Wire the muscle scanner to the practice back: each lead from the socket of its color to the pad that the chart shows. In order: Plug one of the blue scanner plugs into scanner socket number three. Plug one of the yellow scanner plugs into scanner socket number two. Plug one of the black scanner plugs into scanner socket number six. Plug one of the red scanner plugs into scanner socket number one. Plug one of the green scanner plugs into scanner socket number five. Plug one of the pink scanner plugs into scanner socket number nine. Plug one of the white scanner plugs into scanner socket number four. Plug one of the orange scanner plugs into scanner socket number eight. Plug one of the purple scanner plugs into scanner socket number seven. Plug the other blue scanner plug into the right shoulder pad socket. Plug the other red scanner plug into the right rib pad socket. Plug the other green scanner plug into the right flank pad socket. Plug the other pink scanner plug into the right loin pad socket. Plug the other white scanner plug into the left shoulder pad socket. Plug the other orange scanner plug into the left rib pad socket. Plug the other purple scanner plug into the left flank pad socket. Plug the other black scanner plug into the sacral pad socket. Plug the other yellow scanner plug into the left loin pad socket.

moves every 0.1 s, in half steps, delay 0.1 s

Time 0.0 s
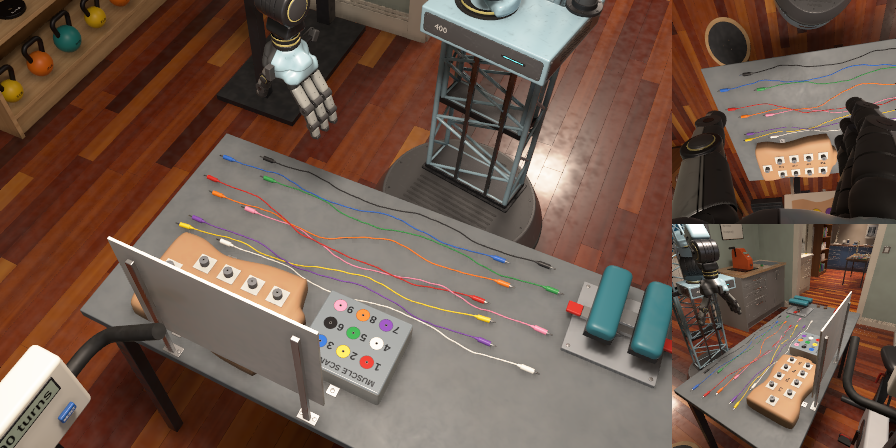C553 R474762534500600500578500438152t500408676i530590678m500590678r470590678e536619598

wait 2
R500498500e506504501
Re509510504
Re513516507
Re517520508
Re520524509
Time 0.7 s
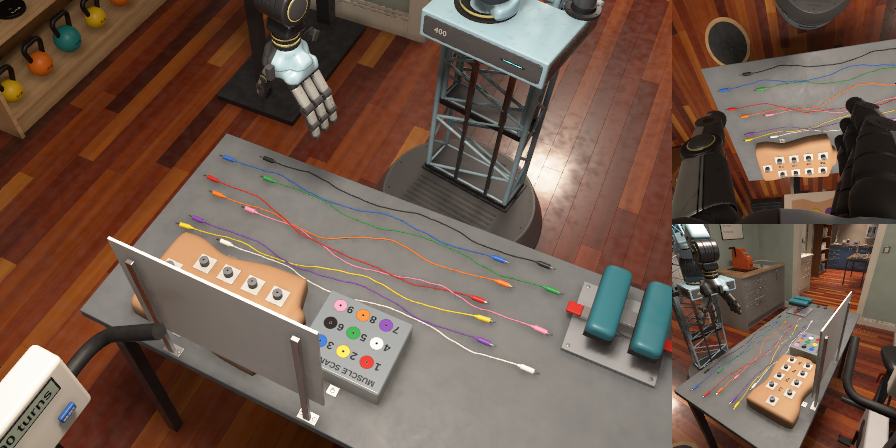C553 R474762534500600500578500438152t500408676i530590678m500590678r470590678e538622599

Re522528509
Re522530509
Re523532507
Re523532507
Re523534507
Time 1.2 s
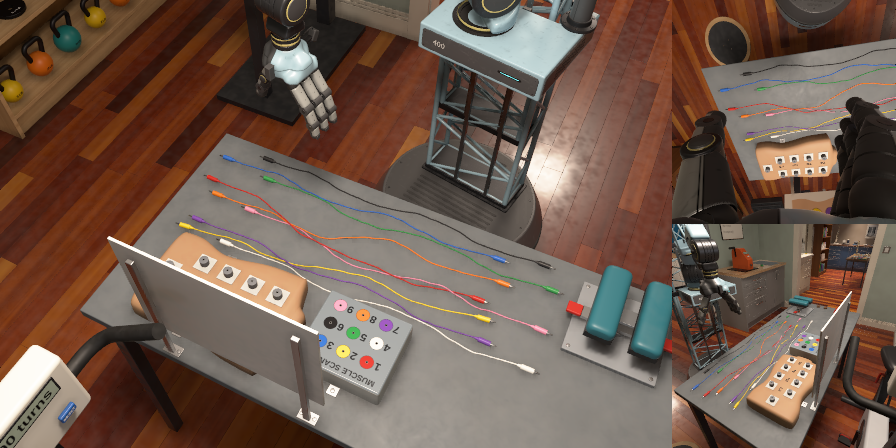C553 R474762534500600500578500438152t500408676i530590678m500590678r470590678e544629601

Re521532507
Re517530506
Re513524505
R500502500e510520502
Re508516502
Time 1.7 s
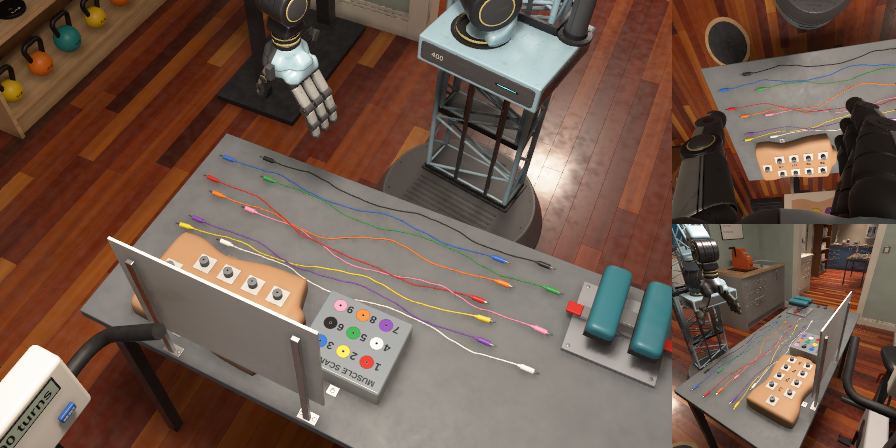C553 R474762534500600500578500438152t500408676i530590678m500590678r470590678e548636602

R500502500
hold
hold
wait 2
Ri500506497r500506497
Ri500517492r500517492
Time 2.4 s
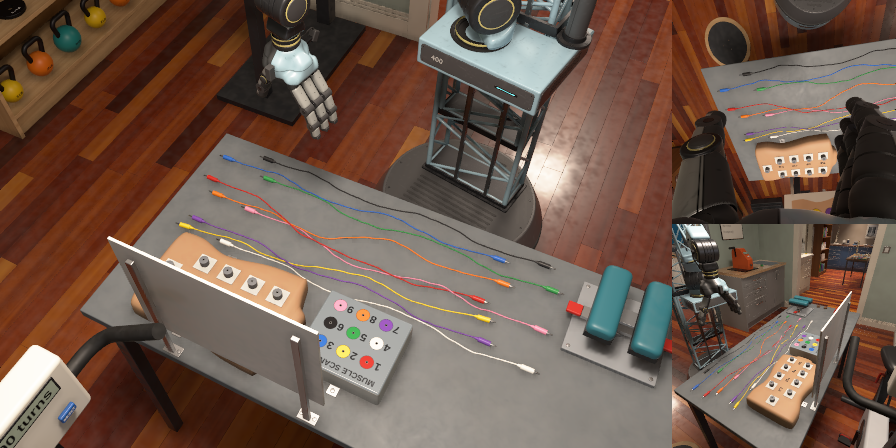C553 R474762534500600500578500438152t500408676i530591678m500590678r470591678e548637602

Ri500522488r500522488
Ri500523487r500523487
Ri500518488r500518488
Ri500514489r500514489
hold
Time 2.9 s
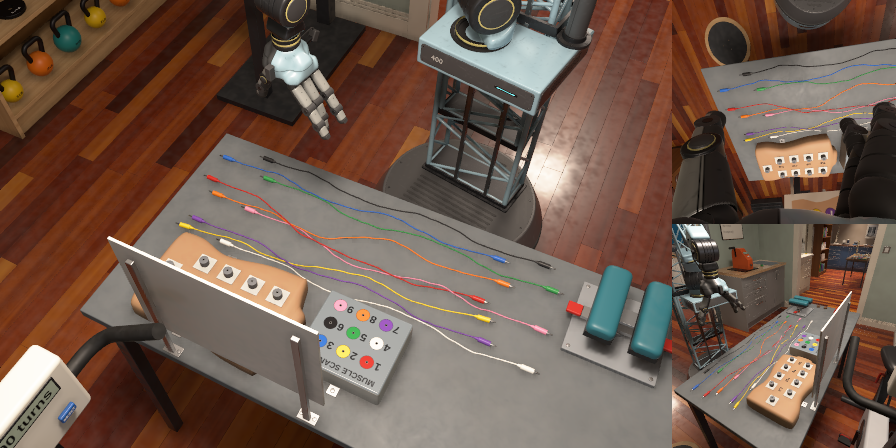C553 R474762534500600500578500438152t500407676i530621660m500590678r470621660e548637602

hold
R523508489500488500500t500502500m500499500
R551516477500478500500t500505500m500495500
R576524465500468500500t500508500m500492500
R586528459500462500500t500510500m500490500
R588532457500458500500t500511500m500490500
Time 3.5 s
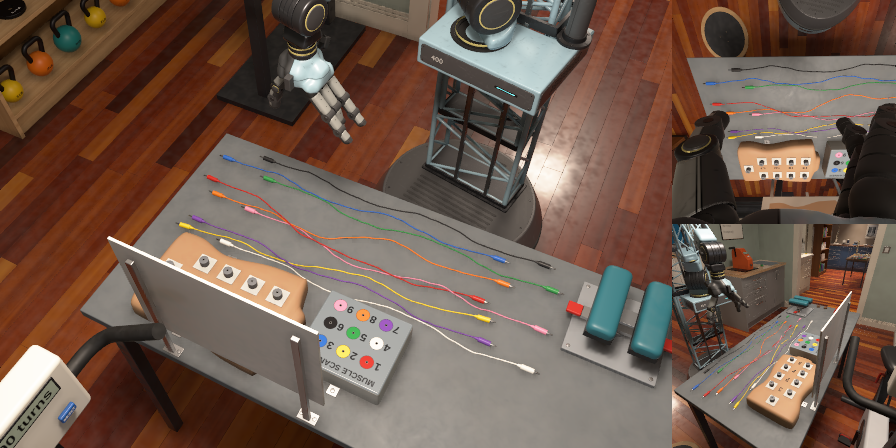C553 R487766528500600500589501455143t500415676i530621660m500582679r470621660e552636601

R591532456500458500500t500509499m500489499
R590530458498460500500t500507499m500490499
R590530458499460498500t500506499m500490499
R590530458499460498500t500506500m500490500
R593532456500458498500t500507500m500489500
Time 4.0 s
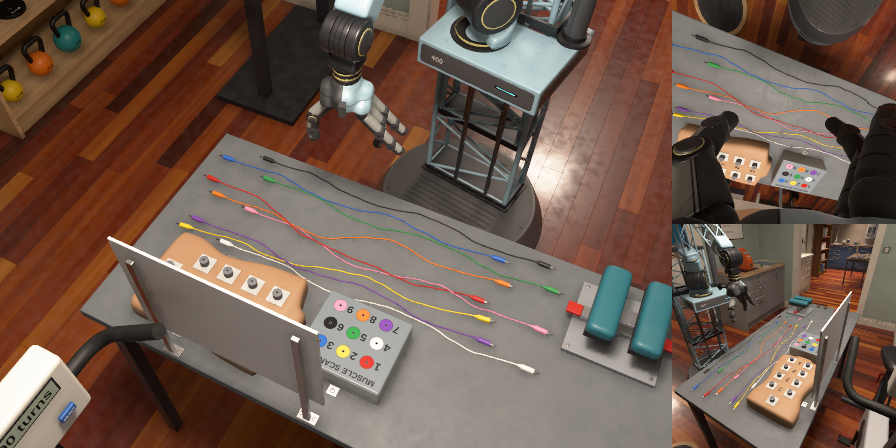C553 R509774517500600500599500489116t500426676i530621660m500566678r470621660e554635597

R593532456500458500500t500508500m500488500
R590532458500460500500t500509500m500488500
R590530458498460500500t500509500m500488500
R590530458499460498500t500509500m500488496
R590530458499458498500t500509500m500488491
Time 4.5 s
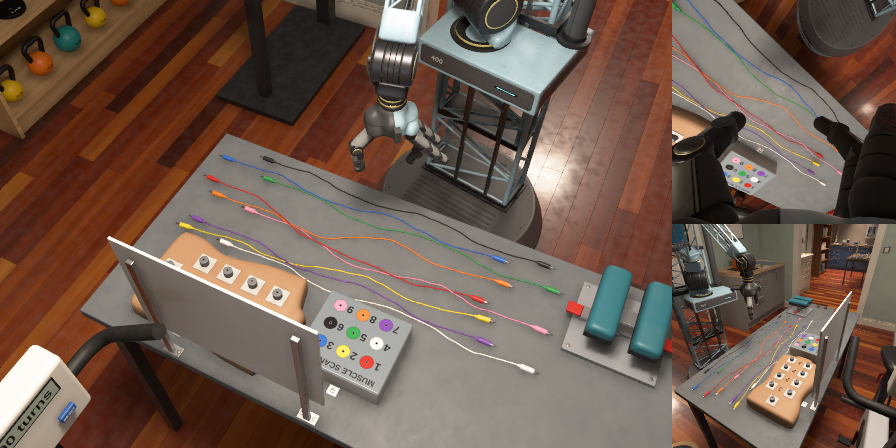C553 R532782507499600500597501524088t500437676i530621660m500548677r470621660e554637591

R591532456500458498500t500509500m500489487
R590532458500460500500t500509500m500490486
R591532456500460500500t500510500m500490491
R592532458498460500500t500510495m500490495
R593536456499460498500t500511490m500490498
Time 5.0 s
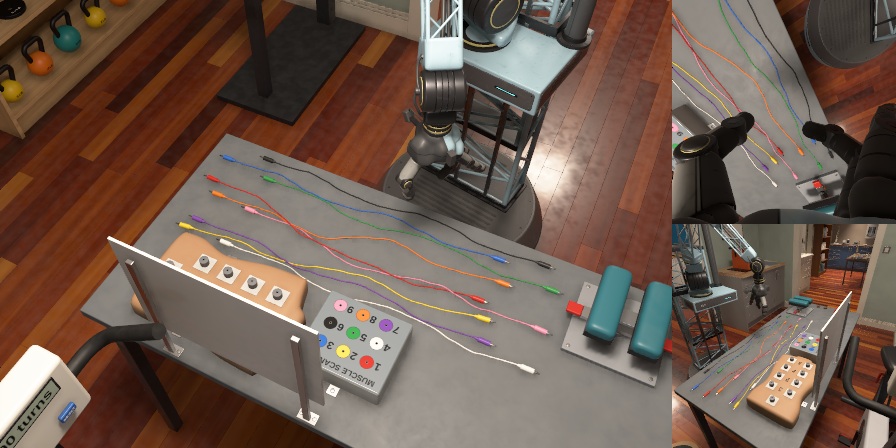C553 R554790495499600500582500557057t500450675i530621660m500531661r470621660e551641579

R593544456499460498500t500511485m500490499
R593554454500462498500t500511486m500495500
R591564456500466500500t500510490m500495500
R588570459498470500500t500508495m500495500
R583574462498472500500t500507499
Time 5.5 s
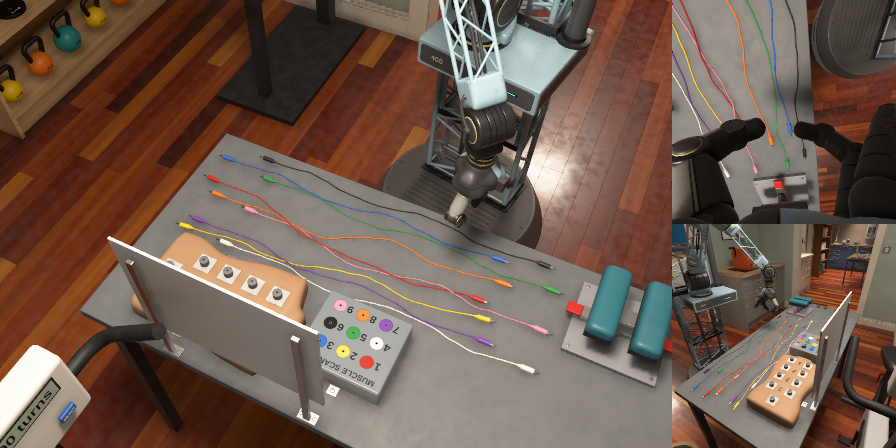C553 R577804484500600501561500579030t500467657i530621660m500521660r470621660e549651558

R576574465498474500500t500506501
R565564470498478500500t500506501
R548548478498484500500t500506500
R527524490t500505500
R509508496t500505500
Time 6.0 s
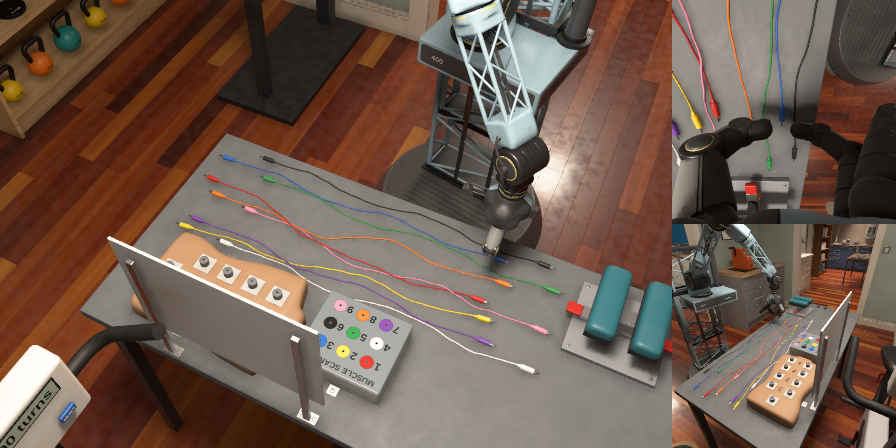C553 R592818478500600500547500588020t500475658i530621660m500518660r470621660e552661541

Rt500501500
R498498501500500500500t500502498i500503497m500496498r500503497
R500500500t500501499i500504496m500500501r500504496
Rm500499499
R496510501500498500500t500501501m500502501
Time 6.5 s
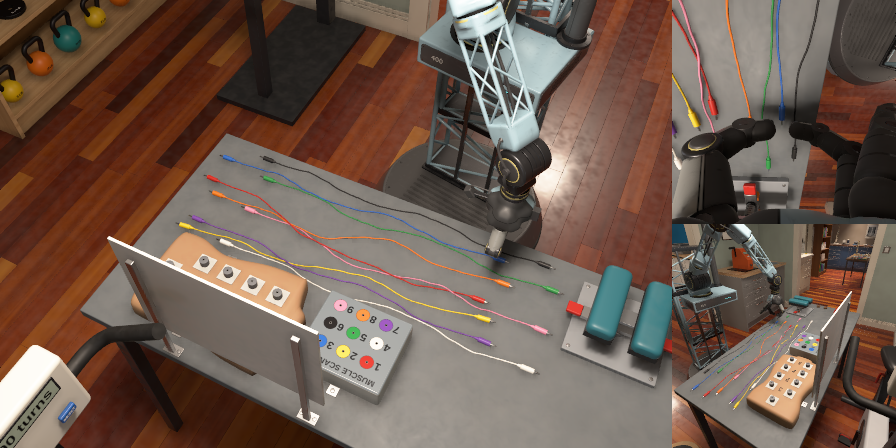C553 R592818478500600500547500588016t500478657i530620661m500517660r470620661e553661541

R489526504t500502500i500503497r500503497
R485544505500496500500
R486554505500496500500
R491556504t500501500i500503497r500503497
R496548501i500503497r500503497
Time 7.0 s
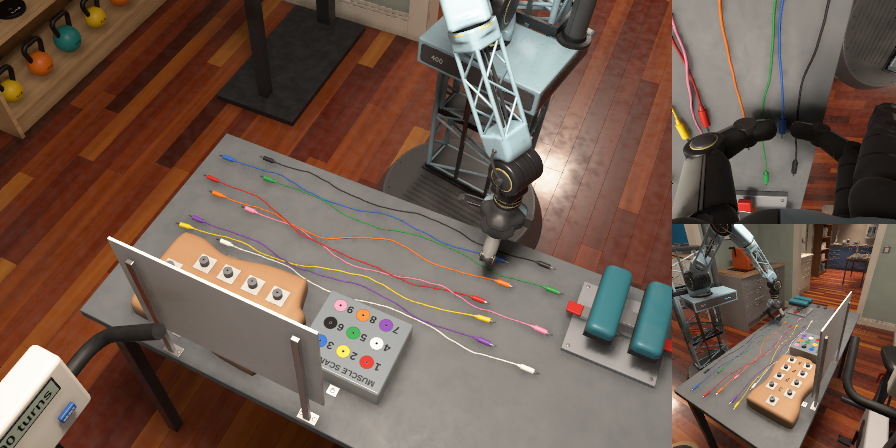C553 R589829478500600500544500590015t500479658i530619662m500518660r470619662e551667536

R498538500i500503497r500503497
R500528500i500503497r500503497
R500518502
R500508500
hold
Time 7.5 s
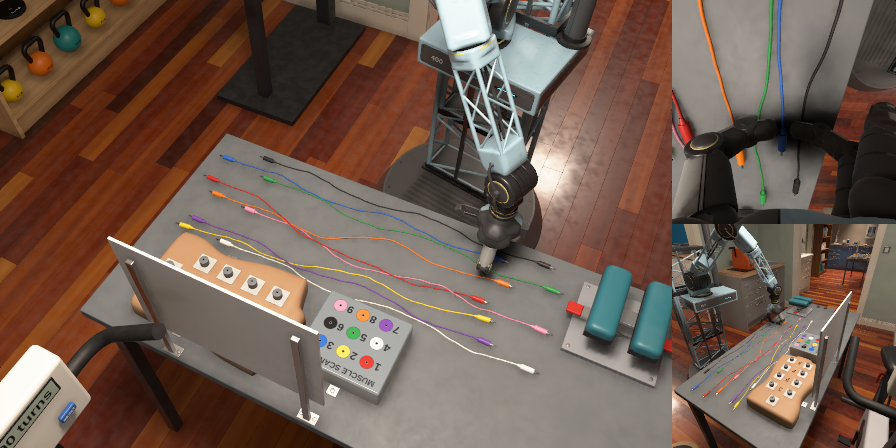C553 R589835478500600500544500590015t500480658i530616665m500518660r470616665e552670532

Ri500506495r500506495
hold
hold
R500504500i500505496r500505496
R500506500i500505496r500505496
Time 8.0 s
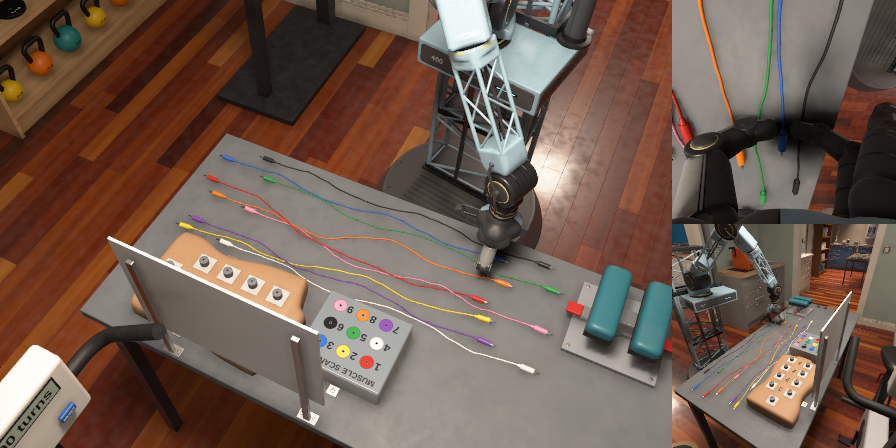C553 R589835478500600500544500590015t500480658i530619662m500518660r470619662e552671532

Ri500505496r500505496
R498506500i500504496r500504496
Ri500503497r500503497
Rm500500502
Rt500500501
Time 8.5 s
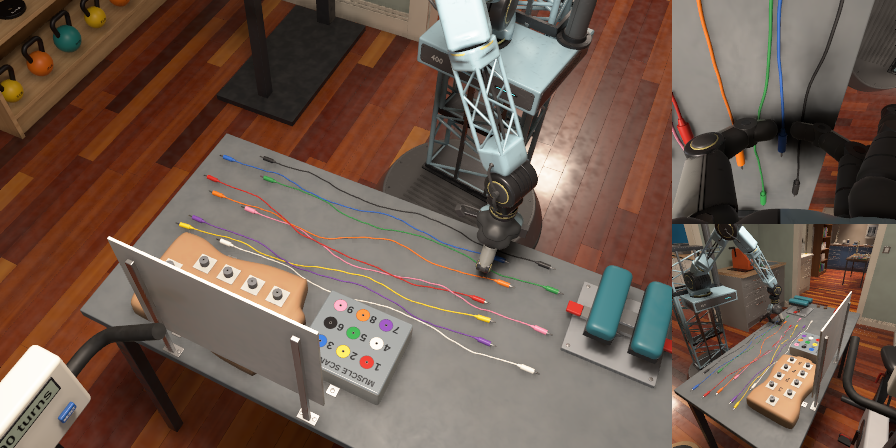C553 R589835478500600500544500590015t500480657i530624657m500518659r470624657e552671531

Rt500503500m500498501
Rt500505501m500496501
Rt500505500m500499501
Rm500501501
Rt500504500
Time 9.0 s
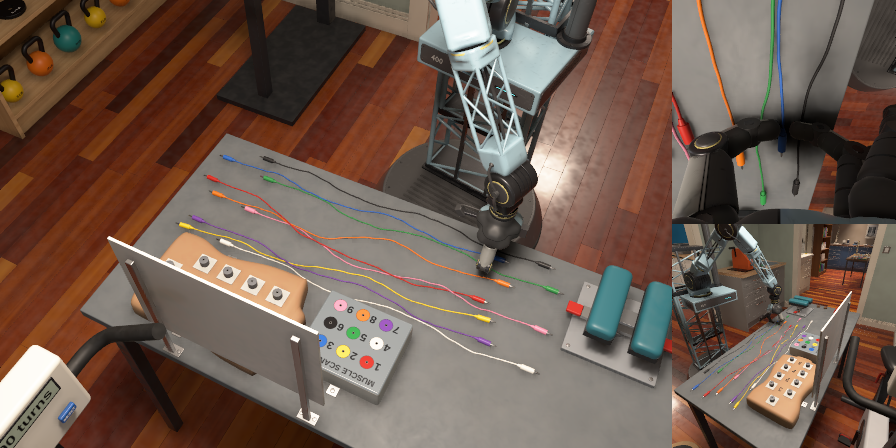C553 R589835478500600500544500590010t500484658i530624657m500517659r470624657e552671531

hold
Rt500503500
Rt500503500
Rt500503500
Rt500503500
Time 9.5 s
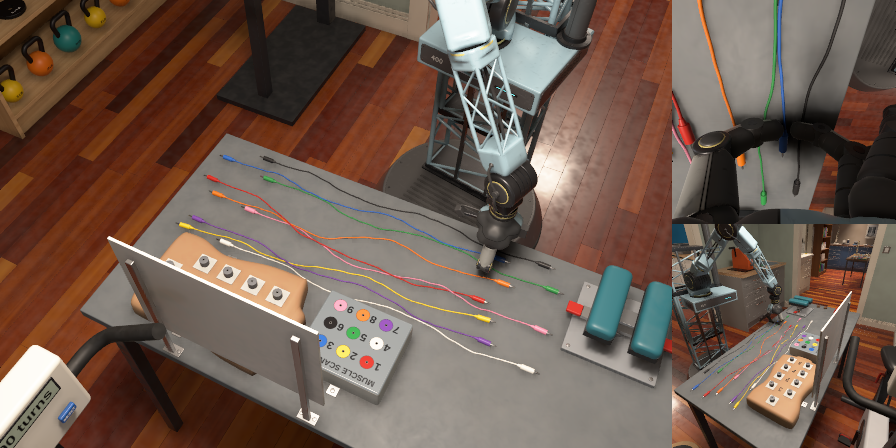C553 R589835478500600500544500590007t500488657i530624657m500518659r470624657e552671531

Rt500503500
Rt500503501m500501501
hold
Rt500503500
Rt500503500
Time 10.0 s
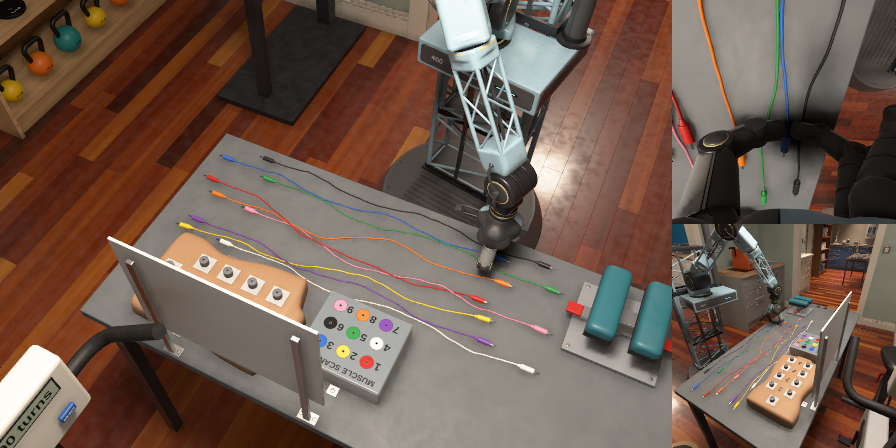C553 R589835478500600500544500590003t500492658i530624657m500518659r470624657e552671531

Rt500503500
R500504502t500498500
Rt500500499i500498502m500496499r500498502
Ri500495505r500495505
Rt500502499i500493506m500495499r500493506
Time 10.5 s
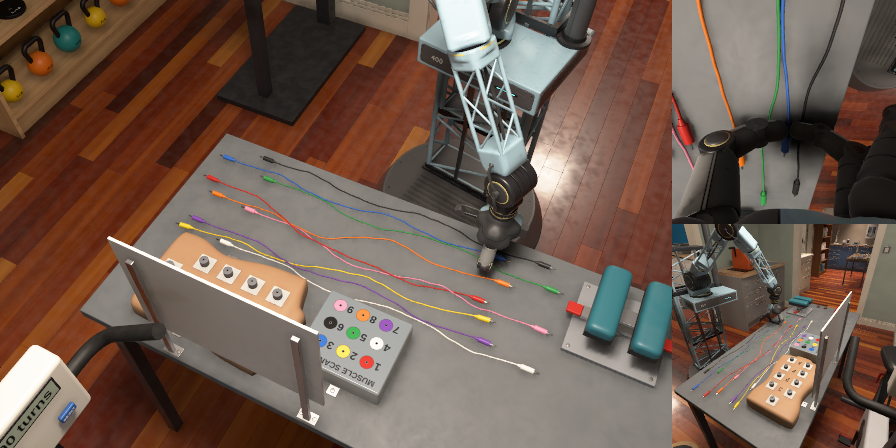C553 R589835478500600500544500590000t500493657i530623658m500516658r470623658e552671531

R498494500t500501500m500497500
R495480497
R484460490501498504500i500497502r500497502
R468444480504496509500t500502499i500497502m500497499r500497502
R452432468509496514500t500498501i500508494m500502502r500508494
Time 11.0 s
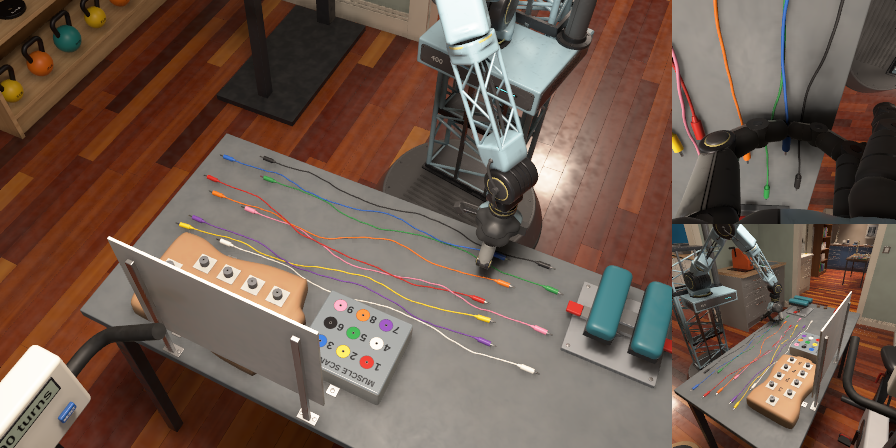C553 R586829477497600501543500590000t500493657i530616664m500514659r470616664e551668535

R439426461510496519500t500501499i500506495m500496499r500506495
R432422455511494523500t500505497i500499501m500491496r500499501
R429420454511494523500t500508495i500492506m500486492r500492506
R425422452511494525500
R421428451510492527500t500507496i500492506m500488494r500492506
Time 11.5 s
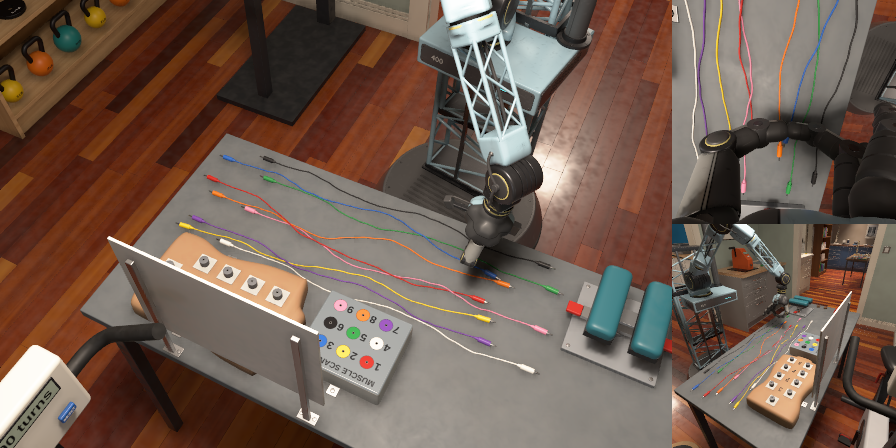C553 R569809466480597509539499592000t500494656i530614665m500512658r470614665e553663539

R420438448512488529500i500492505r500492505
R414450445511484531500i500492505r500492505
R410468444511482533500i500492505r500492505
R412480444510478535500t500504497i500492505m500491495r500492505
R414490445510476535500t500501499i500492505m500497498r500492505
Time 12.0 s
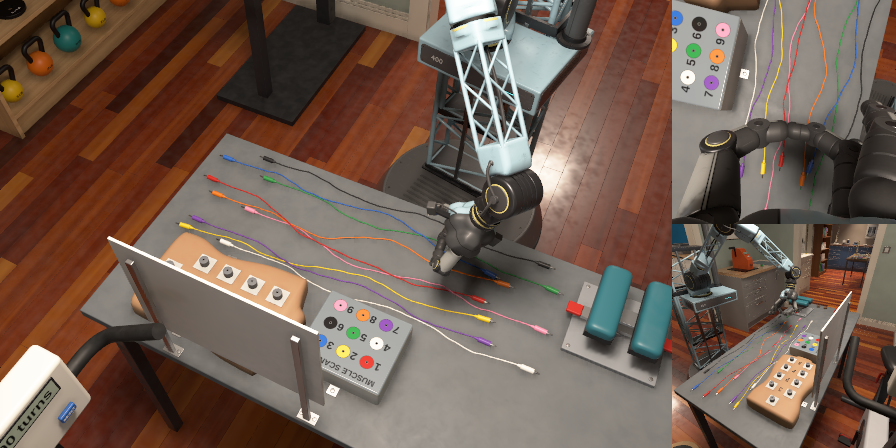C553 R547797453455588514526499596000t500494656i530604672m500512658r470604672e557667533

R439496461506482526500t500497501i500491504m500501501r500491504
R470500481501492515500i500498500m500502500r500498500
Rt500498500i500504497m500501500r500504497
Ri500510495r500510495
Rt500503498i500510495m500494497r500510495
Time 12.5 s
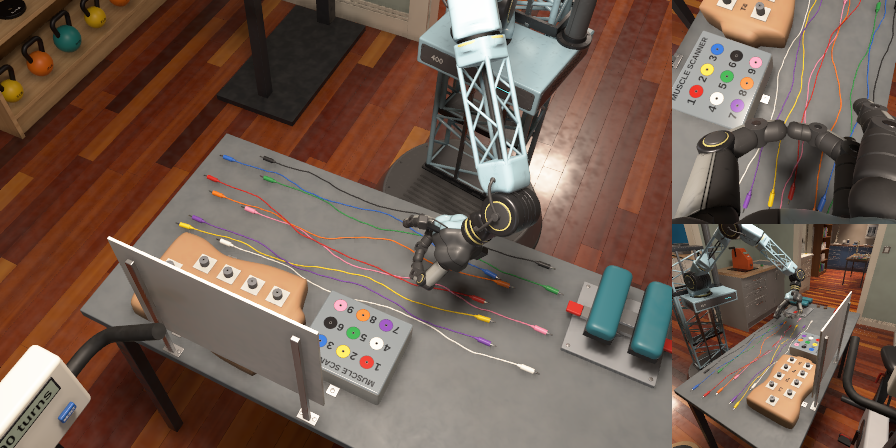C553 R539797448444582512519499598000t500491657i530601673m500514659r470601673e559670529

R501500502500500498500t500505497i500506497m500492496r500506497
R515498506499504494500t500501499i500507496m500495498r500507496
R530498511497510487500t500492501i500513491m500503501r500513491
R547500519493516478500t500487502i500515489m500508502r500515489
R558500526492518471500t500487502i500513490m500508502r500513490
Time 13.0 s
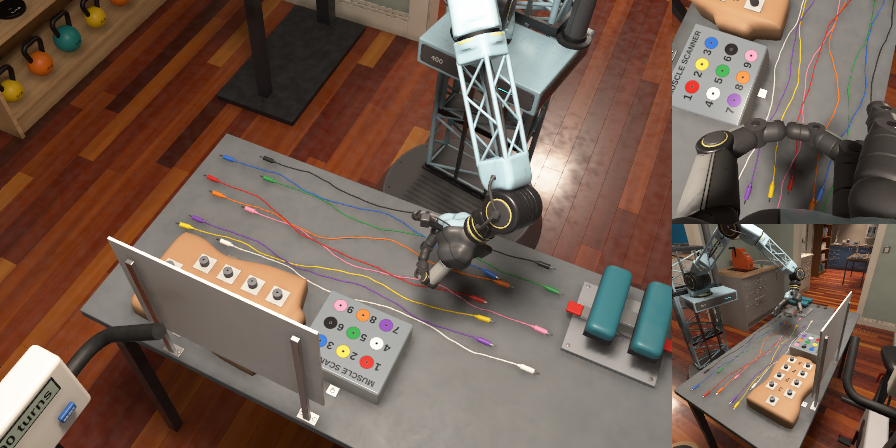C553 R544797450451586513525499597003t500487657i530617663m500514659r470617663e558668531

R563498529491520469500t500492501
R567498528489520469500m500502501
R569498529489522469500i500501499r500501499
R567498528487522468500
R569502529487522468500m500499500
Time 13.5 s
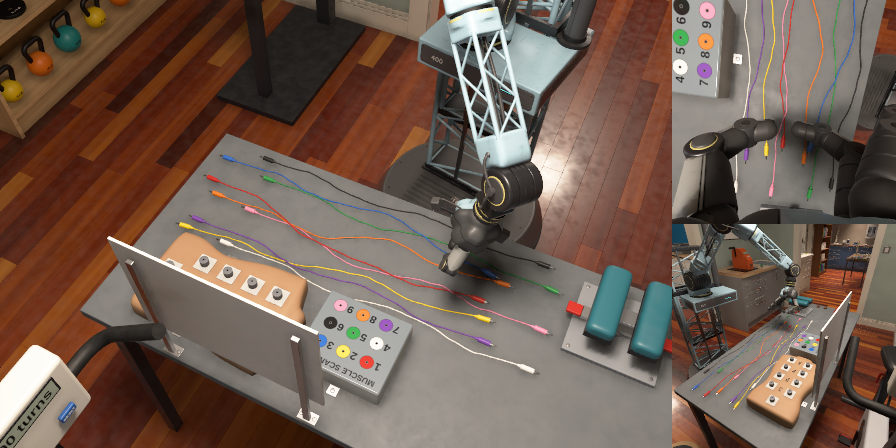C553 R561797457477597510541500591017t500479658i530624658m500519660r470624658e553662540

R571510531485522470500t500501500
R575526532484522472500
R577546532486520474500i500502498r500502498
R567568530492516482500
R554582525496514491500
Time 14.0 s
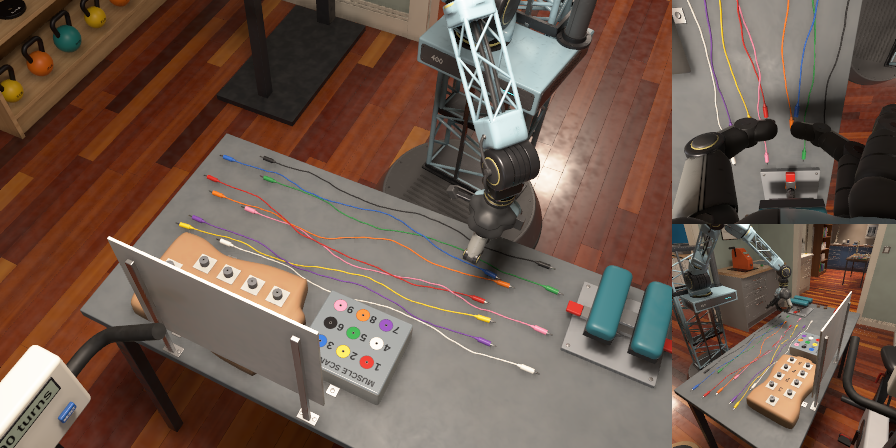C553 R580806464498600501557500583015t500480658i530623659m500518660r470623658e551660544

R539576517499510496500
R530558513499506498500
R513530507
R505512503
hold
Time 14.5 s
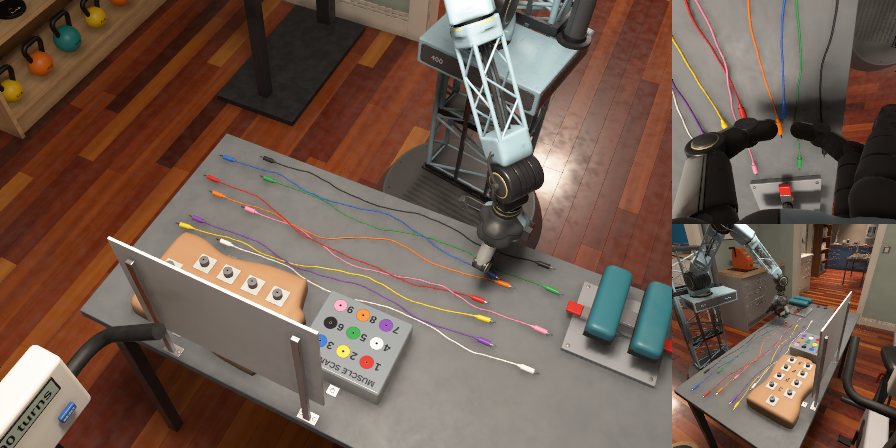C553 R586818467500600500561500579015t500480658i530623659m500518660r470623659e553664538

hold
hold
R493518504
R488538509500498500500
R483558510
R486562509500498500500
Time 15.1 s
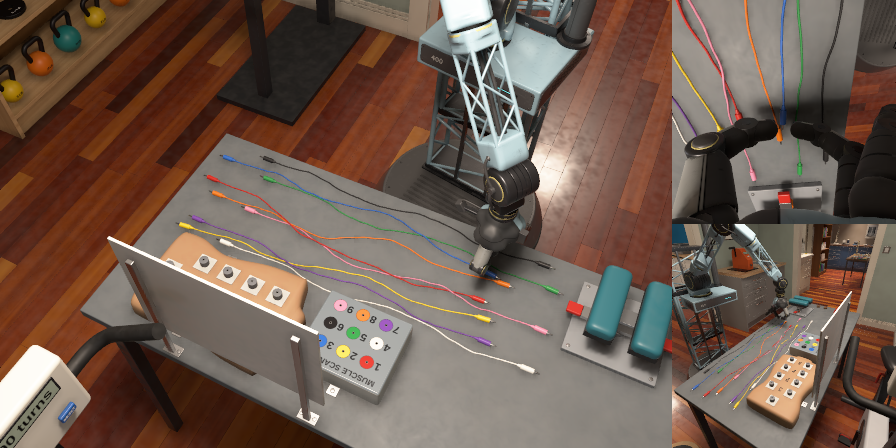C553 R584824468500600500560500580015t500480658i530623659m500518660r470623659e552667535

R492558506500498500500
R495546503
R500534500
R500524500
R502514500
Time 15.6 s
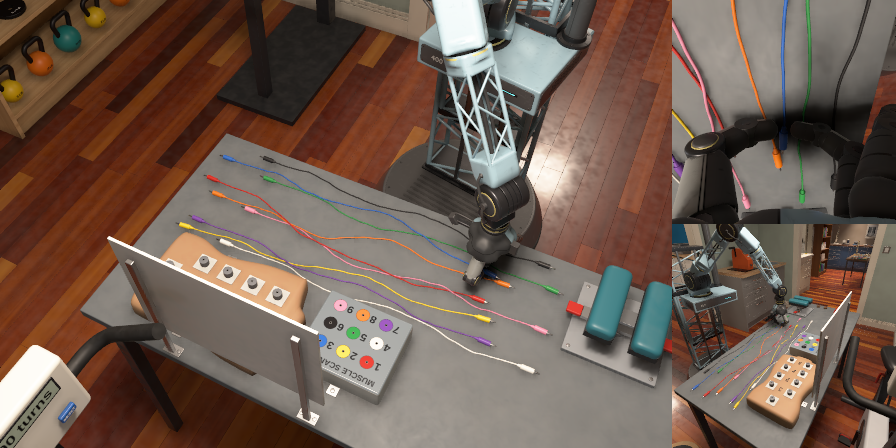C553 R583835468500600500559500581014t500480657i530623659m500518660r470623659e552673529

R501508502t500499501
hold
hold
Rt500500501i500502498m500499500r500502498
Rt500503501m500495500
Rt500500501
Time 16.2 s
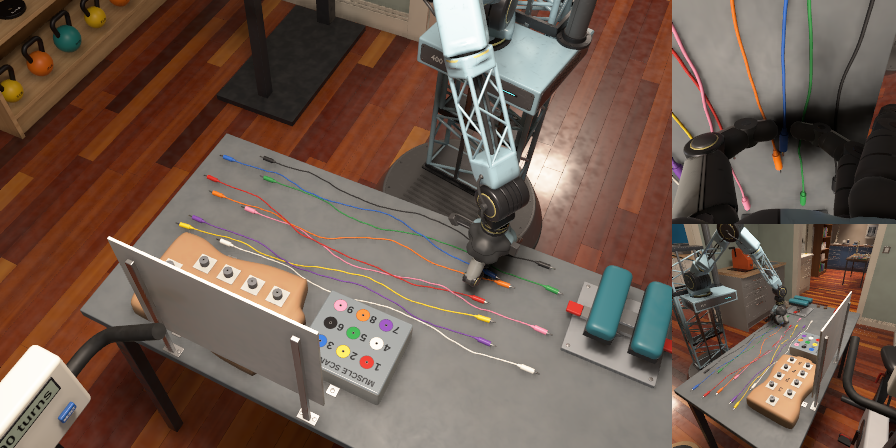C553 R583835468500600500559500581014t500480657i530622659m500517660r470622659e553673529

Rt500499501
Rm500496500
Rm500496501
Rm500496501
Rm500496501
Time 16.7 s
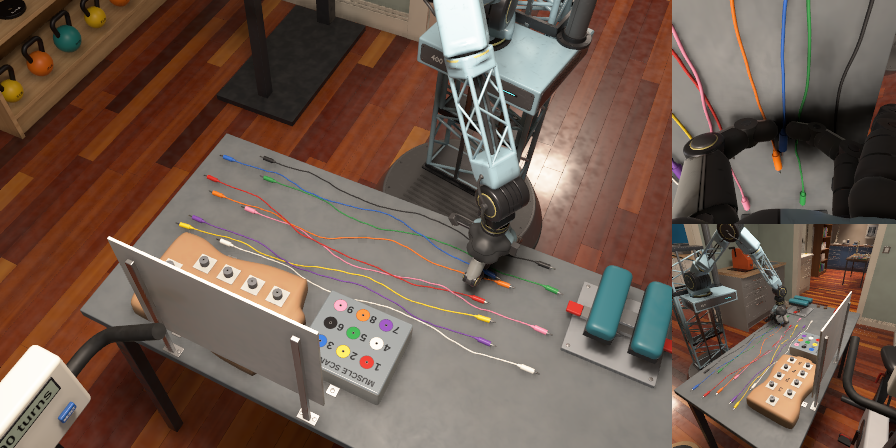C553 R583835469500600500559500581008t500480656i530622659m500511660r470622659e553673529

Rm500495500
Rm500495500
Rm500495500
Rm500496501
Rt500500501m500500501
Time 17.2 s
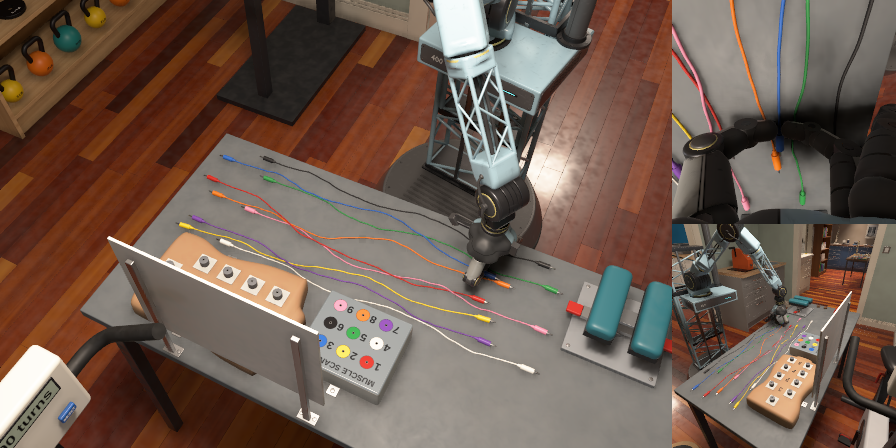C553 R583835469500600500559500581002t500480656i530622659m500505659r470622659e553673529

Rt500503500i500502498m500497498r500502498
Rt500507499i500498501m500492495r500498501
Rt500509498i500495504m500488493r500495504
R500504502t500506499i500494505m500493496r500494505
R498492500m500494497r500495504
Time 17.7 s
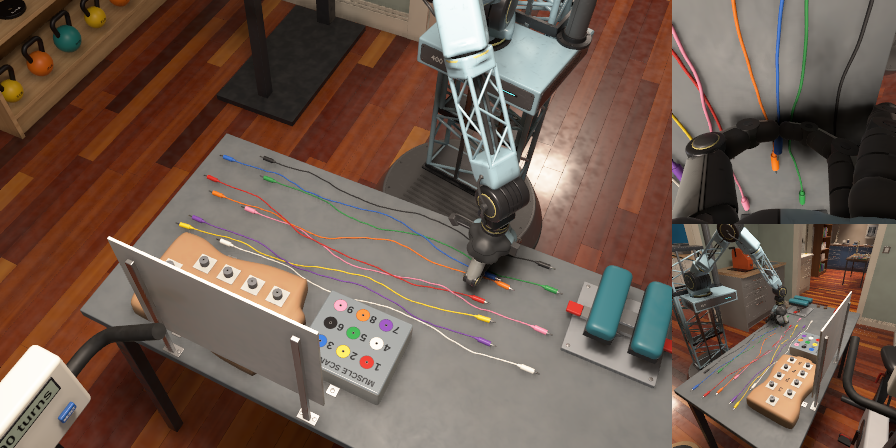C553 R583835469500600500559500581000t500483656i530617664m500503659r470618662e552673529

R493476496501500502500t500505499m500493496
R480454489504498507500t500506498i500498502m500492495r500497502
R465440482507496512500t500506498i500498501m500490495
R450428470509494514500t500507497i500498501m500489494r500501499
R441424463512494517500i500497502m500488493r500502499
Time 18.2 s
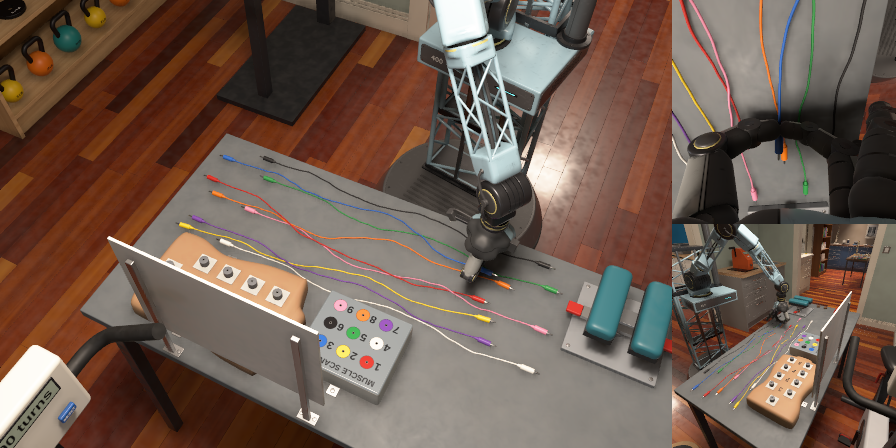C553 R577824465494600504557500582000t500484657i530613667m500503660r470610669e552669533

R435420462514494520500t500508496i500494504m500487492r500502499
R431420461515494522500t500509496i500493505r500501499
R428422458515492524500m500486491
R424430457514488526500t500510495i500496503m500485490r500499501
R422444455516484528500
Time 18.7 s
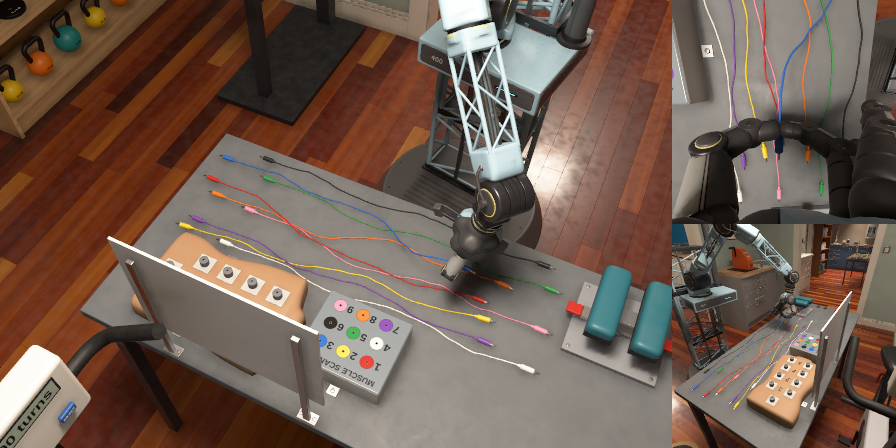C553 R559804456476596515551499586000t500484658i530606671m500504660r470607671e555667534

R420456455515480530500i500500499m500484490r500502499
R422470455515478530500i500503498
R424482455513476530500
R428492458511474531500
R428496458511472531500
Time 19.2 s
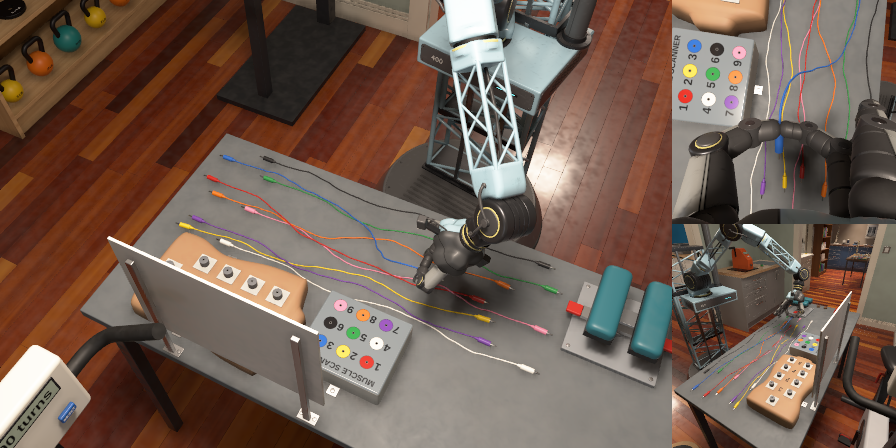C553 R539797445451585519535499594000t500484658i530606672m500503661r470607671e559674526

R429496461509472531500
R428496458507474530500
R427498460505474532500
R429498461505472532500
R430496459505472532500
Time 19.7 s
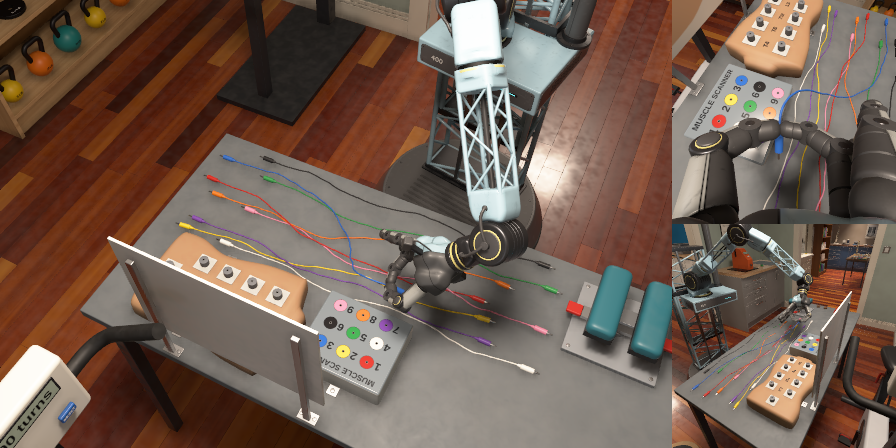C553 R521795435428568511513498599000t500484658i530607671m500503661r470607671e563680519

R430496459503472531500e508522481
R430496459500472533500e506522483
R429498461498472533500
R429498461498472533500
R429502461497472532500
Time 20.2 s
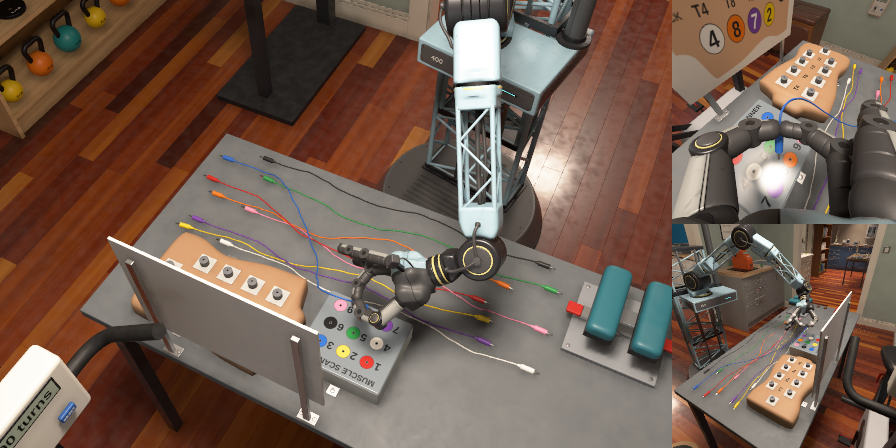C553 R503793424412547494492497600000t500484658i530607671m500503661r470607671e565685515

R431508461495470532500
R435518464495470530500e495536478
R441536470496474528500
R450554478494478525500
R464562485493482519500
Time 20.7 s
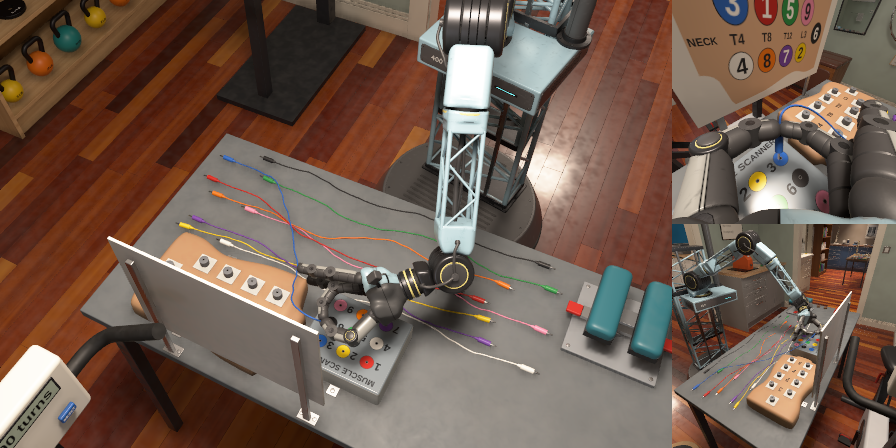C553 R487798415407524474472496596000t500484658i530607671m500503661r470607671e564695509

R477558493495486513500
R488536497496492507500
hold
hold
R501500502
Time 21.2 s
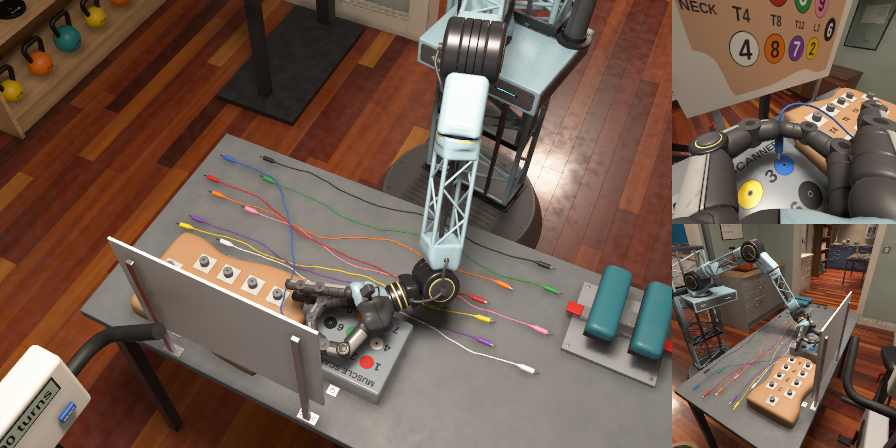C553 R484806414407517467466497594000t500484658i530607671m500503661r470607671e564703505

hold
hold
R502500511
R502504519
R501508515e493498503
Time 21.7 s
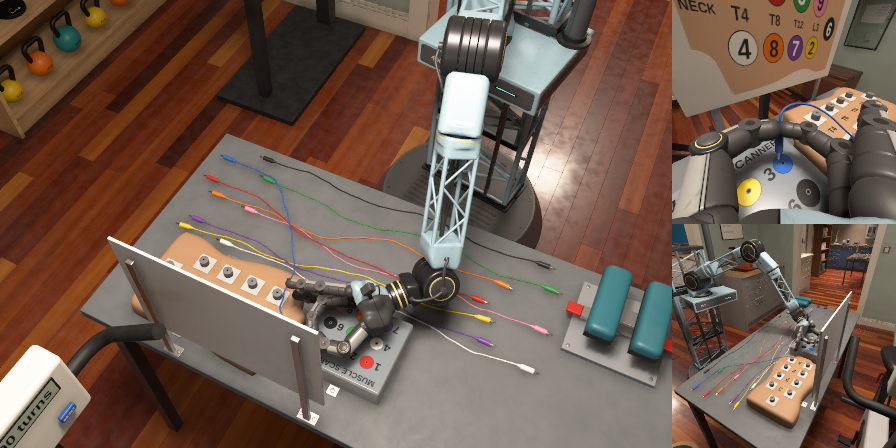C553 R485806416407517467466496594000t500484658i530607671m500503661r470607671e564702506

R497510505
R494514499
R494512499
R496510499
R496508499
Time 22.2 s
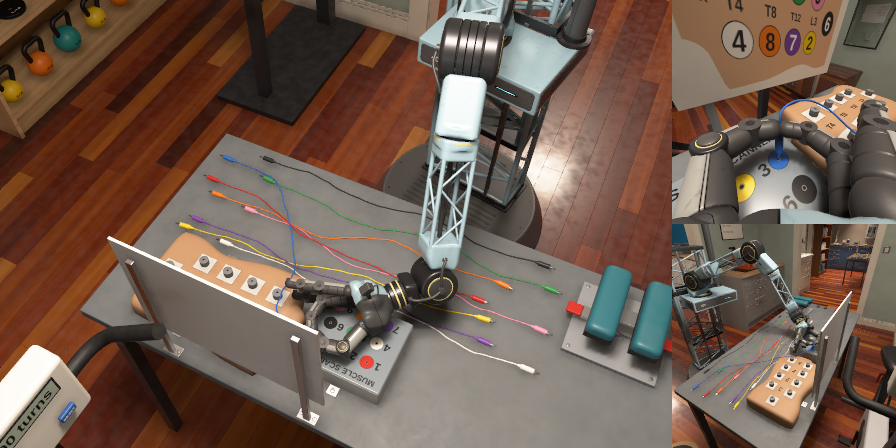C553 R484809416407517467466497594000t500484658i530607671m500503661r470607671e563704505

R503506503
R511506505
R517504508
R520506509
R520508511
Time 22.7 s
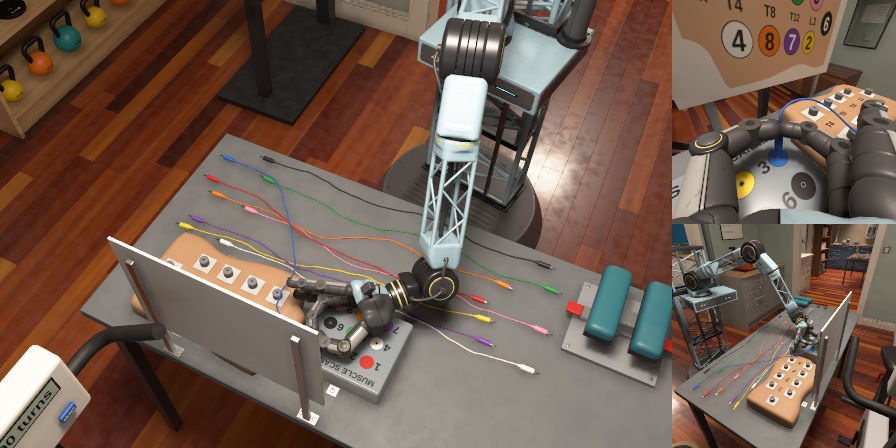C553 R485809417407517467466497594000t500484659i530607671m500503661r470607671e564703505

R518508510
R513510507i500501499m500486490r500501499
R509512504
hold
Rt500511494i500504497m500484489
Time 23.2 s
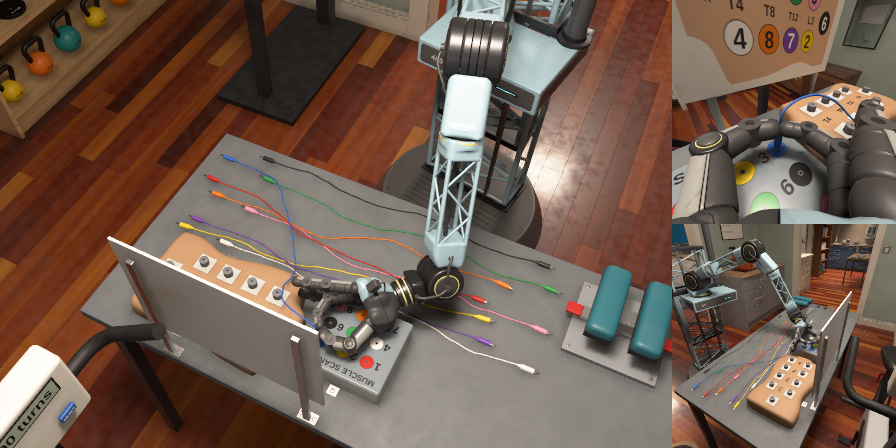C553 R487809418407517467466497594000t500484659i530603673m500503661r470604673e565703505

hold
hold
hold
R504512501
R504518501
R504522501
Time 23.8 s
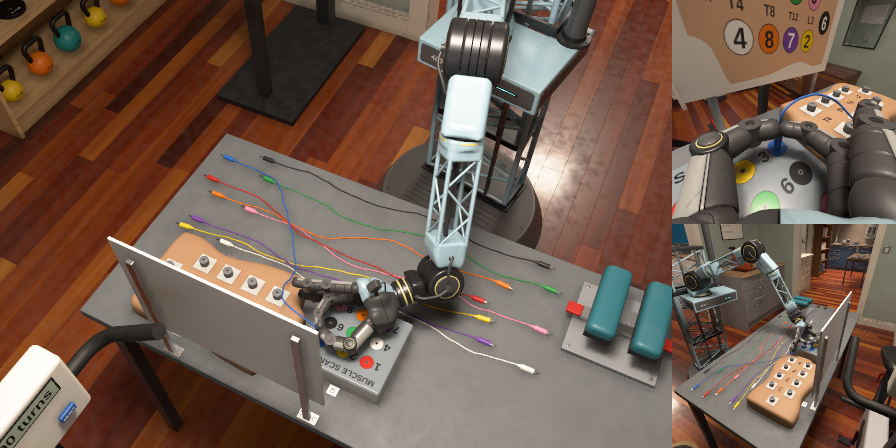C553 R488810418407516467466497594000t500484659i530603673m500504661r470603673e565703505

R504526501
R503528503
R501526502
R501526502
Re492512498
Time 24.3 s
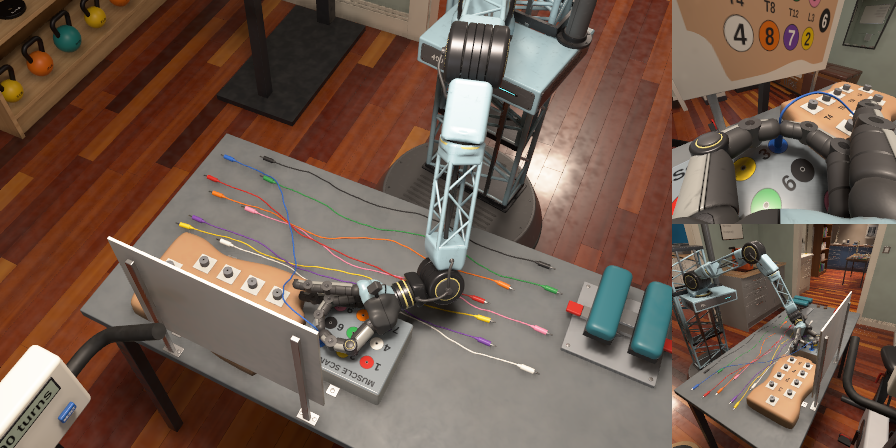C553 R488811418407516467466498594000t500484659i530603673m500504661r470603673e565705504

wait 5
R501526502
hold
hold
R501530502
R501534502
hold
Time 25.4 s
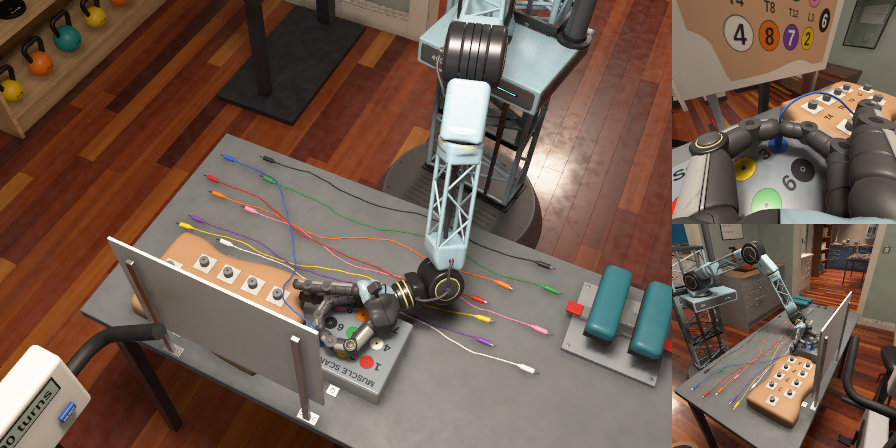C553 R488811418407516467466498594000t500484659i530603673m500504661r470603673e565705504

hold
hold
R501516502r500506496
R501502502t500508495i500510494m500490492
R501500502t500501497i500517488m500504496r500512492
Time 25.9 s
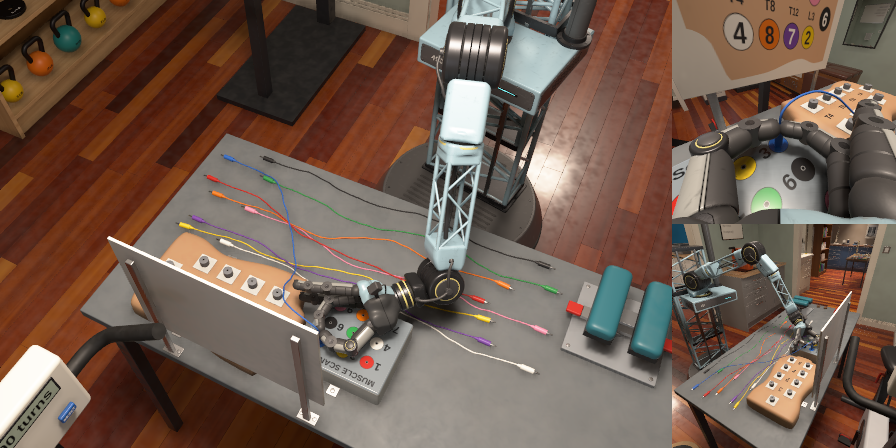C553 R488811418407517467466497594000t500483659i530604673m500504662r470605673e565705505

Rt500497499i500514490m500513498r500519486
Rt500496499i500516487m500514499
Rt500496499r500510492
R500500502t500497499m500505501r500505496
Rt500497499r500504496
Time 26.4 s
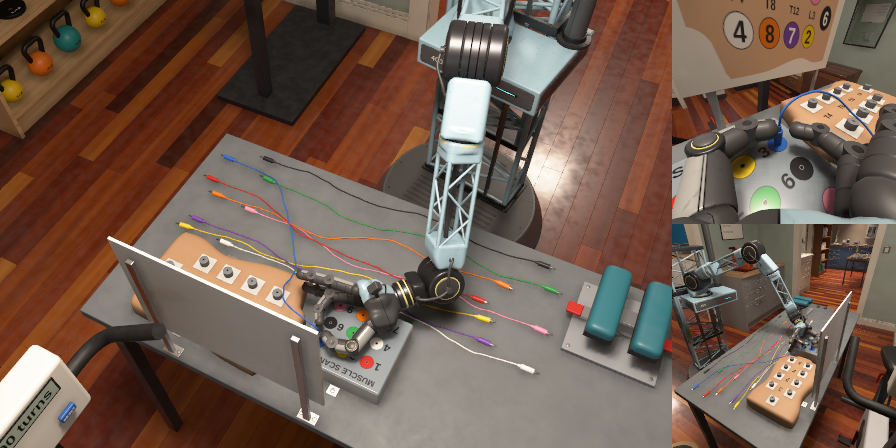C553 R488811418407517467466497594015t500480658i530624658m500518660r470621660e565704505

Rt500499500
Rt500500501r500504497
Rt500501501r500503497
R509494504r500504496
R528486511r500502498
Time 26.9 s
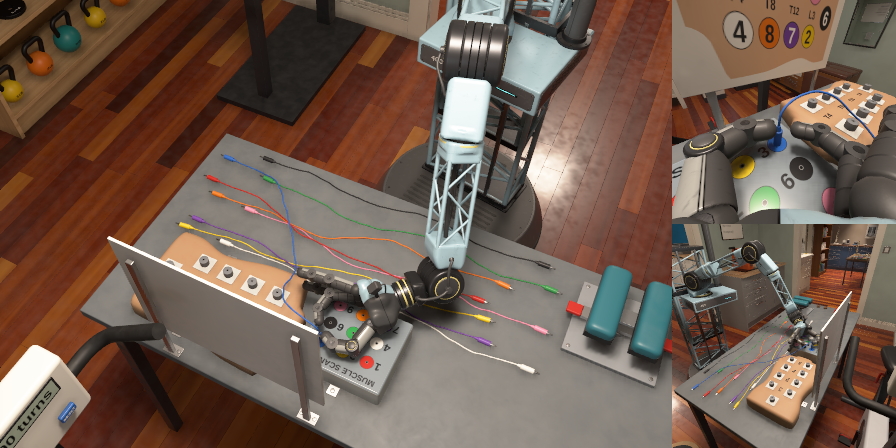C553 R488811419407517467466496594016t500479658i530625657m500518660r470624658e565704505

R548468515500504498500r500501499
R561450521502510492500e520446521
R561436521502518484500
R555430519501526478500
R550440514502530474500
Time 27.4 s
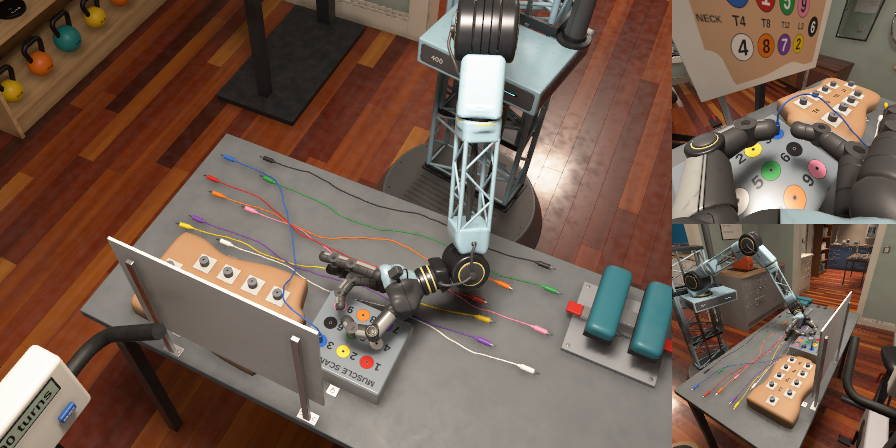C553 R501799424406526477476498597015t500479658i530625657m500518660r470625657e570690510

R549456510503530472500
R547472509503530470500
R545484509501530469500
R548492507501530469500
R548498507501530471500
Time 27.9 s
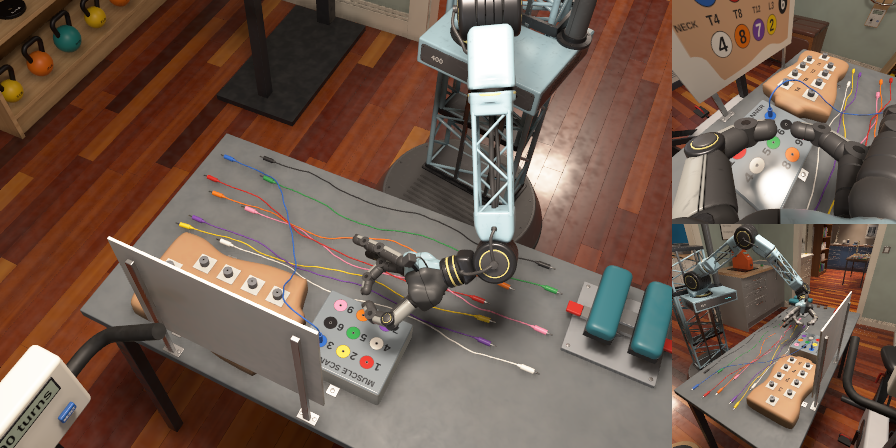C553 R514793427413549500500500600015t500479658i530625657m500518660r470625657e569685514

R548502505499530471500
R548504505497530470500e478512497
R546504507495530470500
R546504507495530470500
R548504507492530471500
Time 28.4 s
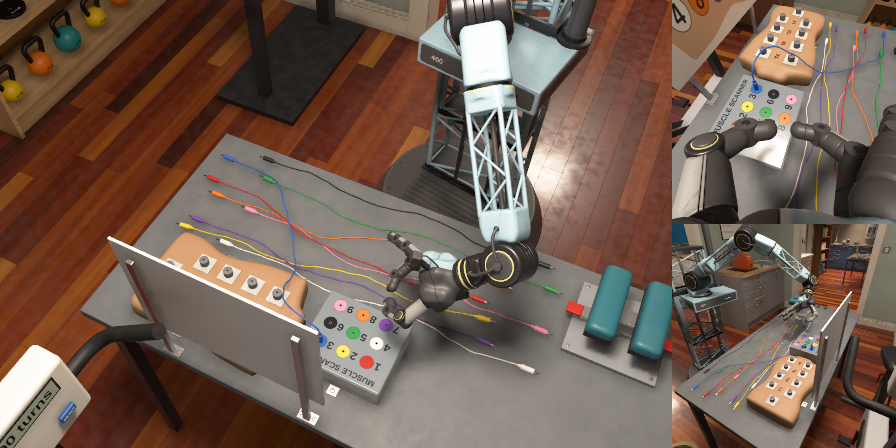C553 R526794429430569518525500597015t500479658i530625657m500518660r470625657e565686514

R548504507492530471500
R548504507490528471500
R548504507488528473500
R552508508486528472500
R555512509484528472500
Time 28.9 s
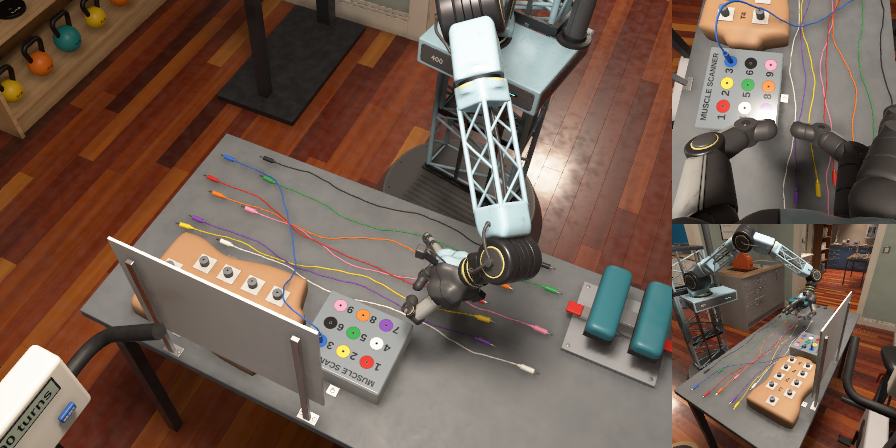C553 R539796430453584525548501588015t500479658i530625657m500518660r470625657e561686516

R561522510485526470500
R567532512482524471500
R575542512478520470500
R585552514476518470500
R589558515476516470500
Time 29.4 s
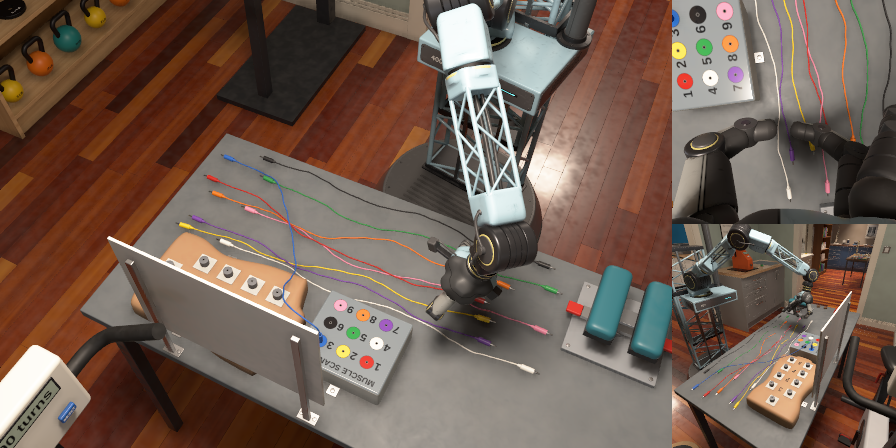C553 R557805433478596517563501577015t500479658i530625657m500518660r470625657e555682521

R589562513476516470500
R581556513478514472500
R567546512481512477500
R543530508485508484500
R520514503
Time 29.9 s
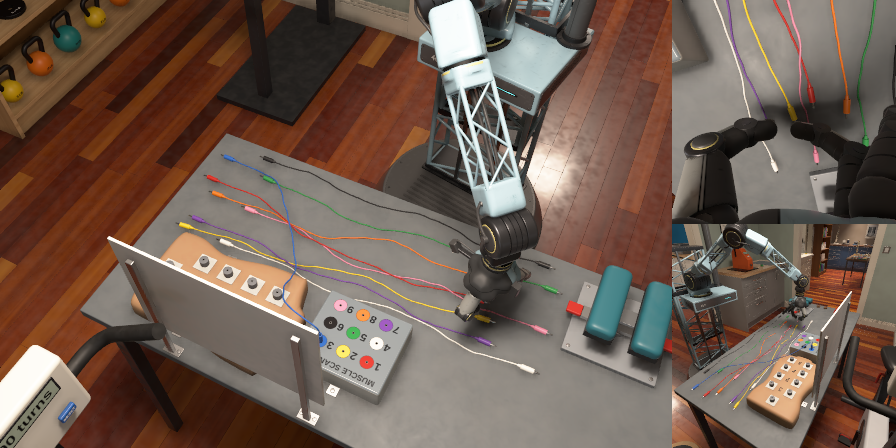C553 R576817435498600502572500570015t500479658i530625657m500518660r470625657e551680524

hold
R500500500
hold
R500504502
R494520507500506500500
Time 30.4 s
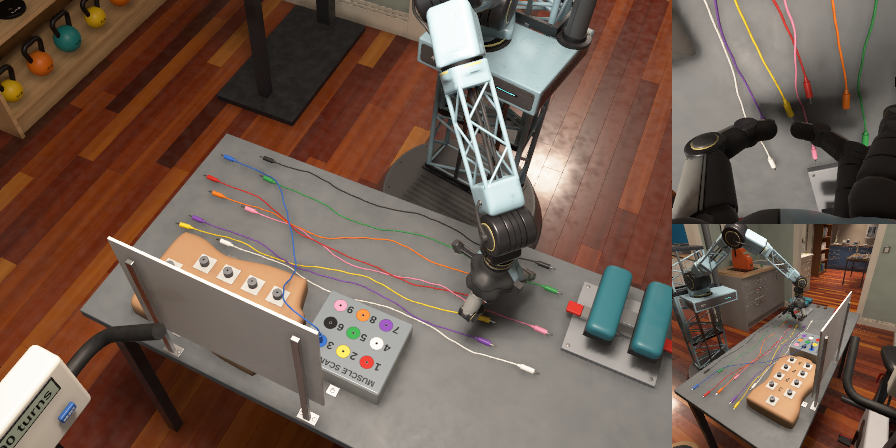C553 R577818435500600500572500570015t500479658i530625657m500518660r470625657e550680524

R489540510500512500500
R489556512500514500500
R491562512500514500500
R496558509
R497548503
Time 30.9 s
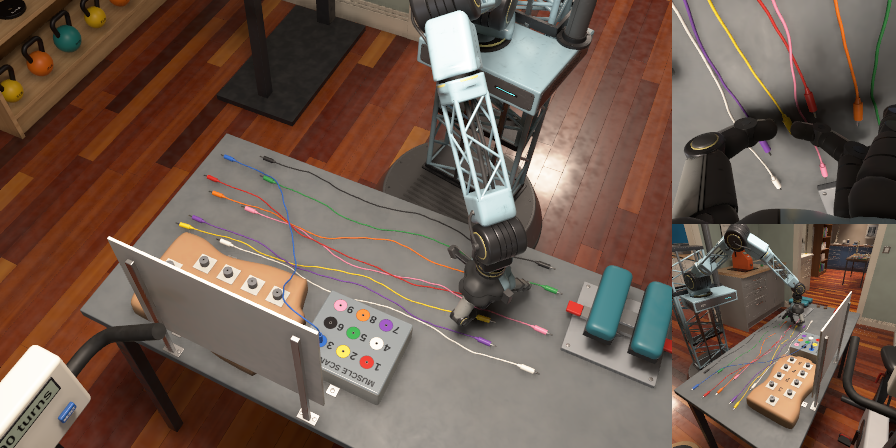C553 R575830438500600500579500562015t500479658i530625657m500518660r470625657e550685520

R500536500
R500526500
R500512500
R500508502
hold
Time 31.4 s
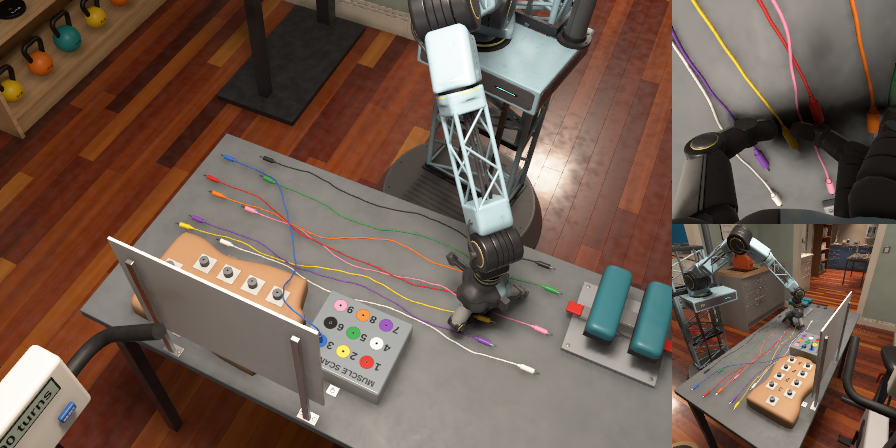C553 R575835438500600500578500562015t500480657i530625657m500518659r470625657e550688518

hold
Rm500500501
Rt500503501m500497501
Rt500504501m500496501
hold
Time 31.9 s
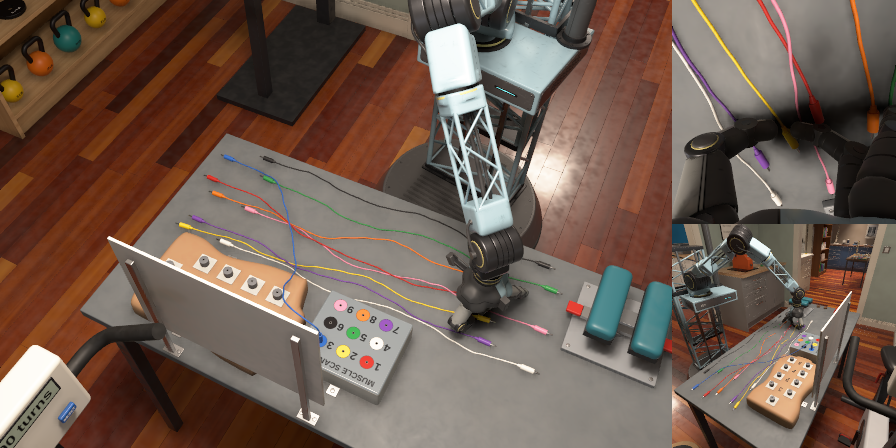C553 R575835438500600500578500562012t500482657i530625657m500517660r470625657e550688518

Rt500504501m500496501
Rm500496501
Rt500503500m500496500
Rt500500501m500501500
Rt500502499i500498502m500495498r500498502
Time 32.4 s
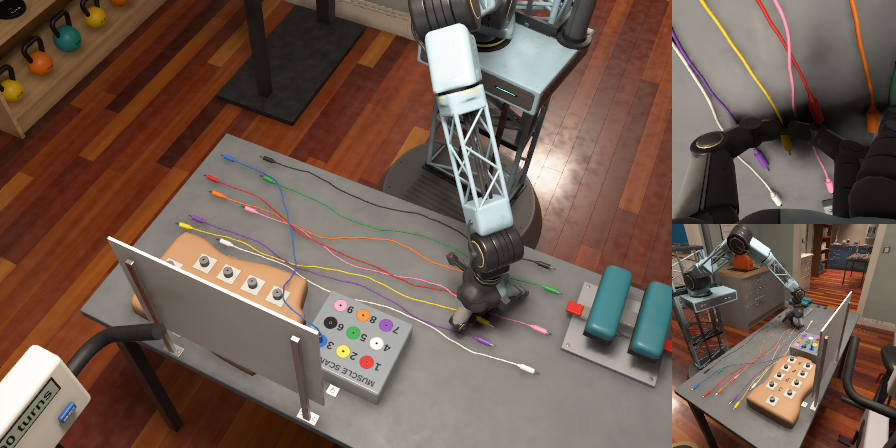C553 R575835438500600500578500562004t500485657i530625657m500513659r470625657e550688518

Rt500505497i500493506m500490495r500493506
Rt500508496m500485493
R498498501t500506497i500492506m500489494r500492506
R494482499t500504498i500492506m500493497r500492506
R487460495503498505500t500502499i500492506m500497499r500492506
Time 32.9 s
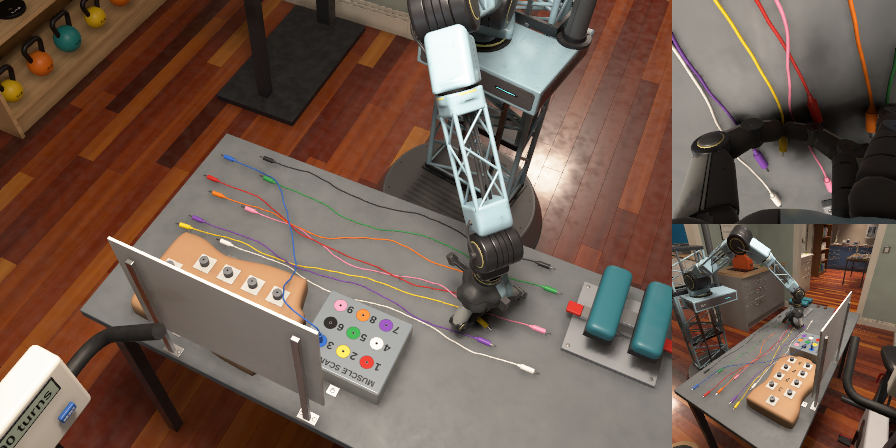C553 R575834438500600501578499562000t500487656i530619662m500509658r470617663e550688519

R476438490508496508500t500502500i500492506m500498500r500492505
R462422485514492511500i500493505m500497499r500494504
R449414480519492517500t500502500i500494504
R442408476522490520500t500503499m500495498
R438406475524488522500t500504498m500494497r500499501
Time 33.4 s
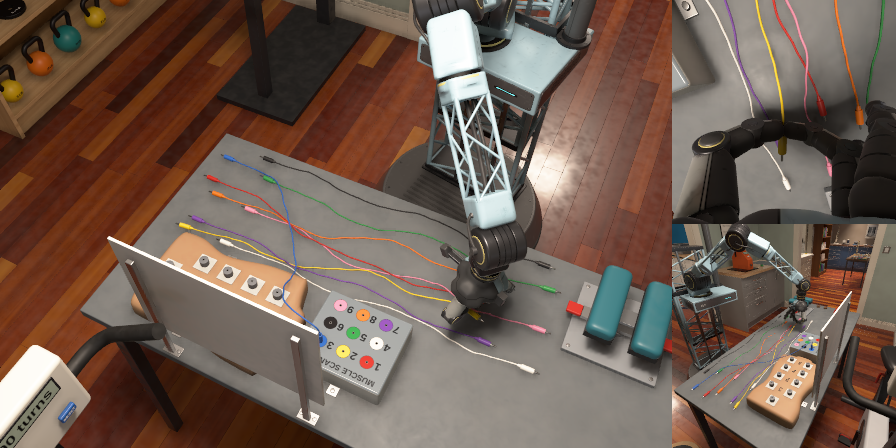C553 R564816434489599512575500567000t500488657i530609669m500509659r470609669e553684520

R436414475524484522500i500498501r500499501
R436426475523480524500t500505498i500498501m500492496r500498501
R438446475523478526500i500497502r500497502
R441464478523474526500t500506497i500497502m500491495r500496502
R445480479521472525500i500496502m500490495r500496502
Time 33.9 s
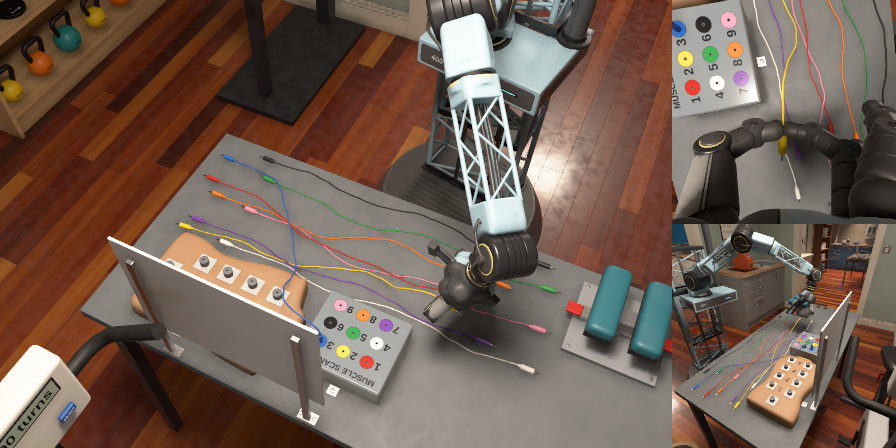C553 R549799428468591527562499578000t500488657i530606671m500509659r470606671e559688515

R449488480519470525500t500507497i500496502m500489494r500496502
R451494480517470525500t500507496i500496502m500488493r500496502
R451496482514468526500t500508496i500496502m500487493r500496502
R451498482514468526500t500509495i500496502m500486492r500496502
R451498482512468527500i500495502m500486491r500496502e517514488
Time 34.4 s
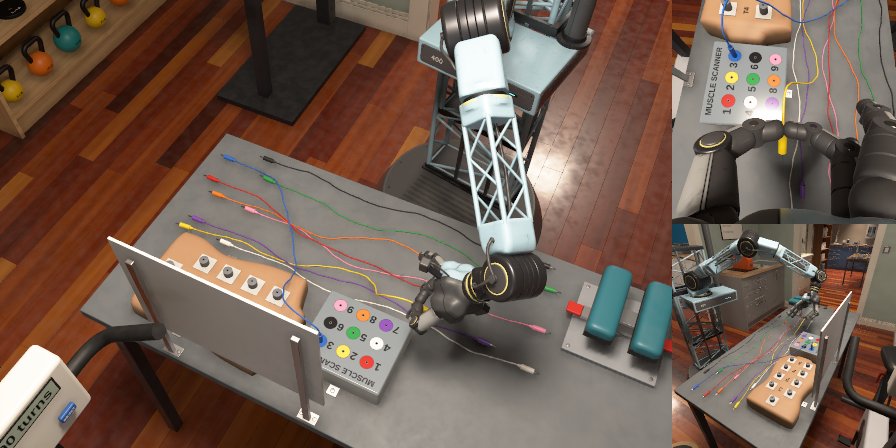C553 R536796424444578527540497591000t500489658i530600674m500508660r470600674e565694509

R451496482510468527500i500496502m500485491r500496502
R451496482510468527500
R453496483508468529500
R451498480506468528500i500498501r500498501
R451496482506468528500
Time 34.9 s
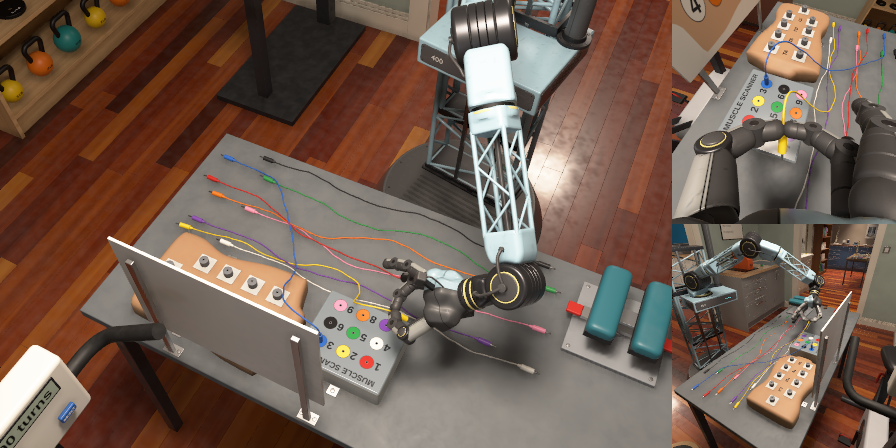C553 R523795419422561515516496599000t500489658i530596675m500508660r470596675e569695508

R451494482504468528500
R451496482501466529500
R453496483501466529500
R453500483499466529500
R451506482497468528500
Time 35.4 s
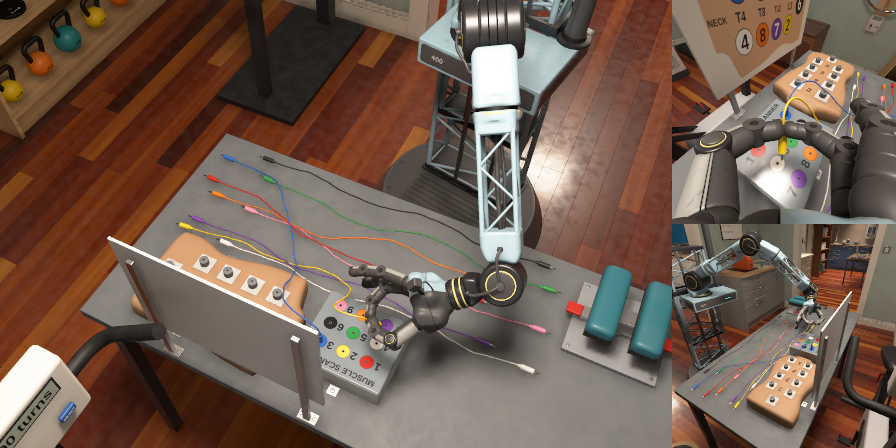C553 R511793413409541493490494599000t500489658i530595676m500508660r470595676e572693508

R450518484497468528500e499512494
R453534483496468528500
R460550486494472523500
R469556491493480519500
R481544493495488513500
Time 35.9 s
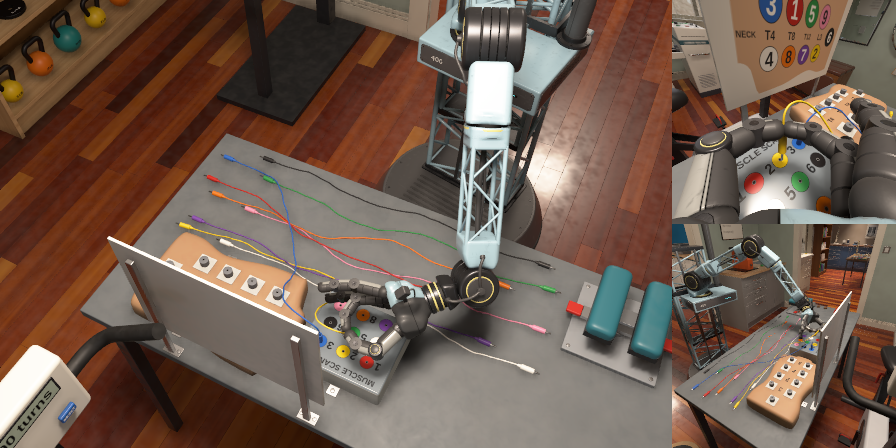C553 R500800409407520471469493595000t500489658i530595676m500508660r470595676e573700505

R490526498499494506500
Rt500507496i500499501m500489494r500499501
R501500502500498500500t500505498m500493496r500498501
hold
Rr500499500
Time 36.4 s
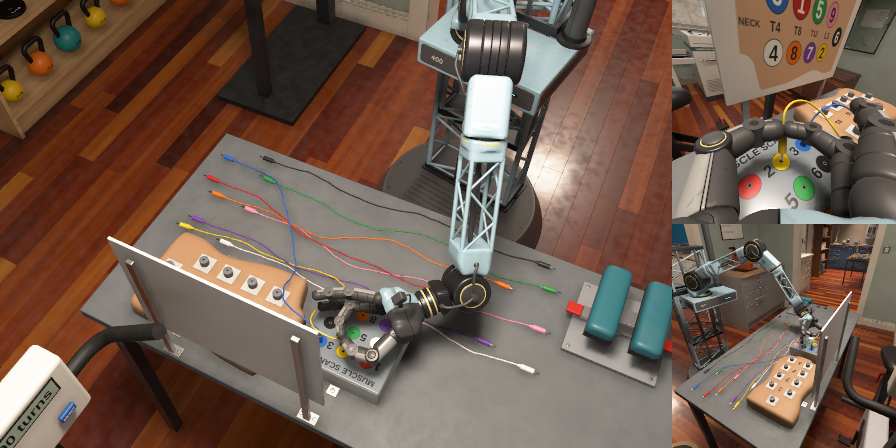C553 R499804409407517468466493594000t500489658i530594677m500508660r470594677e573703504

hold
R498500501
R488510497
R480520497
R480524497
R488518497
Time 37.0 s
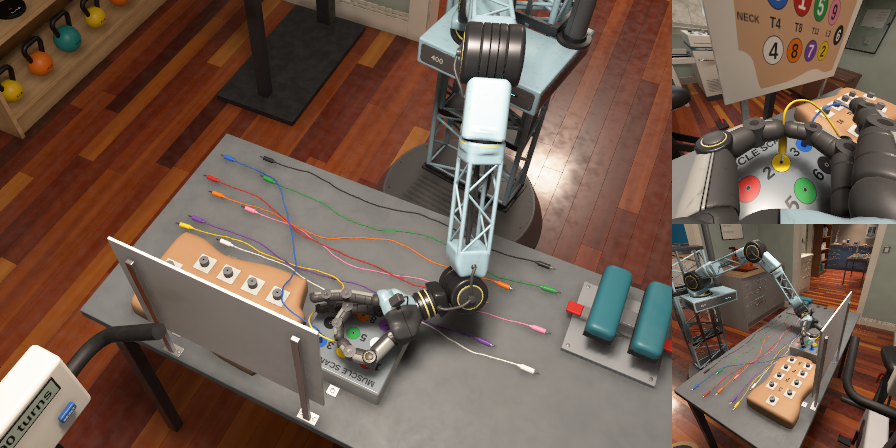C553 R496806408407518468466493594000t500489658i530594677m500508660r470594677e572705503

R495512497
R494512499
R496512499
R498510501t500505497i500500499m500492495r500501500e492508498
R505504503m500493496e494502501
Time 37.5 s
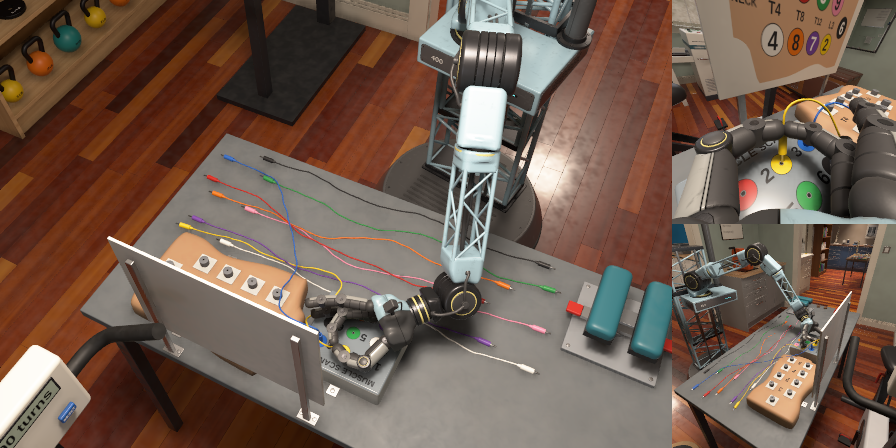C553 R495810408407517468466493594000t500489658i530594677m500508660r470594677e571708502

R511500507m500492495
R520500509t500506496i500501500m500490494
R524502512t500507495m500489493
R522504511t500508495m500487492
R520506511t500509494m500486491
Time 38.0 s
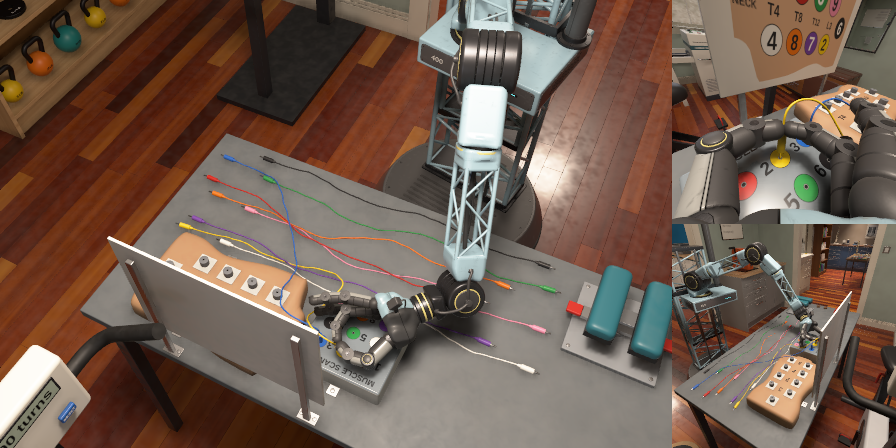C553 R498809410407517468466493594000t500488659i530595676m500509661r470595676e572706502

R517508508t500510493m500484490
R511510505t500511493
hold
R504506501
hold
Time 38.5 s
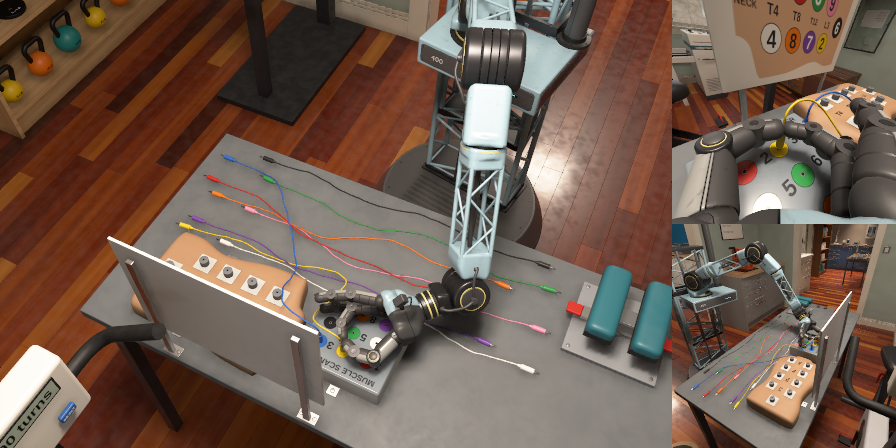C553 R500809411407517468466493594000t500488659i530595676m500509661r470595676e573706502

hold
R504512501
R504518501
R504524501
R504528501
R503532503
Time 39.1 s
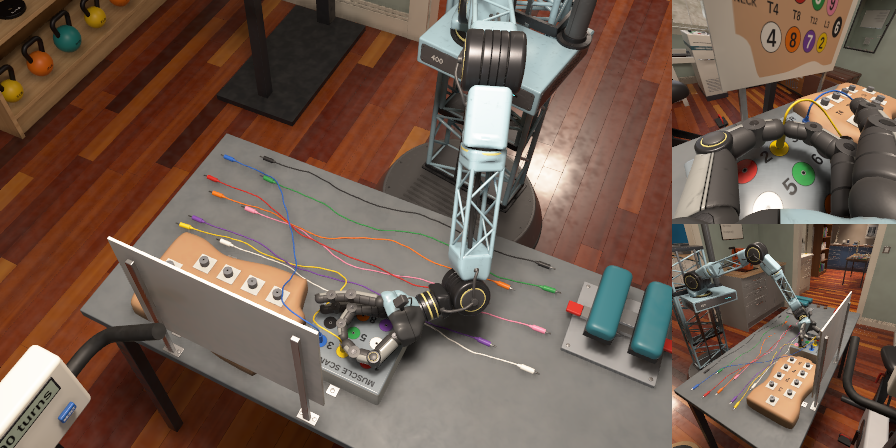C553 R500810411407516468466494594000t500488659i530595676m500509661r470595676e573708501

R502532500
R503532503
hold
hold
R501516502t500509494i500503499m500486491r500503499
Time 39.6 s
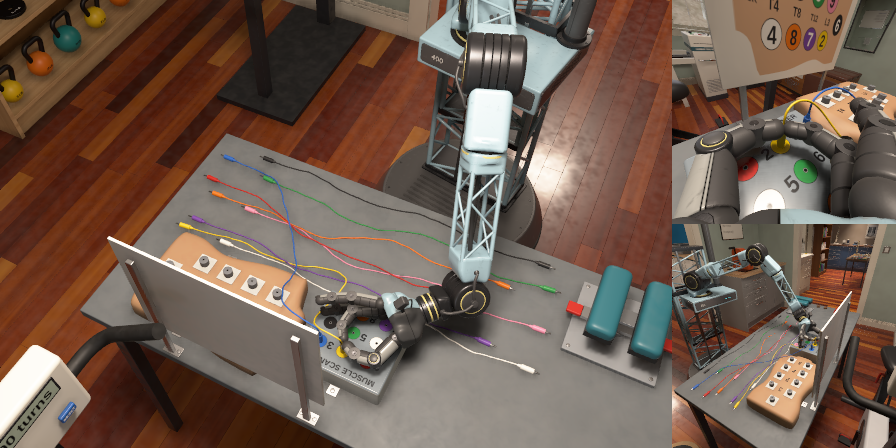C553 R500812411407516468466494594000t500488659i530595676m500509661r470595676e573709501

R501504502t500502496i500514492m500495495r500514492
R501500502t500494499i500517491m500505499r500523486
Rt500492499i500526482m500509500
Rt500491500i500518487m500511501r500516489
Rt500492500i500513490m500507501r500511491
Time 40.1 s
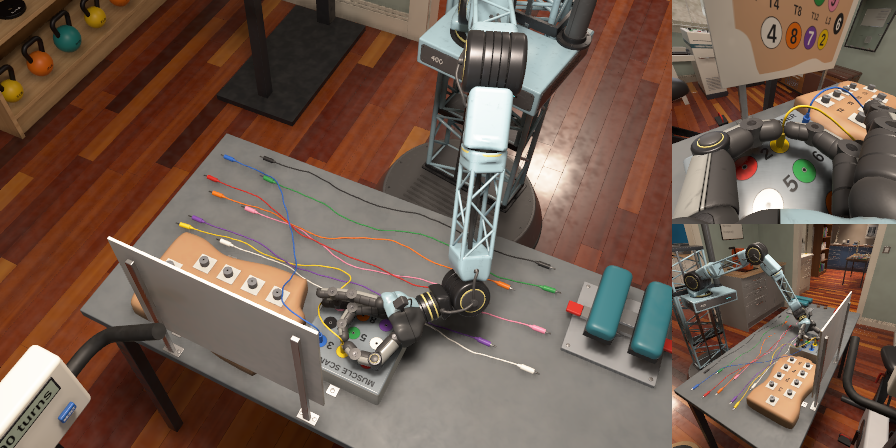C553 R500811411407517468466493594007t500483658i530616664m500514660r470616664e574707502

Rt500496500r500507494
Rt500499500
Rt500501500m500499500
hold
hold
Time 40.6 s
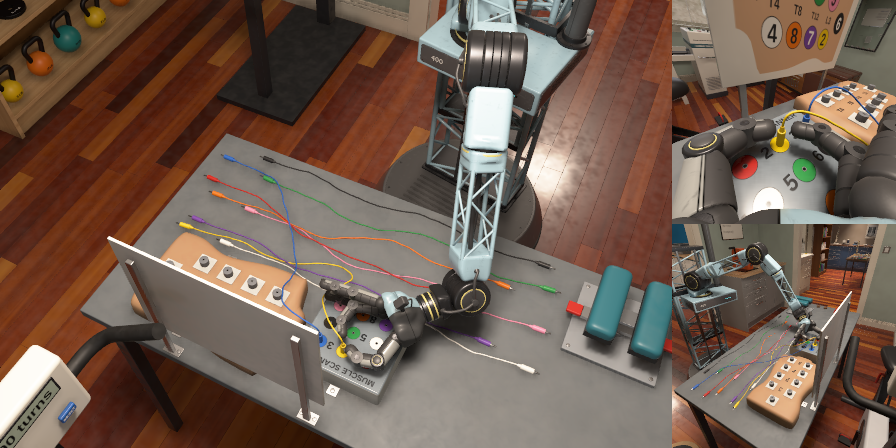C553 R500812411407517468466493594016t500479658i530625657m500518660r470624657e574707502

R519490508t500501500e501488504
R538478515500502500500
R557458520499506494500
R563444521499514487500
R559434520498522481500
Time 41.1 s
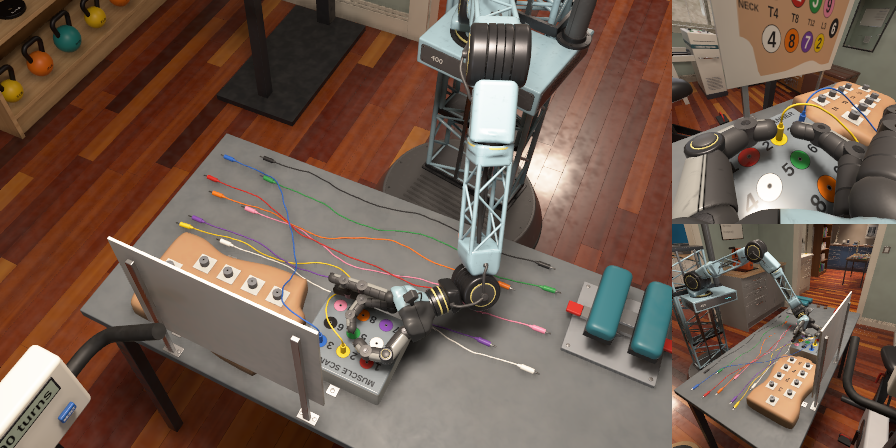C553 R508806414407520470468494594015t500479658i530625657m500518660r470624657e577699505

R555434521500526475500
R556446524499528469500e493444531
R563460531500528467500e489450530
R569478537502526466500e489458528
R577490541502522466500e492464525
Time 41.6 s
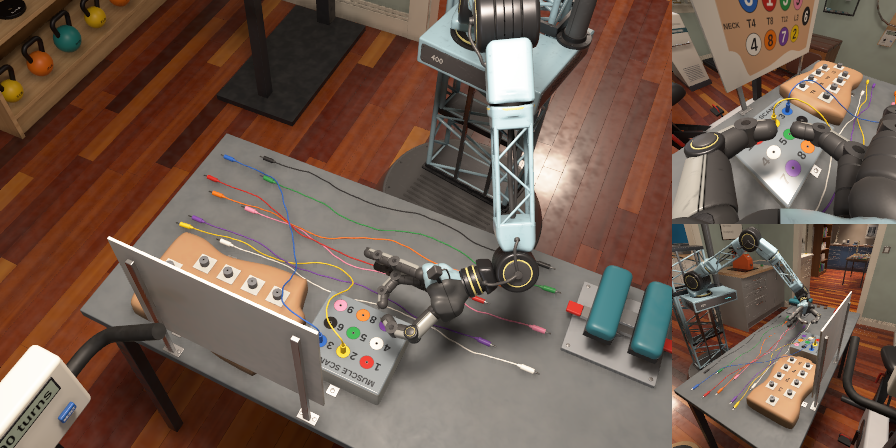C553 R523794421409541489488500599015t500480658i530625657m500518660r470624657e577685512

R580498545502522466500
R580500545502522464500
R582504546500522463500
R584502546499522463500
R583504548499520463500
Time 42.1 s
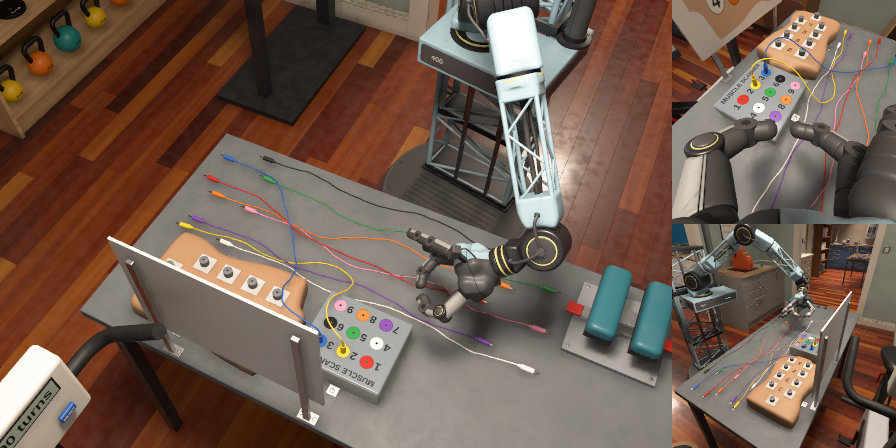C553 R544794432424565504505501600015t500480658i530625657m500518660r470624657e575677518

R582504546497520462500
R584506546496520464500
R586506547494522464500
R589512550494520464500e472474530
R590518552492520463500
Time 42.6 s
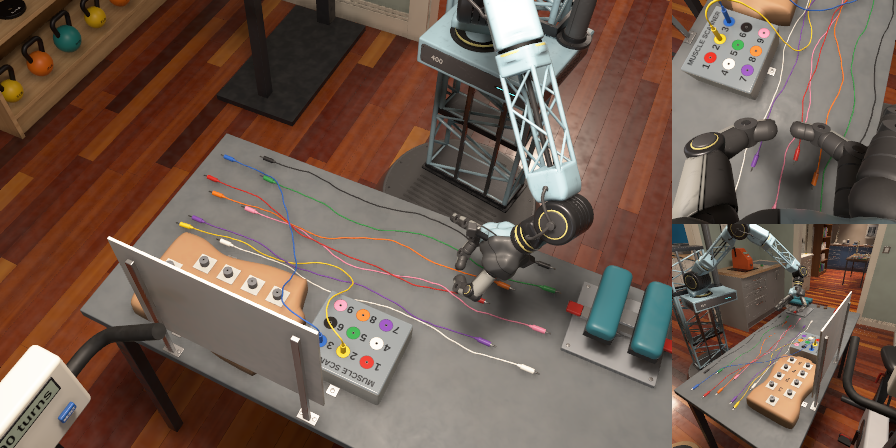C553 R565796444448585511522501598015t500480658i530625657m500518660r470624657e571669526

R592526555492518465500
R594532553491516467500
R594540553493512470500
R592544553492512471500
R592544553492512471500
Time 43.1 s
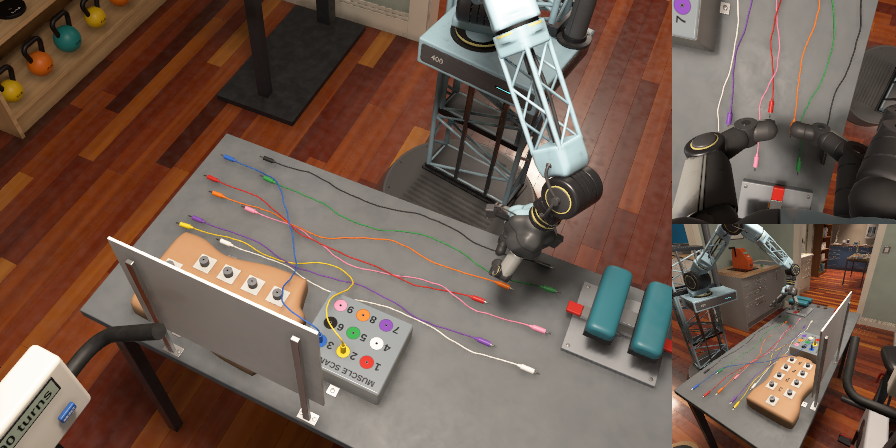C553 R589804457473596509534501594015t500480658i530625657m500518660r470624657e568665531

R594544553490512473500
R590544552490510473500
R589544550489510475500
R574536542491508477500
R558528532494506482500
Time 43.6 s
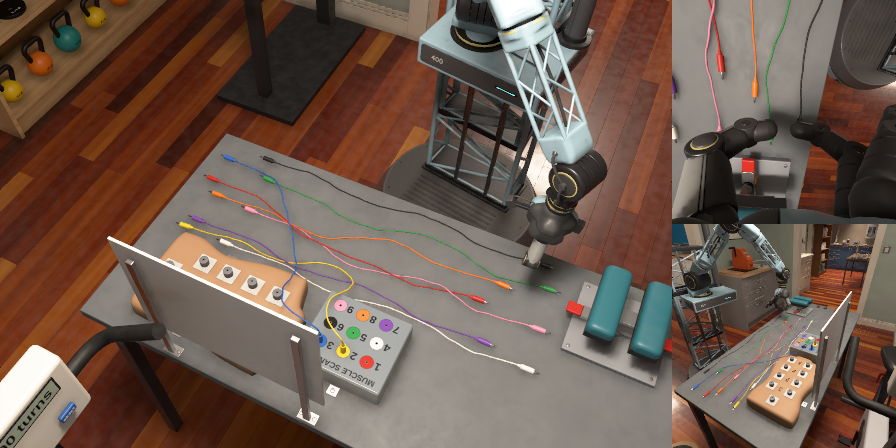C553 R612815469493600502543501590015t500480658i530625657m500518660r470624657e569663533

R533516518496504489500
hold
hold
hold
R493520503500498498500
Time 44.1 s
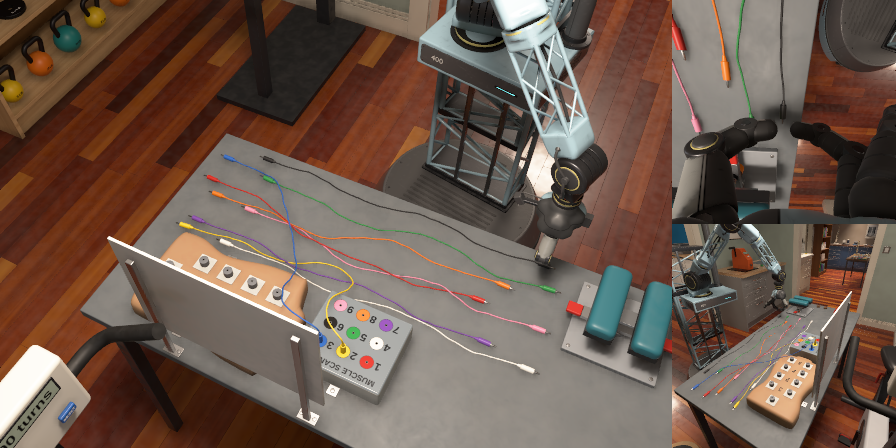C553 R617818472500600500545500589015t500480658i530625657m500518660r470624657e569663532

R488540505500496498500
R486560507500496500500
R488562505
R495556505500498500500
R496546501
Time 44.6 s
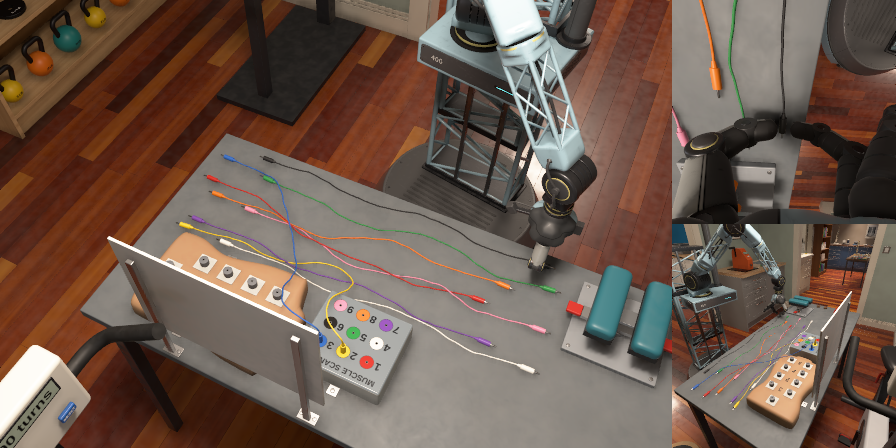C553 R615829474500600500543500590015t500480658i530625657m500518660r470624657e569670526

R498534500
R500524500
R500514500
R500506502
Rt500500501
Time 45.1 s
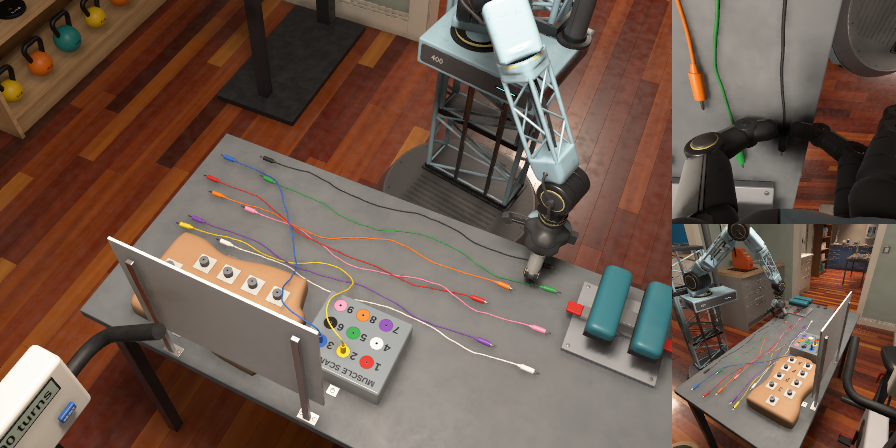C553 R615835473500600500543500590014t500480657i530625657m500517659r470624657e570672523

Rm500501501
hold
R500506502500500500500t500502501m500497501
Rt500504501m500496501
hold
Rt500504501m500496501
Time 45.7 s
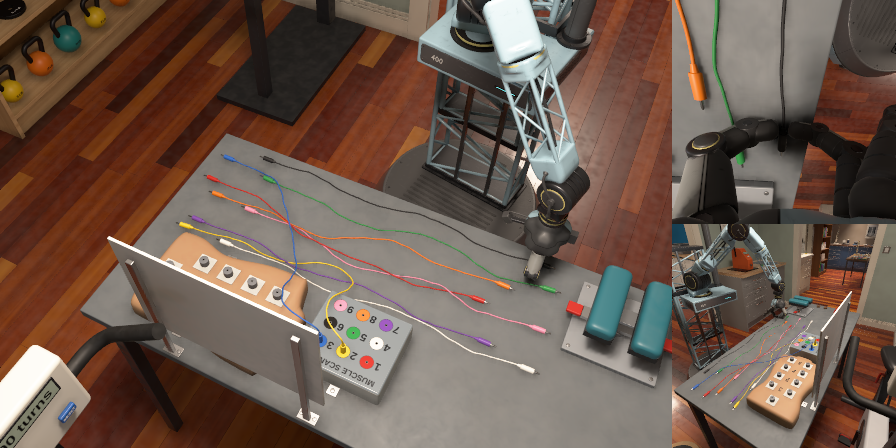C553 R615835473500600500543500590008t500483657i530625657m500514659r470624657e570672523

Rt500503501m500496501
Rt500503501m500496501
Rt500503501m500496501
Rt500503501m500496501
Rt500500499i500499501m500498499r500499501
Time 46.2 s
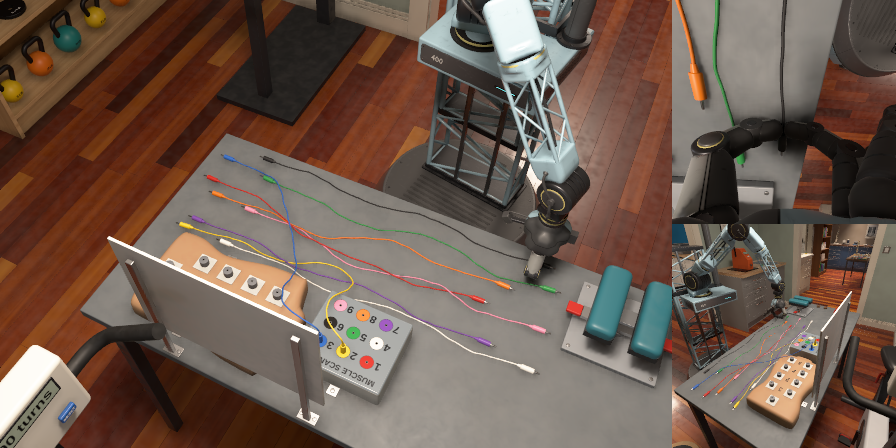C553 R615835473500600500543500590000t500486658i530625657m500510660r470624657e570672523

Rt500502499i500497502m500495498r500496504
R498498500i500496504r500494505
R496482499i500496503
R483464494501500504500i500494505
R466448488504498509500t500503499r500496503
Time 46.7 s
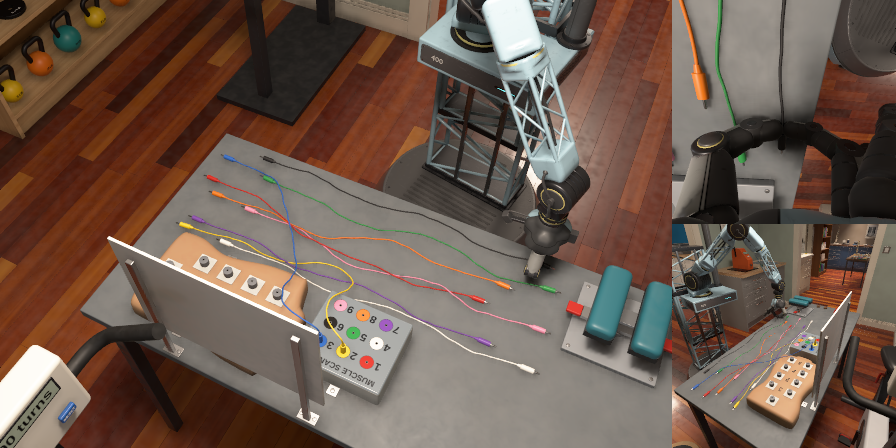C553 R614832473499600500543500590000t500486658i530620661m500509660r470618662e569671525

R447436479507496514500i500493505m500495498r500494505
R434432474508496516500i500494504r500493505
R424428472508494518500i500495504
R422426471509494521500i500497502r500499501
R419428469509494523500r500499500
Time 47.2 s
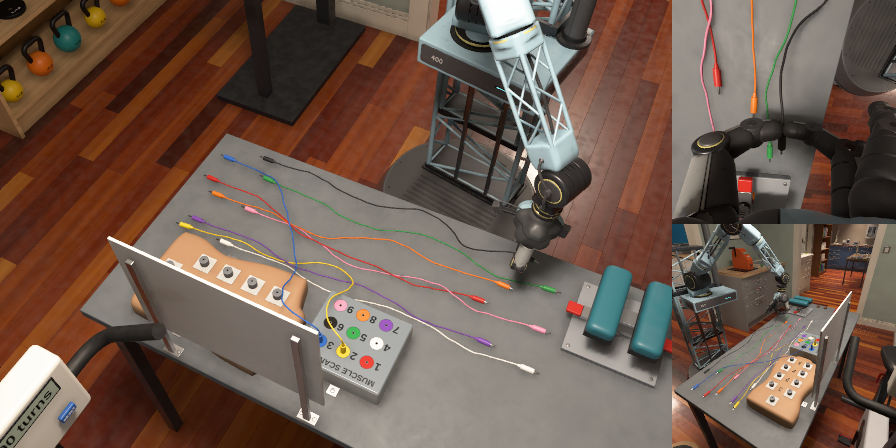C553 R597815467486599506539500592000t500486658i530612667m500509660r470612667e566664532

R418428466509494523500i500500499r500500499
R415436468509492525500r500502498
R409444466510490527500i500503498r500503498
R408458464510486529500
R402470463509482531500
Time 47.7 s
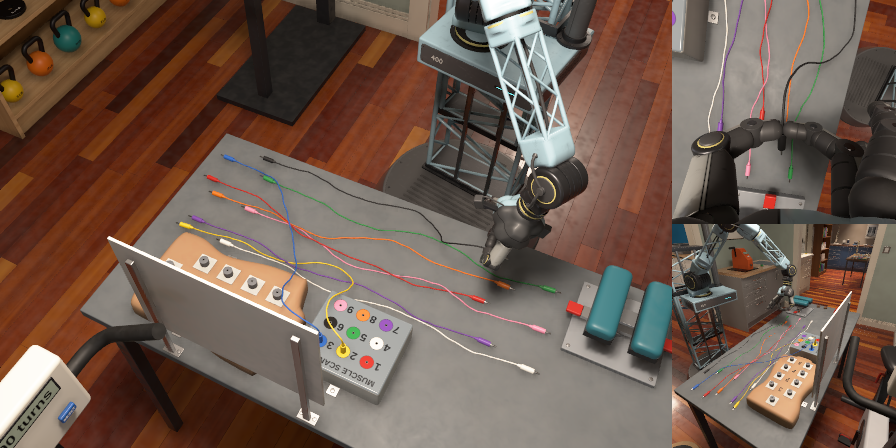C553 R575800459465593512531499595000t500486658i530613666m500509660r470614665e566663534

R402482463509478533500
R400490462506476534500
R404496463504476534500
R404496463502476533500
R404496463502476535500
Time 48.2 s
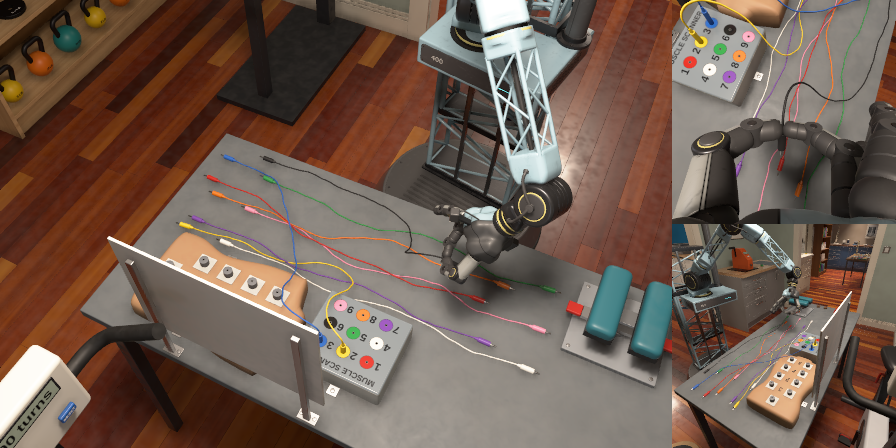C553 R550796450440580508513499599000t500486658i530614666m500509660r470614666e568667529

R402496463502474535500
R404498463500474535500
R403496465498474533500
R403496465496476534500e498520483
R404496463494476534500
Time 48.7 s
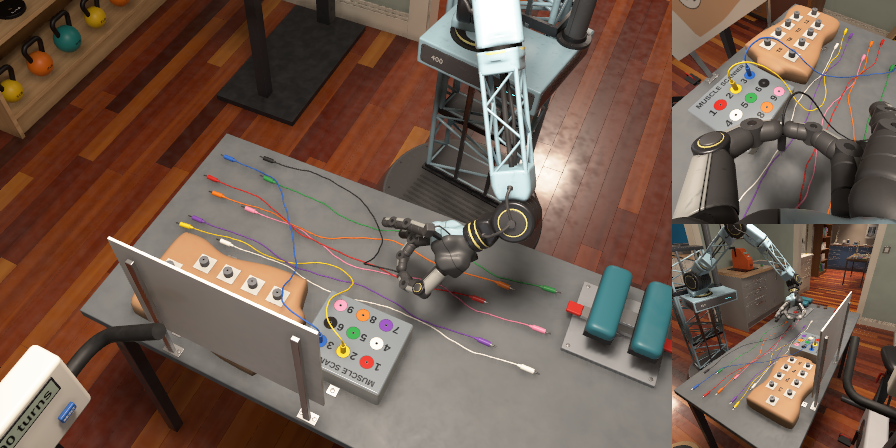C553 R526794440420560494492499600000t500486658i530614666m500509660r470614666e569671525

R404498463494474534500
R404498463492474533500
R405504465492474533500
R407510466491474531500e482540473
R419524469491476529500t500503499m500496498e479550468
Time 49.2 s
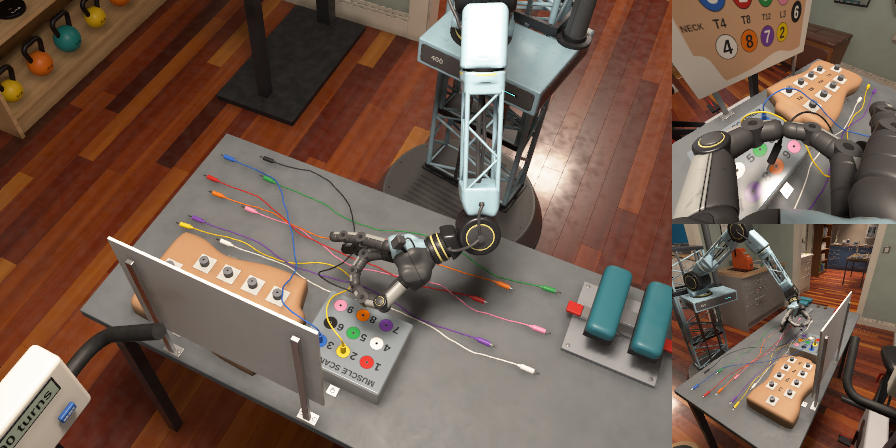C553 R501793431410536474473500596000t500487657i530614666m500507659r470614666e567678520

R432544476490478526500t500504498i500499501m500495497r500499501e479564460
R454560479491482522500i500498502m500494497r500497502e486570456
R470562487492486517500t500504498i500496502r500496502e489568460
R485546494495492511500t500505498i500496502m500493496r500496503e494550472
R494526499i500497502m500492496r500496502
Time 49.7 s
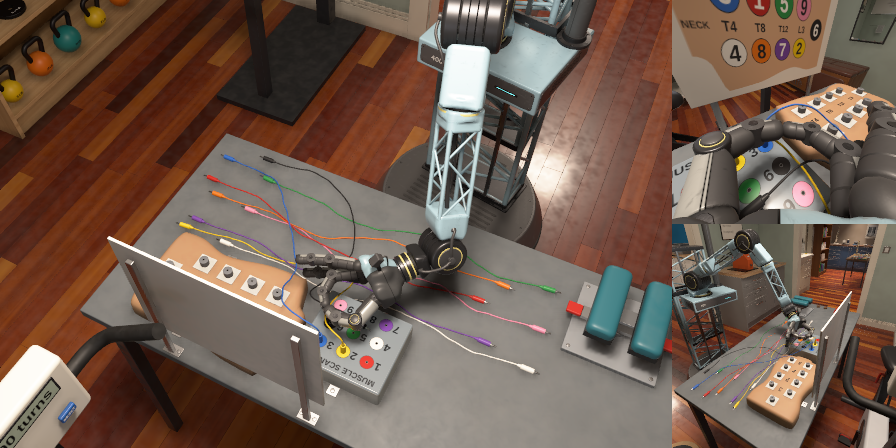C553 R490805426410519461461500592000t500488657i530610668m500507659r470610668e563693511

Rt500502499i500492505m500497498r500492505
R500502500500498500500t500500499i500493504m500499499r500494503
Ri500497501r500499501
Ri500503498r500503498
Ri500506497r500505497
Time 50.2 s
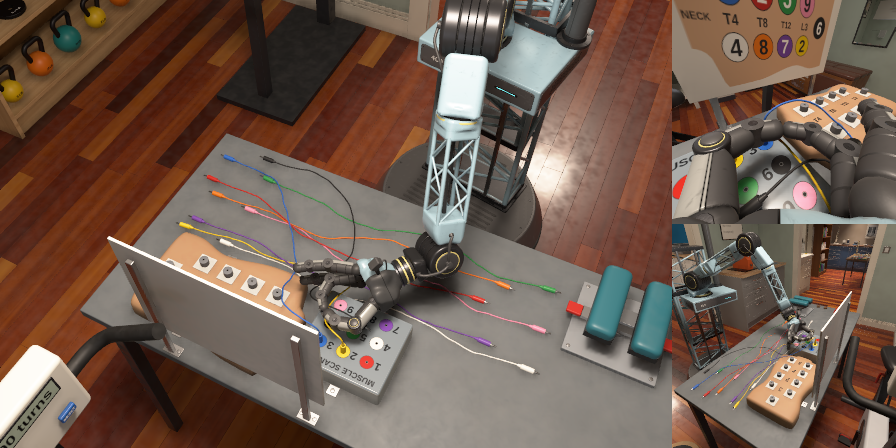C553 R490805426410517460460500591000t500487657i530604671m500508659r470605671e563694510

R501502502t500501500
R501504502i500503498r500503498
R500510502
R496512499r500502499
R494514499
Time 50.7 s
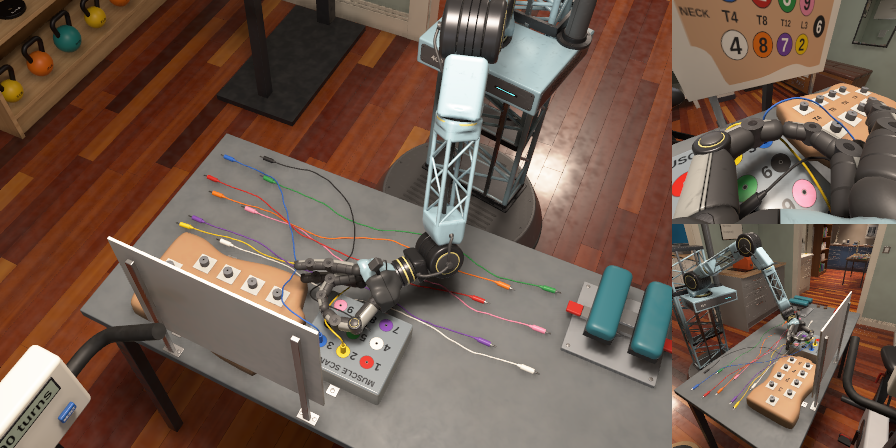C553 R490807426410518460460500591000t500487657i530609668m500507659r470609668e563695510

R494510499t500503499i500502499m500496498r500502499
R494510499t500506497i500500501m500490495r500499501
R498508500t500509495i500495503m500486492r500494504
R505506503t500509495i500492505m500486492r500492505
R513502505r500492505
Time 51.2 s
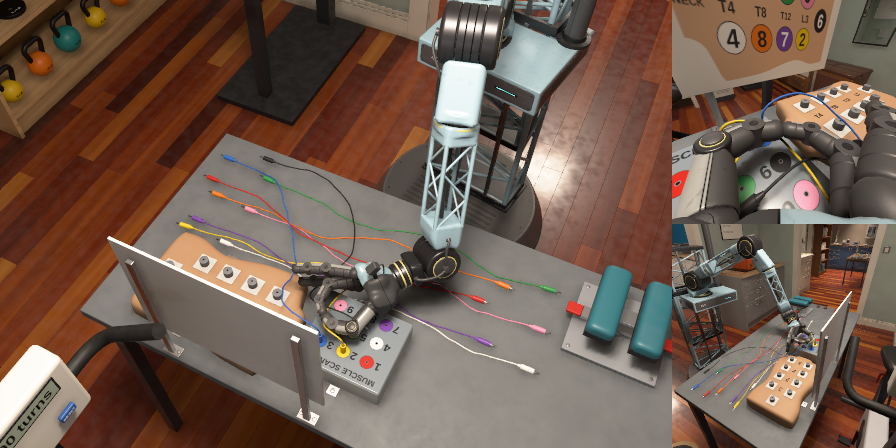C553 R489809426410518460460500591000t500489657i530606671m500506659r470606671e563697509

R517500508i500493504r500494503
R517498508i500493503r500495503
R517500508i500494503r500496502
R515502508i500495502r500496502
R509504504i500496502
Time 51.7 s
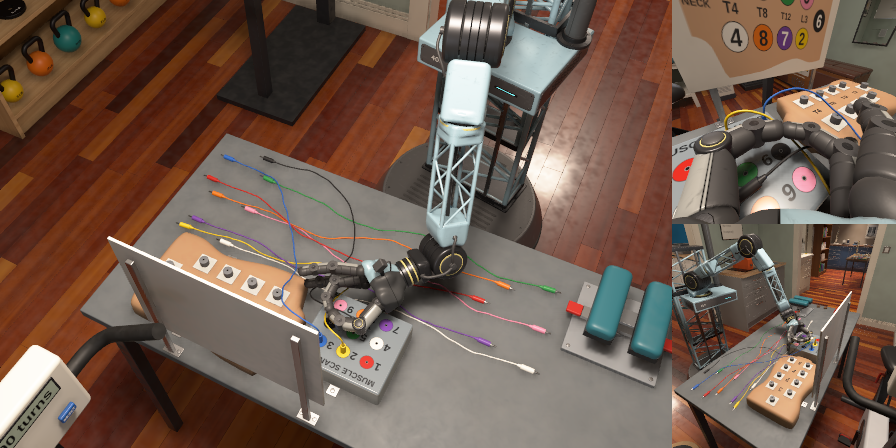C553 R493810428410518460459500591000t500489657i530598675m500506659r470599675e565696509

R505504503r500497501
R502502500t500505497i500492503m500492495r500493503
Rt500501500i500491504m500498499r500491504
Rt500499500i500501500m500500499r500498500
Ri500510495r500508496
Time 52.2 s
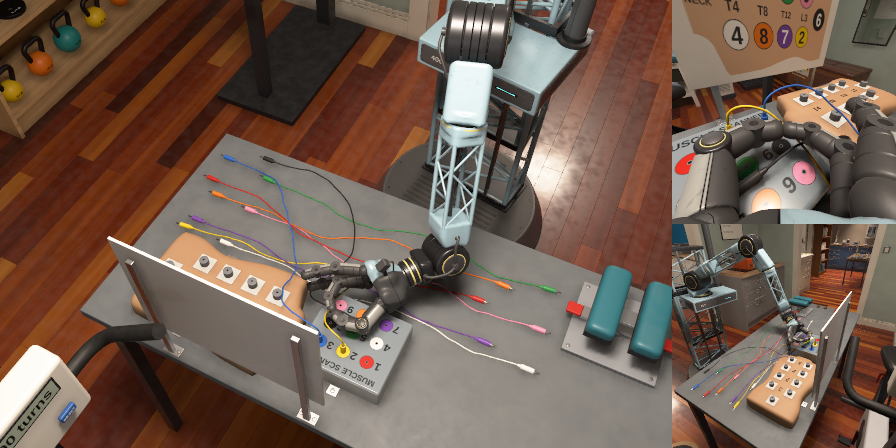C553 R494810428410518460460500591000t500488657i530589679m500507659r470591678e565696508

Ri500515493m500499499r500514493
R500504500i500514493r500514493
R500510500i500510495r500510495
R500516500i500506496r500507496
R500518502i500504497
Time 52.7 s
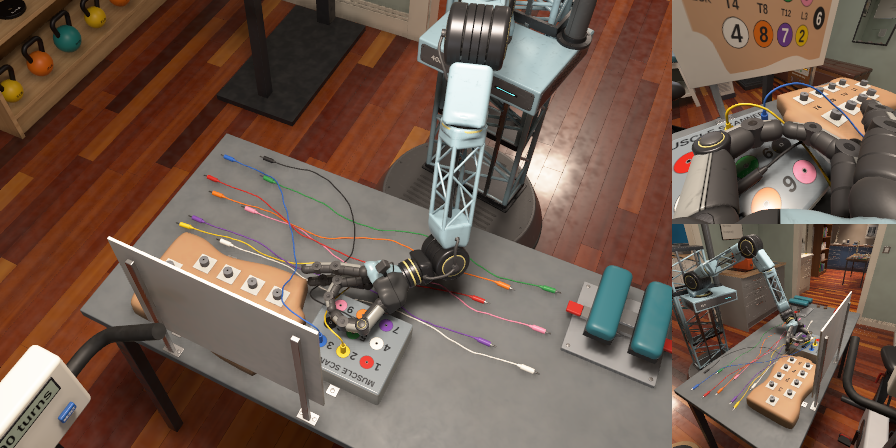C553 R494812428410518460460500591000t500487657i530607670m500508659r470608670e565697508

R500516502e491514496
R500516500r500501499
R500512500t500504498i500502499m500493497r500501499
R500508500t500508496i500498502m500488493r500498501
Rt500509495i500493504m500486492r500493504
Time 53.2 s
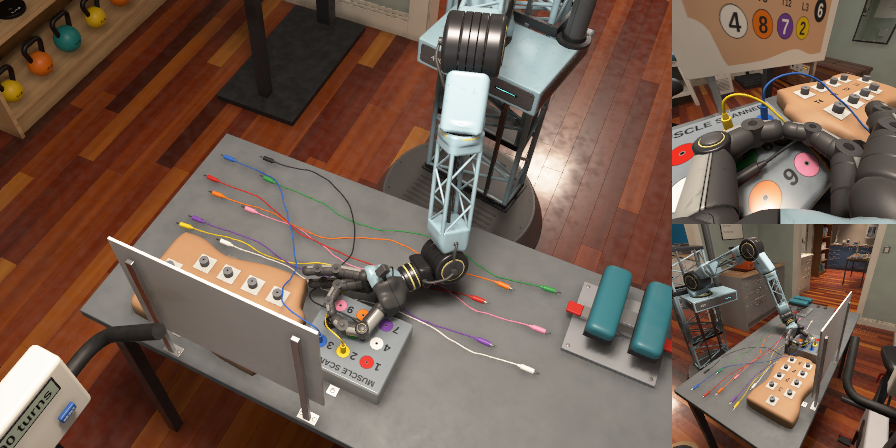C553 R494815428410518460460500591000t500488657i530610668m500506659r470609668e564700507

Ri500492505r500492505
Ri500492504r500492505
Rt500508496i500492504r500492504
R500498500r500493503
R500486500i500494503r500494503
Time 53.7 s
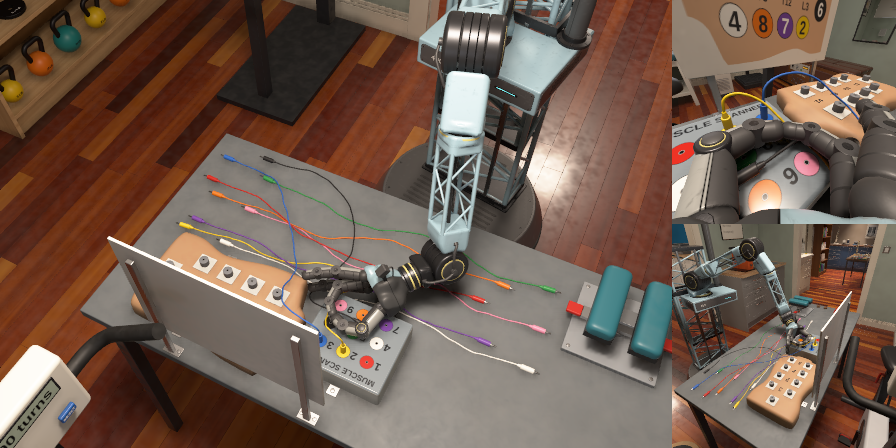C553 R494815428410518460460500591000t500489657i530598674m500506659r470599674e564700507

R500470500m500487492r500496502
R500456500
R498456500r500497501
R493466496
R487478493
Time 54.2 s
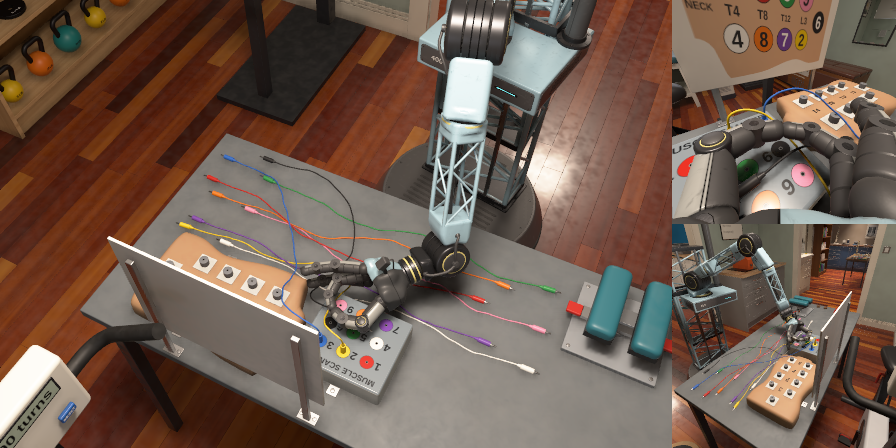C553 R493807428410518460459500591000t500489657i530595676m500506659r470594676e565694510

R483486492t500505497i500494502m500491495r500494503
R481488493t500501499i500491504m500497498r500491503
R487490495t500499500i500498501m500501500r500499501
Rt500499500i500509496r500509496
Ri500515493r500516493
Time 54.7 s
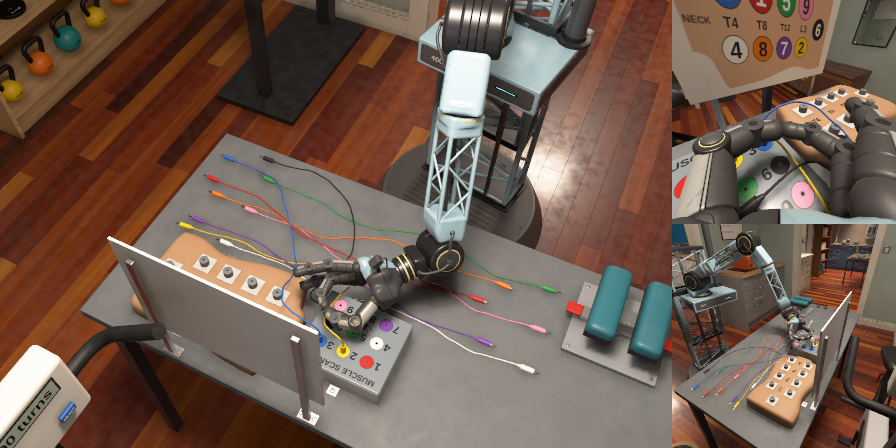C553 R490804426410518460460500591000t500487657i530592678m500508659r470592677e564693511

Ri500515492r500515493
Ri500511494r500511494
R501500502i500507496m500498499r500507496e494500501
R506504501i500505497e494502501
R506506501t500501500r500503498
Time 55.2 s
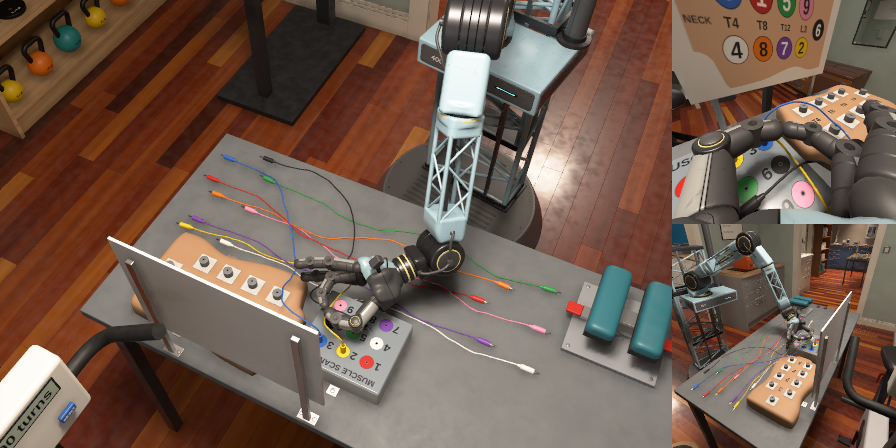C553 R490804426410518460460500591000t500487657i530608669m500508659r470608669e563693511

R502510499
R496512499
R494514499
R494512499
R497508497
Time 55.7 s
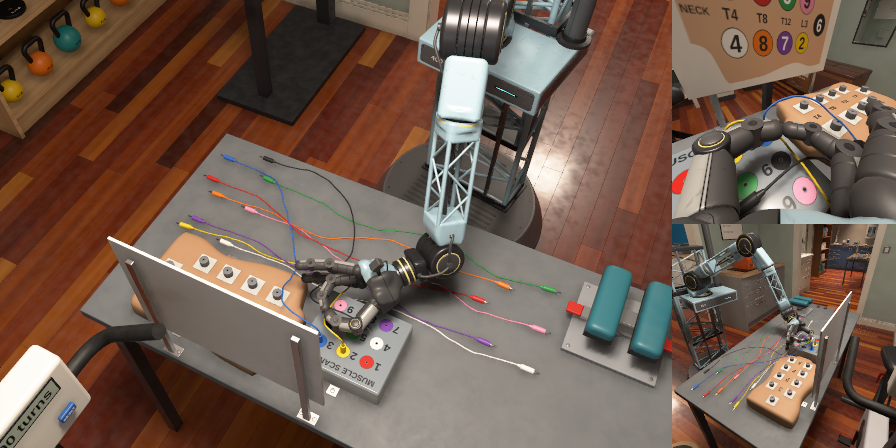C553 R490808426410518460460500591000t500487657i530610668m500508659r470610668e563695509

R498506500
R503506503m500498499
R511504507t500502499
R515502508
R513500507m500497499
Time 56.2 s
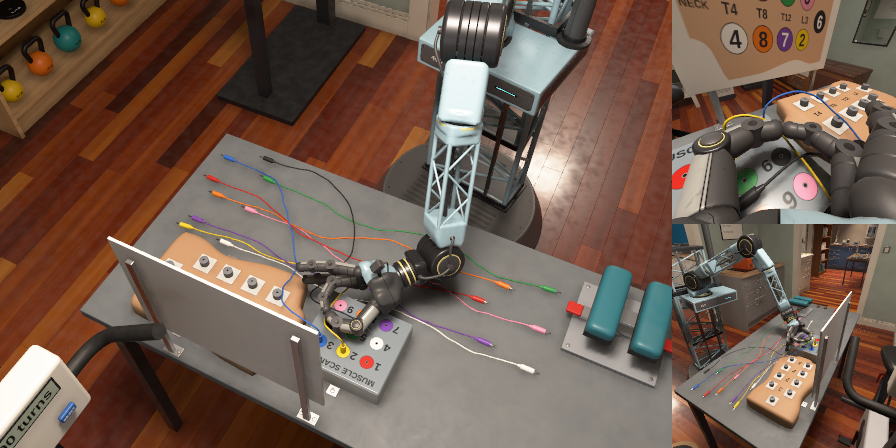C553 R492809427410518460460500591000t500487657i530610668m500508659r470610668e564696509

R511502507
R509504506t500501500
R507504504
R504504501m500498499
hold
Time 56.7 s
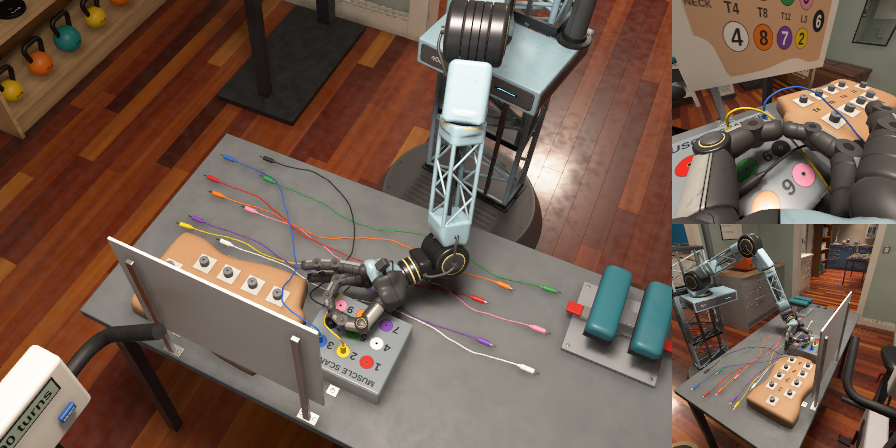C553 R494810428410518460460500591000t500487658i530610668m500507659r470610668e565696509

hold
hold
R500492502
R500486500
R500480500
R498482500
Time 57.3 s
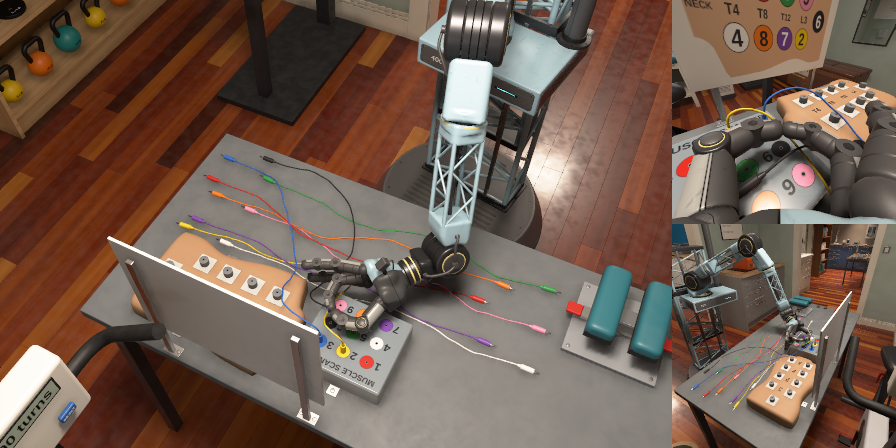C553 R494808428410518460460500591000t500487658i530610668m500507659r470610668e565694509

R492484498
R485486494
R481486492
R481488492e486496505
hold
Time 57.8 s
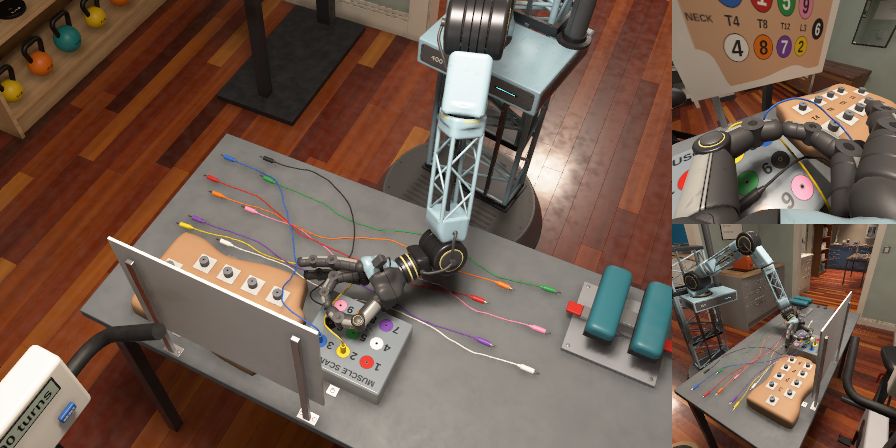C553 R491804426410518460460500591000t500487658i530610668m500507659r470610668e564692511

hold
R500500500
hold
hold
hold
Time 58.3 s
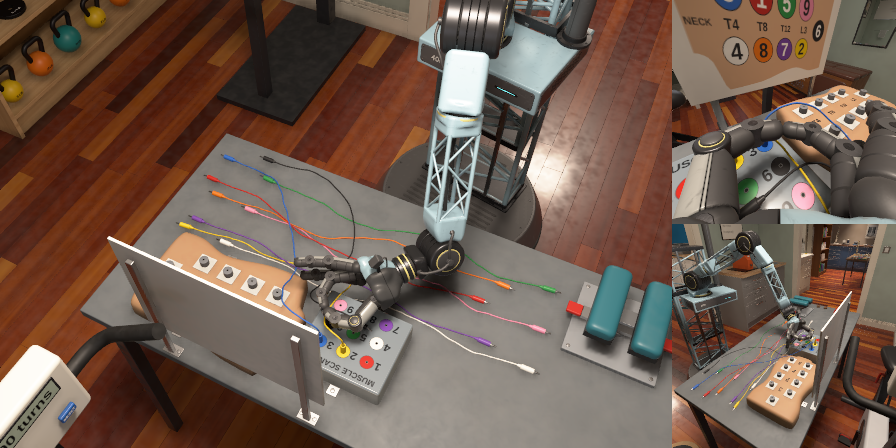C553 R490804426410518460460500591000t500487658i530610668m500507659r470610668e563692511

hold
Re520500494
Re542500489
Re555502486
Re554502488
Re554504488
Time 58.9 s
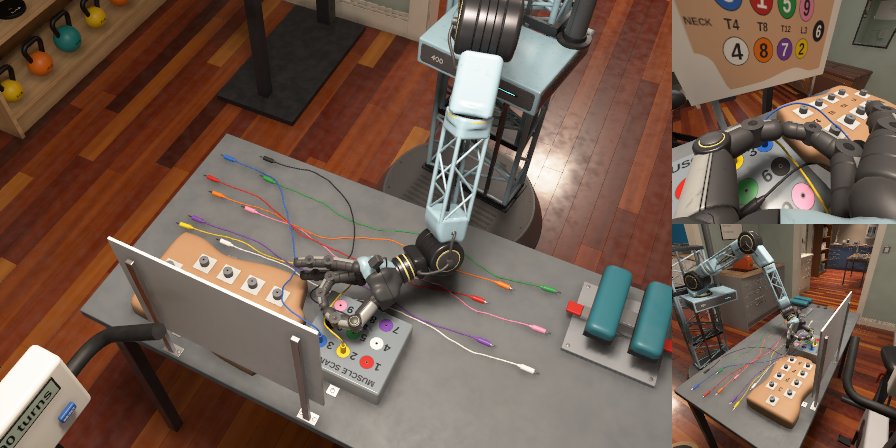C553 R490804426410518460459500591000t500487658i530610668m500507659r470610668e572692509

Re554506488
Re557508487
Re556508489
Re556512489
Re556514489
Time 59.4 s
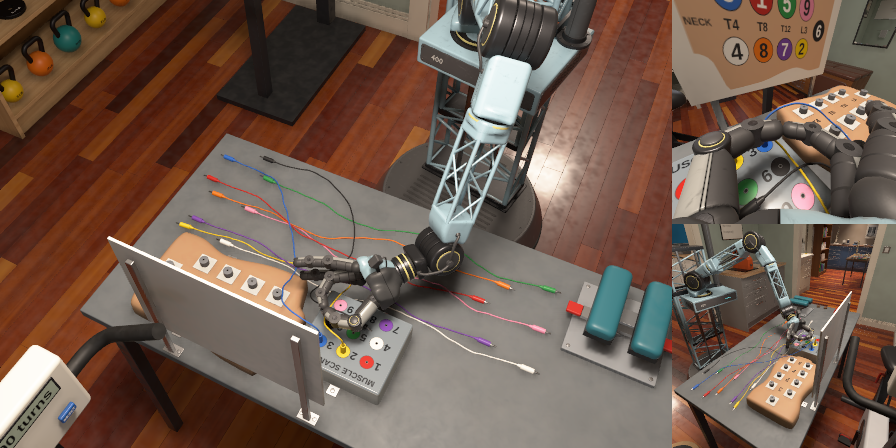C553 R490804426410518460459500591000t500487658i530610668m500507659r470610668e586694506

Re556514491
Re554518490
R500500502e554520490
Re556522491
Re555524492
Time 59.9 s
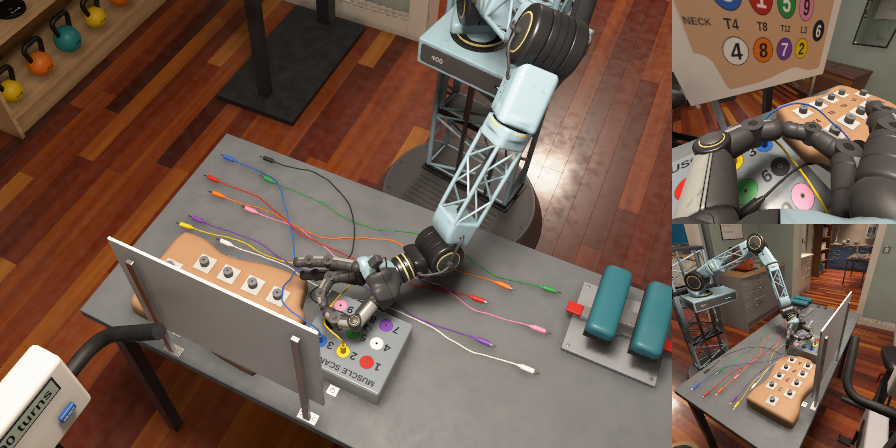C553 R490804426410518460459500591000t500487658i530610668m500507659r470610668e599699503

Rt500501499e555526492
Re555528492
R500498500e553530494
Re553534494
R500498500e553538494
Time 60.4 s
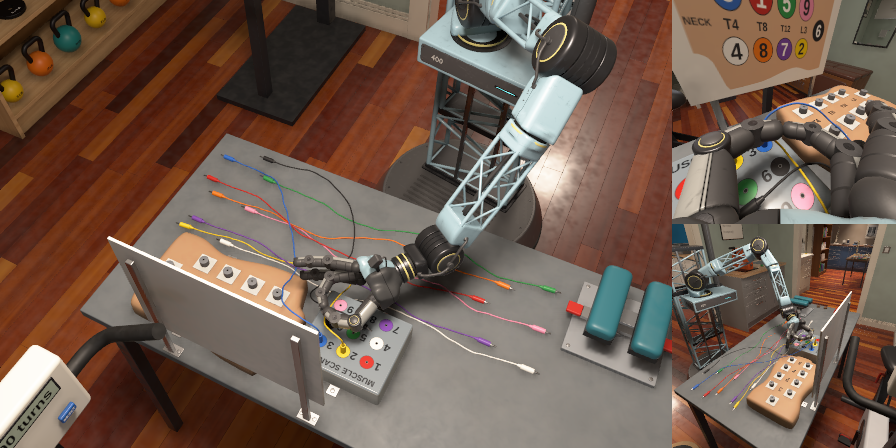C553 R490804426410518460459500591000t500487657i530610668m500507659r470610668e613706502

Re553540494
Re550540495
Re548542497
Re548546497
Re548546499
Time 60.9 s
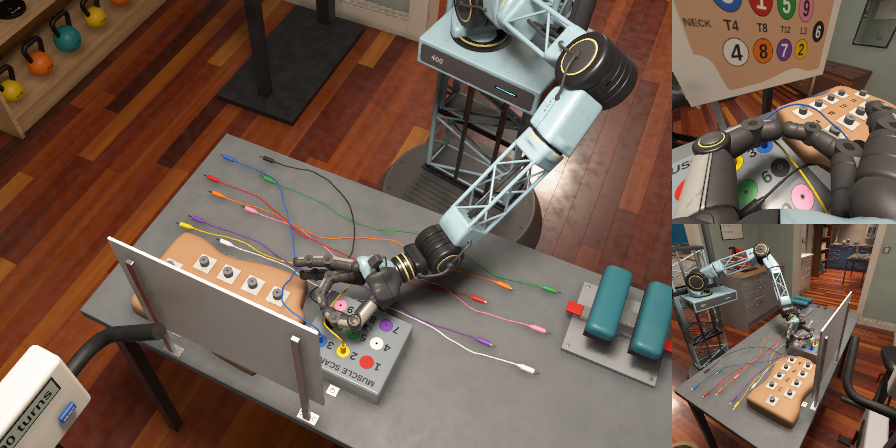C553 R490804426410518460459500591000t500487657i530610668m500507659r470610668e625716501

Re548550499
Re545552500
Re547552503
R500498502e541556501
Re540556503
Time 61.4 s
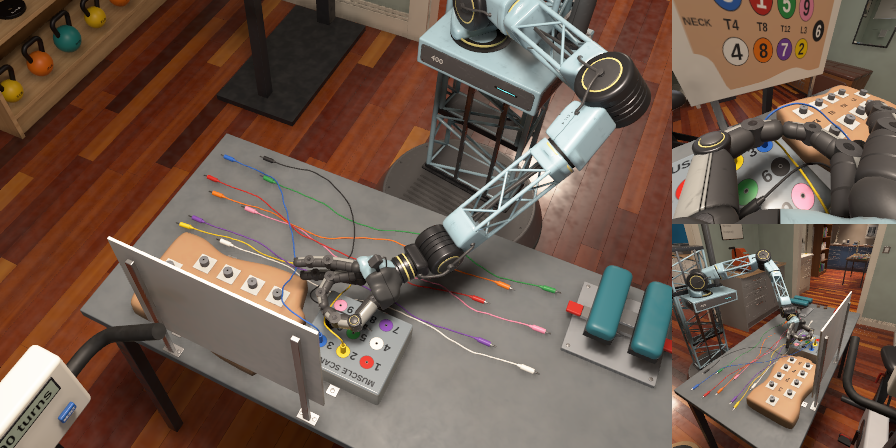C553 R490804426410518460459500591000t500487657i530610668m500507659r470610668e636728501

Re540556505
R500500500e534562504
Re534560506
Re533562508
Re527568506
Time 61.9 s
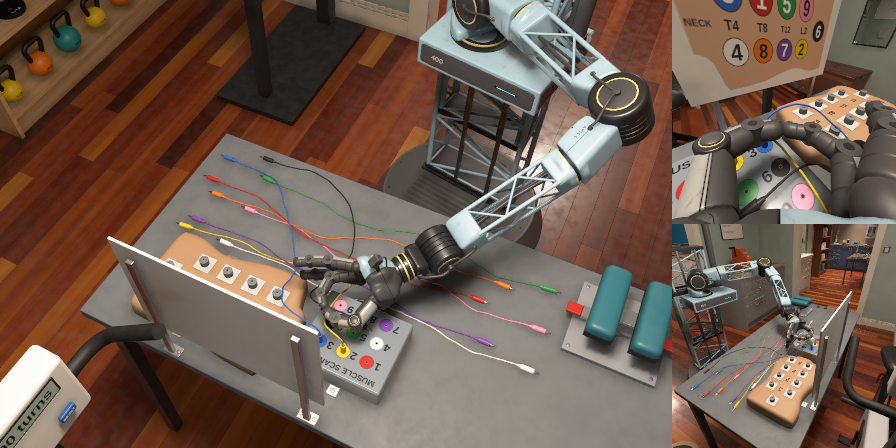C553 R490804426410518460460500591000t500487657i530610668m500507659r470610668e645742503

Re527568506
Re521562507
R505498503i500501500m500499499e524556512
R520488511t500498500i500505497m500502500r500505497e532528514
R539472517t500494500i500510492m500508500r500511492
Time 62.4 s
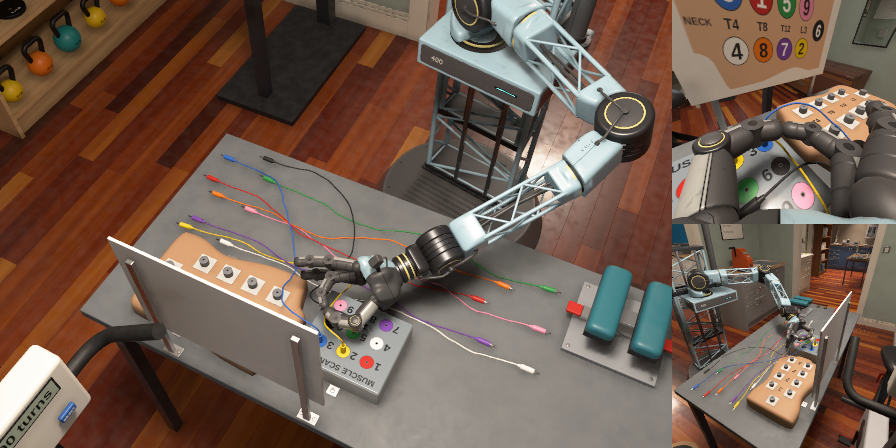C553 R491803427410518460460500591000t500487657i530612667m500508659r470611667e651755505

R560462526502502492500t500492501i500513490m500511501r500513490e564500536
R567454528506504483500r500510492
R560456526510506474500e554462533
R541462518514506466500t500498500m500502500e523436518
R523480507517504463500
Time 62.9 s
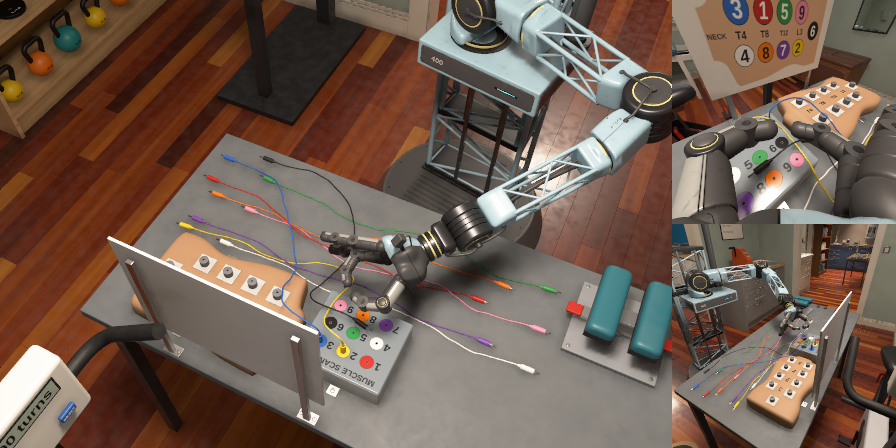C553 R505794433413534464462500593016t500480658i530624658m500519660r470625657e664745513

R513492499517502461500m500499500
R503496495515500460500
R500502492515498460500
R498504491515498460500e426396485
R498504491516498459500
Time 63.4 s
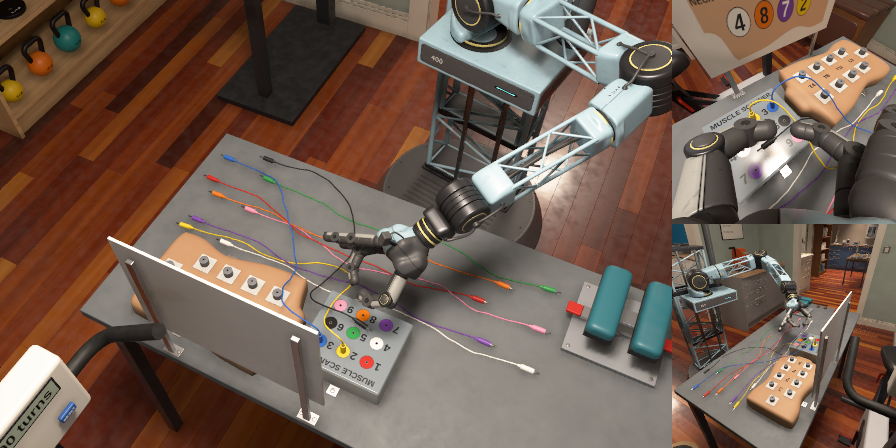C553 R507794432429564471462500593015t500479658i530624658m500518660r470625657e653722510

R498502491516498459500
R498506489515498460500
R498506489515498460500
R498508489515500460500
R498510489515504460500
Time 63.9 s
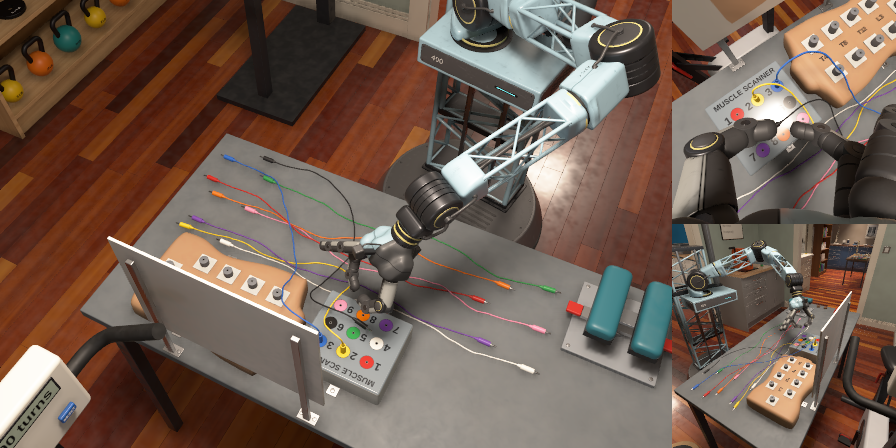C553 R508796429455587481462500592015t500479658i530624658m500518660r470625657e632709506

R498514489515508460500
R498516489515510460500
R496518489513512462500
R499522487511512462500
R499522487511512463500
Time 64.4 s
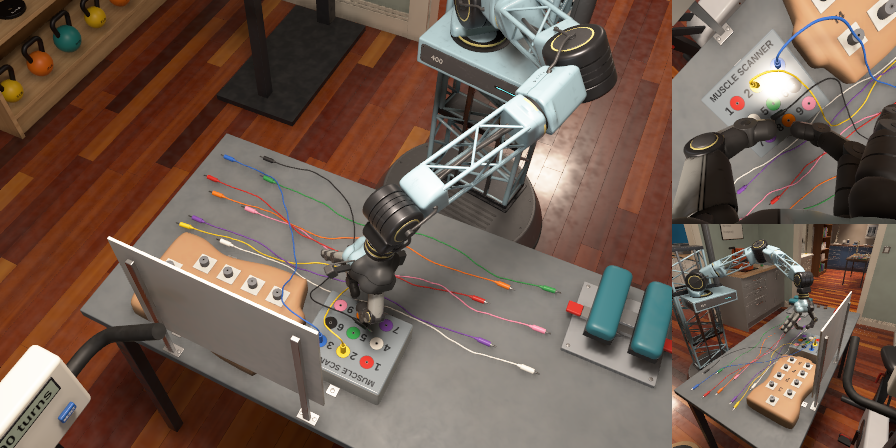C553 R508800427484599495470500595015t500479658i530624658m500518660r470625657e609709500

R498518489507512469500
R500514492506516477500
R501508496501534486500
R500504500499556494500
R500500500498576500500
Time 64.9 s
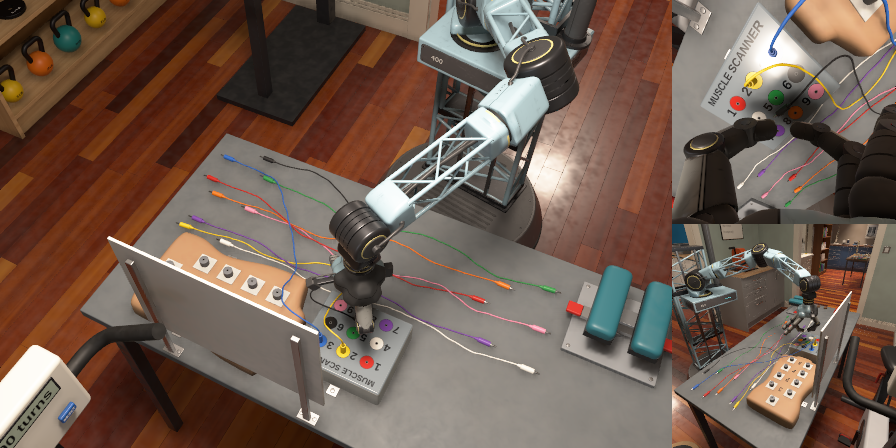C553 R508803425500600500495500600015t500479658i530624658m500518660r470625657e596713498

R500500500500586500500
R498502500500584500500
R500500500500578500500
R502500500500558500500
R500500500500530500500
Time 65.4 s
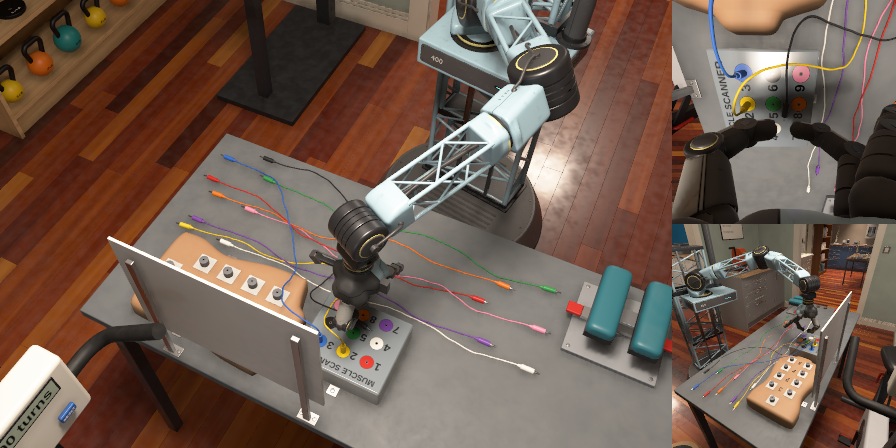C553 R509803425500600500558500581015t500479658i530624658m500518660r470625657e598716497

hold
hold
hold
R494518507500496500500
R489538512500494500500
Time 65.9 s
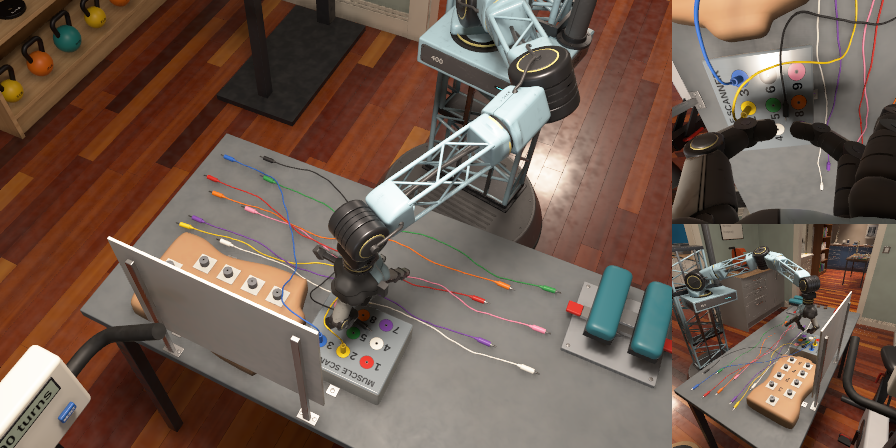C553 R508804426500600500560500580015t500479658i530624658m500518660r470625657e598717496

R484558515500494500500e496532491
R487562511500496500500
R492558508
R497548503
R500534502
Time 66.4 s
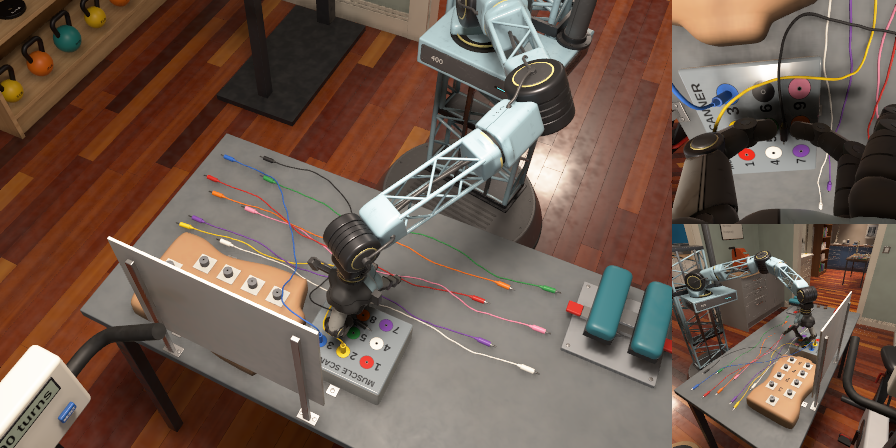C553 R506818428500600500558500581015t500479658i530624658m500518660r470625657e597724494

R500526500
R500514500t500501500
hold
Rm500501500
hold
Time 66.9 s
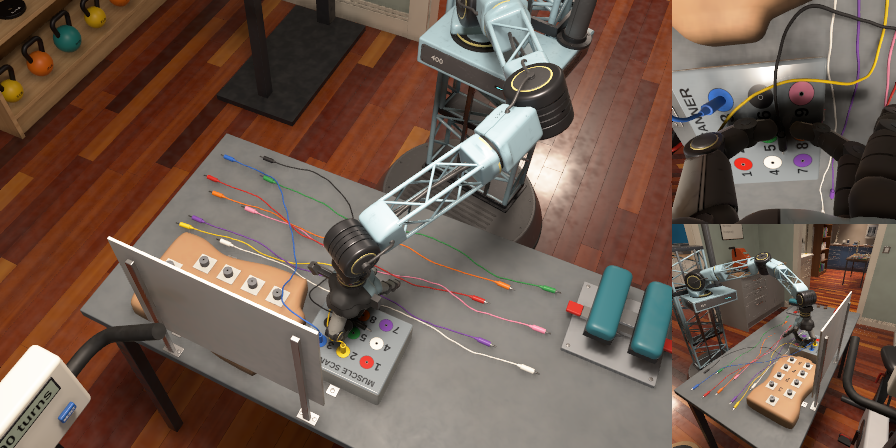C553 R505820428500600499558500581015t500479657i530624658m500518660r470625657e597725494

R502506500
R502506500m500501501
R502504500503498503500
R502498499510498511500
R504490499516500518500t500500501
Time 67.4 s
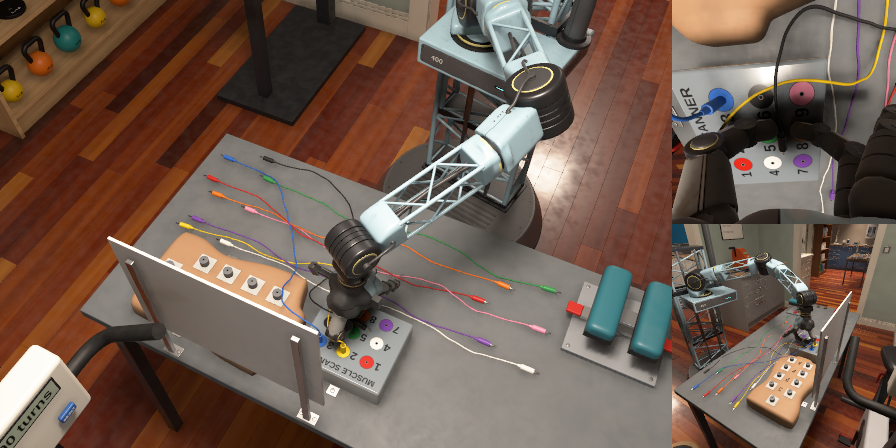C553 R505820428497600502558500582015t500480657i530624658m500518660r470625657e598727494

R504482499520500527500
R504478499523500532500
R505476497523500534500m500499500
R502478499521500532500
R502480499518500527500
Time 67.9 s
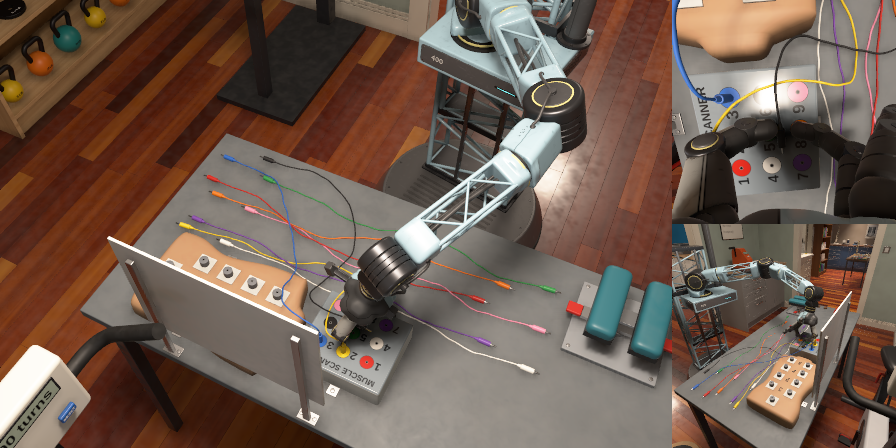C553 R506815428473594519558500582015t500480658i530624658m500518660r470625657e609736493

R502486499512500517500
R500494498506500508500
R498498501
hold
hold
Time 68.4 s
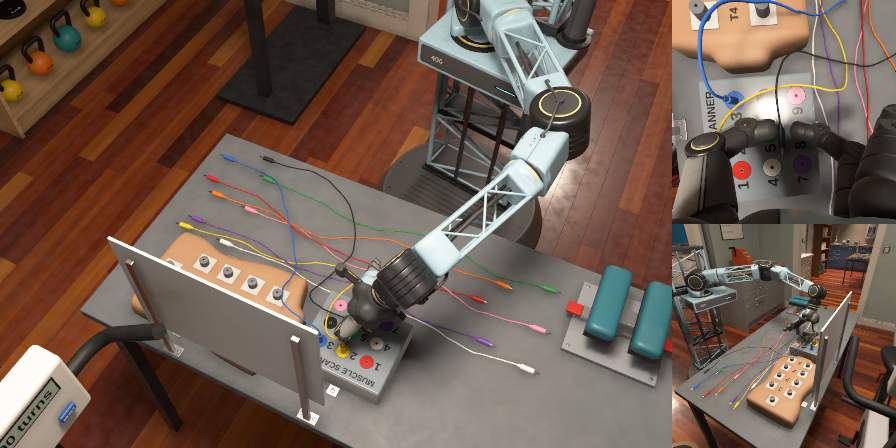C553 R506813428466591524558500582015t500480658i530624658m500518660r470625657e611740493

Rt500502500m500498500
Rt500505500m500495500
Rm500495500
Rt500505500m500495500
Rt500504500m500495500
Rt500504500m500495500
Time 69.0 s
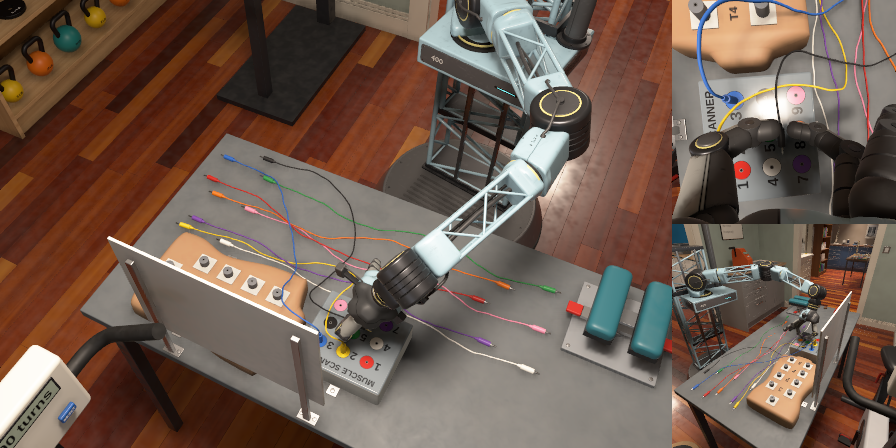C553 R506813428466591524558500582005t500484658i530624658m500512660r470625657e611740493

Rt500504500m500495500
Rt500505500
R500496500t500501499m500498499
R500484500503498503500t500502498i500499501m500496498r500498502
R498468501504498507500i500496503r500495504
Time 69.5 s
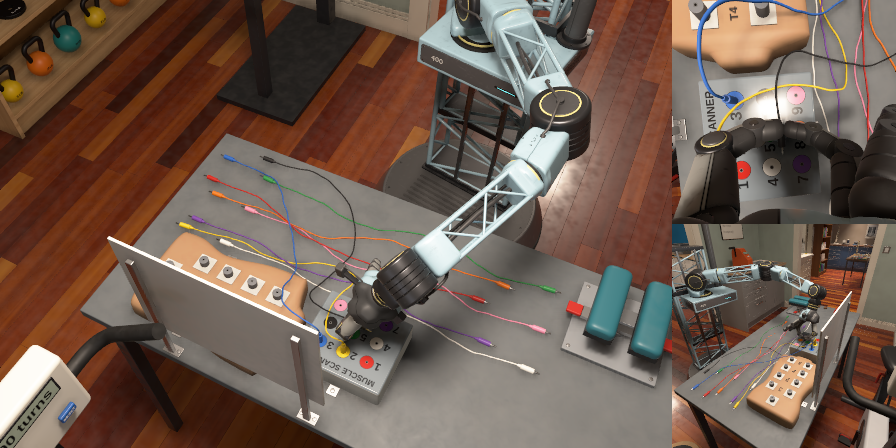C553 R506813428466591524558500582000t500488659i530624658m500509661r470625657e611739493

R496458501510494517500i500495504m500496498r500494505
R491454502517492525500i500495504r500495504
R492458500520488529500i500494505r500494504
R489462502519484531500i500494505r500494504
R489468504517480531500i500495503r500494504
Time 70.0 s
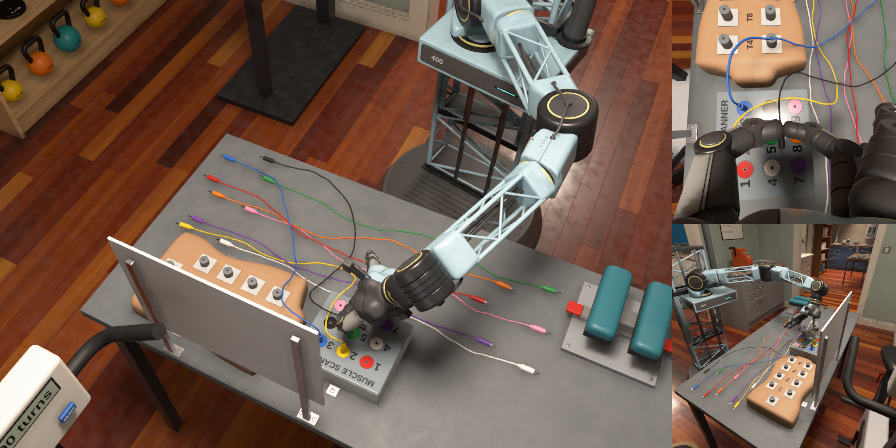C553 R504803428449580531552500585000t500488658i530617664m500508660r470616664e617744494

R491474502515476530500i500499500r500496503
R491482502512472527500i500500499
R493484503509468525500i500498501
R493488503507466524500i500497502r500499501
R491490502507466524500t500501499
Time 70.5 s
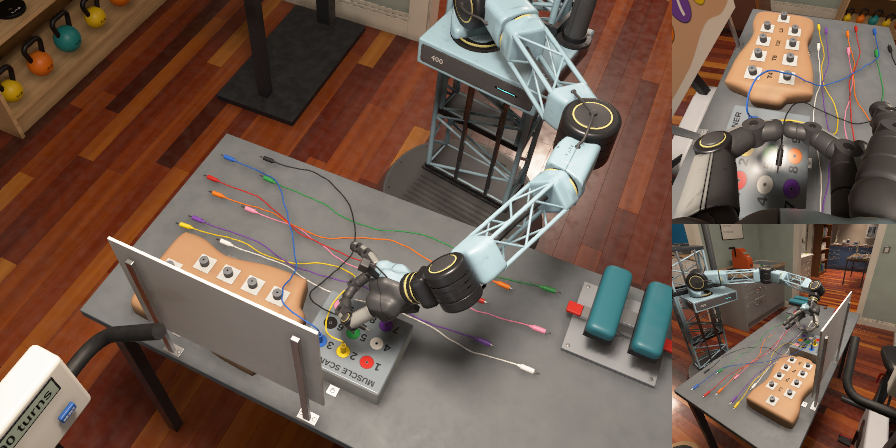C553 R501797429426563524531500595000t500488658i530613666m500508660r470611667e633752497

R491494502505466524500m500497498
R491494502503466521500
R491494504501464521500
R491494504499464522500m500498499
R491494504499466522500
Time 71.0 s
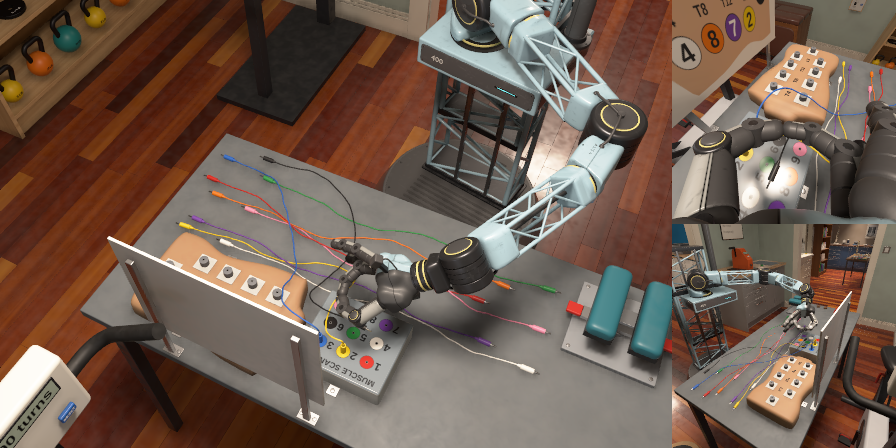C553 R498795428412548502502500600000t500488658i530611667m500507660r470611668e648758504

R491494502497466522500
R487500501497466522500t500501499
R485506503494466523500
R482524498494468523500
R478540497493472523500
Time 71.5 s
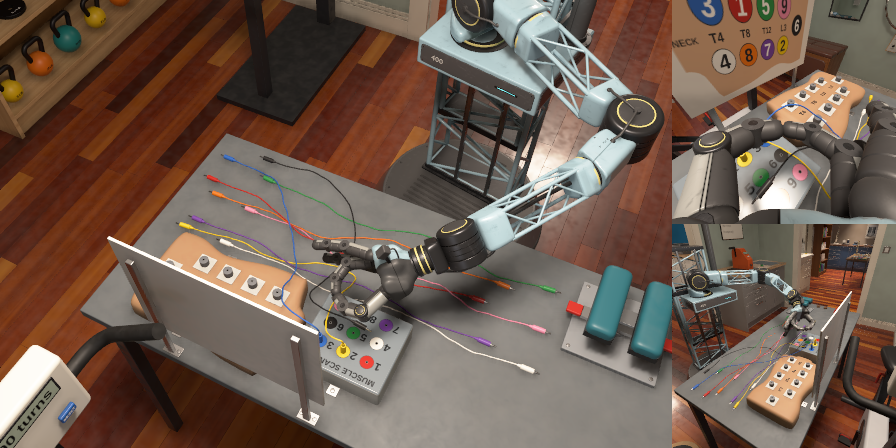C553 R495794428408530474473500596000t500487658i530611667m500507660r470611668e656759508

R477552494493478519500
R479554495492486515500
R486534497496492507500
hold
hold
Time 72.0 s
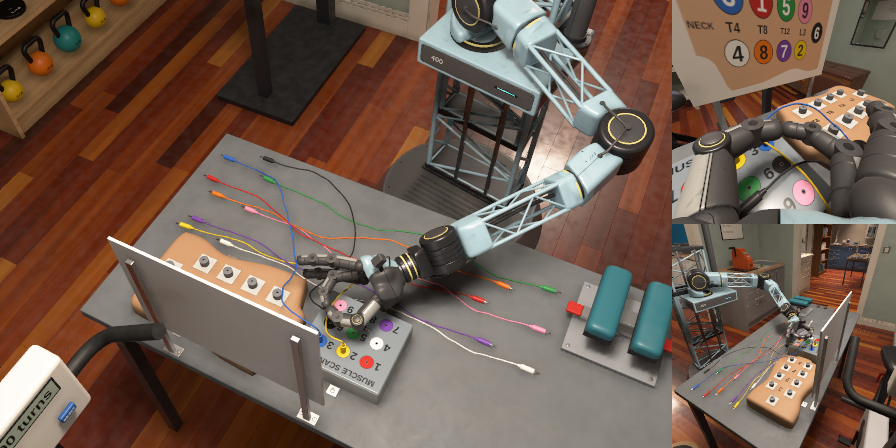C553 R491804426410518460460500591000t500487658i530611667m500507660r470611668e653768507

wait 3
Rt500501499
hold
R500500500
Re500500500
Re500498500
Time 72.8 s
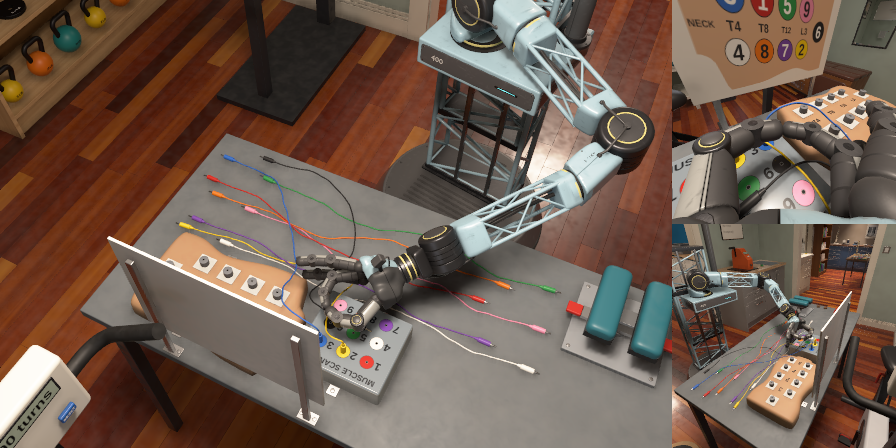C553 R491804426410518460460500591000t500487658i530611667m500507660r470611668e653768507

Re497490497
Re499486498
R500500500e499486498
Re495478495
Re492464492
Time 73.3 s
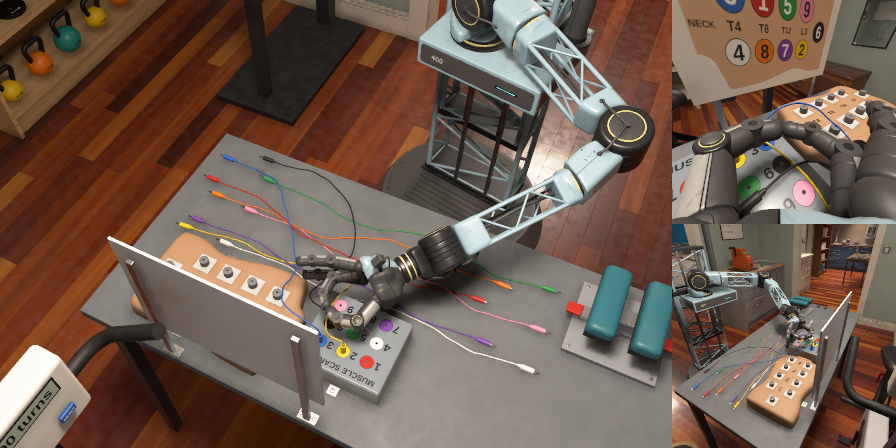C553 R491804426410518460460500591000t500487658i530611667m500507660r470611668e653765507

Re492456492
Re484440488
Re482434488
Re476420488
Re466420486
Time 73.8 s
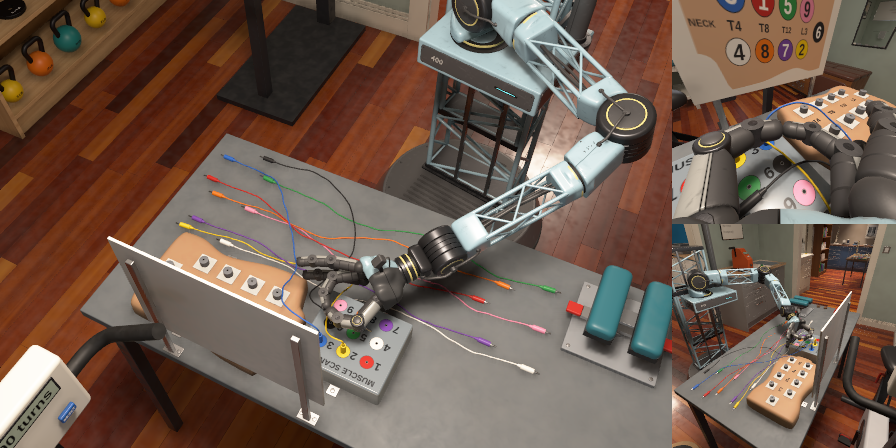C553 R491804426410517460460500592000t500487658i530611667m500507660r470611668e649750504

Re462420487
R498500500e461416491
Re455420491
Re452426493
Re450428494
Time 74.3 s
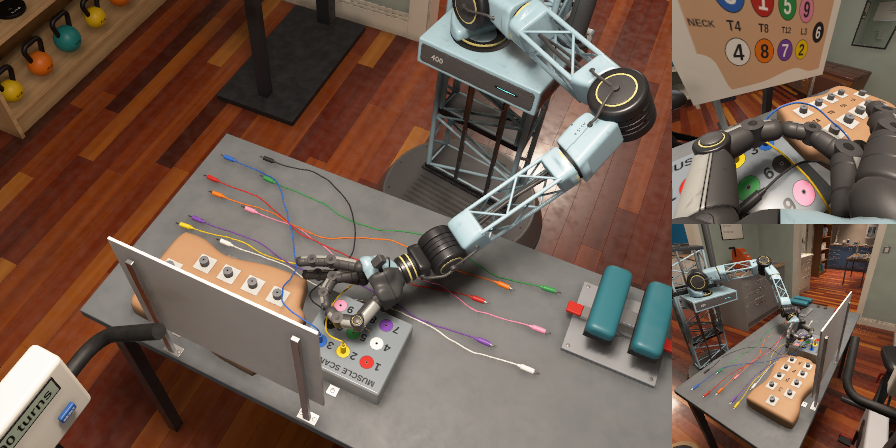C553 R491804426410517460460500592000t500487658i530611667m500507660r470611668e639731502

Re446432495
Re441434496
R500502502e440434500
Re438440500
Re436444501
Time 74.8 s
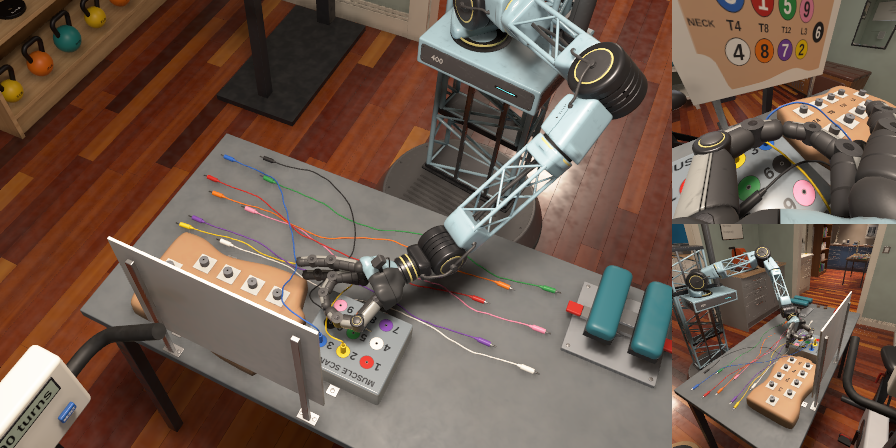C553 R491804426410517460460500592000t500487658i530611667m500507660r470611668e625715501

Re434448503
Re433452505
Re433458505
Re431458506
Re430462508
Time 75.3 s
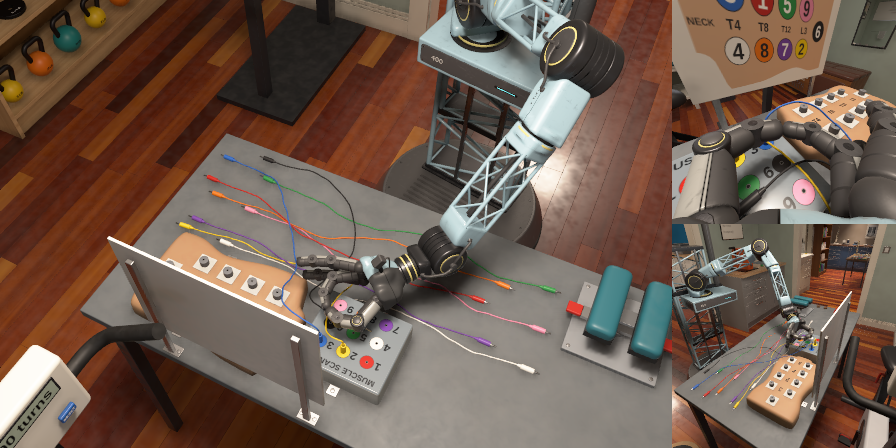C553 R491804426410517460460500592000t500487658i530611667m500507660r470611668e609703502

Re430466508
Re430470510
Re428472510
Re429476512
Re447484508
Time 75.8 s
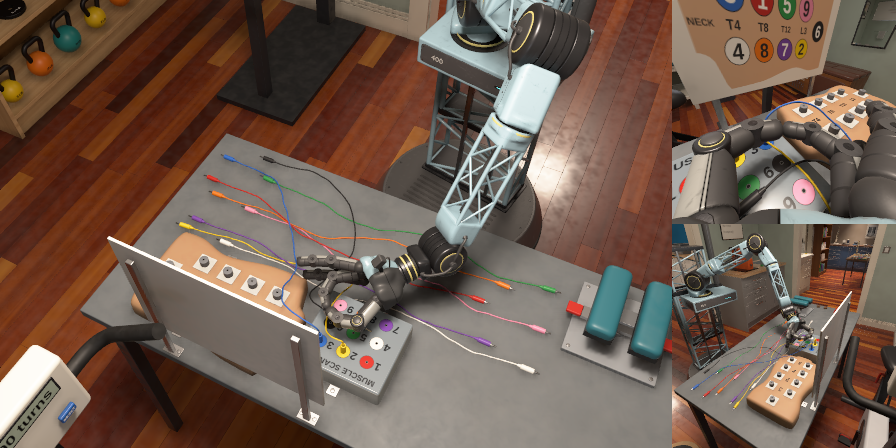C553 R491804426410517461460500592000t500487658i530611667m500507660r470611668e592696505

hold
hold
hold
hold
R519490508
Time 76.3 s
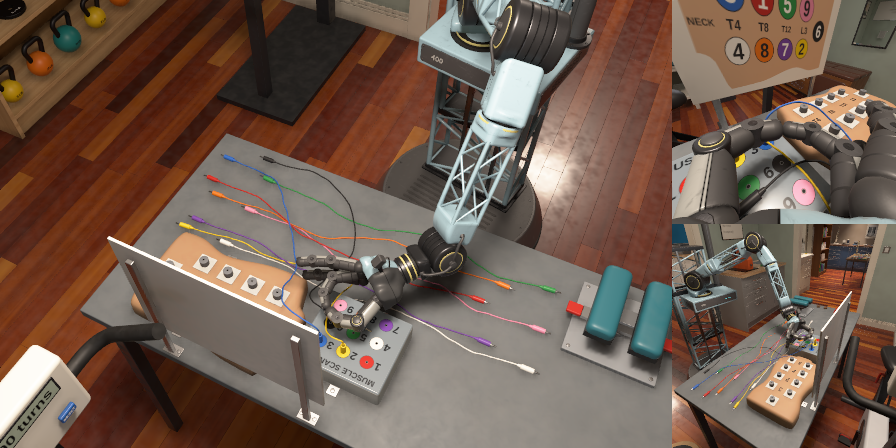C553 R491804426410517460460500591000t500487658i530611667m500507660r470611668e589695505

R539478517500502498500t500499499i500503498m500501499r500503498
R560462524502508492500t500495500i500509494m500507500r500509493
R563456529505516487500t500492500i500512491m500511500r500513490
R556458524507524481500t500492501i500511491m500510501r500511491
R543466518508530475500r500507494
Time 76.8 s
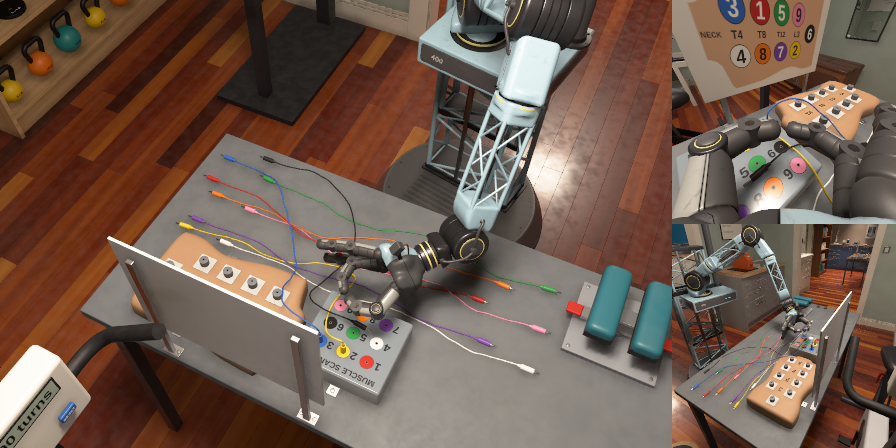C553 R504796432408525469468500595012t500481658i530621660m500516660r470623659e595683512

R527478508507532471500t500498500
R516486502507530469500r500503497
R507494497506528466500m500499500
R503498495504528466500m500499500
R499500494502528467500
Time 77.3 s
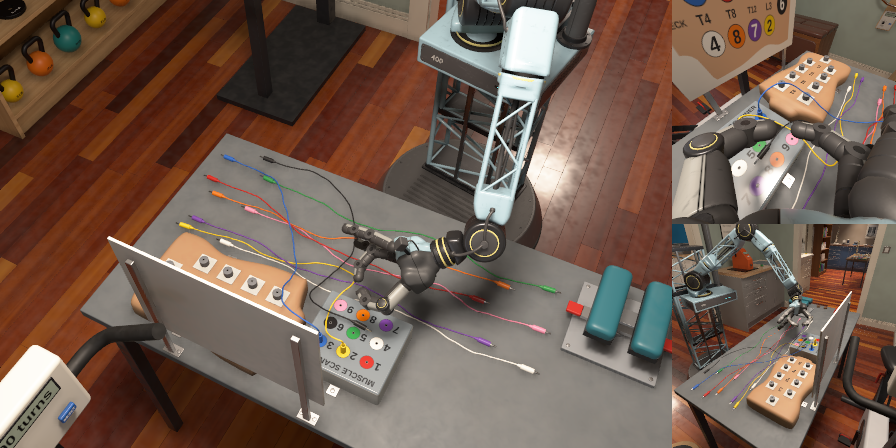C553 R508793433413550493492500600016t500479657i530624657m500518660r470622659e587677517

R497502493502528467500
R498504491500526467500
R496504493498526467500
R496504493496526466500
R496502493493526468500
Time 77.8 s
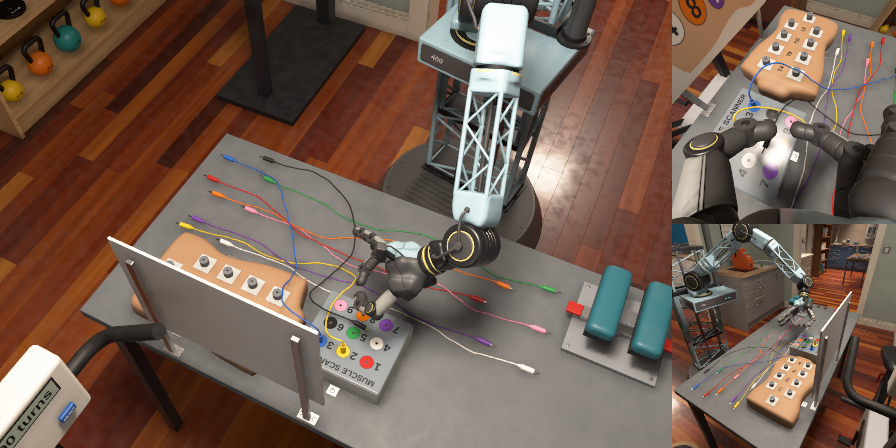C553 R509795432431571511516500599015t500479657i530624657m500518660r470622659e574679517

R496502493493526468500
R497504493491526467500
R496506493489526467500
R496508493489524469500
R496510491487522468500
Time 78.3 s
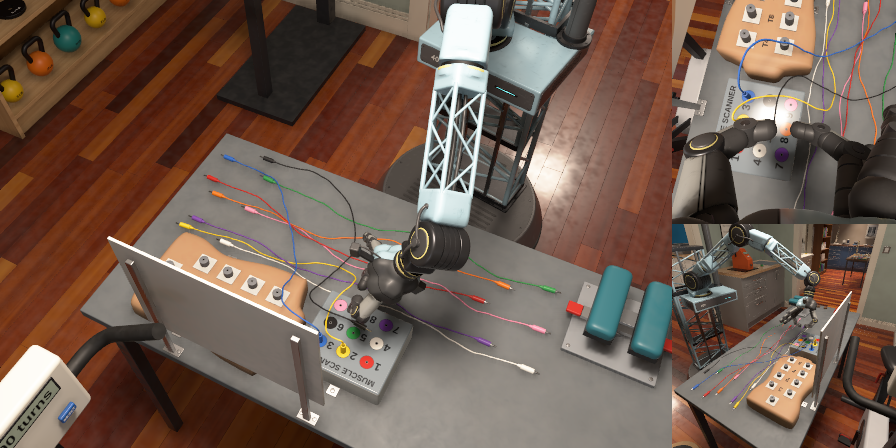C553 R509796430456588517537500593015t500479657i530624657m500518660r470622659e560682518

R496512491485522466500
R496516491484520465500
R496518491482518465500
R496520489479516466500
R494518490479514468500
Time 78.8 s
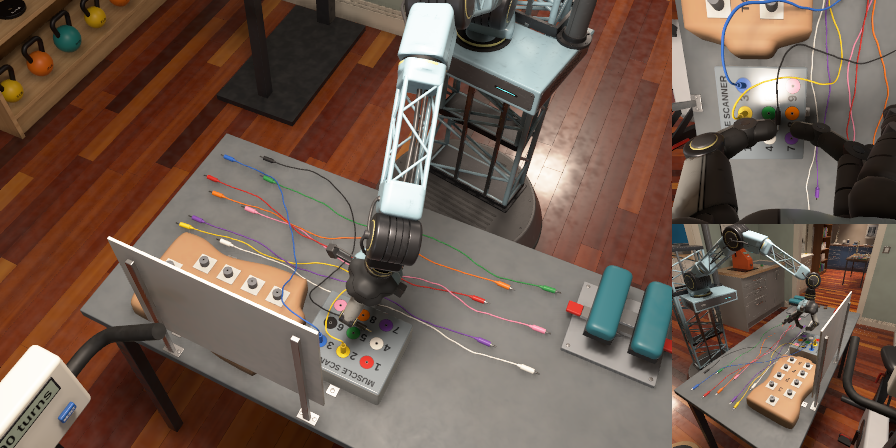C553 R509800427485598509552500585015t500479657i530624657m500518660r470622659e545685523

R496514493482512473500
R497512495487510478500
hold
R500504500497502495500
hold
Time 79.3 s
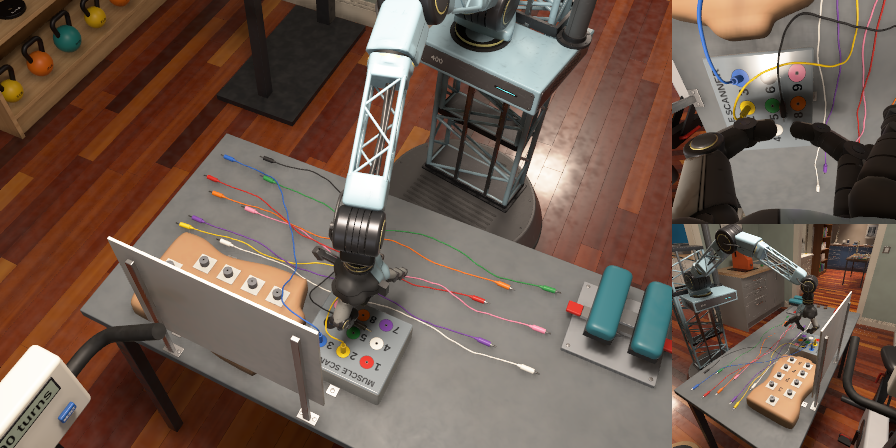C553 R509803426500600500558500581015t500479657i530624657m500518660r470622659e537686527

hold
hold
hold
R491518502500494500500
R482540506500490500500
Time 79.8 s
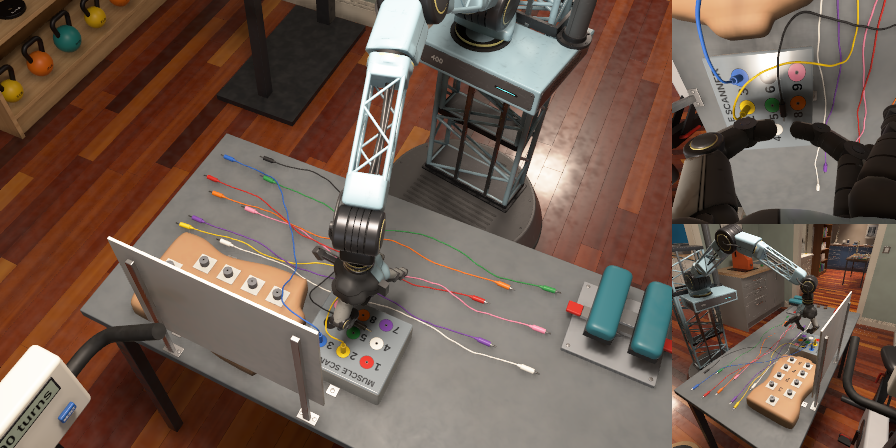C553 R508803426500600500557500582015t500479657i530624657m500518660r470622659e536686527

R478560507500490500500
R482562506498492500500
R491556504
R495548503500498500500
R500536500
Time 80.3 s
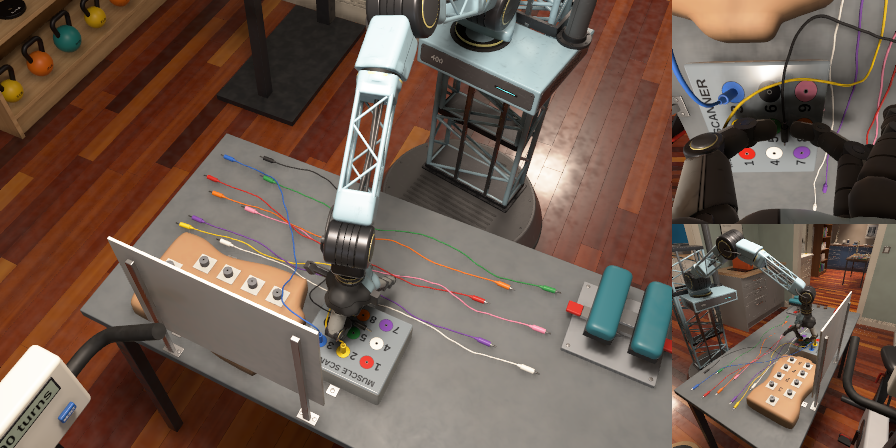C553 R505818427500600500552500585015t500479657i530624657m500518660r470622659e532693525

R502526500
R500514500
Rt500501501
Rm500501501
hold
Rm500501501
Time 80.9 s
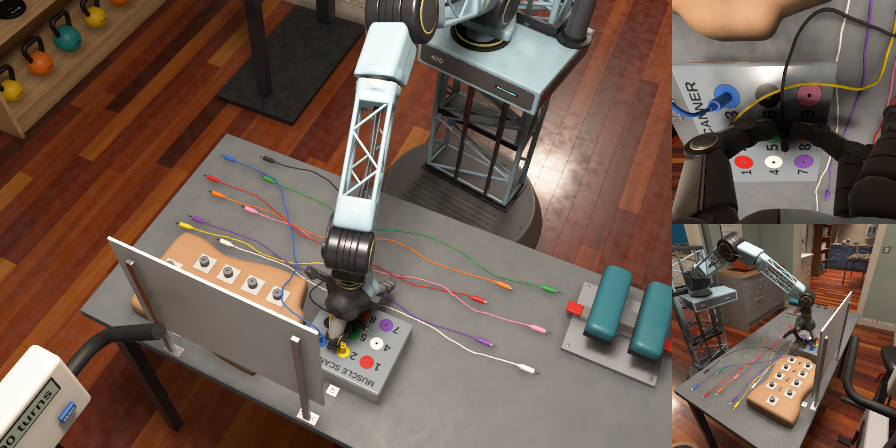C553 R505820427500600499552501585015t500480657i530624657m500518659r470622659e532695524

Rt500503501m500497501r500502498
Rt500504501m500496501
hold
Rt500504500m500496500r500503497
Rt500504500m500496500
Rm500496500
Rt500503501m500496501
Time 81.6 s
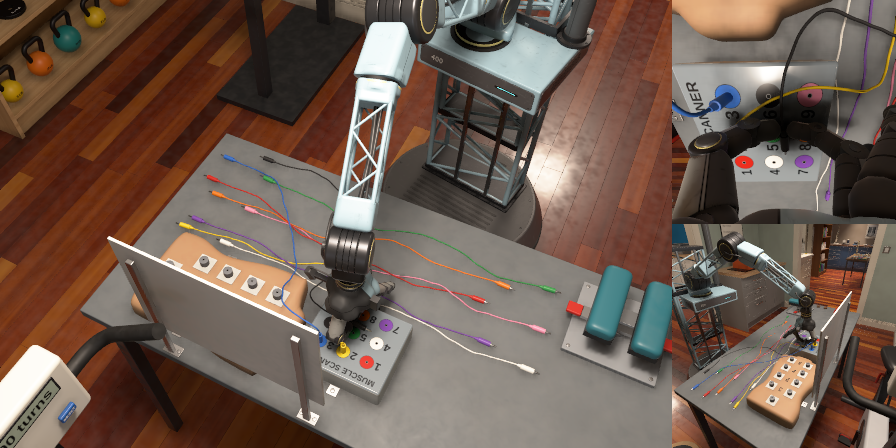C553 R505820427500600499552501585005t500484657i530624657m500512659r470621660e532695524

Rt500499500m500500501
Rt500503499i500497503m500495498r500502498
Rt500506496i500494505m500489494r500498501
Rt500509495i500493506m500486492r500495504
Rt500508496i500492506r500493505
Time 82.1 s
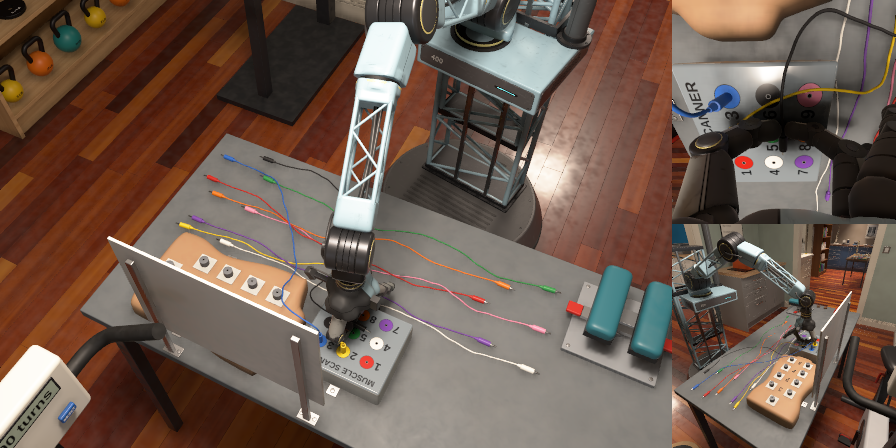C553 R505820427500600499552500585001t500485656i530621660m500509658r470617663e531695524

R501498502i500492506r500495504
R501482502502498500500i500492506m500488494r500497502
R498458501504496507500t500508497i500492505r500499500
R496436501512494519500t500507498i500492505m500490495
R494428501516492528500t500506498i500492505m500491496r500501499
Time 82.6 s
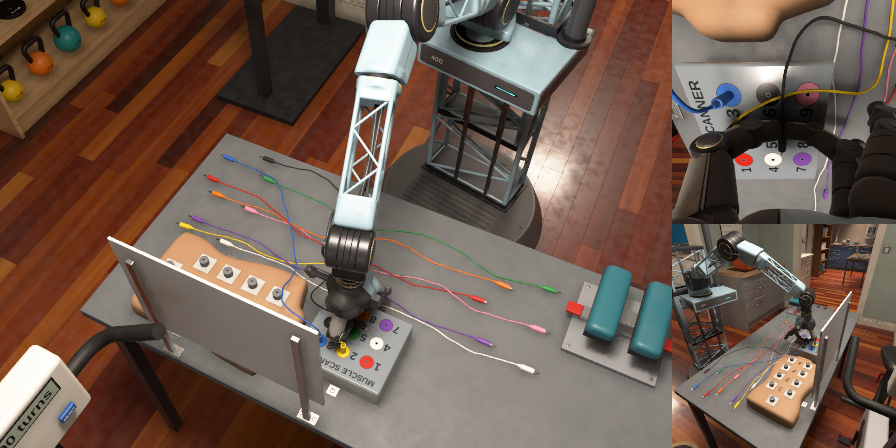C553 R504815427497600501551500586000t500486656i530609668m500509658r470606672e535691524

R494432499519488533500t500507497i500492505m500489494
R489440502518486535500t500508496i500492505m500487493
R491452502518484535500i500492504m500486492
R494464501516482535500
R494472501515478534500t500509495
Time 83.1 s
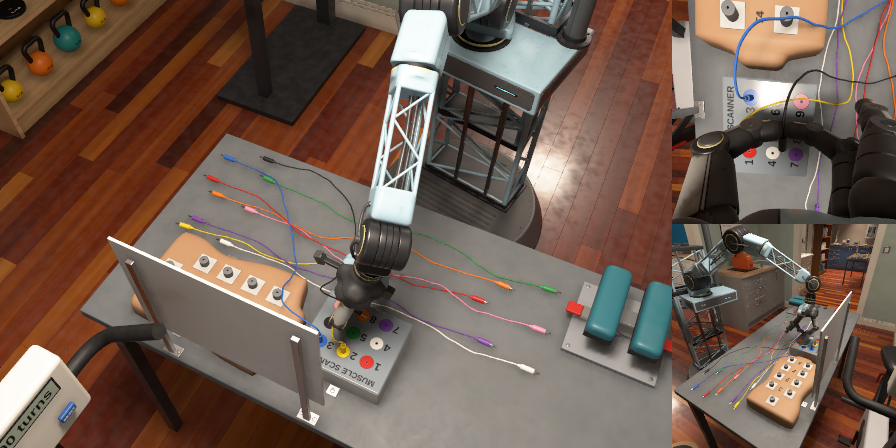C553 R501801428470594513541500591000t500486657i530598675m500509659r470603673e550686519

R493482503513476534500i500498501
R495488503511476533500
R496492501509474533500
R496494501507474532500
R493494503505474532500
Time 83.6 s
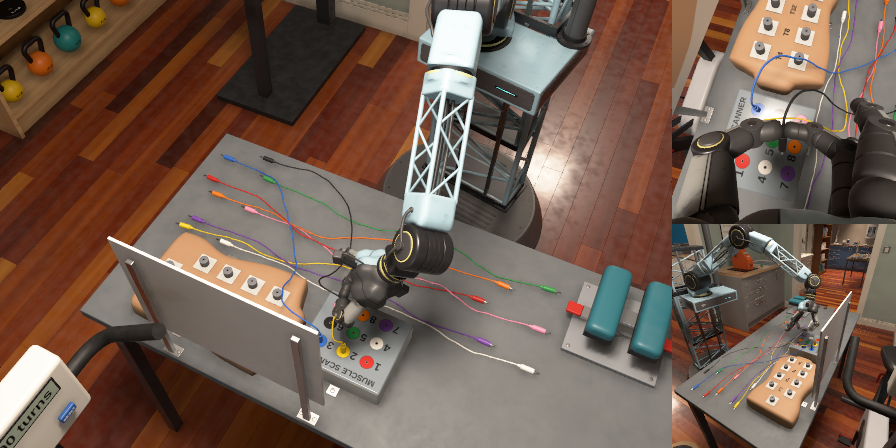C553 R499796428442581512521500598000t500487657i530595676m500509659r470603673e563683517

R493496503505474532500
R493494503503474531500
R496494501501474531500
R495494503498474533500
R495496503498474533500
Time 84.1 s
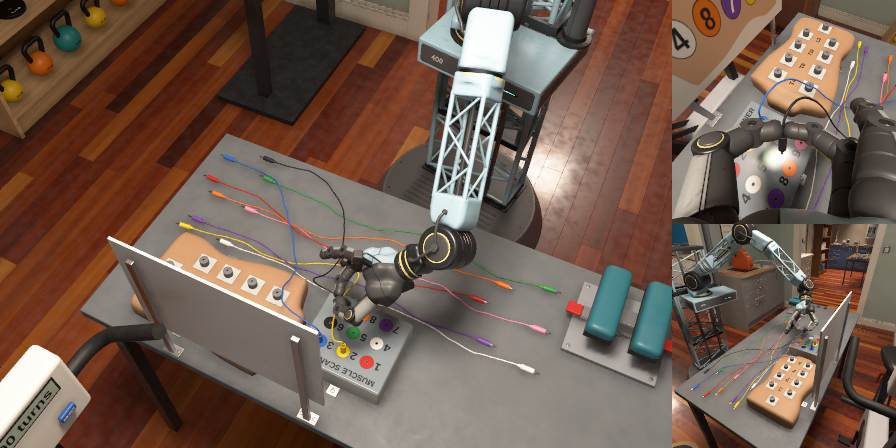C553 R497795428422563499499500600000t500487657i530595676m500509659r470603673e576680516

R493496503497474532500
R493496503497474532500
R491500502494474534500
R492508500492474533500
R486522499491476531500
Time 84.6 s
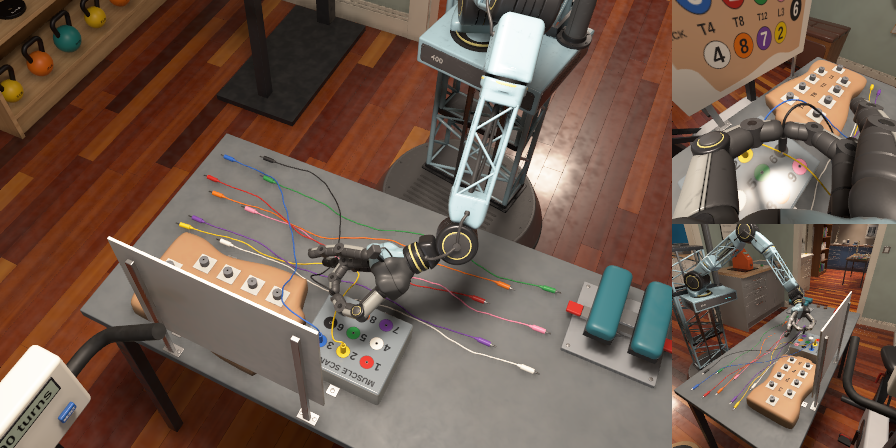C553 R495793428411539478476500597000t500487657i530595676m500509659r470603673e590682513

R480540497491478529500
R479556495493482523500
R480560491494486517500
R485544494495490511500t500507497i500499500m500488494
R492524498t500506497m500490495
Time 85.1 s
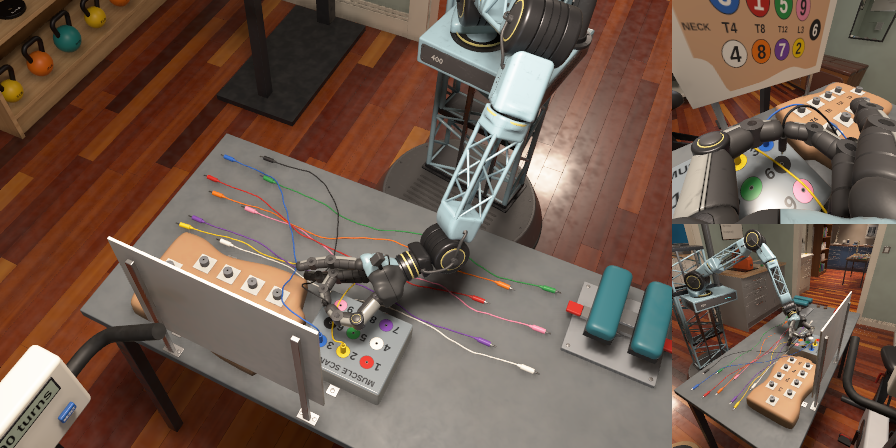C553 R490804426410519462461500592000t500487657i530595676m500509659r470603673e593697504

Rt500505498m500491496r500504497
Rt500504498m500494497
Rr500505497
Rm500493497
hold
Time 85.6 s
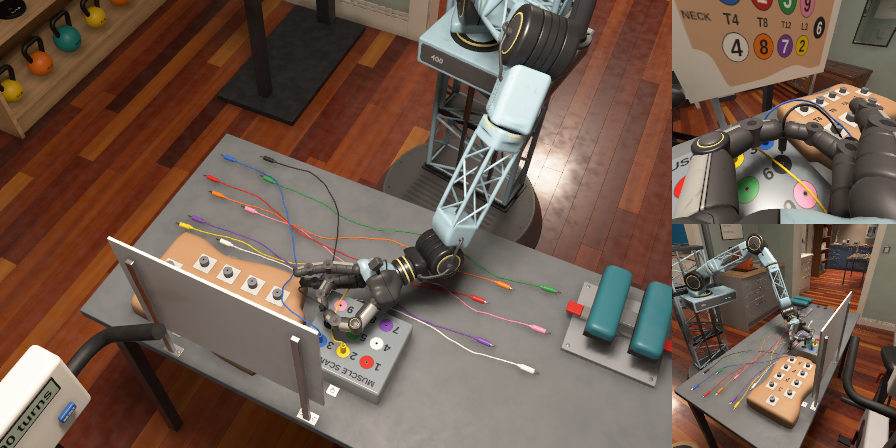C553 R490806426410518460460500591000t500486657i530594676m500510660r470603674e593698504

hold
R507500504
R516500510
R517504508
R505508503
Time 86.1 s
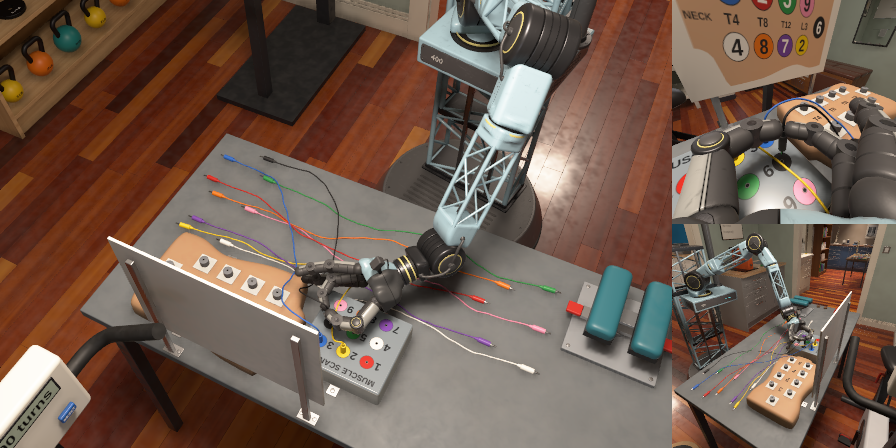C553 R492806427410518460460500591001t500486658i530594676m500510660r470607671e594697504

R494512499
R492512498
R496512499
R498512500e491510496
R501508502
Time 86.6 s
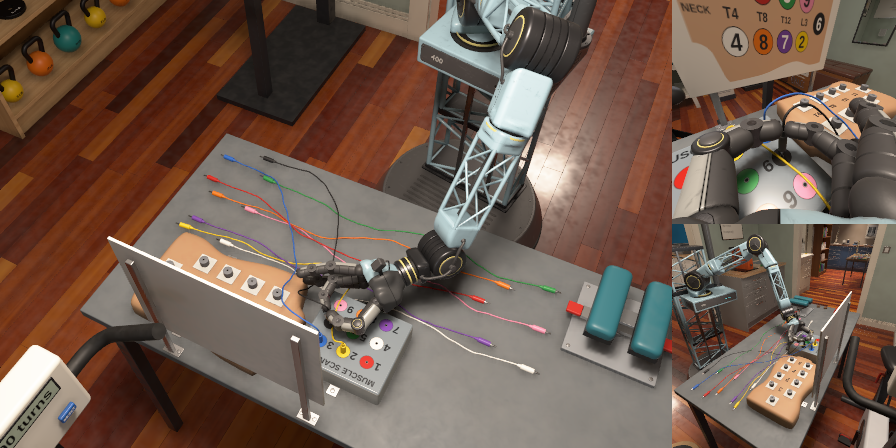C553 R491808426410518460460500592001t500486658i530594676m500510660r470607671e593700503

R507504506
R511502505
R513504505
R507506506
R503508503i500501500
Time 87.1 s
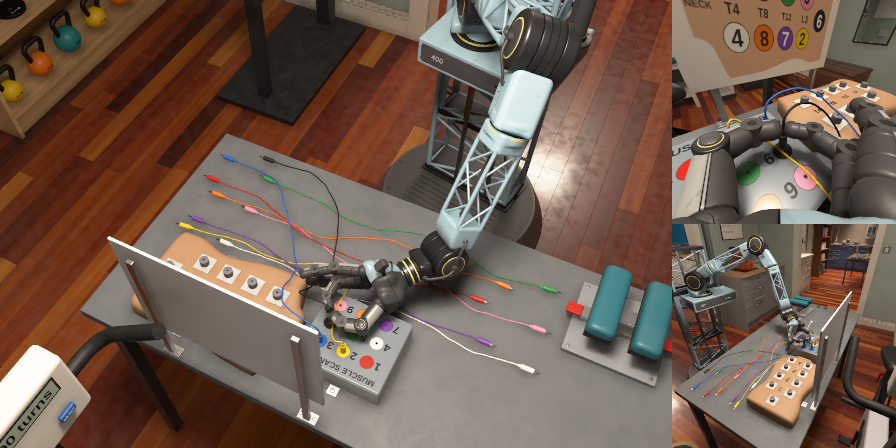C553 R493810427410518460460500591001t500486658i530594676m500510660r470607671e594699503

Rt500505497m500491495
Rt500506497m500489494
Rt500507496m500488493
Rt500508496m500487493
Rt500509495m500485491
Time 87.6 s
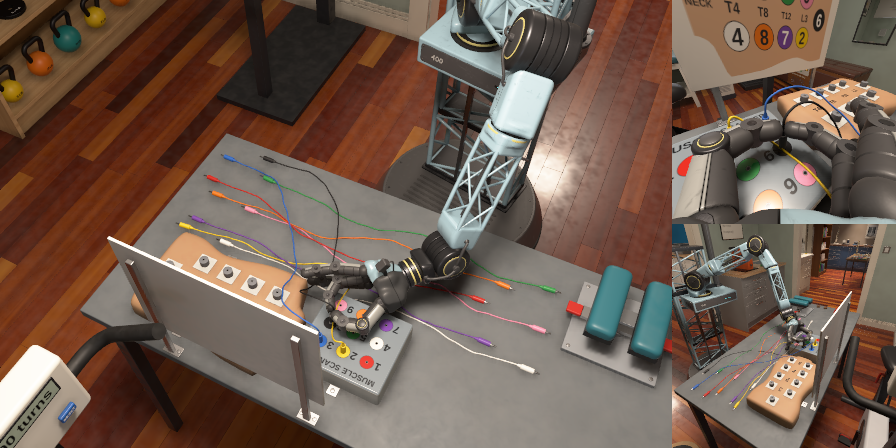C553 R494810427410518460460500591000t500486657i530595676m500510660r470607671e594700503

R500506502
R500512502
R500520502
R498524500
R498528500500500500500
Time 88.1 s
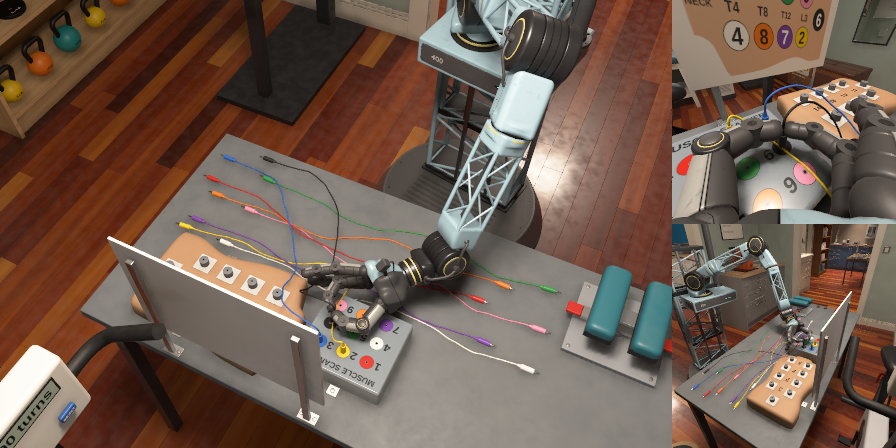C553 R494811428410517460460500591000t500487657i530595676m500510659r470607671e594701502

R498534501
R498536501
R502534500
hold
hold
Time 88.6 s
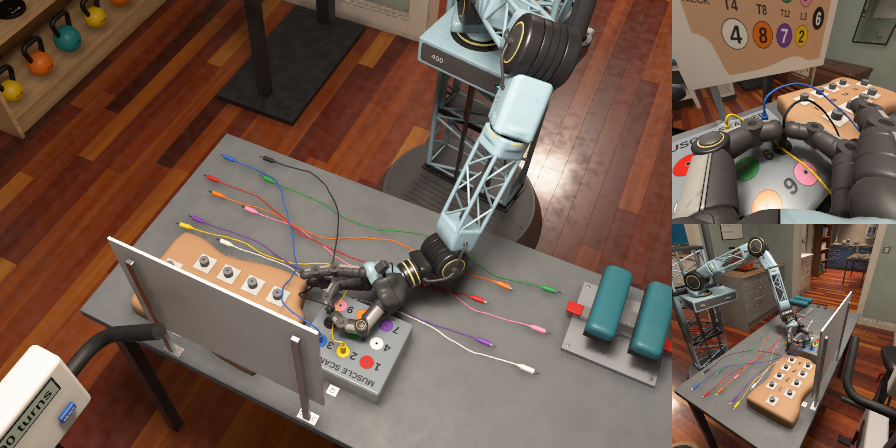C553 R493811427410517460460501592000t500487657i530595676m500510660r470607671e594702502

R503516503
R503504503t500506497i500504498m500488493r500503498
R502502500t500500499i500516491m500497497r500505496
R502502500t500494501i500522487m500506500r500513489
Rt500493501m500508500r500512491
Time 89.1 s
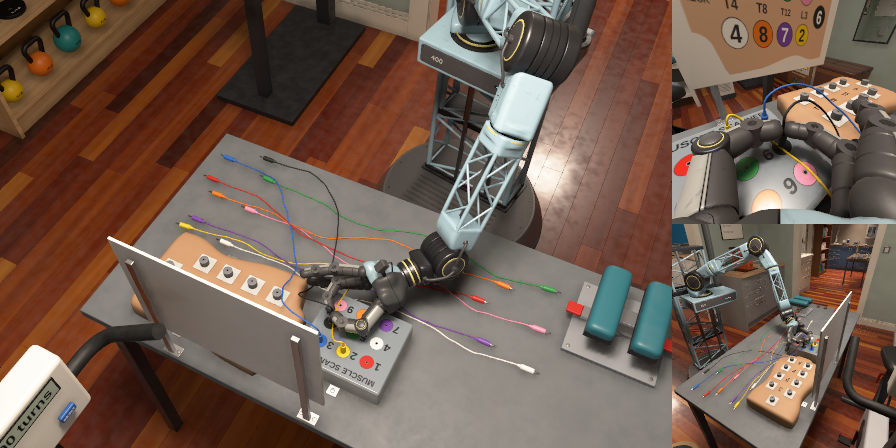C553 R493811427410518460460501592001t500486657i530603672m500511660r470609669e594701502

Rt500493500i500516489m500509500r500512491
Rt500496500i500510491m500506500
Rt500499500m500502500r500505496
Ri500503497r500505495
Ri500503497m500499500
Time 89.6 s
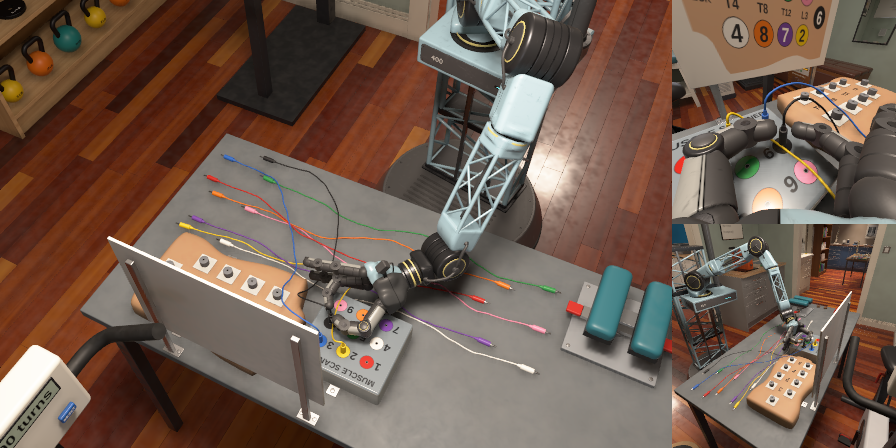C553 R494811427410518460460500591017t500479658i530620661m500519660r470622660e595701502

Ri500503497
R500494500i500503497r500503497
R500486500i500503497r500503497
R498484500i500503497r500503497
R498490501i500506494r500503497
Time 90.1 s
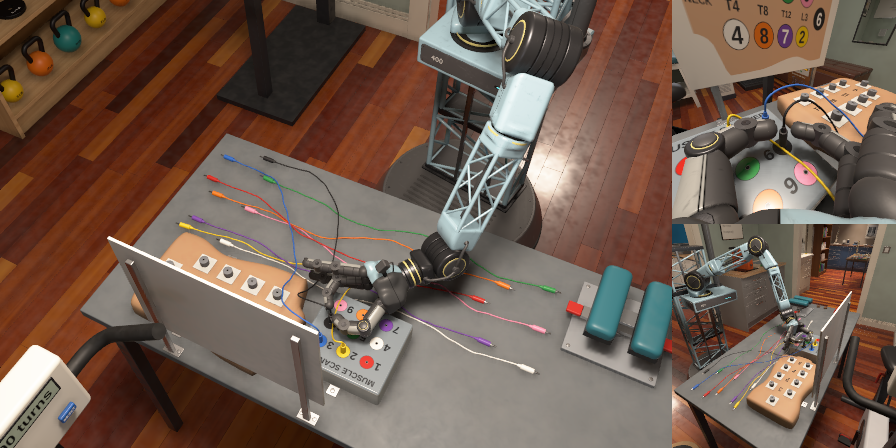C553 R494810427410518460460500591016t500480658i530618663m500519660r470620661e595700503

Rr500503497
Rr500503497
Rr500506494
Rt500502500m500499500
Rt500505500i500506495m500496500
hold
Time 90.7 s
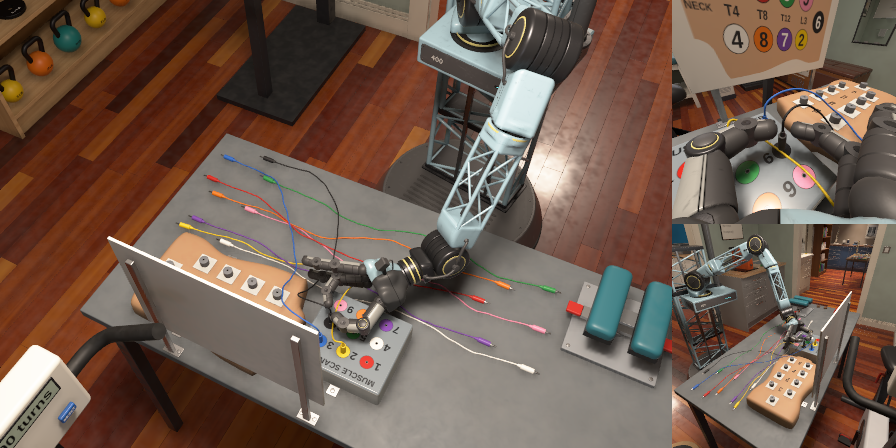C553 R493809427410518460460500591013t500481658i530620662m500518660r470619662e595699503

Rt500504500m500496500
Rt500504500m500496500
Rm500496500
Rt500504500m500496500
Rt500504500m500495501
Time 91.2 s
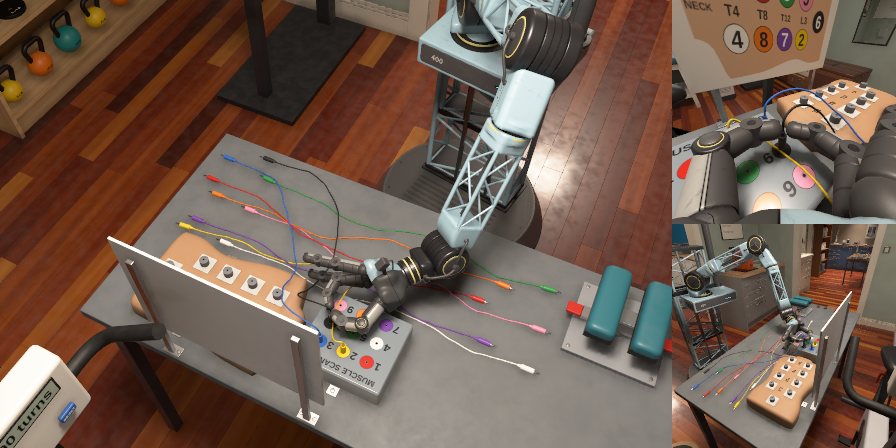C553 R493809427410518460460500591002t500486658i530625657m500512660r470619662e595699503

Rt500504500
Rt500504500m500495500
Rt500505499m500494499
Rt500501498m500497498
Rt500504497i500498501m500493496r500504496
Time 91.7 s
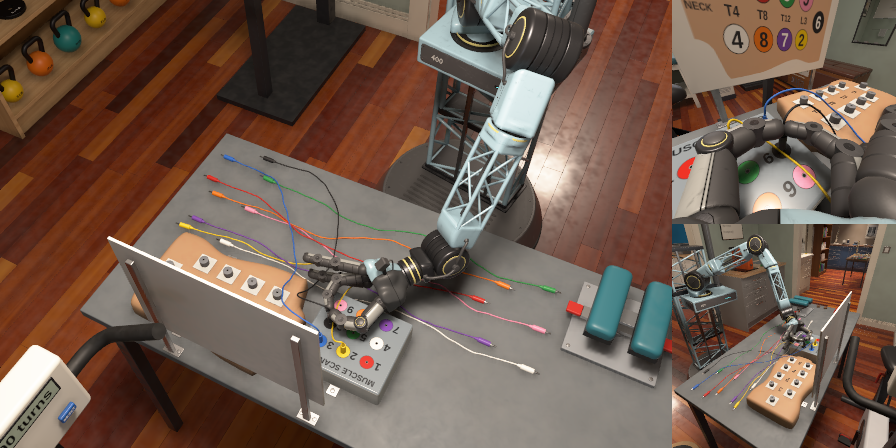C553 R493809427410518460460500591000t500488660i530625657m500509662r470619662e595699503

Ri500496504r500501499
Rt500505497i500494505m500493496r500499500
Ri500492506
Rr500501499
Ri500494504
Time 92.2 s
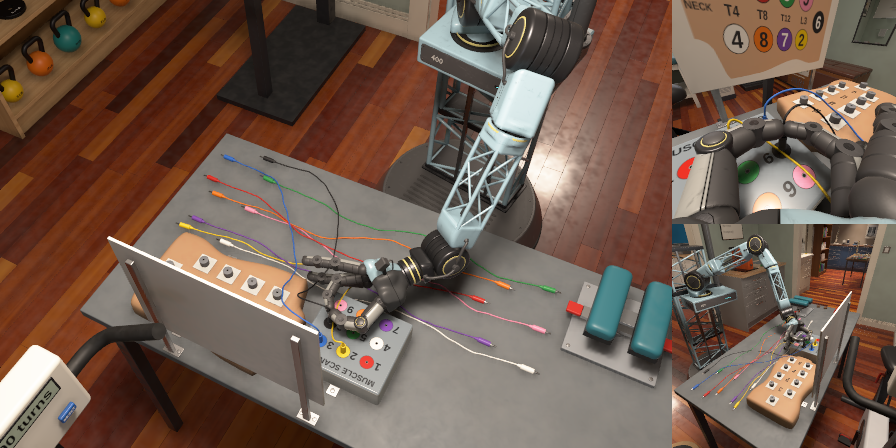C553 R493809427410518460460500591000t500488659i530616664m500509661r470613667e595699503

Ri500495503r500504497
hold
R500504500
R500508500i500500501
R500514500
R500518500i500501500
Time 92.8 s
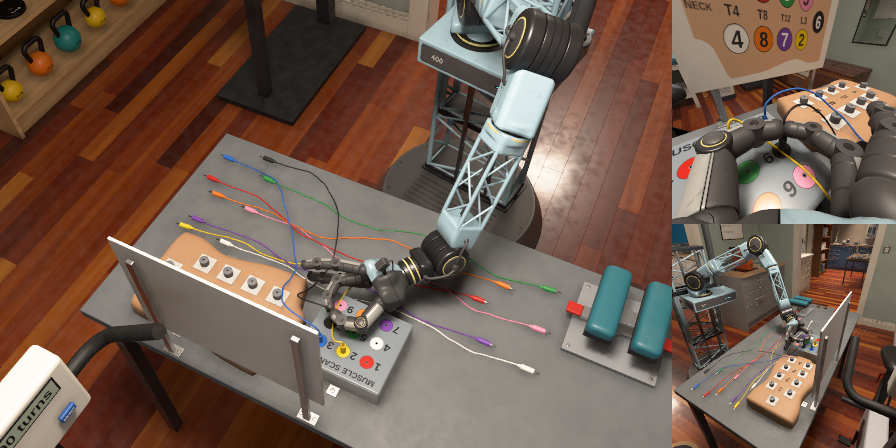C553 R493809427410517460460501592000t500488659i530612667m500509661r470615665e595700503

R500522500r500503498
R500526500i500502498
R500530502r500503497
R501528502i500501499m500492496
R501530502t500505497m500491496r500499500
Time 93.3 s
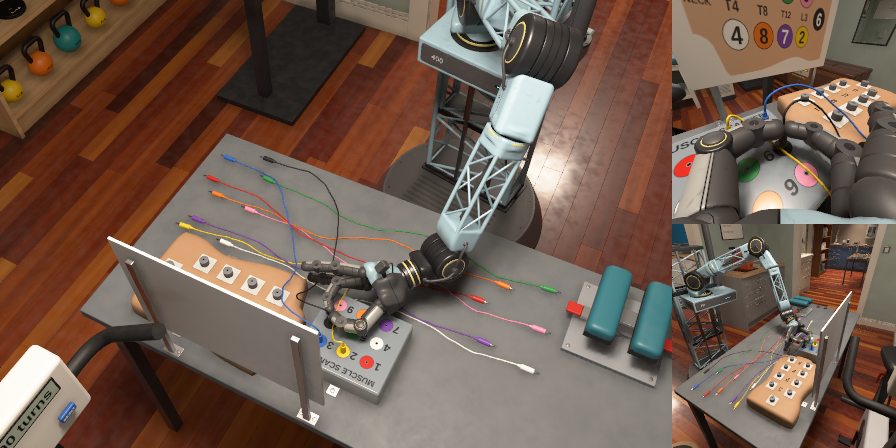C553 R493812427410517460460501592000t500488659i530613666m500509661r470617663e595702502

R500532500t500506497i500498502m500491495r500495504e492520492
R500534502i500496502m500490495r500493505
R500536502t500507496i500495503m500489494r500493505
hold
Rt500508496i500497502m500488493r500495503
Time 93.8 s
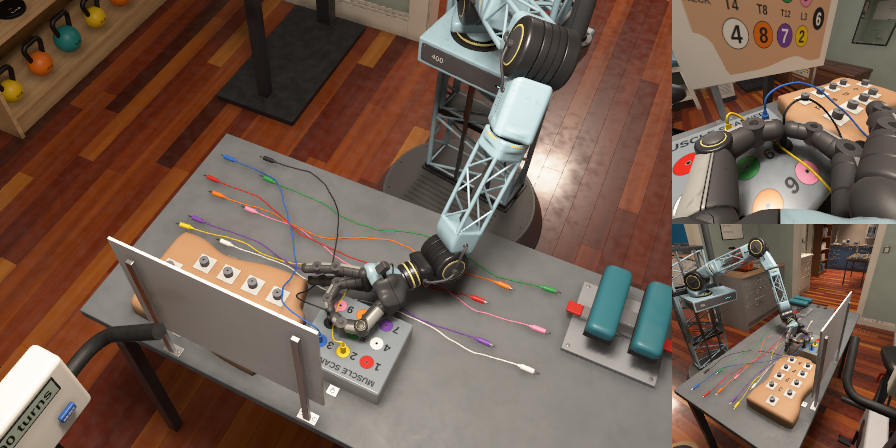C553 R493812427410516460460502592000t500488658i530609668m500509661r470611668e594703501

Ri500496503m500487493r500495503
R500532502
R500518502t500504497i500502499m500492495r500503498
R500504502t500497499i500512491m500501498r500512492
R500500502t500492500i500516489m500508499r500516489
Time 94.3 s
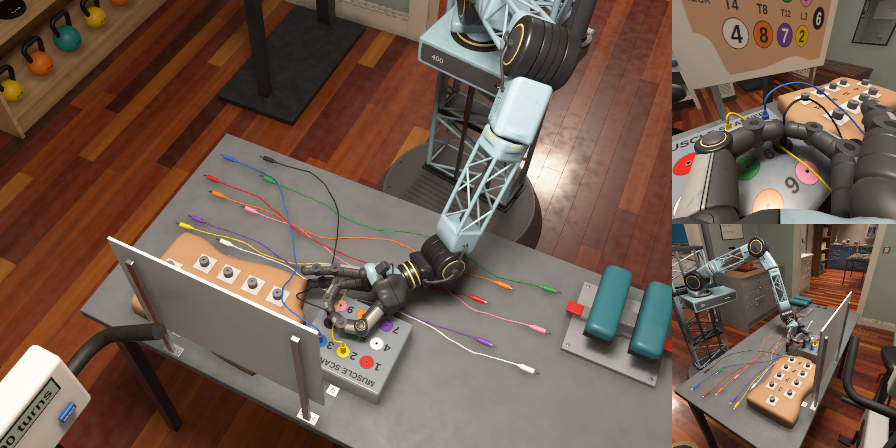C553 R493812427410517460460501592000t500488658i530607670m500509661r470607670e594702502

Rt500491500i500515488m500510500r500515489
Rt500491500i500509492
Rt500495500m500504501
Rt500499500r500502498
Ri500501500
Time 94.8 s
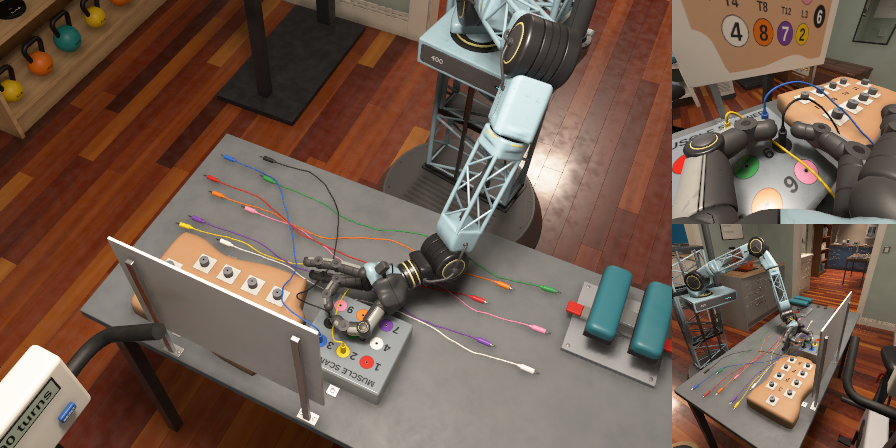C553 R493812427410518460460500591016t500479658i530624657m500519660r470623659e594702502

Rr500502498
Rr500503497
hold
R509496504
R526486512
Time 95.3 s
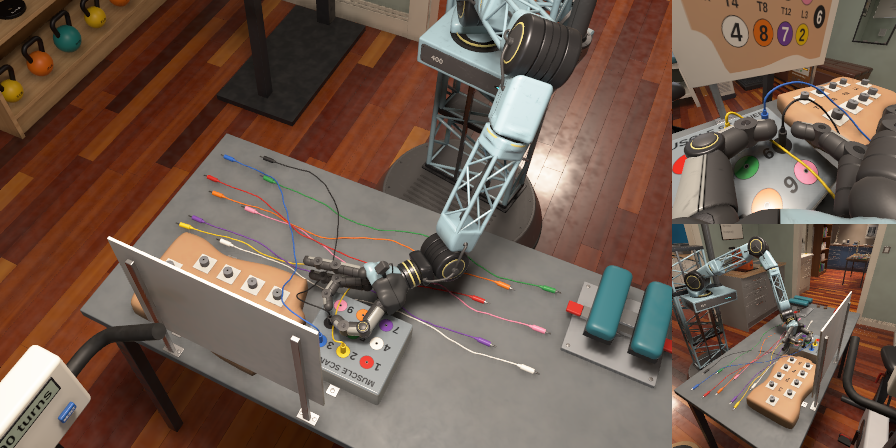C553 R493812427410518460460500591016t500479658i530625657m500519660r470623659e594701502

R546468521500504498500
R558452524504510493500
R558438524505516487500
R553432521507524481500e504414552
R551438520508528475500e490418551
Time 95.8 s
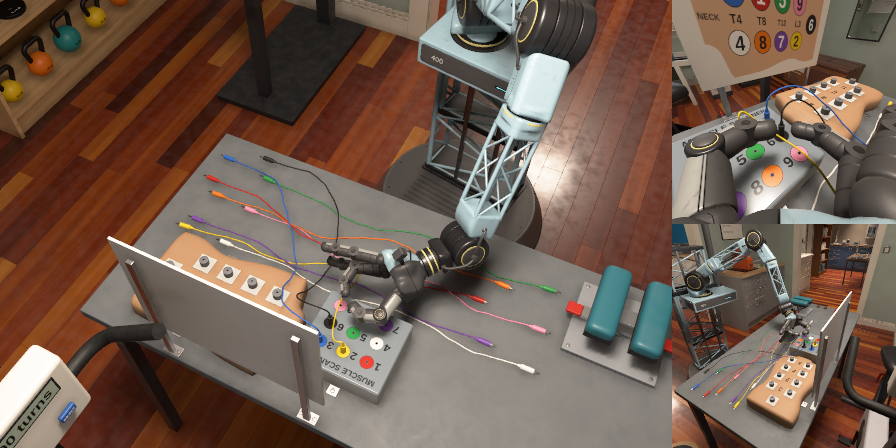C553 R505802433409524467466501594016t500479658i530624657m500519660r470622659e600686511

R548452515509528471500e483430547
R550470514508524467500
R551484510506524466500
R551492510504524466500
R553500510504522466500
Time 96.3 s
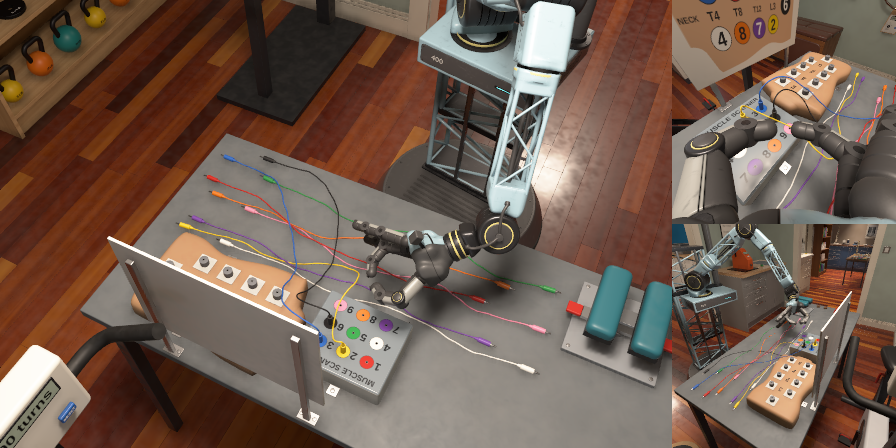C553 R518793437413548489487501599016t500479658i530624657m500519660r470622659e595673520

R553504510504522464500
R553504510502520464500
R551504510500522463500
R553504510499522463500
R553504510496522464500
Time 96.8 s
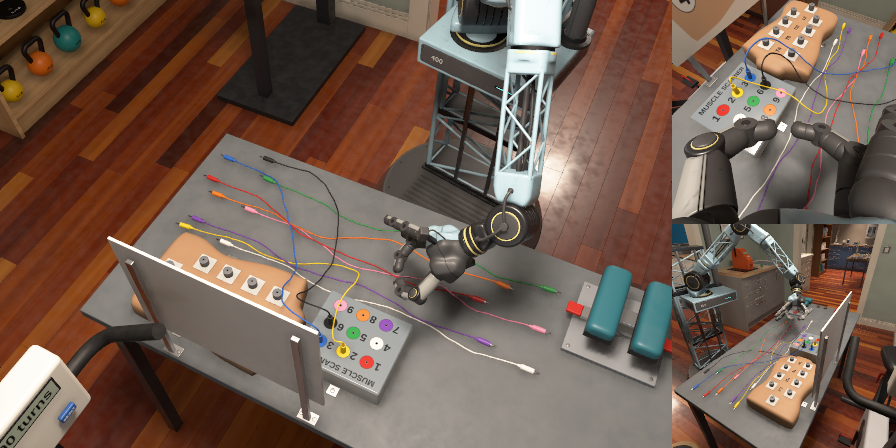C553 R531795440430571504506500600016t500479658i530624657m500519660r470622659e587668524

R553506510496520464500
R557510511496520464500
R559516510494518464500
R563524513492518463500
R567532514490518463500
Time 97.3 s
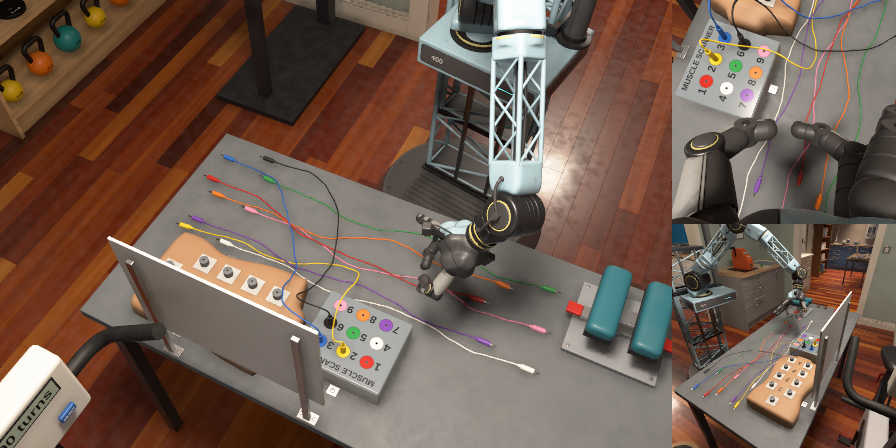C553 R546798443454588510522501598016t500479658i530624657m500519660r470622659e579665528

R572542515490518463500
R578552516490516463500
R582560517488516462500
R582562517486514462500
R572556517487514466500
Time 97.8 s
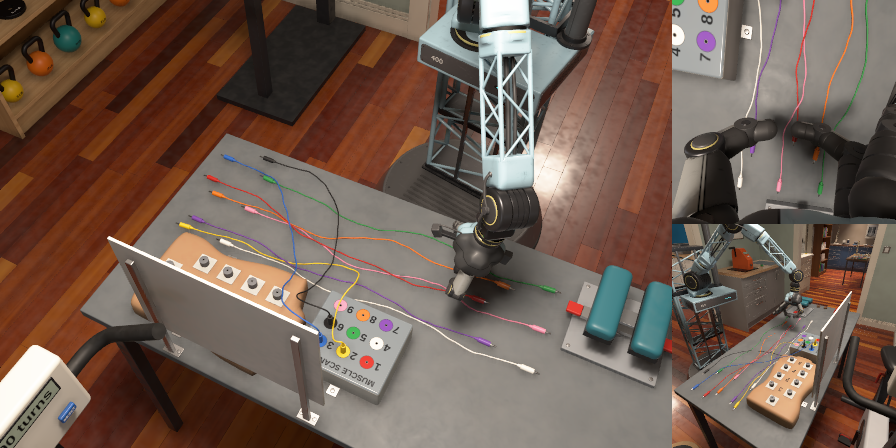C553 R565810447483598506536501593016t500479658i530624657m500519660r470622659e571666529

R558544514490510473500
R541528508492506482500
R520514503
R506504501499502496500
hold
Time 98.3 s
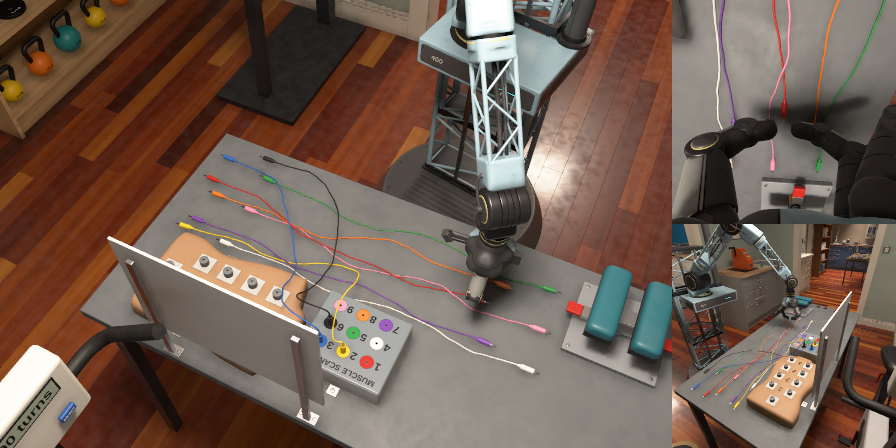C553 R577818449499600500542501591016t500479658i530624657m500519660r470622659e567667530

hold
R491518504
R484540507e495516485
R482560508e493528476
R486562507e492532473
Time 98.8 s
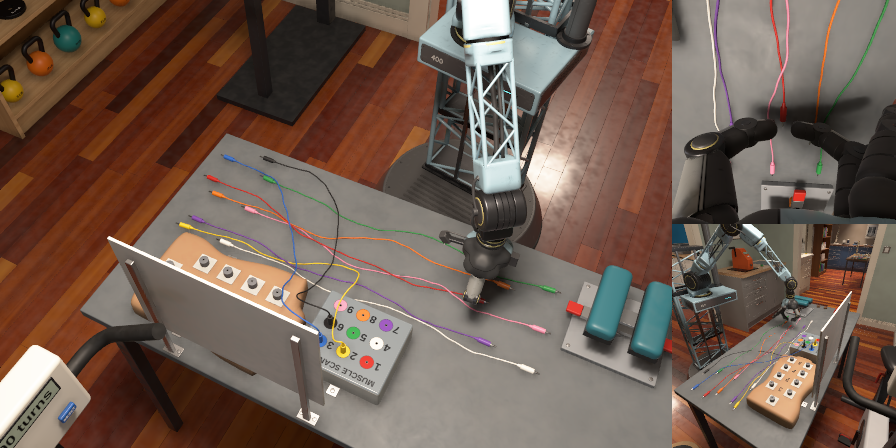C553 R575823450500600500542500591016t500479658i530624657m500519660r470622659e565670527

R490556506e493530476
R495546503e497526479
R500536500e500520484
R502526500e501516488
R500514500e502508492
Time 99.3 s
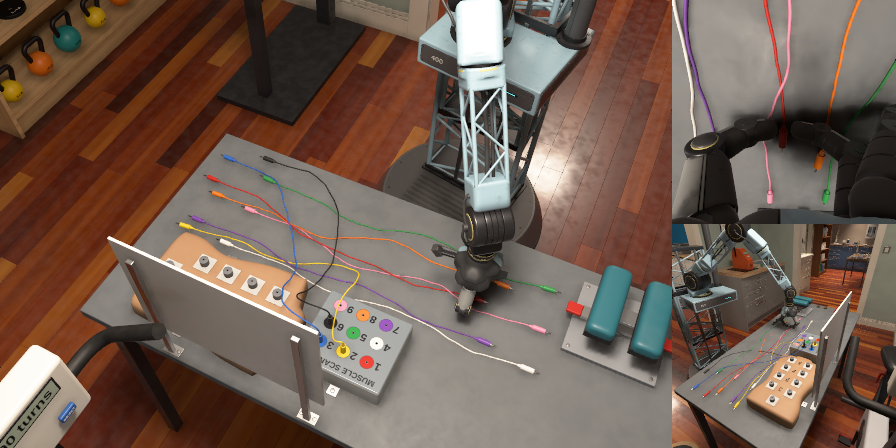C553 R573835450500600500542500591015t500480657i530624657m500519660r470622659e564676522

Rm500499500e501504496
hold
hold
Rt500502501m500497500r500502498
Rt500503501m500495500
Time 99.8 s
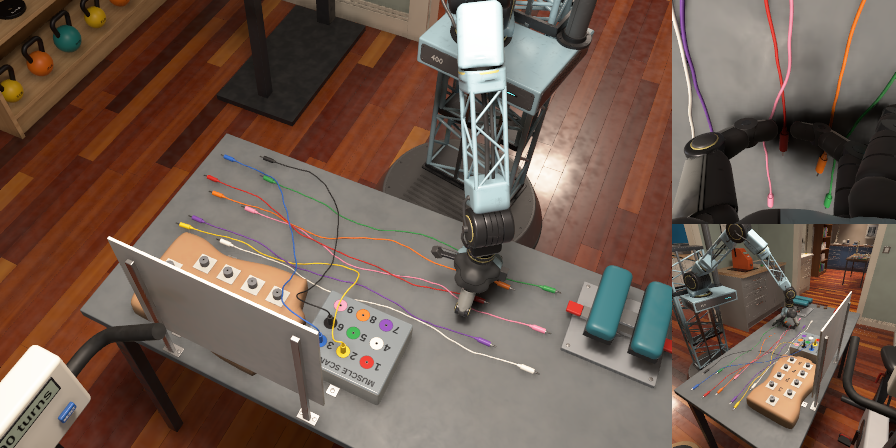C553 R573835450500600499542501591014t500480657i530624657m500518660r470622659e565676522

Rt500500501
Rt500498501m500496500
Rm500496500
Rm500496501
Rm500496501
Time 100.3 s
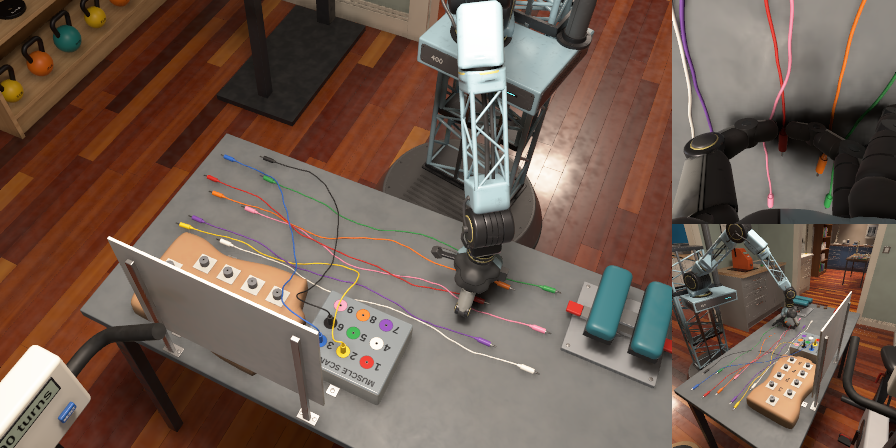C553 R573835450500600500542501591007t500480656i530624657m500511659r470622660e565676522

Rm500496501
Rm500496501
Rm500496501
Rm500496501
Rt500501501m500499499
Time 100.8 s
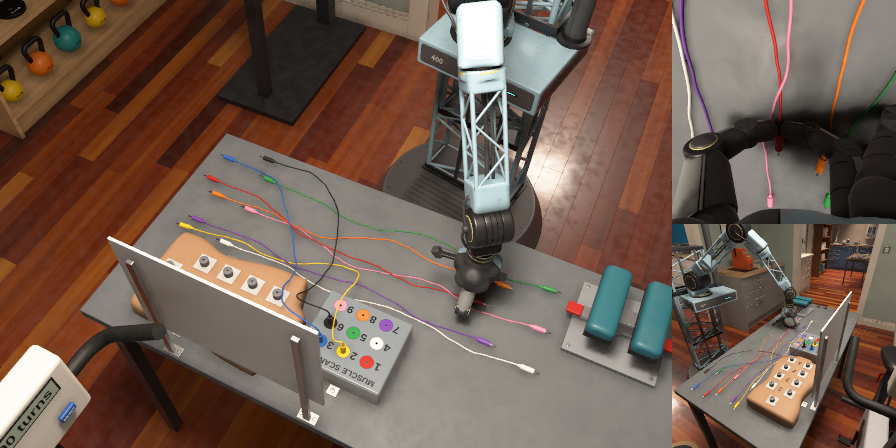C553 R573835451500600500542500591001t500480656i530624657m500505660r470622660e565676522

R500500500t500504500i500498502m500496497r500501499
R498484500i500497503m500497498r500499500
R491462494503498505500i500496503r500498501
R481438485506496510500t500503500i500496503m500496499r500499501
R470422472508496516500t500504500i500496503m500495498r500501500
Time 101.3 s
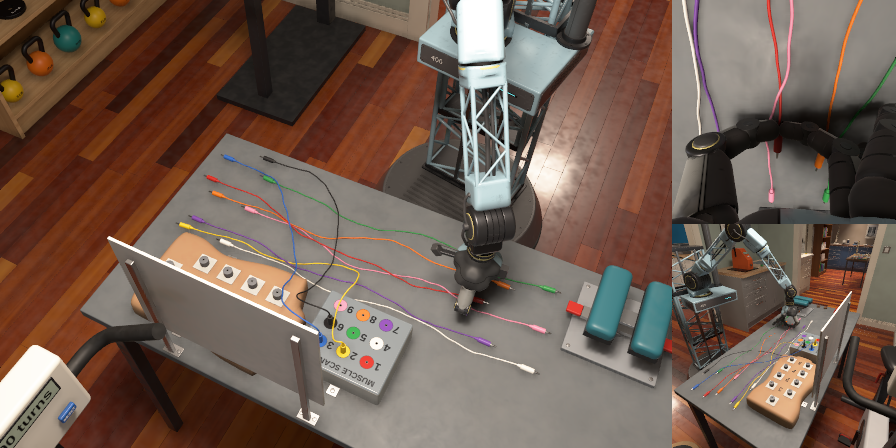C553 R571829449497600501541500591000t500483657i530620661m500504659r470616665e566673524

R457414465509496523500t500504499i500492506m500494497r500501499
R450408459510494527500t500505498i500492506m500493496r500499501e549482503
R448404457512492529500t500505498i500492506m500492496r500496503
R447412455513490532500t500506498i500494504m500491495r500495503
R443426454515488534500t500506497i500495503m500490494r500497502
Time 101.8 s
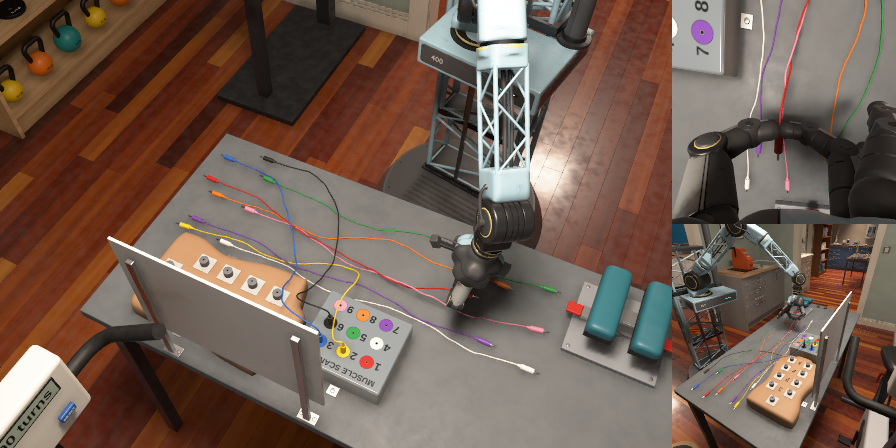C553 R559806440475596509536500593000t500484658i530610668m500504660r470613666e575669525

R444446452514486536500t500507496m500489493r500496502
R444464452514482538500t500508496i500496502m500488492r500494504
R445478454512480538500i500495503m500487492r500493504
R447486457510478535500t500509496i500494503r500492504
R446492459510478537500t500509495i500494503m500486491r500494503
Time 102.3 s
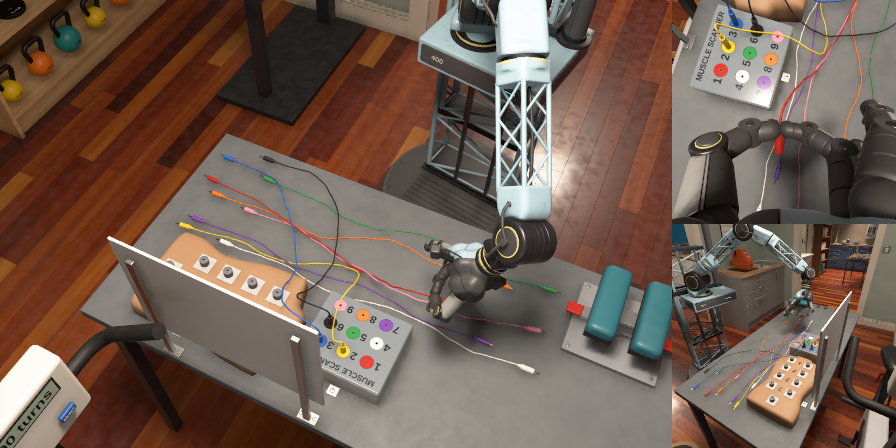C553 R545797429447584513522498598000t500484658i530603672m500504660r470605671e583677517

R448496459508476537500t500510495i500495502m500485490r500493504
R450496457506476536500i500496502m500484489r500494503
R448494459506476536500t500510494i500496502r500494503
R446496459503476538500
R448496457501476537500
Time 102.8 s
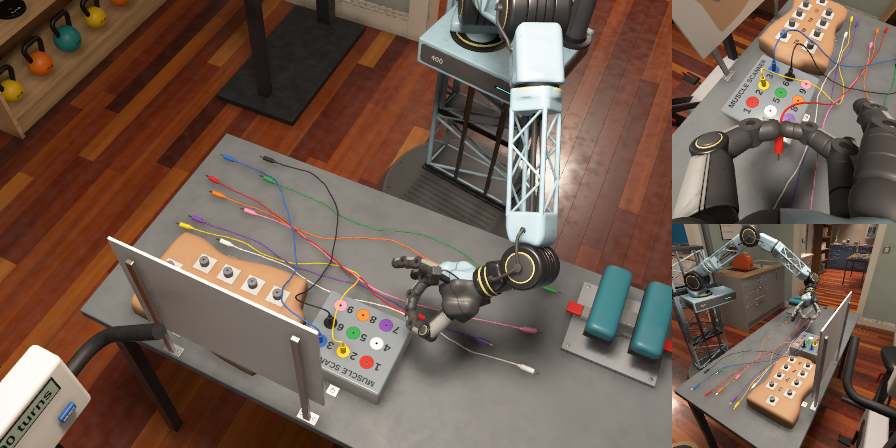C553 R531795418423564505503496600000t500485658i530597675m500504661r470597675e591687510

R450496459501476537500i500498501r500498501
R448496459500476537500
R448502459498476536500
R448508459498474536500
R451522466498476536500
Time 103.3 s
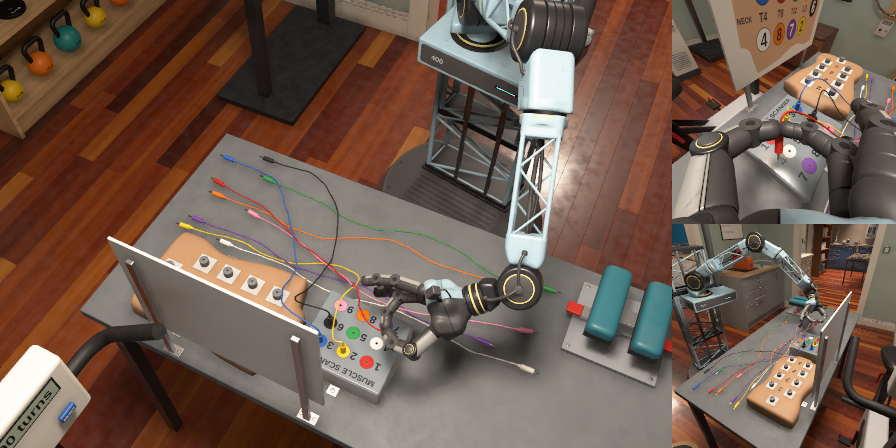C553 R518793407408538489486494599000t500485658i530595676m500504661r470595676e598696505

R454542471494478534500
R460556478494482527500
R470562487495486519500
R482546496497490512500
R492526500499494506500
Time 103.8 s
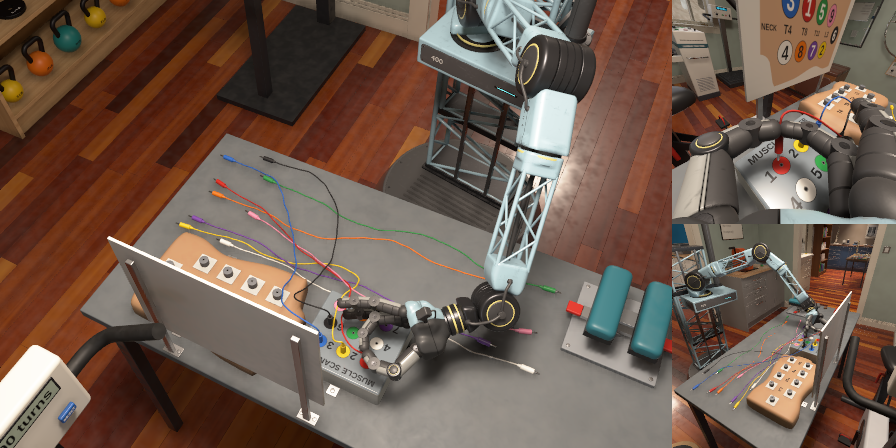C553 R509805402405519476474493596000t500485658i530595676m500504661r470595676e603712498

Rt500507496i500498501m500488493r500499501
Rt500505497m500492495
hold
hold
hold
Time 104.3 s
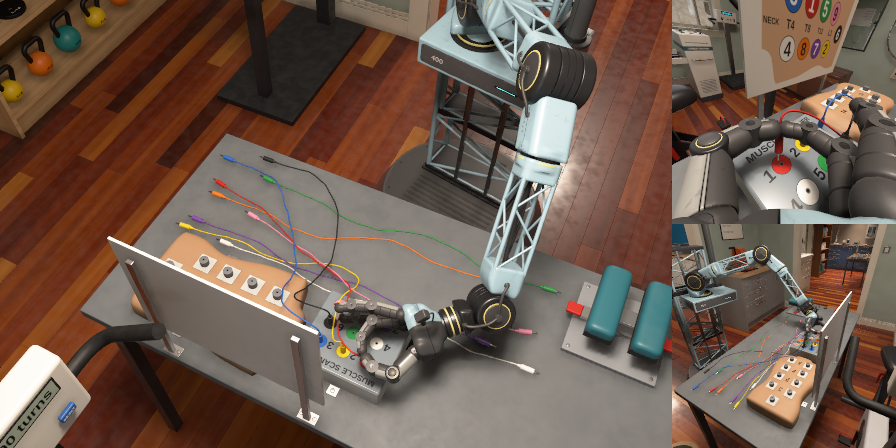C553 R509805402405518474473493596000t500484658i530594677m500504661r470594677e603713498

hold
hold
R501502506
R500506510
R498510510
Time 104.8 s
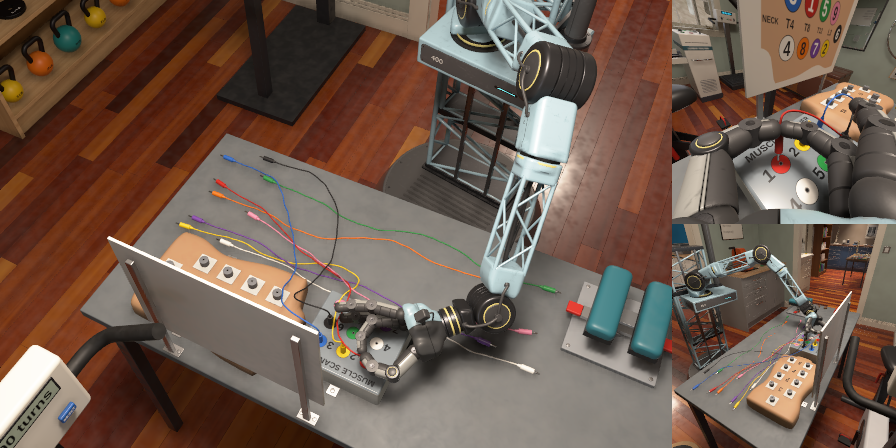C553 R509806403405518474473493596000t500484658i530594677m500504661r470594677e603713498

R495512503
R494512501
R494512499
R496510501
R498510500
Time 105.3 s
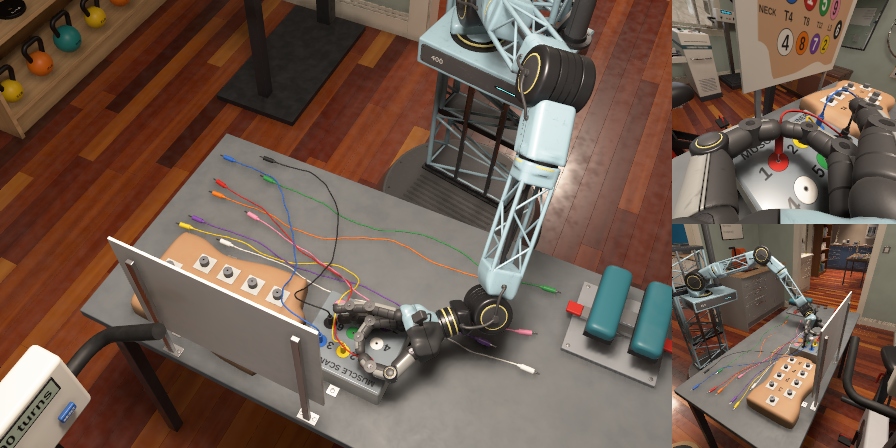C553 R508809403405518475473493596000t500484658i530594677m500504661r470594677e603715497

R503504503
R511502505i500501500m500491494r500500499
R517502508t500507497m500489494
R520504509t500508496m500488493r500501499
R520504509t500509495m500486491
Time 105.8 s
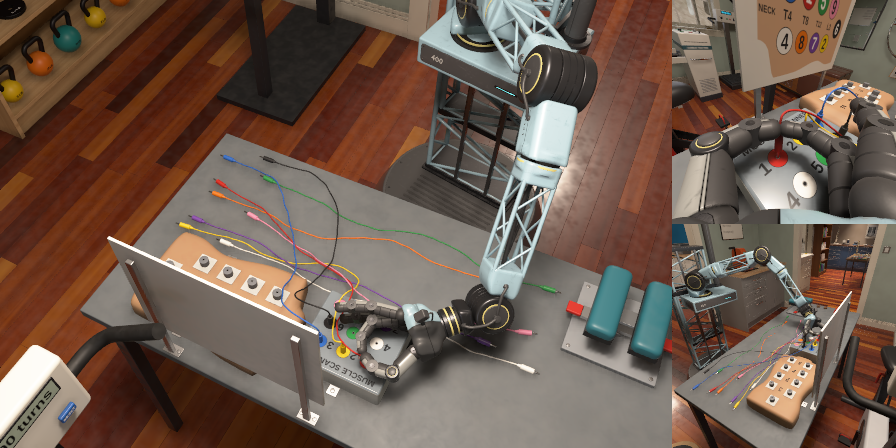C553 R510809404405517474473494596000t500484659i530595677m500504661r470594676e604715498

R519506508t500510494m500485490
R513508507t500511493m500484488
R507510504
hold
hold
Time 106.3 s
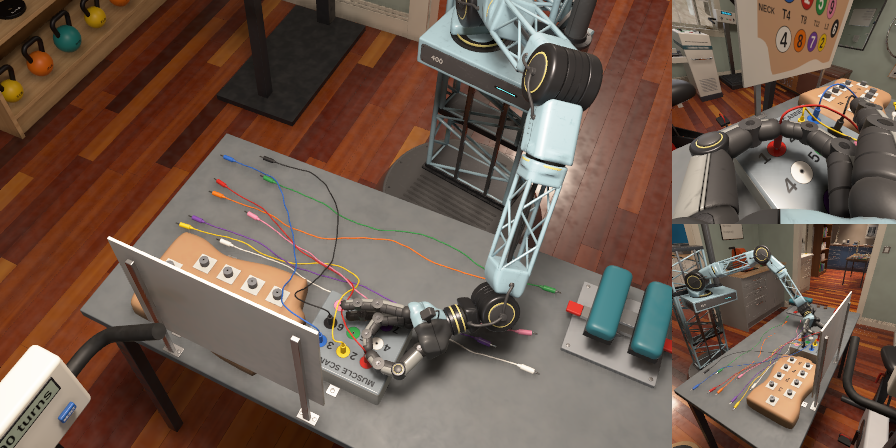C553 R512810405405517474473493596000t500484659i530595677m500504661r470595676e606715498

hold
hold
hold
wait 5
R502508500
R502514500
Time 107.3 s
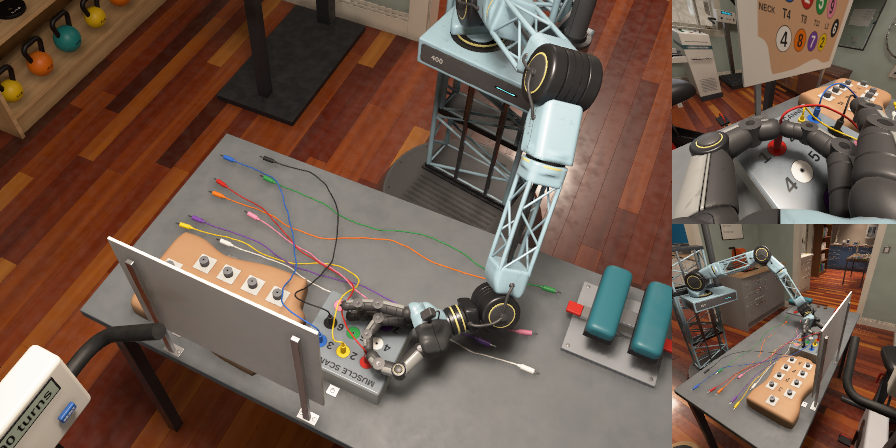C553 R512810405405517474473493596000t500484659i530595677m500504661r470595676e606715498

R502518500
R501522502
R502522500
R501522502
hold
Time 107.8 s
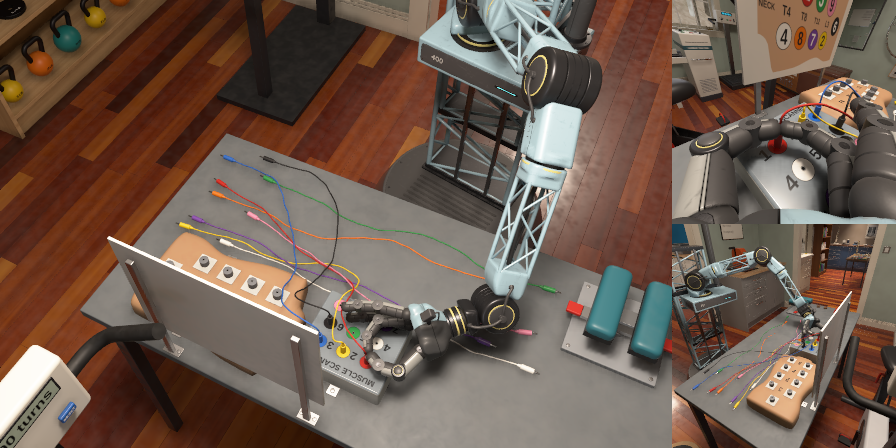C553 R512811405405516474473494596000t500484659i530595677m500504661r470595676e606716497

hold
R502512500t500510494i500503498m500486490r500503499
R502502500t500504496i500514492m500497495r500513493
R502500500t500498498i500520489m500509498r500521488
Rt500495499i500525483m500514499r500526483
R501500502t500495500i500516489m500515501
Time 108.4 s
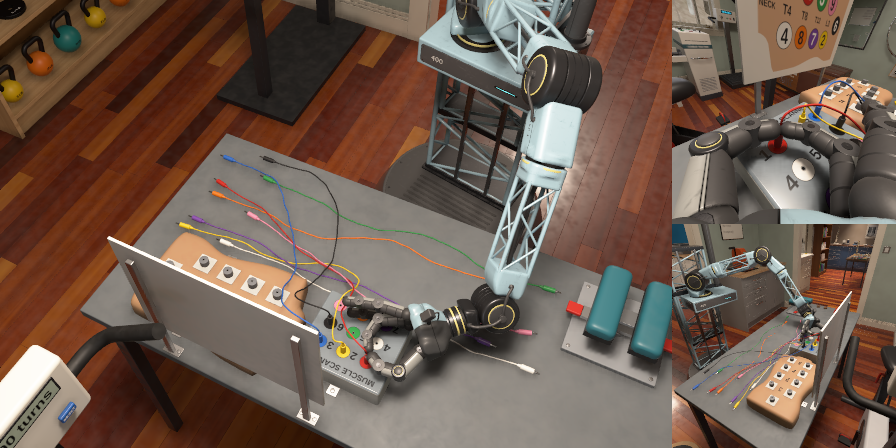C553 R512811405405517474473493596004t500483658i530615665m500510659r470614665e606716497

Rt500496500i500506495m500509501r500511491
Rt500498500i500505496m500503501
Ri500505496r500501499
Rt500500501r500502498
hold
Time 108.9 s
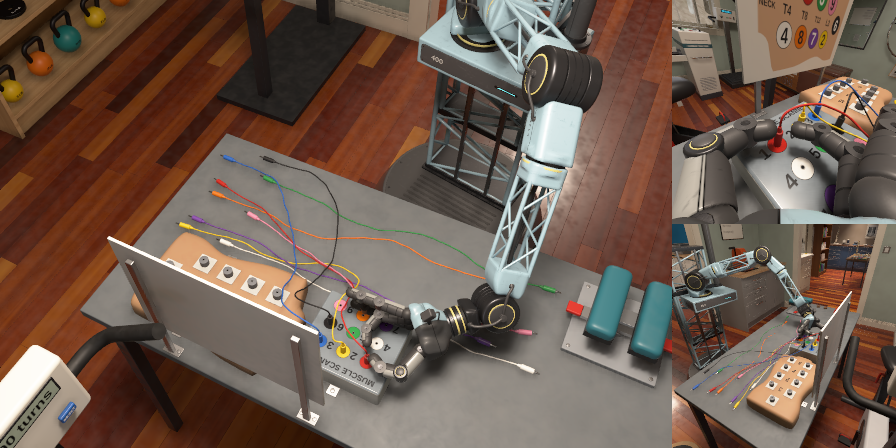C553 R512811405405518474473493596016t500479658i530624658m500519660r470623659e606715497

Rt500501500
R510494502
R527486508
R548470513499504498500
R562452517500508492500
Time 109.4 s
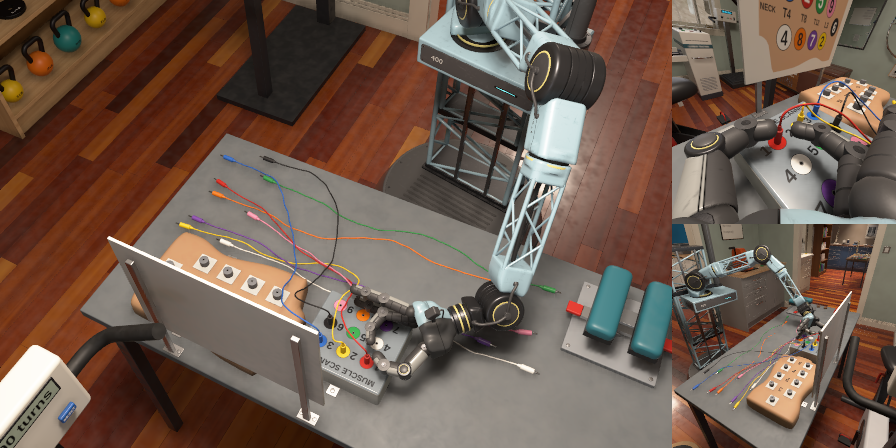C553 R517809407405518475473494596016t500480658i530625657m500519660r470623659e609712499

R564436517498514483500
R559430518497522477500
R559438522497524470500
R562454525500524467500
R566472532500522463500
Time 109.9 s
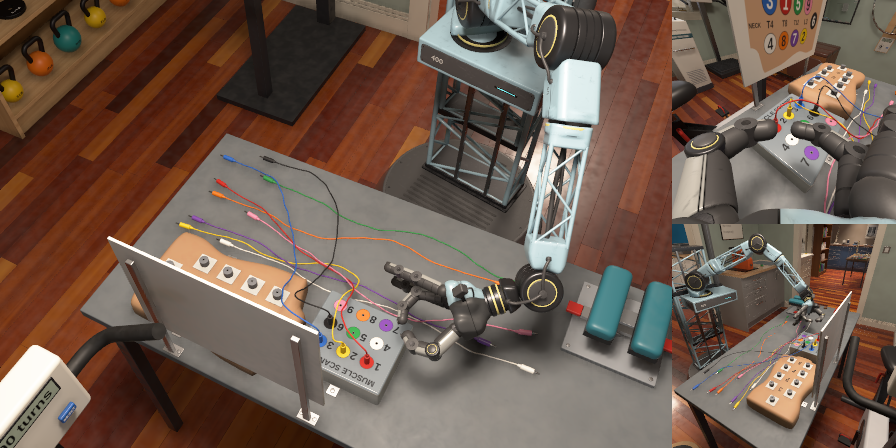C553 R533795412408536489488500599015t500480658i530625657m500519660r470623659e608694507

R570486533500520463500
R572494535500518463500
R573498538501516461500
R573502540501516461500
R575504540501516461500
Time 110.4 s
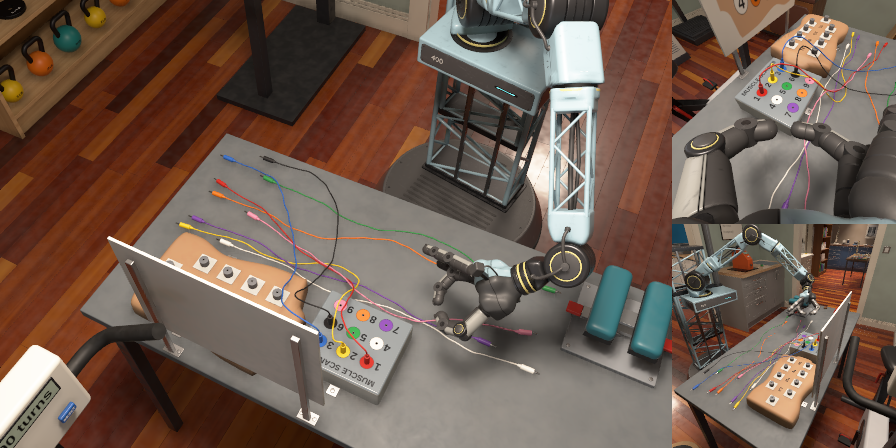C553 R551794421423563501502501600015t500480658i530625657m500519660r470623659e603682514

R575504540499516461500
R575502540497516460500
R574504542497516460500
R578510543497516460500
R583516542495516462500
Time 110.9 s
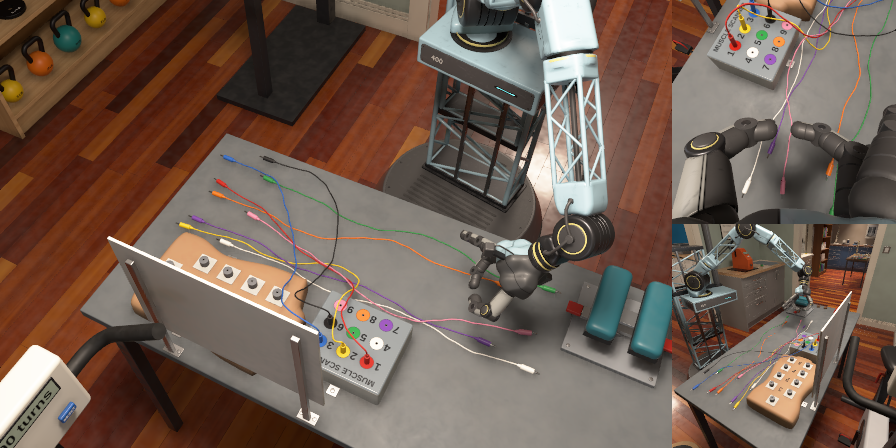C553 R571796432447584508515501599015t500480658i530625657m500519660r470623659e596672521

R587524547495516462500
R591534548495514462500
R591540548494514464500
R589546548491514467500
R589550548491512469500
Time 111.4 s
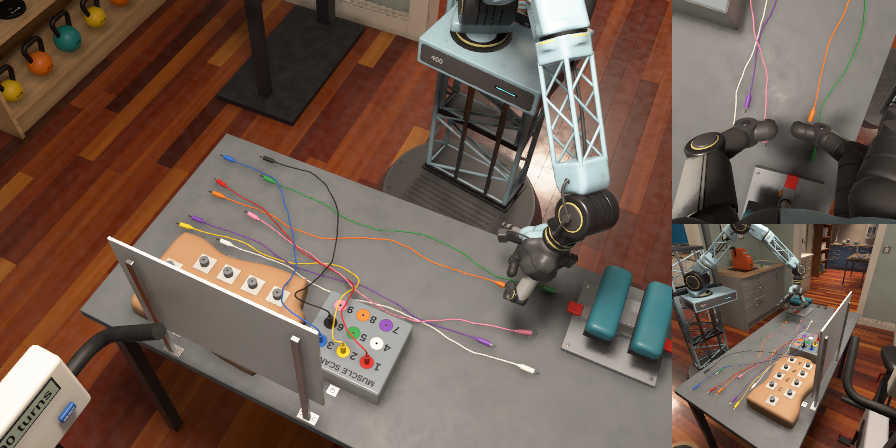C553 R593805443474596507527501596015t500480658i530625657m500519660r470623659e591666526

R589550548491512469500
R587550547493512470500
R578544543492510471500
R565536536493508476500
R544524523495506485500
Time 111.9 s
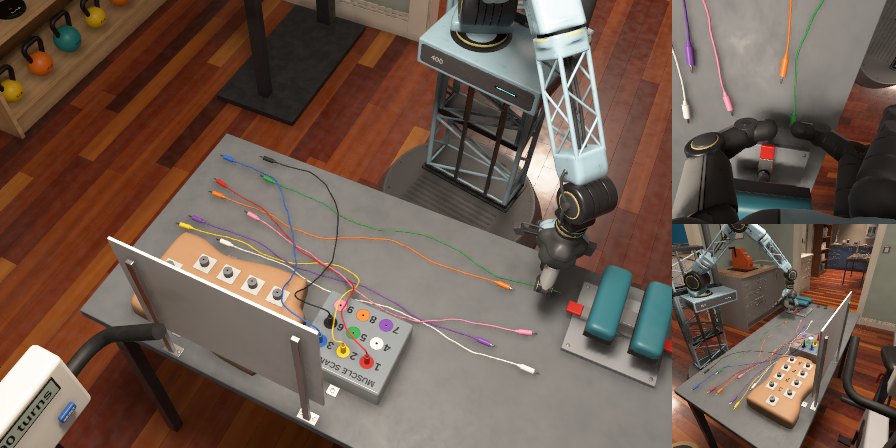C553 R614816454496600501536500593015t500480658i530625657m500519660r470623659e589664528

R520512511498504491500
hold
hold
hold
R495520503500502500500e506508493
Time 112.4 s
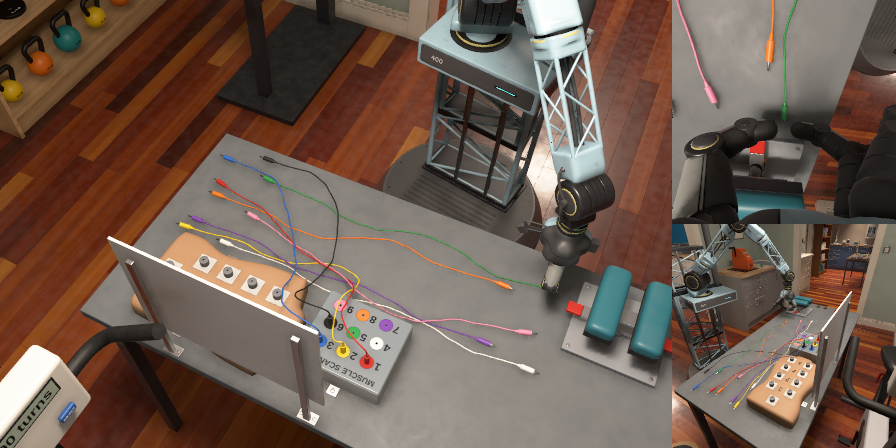C553 R617818455500600500537500593015t500480658i530625657m500519660r470623659e588664528

R488540505500504500500e506516483
R488560509500504500500e506526475
R488562505500504500500e503530472
R493558504e504530472
R498546501
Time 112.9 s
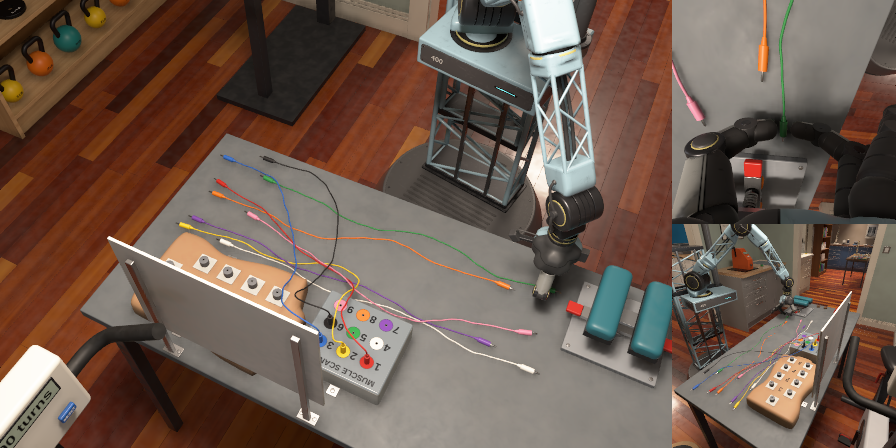C553 R615831456500600500540500592015t500480658i530625657m500519660r470623659e589670522

R500534502
R500526502
R500514500
hold
hold
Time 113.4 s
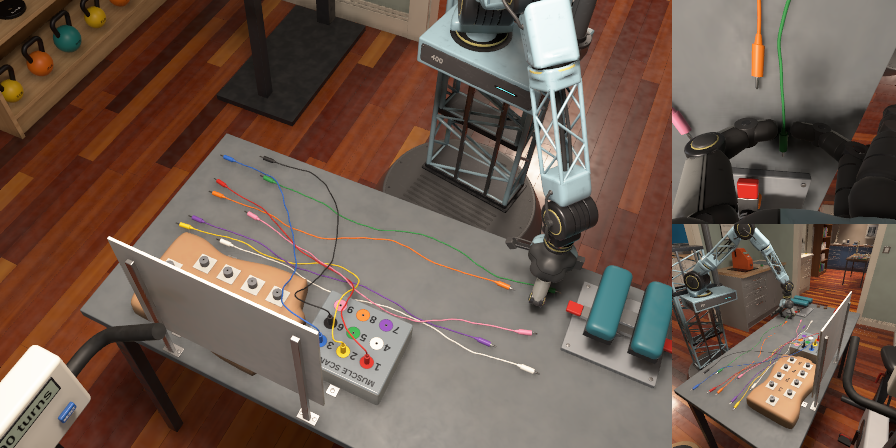C553 R615835456500600500540500592015t500480657i530625657m500518659r470623659e590673520

Rt500502501m500497501r500502498
Rt500504501m500496501
hold
Rt500503501m500496501
Rt500503501m500496501
Rt500503501m500496501
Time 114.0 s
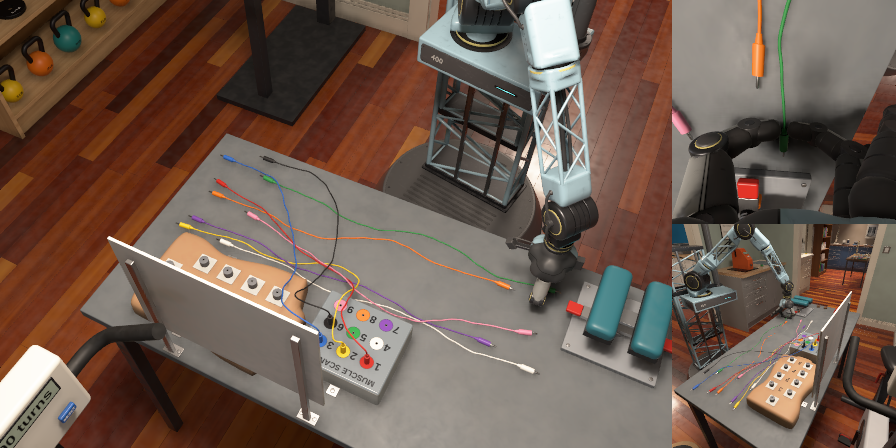C553 R615835456500600500540500592005t500484657i530625657m500513659r470622660e590673520

Rt500503501m500496501
Rt500503501m500496501
Rt500499500m500500501
Rt500502499i500497502m500496498r500501499
R498498501i500495504m500495498r500499500
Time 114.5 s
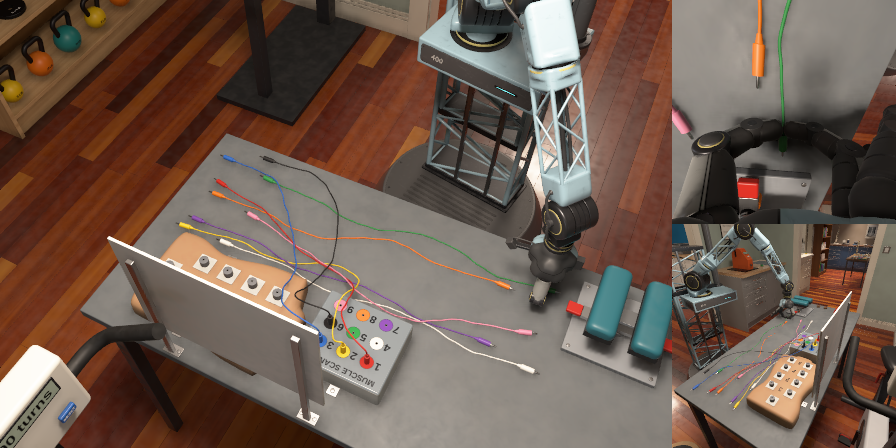C553 R615835456500600500540500592000t500486657i530624657m500510659r470622660e590673520

R496482501i500494505r500499501
R484460496501500504500i500494505r500499501
R468442488504498509500t500503499i500494505
R447430481507496516500i500493505r500499501
R432424476509494521500i500494505r500497502
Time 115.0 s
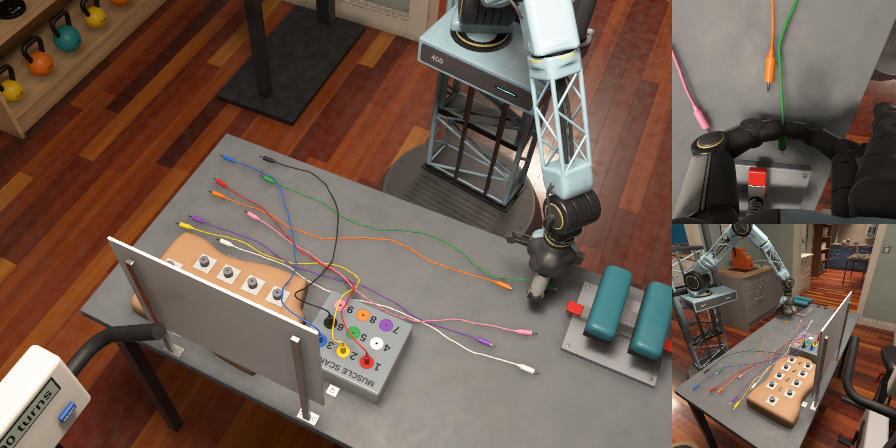C553 R608825455494600502539500592000t500486657i530615665m500509660r470619662e589668524

R424418474509494523500i500495503
R420416473511494525500e512482517
R414420472511492525500i500501499r500498502e513486513
R414424472510490527500i500502499r500497502
R408438470511486531500i500502498r500498501
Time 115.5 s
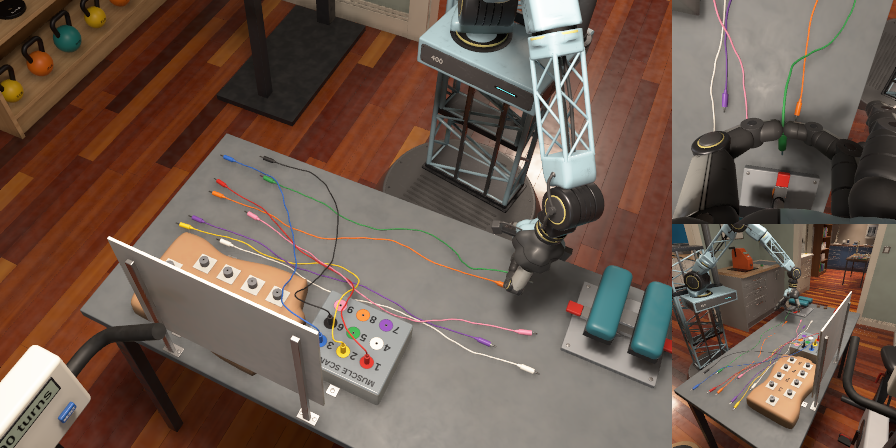C553 R588805448475596509533500594000t500487658i530612667m500509660r470615665e590664528

R405452467511482533500i500501499r500501499
R403468467510478535500r500500499
R405480469510476535500i500502499
R408490470508474535500
R410494471506474534500
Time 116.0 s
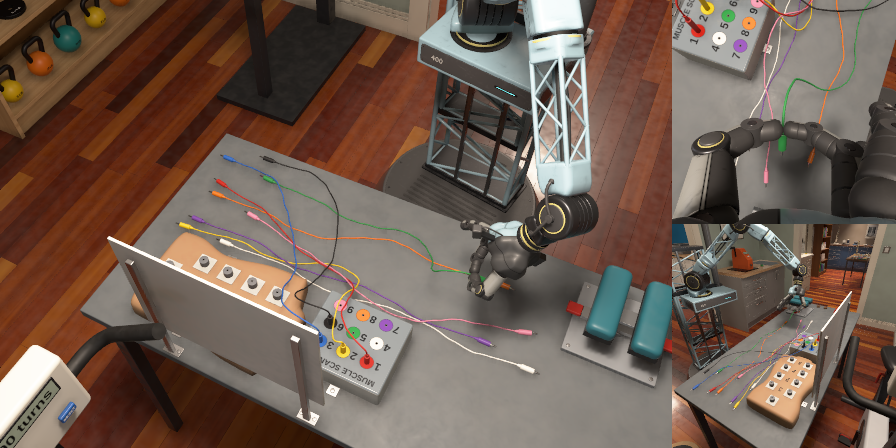C553 R564797440448585510515498599000t500487658i530614665m500509660r470613666e592668524

R410496471504472536500
R410496471504472536500
R413496469502472535500
R410496471500472535500
R410496471498472534500
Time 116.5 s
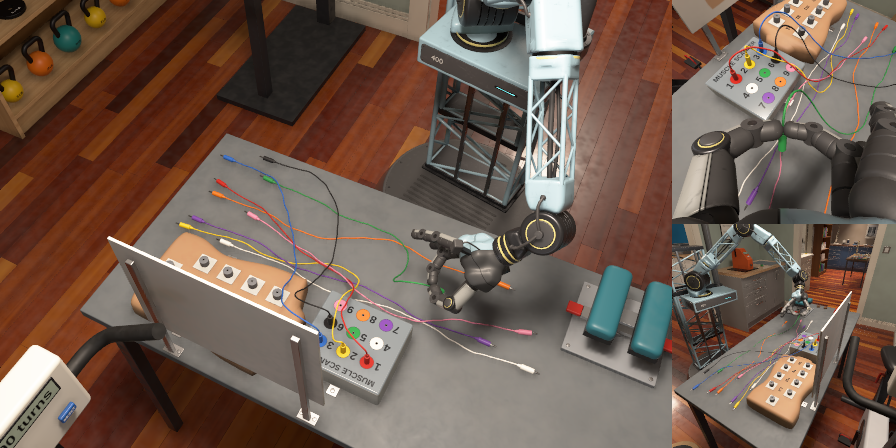C553 R541795432425566498493496600000t500487657i530614666m500508659r470613665e596673520

R410494473496472534500t500503499m500496498
R410496471496472534500i500498501m500495497r500499501
R412496471494470535500t500504498i500497502m500494497r500498502
R412500471492470535500i500496503m500493496
R412506473490472533500t500505498i500496503m500492496r500496503
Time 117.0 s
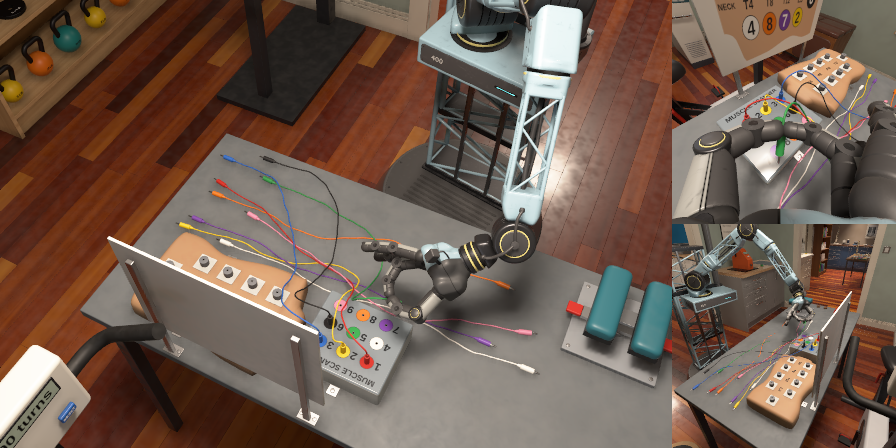C553 R519793425412542476471494596000t500488657i530611667m500508659r470612667e600679516

R420522475491474531500i500496503r500495503
R432544476491474529500t500506497m500491495r500495503
R451560480490478524500i500497501m500490494r500495503
R468562486492484519500t500507496i500498501m500489493r500495503
R483548492493490511500i500497502m500488493r500495503
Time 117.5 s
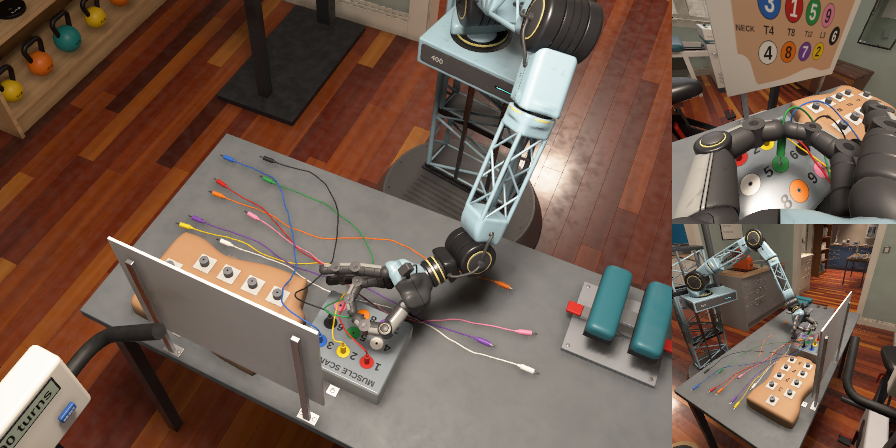C553 R504802418412520458456493589000t500488657i530606671m500508660r470605671e602695505

R492526498497494505500i500495503r500495503
Ri500494503m500490494r500494503
R501502502t500504498m500493496r500493503
Ri500495502
Ri500495502r500496502
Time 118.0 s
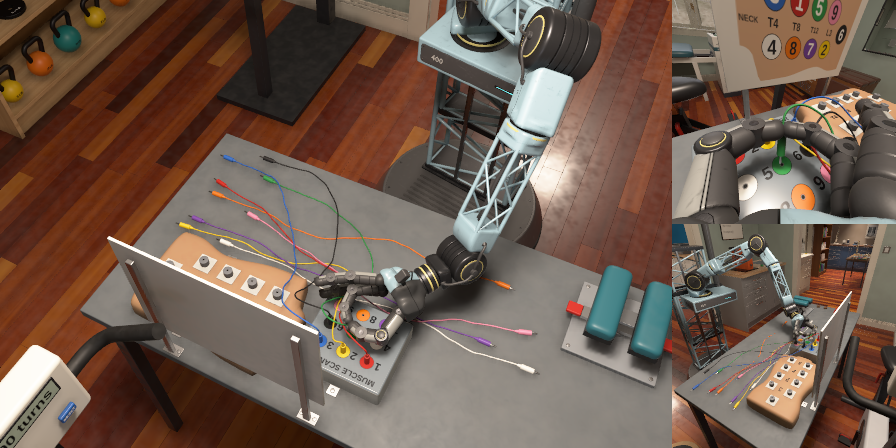C553 R503806418412518455454494588000t500488658i530600674m500508660r470597675e602699503

Ri500495502
R496502501
R491504502
R489508502
R492512500
R494514499
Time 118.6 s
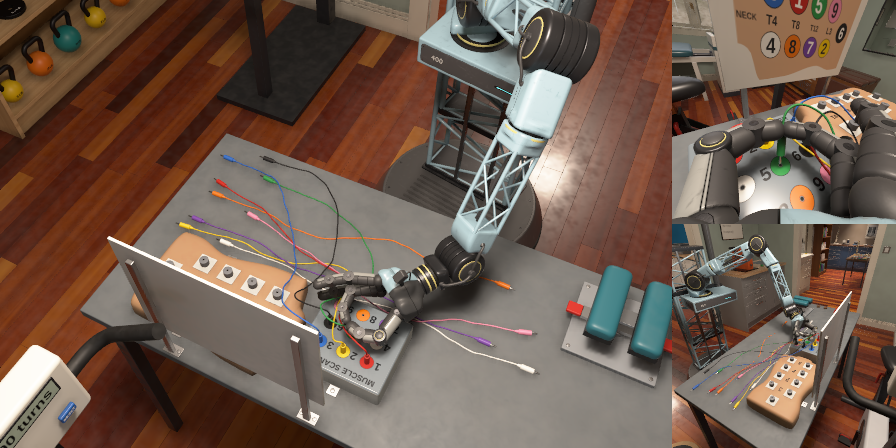C553 R501807418412518455454494588000t500488658i530595676m500508660r470595676e602701503

R494512499
R494508499
R496508499
R500508500
R509504506
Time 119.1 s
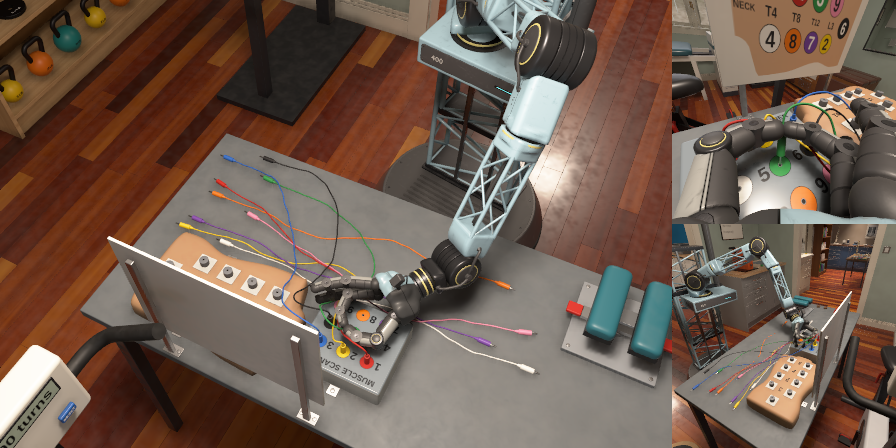C553 R500809418412518455454493588000t500488658i530595676m500507660r470595676e601703502

R516498510
R522498513t500505497m500492495
R523502514t500506496m500490494
R523504516t500507496m500489493
R520506513t500508495m500487492
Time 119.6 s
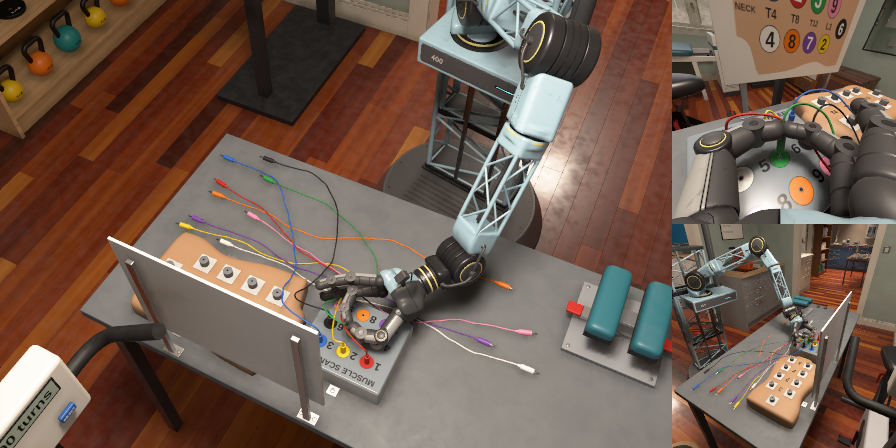C553 R504809420412517455454494588000t500488658i530595676m500508660r470595676e604701503

R513508507t500509494m500486491
R505508503m500485491
R501506502
hold
hold
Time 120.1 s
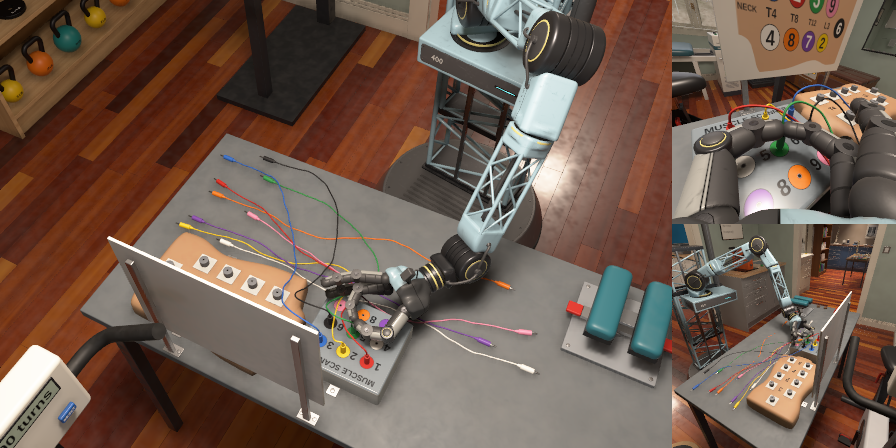C553 R506809421412517455454494588000t500488658i530595676m500507660r470595676e605701503

R501510502
R501516502
R501522502
R502526500
R501526502
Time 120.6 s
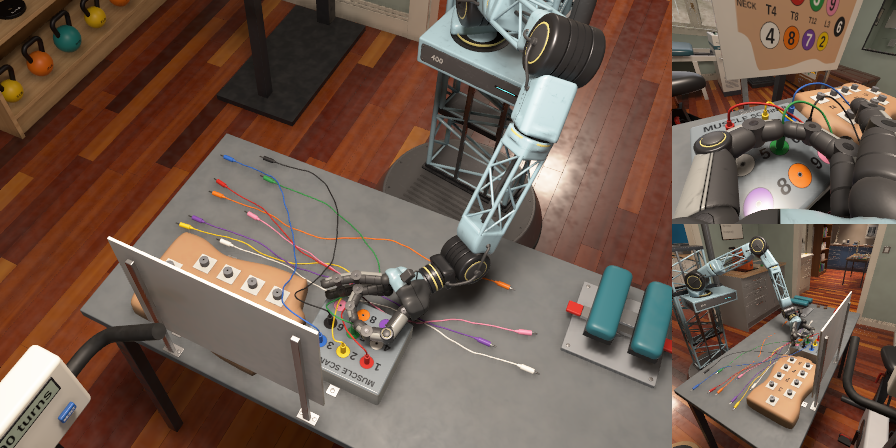C553 R506811421412517455454494588000t500488658i530595676m500507660r470595676e605703502

R503530503
hold
R503530503
hold
hold
R503516505t500508495i500502499m500487492r500503499
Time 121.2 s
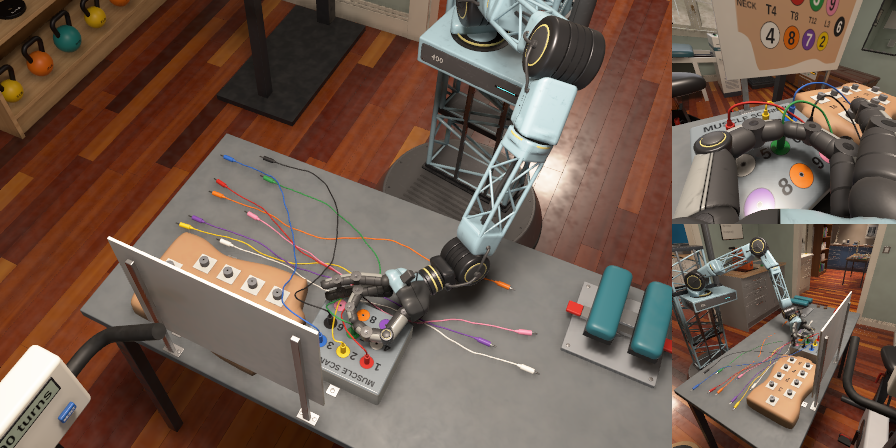C553 R506811421412516455454494588000t500488658i530595676m500507660r470595676e605703502

R503504505t500502497i500513494m500496496r500514492
R503502503t500494500i500522487m500507499r500524486
Rt500491501i500521487m500511500r500522486
R501502502t500491501i500516489m500512501r500516489
R500498502t500494500i500511491m500507501r500508493
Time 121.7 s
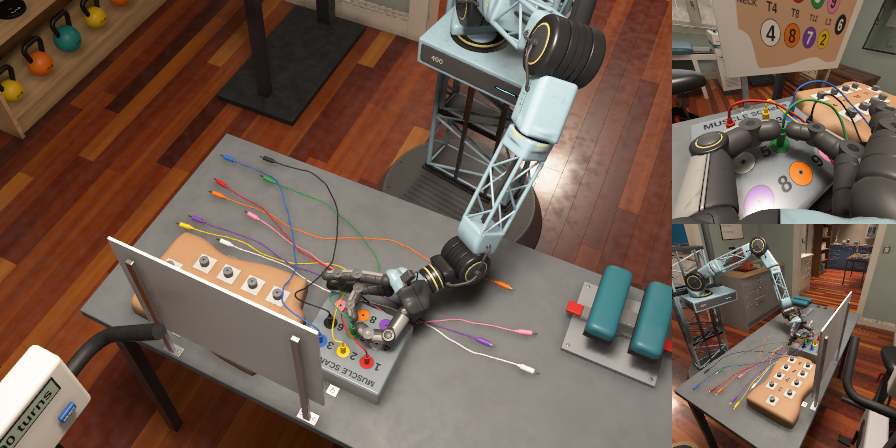C553 R506811421412518455454493588011t500482658i530618663m500516660r470619662e605702502

Rt500498499i500507494r500505496e494498501
Rr500505496
hold
Ri500503497
Rr500502498
R509494506
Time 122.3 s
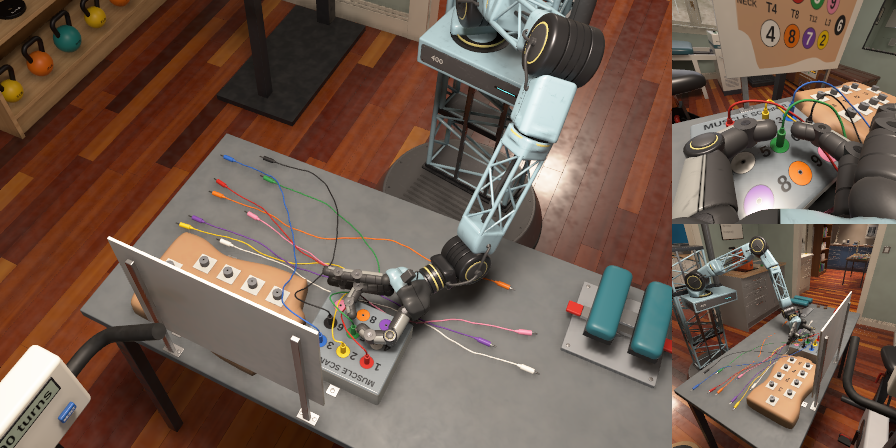C553 R506811422412518455454494588016t500479657i530620661m500519660r470623659e604702503

R525484514
R546468523500504498500i500503497
R557450528500510492500
R561436529502516482500
R556430525502522474500i500503497
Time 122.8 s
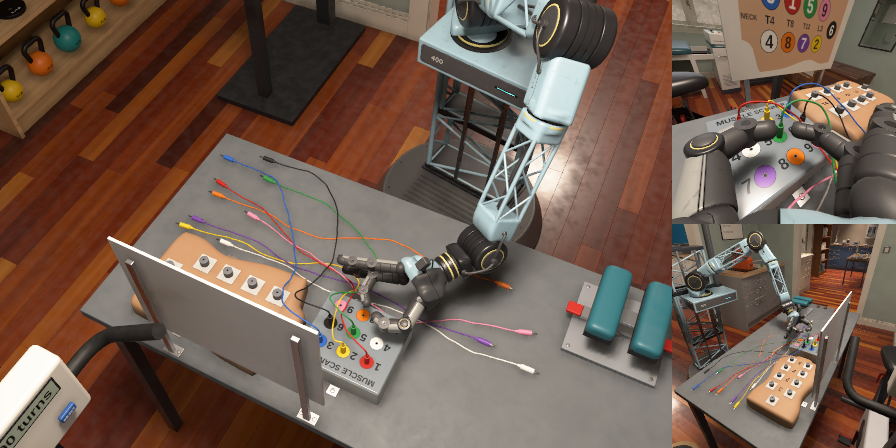C553 R517802427411523460458496591016t500479657i530619662m500519660r470623659e610690509

R557442520505524468500i500503497
R559460510506524465500i500506494
R563476503509520463500
R566488499509518463500
R568496498509516461500
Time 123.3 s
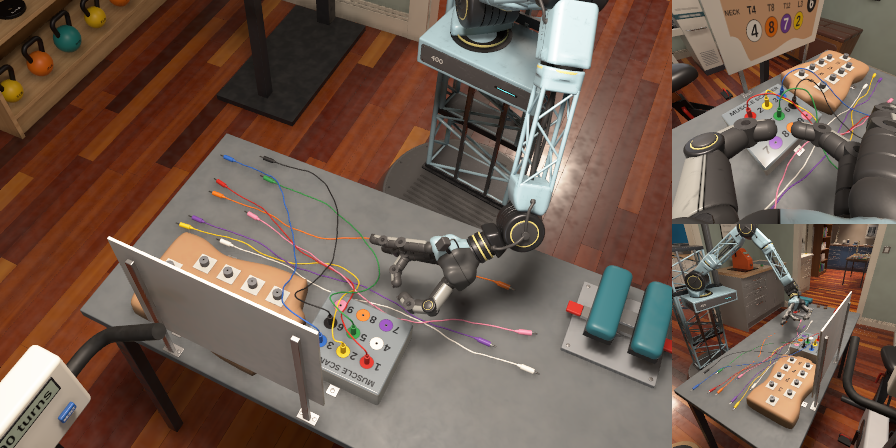C553 R532793430416549477474500597016t500479657i530619662m500519660r470623659e605673521

R571502496509516461500
R569502496509516461500
R569506494507516461500
R569506494506516458500
R571506496506516458500
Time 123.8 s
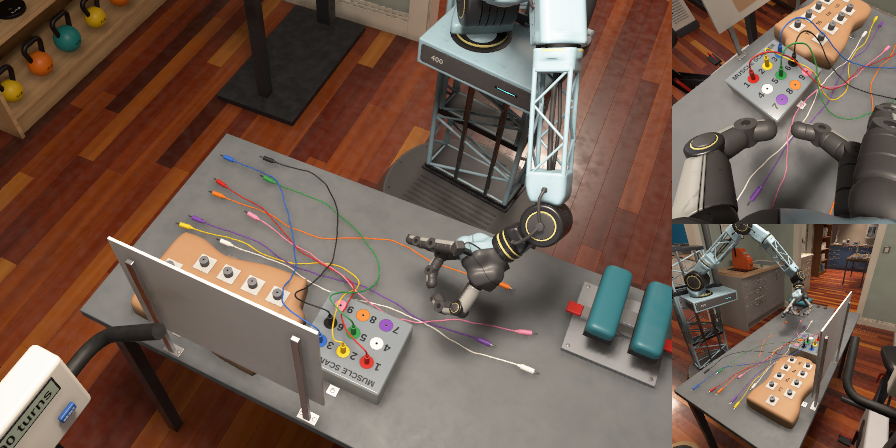C553 R549795430434574491488500599016t500479657i530619662m500519660r470623659e596669524

R573508497503516460500
R575516495503514460500
R579524494501514459500
R583534495501516459500
R589544496499516459500
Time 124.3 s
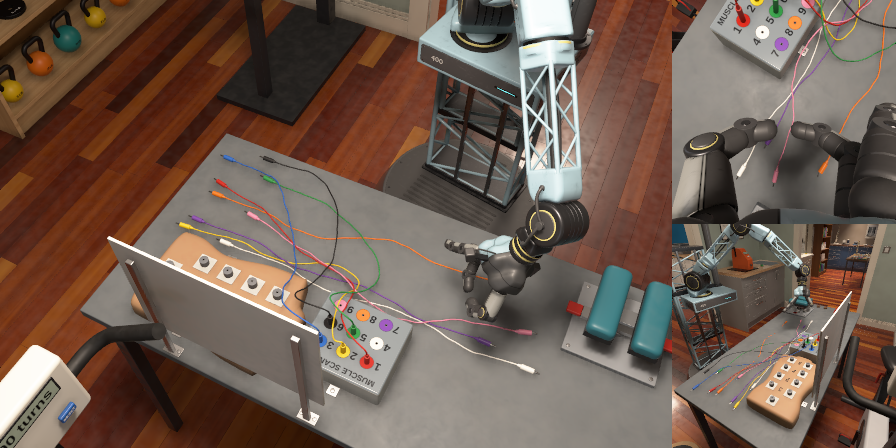C553 R569800429461592500501500600016t500479657i530619662m500519660r470623659e587670523

R596554496499514459500
R596560496497514460500
R596562494497514462500
R587556496496514464500
R569546496497510470500
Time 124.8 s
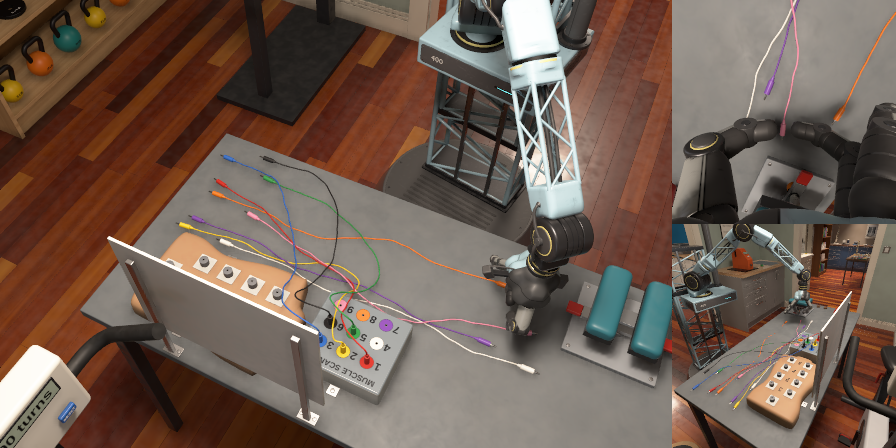C553 R593814428491600501513500599016t500479657i530619662m500519660r470623659e580677518

R546530498497508479500
R523514499
hold
hold
hold
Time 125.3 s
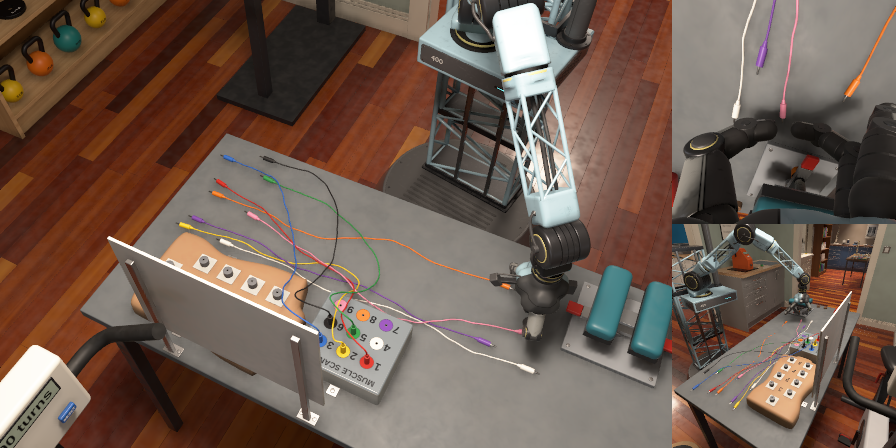C553 R599818428500600500517500599016t500479657i530619662m500519660r470623659e577679517

R494520501
R487540503
R483560502
R485564503
R491556502
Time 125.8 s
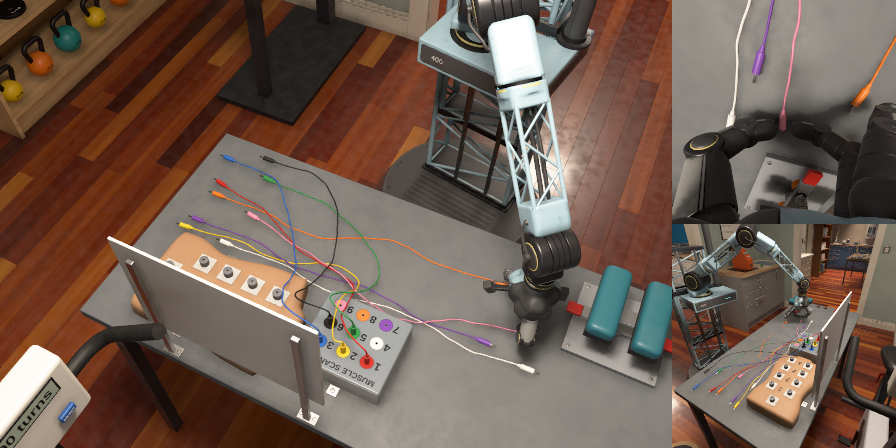C553 R597828428500600500516500599016t500479657i530619662m500519660r470623659e576684513

R496548501
R498534500
R500528500
R498520500i500497503
Ri500497503
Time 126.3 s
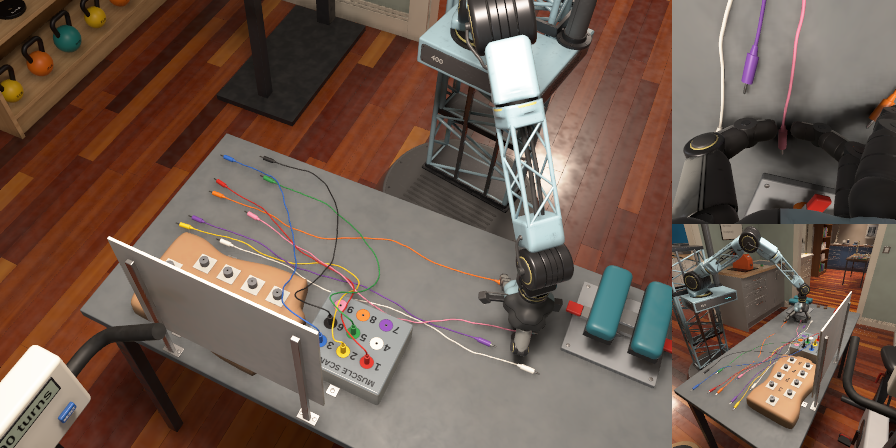C553 R596835428500600502517498599015t500480657i530627655m500519660r470623659e575689510

Rt500500501i500497503
Ri500498501m500499500
hold
Rt500502501m500497500r500502498
Rt500504501m500495500
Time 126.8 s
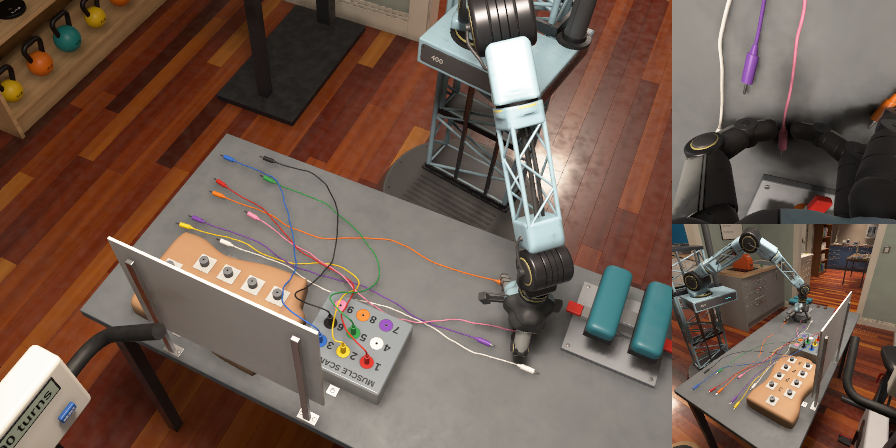C553 R596835428500600502517498599014t500480657i530627654m500518660r470623659e576689510

Ri500498502
Rt500503501m500495500
Rt500503501m500496501
Rt500503501m500496501
Rm500495500
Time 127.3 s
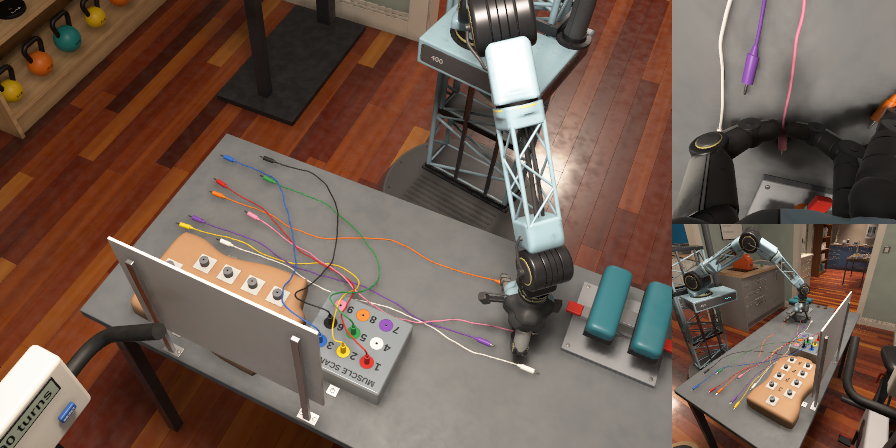C553 R596835428500600502517498598003t500485657i530627654m500511660r470622659e575689510

Rt500499500i500497503m500498499
Rt500503498i500495505m500493496r500499500
Rt500508496i500491508m500487492r500496503
R496500501t500509495i500490509m500485491r500493506
R496484501496498501500t500507497m500488494r500493505e506480510
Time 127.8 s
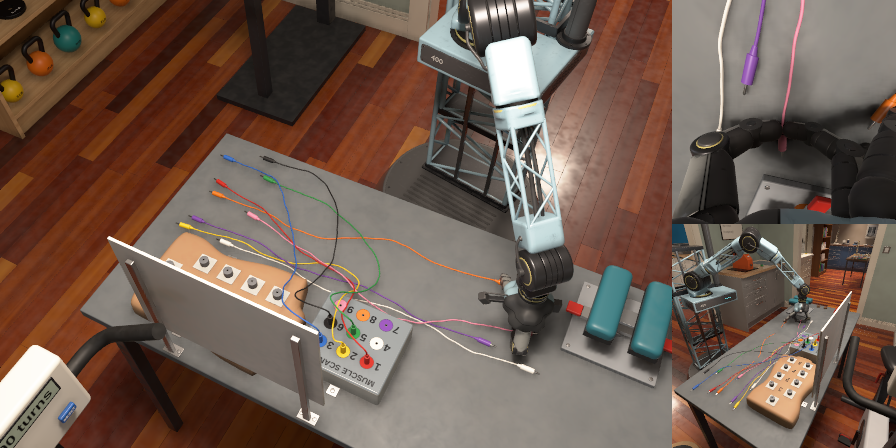C553 R596835428500600502517498598000t500486657i530627655m500508659r470617664e575689510

R484464500495496505500t500505498i500492507m500492496e510466519
R470444503498496510500i500492507r500498501
R451428507500496516500i500492506m500491495r500496503
R437418508503496523500t500504499i500492506m500494497r500493505
R430414508502496525500t500505498i500492506m500493496r500492505
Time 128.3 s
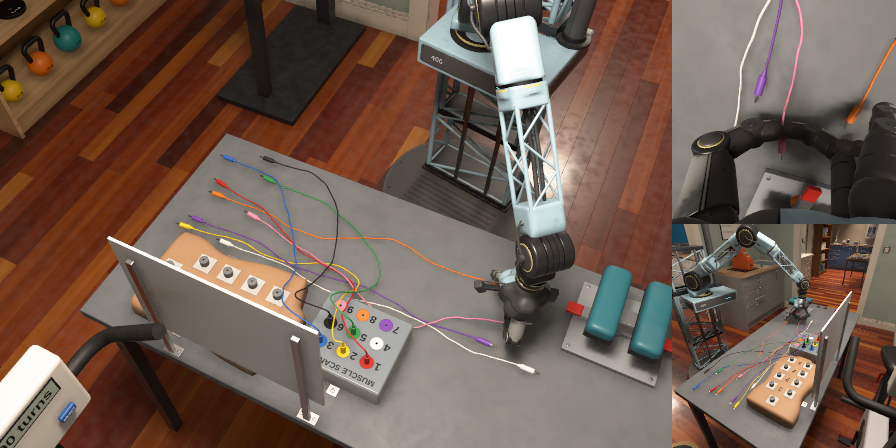C553 R587821429490599502514500599000t500487657i530614666m500508659r470609669e578680516

R426412507504496528500t500506497i500492505m500491495r500497502
R420416508503494530500t500507497m500489494r500499501
R416424509505492532500t500507496i500498501m500488493r500498501
R411436510504488536500t500508496i500496502m500486492r500499500
R405452510503486538500t500509495i500495503m500485491r500501499
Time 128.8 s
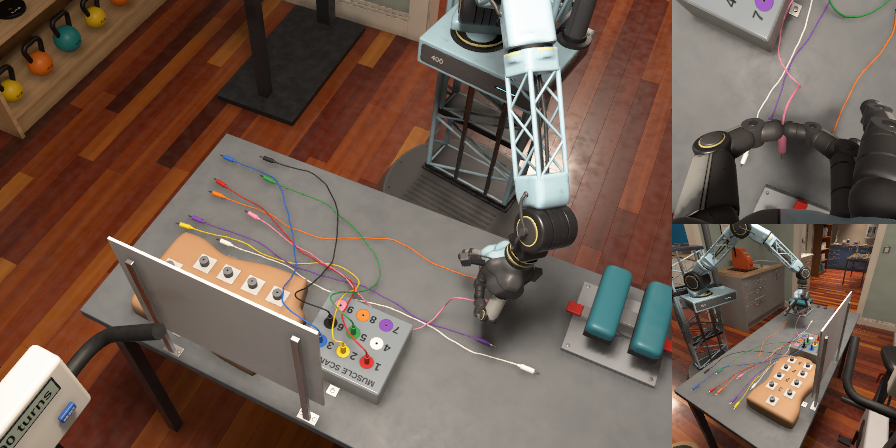C553 R566802431466594502508500600000t500488657i530606671m500508660r470603673e583670523

R409470511503484540500r500499500
R409482511501484539500i500496502r500496502e538494503
R411488512499484539500
R411492512499482539500r500495502
R411494512497482538500i500498501r500496502
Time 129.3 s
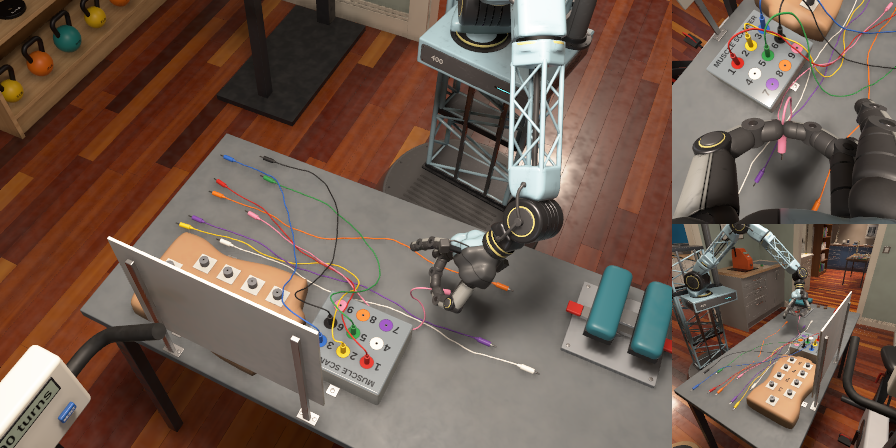C553 R543796434438578496494500600000t500488658i530600674m500508660r470600674e590668525

R411496510497482540500
R413494510495482540500i500497501r500496502
R413494510493482539500
R411494512491482537500
R411496512491482537500i500498501
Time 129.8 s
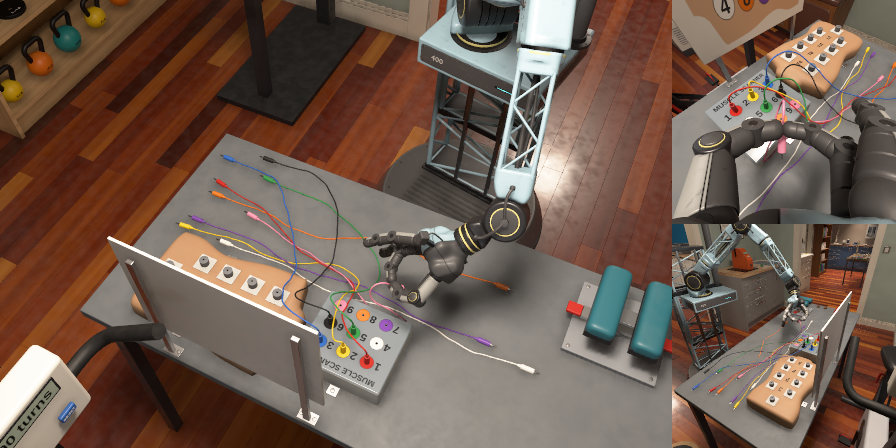C553 R521794436418555482478500598000t500488658i530596676m500508660r470595676e598670523

R411500510491482537500
R414506508489482537500
R421520506487482536500
R434540501488484532500
R449558496490486526500
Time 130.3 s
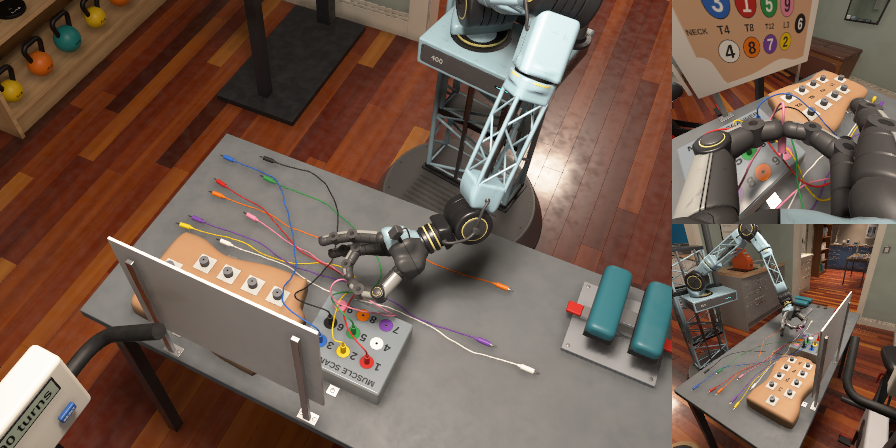C553 R500797437410528466464500593000t500488658i530595676m500508660r470595677e603683513

R465560494491490520500
R481548495495494513500
hold
R498506500
hold
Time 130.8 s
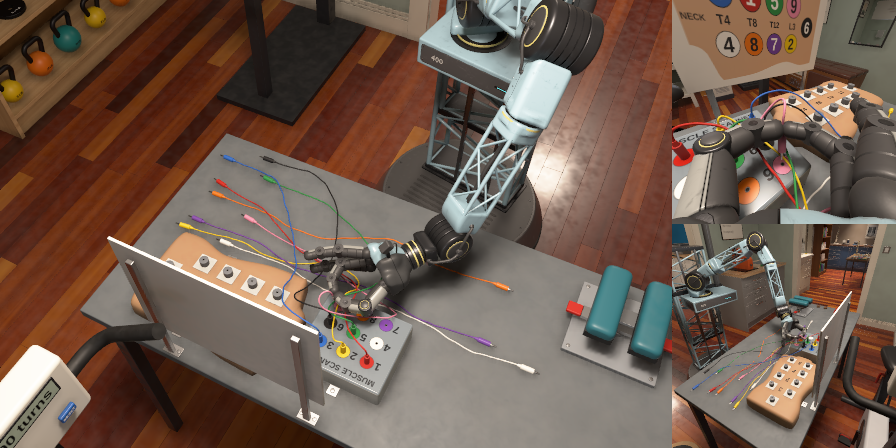C553 R496805436410518461460500592000t500488658i530595677m500508660r470595677e603696505

hold
hold
hold
hold
hold
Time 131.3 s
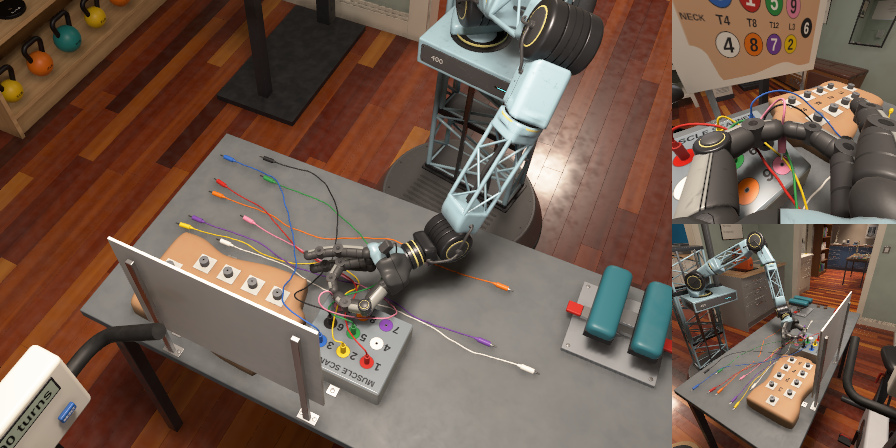C553 R495806436410518461460500592000t500488658i530595677m500508660r470595677e603696505

hold
hold
hold
hold
hold
hold
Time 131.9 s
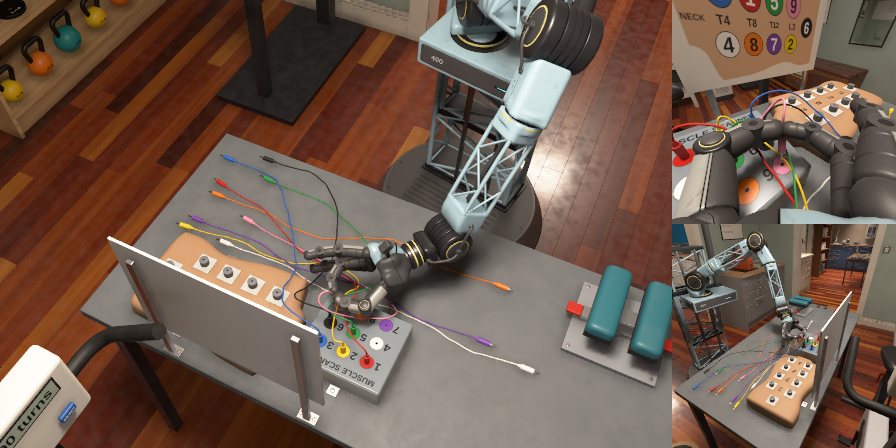C553 R495806436410518461460500592000t500488658i530595677m500508660r470595677e603696505

hold
hold
hold
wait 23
R505506505
R509512512
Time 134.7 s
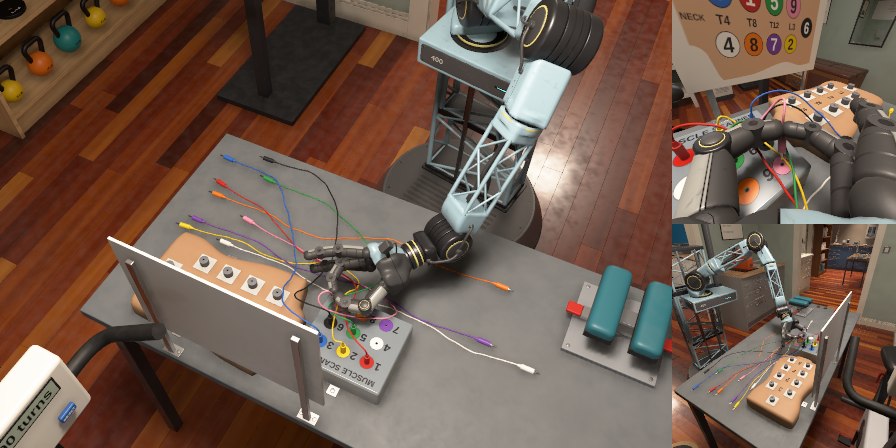C553 R495806436410518461460500592000t500488658i530595677m500508660r470595677e603696505

R505514515
R495510513
R483506512t500508495i500499500m500487492
R479502511t500505497m500491495r500499500
R476500513t500504498m500493496
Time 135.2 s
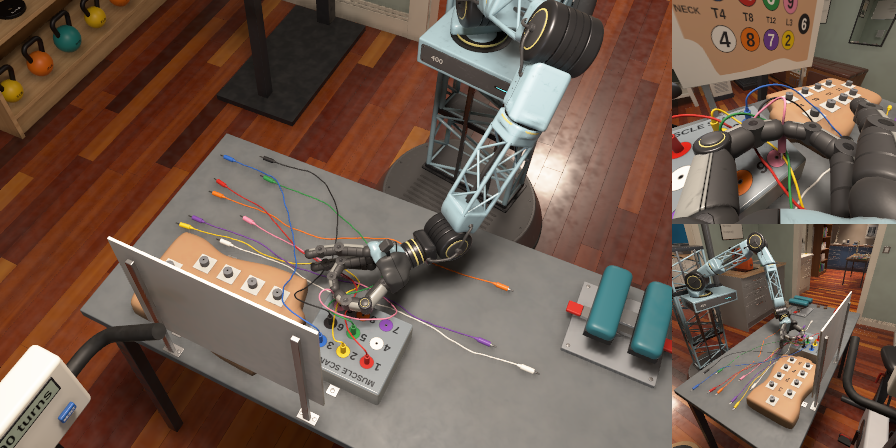C553 R495808439410518461460500592000t500488658i530594677m500508660r470595677e602697505

R481498510e482496500
R491496502
R504494493
R519494482
R526492475
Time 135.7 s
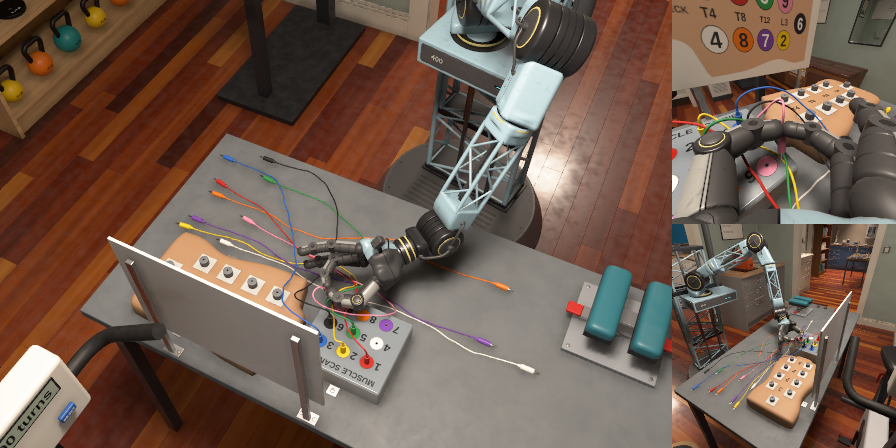C553 R492807440410518461460500592000t500487658i530594677m500508660r470594677e601696505

R519494480
R508498492
hold
hold
hold
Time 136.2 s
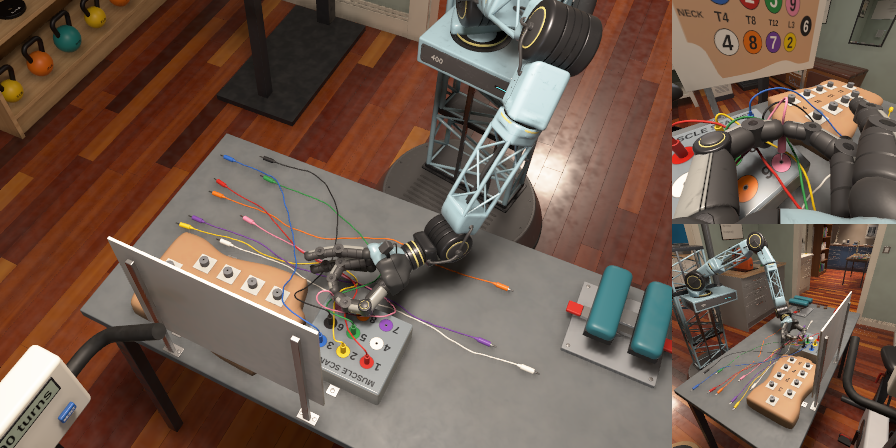C553 R496807436410518461460500592000t500487658i530594677m500508660r470594677e602696505

hold
R500504500
R500508502
R498510500
R494510499
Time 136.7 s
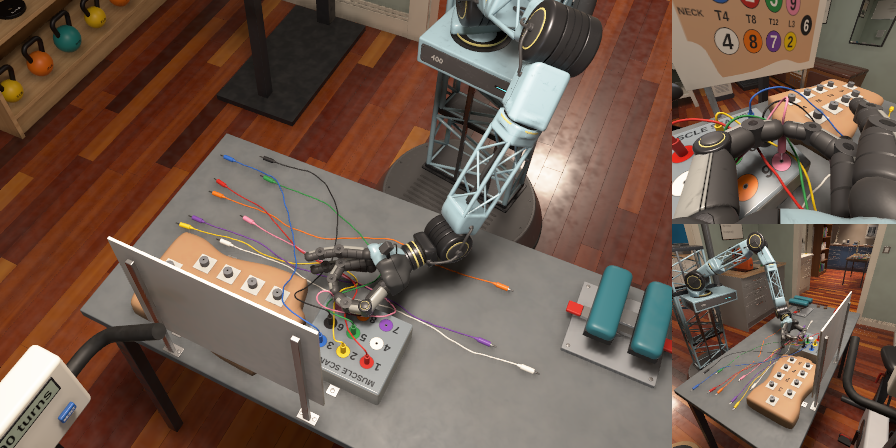C553 R496808437410518461460500592000t500487658i530594677m500508660r470594677e602697504

R494510499
R498510500
R505506503
R511502507
R515502508t500505497i500501500m500492495r500501500
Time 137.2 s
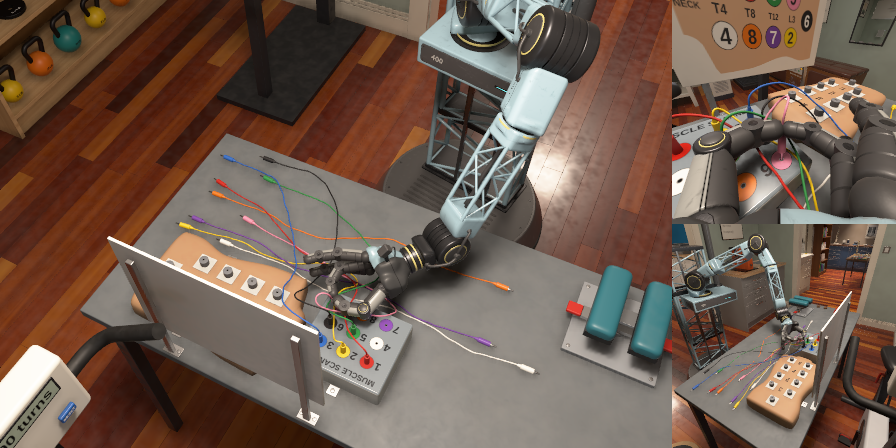C553 R495810436410517461460500592000t500487658i530594677m500508660r470594677e602698504

R517502508t500506496m500490494
R517504508t500507496m500489493
R514504510t500508495m500487492
R511506507t500509494m500486491
R507508506t500510494m500484490
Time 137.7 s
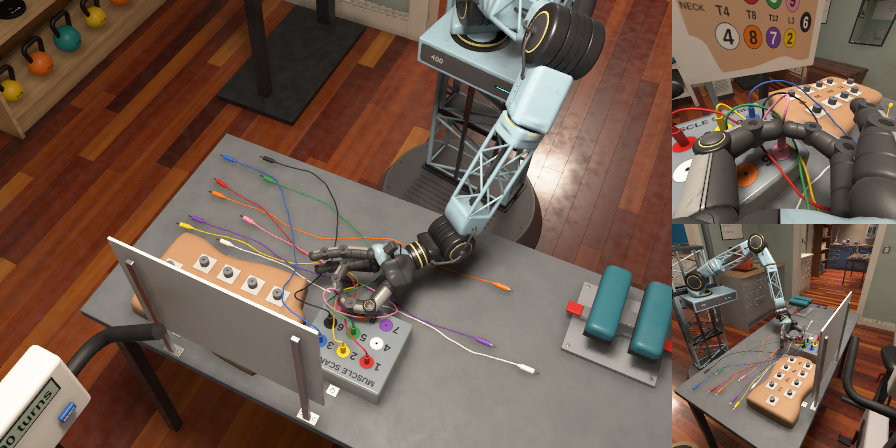C553 R498810438410517460460500592000t500487659i530595677m500508661r470595677e604698504

hold
hold
Rt500511493
hold
hold
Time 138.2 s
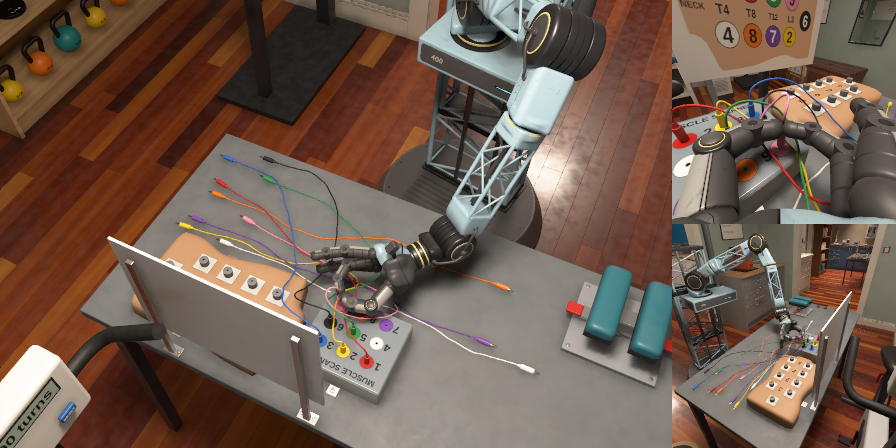C553 R499810439410517461460500592000t500487659i530595677m500508661r470595677e604698504

hold
hold
hold
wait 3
R502508500
R502514500
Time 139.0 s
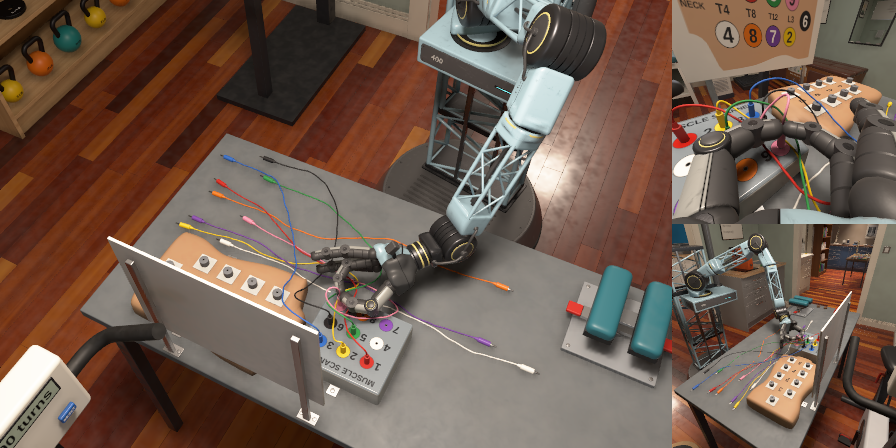C553 R499810438410517461460500592000t500487659i530595677m500508661r470595677e604698504

R501520502
R501524502
R501526502
R501526502
hold
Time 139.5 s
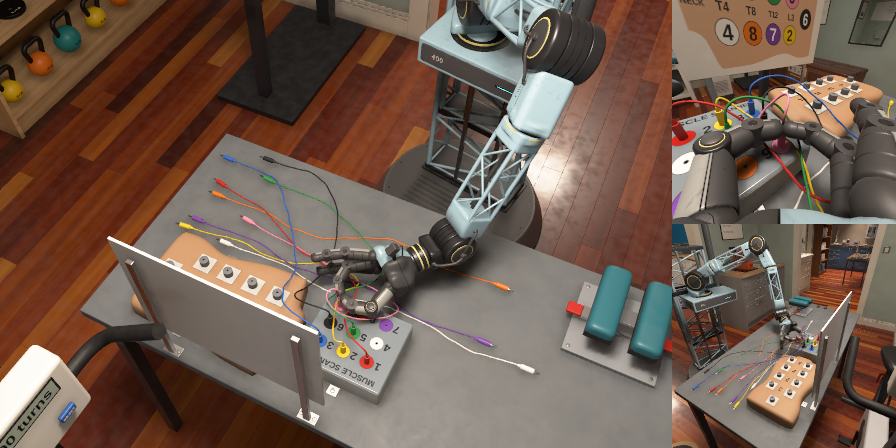C553 R499812438410516460460500592000t500487659i530595677m500508661r470595677e604701503

R501528502
hold
hold
R501514502t500509494i500503498m500486491r500503498
R501502502t500503497i500514492m500495495r500514492
R501500502t500495499i500522487m500506498r500520489
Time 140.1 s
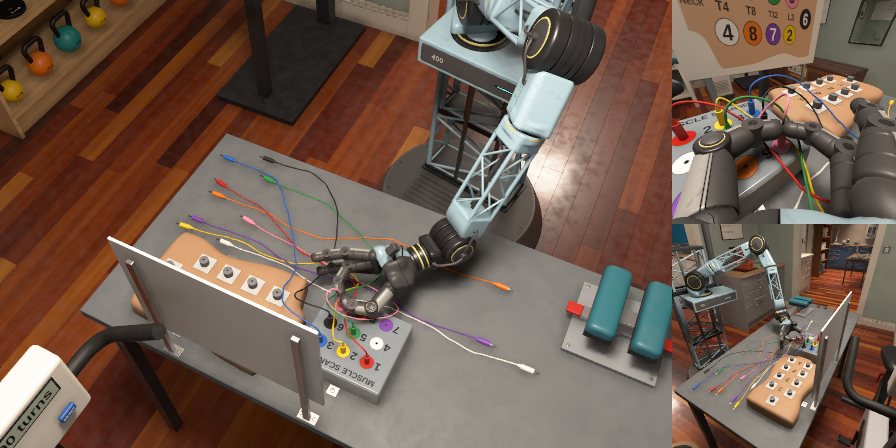C553 R499812438410517460460500592000t500487659i530598675m500508661r470598675e604700503

Rt500493500i500521486m500510499r500522487
Rt500492500i500516489m500511500r500517488
Rt500493500i500511491m500507501r500508493
Rt500497500r500505496
Rr500505496
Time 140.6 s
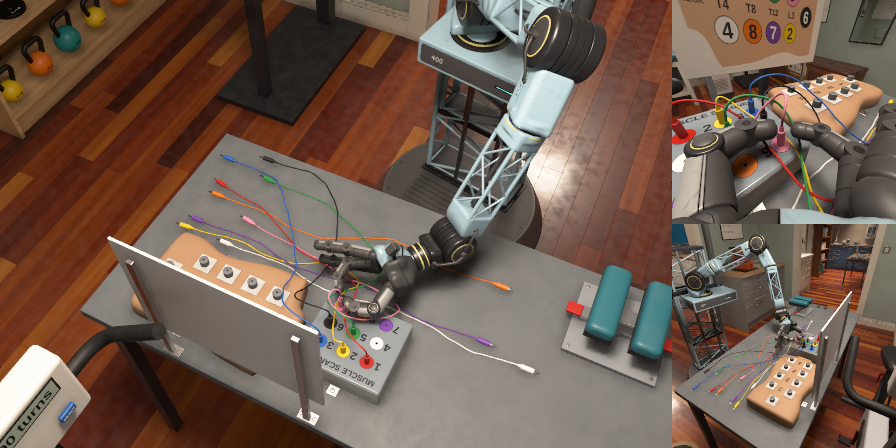C553 R499812439410518461460500592016t500479658i530623658m500518660r470620661e605699503

Rt500501500r500505496
hold
hold
R517490508r500501499
R537476517
R558456524501506494500
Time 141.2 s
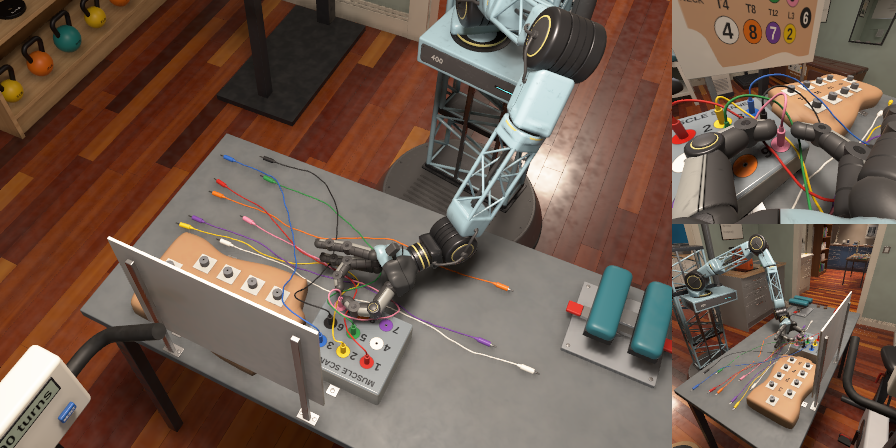C553 R501811439410518461460500592016t500479658i530624657m500518660r470623659e607697505

R561440527503514488500e521418550
R559430520507522481500e504404561
R552432514508528475500e494408562
R554446498507530471500
R556464489507528469500
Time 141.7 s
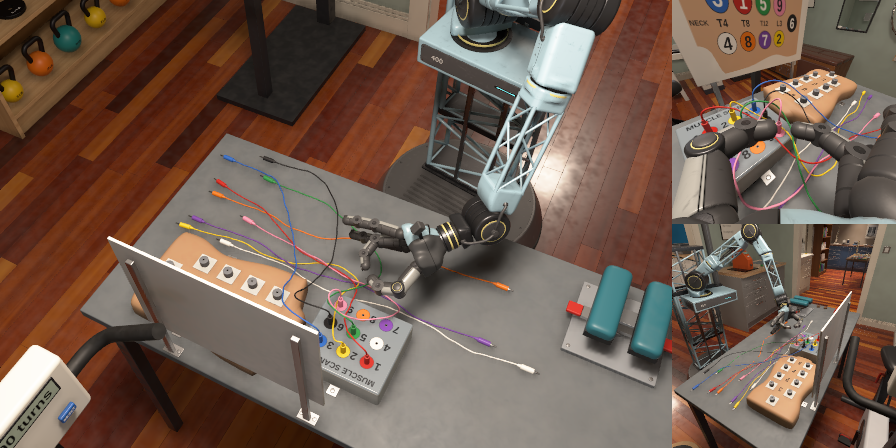C553 R515797445408531475474500597016t500479658i530625657m500519660r470623659e609677518

R561480477506526466500
R562490472506524465500
R566498466504524464500
R566502464502524464500
R566504464500524463500
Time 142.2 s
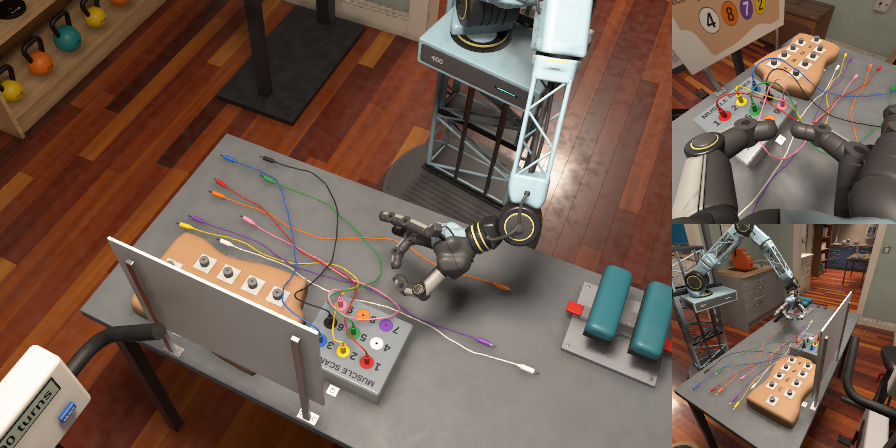C553 R531793440418557496495500600016t500480658i530625657m500519660r470623659e601671521

R564504464499522463500
R564504464499522463500
R566504464497522462500
R566506462494522464500
R569510461494522464500
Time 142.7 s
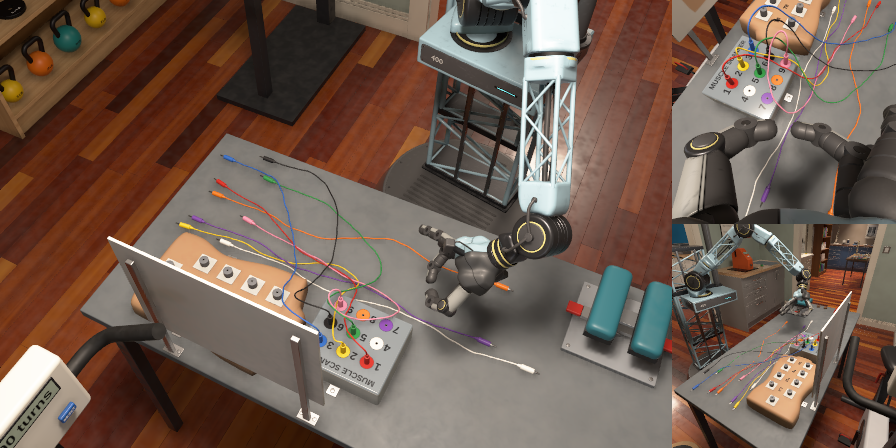C553 R548795431439579509515500599016t500480658i530625657m500519660r470623659e592674519

R573518460492522463500
R578524459490522463500
R584534456488518462500
R587542453488516464500
R590550449487514466500
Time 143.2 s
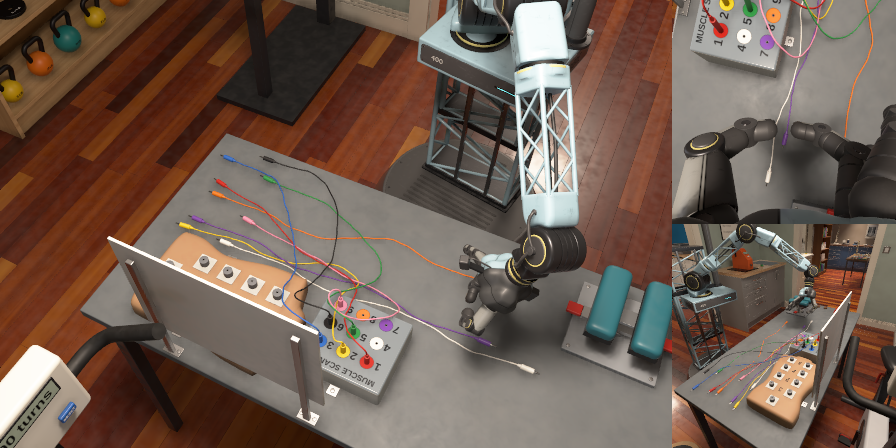C553 R569801421467594511531500595016t500479658i530625657m500519660r470623659e586681514

R590554451487514466500
R589556453487514466500
R585554454487514468500
R573546460488510474500e494534480
R556536470489508479500
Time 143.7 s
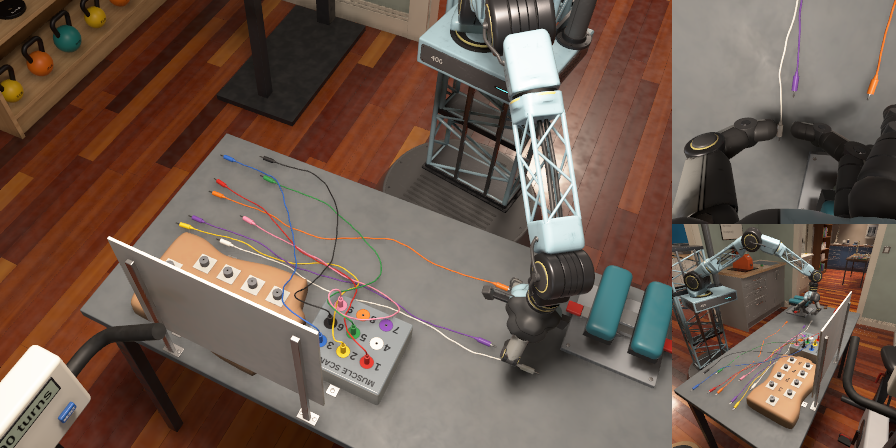C553 R591814410493600504543499590016t500479658i530625657m500519660r470623659e583692507

R531520483
hold
hold
hold
R493518503
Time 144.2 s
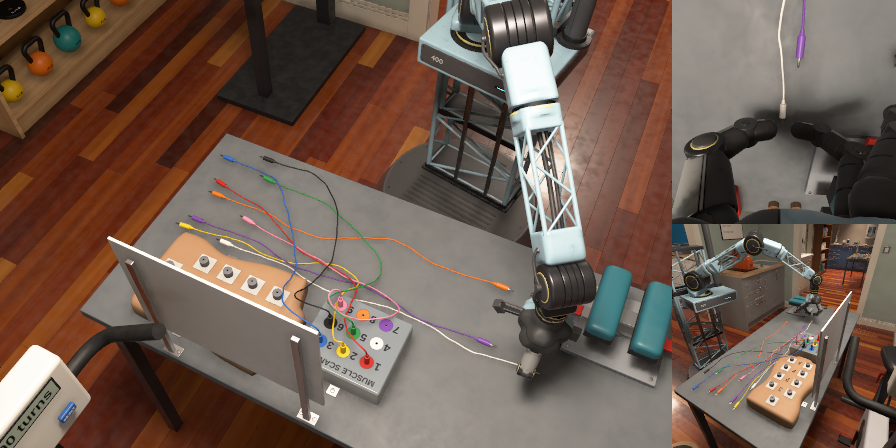C553 R597818406500600500545500589016t500479658i530625657m500519660r470623659e583693507

R486540505
R484560508
R486562505
R493556504
R498546501
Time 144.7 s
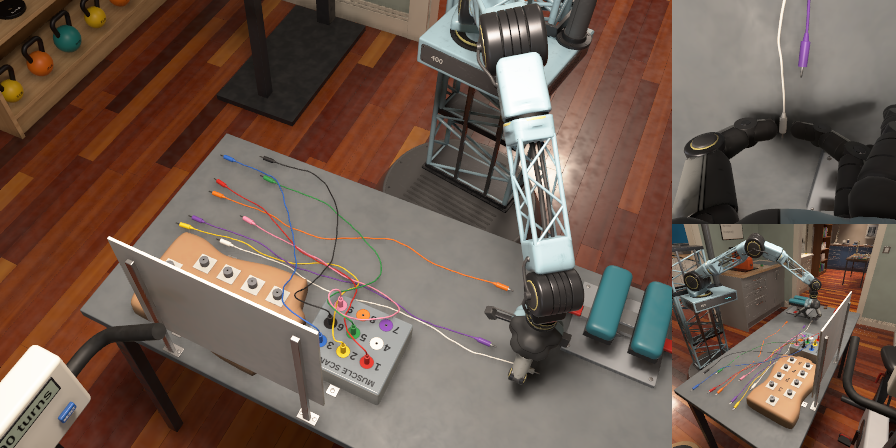C553 R594829408500600500545500589016t500479658i530625657m500519660r470623659e581699504

R500534502
R500526502
R500514500
Rm500500501
Ri500499501m500498500r500501499
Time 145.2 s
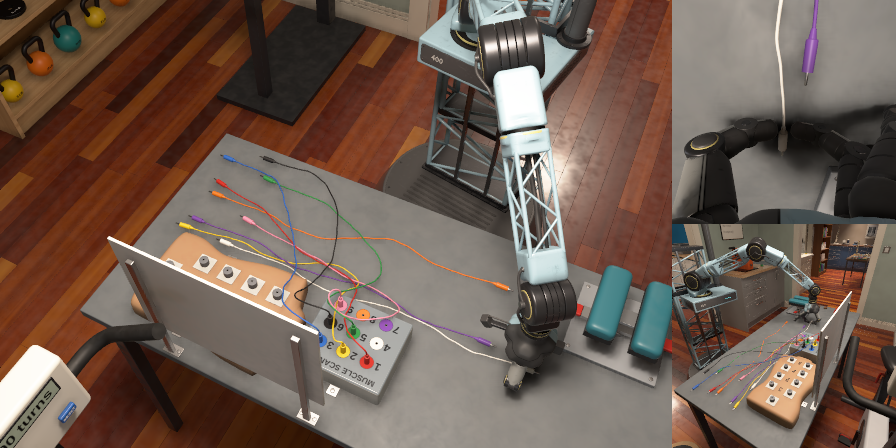C553 R594835408500600500545500589015t500480657i530625657m500519659r470623659e581702503

Rt500503499i500496504m500495498r500498501
Rt500505498i500493506m500491496r500494505
Rt500508497i500493506m500488495r500492507
Rt500508497i500492506m500489495r500490507
Rt500507498i500492506m500492497r500490508
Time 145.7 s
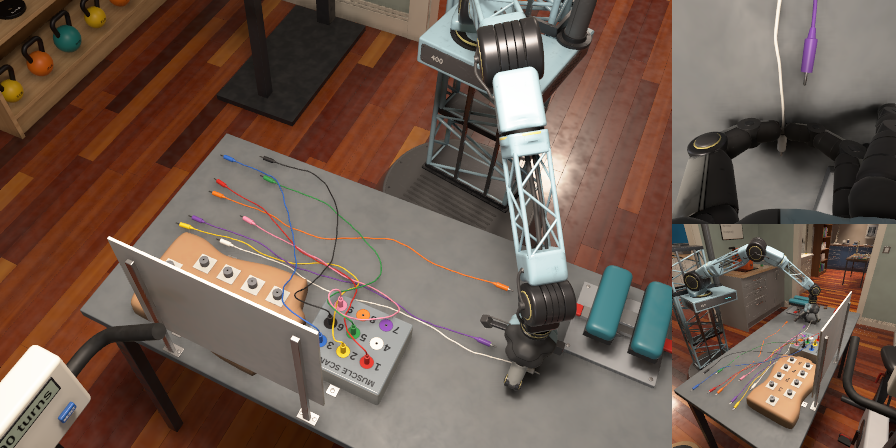C553 R594836408501600501545499590000t500486655i530620661m500509656r470620661e580703502

Rt500506498m500492497r500491507
R497496497t500506499i500492506m500492497r500492506
R496480499t500506498m500490496r500489508
R486460499498500508500t500507498i500492506
R473440502501498513500t500507497i500492505m500489494
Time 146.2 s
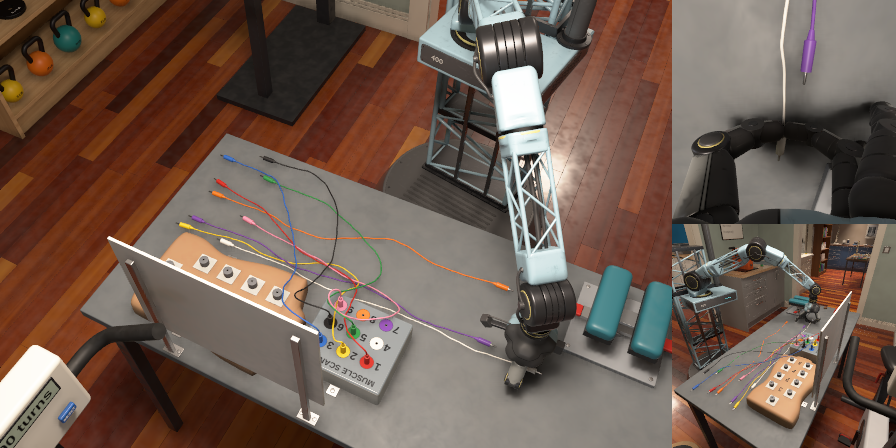C553 R593832408500600501545499590000t500488656i530612667m500508658r470607671e580701503

R460422503506496518500t500505498i500492505m500493496
R445412506509494523500t500504499i500492505m500494497
R437406506512494527500t500505498i500492505m500492496e532470512
R433404507513494530500t500506497i500492504m500490495
R431410506515492532500t500507497m500489494
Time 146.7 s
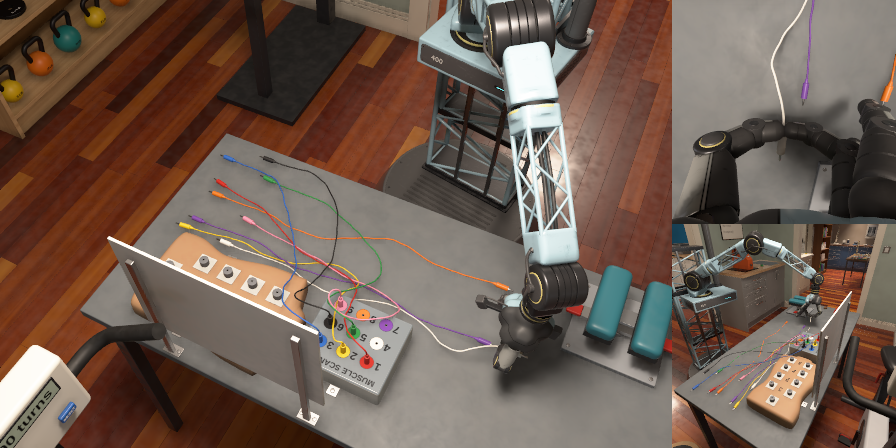C553 R580811409481598508540500592000t500489657i530601674m500509659r470604673e586692507

R426426507516486535500t500508496m500487493
R424446507516482537500i500496501
R429462506514482536500t500509495i500497501
R430476508512480536500m500486492
R433486507512478536500
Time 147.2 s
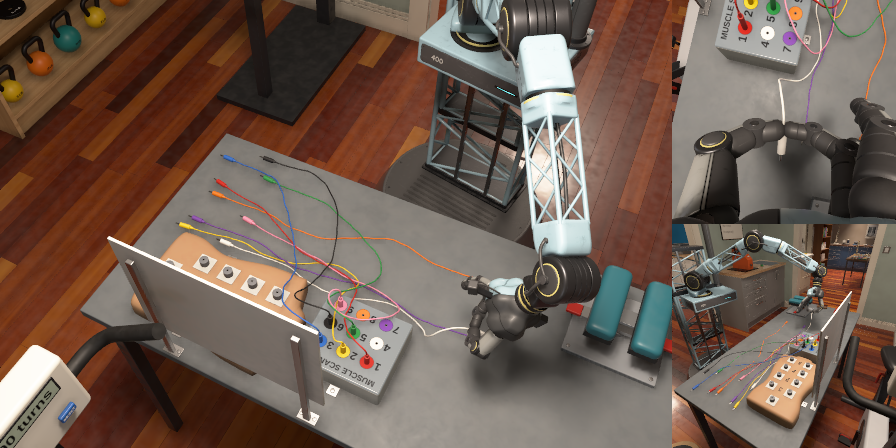C553 R561797411453587514527499596000t500489657i530595676m500509659r470604673e591691507

R435492507512478536500
R435494507510478535500
R435494507508476537500
R434494509506476536500
R437494508504476536500
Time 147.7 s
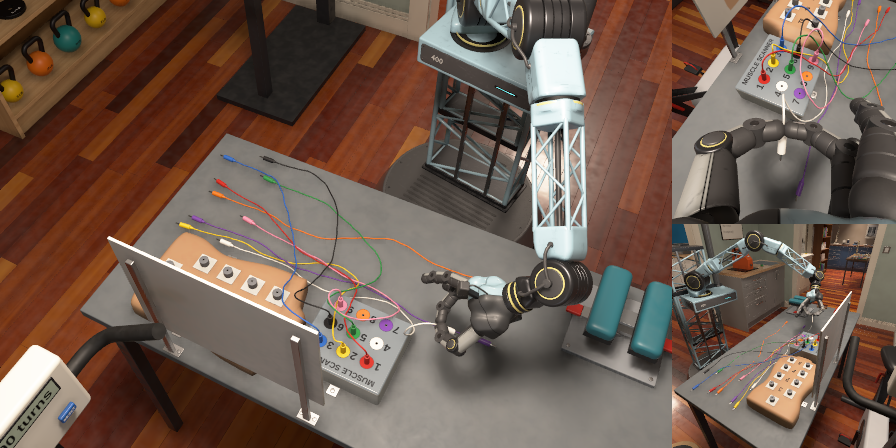C553 R545795412427568508508497600000t500489657i530594676m500509660r470604673e598691507

R435496507504476536500
R435494507501476537500
R434496509501476537500t500507496i500501500m500489493r500504497
R435500507500476537500t500505498i500505498m500493496r500506496
R435506507498476536500t500503499i500509496m500496498r500509494
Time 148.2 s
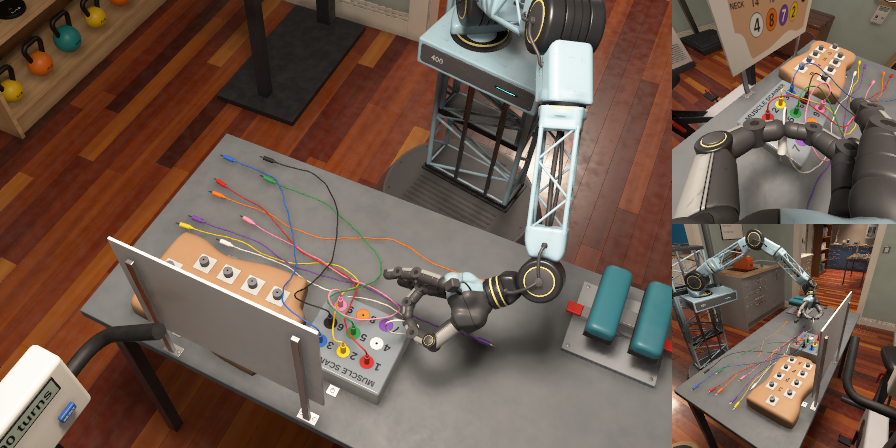C553 R528793414410543493489494599000t500489657i530596676m500509660r470604673e605692508

R437520504496476534500i500512494r500511492
R444540501497478532500i500511494m500495497r500510493
R453556499496482528500t500504498m500494497
R468562497495486519500m500493496
R480548497497492514500t500505497i500500499m500492496r500502498
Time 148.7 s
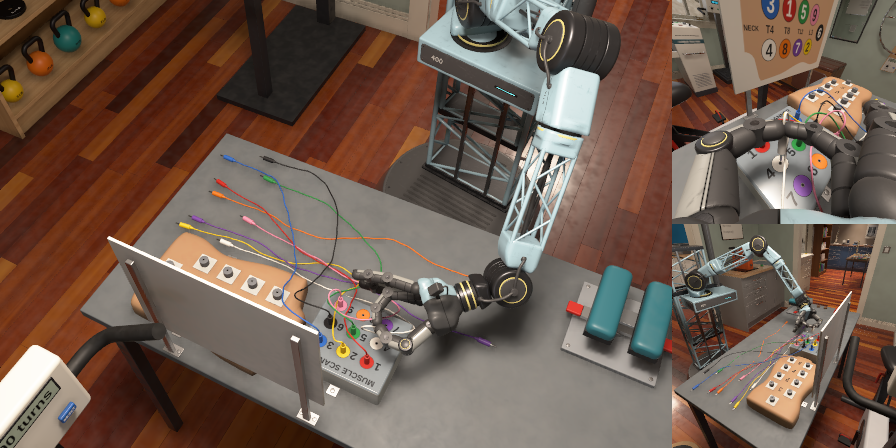C553 R515802413405520476474493596000t500489658i530609669m500509660r470615665e612704502

R492526500499496506500i500498501m500492495r500499500
R498508500i500495503r500497502
Ri500493504m500493496r500492505
Ri500492505r500492505
Ri500492504r500492505
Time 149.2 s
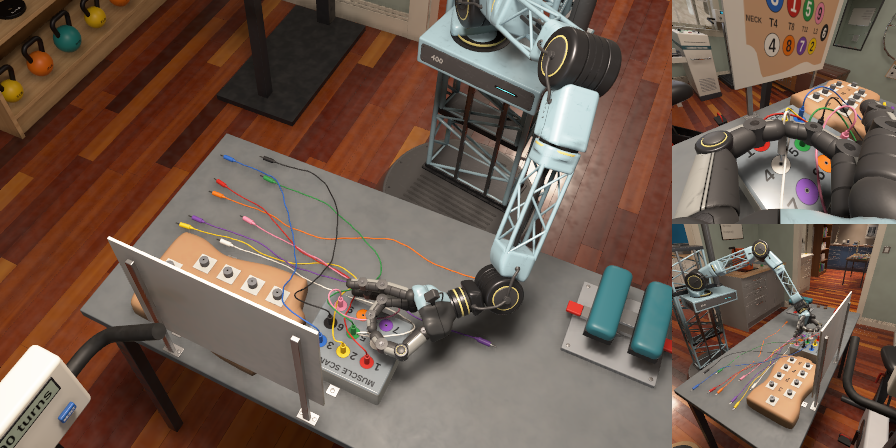C553 R514806413405518474473493596000t500489658i530602673m500509660r470609669e613708501

R501504502i500493503r500492505
R501508504r500492505
R500512502
R496512499
R494512499
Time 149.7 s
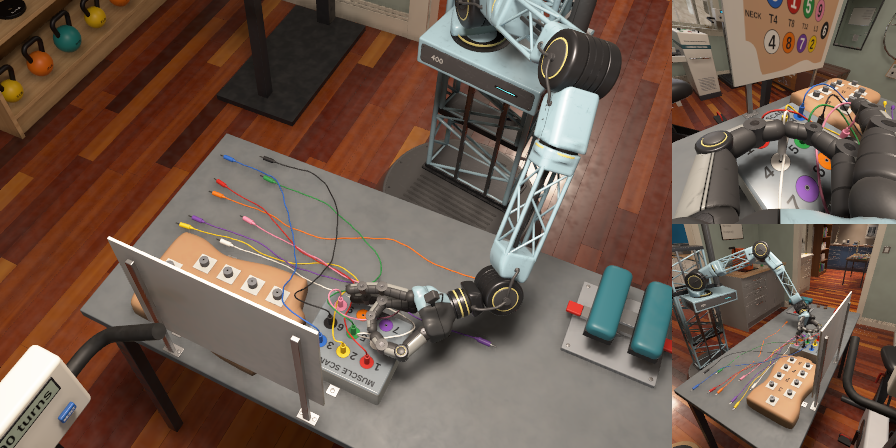C553 R514808413405518474473493596000t500489658i530595676m500509660r470599675e613710500

R494512499
R496510501
R498510501
R503508503i500499501
R511508505t500506497m500491495
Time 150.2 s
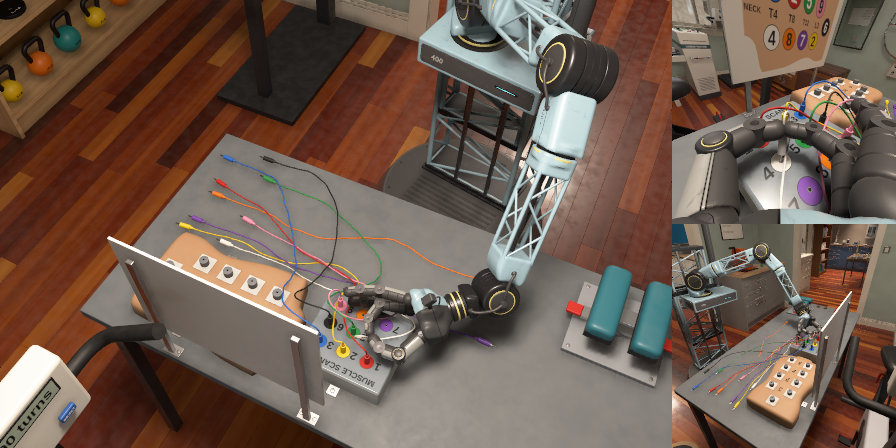C553 R513809413405517475473493596000t500489658i530595676m500509660r470599675e613711500

R517506506t500507496m500489494
R520506509t500508495m500488492
R520506509t500509494m500486491
R519510508t500510493m500484490
R513512505
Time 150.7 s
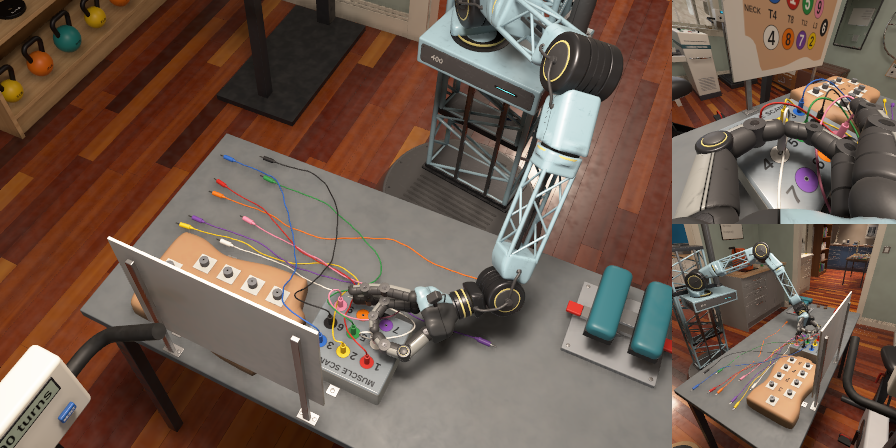C553 R517809414405517474473494596000t500489659i530594677m500509661r470599675e615710500

R507512504
hold
hold
hold
hold
hold
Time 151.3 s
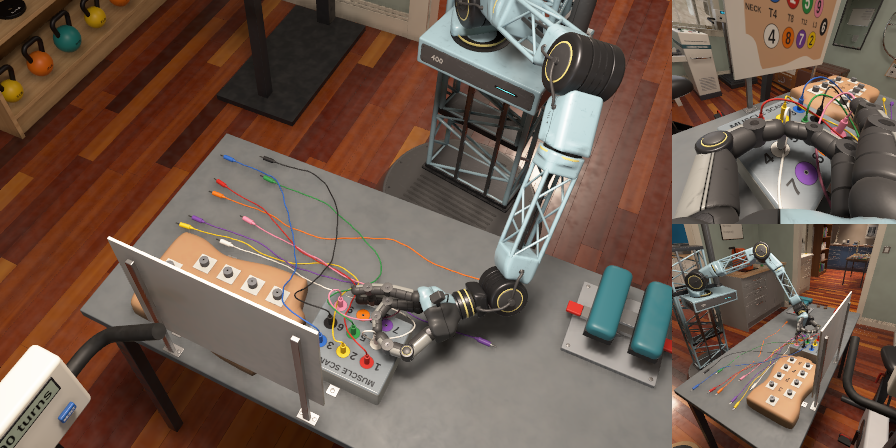C553 R518810415405517474473493596000t500489659i530594677m500509661r470599675e616711500

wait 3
R502508500
R501512502
R501518502
R501524502
R502530500
R502532500
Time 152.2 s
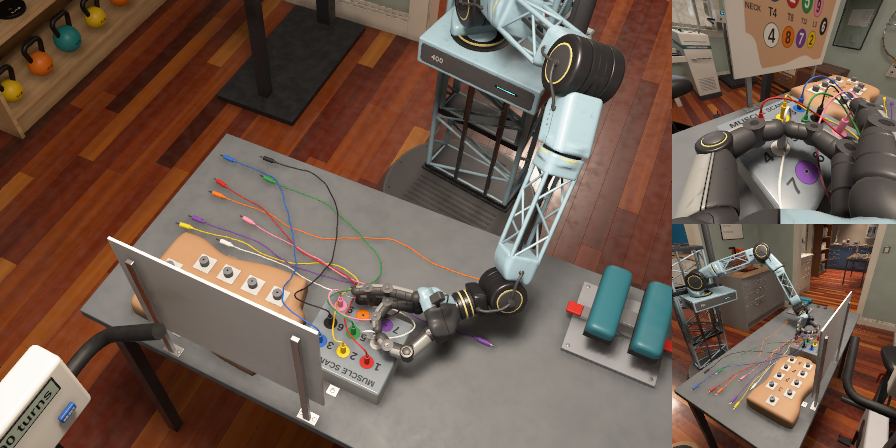C553 R518812415405517474473494596000t500489659i530594677m500510660r470599675e616712500

R501532502
R500530502
hold
hold
R500516502t500509494i500503498m500486491r500502498
R500504502t500502496i500515492m500495495r500512493
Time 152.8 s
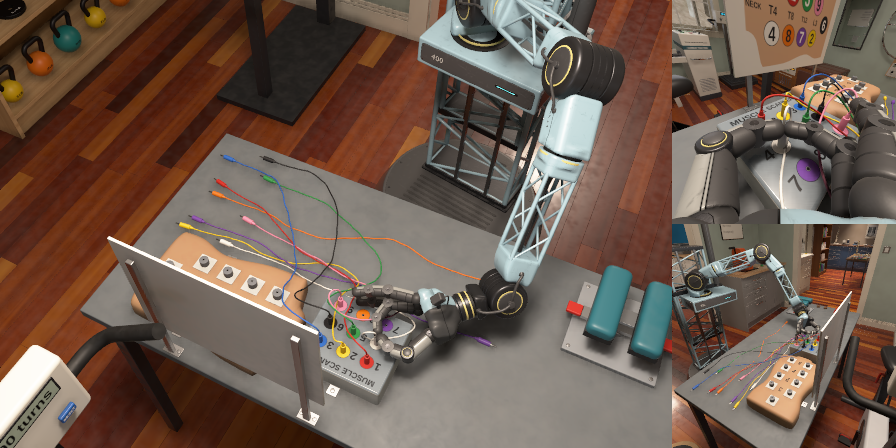C553 R518812415405517474473494596000t500489659i530595676m500510660r470599675e616713500

R500500502t500494499i500522487m500505499r500520487
Rt500491499i500526483m500509500r500520486
Rt500491500m500510501r500516488
Rt500492500i500510492m500506501
Rt500497500
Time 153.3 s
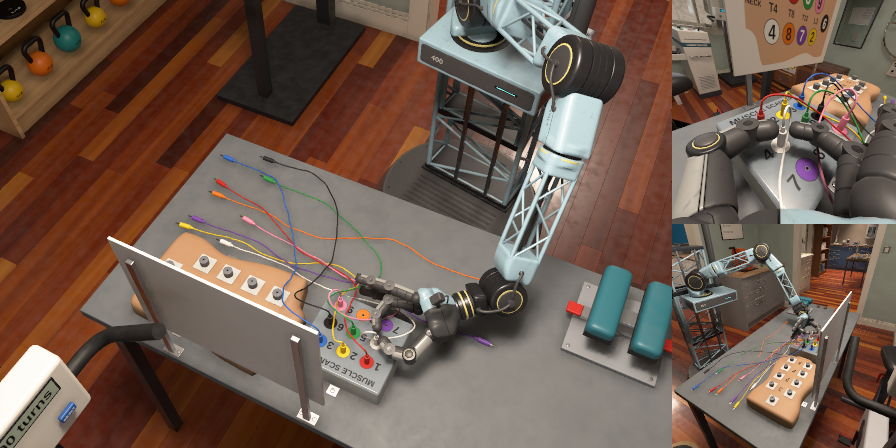C553 R518812415405518474473493596015t500480658i530623659m500518660r470623658e616712500

Ri500502498
Rt500501500
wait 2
R519490507
R540476512
R562454517499506494500
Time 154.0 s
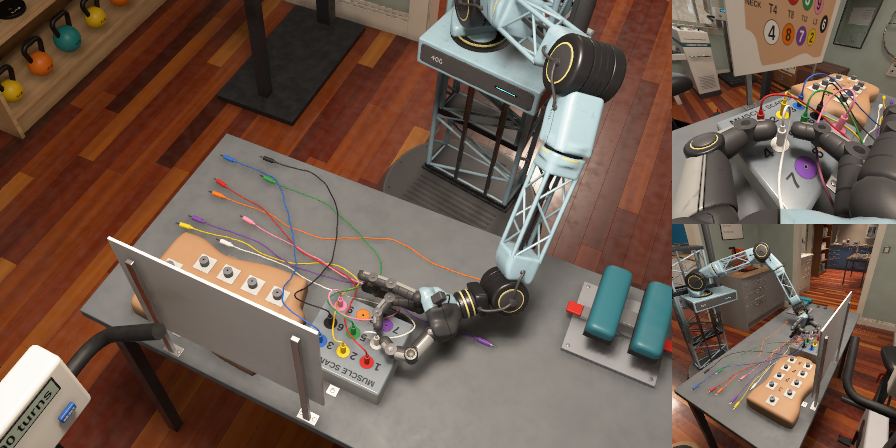C553 R521810416405518474473493596016t500479657i530625657m500519660r470624657e618709501

R566440518497516487500
R559430518497524479500
R555434519496526472500
R551448520498526467500
R547464526498526465500
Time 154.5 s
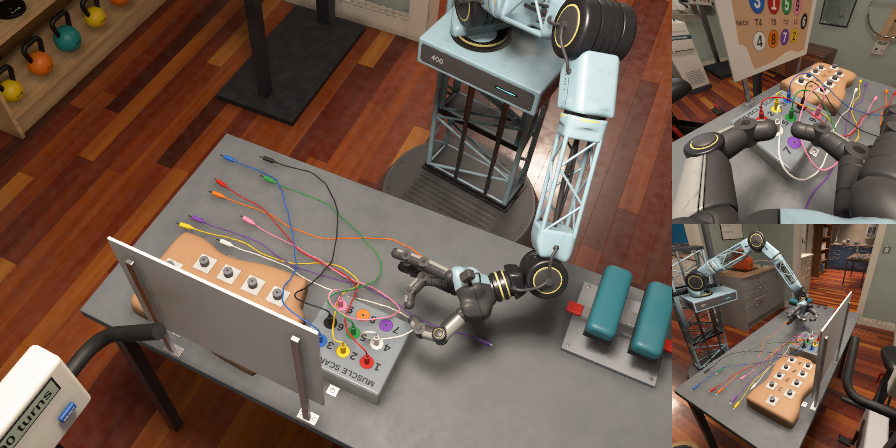C553 R536795421407535490489499599016t500479657i530625657m500519660r470624657e616691510

R549482528500524463500
R548492532501522461500
R550498532499520461500
R548500534499520461500
R549504534499520461500
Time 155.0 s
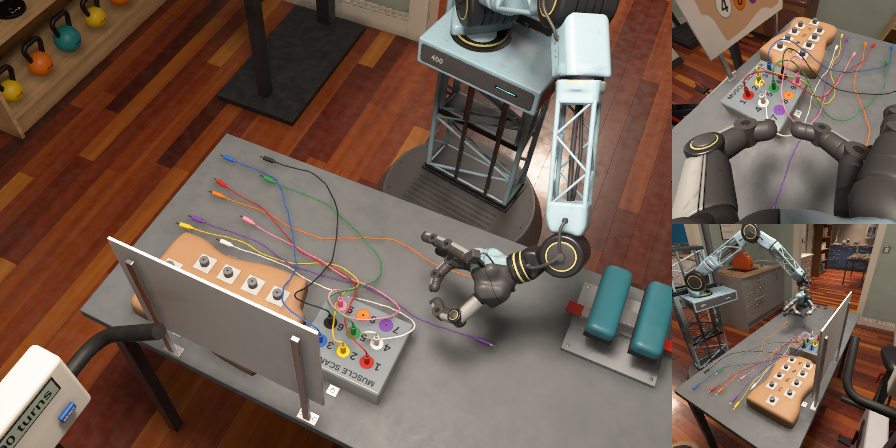C553 R549794429422562504506501600016t500479657i530625657m500519660r470624657e607679516

R548504534497520460500
R548504534495520460500
R549506536495520462500
R551512537493520461500
R555518538491520461500
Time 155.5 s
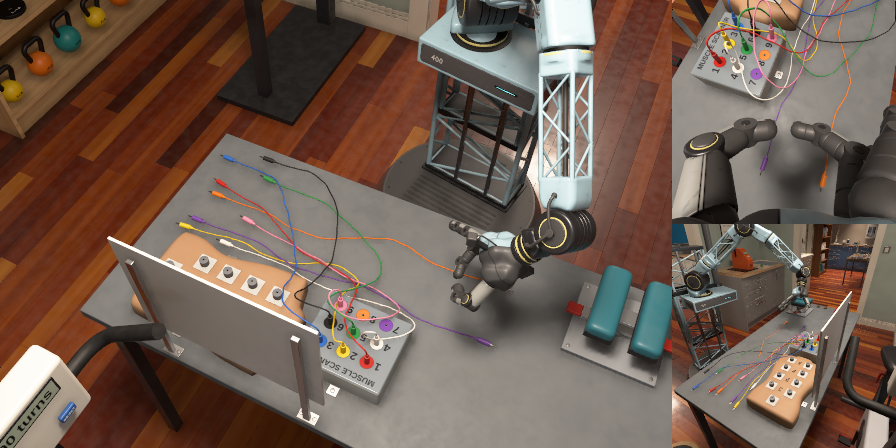C553 R562796438446583512523501597016t500479657i530625657m500519660r470624657e597670522

R558526542491518461500
R561534545489518460500
R567548547489518460500
R571556550487516460500
R572562552486516462500e464482522
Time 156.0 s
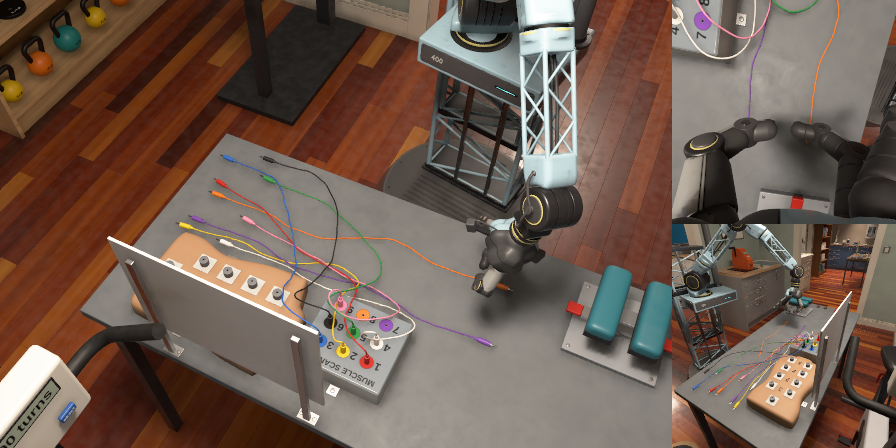C553 R578806449476597509537501593016t500479657i530625657m500518660r470624657e588663529

R570560551484516463500e465486518
R560552543487514468500e466492513
R546542533489510475500
R524522518493504484500
R510508509
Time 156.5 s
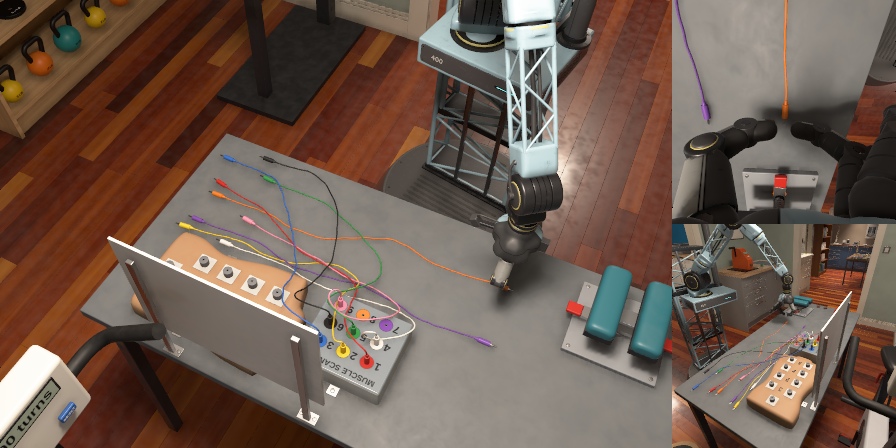C553 R592818458499600500546501589016t500479657i530625657m500519660r470624657e582661532

hold
hold
hold
R491520502
R483540504
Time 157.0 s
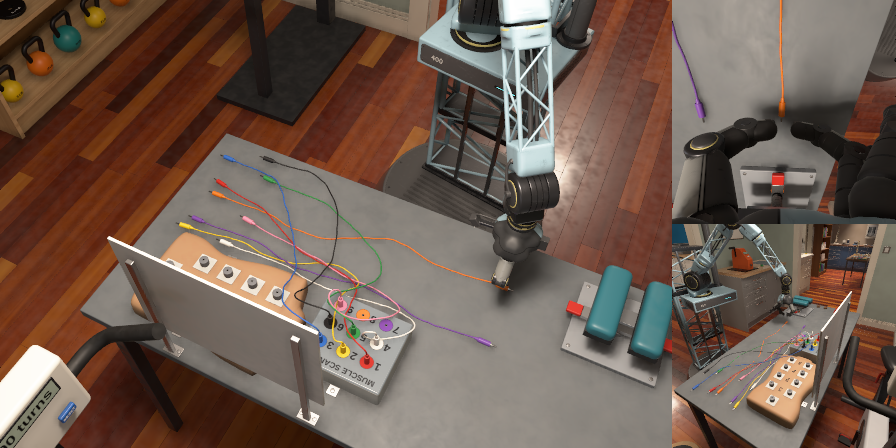C553 R592819458500600499545501589016t500479657i530625657m500518660r470624657e581661532

R478560507
R482562506
R491556504500502500500
R496548501
R500536502500500500500
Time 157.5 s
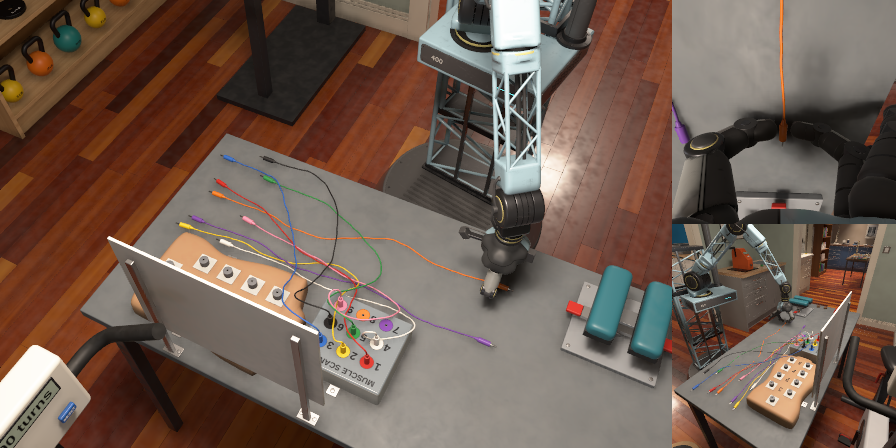C553 R588833459500600500546500589016t500479657i530625657m500519660r470624657e578669524

R500526502
R500514500
Rt500500501m500500501
Rt500501500i500499501m500498500r500499500
Rt500503499i500494505m500494498r500496503
Rt500505498i500493506m500491496r500493506
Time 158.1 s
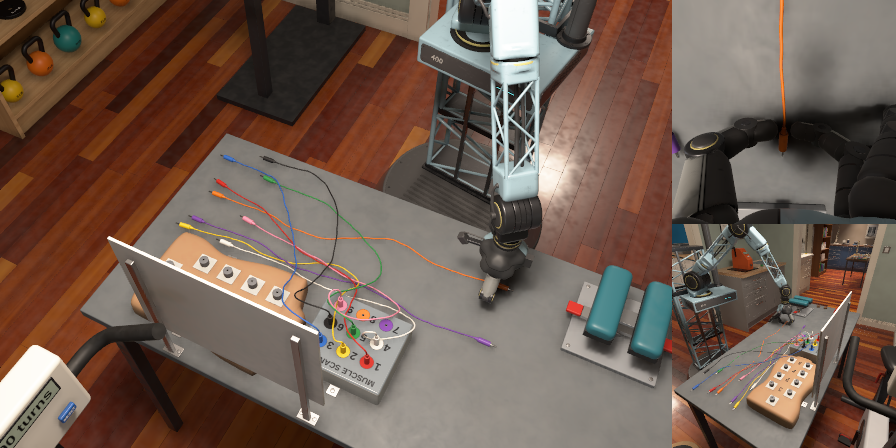C553 R588835459500600500546500589014t500480657i530624657m500518659r470623658e578671523

Rt500507497i500493506m500488494r500492506
Rt500507497i500492506m500489495
R498496500t500507498i500492506m500492497r500492506
R497480497t500506499i500492506m500493498r500492506
R487458495499498506500t500506499i500492506m500492497r500492506e520474521
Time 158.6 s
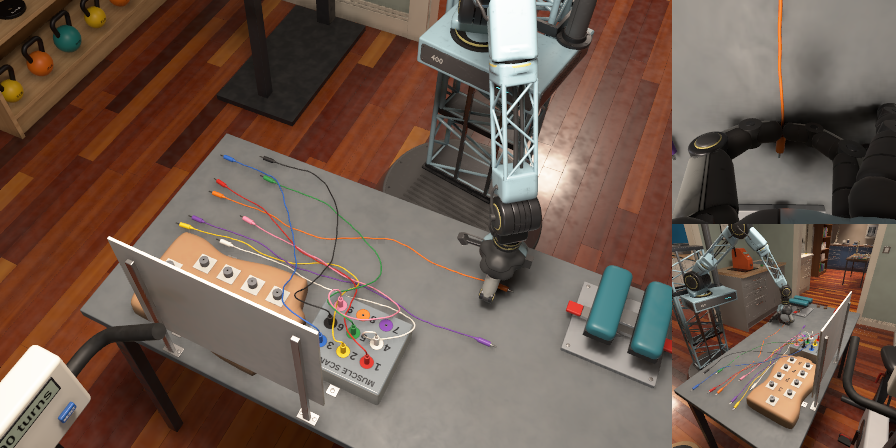C553 R588835459501600501546499589000t500486655i530618662m500509656r470618662e577671523

R475440492504496511500i500492505m500492497r500492505
R462426485506496518500t500503500i500492505m500496499r500492505
R447416481509494523500t500504499i500492505m500494497r500492505
R441410478512494526500t500505498i500492505m500492496r500492505
R436408477514492528500t500506498i500492505m500490495r500492505
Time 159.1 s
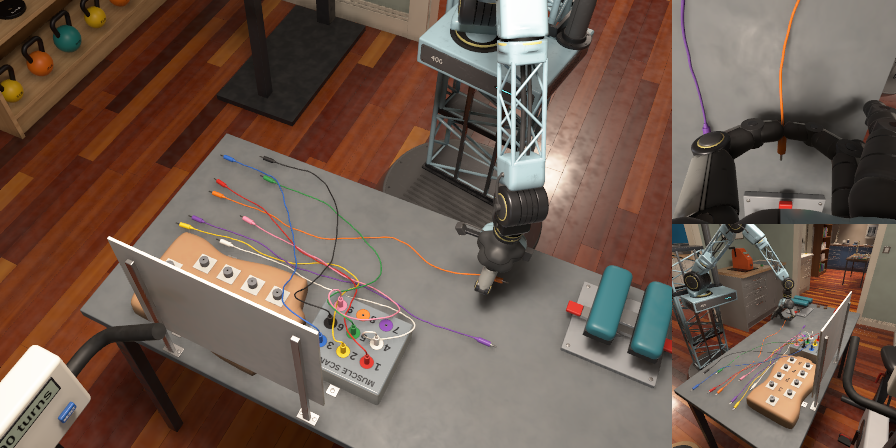C553 R579819456488599505542500591000t500488656i530606670m500509658r470606670e583663529

R434416474513490530500t500507497i500491504m500489494r500492504
R430424475513486532500t500508496i500493503m500488493r500492504
R430442475513482534500i500495502m500487493
R430458475513480534500t500508496e536512486
R434474476511478533500
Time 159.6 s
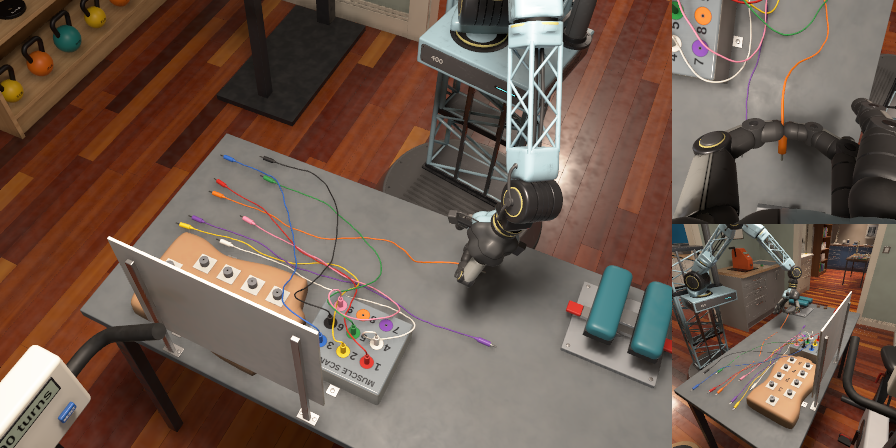C553 R562800450463592512532500595000t500488657i530596675m500509659r470595676e589663530

R438484477508478535500
R437492479506476534500
R439496479504474534500
R439496479504474534500
R439494479502476533500
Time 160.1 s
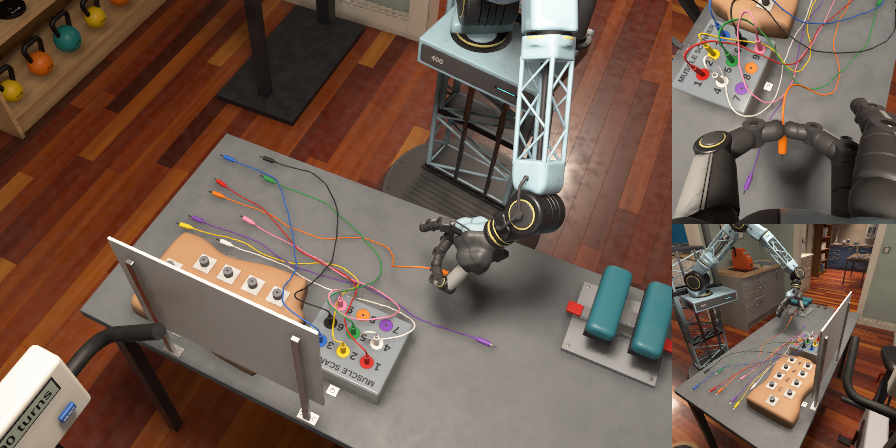C553 R546796445438578508512500599000t500489657i530595676m500509659r470595676e597667525

R439496479500476533500
R439496479500474533500
R439496479498474534500
R439494479496474534500
R439498479494474534500
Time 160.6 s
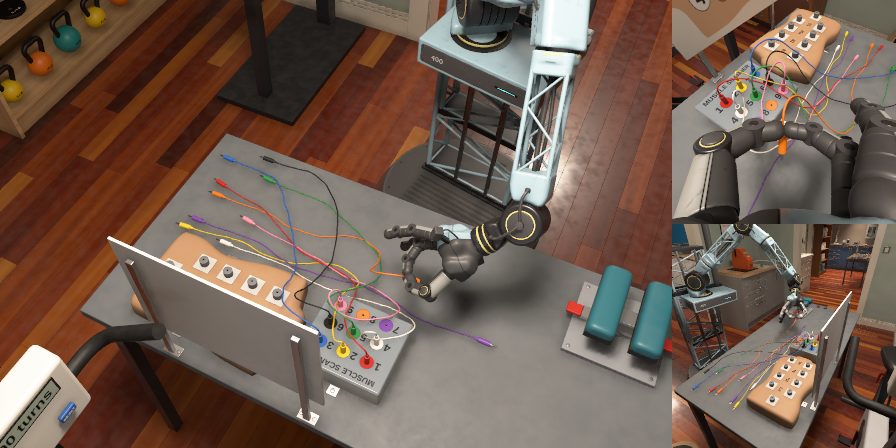C553 R530794439419558493492500600000t500489657i530595676m500509659r470595676e604672521

R439498479494474534500
R439502479494476534500
R441510480492476533500
R443526480491476531500
R451546482490478526500
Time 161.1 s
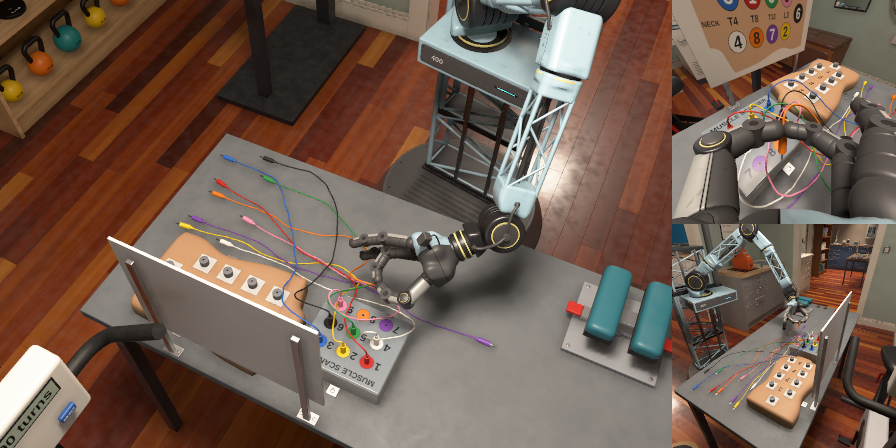C553 R515794433410533473471500596000t500489657i530595676m500509659r470595676e613683514

R460558486491482522500
R472560489494486517500
R485546494495490511500
R492526498
R498508501t500506497i500499501m500490495
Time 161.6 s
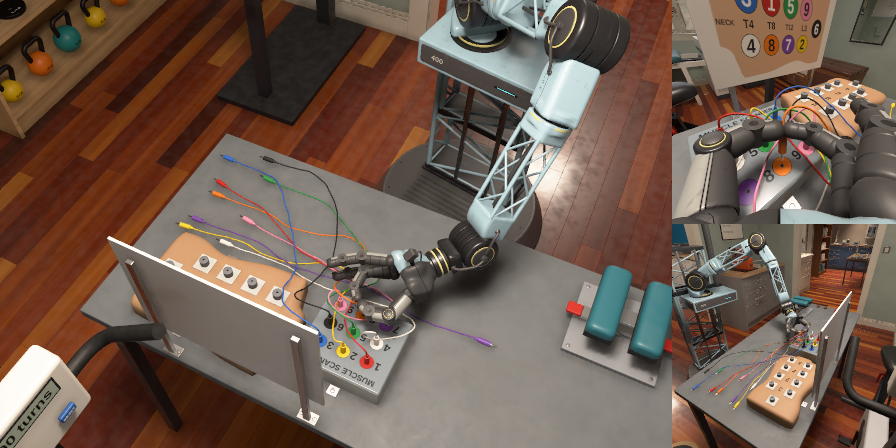C553 R507806430410518460460500592000t500489657i530595676m500509659r470595676e615699505

Rt500504498m500494497r500499500
hold
Rt500504498
R504506501r500501500
R506510501
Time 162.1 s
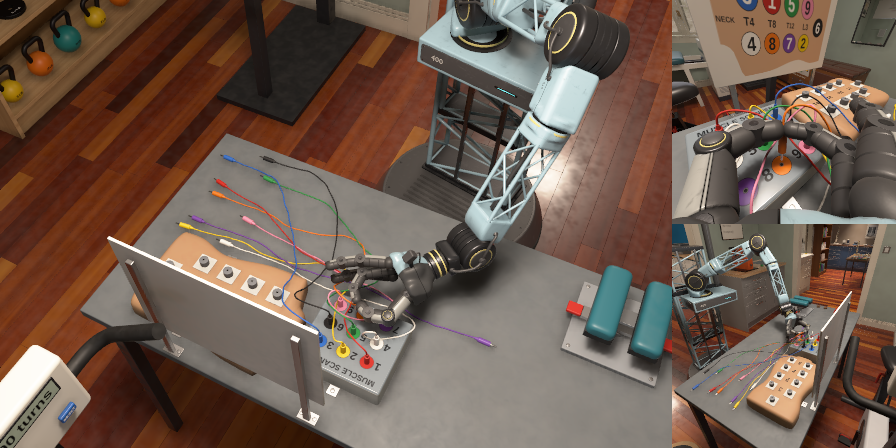C553 R507806430410518460460500592000t500488657i530594677m500509660r470593676e615699505

R504512501
R498510500
R494510499
R496510499
R503506503
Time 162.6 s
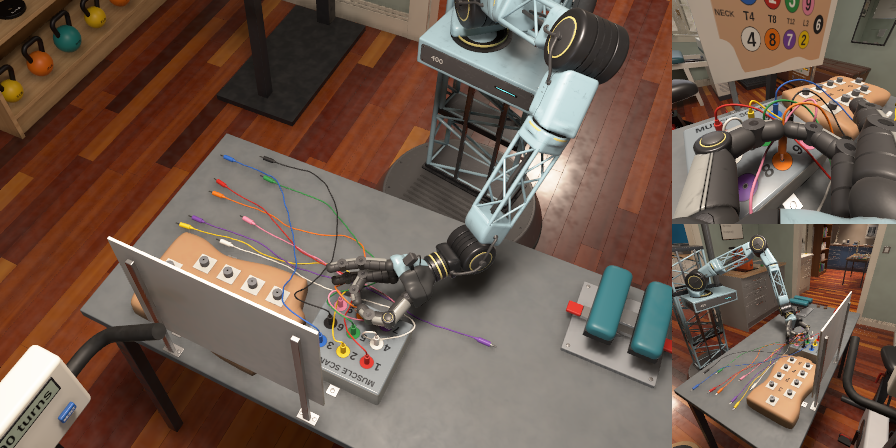C553 R507809430410518460460500592000t500488657i530594677m500509660r470595676e615702504

R511502507
R516500510
R518500510t500505497m500492495
R516502510t500506496i500501499m500490494
R515504508t500508496m500489494
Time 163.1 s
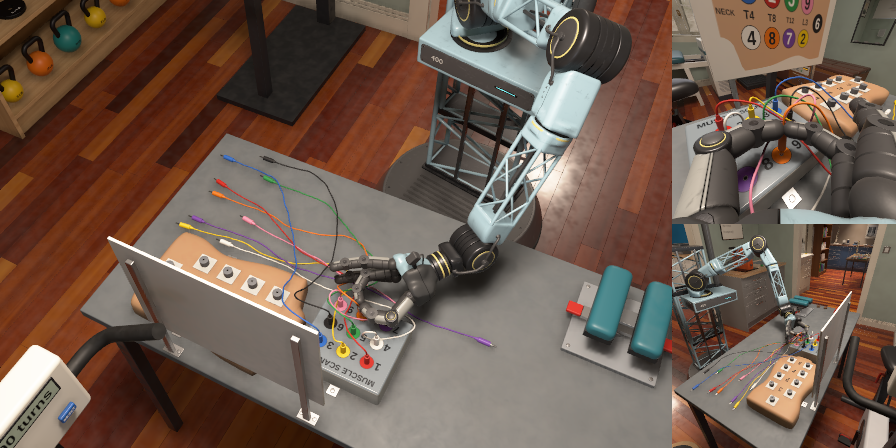C553 R510809431410517460460501591000t500488658i530594677m500509660r470595676e617701505

R511506507t500509495m500487492
R507506504t500510494m500486491
Rm500485491
hold
hold
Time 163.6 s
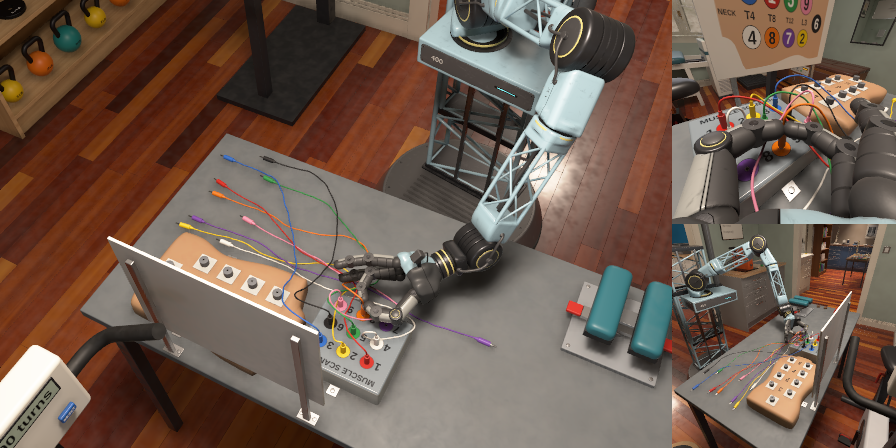C553 R512810432410517460460501592000t500488658i530595676m500509660r470595676e618701505

hold
hold
hold
hold
hold
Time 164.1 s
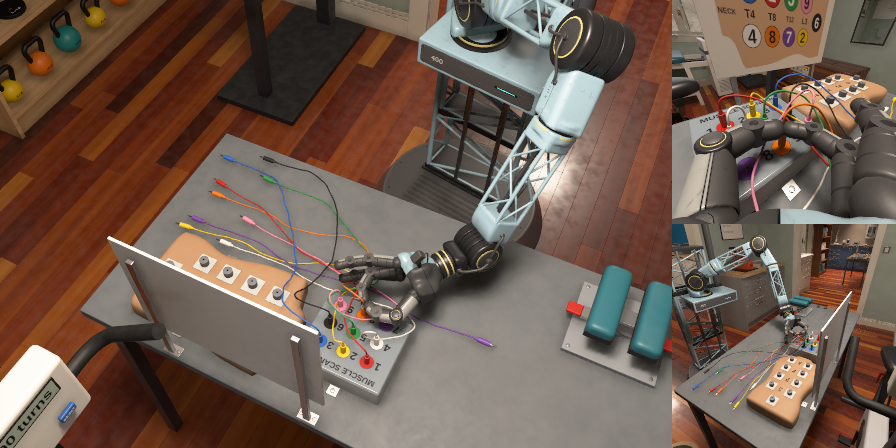C553 R512810432410517460460500592000t500488659i530595676m500509660r470595676e618701505

hold
R501502502
R501508502
R502514500
R502520500
R502524500
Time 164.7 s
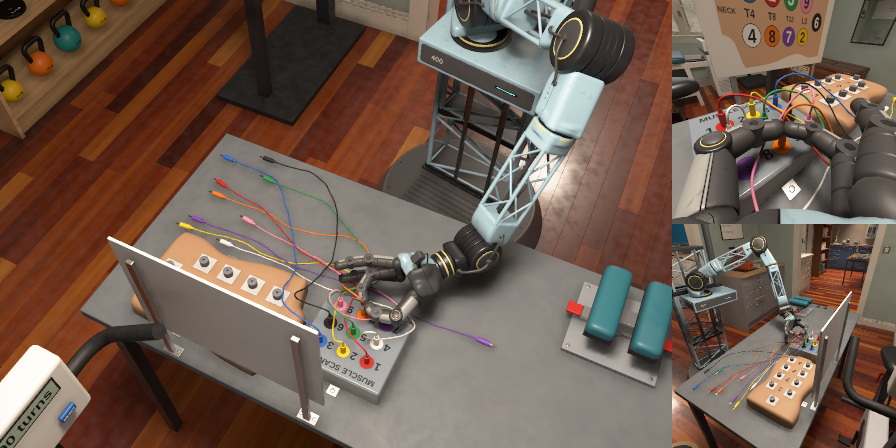C553 R512811432410517460460501592000t500488659i530595676m500509660r470595676e618702504

R501526502
R501526502
R503526503502500499500
hold
hold
R503514503
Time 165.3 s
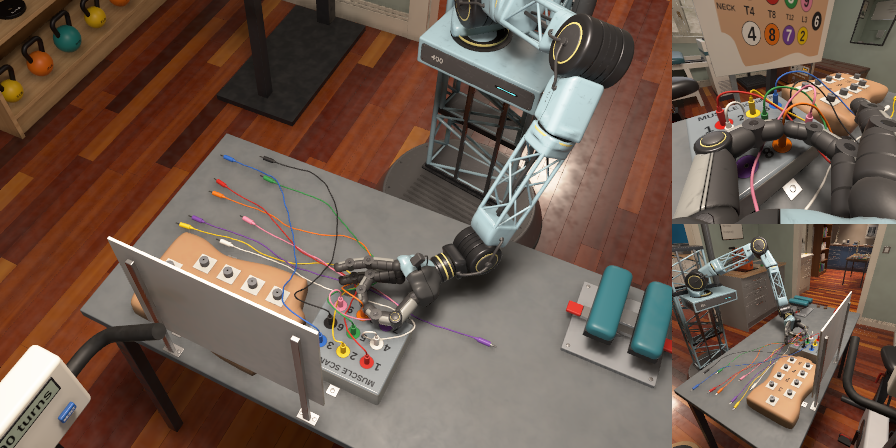C553 R511812432410516460460501592000t500488659i530595676m500509661r470595676e618704504

R503504503t500506495i500507497m500490493r500508496
R503502503t500498498i500517491m500501497r500517491
Rt500492500i500522487m500508499r500521487
Rt500492500m500510500r500519488
R501502502t500492500i500515488r500515489
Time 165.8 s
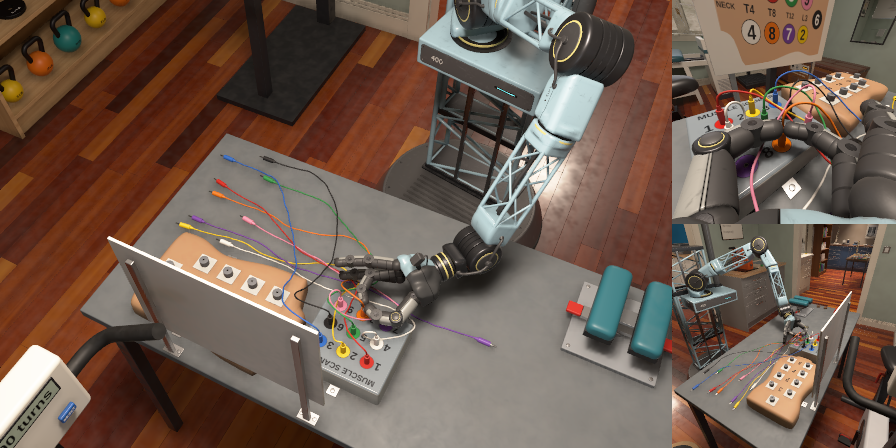C553 R512812432410518461460500592005t500484658i530612667m500512659r470612667e618703504

Ri500510492m500504501r500510492
Rt500498499
Rt500501500
Rt500501500
hold
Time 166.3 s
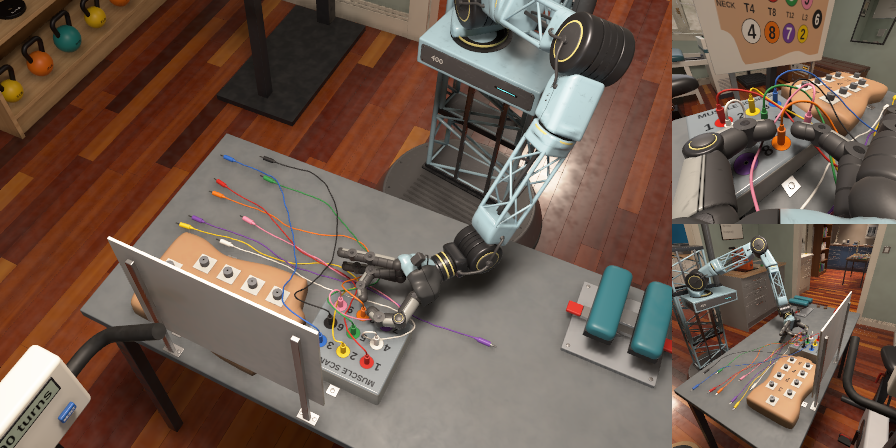C553 R512812432410518460460500592016t500479658i530625657m500518660r470624657e619703504

R509494504
R526484512
R547466519500504498500
R560448524504510493500
R560434524506518485500
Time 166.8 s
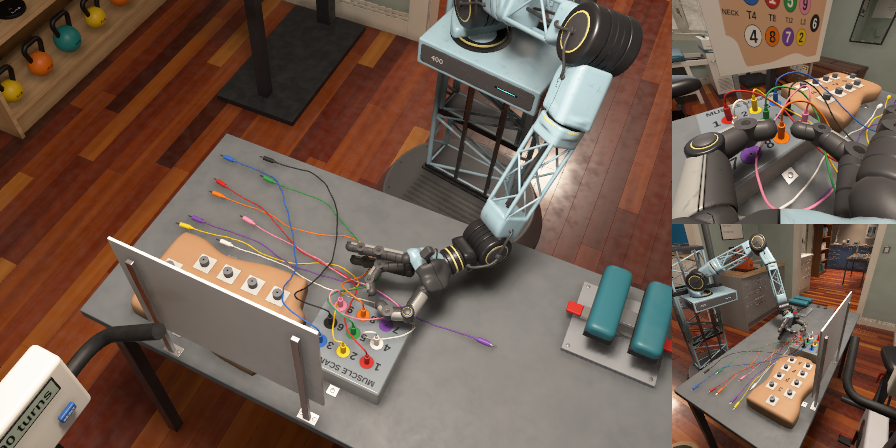C553 R520807436409520463462500593016t500479658i530625657m500518660r470624657e623695509

R553428521507526479500e483402554
R544438513508530473500
R540454503507530471500
R538472497505528468500
R537484492505526468500
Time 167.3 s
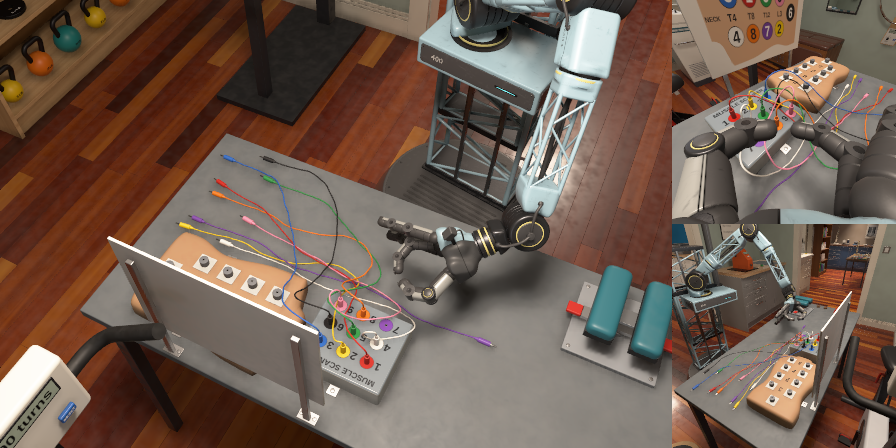C553 R532794439410541485483500599015t500479658i530625657m500518660r470624657e616676519

R536494488504526466500
R536500488504526466500
R534502485502526466500
R534504485500526465500
R534504485498526465500
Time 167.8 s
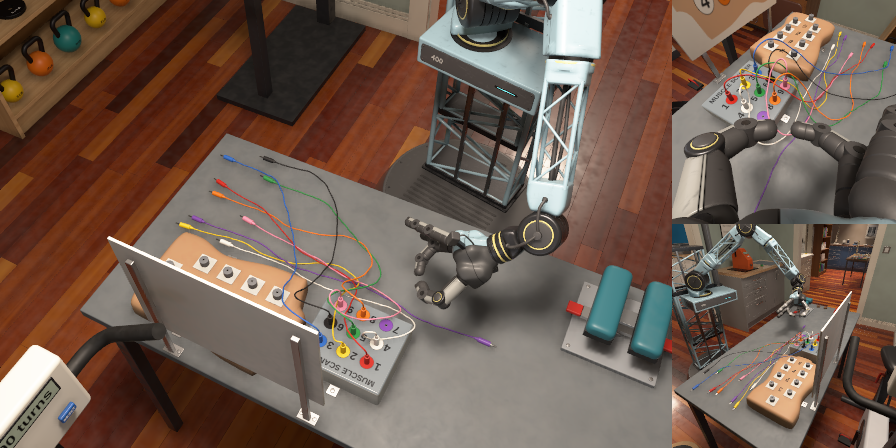C553 R541794437424564504505500600015t500479658i530625657m500518660r470624657e604673520

R534504485496526466500
R534504485494524466500
R534506485494524466500
R537510484492524465500
R539516484492524465500
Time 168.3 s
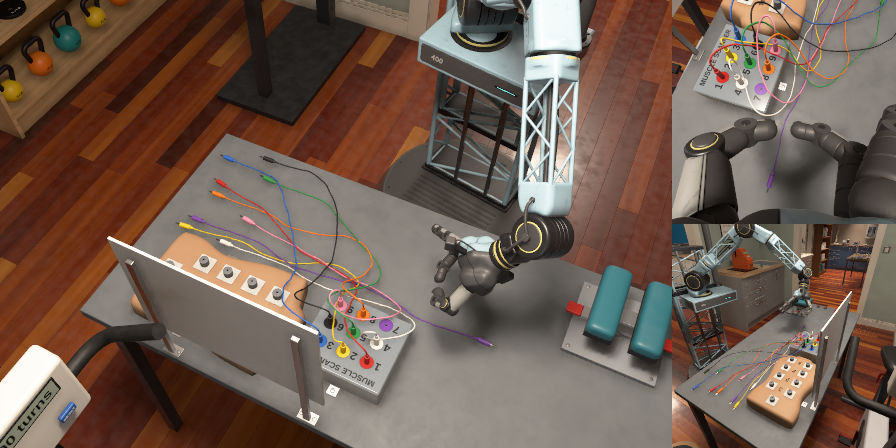C553 R551796433447583514526500597015t500479658i530625657m500518660r470624657e593674519

R543524481490522465500
R545532482488522464500
R550542481486520464500
R554550480484518463500
R556556478482516465500
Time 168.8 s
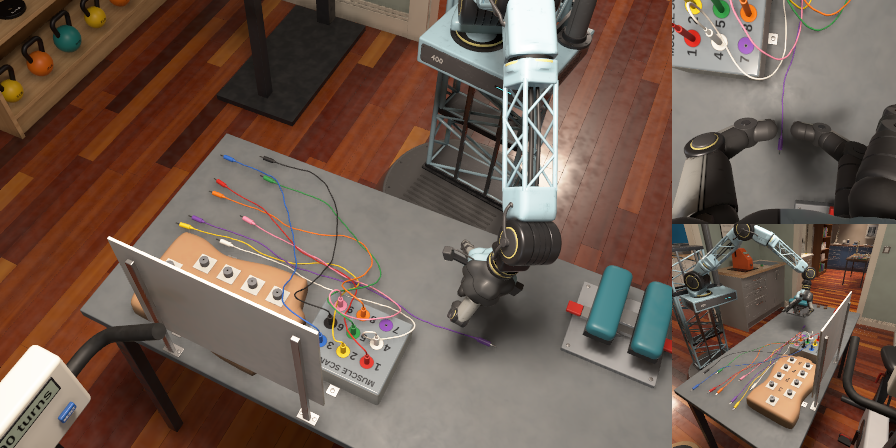C553 R564805429475596512542500591015t500479658i530625657m500518660r470624657e583676518

R559562477482516465500
R552558479483514467500
R541548483486510474500e468516495
R527530490490506481500
R513514497494504490500
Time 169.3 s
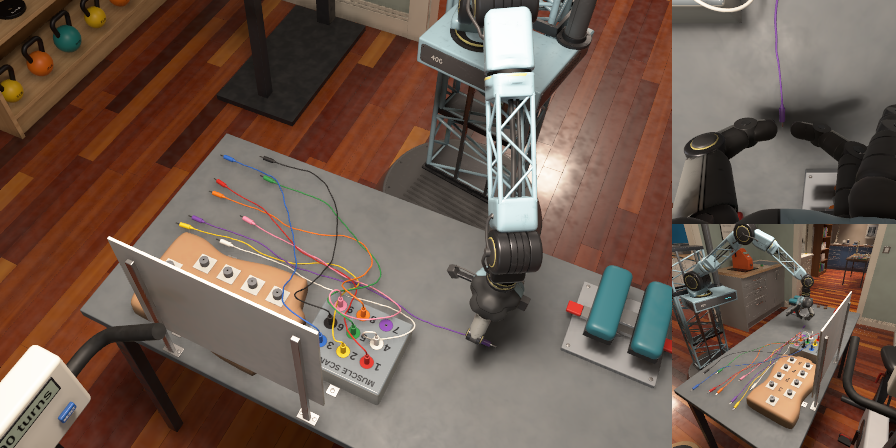C553 R576817424498600501551500586015t500479658i530625657m500518660r470624657e576680516

R502504499
hold
hold
R491520502500496500500
R485540505500490500500
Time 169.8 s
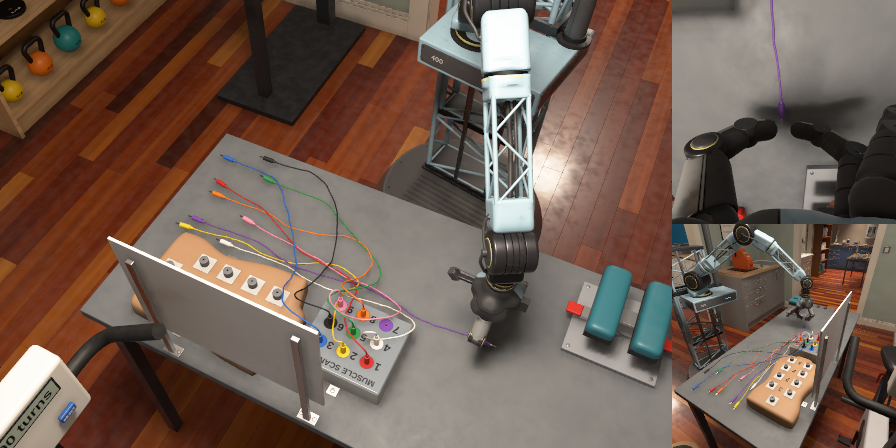C553 R576819424500600500552500586015t500479658i530625657m500518660r470624657e575680516

R481560504500488500500
R484562500500490500500
R489556502
R496546501
R500534502
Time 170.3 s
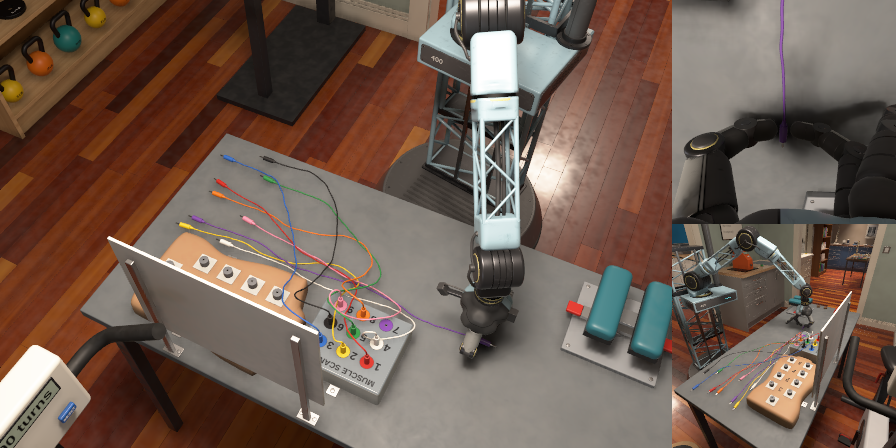C553 R573833424500600500546500589015t500479658i530625657m500518660r470624657e571689511

R502526500
hold
hold
R500508502t500501501m500499501
Rt500504501m500496501
hold
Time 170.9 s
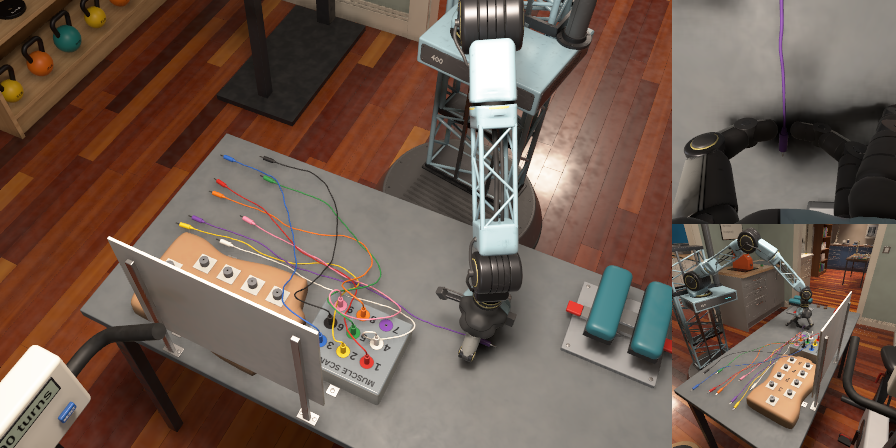C553 R573835424500600500546500589014t500480657i530625657m500518659r470624657e571690510

Rt500504501m500496501
R501508502t500503501m500496501
Rt500503501m500496501
Rt500503501m500496501
Rt500503501m500496501
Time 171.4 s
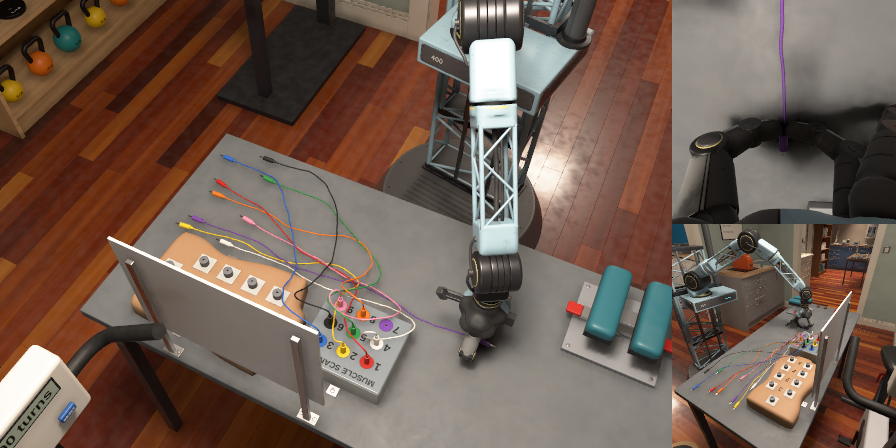C553 R573835424500600500546500589003t500485657i530625657m500512659r470624657e571690510

Rt500500501m500501501
Rt500502499i500498501m500495498r500498502
R500506502i500496503r500495504
R500492502i500496504r500494505
R496472501501500502500i500494505r500496503e511484507
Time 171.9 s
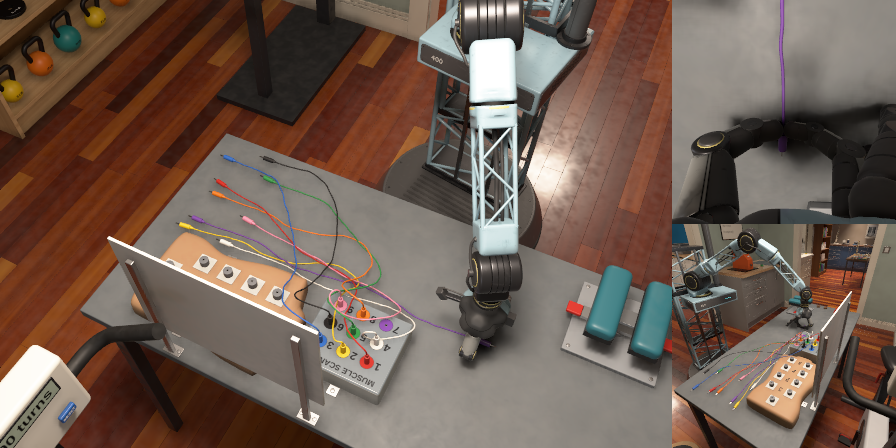C553 R573835424500600500546500589000t500487657i530622659m500510659r470621660e571690511

R487446501504498507500i500494505r500495504e522472511
R477424501507496514500t500502499i500494504r500494505
R465408502511494521500i500494504r500493505
R458400503514492528500i500494504
R455398500515490532500r500498501
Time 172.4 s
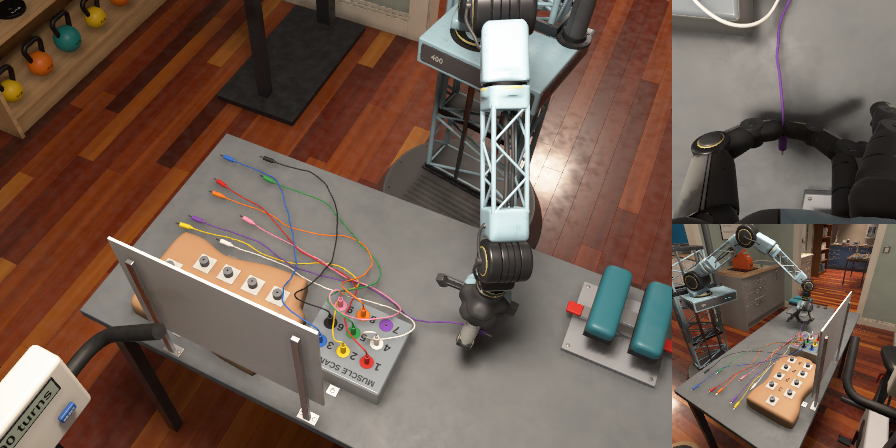C553 R566816425487599506542500591000t500486657i530613666m500509659r470612667e578682514

R452406501515488534500i500498501r500499500
R451422501514486536500i500501500
R452442503514482536500i500502499m500496498r500501499
R456462502514480536500i500502499r500502499
R456476502512478536500i500501499
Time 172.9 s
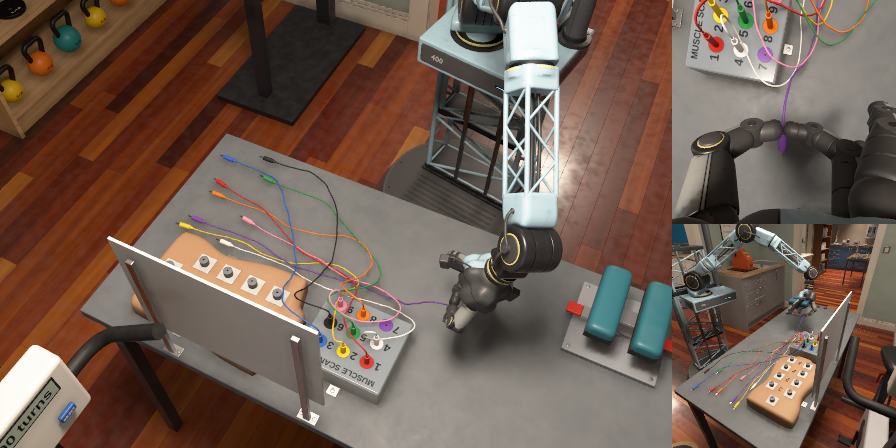C553 R554799425458590513530500595000t500486657i530613667m500509659r470612666e588678516

R458486503510478535500r500502499
R460492503508476537500
R460494503506476536500
R461494501504476536500e554506498
R458494503502476535500
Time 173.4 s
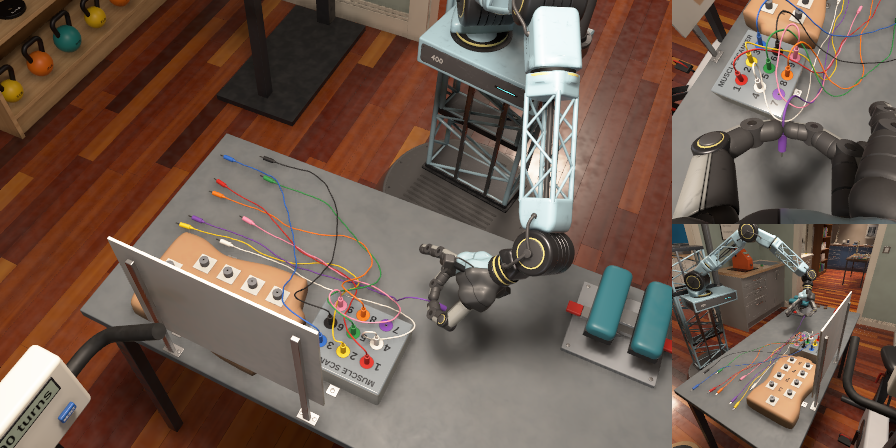C553 R543796425432573507510500599000t500486657i530613666m500509659r470614665e598679515

R460496503502476535500
R460496503500474535500
R458496503498474534500
R458496504496476536500
R460498503496476536500
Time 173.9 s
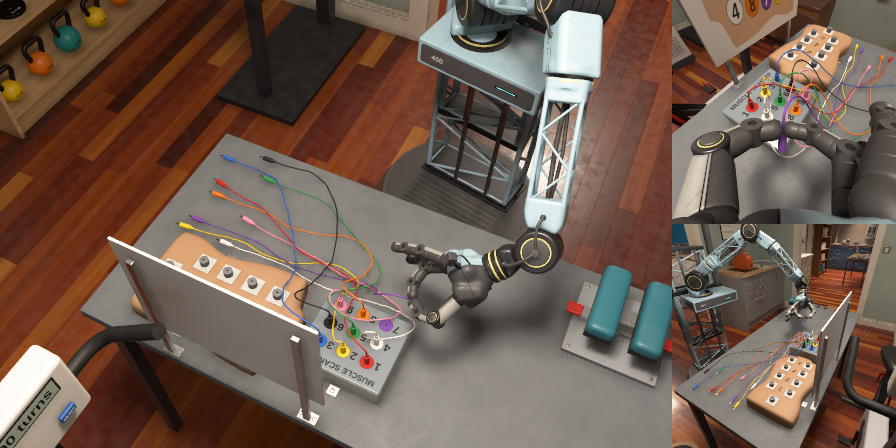C553 R533794425414551491490500599000t500486657i530613666m500509659r470614665e610681515

R461504501496476536500
R459512501494476534500
R459532499493478531500
R462552497491480529500
R468562495493484523500
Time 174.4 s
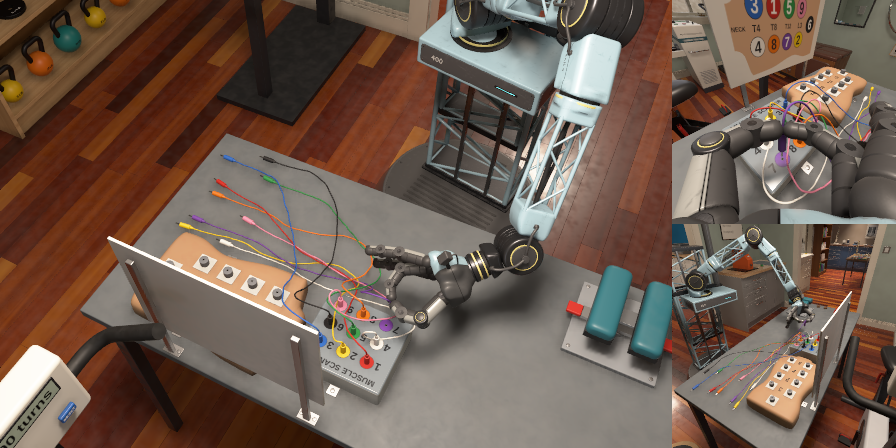C553 R523798425407525472471500596000t500486657i530614666m500509659r470614665e622693510

R477558494494488515500
R486536499498494510500
R496516501499498504500
Ri500499501r500498501
Ri500497502r500496503
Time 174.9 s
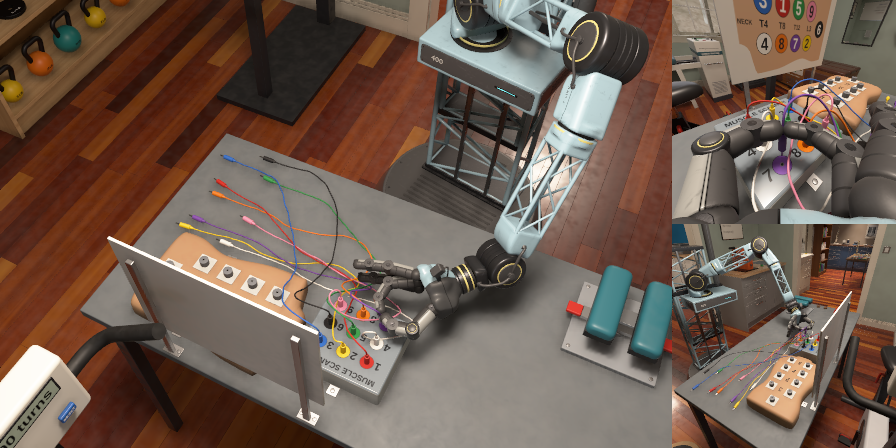C553 R520806424407517467466500594000t500486657i530613666m500509659r470614666e625704506

Ri500495503r500495503
Ri500495503r500495503
R505498503
R515498508
R519502508i500498501r500499501
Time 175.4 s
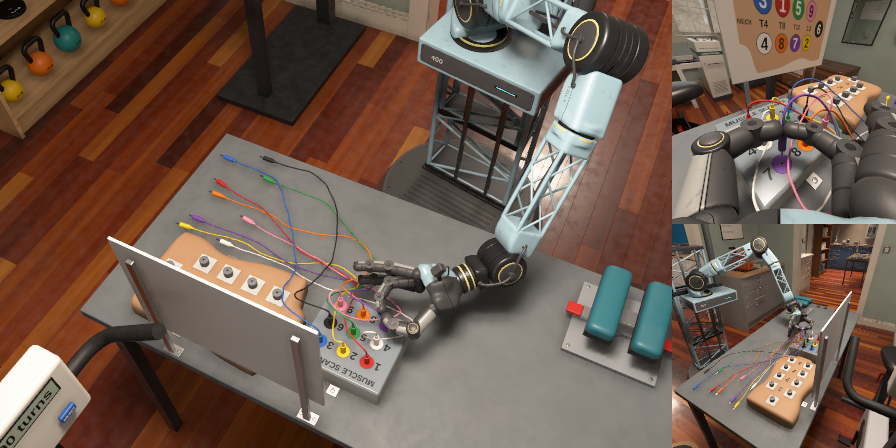C553 R521806424407518467466500594000t500486657i530608669m500509659r470608669e626703506

R509508504
R498512500
R492512498
R494510499
R496510499
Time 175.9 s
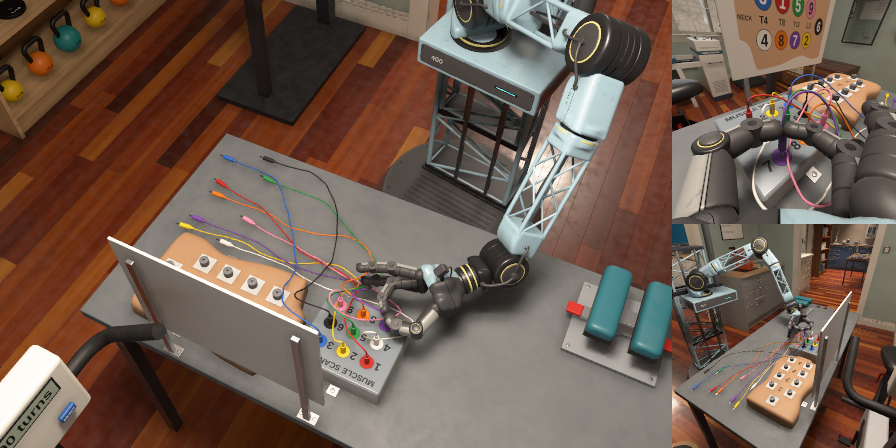C553 R521808424407518467466500594000t500486657i530606670m500509659r470607670e626705505

R500508500
R507506504
R513504507
R513504507
R509506506
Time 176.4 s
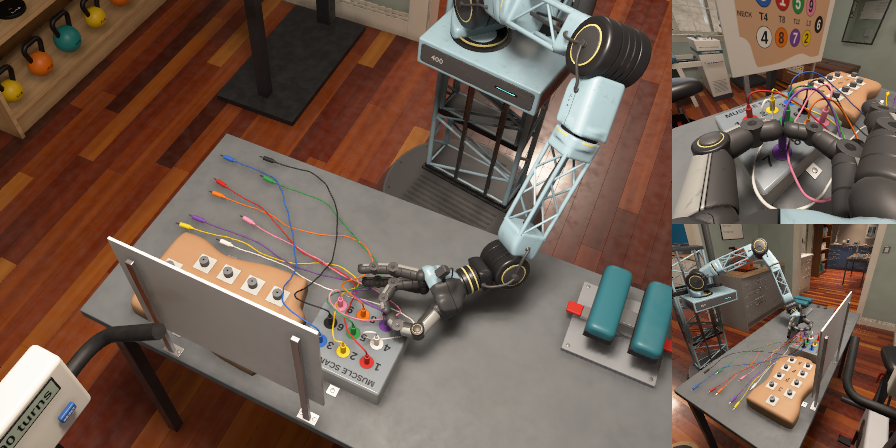C553 R523809425407517467466500594000t500486658i530606670m500509659r470607670e628706505

R503508503t500503499i500501500r500501500
R501508502i500503499r500502499
Ri500503498r500503498
Ri500503498m500496498r500503498
Rt500504498m500495498
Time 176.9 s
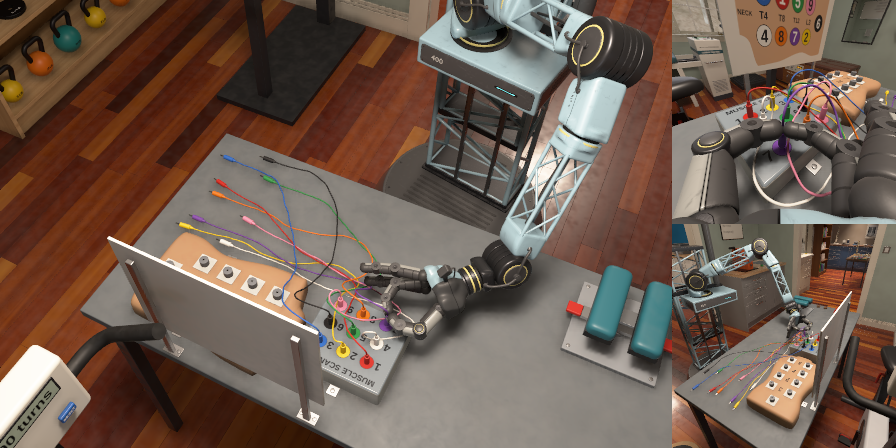C553 R524810426407517467466500594000t500486658i530609668m500509659r470610668e628706505

Rm500494497r500501499
Ri500499500m500493497r500499500
R500508502t500505497i500498501m500493496r500498501
R500514502t500506497i500497502m500492496r500497502
R500520502t500507496i500497502m500491495r500497502
R500524502i500496502m500490495r500496502
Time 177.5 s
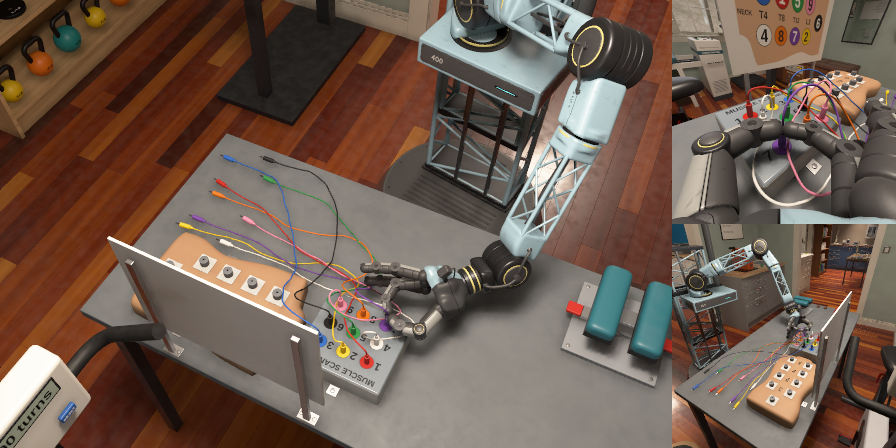C553 R524811425407517467466500594000t500486658i530608669m500508660r470608669e628707505

R500528502i500496502m500490494r500496502
R501524502t500508495i500496502m500489493r500496502
R501526502t500509495i500496502m500488493r500496502
Ri500496503m500487493r500496503
Ri500496503m500487492r500495503
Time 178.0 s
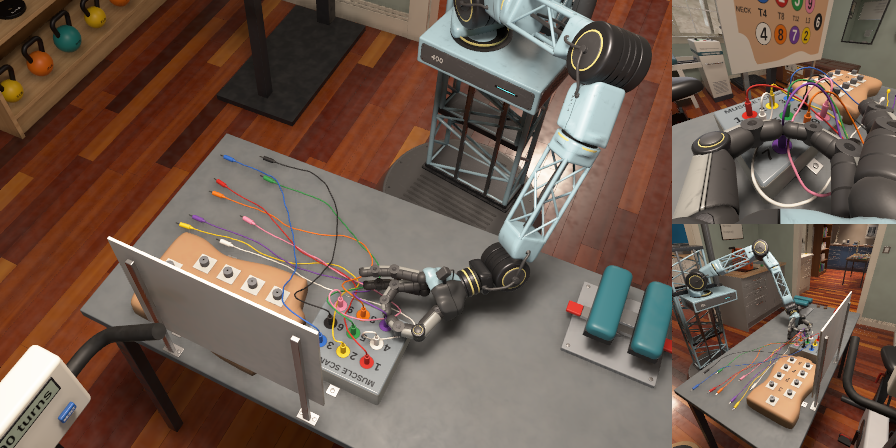C553 R523812425407516467466501594000t500486658i530602672m500508660r470602672e628709504

Rt500510494i500496503m500486491r500495503
Ri500495502
Rr500496502
R503520503i500499500m500487492r500499500
R503510503t500504496i500511494m500494495r500509495
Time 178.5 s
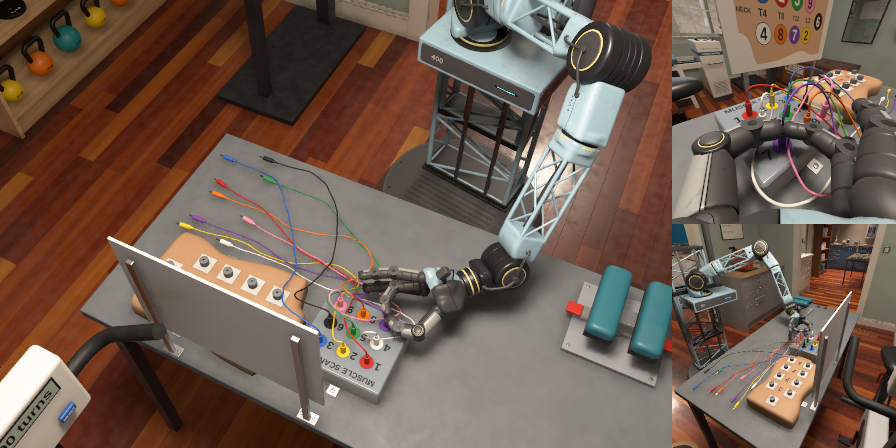C553 R523812425407517467466501594000t500486658i530596675m500508660r470597675e628708504

R503502503t500497499i500517490m500505499r500522486
Rt500493500i500522486m500510500r500523485
R502502500t500493500i500519487m500511501
R500500500i500513490m500507501r500510492
Rt500498500
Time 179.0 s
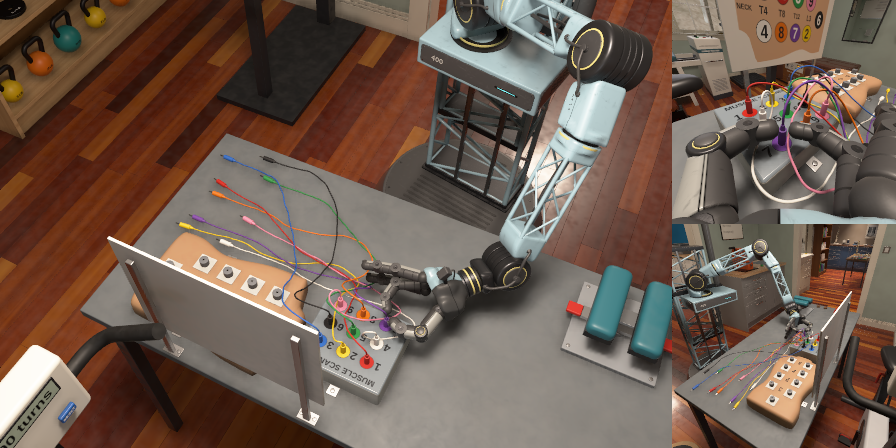C553 R524812426407518467466500594015t500480658i530623658m500518660r470621660e628708505

hold
Ri500504496
Ri500505496
hold
hold
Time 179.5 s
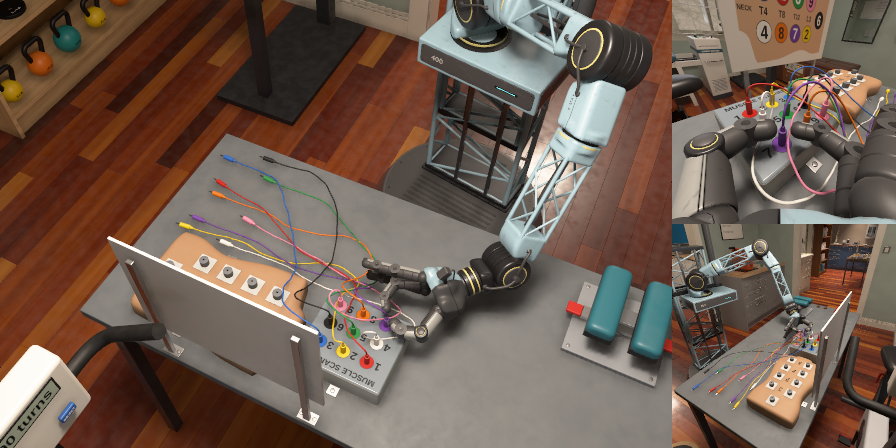C553 R524812426407518467466500594016t500479658i530624658m500518660r470624657e628707505

R515492506i500501499
R534480512
R555460519501506496500
R562442523502514490500
R557430522505522481500
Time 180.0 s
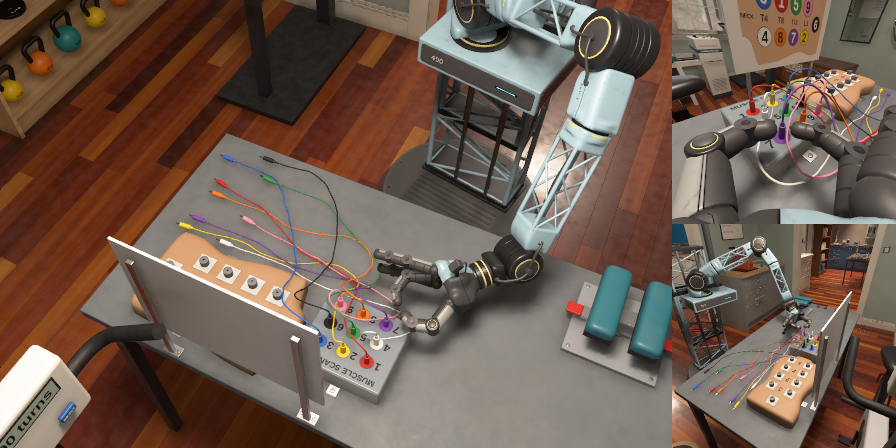C553 R533805429407520470470500595016t500479658i530625656m500518660r470624657e631699510

R544430521506526475500
R522440522507528471500
R504458526507528469500
R490474526506526466500
R481486528502524464500
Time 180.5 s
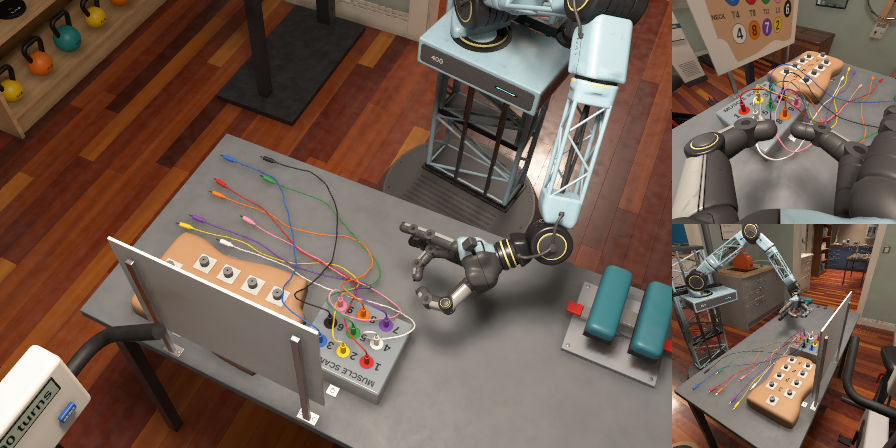C553 R538793435410543492491500600016t500479658i530625656m500518660r470624657e619679518

R474492531500524463500
R470496532500524463500
R468500531499522463500
R468500531499522463500
R467498533497522462500
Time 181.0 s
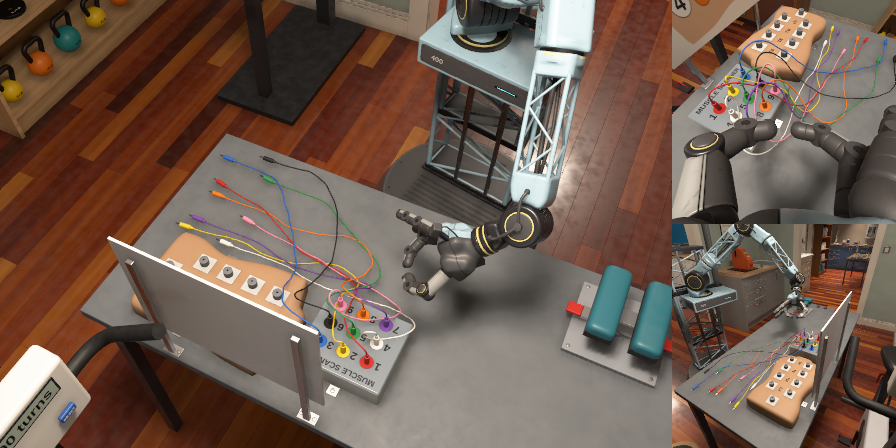C553 R532793444427568507510500599016t500479658i530625656m500518660r470624657e600669523

R467498533495522462500
R467498533492522463500
R468498531492522463500
R468500531492524465500
R466500533490524465500
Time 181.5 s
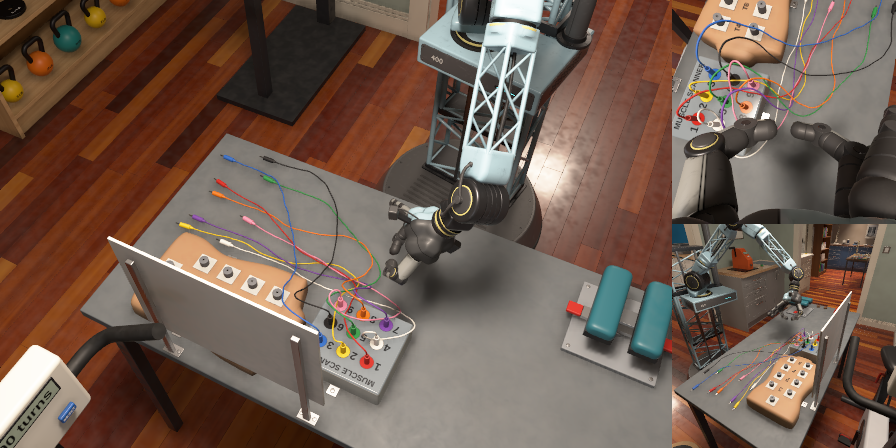C553 R525793452453587514529500596016t500479658i530625656m500518660r470624657e581663530

R464500539489526469500
R462500540488528471500
R459502542489532475500
R457502543491536479500
R456502547491538486500
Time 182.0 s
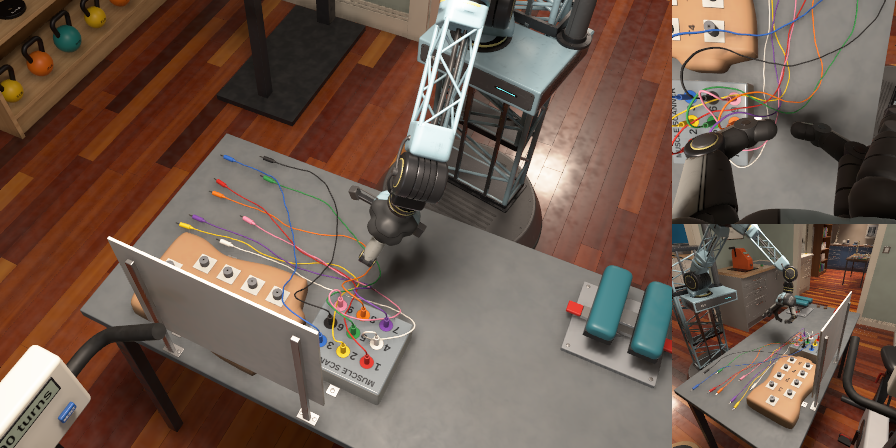C553 R516794462477596514552500585016t500479658i530625656m500518660r470624657e565659539

R456502547493540488500
R458502548494540492500e477492519
R456502547494540492500e480494516
R456502545493540494500
R456502547495540495500
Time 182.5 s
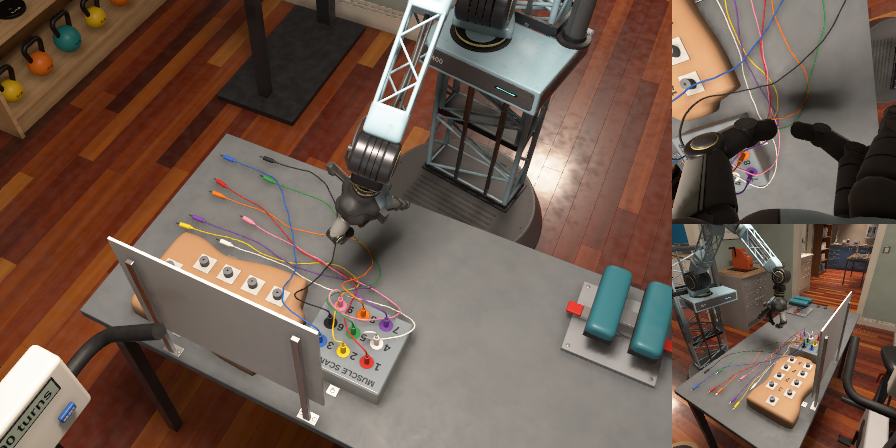C553 R506794473489599513578500562016t500479658i530625656m500518660r470624657e559657544

R456504547495540497500
R456504547493540496500
R456502547493540496500
R456502547493540496500
R456502545493540496500
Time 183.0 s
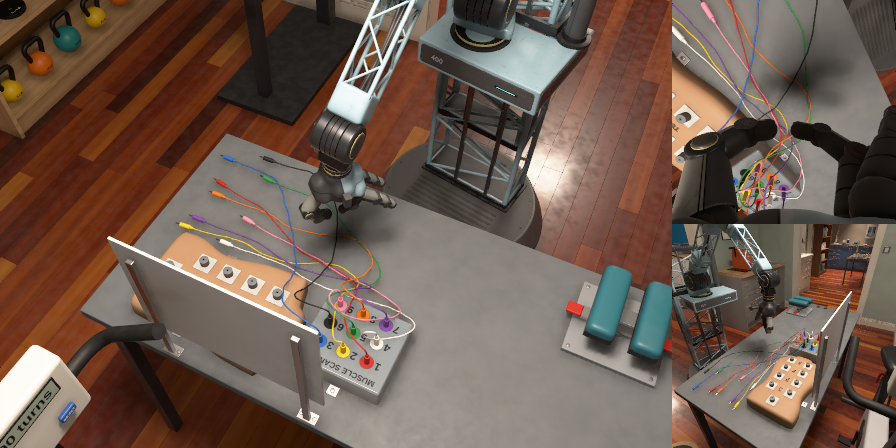C553 R495795485497599510595500531016t500479658i530625656m500518660r470624657e553655549

R456502547492540498500
R456502549492540498500
R456504549494540501500
R448506554494540501500e486496517
R440510562494540501500e481498518
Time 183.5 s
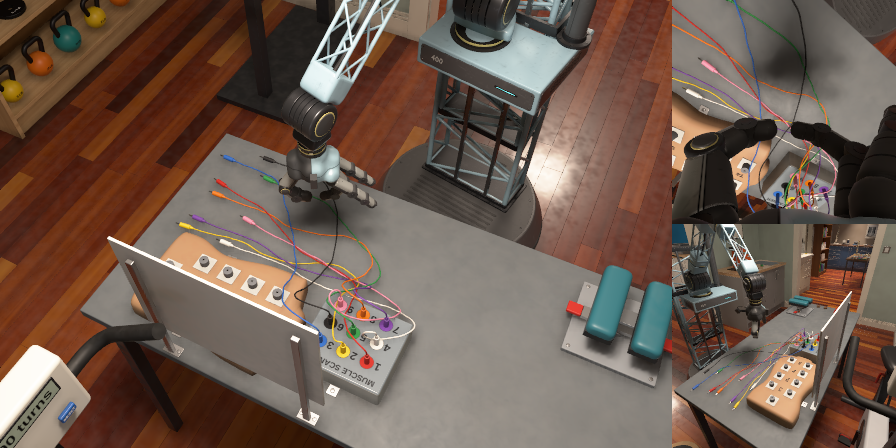C553 R484796497500600504600500497016t500479658i530625656m500518660r470624657e548654555

R433516575494536501500e472500522
R425520583496528501500e462504524
R420526586498520501500e453510524
R420530586498512500500e447516523
R420534586500508500500
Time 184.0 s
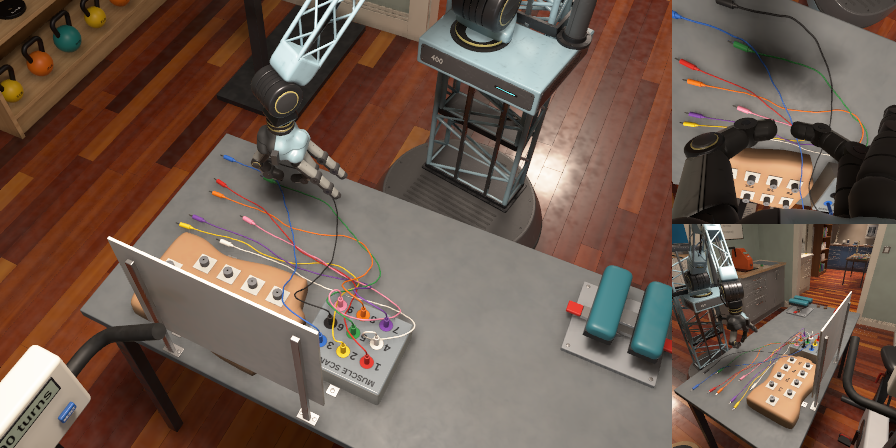C553 R465802516500600500597500474016t500479658i530625656m500518660r470624657e538655560

R420532586500506500500
R421532584500508502500
R420532586500508502500
R422532586500508502500e445528522
R422532586500508500500
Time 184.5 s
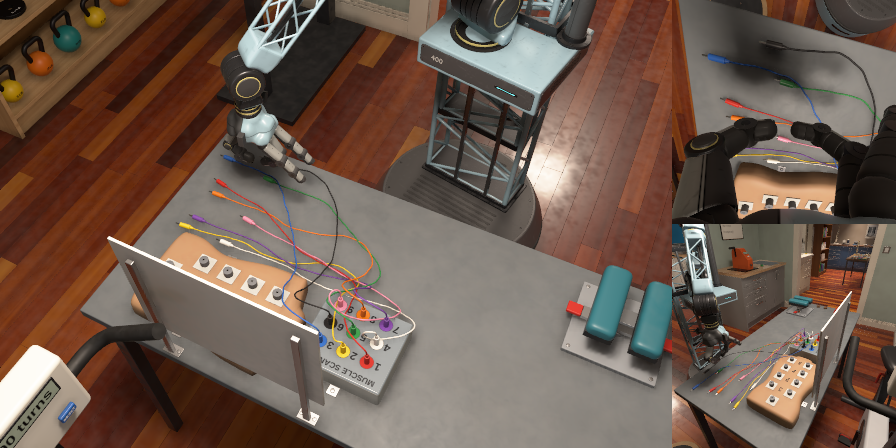C553 R445810538500600500595500468016t500479658i530625656m500518660r470624657e524662567

R423530584500506500500
R423532584502506500500
R431528574501506502500
R443524558500508502500
R467514537500524502500e481518502
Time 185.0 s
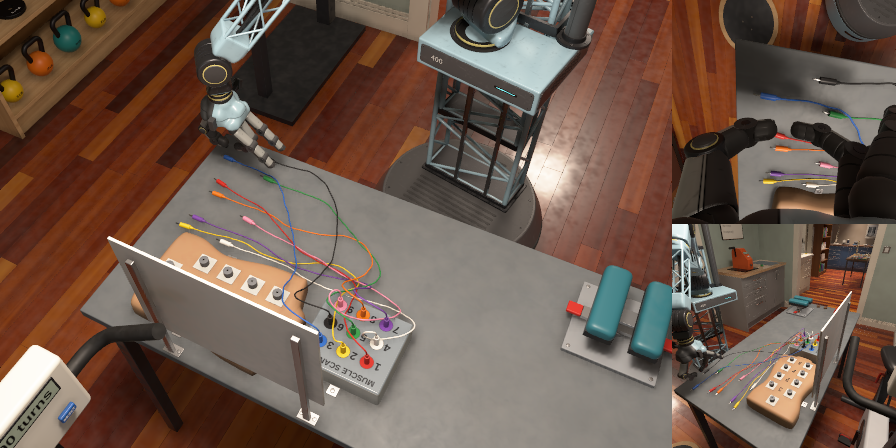C553 R428817557501600500593499462016t500479658i530625656m500518660r470624657e510670574

R486504517500548502500
R500500500502576500500
R502498499502594500500
R500500500502604500500e519512447
R500500498500606502500
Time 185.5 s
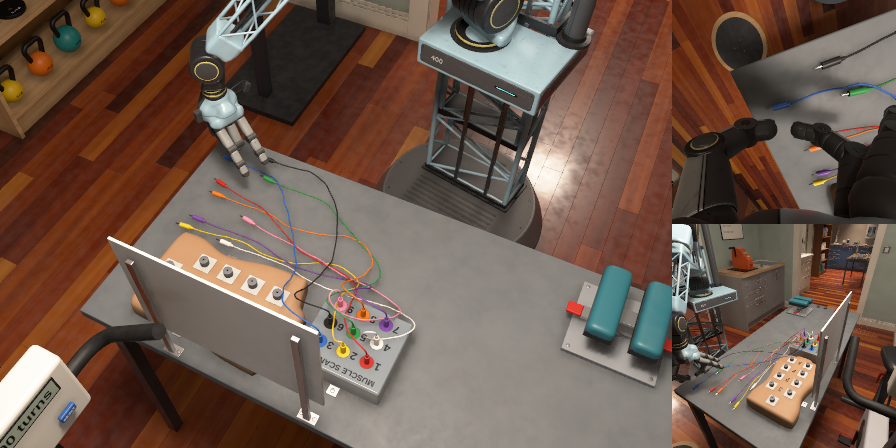C553 R426818559500600500551500414016t500479658i530625656m500518660r470624657e512672566

R500500498500606500500
R500500502500606500500e516520448
R500500502502598500500
R502498499502582500500
R502500500500556500500
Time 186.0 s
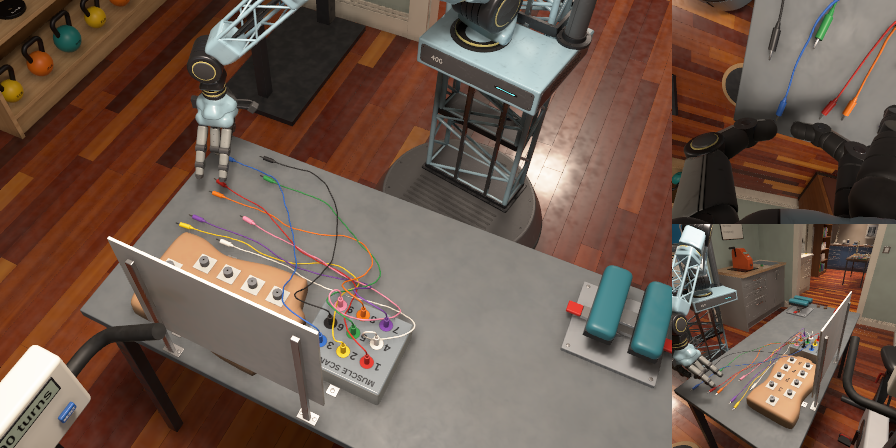C553 R426818559500600500468500405016t500479658i530625656m500518660r470624657e516677554

R500500502500528500500
hold
hold
hold
R506518499500502500500
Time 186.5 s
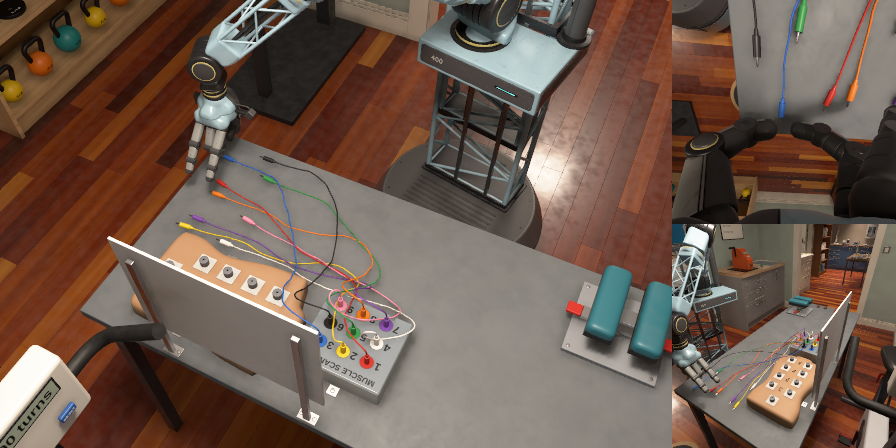C553 R426818559500600500456500410016t500479658i530625656m500518660r470624657e516677553

R515538495500504500500
R520558494500506500500
R518562494500506500500e488530483
R511558496e485530484
R504548499e486526490
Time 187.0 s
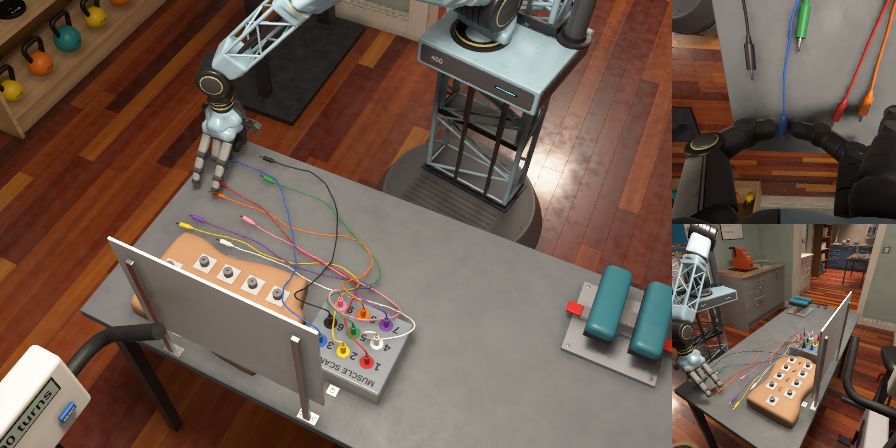C553 R429830558500600500453501412016t500479658i530625656m500518660r470624657e514683550

R500536502
R500526502
R500514500
R502508500
Ri500496504m500500501
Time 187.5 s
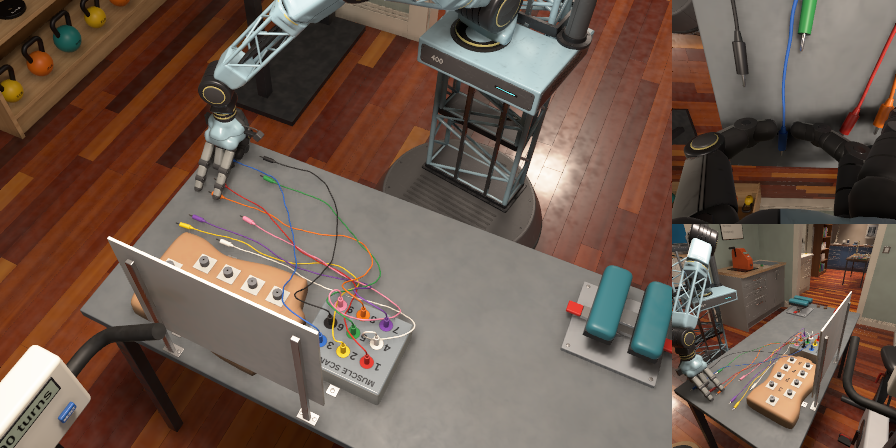C553 R429835558500600499453500412015t500480657i530629653m500518659r470624657e511685550

Ri500495505
hold
Rt500500501i500496504
Ri500496504m500500501
Rt500502501i500495505m500498501
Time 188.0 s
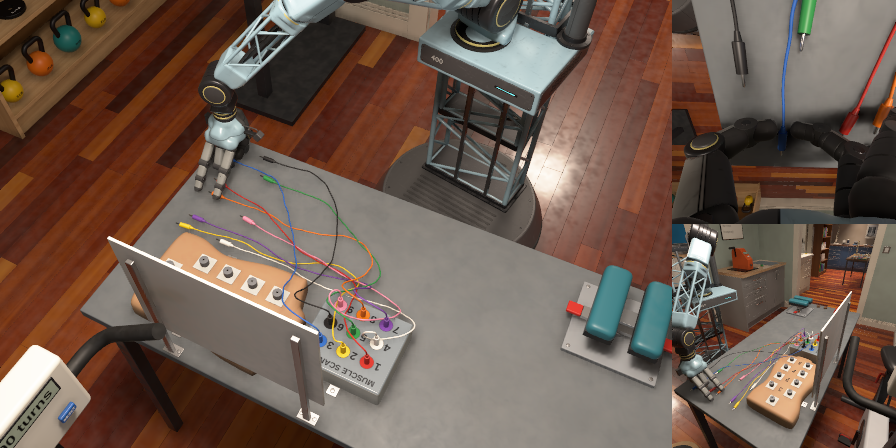C553 R429835558500600499453499412015t500480657i530628653m500518660r470624657e511685550

Rt500504501i500496504m500495501
Rm500495500
Rt500504500m500495500
Rt500504500m500495500
Rm500495500
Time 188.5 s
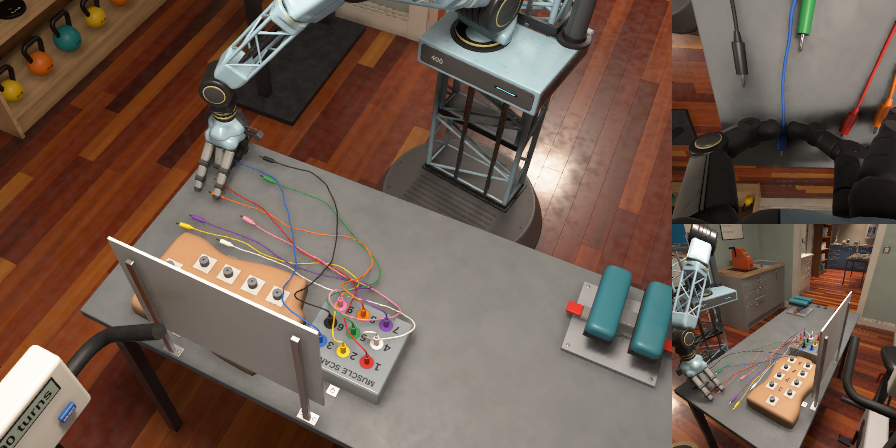C553 R429835558500600499453499412004t500484657i530628654m500512660r470624657e511685550

Rt500503500m500495500
Rt500500499m500497498
Rt500503498i500493506m500493496r500494505
Rt500502499i500491508m500495498r500493506
R501502502r500493506
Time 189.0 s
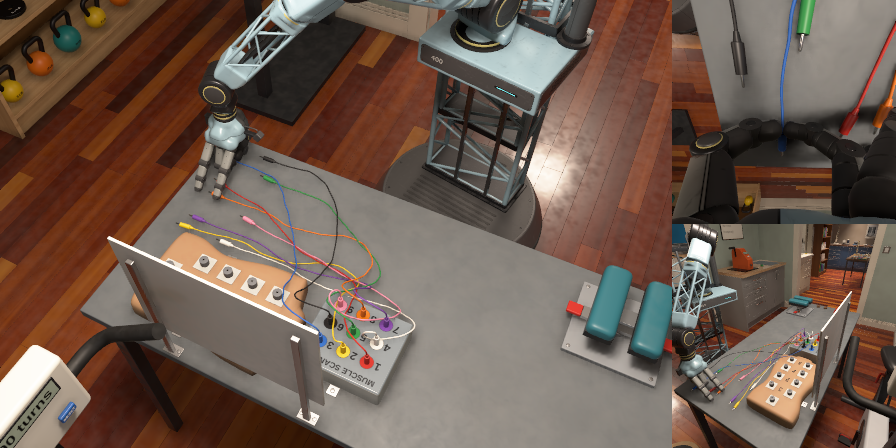C553 R429835557500600499453499412000t500485657i530628654m500509659r470620660e511685550

R502488499i500493506r500494505
R504470491501502496500t500503499i500493506
R507452471500502492500i500493506
R508442450496504489500i500493506r500498501
R513436429493504484500i500492506r500497502
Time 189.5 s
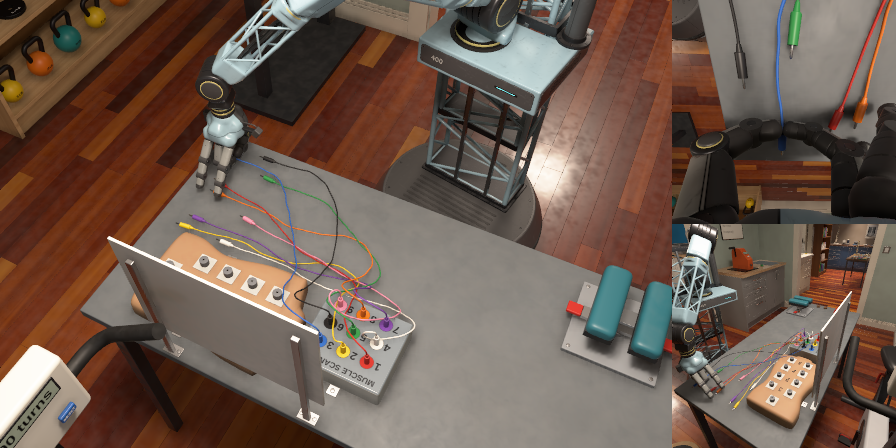C553 R430827552504600498451500413000t500486657i530619662m500509660r470614665e514682550

R514432421490506481500i500493505r500497502e516488493
R514428415488506481500r500497502
R514428413488506481500i500497502r500498501
R515428411486506480500i500499500r500499500
R515432411487506478500i500501500r500502499
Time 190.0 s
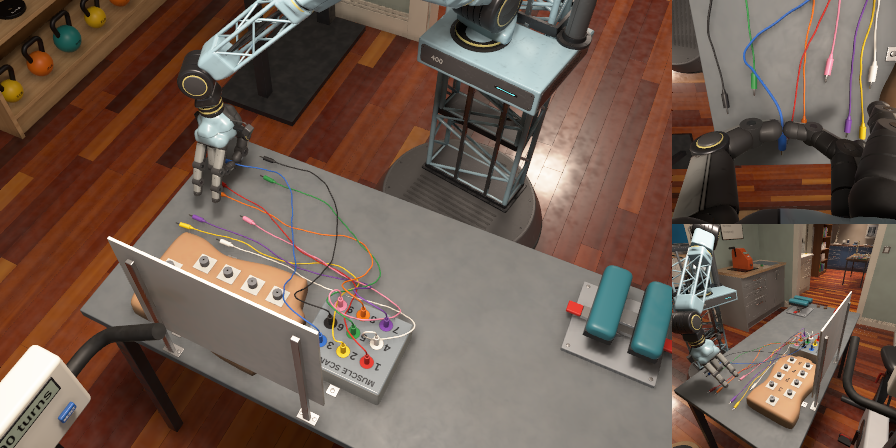C553 R435810532519598488447500415000t500486657i530611667m500509660r470610668e518679550

R516440407483506475500i500502499r500503498
R517452403480506471500i500502499e474524504
R517466403477506468500i500501499r500501499e462538503
R516478405477506466500
R517488410475504465500
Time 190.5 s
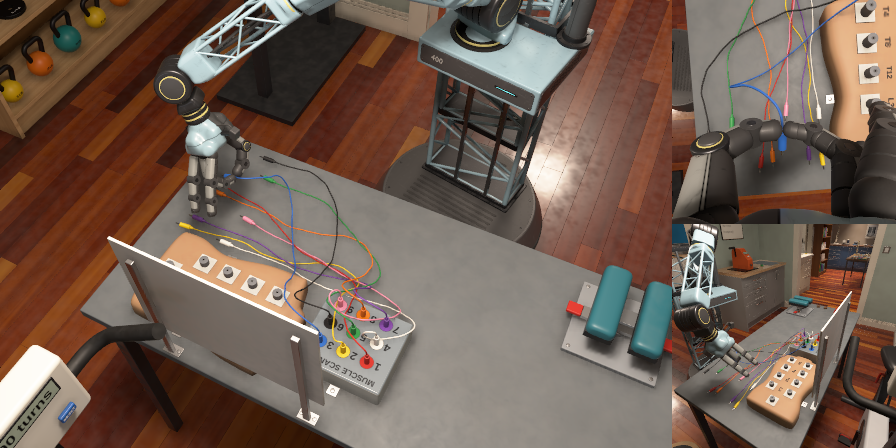C553 R439798508540588473443501418000t500486657i530614666m500509660r470613666e512685550

R516492413475504465500
R514498415473504467500
R514498413473506467500
R515498411473506467500
R515498409475510467500
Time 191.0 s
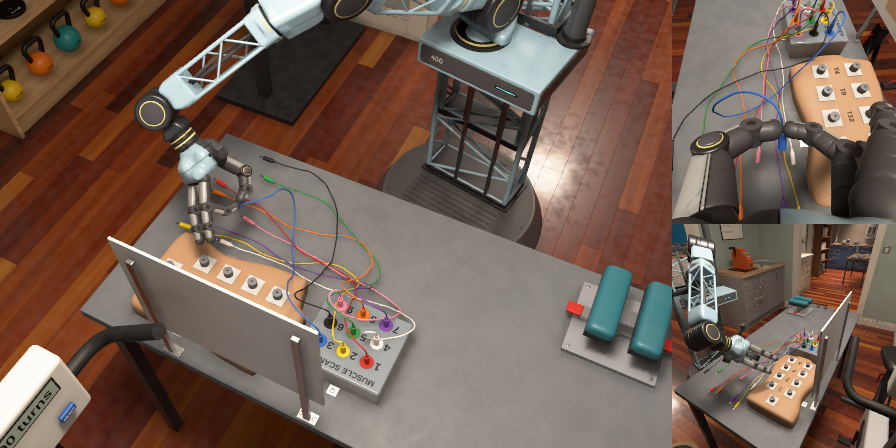C553 R444796485560567456441500419000t500486657i530614665m500509660r470614666e500700552

R516498405476516470500e474558498
R519496404477522474500e485540494
R519496404478530478500e497514493
R515498409481534483500
R514496415486538489500
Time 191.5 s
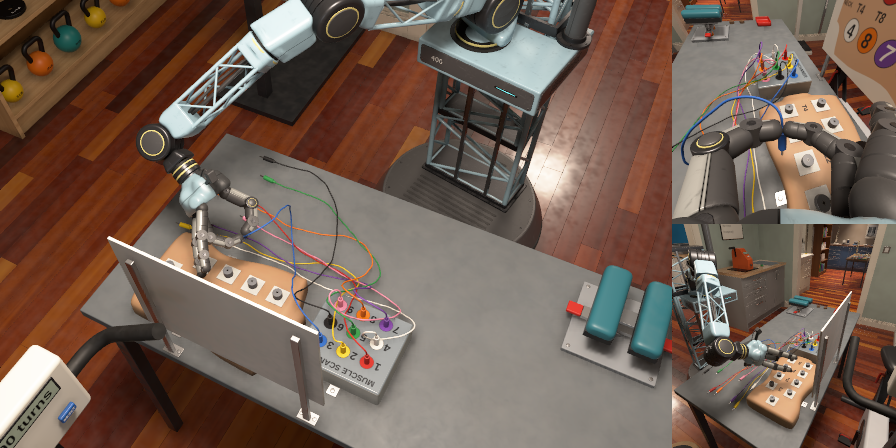C553 R448794462562544435427501431000t500486657i530614665m500509660r470614666e497708550

R515496417489540493500
R514496421491542496500
R514498423489542495500
R514498425491542496500e529462488
R514500423490542498500e532466485
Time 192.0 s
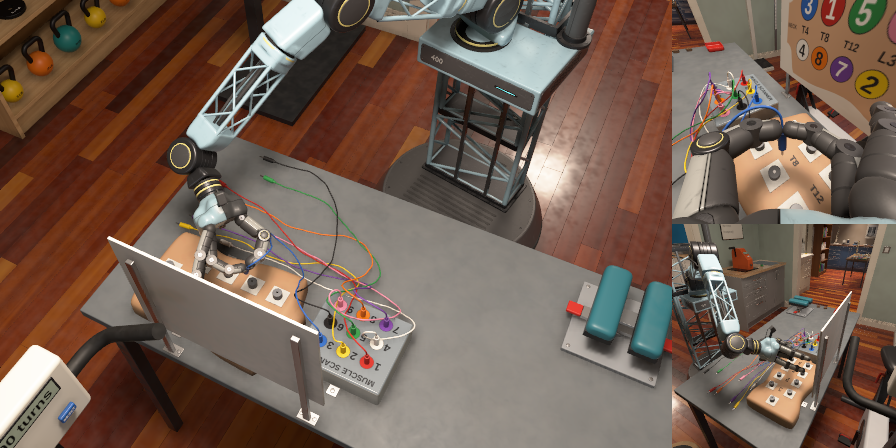C553 R451793441539534415409501458000t500486657i530614665m500509660r470614665e503700548

R514502423490540498500e531474483
R513512427488540497500e523486483
R510526432486538497500
R510542441484534498500
R504554458484526498500
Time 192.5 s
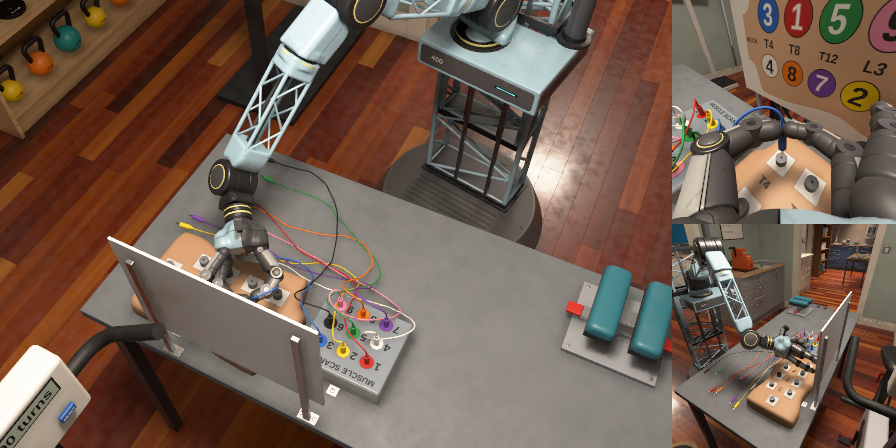C553 R454796423512523404401500488000t500486657i530614665m500509660r470614665e507699544

R502550476488516499500
R500534492494508501500
hold
R500502502498502500500i500499501
Ri500496502r500497502
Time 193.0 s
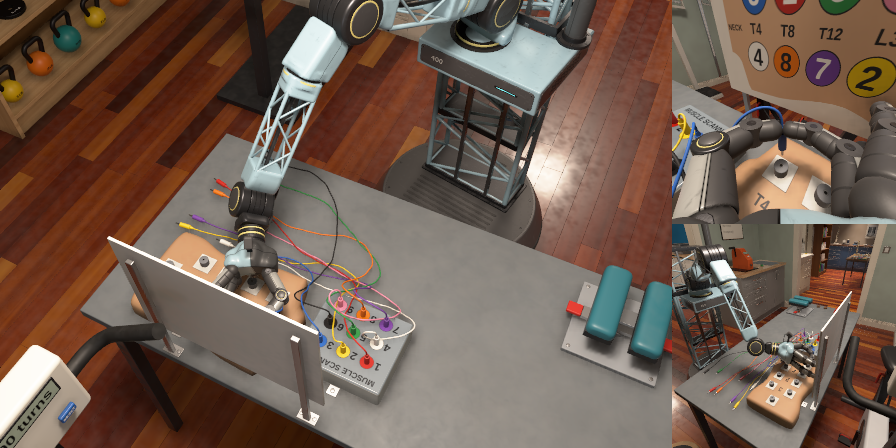C553 R454803420505517402400500495000t500486657i530614665m500509660r470614665e505705542

Ri500495503r500495503
Rr500495504
Ri500497502r500496503
R500500510
R501500523
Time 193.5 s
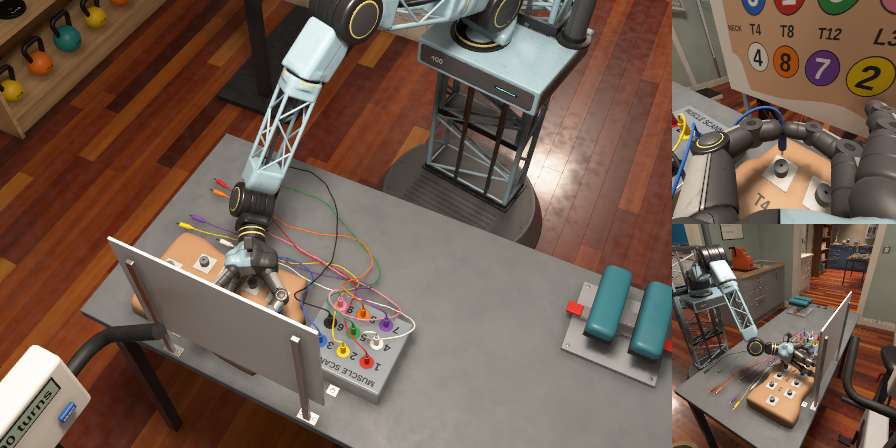C553 R454803420505517402400500495000t500486657i530609669m500509660r470608669e505705542

R501502523i500498501r500498501
R500508508
R501514494
R502514492
R501510496
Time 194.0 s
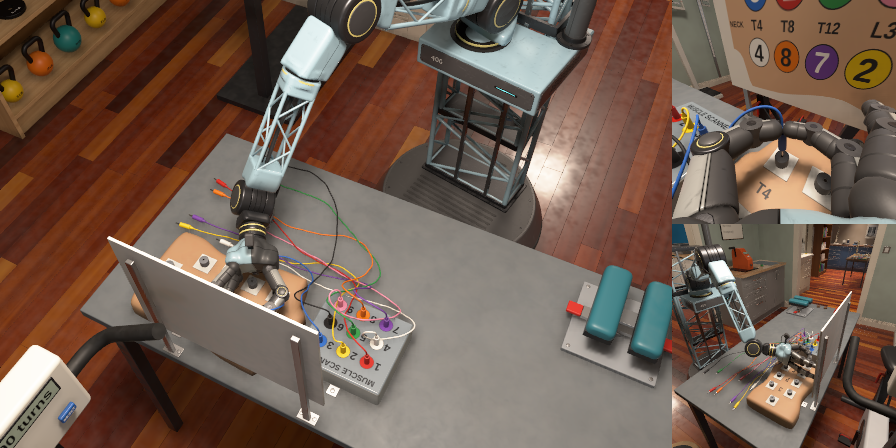C553 R454805422505517402400500495000t500486657i530606670m500509660r470606670e504705543

R500510498
R500508502
R498504508
R497504514
R496506516i500502499r500502499
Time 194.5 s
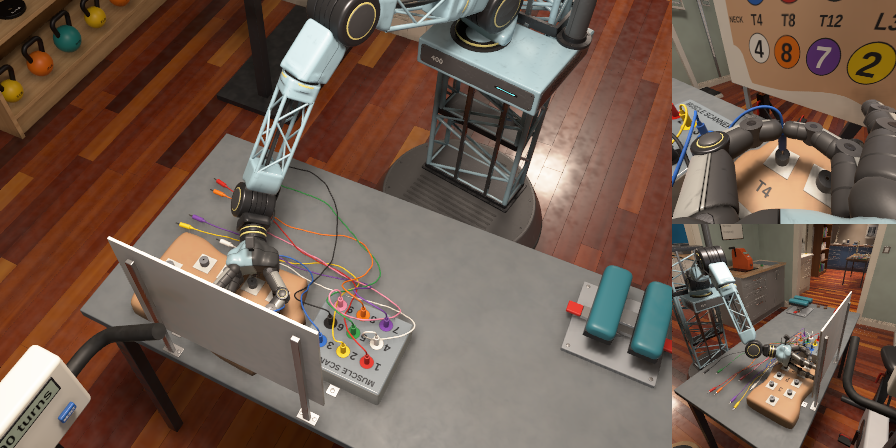C553 R454806423505517402400500495000t500486657i530606670m500509660r470606670e503706543

R497508512t500503499i500503499m500495498r500503498
R496508507i500504498r500504497
Ri500503498r500504497
Rt500504498i500503498r500504497
Ri500503498
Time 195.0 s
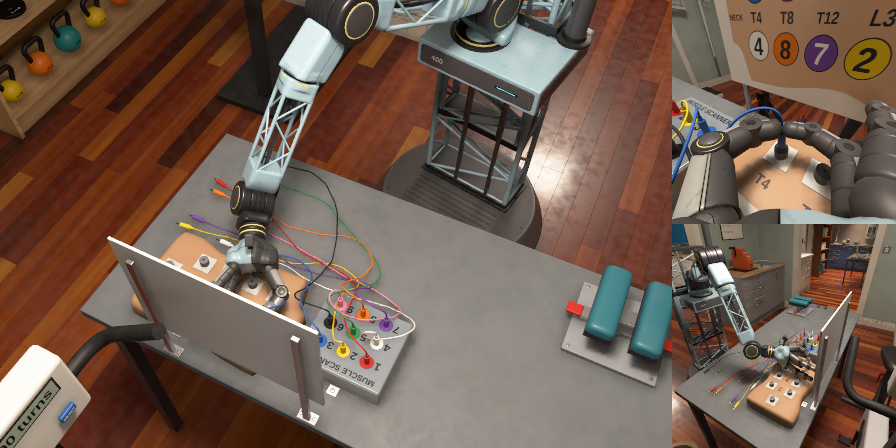C553 R453807424505517402400500495000t500485658i530611668m500508660r470611667e503707543

R500504502r500503498
Ri500502499
R500506502
R500512502
R499516504i500502498
R499522504
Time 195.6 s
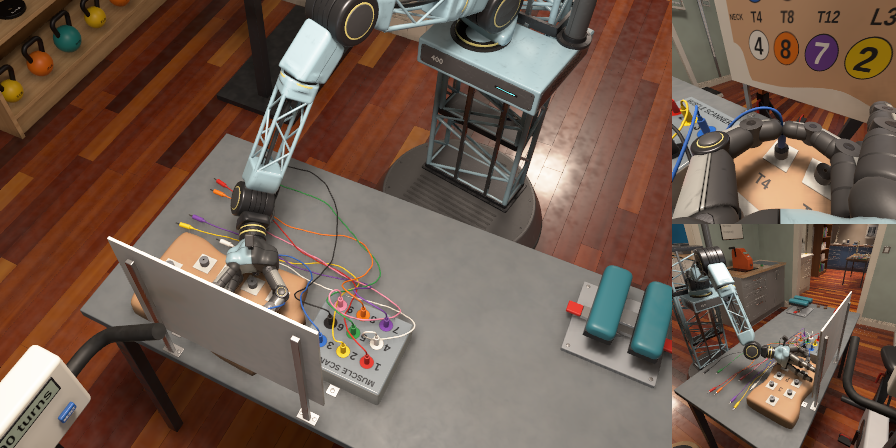C553 R454808424505517402400500495000t500485658i530614666m500508660r470613665e503707543

R499526504
R500526502i500499500
R499526504
Rt500505498i500497502m500494497r500499501
Rt500506497i500497503m500493496r500497502
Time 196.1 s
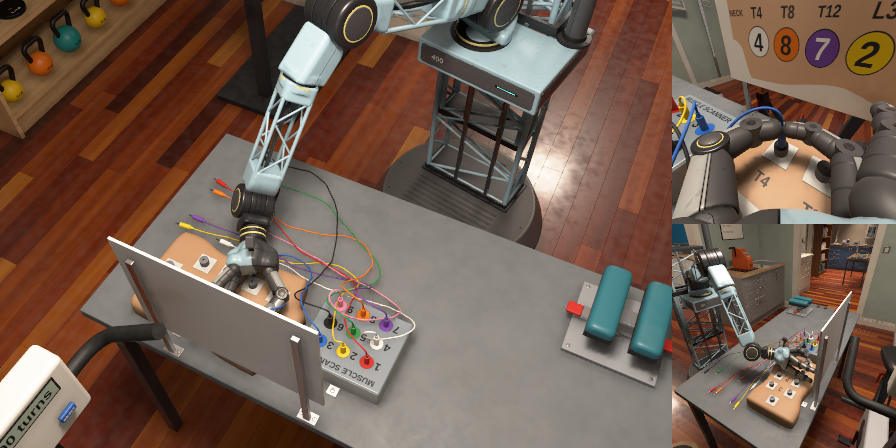C553 R453809424505516401400500495000t500485658i530614665m500508660r470614665e502709543

Ri500496503r500496503
Ri500495503m500492496r500496503
Rt500507496m500491495r500496503
R499518504t500505497i500501499m500494496r500499500
R499506504t500500498i500509494m500501498r500508494
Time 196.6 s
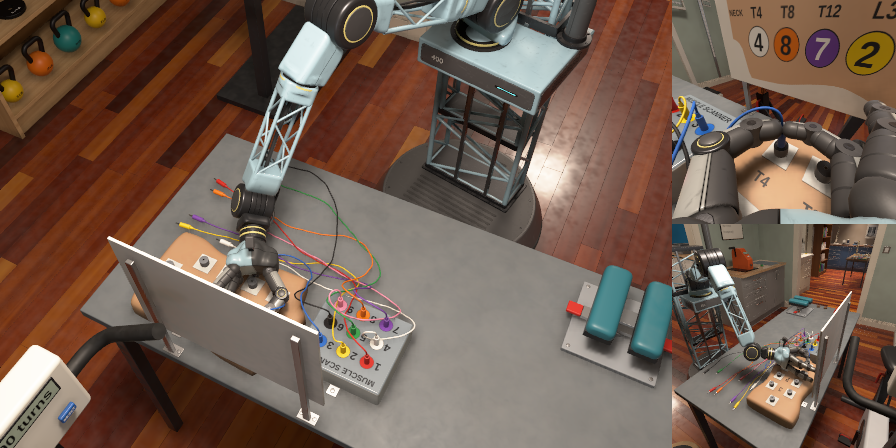C553 R453809424505516401400500495000t500486658i530609669m500508660r470608669e502709543

R499500504t500495499i500515489m500508500r500515489
Rt500494500i500514490m500510501r500513491
R500500502t500494500m500510502r500509493
Rt500497500m500506501
Rm500502500
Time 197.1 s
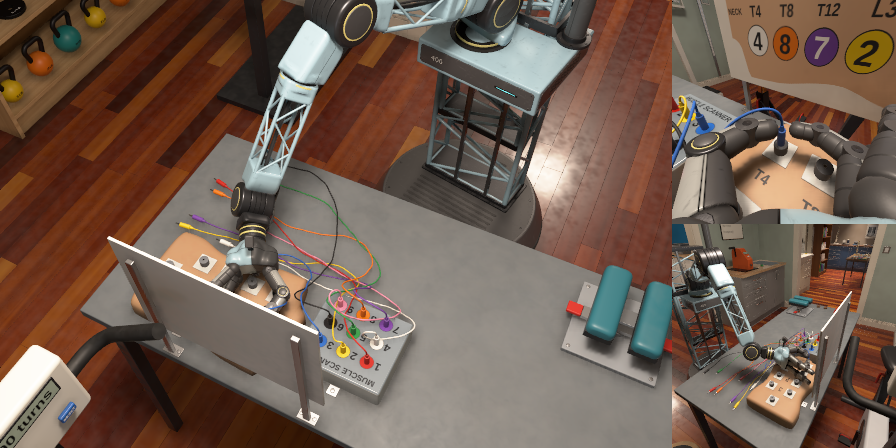C553 R453809424505517402400500495015t500480658i530624657m500518660r470623658e502708544

hold
Rm500499500r500502498
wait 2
R499490520e505484503
R499478541502498500500
R496460561506494501500r500503497
R495448567512488501500
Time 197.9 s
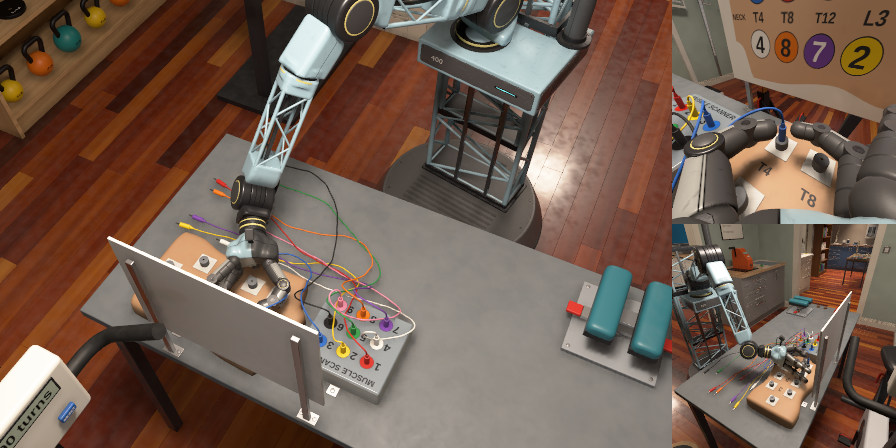C553 R453805431506519402400500494015t500479657i530625657m500518660r470623659e503702546

R495442565518478502500
R495444556524472504500
R489456555528470504500
R486470560531472507500
R482482566531474509500
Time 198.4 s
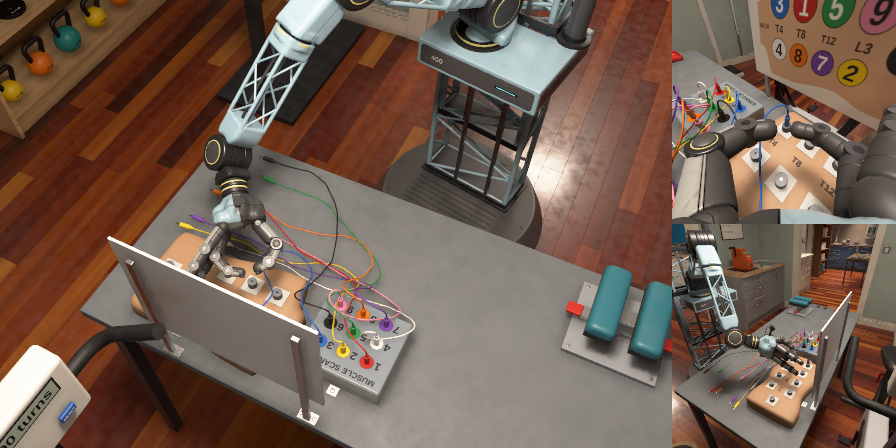C553 R451794447524538411403500474015t500479657i530625657m500518660r470622659e507689552

R481492565531474509500
R478498567530474511500e512494491
R477500571532474512500
R477502571532476514500
R477504571531476516500
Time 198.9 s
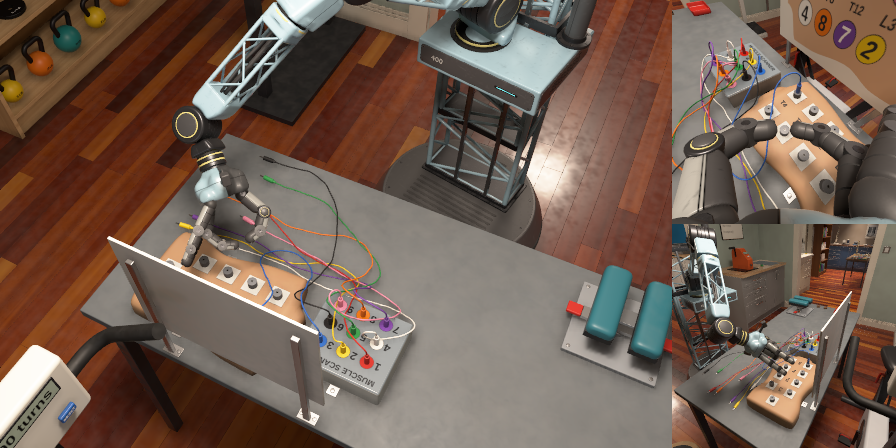C553 R447794464536561430411500455015t500479657i530625657m500518660r470622659e510687551

R477504571529474517500
R477504571529474517500
R477504573528476519500
R477506573528476521500
R478508575528476521500e518496484
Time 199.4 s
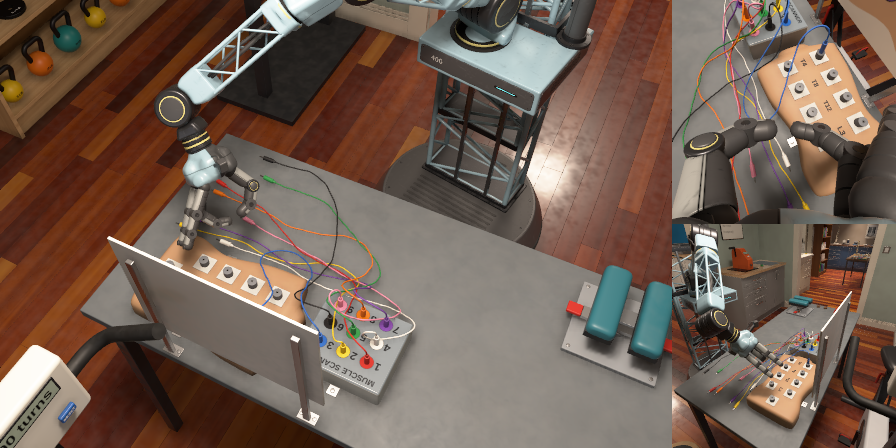C553 R441795483536581454422500438015t500479657i530625657m500518660r470622659e512685550

R475514580526476522500e519496482
R472522586525478524500
R470528592525480524500
R471536596525482524500
R469544597523484524500
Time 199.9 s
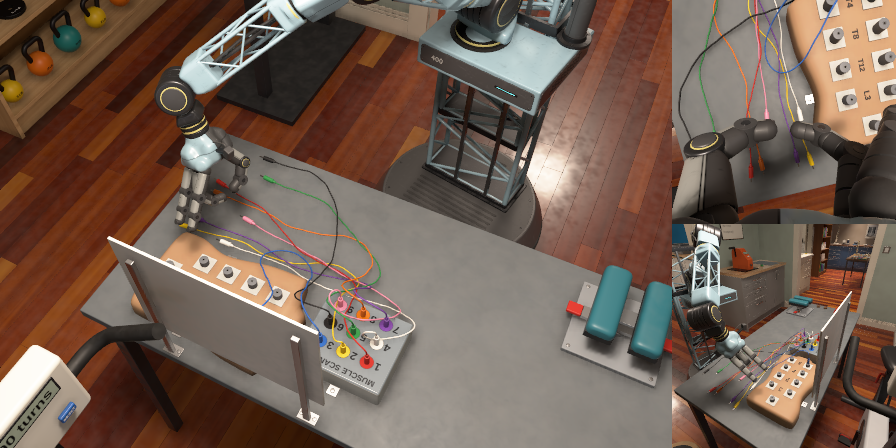C553 R434801505526594477434500425015t500479657i530625657m500518660r470622659e516683547

R469548597523486526500
R469550597521488525500
R470550594521488525500e513500487
R472548592519488523500e510504486
R475540578516488520500e510504486
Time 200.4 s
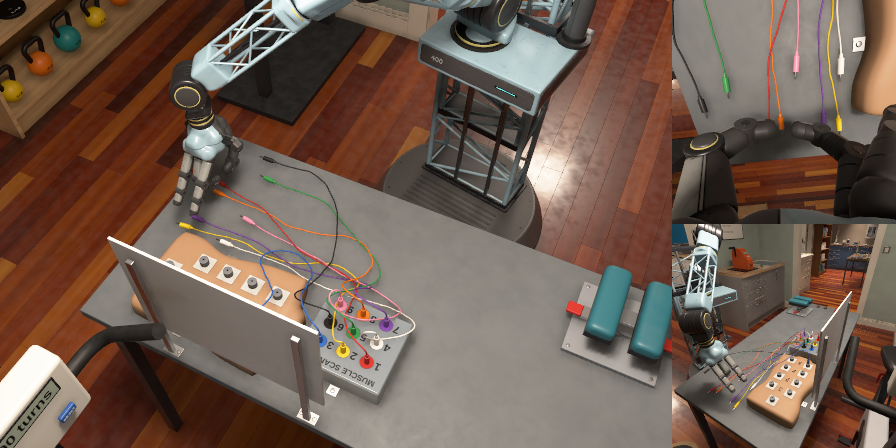C553 R426813529508600495442500419015t500479657i530625657m500518660r470622659e518683546

R481530561512492517500e506502491
R488518534
R497508512
R498500500501498502500
hold
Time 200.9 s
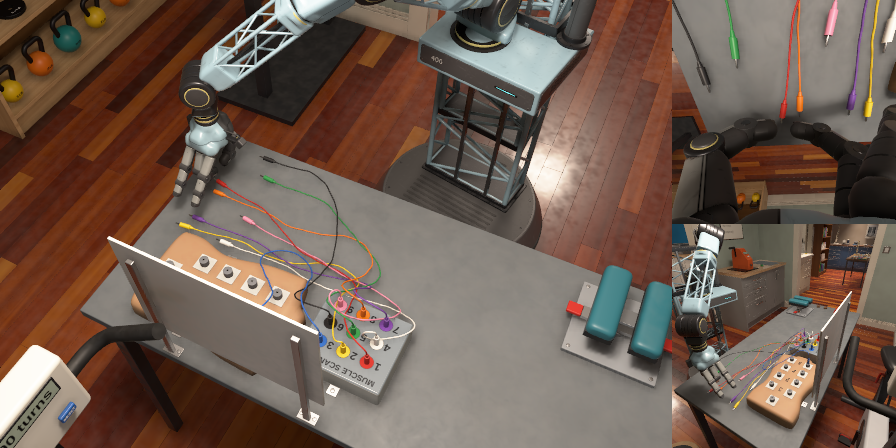C553 R423818537500600500445500417015t500479657i530625657m500518660r470622659e518683545

R500500500
hold
hold
R507518496500496500500
R512538491500494500500
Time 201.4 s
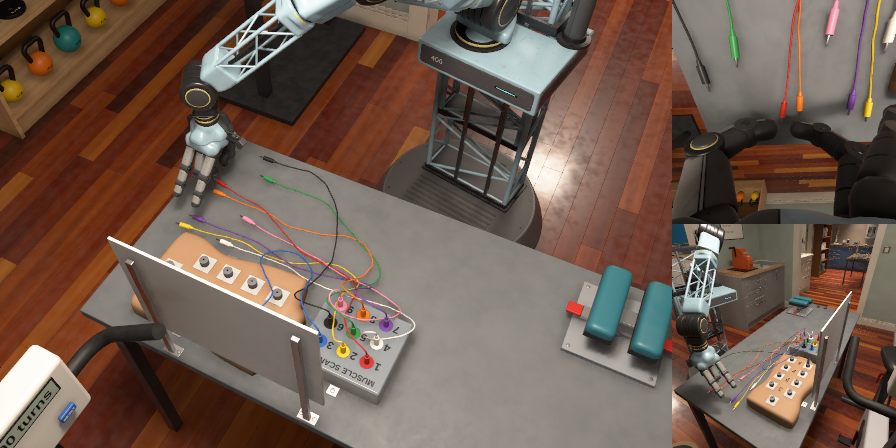C553 R424819537500600500446500416015t500479657i530625657m500518660r470622659e518683545

R515560489500492500500
R511562490500492500500
R507558496
R503546497
R502536500e490522491
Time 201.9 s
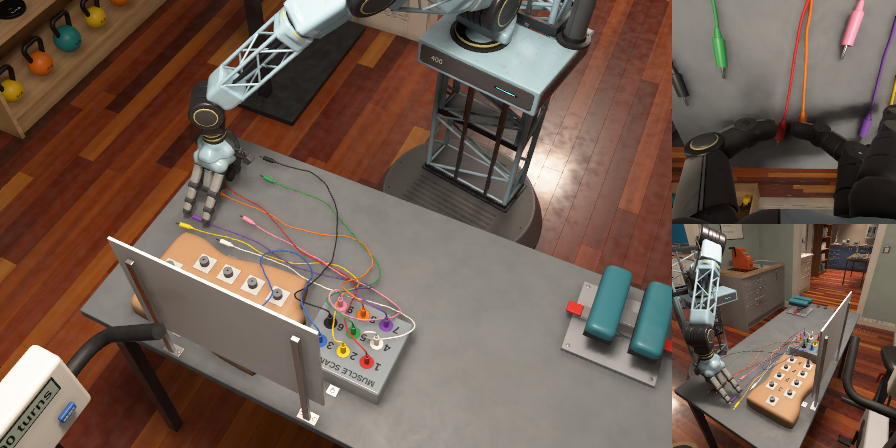C553 R426832535500600500450500413015t500479657i530625657m500518660r470622659e514690543

R500526500
R502522500m500503503
Rm500506505
Rm500508507
R502516500m500509508
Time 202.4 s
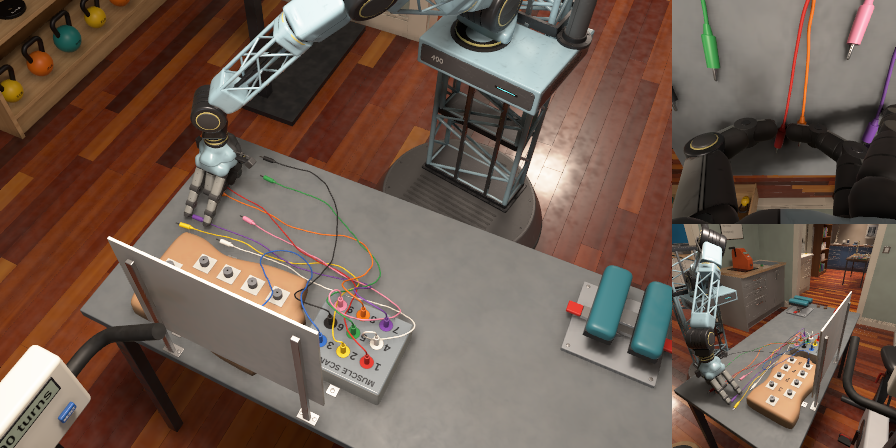C553 R426834535499600499450499413009t500480658i530625657m500512655r470622659e514690543

Rm500510509
Rt500504500m500504506r500502498
Rt500506500m500502505
Rm500501505
Rt500505500m500502505
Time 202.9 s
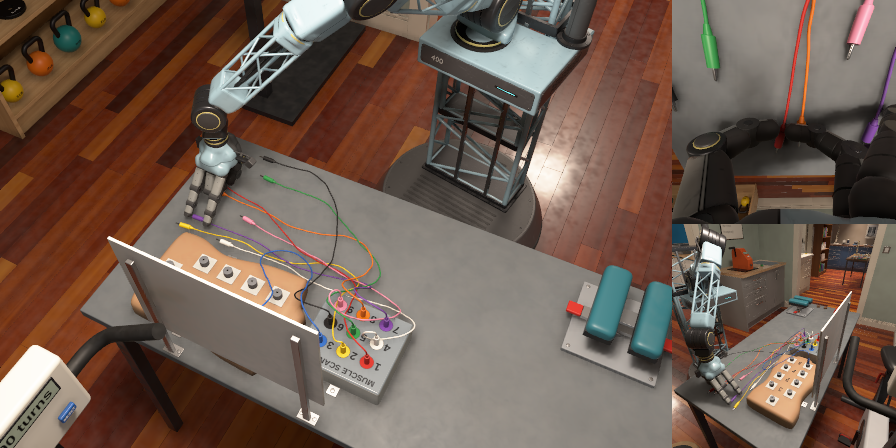C553 R426834535499600499450498413002t500484658i530625657m500510654r470622660e514690543

Rt500504500m500502506r500503497
Rt500504500m500502506
Rt500504500
Rt500505500m500502506
hold
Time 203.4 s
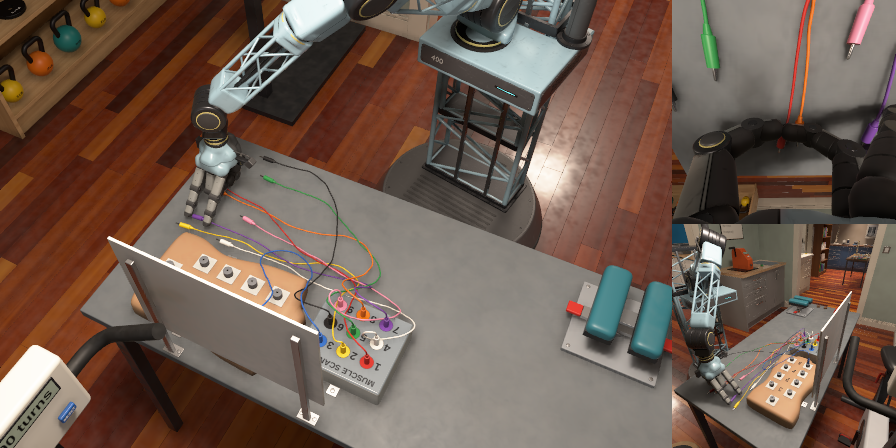C553 R426834535499600499450498413000t500487659i530625657m500507654r470621660e514690543

Rt500505499
Rt500506499m500501505
hold
Rt500503498
Rt500502498
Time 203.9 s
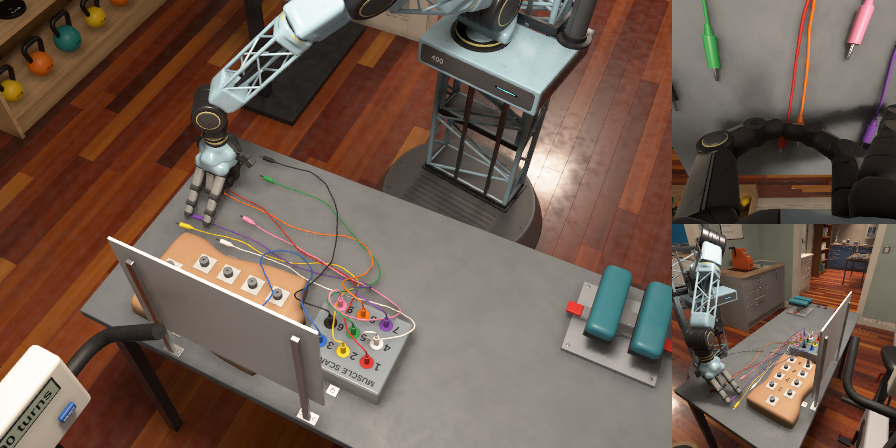C553 R426834535499600499450498413000t500489660i530625657m500507656r470621660e514690543

hold
Rt500502498
hold
R502514500
R502502500t500501498m500506504
R501486496503500497500t500502497i500496503m500504503r500501499
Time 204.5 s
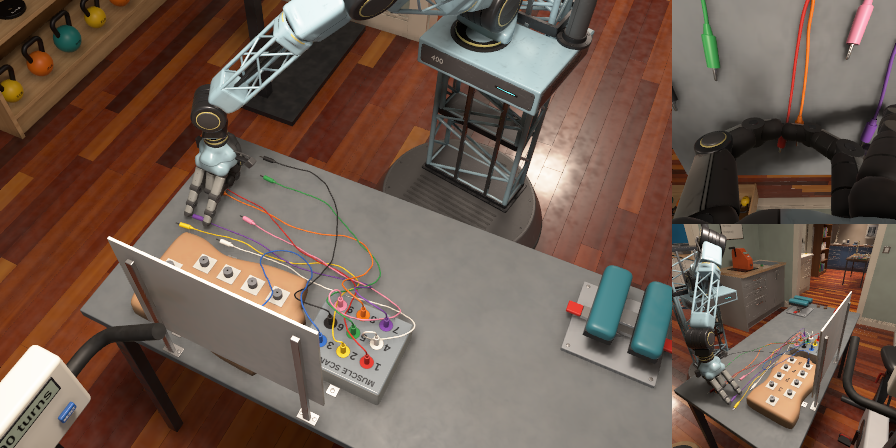C553 R426834535499600499450499413000t500487660i530625657m500506656r470621660e514690543

R502464484499502494500i500494505r500499501
R504444466496504489500t500503497i500493506m500499499r500498501
R508428448492504484500t500506496i500492506m500493496r500498502
R507424434488506481500t500509495i500492506m500488493r500495504e500488508
R508418424487508478500t500506496i500492506m500491495r500492506
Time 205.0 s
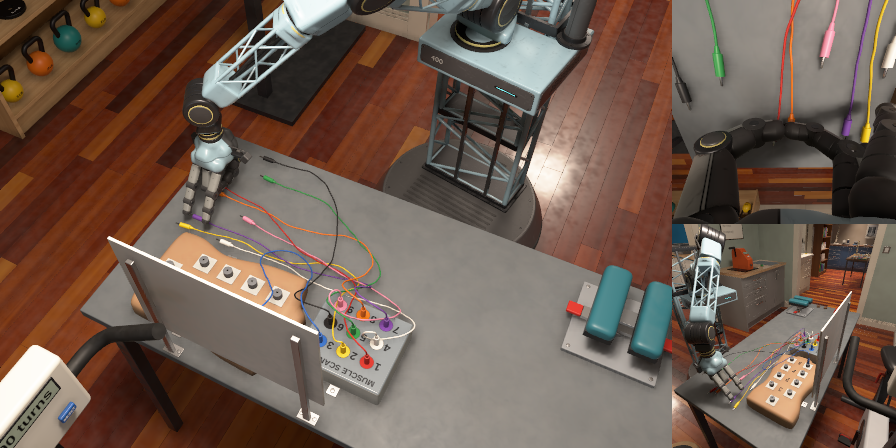C553 R427822527507600496448500414000t500490657i530616664m500509657r470618663e516686545

R511418420485508476500t500502499i500492505m500498499
R510420416484508474500t500498501i500492505m500502502r500492506
R510426416480508471500i500493504m500503502
R510442414477506468500m500502501r500499500
R510458416475504467500t500501499i500502499m500498499r500505496
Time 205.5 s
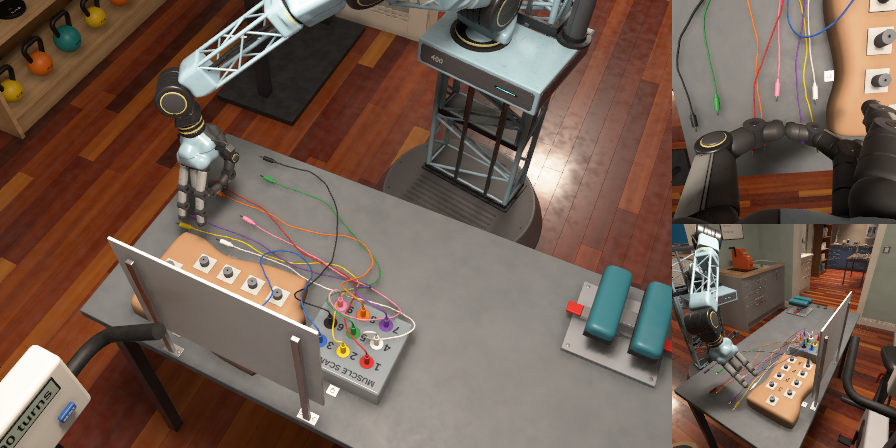C553 R430803507527595482443501418000t500489657i530605671m500511659r470608670e511688548

R508474422475504465500t500505497i500502498m500492496r500505496
R509486426473504465500t500508495i500499501m500487493r500498501
R508494430473504465500i500494503r500492505e443578515
R508496432473504465500t500503498i500492504m500495497e445584514
R508496430473504465500t500499500i500491504m500501500r500492505
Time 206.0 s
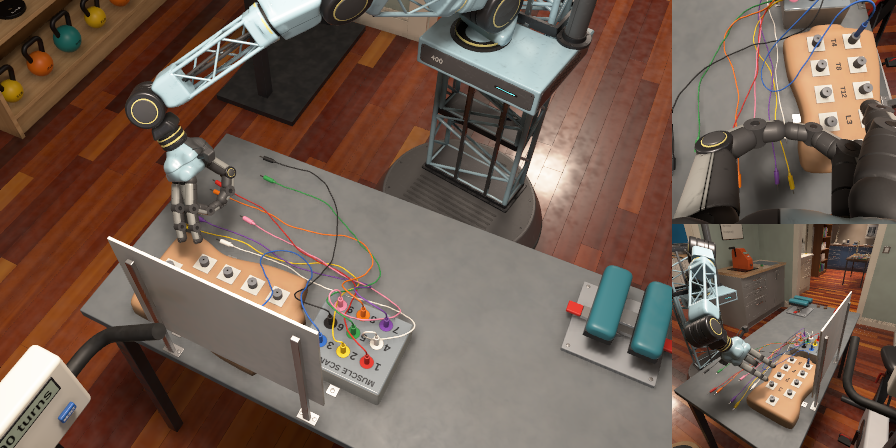C553 R433797488551578463441501419000t500490656i530603672m500508658r470607670e498705552

R508498432473506465500t500498501i500494503m500503501r500493504
R508498430473510467500i500503499m500503501r500499500
R510498424472516471500i500508496r500503498
R508496422475524476500t500503498i500511494m500495497r500507495
R510496424478532478500t500498501i500525483m500502502r500523484
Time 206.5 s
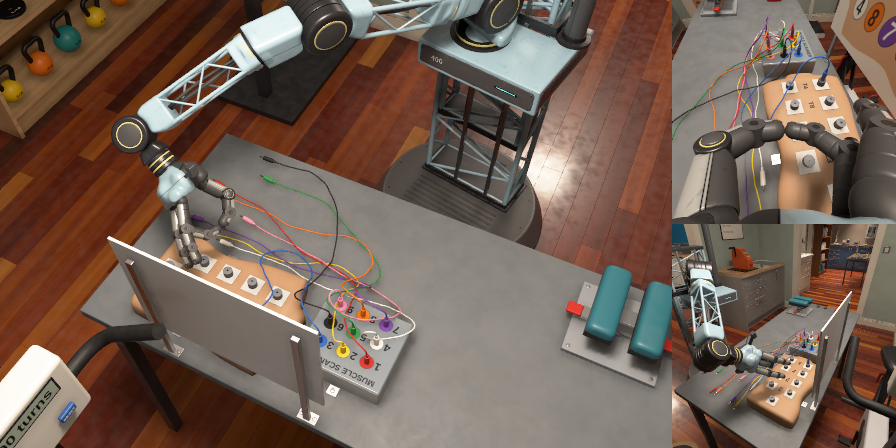C553 R436795469565553445435500424000t500489657i530602673m500511659r470603672e489722554

R509494428483538484500t500501501m500499502
R509496434486540489500m500499502
R506496438489542493500t500502501m500497501e526438494
R508498438491542496500t500501499i500501499m500497498r500501499
R508496438491542496500t500505497i500497503m500492495r500497503
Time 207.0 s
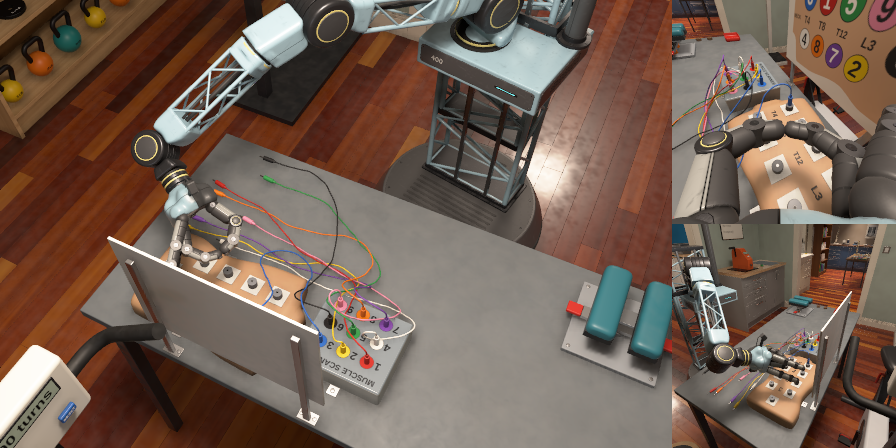C553 R437793452549538422415500447000t500489658i530625657m500510661r470624657e494711554

R508496440491542496500t500506496i500492507m500491494r500491507
R506500442490542498500t500502499m500497498r500492506
R508508440488542497500t500500499i500492506m500499500r500492506
R507520442486540497500t500499500i500495504r500492506
R507536446484536498500i500498501m500499499r500492505
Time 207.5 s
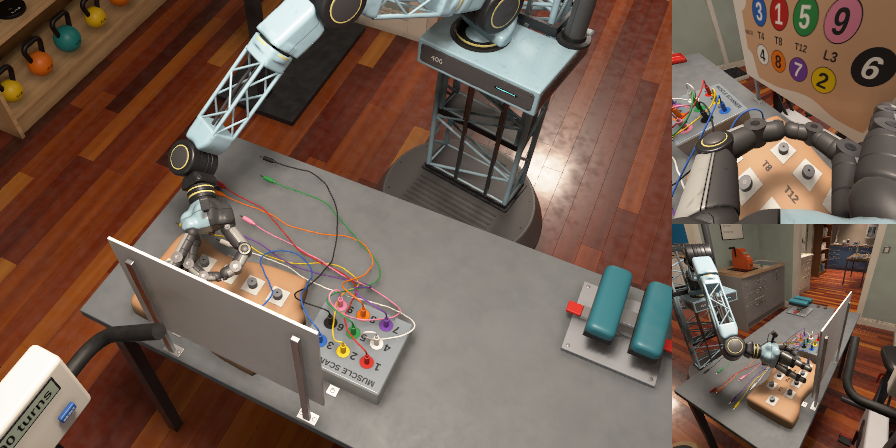C553 R439793436521528406402500478000t500490657i530615665m500509659r470615665e498702553

R504548458484528498500i500498501r500495503e495528486
R503552470486518499500i500501499
R501538486492510500500r500501499
R501516494t500501500
Rr500501499
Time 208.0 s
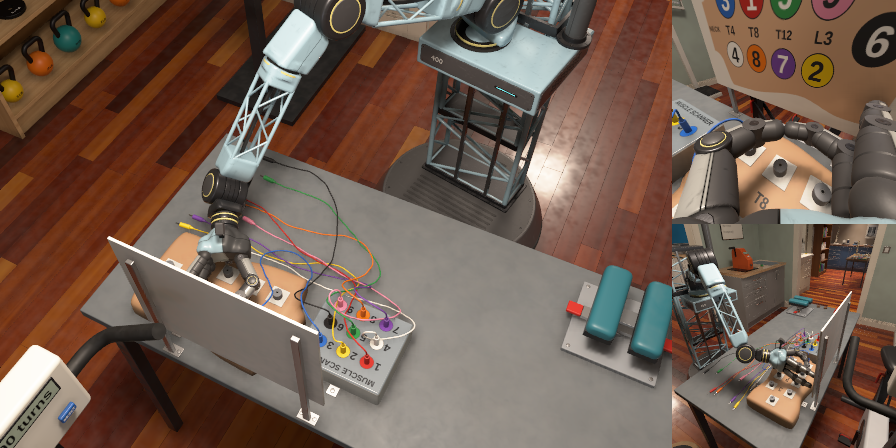C553 R439802428505518402400500495000t500489657i530612668m500510659r470609669e497709551

hold
Rm500498499r500501500
R499494512i500505496m500499500r500502499
R499484531t500496500i500509493m500503500r500507495
R496472552504496499500t500492501m500507501r500512491
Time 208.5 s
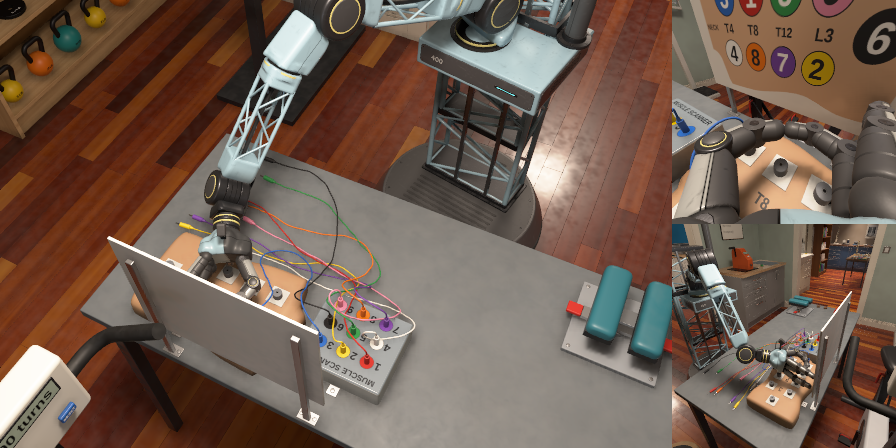C553 R439802429504518402400500495000t500489657i530613666m500510659r470611667e497707552

R497464567510488500500t500491501i500506495m500508501r500512491
R494460570516480502500i500505496
R496466563524474504500t500496500i500505496m500503500r500504496
R494476558530470505500r500502498
R494486558532470505500
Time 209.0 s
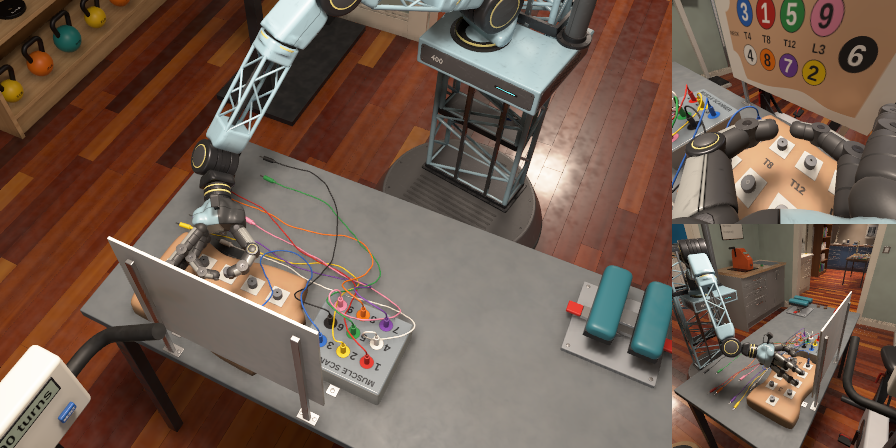C553 R438794444517530406402500483014t500480658i530623658m500518660r470623658e499696557

R493494564531472507500
R492498568533474510500
R492500570534476512500e518486486
R490502570534476514500e519490482
R490504570534476514500
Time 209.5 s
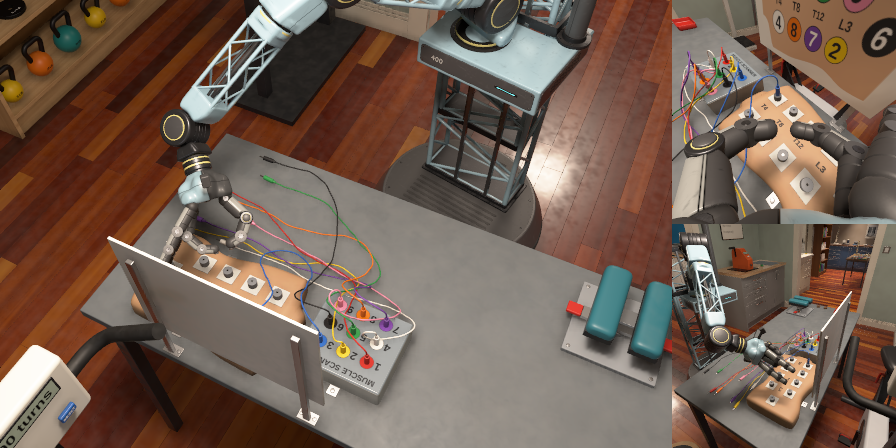C553 R437793461532555423408500462015t500480658i530625657m500518660r470625657e503692556

R489502571531476516500
R491502572531476516500
R491504572531476518500
R491506572532476520500
R491508574530476521500
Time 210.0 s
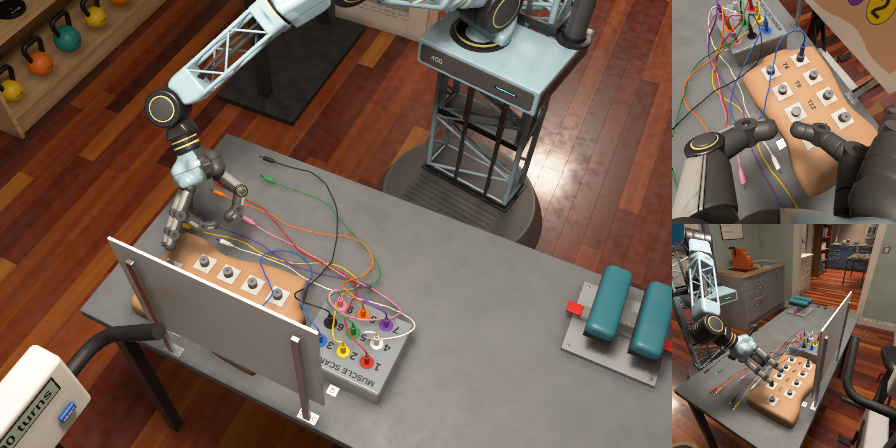C553 R435795479535577446417500445015t500480658i530625657m500518660r470625657e506689553

R492512578530476521500
R490520584529478523500
R489528590529478523500e532482479
R488538596529480525500
R487546600529482525500
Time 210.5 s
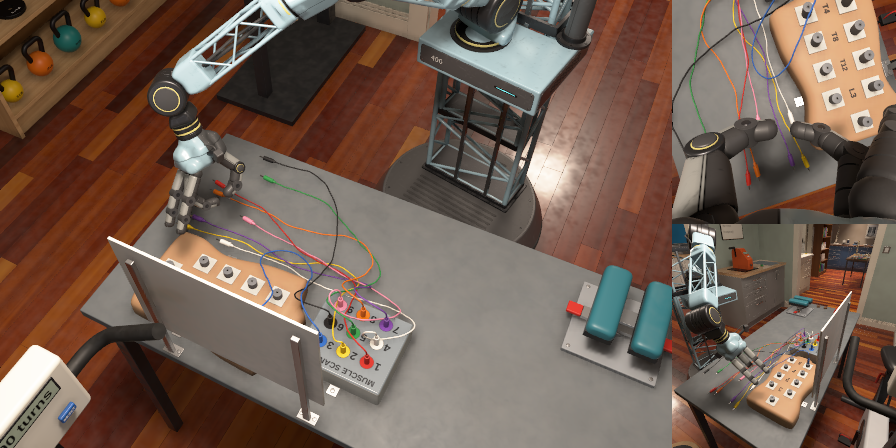C553 R432800501527592472428500430015t500480658i530625657m500518660r470625657e513684550

R488552604527484527500
R488554602525486526500
R488556602523486526500
R489550590521488523500
R491540574518490521500
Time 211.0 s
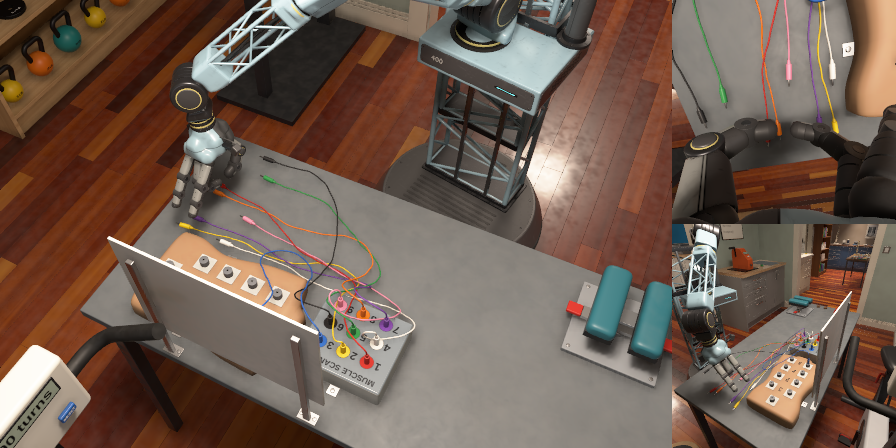C553 R428813526508599493437500422015t500480658i530625657m500518660r470625657e517680548

R493526548513492515500
R496514526e510502486
hold
hold
hold
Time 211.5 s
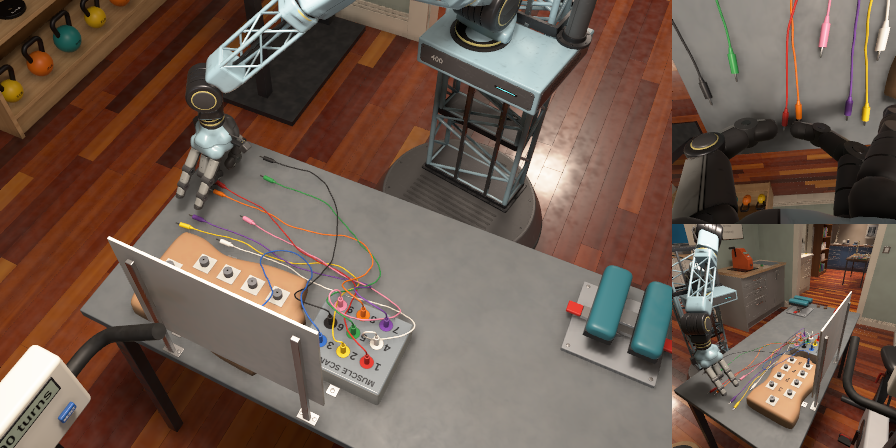C553 R427818534500600500441500419015t500480658i530625657m500518660r470625657e519680546

R507516496500496500500
R515536487500490500500
R523556483500486500500
R525562483500484500500
R516560492500488500500
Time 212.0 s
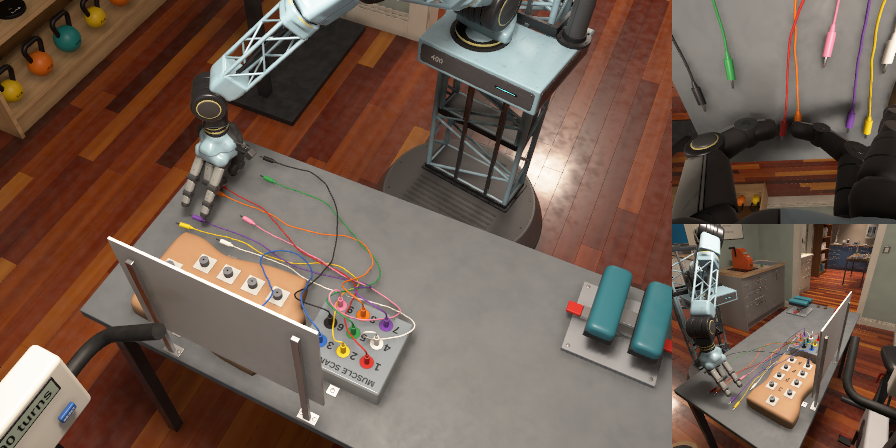C553 R430826532500600500447500415015t500480658i530625657m500518660r470625657e518684544

R505548497
R491532504
R483518510500504500500
R478506515500508500500
R475502517500510500500
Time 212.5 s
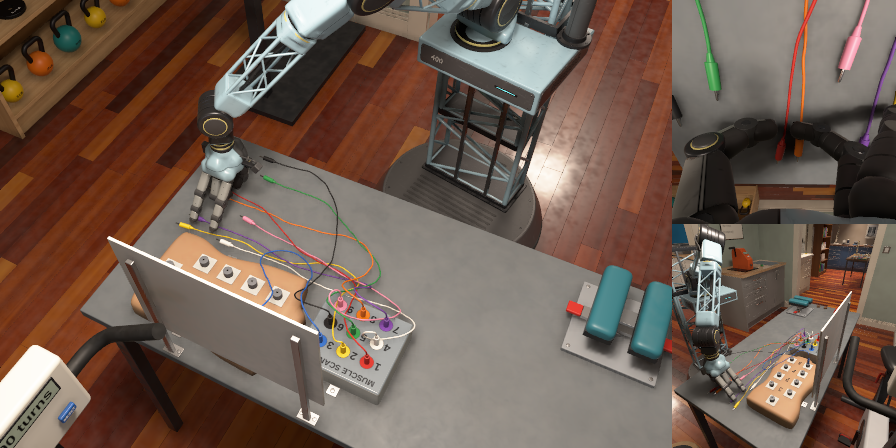C553 R429835532500600500449500414015t500480658i530625657m500518660r470625656e514689544

R478500513500510500500
R484502508500508500500
R495506503
R500510500m500501501
R502510499
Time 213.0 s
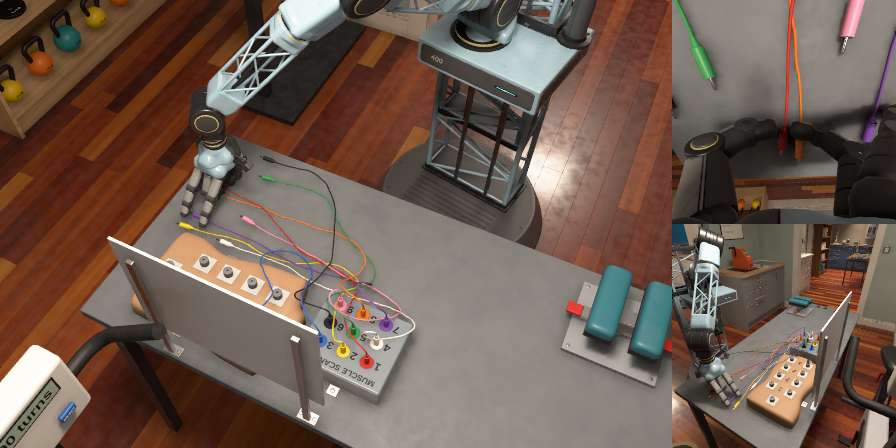C553 R426835535500600500444500417014t500480658i530625657m500517659r470625656e512690545

hold
Rm500502502
hold
hold
Rm500503503
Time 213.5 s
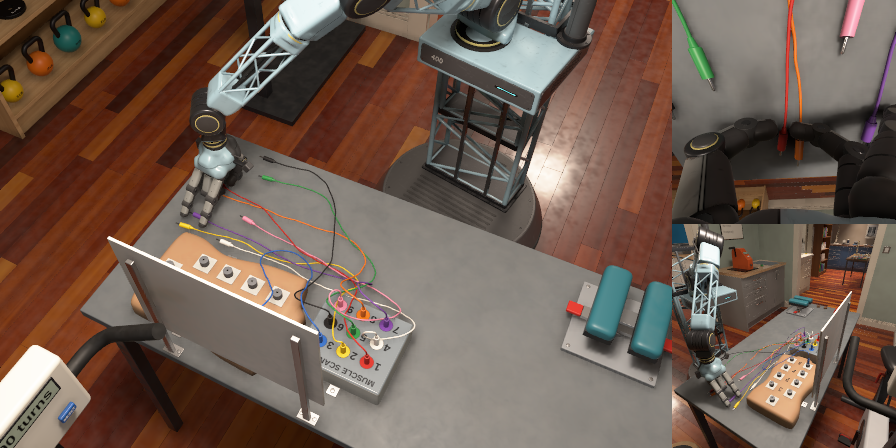C553 R425835535500600500444500417014t500480657i530625657m500517659r470625656e512690545

Rt500502501m500500502
Rt500505500m500497501
hold
Rt500504500m500496501
R504508501t500503500m500502501
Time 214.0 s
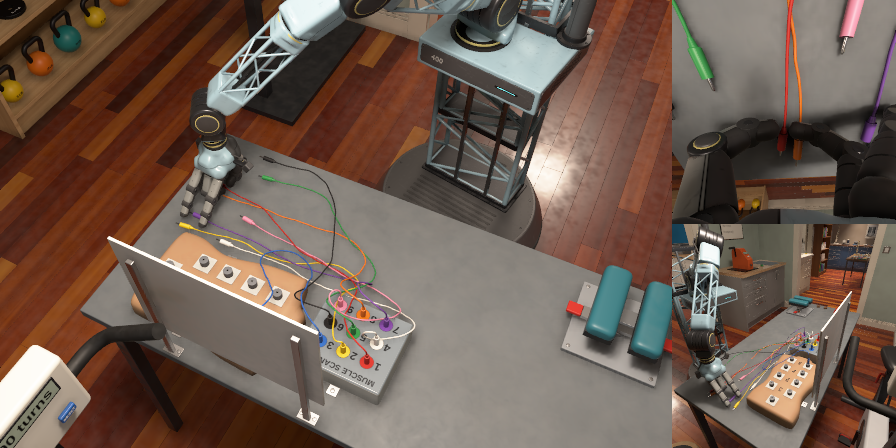C553 R425835534500600500444500417009t500484657i530625657m500516659r470625656e512690545

Rt500503500
hold
Rt500503501
Rt500503501
Rt500503501m500502502
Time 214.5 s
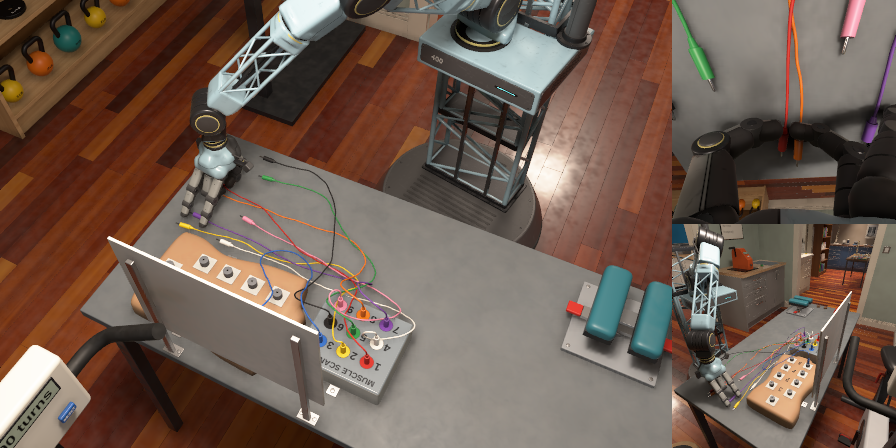C553 R426835535500600500444500417006t500487657i530625657m500517658r470625656e512690545

Rt500503501
Rt500503501
Rt500503501
Rt500503501
Rt500503501
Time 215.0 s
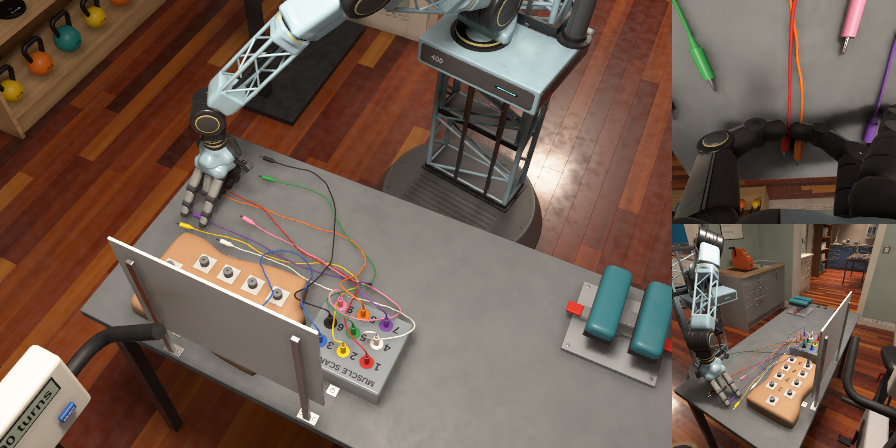C553 R426835535500600500444500417002t500492657i530625657m500517659r470625656e512690545

Rt500500499i500499501m500497500r500498502
R500502498t500500499i500496504m500496499r500495504
R501488496t500500499i500495505r500494505e510498494
R504470491499500498500r500493505
R506448475496502493500r500495504
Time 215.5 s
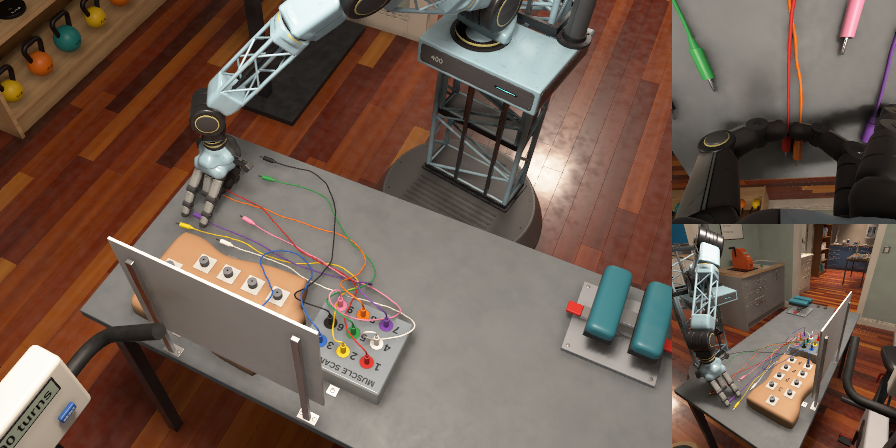C553 R426834534500600500444500417000t500492657i530621660m500515658r470620660e513689544

R506436456493504488500t500502499i500497502m500497499r500495504
R506426438490506483500i500494505m500496499r500494505
R509420428486506480500t500503498i500492506m500496498r500492505
R508416424484506480500t500503498i500492506m500495498r500492505
R508418422483506477500t500504498i500496503m500494498r500492505e489498514
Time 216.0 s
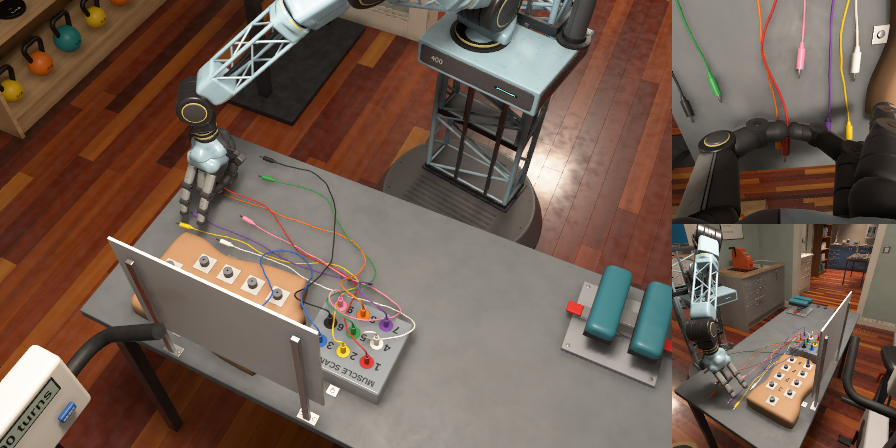C553 R428817521512599492440500420000t500493656i530614666m500514658r470611667e514685548

R509422418479506475500i500497502m500494497r500494504e480506514
R511432416478506472500t500505498m500493497r500495503
R509450418474504469500i500499500m500492496
R509466420473502467500t500506497i500499500m500491496r500498501
R507480426473500467500i500497501m500490495r500498501
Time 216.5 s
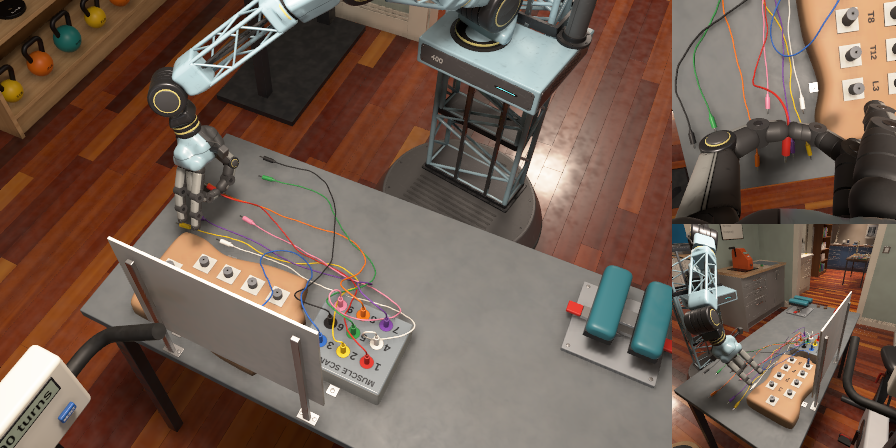C553 R431800500532591474437500422000t500494657i530609669m500513659r470603672e507690552

R508488430473500467500t500507496i500494503m500489494r500497502
R510494432473500467500i500493504m500488494r500496502
R508498432471500466500t500508495i500492504m500487493r500496502
R508498432471500466500i500492504r500496502
R508498430473502467500
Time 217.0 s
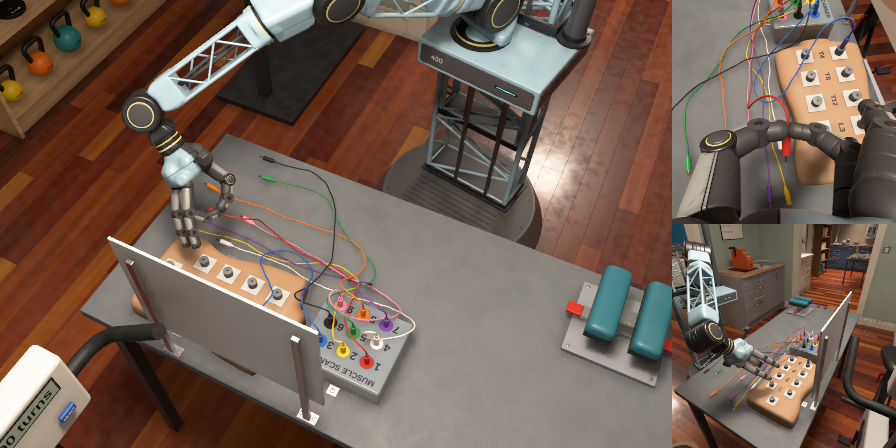C553 R434796482555572457438500421000t500494657i530601673m500513659r470599674e494708555

R509498426473510467500i500496502r500497502
R510498424474516471500
R510496424477526476500
R509496426480532481500e504492499
R510496430485538486500
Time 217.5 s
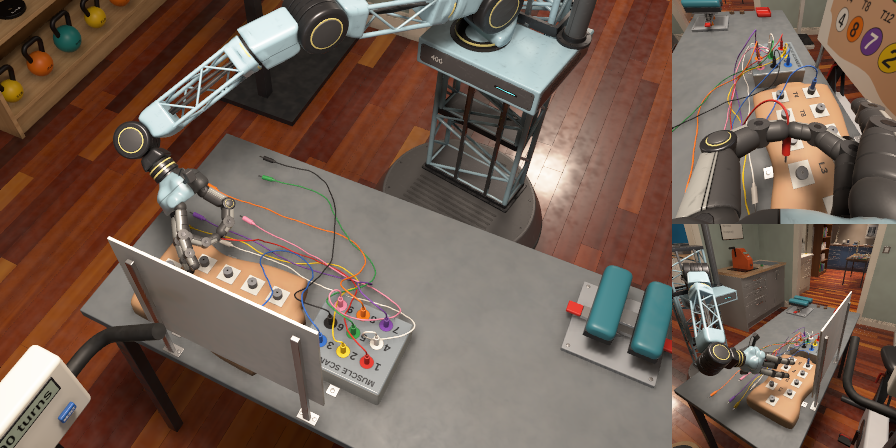C553 R436794464563547438430501429000t500494657i530596676m500513659r470596676e489720556

R509498436488540491500
R508496440489540493500
R507498442491542496500
R506498440491542496500
R507498442490542498500
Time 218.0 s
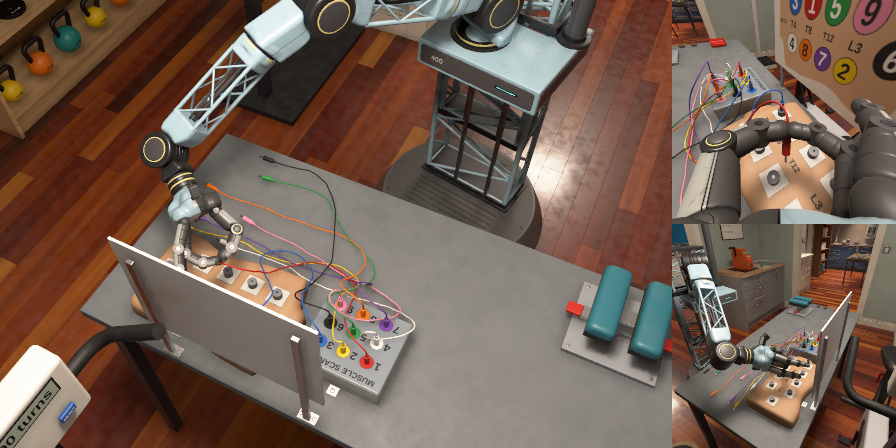C553 R438793447542536417411500455000t500494657i530596676m500513659r470595676e494707556

R507502442490540498500
R507512442488540497500
R509526445486538497500e508494492
R506540450484534498500
R505550460486526499500
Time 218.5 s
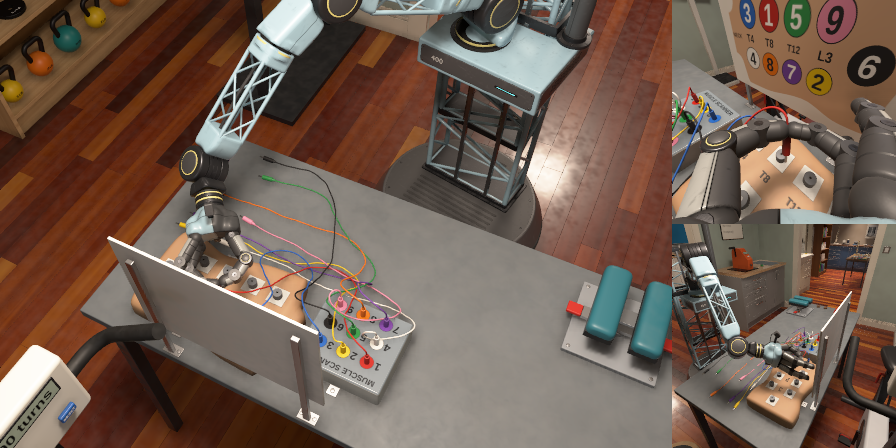C553 R439795433514525404401500486000t500494657i530596676m500513659r470595676e496704555

R502550474488516499500
R501534488492508498500
Rt500507496i500498501m500489494r500499500
Rt500504498m500494497
Rr500499500
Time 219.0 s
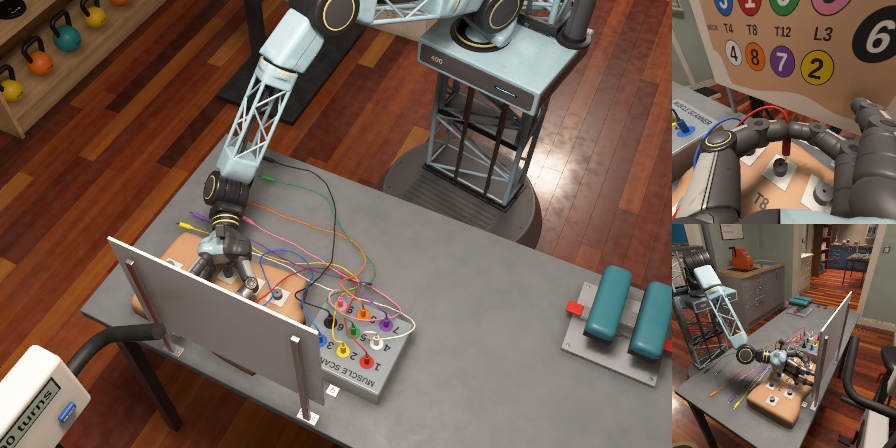C553 R439802428505517402400500495000t500494657i530595676m500513659r470595677e494710554

hold
R504502501
R512504501
R513508499
R507512496
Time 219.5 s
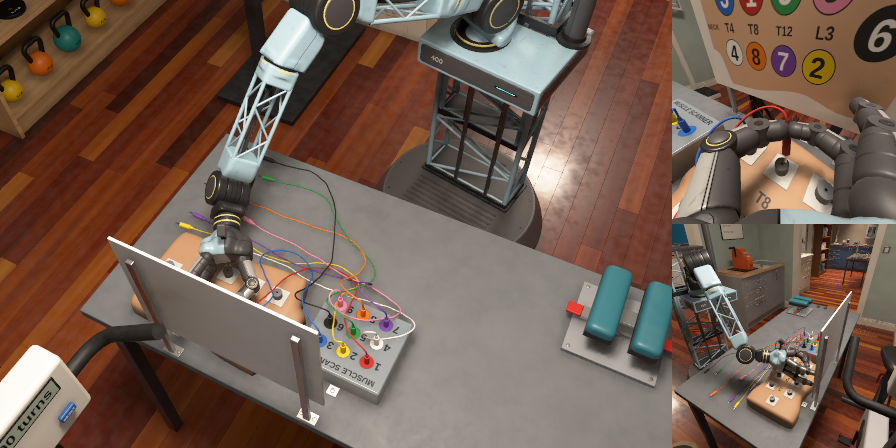C553 R440803428505518402400500495000t500494657i530594677m500513659r470594677e494709554

R501514494
R501512494
R501510496
R501510496
R500508502
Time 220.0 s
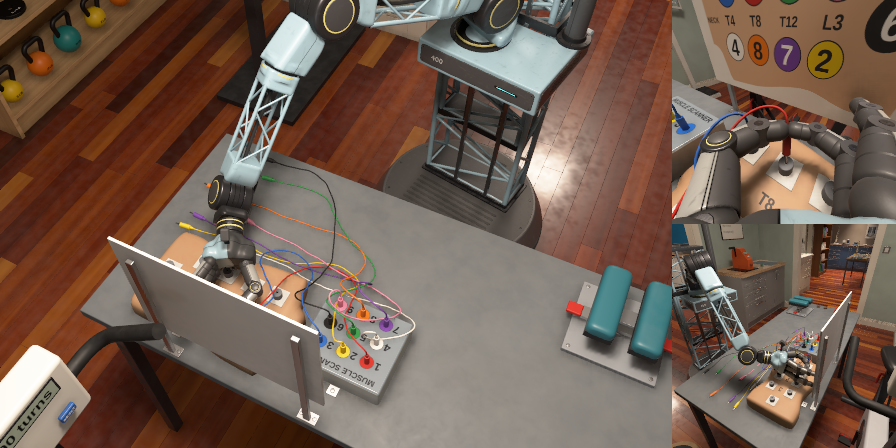C553 R441806427505518402400500495000t500494657i530594677m500513659r470594677e494712553

R499504512i500501500
R499502520t500505497m500492496
R496504524t500506496m500490495
R496506524t500507495m500488493
R496508524t500508494m500487492
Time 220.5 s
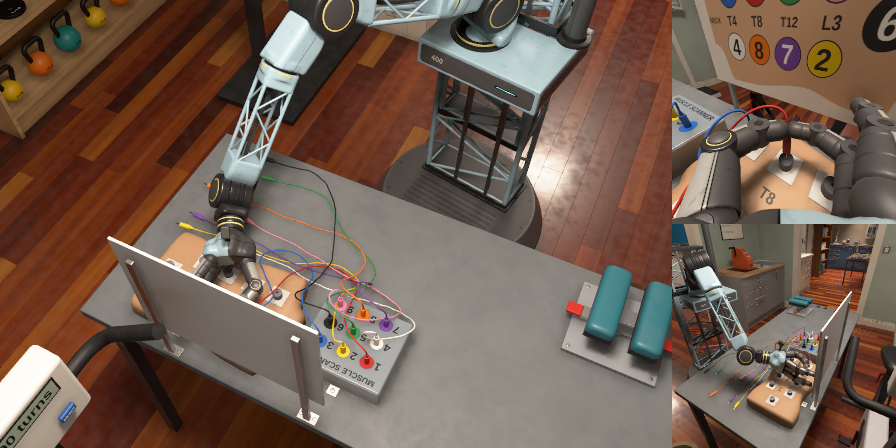C553 R441806429505517402400500495000t500494658i530595677m500514660r470594677e493710555

R498510518t500509494m500486492
R498510510
hold
R499506504m500485492
hold
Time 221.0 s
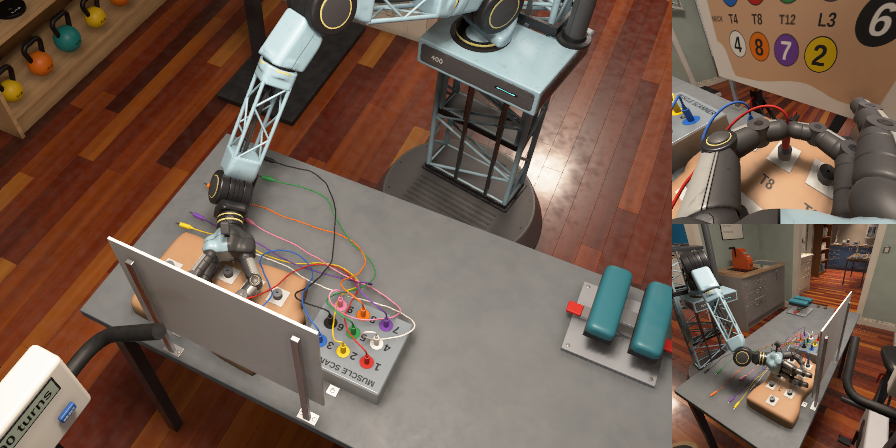C553 R440806432505517402400500495000t500494658i530595677m500514660r470594677e492711556

hold
hold
hold
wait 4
R501510502
R501514502
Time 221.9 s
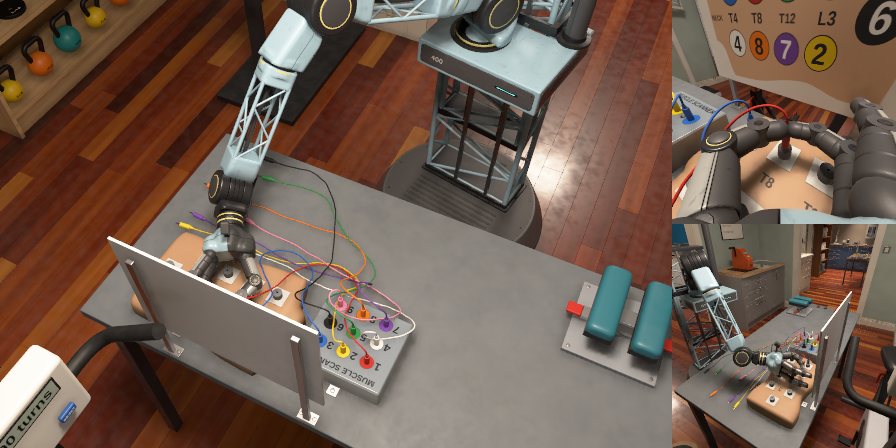C553 R440807432505517402400500495000t500494658i530595677m500514660r470594677e492711556

R500520502
R500522502
R500526502
R500532502
hold
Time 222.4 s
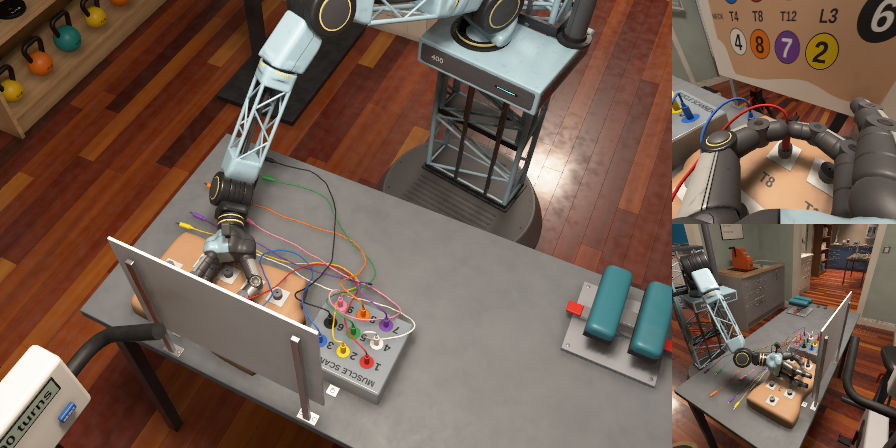C553 R440808432505516401400500495000t500494658i530595677m500514660r470594677e492712556

hold
R500516502r500501500
R500504502t500504496i500507496m500490494r500508496
R500502502t500494499i500520488m500498498r500517491
Rt500487500i500522487m500504500r500523486
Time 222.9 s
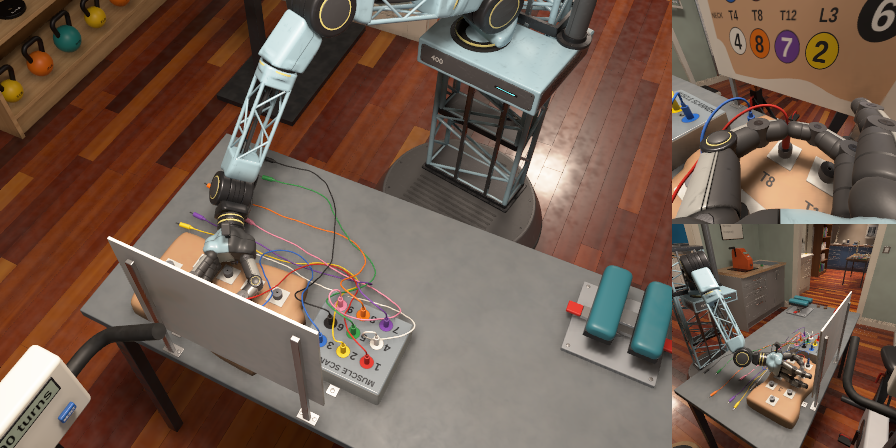C553 R440808432505517402400500495000t500493658i530602673m500513660r470601673e492711556

R500502502500500500500t500486500i500519487m500505500r500516490
Ri500514489m500506501r500515489
Rt500495500i500506495m500503500r500510492
Rm500501500
Ri500505496
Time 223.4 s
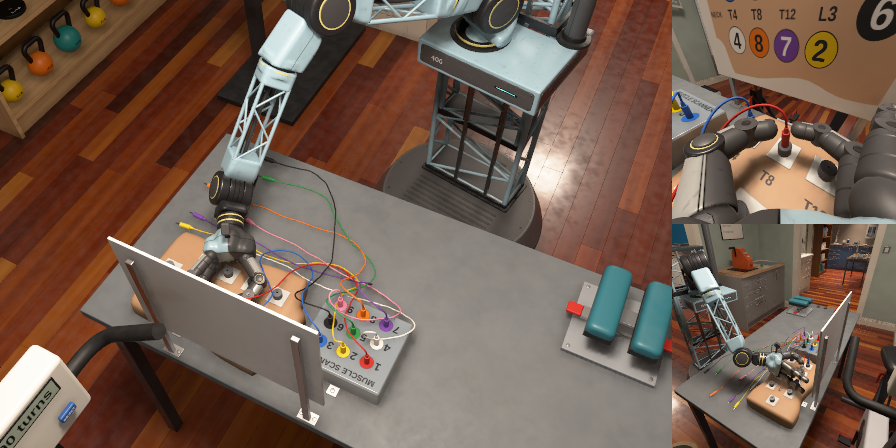C553 R440808432504518402400500495015t500480658i530622660m500519660r470624658e492711556

hold
hold
R499490520i500502498e503484505
R499478541
R496460561506494501500
R496450569512486501500
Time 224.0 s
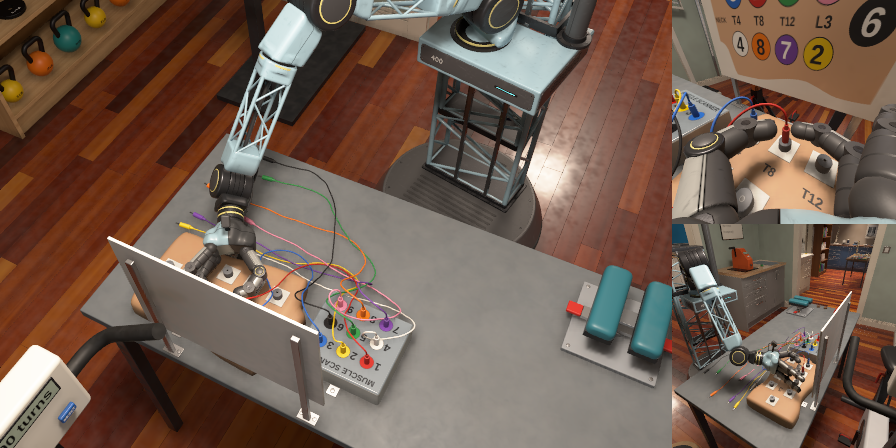C553 R440804439505518402400500495016t500479658i530623659m500519660r470625657e493705559

R497444565520476503500i500503497
R501448558524472504500
R502460552528470504500
R504474554529470507500
R507486559531470509500
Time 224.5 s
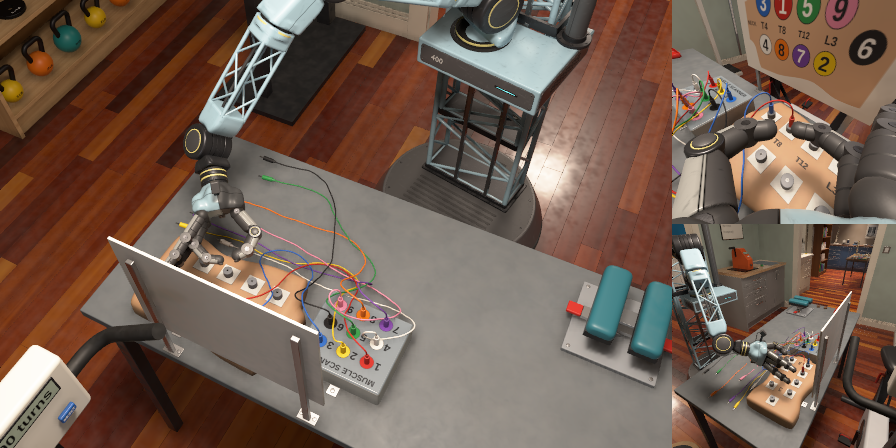C553 R441794454524538411404500473016t500479658i530622659m500519660r470625657e498693563

R508494562531472509500
R510498562530472511500
R510500562530472513500e525482481
R512504562529472515500e525484479
R512504562529472515500e525484481
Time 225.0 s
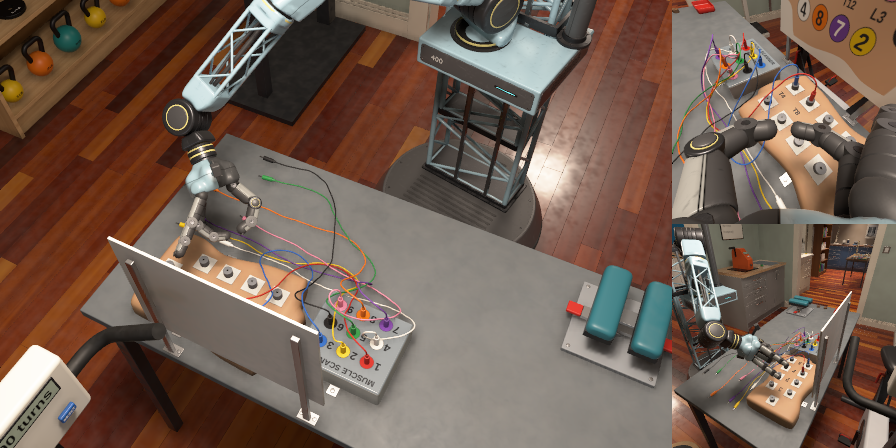C553 R443794470538561430412499452016t500479658i530622659m500519660r470625657e503687560

R512502564527472517500e523482483
R512502564527472517500
R512504564526472519500
R512504564526472521500
R511506566526472521500
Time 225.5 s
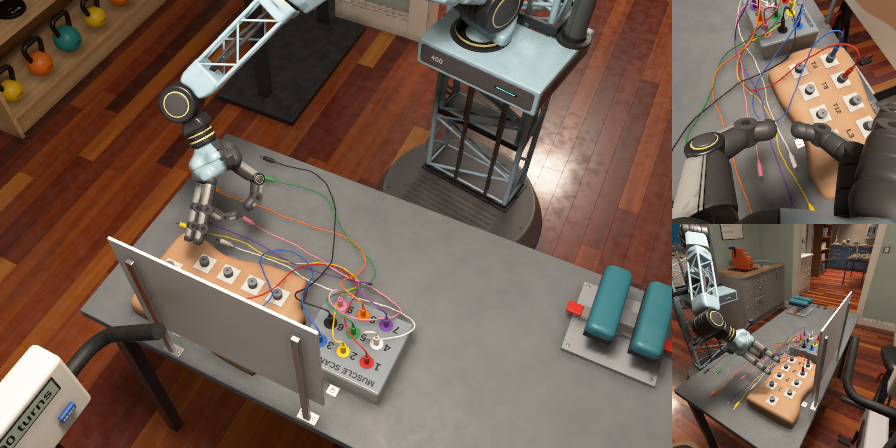C553 R446795487540579454425499434016t500479658i530622659m500519660r470625657e510681557

R513508569526472522500
R513516575525474524500
R516524582523476526500
R516532590522478528500
R516542596522482528500
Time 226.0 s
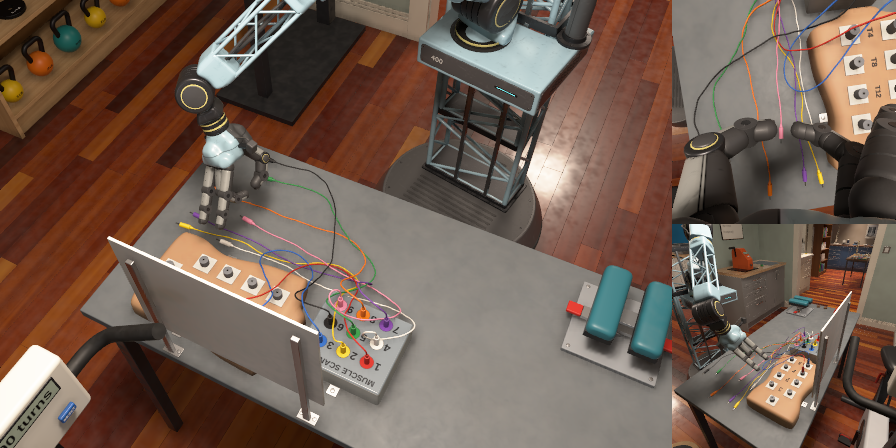C553 R449800506529593477440499420016t500479658i530622659m500519660r470625657e519672556

R518550599522484528500e548466489
R517554601522486528500
R518554599520486529500
R516550596518486529500
R515544584515488524500
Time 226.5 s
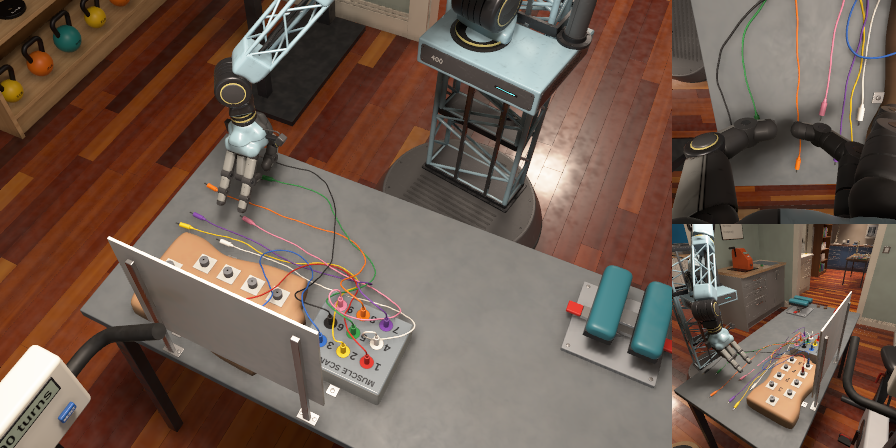C553 R453813531508599494450499413016t500479658i530622659m500519660r470625657e528665555

R512534562512490519500
R506520534
R503506513505498505500
hold
hold
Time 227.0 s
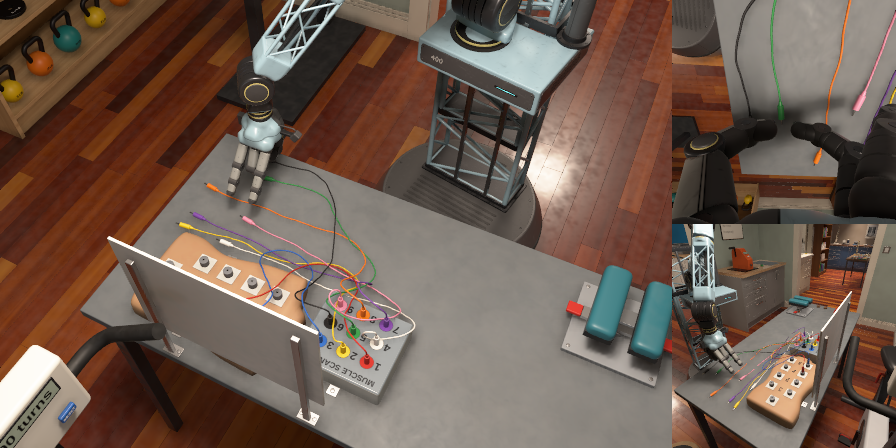C553 R454818540500600500454500411016t500479658i530622659m500519660r470625657e531663555

hold
R506520501500494500500
R512540503500486500500
R516560504500484500500
R514564503500486500500e472530489
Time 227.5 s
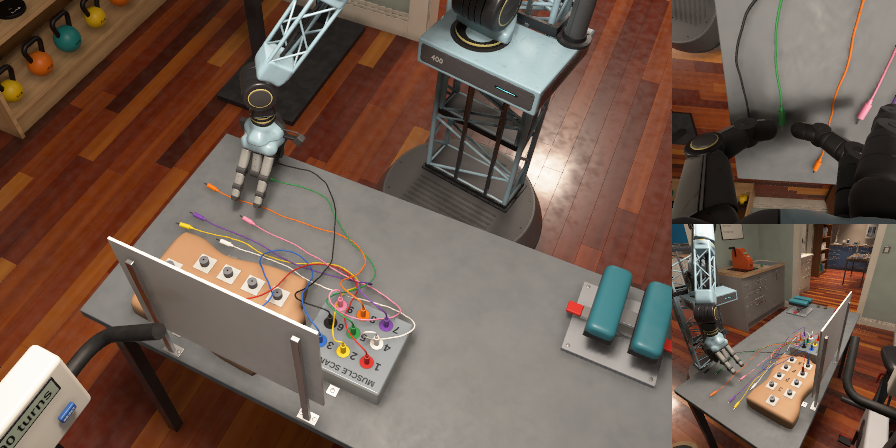C553 R456824540500600500461500408016t500479658i530622659m500519660r470625657e528666554

R508558500500490500500e474530488
R502546499e478528489
R500534502
R500526502
R500514500
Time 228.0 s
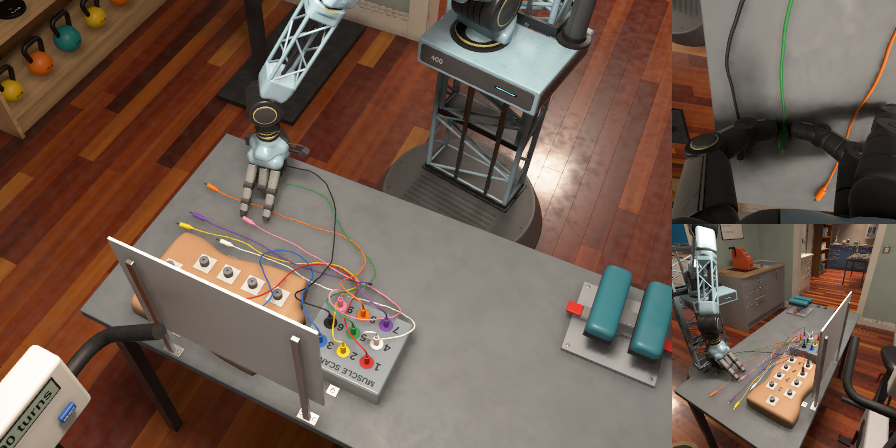C553 R457835540500600500465500406015t500480657i530622659m500518659r470625657e523672552

Ri500502498m500500501
Ri500503497
Rt500500501
Ri500504496
Rt500503501i500503497m500498501
Rt500504501m500496501
hold
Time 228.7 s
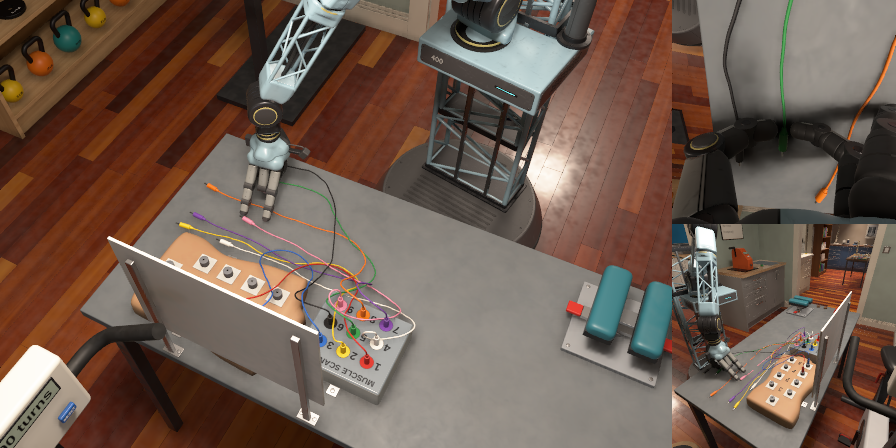C553 R457835540500600500465500406013t500481657i530622659m500517659r470625657e523672552

Rt500504501m500496501
Rm500496501
Rt500503501m500496501
Rt500503501m500496501
Rt500503500m500496500
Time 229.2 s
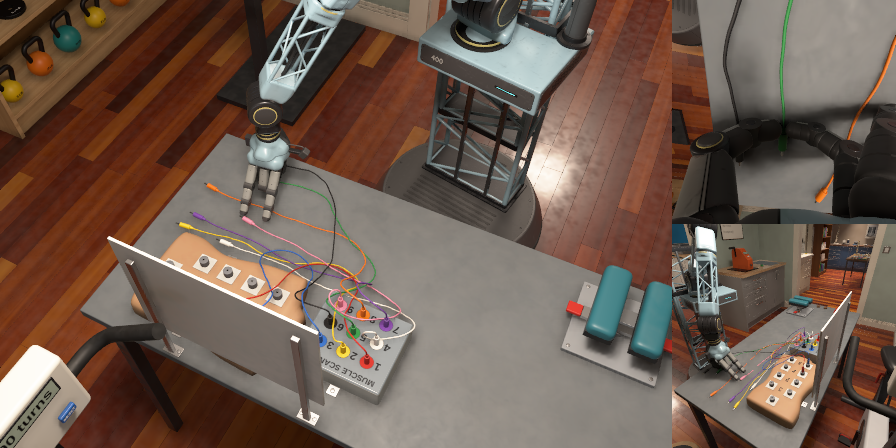C553 R457835540500600500465500406002t500485657i530622660m500511660r470625657e523672552

Rt500500499i500503498m500498499
Rt500504498i500499500m500492496r500497503
Rt500507496i500496504m500487493r500493506
Rt500508496i500492506m500487493r500491508
R500496498t500505498m500491496r500492507
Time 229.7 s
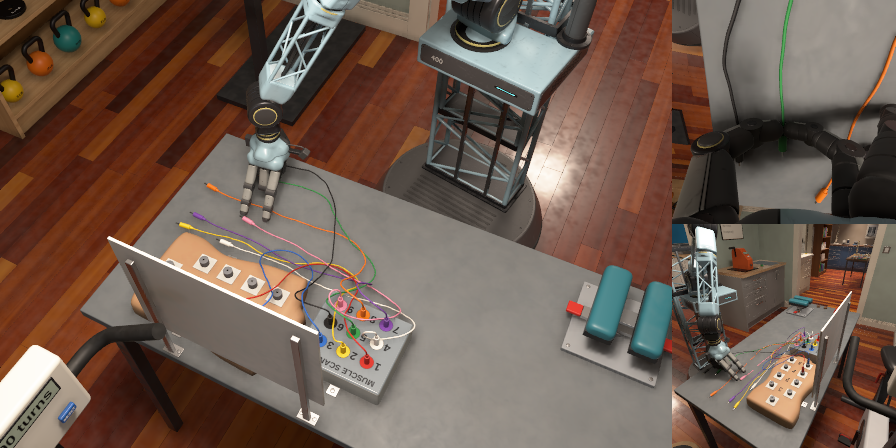C553 R457836540500600500465500407000t500487657i530622659m500508659r470622660e523672552

R501480496500502498500t500503499i500492506m500495498r500492506
R497460485499502494500t500502500i500492506m500497499r500496503
R489442467496504489500t500503499i500494504m500496498
R481430448493506484500r500499500
R476422435492508480500t500503499i500496502m500495498r500497502
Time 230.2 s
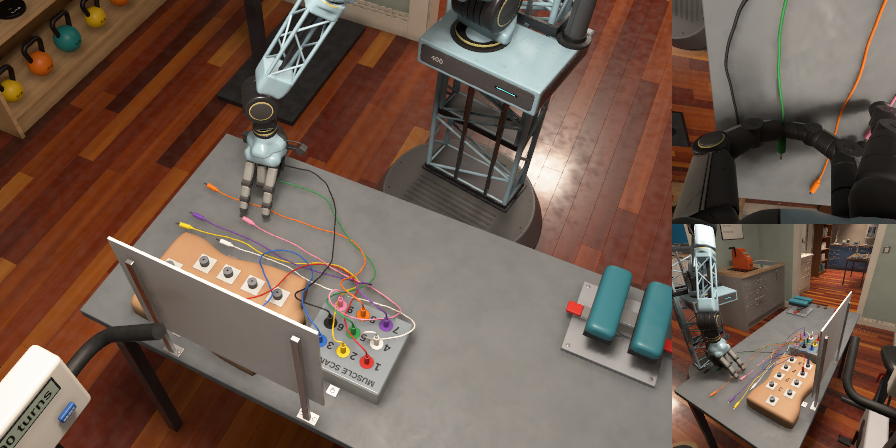C553 R456827536504600498463500407000t500487657i530612667m500508659r470615665e525669554

R474416426491508475500i500496502m500494497r500495503
R475416422489508475500t500504498i500497502r500494504e483510504
R473420422486508472500t500505498i500498502m500492496e472520504
R472426417485510470500t500505497i500498502m500492495r500496503
R470440417483512467500t500506497m500491495r500497502
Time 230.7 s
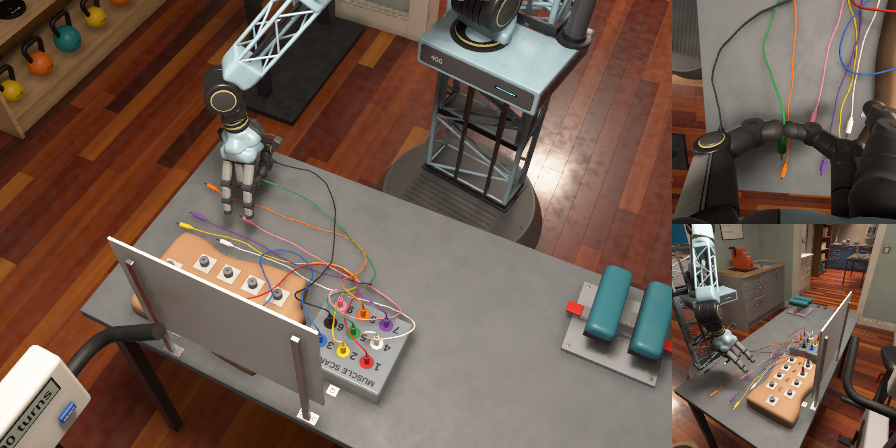C553 R450806517524596489456500410000t500488657i530607670m500508660r470608669e520672555

R472456419480512464500i500497502m500490494r500497502
R474472426478510464500t500507497i500497502m500489494r500498501
R475486432478510464500t500507496i500496502m500488493r500498501
R476494435478510464500t500508496r500497501
R478498435476512463500t500508495i500497501m500487492r500496502
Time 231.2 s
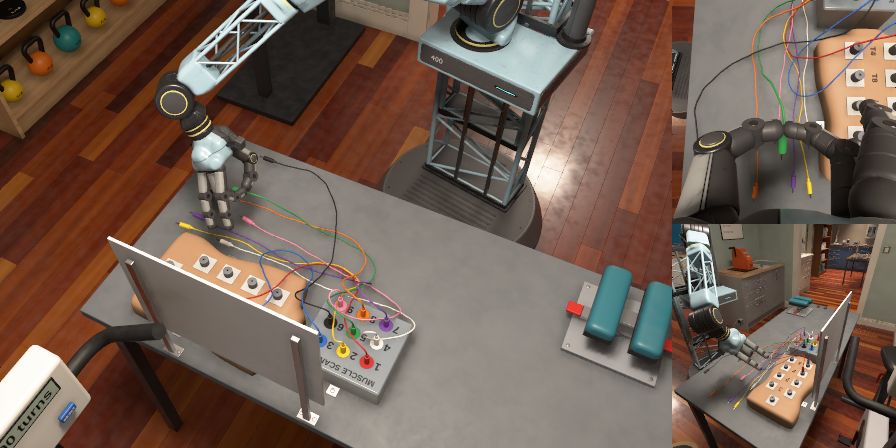C553 R444797498549583472449501414000t500488658i530603672m500508660r470604672e504689557

R476498435475512465500t500509495i500496502m500486491r500495502
R477500433475512465500i500496502m500485491r500495503
R477498431475516467500i500495502r500495503
R475498430474522469500
R475496430477526474500i500497501r500497501
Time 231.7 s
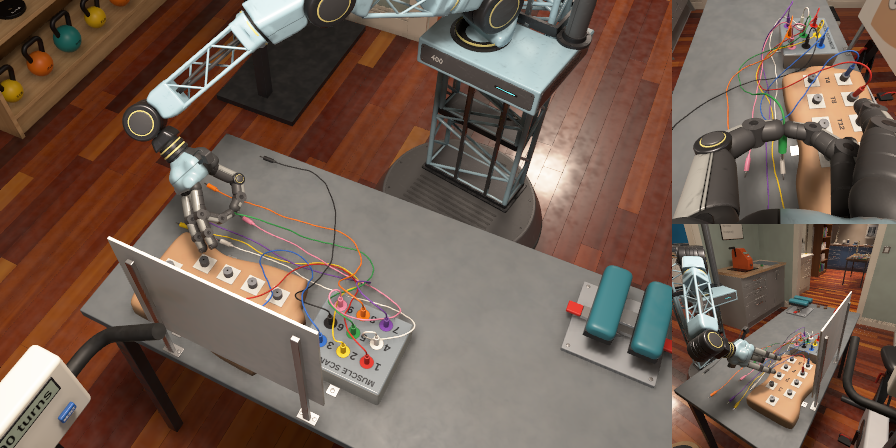C553 R439795481565560453441501419000t500488658i530597675m500508660r470598675e490712560

R475498430478532478500e480544508
R477498431481536483500
R478496435484540488500
R478496437488542491500
R479498440489542493500
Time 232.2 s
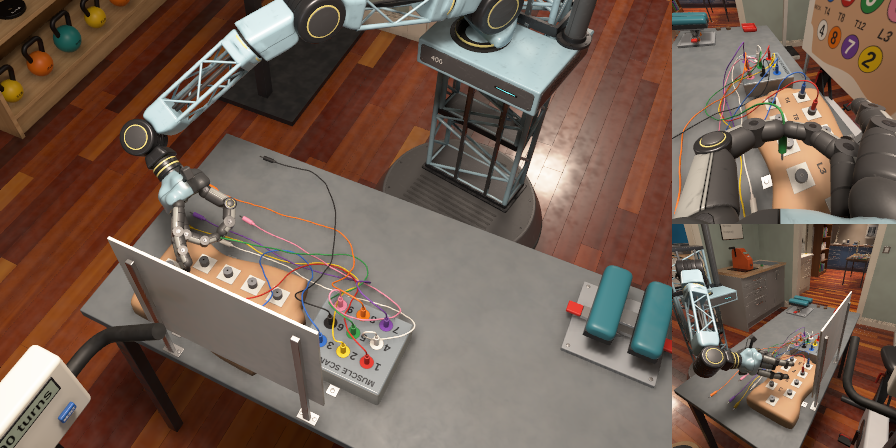C553 R433794463556541428421500438000t500488658i530595676m500508660r470595676e487716562

R479498442491542494500
R479498442491542496500
R479500442490544498500
R481504440488544497500
R483514443486542497500e507486496
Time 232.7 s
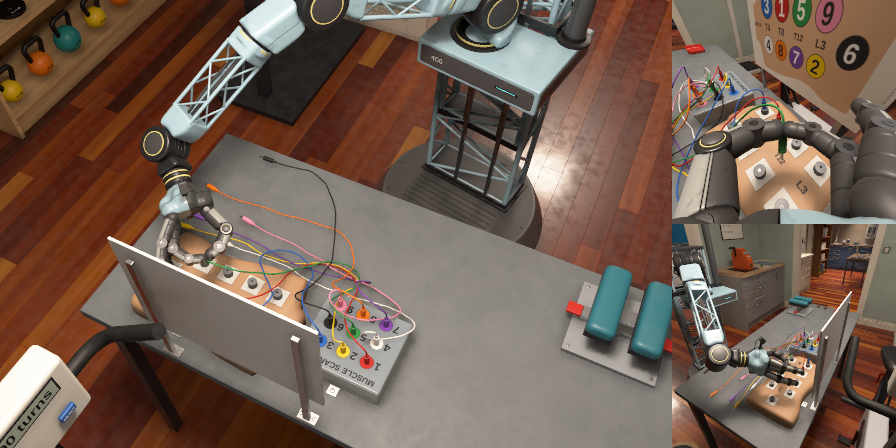C553 R428793448530532410405500468000t500488658i530595676m500508660r470595676e490709562

R484528445484538496500
R491544453484532498500
R496554464484526498500
R499544479488516499500
R502528490
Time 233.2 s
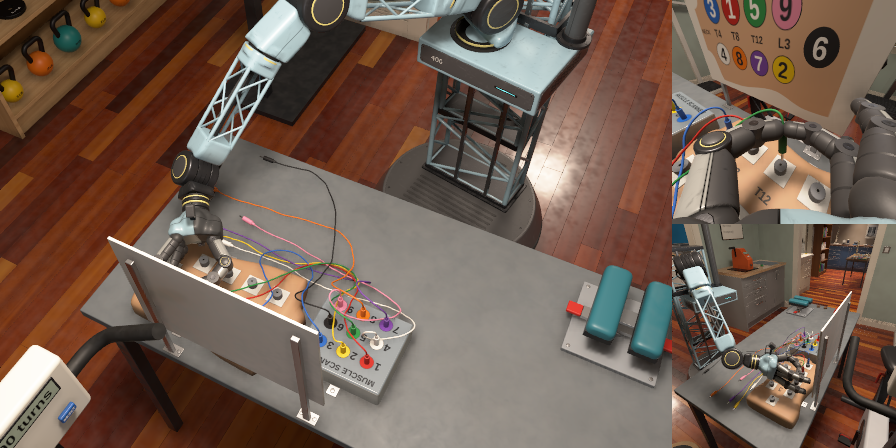C553 R425800436506519402400500493000t500488658i530595676m500508660r470595676e488715561

R500508498
R502502500500502500500t500507496i500499501m500489493r500498501
Rt500504498i500498501m500493496
R500500500i500499501
hold
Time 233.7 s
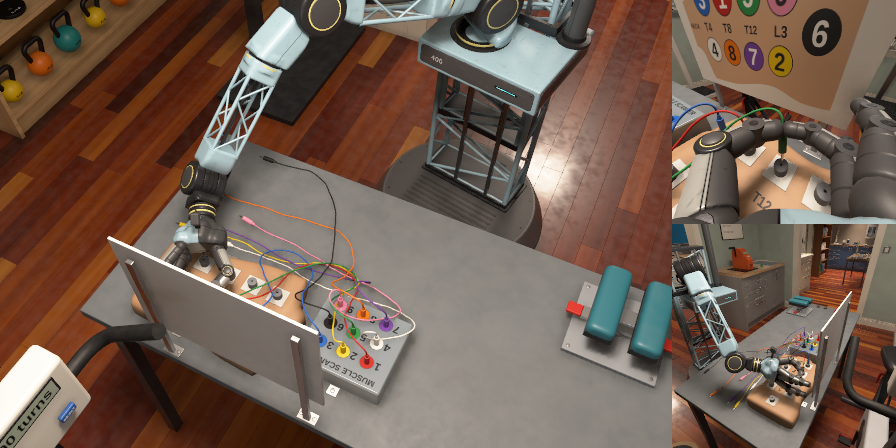C553 R425803435504517402400500496000t500488658i530594676m500508660r470594676e487716562

hold
R501508502
R503514503
R502518500
R501514496
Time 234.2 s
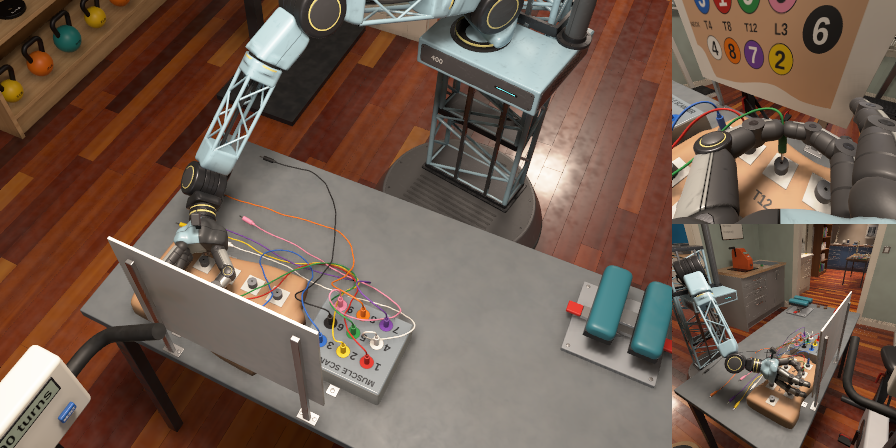C553 R425804435504517402400500496000t500488658i530594677m500508660r470594677e487717562

R501510494
R500508498
R501506506
R499504512
R498502518t500505497m500492495r500501500
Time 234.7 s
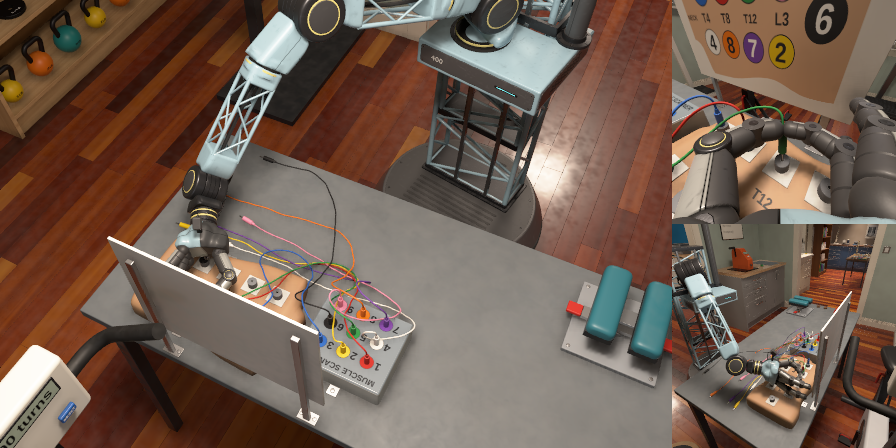C553 R425806435504517402400500496000t500488658i530594677m500508660r470594677e487718562

R497502522t500506496m500490494
R497504522t500507496m500489493
R495506519t500508495m500487492
R497508514t500509495m500485491
R498506510t500510494m500484490
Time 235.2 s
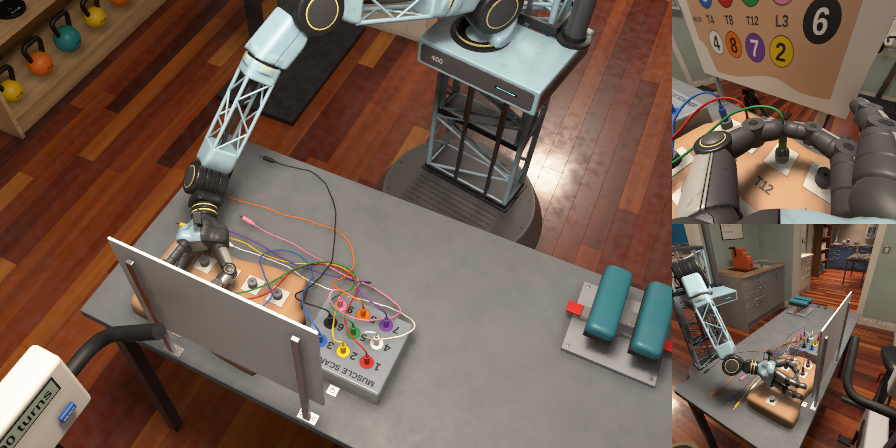C553 R425806439504517402400500496000t500488658i530594677m500508661r470595677e486717564

hold
hold
R500504502t500511493
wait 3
R500508502
R500514502
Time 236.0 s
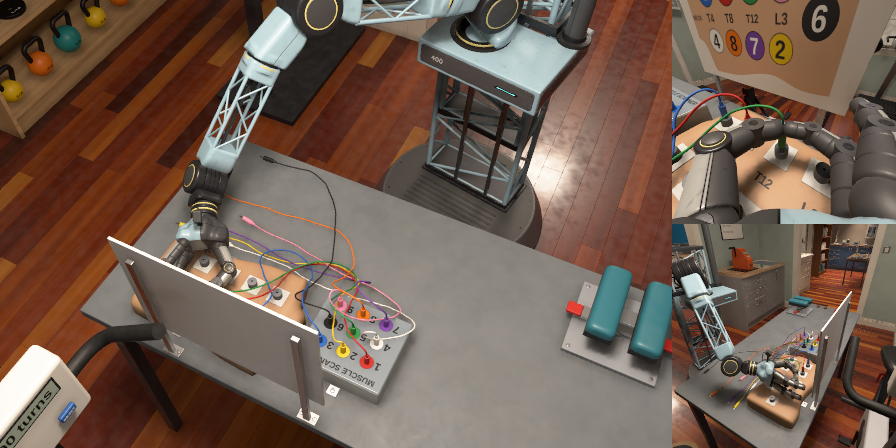C553 R425807440504517402400500496000t500488659i530594677m500508661r470595677e486717564

R500520502
R499524504
R499524504
R499528504
hold
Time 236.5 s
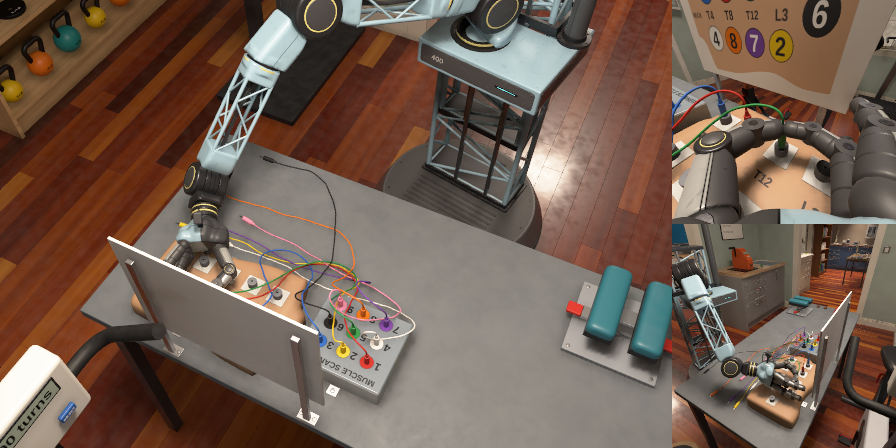C553 R425808440504516401400499495000t500488659i530594677m500508661r470595677e485719564

R500528502
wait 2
R500514502t500509494i500503498m500486491r500502498
R499502504t500502497i500515492m500495495r500514492
R500500502t500495499i500522487m500506498r500520489
Rt500492500i500527482m500510499r500522486
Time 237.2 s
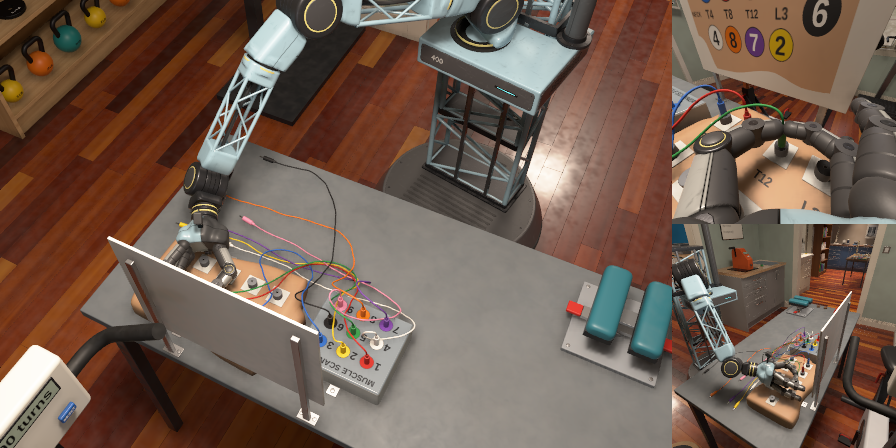C553 R425808440504517402400500496000t500487659i530602673m500509661r470602673e485718564

Rt500492500i500518487m500511500r500517488
Rt500495500i500510492m500507501r500510491
Rm500502501r500509492
Rr500505496
Rr500503497
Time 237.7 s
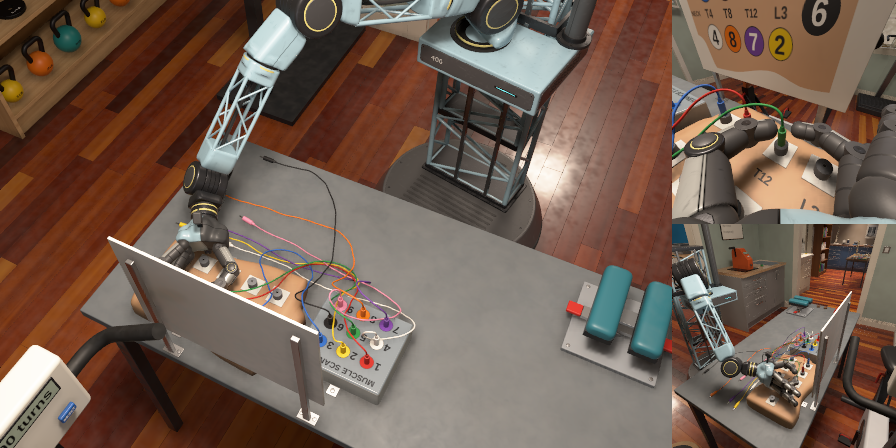C553 R424808440504517402400500496016t500480658i530624657m500519660r470621660e485718564

Rr500503497
hold
R499494512
R499484531e504474511
R498468551504496501500
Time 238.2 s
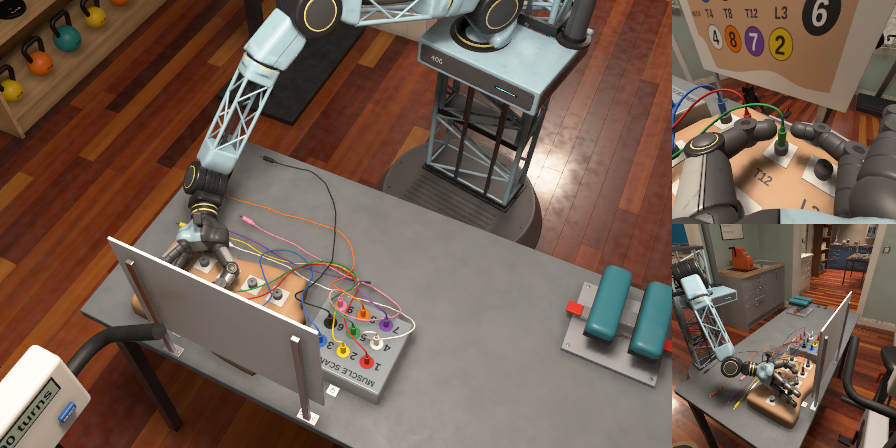C553 R424808441504517402400500496016t500479658i530624657m500518660r470624657e485716565

R497452563508490500500
R497446567516482502500
R497444563522474503500
R504452552528470504500
R511466548532470505500
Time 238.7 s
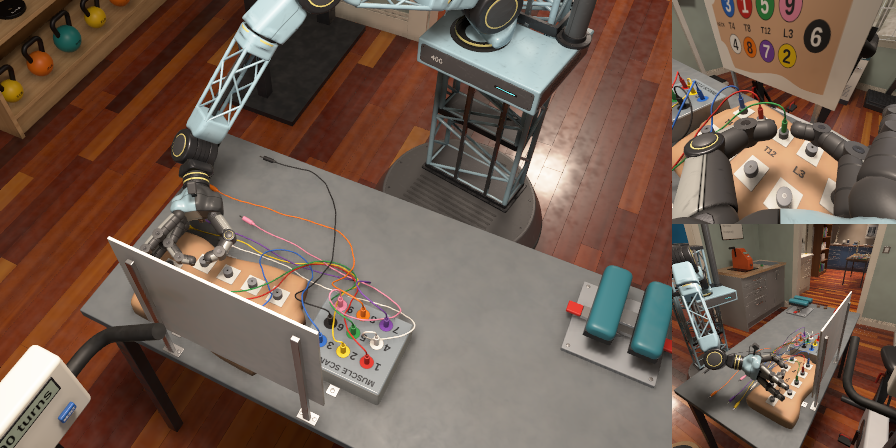C553 R424796456516529406401499483015t500479658i530624657m500518660r470625657e489702569

R517480551533472508500
R522490555533474510500
R526496553532476512500
R528500554532476512500
R529502552532474514500
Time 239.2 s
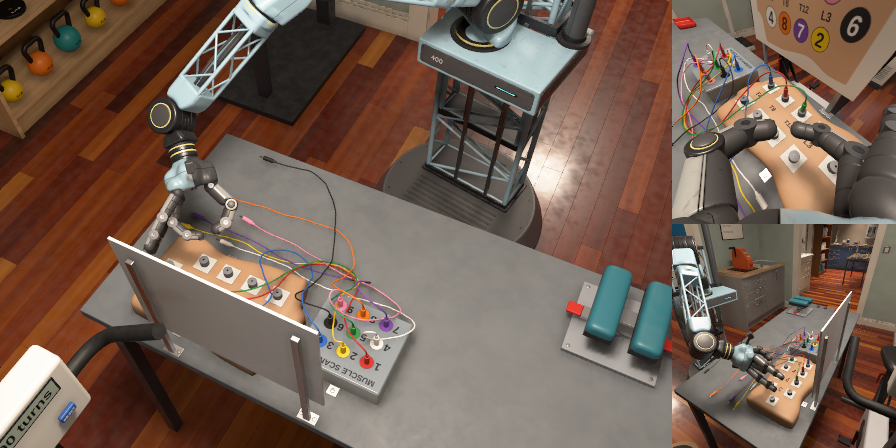C553 R430793470531554422407500463015t500479658i530624657m500518660r470625657e496693566

R528504556531474516500e533470473
R528504554531474518500
R530502554531476518500
R530504554531476518500
R528506556530476519500
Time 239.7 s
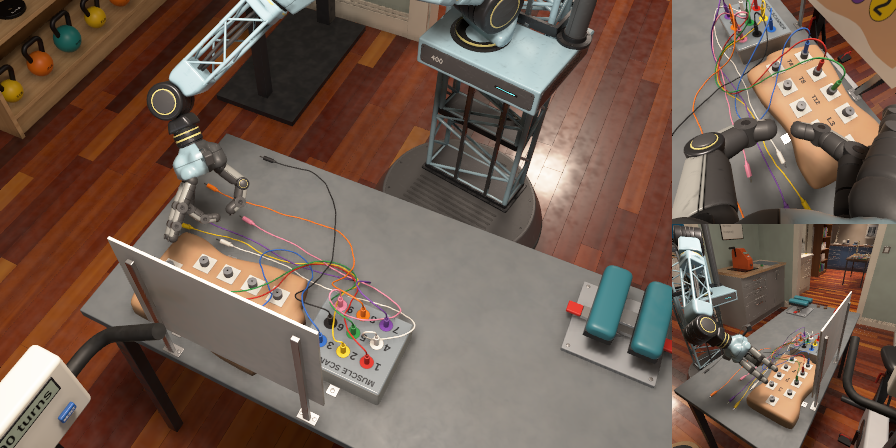C553 R437795484536575445417499445015t500479658i530624657m500518660r470625657e505684561

R531508559528476521500
R533512561527476523500
R535520568529478523500
R538528573529478525500
R541538578529480527500e565458476
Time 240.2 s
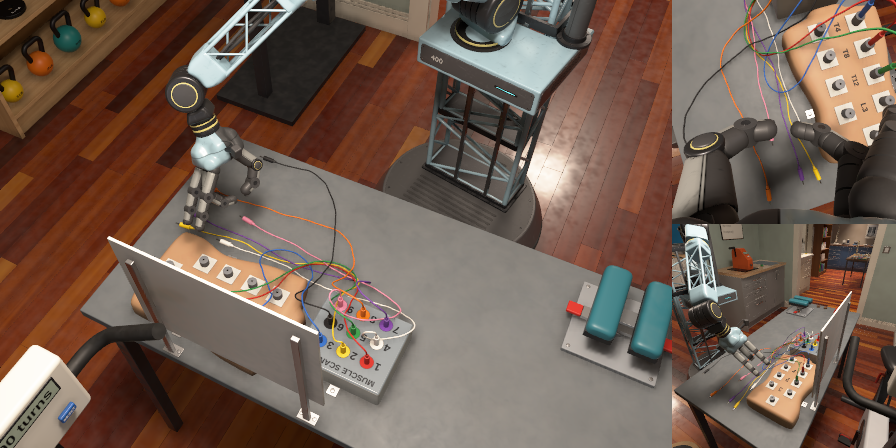C553 R445799500529591470428500430015t500479658i530624657m500518660r470625657e517673557

R544544584526482529500e567458477
R547552587526484529500
R549554590526484529500
R542548582525486526500
R534538566519488523500
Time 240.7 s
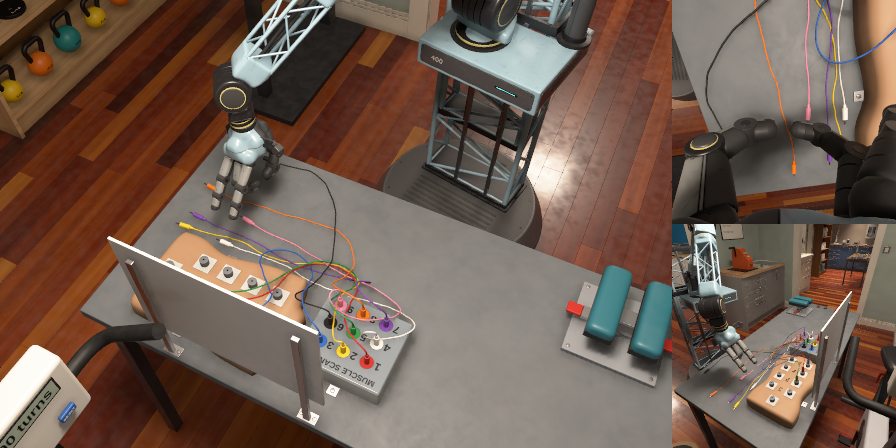C553 R455811522509599492439499421015t500479658i530624657m500518660r470625657e532664553

R523526542513492515500
R511514521
R503504505503498503500
hold
hold
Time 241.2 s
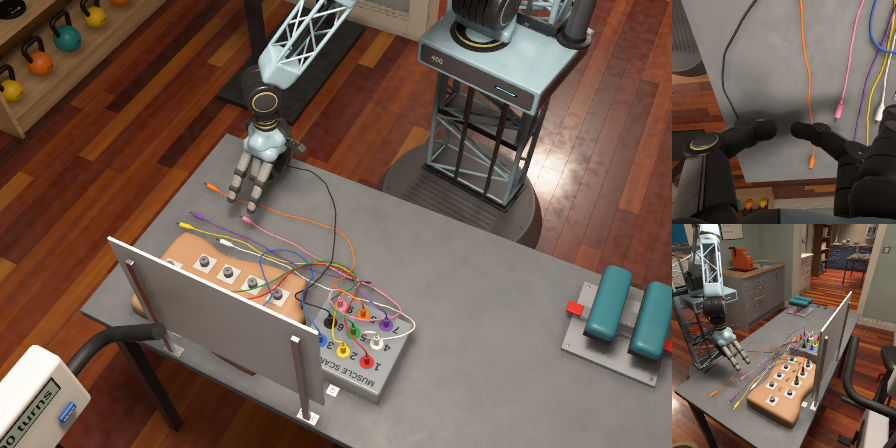C553 R459815529500600500443500418015t500479658i530624657m500518660r470625657e536663552

R498508500507500496500
R497518497514502491500
R497536495517502490500
R497548495512500491500
R498554500508500494500
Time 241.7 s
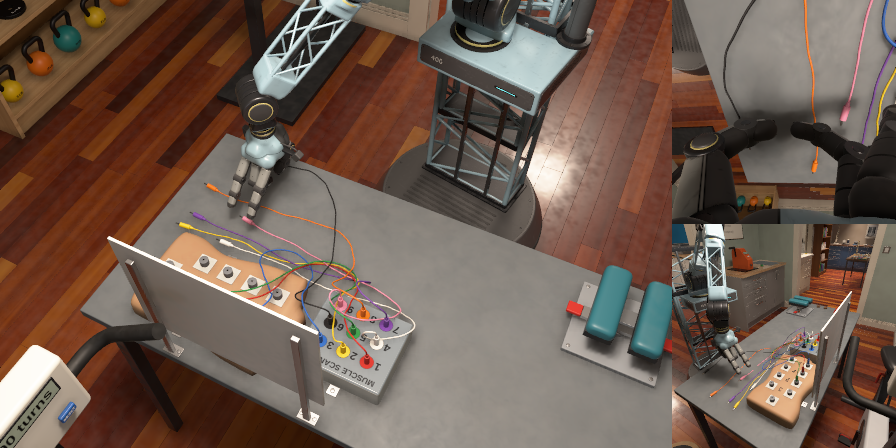C553 R458820529505600508442510419015t500479658i530624657m500518660r470625657e533670544

R498552500
R502548500
R502542500
R500528502
R501512502e499506494
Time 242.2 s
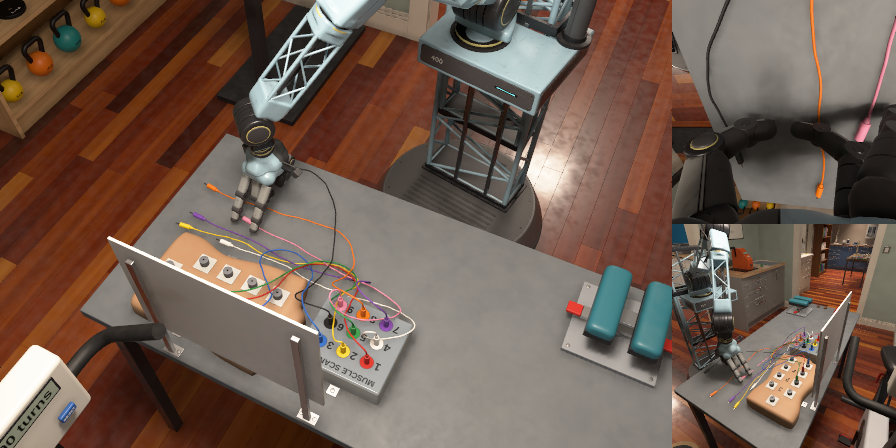C553 R458832529507599511443513419015t500479658i530624657m500518660r470625657e528678541

R513500513e508492500
R527500527e513484505
R536498537
R539496542
R530480532500500502500
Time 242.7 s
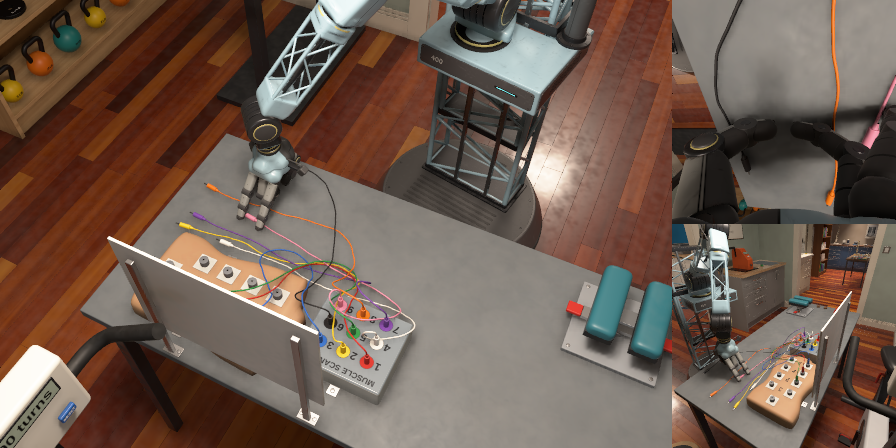C553 R464832534507599510443512419015t500479658i530625656m500518660r470625656e530673543

R518462519497500503500
R496452489495504503500
R474458463493508503500
R455468438493512504500
R447476428495514505500
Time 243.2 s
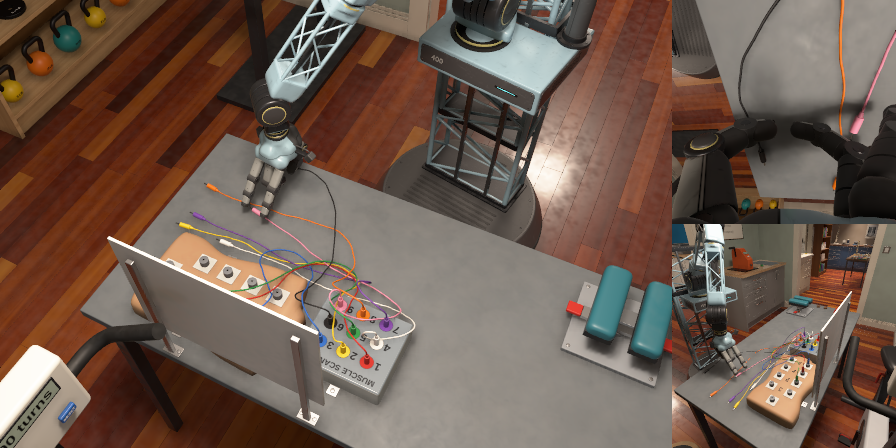C553 R463824533504600506440507421015t500479658i530625657m500518660r470625657e534668547

R444478423495514505500
R444480423495512505500e494528472
R454482436495510505500e495524476
R465488449495508505500e496518483
R480494473495506503500e497510493
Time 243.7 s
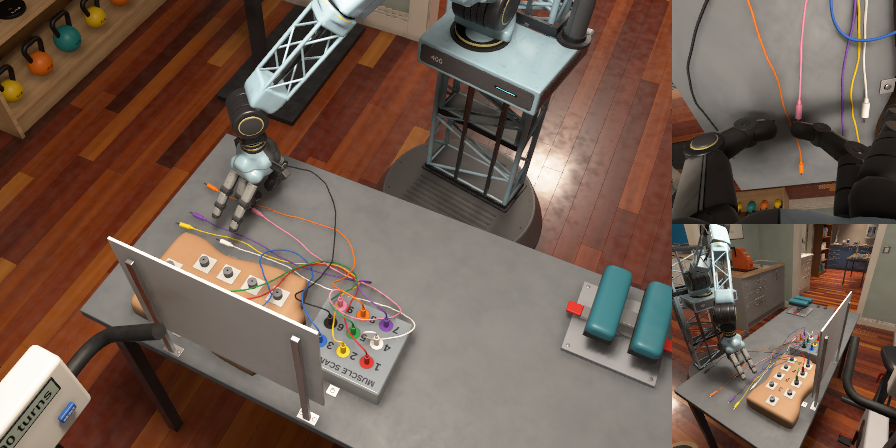C553 R451818515501600502431502427015t500479658i530625657m500518660r470625657e532674541

Re499504498
hold
R500498500
hold
R502510499
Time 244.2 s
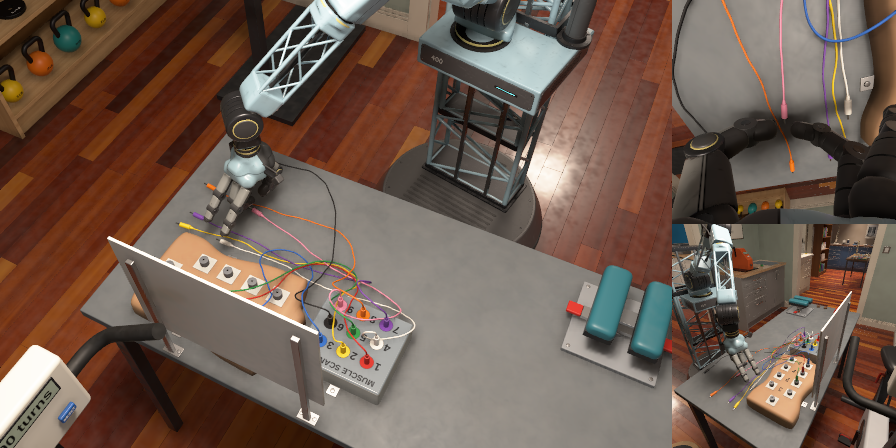C553 R449818513500600500430500429015t500479658i530625657m500518660r470625657e532674540

R508528494
R511550490500502500500
R511562490
R508562494
R503552497
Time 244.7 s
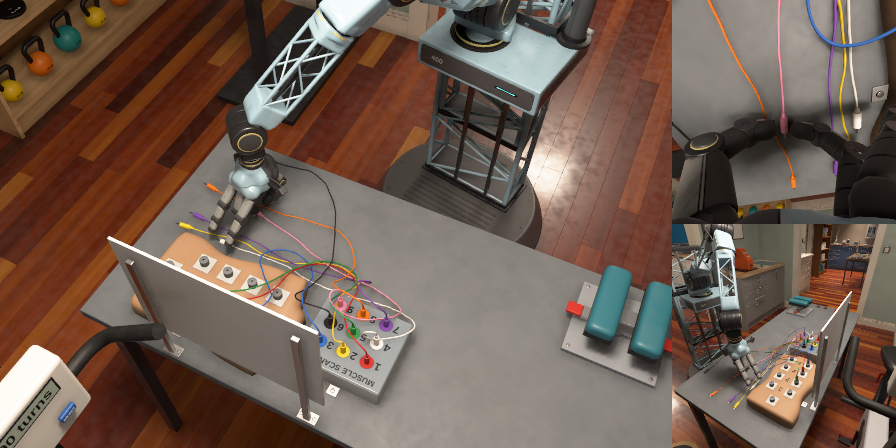C553 R451829511500600500429500429015t500479658i530625657m500518660r470625657e530680537

R502540500
R500530500
R500520500
hold
hold
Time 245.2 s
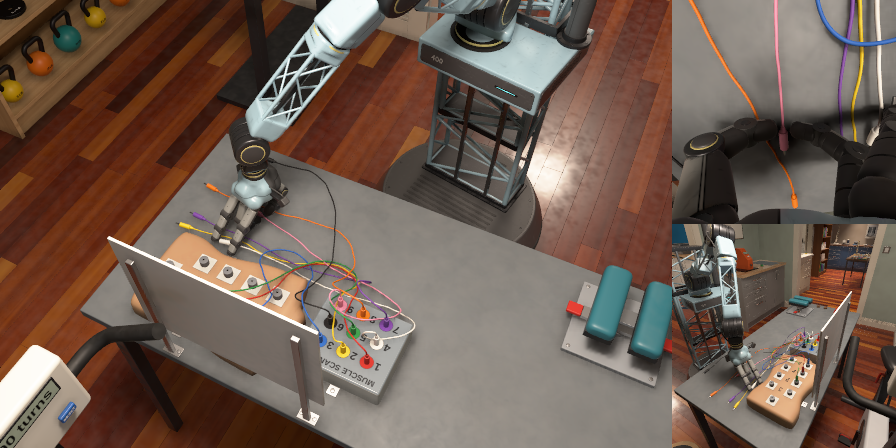C553 R451835511500600500429500429015t500479657i530625657m500518660r470625656e527683536

hold
Rt500503501m500497501
Rt500504501m500496501
Rm500495500
R502508500t500504500m500495500
Rt500504500m500495500
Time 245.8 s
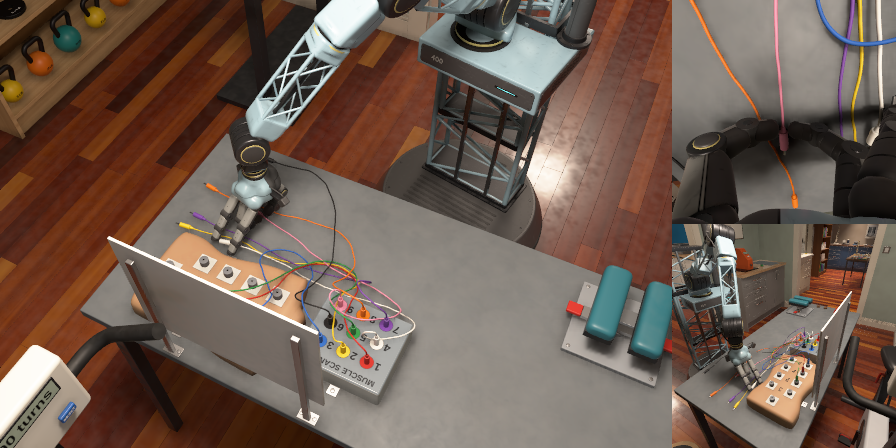C553 R451835511500600500429500429008t500483657i530625657m500514660r470625656e527683536

Rm500496501
Rt500503501m500496501
Rt500499500m500498499r500499501
Rt500504498i500495504m500492496r500494505
Rt500508496i500493506m500487493r500493506
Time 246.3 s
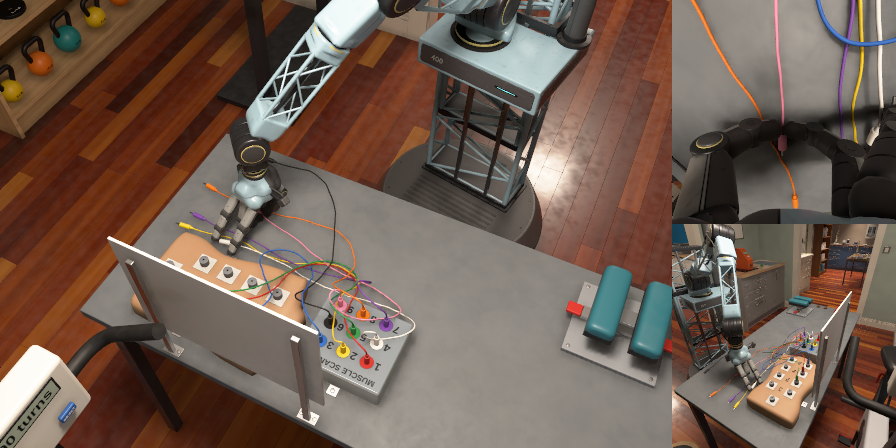C553 R451835511500600500429500429001t500485657i530625657m500510659r470625656e527683536

R500498500t500509496i500493506m500486492r500493506
R500482500t500507497i500492506m500489494r500493506
R499462498497500495500t500505498i500492506m500493497r500492506
R497438493492502490500t500503499i500492506m500496498r500492506
R492420490487504485500i500492505m500497499r500492506
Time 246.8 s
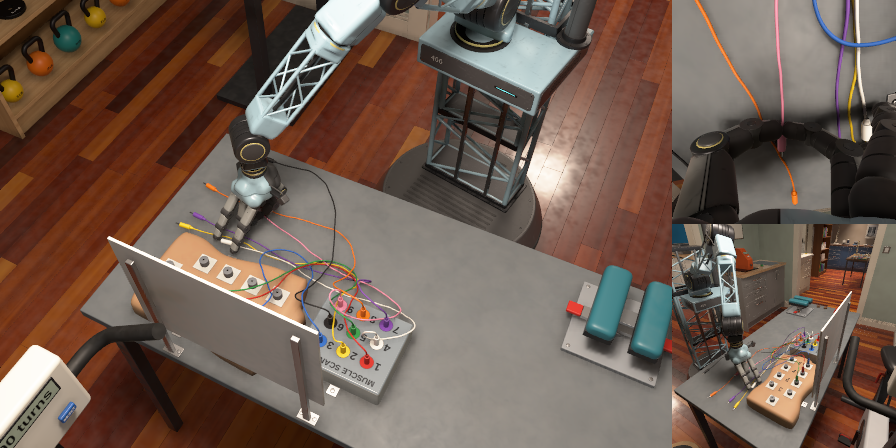C553 R451831510501600498429499430000t500486657i530614666m500507659r470616664e527679539

R491404488482504481500i500495503m500496498r500492505
R487398485477504476500t500503499m500495497r500494504e477464562
R484398480473506473500t500504499i500499500m500494497
R478414472471504473500t500504498m500493496
R475432465470502472500t500505498m500492496
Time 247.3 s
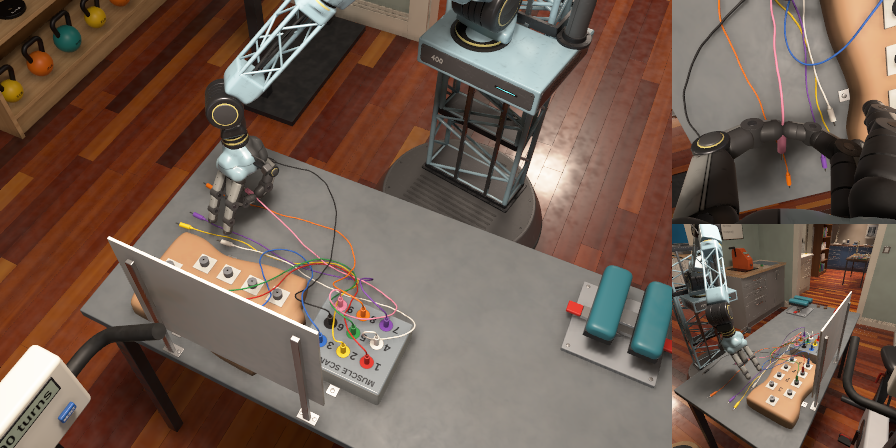C553 R448807506518597481426500432000t500487657i530607670m500508660r470608670e522672553

R472452461470500472500i500499501m500491495r500499501
R469468456470500472500t500506497r500498501
R466482451470498472500i500497502m500490494r500497502
R464490451468498470500t500507496i500497502m500489493r500497502
R463496448468498470500i500496502m500488493r500496502
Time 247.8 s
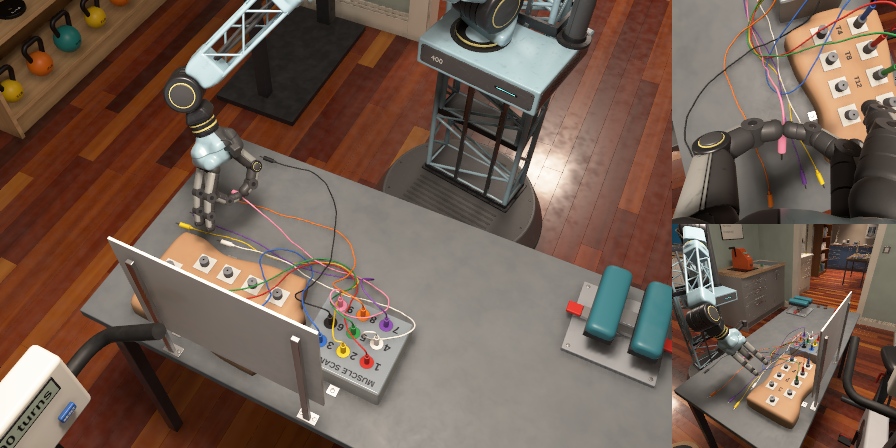C553 R442797495538583459427500432000t500487657i530605671m500507660r470605671e505684561

R463498448470498472500t500508496i500496502
R464498444470500472500i500495502m500487492r500497501
R462496442470504472500t500509495i500496502m500486491r500496502
R457498438470510472500i500496502m500485491r500495502
R454496434471518477500i500496502r500495502e453598507
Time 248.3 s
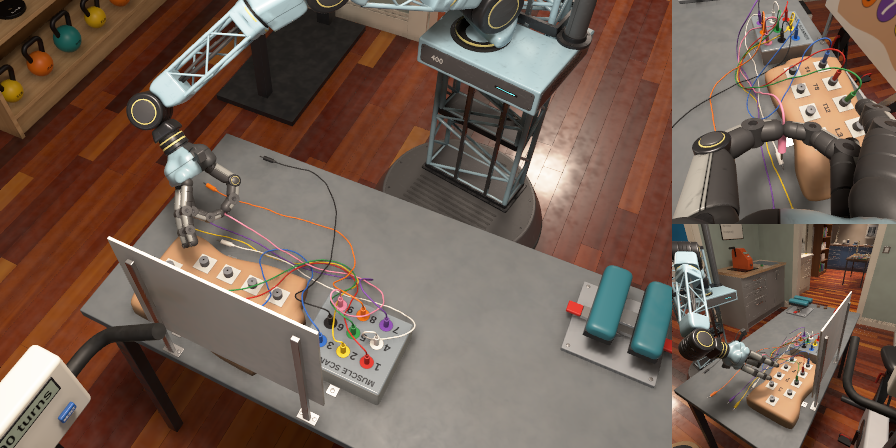C553 R433795481556560442427501431000t500488657i530599674m500508660r470600674e488709565

R453496429474524479500e468582505
R453496429477530484500i500497502r500498501e481556504
R453496431480536487500
R454496434484538490500
R458496433485538492500
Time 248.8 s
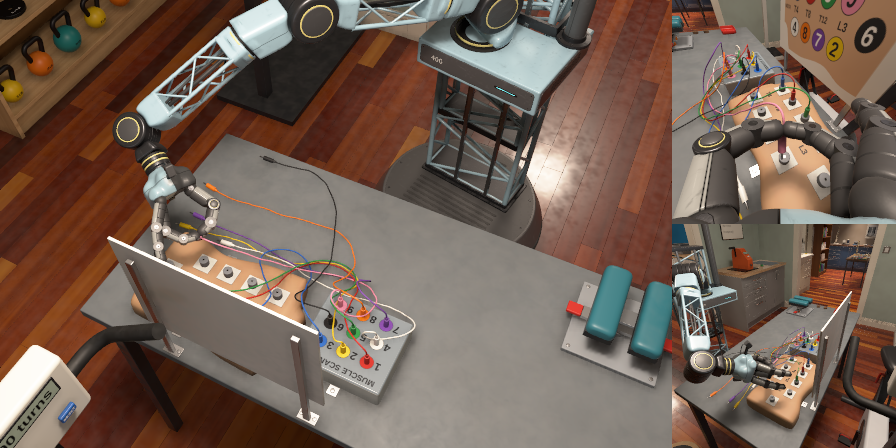C553 R421794463547539421414501449000t500487658i530595676m500507660r470596676e483722566

R460502435485540494500
R464512436482538496500
R470528437481534495500
R482542446481528495500
R493550461482520496500
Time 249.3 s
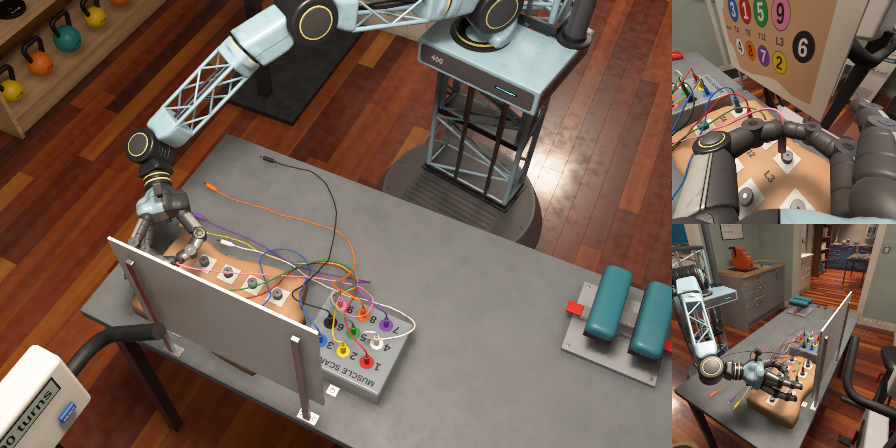C553 R411796447524525406403500475000t500487658i530595676m500507660r470595676e482727565

R501540478488512497500
R500524490
R501508496498502500500t500507496i500499500m500489493r500498501
Rt500504498m500493496
Rr500499501
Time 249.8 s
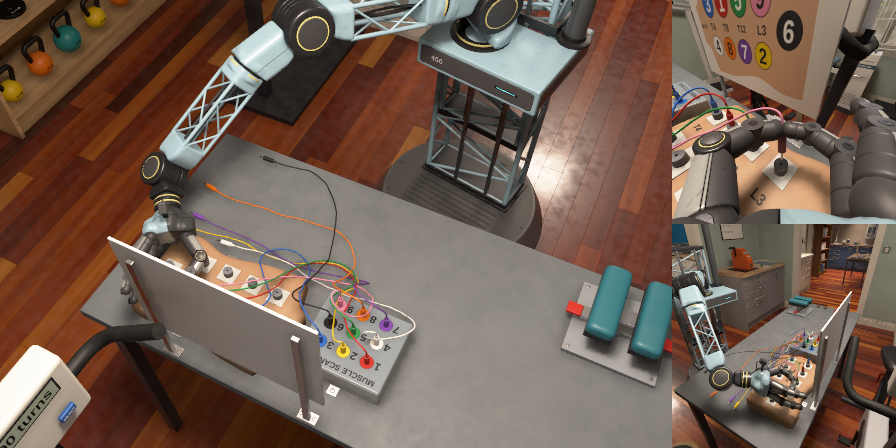C553 R411802443518518403402500482000t500487658i530594677m500507660r470595676e481732565

hold
hold
hold
hold
hold
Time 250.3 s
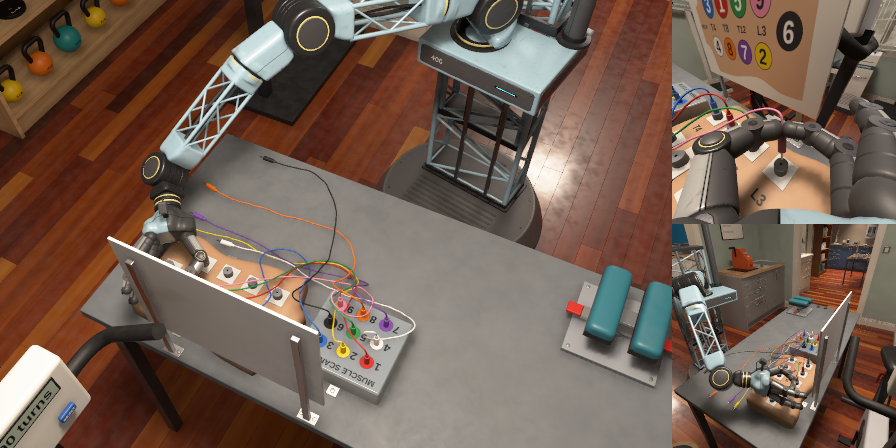C553 R411802443518518403402500482000t500487658i530594677m500507660r470594677e481732565

hold
hold
hold
hold
hold
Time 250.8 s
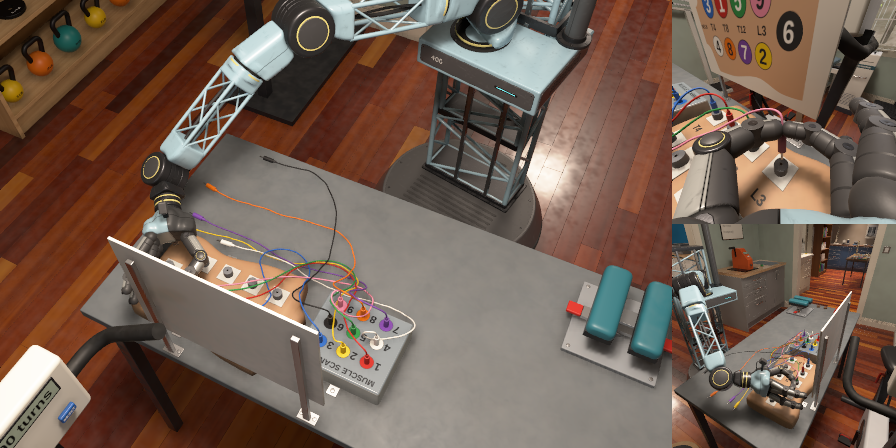C553 R411802443518518403402500482000t500487658i530594677m500507660r470594677e481732565

hold
hold
hold
R502508500
R502518500
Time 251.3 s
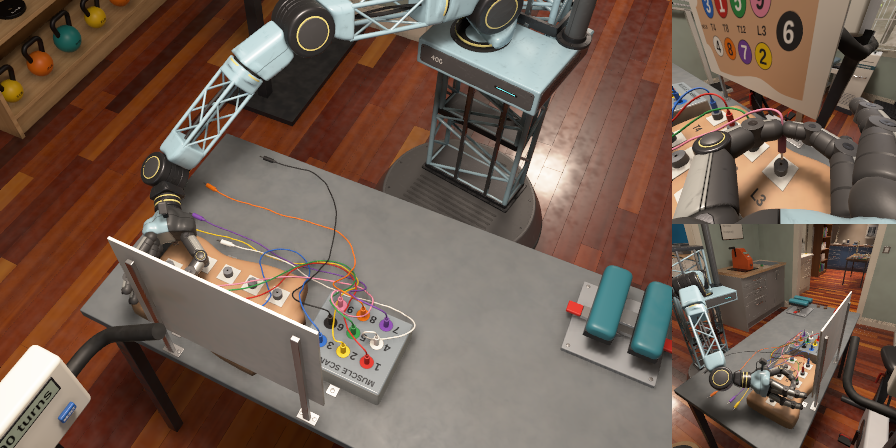C553 R411802443518518403402500482000t500487658i530594677m500507660r470594677e481732565

R502520499
R501514496
R501510496
R500510498
R499508504
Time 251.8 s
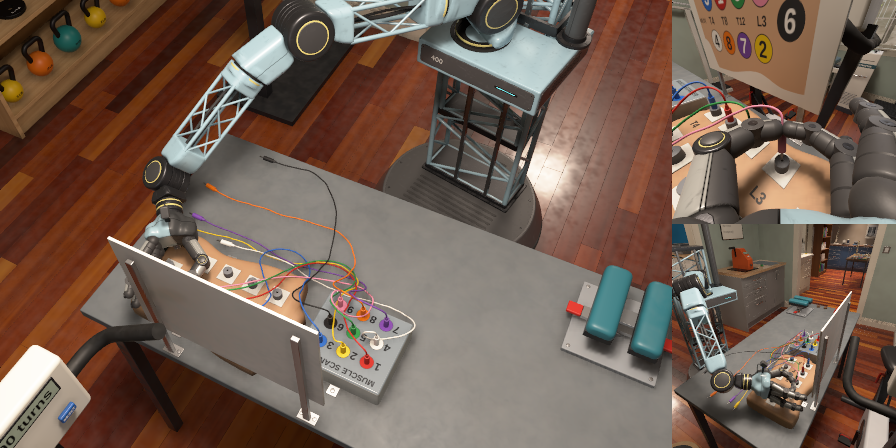C553 R411806442518518403402500482000t500487658i530594677m500507660r470594677e481735565

R497504512t500505497i500501500m500492495
R496504518t500506497m500490495e499494504
R493504521t500507496m500489493
R495506519t500508495m500487492
R493508519t500509495m500486491
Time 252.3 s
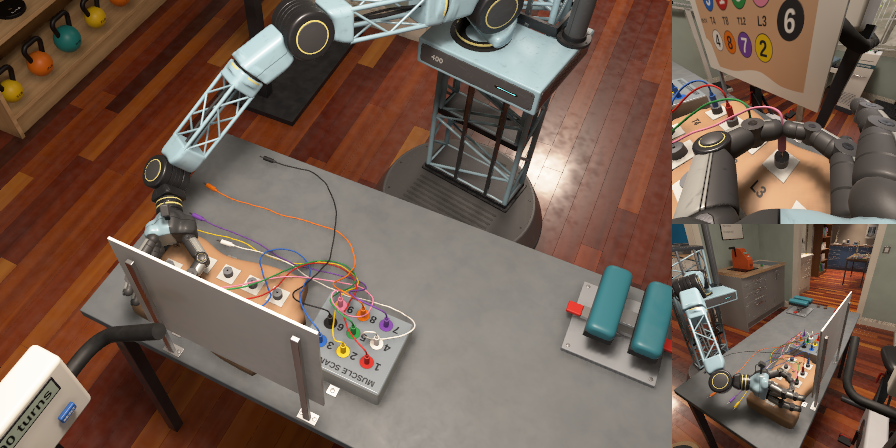C553 R411806445518517403402500482000t500487658i530595676m500507661r470594677e481734566

R496510516t500510494m500484490
R498510510
Rt500511493
hold
hold
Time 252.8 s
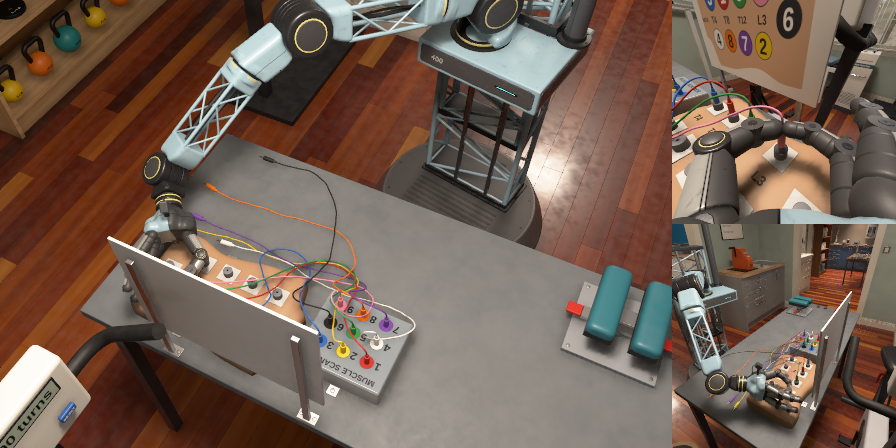C553 R410807447518517403402500482000t500487659i530595676m500508661r470594677e480734567

R501512504
R499518504
R499524504
R499528504
R500528502
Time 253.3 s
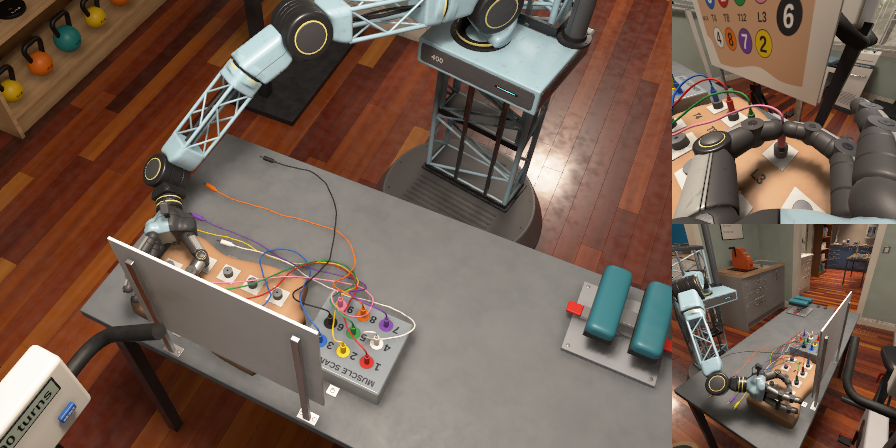C553 R410808447518517403402500482000t500487659i530595676m500508661r470594677e480736567

R500528502
R500530502
hold
hold
R500516502t500509494i500503499m500486490r500503498
R500504502t500503497i500514492m500495495r500515492
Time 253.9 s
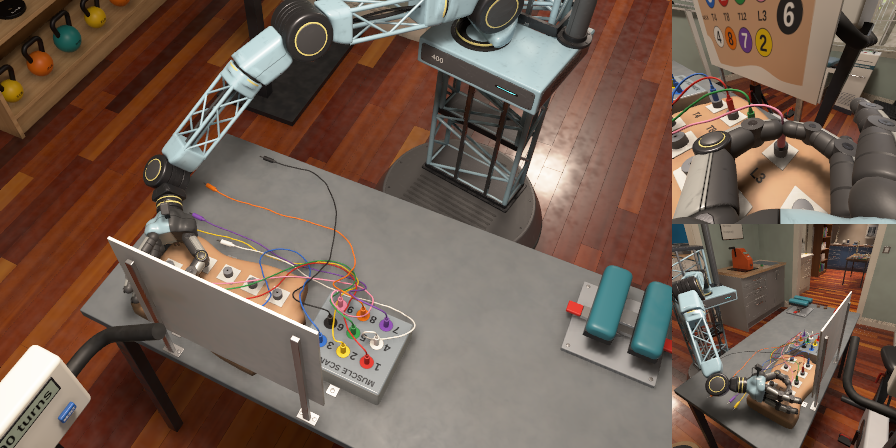C553 R410808447518517403402500482000t500487659i530596676m500508661r470595677e480736567

R500500502t500495499i500522487m500506498r500521488
Rt500493500i500520488m500510499r500522487
Rt500492500i500516489m500511500r500516489
Rt500493500i500510492m500507501r500512491
R502500500t500497500i500505496
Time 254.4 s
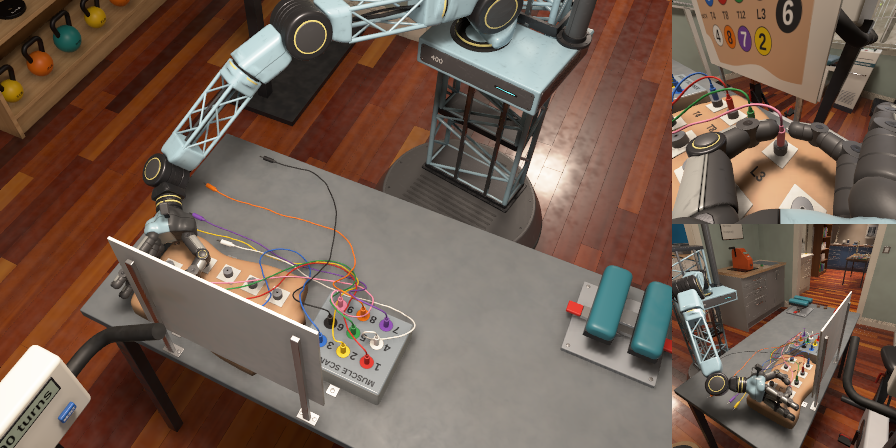C553 R410809447518518403402500482015t500480658i530620661m500518660r470621660e480735567

Rt500499500i500504496
Rt500501500i500502498
Ri500503497
hold
R498494510
R495484530
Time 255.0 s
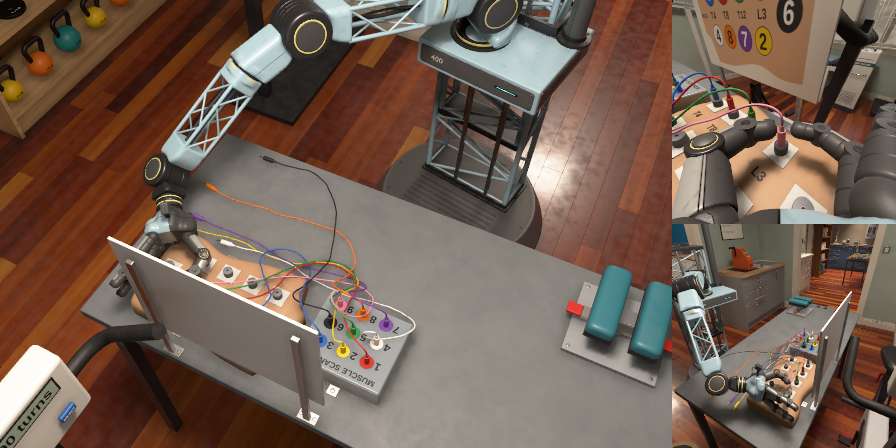C553 R410808447518518403402500482016t500479658i530622659m500518660r470625657e480734567

R490468551504496501500
R487454565508490502500
R487444563516482504500
R493444556521474505500
R501452548527470508500
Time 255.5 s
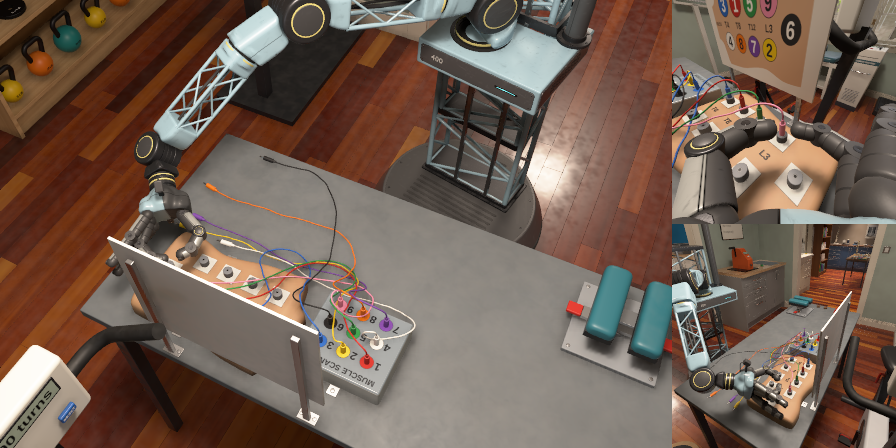C553 R408799461525525406403500474015t500479658i530622659m500518660r470625657e480725572

R509468541528470511500
R518478537530472513500
R522488536530474513500
R526494537529474515500
R529502536529474517500e524474467
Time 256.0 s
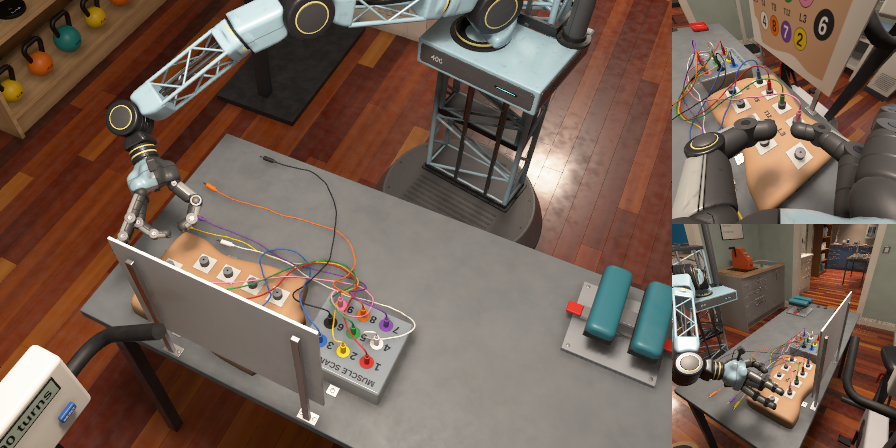C553 R411793471541549423412500453015t500479658i530622659m500518660r470625657e483720568

R531502536531476518500
R533502534530476519500
R531502536528474521500
R531504536528474521500
R533506536527476523500
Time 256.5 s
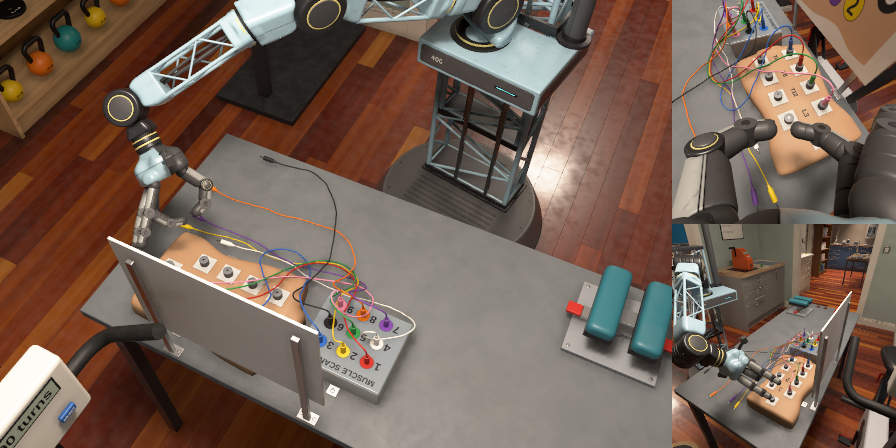C553 R418794481545571446423499436015t500479658i530622659m500518660r470625657e490710561

R533506536525476524500
R534506539525476524500
R533514543525476524500
R537520544525478526500
R542528549524478530500
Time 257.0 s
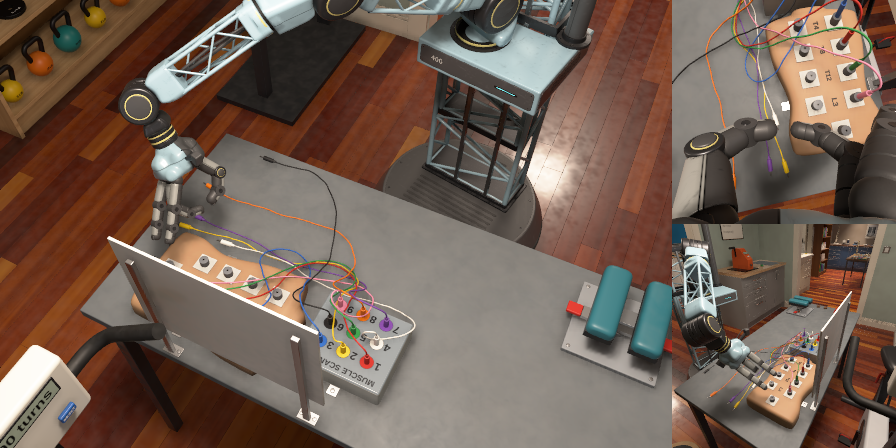C553 R426797492537588470437500423015t500479658i530622659m500518660r470625657e502694554

R545536552523480532500
R548544557523482532500
R548550559523484532500
R549552561521484532500e578450465
R544548556520486529500
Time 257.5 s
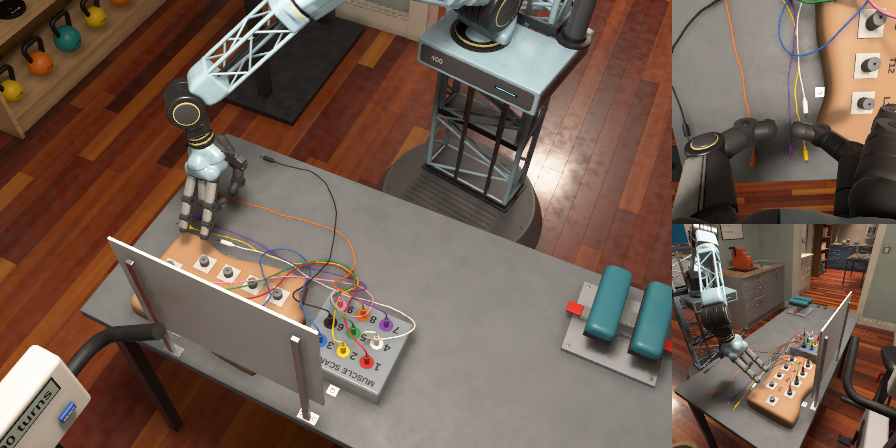C553 R437808506515598491449499414015t500479658i530622659m500518660r470625657e520678548

R537538544515488524500
R524526528510492517500
R513514515506496510500
hold
hold
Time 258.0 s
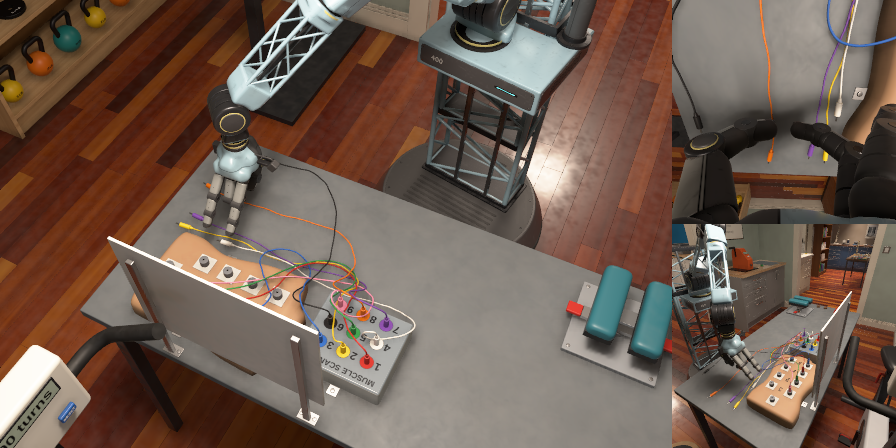C553 R443815514500600500455500411015t500479658i530622659m500518660r470625657e528674545

hold
R496504501505496497500
R491510502509490496500
R485520503514486493500
R483530502516484493500
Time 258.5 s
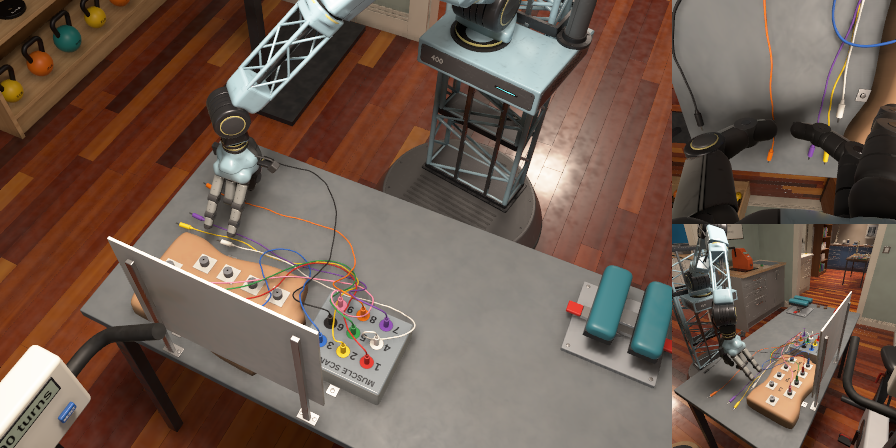C553 R442816515502600504459504409015t500479658i530622659m500518660r470625657e526678542

R487538503514488495500
R494544501
R500542502
R500540500
R498546500
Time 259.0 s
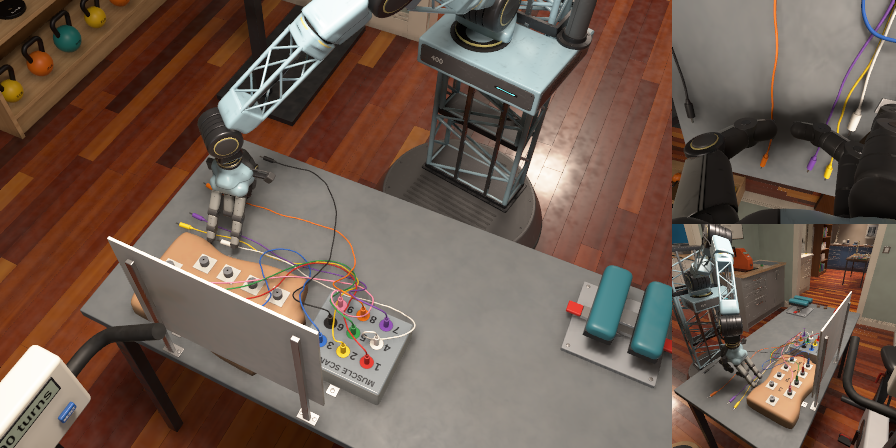C553 R440825516503599510466511407015t500479658i530622659m500518660r470625656e523684539

R499550496
R498542491
R498532491r500496504
R506524508r500495505
R516522526r500493506
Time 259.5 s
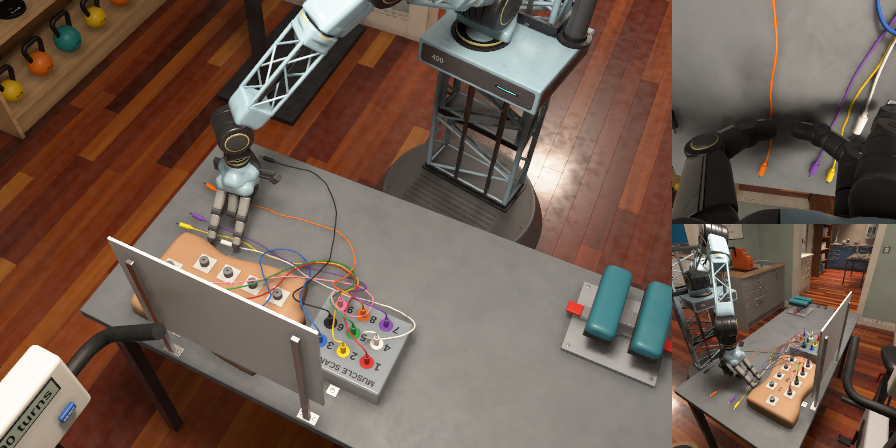C553 R440829517497600503466502406015t500479658i530622659m500518660r470629652e522682542

R525518543
R529500552r500499501e507496496
R531498559i500503497
R532502557r500498502
R534502557i500503496r500497503
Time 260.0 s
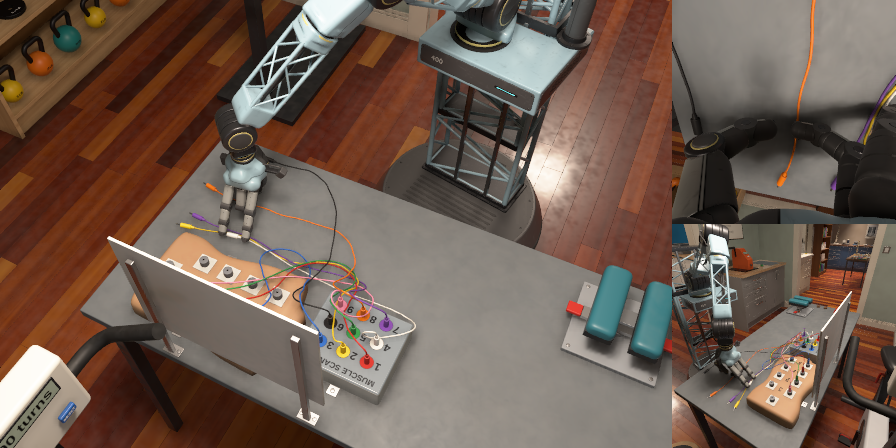C553 R446832527503599510465510407015t500479658i530625657m500518660r470627654e523680543

R533500559
R532500557i500501498
R530496554i500501498r500499500
R528486548i500502497
R518474535500500500500i500502496r500501499
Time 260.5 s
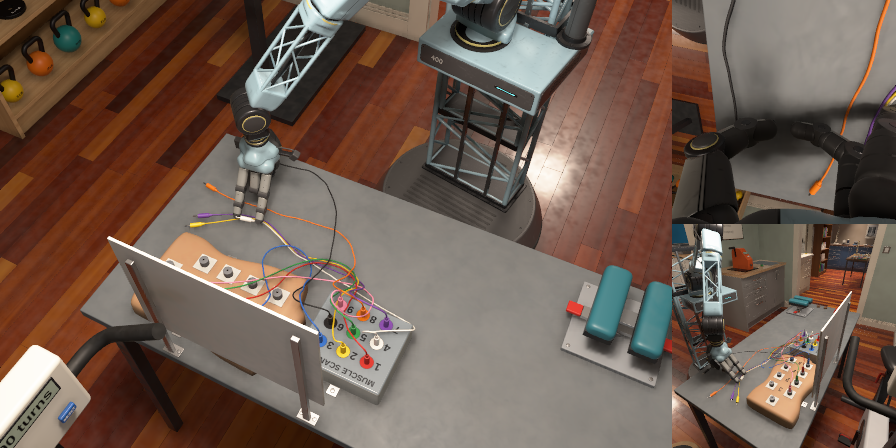C553 R454832541504599510465511407015t500479658i530623658m500518660r470623658e525673549

R505460505496504501500i500503496r500505495
R490454471493508503500i500503497r500505496
R478460437493516503500i500503497r500504496e520496486
R469470415493520503500i500503498
R465478405493522503500r500501499
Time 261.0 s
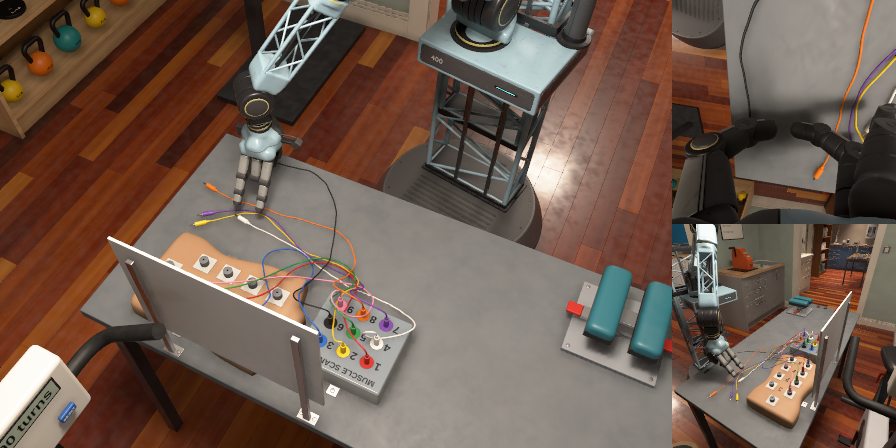C553 R453822536503600506458506409015t500479658i530621660m500518660r470624658e529670549

R464480407493522504500i500505496
R469484421493520504500i500502498
R476486437495516503500
R485492466
R495498486498502501500i500502498
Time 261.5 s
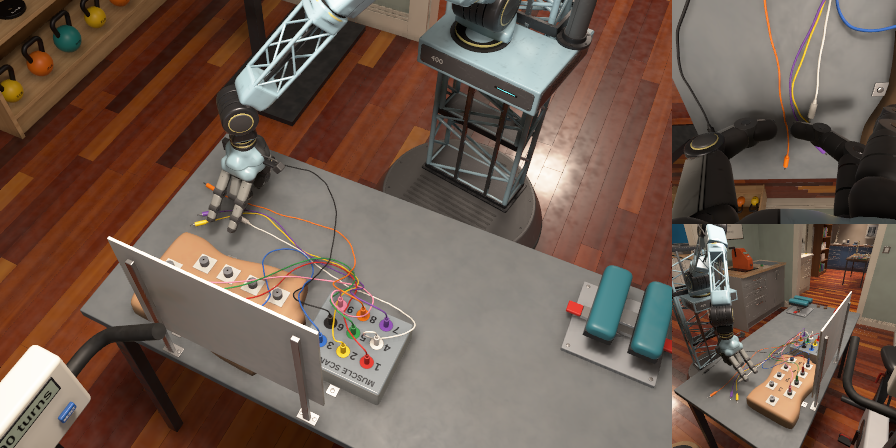C553 R445818517501600501444501417015t500479658i530623659m500518660r470625657e529675543

hold
hold
hold
R501500515502492499500
R499500529502482499500
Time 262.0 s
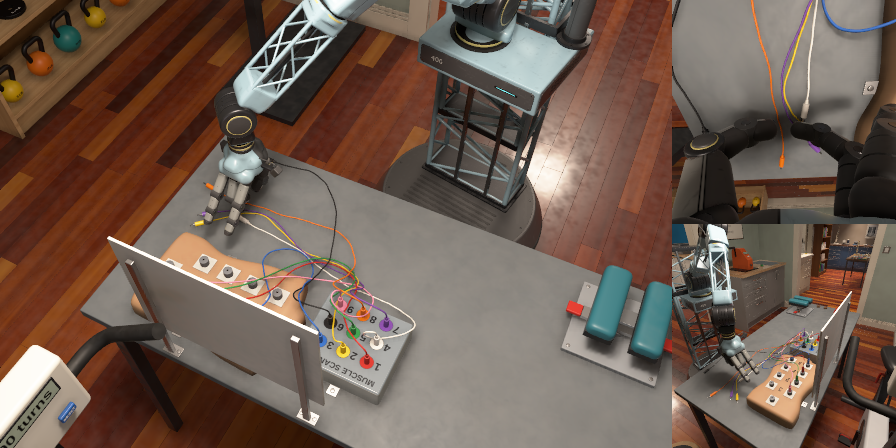C553 R445818516500600500444500417015t500479658i530622659m500518660r470625657e529674544

R499502541505470497500
R497504547507464497500
R497504547507460496500e489496514
R497504547507460497500
R495504546509460498500
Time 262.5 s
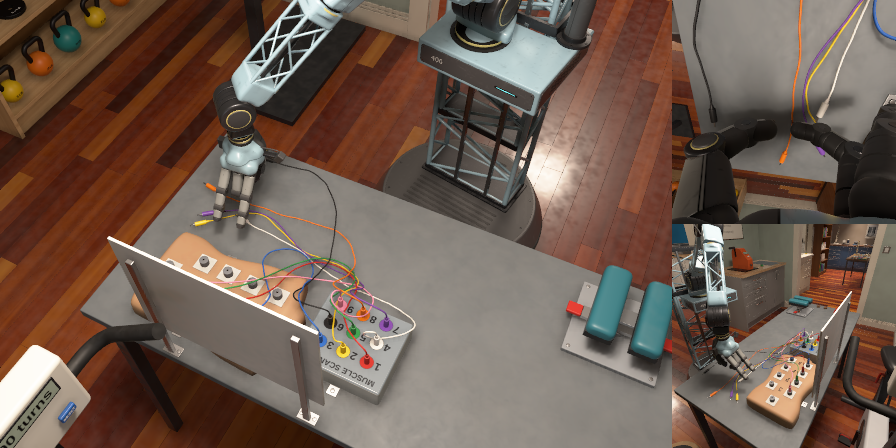C553 R445818526502600505469506405015t500479658i530622659m500518660r470625657e526672548

R495506540509460498500
R494514535509464498500
R495526530506470499500
R498538516504480501500
R499546506
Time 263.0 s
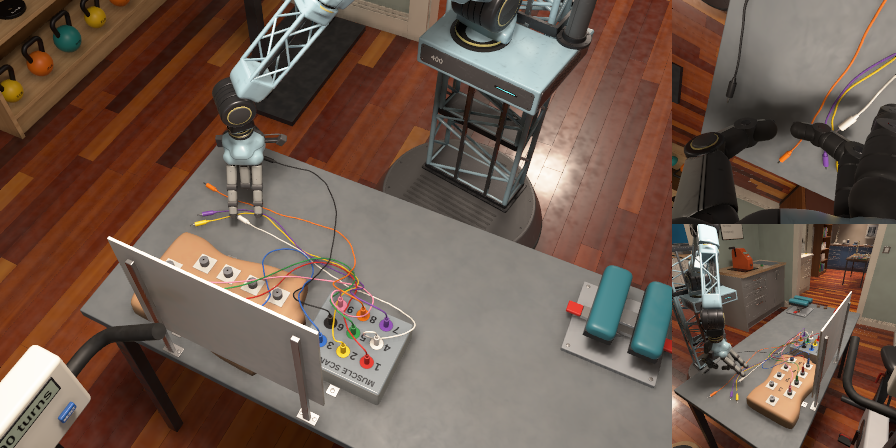C553 R444822535500599512500512401015t500479658i530622659m500518660r470625657e522674550

R500548502
R500544500
R502528500
R502512500
R509500512i500502498
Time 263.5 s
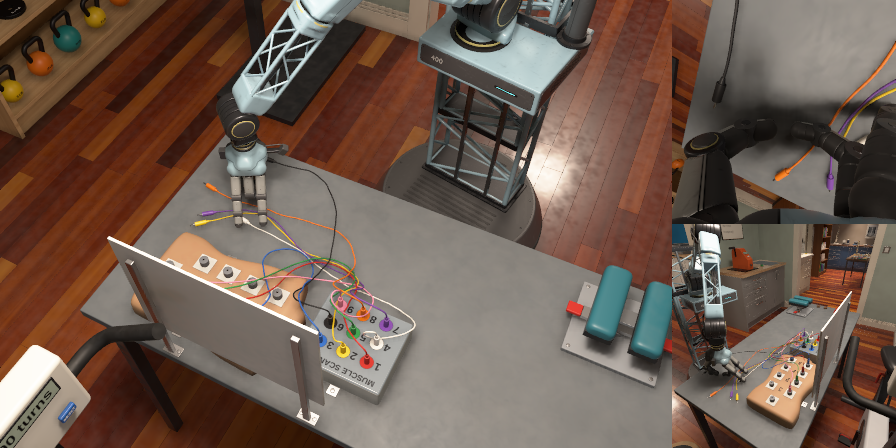C553 R443832536500599512502512401015t500479658i530622659m500518660r470625657e519678549

R518500527
R526500537i500503497
R526496539
R521486532500500500500
R515470524498502500500i500504496
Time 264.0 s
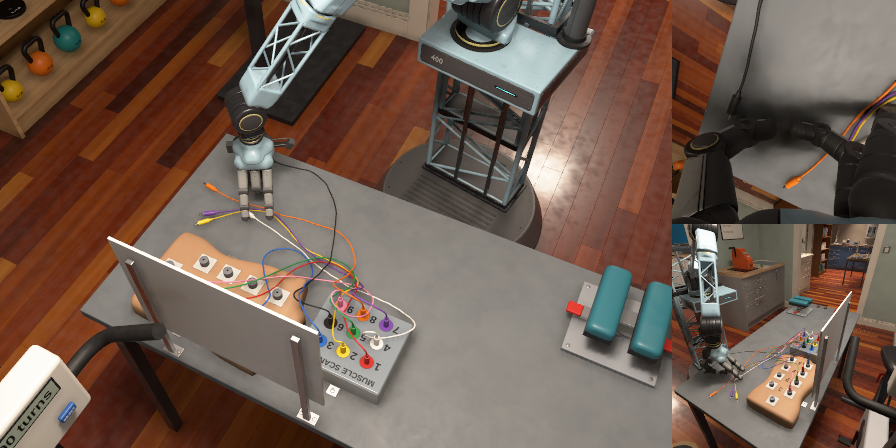C553 R448832543500599512501512401015t500479658i530623659m500518660r470625657e521673553

R508460508496508499500
R502458492494516499500e520476511
R498470475494526501500i500504497
R496480464496532501500
R496488458496536499500i500502498
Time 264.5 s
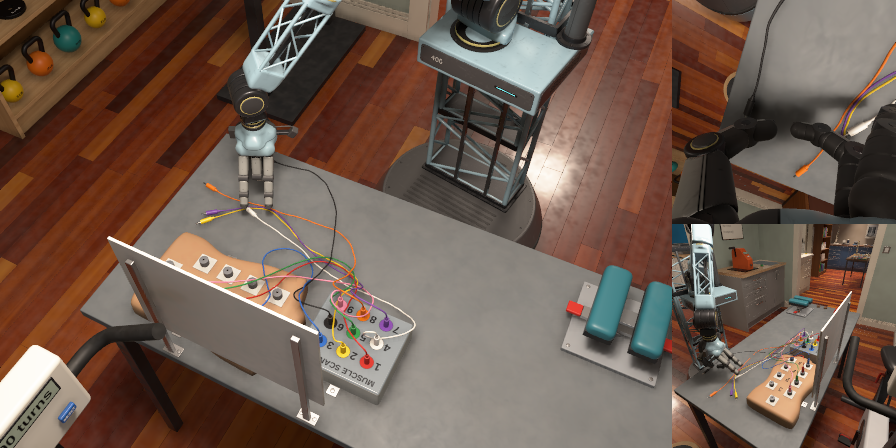C553 R450823542500600507488507401015t500479658i530624658m500518660r470625657e525669554

R494490455496538501500
R496490454496538501500
R495488450496538501500i500499501
R494490447496538501500
R490490446497538503500
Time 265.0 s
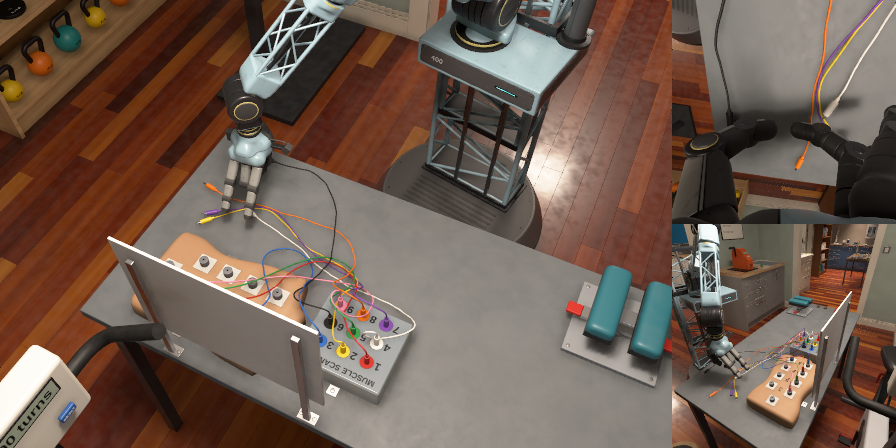C553 R449820530502600504457504410015t500479658i530625657m500518660r470625657e527671548

R491490444497536503500
R491488444497536503500
R491492451496530501500
R491494459498524501500
R493496478498514501500
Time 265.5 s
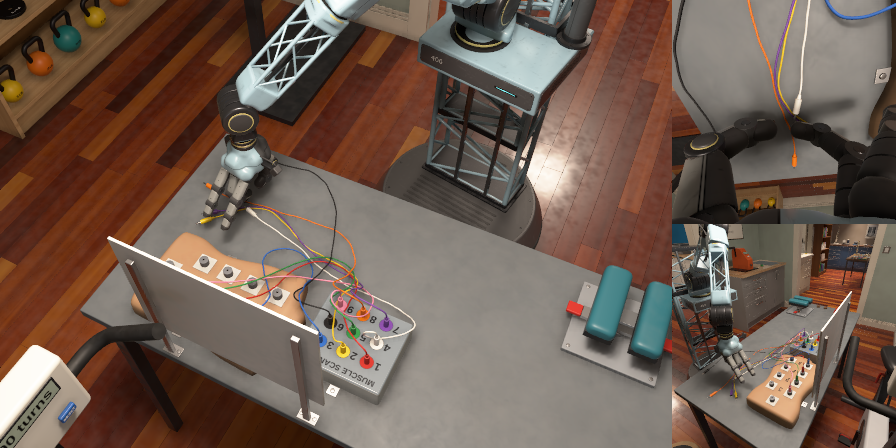C553 R446818517501600501432501427015t500479658i530625657m500518660r470625657e530675541

hold
hold
R502500500
hold
hold
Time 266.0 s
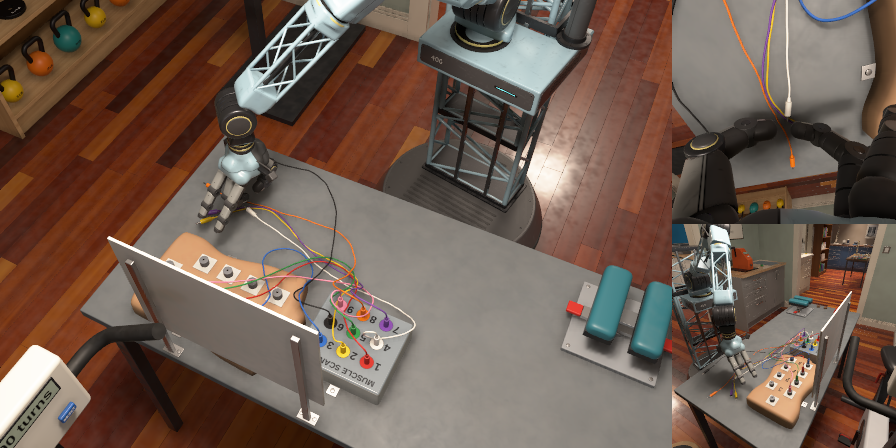C553 R446818515500600500429500430015t500479658i530625657m500518660r470625657e531675541

R502518492500506500500e502516482
R504538482500512500500e499528471
R508558475500514500500
R507562479500512500500
R504558491500508500500
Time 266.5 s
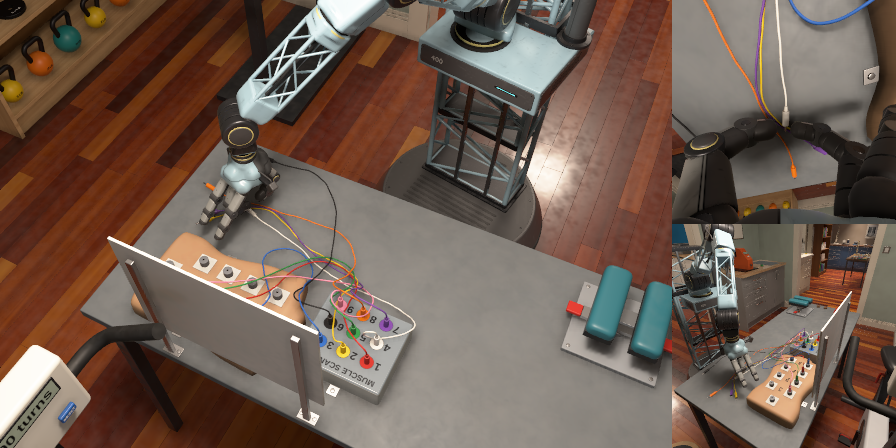C553 R447826511500600500424500435015t500479658i530625657m500518660r470625657e529682535

R501548496
R500536500
R500526500
R500516500
hold
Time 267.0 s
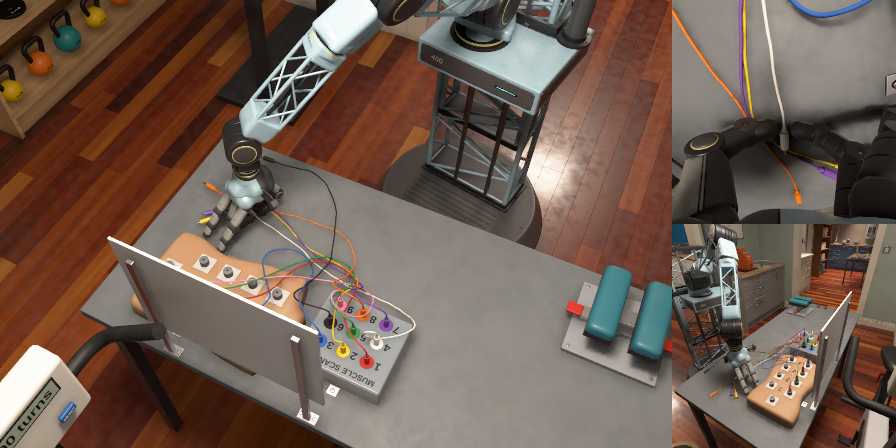C553 R447835510500600500422500437015t500480657i530625657m500518659r470625657e527686534

hold
Rt500503501m500497501
Rt500504501m500496501
hold
Rt500503501m500496501
Rt500503501m500496501
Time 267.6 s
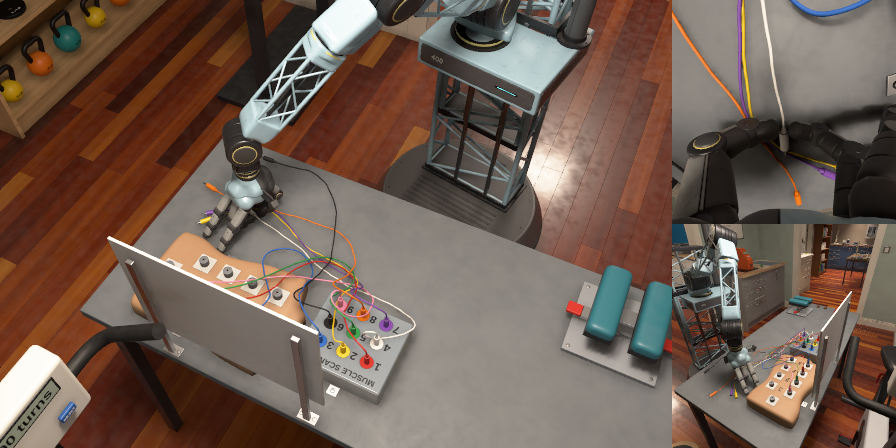C553 R447835510500600500422500437008t500483657i530625657m500514659r470625657e527686534

Rt500503501m500496501
Rt500503501m500496501
Rt500503501m500496501
Rt500500499i500499501m500498499r500499501
Rt500503497i500495504m500493495r500495504
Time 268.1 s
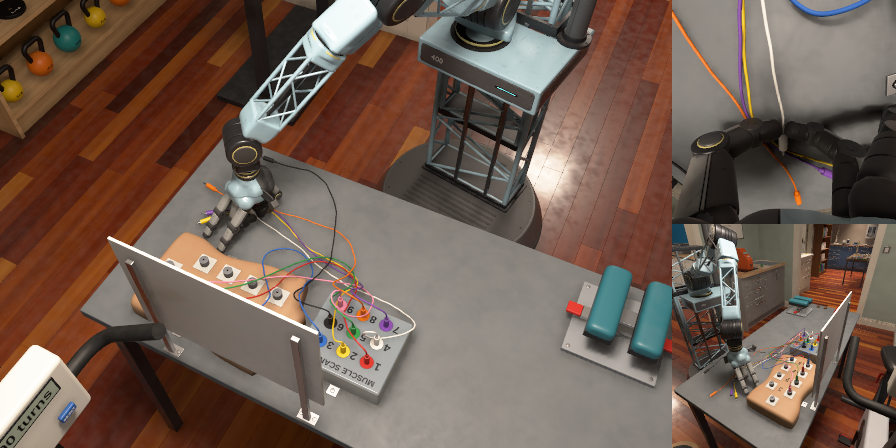C553 R447835510500600500422500437001t500486658i530625657m500510660r470625657e527686534

Rt500508495i500493506m500486492r500493506
Rt500509496i500493506m500486492r500493506
R502494499t500507498i500492506m500489495r500492506
R502480499t500504499m500493497r500492506
R505458489497500495500t500502500i500492506m500497499r500492506
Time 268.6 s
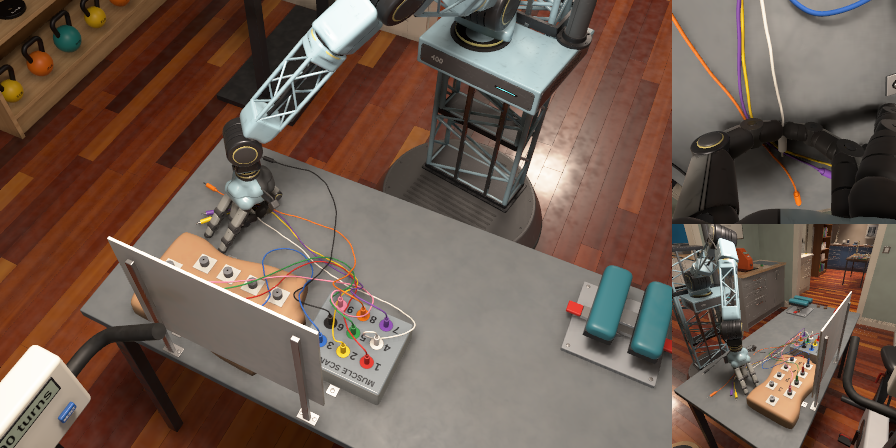C553 R447835510500600500422499437000t500487657i530618663m500508659r470618663e527685534

R507436477490502491500i500493505r500493505
R509418463485504486500t500502499i500493504m500496498r500494504
R513408452479506483500t500503499i500494504m500495498r500495503e499460541
R516402442476506480500i500494503m500494497r500495503e496462544
R516402440472506479500t500504498i500495503r500495503e491464547
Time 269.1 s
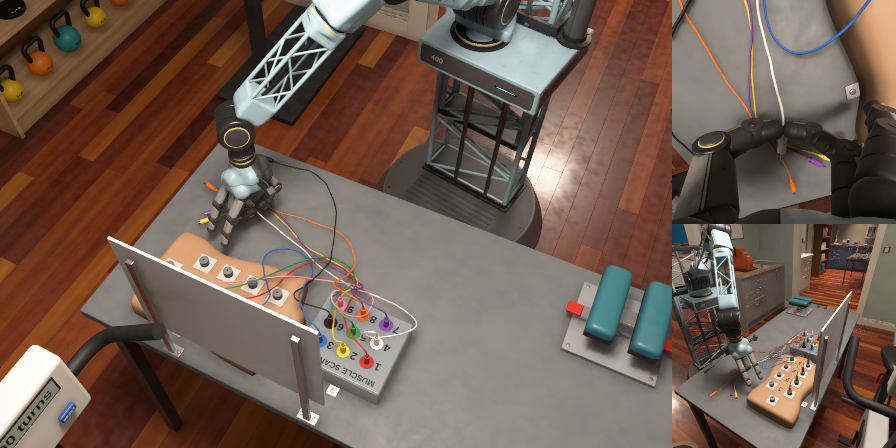C553 R450817502509599488421500439000t500487657i530607670m500508659r470608669e528676543

R516412442469504476500t500505498m500493496r500495503
R514430442467502476500m500492495
R513452445465500473500t500506497m500491495r500499500
R512468449465498473500m500490495
R513482454465498473500m500489494r500499500
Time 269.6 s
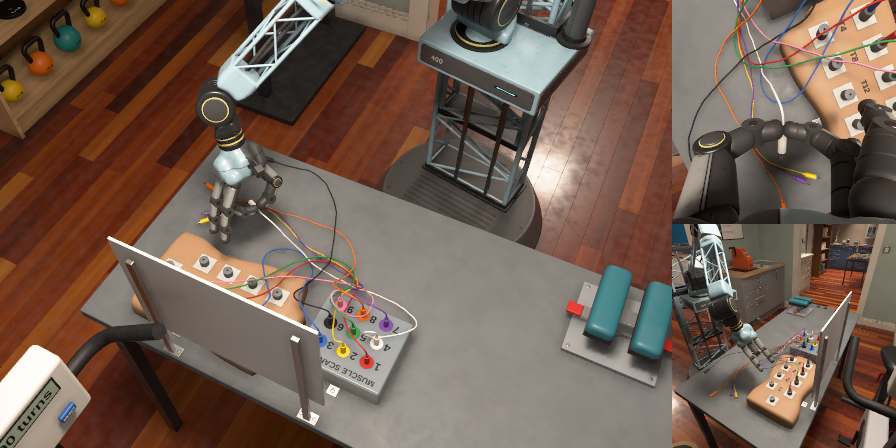C553 R454799487527589464419500441000t500488657i530603672m500508660r470603672e521673553

R513490456463498473500t500507496i500499501m500488493r500499501
R512496458463498473500t500508496i500498501r500498501
R510496457465498473500t500508495i500497502m500487492r500497502
R513496454465500473500t500509495i500496502m500486491r500496502e447548516
R516496450465506473500i500496502m500485491r500496502
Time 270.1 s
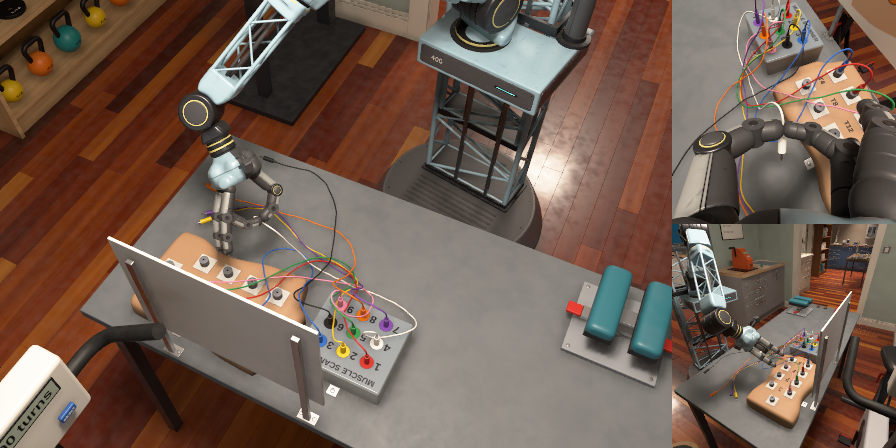C553 R457796476545568442421500439000t500488658i530601673m500508660r470601673e507682559

R514496450467514476500r500496502
R514496448470522481500i500496501r500496502
R516494448475530484500
R516496448480536489500
R515496452483538492500
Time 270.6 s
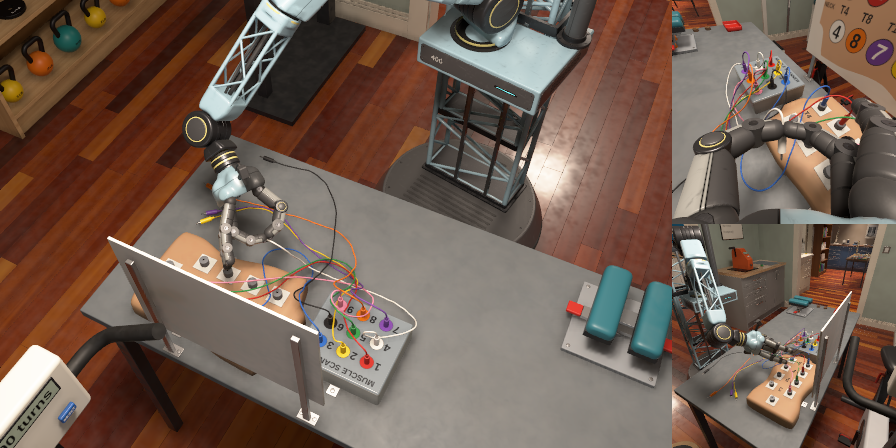C553 R461794462543543421412500452000t500488658i530595676m500508660r470596676e502685564

R515496452485540494500
R515498454487540495500e516478504
R513502456486542497500
R513512454484540498500
R513526452482538498500
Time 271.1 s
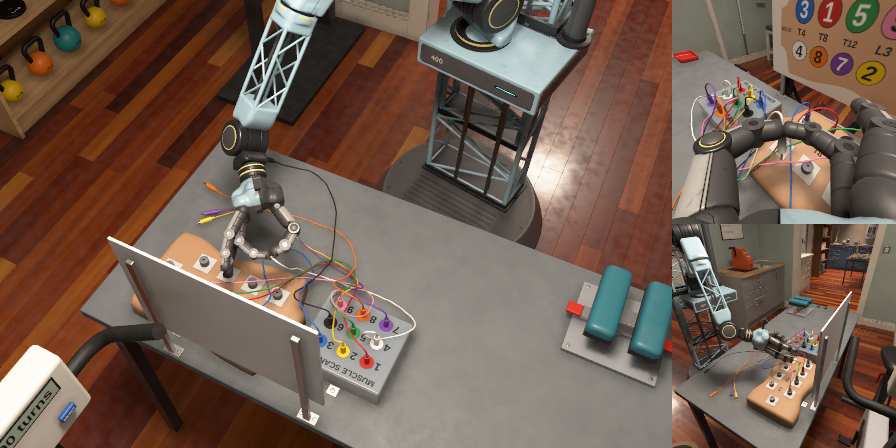C553 R463793450516531406401500483000t500488658i530595675m500508660r470595676e504682564

R508542457482530498500
R504554464484520498500
R501546478487512501500
R500526490
Rt500507496i500499501m500489493r500498501
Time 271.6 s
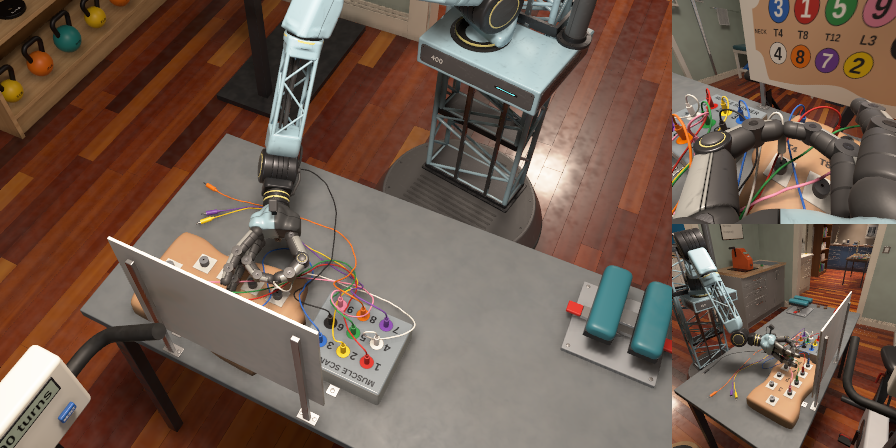C553 R464802441498518402400500502000t500488658i530595675m500508660r470595676e500692560

Rt500505498i500498501m500493496
Ri500499501
hold
R502508499
R500518498
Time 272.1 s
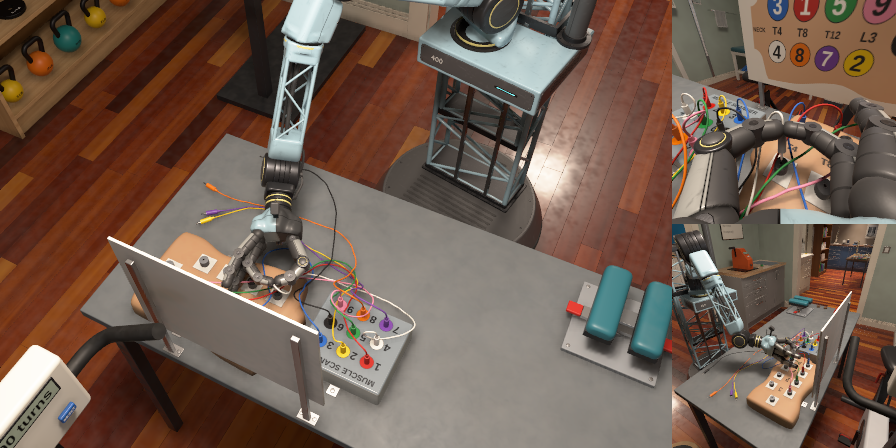C553 R464802441498518402400500502000t500488658i530594676m500508660r470594677e500693559

R501520496
R499516496
R501510496
R500510498
R501506504
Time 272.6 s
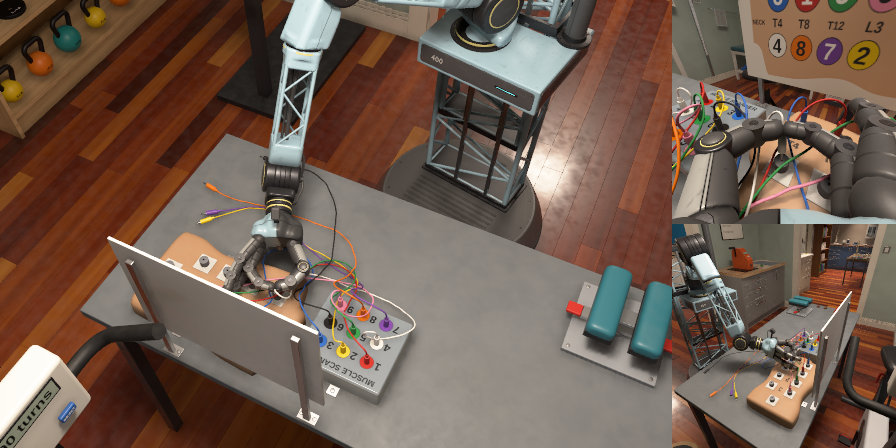C553 R464806440498518402400500502000t500488658i530594676m500508660r470594677e499696558

R499504512t500506497m500491495r500501499
R499502520t500507496m500489494
R499504522t500508495m500488492
R499506522i500501500m500487492
R498508518i500503499r500502499
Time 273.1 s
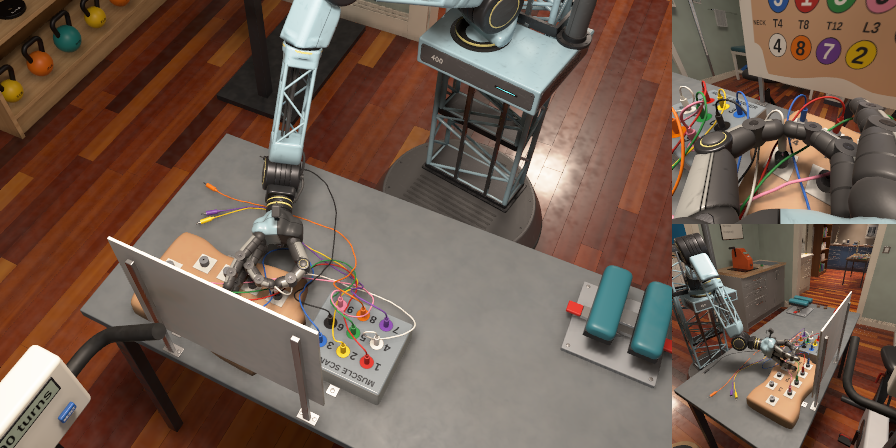C553 R464806443498517402400499502000t500488659i530594676m500508661r470595676e498695560

R499508514i500504498r500504499
R500506510t500509494m500485491
R499506506m500485490r500502499
hold
Rt500511493i500498501m500483489r500498500
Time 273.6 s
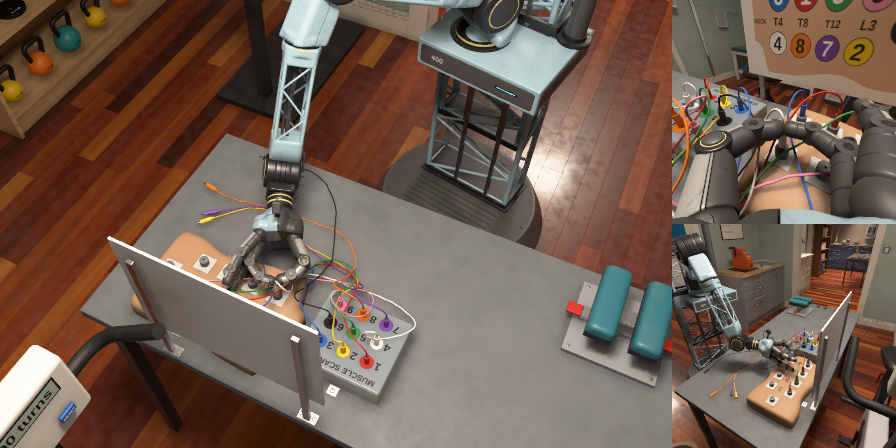C553 R464807445498517402400500502000t500488659i530598675m500509661r470598675e498695560

Rr500498501
hold
hold
Ri500498501r500498501
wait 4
R499508504
R499514504
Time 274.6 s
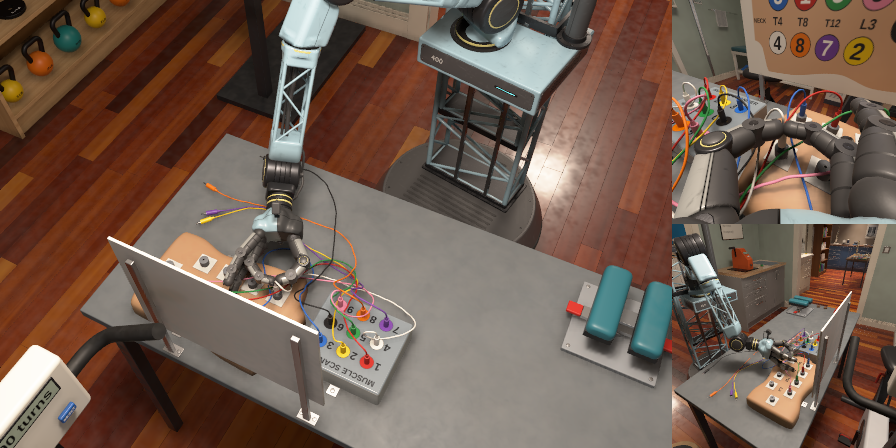C553 R464807445498517402400500502000t500488659i530595676m500509661r470595676e498695560

R499520504
R499522504
R499524504
R499530504
hold
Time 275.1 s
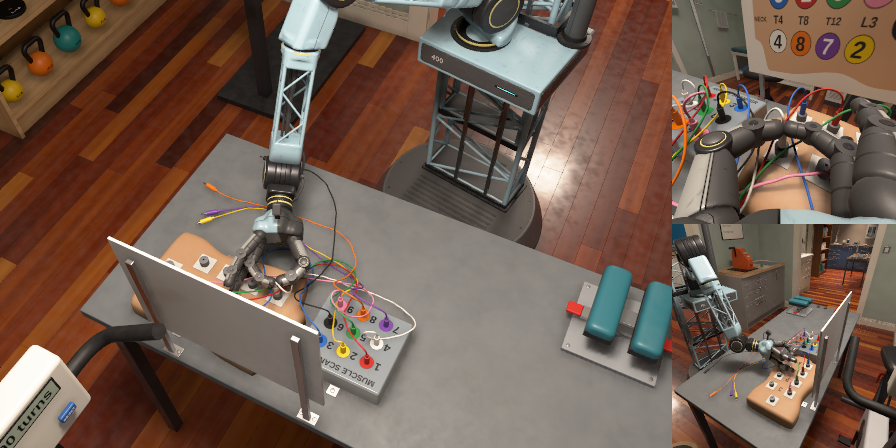C553 R464808445498516401400499502000t500488659i530595676m500509661r470595676e497697560

hold
R499514504
R499504504t500506495i500507496m500489492r500507496
R500500502t500498498i500519490m500500497r500519489
R500500502500500498500t500492500i500522486m500508499r500521488
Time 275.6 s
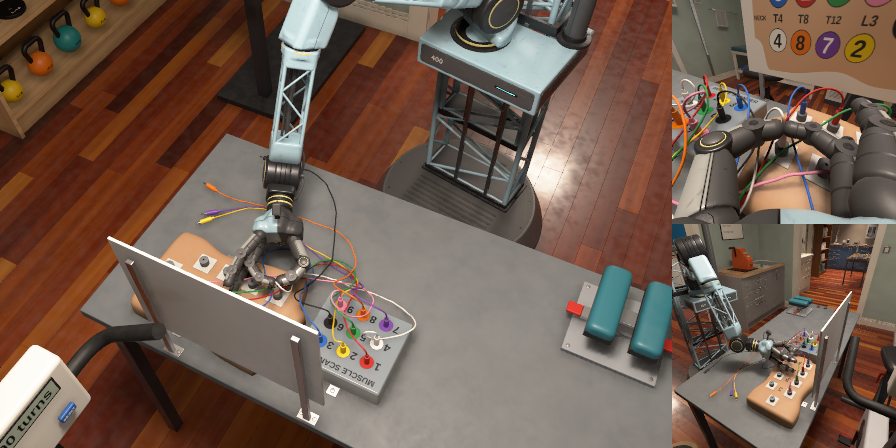C553 R464808445498517402400500502000t500487659i530602673m500509661r470602673e497696560

Rt500492500i500520486m500510499r500517489
Rt500493500i500512490m500510500r500514489
Ri500509493m500505500
Rt500499499m500501500
hold
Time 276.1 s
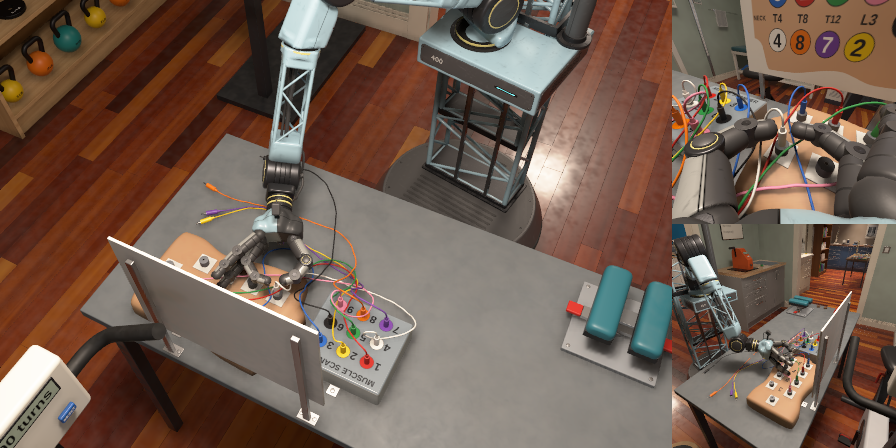C553 R464808445498517402400500502016t500480658i530624657m500519660r470623658e497696560

hold
hold
R499490520
R500478543502498500500
R499458564506492501500
R502444568512484501500
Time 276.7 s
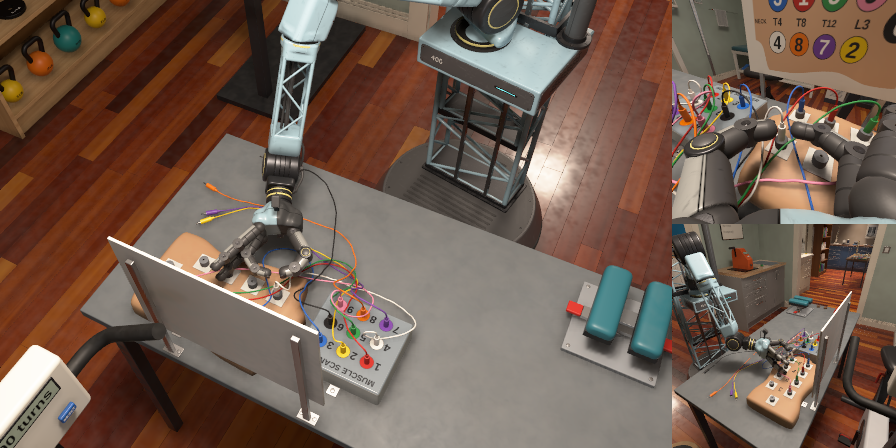C553 R464804452499519402400500500015t500480657i530625657m500518660r470624657e498690565

R497440563520478501500
R493446558526472502500
R486460552530470503500
R477476552532470505500e533462500
R469486552533472508500
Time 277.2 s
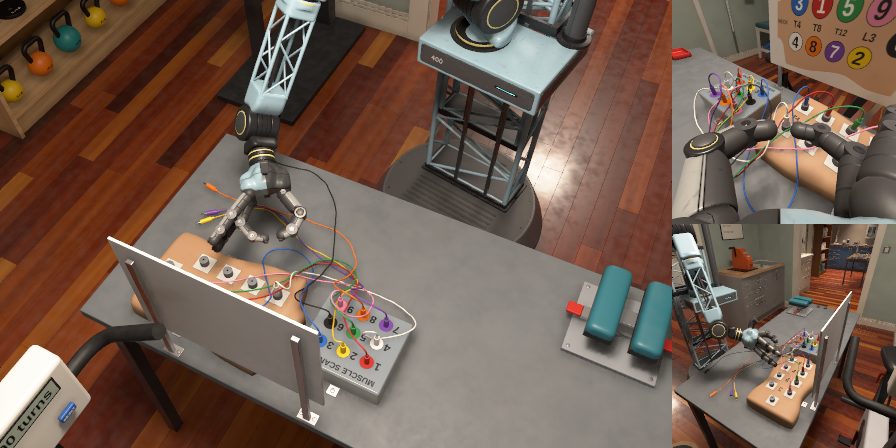C553 R462794467519539410402500479015t500480657i530624657m500518660r470624657e506675571

R465494551533472508500
R462498555535474510500
R460502556534474512500
R463504553532474514500
R461506552532474514500
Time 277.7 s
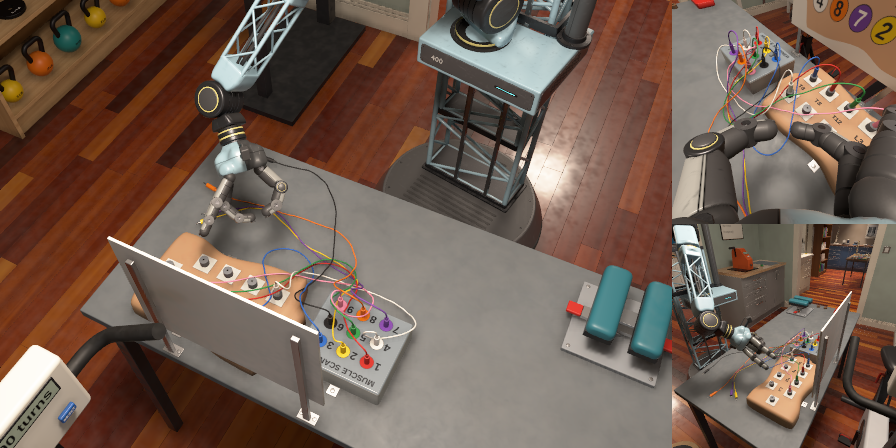C553 R454794481532564430409500458015t500480657i530624657m500518660r470624657e510674568

R460506554531474516500
R460504554531474518500
R462504555530476519500
R460508556530476521500
R458512558528476521500e511510470
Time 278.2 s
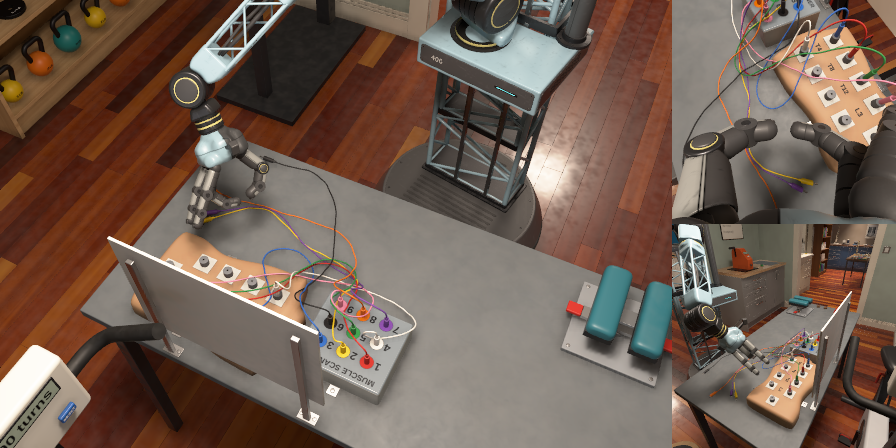C553 R444796496533583455420500441015t500480657i530624657m500518660r470624657e511675562

R454522563527476523500
R450532571529478525500
R447542578529480527500
R444550581527482527500
R444556581527484527500
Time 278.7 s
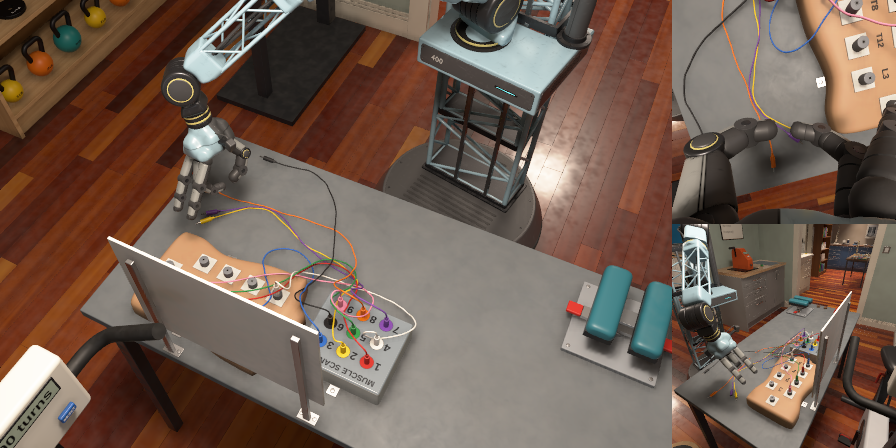C553 R431804514520596480431500427015t500480657i530624657m500518660r470624657e512679557

R444558581525486526500
R446558580523486526500
R453550569519488523500e502520476
R465538551516490520500
R481520526
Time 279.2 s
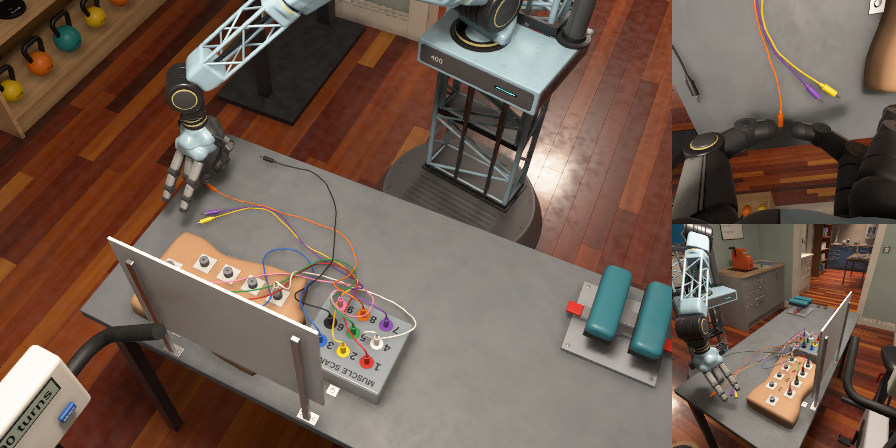C553 R419817532503600498439500420015t500480657i530624657m500518660r470624657e511683553

R491508510
R497500503501500502500
hold
hold
hold
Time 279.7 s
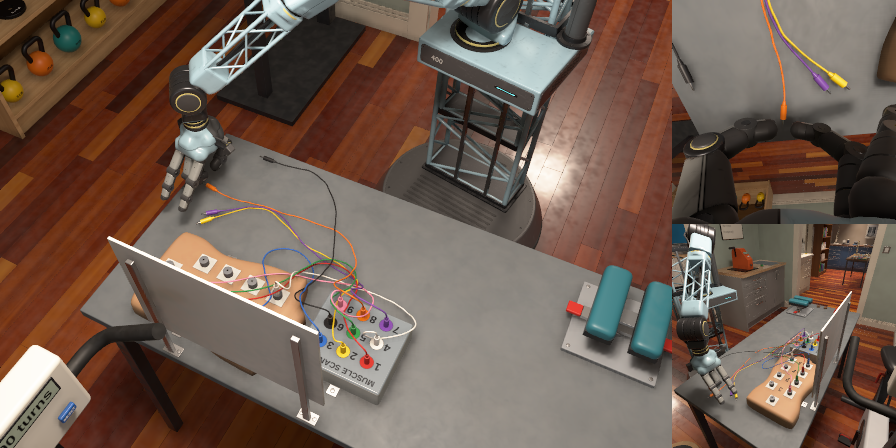C553 R418818534500600500440500420015t500480657i530624657m500518660r470624657e511684552

R505520497
R510540494
R512560493
R508564494
R505558495
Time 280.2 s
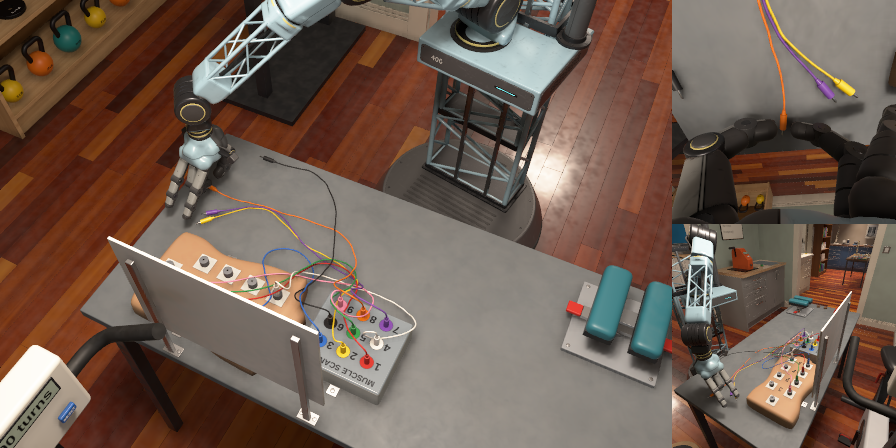C553 R419828533500600500440501420015t500480657i530624657m500518660r470624657e509688550

R502546499
R502534500
R501526502
R500514500
Rt500500501m500500501
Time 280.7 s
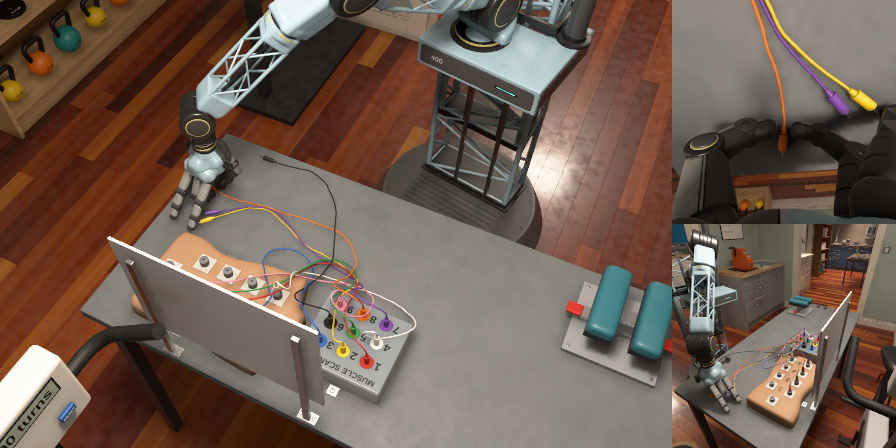C553 R420835532500600500440500420014t500480657i530624657m500518659r470624657e507693549

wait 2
Rt500503501m500498501
Rt500504501m500496501
Rt500504501
Rt500504501m500496501
Rm500496501
Rt500503501m500496501
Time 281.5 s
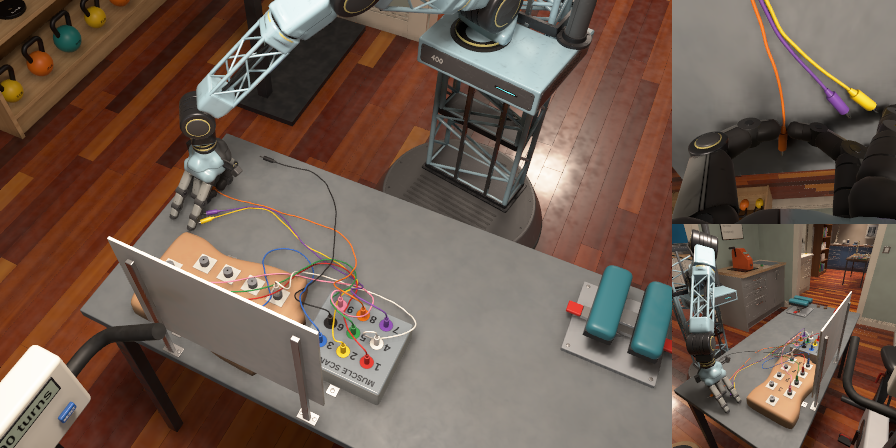C553 R420835532500600500440500420005t500484657i530624657m500513659r470624657e507692549

Rt500503501m500496501
Rt500501500m500500501
Rt500501498i500499501m500496497r500498502
Ri500496504r500495505
R502500500t500502499m500495498r500494505
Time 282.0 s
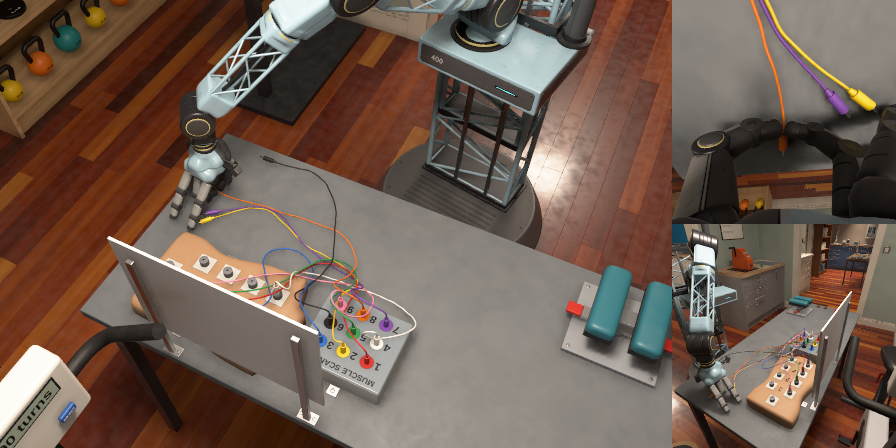C553 R420835532500600500440500420001t500486657i530624657m500510659r470624658e507693549

R502482499i500496504m500496499r500493506
R505462489497502495500r500496503
R508442475494504490500i500497502r500495503
R514428460489504485500i500498502r500496503
R521418447486506482500i500499501r500494505e508472516
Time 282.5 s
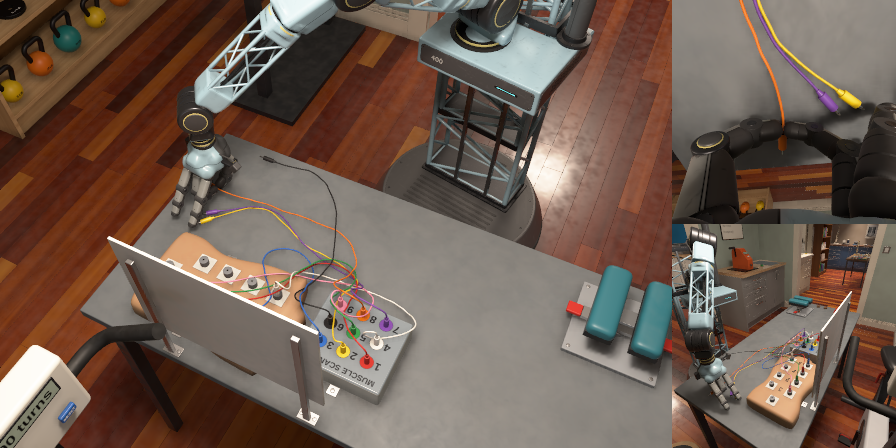C553 R421827529504600497439500421000t500486657i530616664m500509659r470616664e508688552

R522412440482506479500r500494504
R525410436483508477500r500497502
R524416434479508475500r500502498
R526424432476506472500t500503499m500496498r500502499
R526440434474504471500
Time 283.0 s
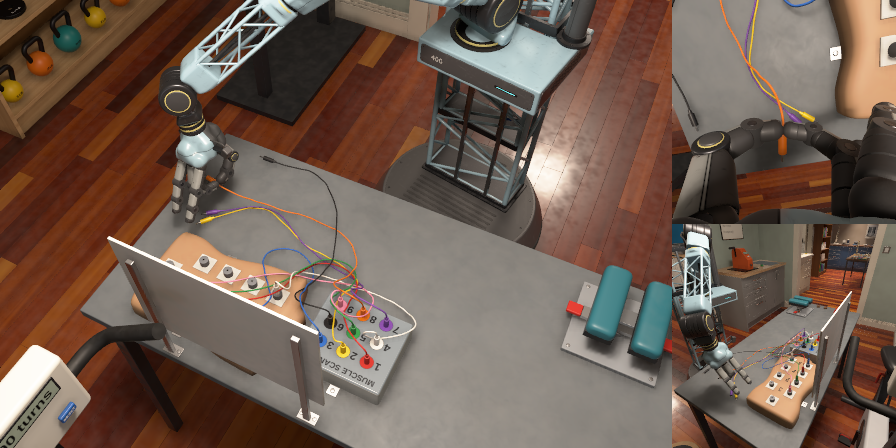C553 R427806513521596482434500425000t500487657i530617664m500508659r470612667e508683557

R523456438472502469500t500503499m500495498r500497501
R522472441472502469500t500504498i500499500m500494497r500499501
R521486445472502469500i500499501m500493496r500498501
R521494447472500469500t500505498i500499501m500492496r500497502
R521496447470500468500i500495503m500491495r500498501e452560513
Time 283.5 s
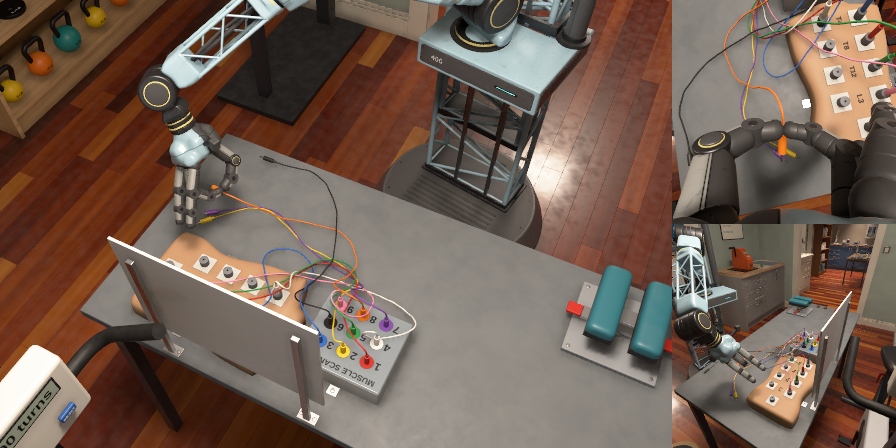C553 R434797498542582462433500426000t500488657i530616664m500508659r470611668e499690563

R518498449470500468500t500506497i500497502r500496502
R521498447470502468500i500498502m500489494r500496502
R521496445472508469500t500507496i500495503r500495503
R524496444474514471500i500495503m500488493r500494503
R524496442475522476500t500508495i500498501m500487492r500494503
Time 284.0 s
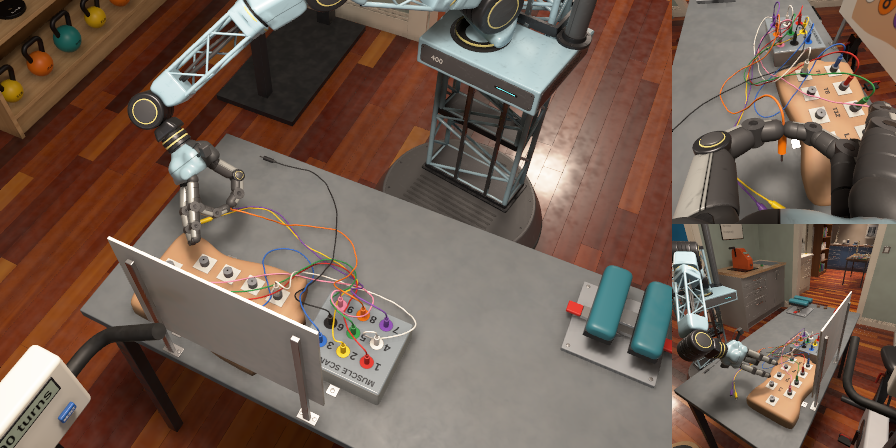C553 R439795485560558445432501427000t500488657i530609669m500508660r470605671e491703566

R524496444478528480500
R521496447483534486500t500509495i500505496m500486491r500496502
R520496451486538490500r500496502
R519494453489540493500
R519496455491540496500i500504497m500485491r500497502e522450509
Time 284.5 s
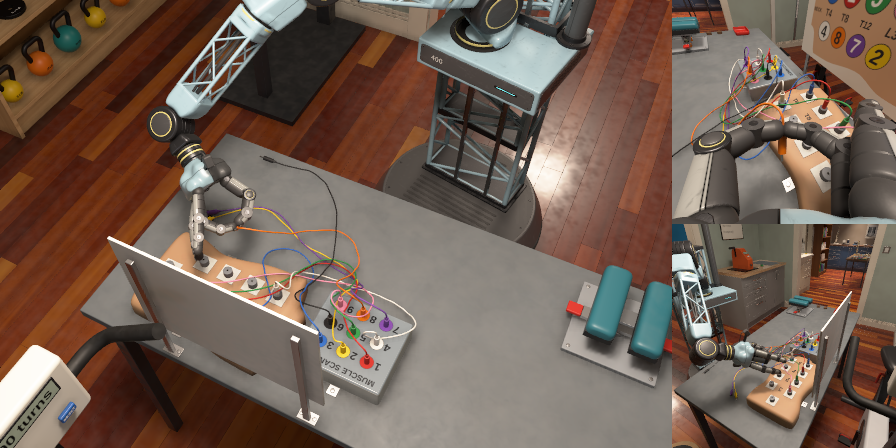C553 R444794471549540423415500447000t500488657i530603673m500508660r470598675e492697570

R518496457491540496500e525452508
R521498456490540498500
R518502457490538498500
R517502455490538498500
R517514455488538497500
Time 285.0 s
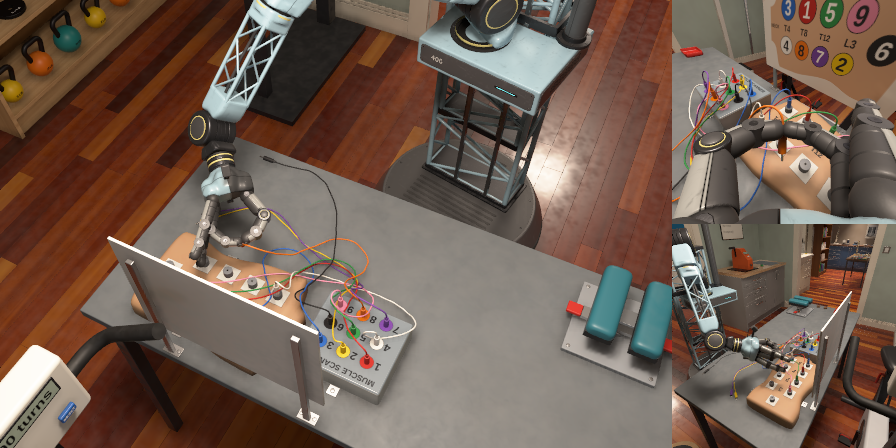C553 R448793459522531408403500477000t500488658i530602674m500508660r470595676e496688572

R517526455486536499500
R511542462484530498500
R503550468484520498500
R501544480488512499500
R500524492494506501500t500508496m500487493r500499500
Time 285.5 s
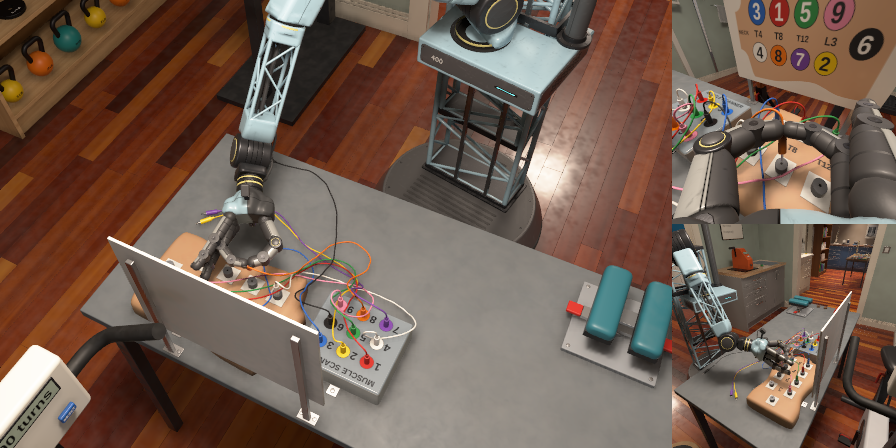C553 R450801449499519402400500501000t500488658i530602674m500508660r470595676e492696570

Rt500507496i500506496m500489493
Rt500504498m500493496r500498500
Rr500499500
hold
Rr500501500
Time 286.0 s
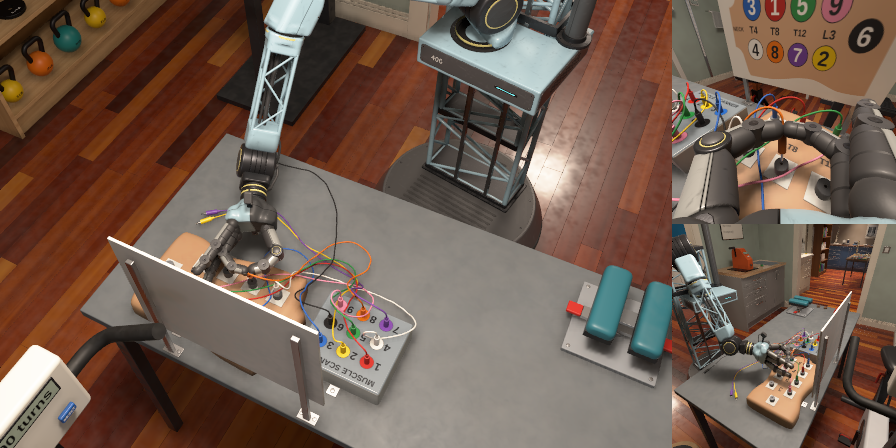C553 R450802448498518402400500502000t500488658i530602674m500508660r470594676e492696570

hold
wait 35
R499508498
R499518496
R499520494
R499514494
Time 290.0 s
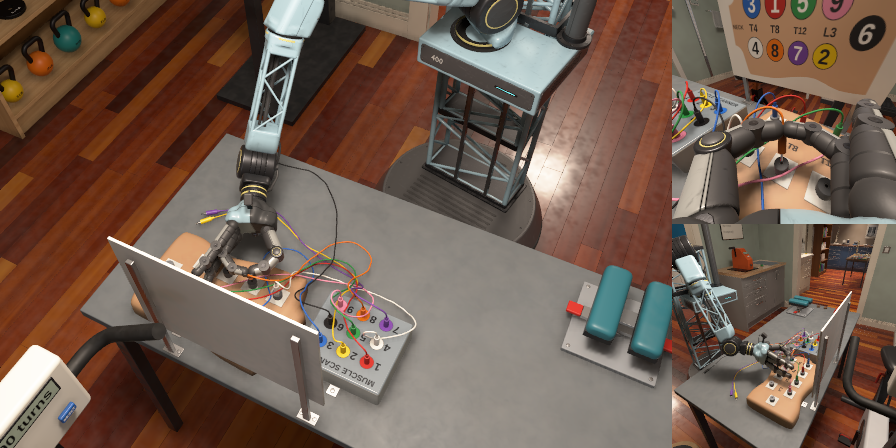C553 R450805448498518402400500502000t500488658i530602674m500508660r470595676e491699569

R501508496
R500510498
R501506506t500506497m500491495
R501502513t500507496m500490494
R499502520m500488493
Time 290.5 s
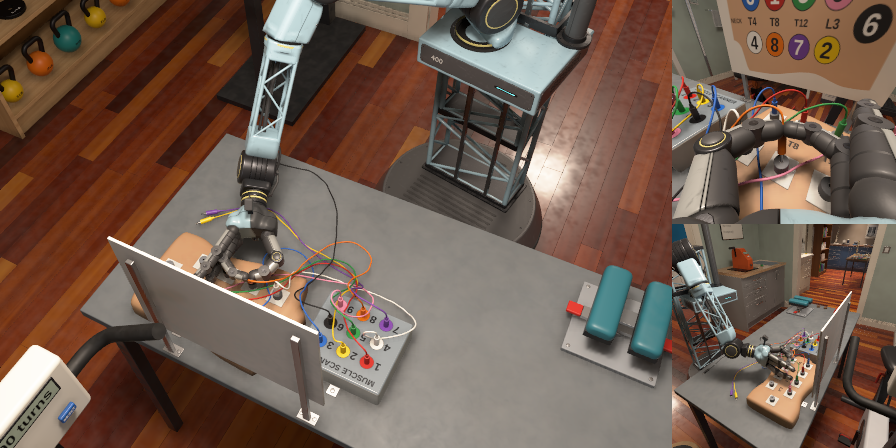C553 R450806447498517402400500502000t500488658i530602674m500508660r470595676e491700569

R499504522t500508495m500487492
R499506522t500509495m500485491
R499506520i500507496m500486492r500501499
R499508514m500485491r500502499
R498510510t500510494m500484490
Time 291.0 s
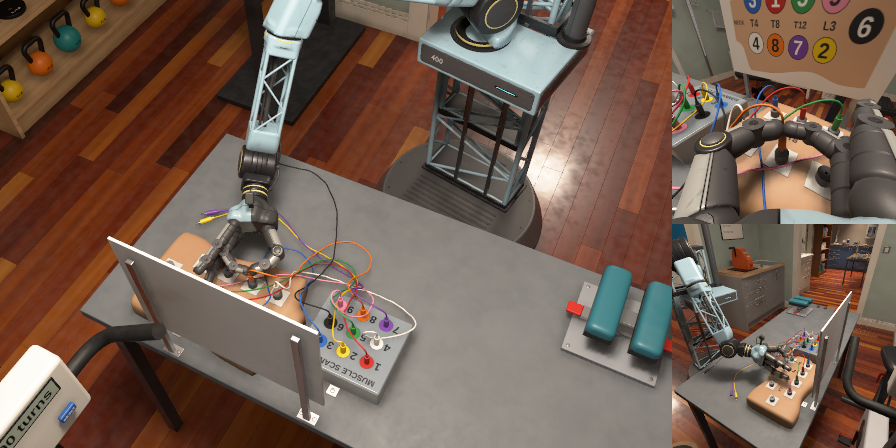C553 R450806452498517402400500502000t500488659i530604673m500508661r470595676e490699571

hold
Rt500511493i500502499r500499500
hold
hold
hold
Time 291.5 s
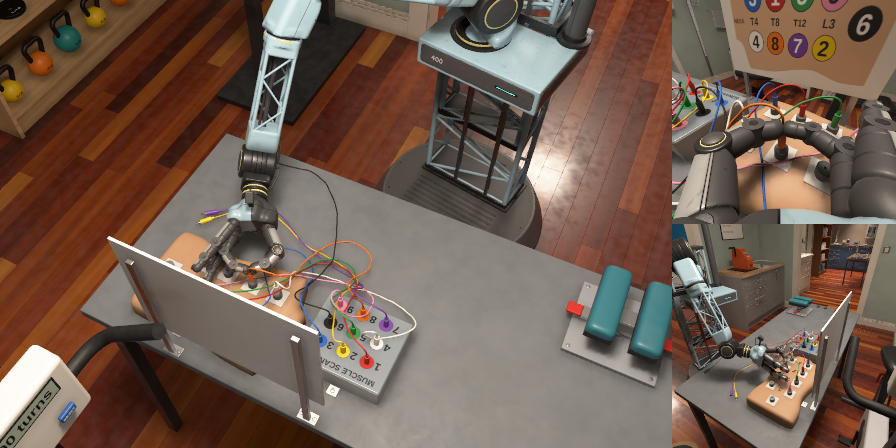C553 R450807452498517402400500502000t500488659i530608671m500508661r470595676e490699571

hold
hold
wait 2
R500508502
R500514502
R500520502
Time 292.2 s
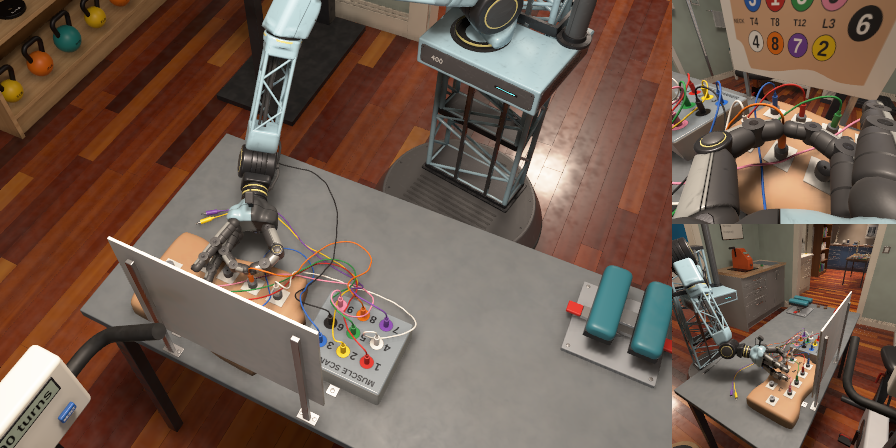C553 R450807452498517401400500502000t500488659i530608670m500508661r470595676e490700571

R499524504
R500526502
R500528502
hold
hold
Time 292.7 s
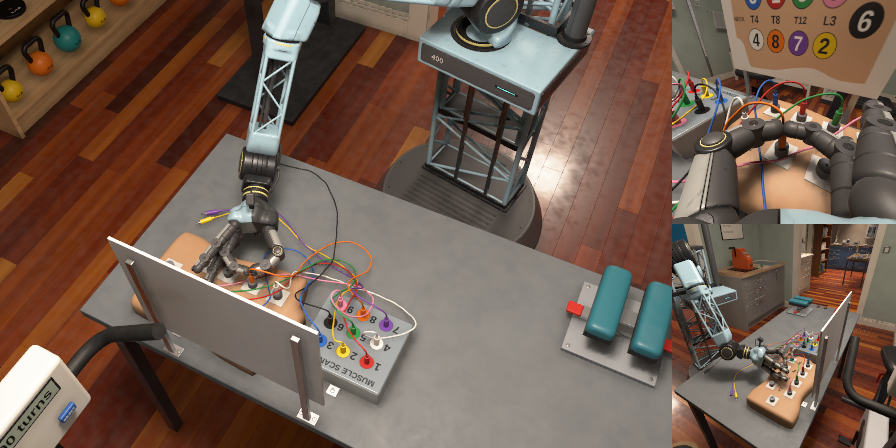C553 R450808452498516401400500502000t500488659i530608670m500508661r470595676e489701571

R500514502
R500504502t500506495i500504497m500490492r500507497
R500500502t500498498i500508494m500501497r500520489
Rt500493499i500514489m500509499r500524486
Rt500491500i500514489m500510500r500519487
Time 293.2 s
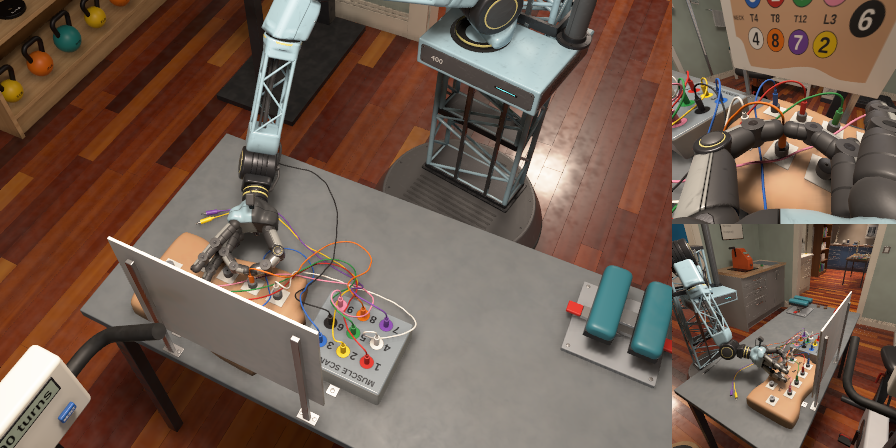C553 R450808452498518402400500502001t500486657i530615665m500510659r470611667e490700571

Rm500509501r500513489
Rm500504500
Rt500499500m500501500
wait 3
R499490520
R501478541500498500500
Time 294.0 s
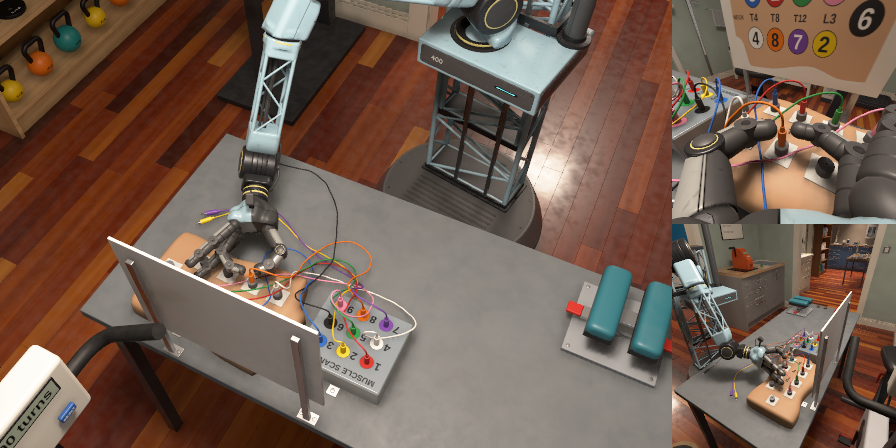C553 R450808453498518402400500502015t500479658i530624657m500518660r470619662e490699572

R500460562506494501500
R501448566512486501500
R500442560520478501500e538426521
R499446549526472502500e542432506
R498456534530472503500e543444492
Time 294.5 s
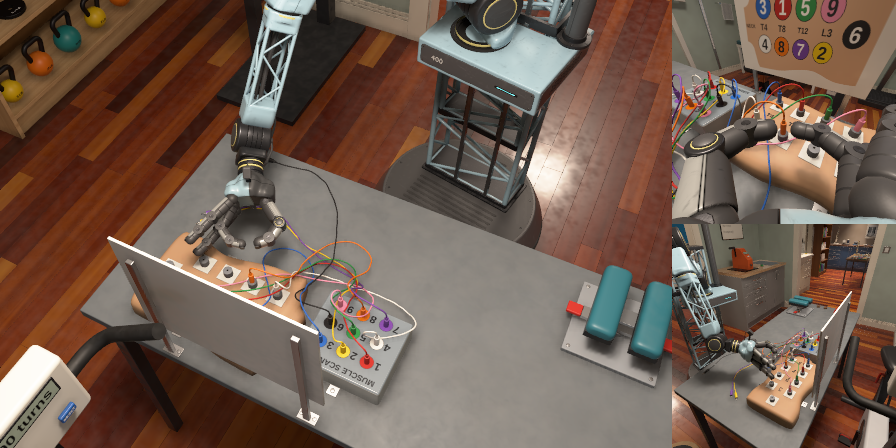C553 R450798467507527404400500492015t500480658i530624657m500518660r470619662e496684578

R496470526532472505500r500503497
R493482521534474506500
R490490514535476508500r500506495
R494494509535478510500
R494496507532478512500
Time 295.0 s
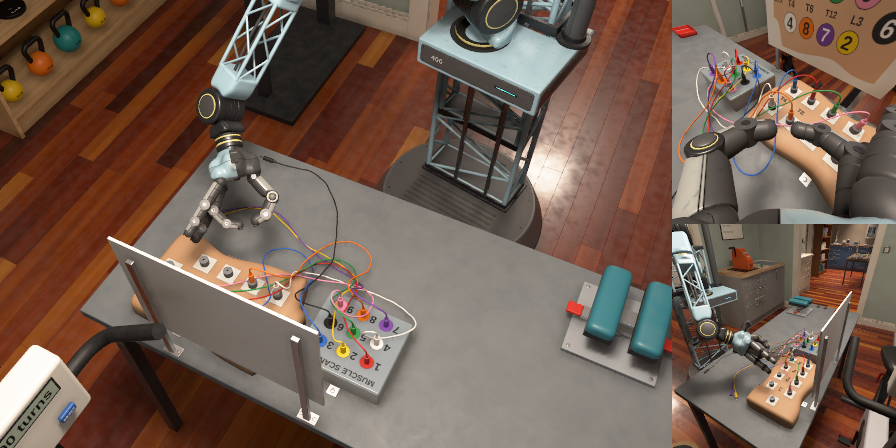C553 R449793473525552418404500471015t500479658i530624657m500518660r470619662e504677572

R494498509532478514500
R492500508534478514500
R492498508533478516500
R494500507531478516500
R494500509531478518500
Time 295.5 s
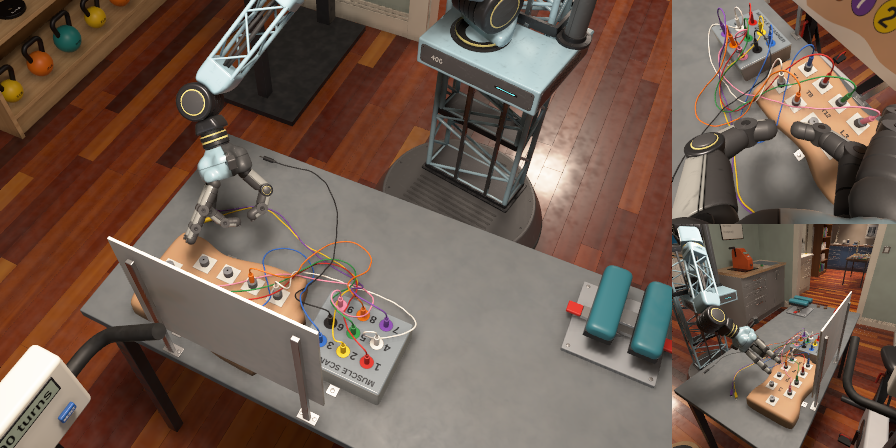C553 R447793476530575441411500454015t500479658i530624657m500518660r470624657e511677561

R494500507531478518500
R494498507530478519500
R494502509528478521500
R491500510526474521500
R491500510524472520500
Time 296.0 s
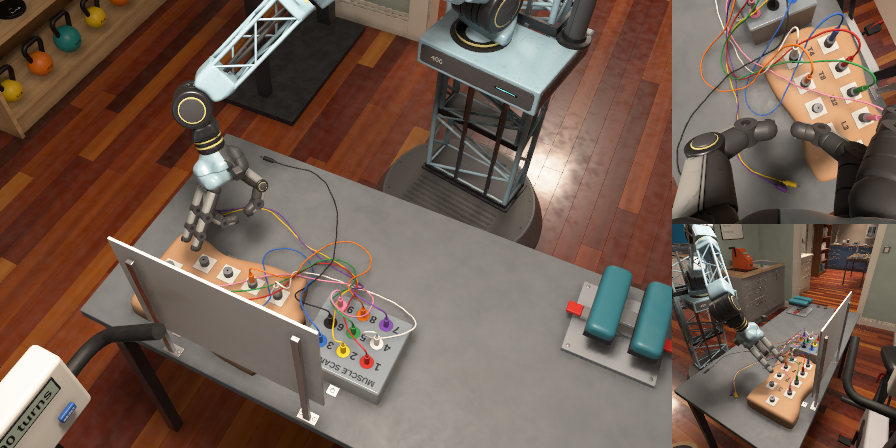C553 R445793480526591467421500438015t500480658i530624657m500518660r470625657e518678551

R491502512520470519500
R493502513517466516500e519508472
R490502516513464515500e511508478
R489504514509462512500e506508485
R488506518506462510500
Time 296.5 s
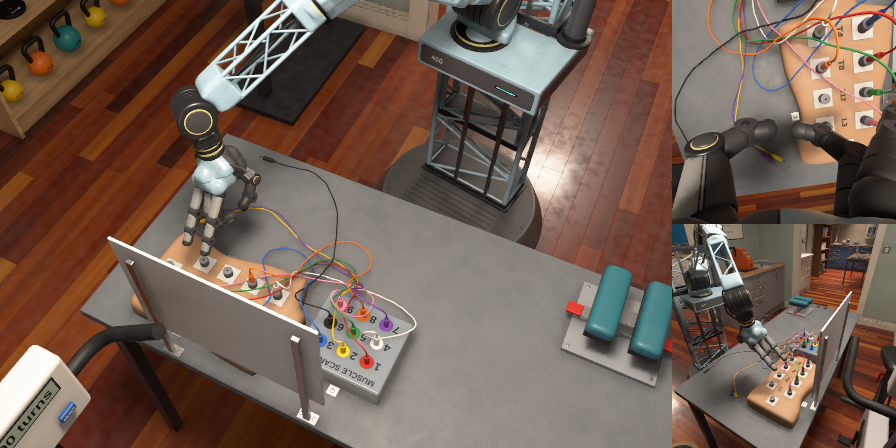C553 R443794483518597487442500419015t500480658i530624657m500518660r470625657e521679546

R488504518504460507500
R488504518504460509500
R488502516504462509500
R490502518504462509500
R488504518504462509500
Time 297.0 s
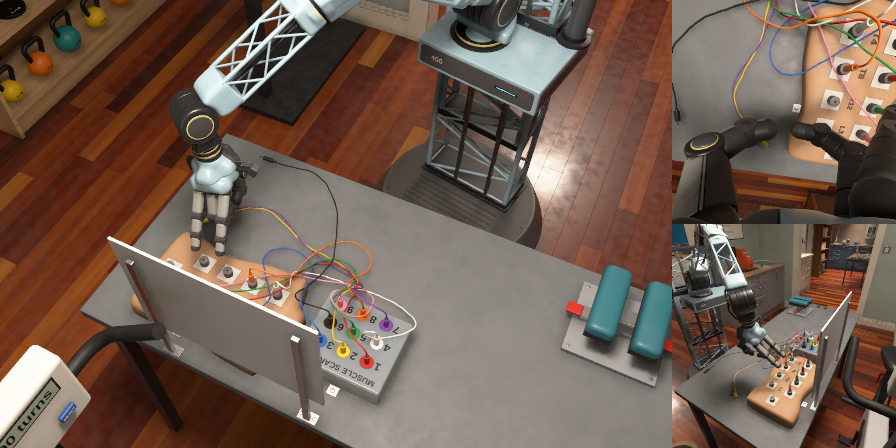C553 R440795488513599496472500404015t500480658i530624657m500518660r470625657e520680546

R488504518502460509500
R488502518500460510500
R488504518500462510500
R487506520500462510500
R484512525500462508500
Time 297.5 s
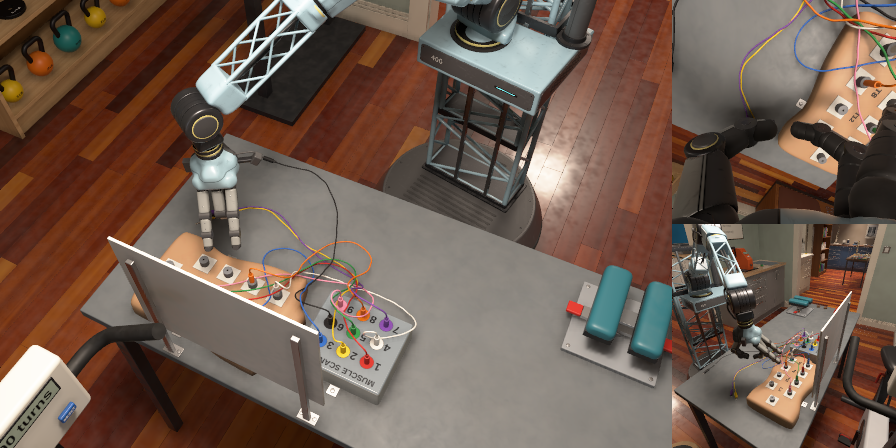C553 R436796492506600500506500400015t500480658i530624657m500518660r470625657e520677549

R475524535498462508500
R466544549499464506500
R457562560499466506500
R453574567499472504500e456528520
R454574565500478502500
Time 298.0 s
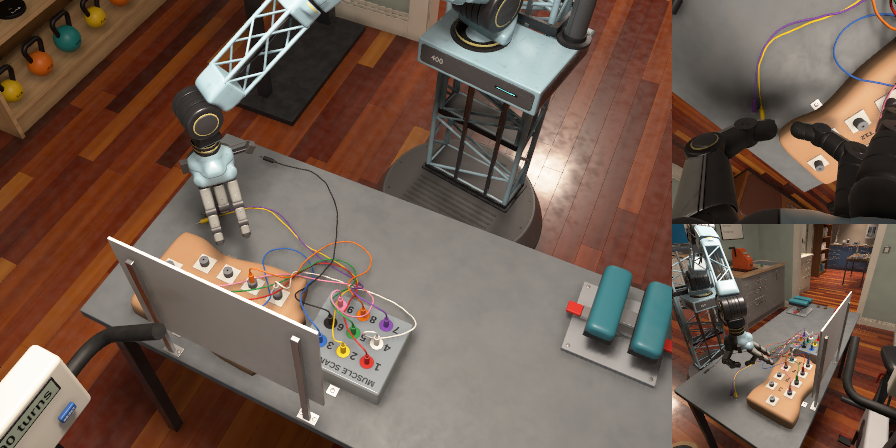C553 R428806503500600500537500407015t500480658i530624657m500518660r470625657e513680554

R460562554500486500500
R470548542500490500500
R484524523
R496508507
hold
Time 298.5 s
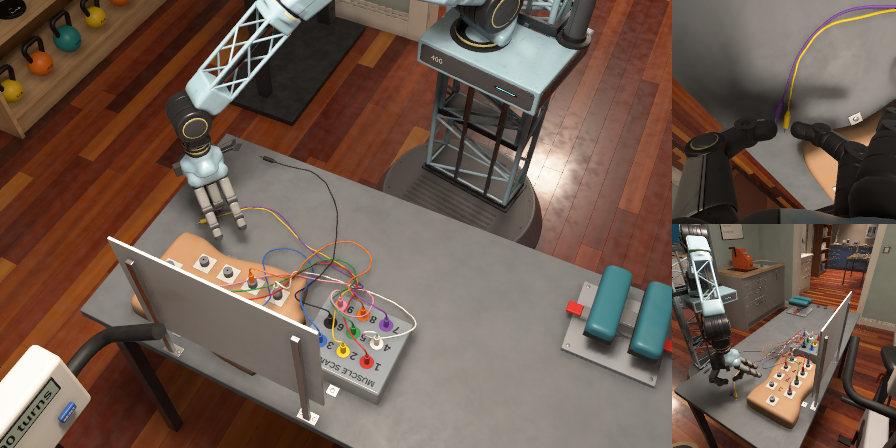C553 R421818514501600500546500411015t500479658i530624657m500518660r470625657e506685557

hold
hold
R497524505500496500500
R495548511500494500500
R494568515500494500500
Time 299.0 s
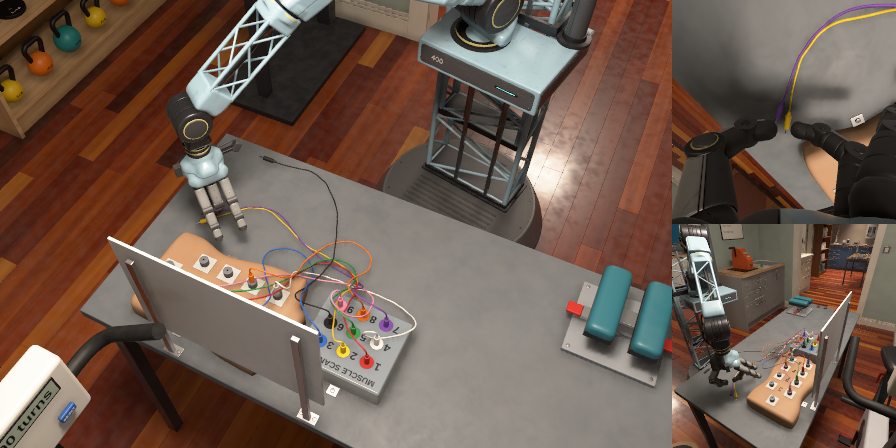C553 R420822515500600500548500412015t500479658i530624657m500518660r470625657e504688557

R497566512
R499554512
R499540514
R497522522
R500510525
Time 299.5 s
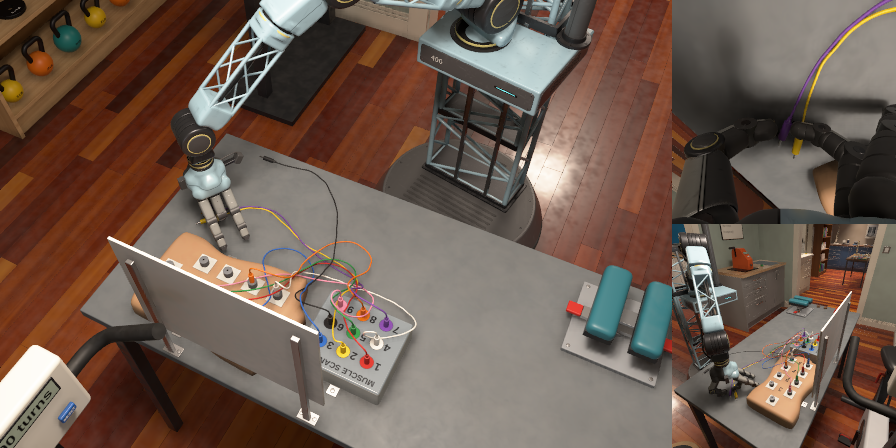C553 R419834518500600500549500413015t500479658i530624657m500518660r470625657e500693558

R500504518
R500500508
hold
hold
hold
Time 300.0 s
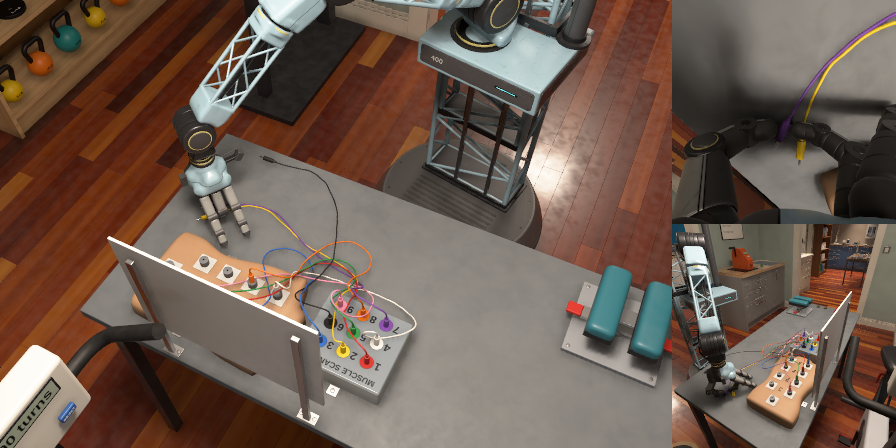C553 R419835521500600500549500413015t500479658i530624657m500518660r470625657e500693559

hold
hold
R504500501500504500500
R510500502500512500500
R516500504500518500500
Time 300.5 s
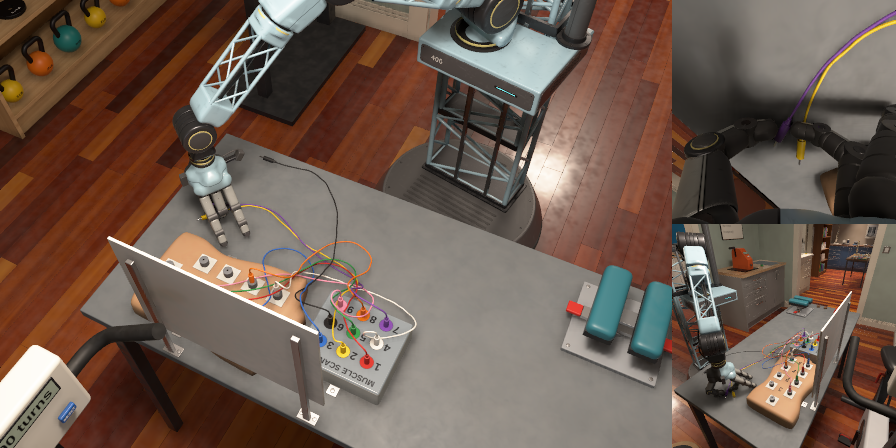C553 R420835521500600500546500411015t500479658i530624657m500518660r470625657e500692559

R518502504500522500500
R511506505500516500500
R505510503500510500500
Rm500500501
hold
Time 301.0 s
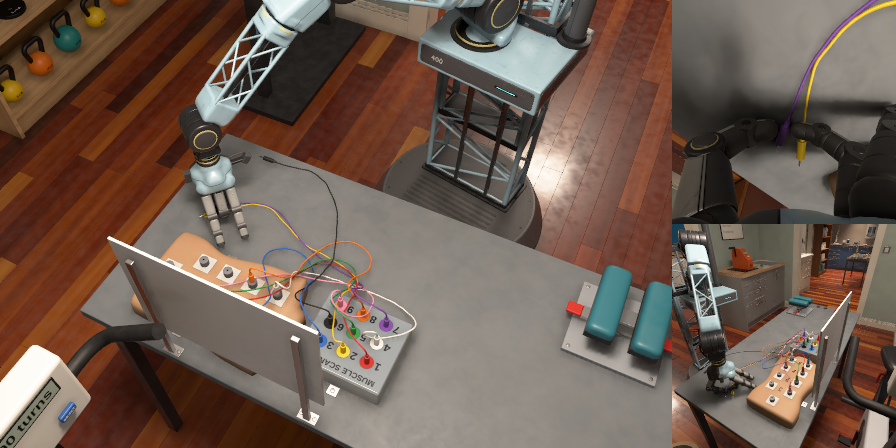C553 R422835522500600500535500406015t500480657i530624657m500518659r470625657e502691558

hold
R502496500
R502486500e510492494
R508484500500504500500
R516488500500506500500
R514500501
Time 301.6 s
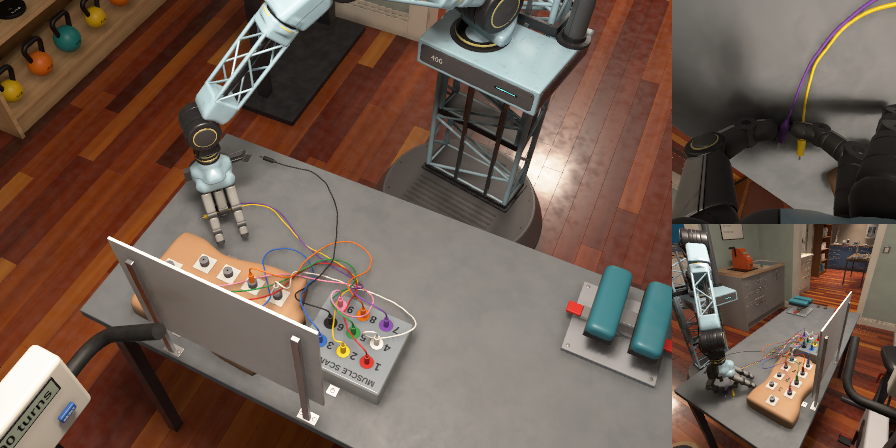C553 R424833521500600500534500406015t500480658i530624657m500518661r470625657e504689557

R504508501500502500500
R500518500m500500499
R500520500
hold
hold
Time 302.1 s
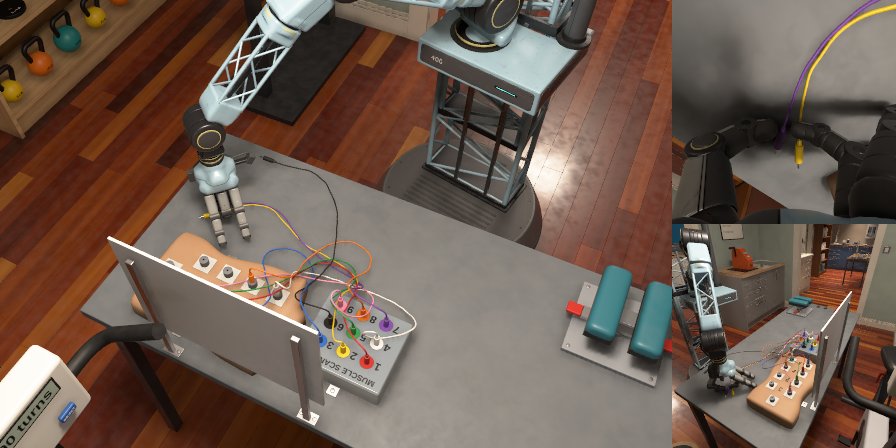C553 R425835521500600499532499405014t500480658i530624657m500518658r470625657e504690557

Rm500501502
hold
R501508502502500500500m500501503
hold
hold
Rt500503500m500499502
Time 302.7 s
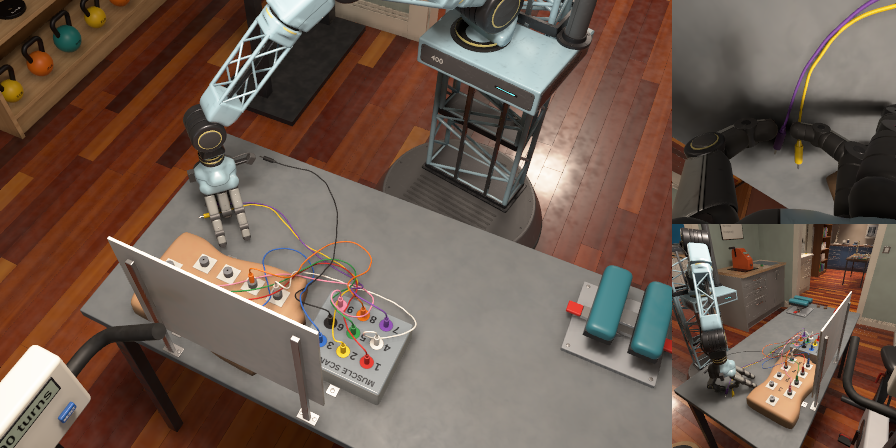C553 R425835521500600499532500405014t500480658i530624657m500517659r470625657e504689556

Rt500505500m500497501
hold
Rt500504500m500502501
Rt500504500
hold
Rt500503500m500502502
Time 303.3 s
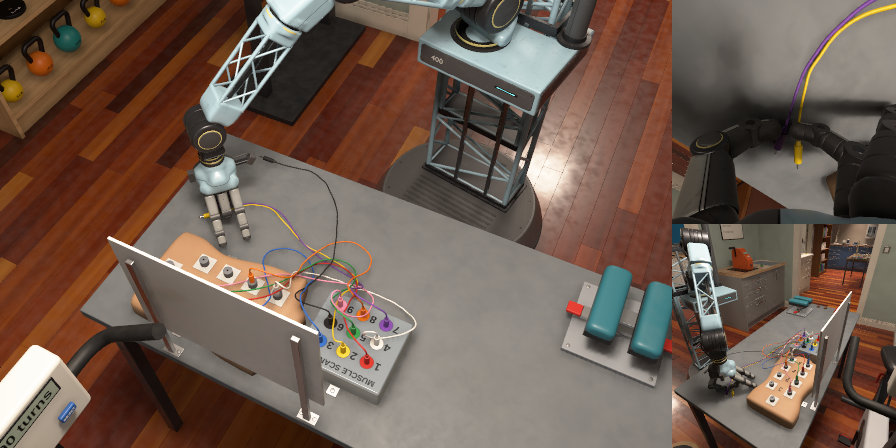C553 R425835521500600500532500405009t500486658i530624657m500518658r470625657e504689556

Rt500503500m500502502
Rt500503500
Rt500503500
Rt500503501
Rt500503501
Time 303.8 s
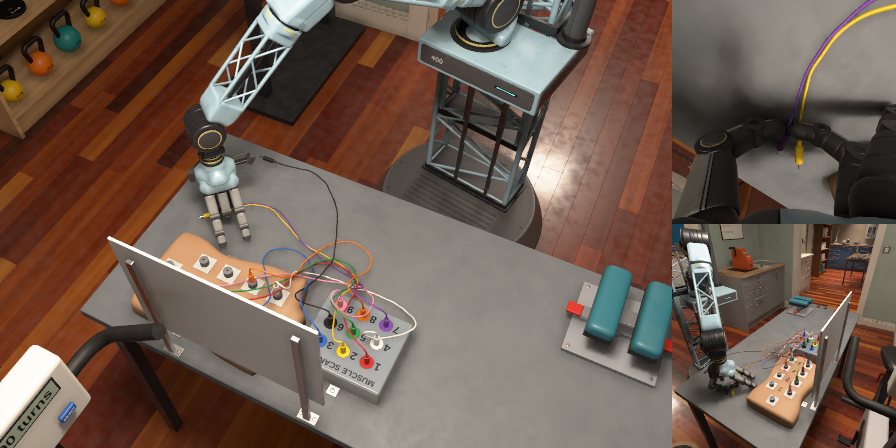C553 R425835521500600500532500405005t500489657i530624657m500518658r470625657e504689556

Rt500503500
Rt500503500
Rt500503500m500502502
Rt500499500m500501502
Rt500501499i500499501m500497500r500498501
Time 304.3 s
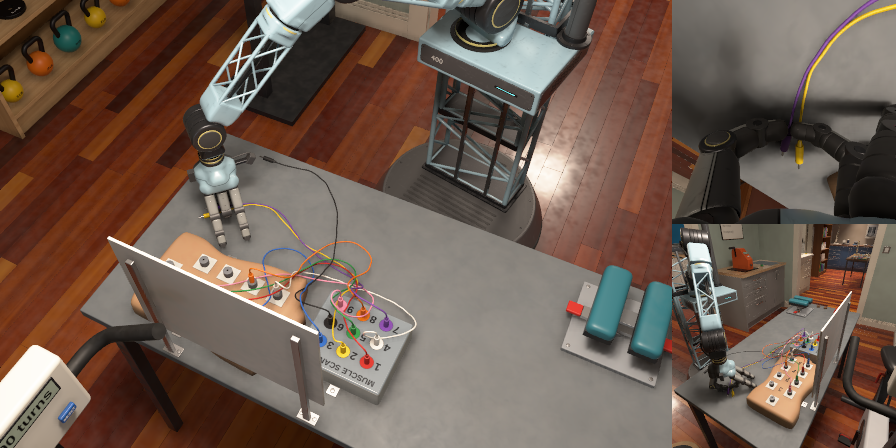C553 R425835522500600500532500405002t500493658i530624657m500518658r470625657e504689556

Ri500497503r500497503
R500508502i500496504m500497500r500496503
Rr500493505
Ri500497502r500495504
Rr500495504
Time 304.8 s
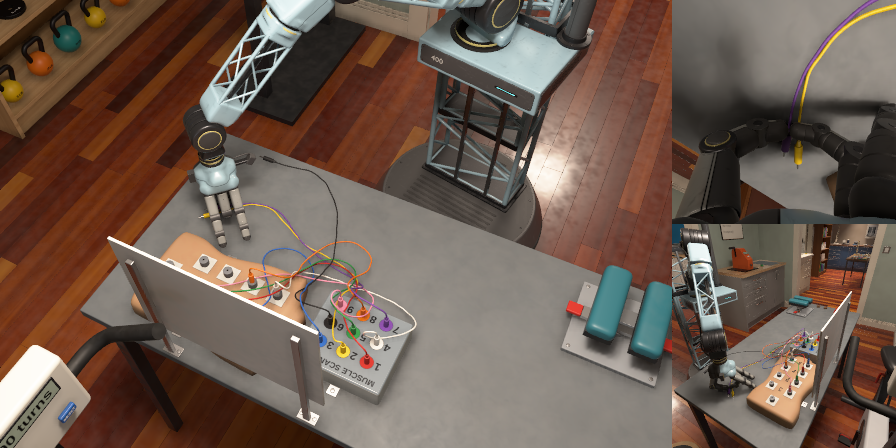C553 R425835521500600499532500405000t500493657i530621661m500517658r470619661e504690556

Ri500499501r500495504
R501506504
R499492504
R500474500505502497500m500498500
R503448486506506491500
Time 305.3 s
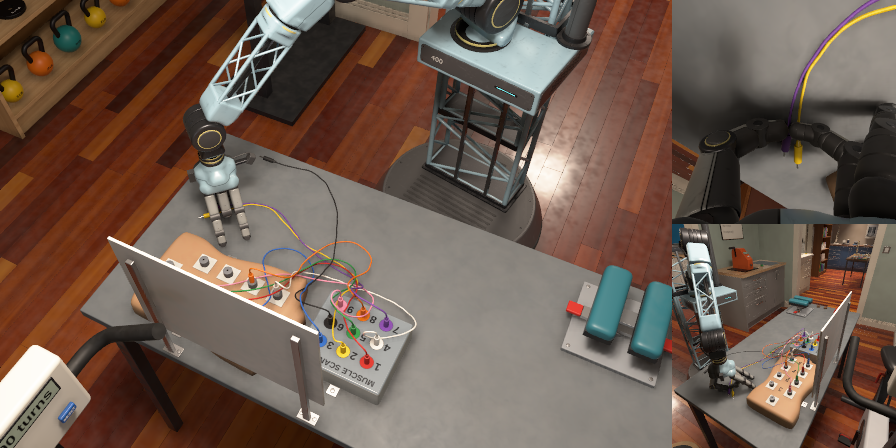C553 R425834522500600499532499405000t500493657i530619662m500516658r470616664e504689557

R507428469506510485500t500502499i500499501m500497499r500498501
R509412455507514479500i500498501m500497499r500497502
R510404447506516473500t500503498i500498502m500496498r500497502
R511402443507520469500t500504498i500498502m500495498r500496503
R511406443505524468500i500495504m500494498r500496503
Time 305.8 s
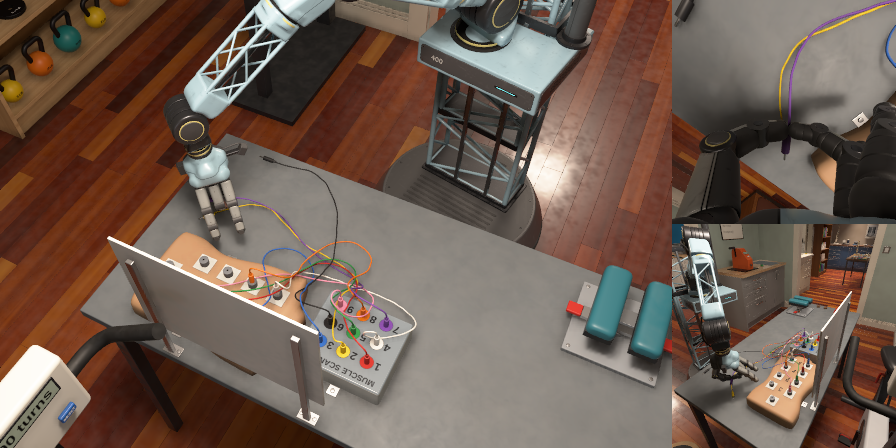C553 R427814513516599503522500402000t500494657i530617663m500515658r470612667e505689555

R510422447504530472500t500504498i500496503m500494497r500495503
R509442453502534476500t500505498m500492497r500495503
R509462461500538482500t500505497m500492496r500495503
R508478467499540485500t500506497i500501499m500491496r500496502
R507488471498540489500t500507496i500501499m500490495r500496502
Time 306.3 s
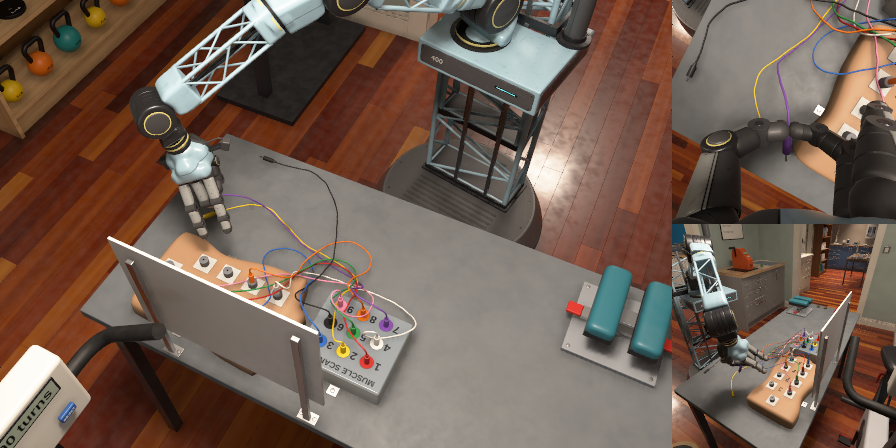C553 R430799501535594498494500400000t500494657i530611669m500515659r470605671e501696554

R504494472497540493500i500501499m500489495r500496502
R504498474497540493500t500507495i500501499m500488494r500496502
R506496475497542493500t500508495m500487493r500495502e506488501
R506496475496542493500e508484502
R506496475495540495500i500503498m500486493r500496502
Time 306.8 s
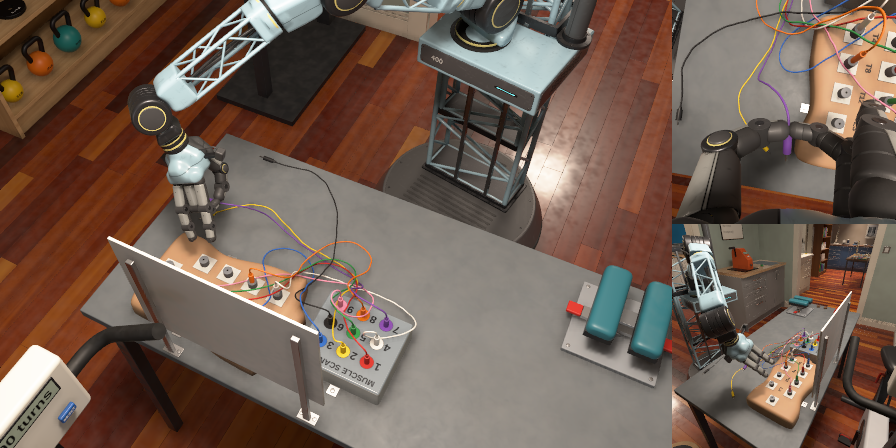C553 R431797494538591484460501408000t500495657i530605672m500515659r470599674e502694554

R506496475495540495500
R506498475497540495500
R506498475495540495500
R506496475495540497500t500509494i500502498r500498501
R506494475491540494500
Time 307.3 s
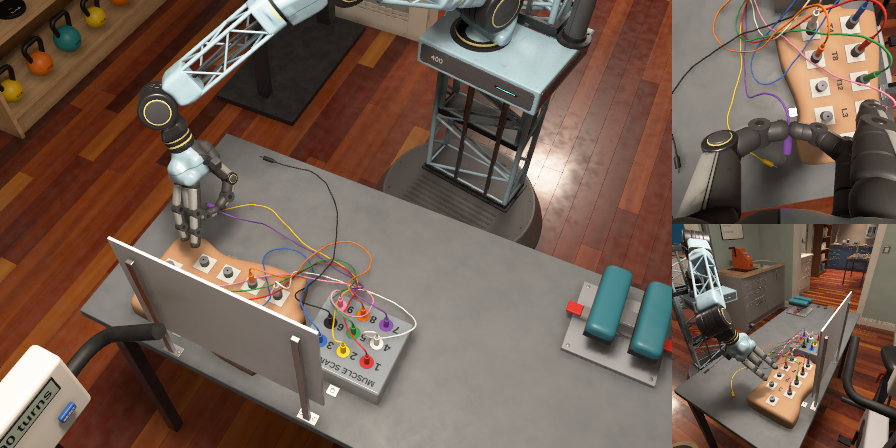C553 R433797487534588468431500427000t500495658i530606672m500515660r470596675e505689556

R506496473490538491500
R504496472486536490500
R506496473482536490500
R506496473478534489500
R506496475476532490500
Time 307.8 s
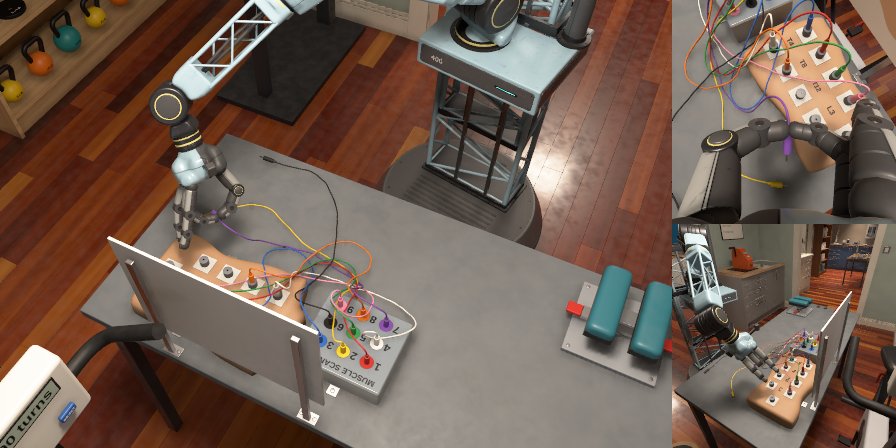C553 R434795479527581449412500453000t500495658i530602674m500515660r470595676e506683560

R506498473474528490500
R506496473471528491500
R506496473471528491500e490490533
R506496475469528493500e490490535
R508496473468528495500
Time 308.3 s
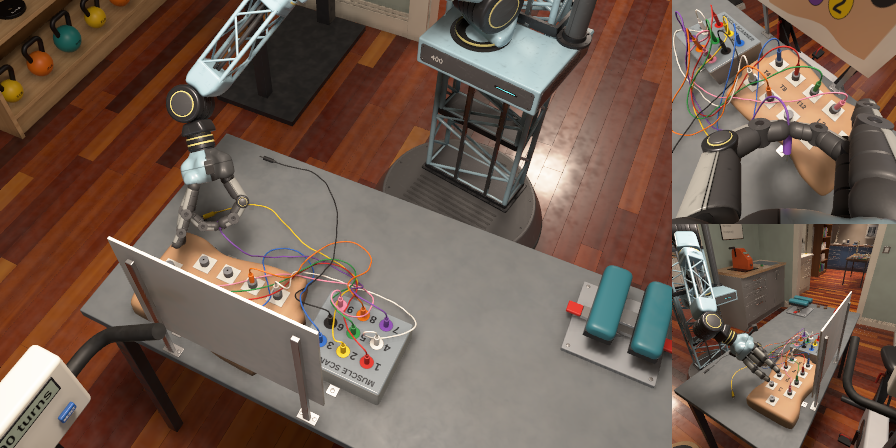C553 R435794472518565426403500476000t500495658i530602674m500515660r470595676e504680568

R506496475468528495500
R506496473470526497500
R507498471469526499500
R509502471469528501500
R507508471467528500500
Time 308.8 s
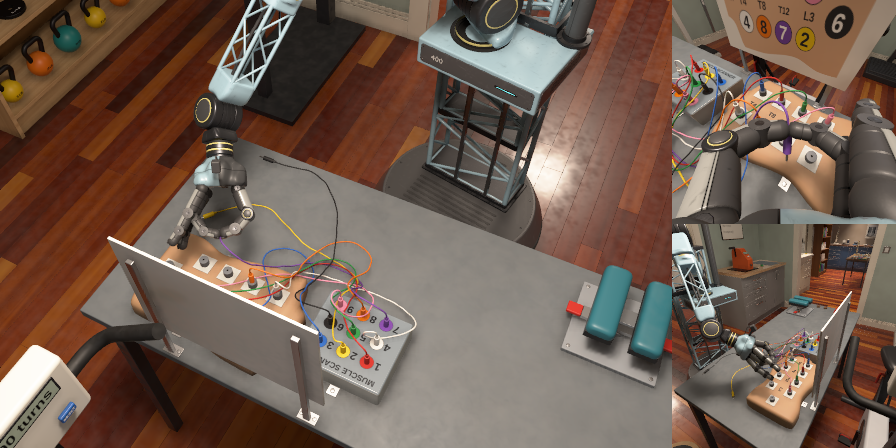C553 R437793464501543410400500499000t500495658i530602674m500515660r470595676e499681577

R503520468469526503500
R500534465470526503500
R497546470477522503500
R498548475481516504500
R497534485
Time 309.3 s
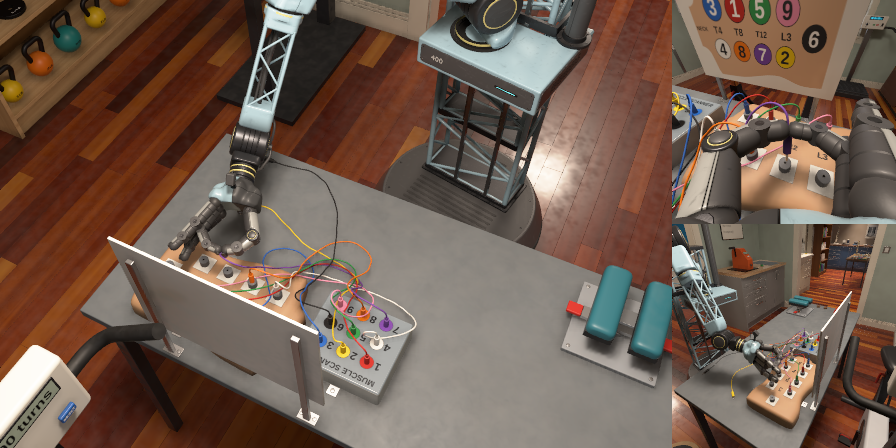C553 R436799457480521404402500520000t500495658i530601674m500515660r470595676e491693575

R499514494494504501500
hold
hold
hold
hold
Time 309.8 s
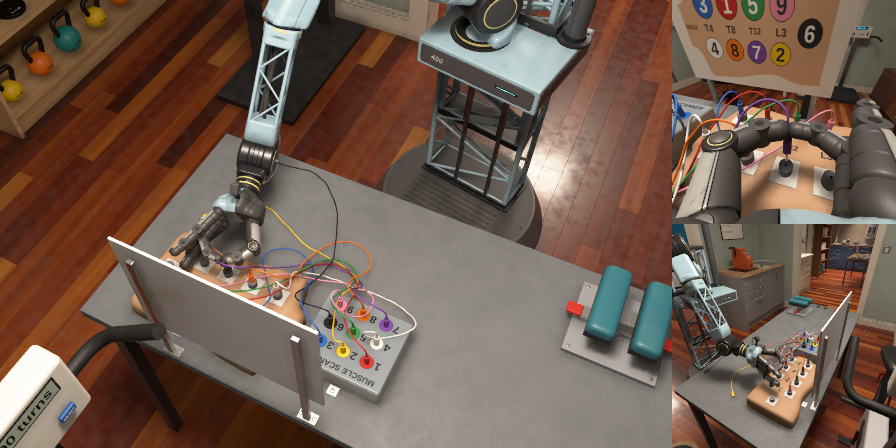C553 R436802455478517404403500523000t500495658i530601674m500515660r470595676e490696575

hold
hold
R500500500
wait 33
R500510500
R500518500
R500520498
R499512496
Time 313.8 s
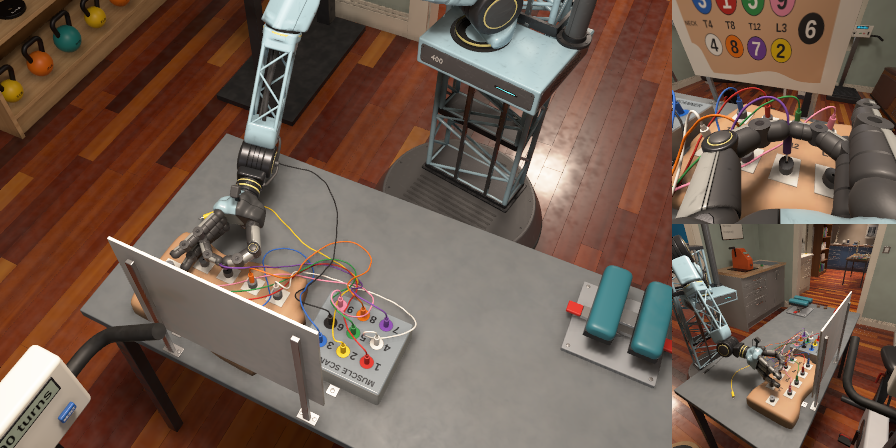C553 R436805455478517404403500523000t500495658i530601674m500515660r470595676e489698574

R499508496
R499508498
R501506504
R503504513
R504504519
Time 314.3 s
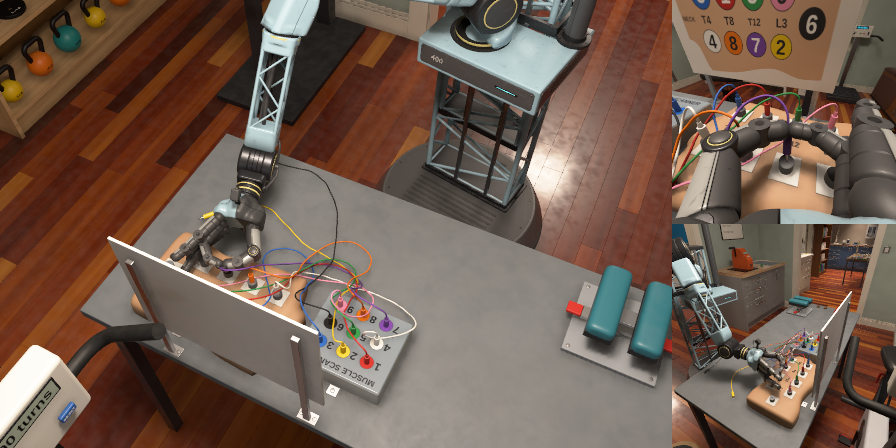C553 R436806455478517404403500523000t500495658i530601674m500515660r470595676e489699574

R505504524
R505506522
R503508521t500506496i500508495m500490495r500503499
R500510516t500507495i500509494m500489494r500505498
R500510510
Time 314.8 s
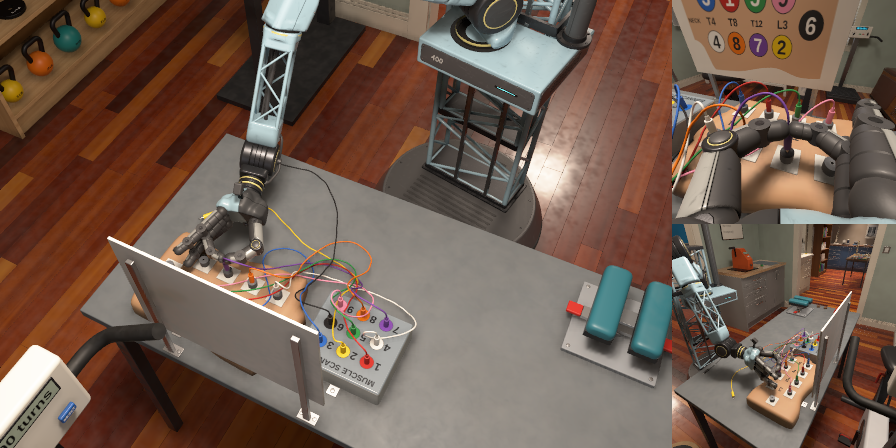C553 R437806459478517404403500523000t500495658i530605672m500515660r470597675e489698576

Rt500508495m500487493
hold
R499506504t500509494i500504497m500486492r500499500
hold
Rt500510493i500503498m500485491r500497501
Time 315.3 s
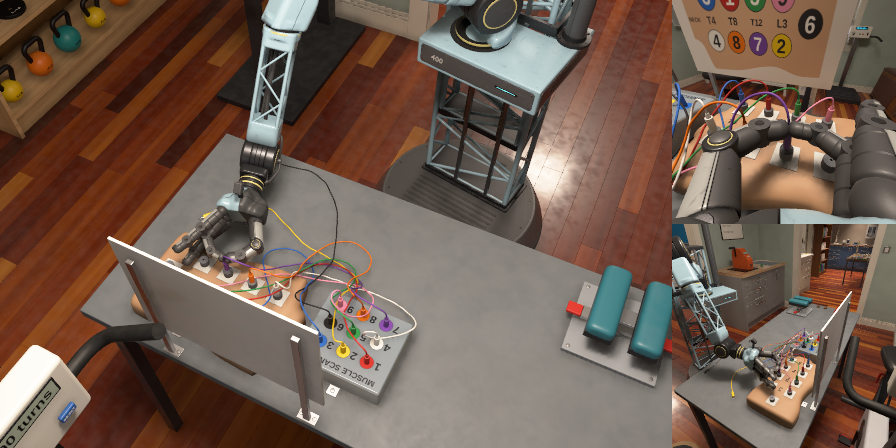C553 R437806459478516404403500522000t500495658i530605672m500515660r470598675e489698576

R499510504
R499514504
R499520504i500503498r500498501
R499524504
R501528504
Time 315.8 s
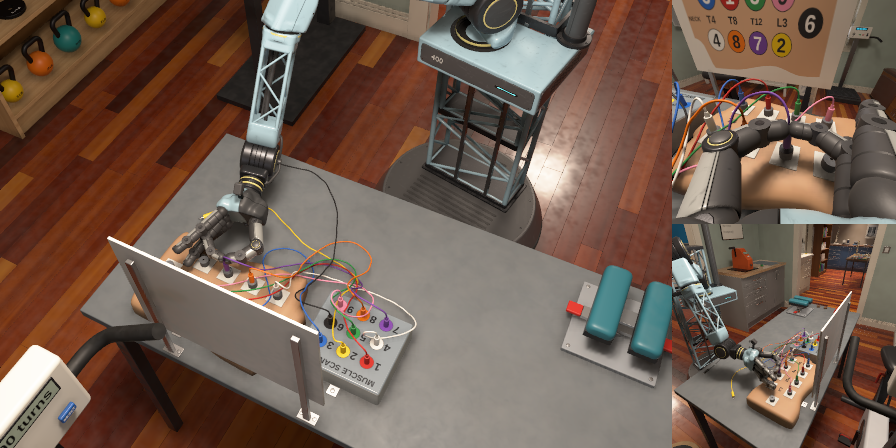C553 R437808459478516404403500522000t500495658i530605672m500515660r470596676e488699576

R501528504
R501528504
hold
hold
hold
R499514504i500504497
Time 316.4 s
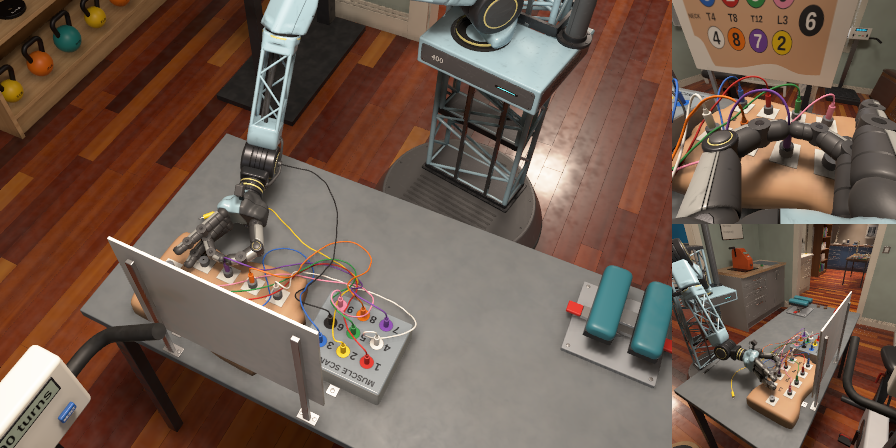C553 R437808459478516404403499522000t500495658i530605672m500516660r470595676e488700575

R499502504t500504496i500505496m500489494r500507497
R499500504t500493498i500514490m500496497r500520489
Rt500486501m500502500r500519489
Rt500485501i500520484m500503500r500519487
Rt500489500i500511490m500504500r500514489
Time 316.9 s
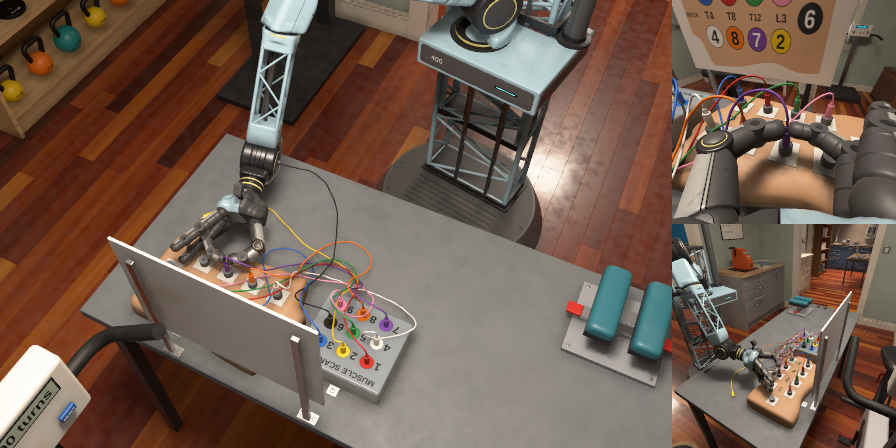C553 R437808460478517404403500523008t500485658i530618663m500516660r470614665e488699576

Rt500495499i500505496m500502500
Ri500505496
hold
Ri500503497r500501499
hold
R504494511
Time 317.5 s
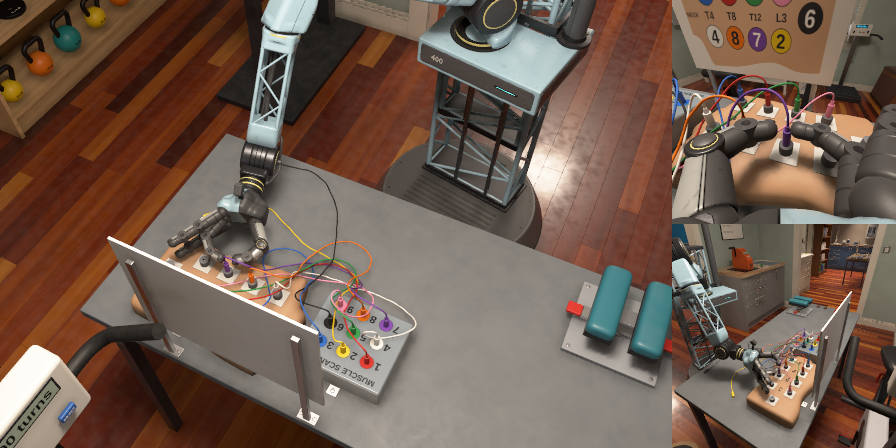C553 R437808460478517404403500523015t500480657i530623658m500518660r470624657e488699576

R508484529i500503497
R511468550504496501500
R514454563511490498500
R513444565517482498500
R514442555523474497500
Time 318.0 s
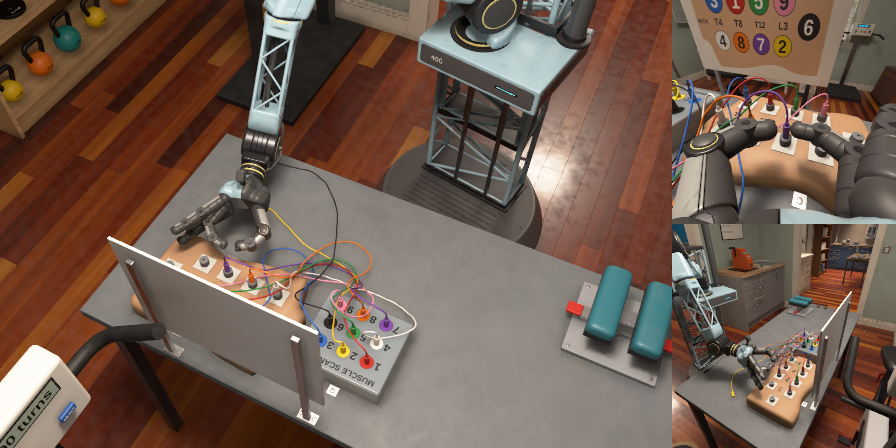C553 R439802470481521404402500519015t500480657i530622659m500518660r470624657e492687583

R510452544528470496500
R506464534531472497500
R504478528533474498500
R503486523535476500500
R501494521536476502500
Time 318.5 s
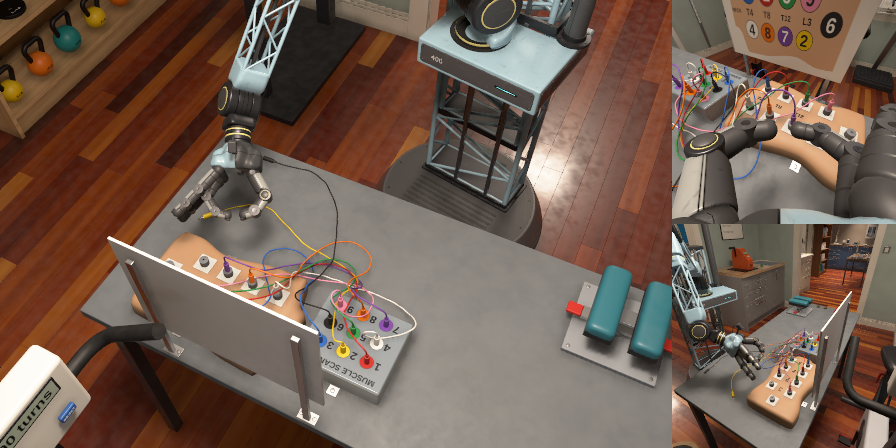C553 R442793480503544410400500497015t500480657i530622659m500518660r470624657e502674584

R502496519536478504500
R504498517535478506500
R504498517535478506500
R504498519537478509500
R502500517537478509500
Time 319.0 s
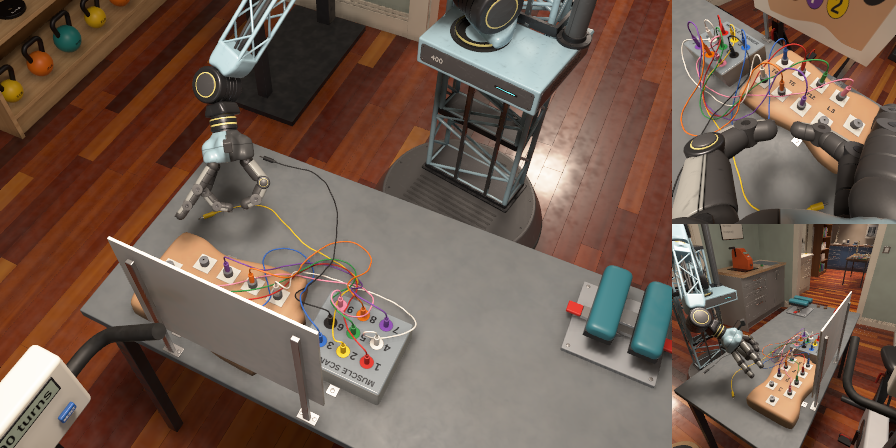C553 R443793486516569429402500478015t500480657i530622659m500518660r470624657e510670574

R502500517535478510500
R502500517535478510500
R504500519534478512500
R506498518534476514500
R505500522533476516500
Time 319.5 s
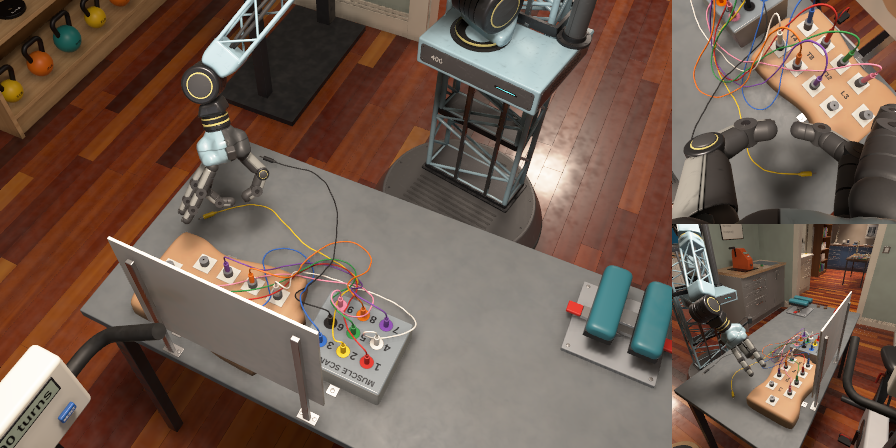C553 R444793491519587455408500461015t500480657i530622659m500518660r470624657e517669563

R505502530531476516500
R507502541529474517500e537494464
R509504549527472517500
R511506560525470516500
R512508571523468518500
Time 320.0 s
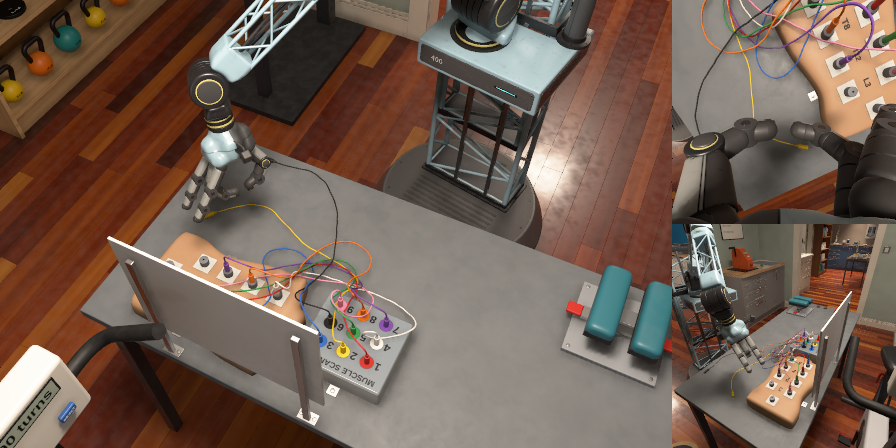C553 R445794501513597481419500442015t500480657i530622659m500518660r470624657e526666557

R513512583521466517500
R517516594519466517500
R517528601515468514500
R516538607512472511500
R516548607506476508500
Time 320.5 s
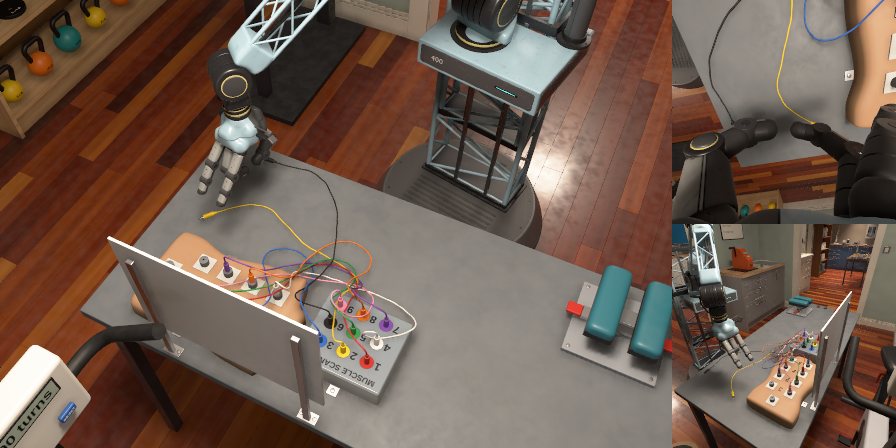C553 R448799524502600498438499421015t500480657i530622659m500518660r470624657e532659561

R516556605503482503500
R515560602502486500500
R514560598502486500500
R514554588502488500500
R512542573500490500500
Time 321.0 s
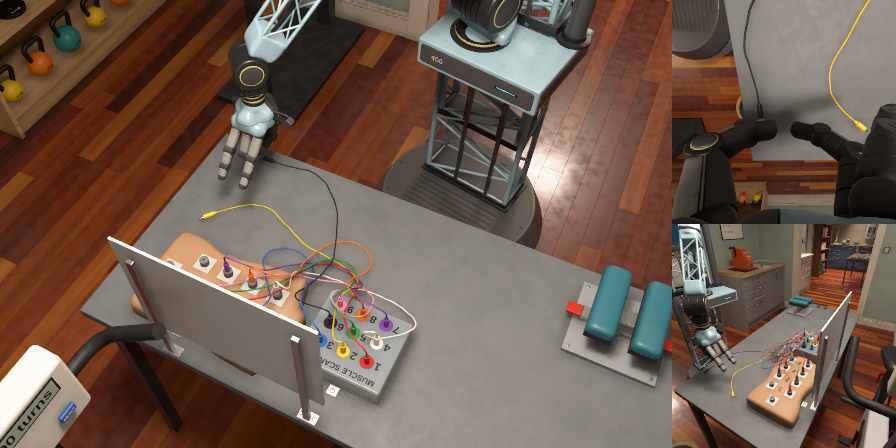C553 R452813549500600500451500413015t500480657i530622659m500518660r470624657e526658571

R507528547500494500500
R503512521
hold
hold
hold
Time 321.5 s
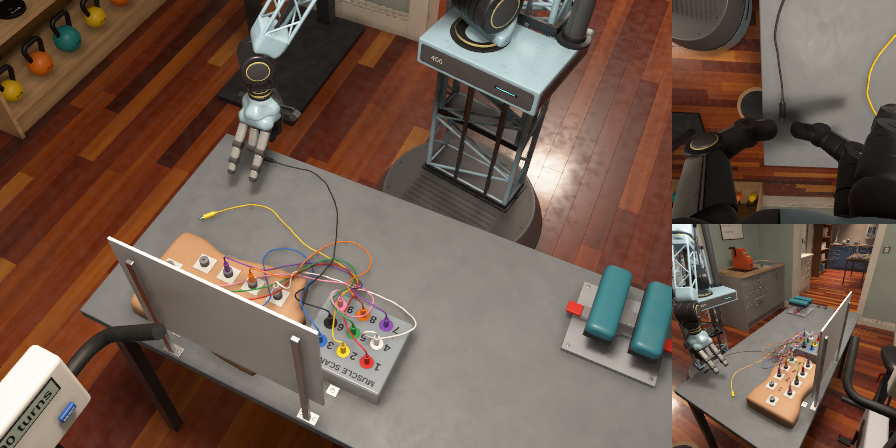C553 R453818557500600500454500411015t500480657i530622659m500518660r470624657e524658573

R507520497500498500500
R515540495500496500500
R519558496500496500500
R515562495500496500500e472530479
R509556498
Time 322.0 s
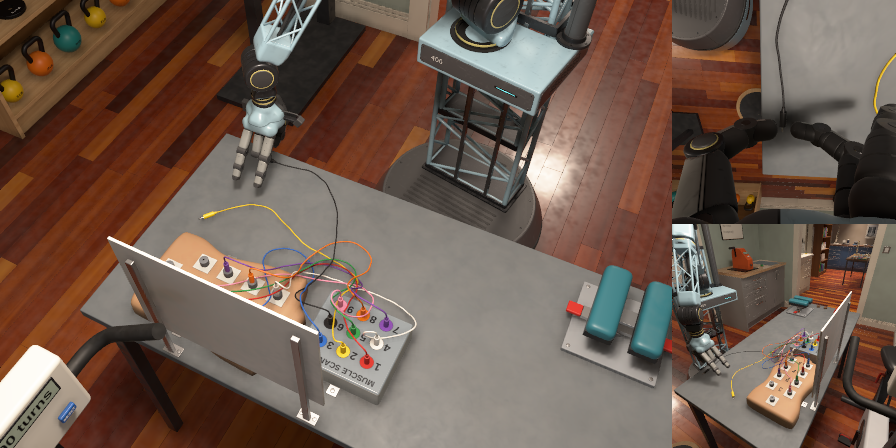C553 R456826557500600500456500410015t500480657i530622659m500518660r470625657e519663571

R504548499
R500536500
R500526502
R500514500
Rt500500501i500502498
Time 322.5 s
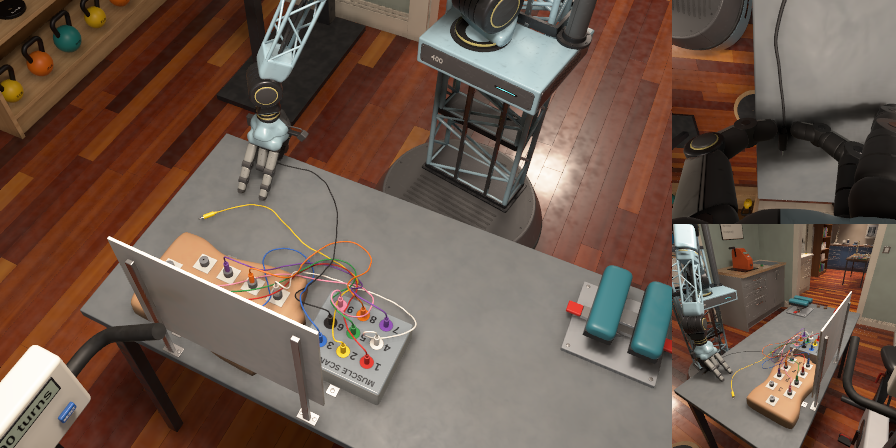C553 R456835556500600500457500410015t500480657i530622659m500518659r470625657e515668569

Ri500504496m500500501
Ri500503497
Rm500500502
Rt500502501m500498501
Rt500504501m500496501
Ri500503497
Rt500504501m500496501
Rt500503501m500496501
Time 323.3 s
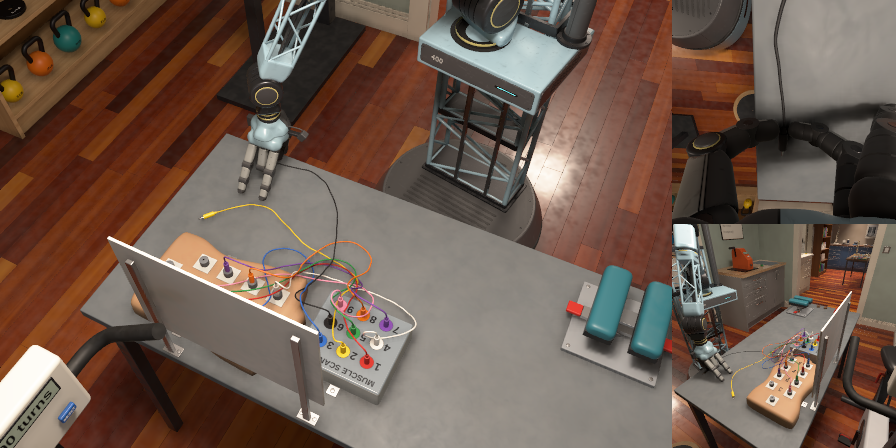C553 R456835557500600500457500410008t500483657i530622660m500515659r470625657e515668569

Rt500503501m500496501
Rt500503501m500496501
Rt500503501m500496501
Rt500500499i500503498m500498499r500499501
Rt500504497i500499500m500491495r500494505
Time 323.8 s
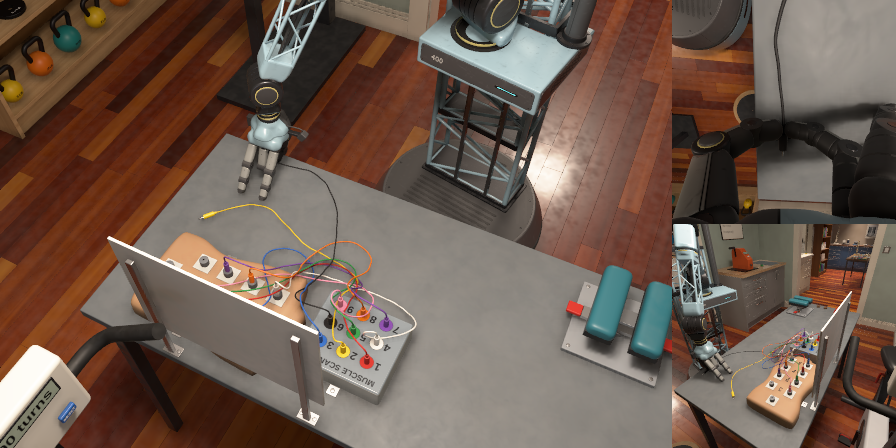C553 R456835556500600500457500410001t500486658i530621660m500510660r470625657e515667569

Rt500503498i500497502m500494497r500493506
Rt500502500i500494505m500496499r500492506
R500496500t500502500i500494505m500496499r500493505
R499482498500500498500i500493505r500494505
R493462488499502494500
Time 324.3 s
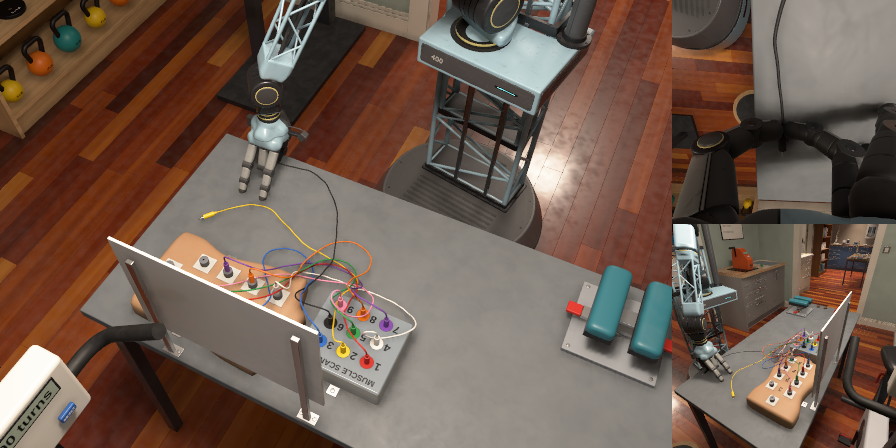C553 R456835556500600499457499410000t500486657i530618662m500509659r470618662e515667570

R483442469496504489500i500496503r500497502
R470430452493504484500i500497502r500496502
R462422442490506481500r500497502
R458418435489506479500
R457416430487508476500i500501500
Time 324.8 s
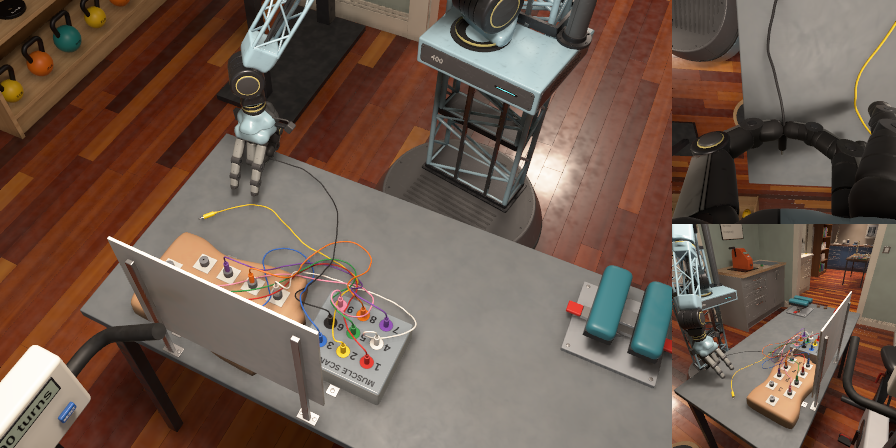C553 R451819546511599494454500411000t500486657i530612667m500509660r470612666e516664572

R455420428486508474500r500501500
R452426425484512474500i500501499r500501499
R449438422482516473500i500500499r500501499
R449454420480520471500i500501499r500501499e444560501
R449470420478522470500
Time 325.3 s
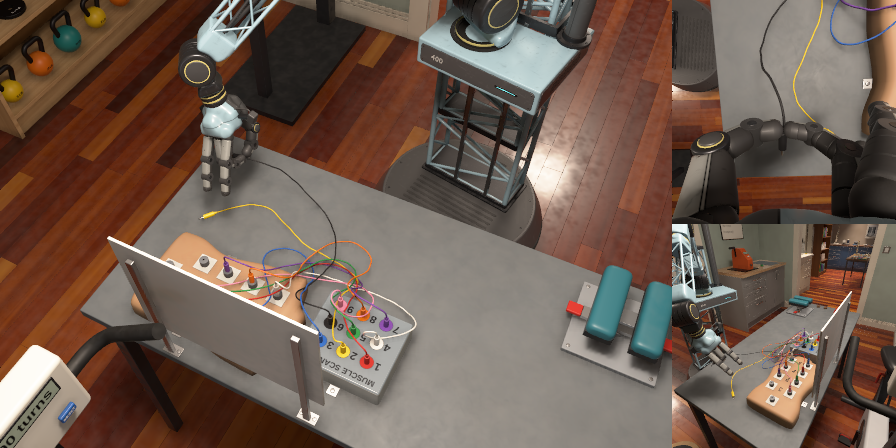C553 R440800528530593480445500416000t500486657i530612666m500509660r470613666e507673574

R450484423478524472500
R452492425477526476500
R453496427477528476500
R455496428474528478500
R453498429474528478500
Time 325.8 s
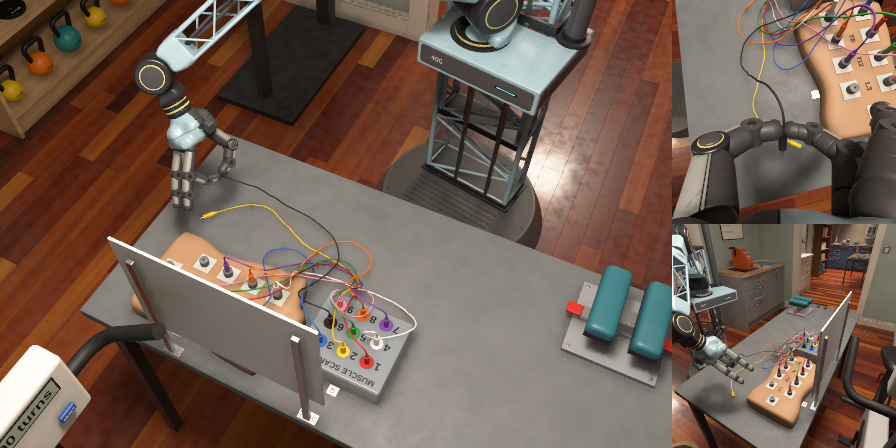C553 R428796508543580458429501429000t500486657i530614665m500509659r470614665e493691575

R453498427472528479500
R453498427472528481500
R453498427471528483500
R453496427471528483500t500503499m500496498
R453498427471528483500i500498501m500495498r500498501
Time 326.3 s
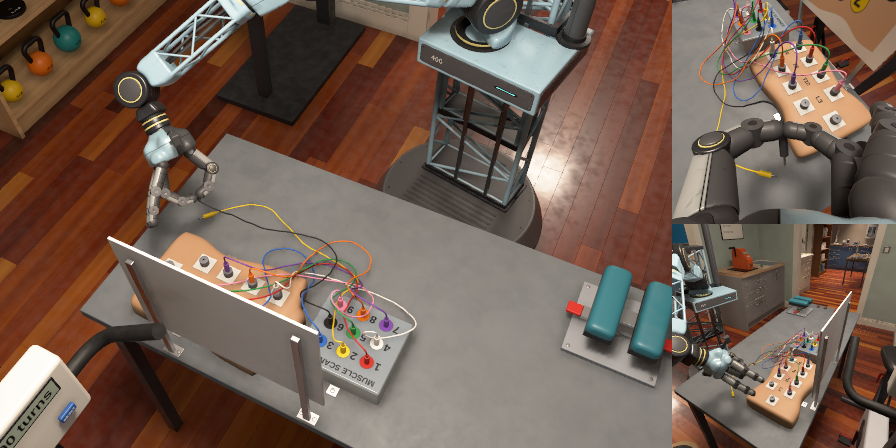C553 R417794490543561433416500446000t500487657i530614665m500508659r470614665e483708578

R455498428469528484500t500504498i500497502m500495497r500497502e476560505
R455500428468530486500t500504498i500496503m500493497r500496503
R457504428468530488500t500505498i500496503m500493496r500496503
R461514431469528491500i500495503m500492496r500495503
R468528435469528491500t500506497i500495503m500491495
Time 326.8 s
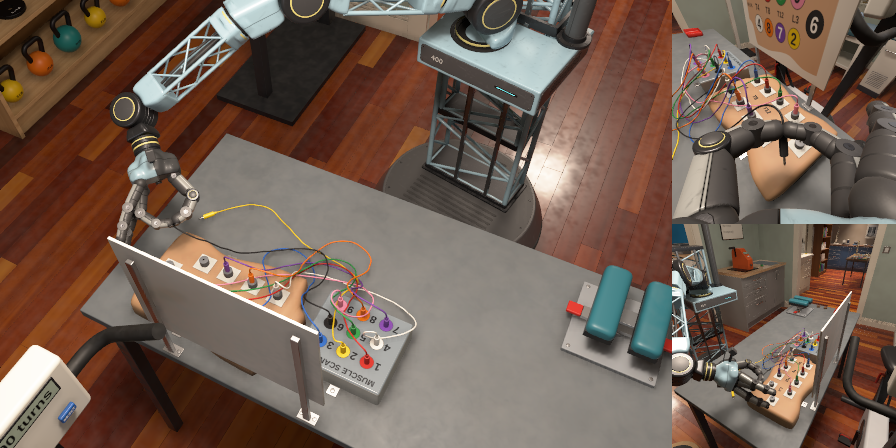C553 R406793471532536412406500466000t500488657i530610668m500508659r470610668e478723578

R480540444471524491500t500506497i500495503m500490494r500496502
R493552459477520494500t500507497i500496502m500489494r500496502
R499544477486514499500t500507496i500496502m500488493r500496503
R502526490t500508496i500496502r500495503
R500506498498504500500t500507496i500496502r500496502
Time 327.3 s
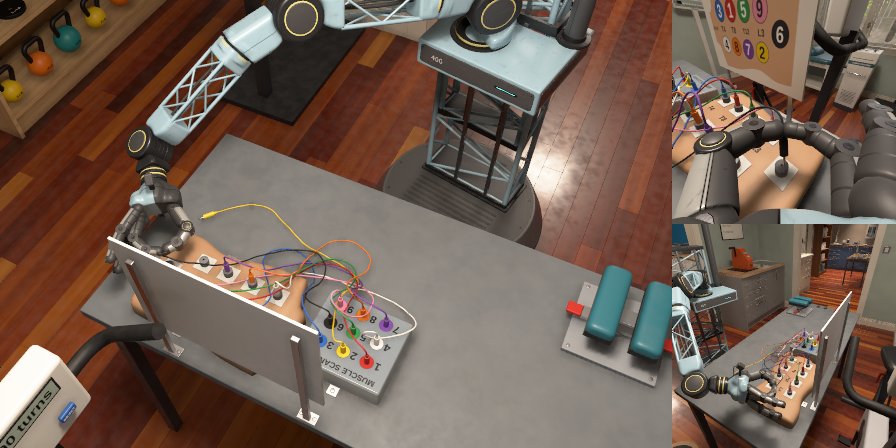C553 R402802460519518404402500480000t500489657i530603672m500508660r470604672e476733579

Rt500505497m500492495
Rt500503499i500499501m500495498
R500502500498500500500i500503499r500503499
R502502500492500498500i500504498m500495497r500504498
R502506500484500496500t500503498i500504498m500494497r500504498
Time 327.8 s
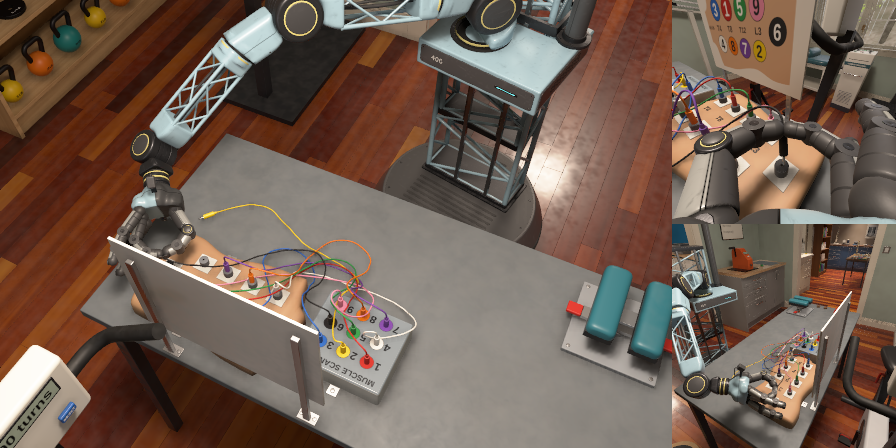C553 R402802460518517403402500481000t500489658i530602673m500508660r470602673e475734580

R504506501481500495500t500504498i500500499m500493496r500500499
R504506501480500497500i500497501r500497501
Rt500504497i500495503r500495503
R501502502494500499500t500505497i500495503m500492495r500495503
Ri500495503r500495503
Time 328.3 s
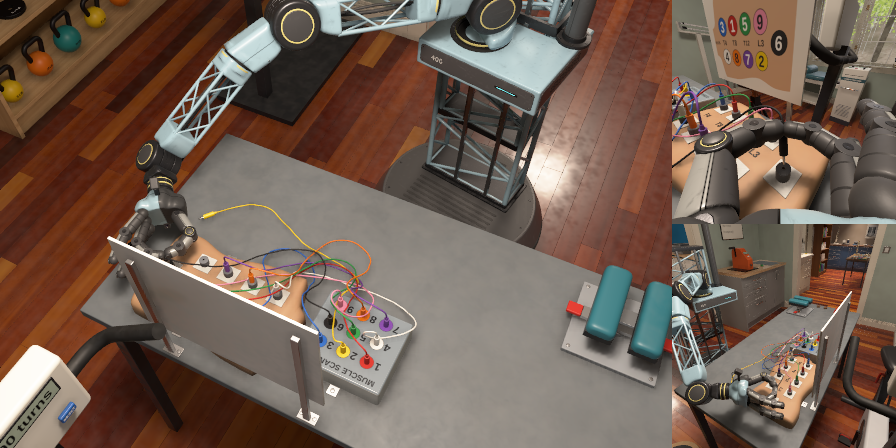C553 R403803461519504402402500481000t500489658i530601673m500508660r470600673e474742582

Rt500503498i500497501m500495497r500497501
Ri500503499r500503499
R500498500i500506497r500506497
Ri500507496r500507496
hold
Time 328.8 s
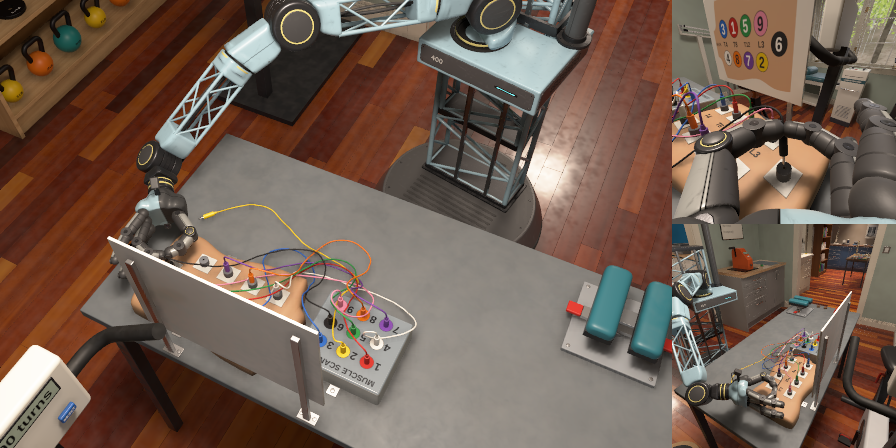C553 R403803461519503402402500481000t500489658i530601673m500508660r470601673e474742582

Ri500504498r500504498
hold
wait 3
R500500502
R500502502
R500506500
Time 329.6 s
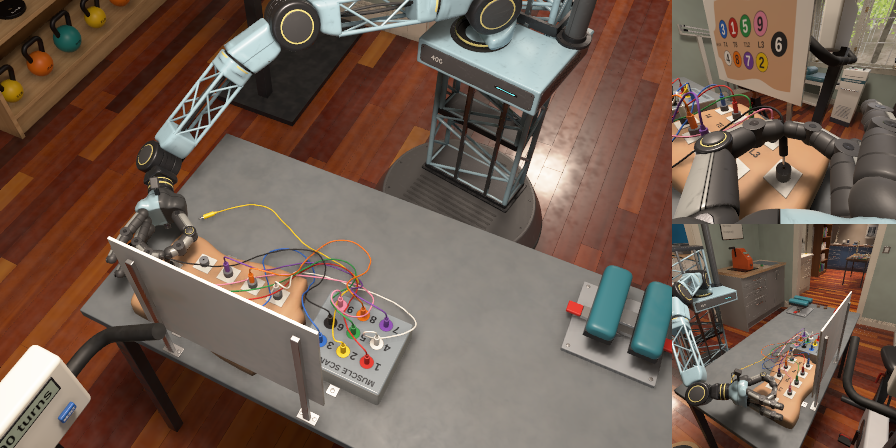C553 R403803461519503402402500481000t500489658i530606671m500508660r470606671e474742582

R501510496
R501512494
R501512494
R501510494
R500510498
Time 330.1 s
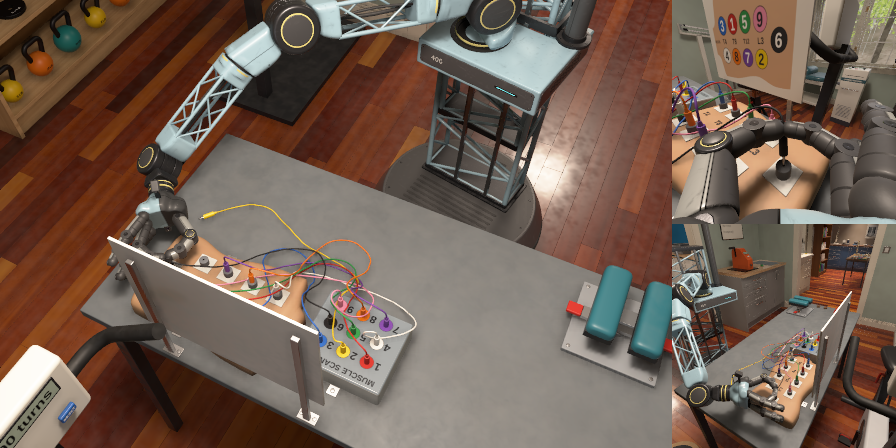C553 R403806460519503402402500481000t500489658i530606671m500508660r470606671e474745581

R499506506
R495502513i500500499r500501499
R493502519i500502499r500502499
R493504523i500503498m500494497r500503498
R493506523m500494496
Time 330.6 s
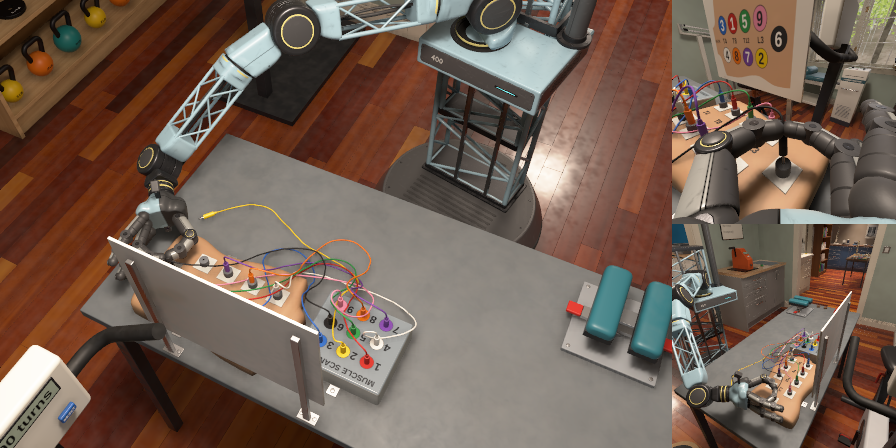C553 R402806462519503402402500481000t500488658i530607670m500508661r470607670e473744582

R493506519t500505497m500492495
R495508511
R498508508t500506496i500499500m500491494r500499500
Rt500507496i500498501m500490494r500498501
Ri500498501m500489494r500498501
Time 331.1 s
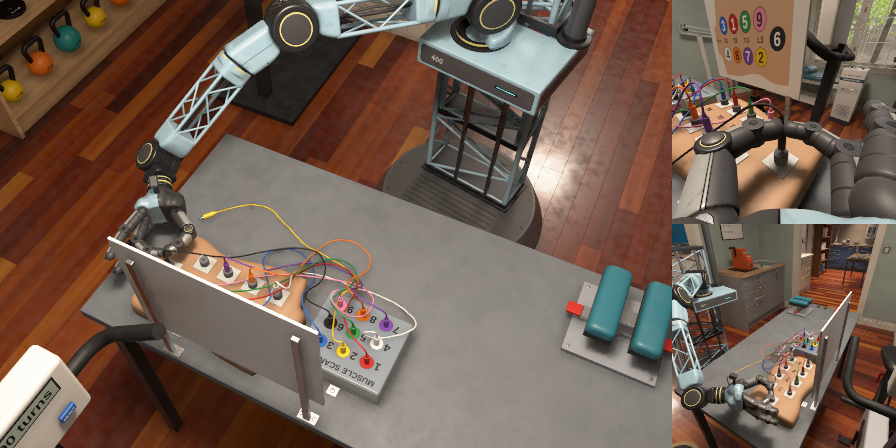C553 R401807465519503402402500481000t500488659i530608669m500508661r470608669e473745584

R500504502t500508495i500497502m500489493r500497502
Ri500497502m500488492r500497502
Ri500496502m500487492r500496502
R500506502t500509494i500496502r500496502
R500512502i500496502m500486491r500496502
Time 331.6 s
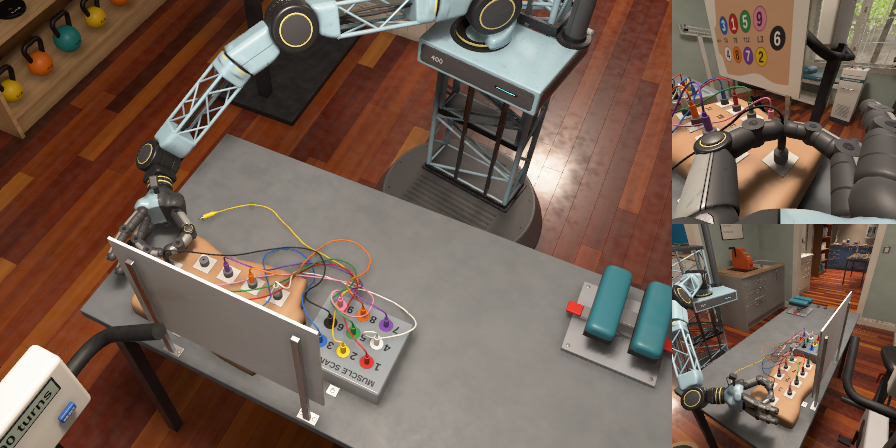C553 R401807465519503402402500481000t500488659i530604672m500508661r470604672e473745584

R500518502t500510494i500496502m500485491r500496502
R500524502t500510493i500495502m500484490r500495502
R501526502t500511493i500495502r500495502
R502526500
R500526500i500497502r500497502
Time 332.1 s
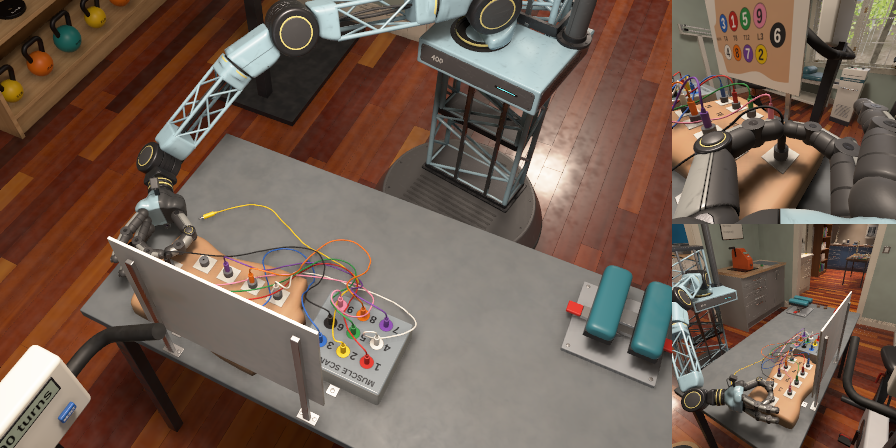C553 R401808465519502402402500481000t500488659i530597675m500508661r470597674e473748583

R500528500
hold
hold
hold
R500514500t500509494i500503499m500486491r500503499
R500502500t500502496i500514492m500495495r500514493e503486497
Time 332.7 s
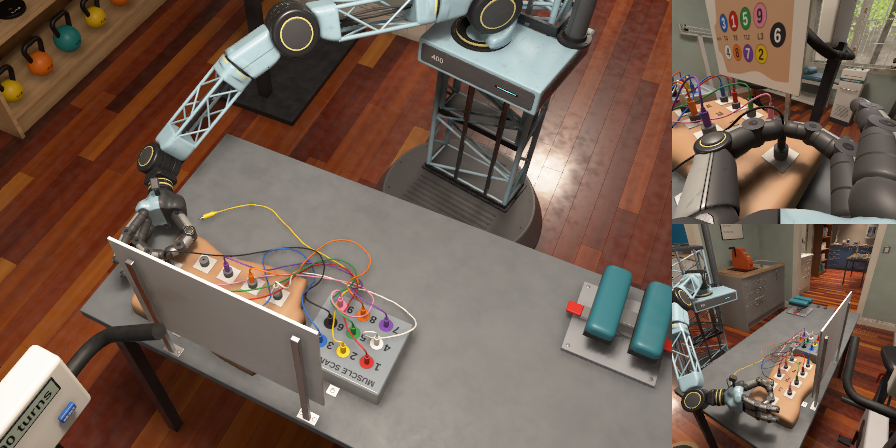C553 R401809465519502402402500481000t500488659i530595676m500508661r470595676e473748583

R500500500t500495499i500517491m500506498r500524485
R502500500t500492499i500520487m500510499r500522486
Rt500492500i500518487m500511500r500518486
Rt500493500i500513489m500507501
Rt500497500
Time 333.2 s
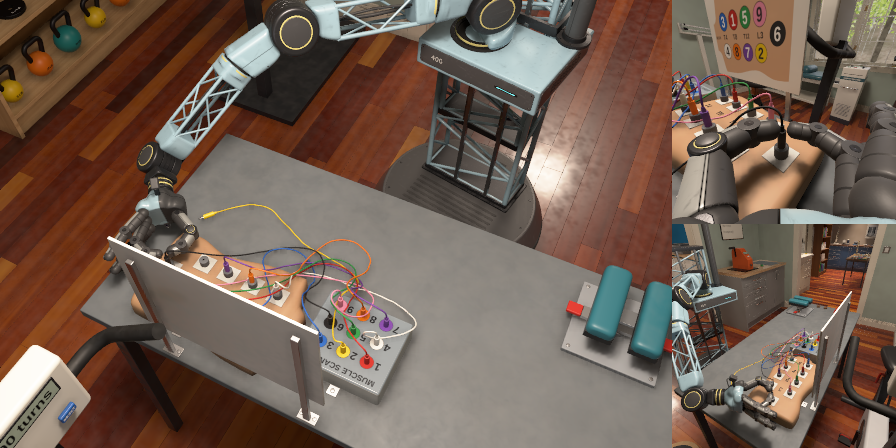C553 R401809465519503402402500481013t500481658i530619662m500517659r470622660e473746583

Ri500504497r500503497
Rt500501500r500503497
Rr500503497
hold
R498494510r500503497
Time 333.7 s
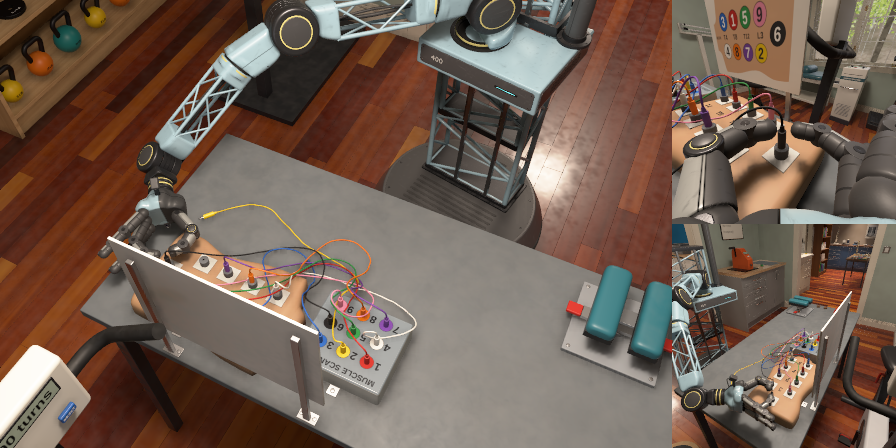C553 R401809465519503402402500481016t500479657i530625657m500519660r470619662e473746583

R494486527r500503497
R491470547504498501500r500503497
R489456563508496502500r500503497
R489442565516492504500r500504496
R492440562525486506500
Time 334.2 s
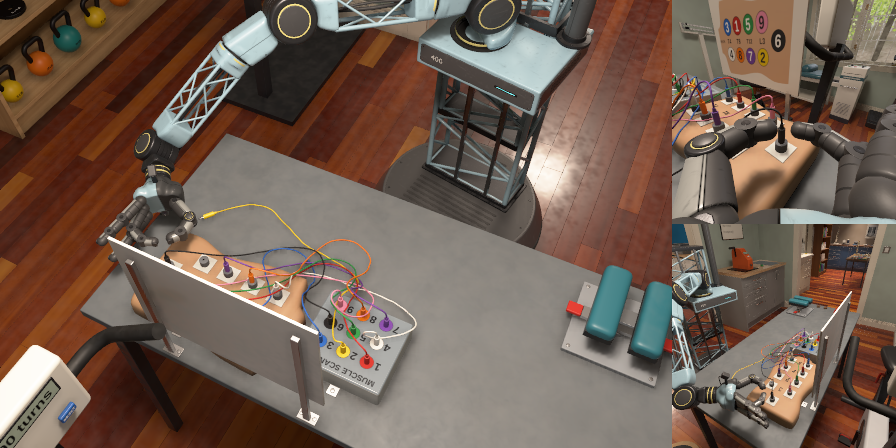C553 R399802475520507402402500480015t500480657i530625657m500519660r470616665e473736590

R497446549533484508500r500506495
R503462538537486511500
R510478529538490511500
R513492524538492511500r500505496
R516498520538494513500r500505496
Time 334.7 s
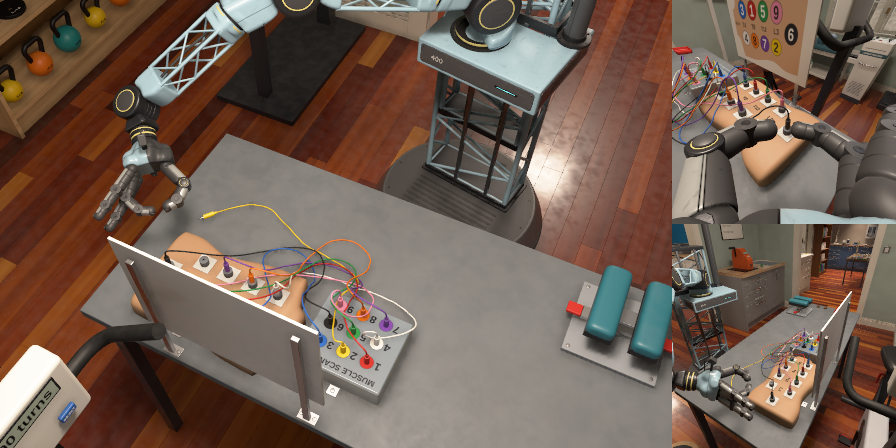C553 R400793486527535411404500471015t500480657i530625657m500519660r470618663e477717587

R516502520538494513500r500505496
R518500519538494513500r500505496
R518502521538494513500
R516502520538494513500
R516504520538494513500
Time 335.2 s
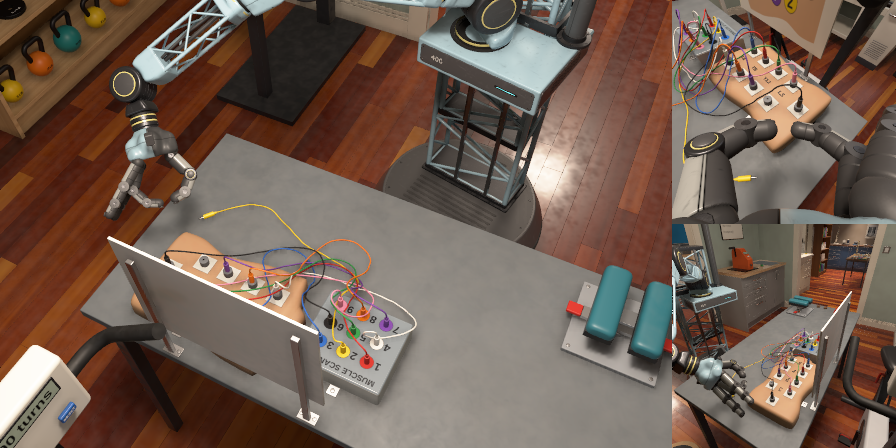C553 R404794492526564427406500467015t500480657i530625657m500519660r470623658e485703579

R518506519538494513500r500502498
R518506519538494515500
R518510521538492515500e544468445
R520518521538492515500
R522528522536490515500r500503497
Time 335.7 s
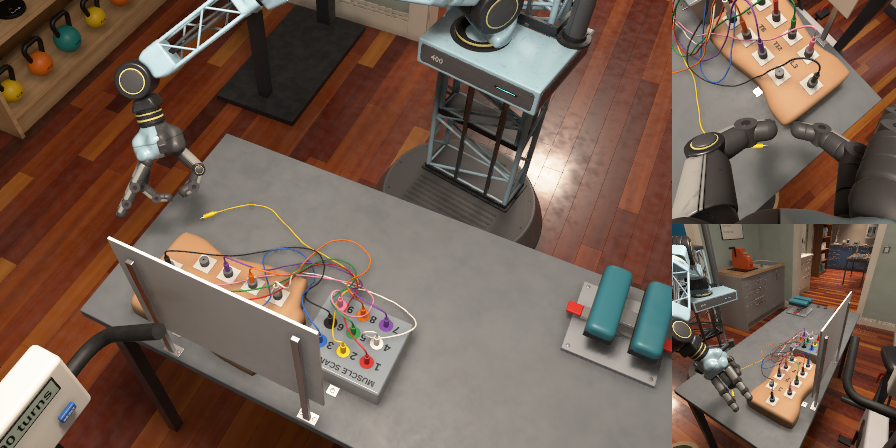C553 R408797498520585452408500462015t500480657i530625657m500519660r470623659e495694567

R523534524535490517500
R524544528535488517500
R526550529535486517500
R528556531535486517500
R528558531533486518500
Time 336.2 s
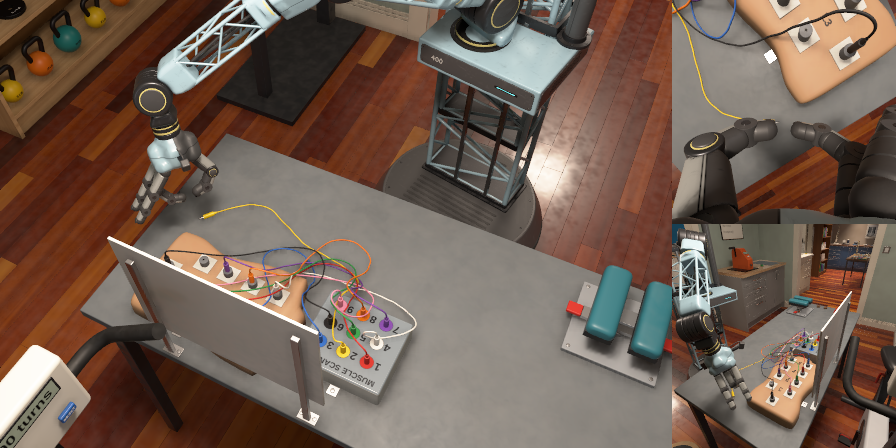C553 R413807505511597480412500453015t500480657i530625657m500519660r470622659e504690555

R525554526529486517500
R522544522523488514500
R513530513516480510500
R507516506509458506500
R502504500501434502500
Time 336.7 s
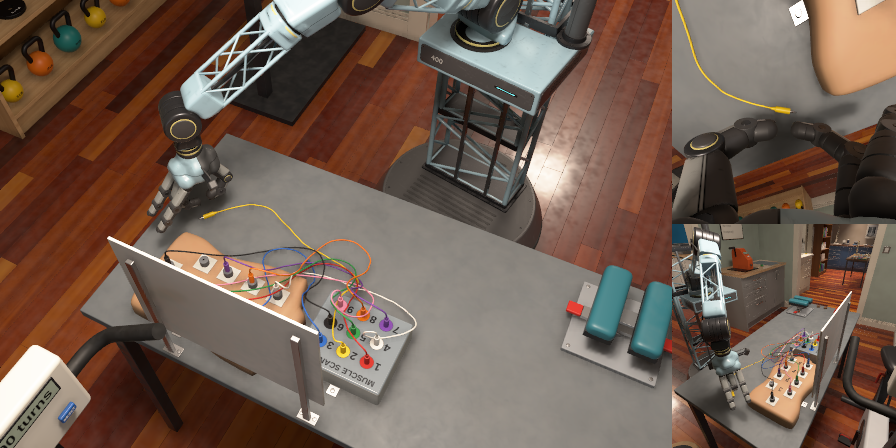C553 R417818511500600499419500441015t500480657i530625657m500519660r470622659e510690547

R501500502500414500500
R501500502500404500500e483494529
R500500500500400500500
R500500498500400500500
R498498500500400500500
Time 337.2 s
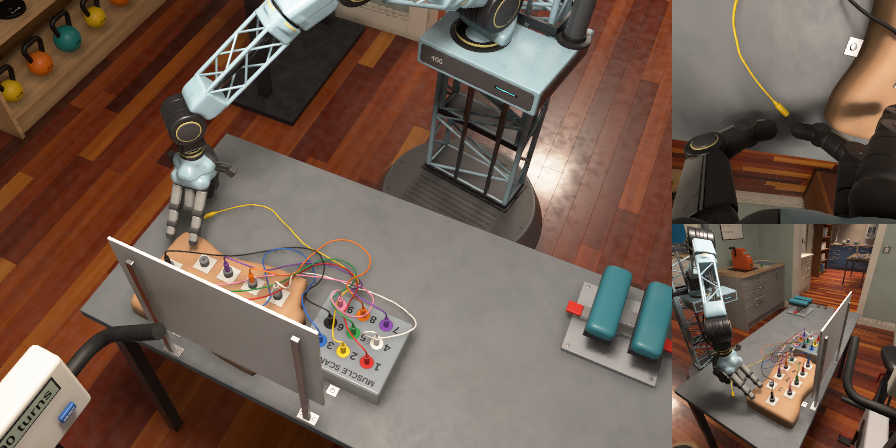C553 R418818511500600500484500401015t500480657i530625657m500519660r470622659e506688555

R500500500500400500500
R500500500500410500500
R500500500500426500500
R500498500500456500500
hold
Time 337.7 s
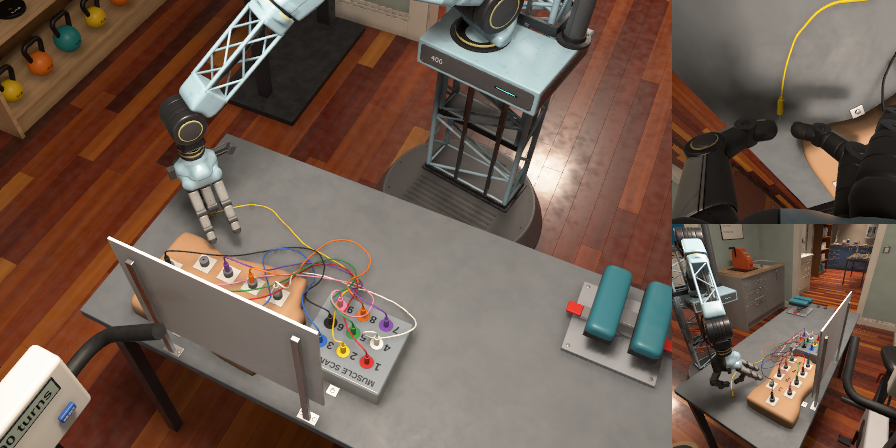C553 R417818511500600500556500417015t500480657i530625657m500519660r470622659e501688562

hold
hold
R508518508500506500500
R515538516500510500500
R520558519500512498500
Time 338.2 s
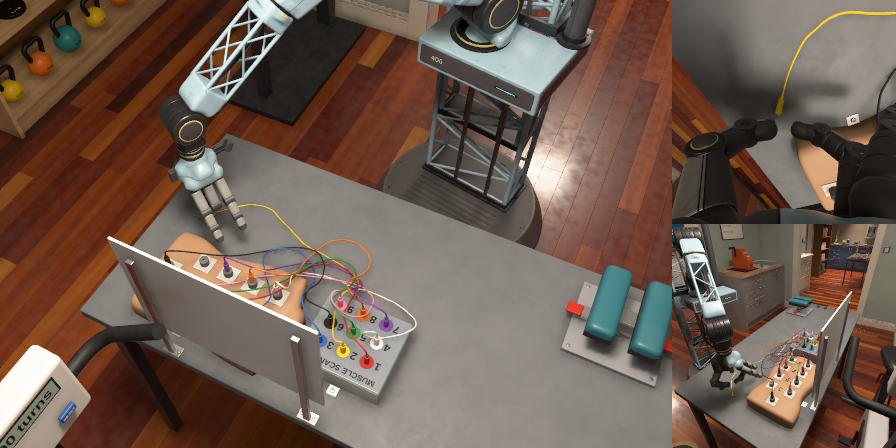C553 R418820512500600500557500418015t500480657i530625657m500519660r470622659e501688562

R517562516500512500500
R512560511500508500500
R505548503e493522486
R502536500
R500526500
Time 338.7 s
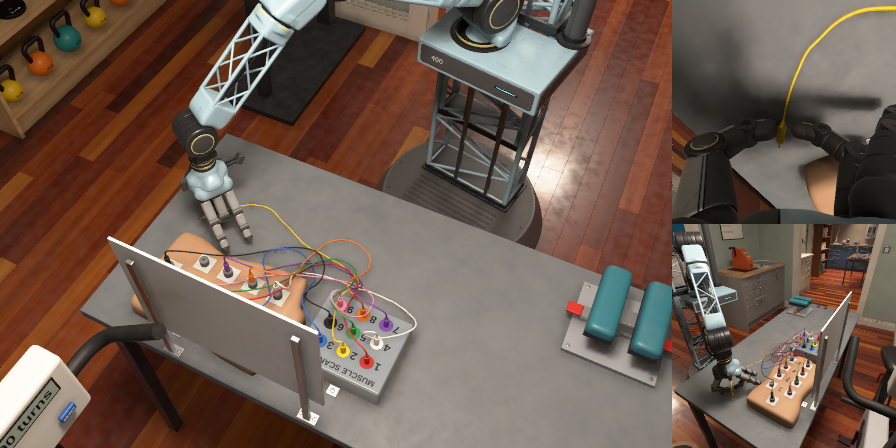C553 R421833514500600500551500414015t500480657i530625657m500519660r470622659e499693560

R500516502
Rt500500501m500500501r500502498
hold
Rt500502500i500498501m500496499r500501499
Rt500504499i500494505m500493497r500497502
Rt500507497i500492506m500489495r500494505
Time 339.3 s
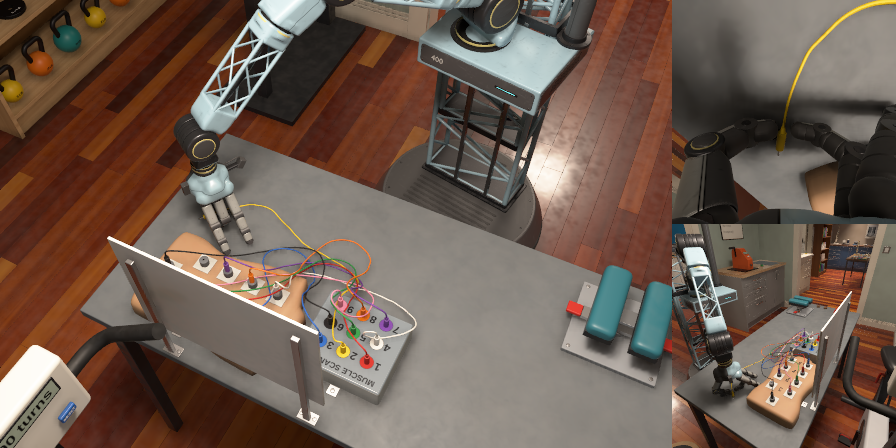C553 R421835515500600500551500414013t500481657i530623658m500517659r470622660e499694560

Rt500508497i500492506m500488494r500491507
R500498502t500507497i500492506m500490496r500491507
R499484504t500506498i500492506r500490507
R499466504t500506498i500492506m500492497
R500448502t500506498i500492505m500491496r500495503
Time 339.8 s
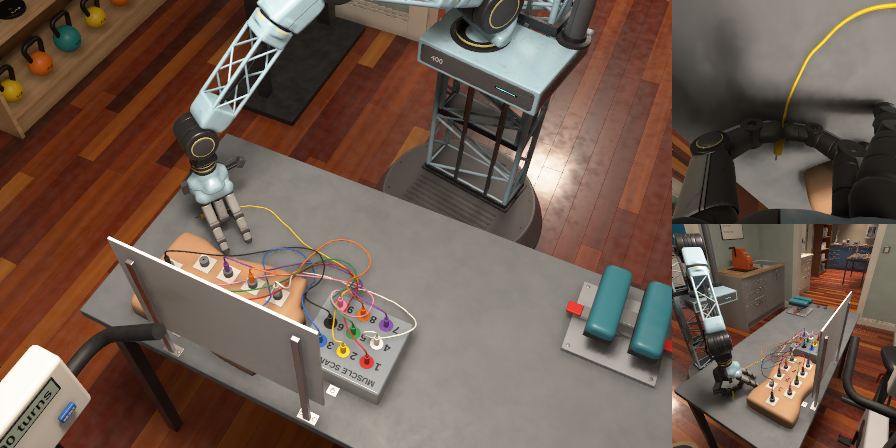C553 R421834515500600499551499414000t500487655i530614665m500508656r470610669e499692561

R500434500t500504500i500492505m500495499
R500422500t500502501i500492505m500498500r500503498
R500416500t500503500i500492505m500497499
R500410500i500492505m500496499
R500406500i500492504
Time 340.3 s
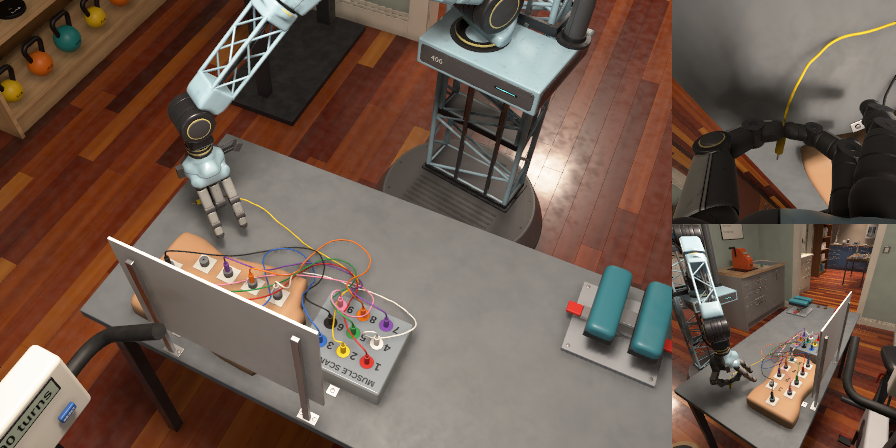C553 R421816515500600500551500414000t500488656i530602673m500509658r470603673e505682564

R498406500t500503499m500495498
R500414500t500504499
R500428500t500505498i500498501m500493496
R500452500500514498500t500506497m500491495
R499476498500536500500t500504498i500498501m500495497
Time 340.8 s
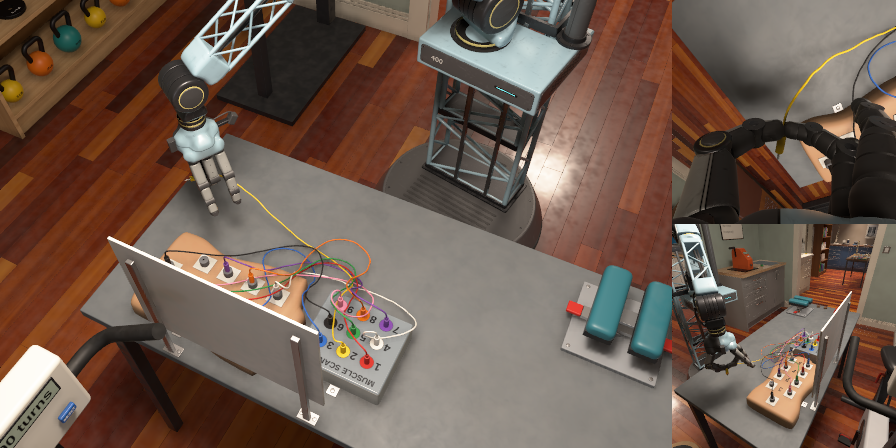C553 R421795515500600500551500414000t500489657i530596676m500509659r470603673e510673567

R500496498500562500500i500499500m500494497
R500502500500584500500t500505497m500492496e518502465
R500500500500598498500t500506497m500491495
R500500500502602500500t500507496m500489494
R500500500502602500500t500508496m500488493
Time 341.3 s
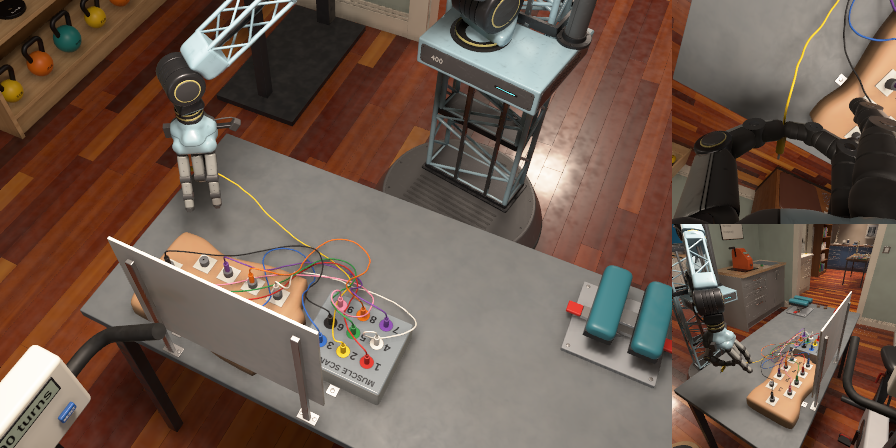C553 R421793514500600500489500401000t500489657i530594676m500509659r470604673e515674560

R502500500500602500500t500509495m500486492
R500500500500594500500
R500500500500578500500
R500500500500554500500
R500500500500526500500
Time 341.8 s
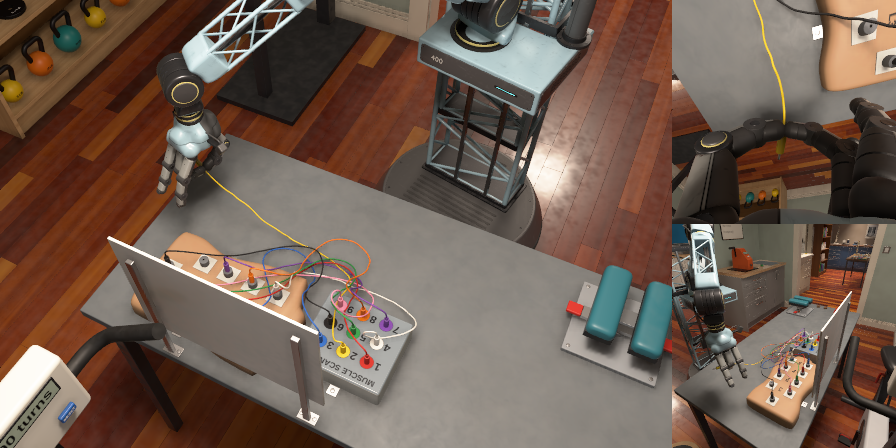C553 R421793514500600500422500438000t500490658i530594676m500509660r470604673e518675553

R500500502
Rt500508496m500488493
Rt500505497i500499500m500492496
R500498498500500500500t500504498m500493497
R501490494497502497500
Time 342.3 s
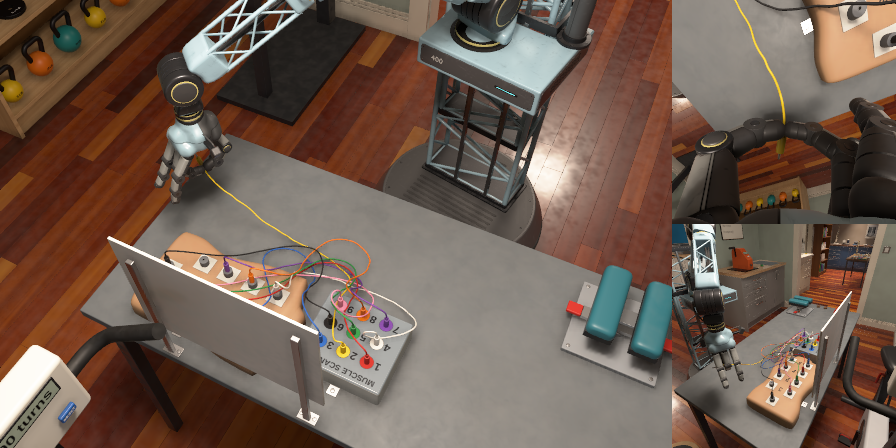C553 R421793515500600500418500443000t500490658i530593676m500509660r470604673e518676553

R501484486491502494500i500501500
R500496473482506490500
R499514461473508483500
R499528452468510480500t500505497m500492496
R498528454466508478500t500506497m500491495
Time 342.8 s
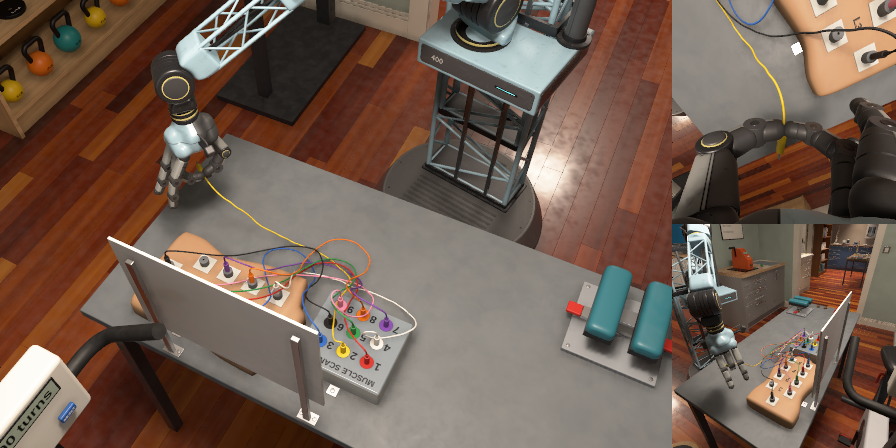C553 R421794507510598484415500447000t500489658i530594676m500509660r470604673e512678558

R500520455464506477500t500507496m500489494
R501514459462504479500t500508495m500488493
R500508463460502478500t500509495m500486492
R502504467460500478500t500510494m500485491e449538543
R499498469462498479500t500509494m500486491
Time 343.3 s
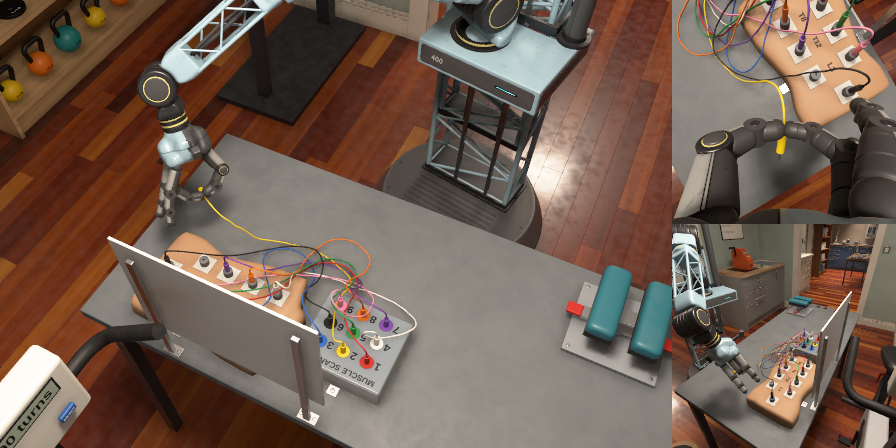C553 R422797496526585455414500449000t500490658i530594676m500509660r470604673e499687568

R501496469462498479500t500507496i500503499m500489494r500506496
R501494471462498479500t500504497i500506497m500493496r500508495
R499498471462500477500t500503498i500511494m500495497r500510493
R500496467462504477500i500512493r500510493
R500496465464510479500i500512493r500509493
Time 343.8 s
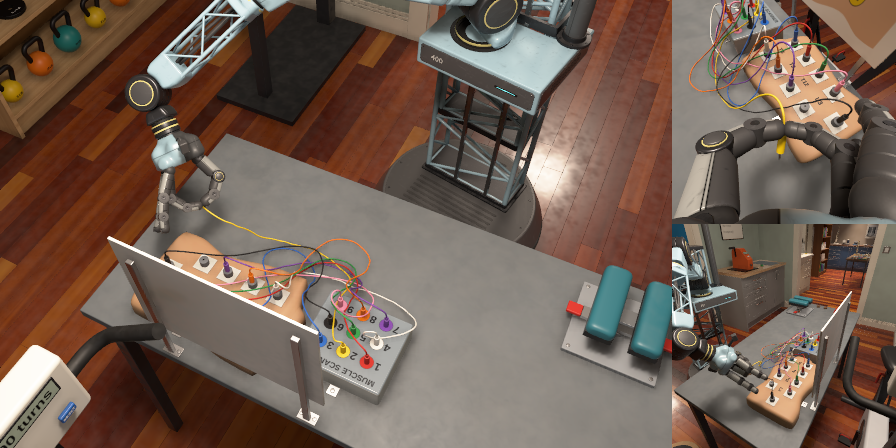C553 R422796488540562433414500449000t500490658i530604671m500509660r470610669e488699576

R502494466467518484500
R502496466472526487500i500506497r500505496
R502494467478534491500i500503498r500505496
R503494472483538494500i500502499
R502494474486540497500
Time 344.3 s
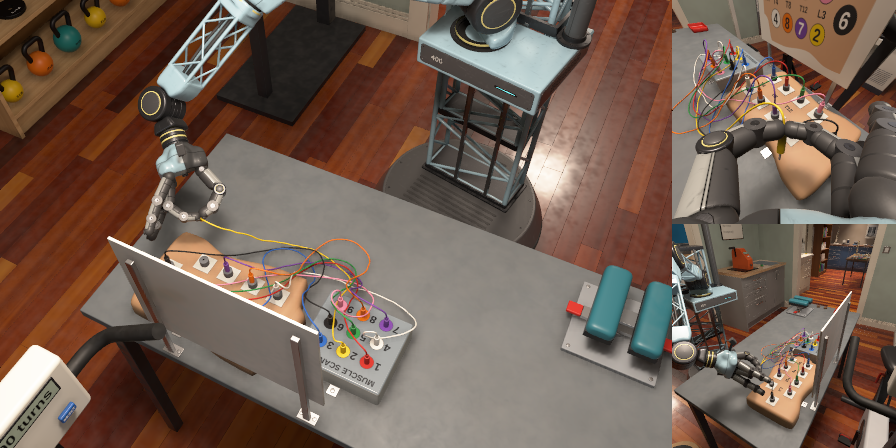C553 R422794479528541413405500469000t500490658i530613666m500509660r470615665e485699585

R502496474488542497500i500501499e515458522
R502496474490542498500
R502498474490542500500
R502500474490540500500
R500506473487540501500
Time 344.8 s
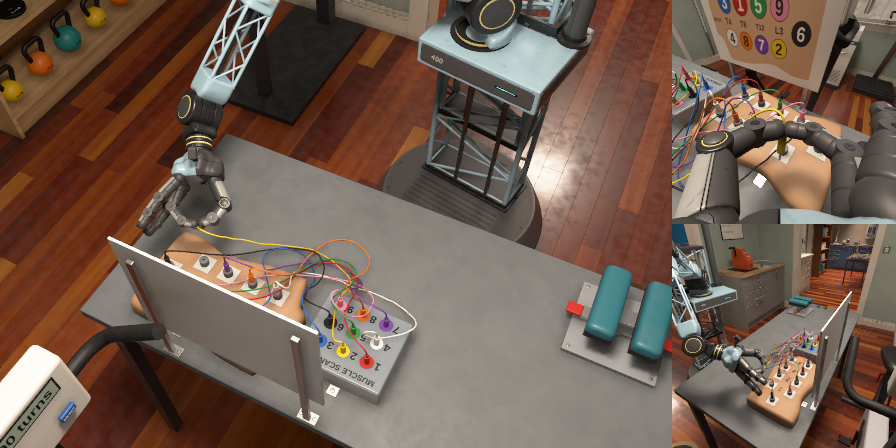C553 R422793472497532405400500503000t500490658i530614665m500509660r470615665e488691590

R501518469485538503500e484520525
R500534467483536502500e470546524
R495548470485526503500e465564510
R494550474485516505500
R495534485491508504500
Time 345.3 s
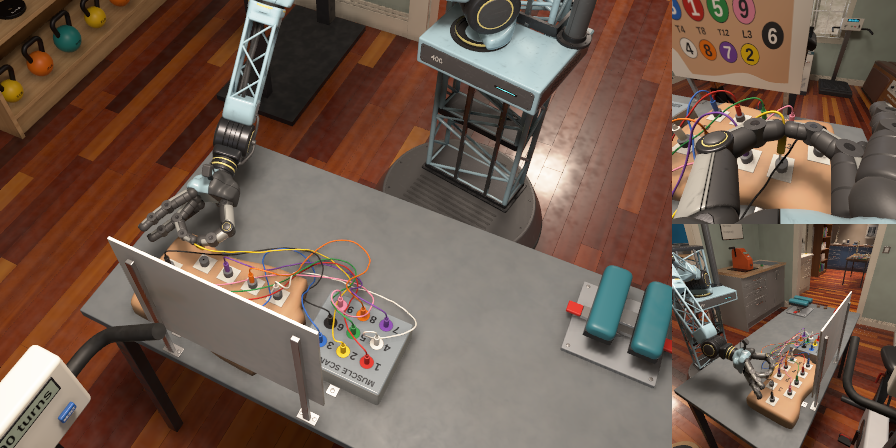C553 R420801464472519406404500528000t500490658i530614665m500509660r470615665e482701594

R499514494
hold
hold
Ri500497502r500502499
Ri500495503r500501499
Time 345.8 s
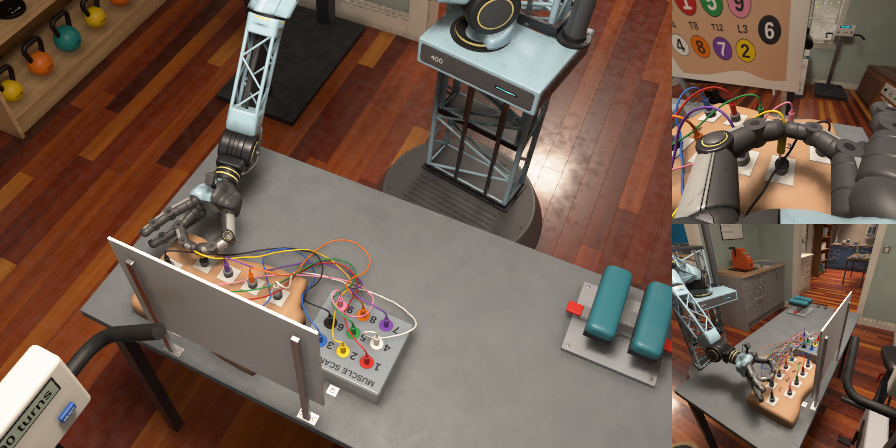C553 R420802464471518406404500530000t500490658i530614666m500509660r470616665e481703593

R506500501i500495504r500499500
R517504506i500496503r500498501
R524510510i500497502r500495503
R524520512r500493504
R510522511
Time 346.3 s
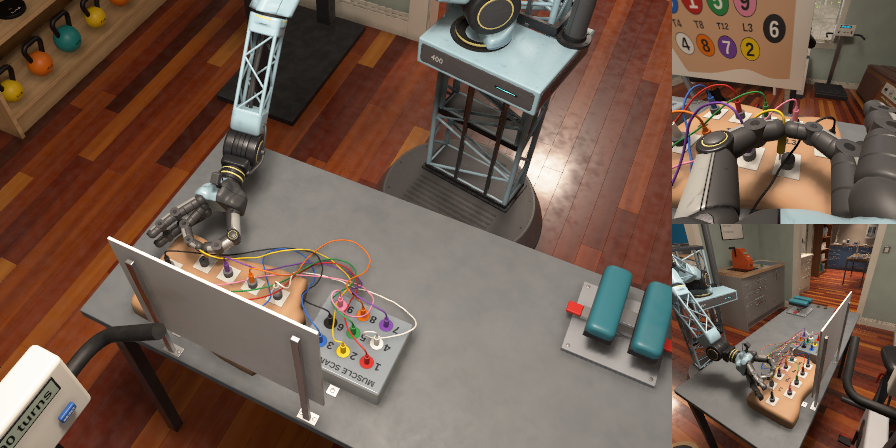C553 R424804465471518406405500530000t500490658i530607670m500509660r470611667e481703593

R497518512i500499500r500495503
R485506513
R480502516
R477500517
R475500519
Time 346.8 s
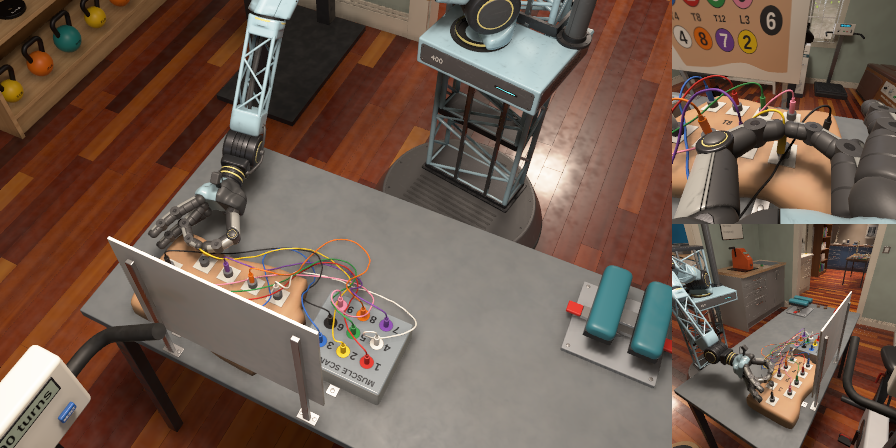C553 R421807469471518406404500530000t500490658i530606670m500509660r470607670e480705595

R481496510
R494488499
R505482487
R507480477
R504488472
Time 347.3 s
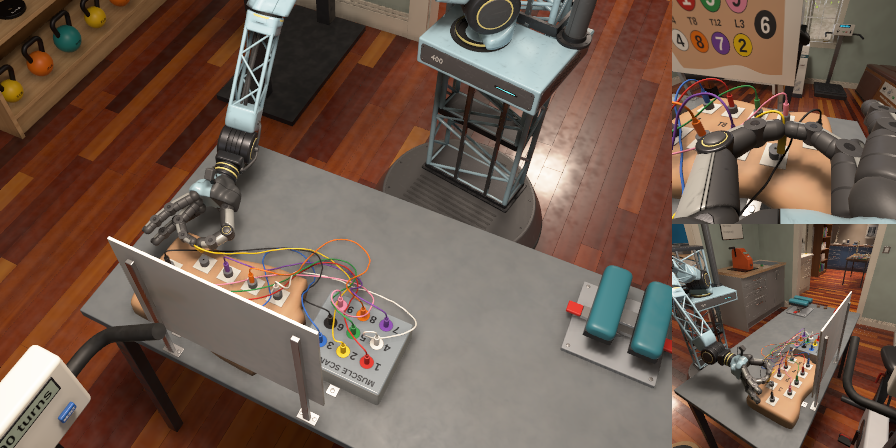C553 R419804468471518406404500530000t500490658i530606670m500509660r470606670e480704595

R502494474
R500498484
hold
R498500500
R500500500
hold
R500500500
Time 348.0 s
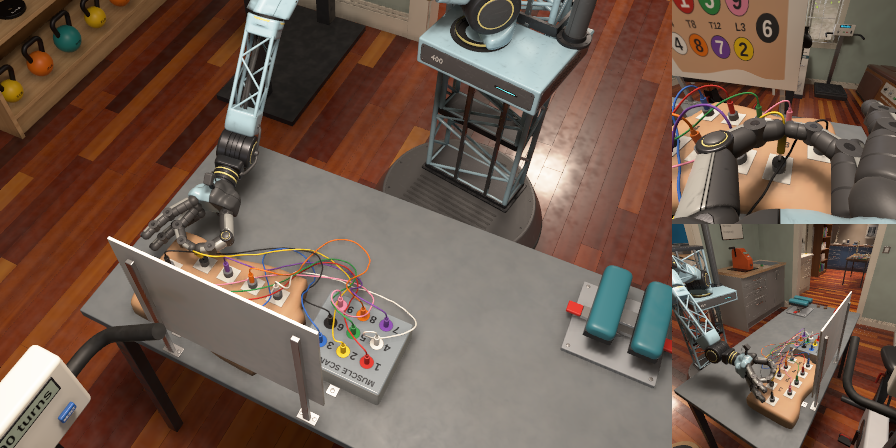C553 R419803464471518406404500530000t500490658i530606670m500509660r470606670e481704592

R500504498
R501510496
R499512496
R499512496
R499510496
R501510496
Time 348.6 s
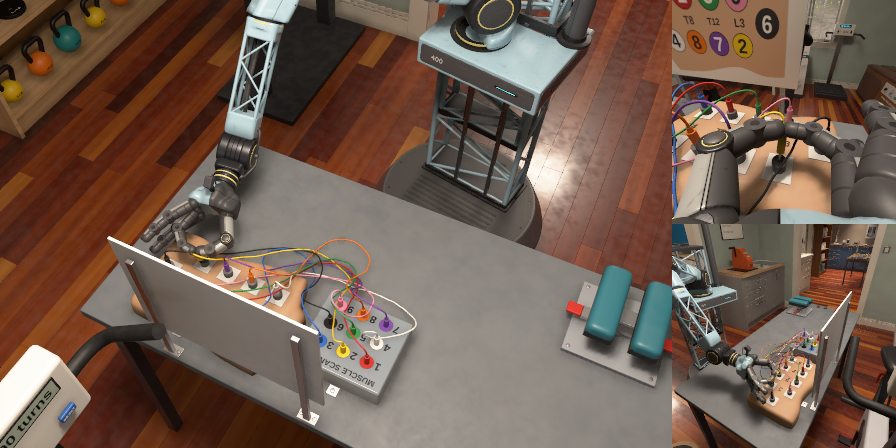C553 R419805463471518406404500530000t500490658i530606670m500509660r470606670e480706591

R503506505t500504497i500498502m500493496r500498502
R505506514t500505497i500496503r500496502
R508504518m500492495r500496503
R509506521t500506497m500491495
R508506520t500506496m500490494
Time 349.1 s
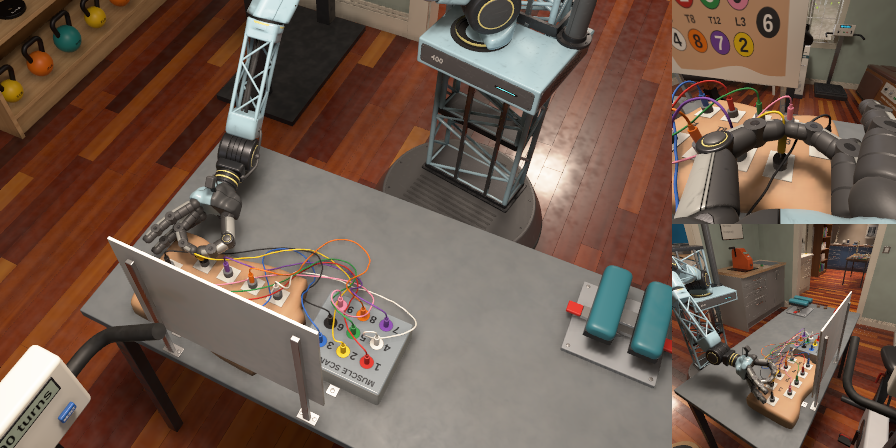C553 R420806465471517406404500530000t500489659i530603672m500509661r470603672e480705592

R506508518t500507496m500489494r500499500
R505510514t500508495m500488493r500501499
R504510509r500500499
Rm500487492
Rt500509494i500498501m500486491r500498501
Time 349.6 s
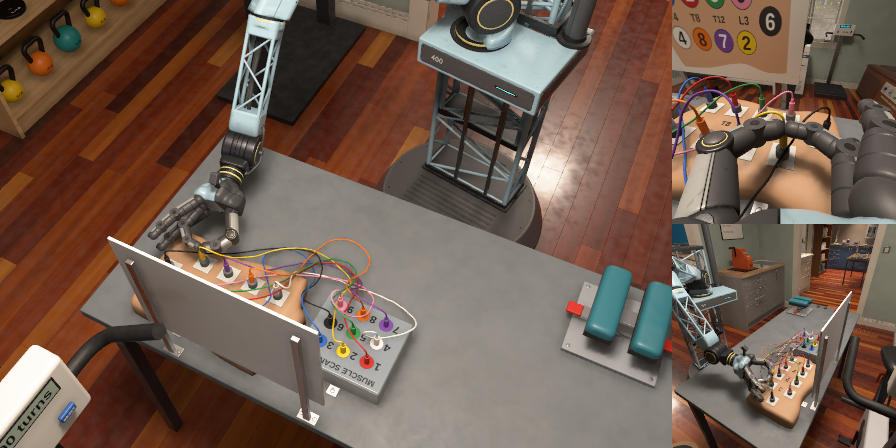C553 R421806467471517406404500530000t500489659i530603673m500510661r470602672e480705594

hold
Rt500510493i500497501m500484490r500497502
Ri500496502r500496502
R500508502i500496502m500483489r500495502
R500514502e495512505
R500520502i500497501r500497501
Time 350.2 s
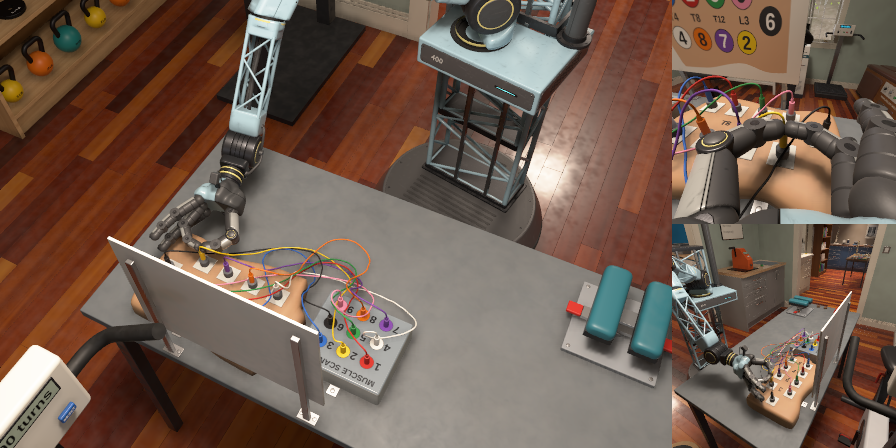C553 R421806467471517406404500530000t500489659i530598675m500510661r470597675e480706594

R499524504
R501528504
R501528502
R499528504
R500528502
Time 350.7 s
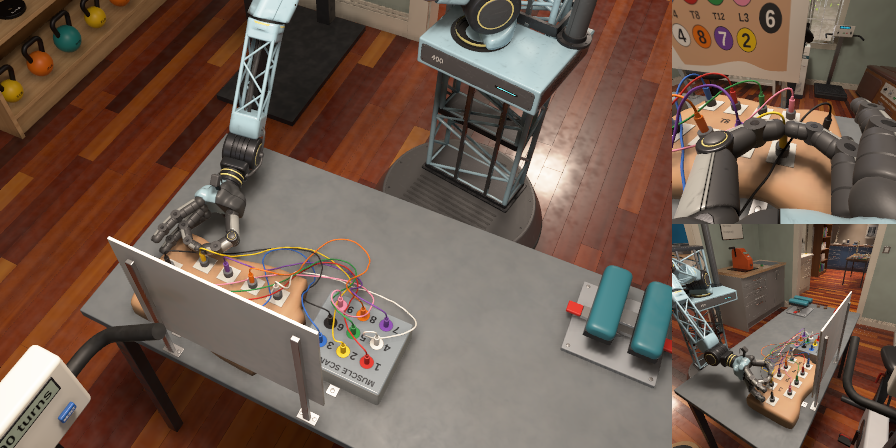C553 R421808467471516406404499530000t500489659i530595676m500510661r470595675e479708594

hold
hold
R501514504t500509494i500502499m500486491r500502499
R501502504t500502497i500513493m500494495r500514493
R500500502t500493499i500521488m500505498r500519490
R500500502t500490500i500523486m500508499r500523486
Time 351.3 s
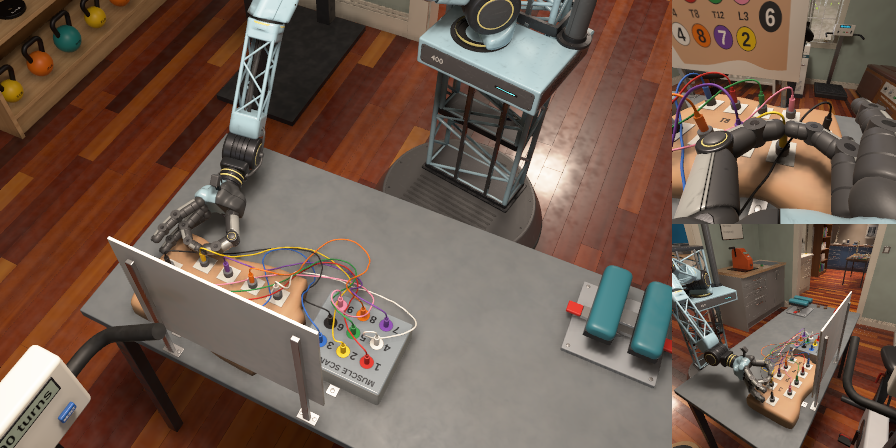C553 R421808468471517406404500530000t500489659i530601673m500510661r470602672e480706594

Rt500490500i500519487m500509500r500518487
Rt500494500i500511491
Rm500502501r500505495
Rr500503497
Ri500504496r500504496
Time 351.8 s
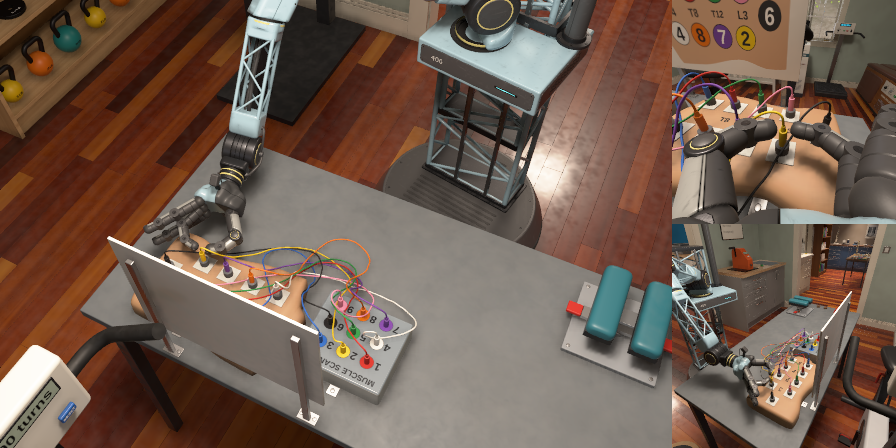C553 R421808468471518406405500530016t500479658i530622660m500519660r470621660e480706594

hold
Rt500501500
R504494511
R510484529i500503497
R515466549
R519448560502500499500
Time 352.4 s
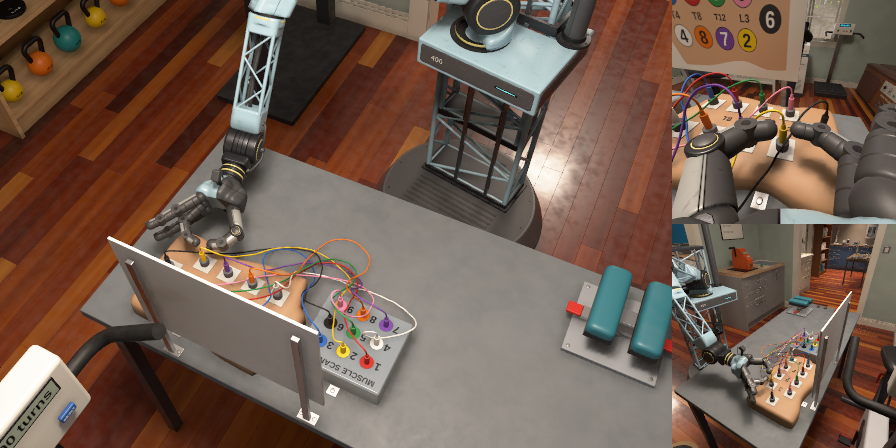C553 R423805473471518406405500530015t500480657i530621660m500518661r470622660e481702597

R520430564509500496500e533418561
R520414562514500495500i500503497e549400563
R519410566520500494500e561394566
R523418569527498492500e571390558
R523428575531498491500i500503497
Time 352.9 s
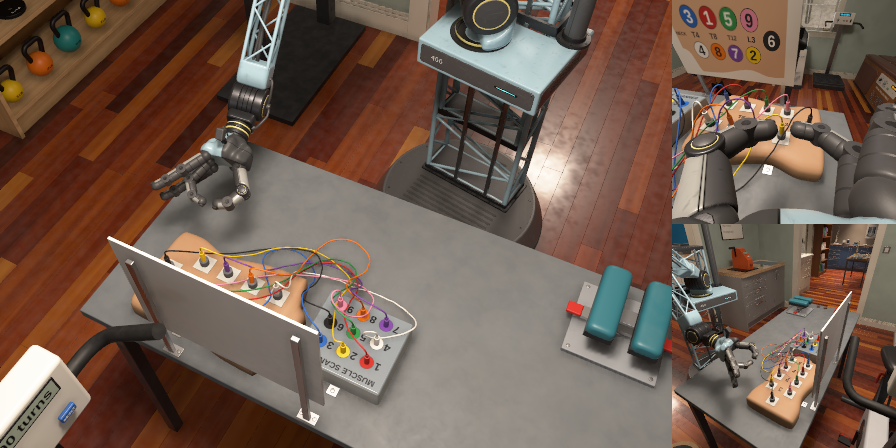C553 R428787489471531409405500531015t500480658i530620661m500518661r470622660e493678612

R524438580533498489500
R525446578533498489500i500503497
R521456569531498491500i500503497
R516466555525500491500i500503497
R509480531515500495500i500503497
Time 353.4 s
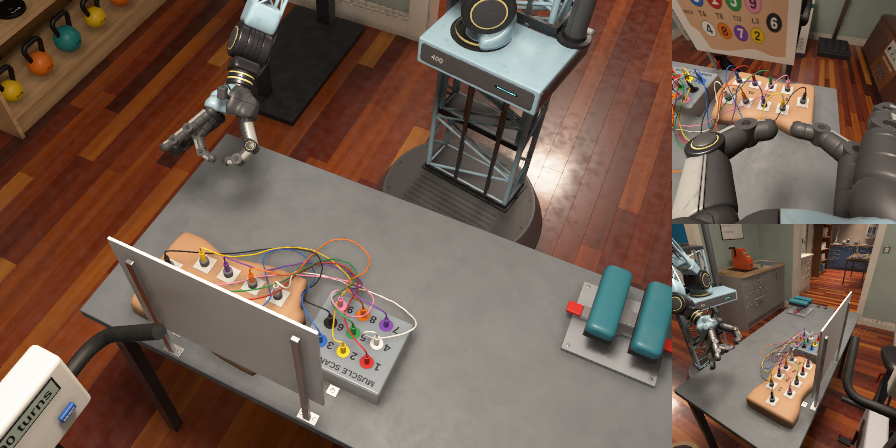C553 R433775507475555420405500530015t500480658i530617664m500518661r470622660e513657617

hold
R500500502
Ri500506495
Ri500506495
hold
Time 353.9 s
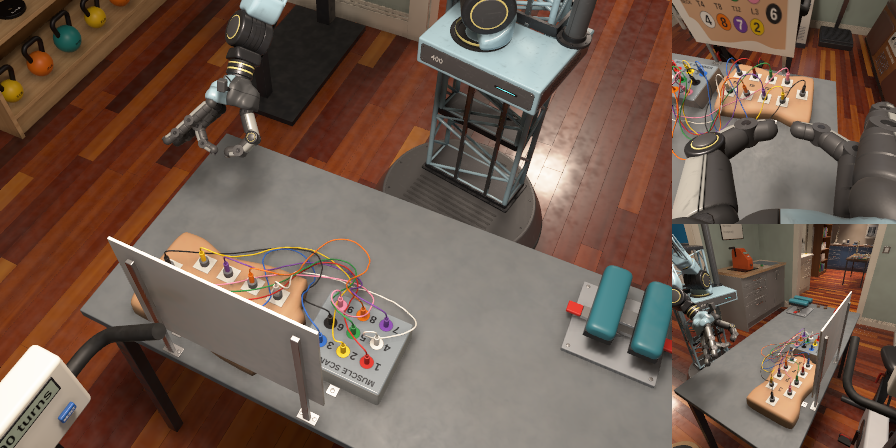C553 R434774509475557422405500530015t500480658i530617663m500518661r470622660e515655616

Ri500505496
Ri500505496
Ri500505496
Ri500504496
Ri500503497
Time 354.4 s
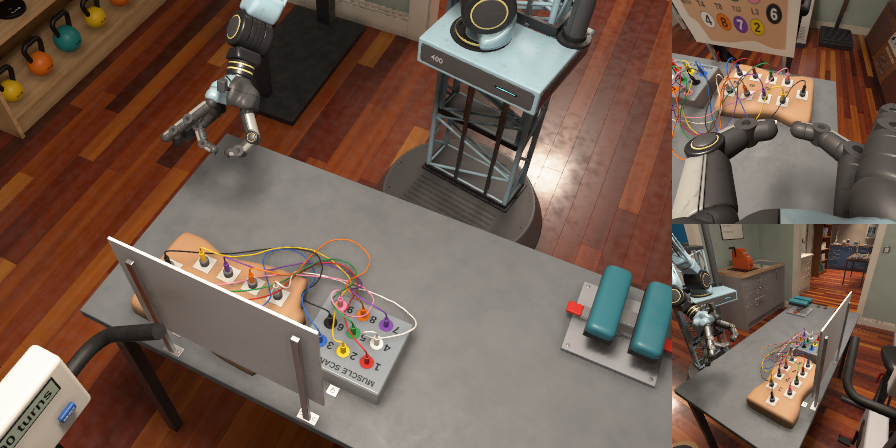C553 R434774509475557422405500530015t500480658i530622659m500518661r470622660e515655616

hold
hold
hold
hold
hold
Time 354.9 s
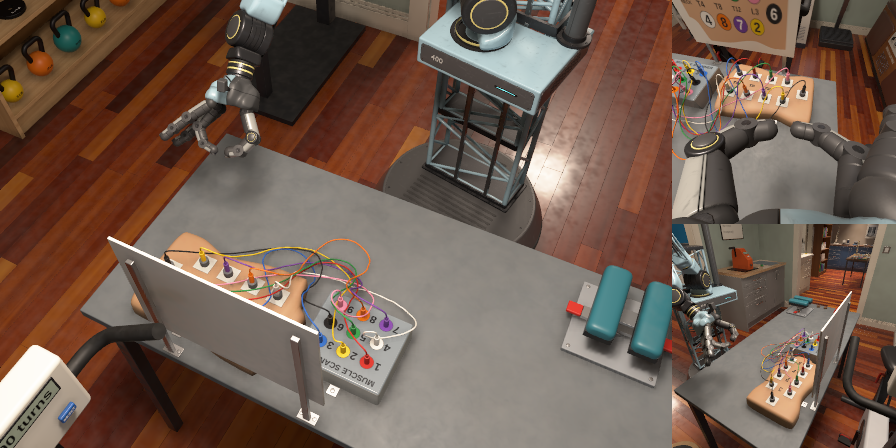C553 R434774509475557422405500530015t500480658i530624657m500518661r470622660e515655616

hold
hold
hold
hold
hold
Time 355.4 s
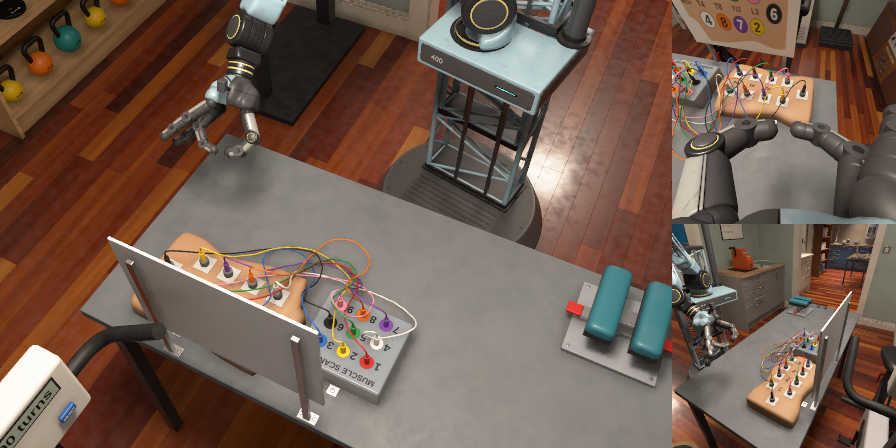C553 R434774509475557422405500530015t500480658i530624657m500518661r470622660e515655616

done
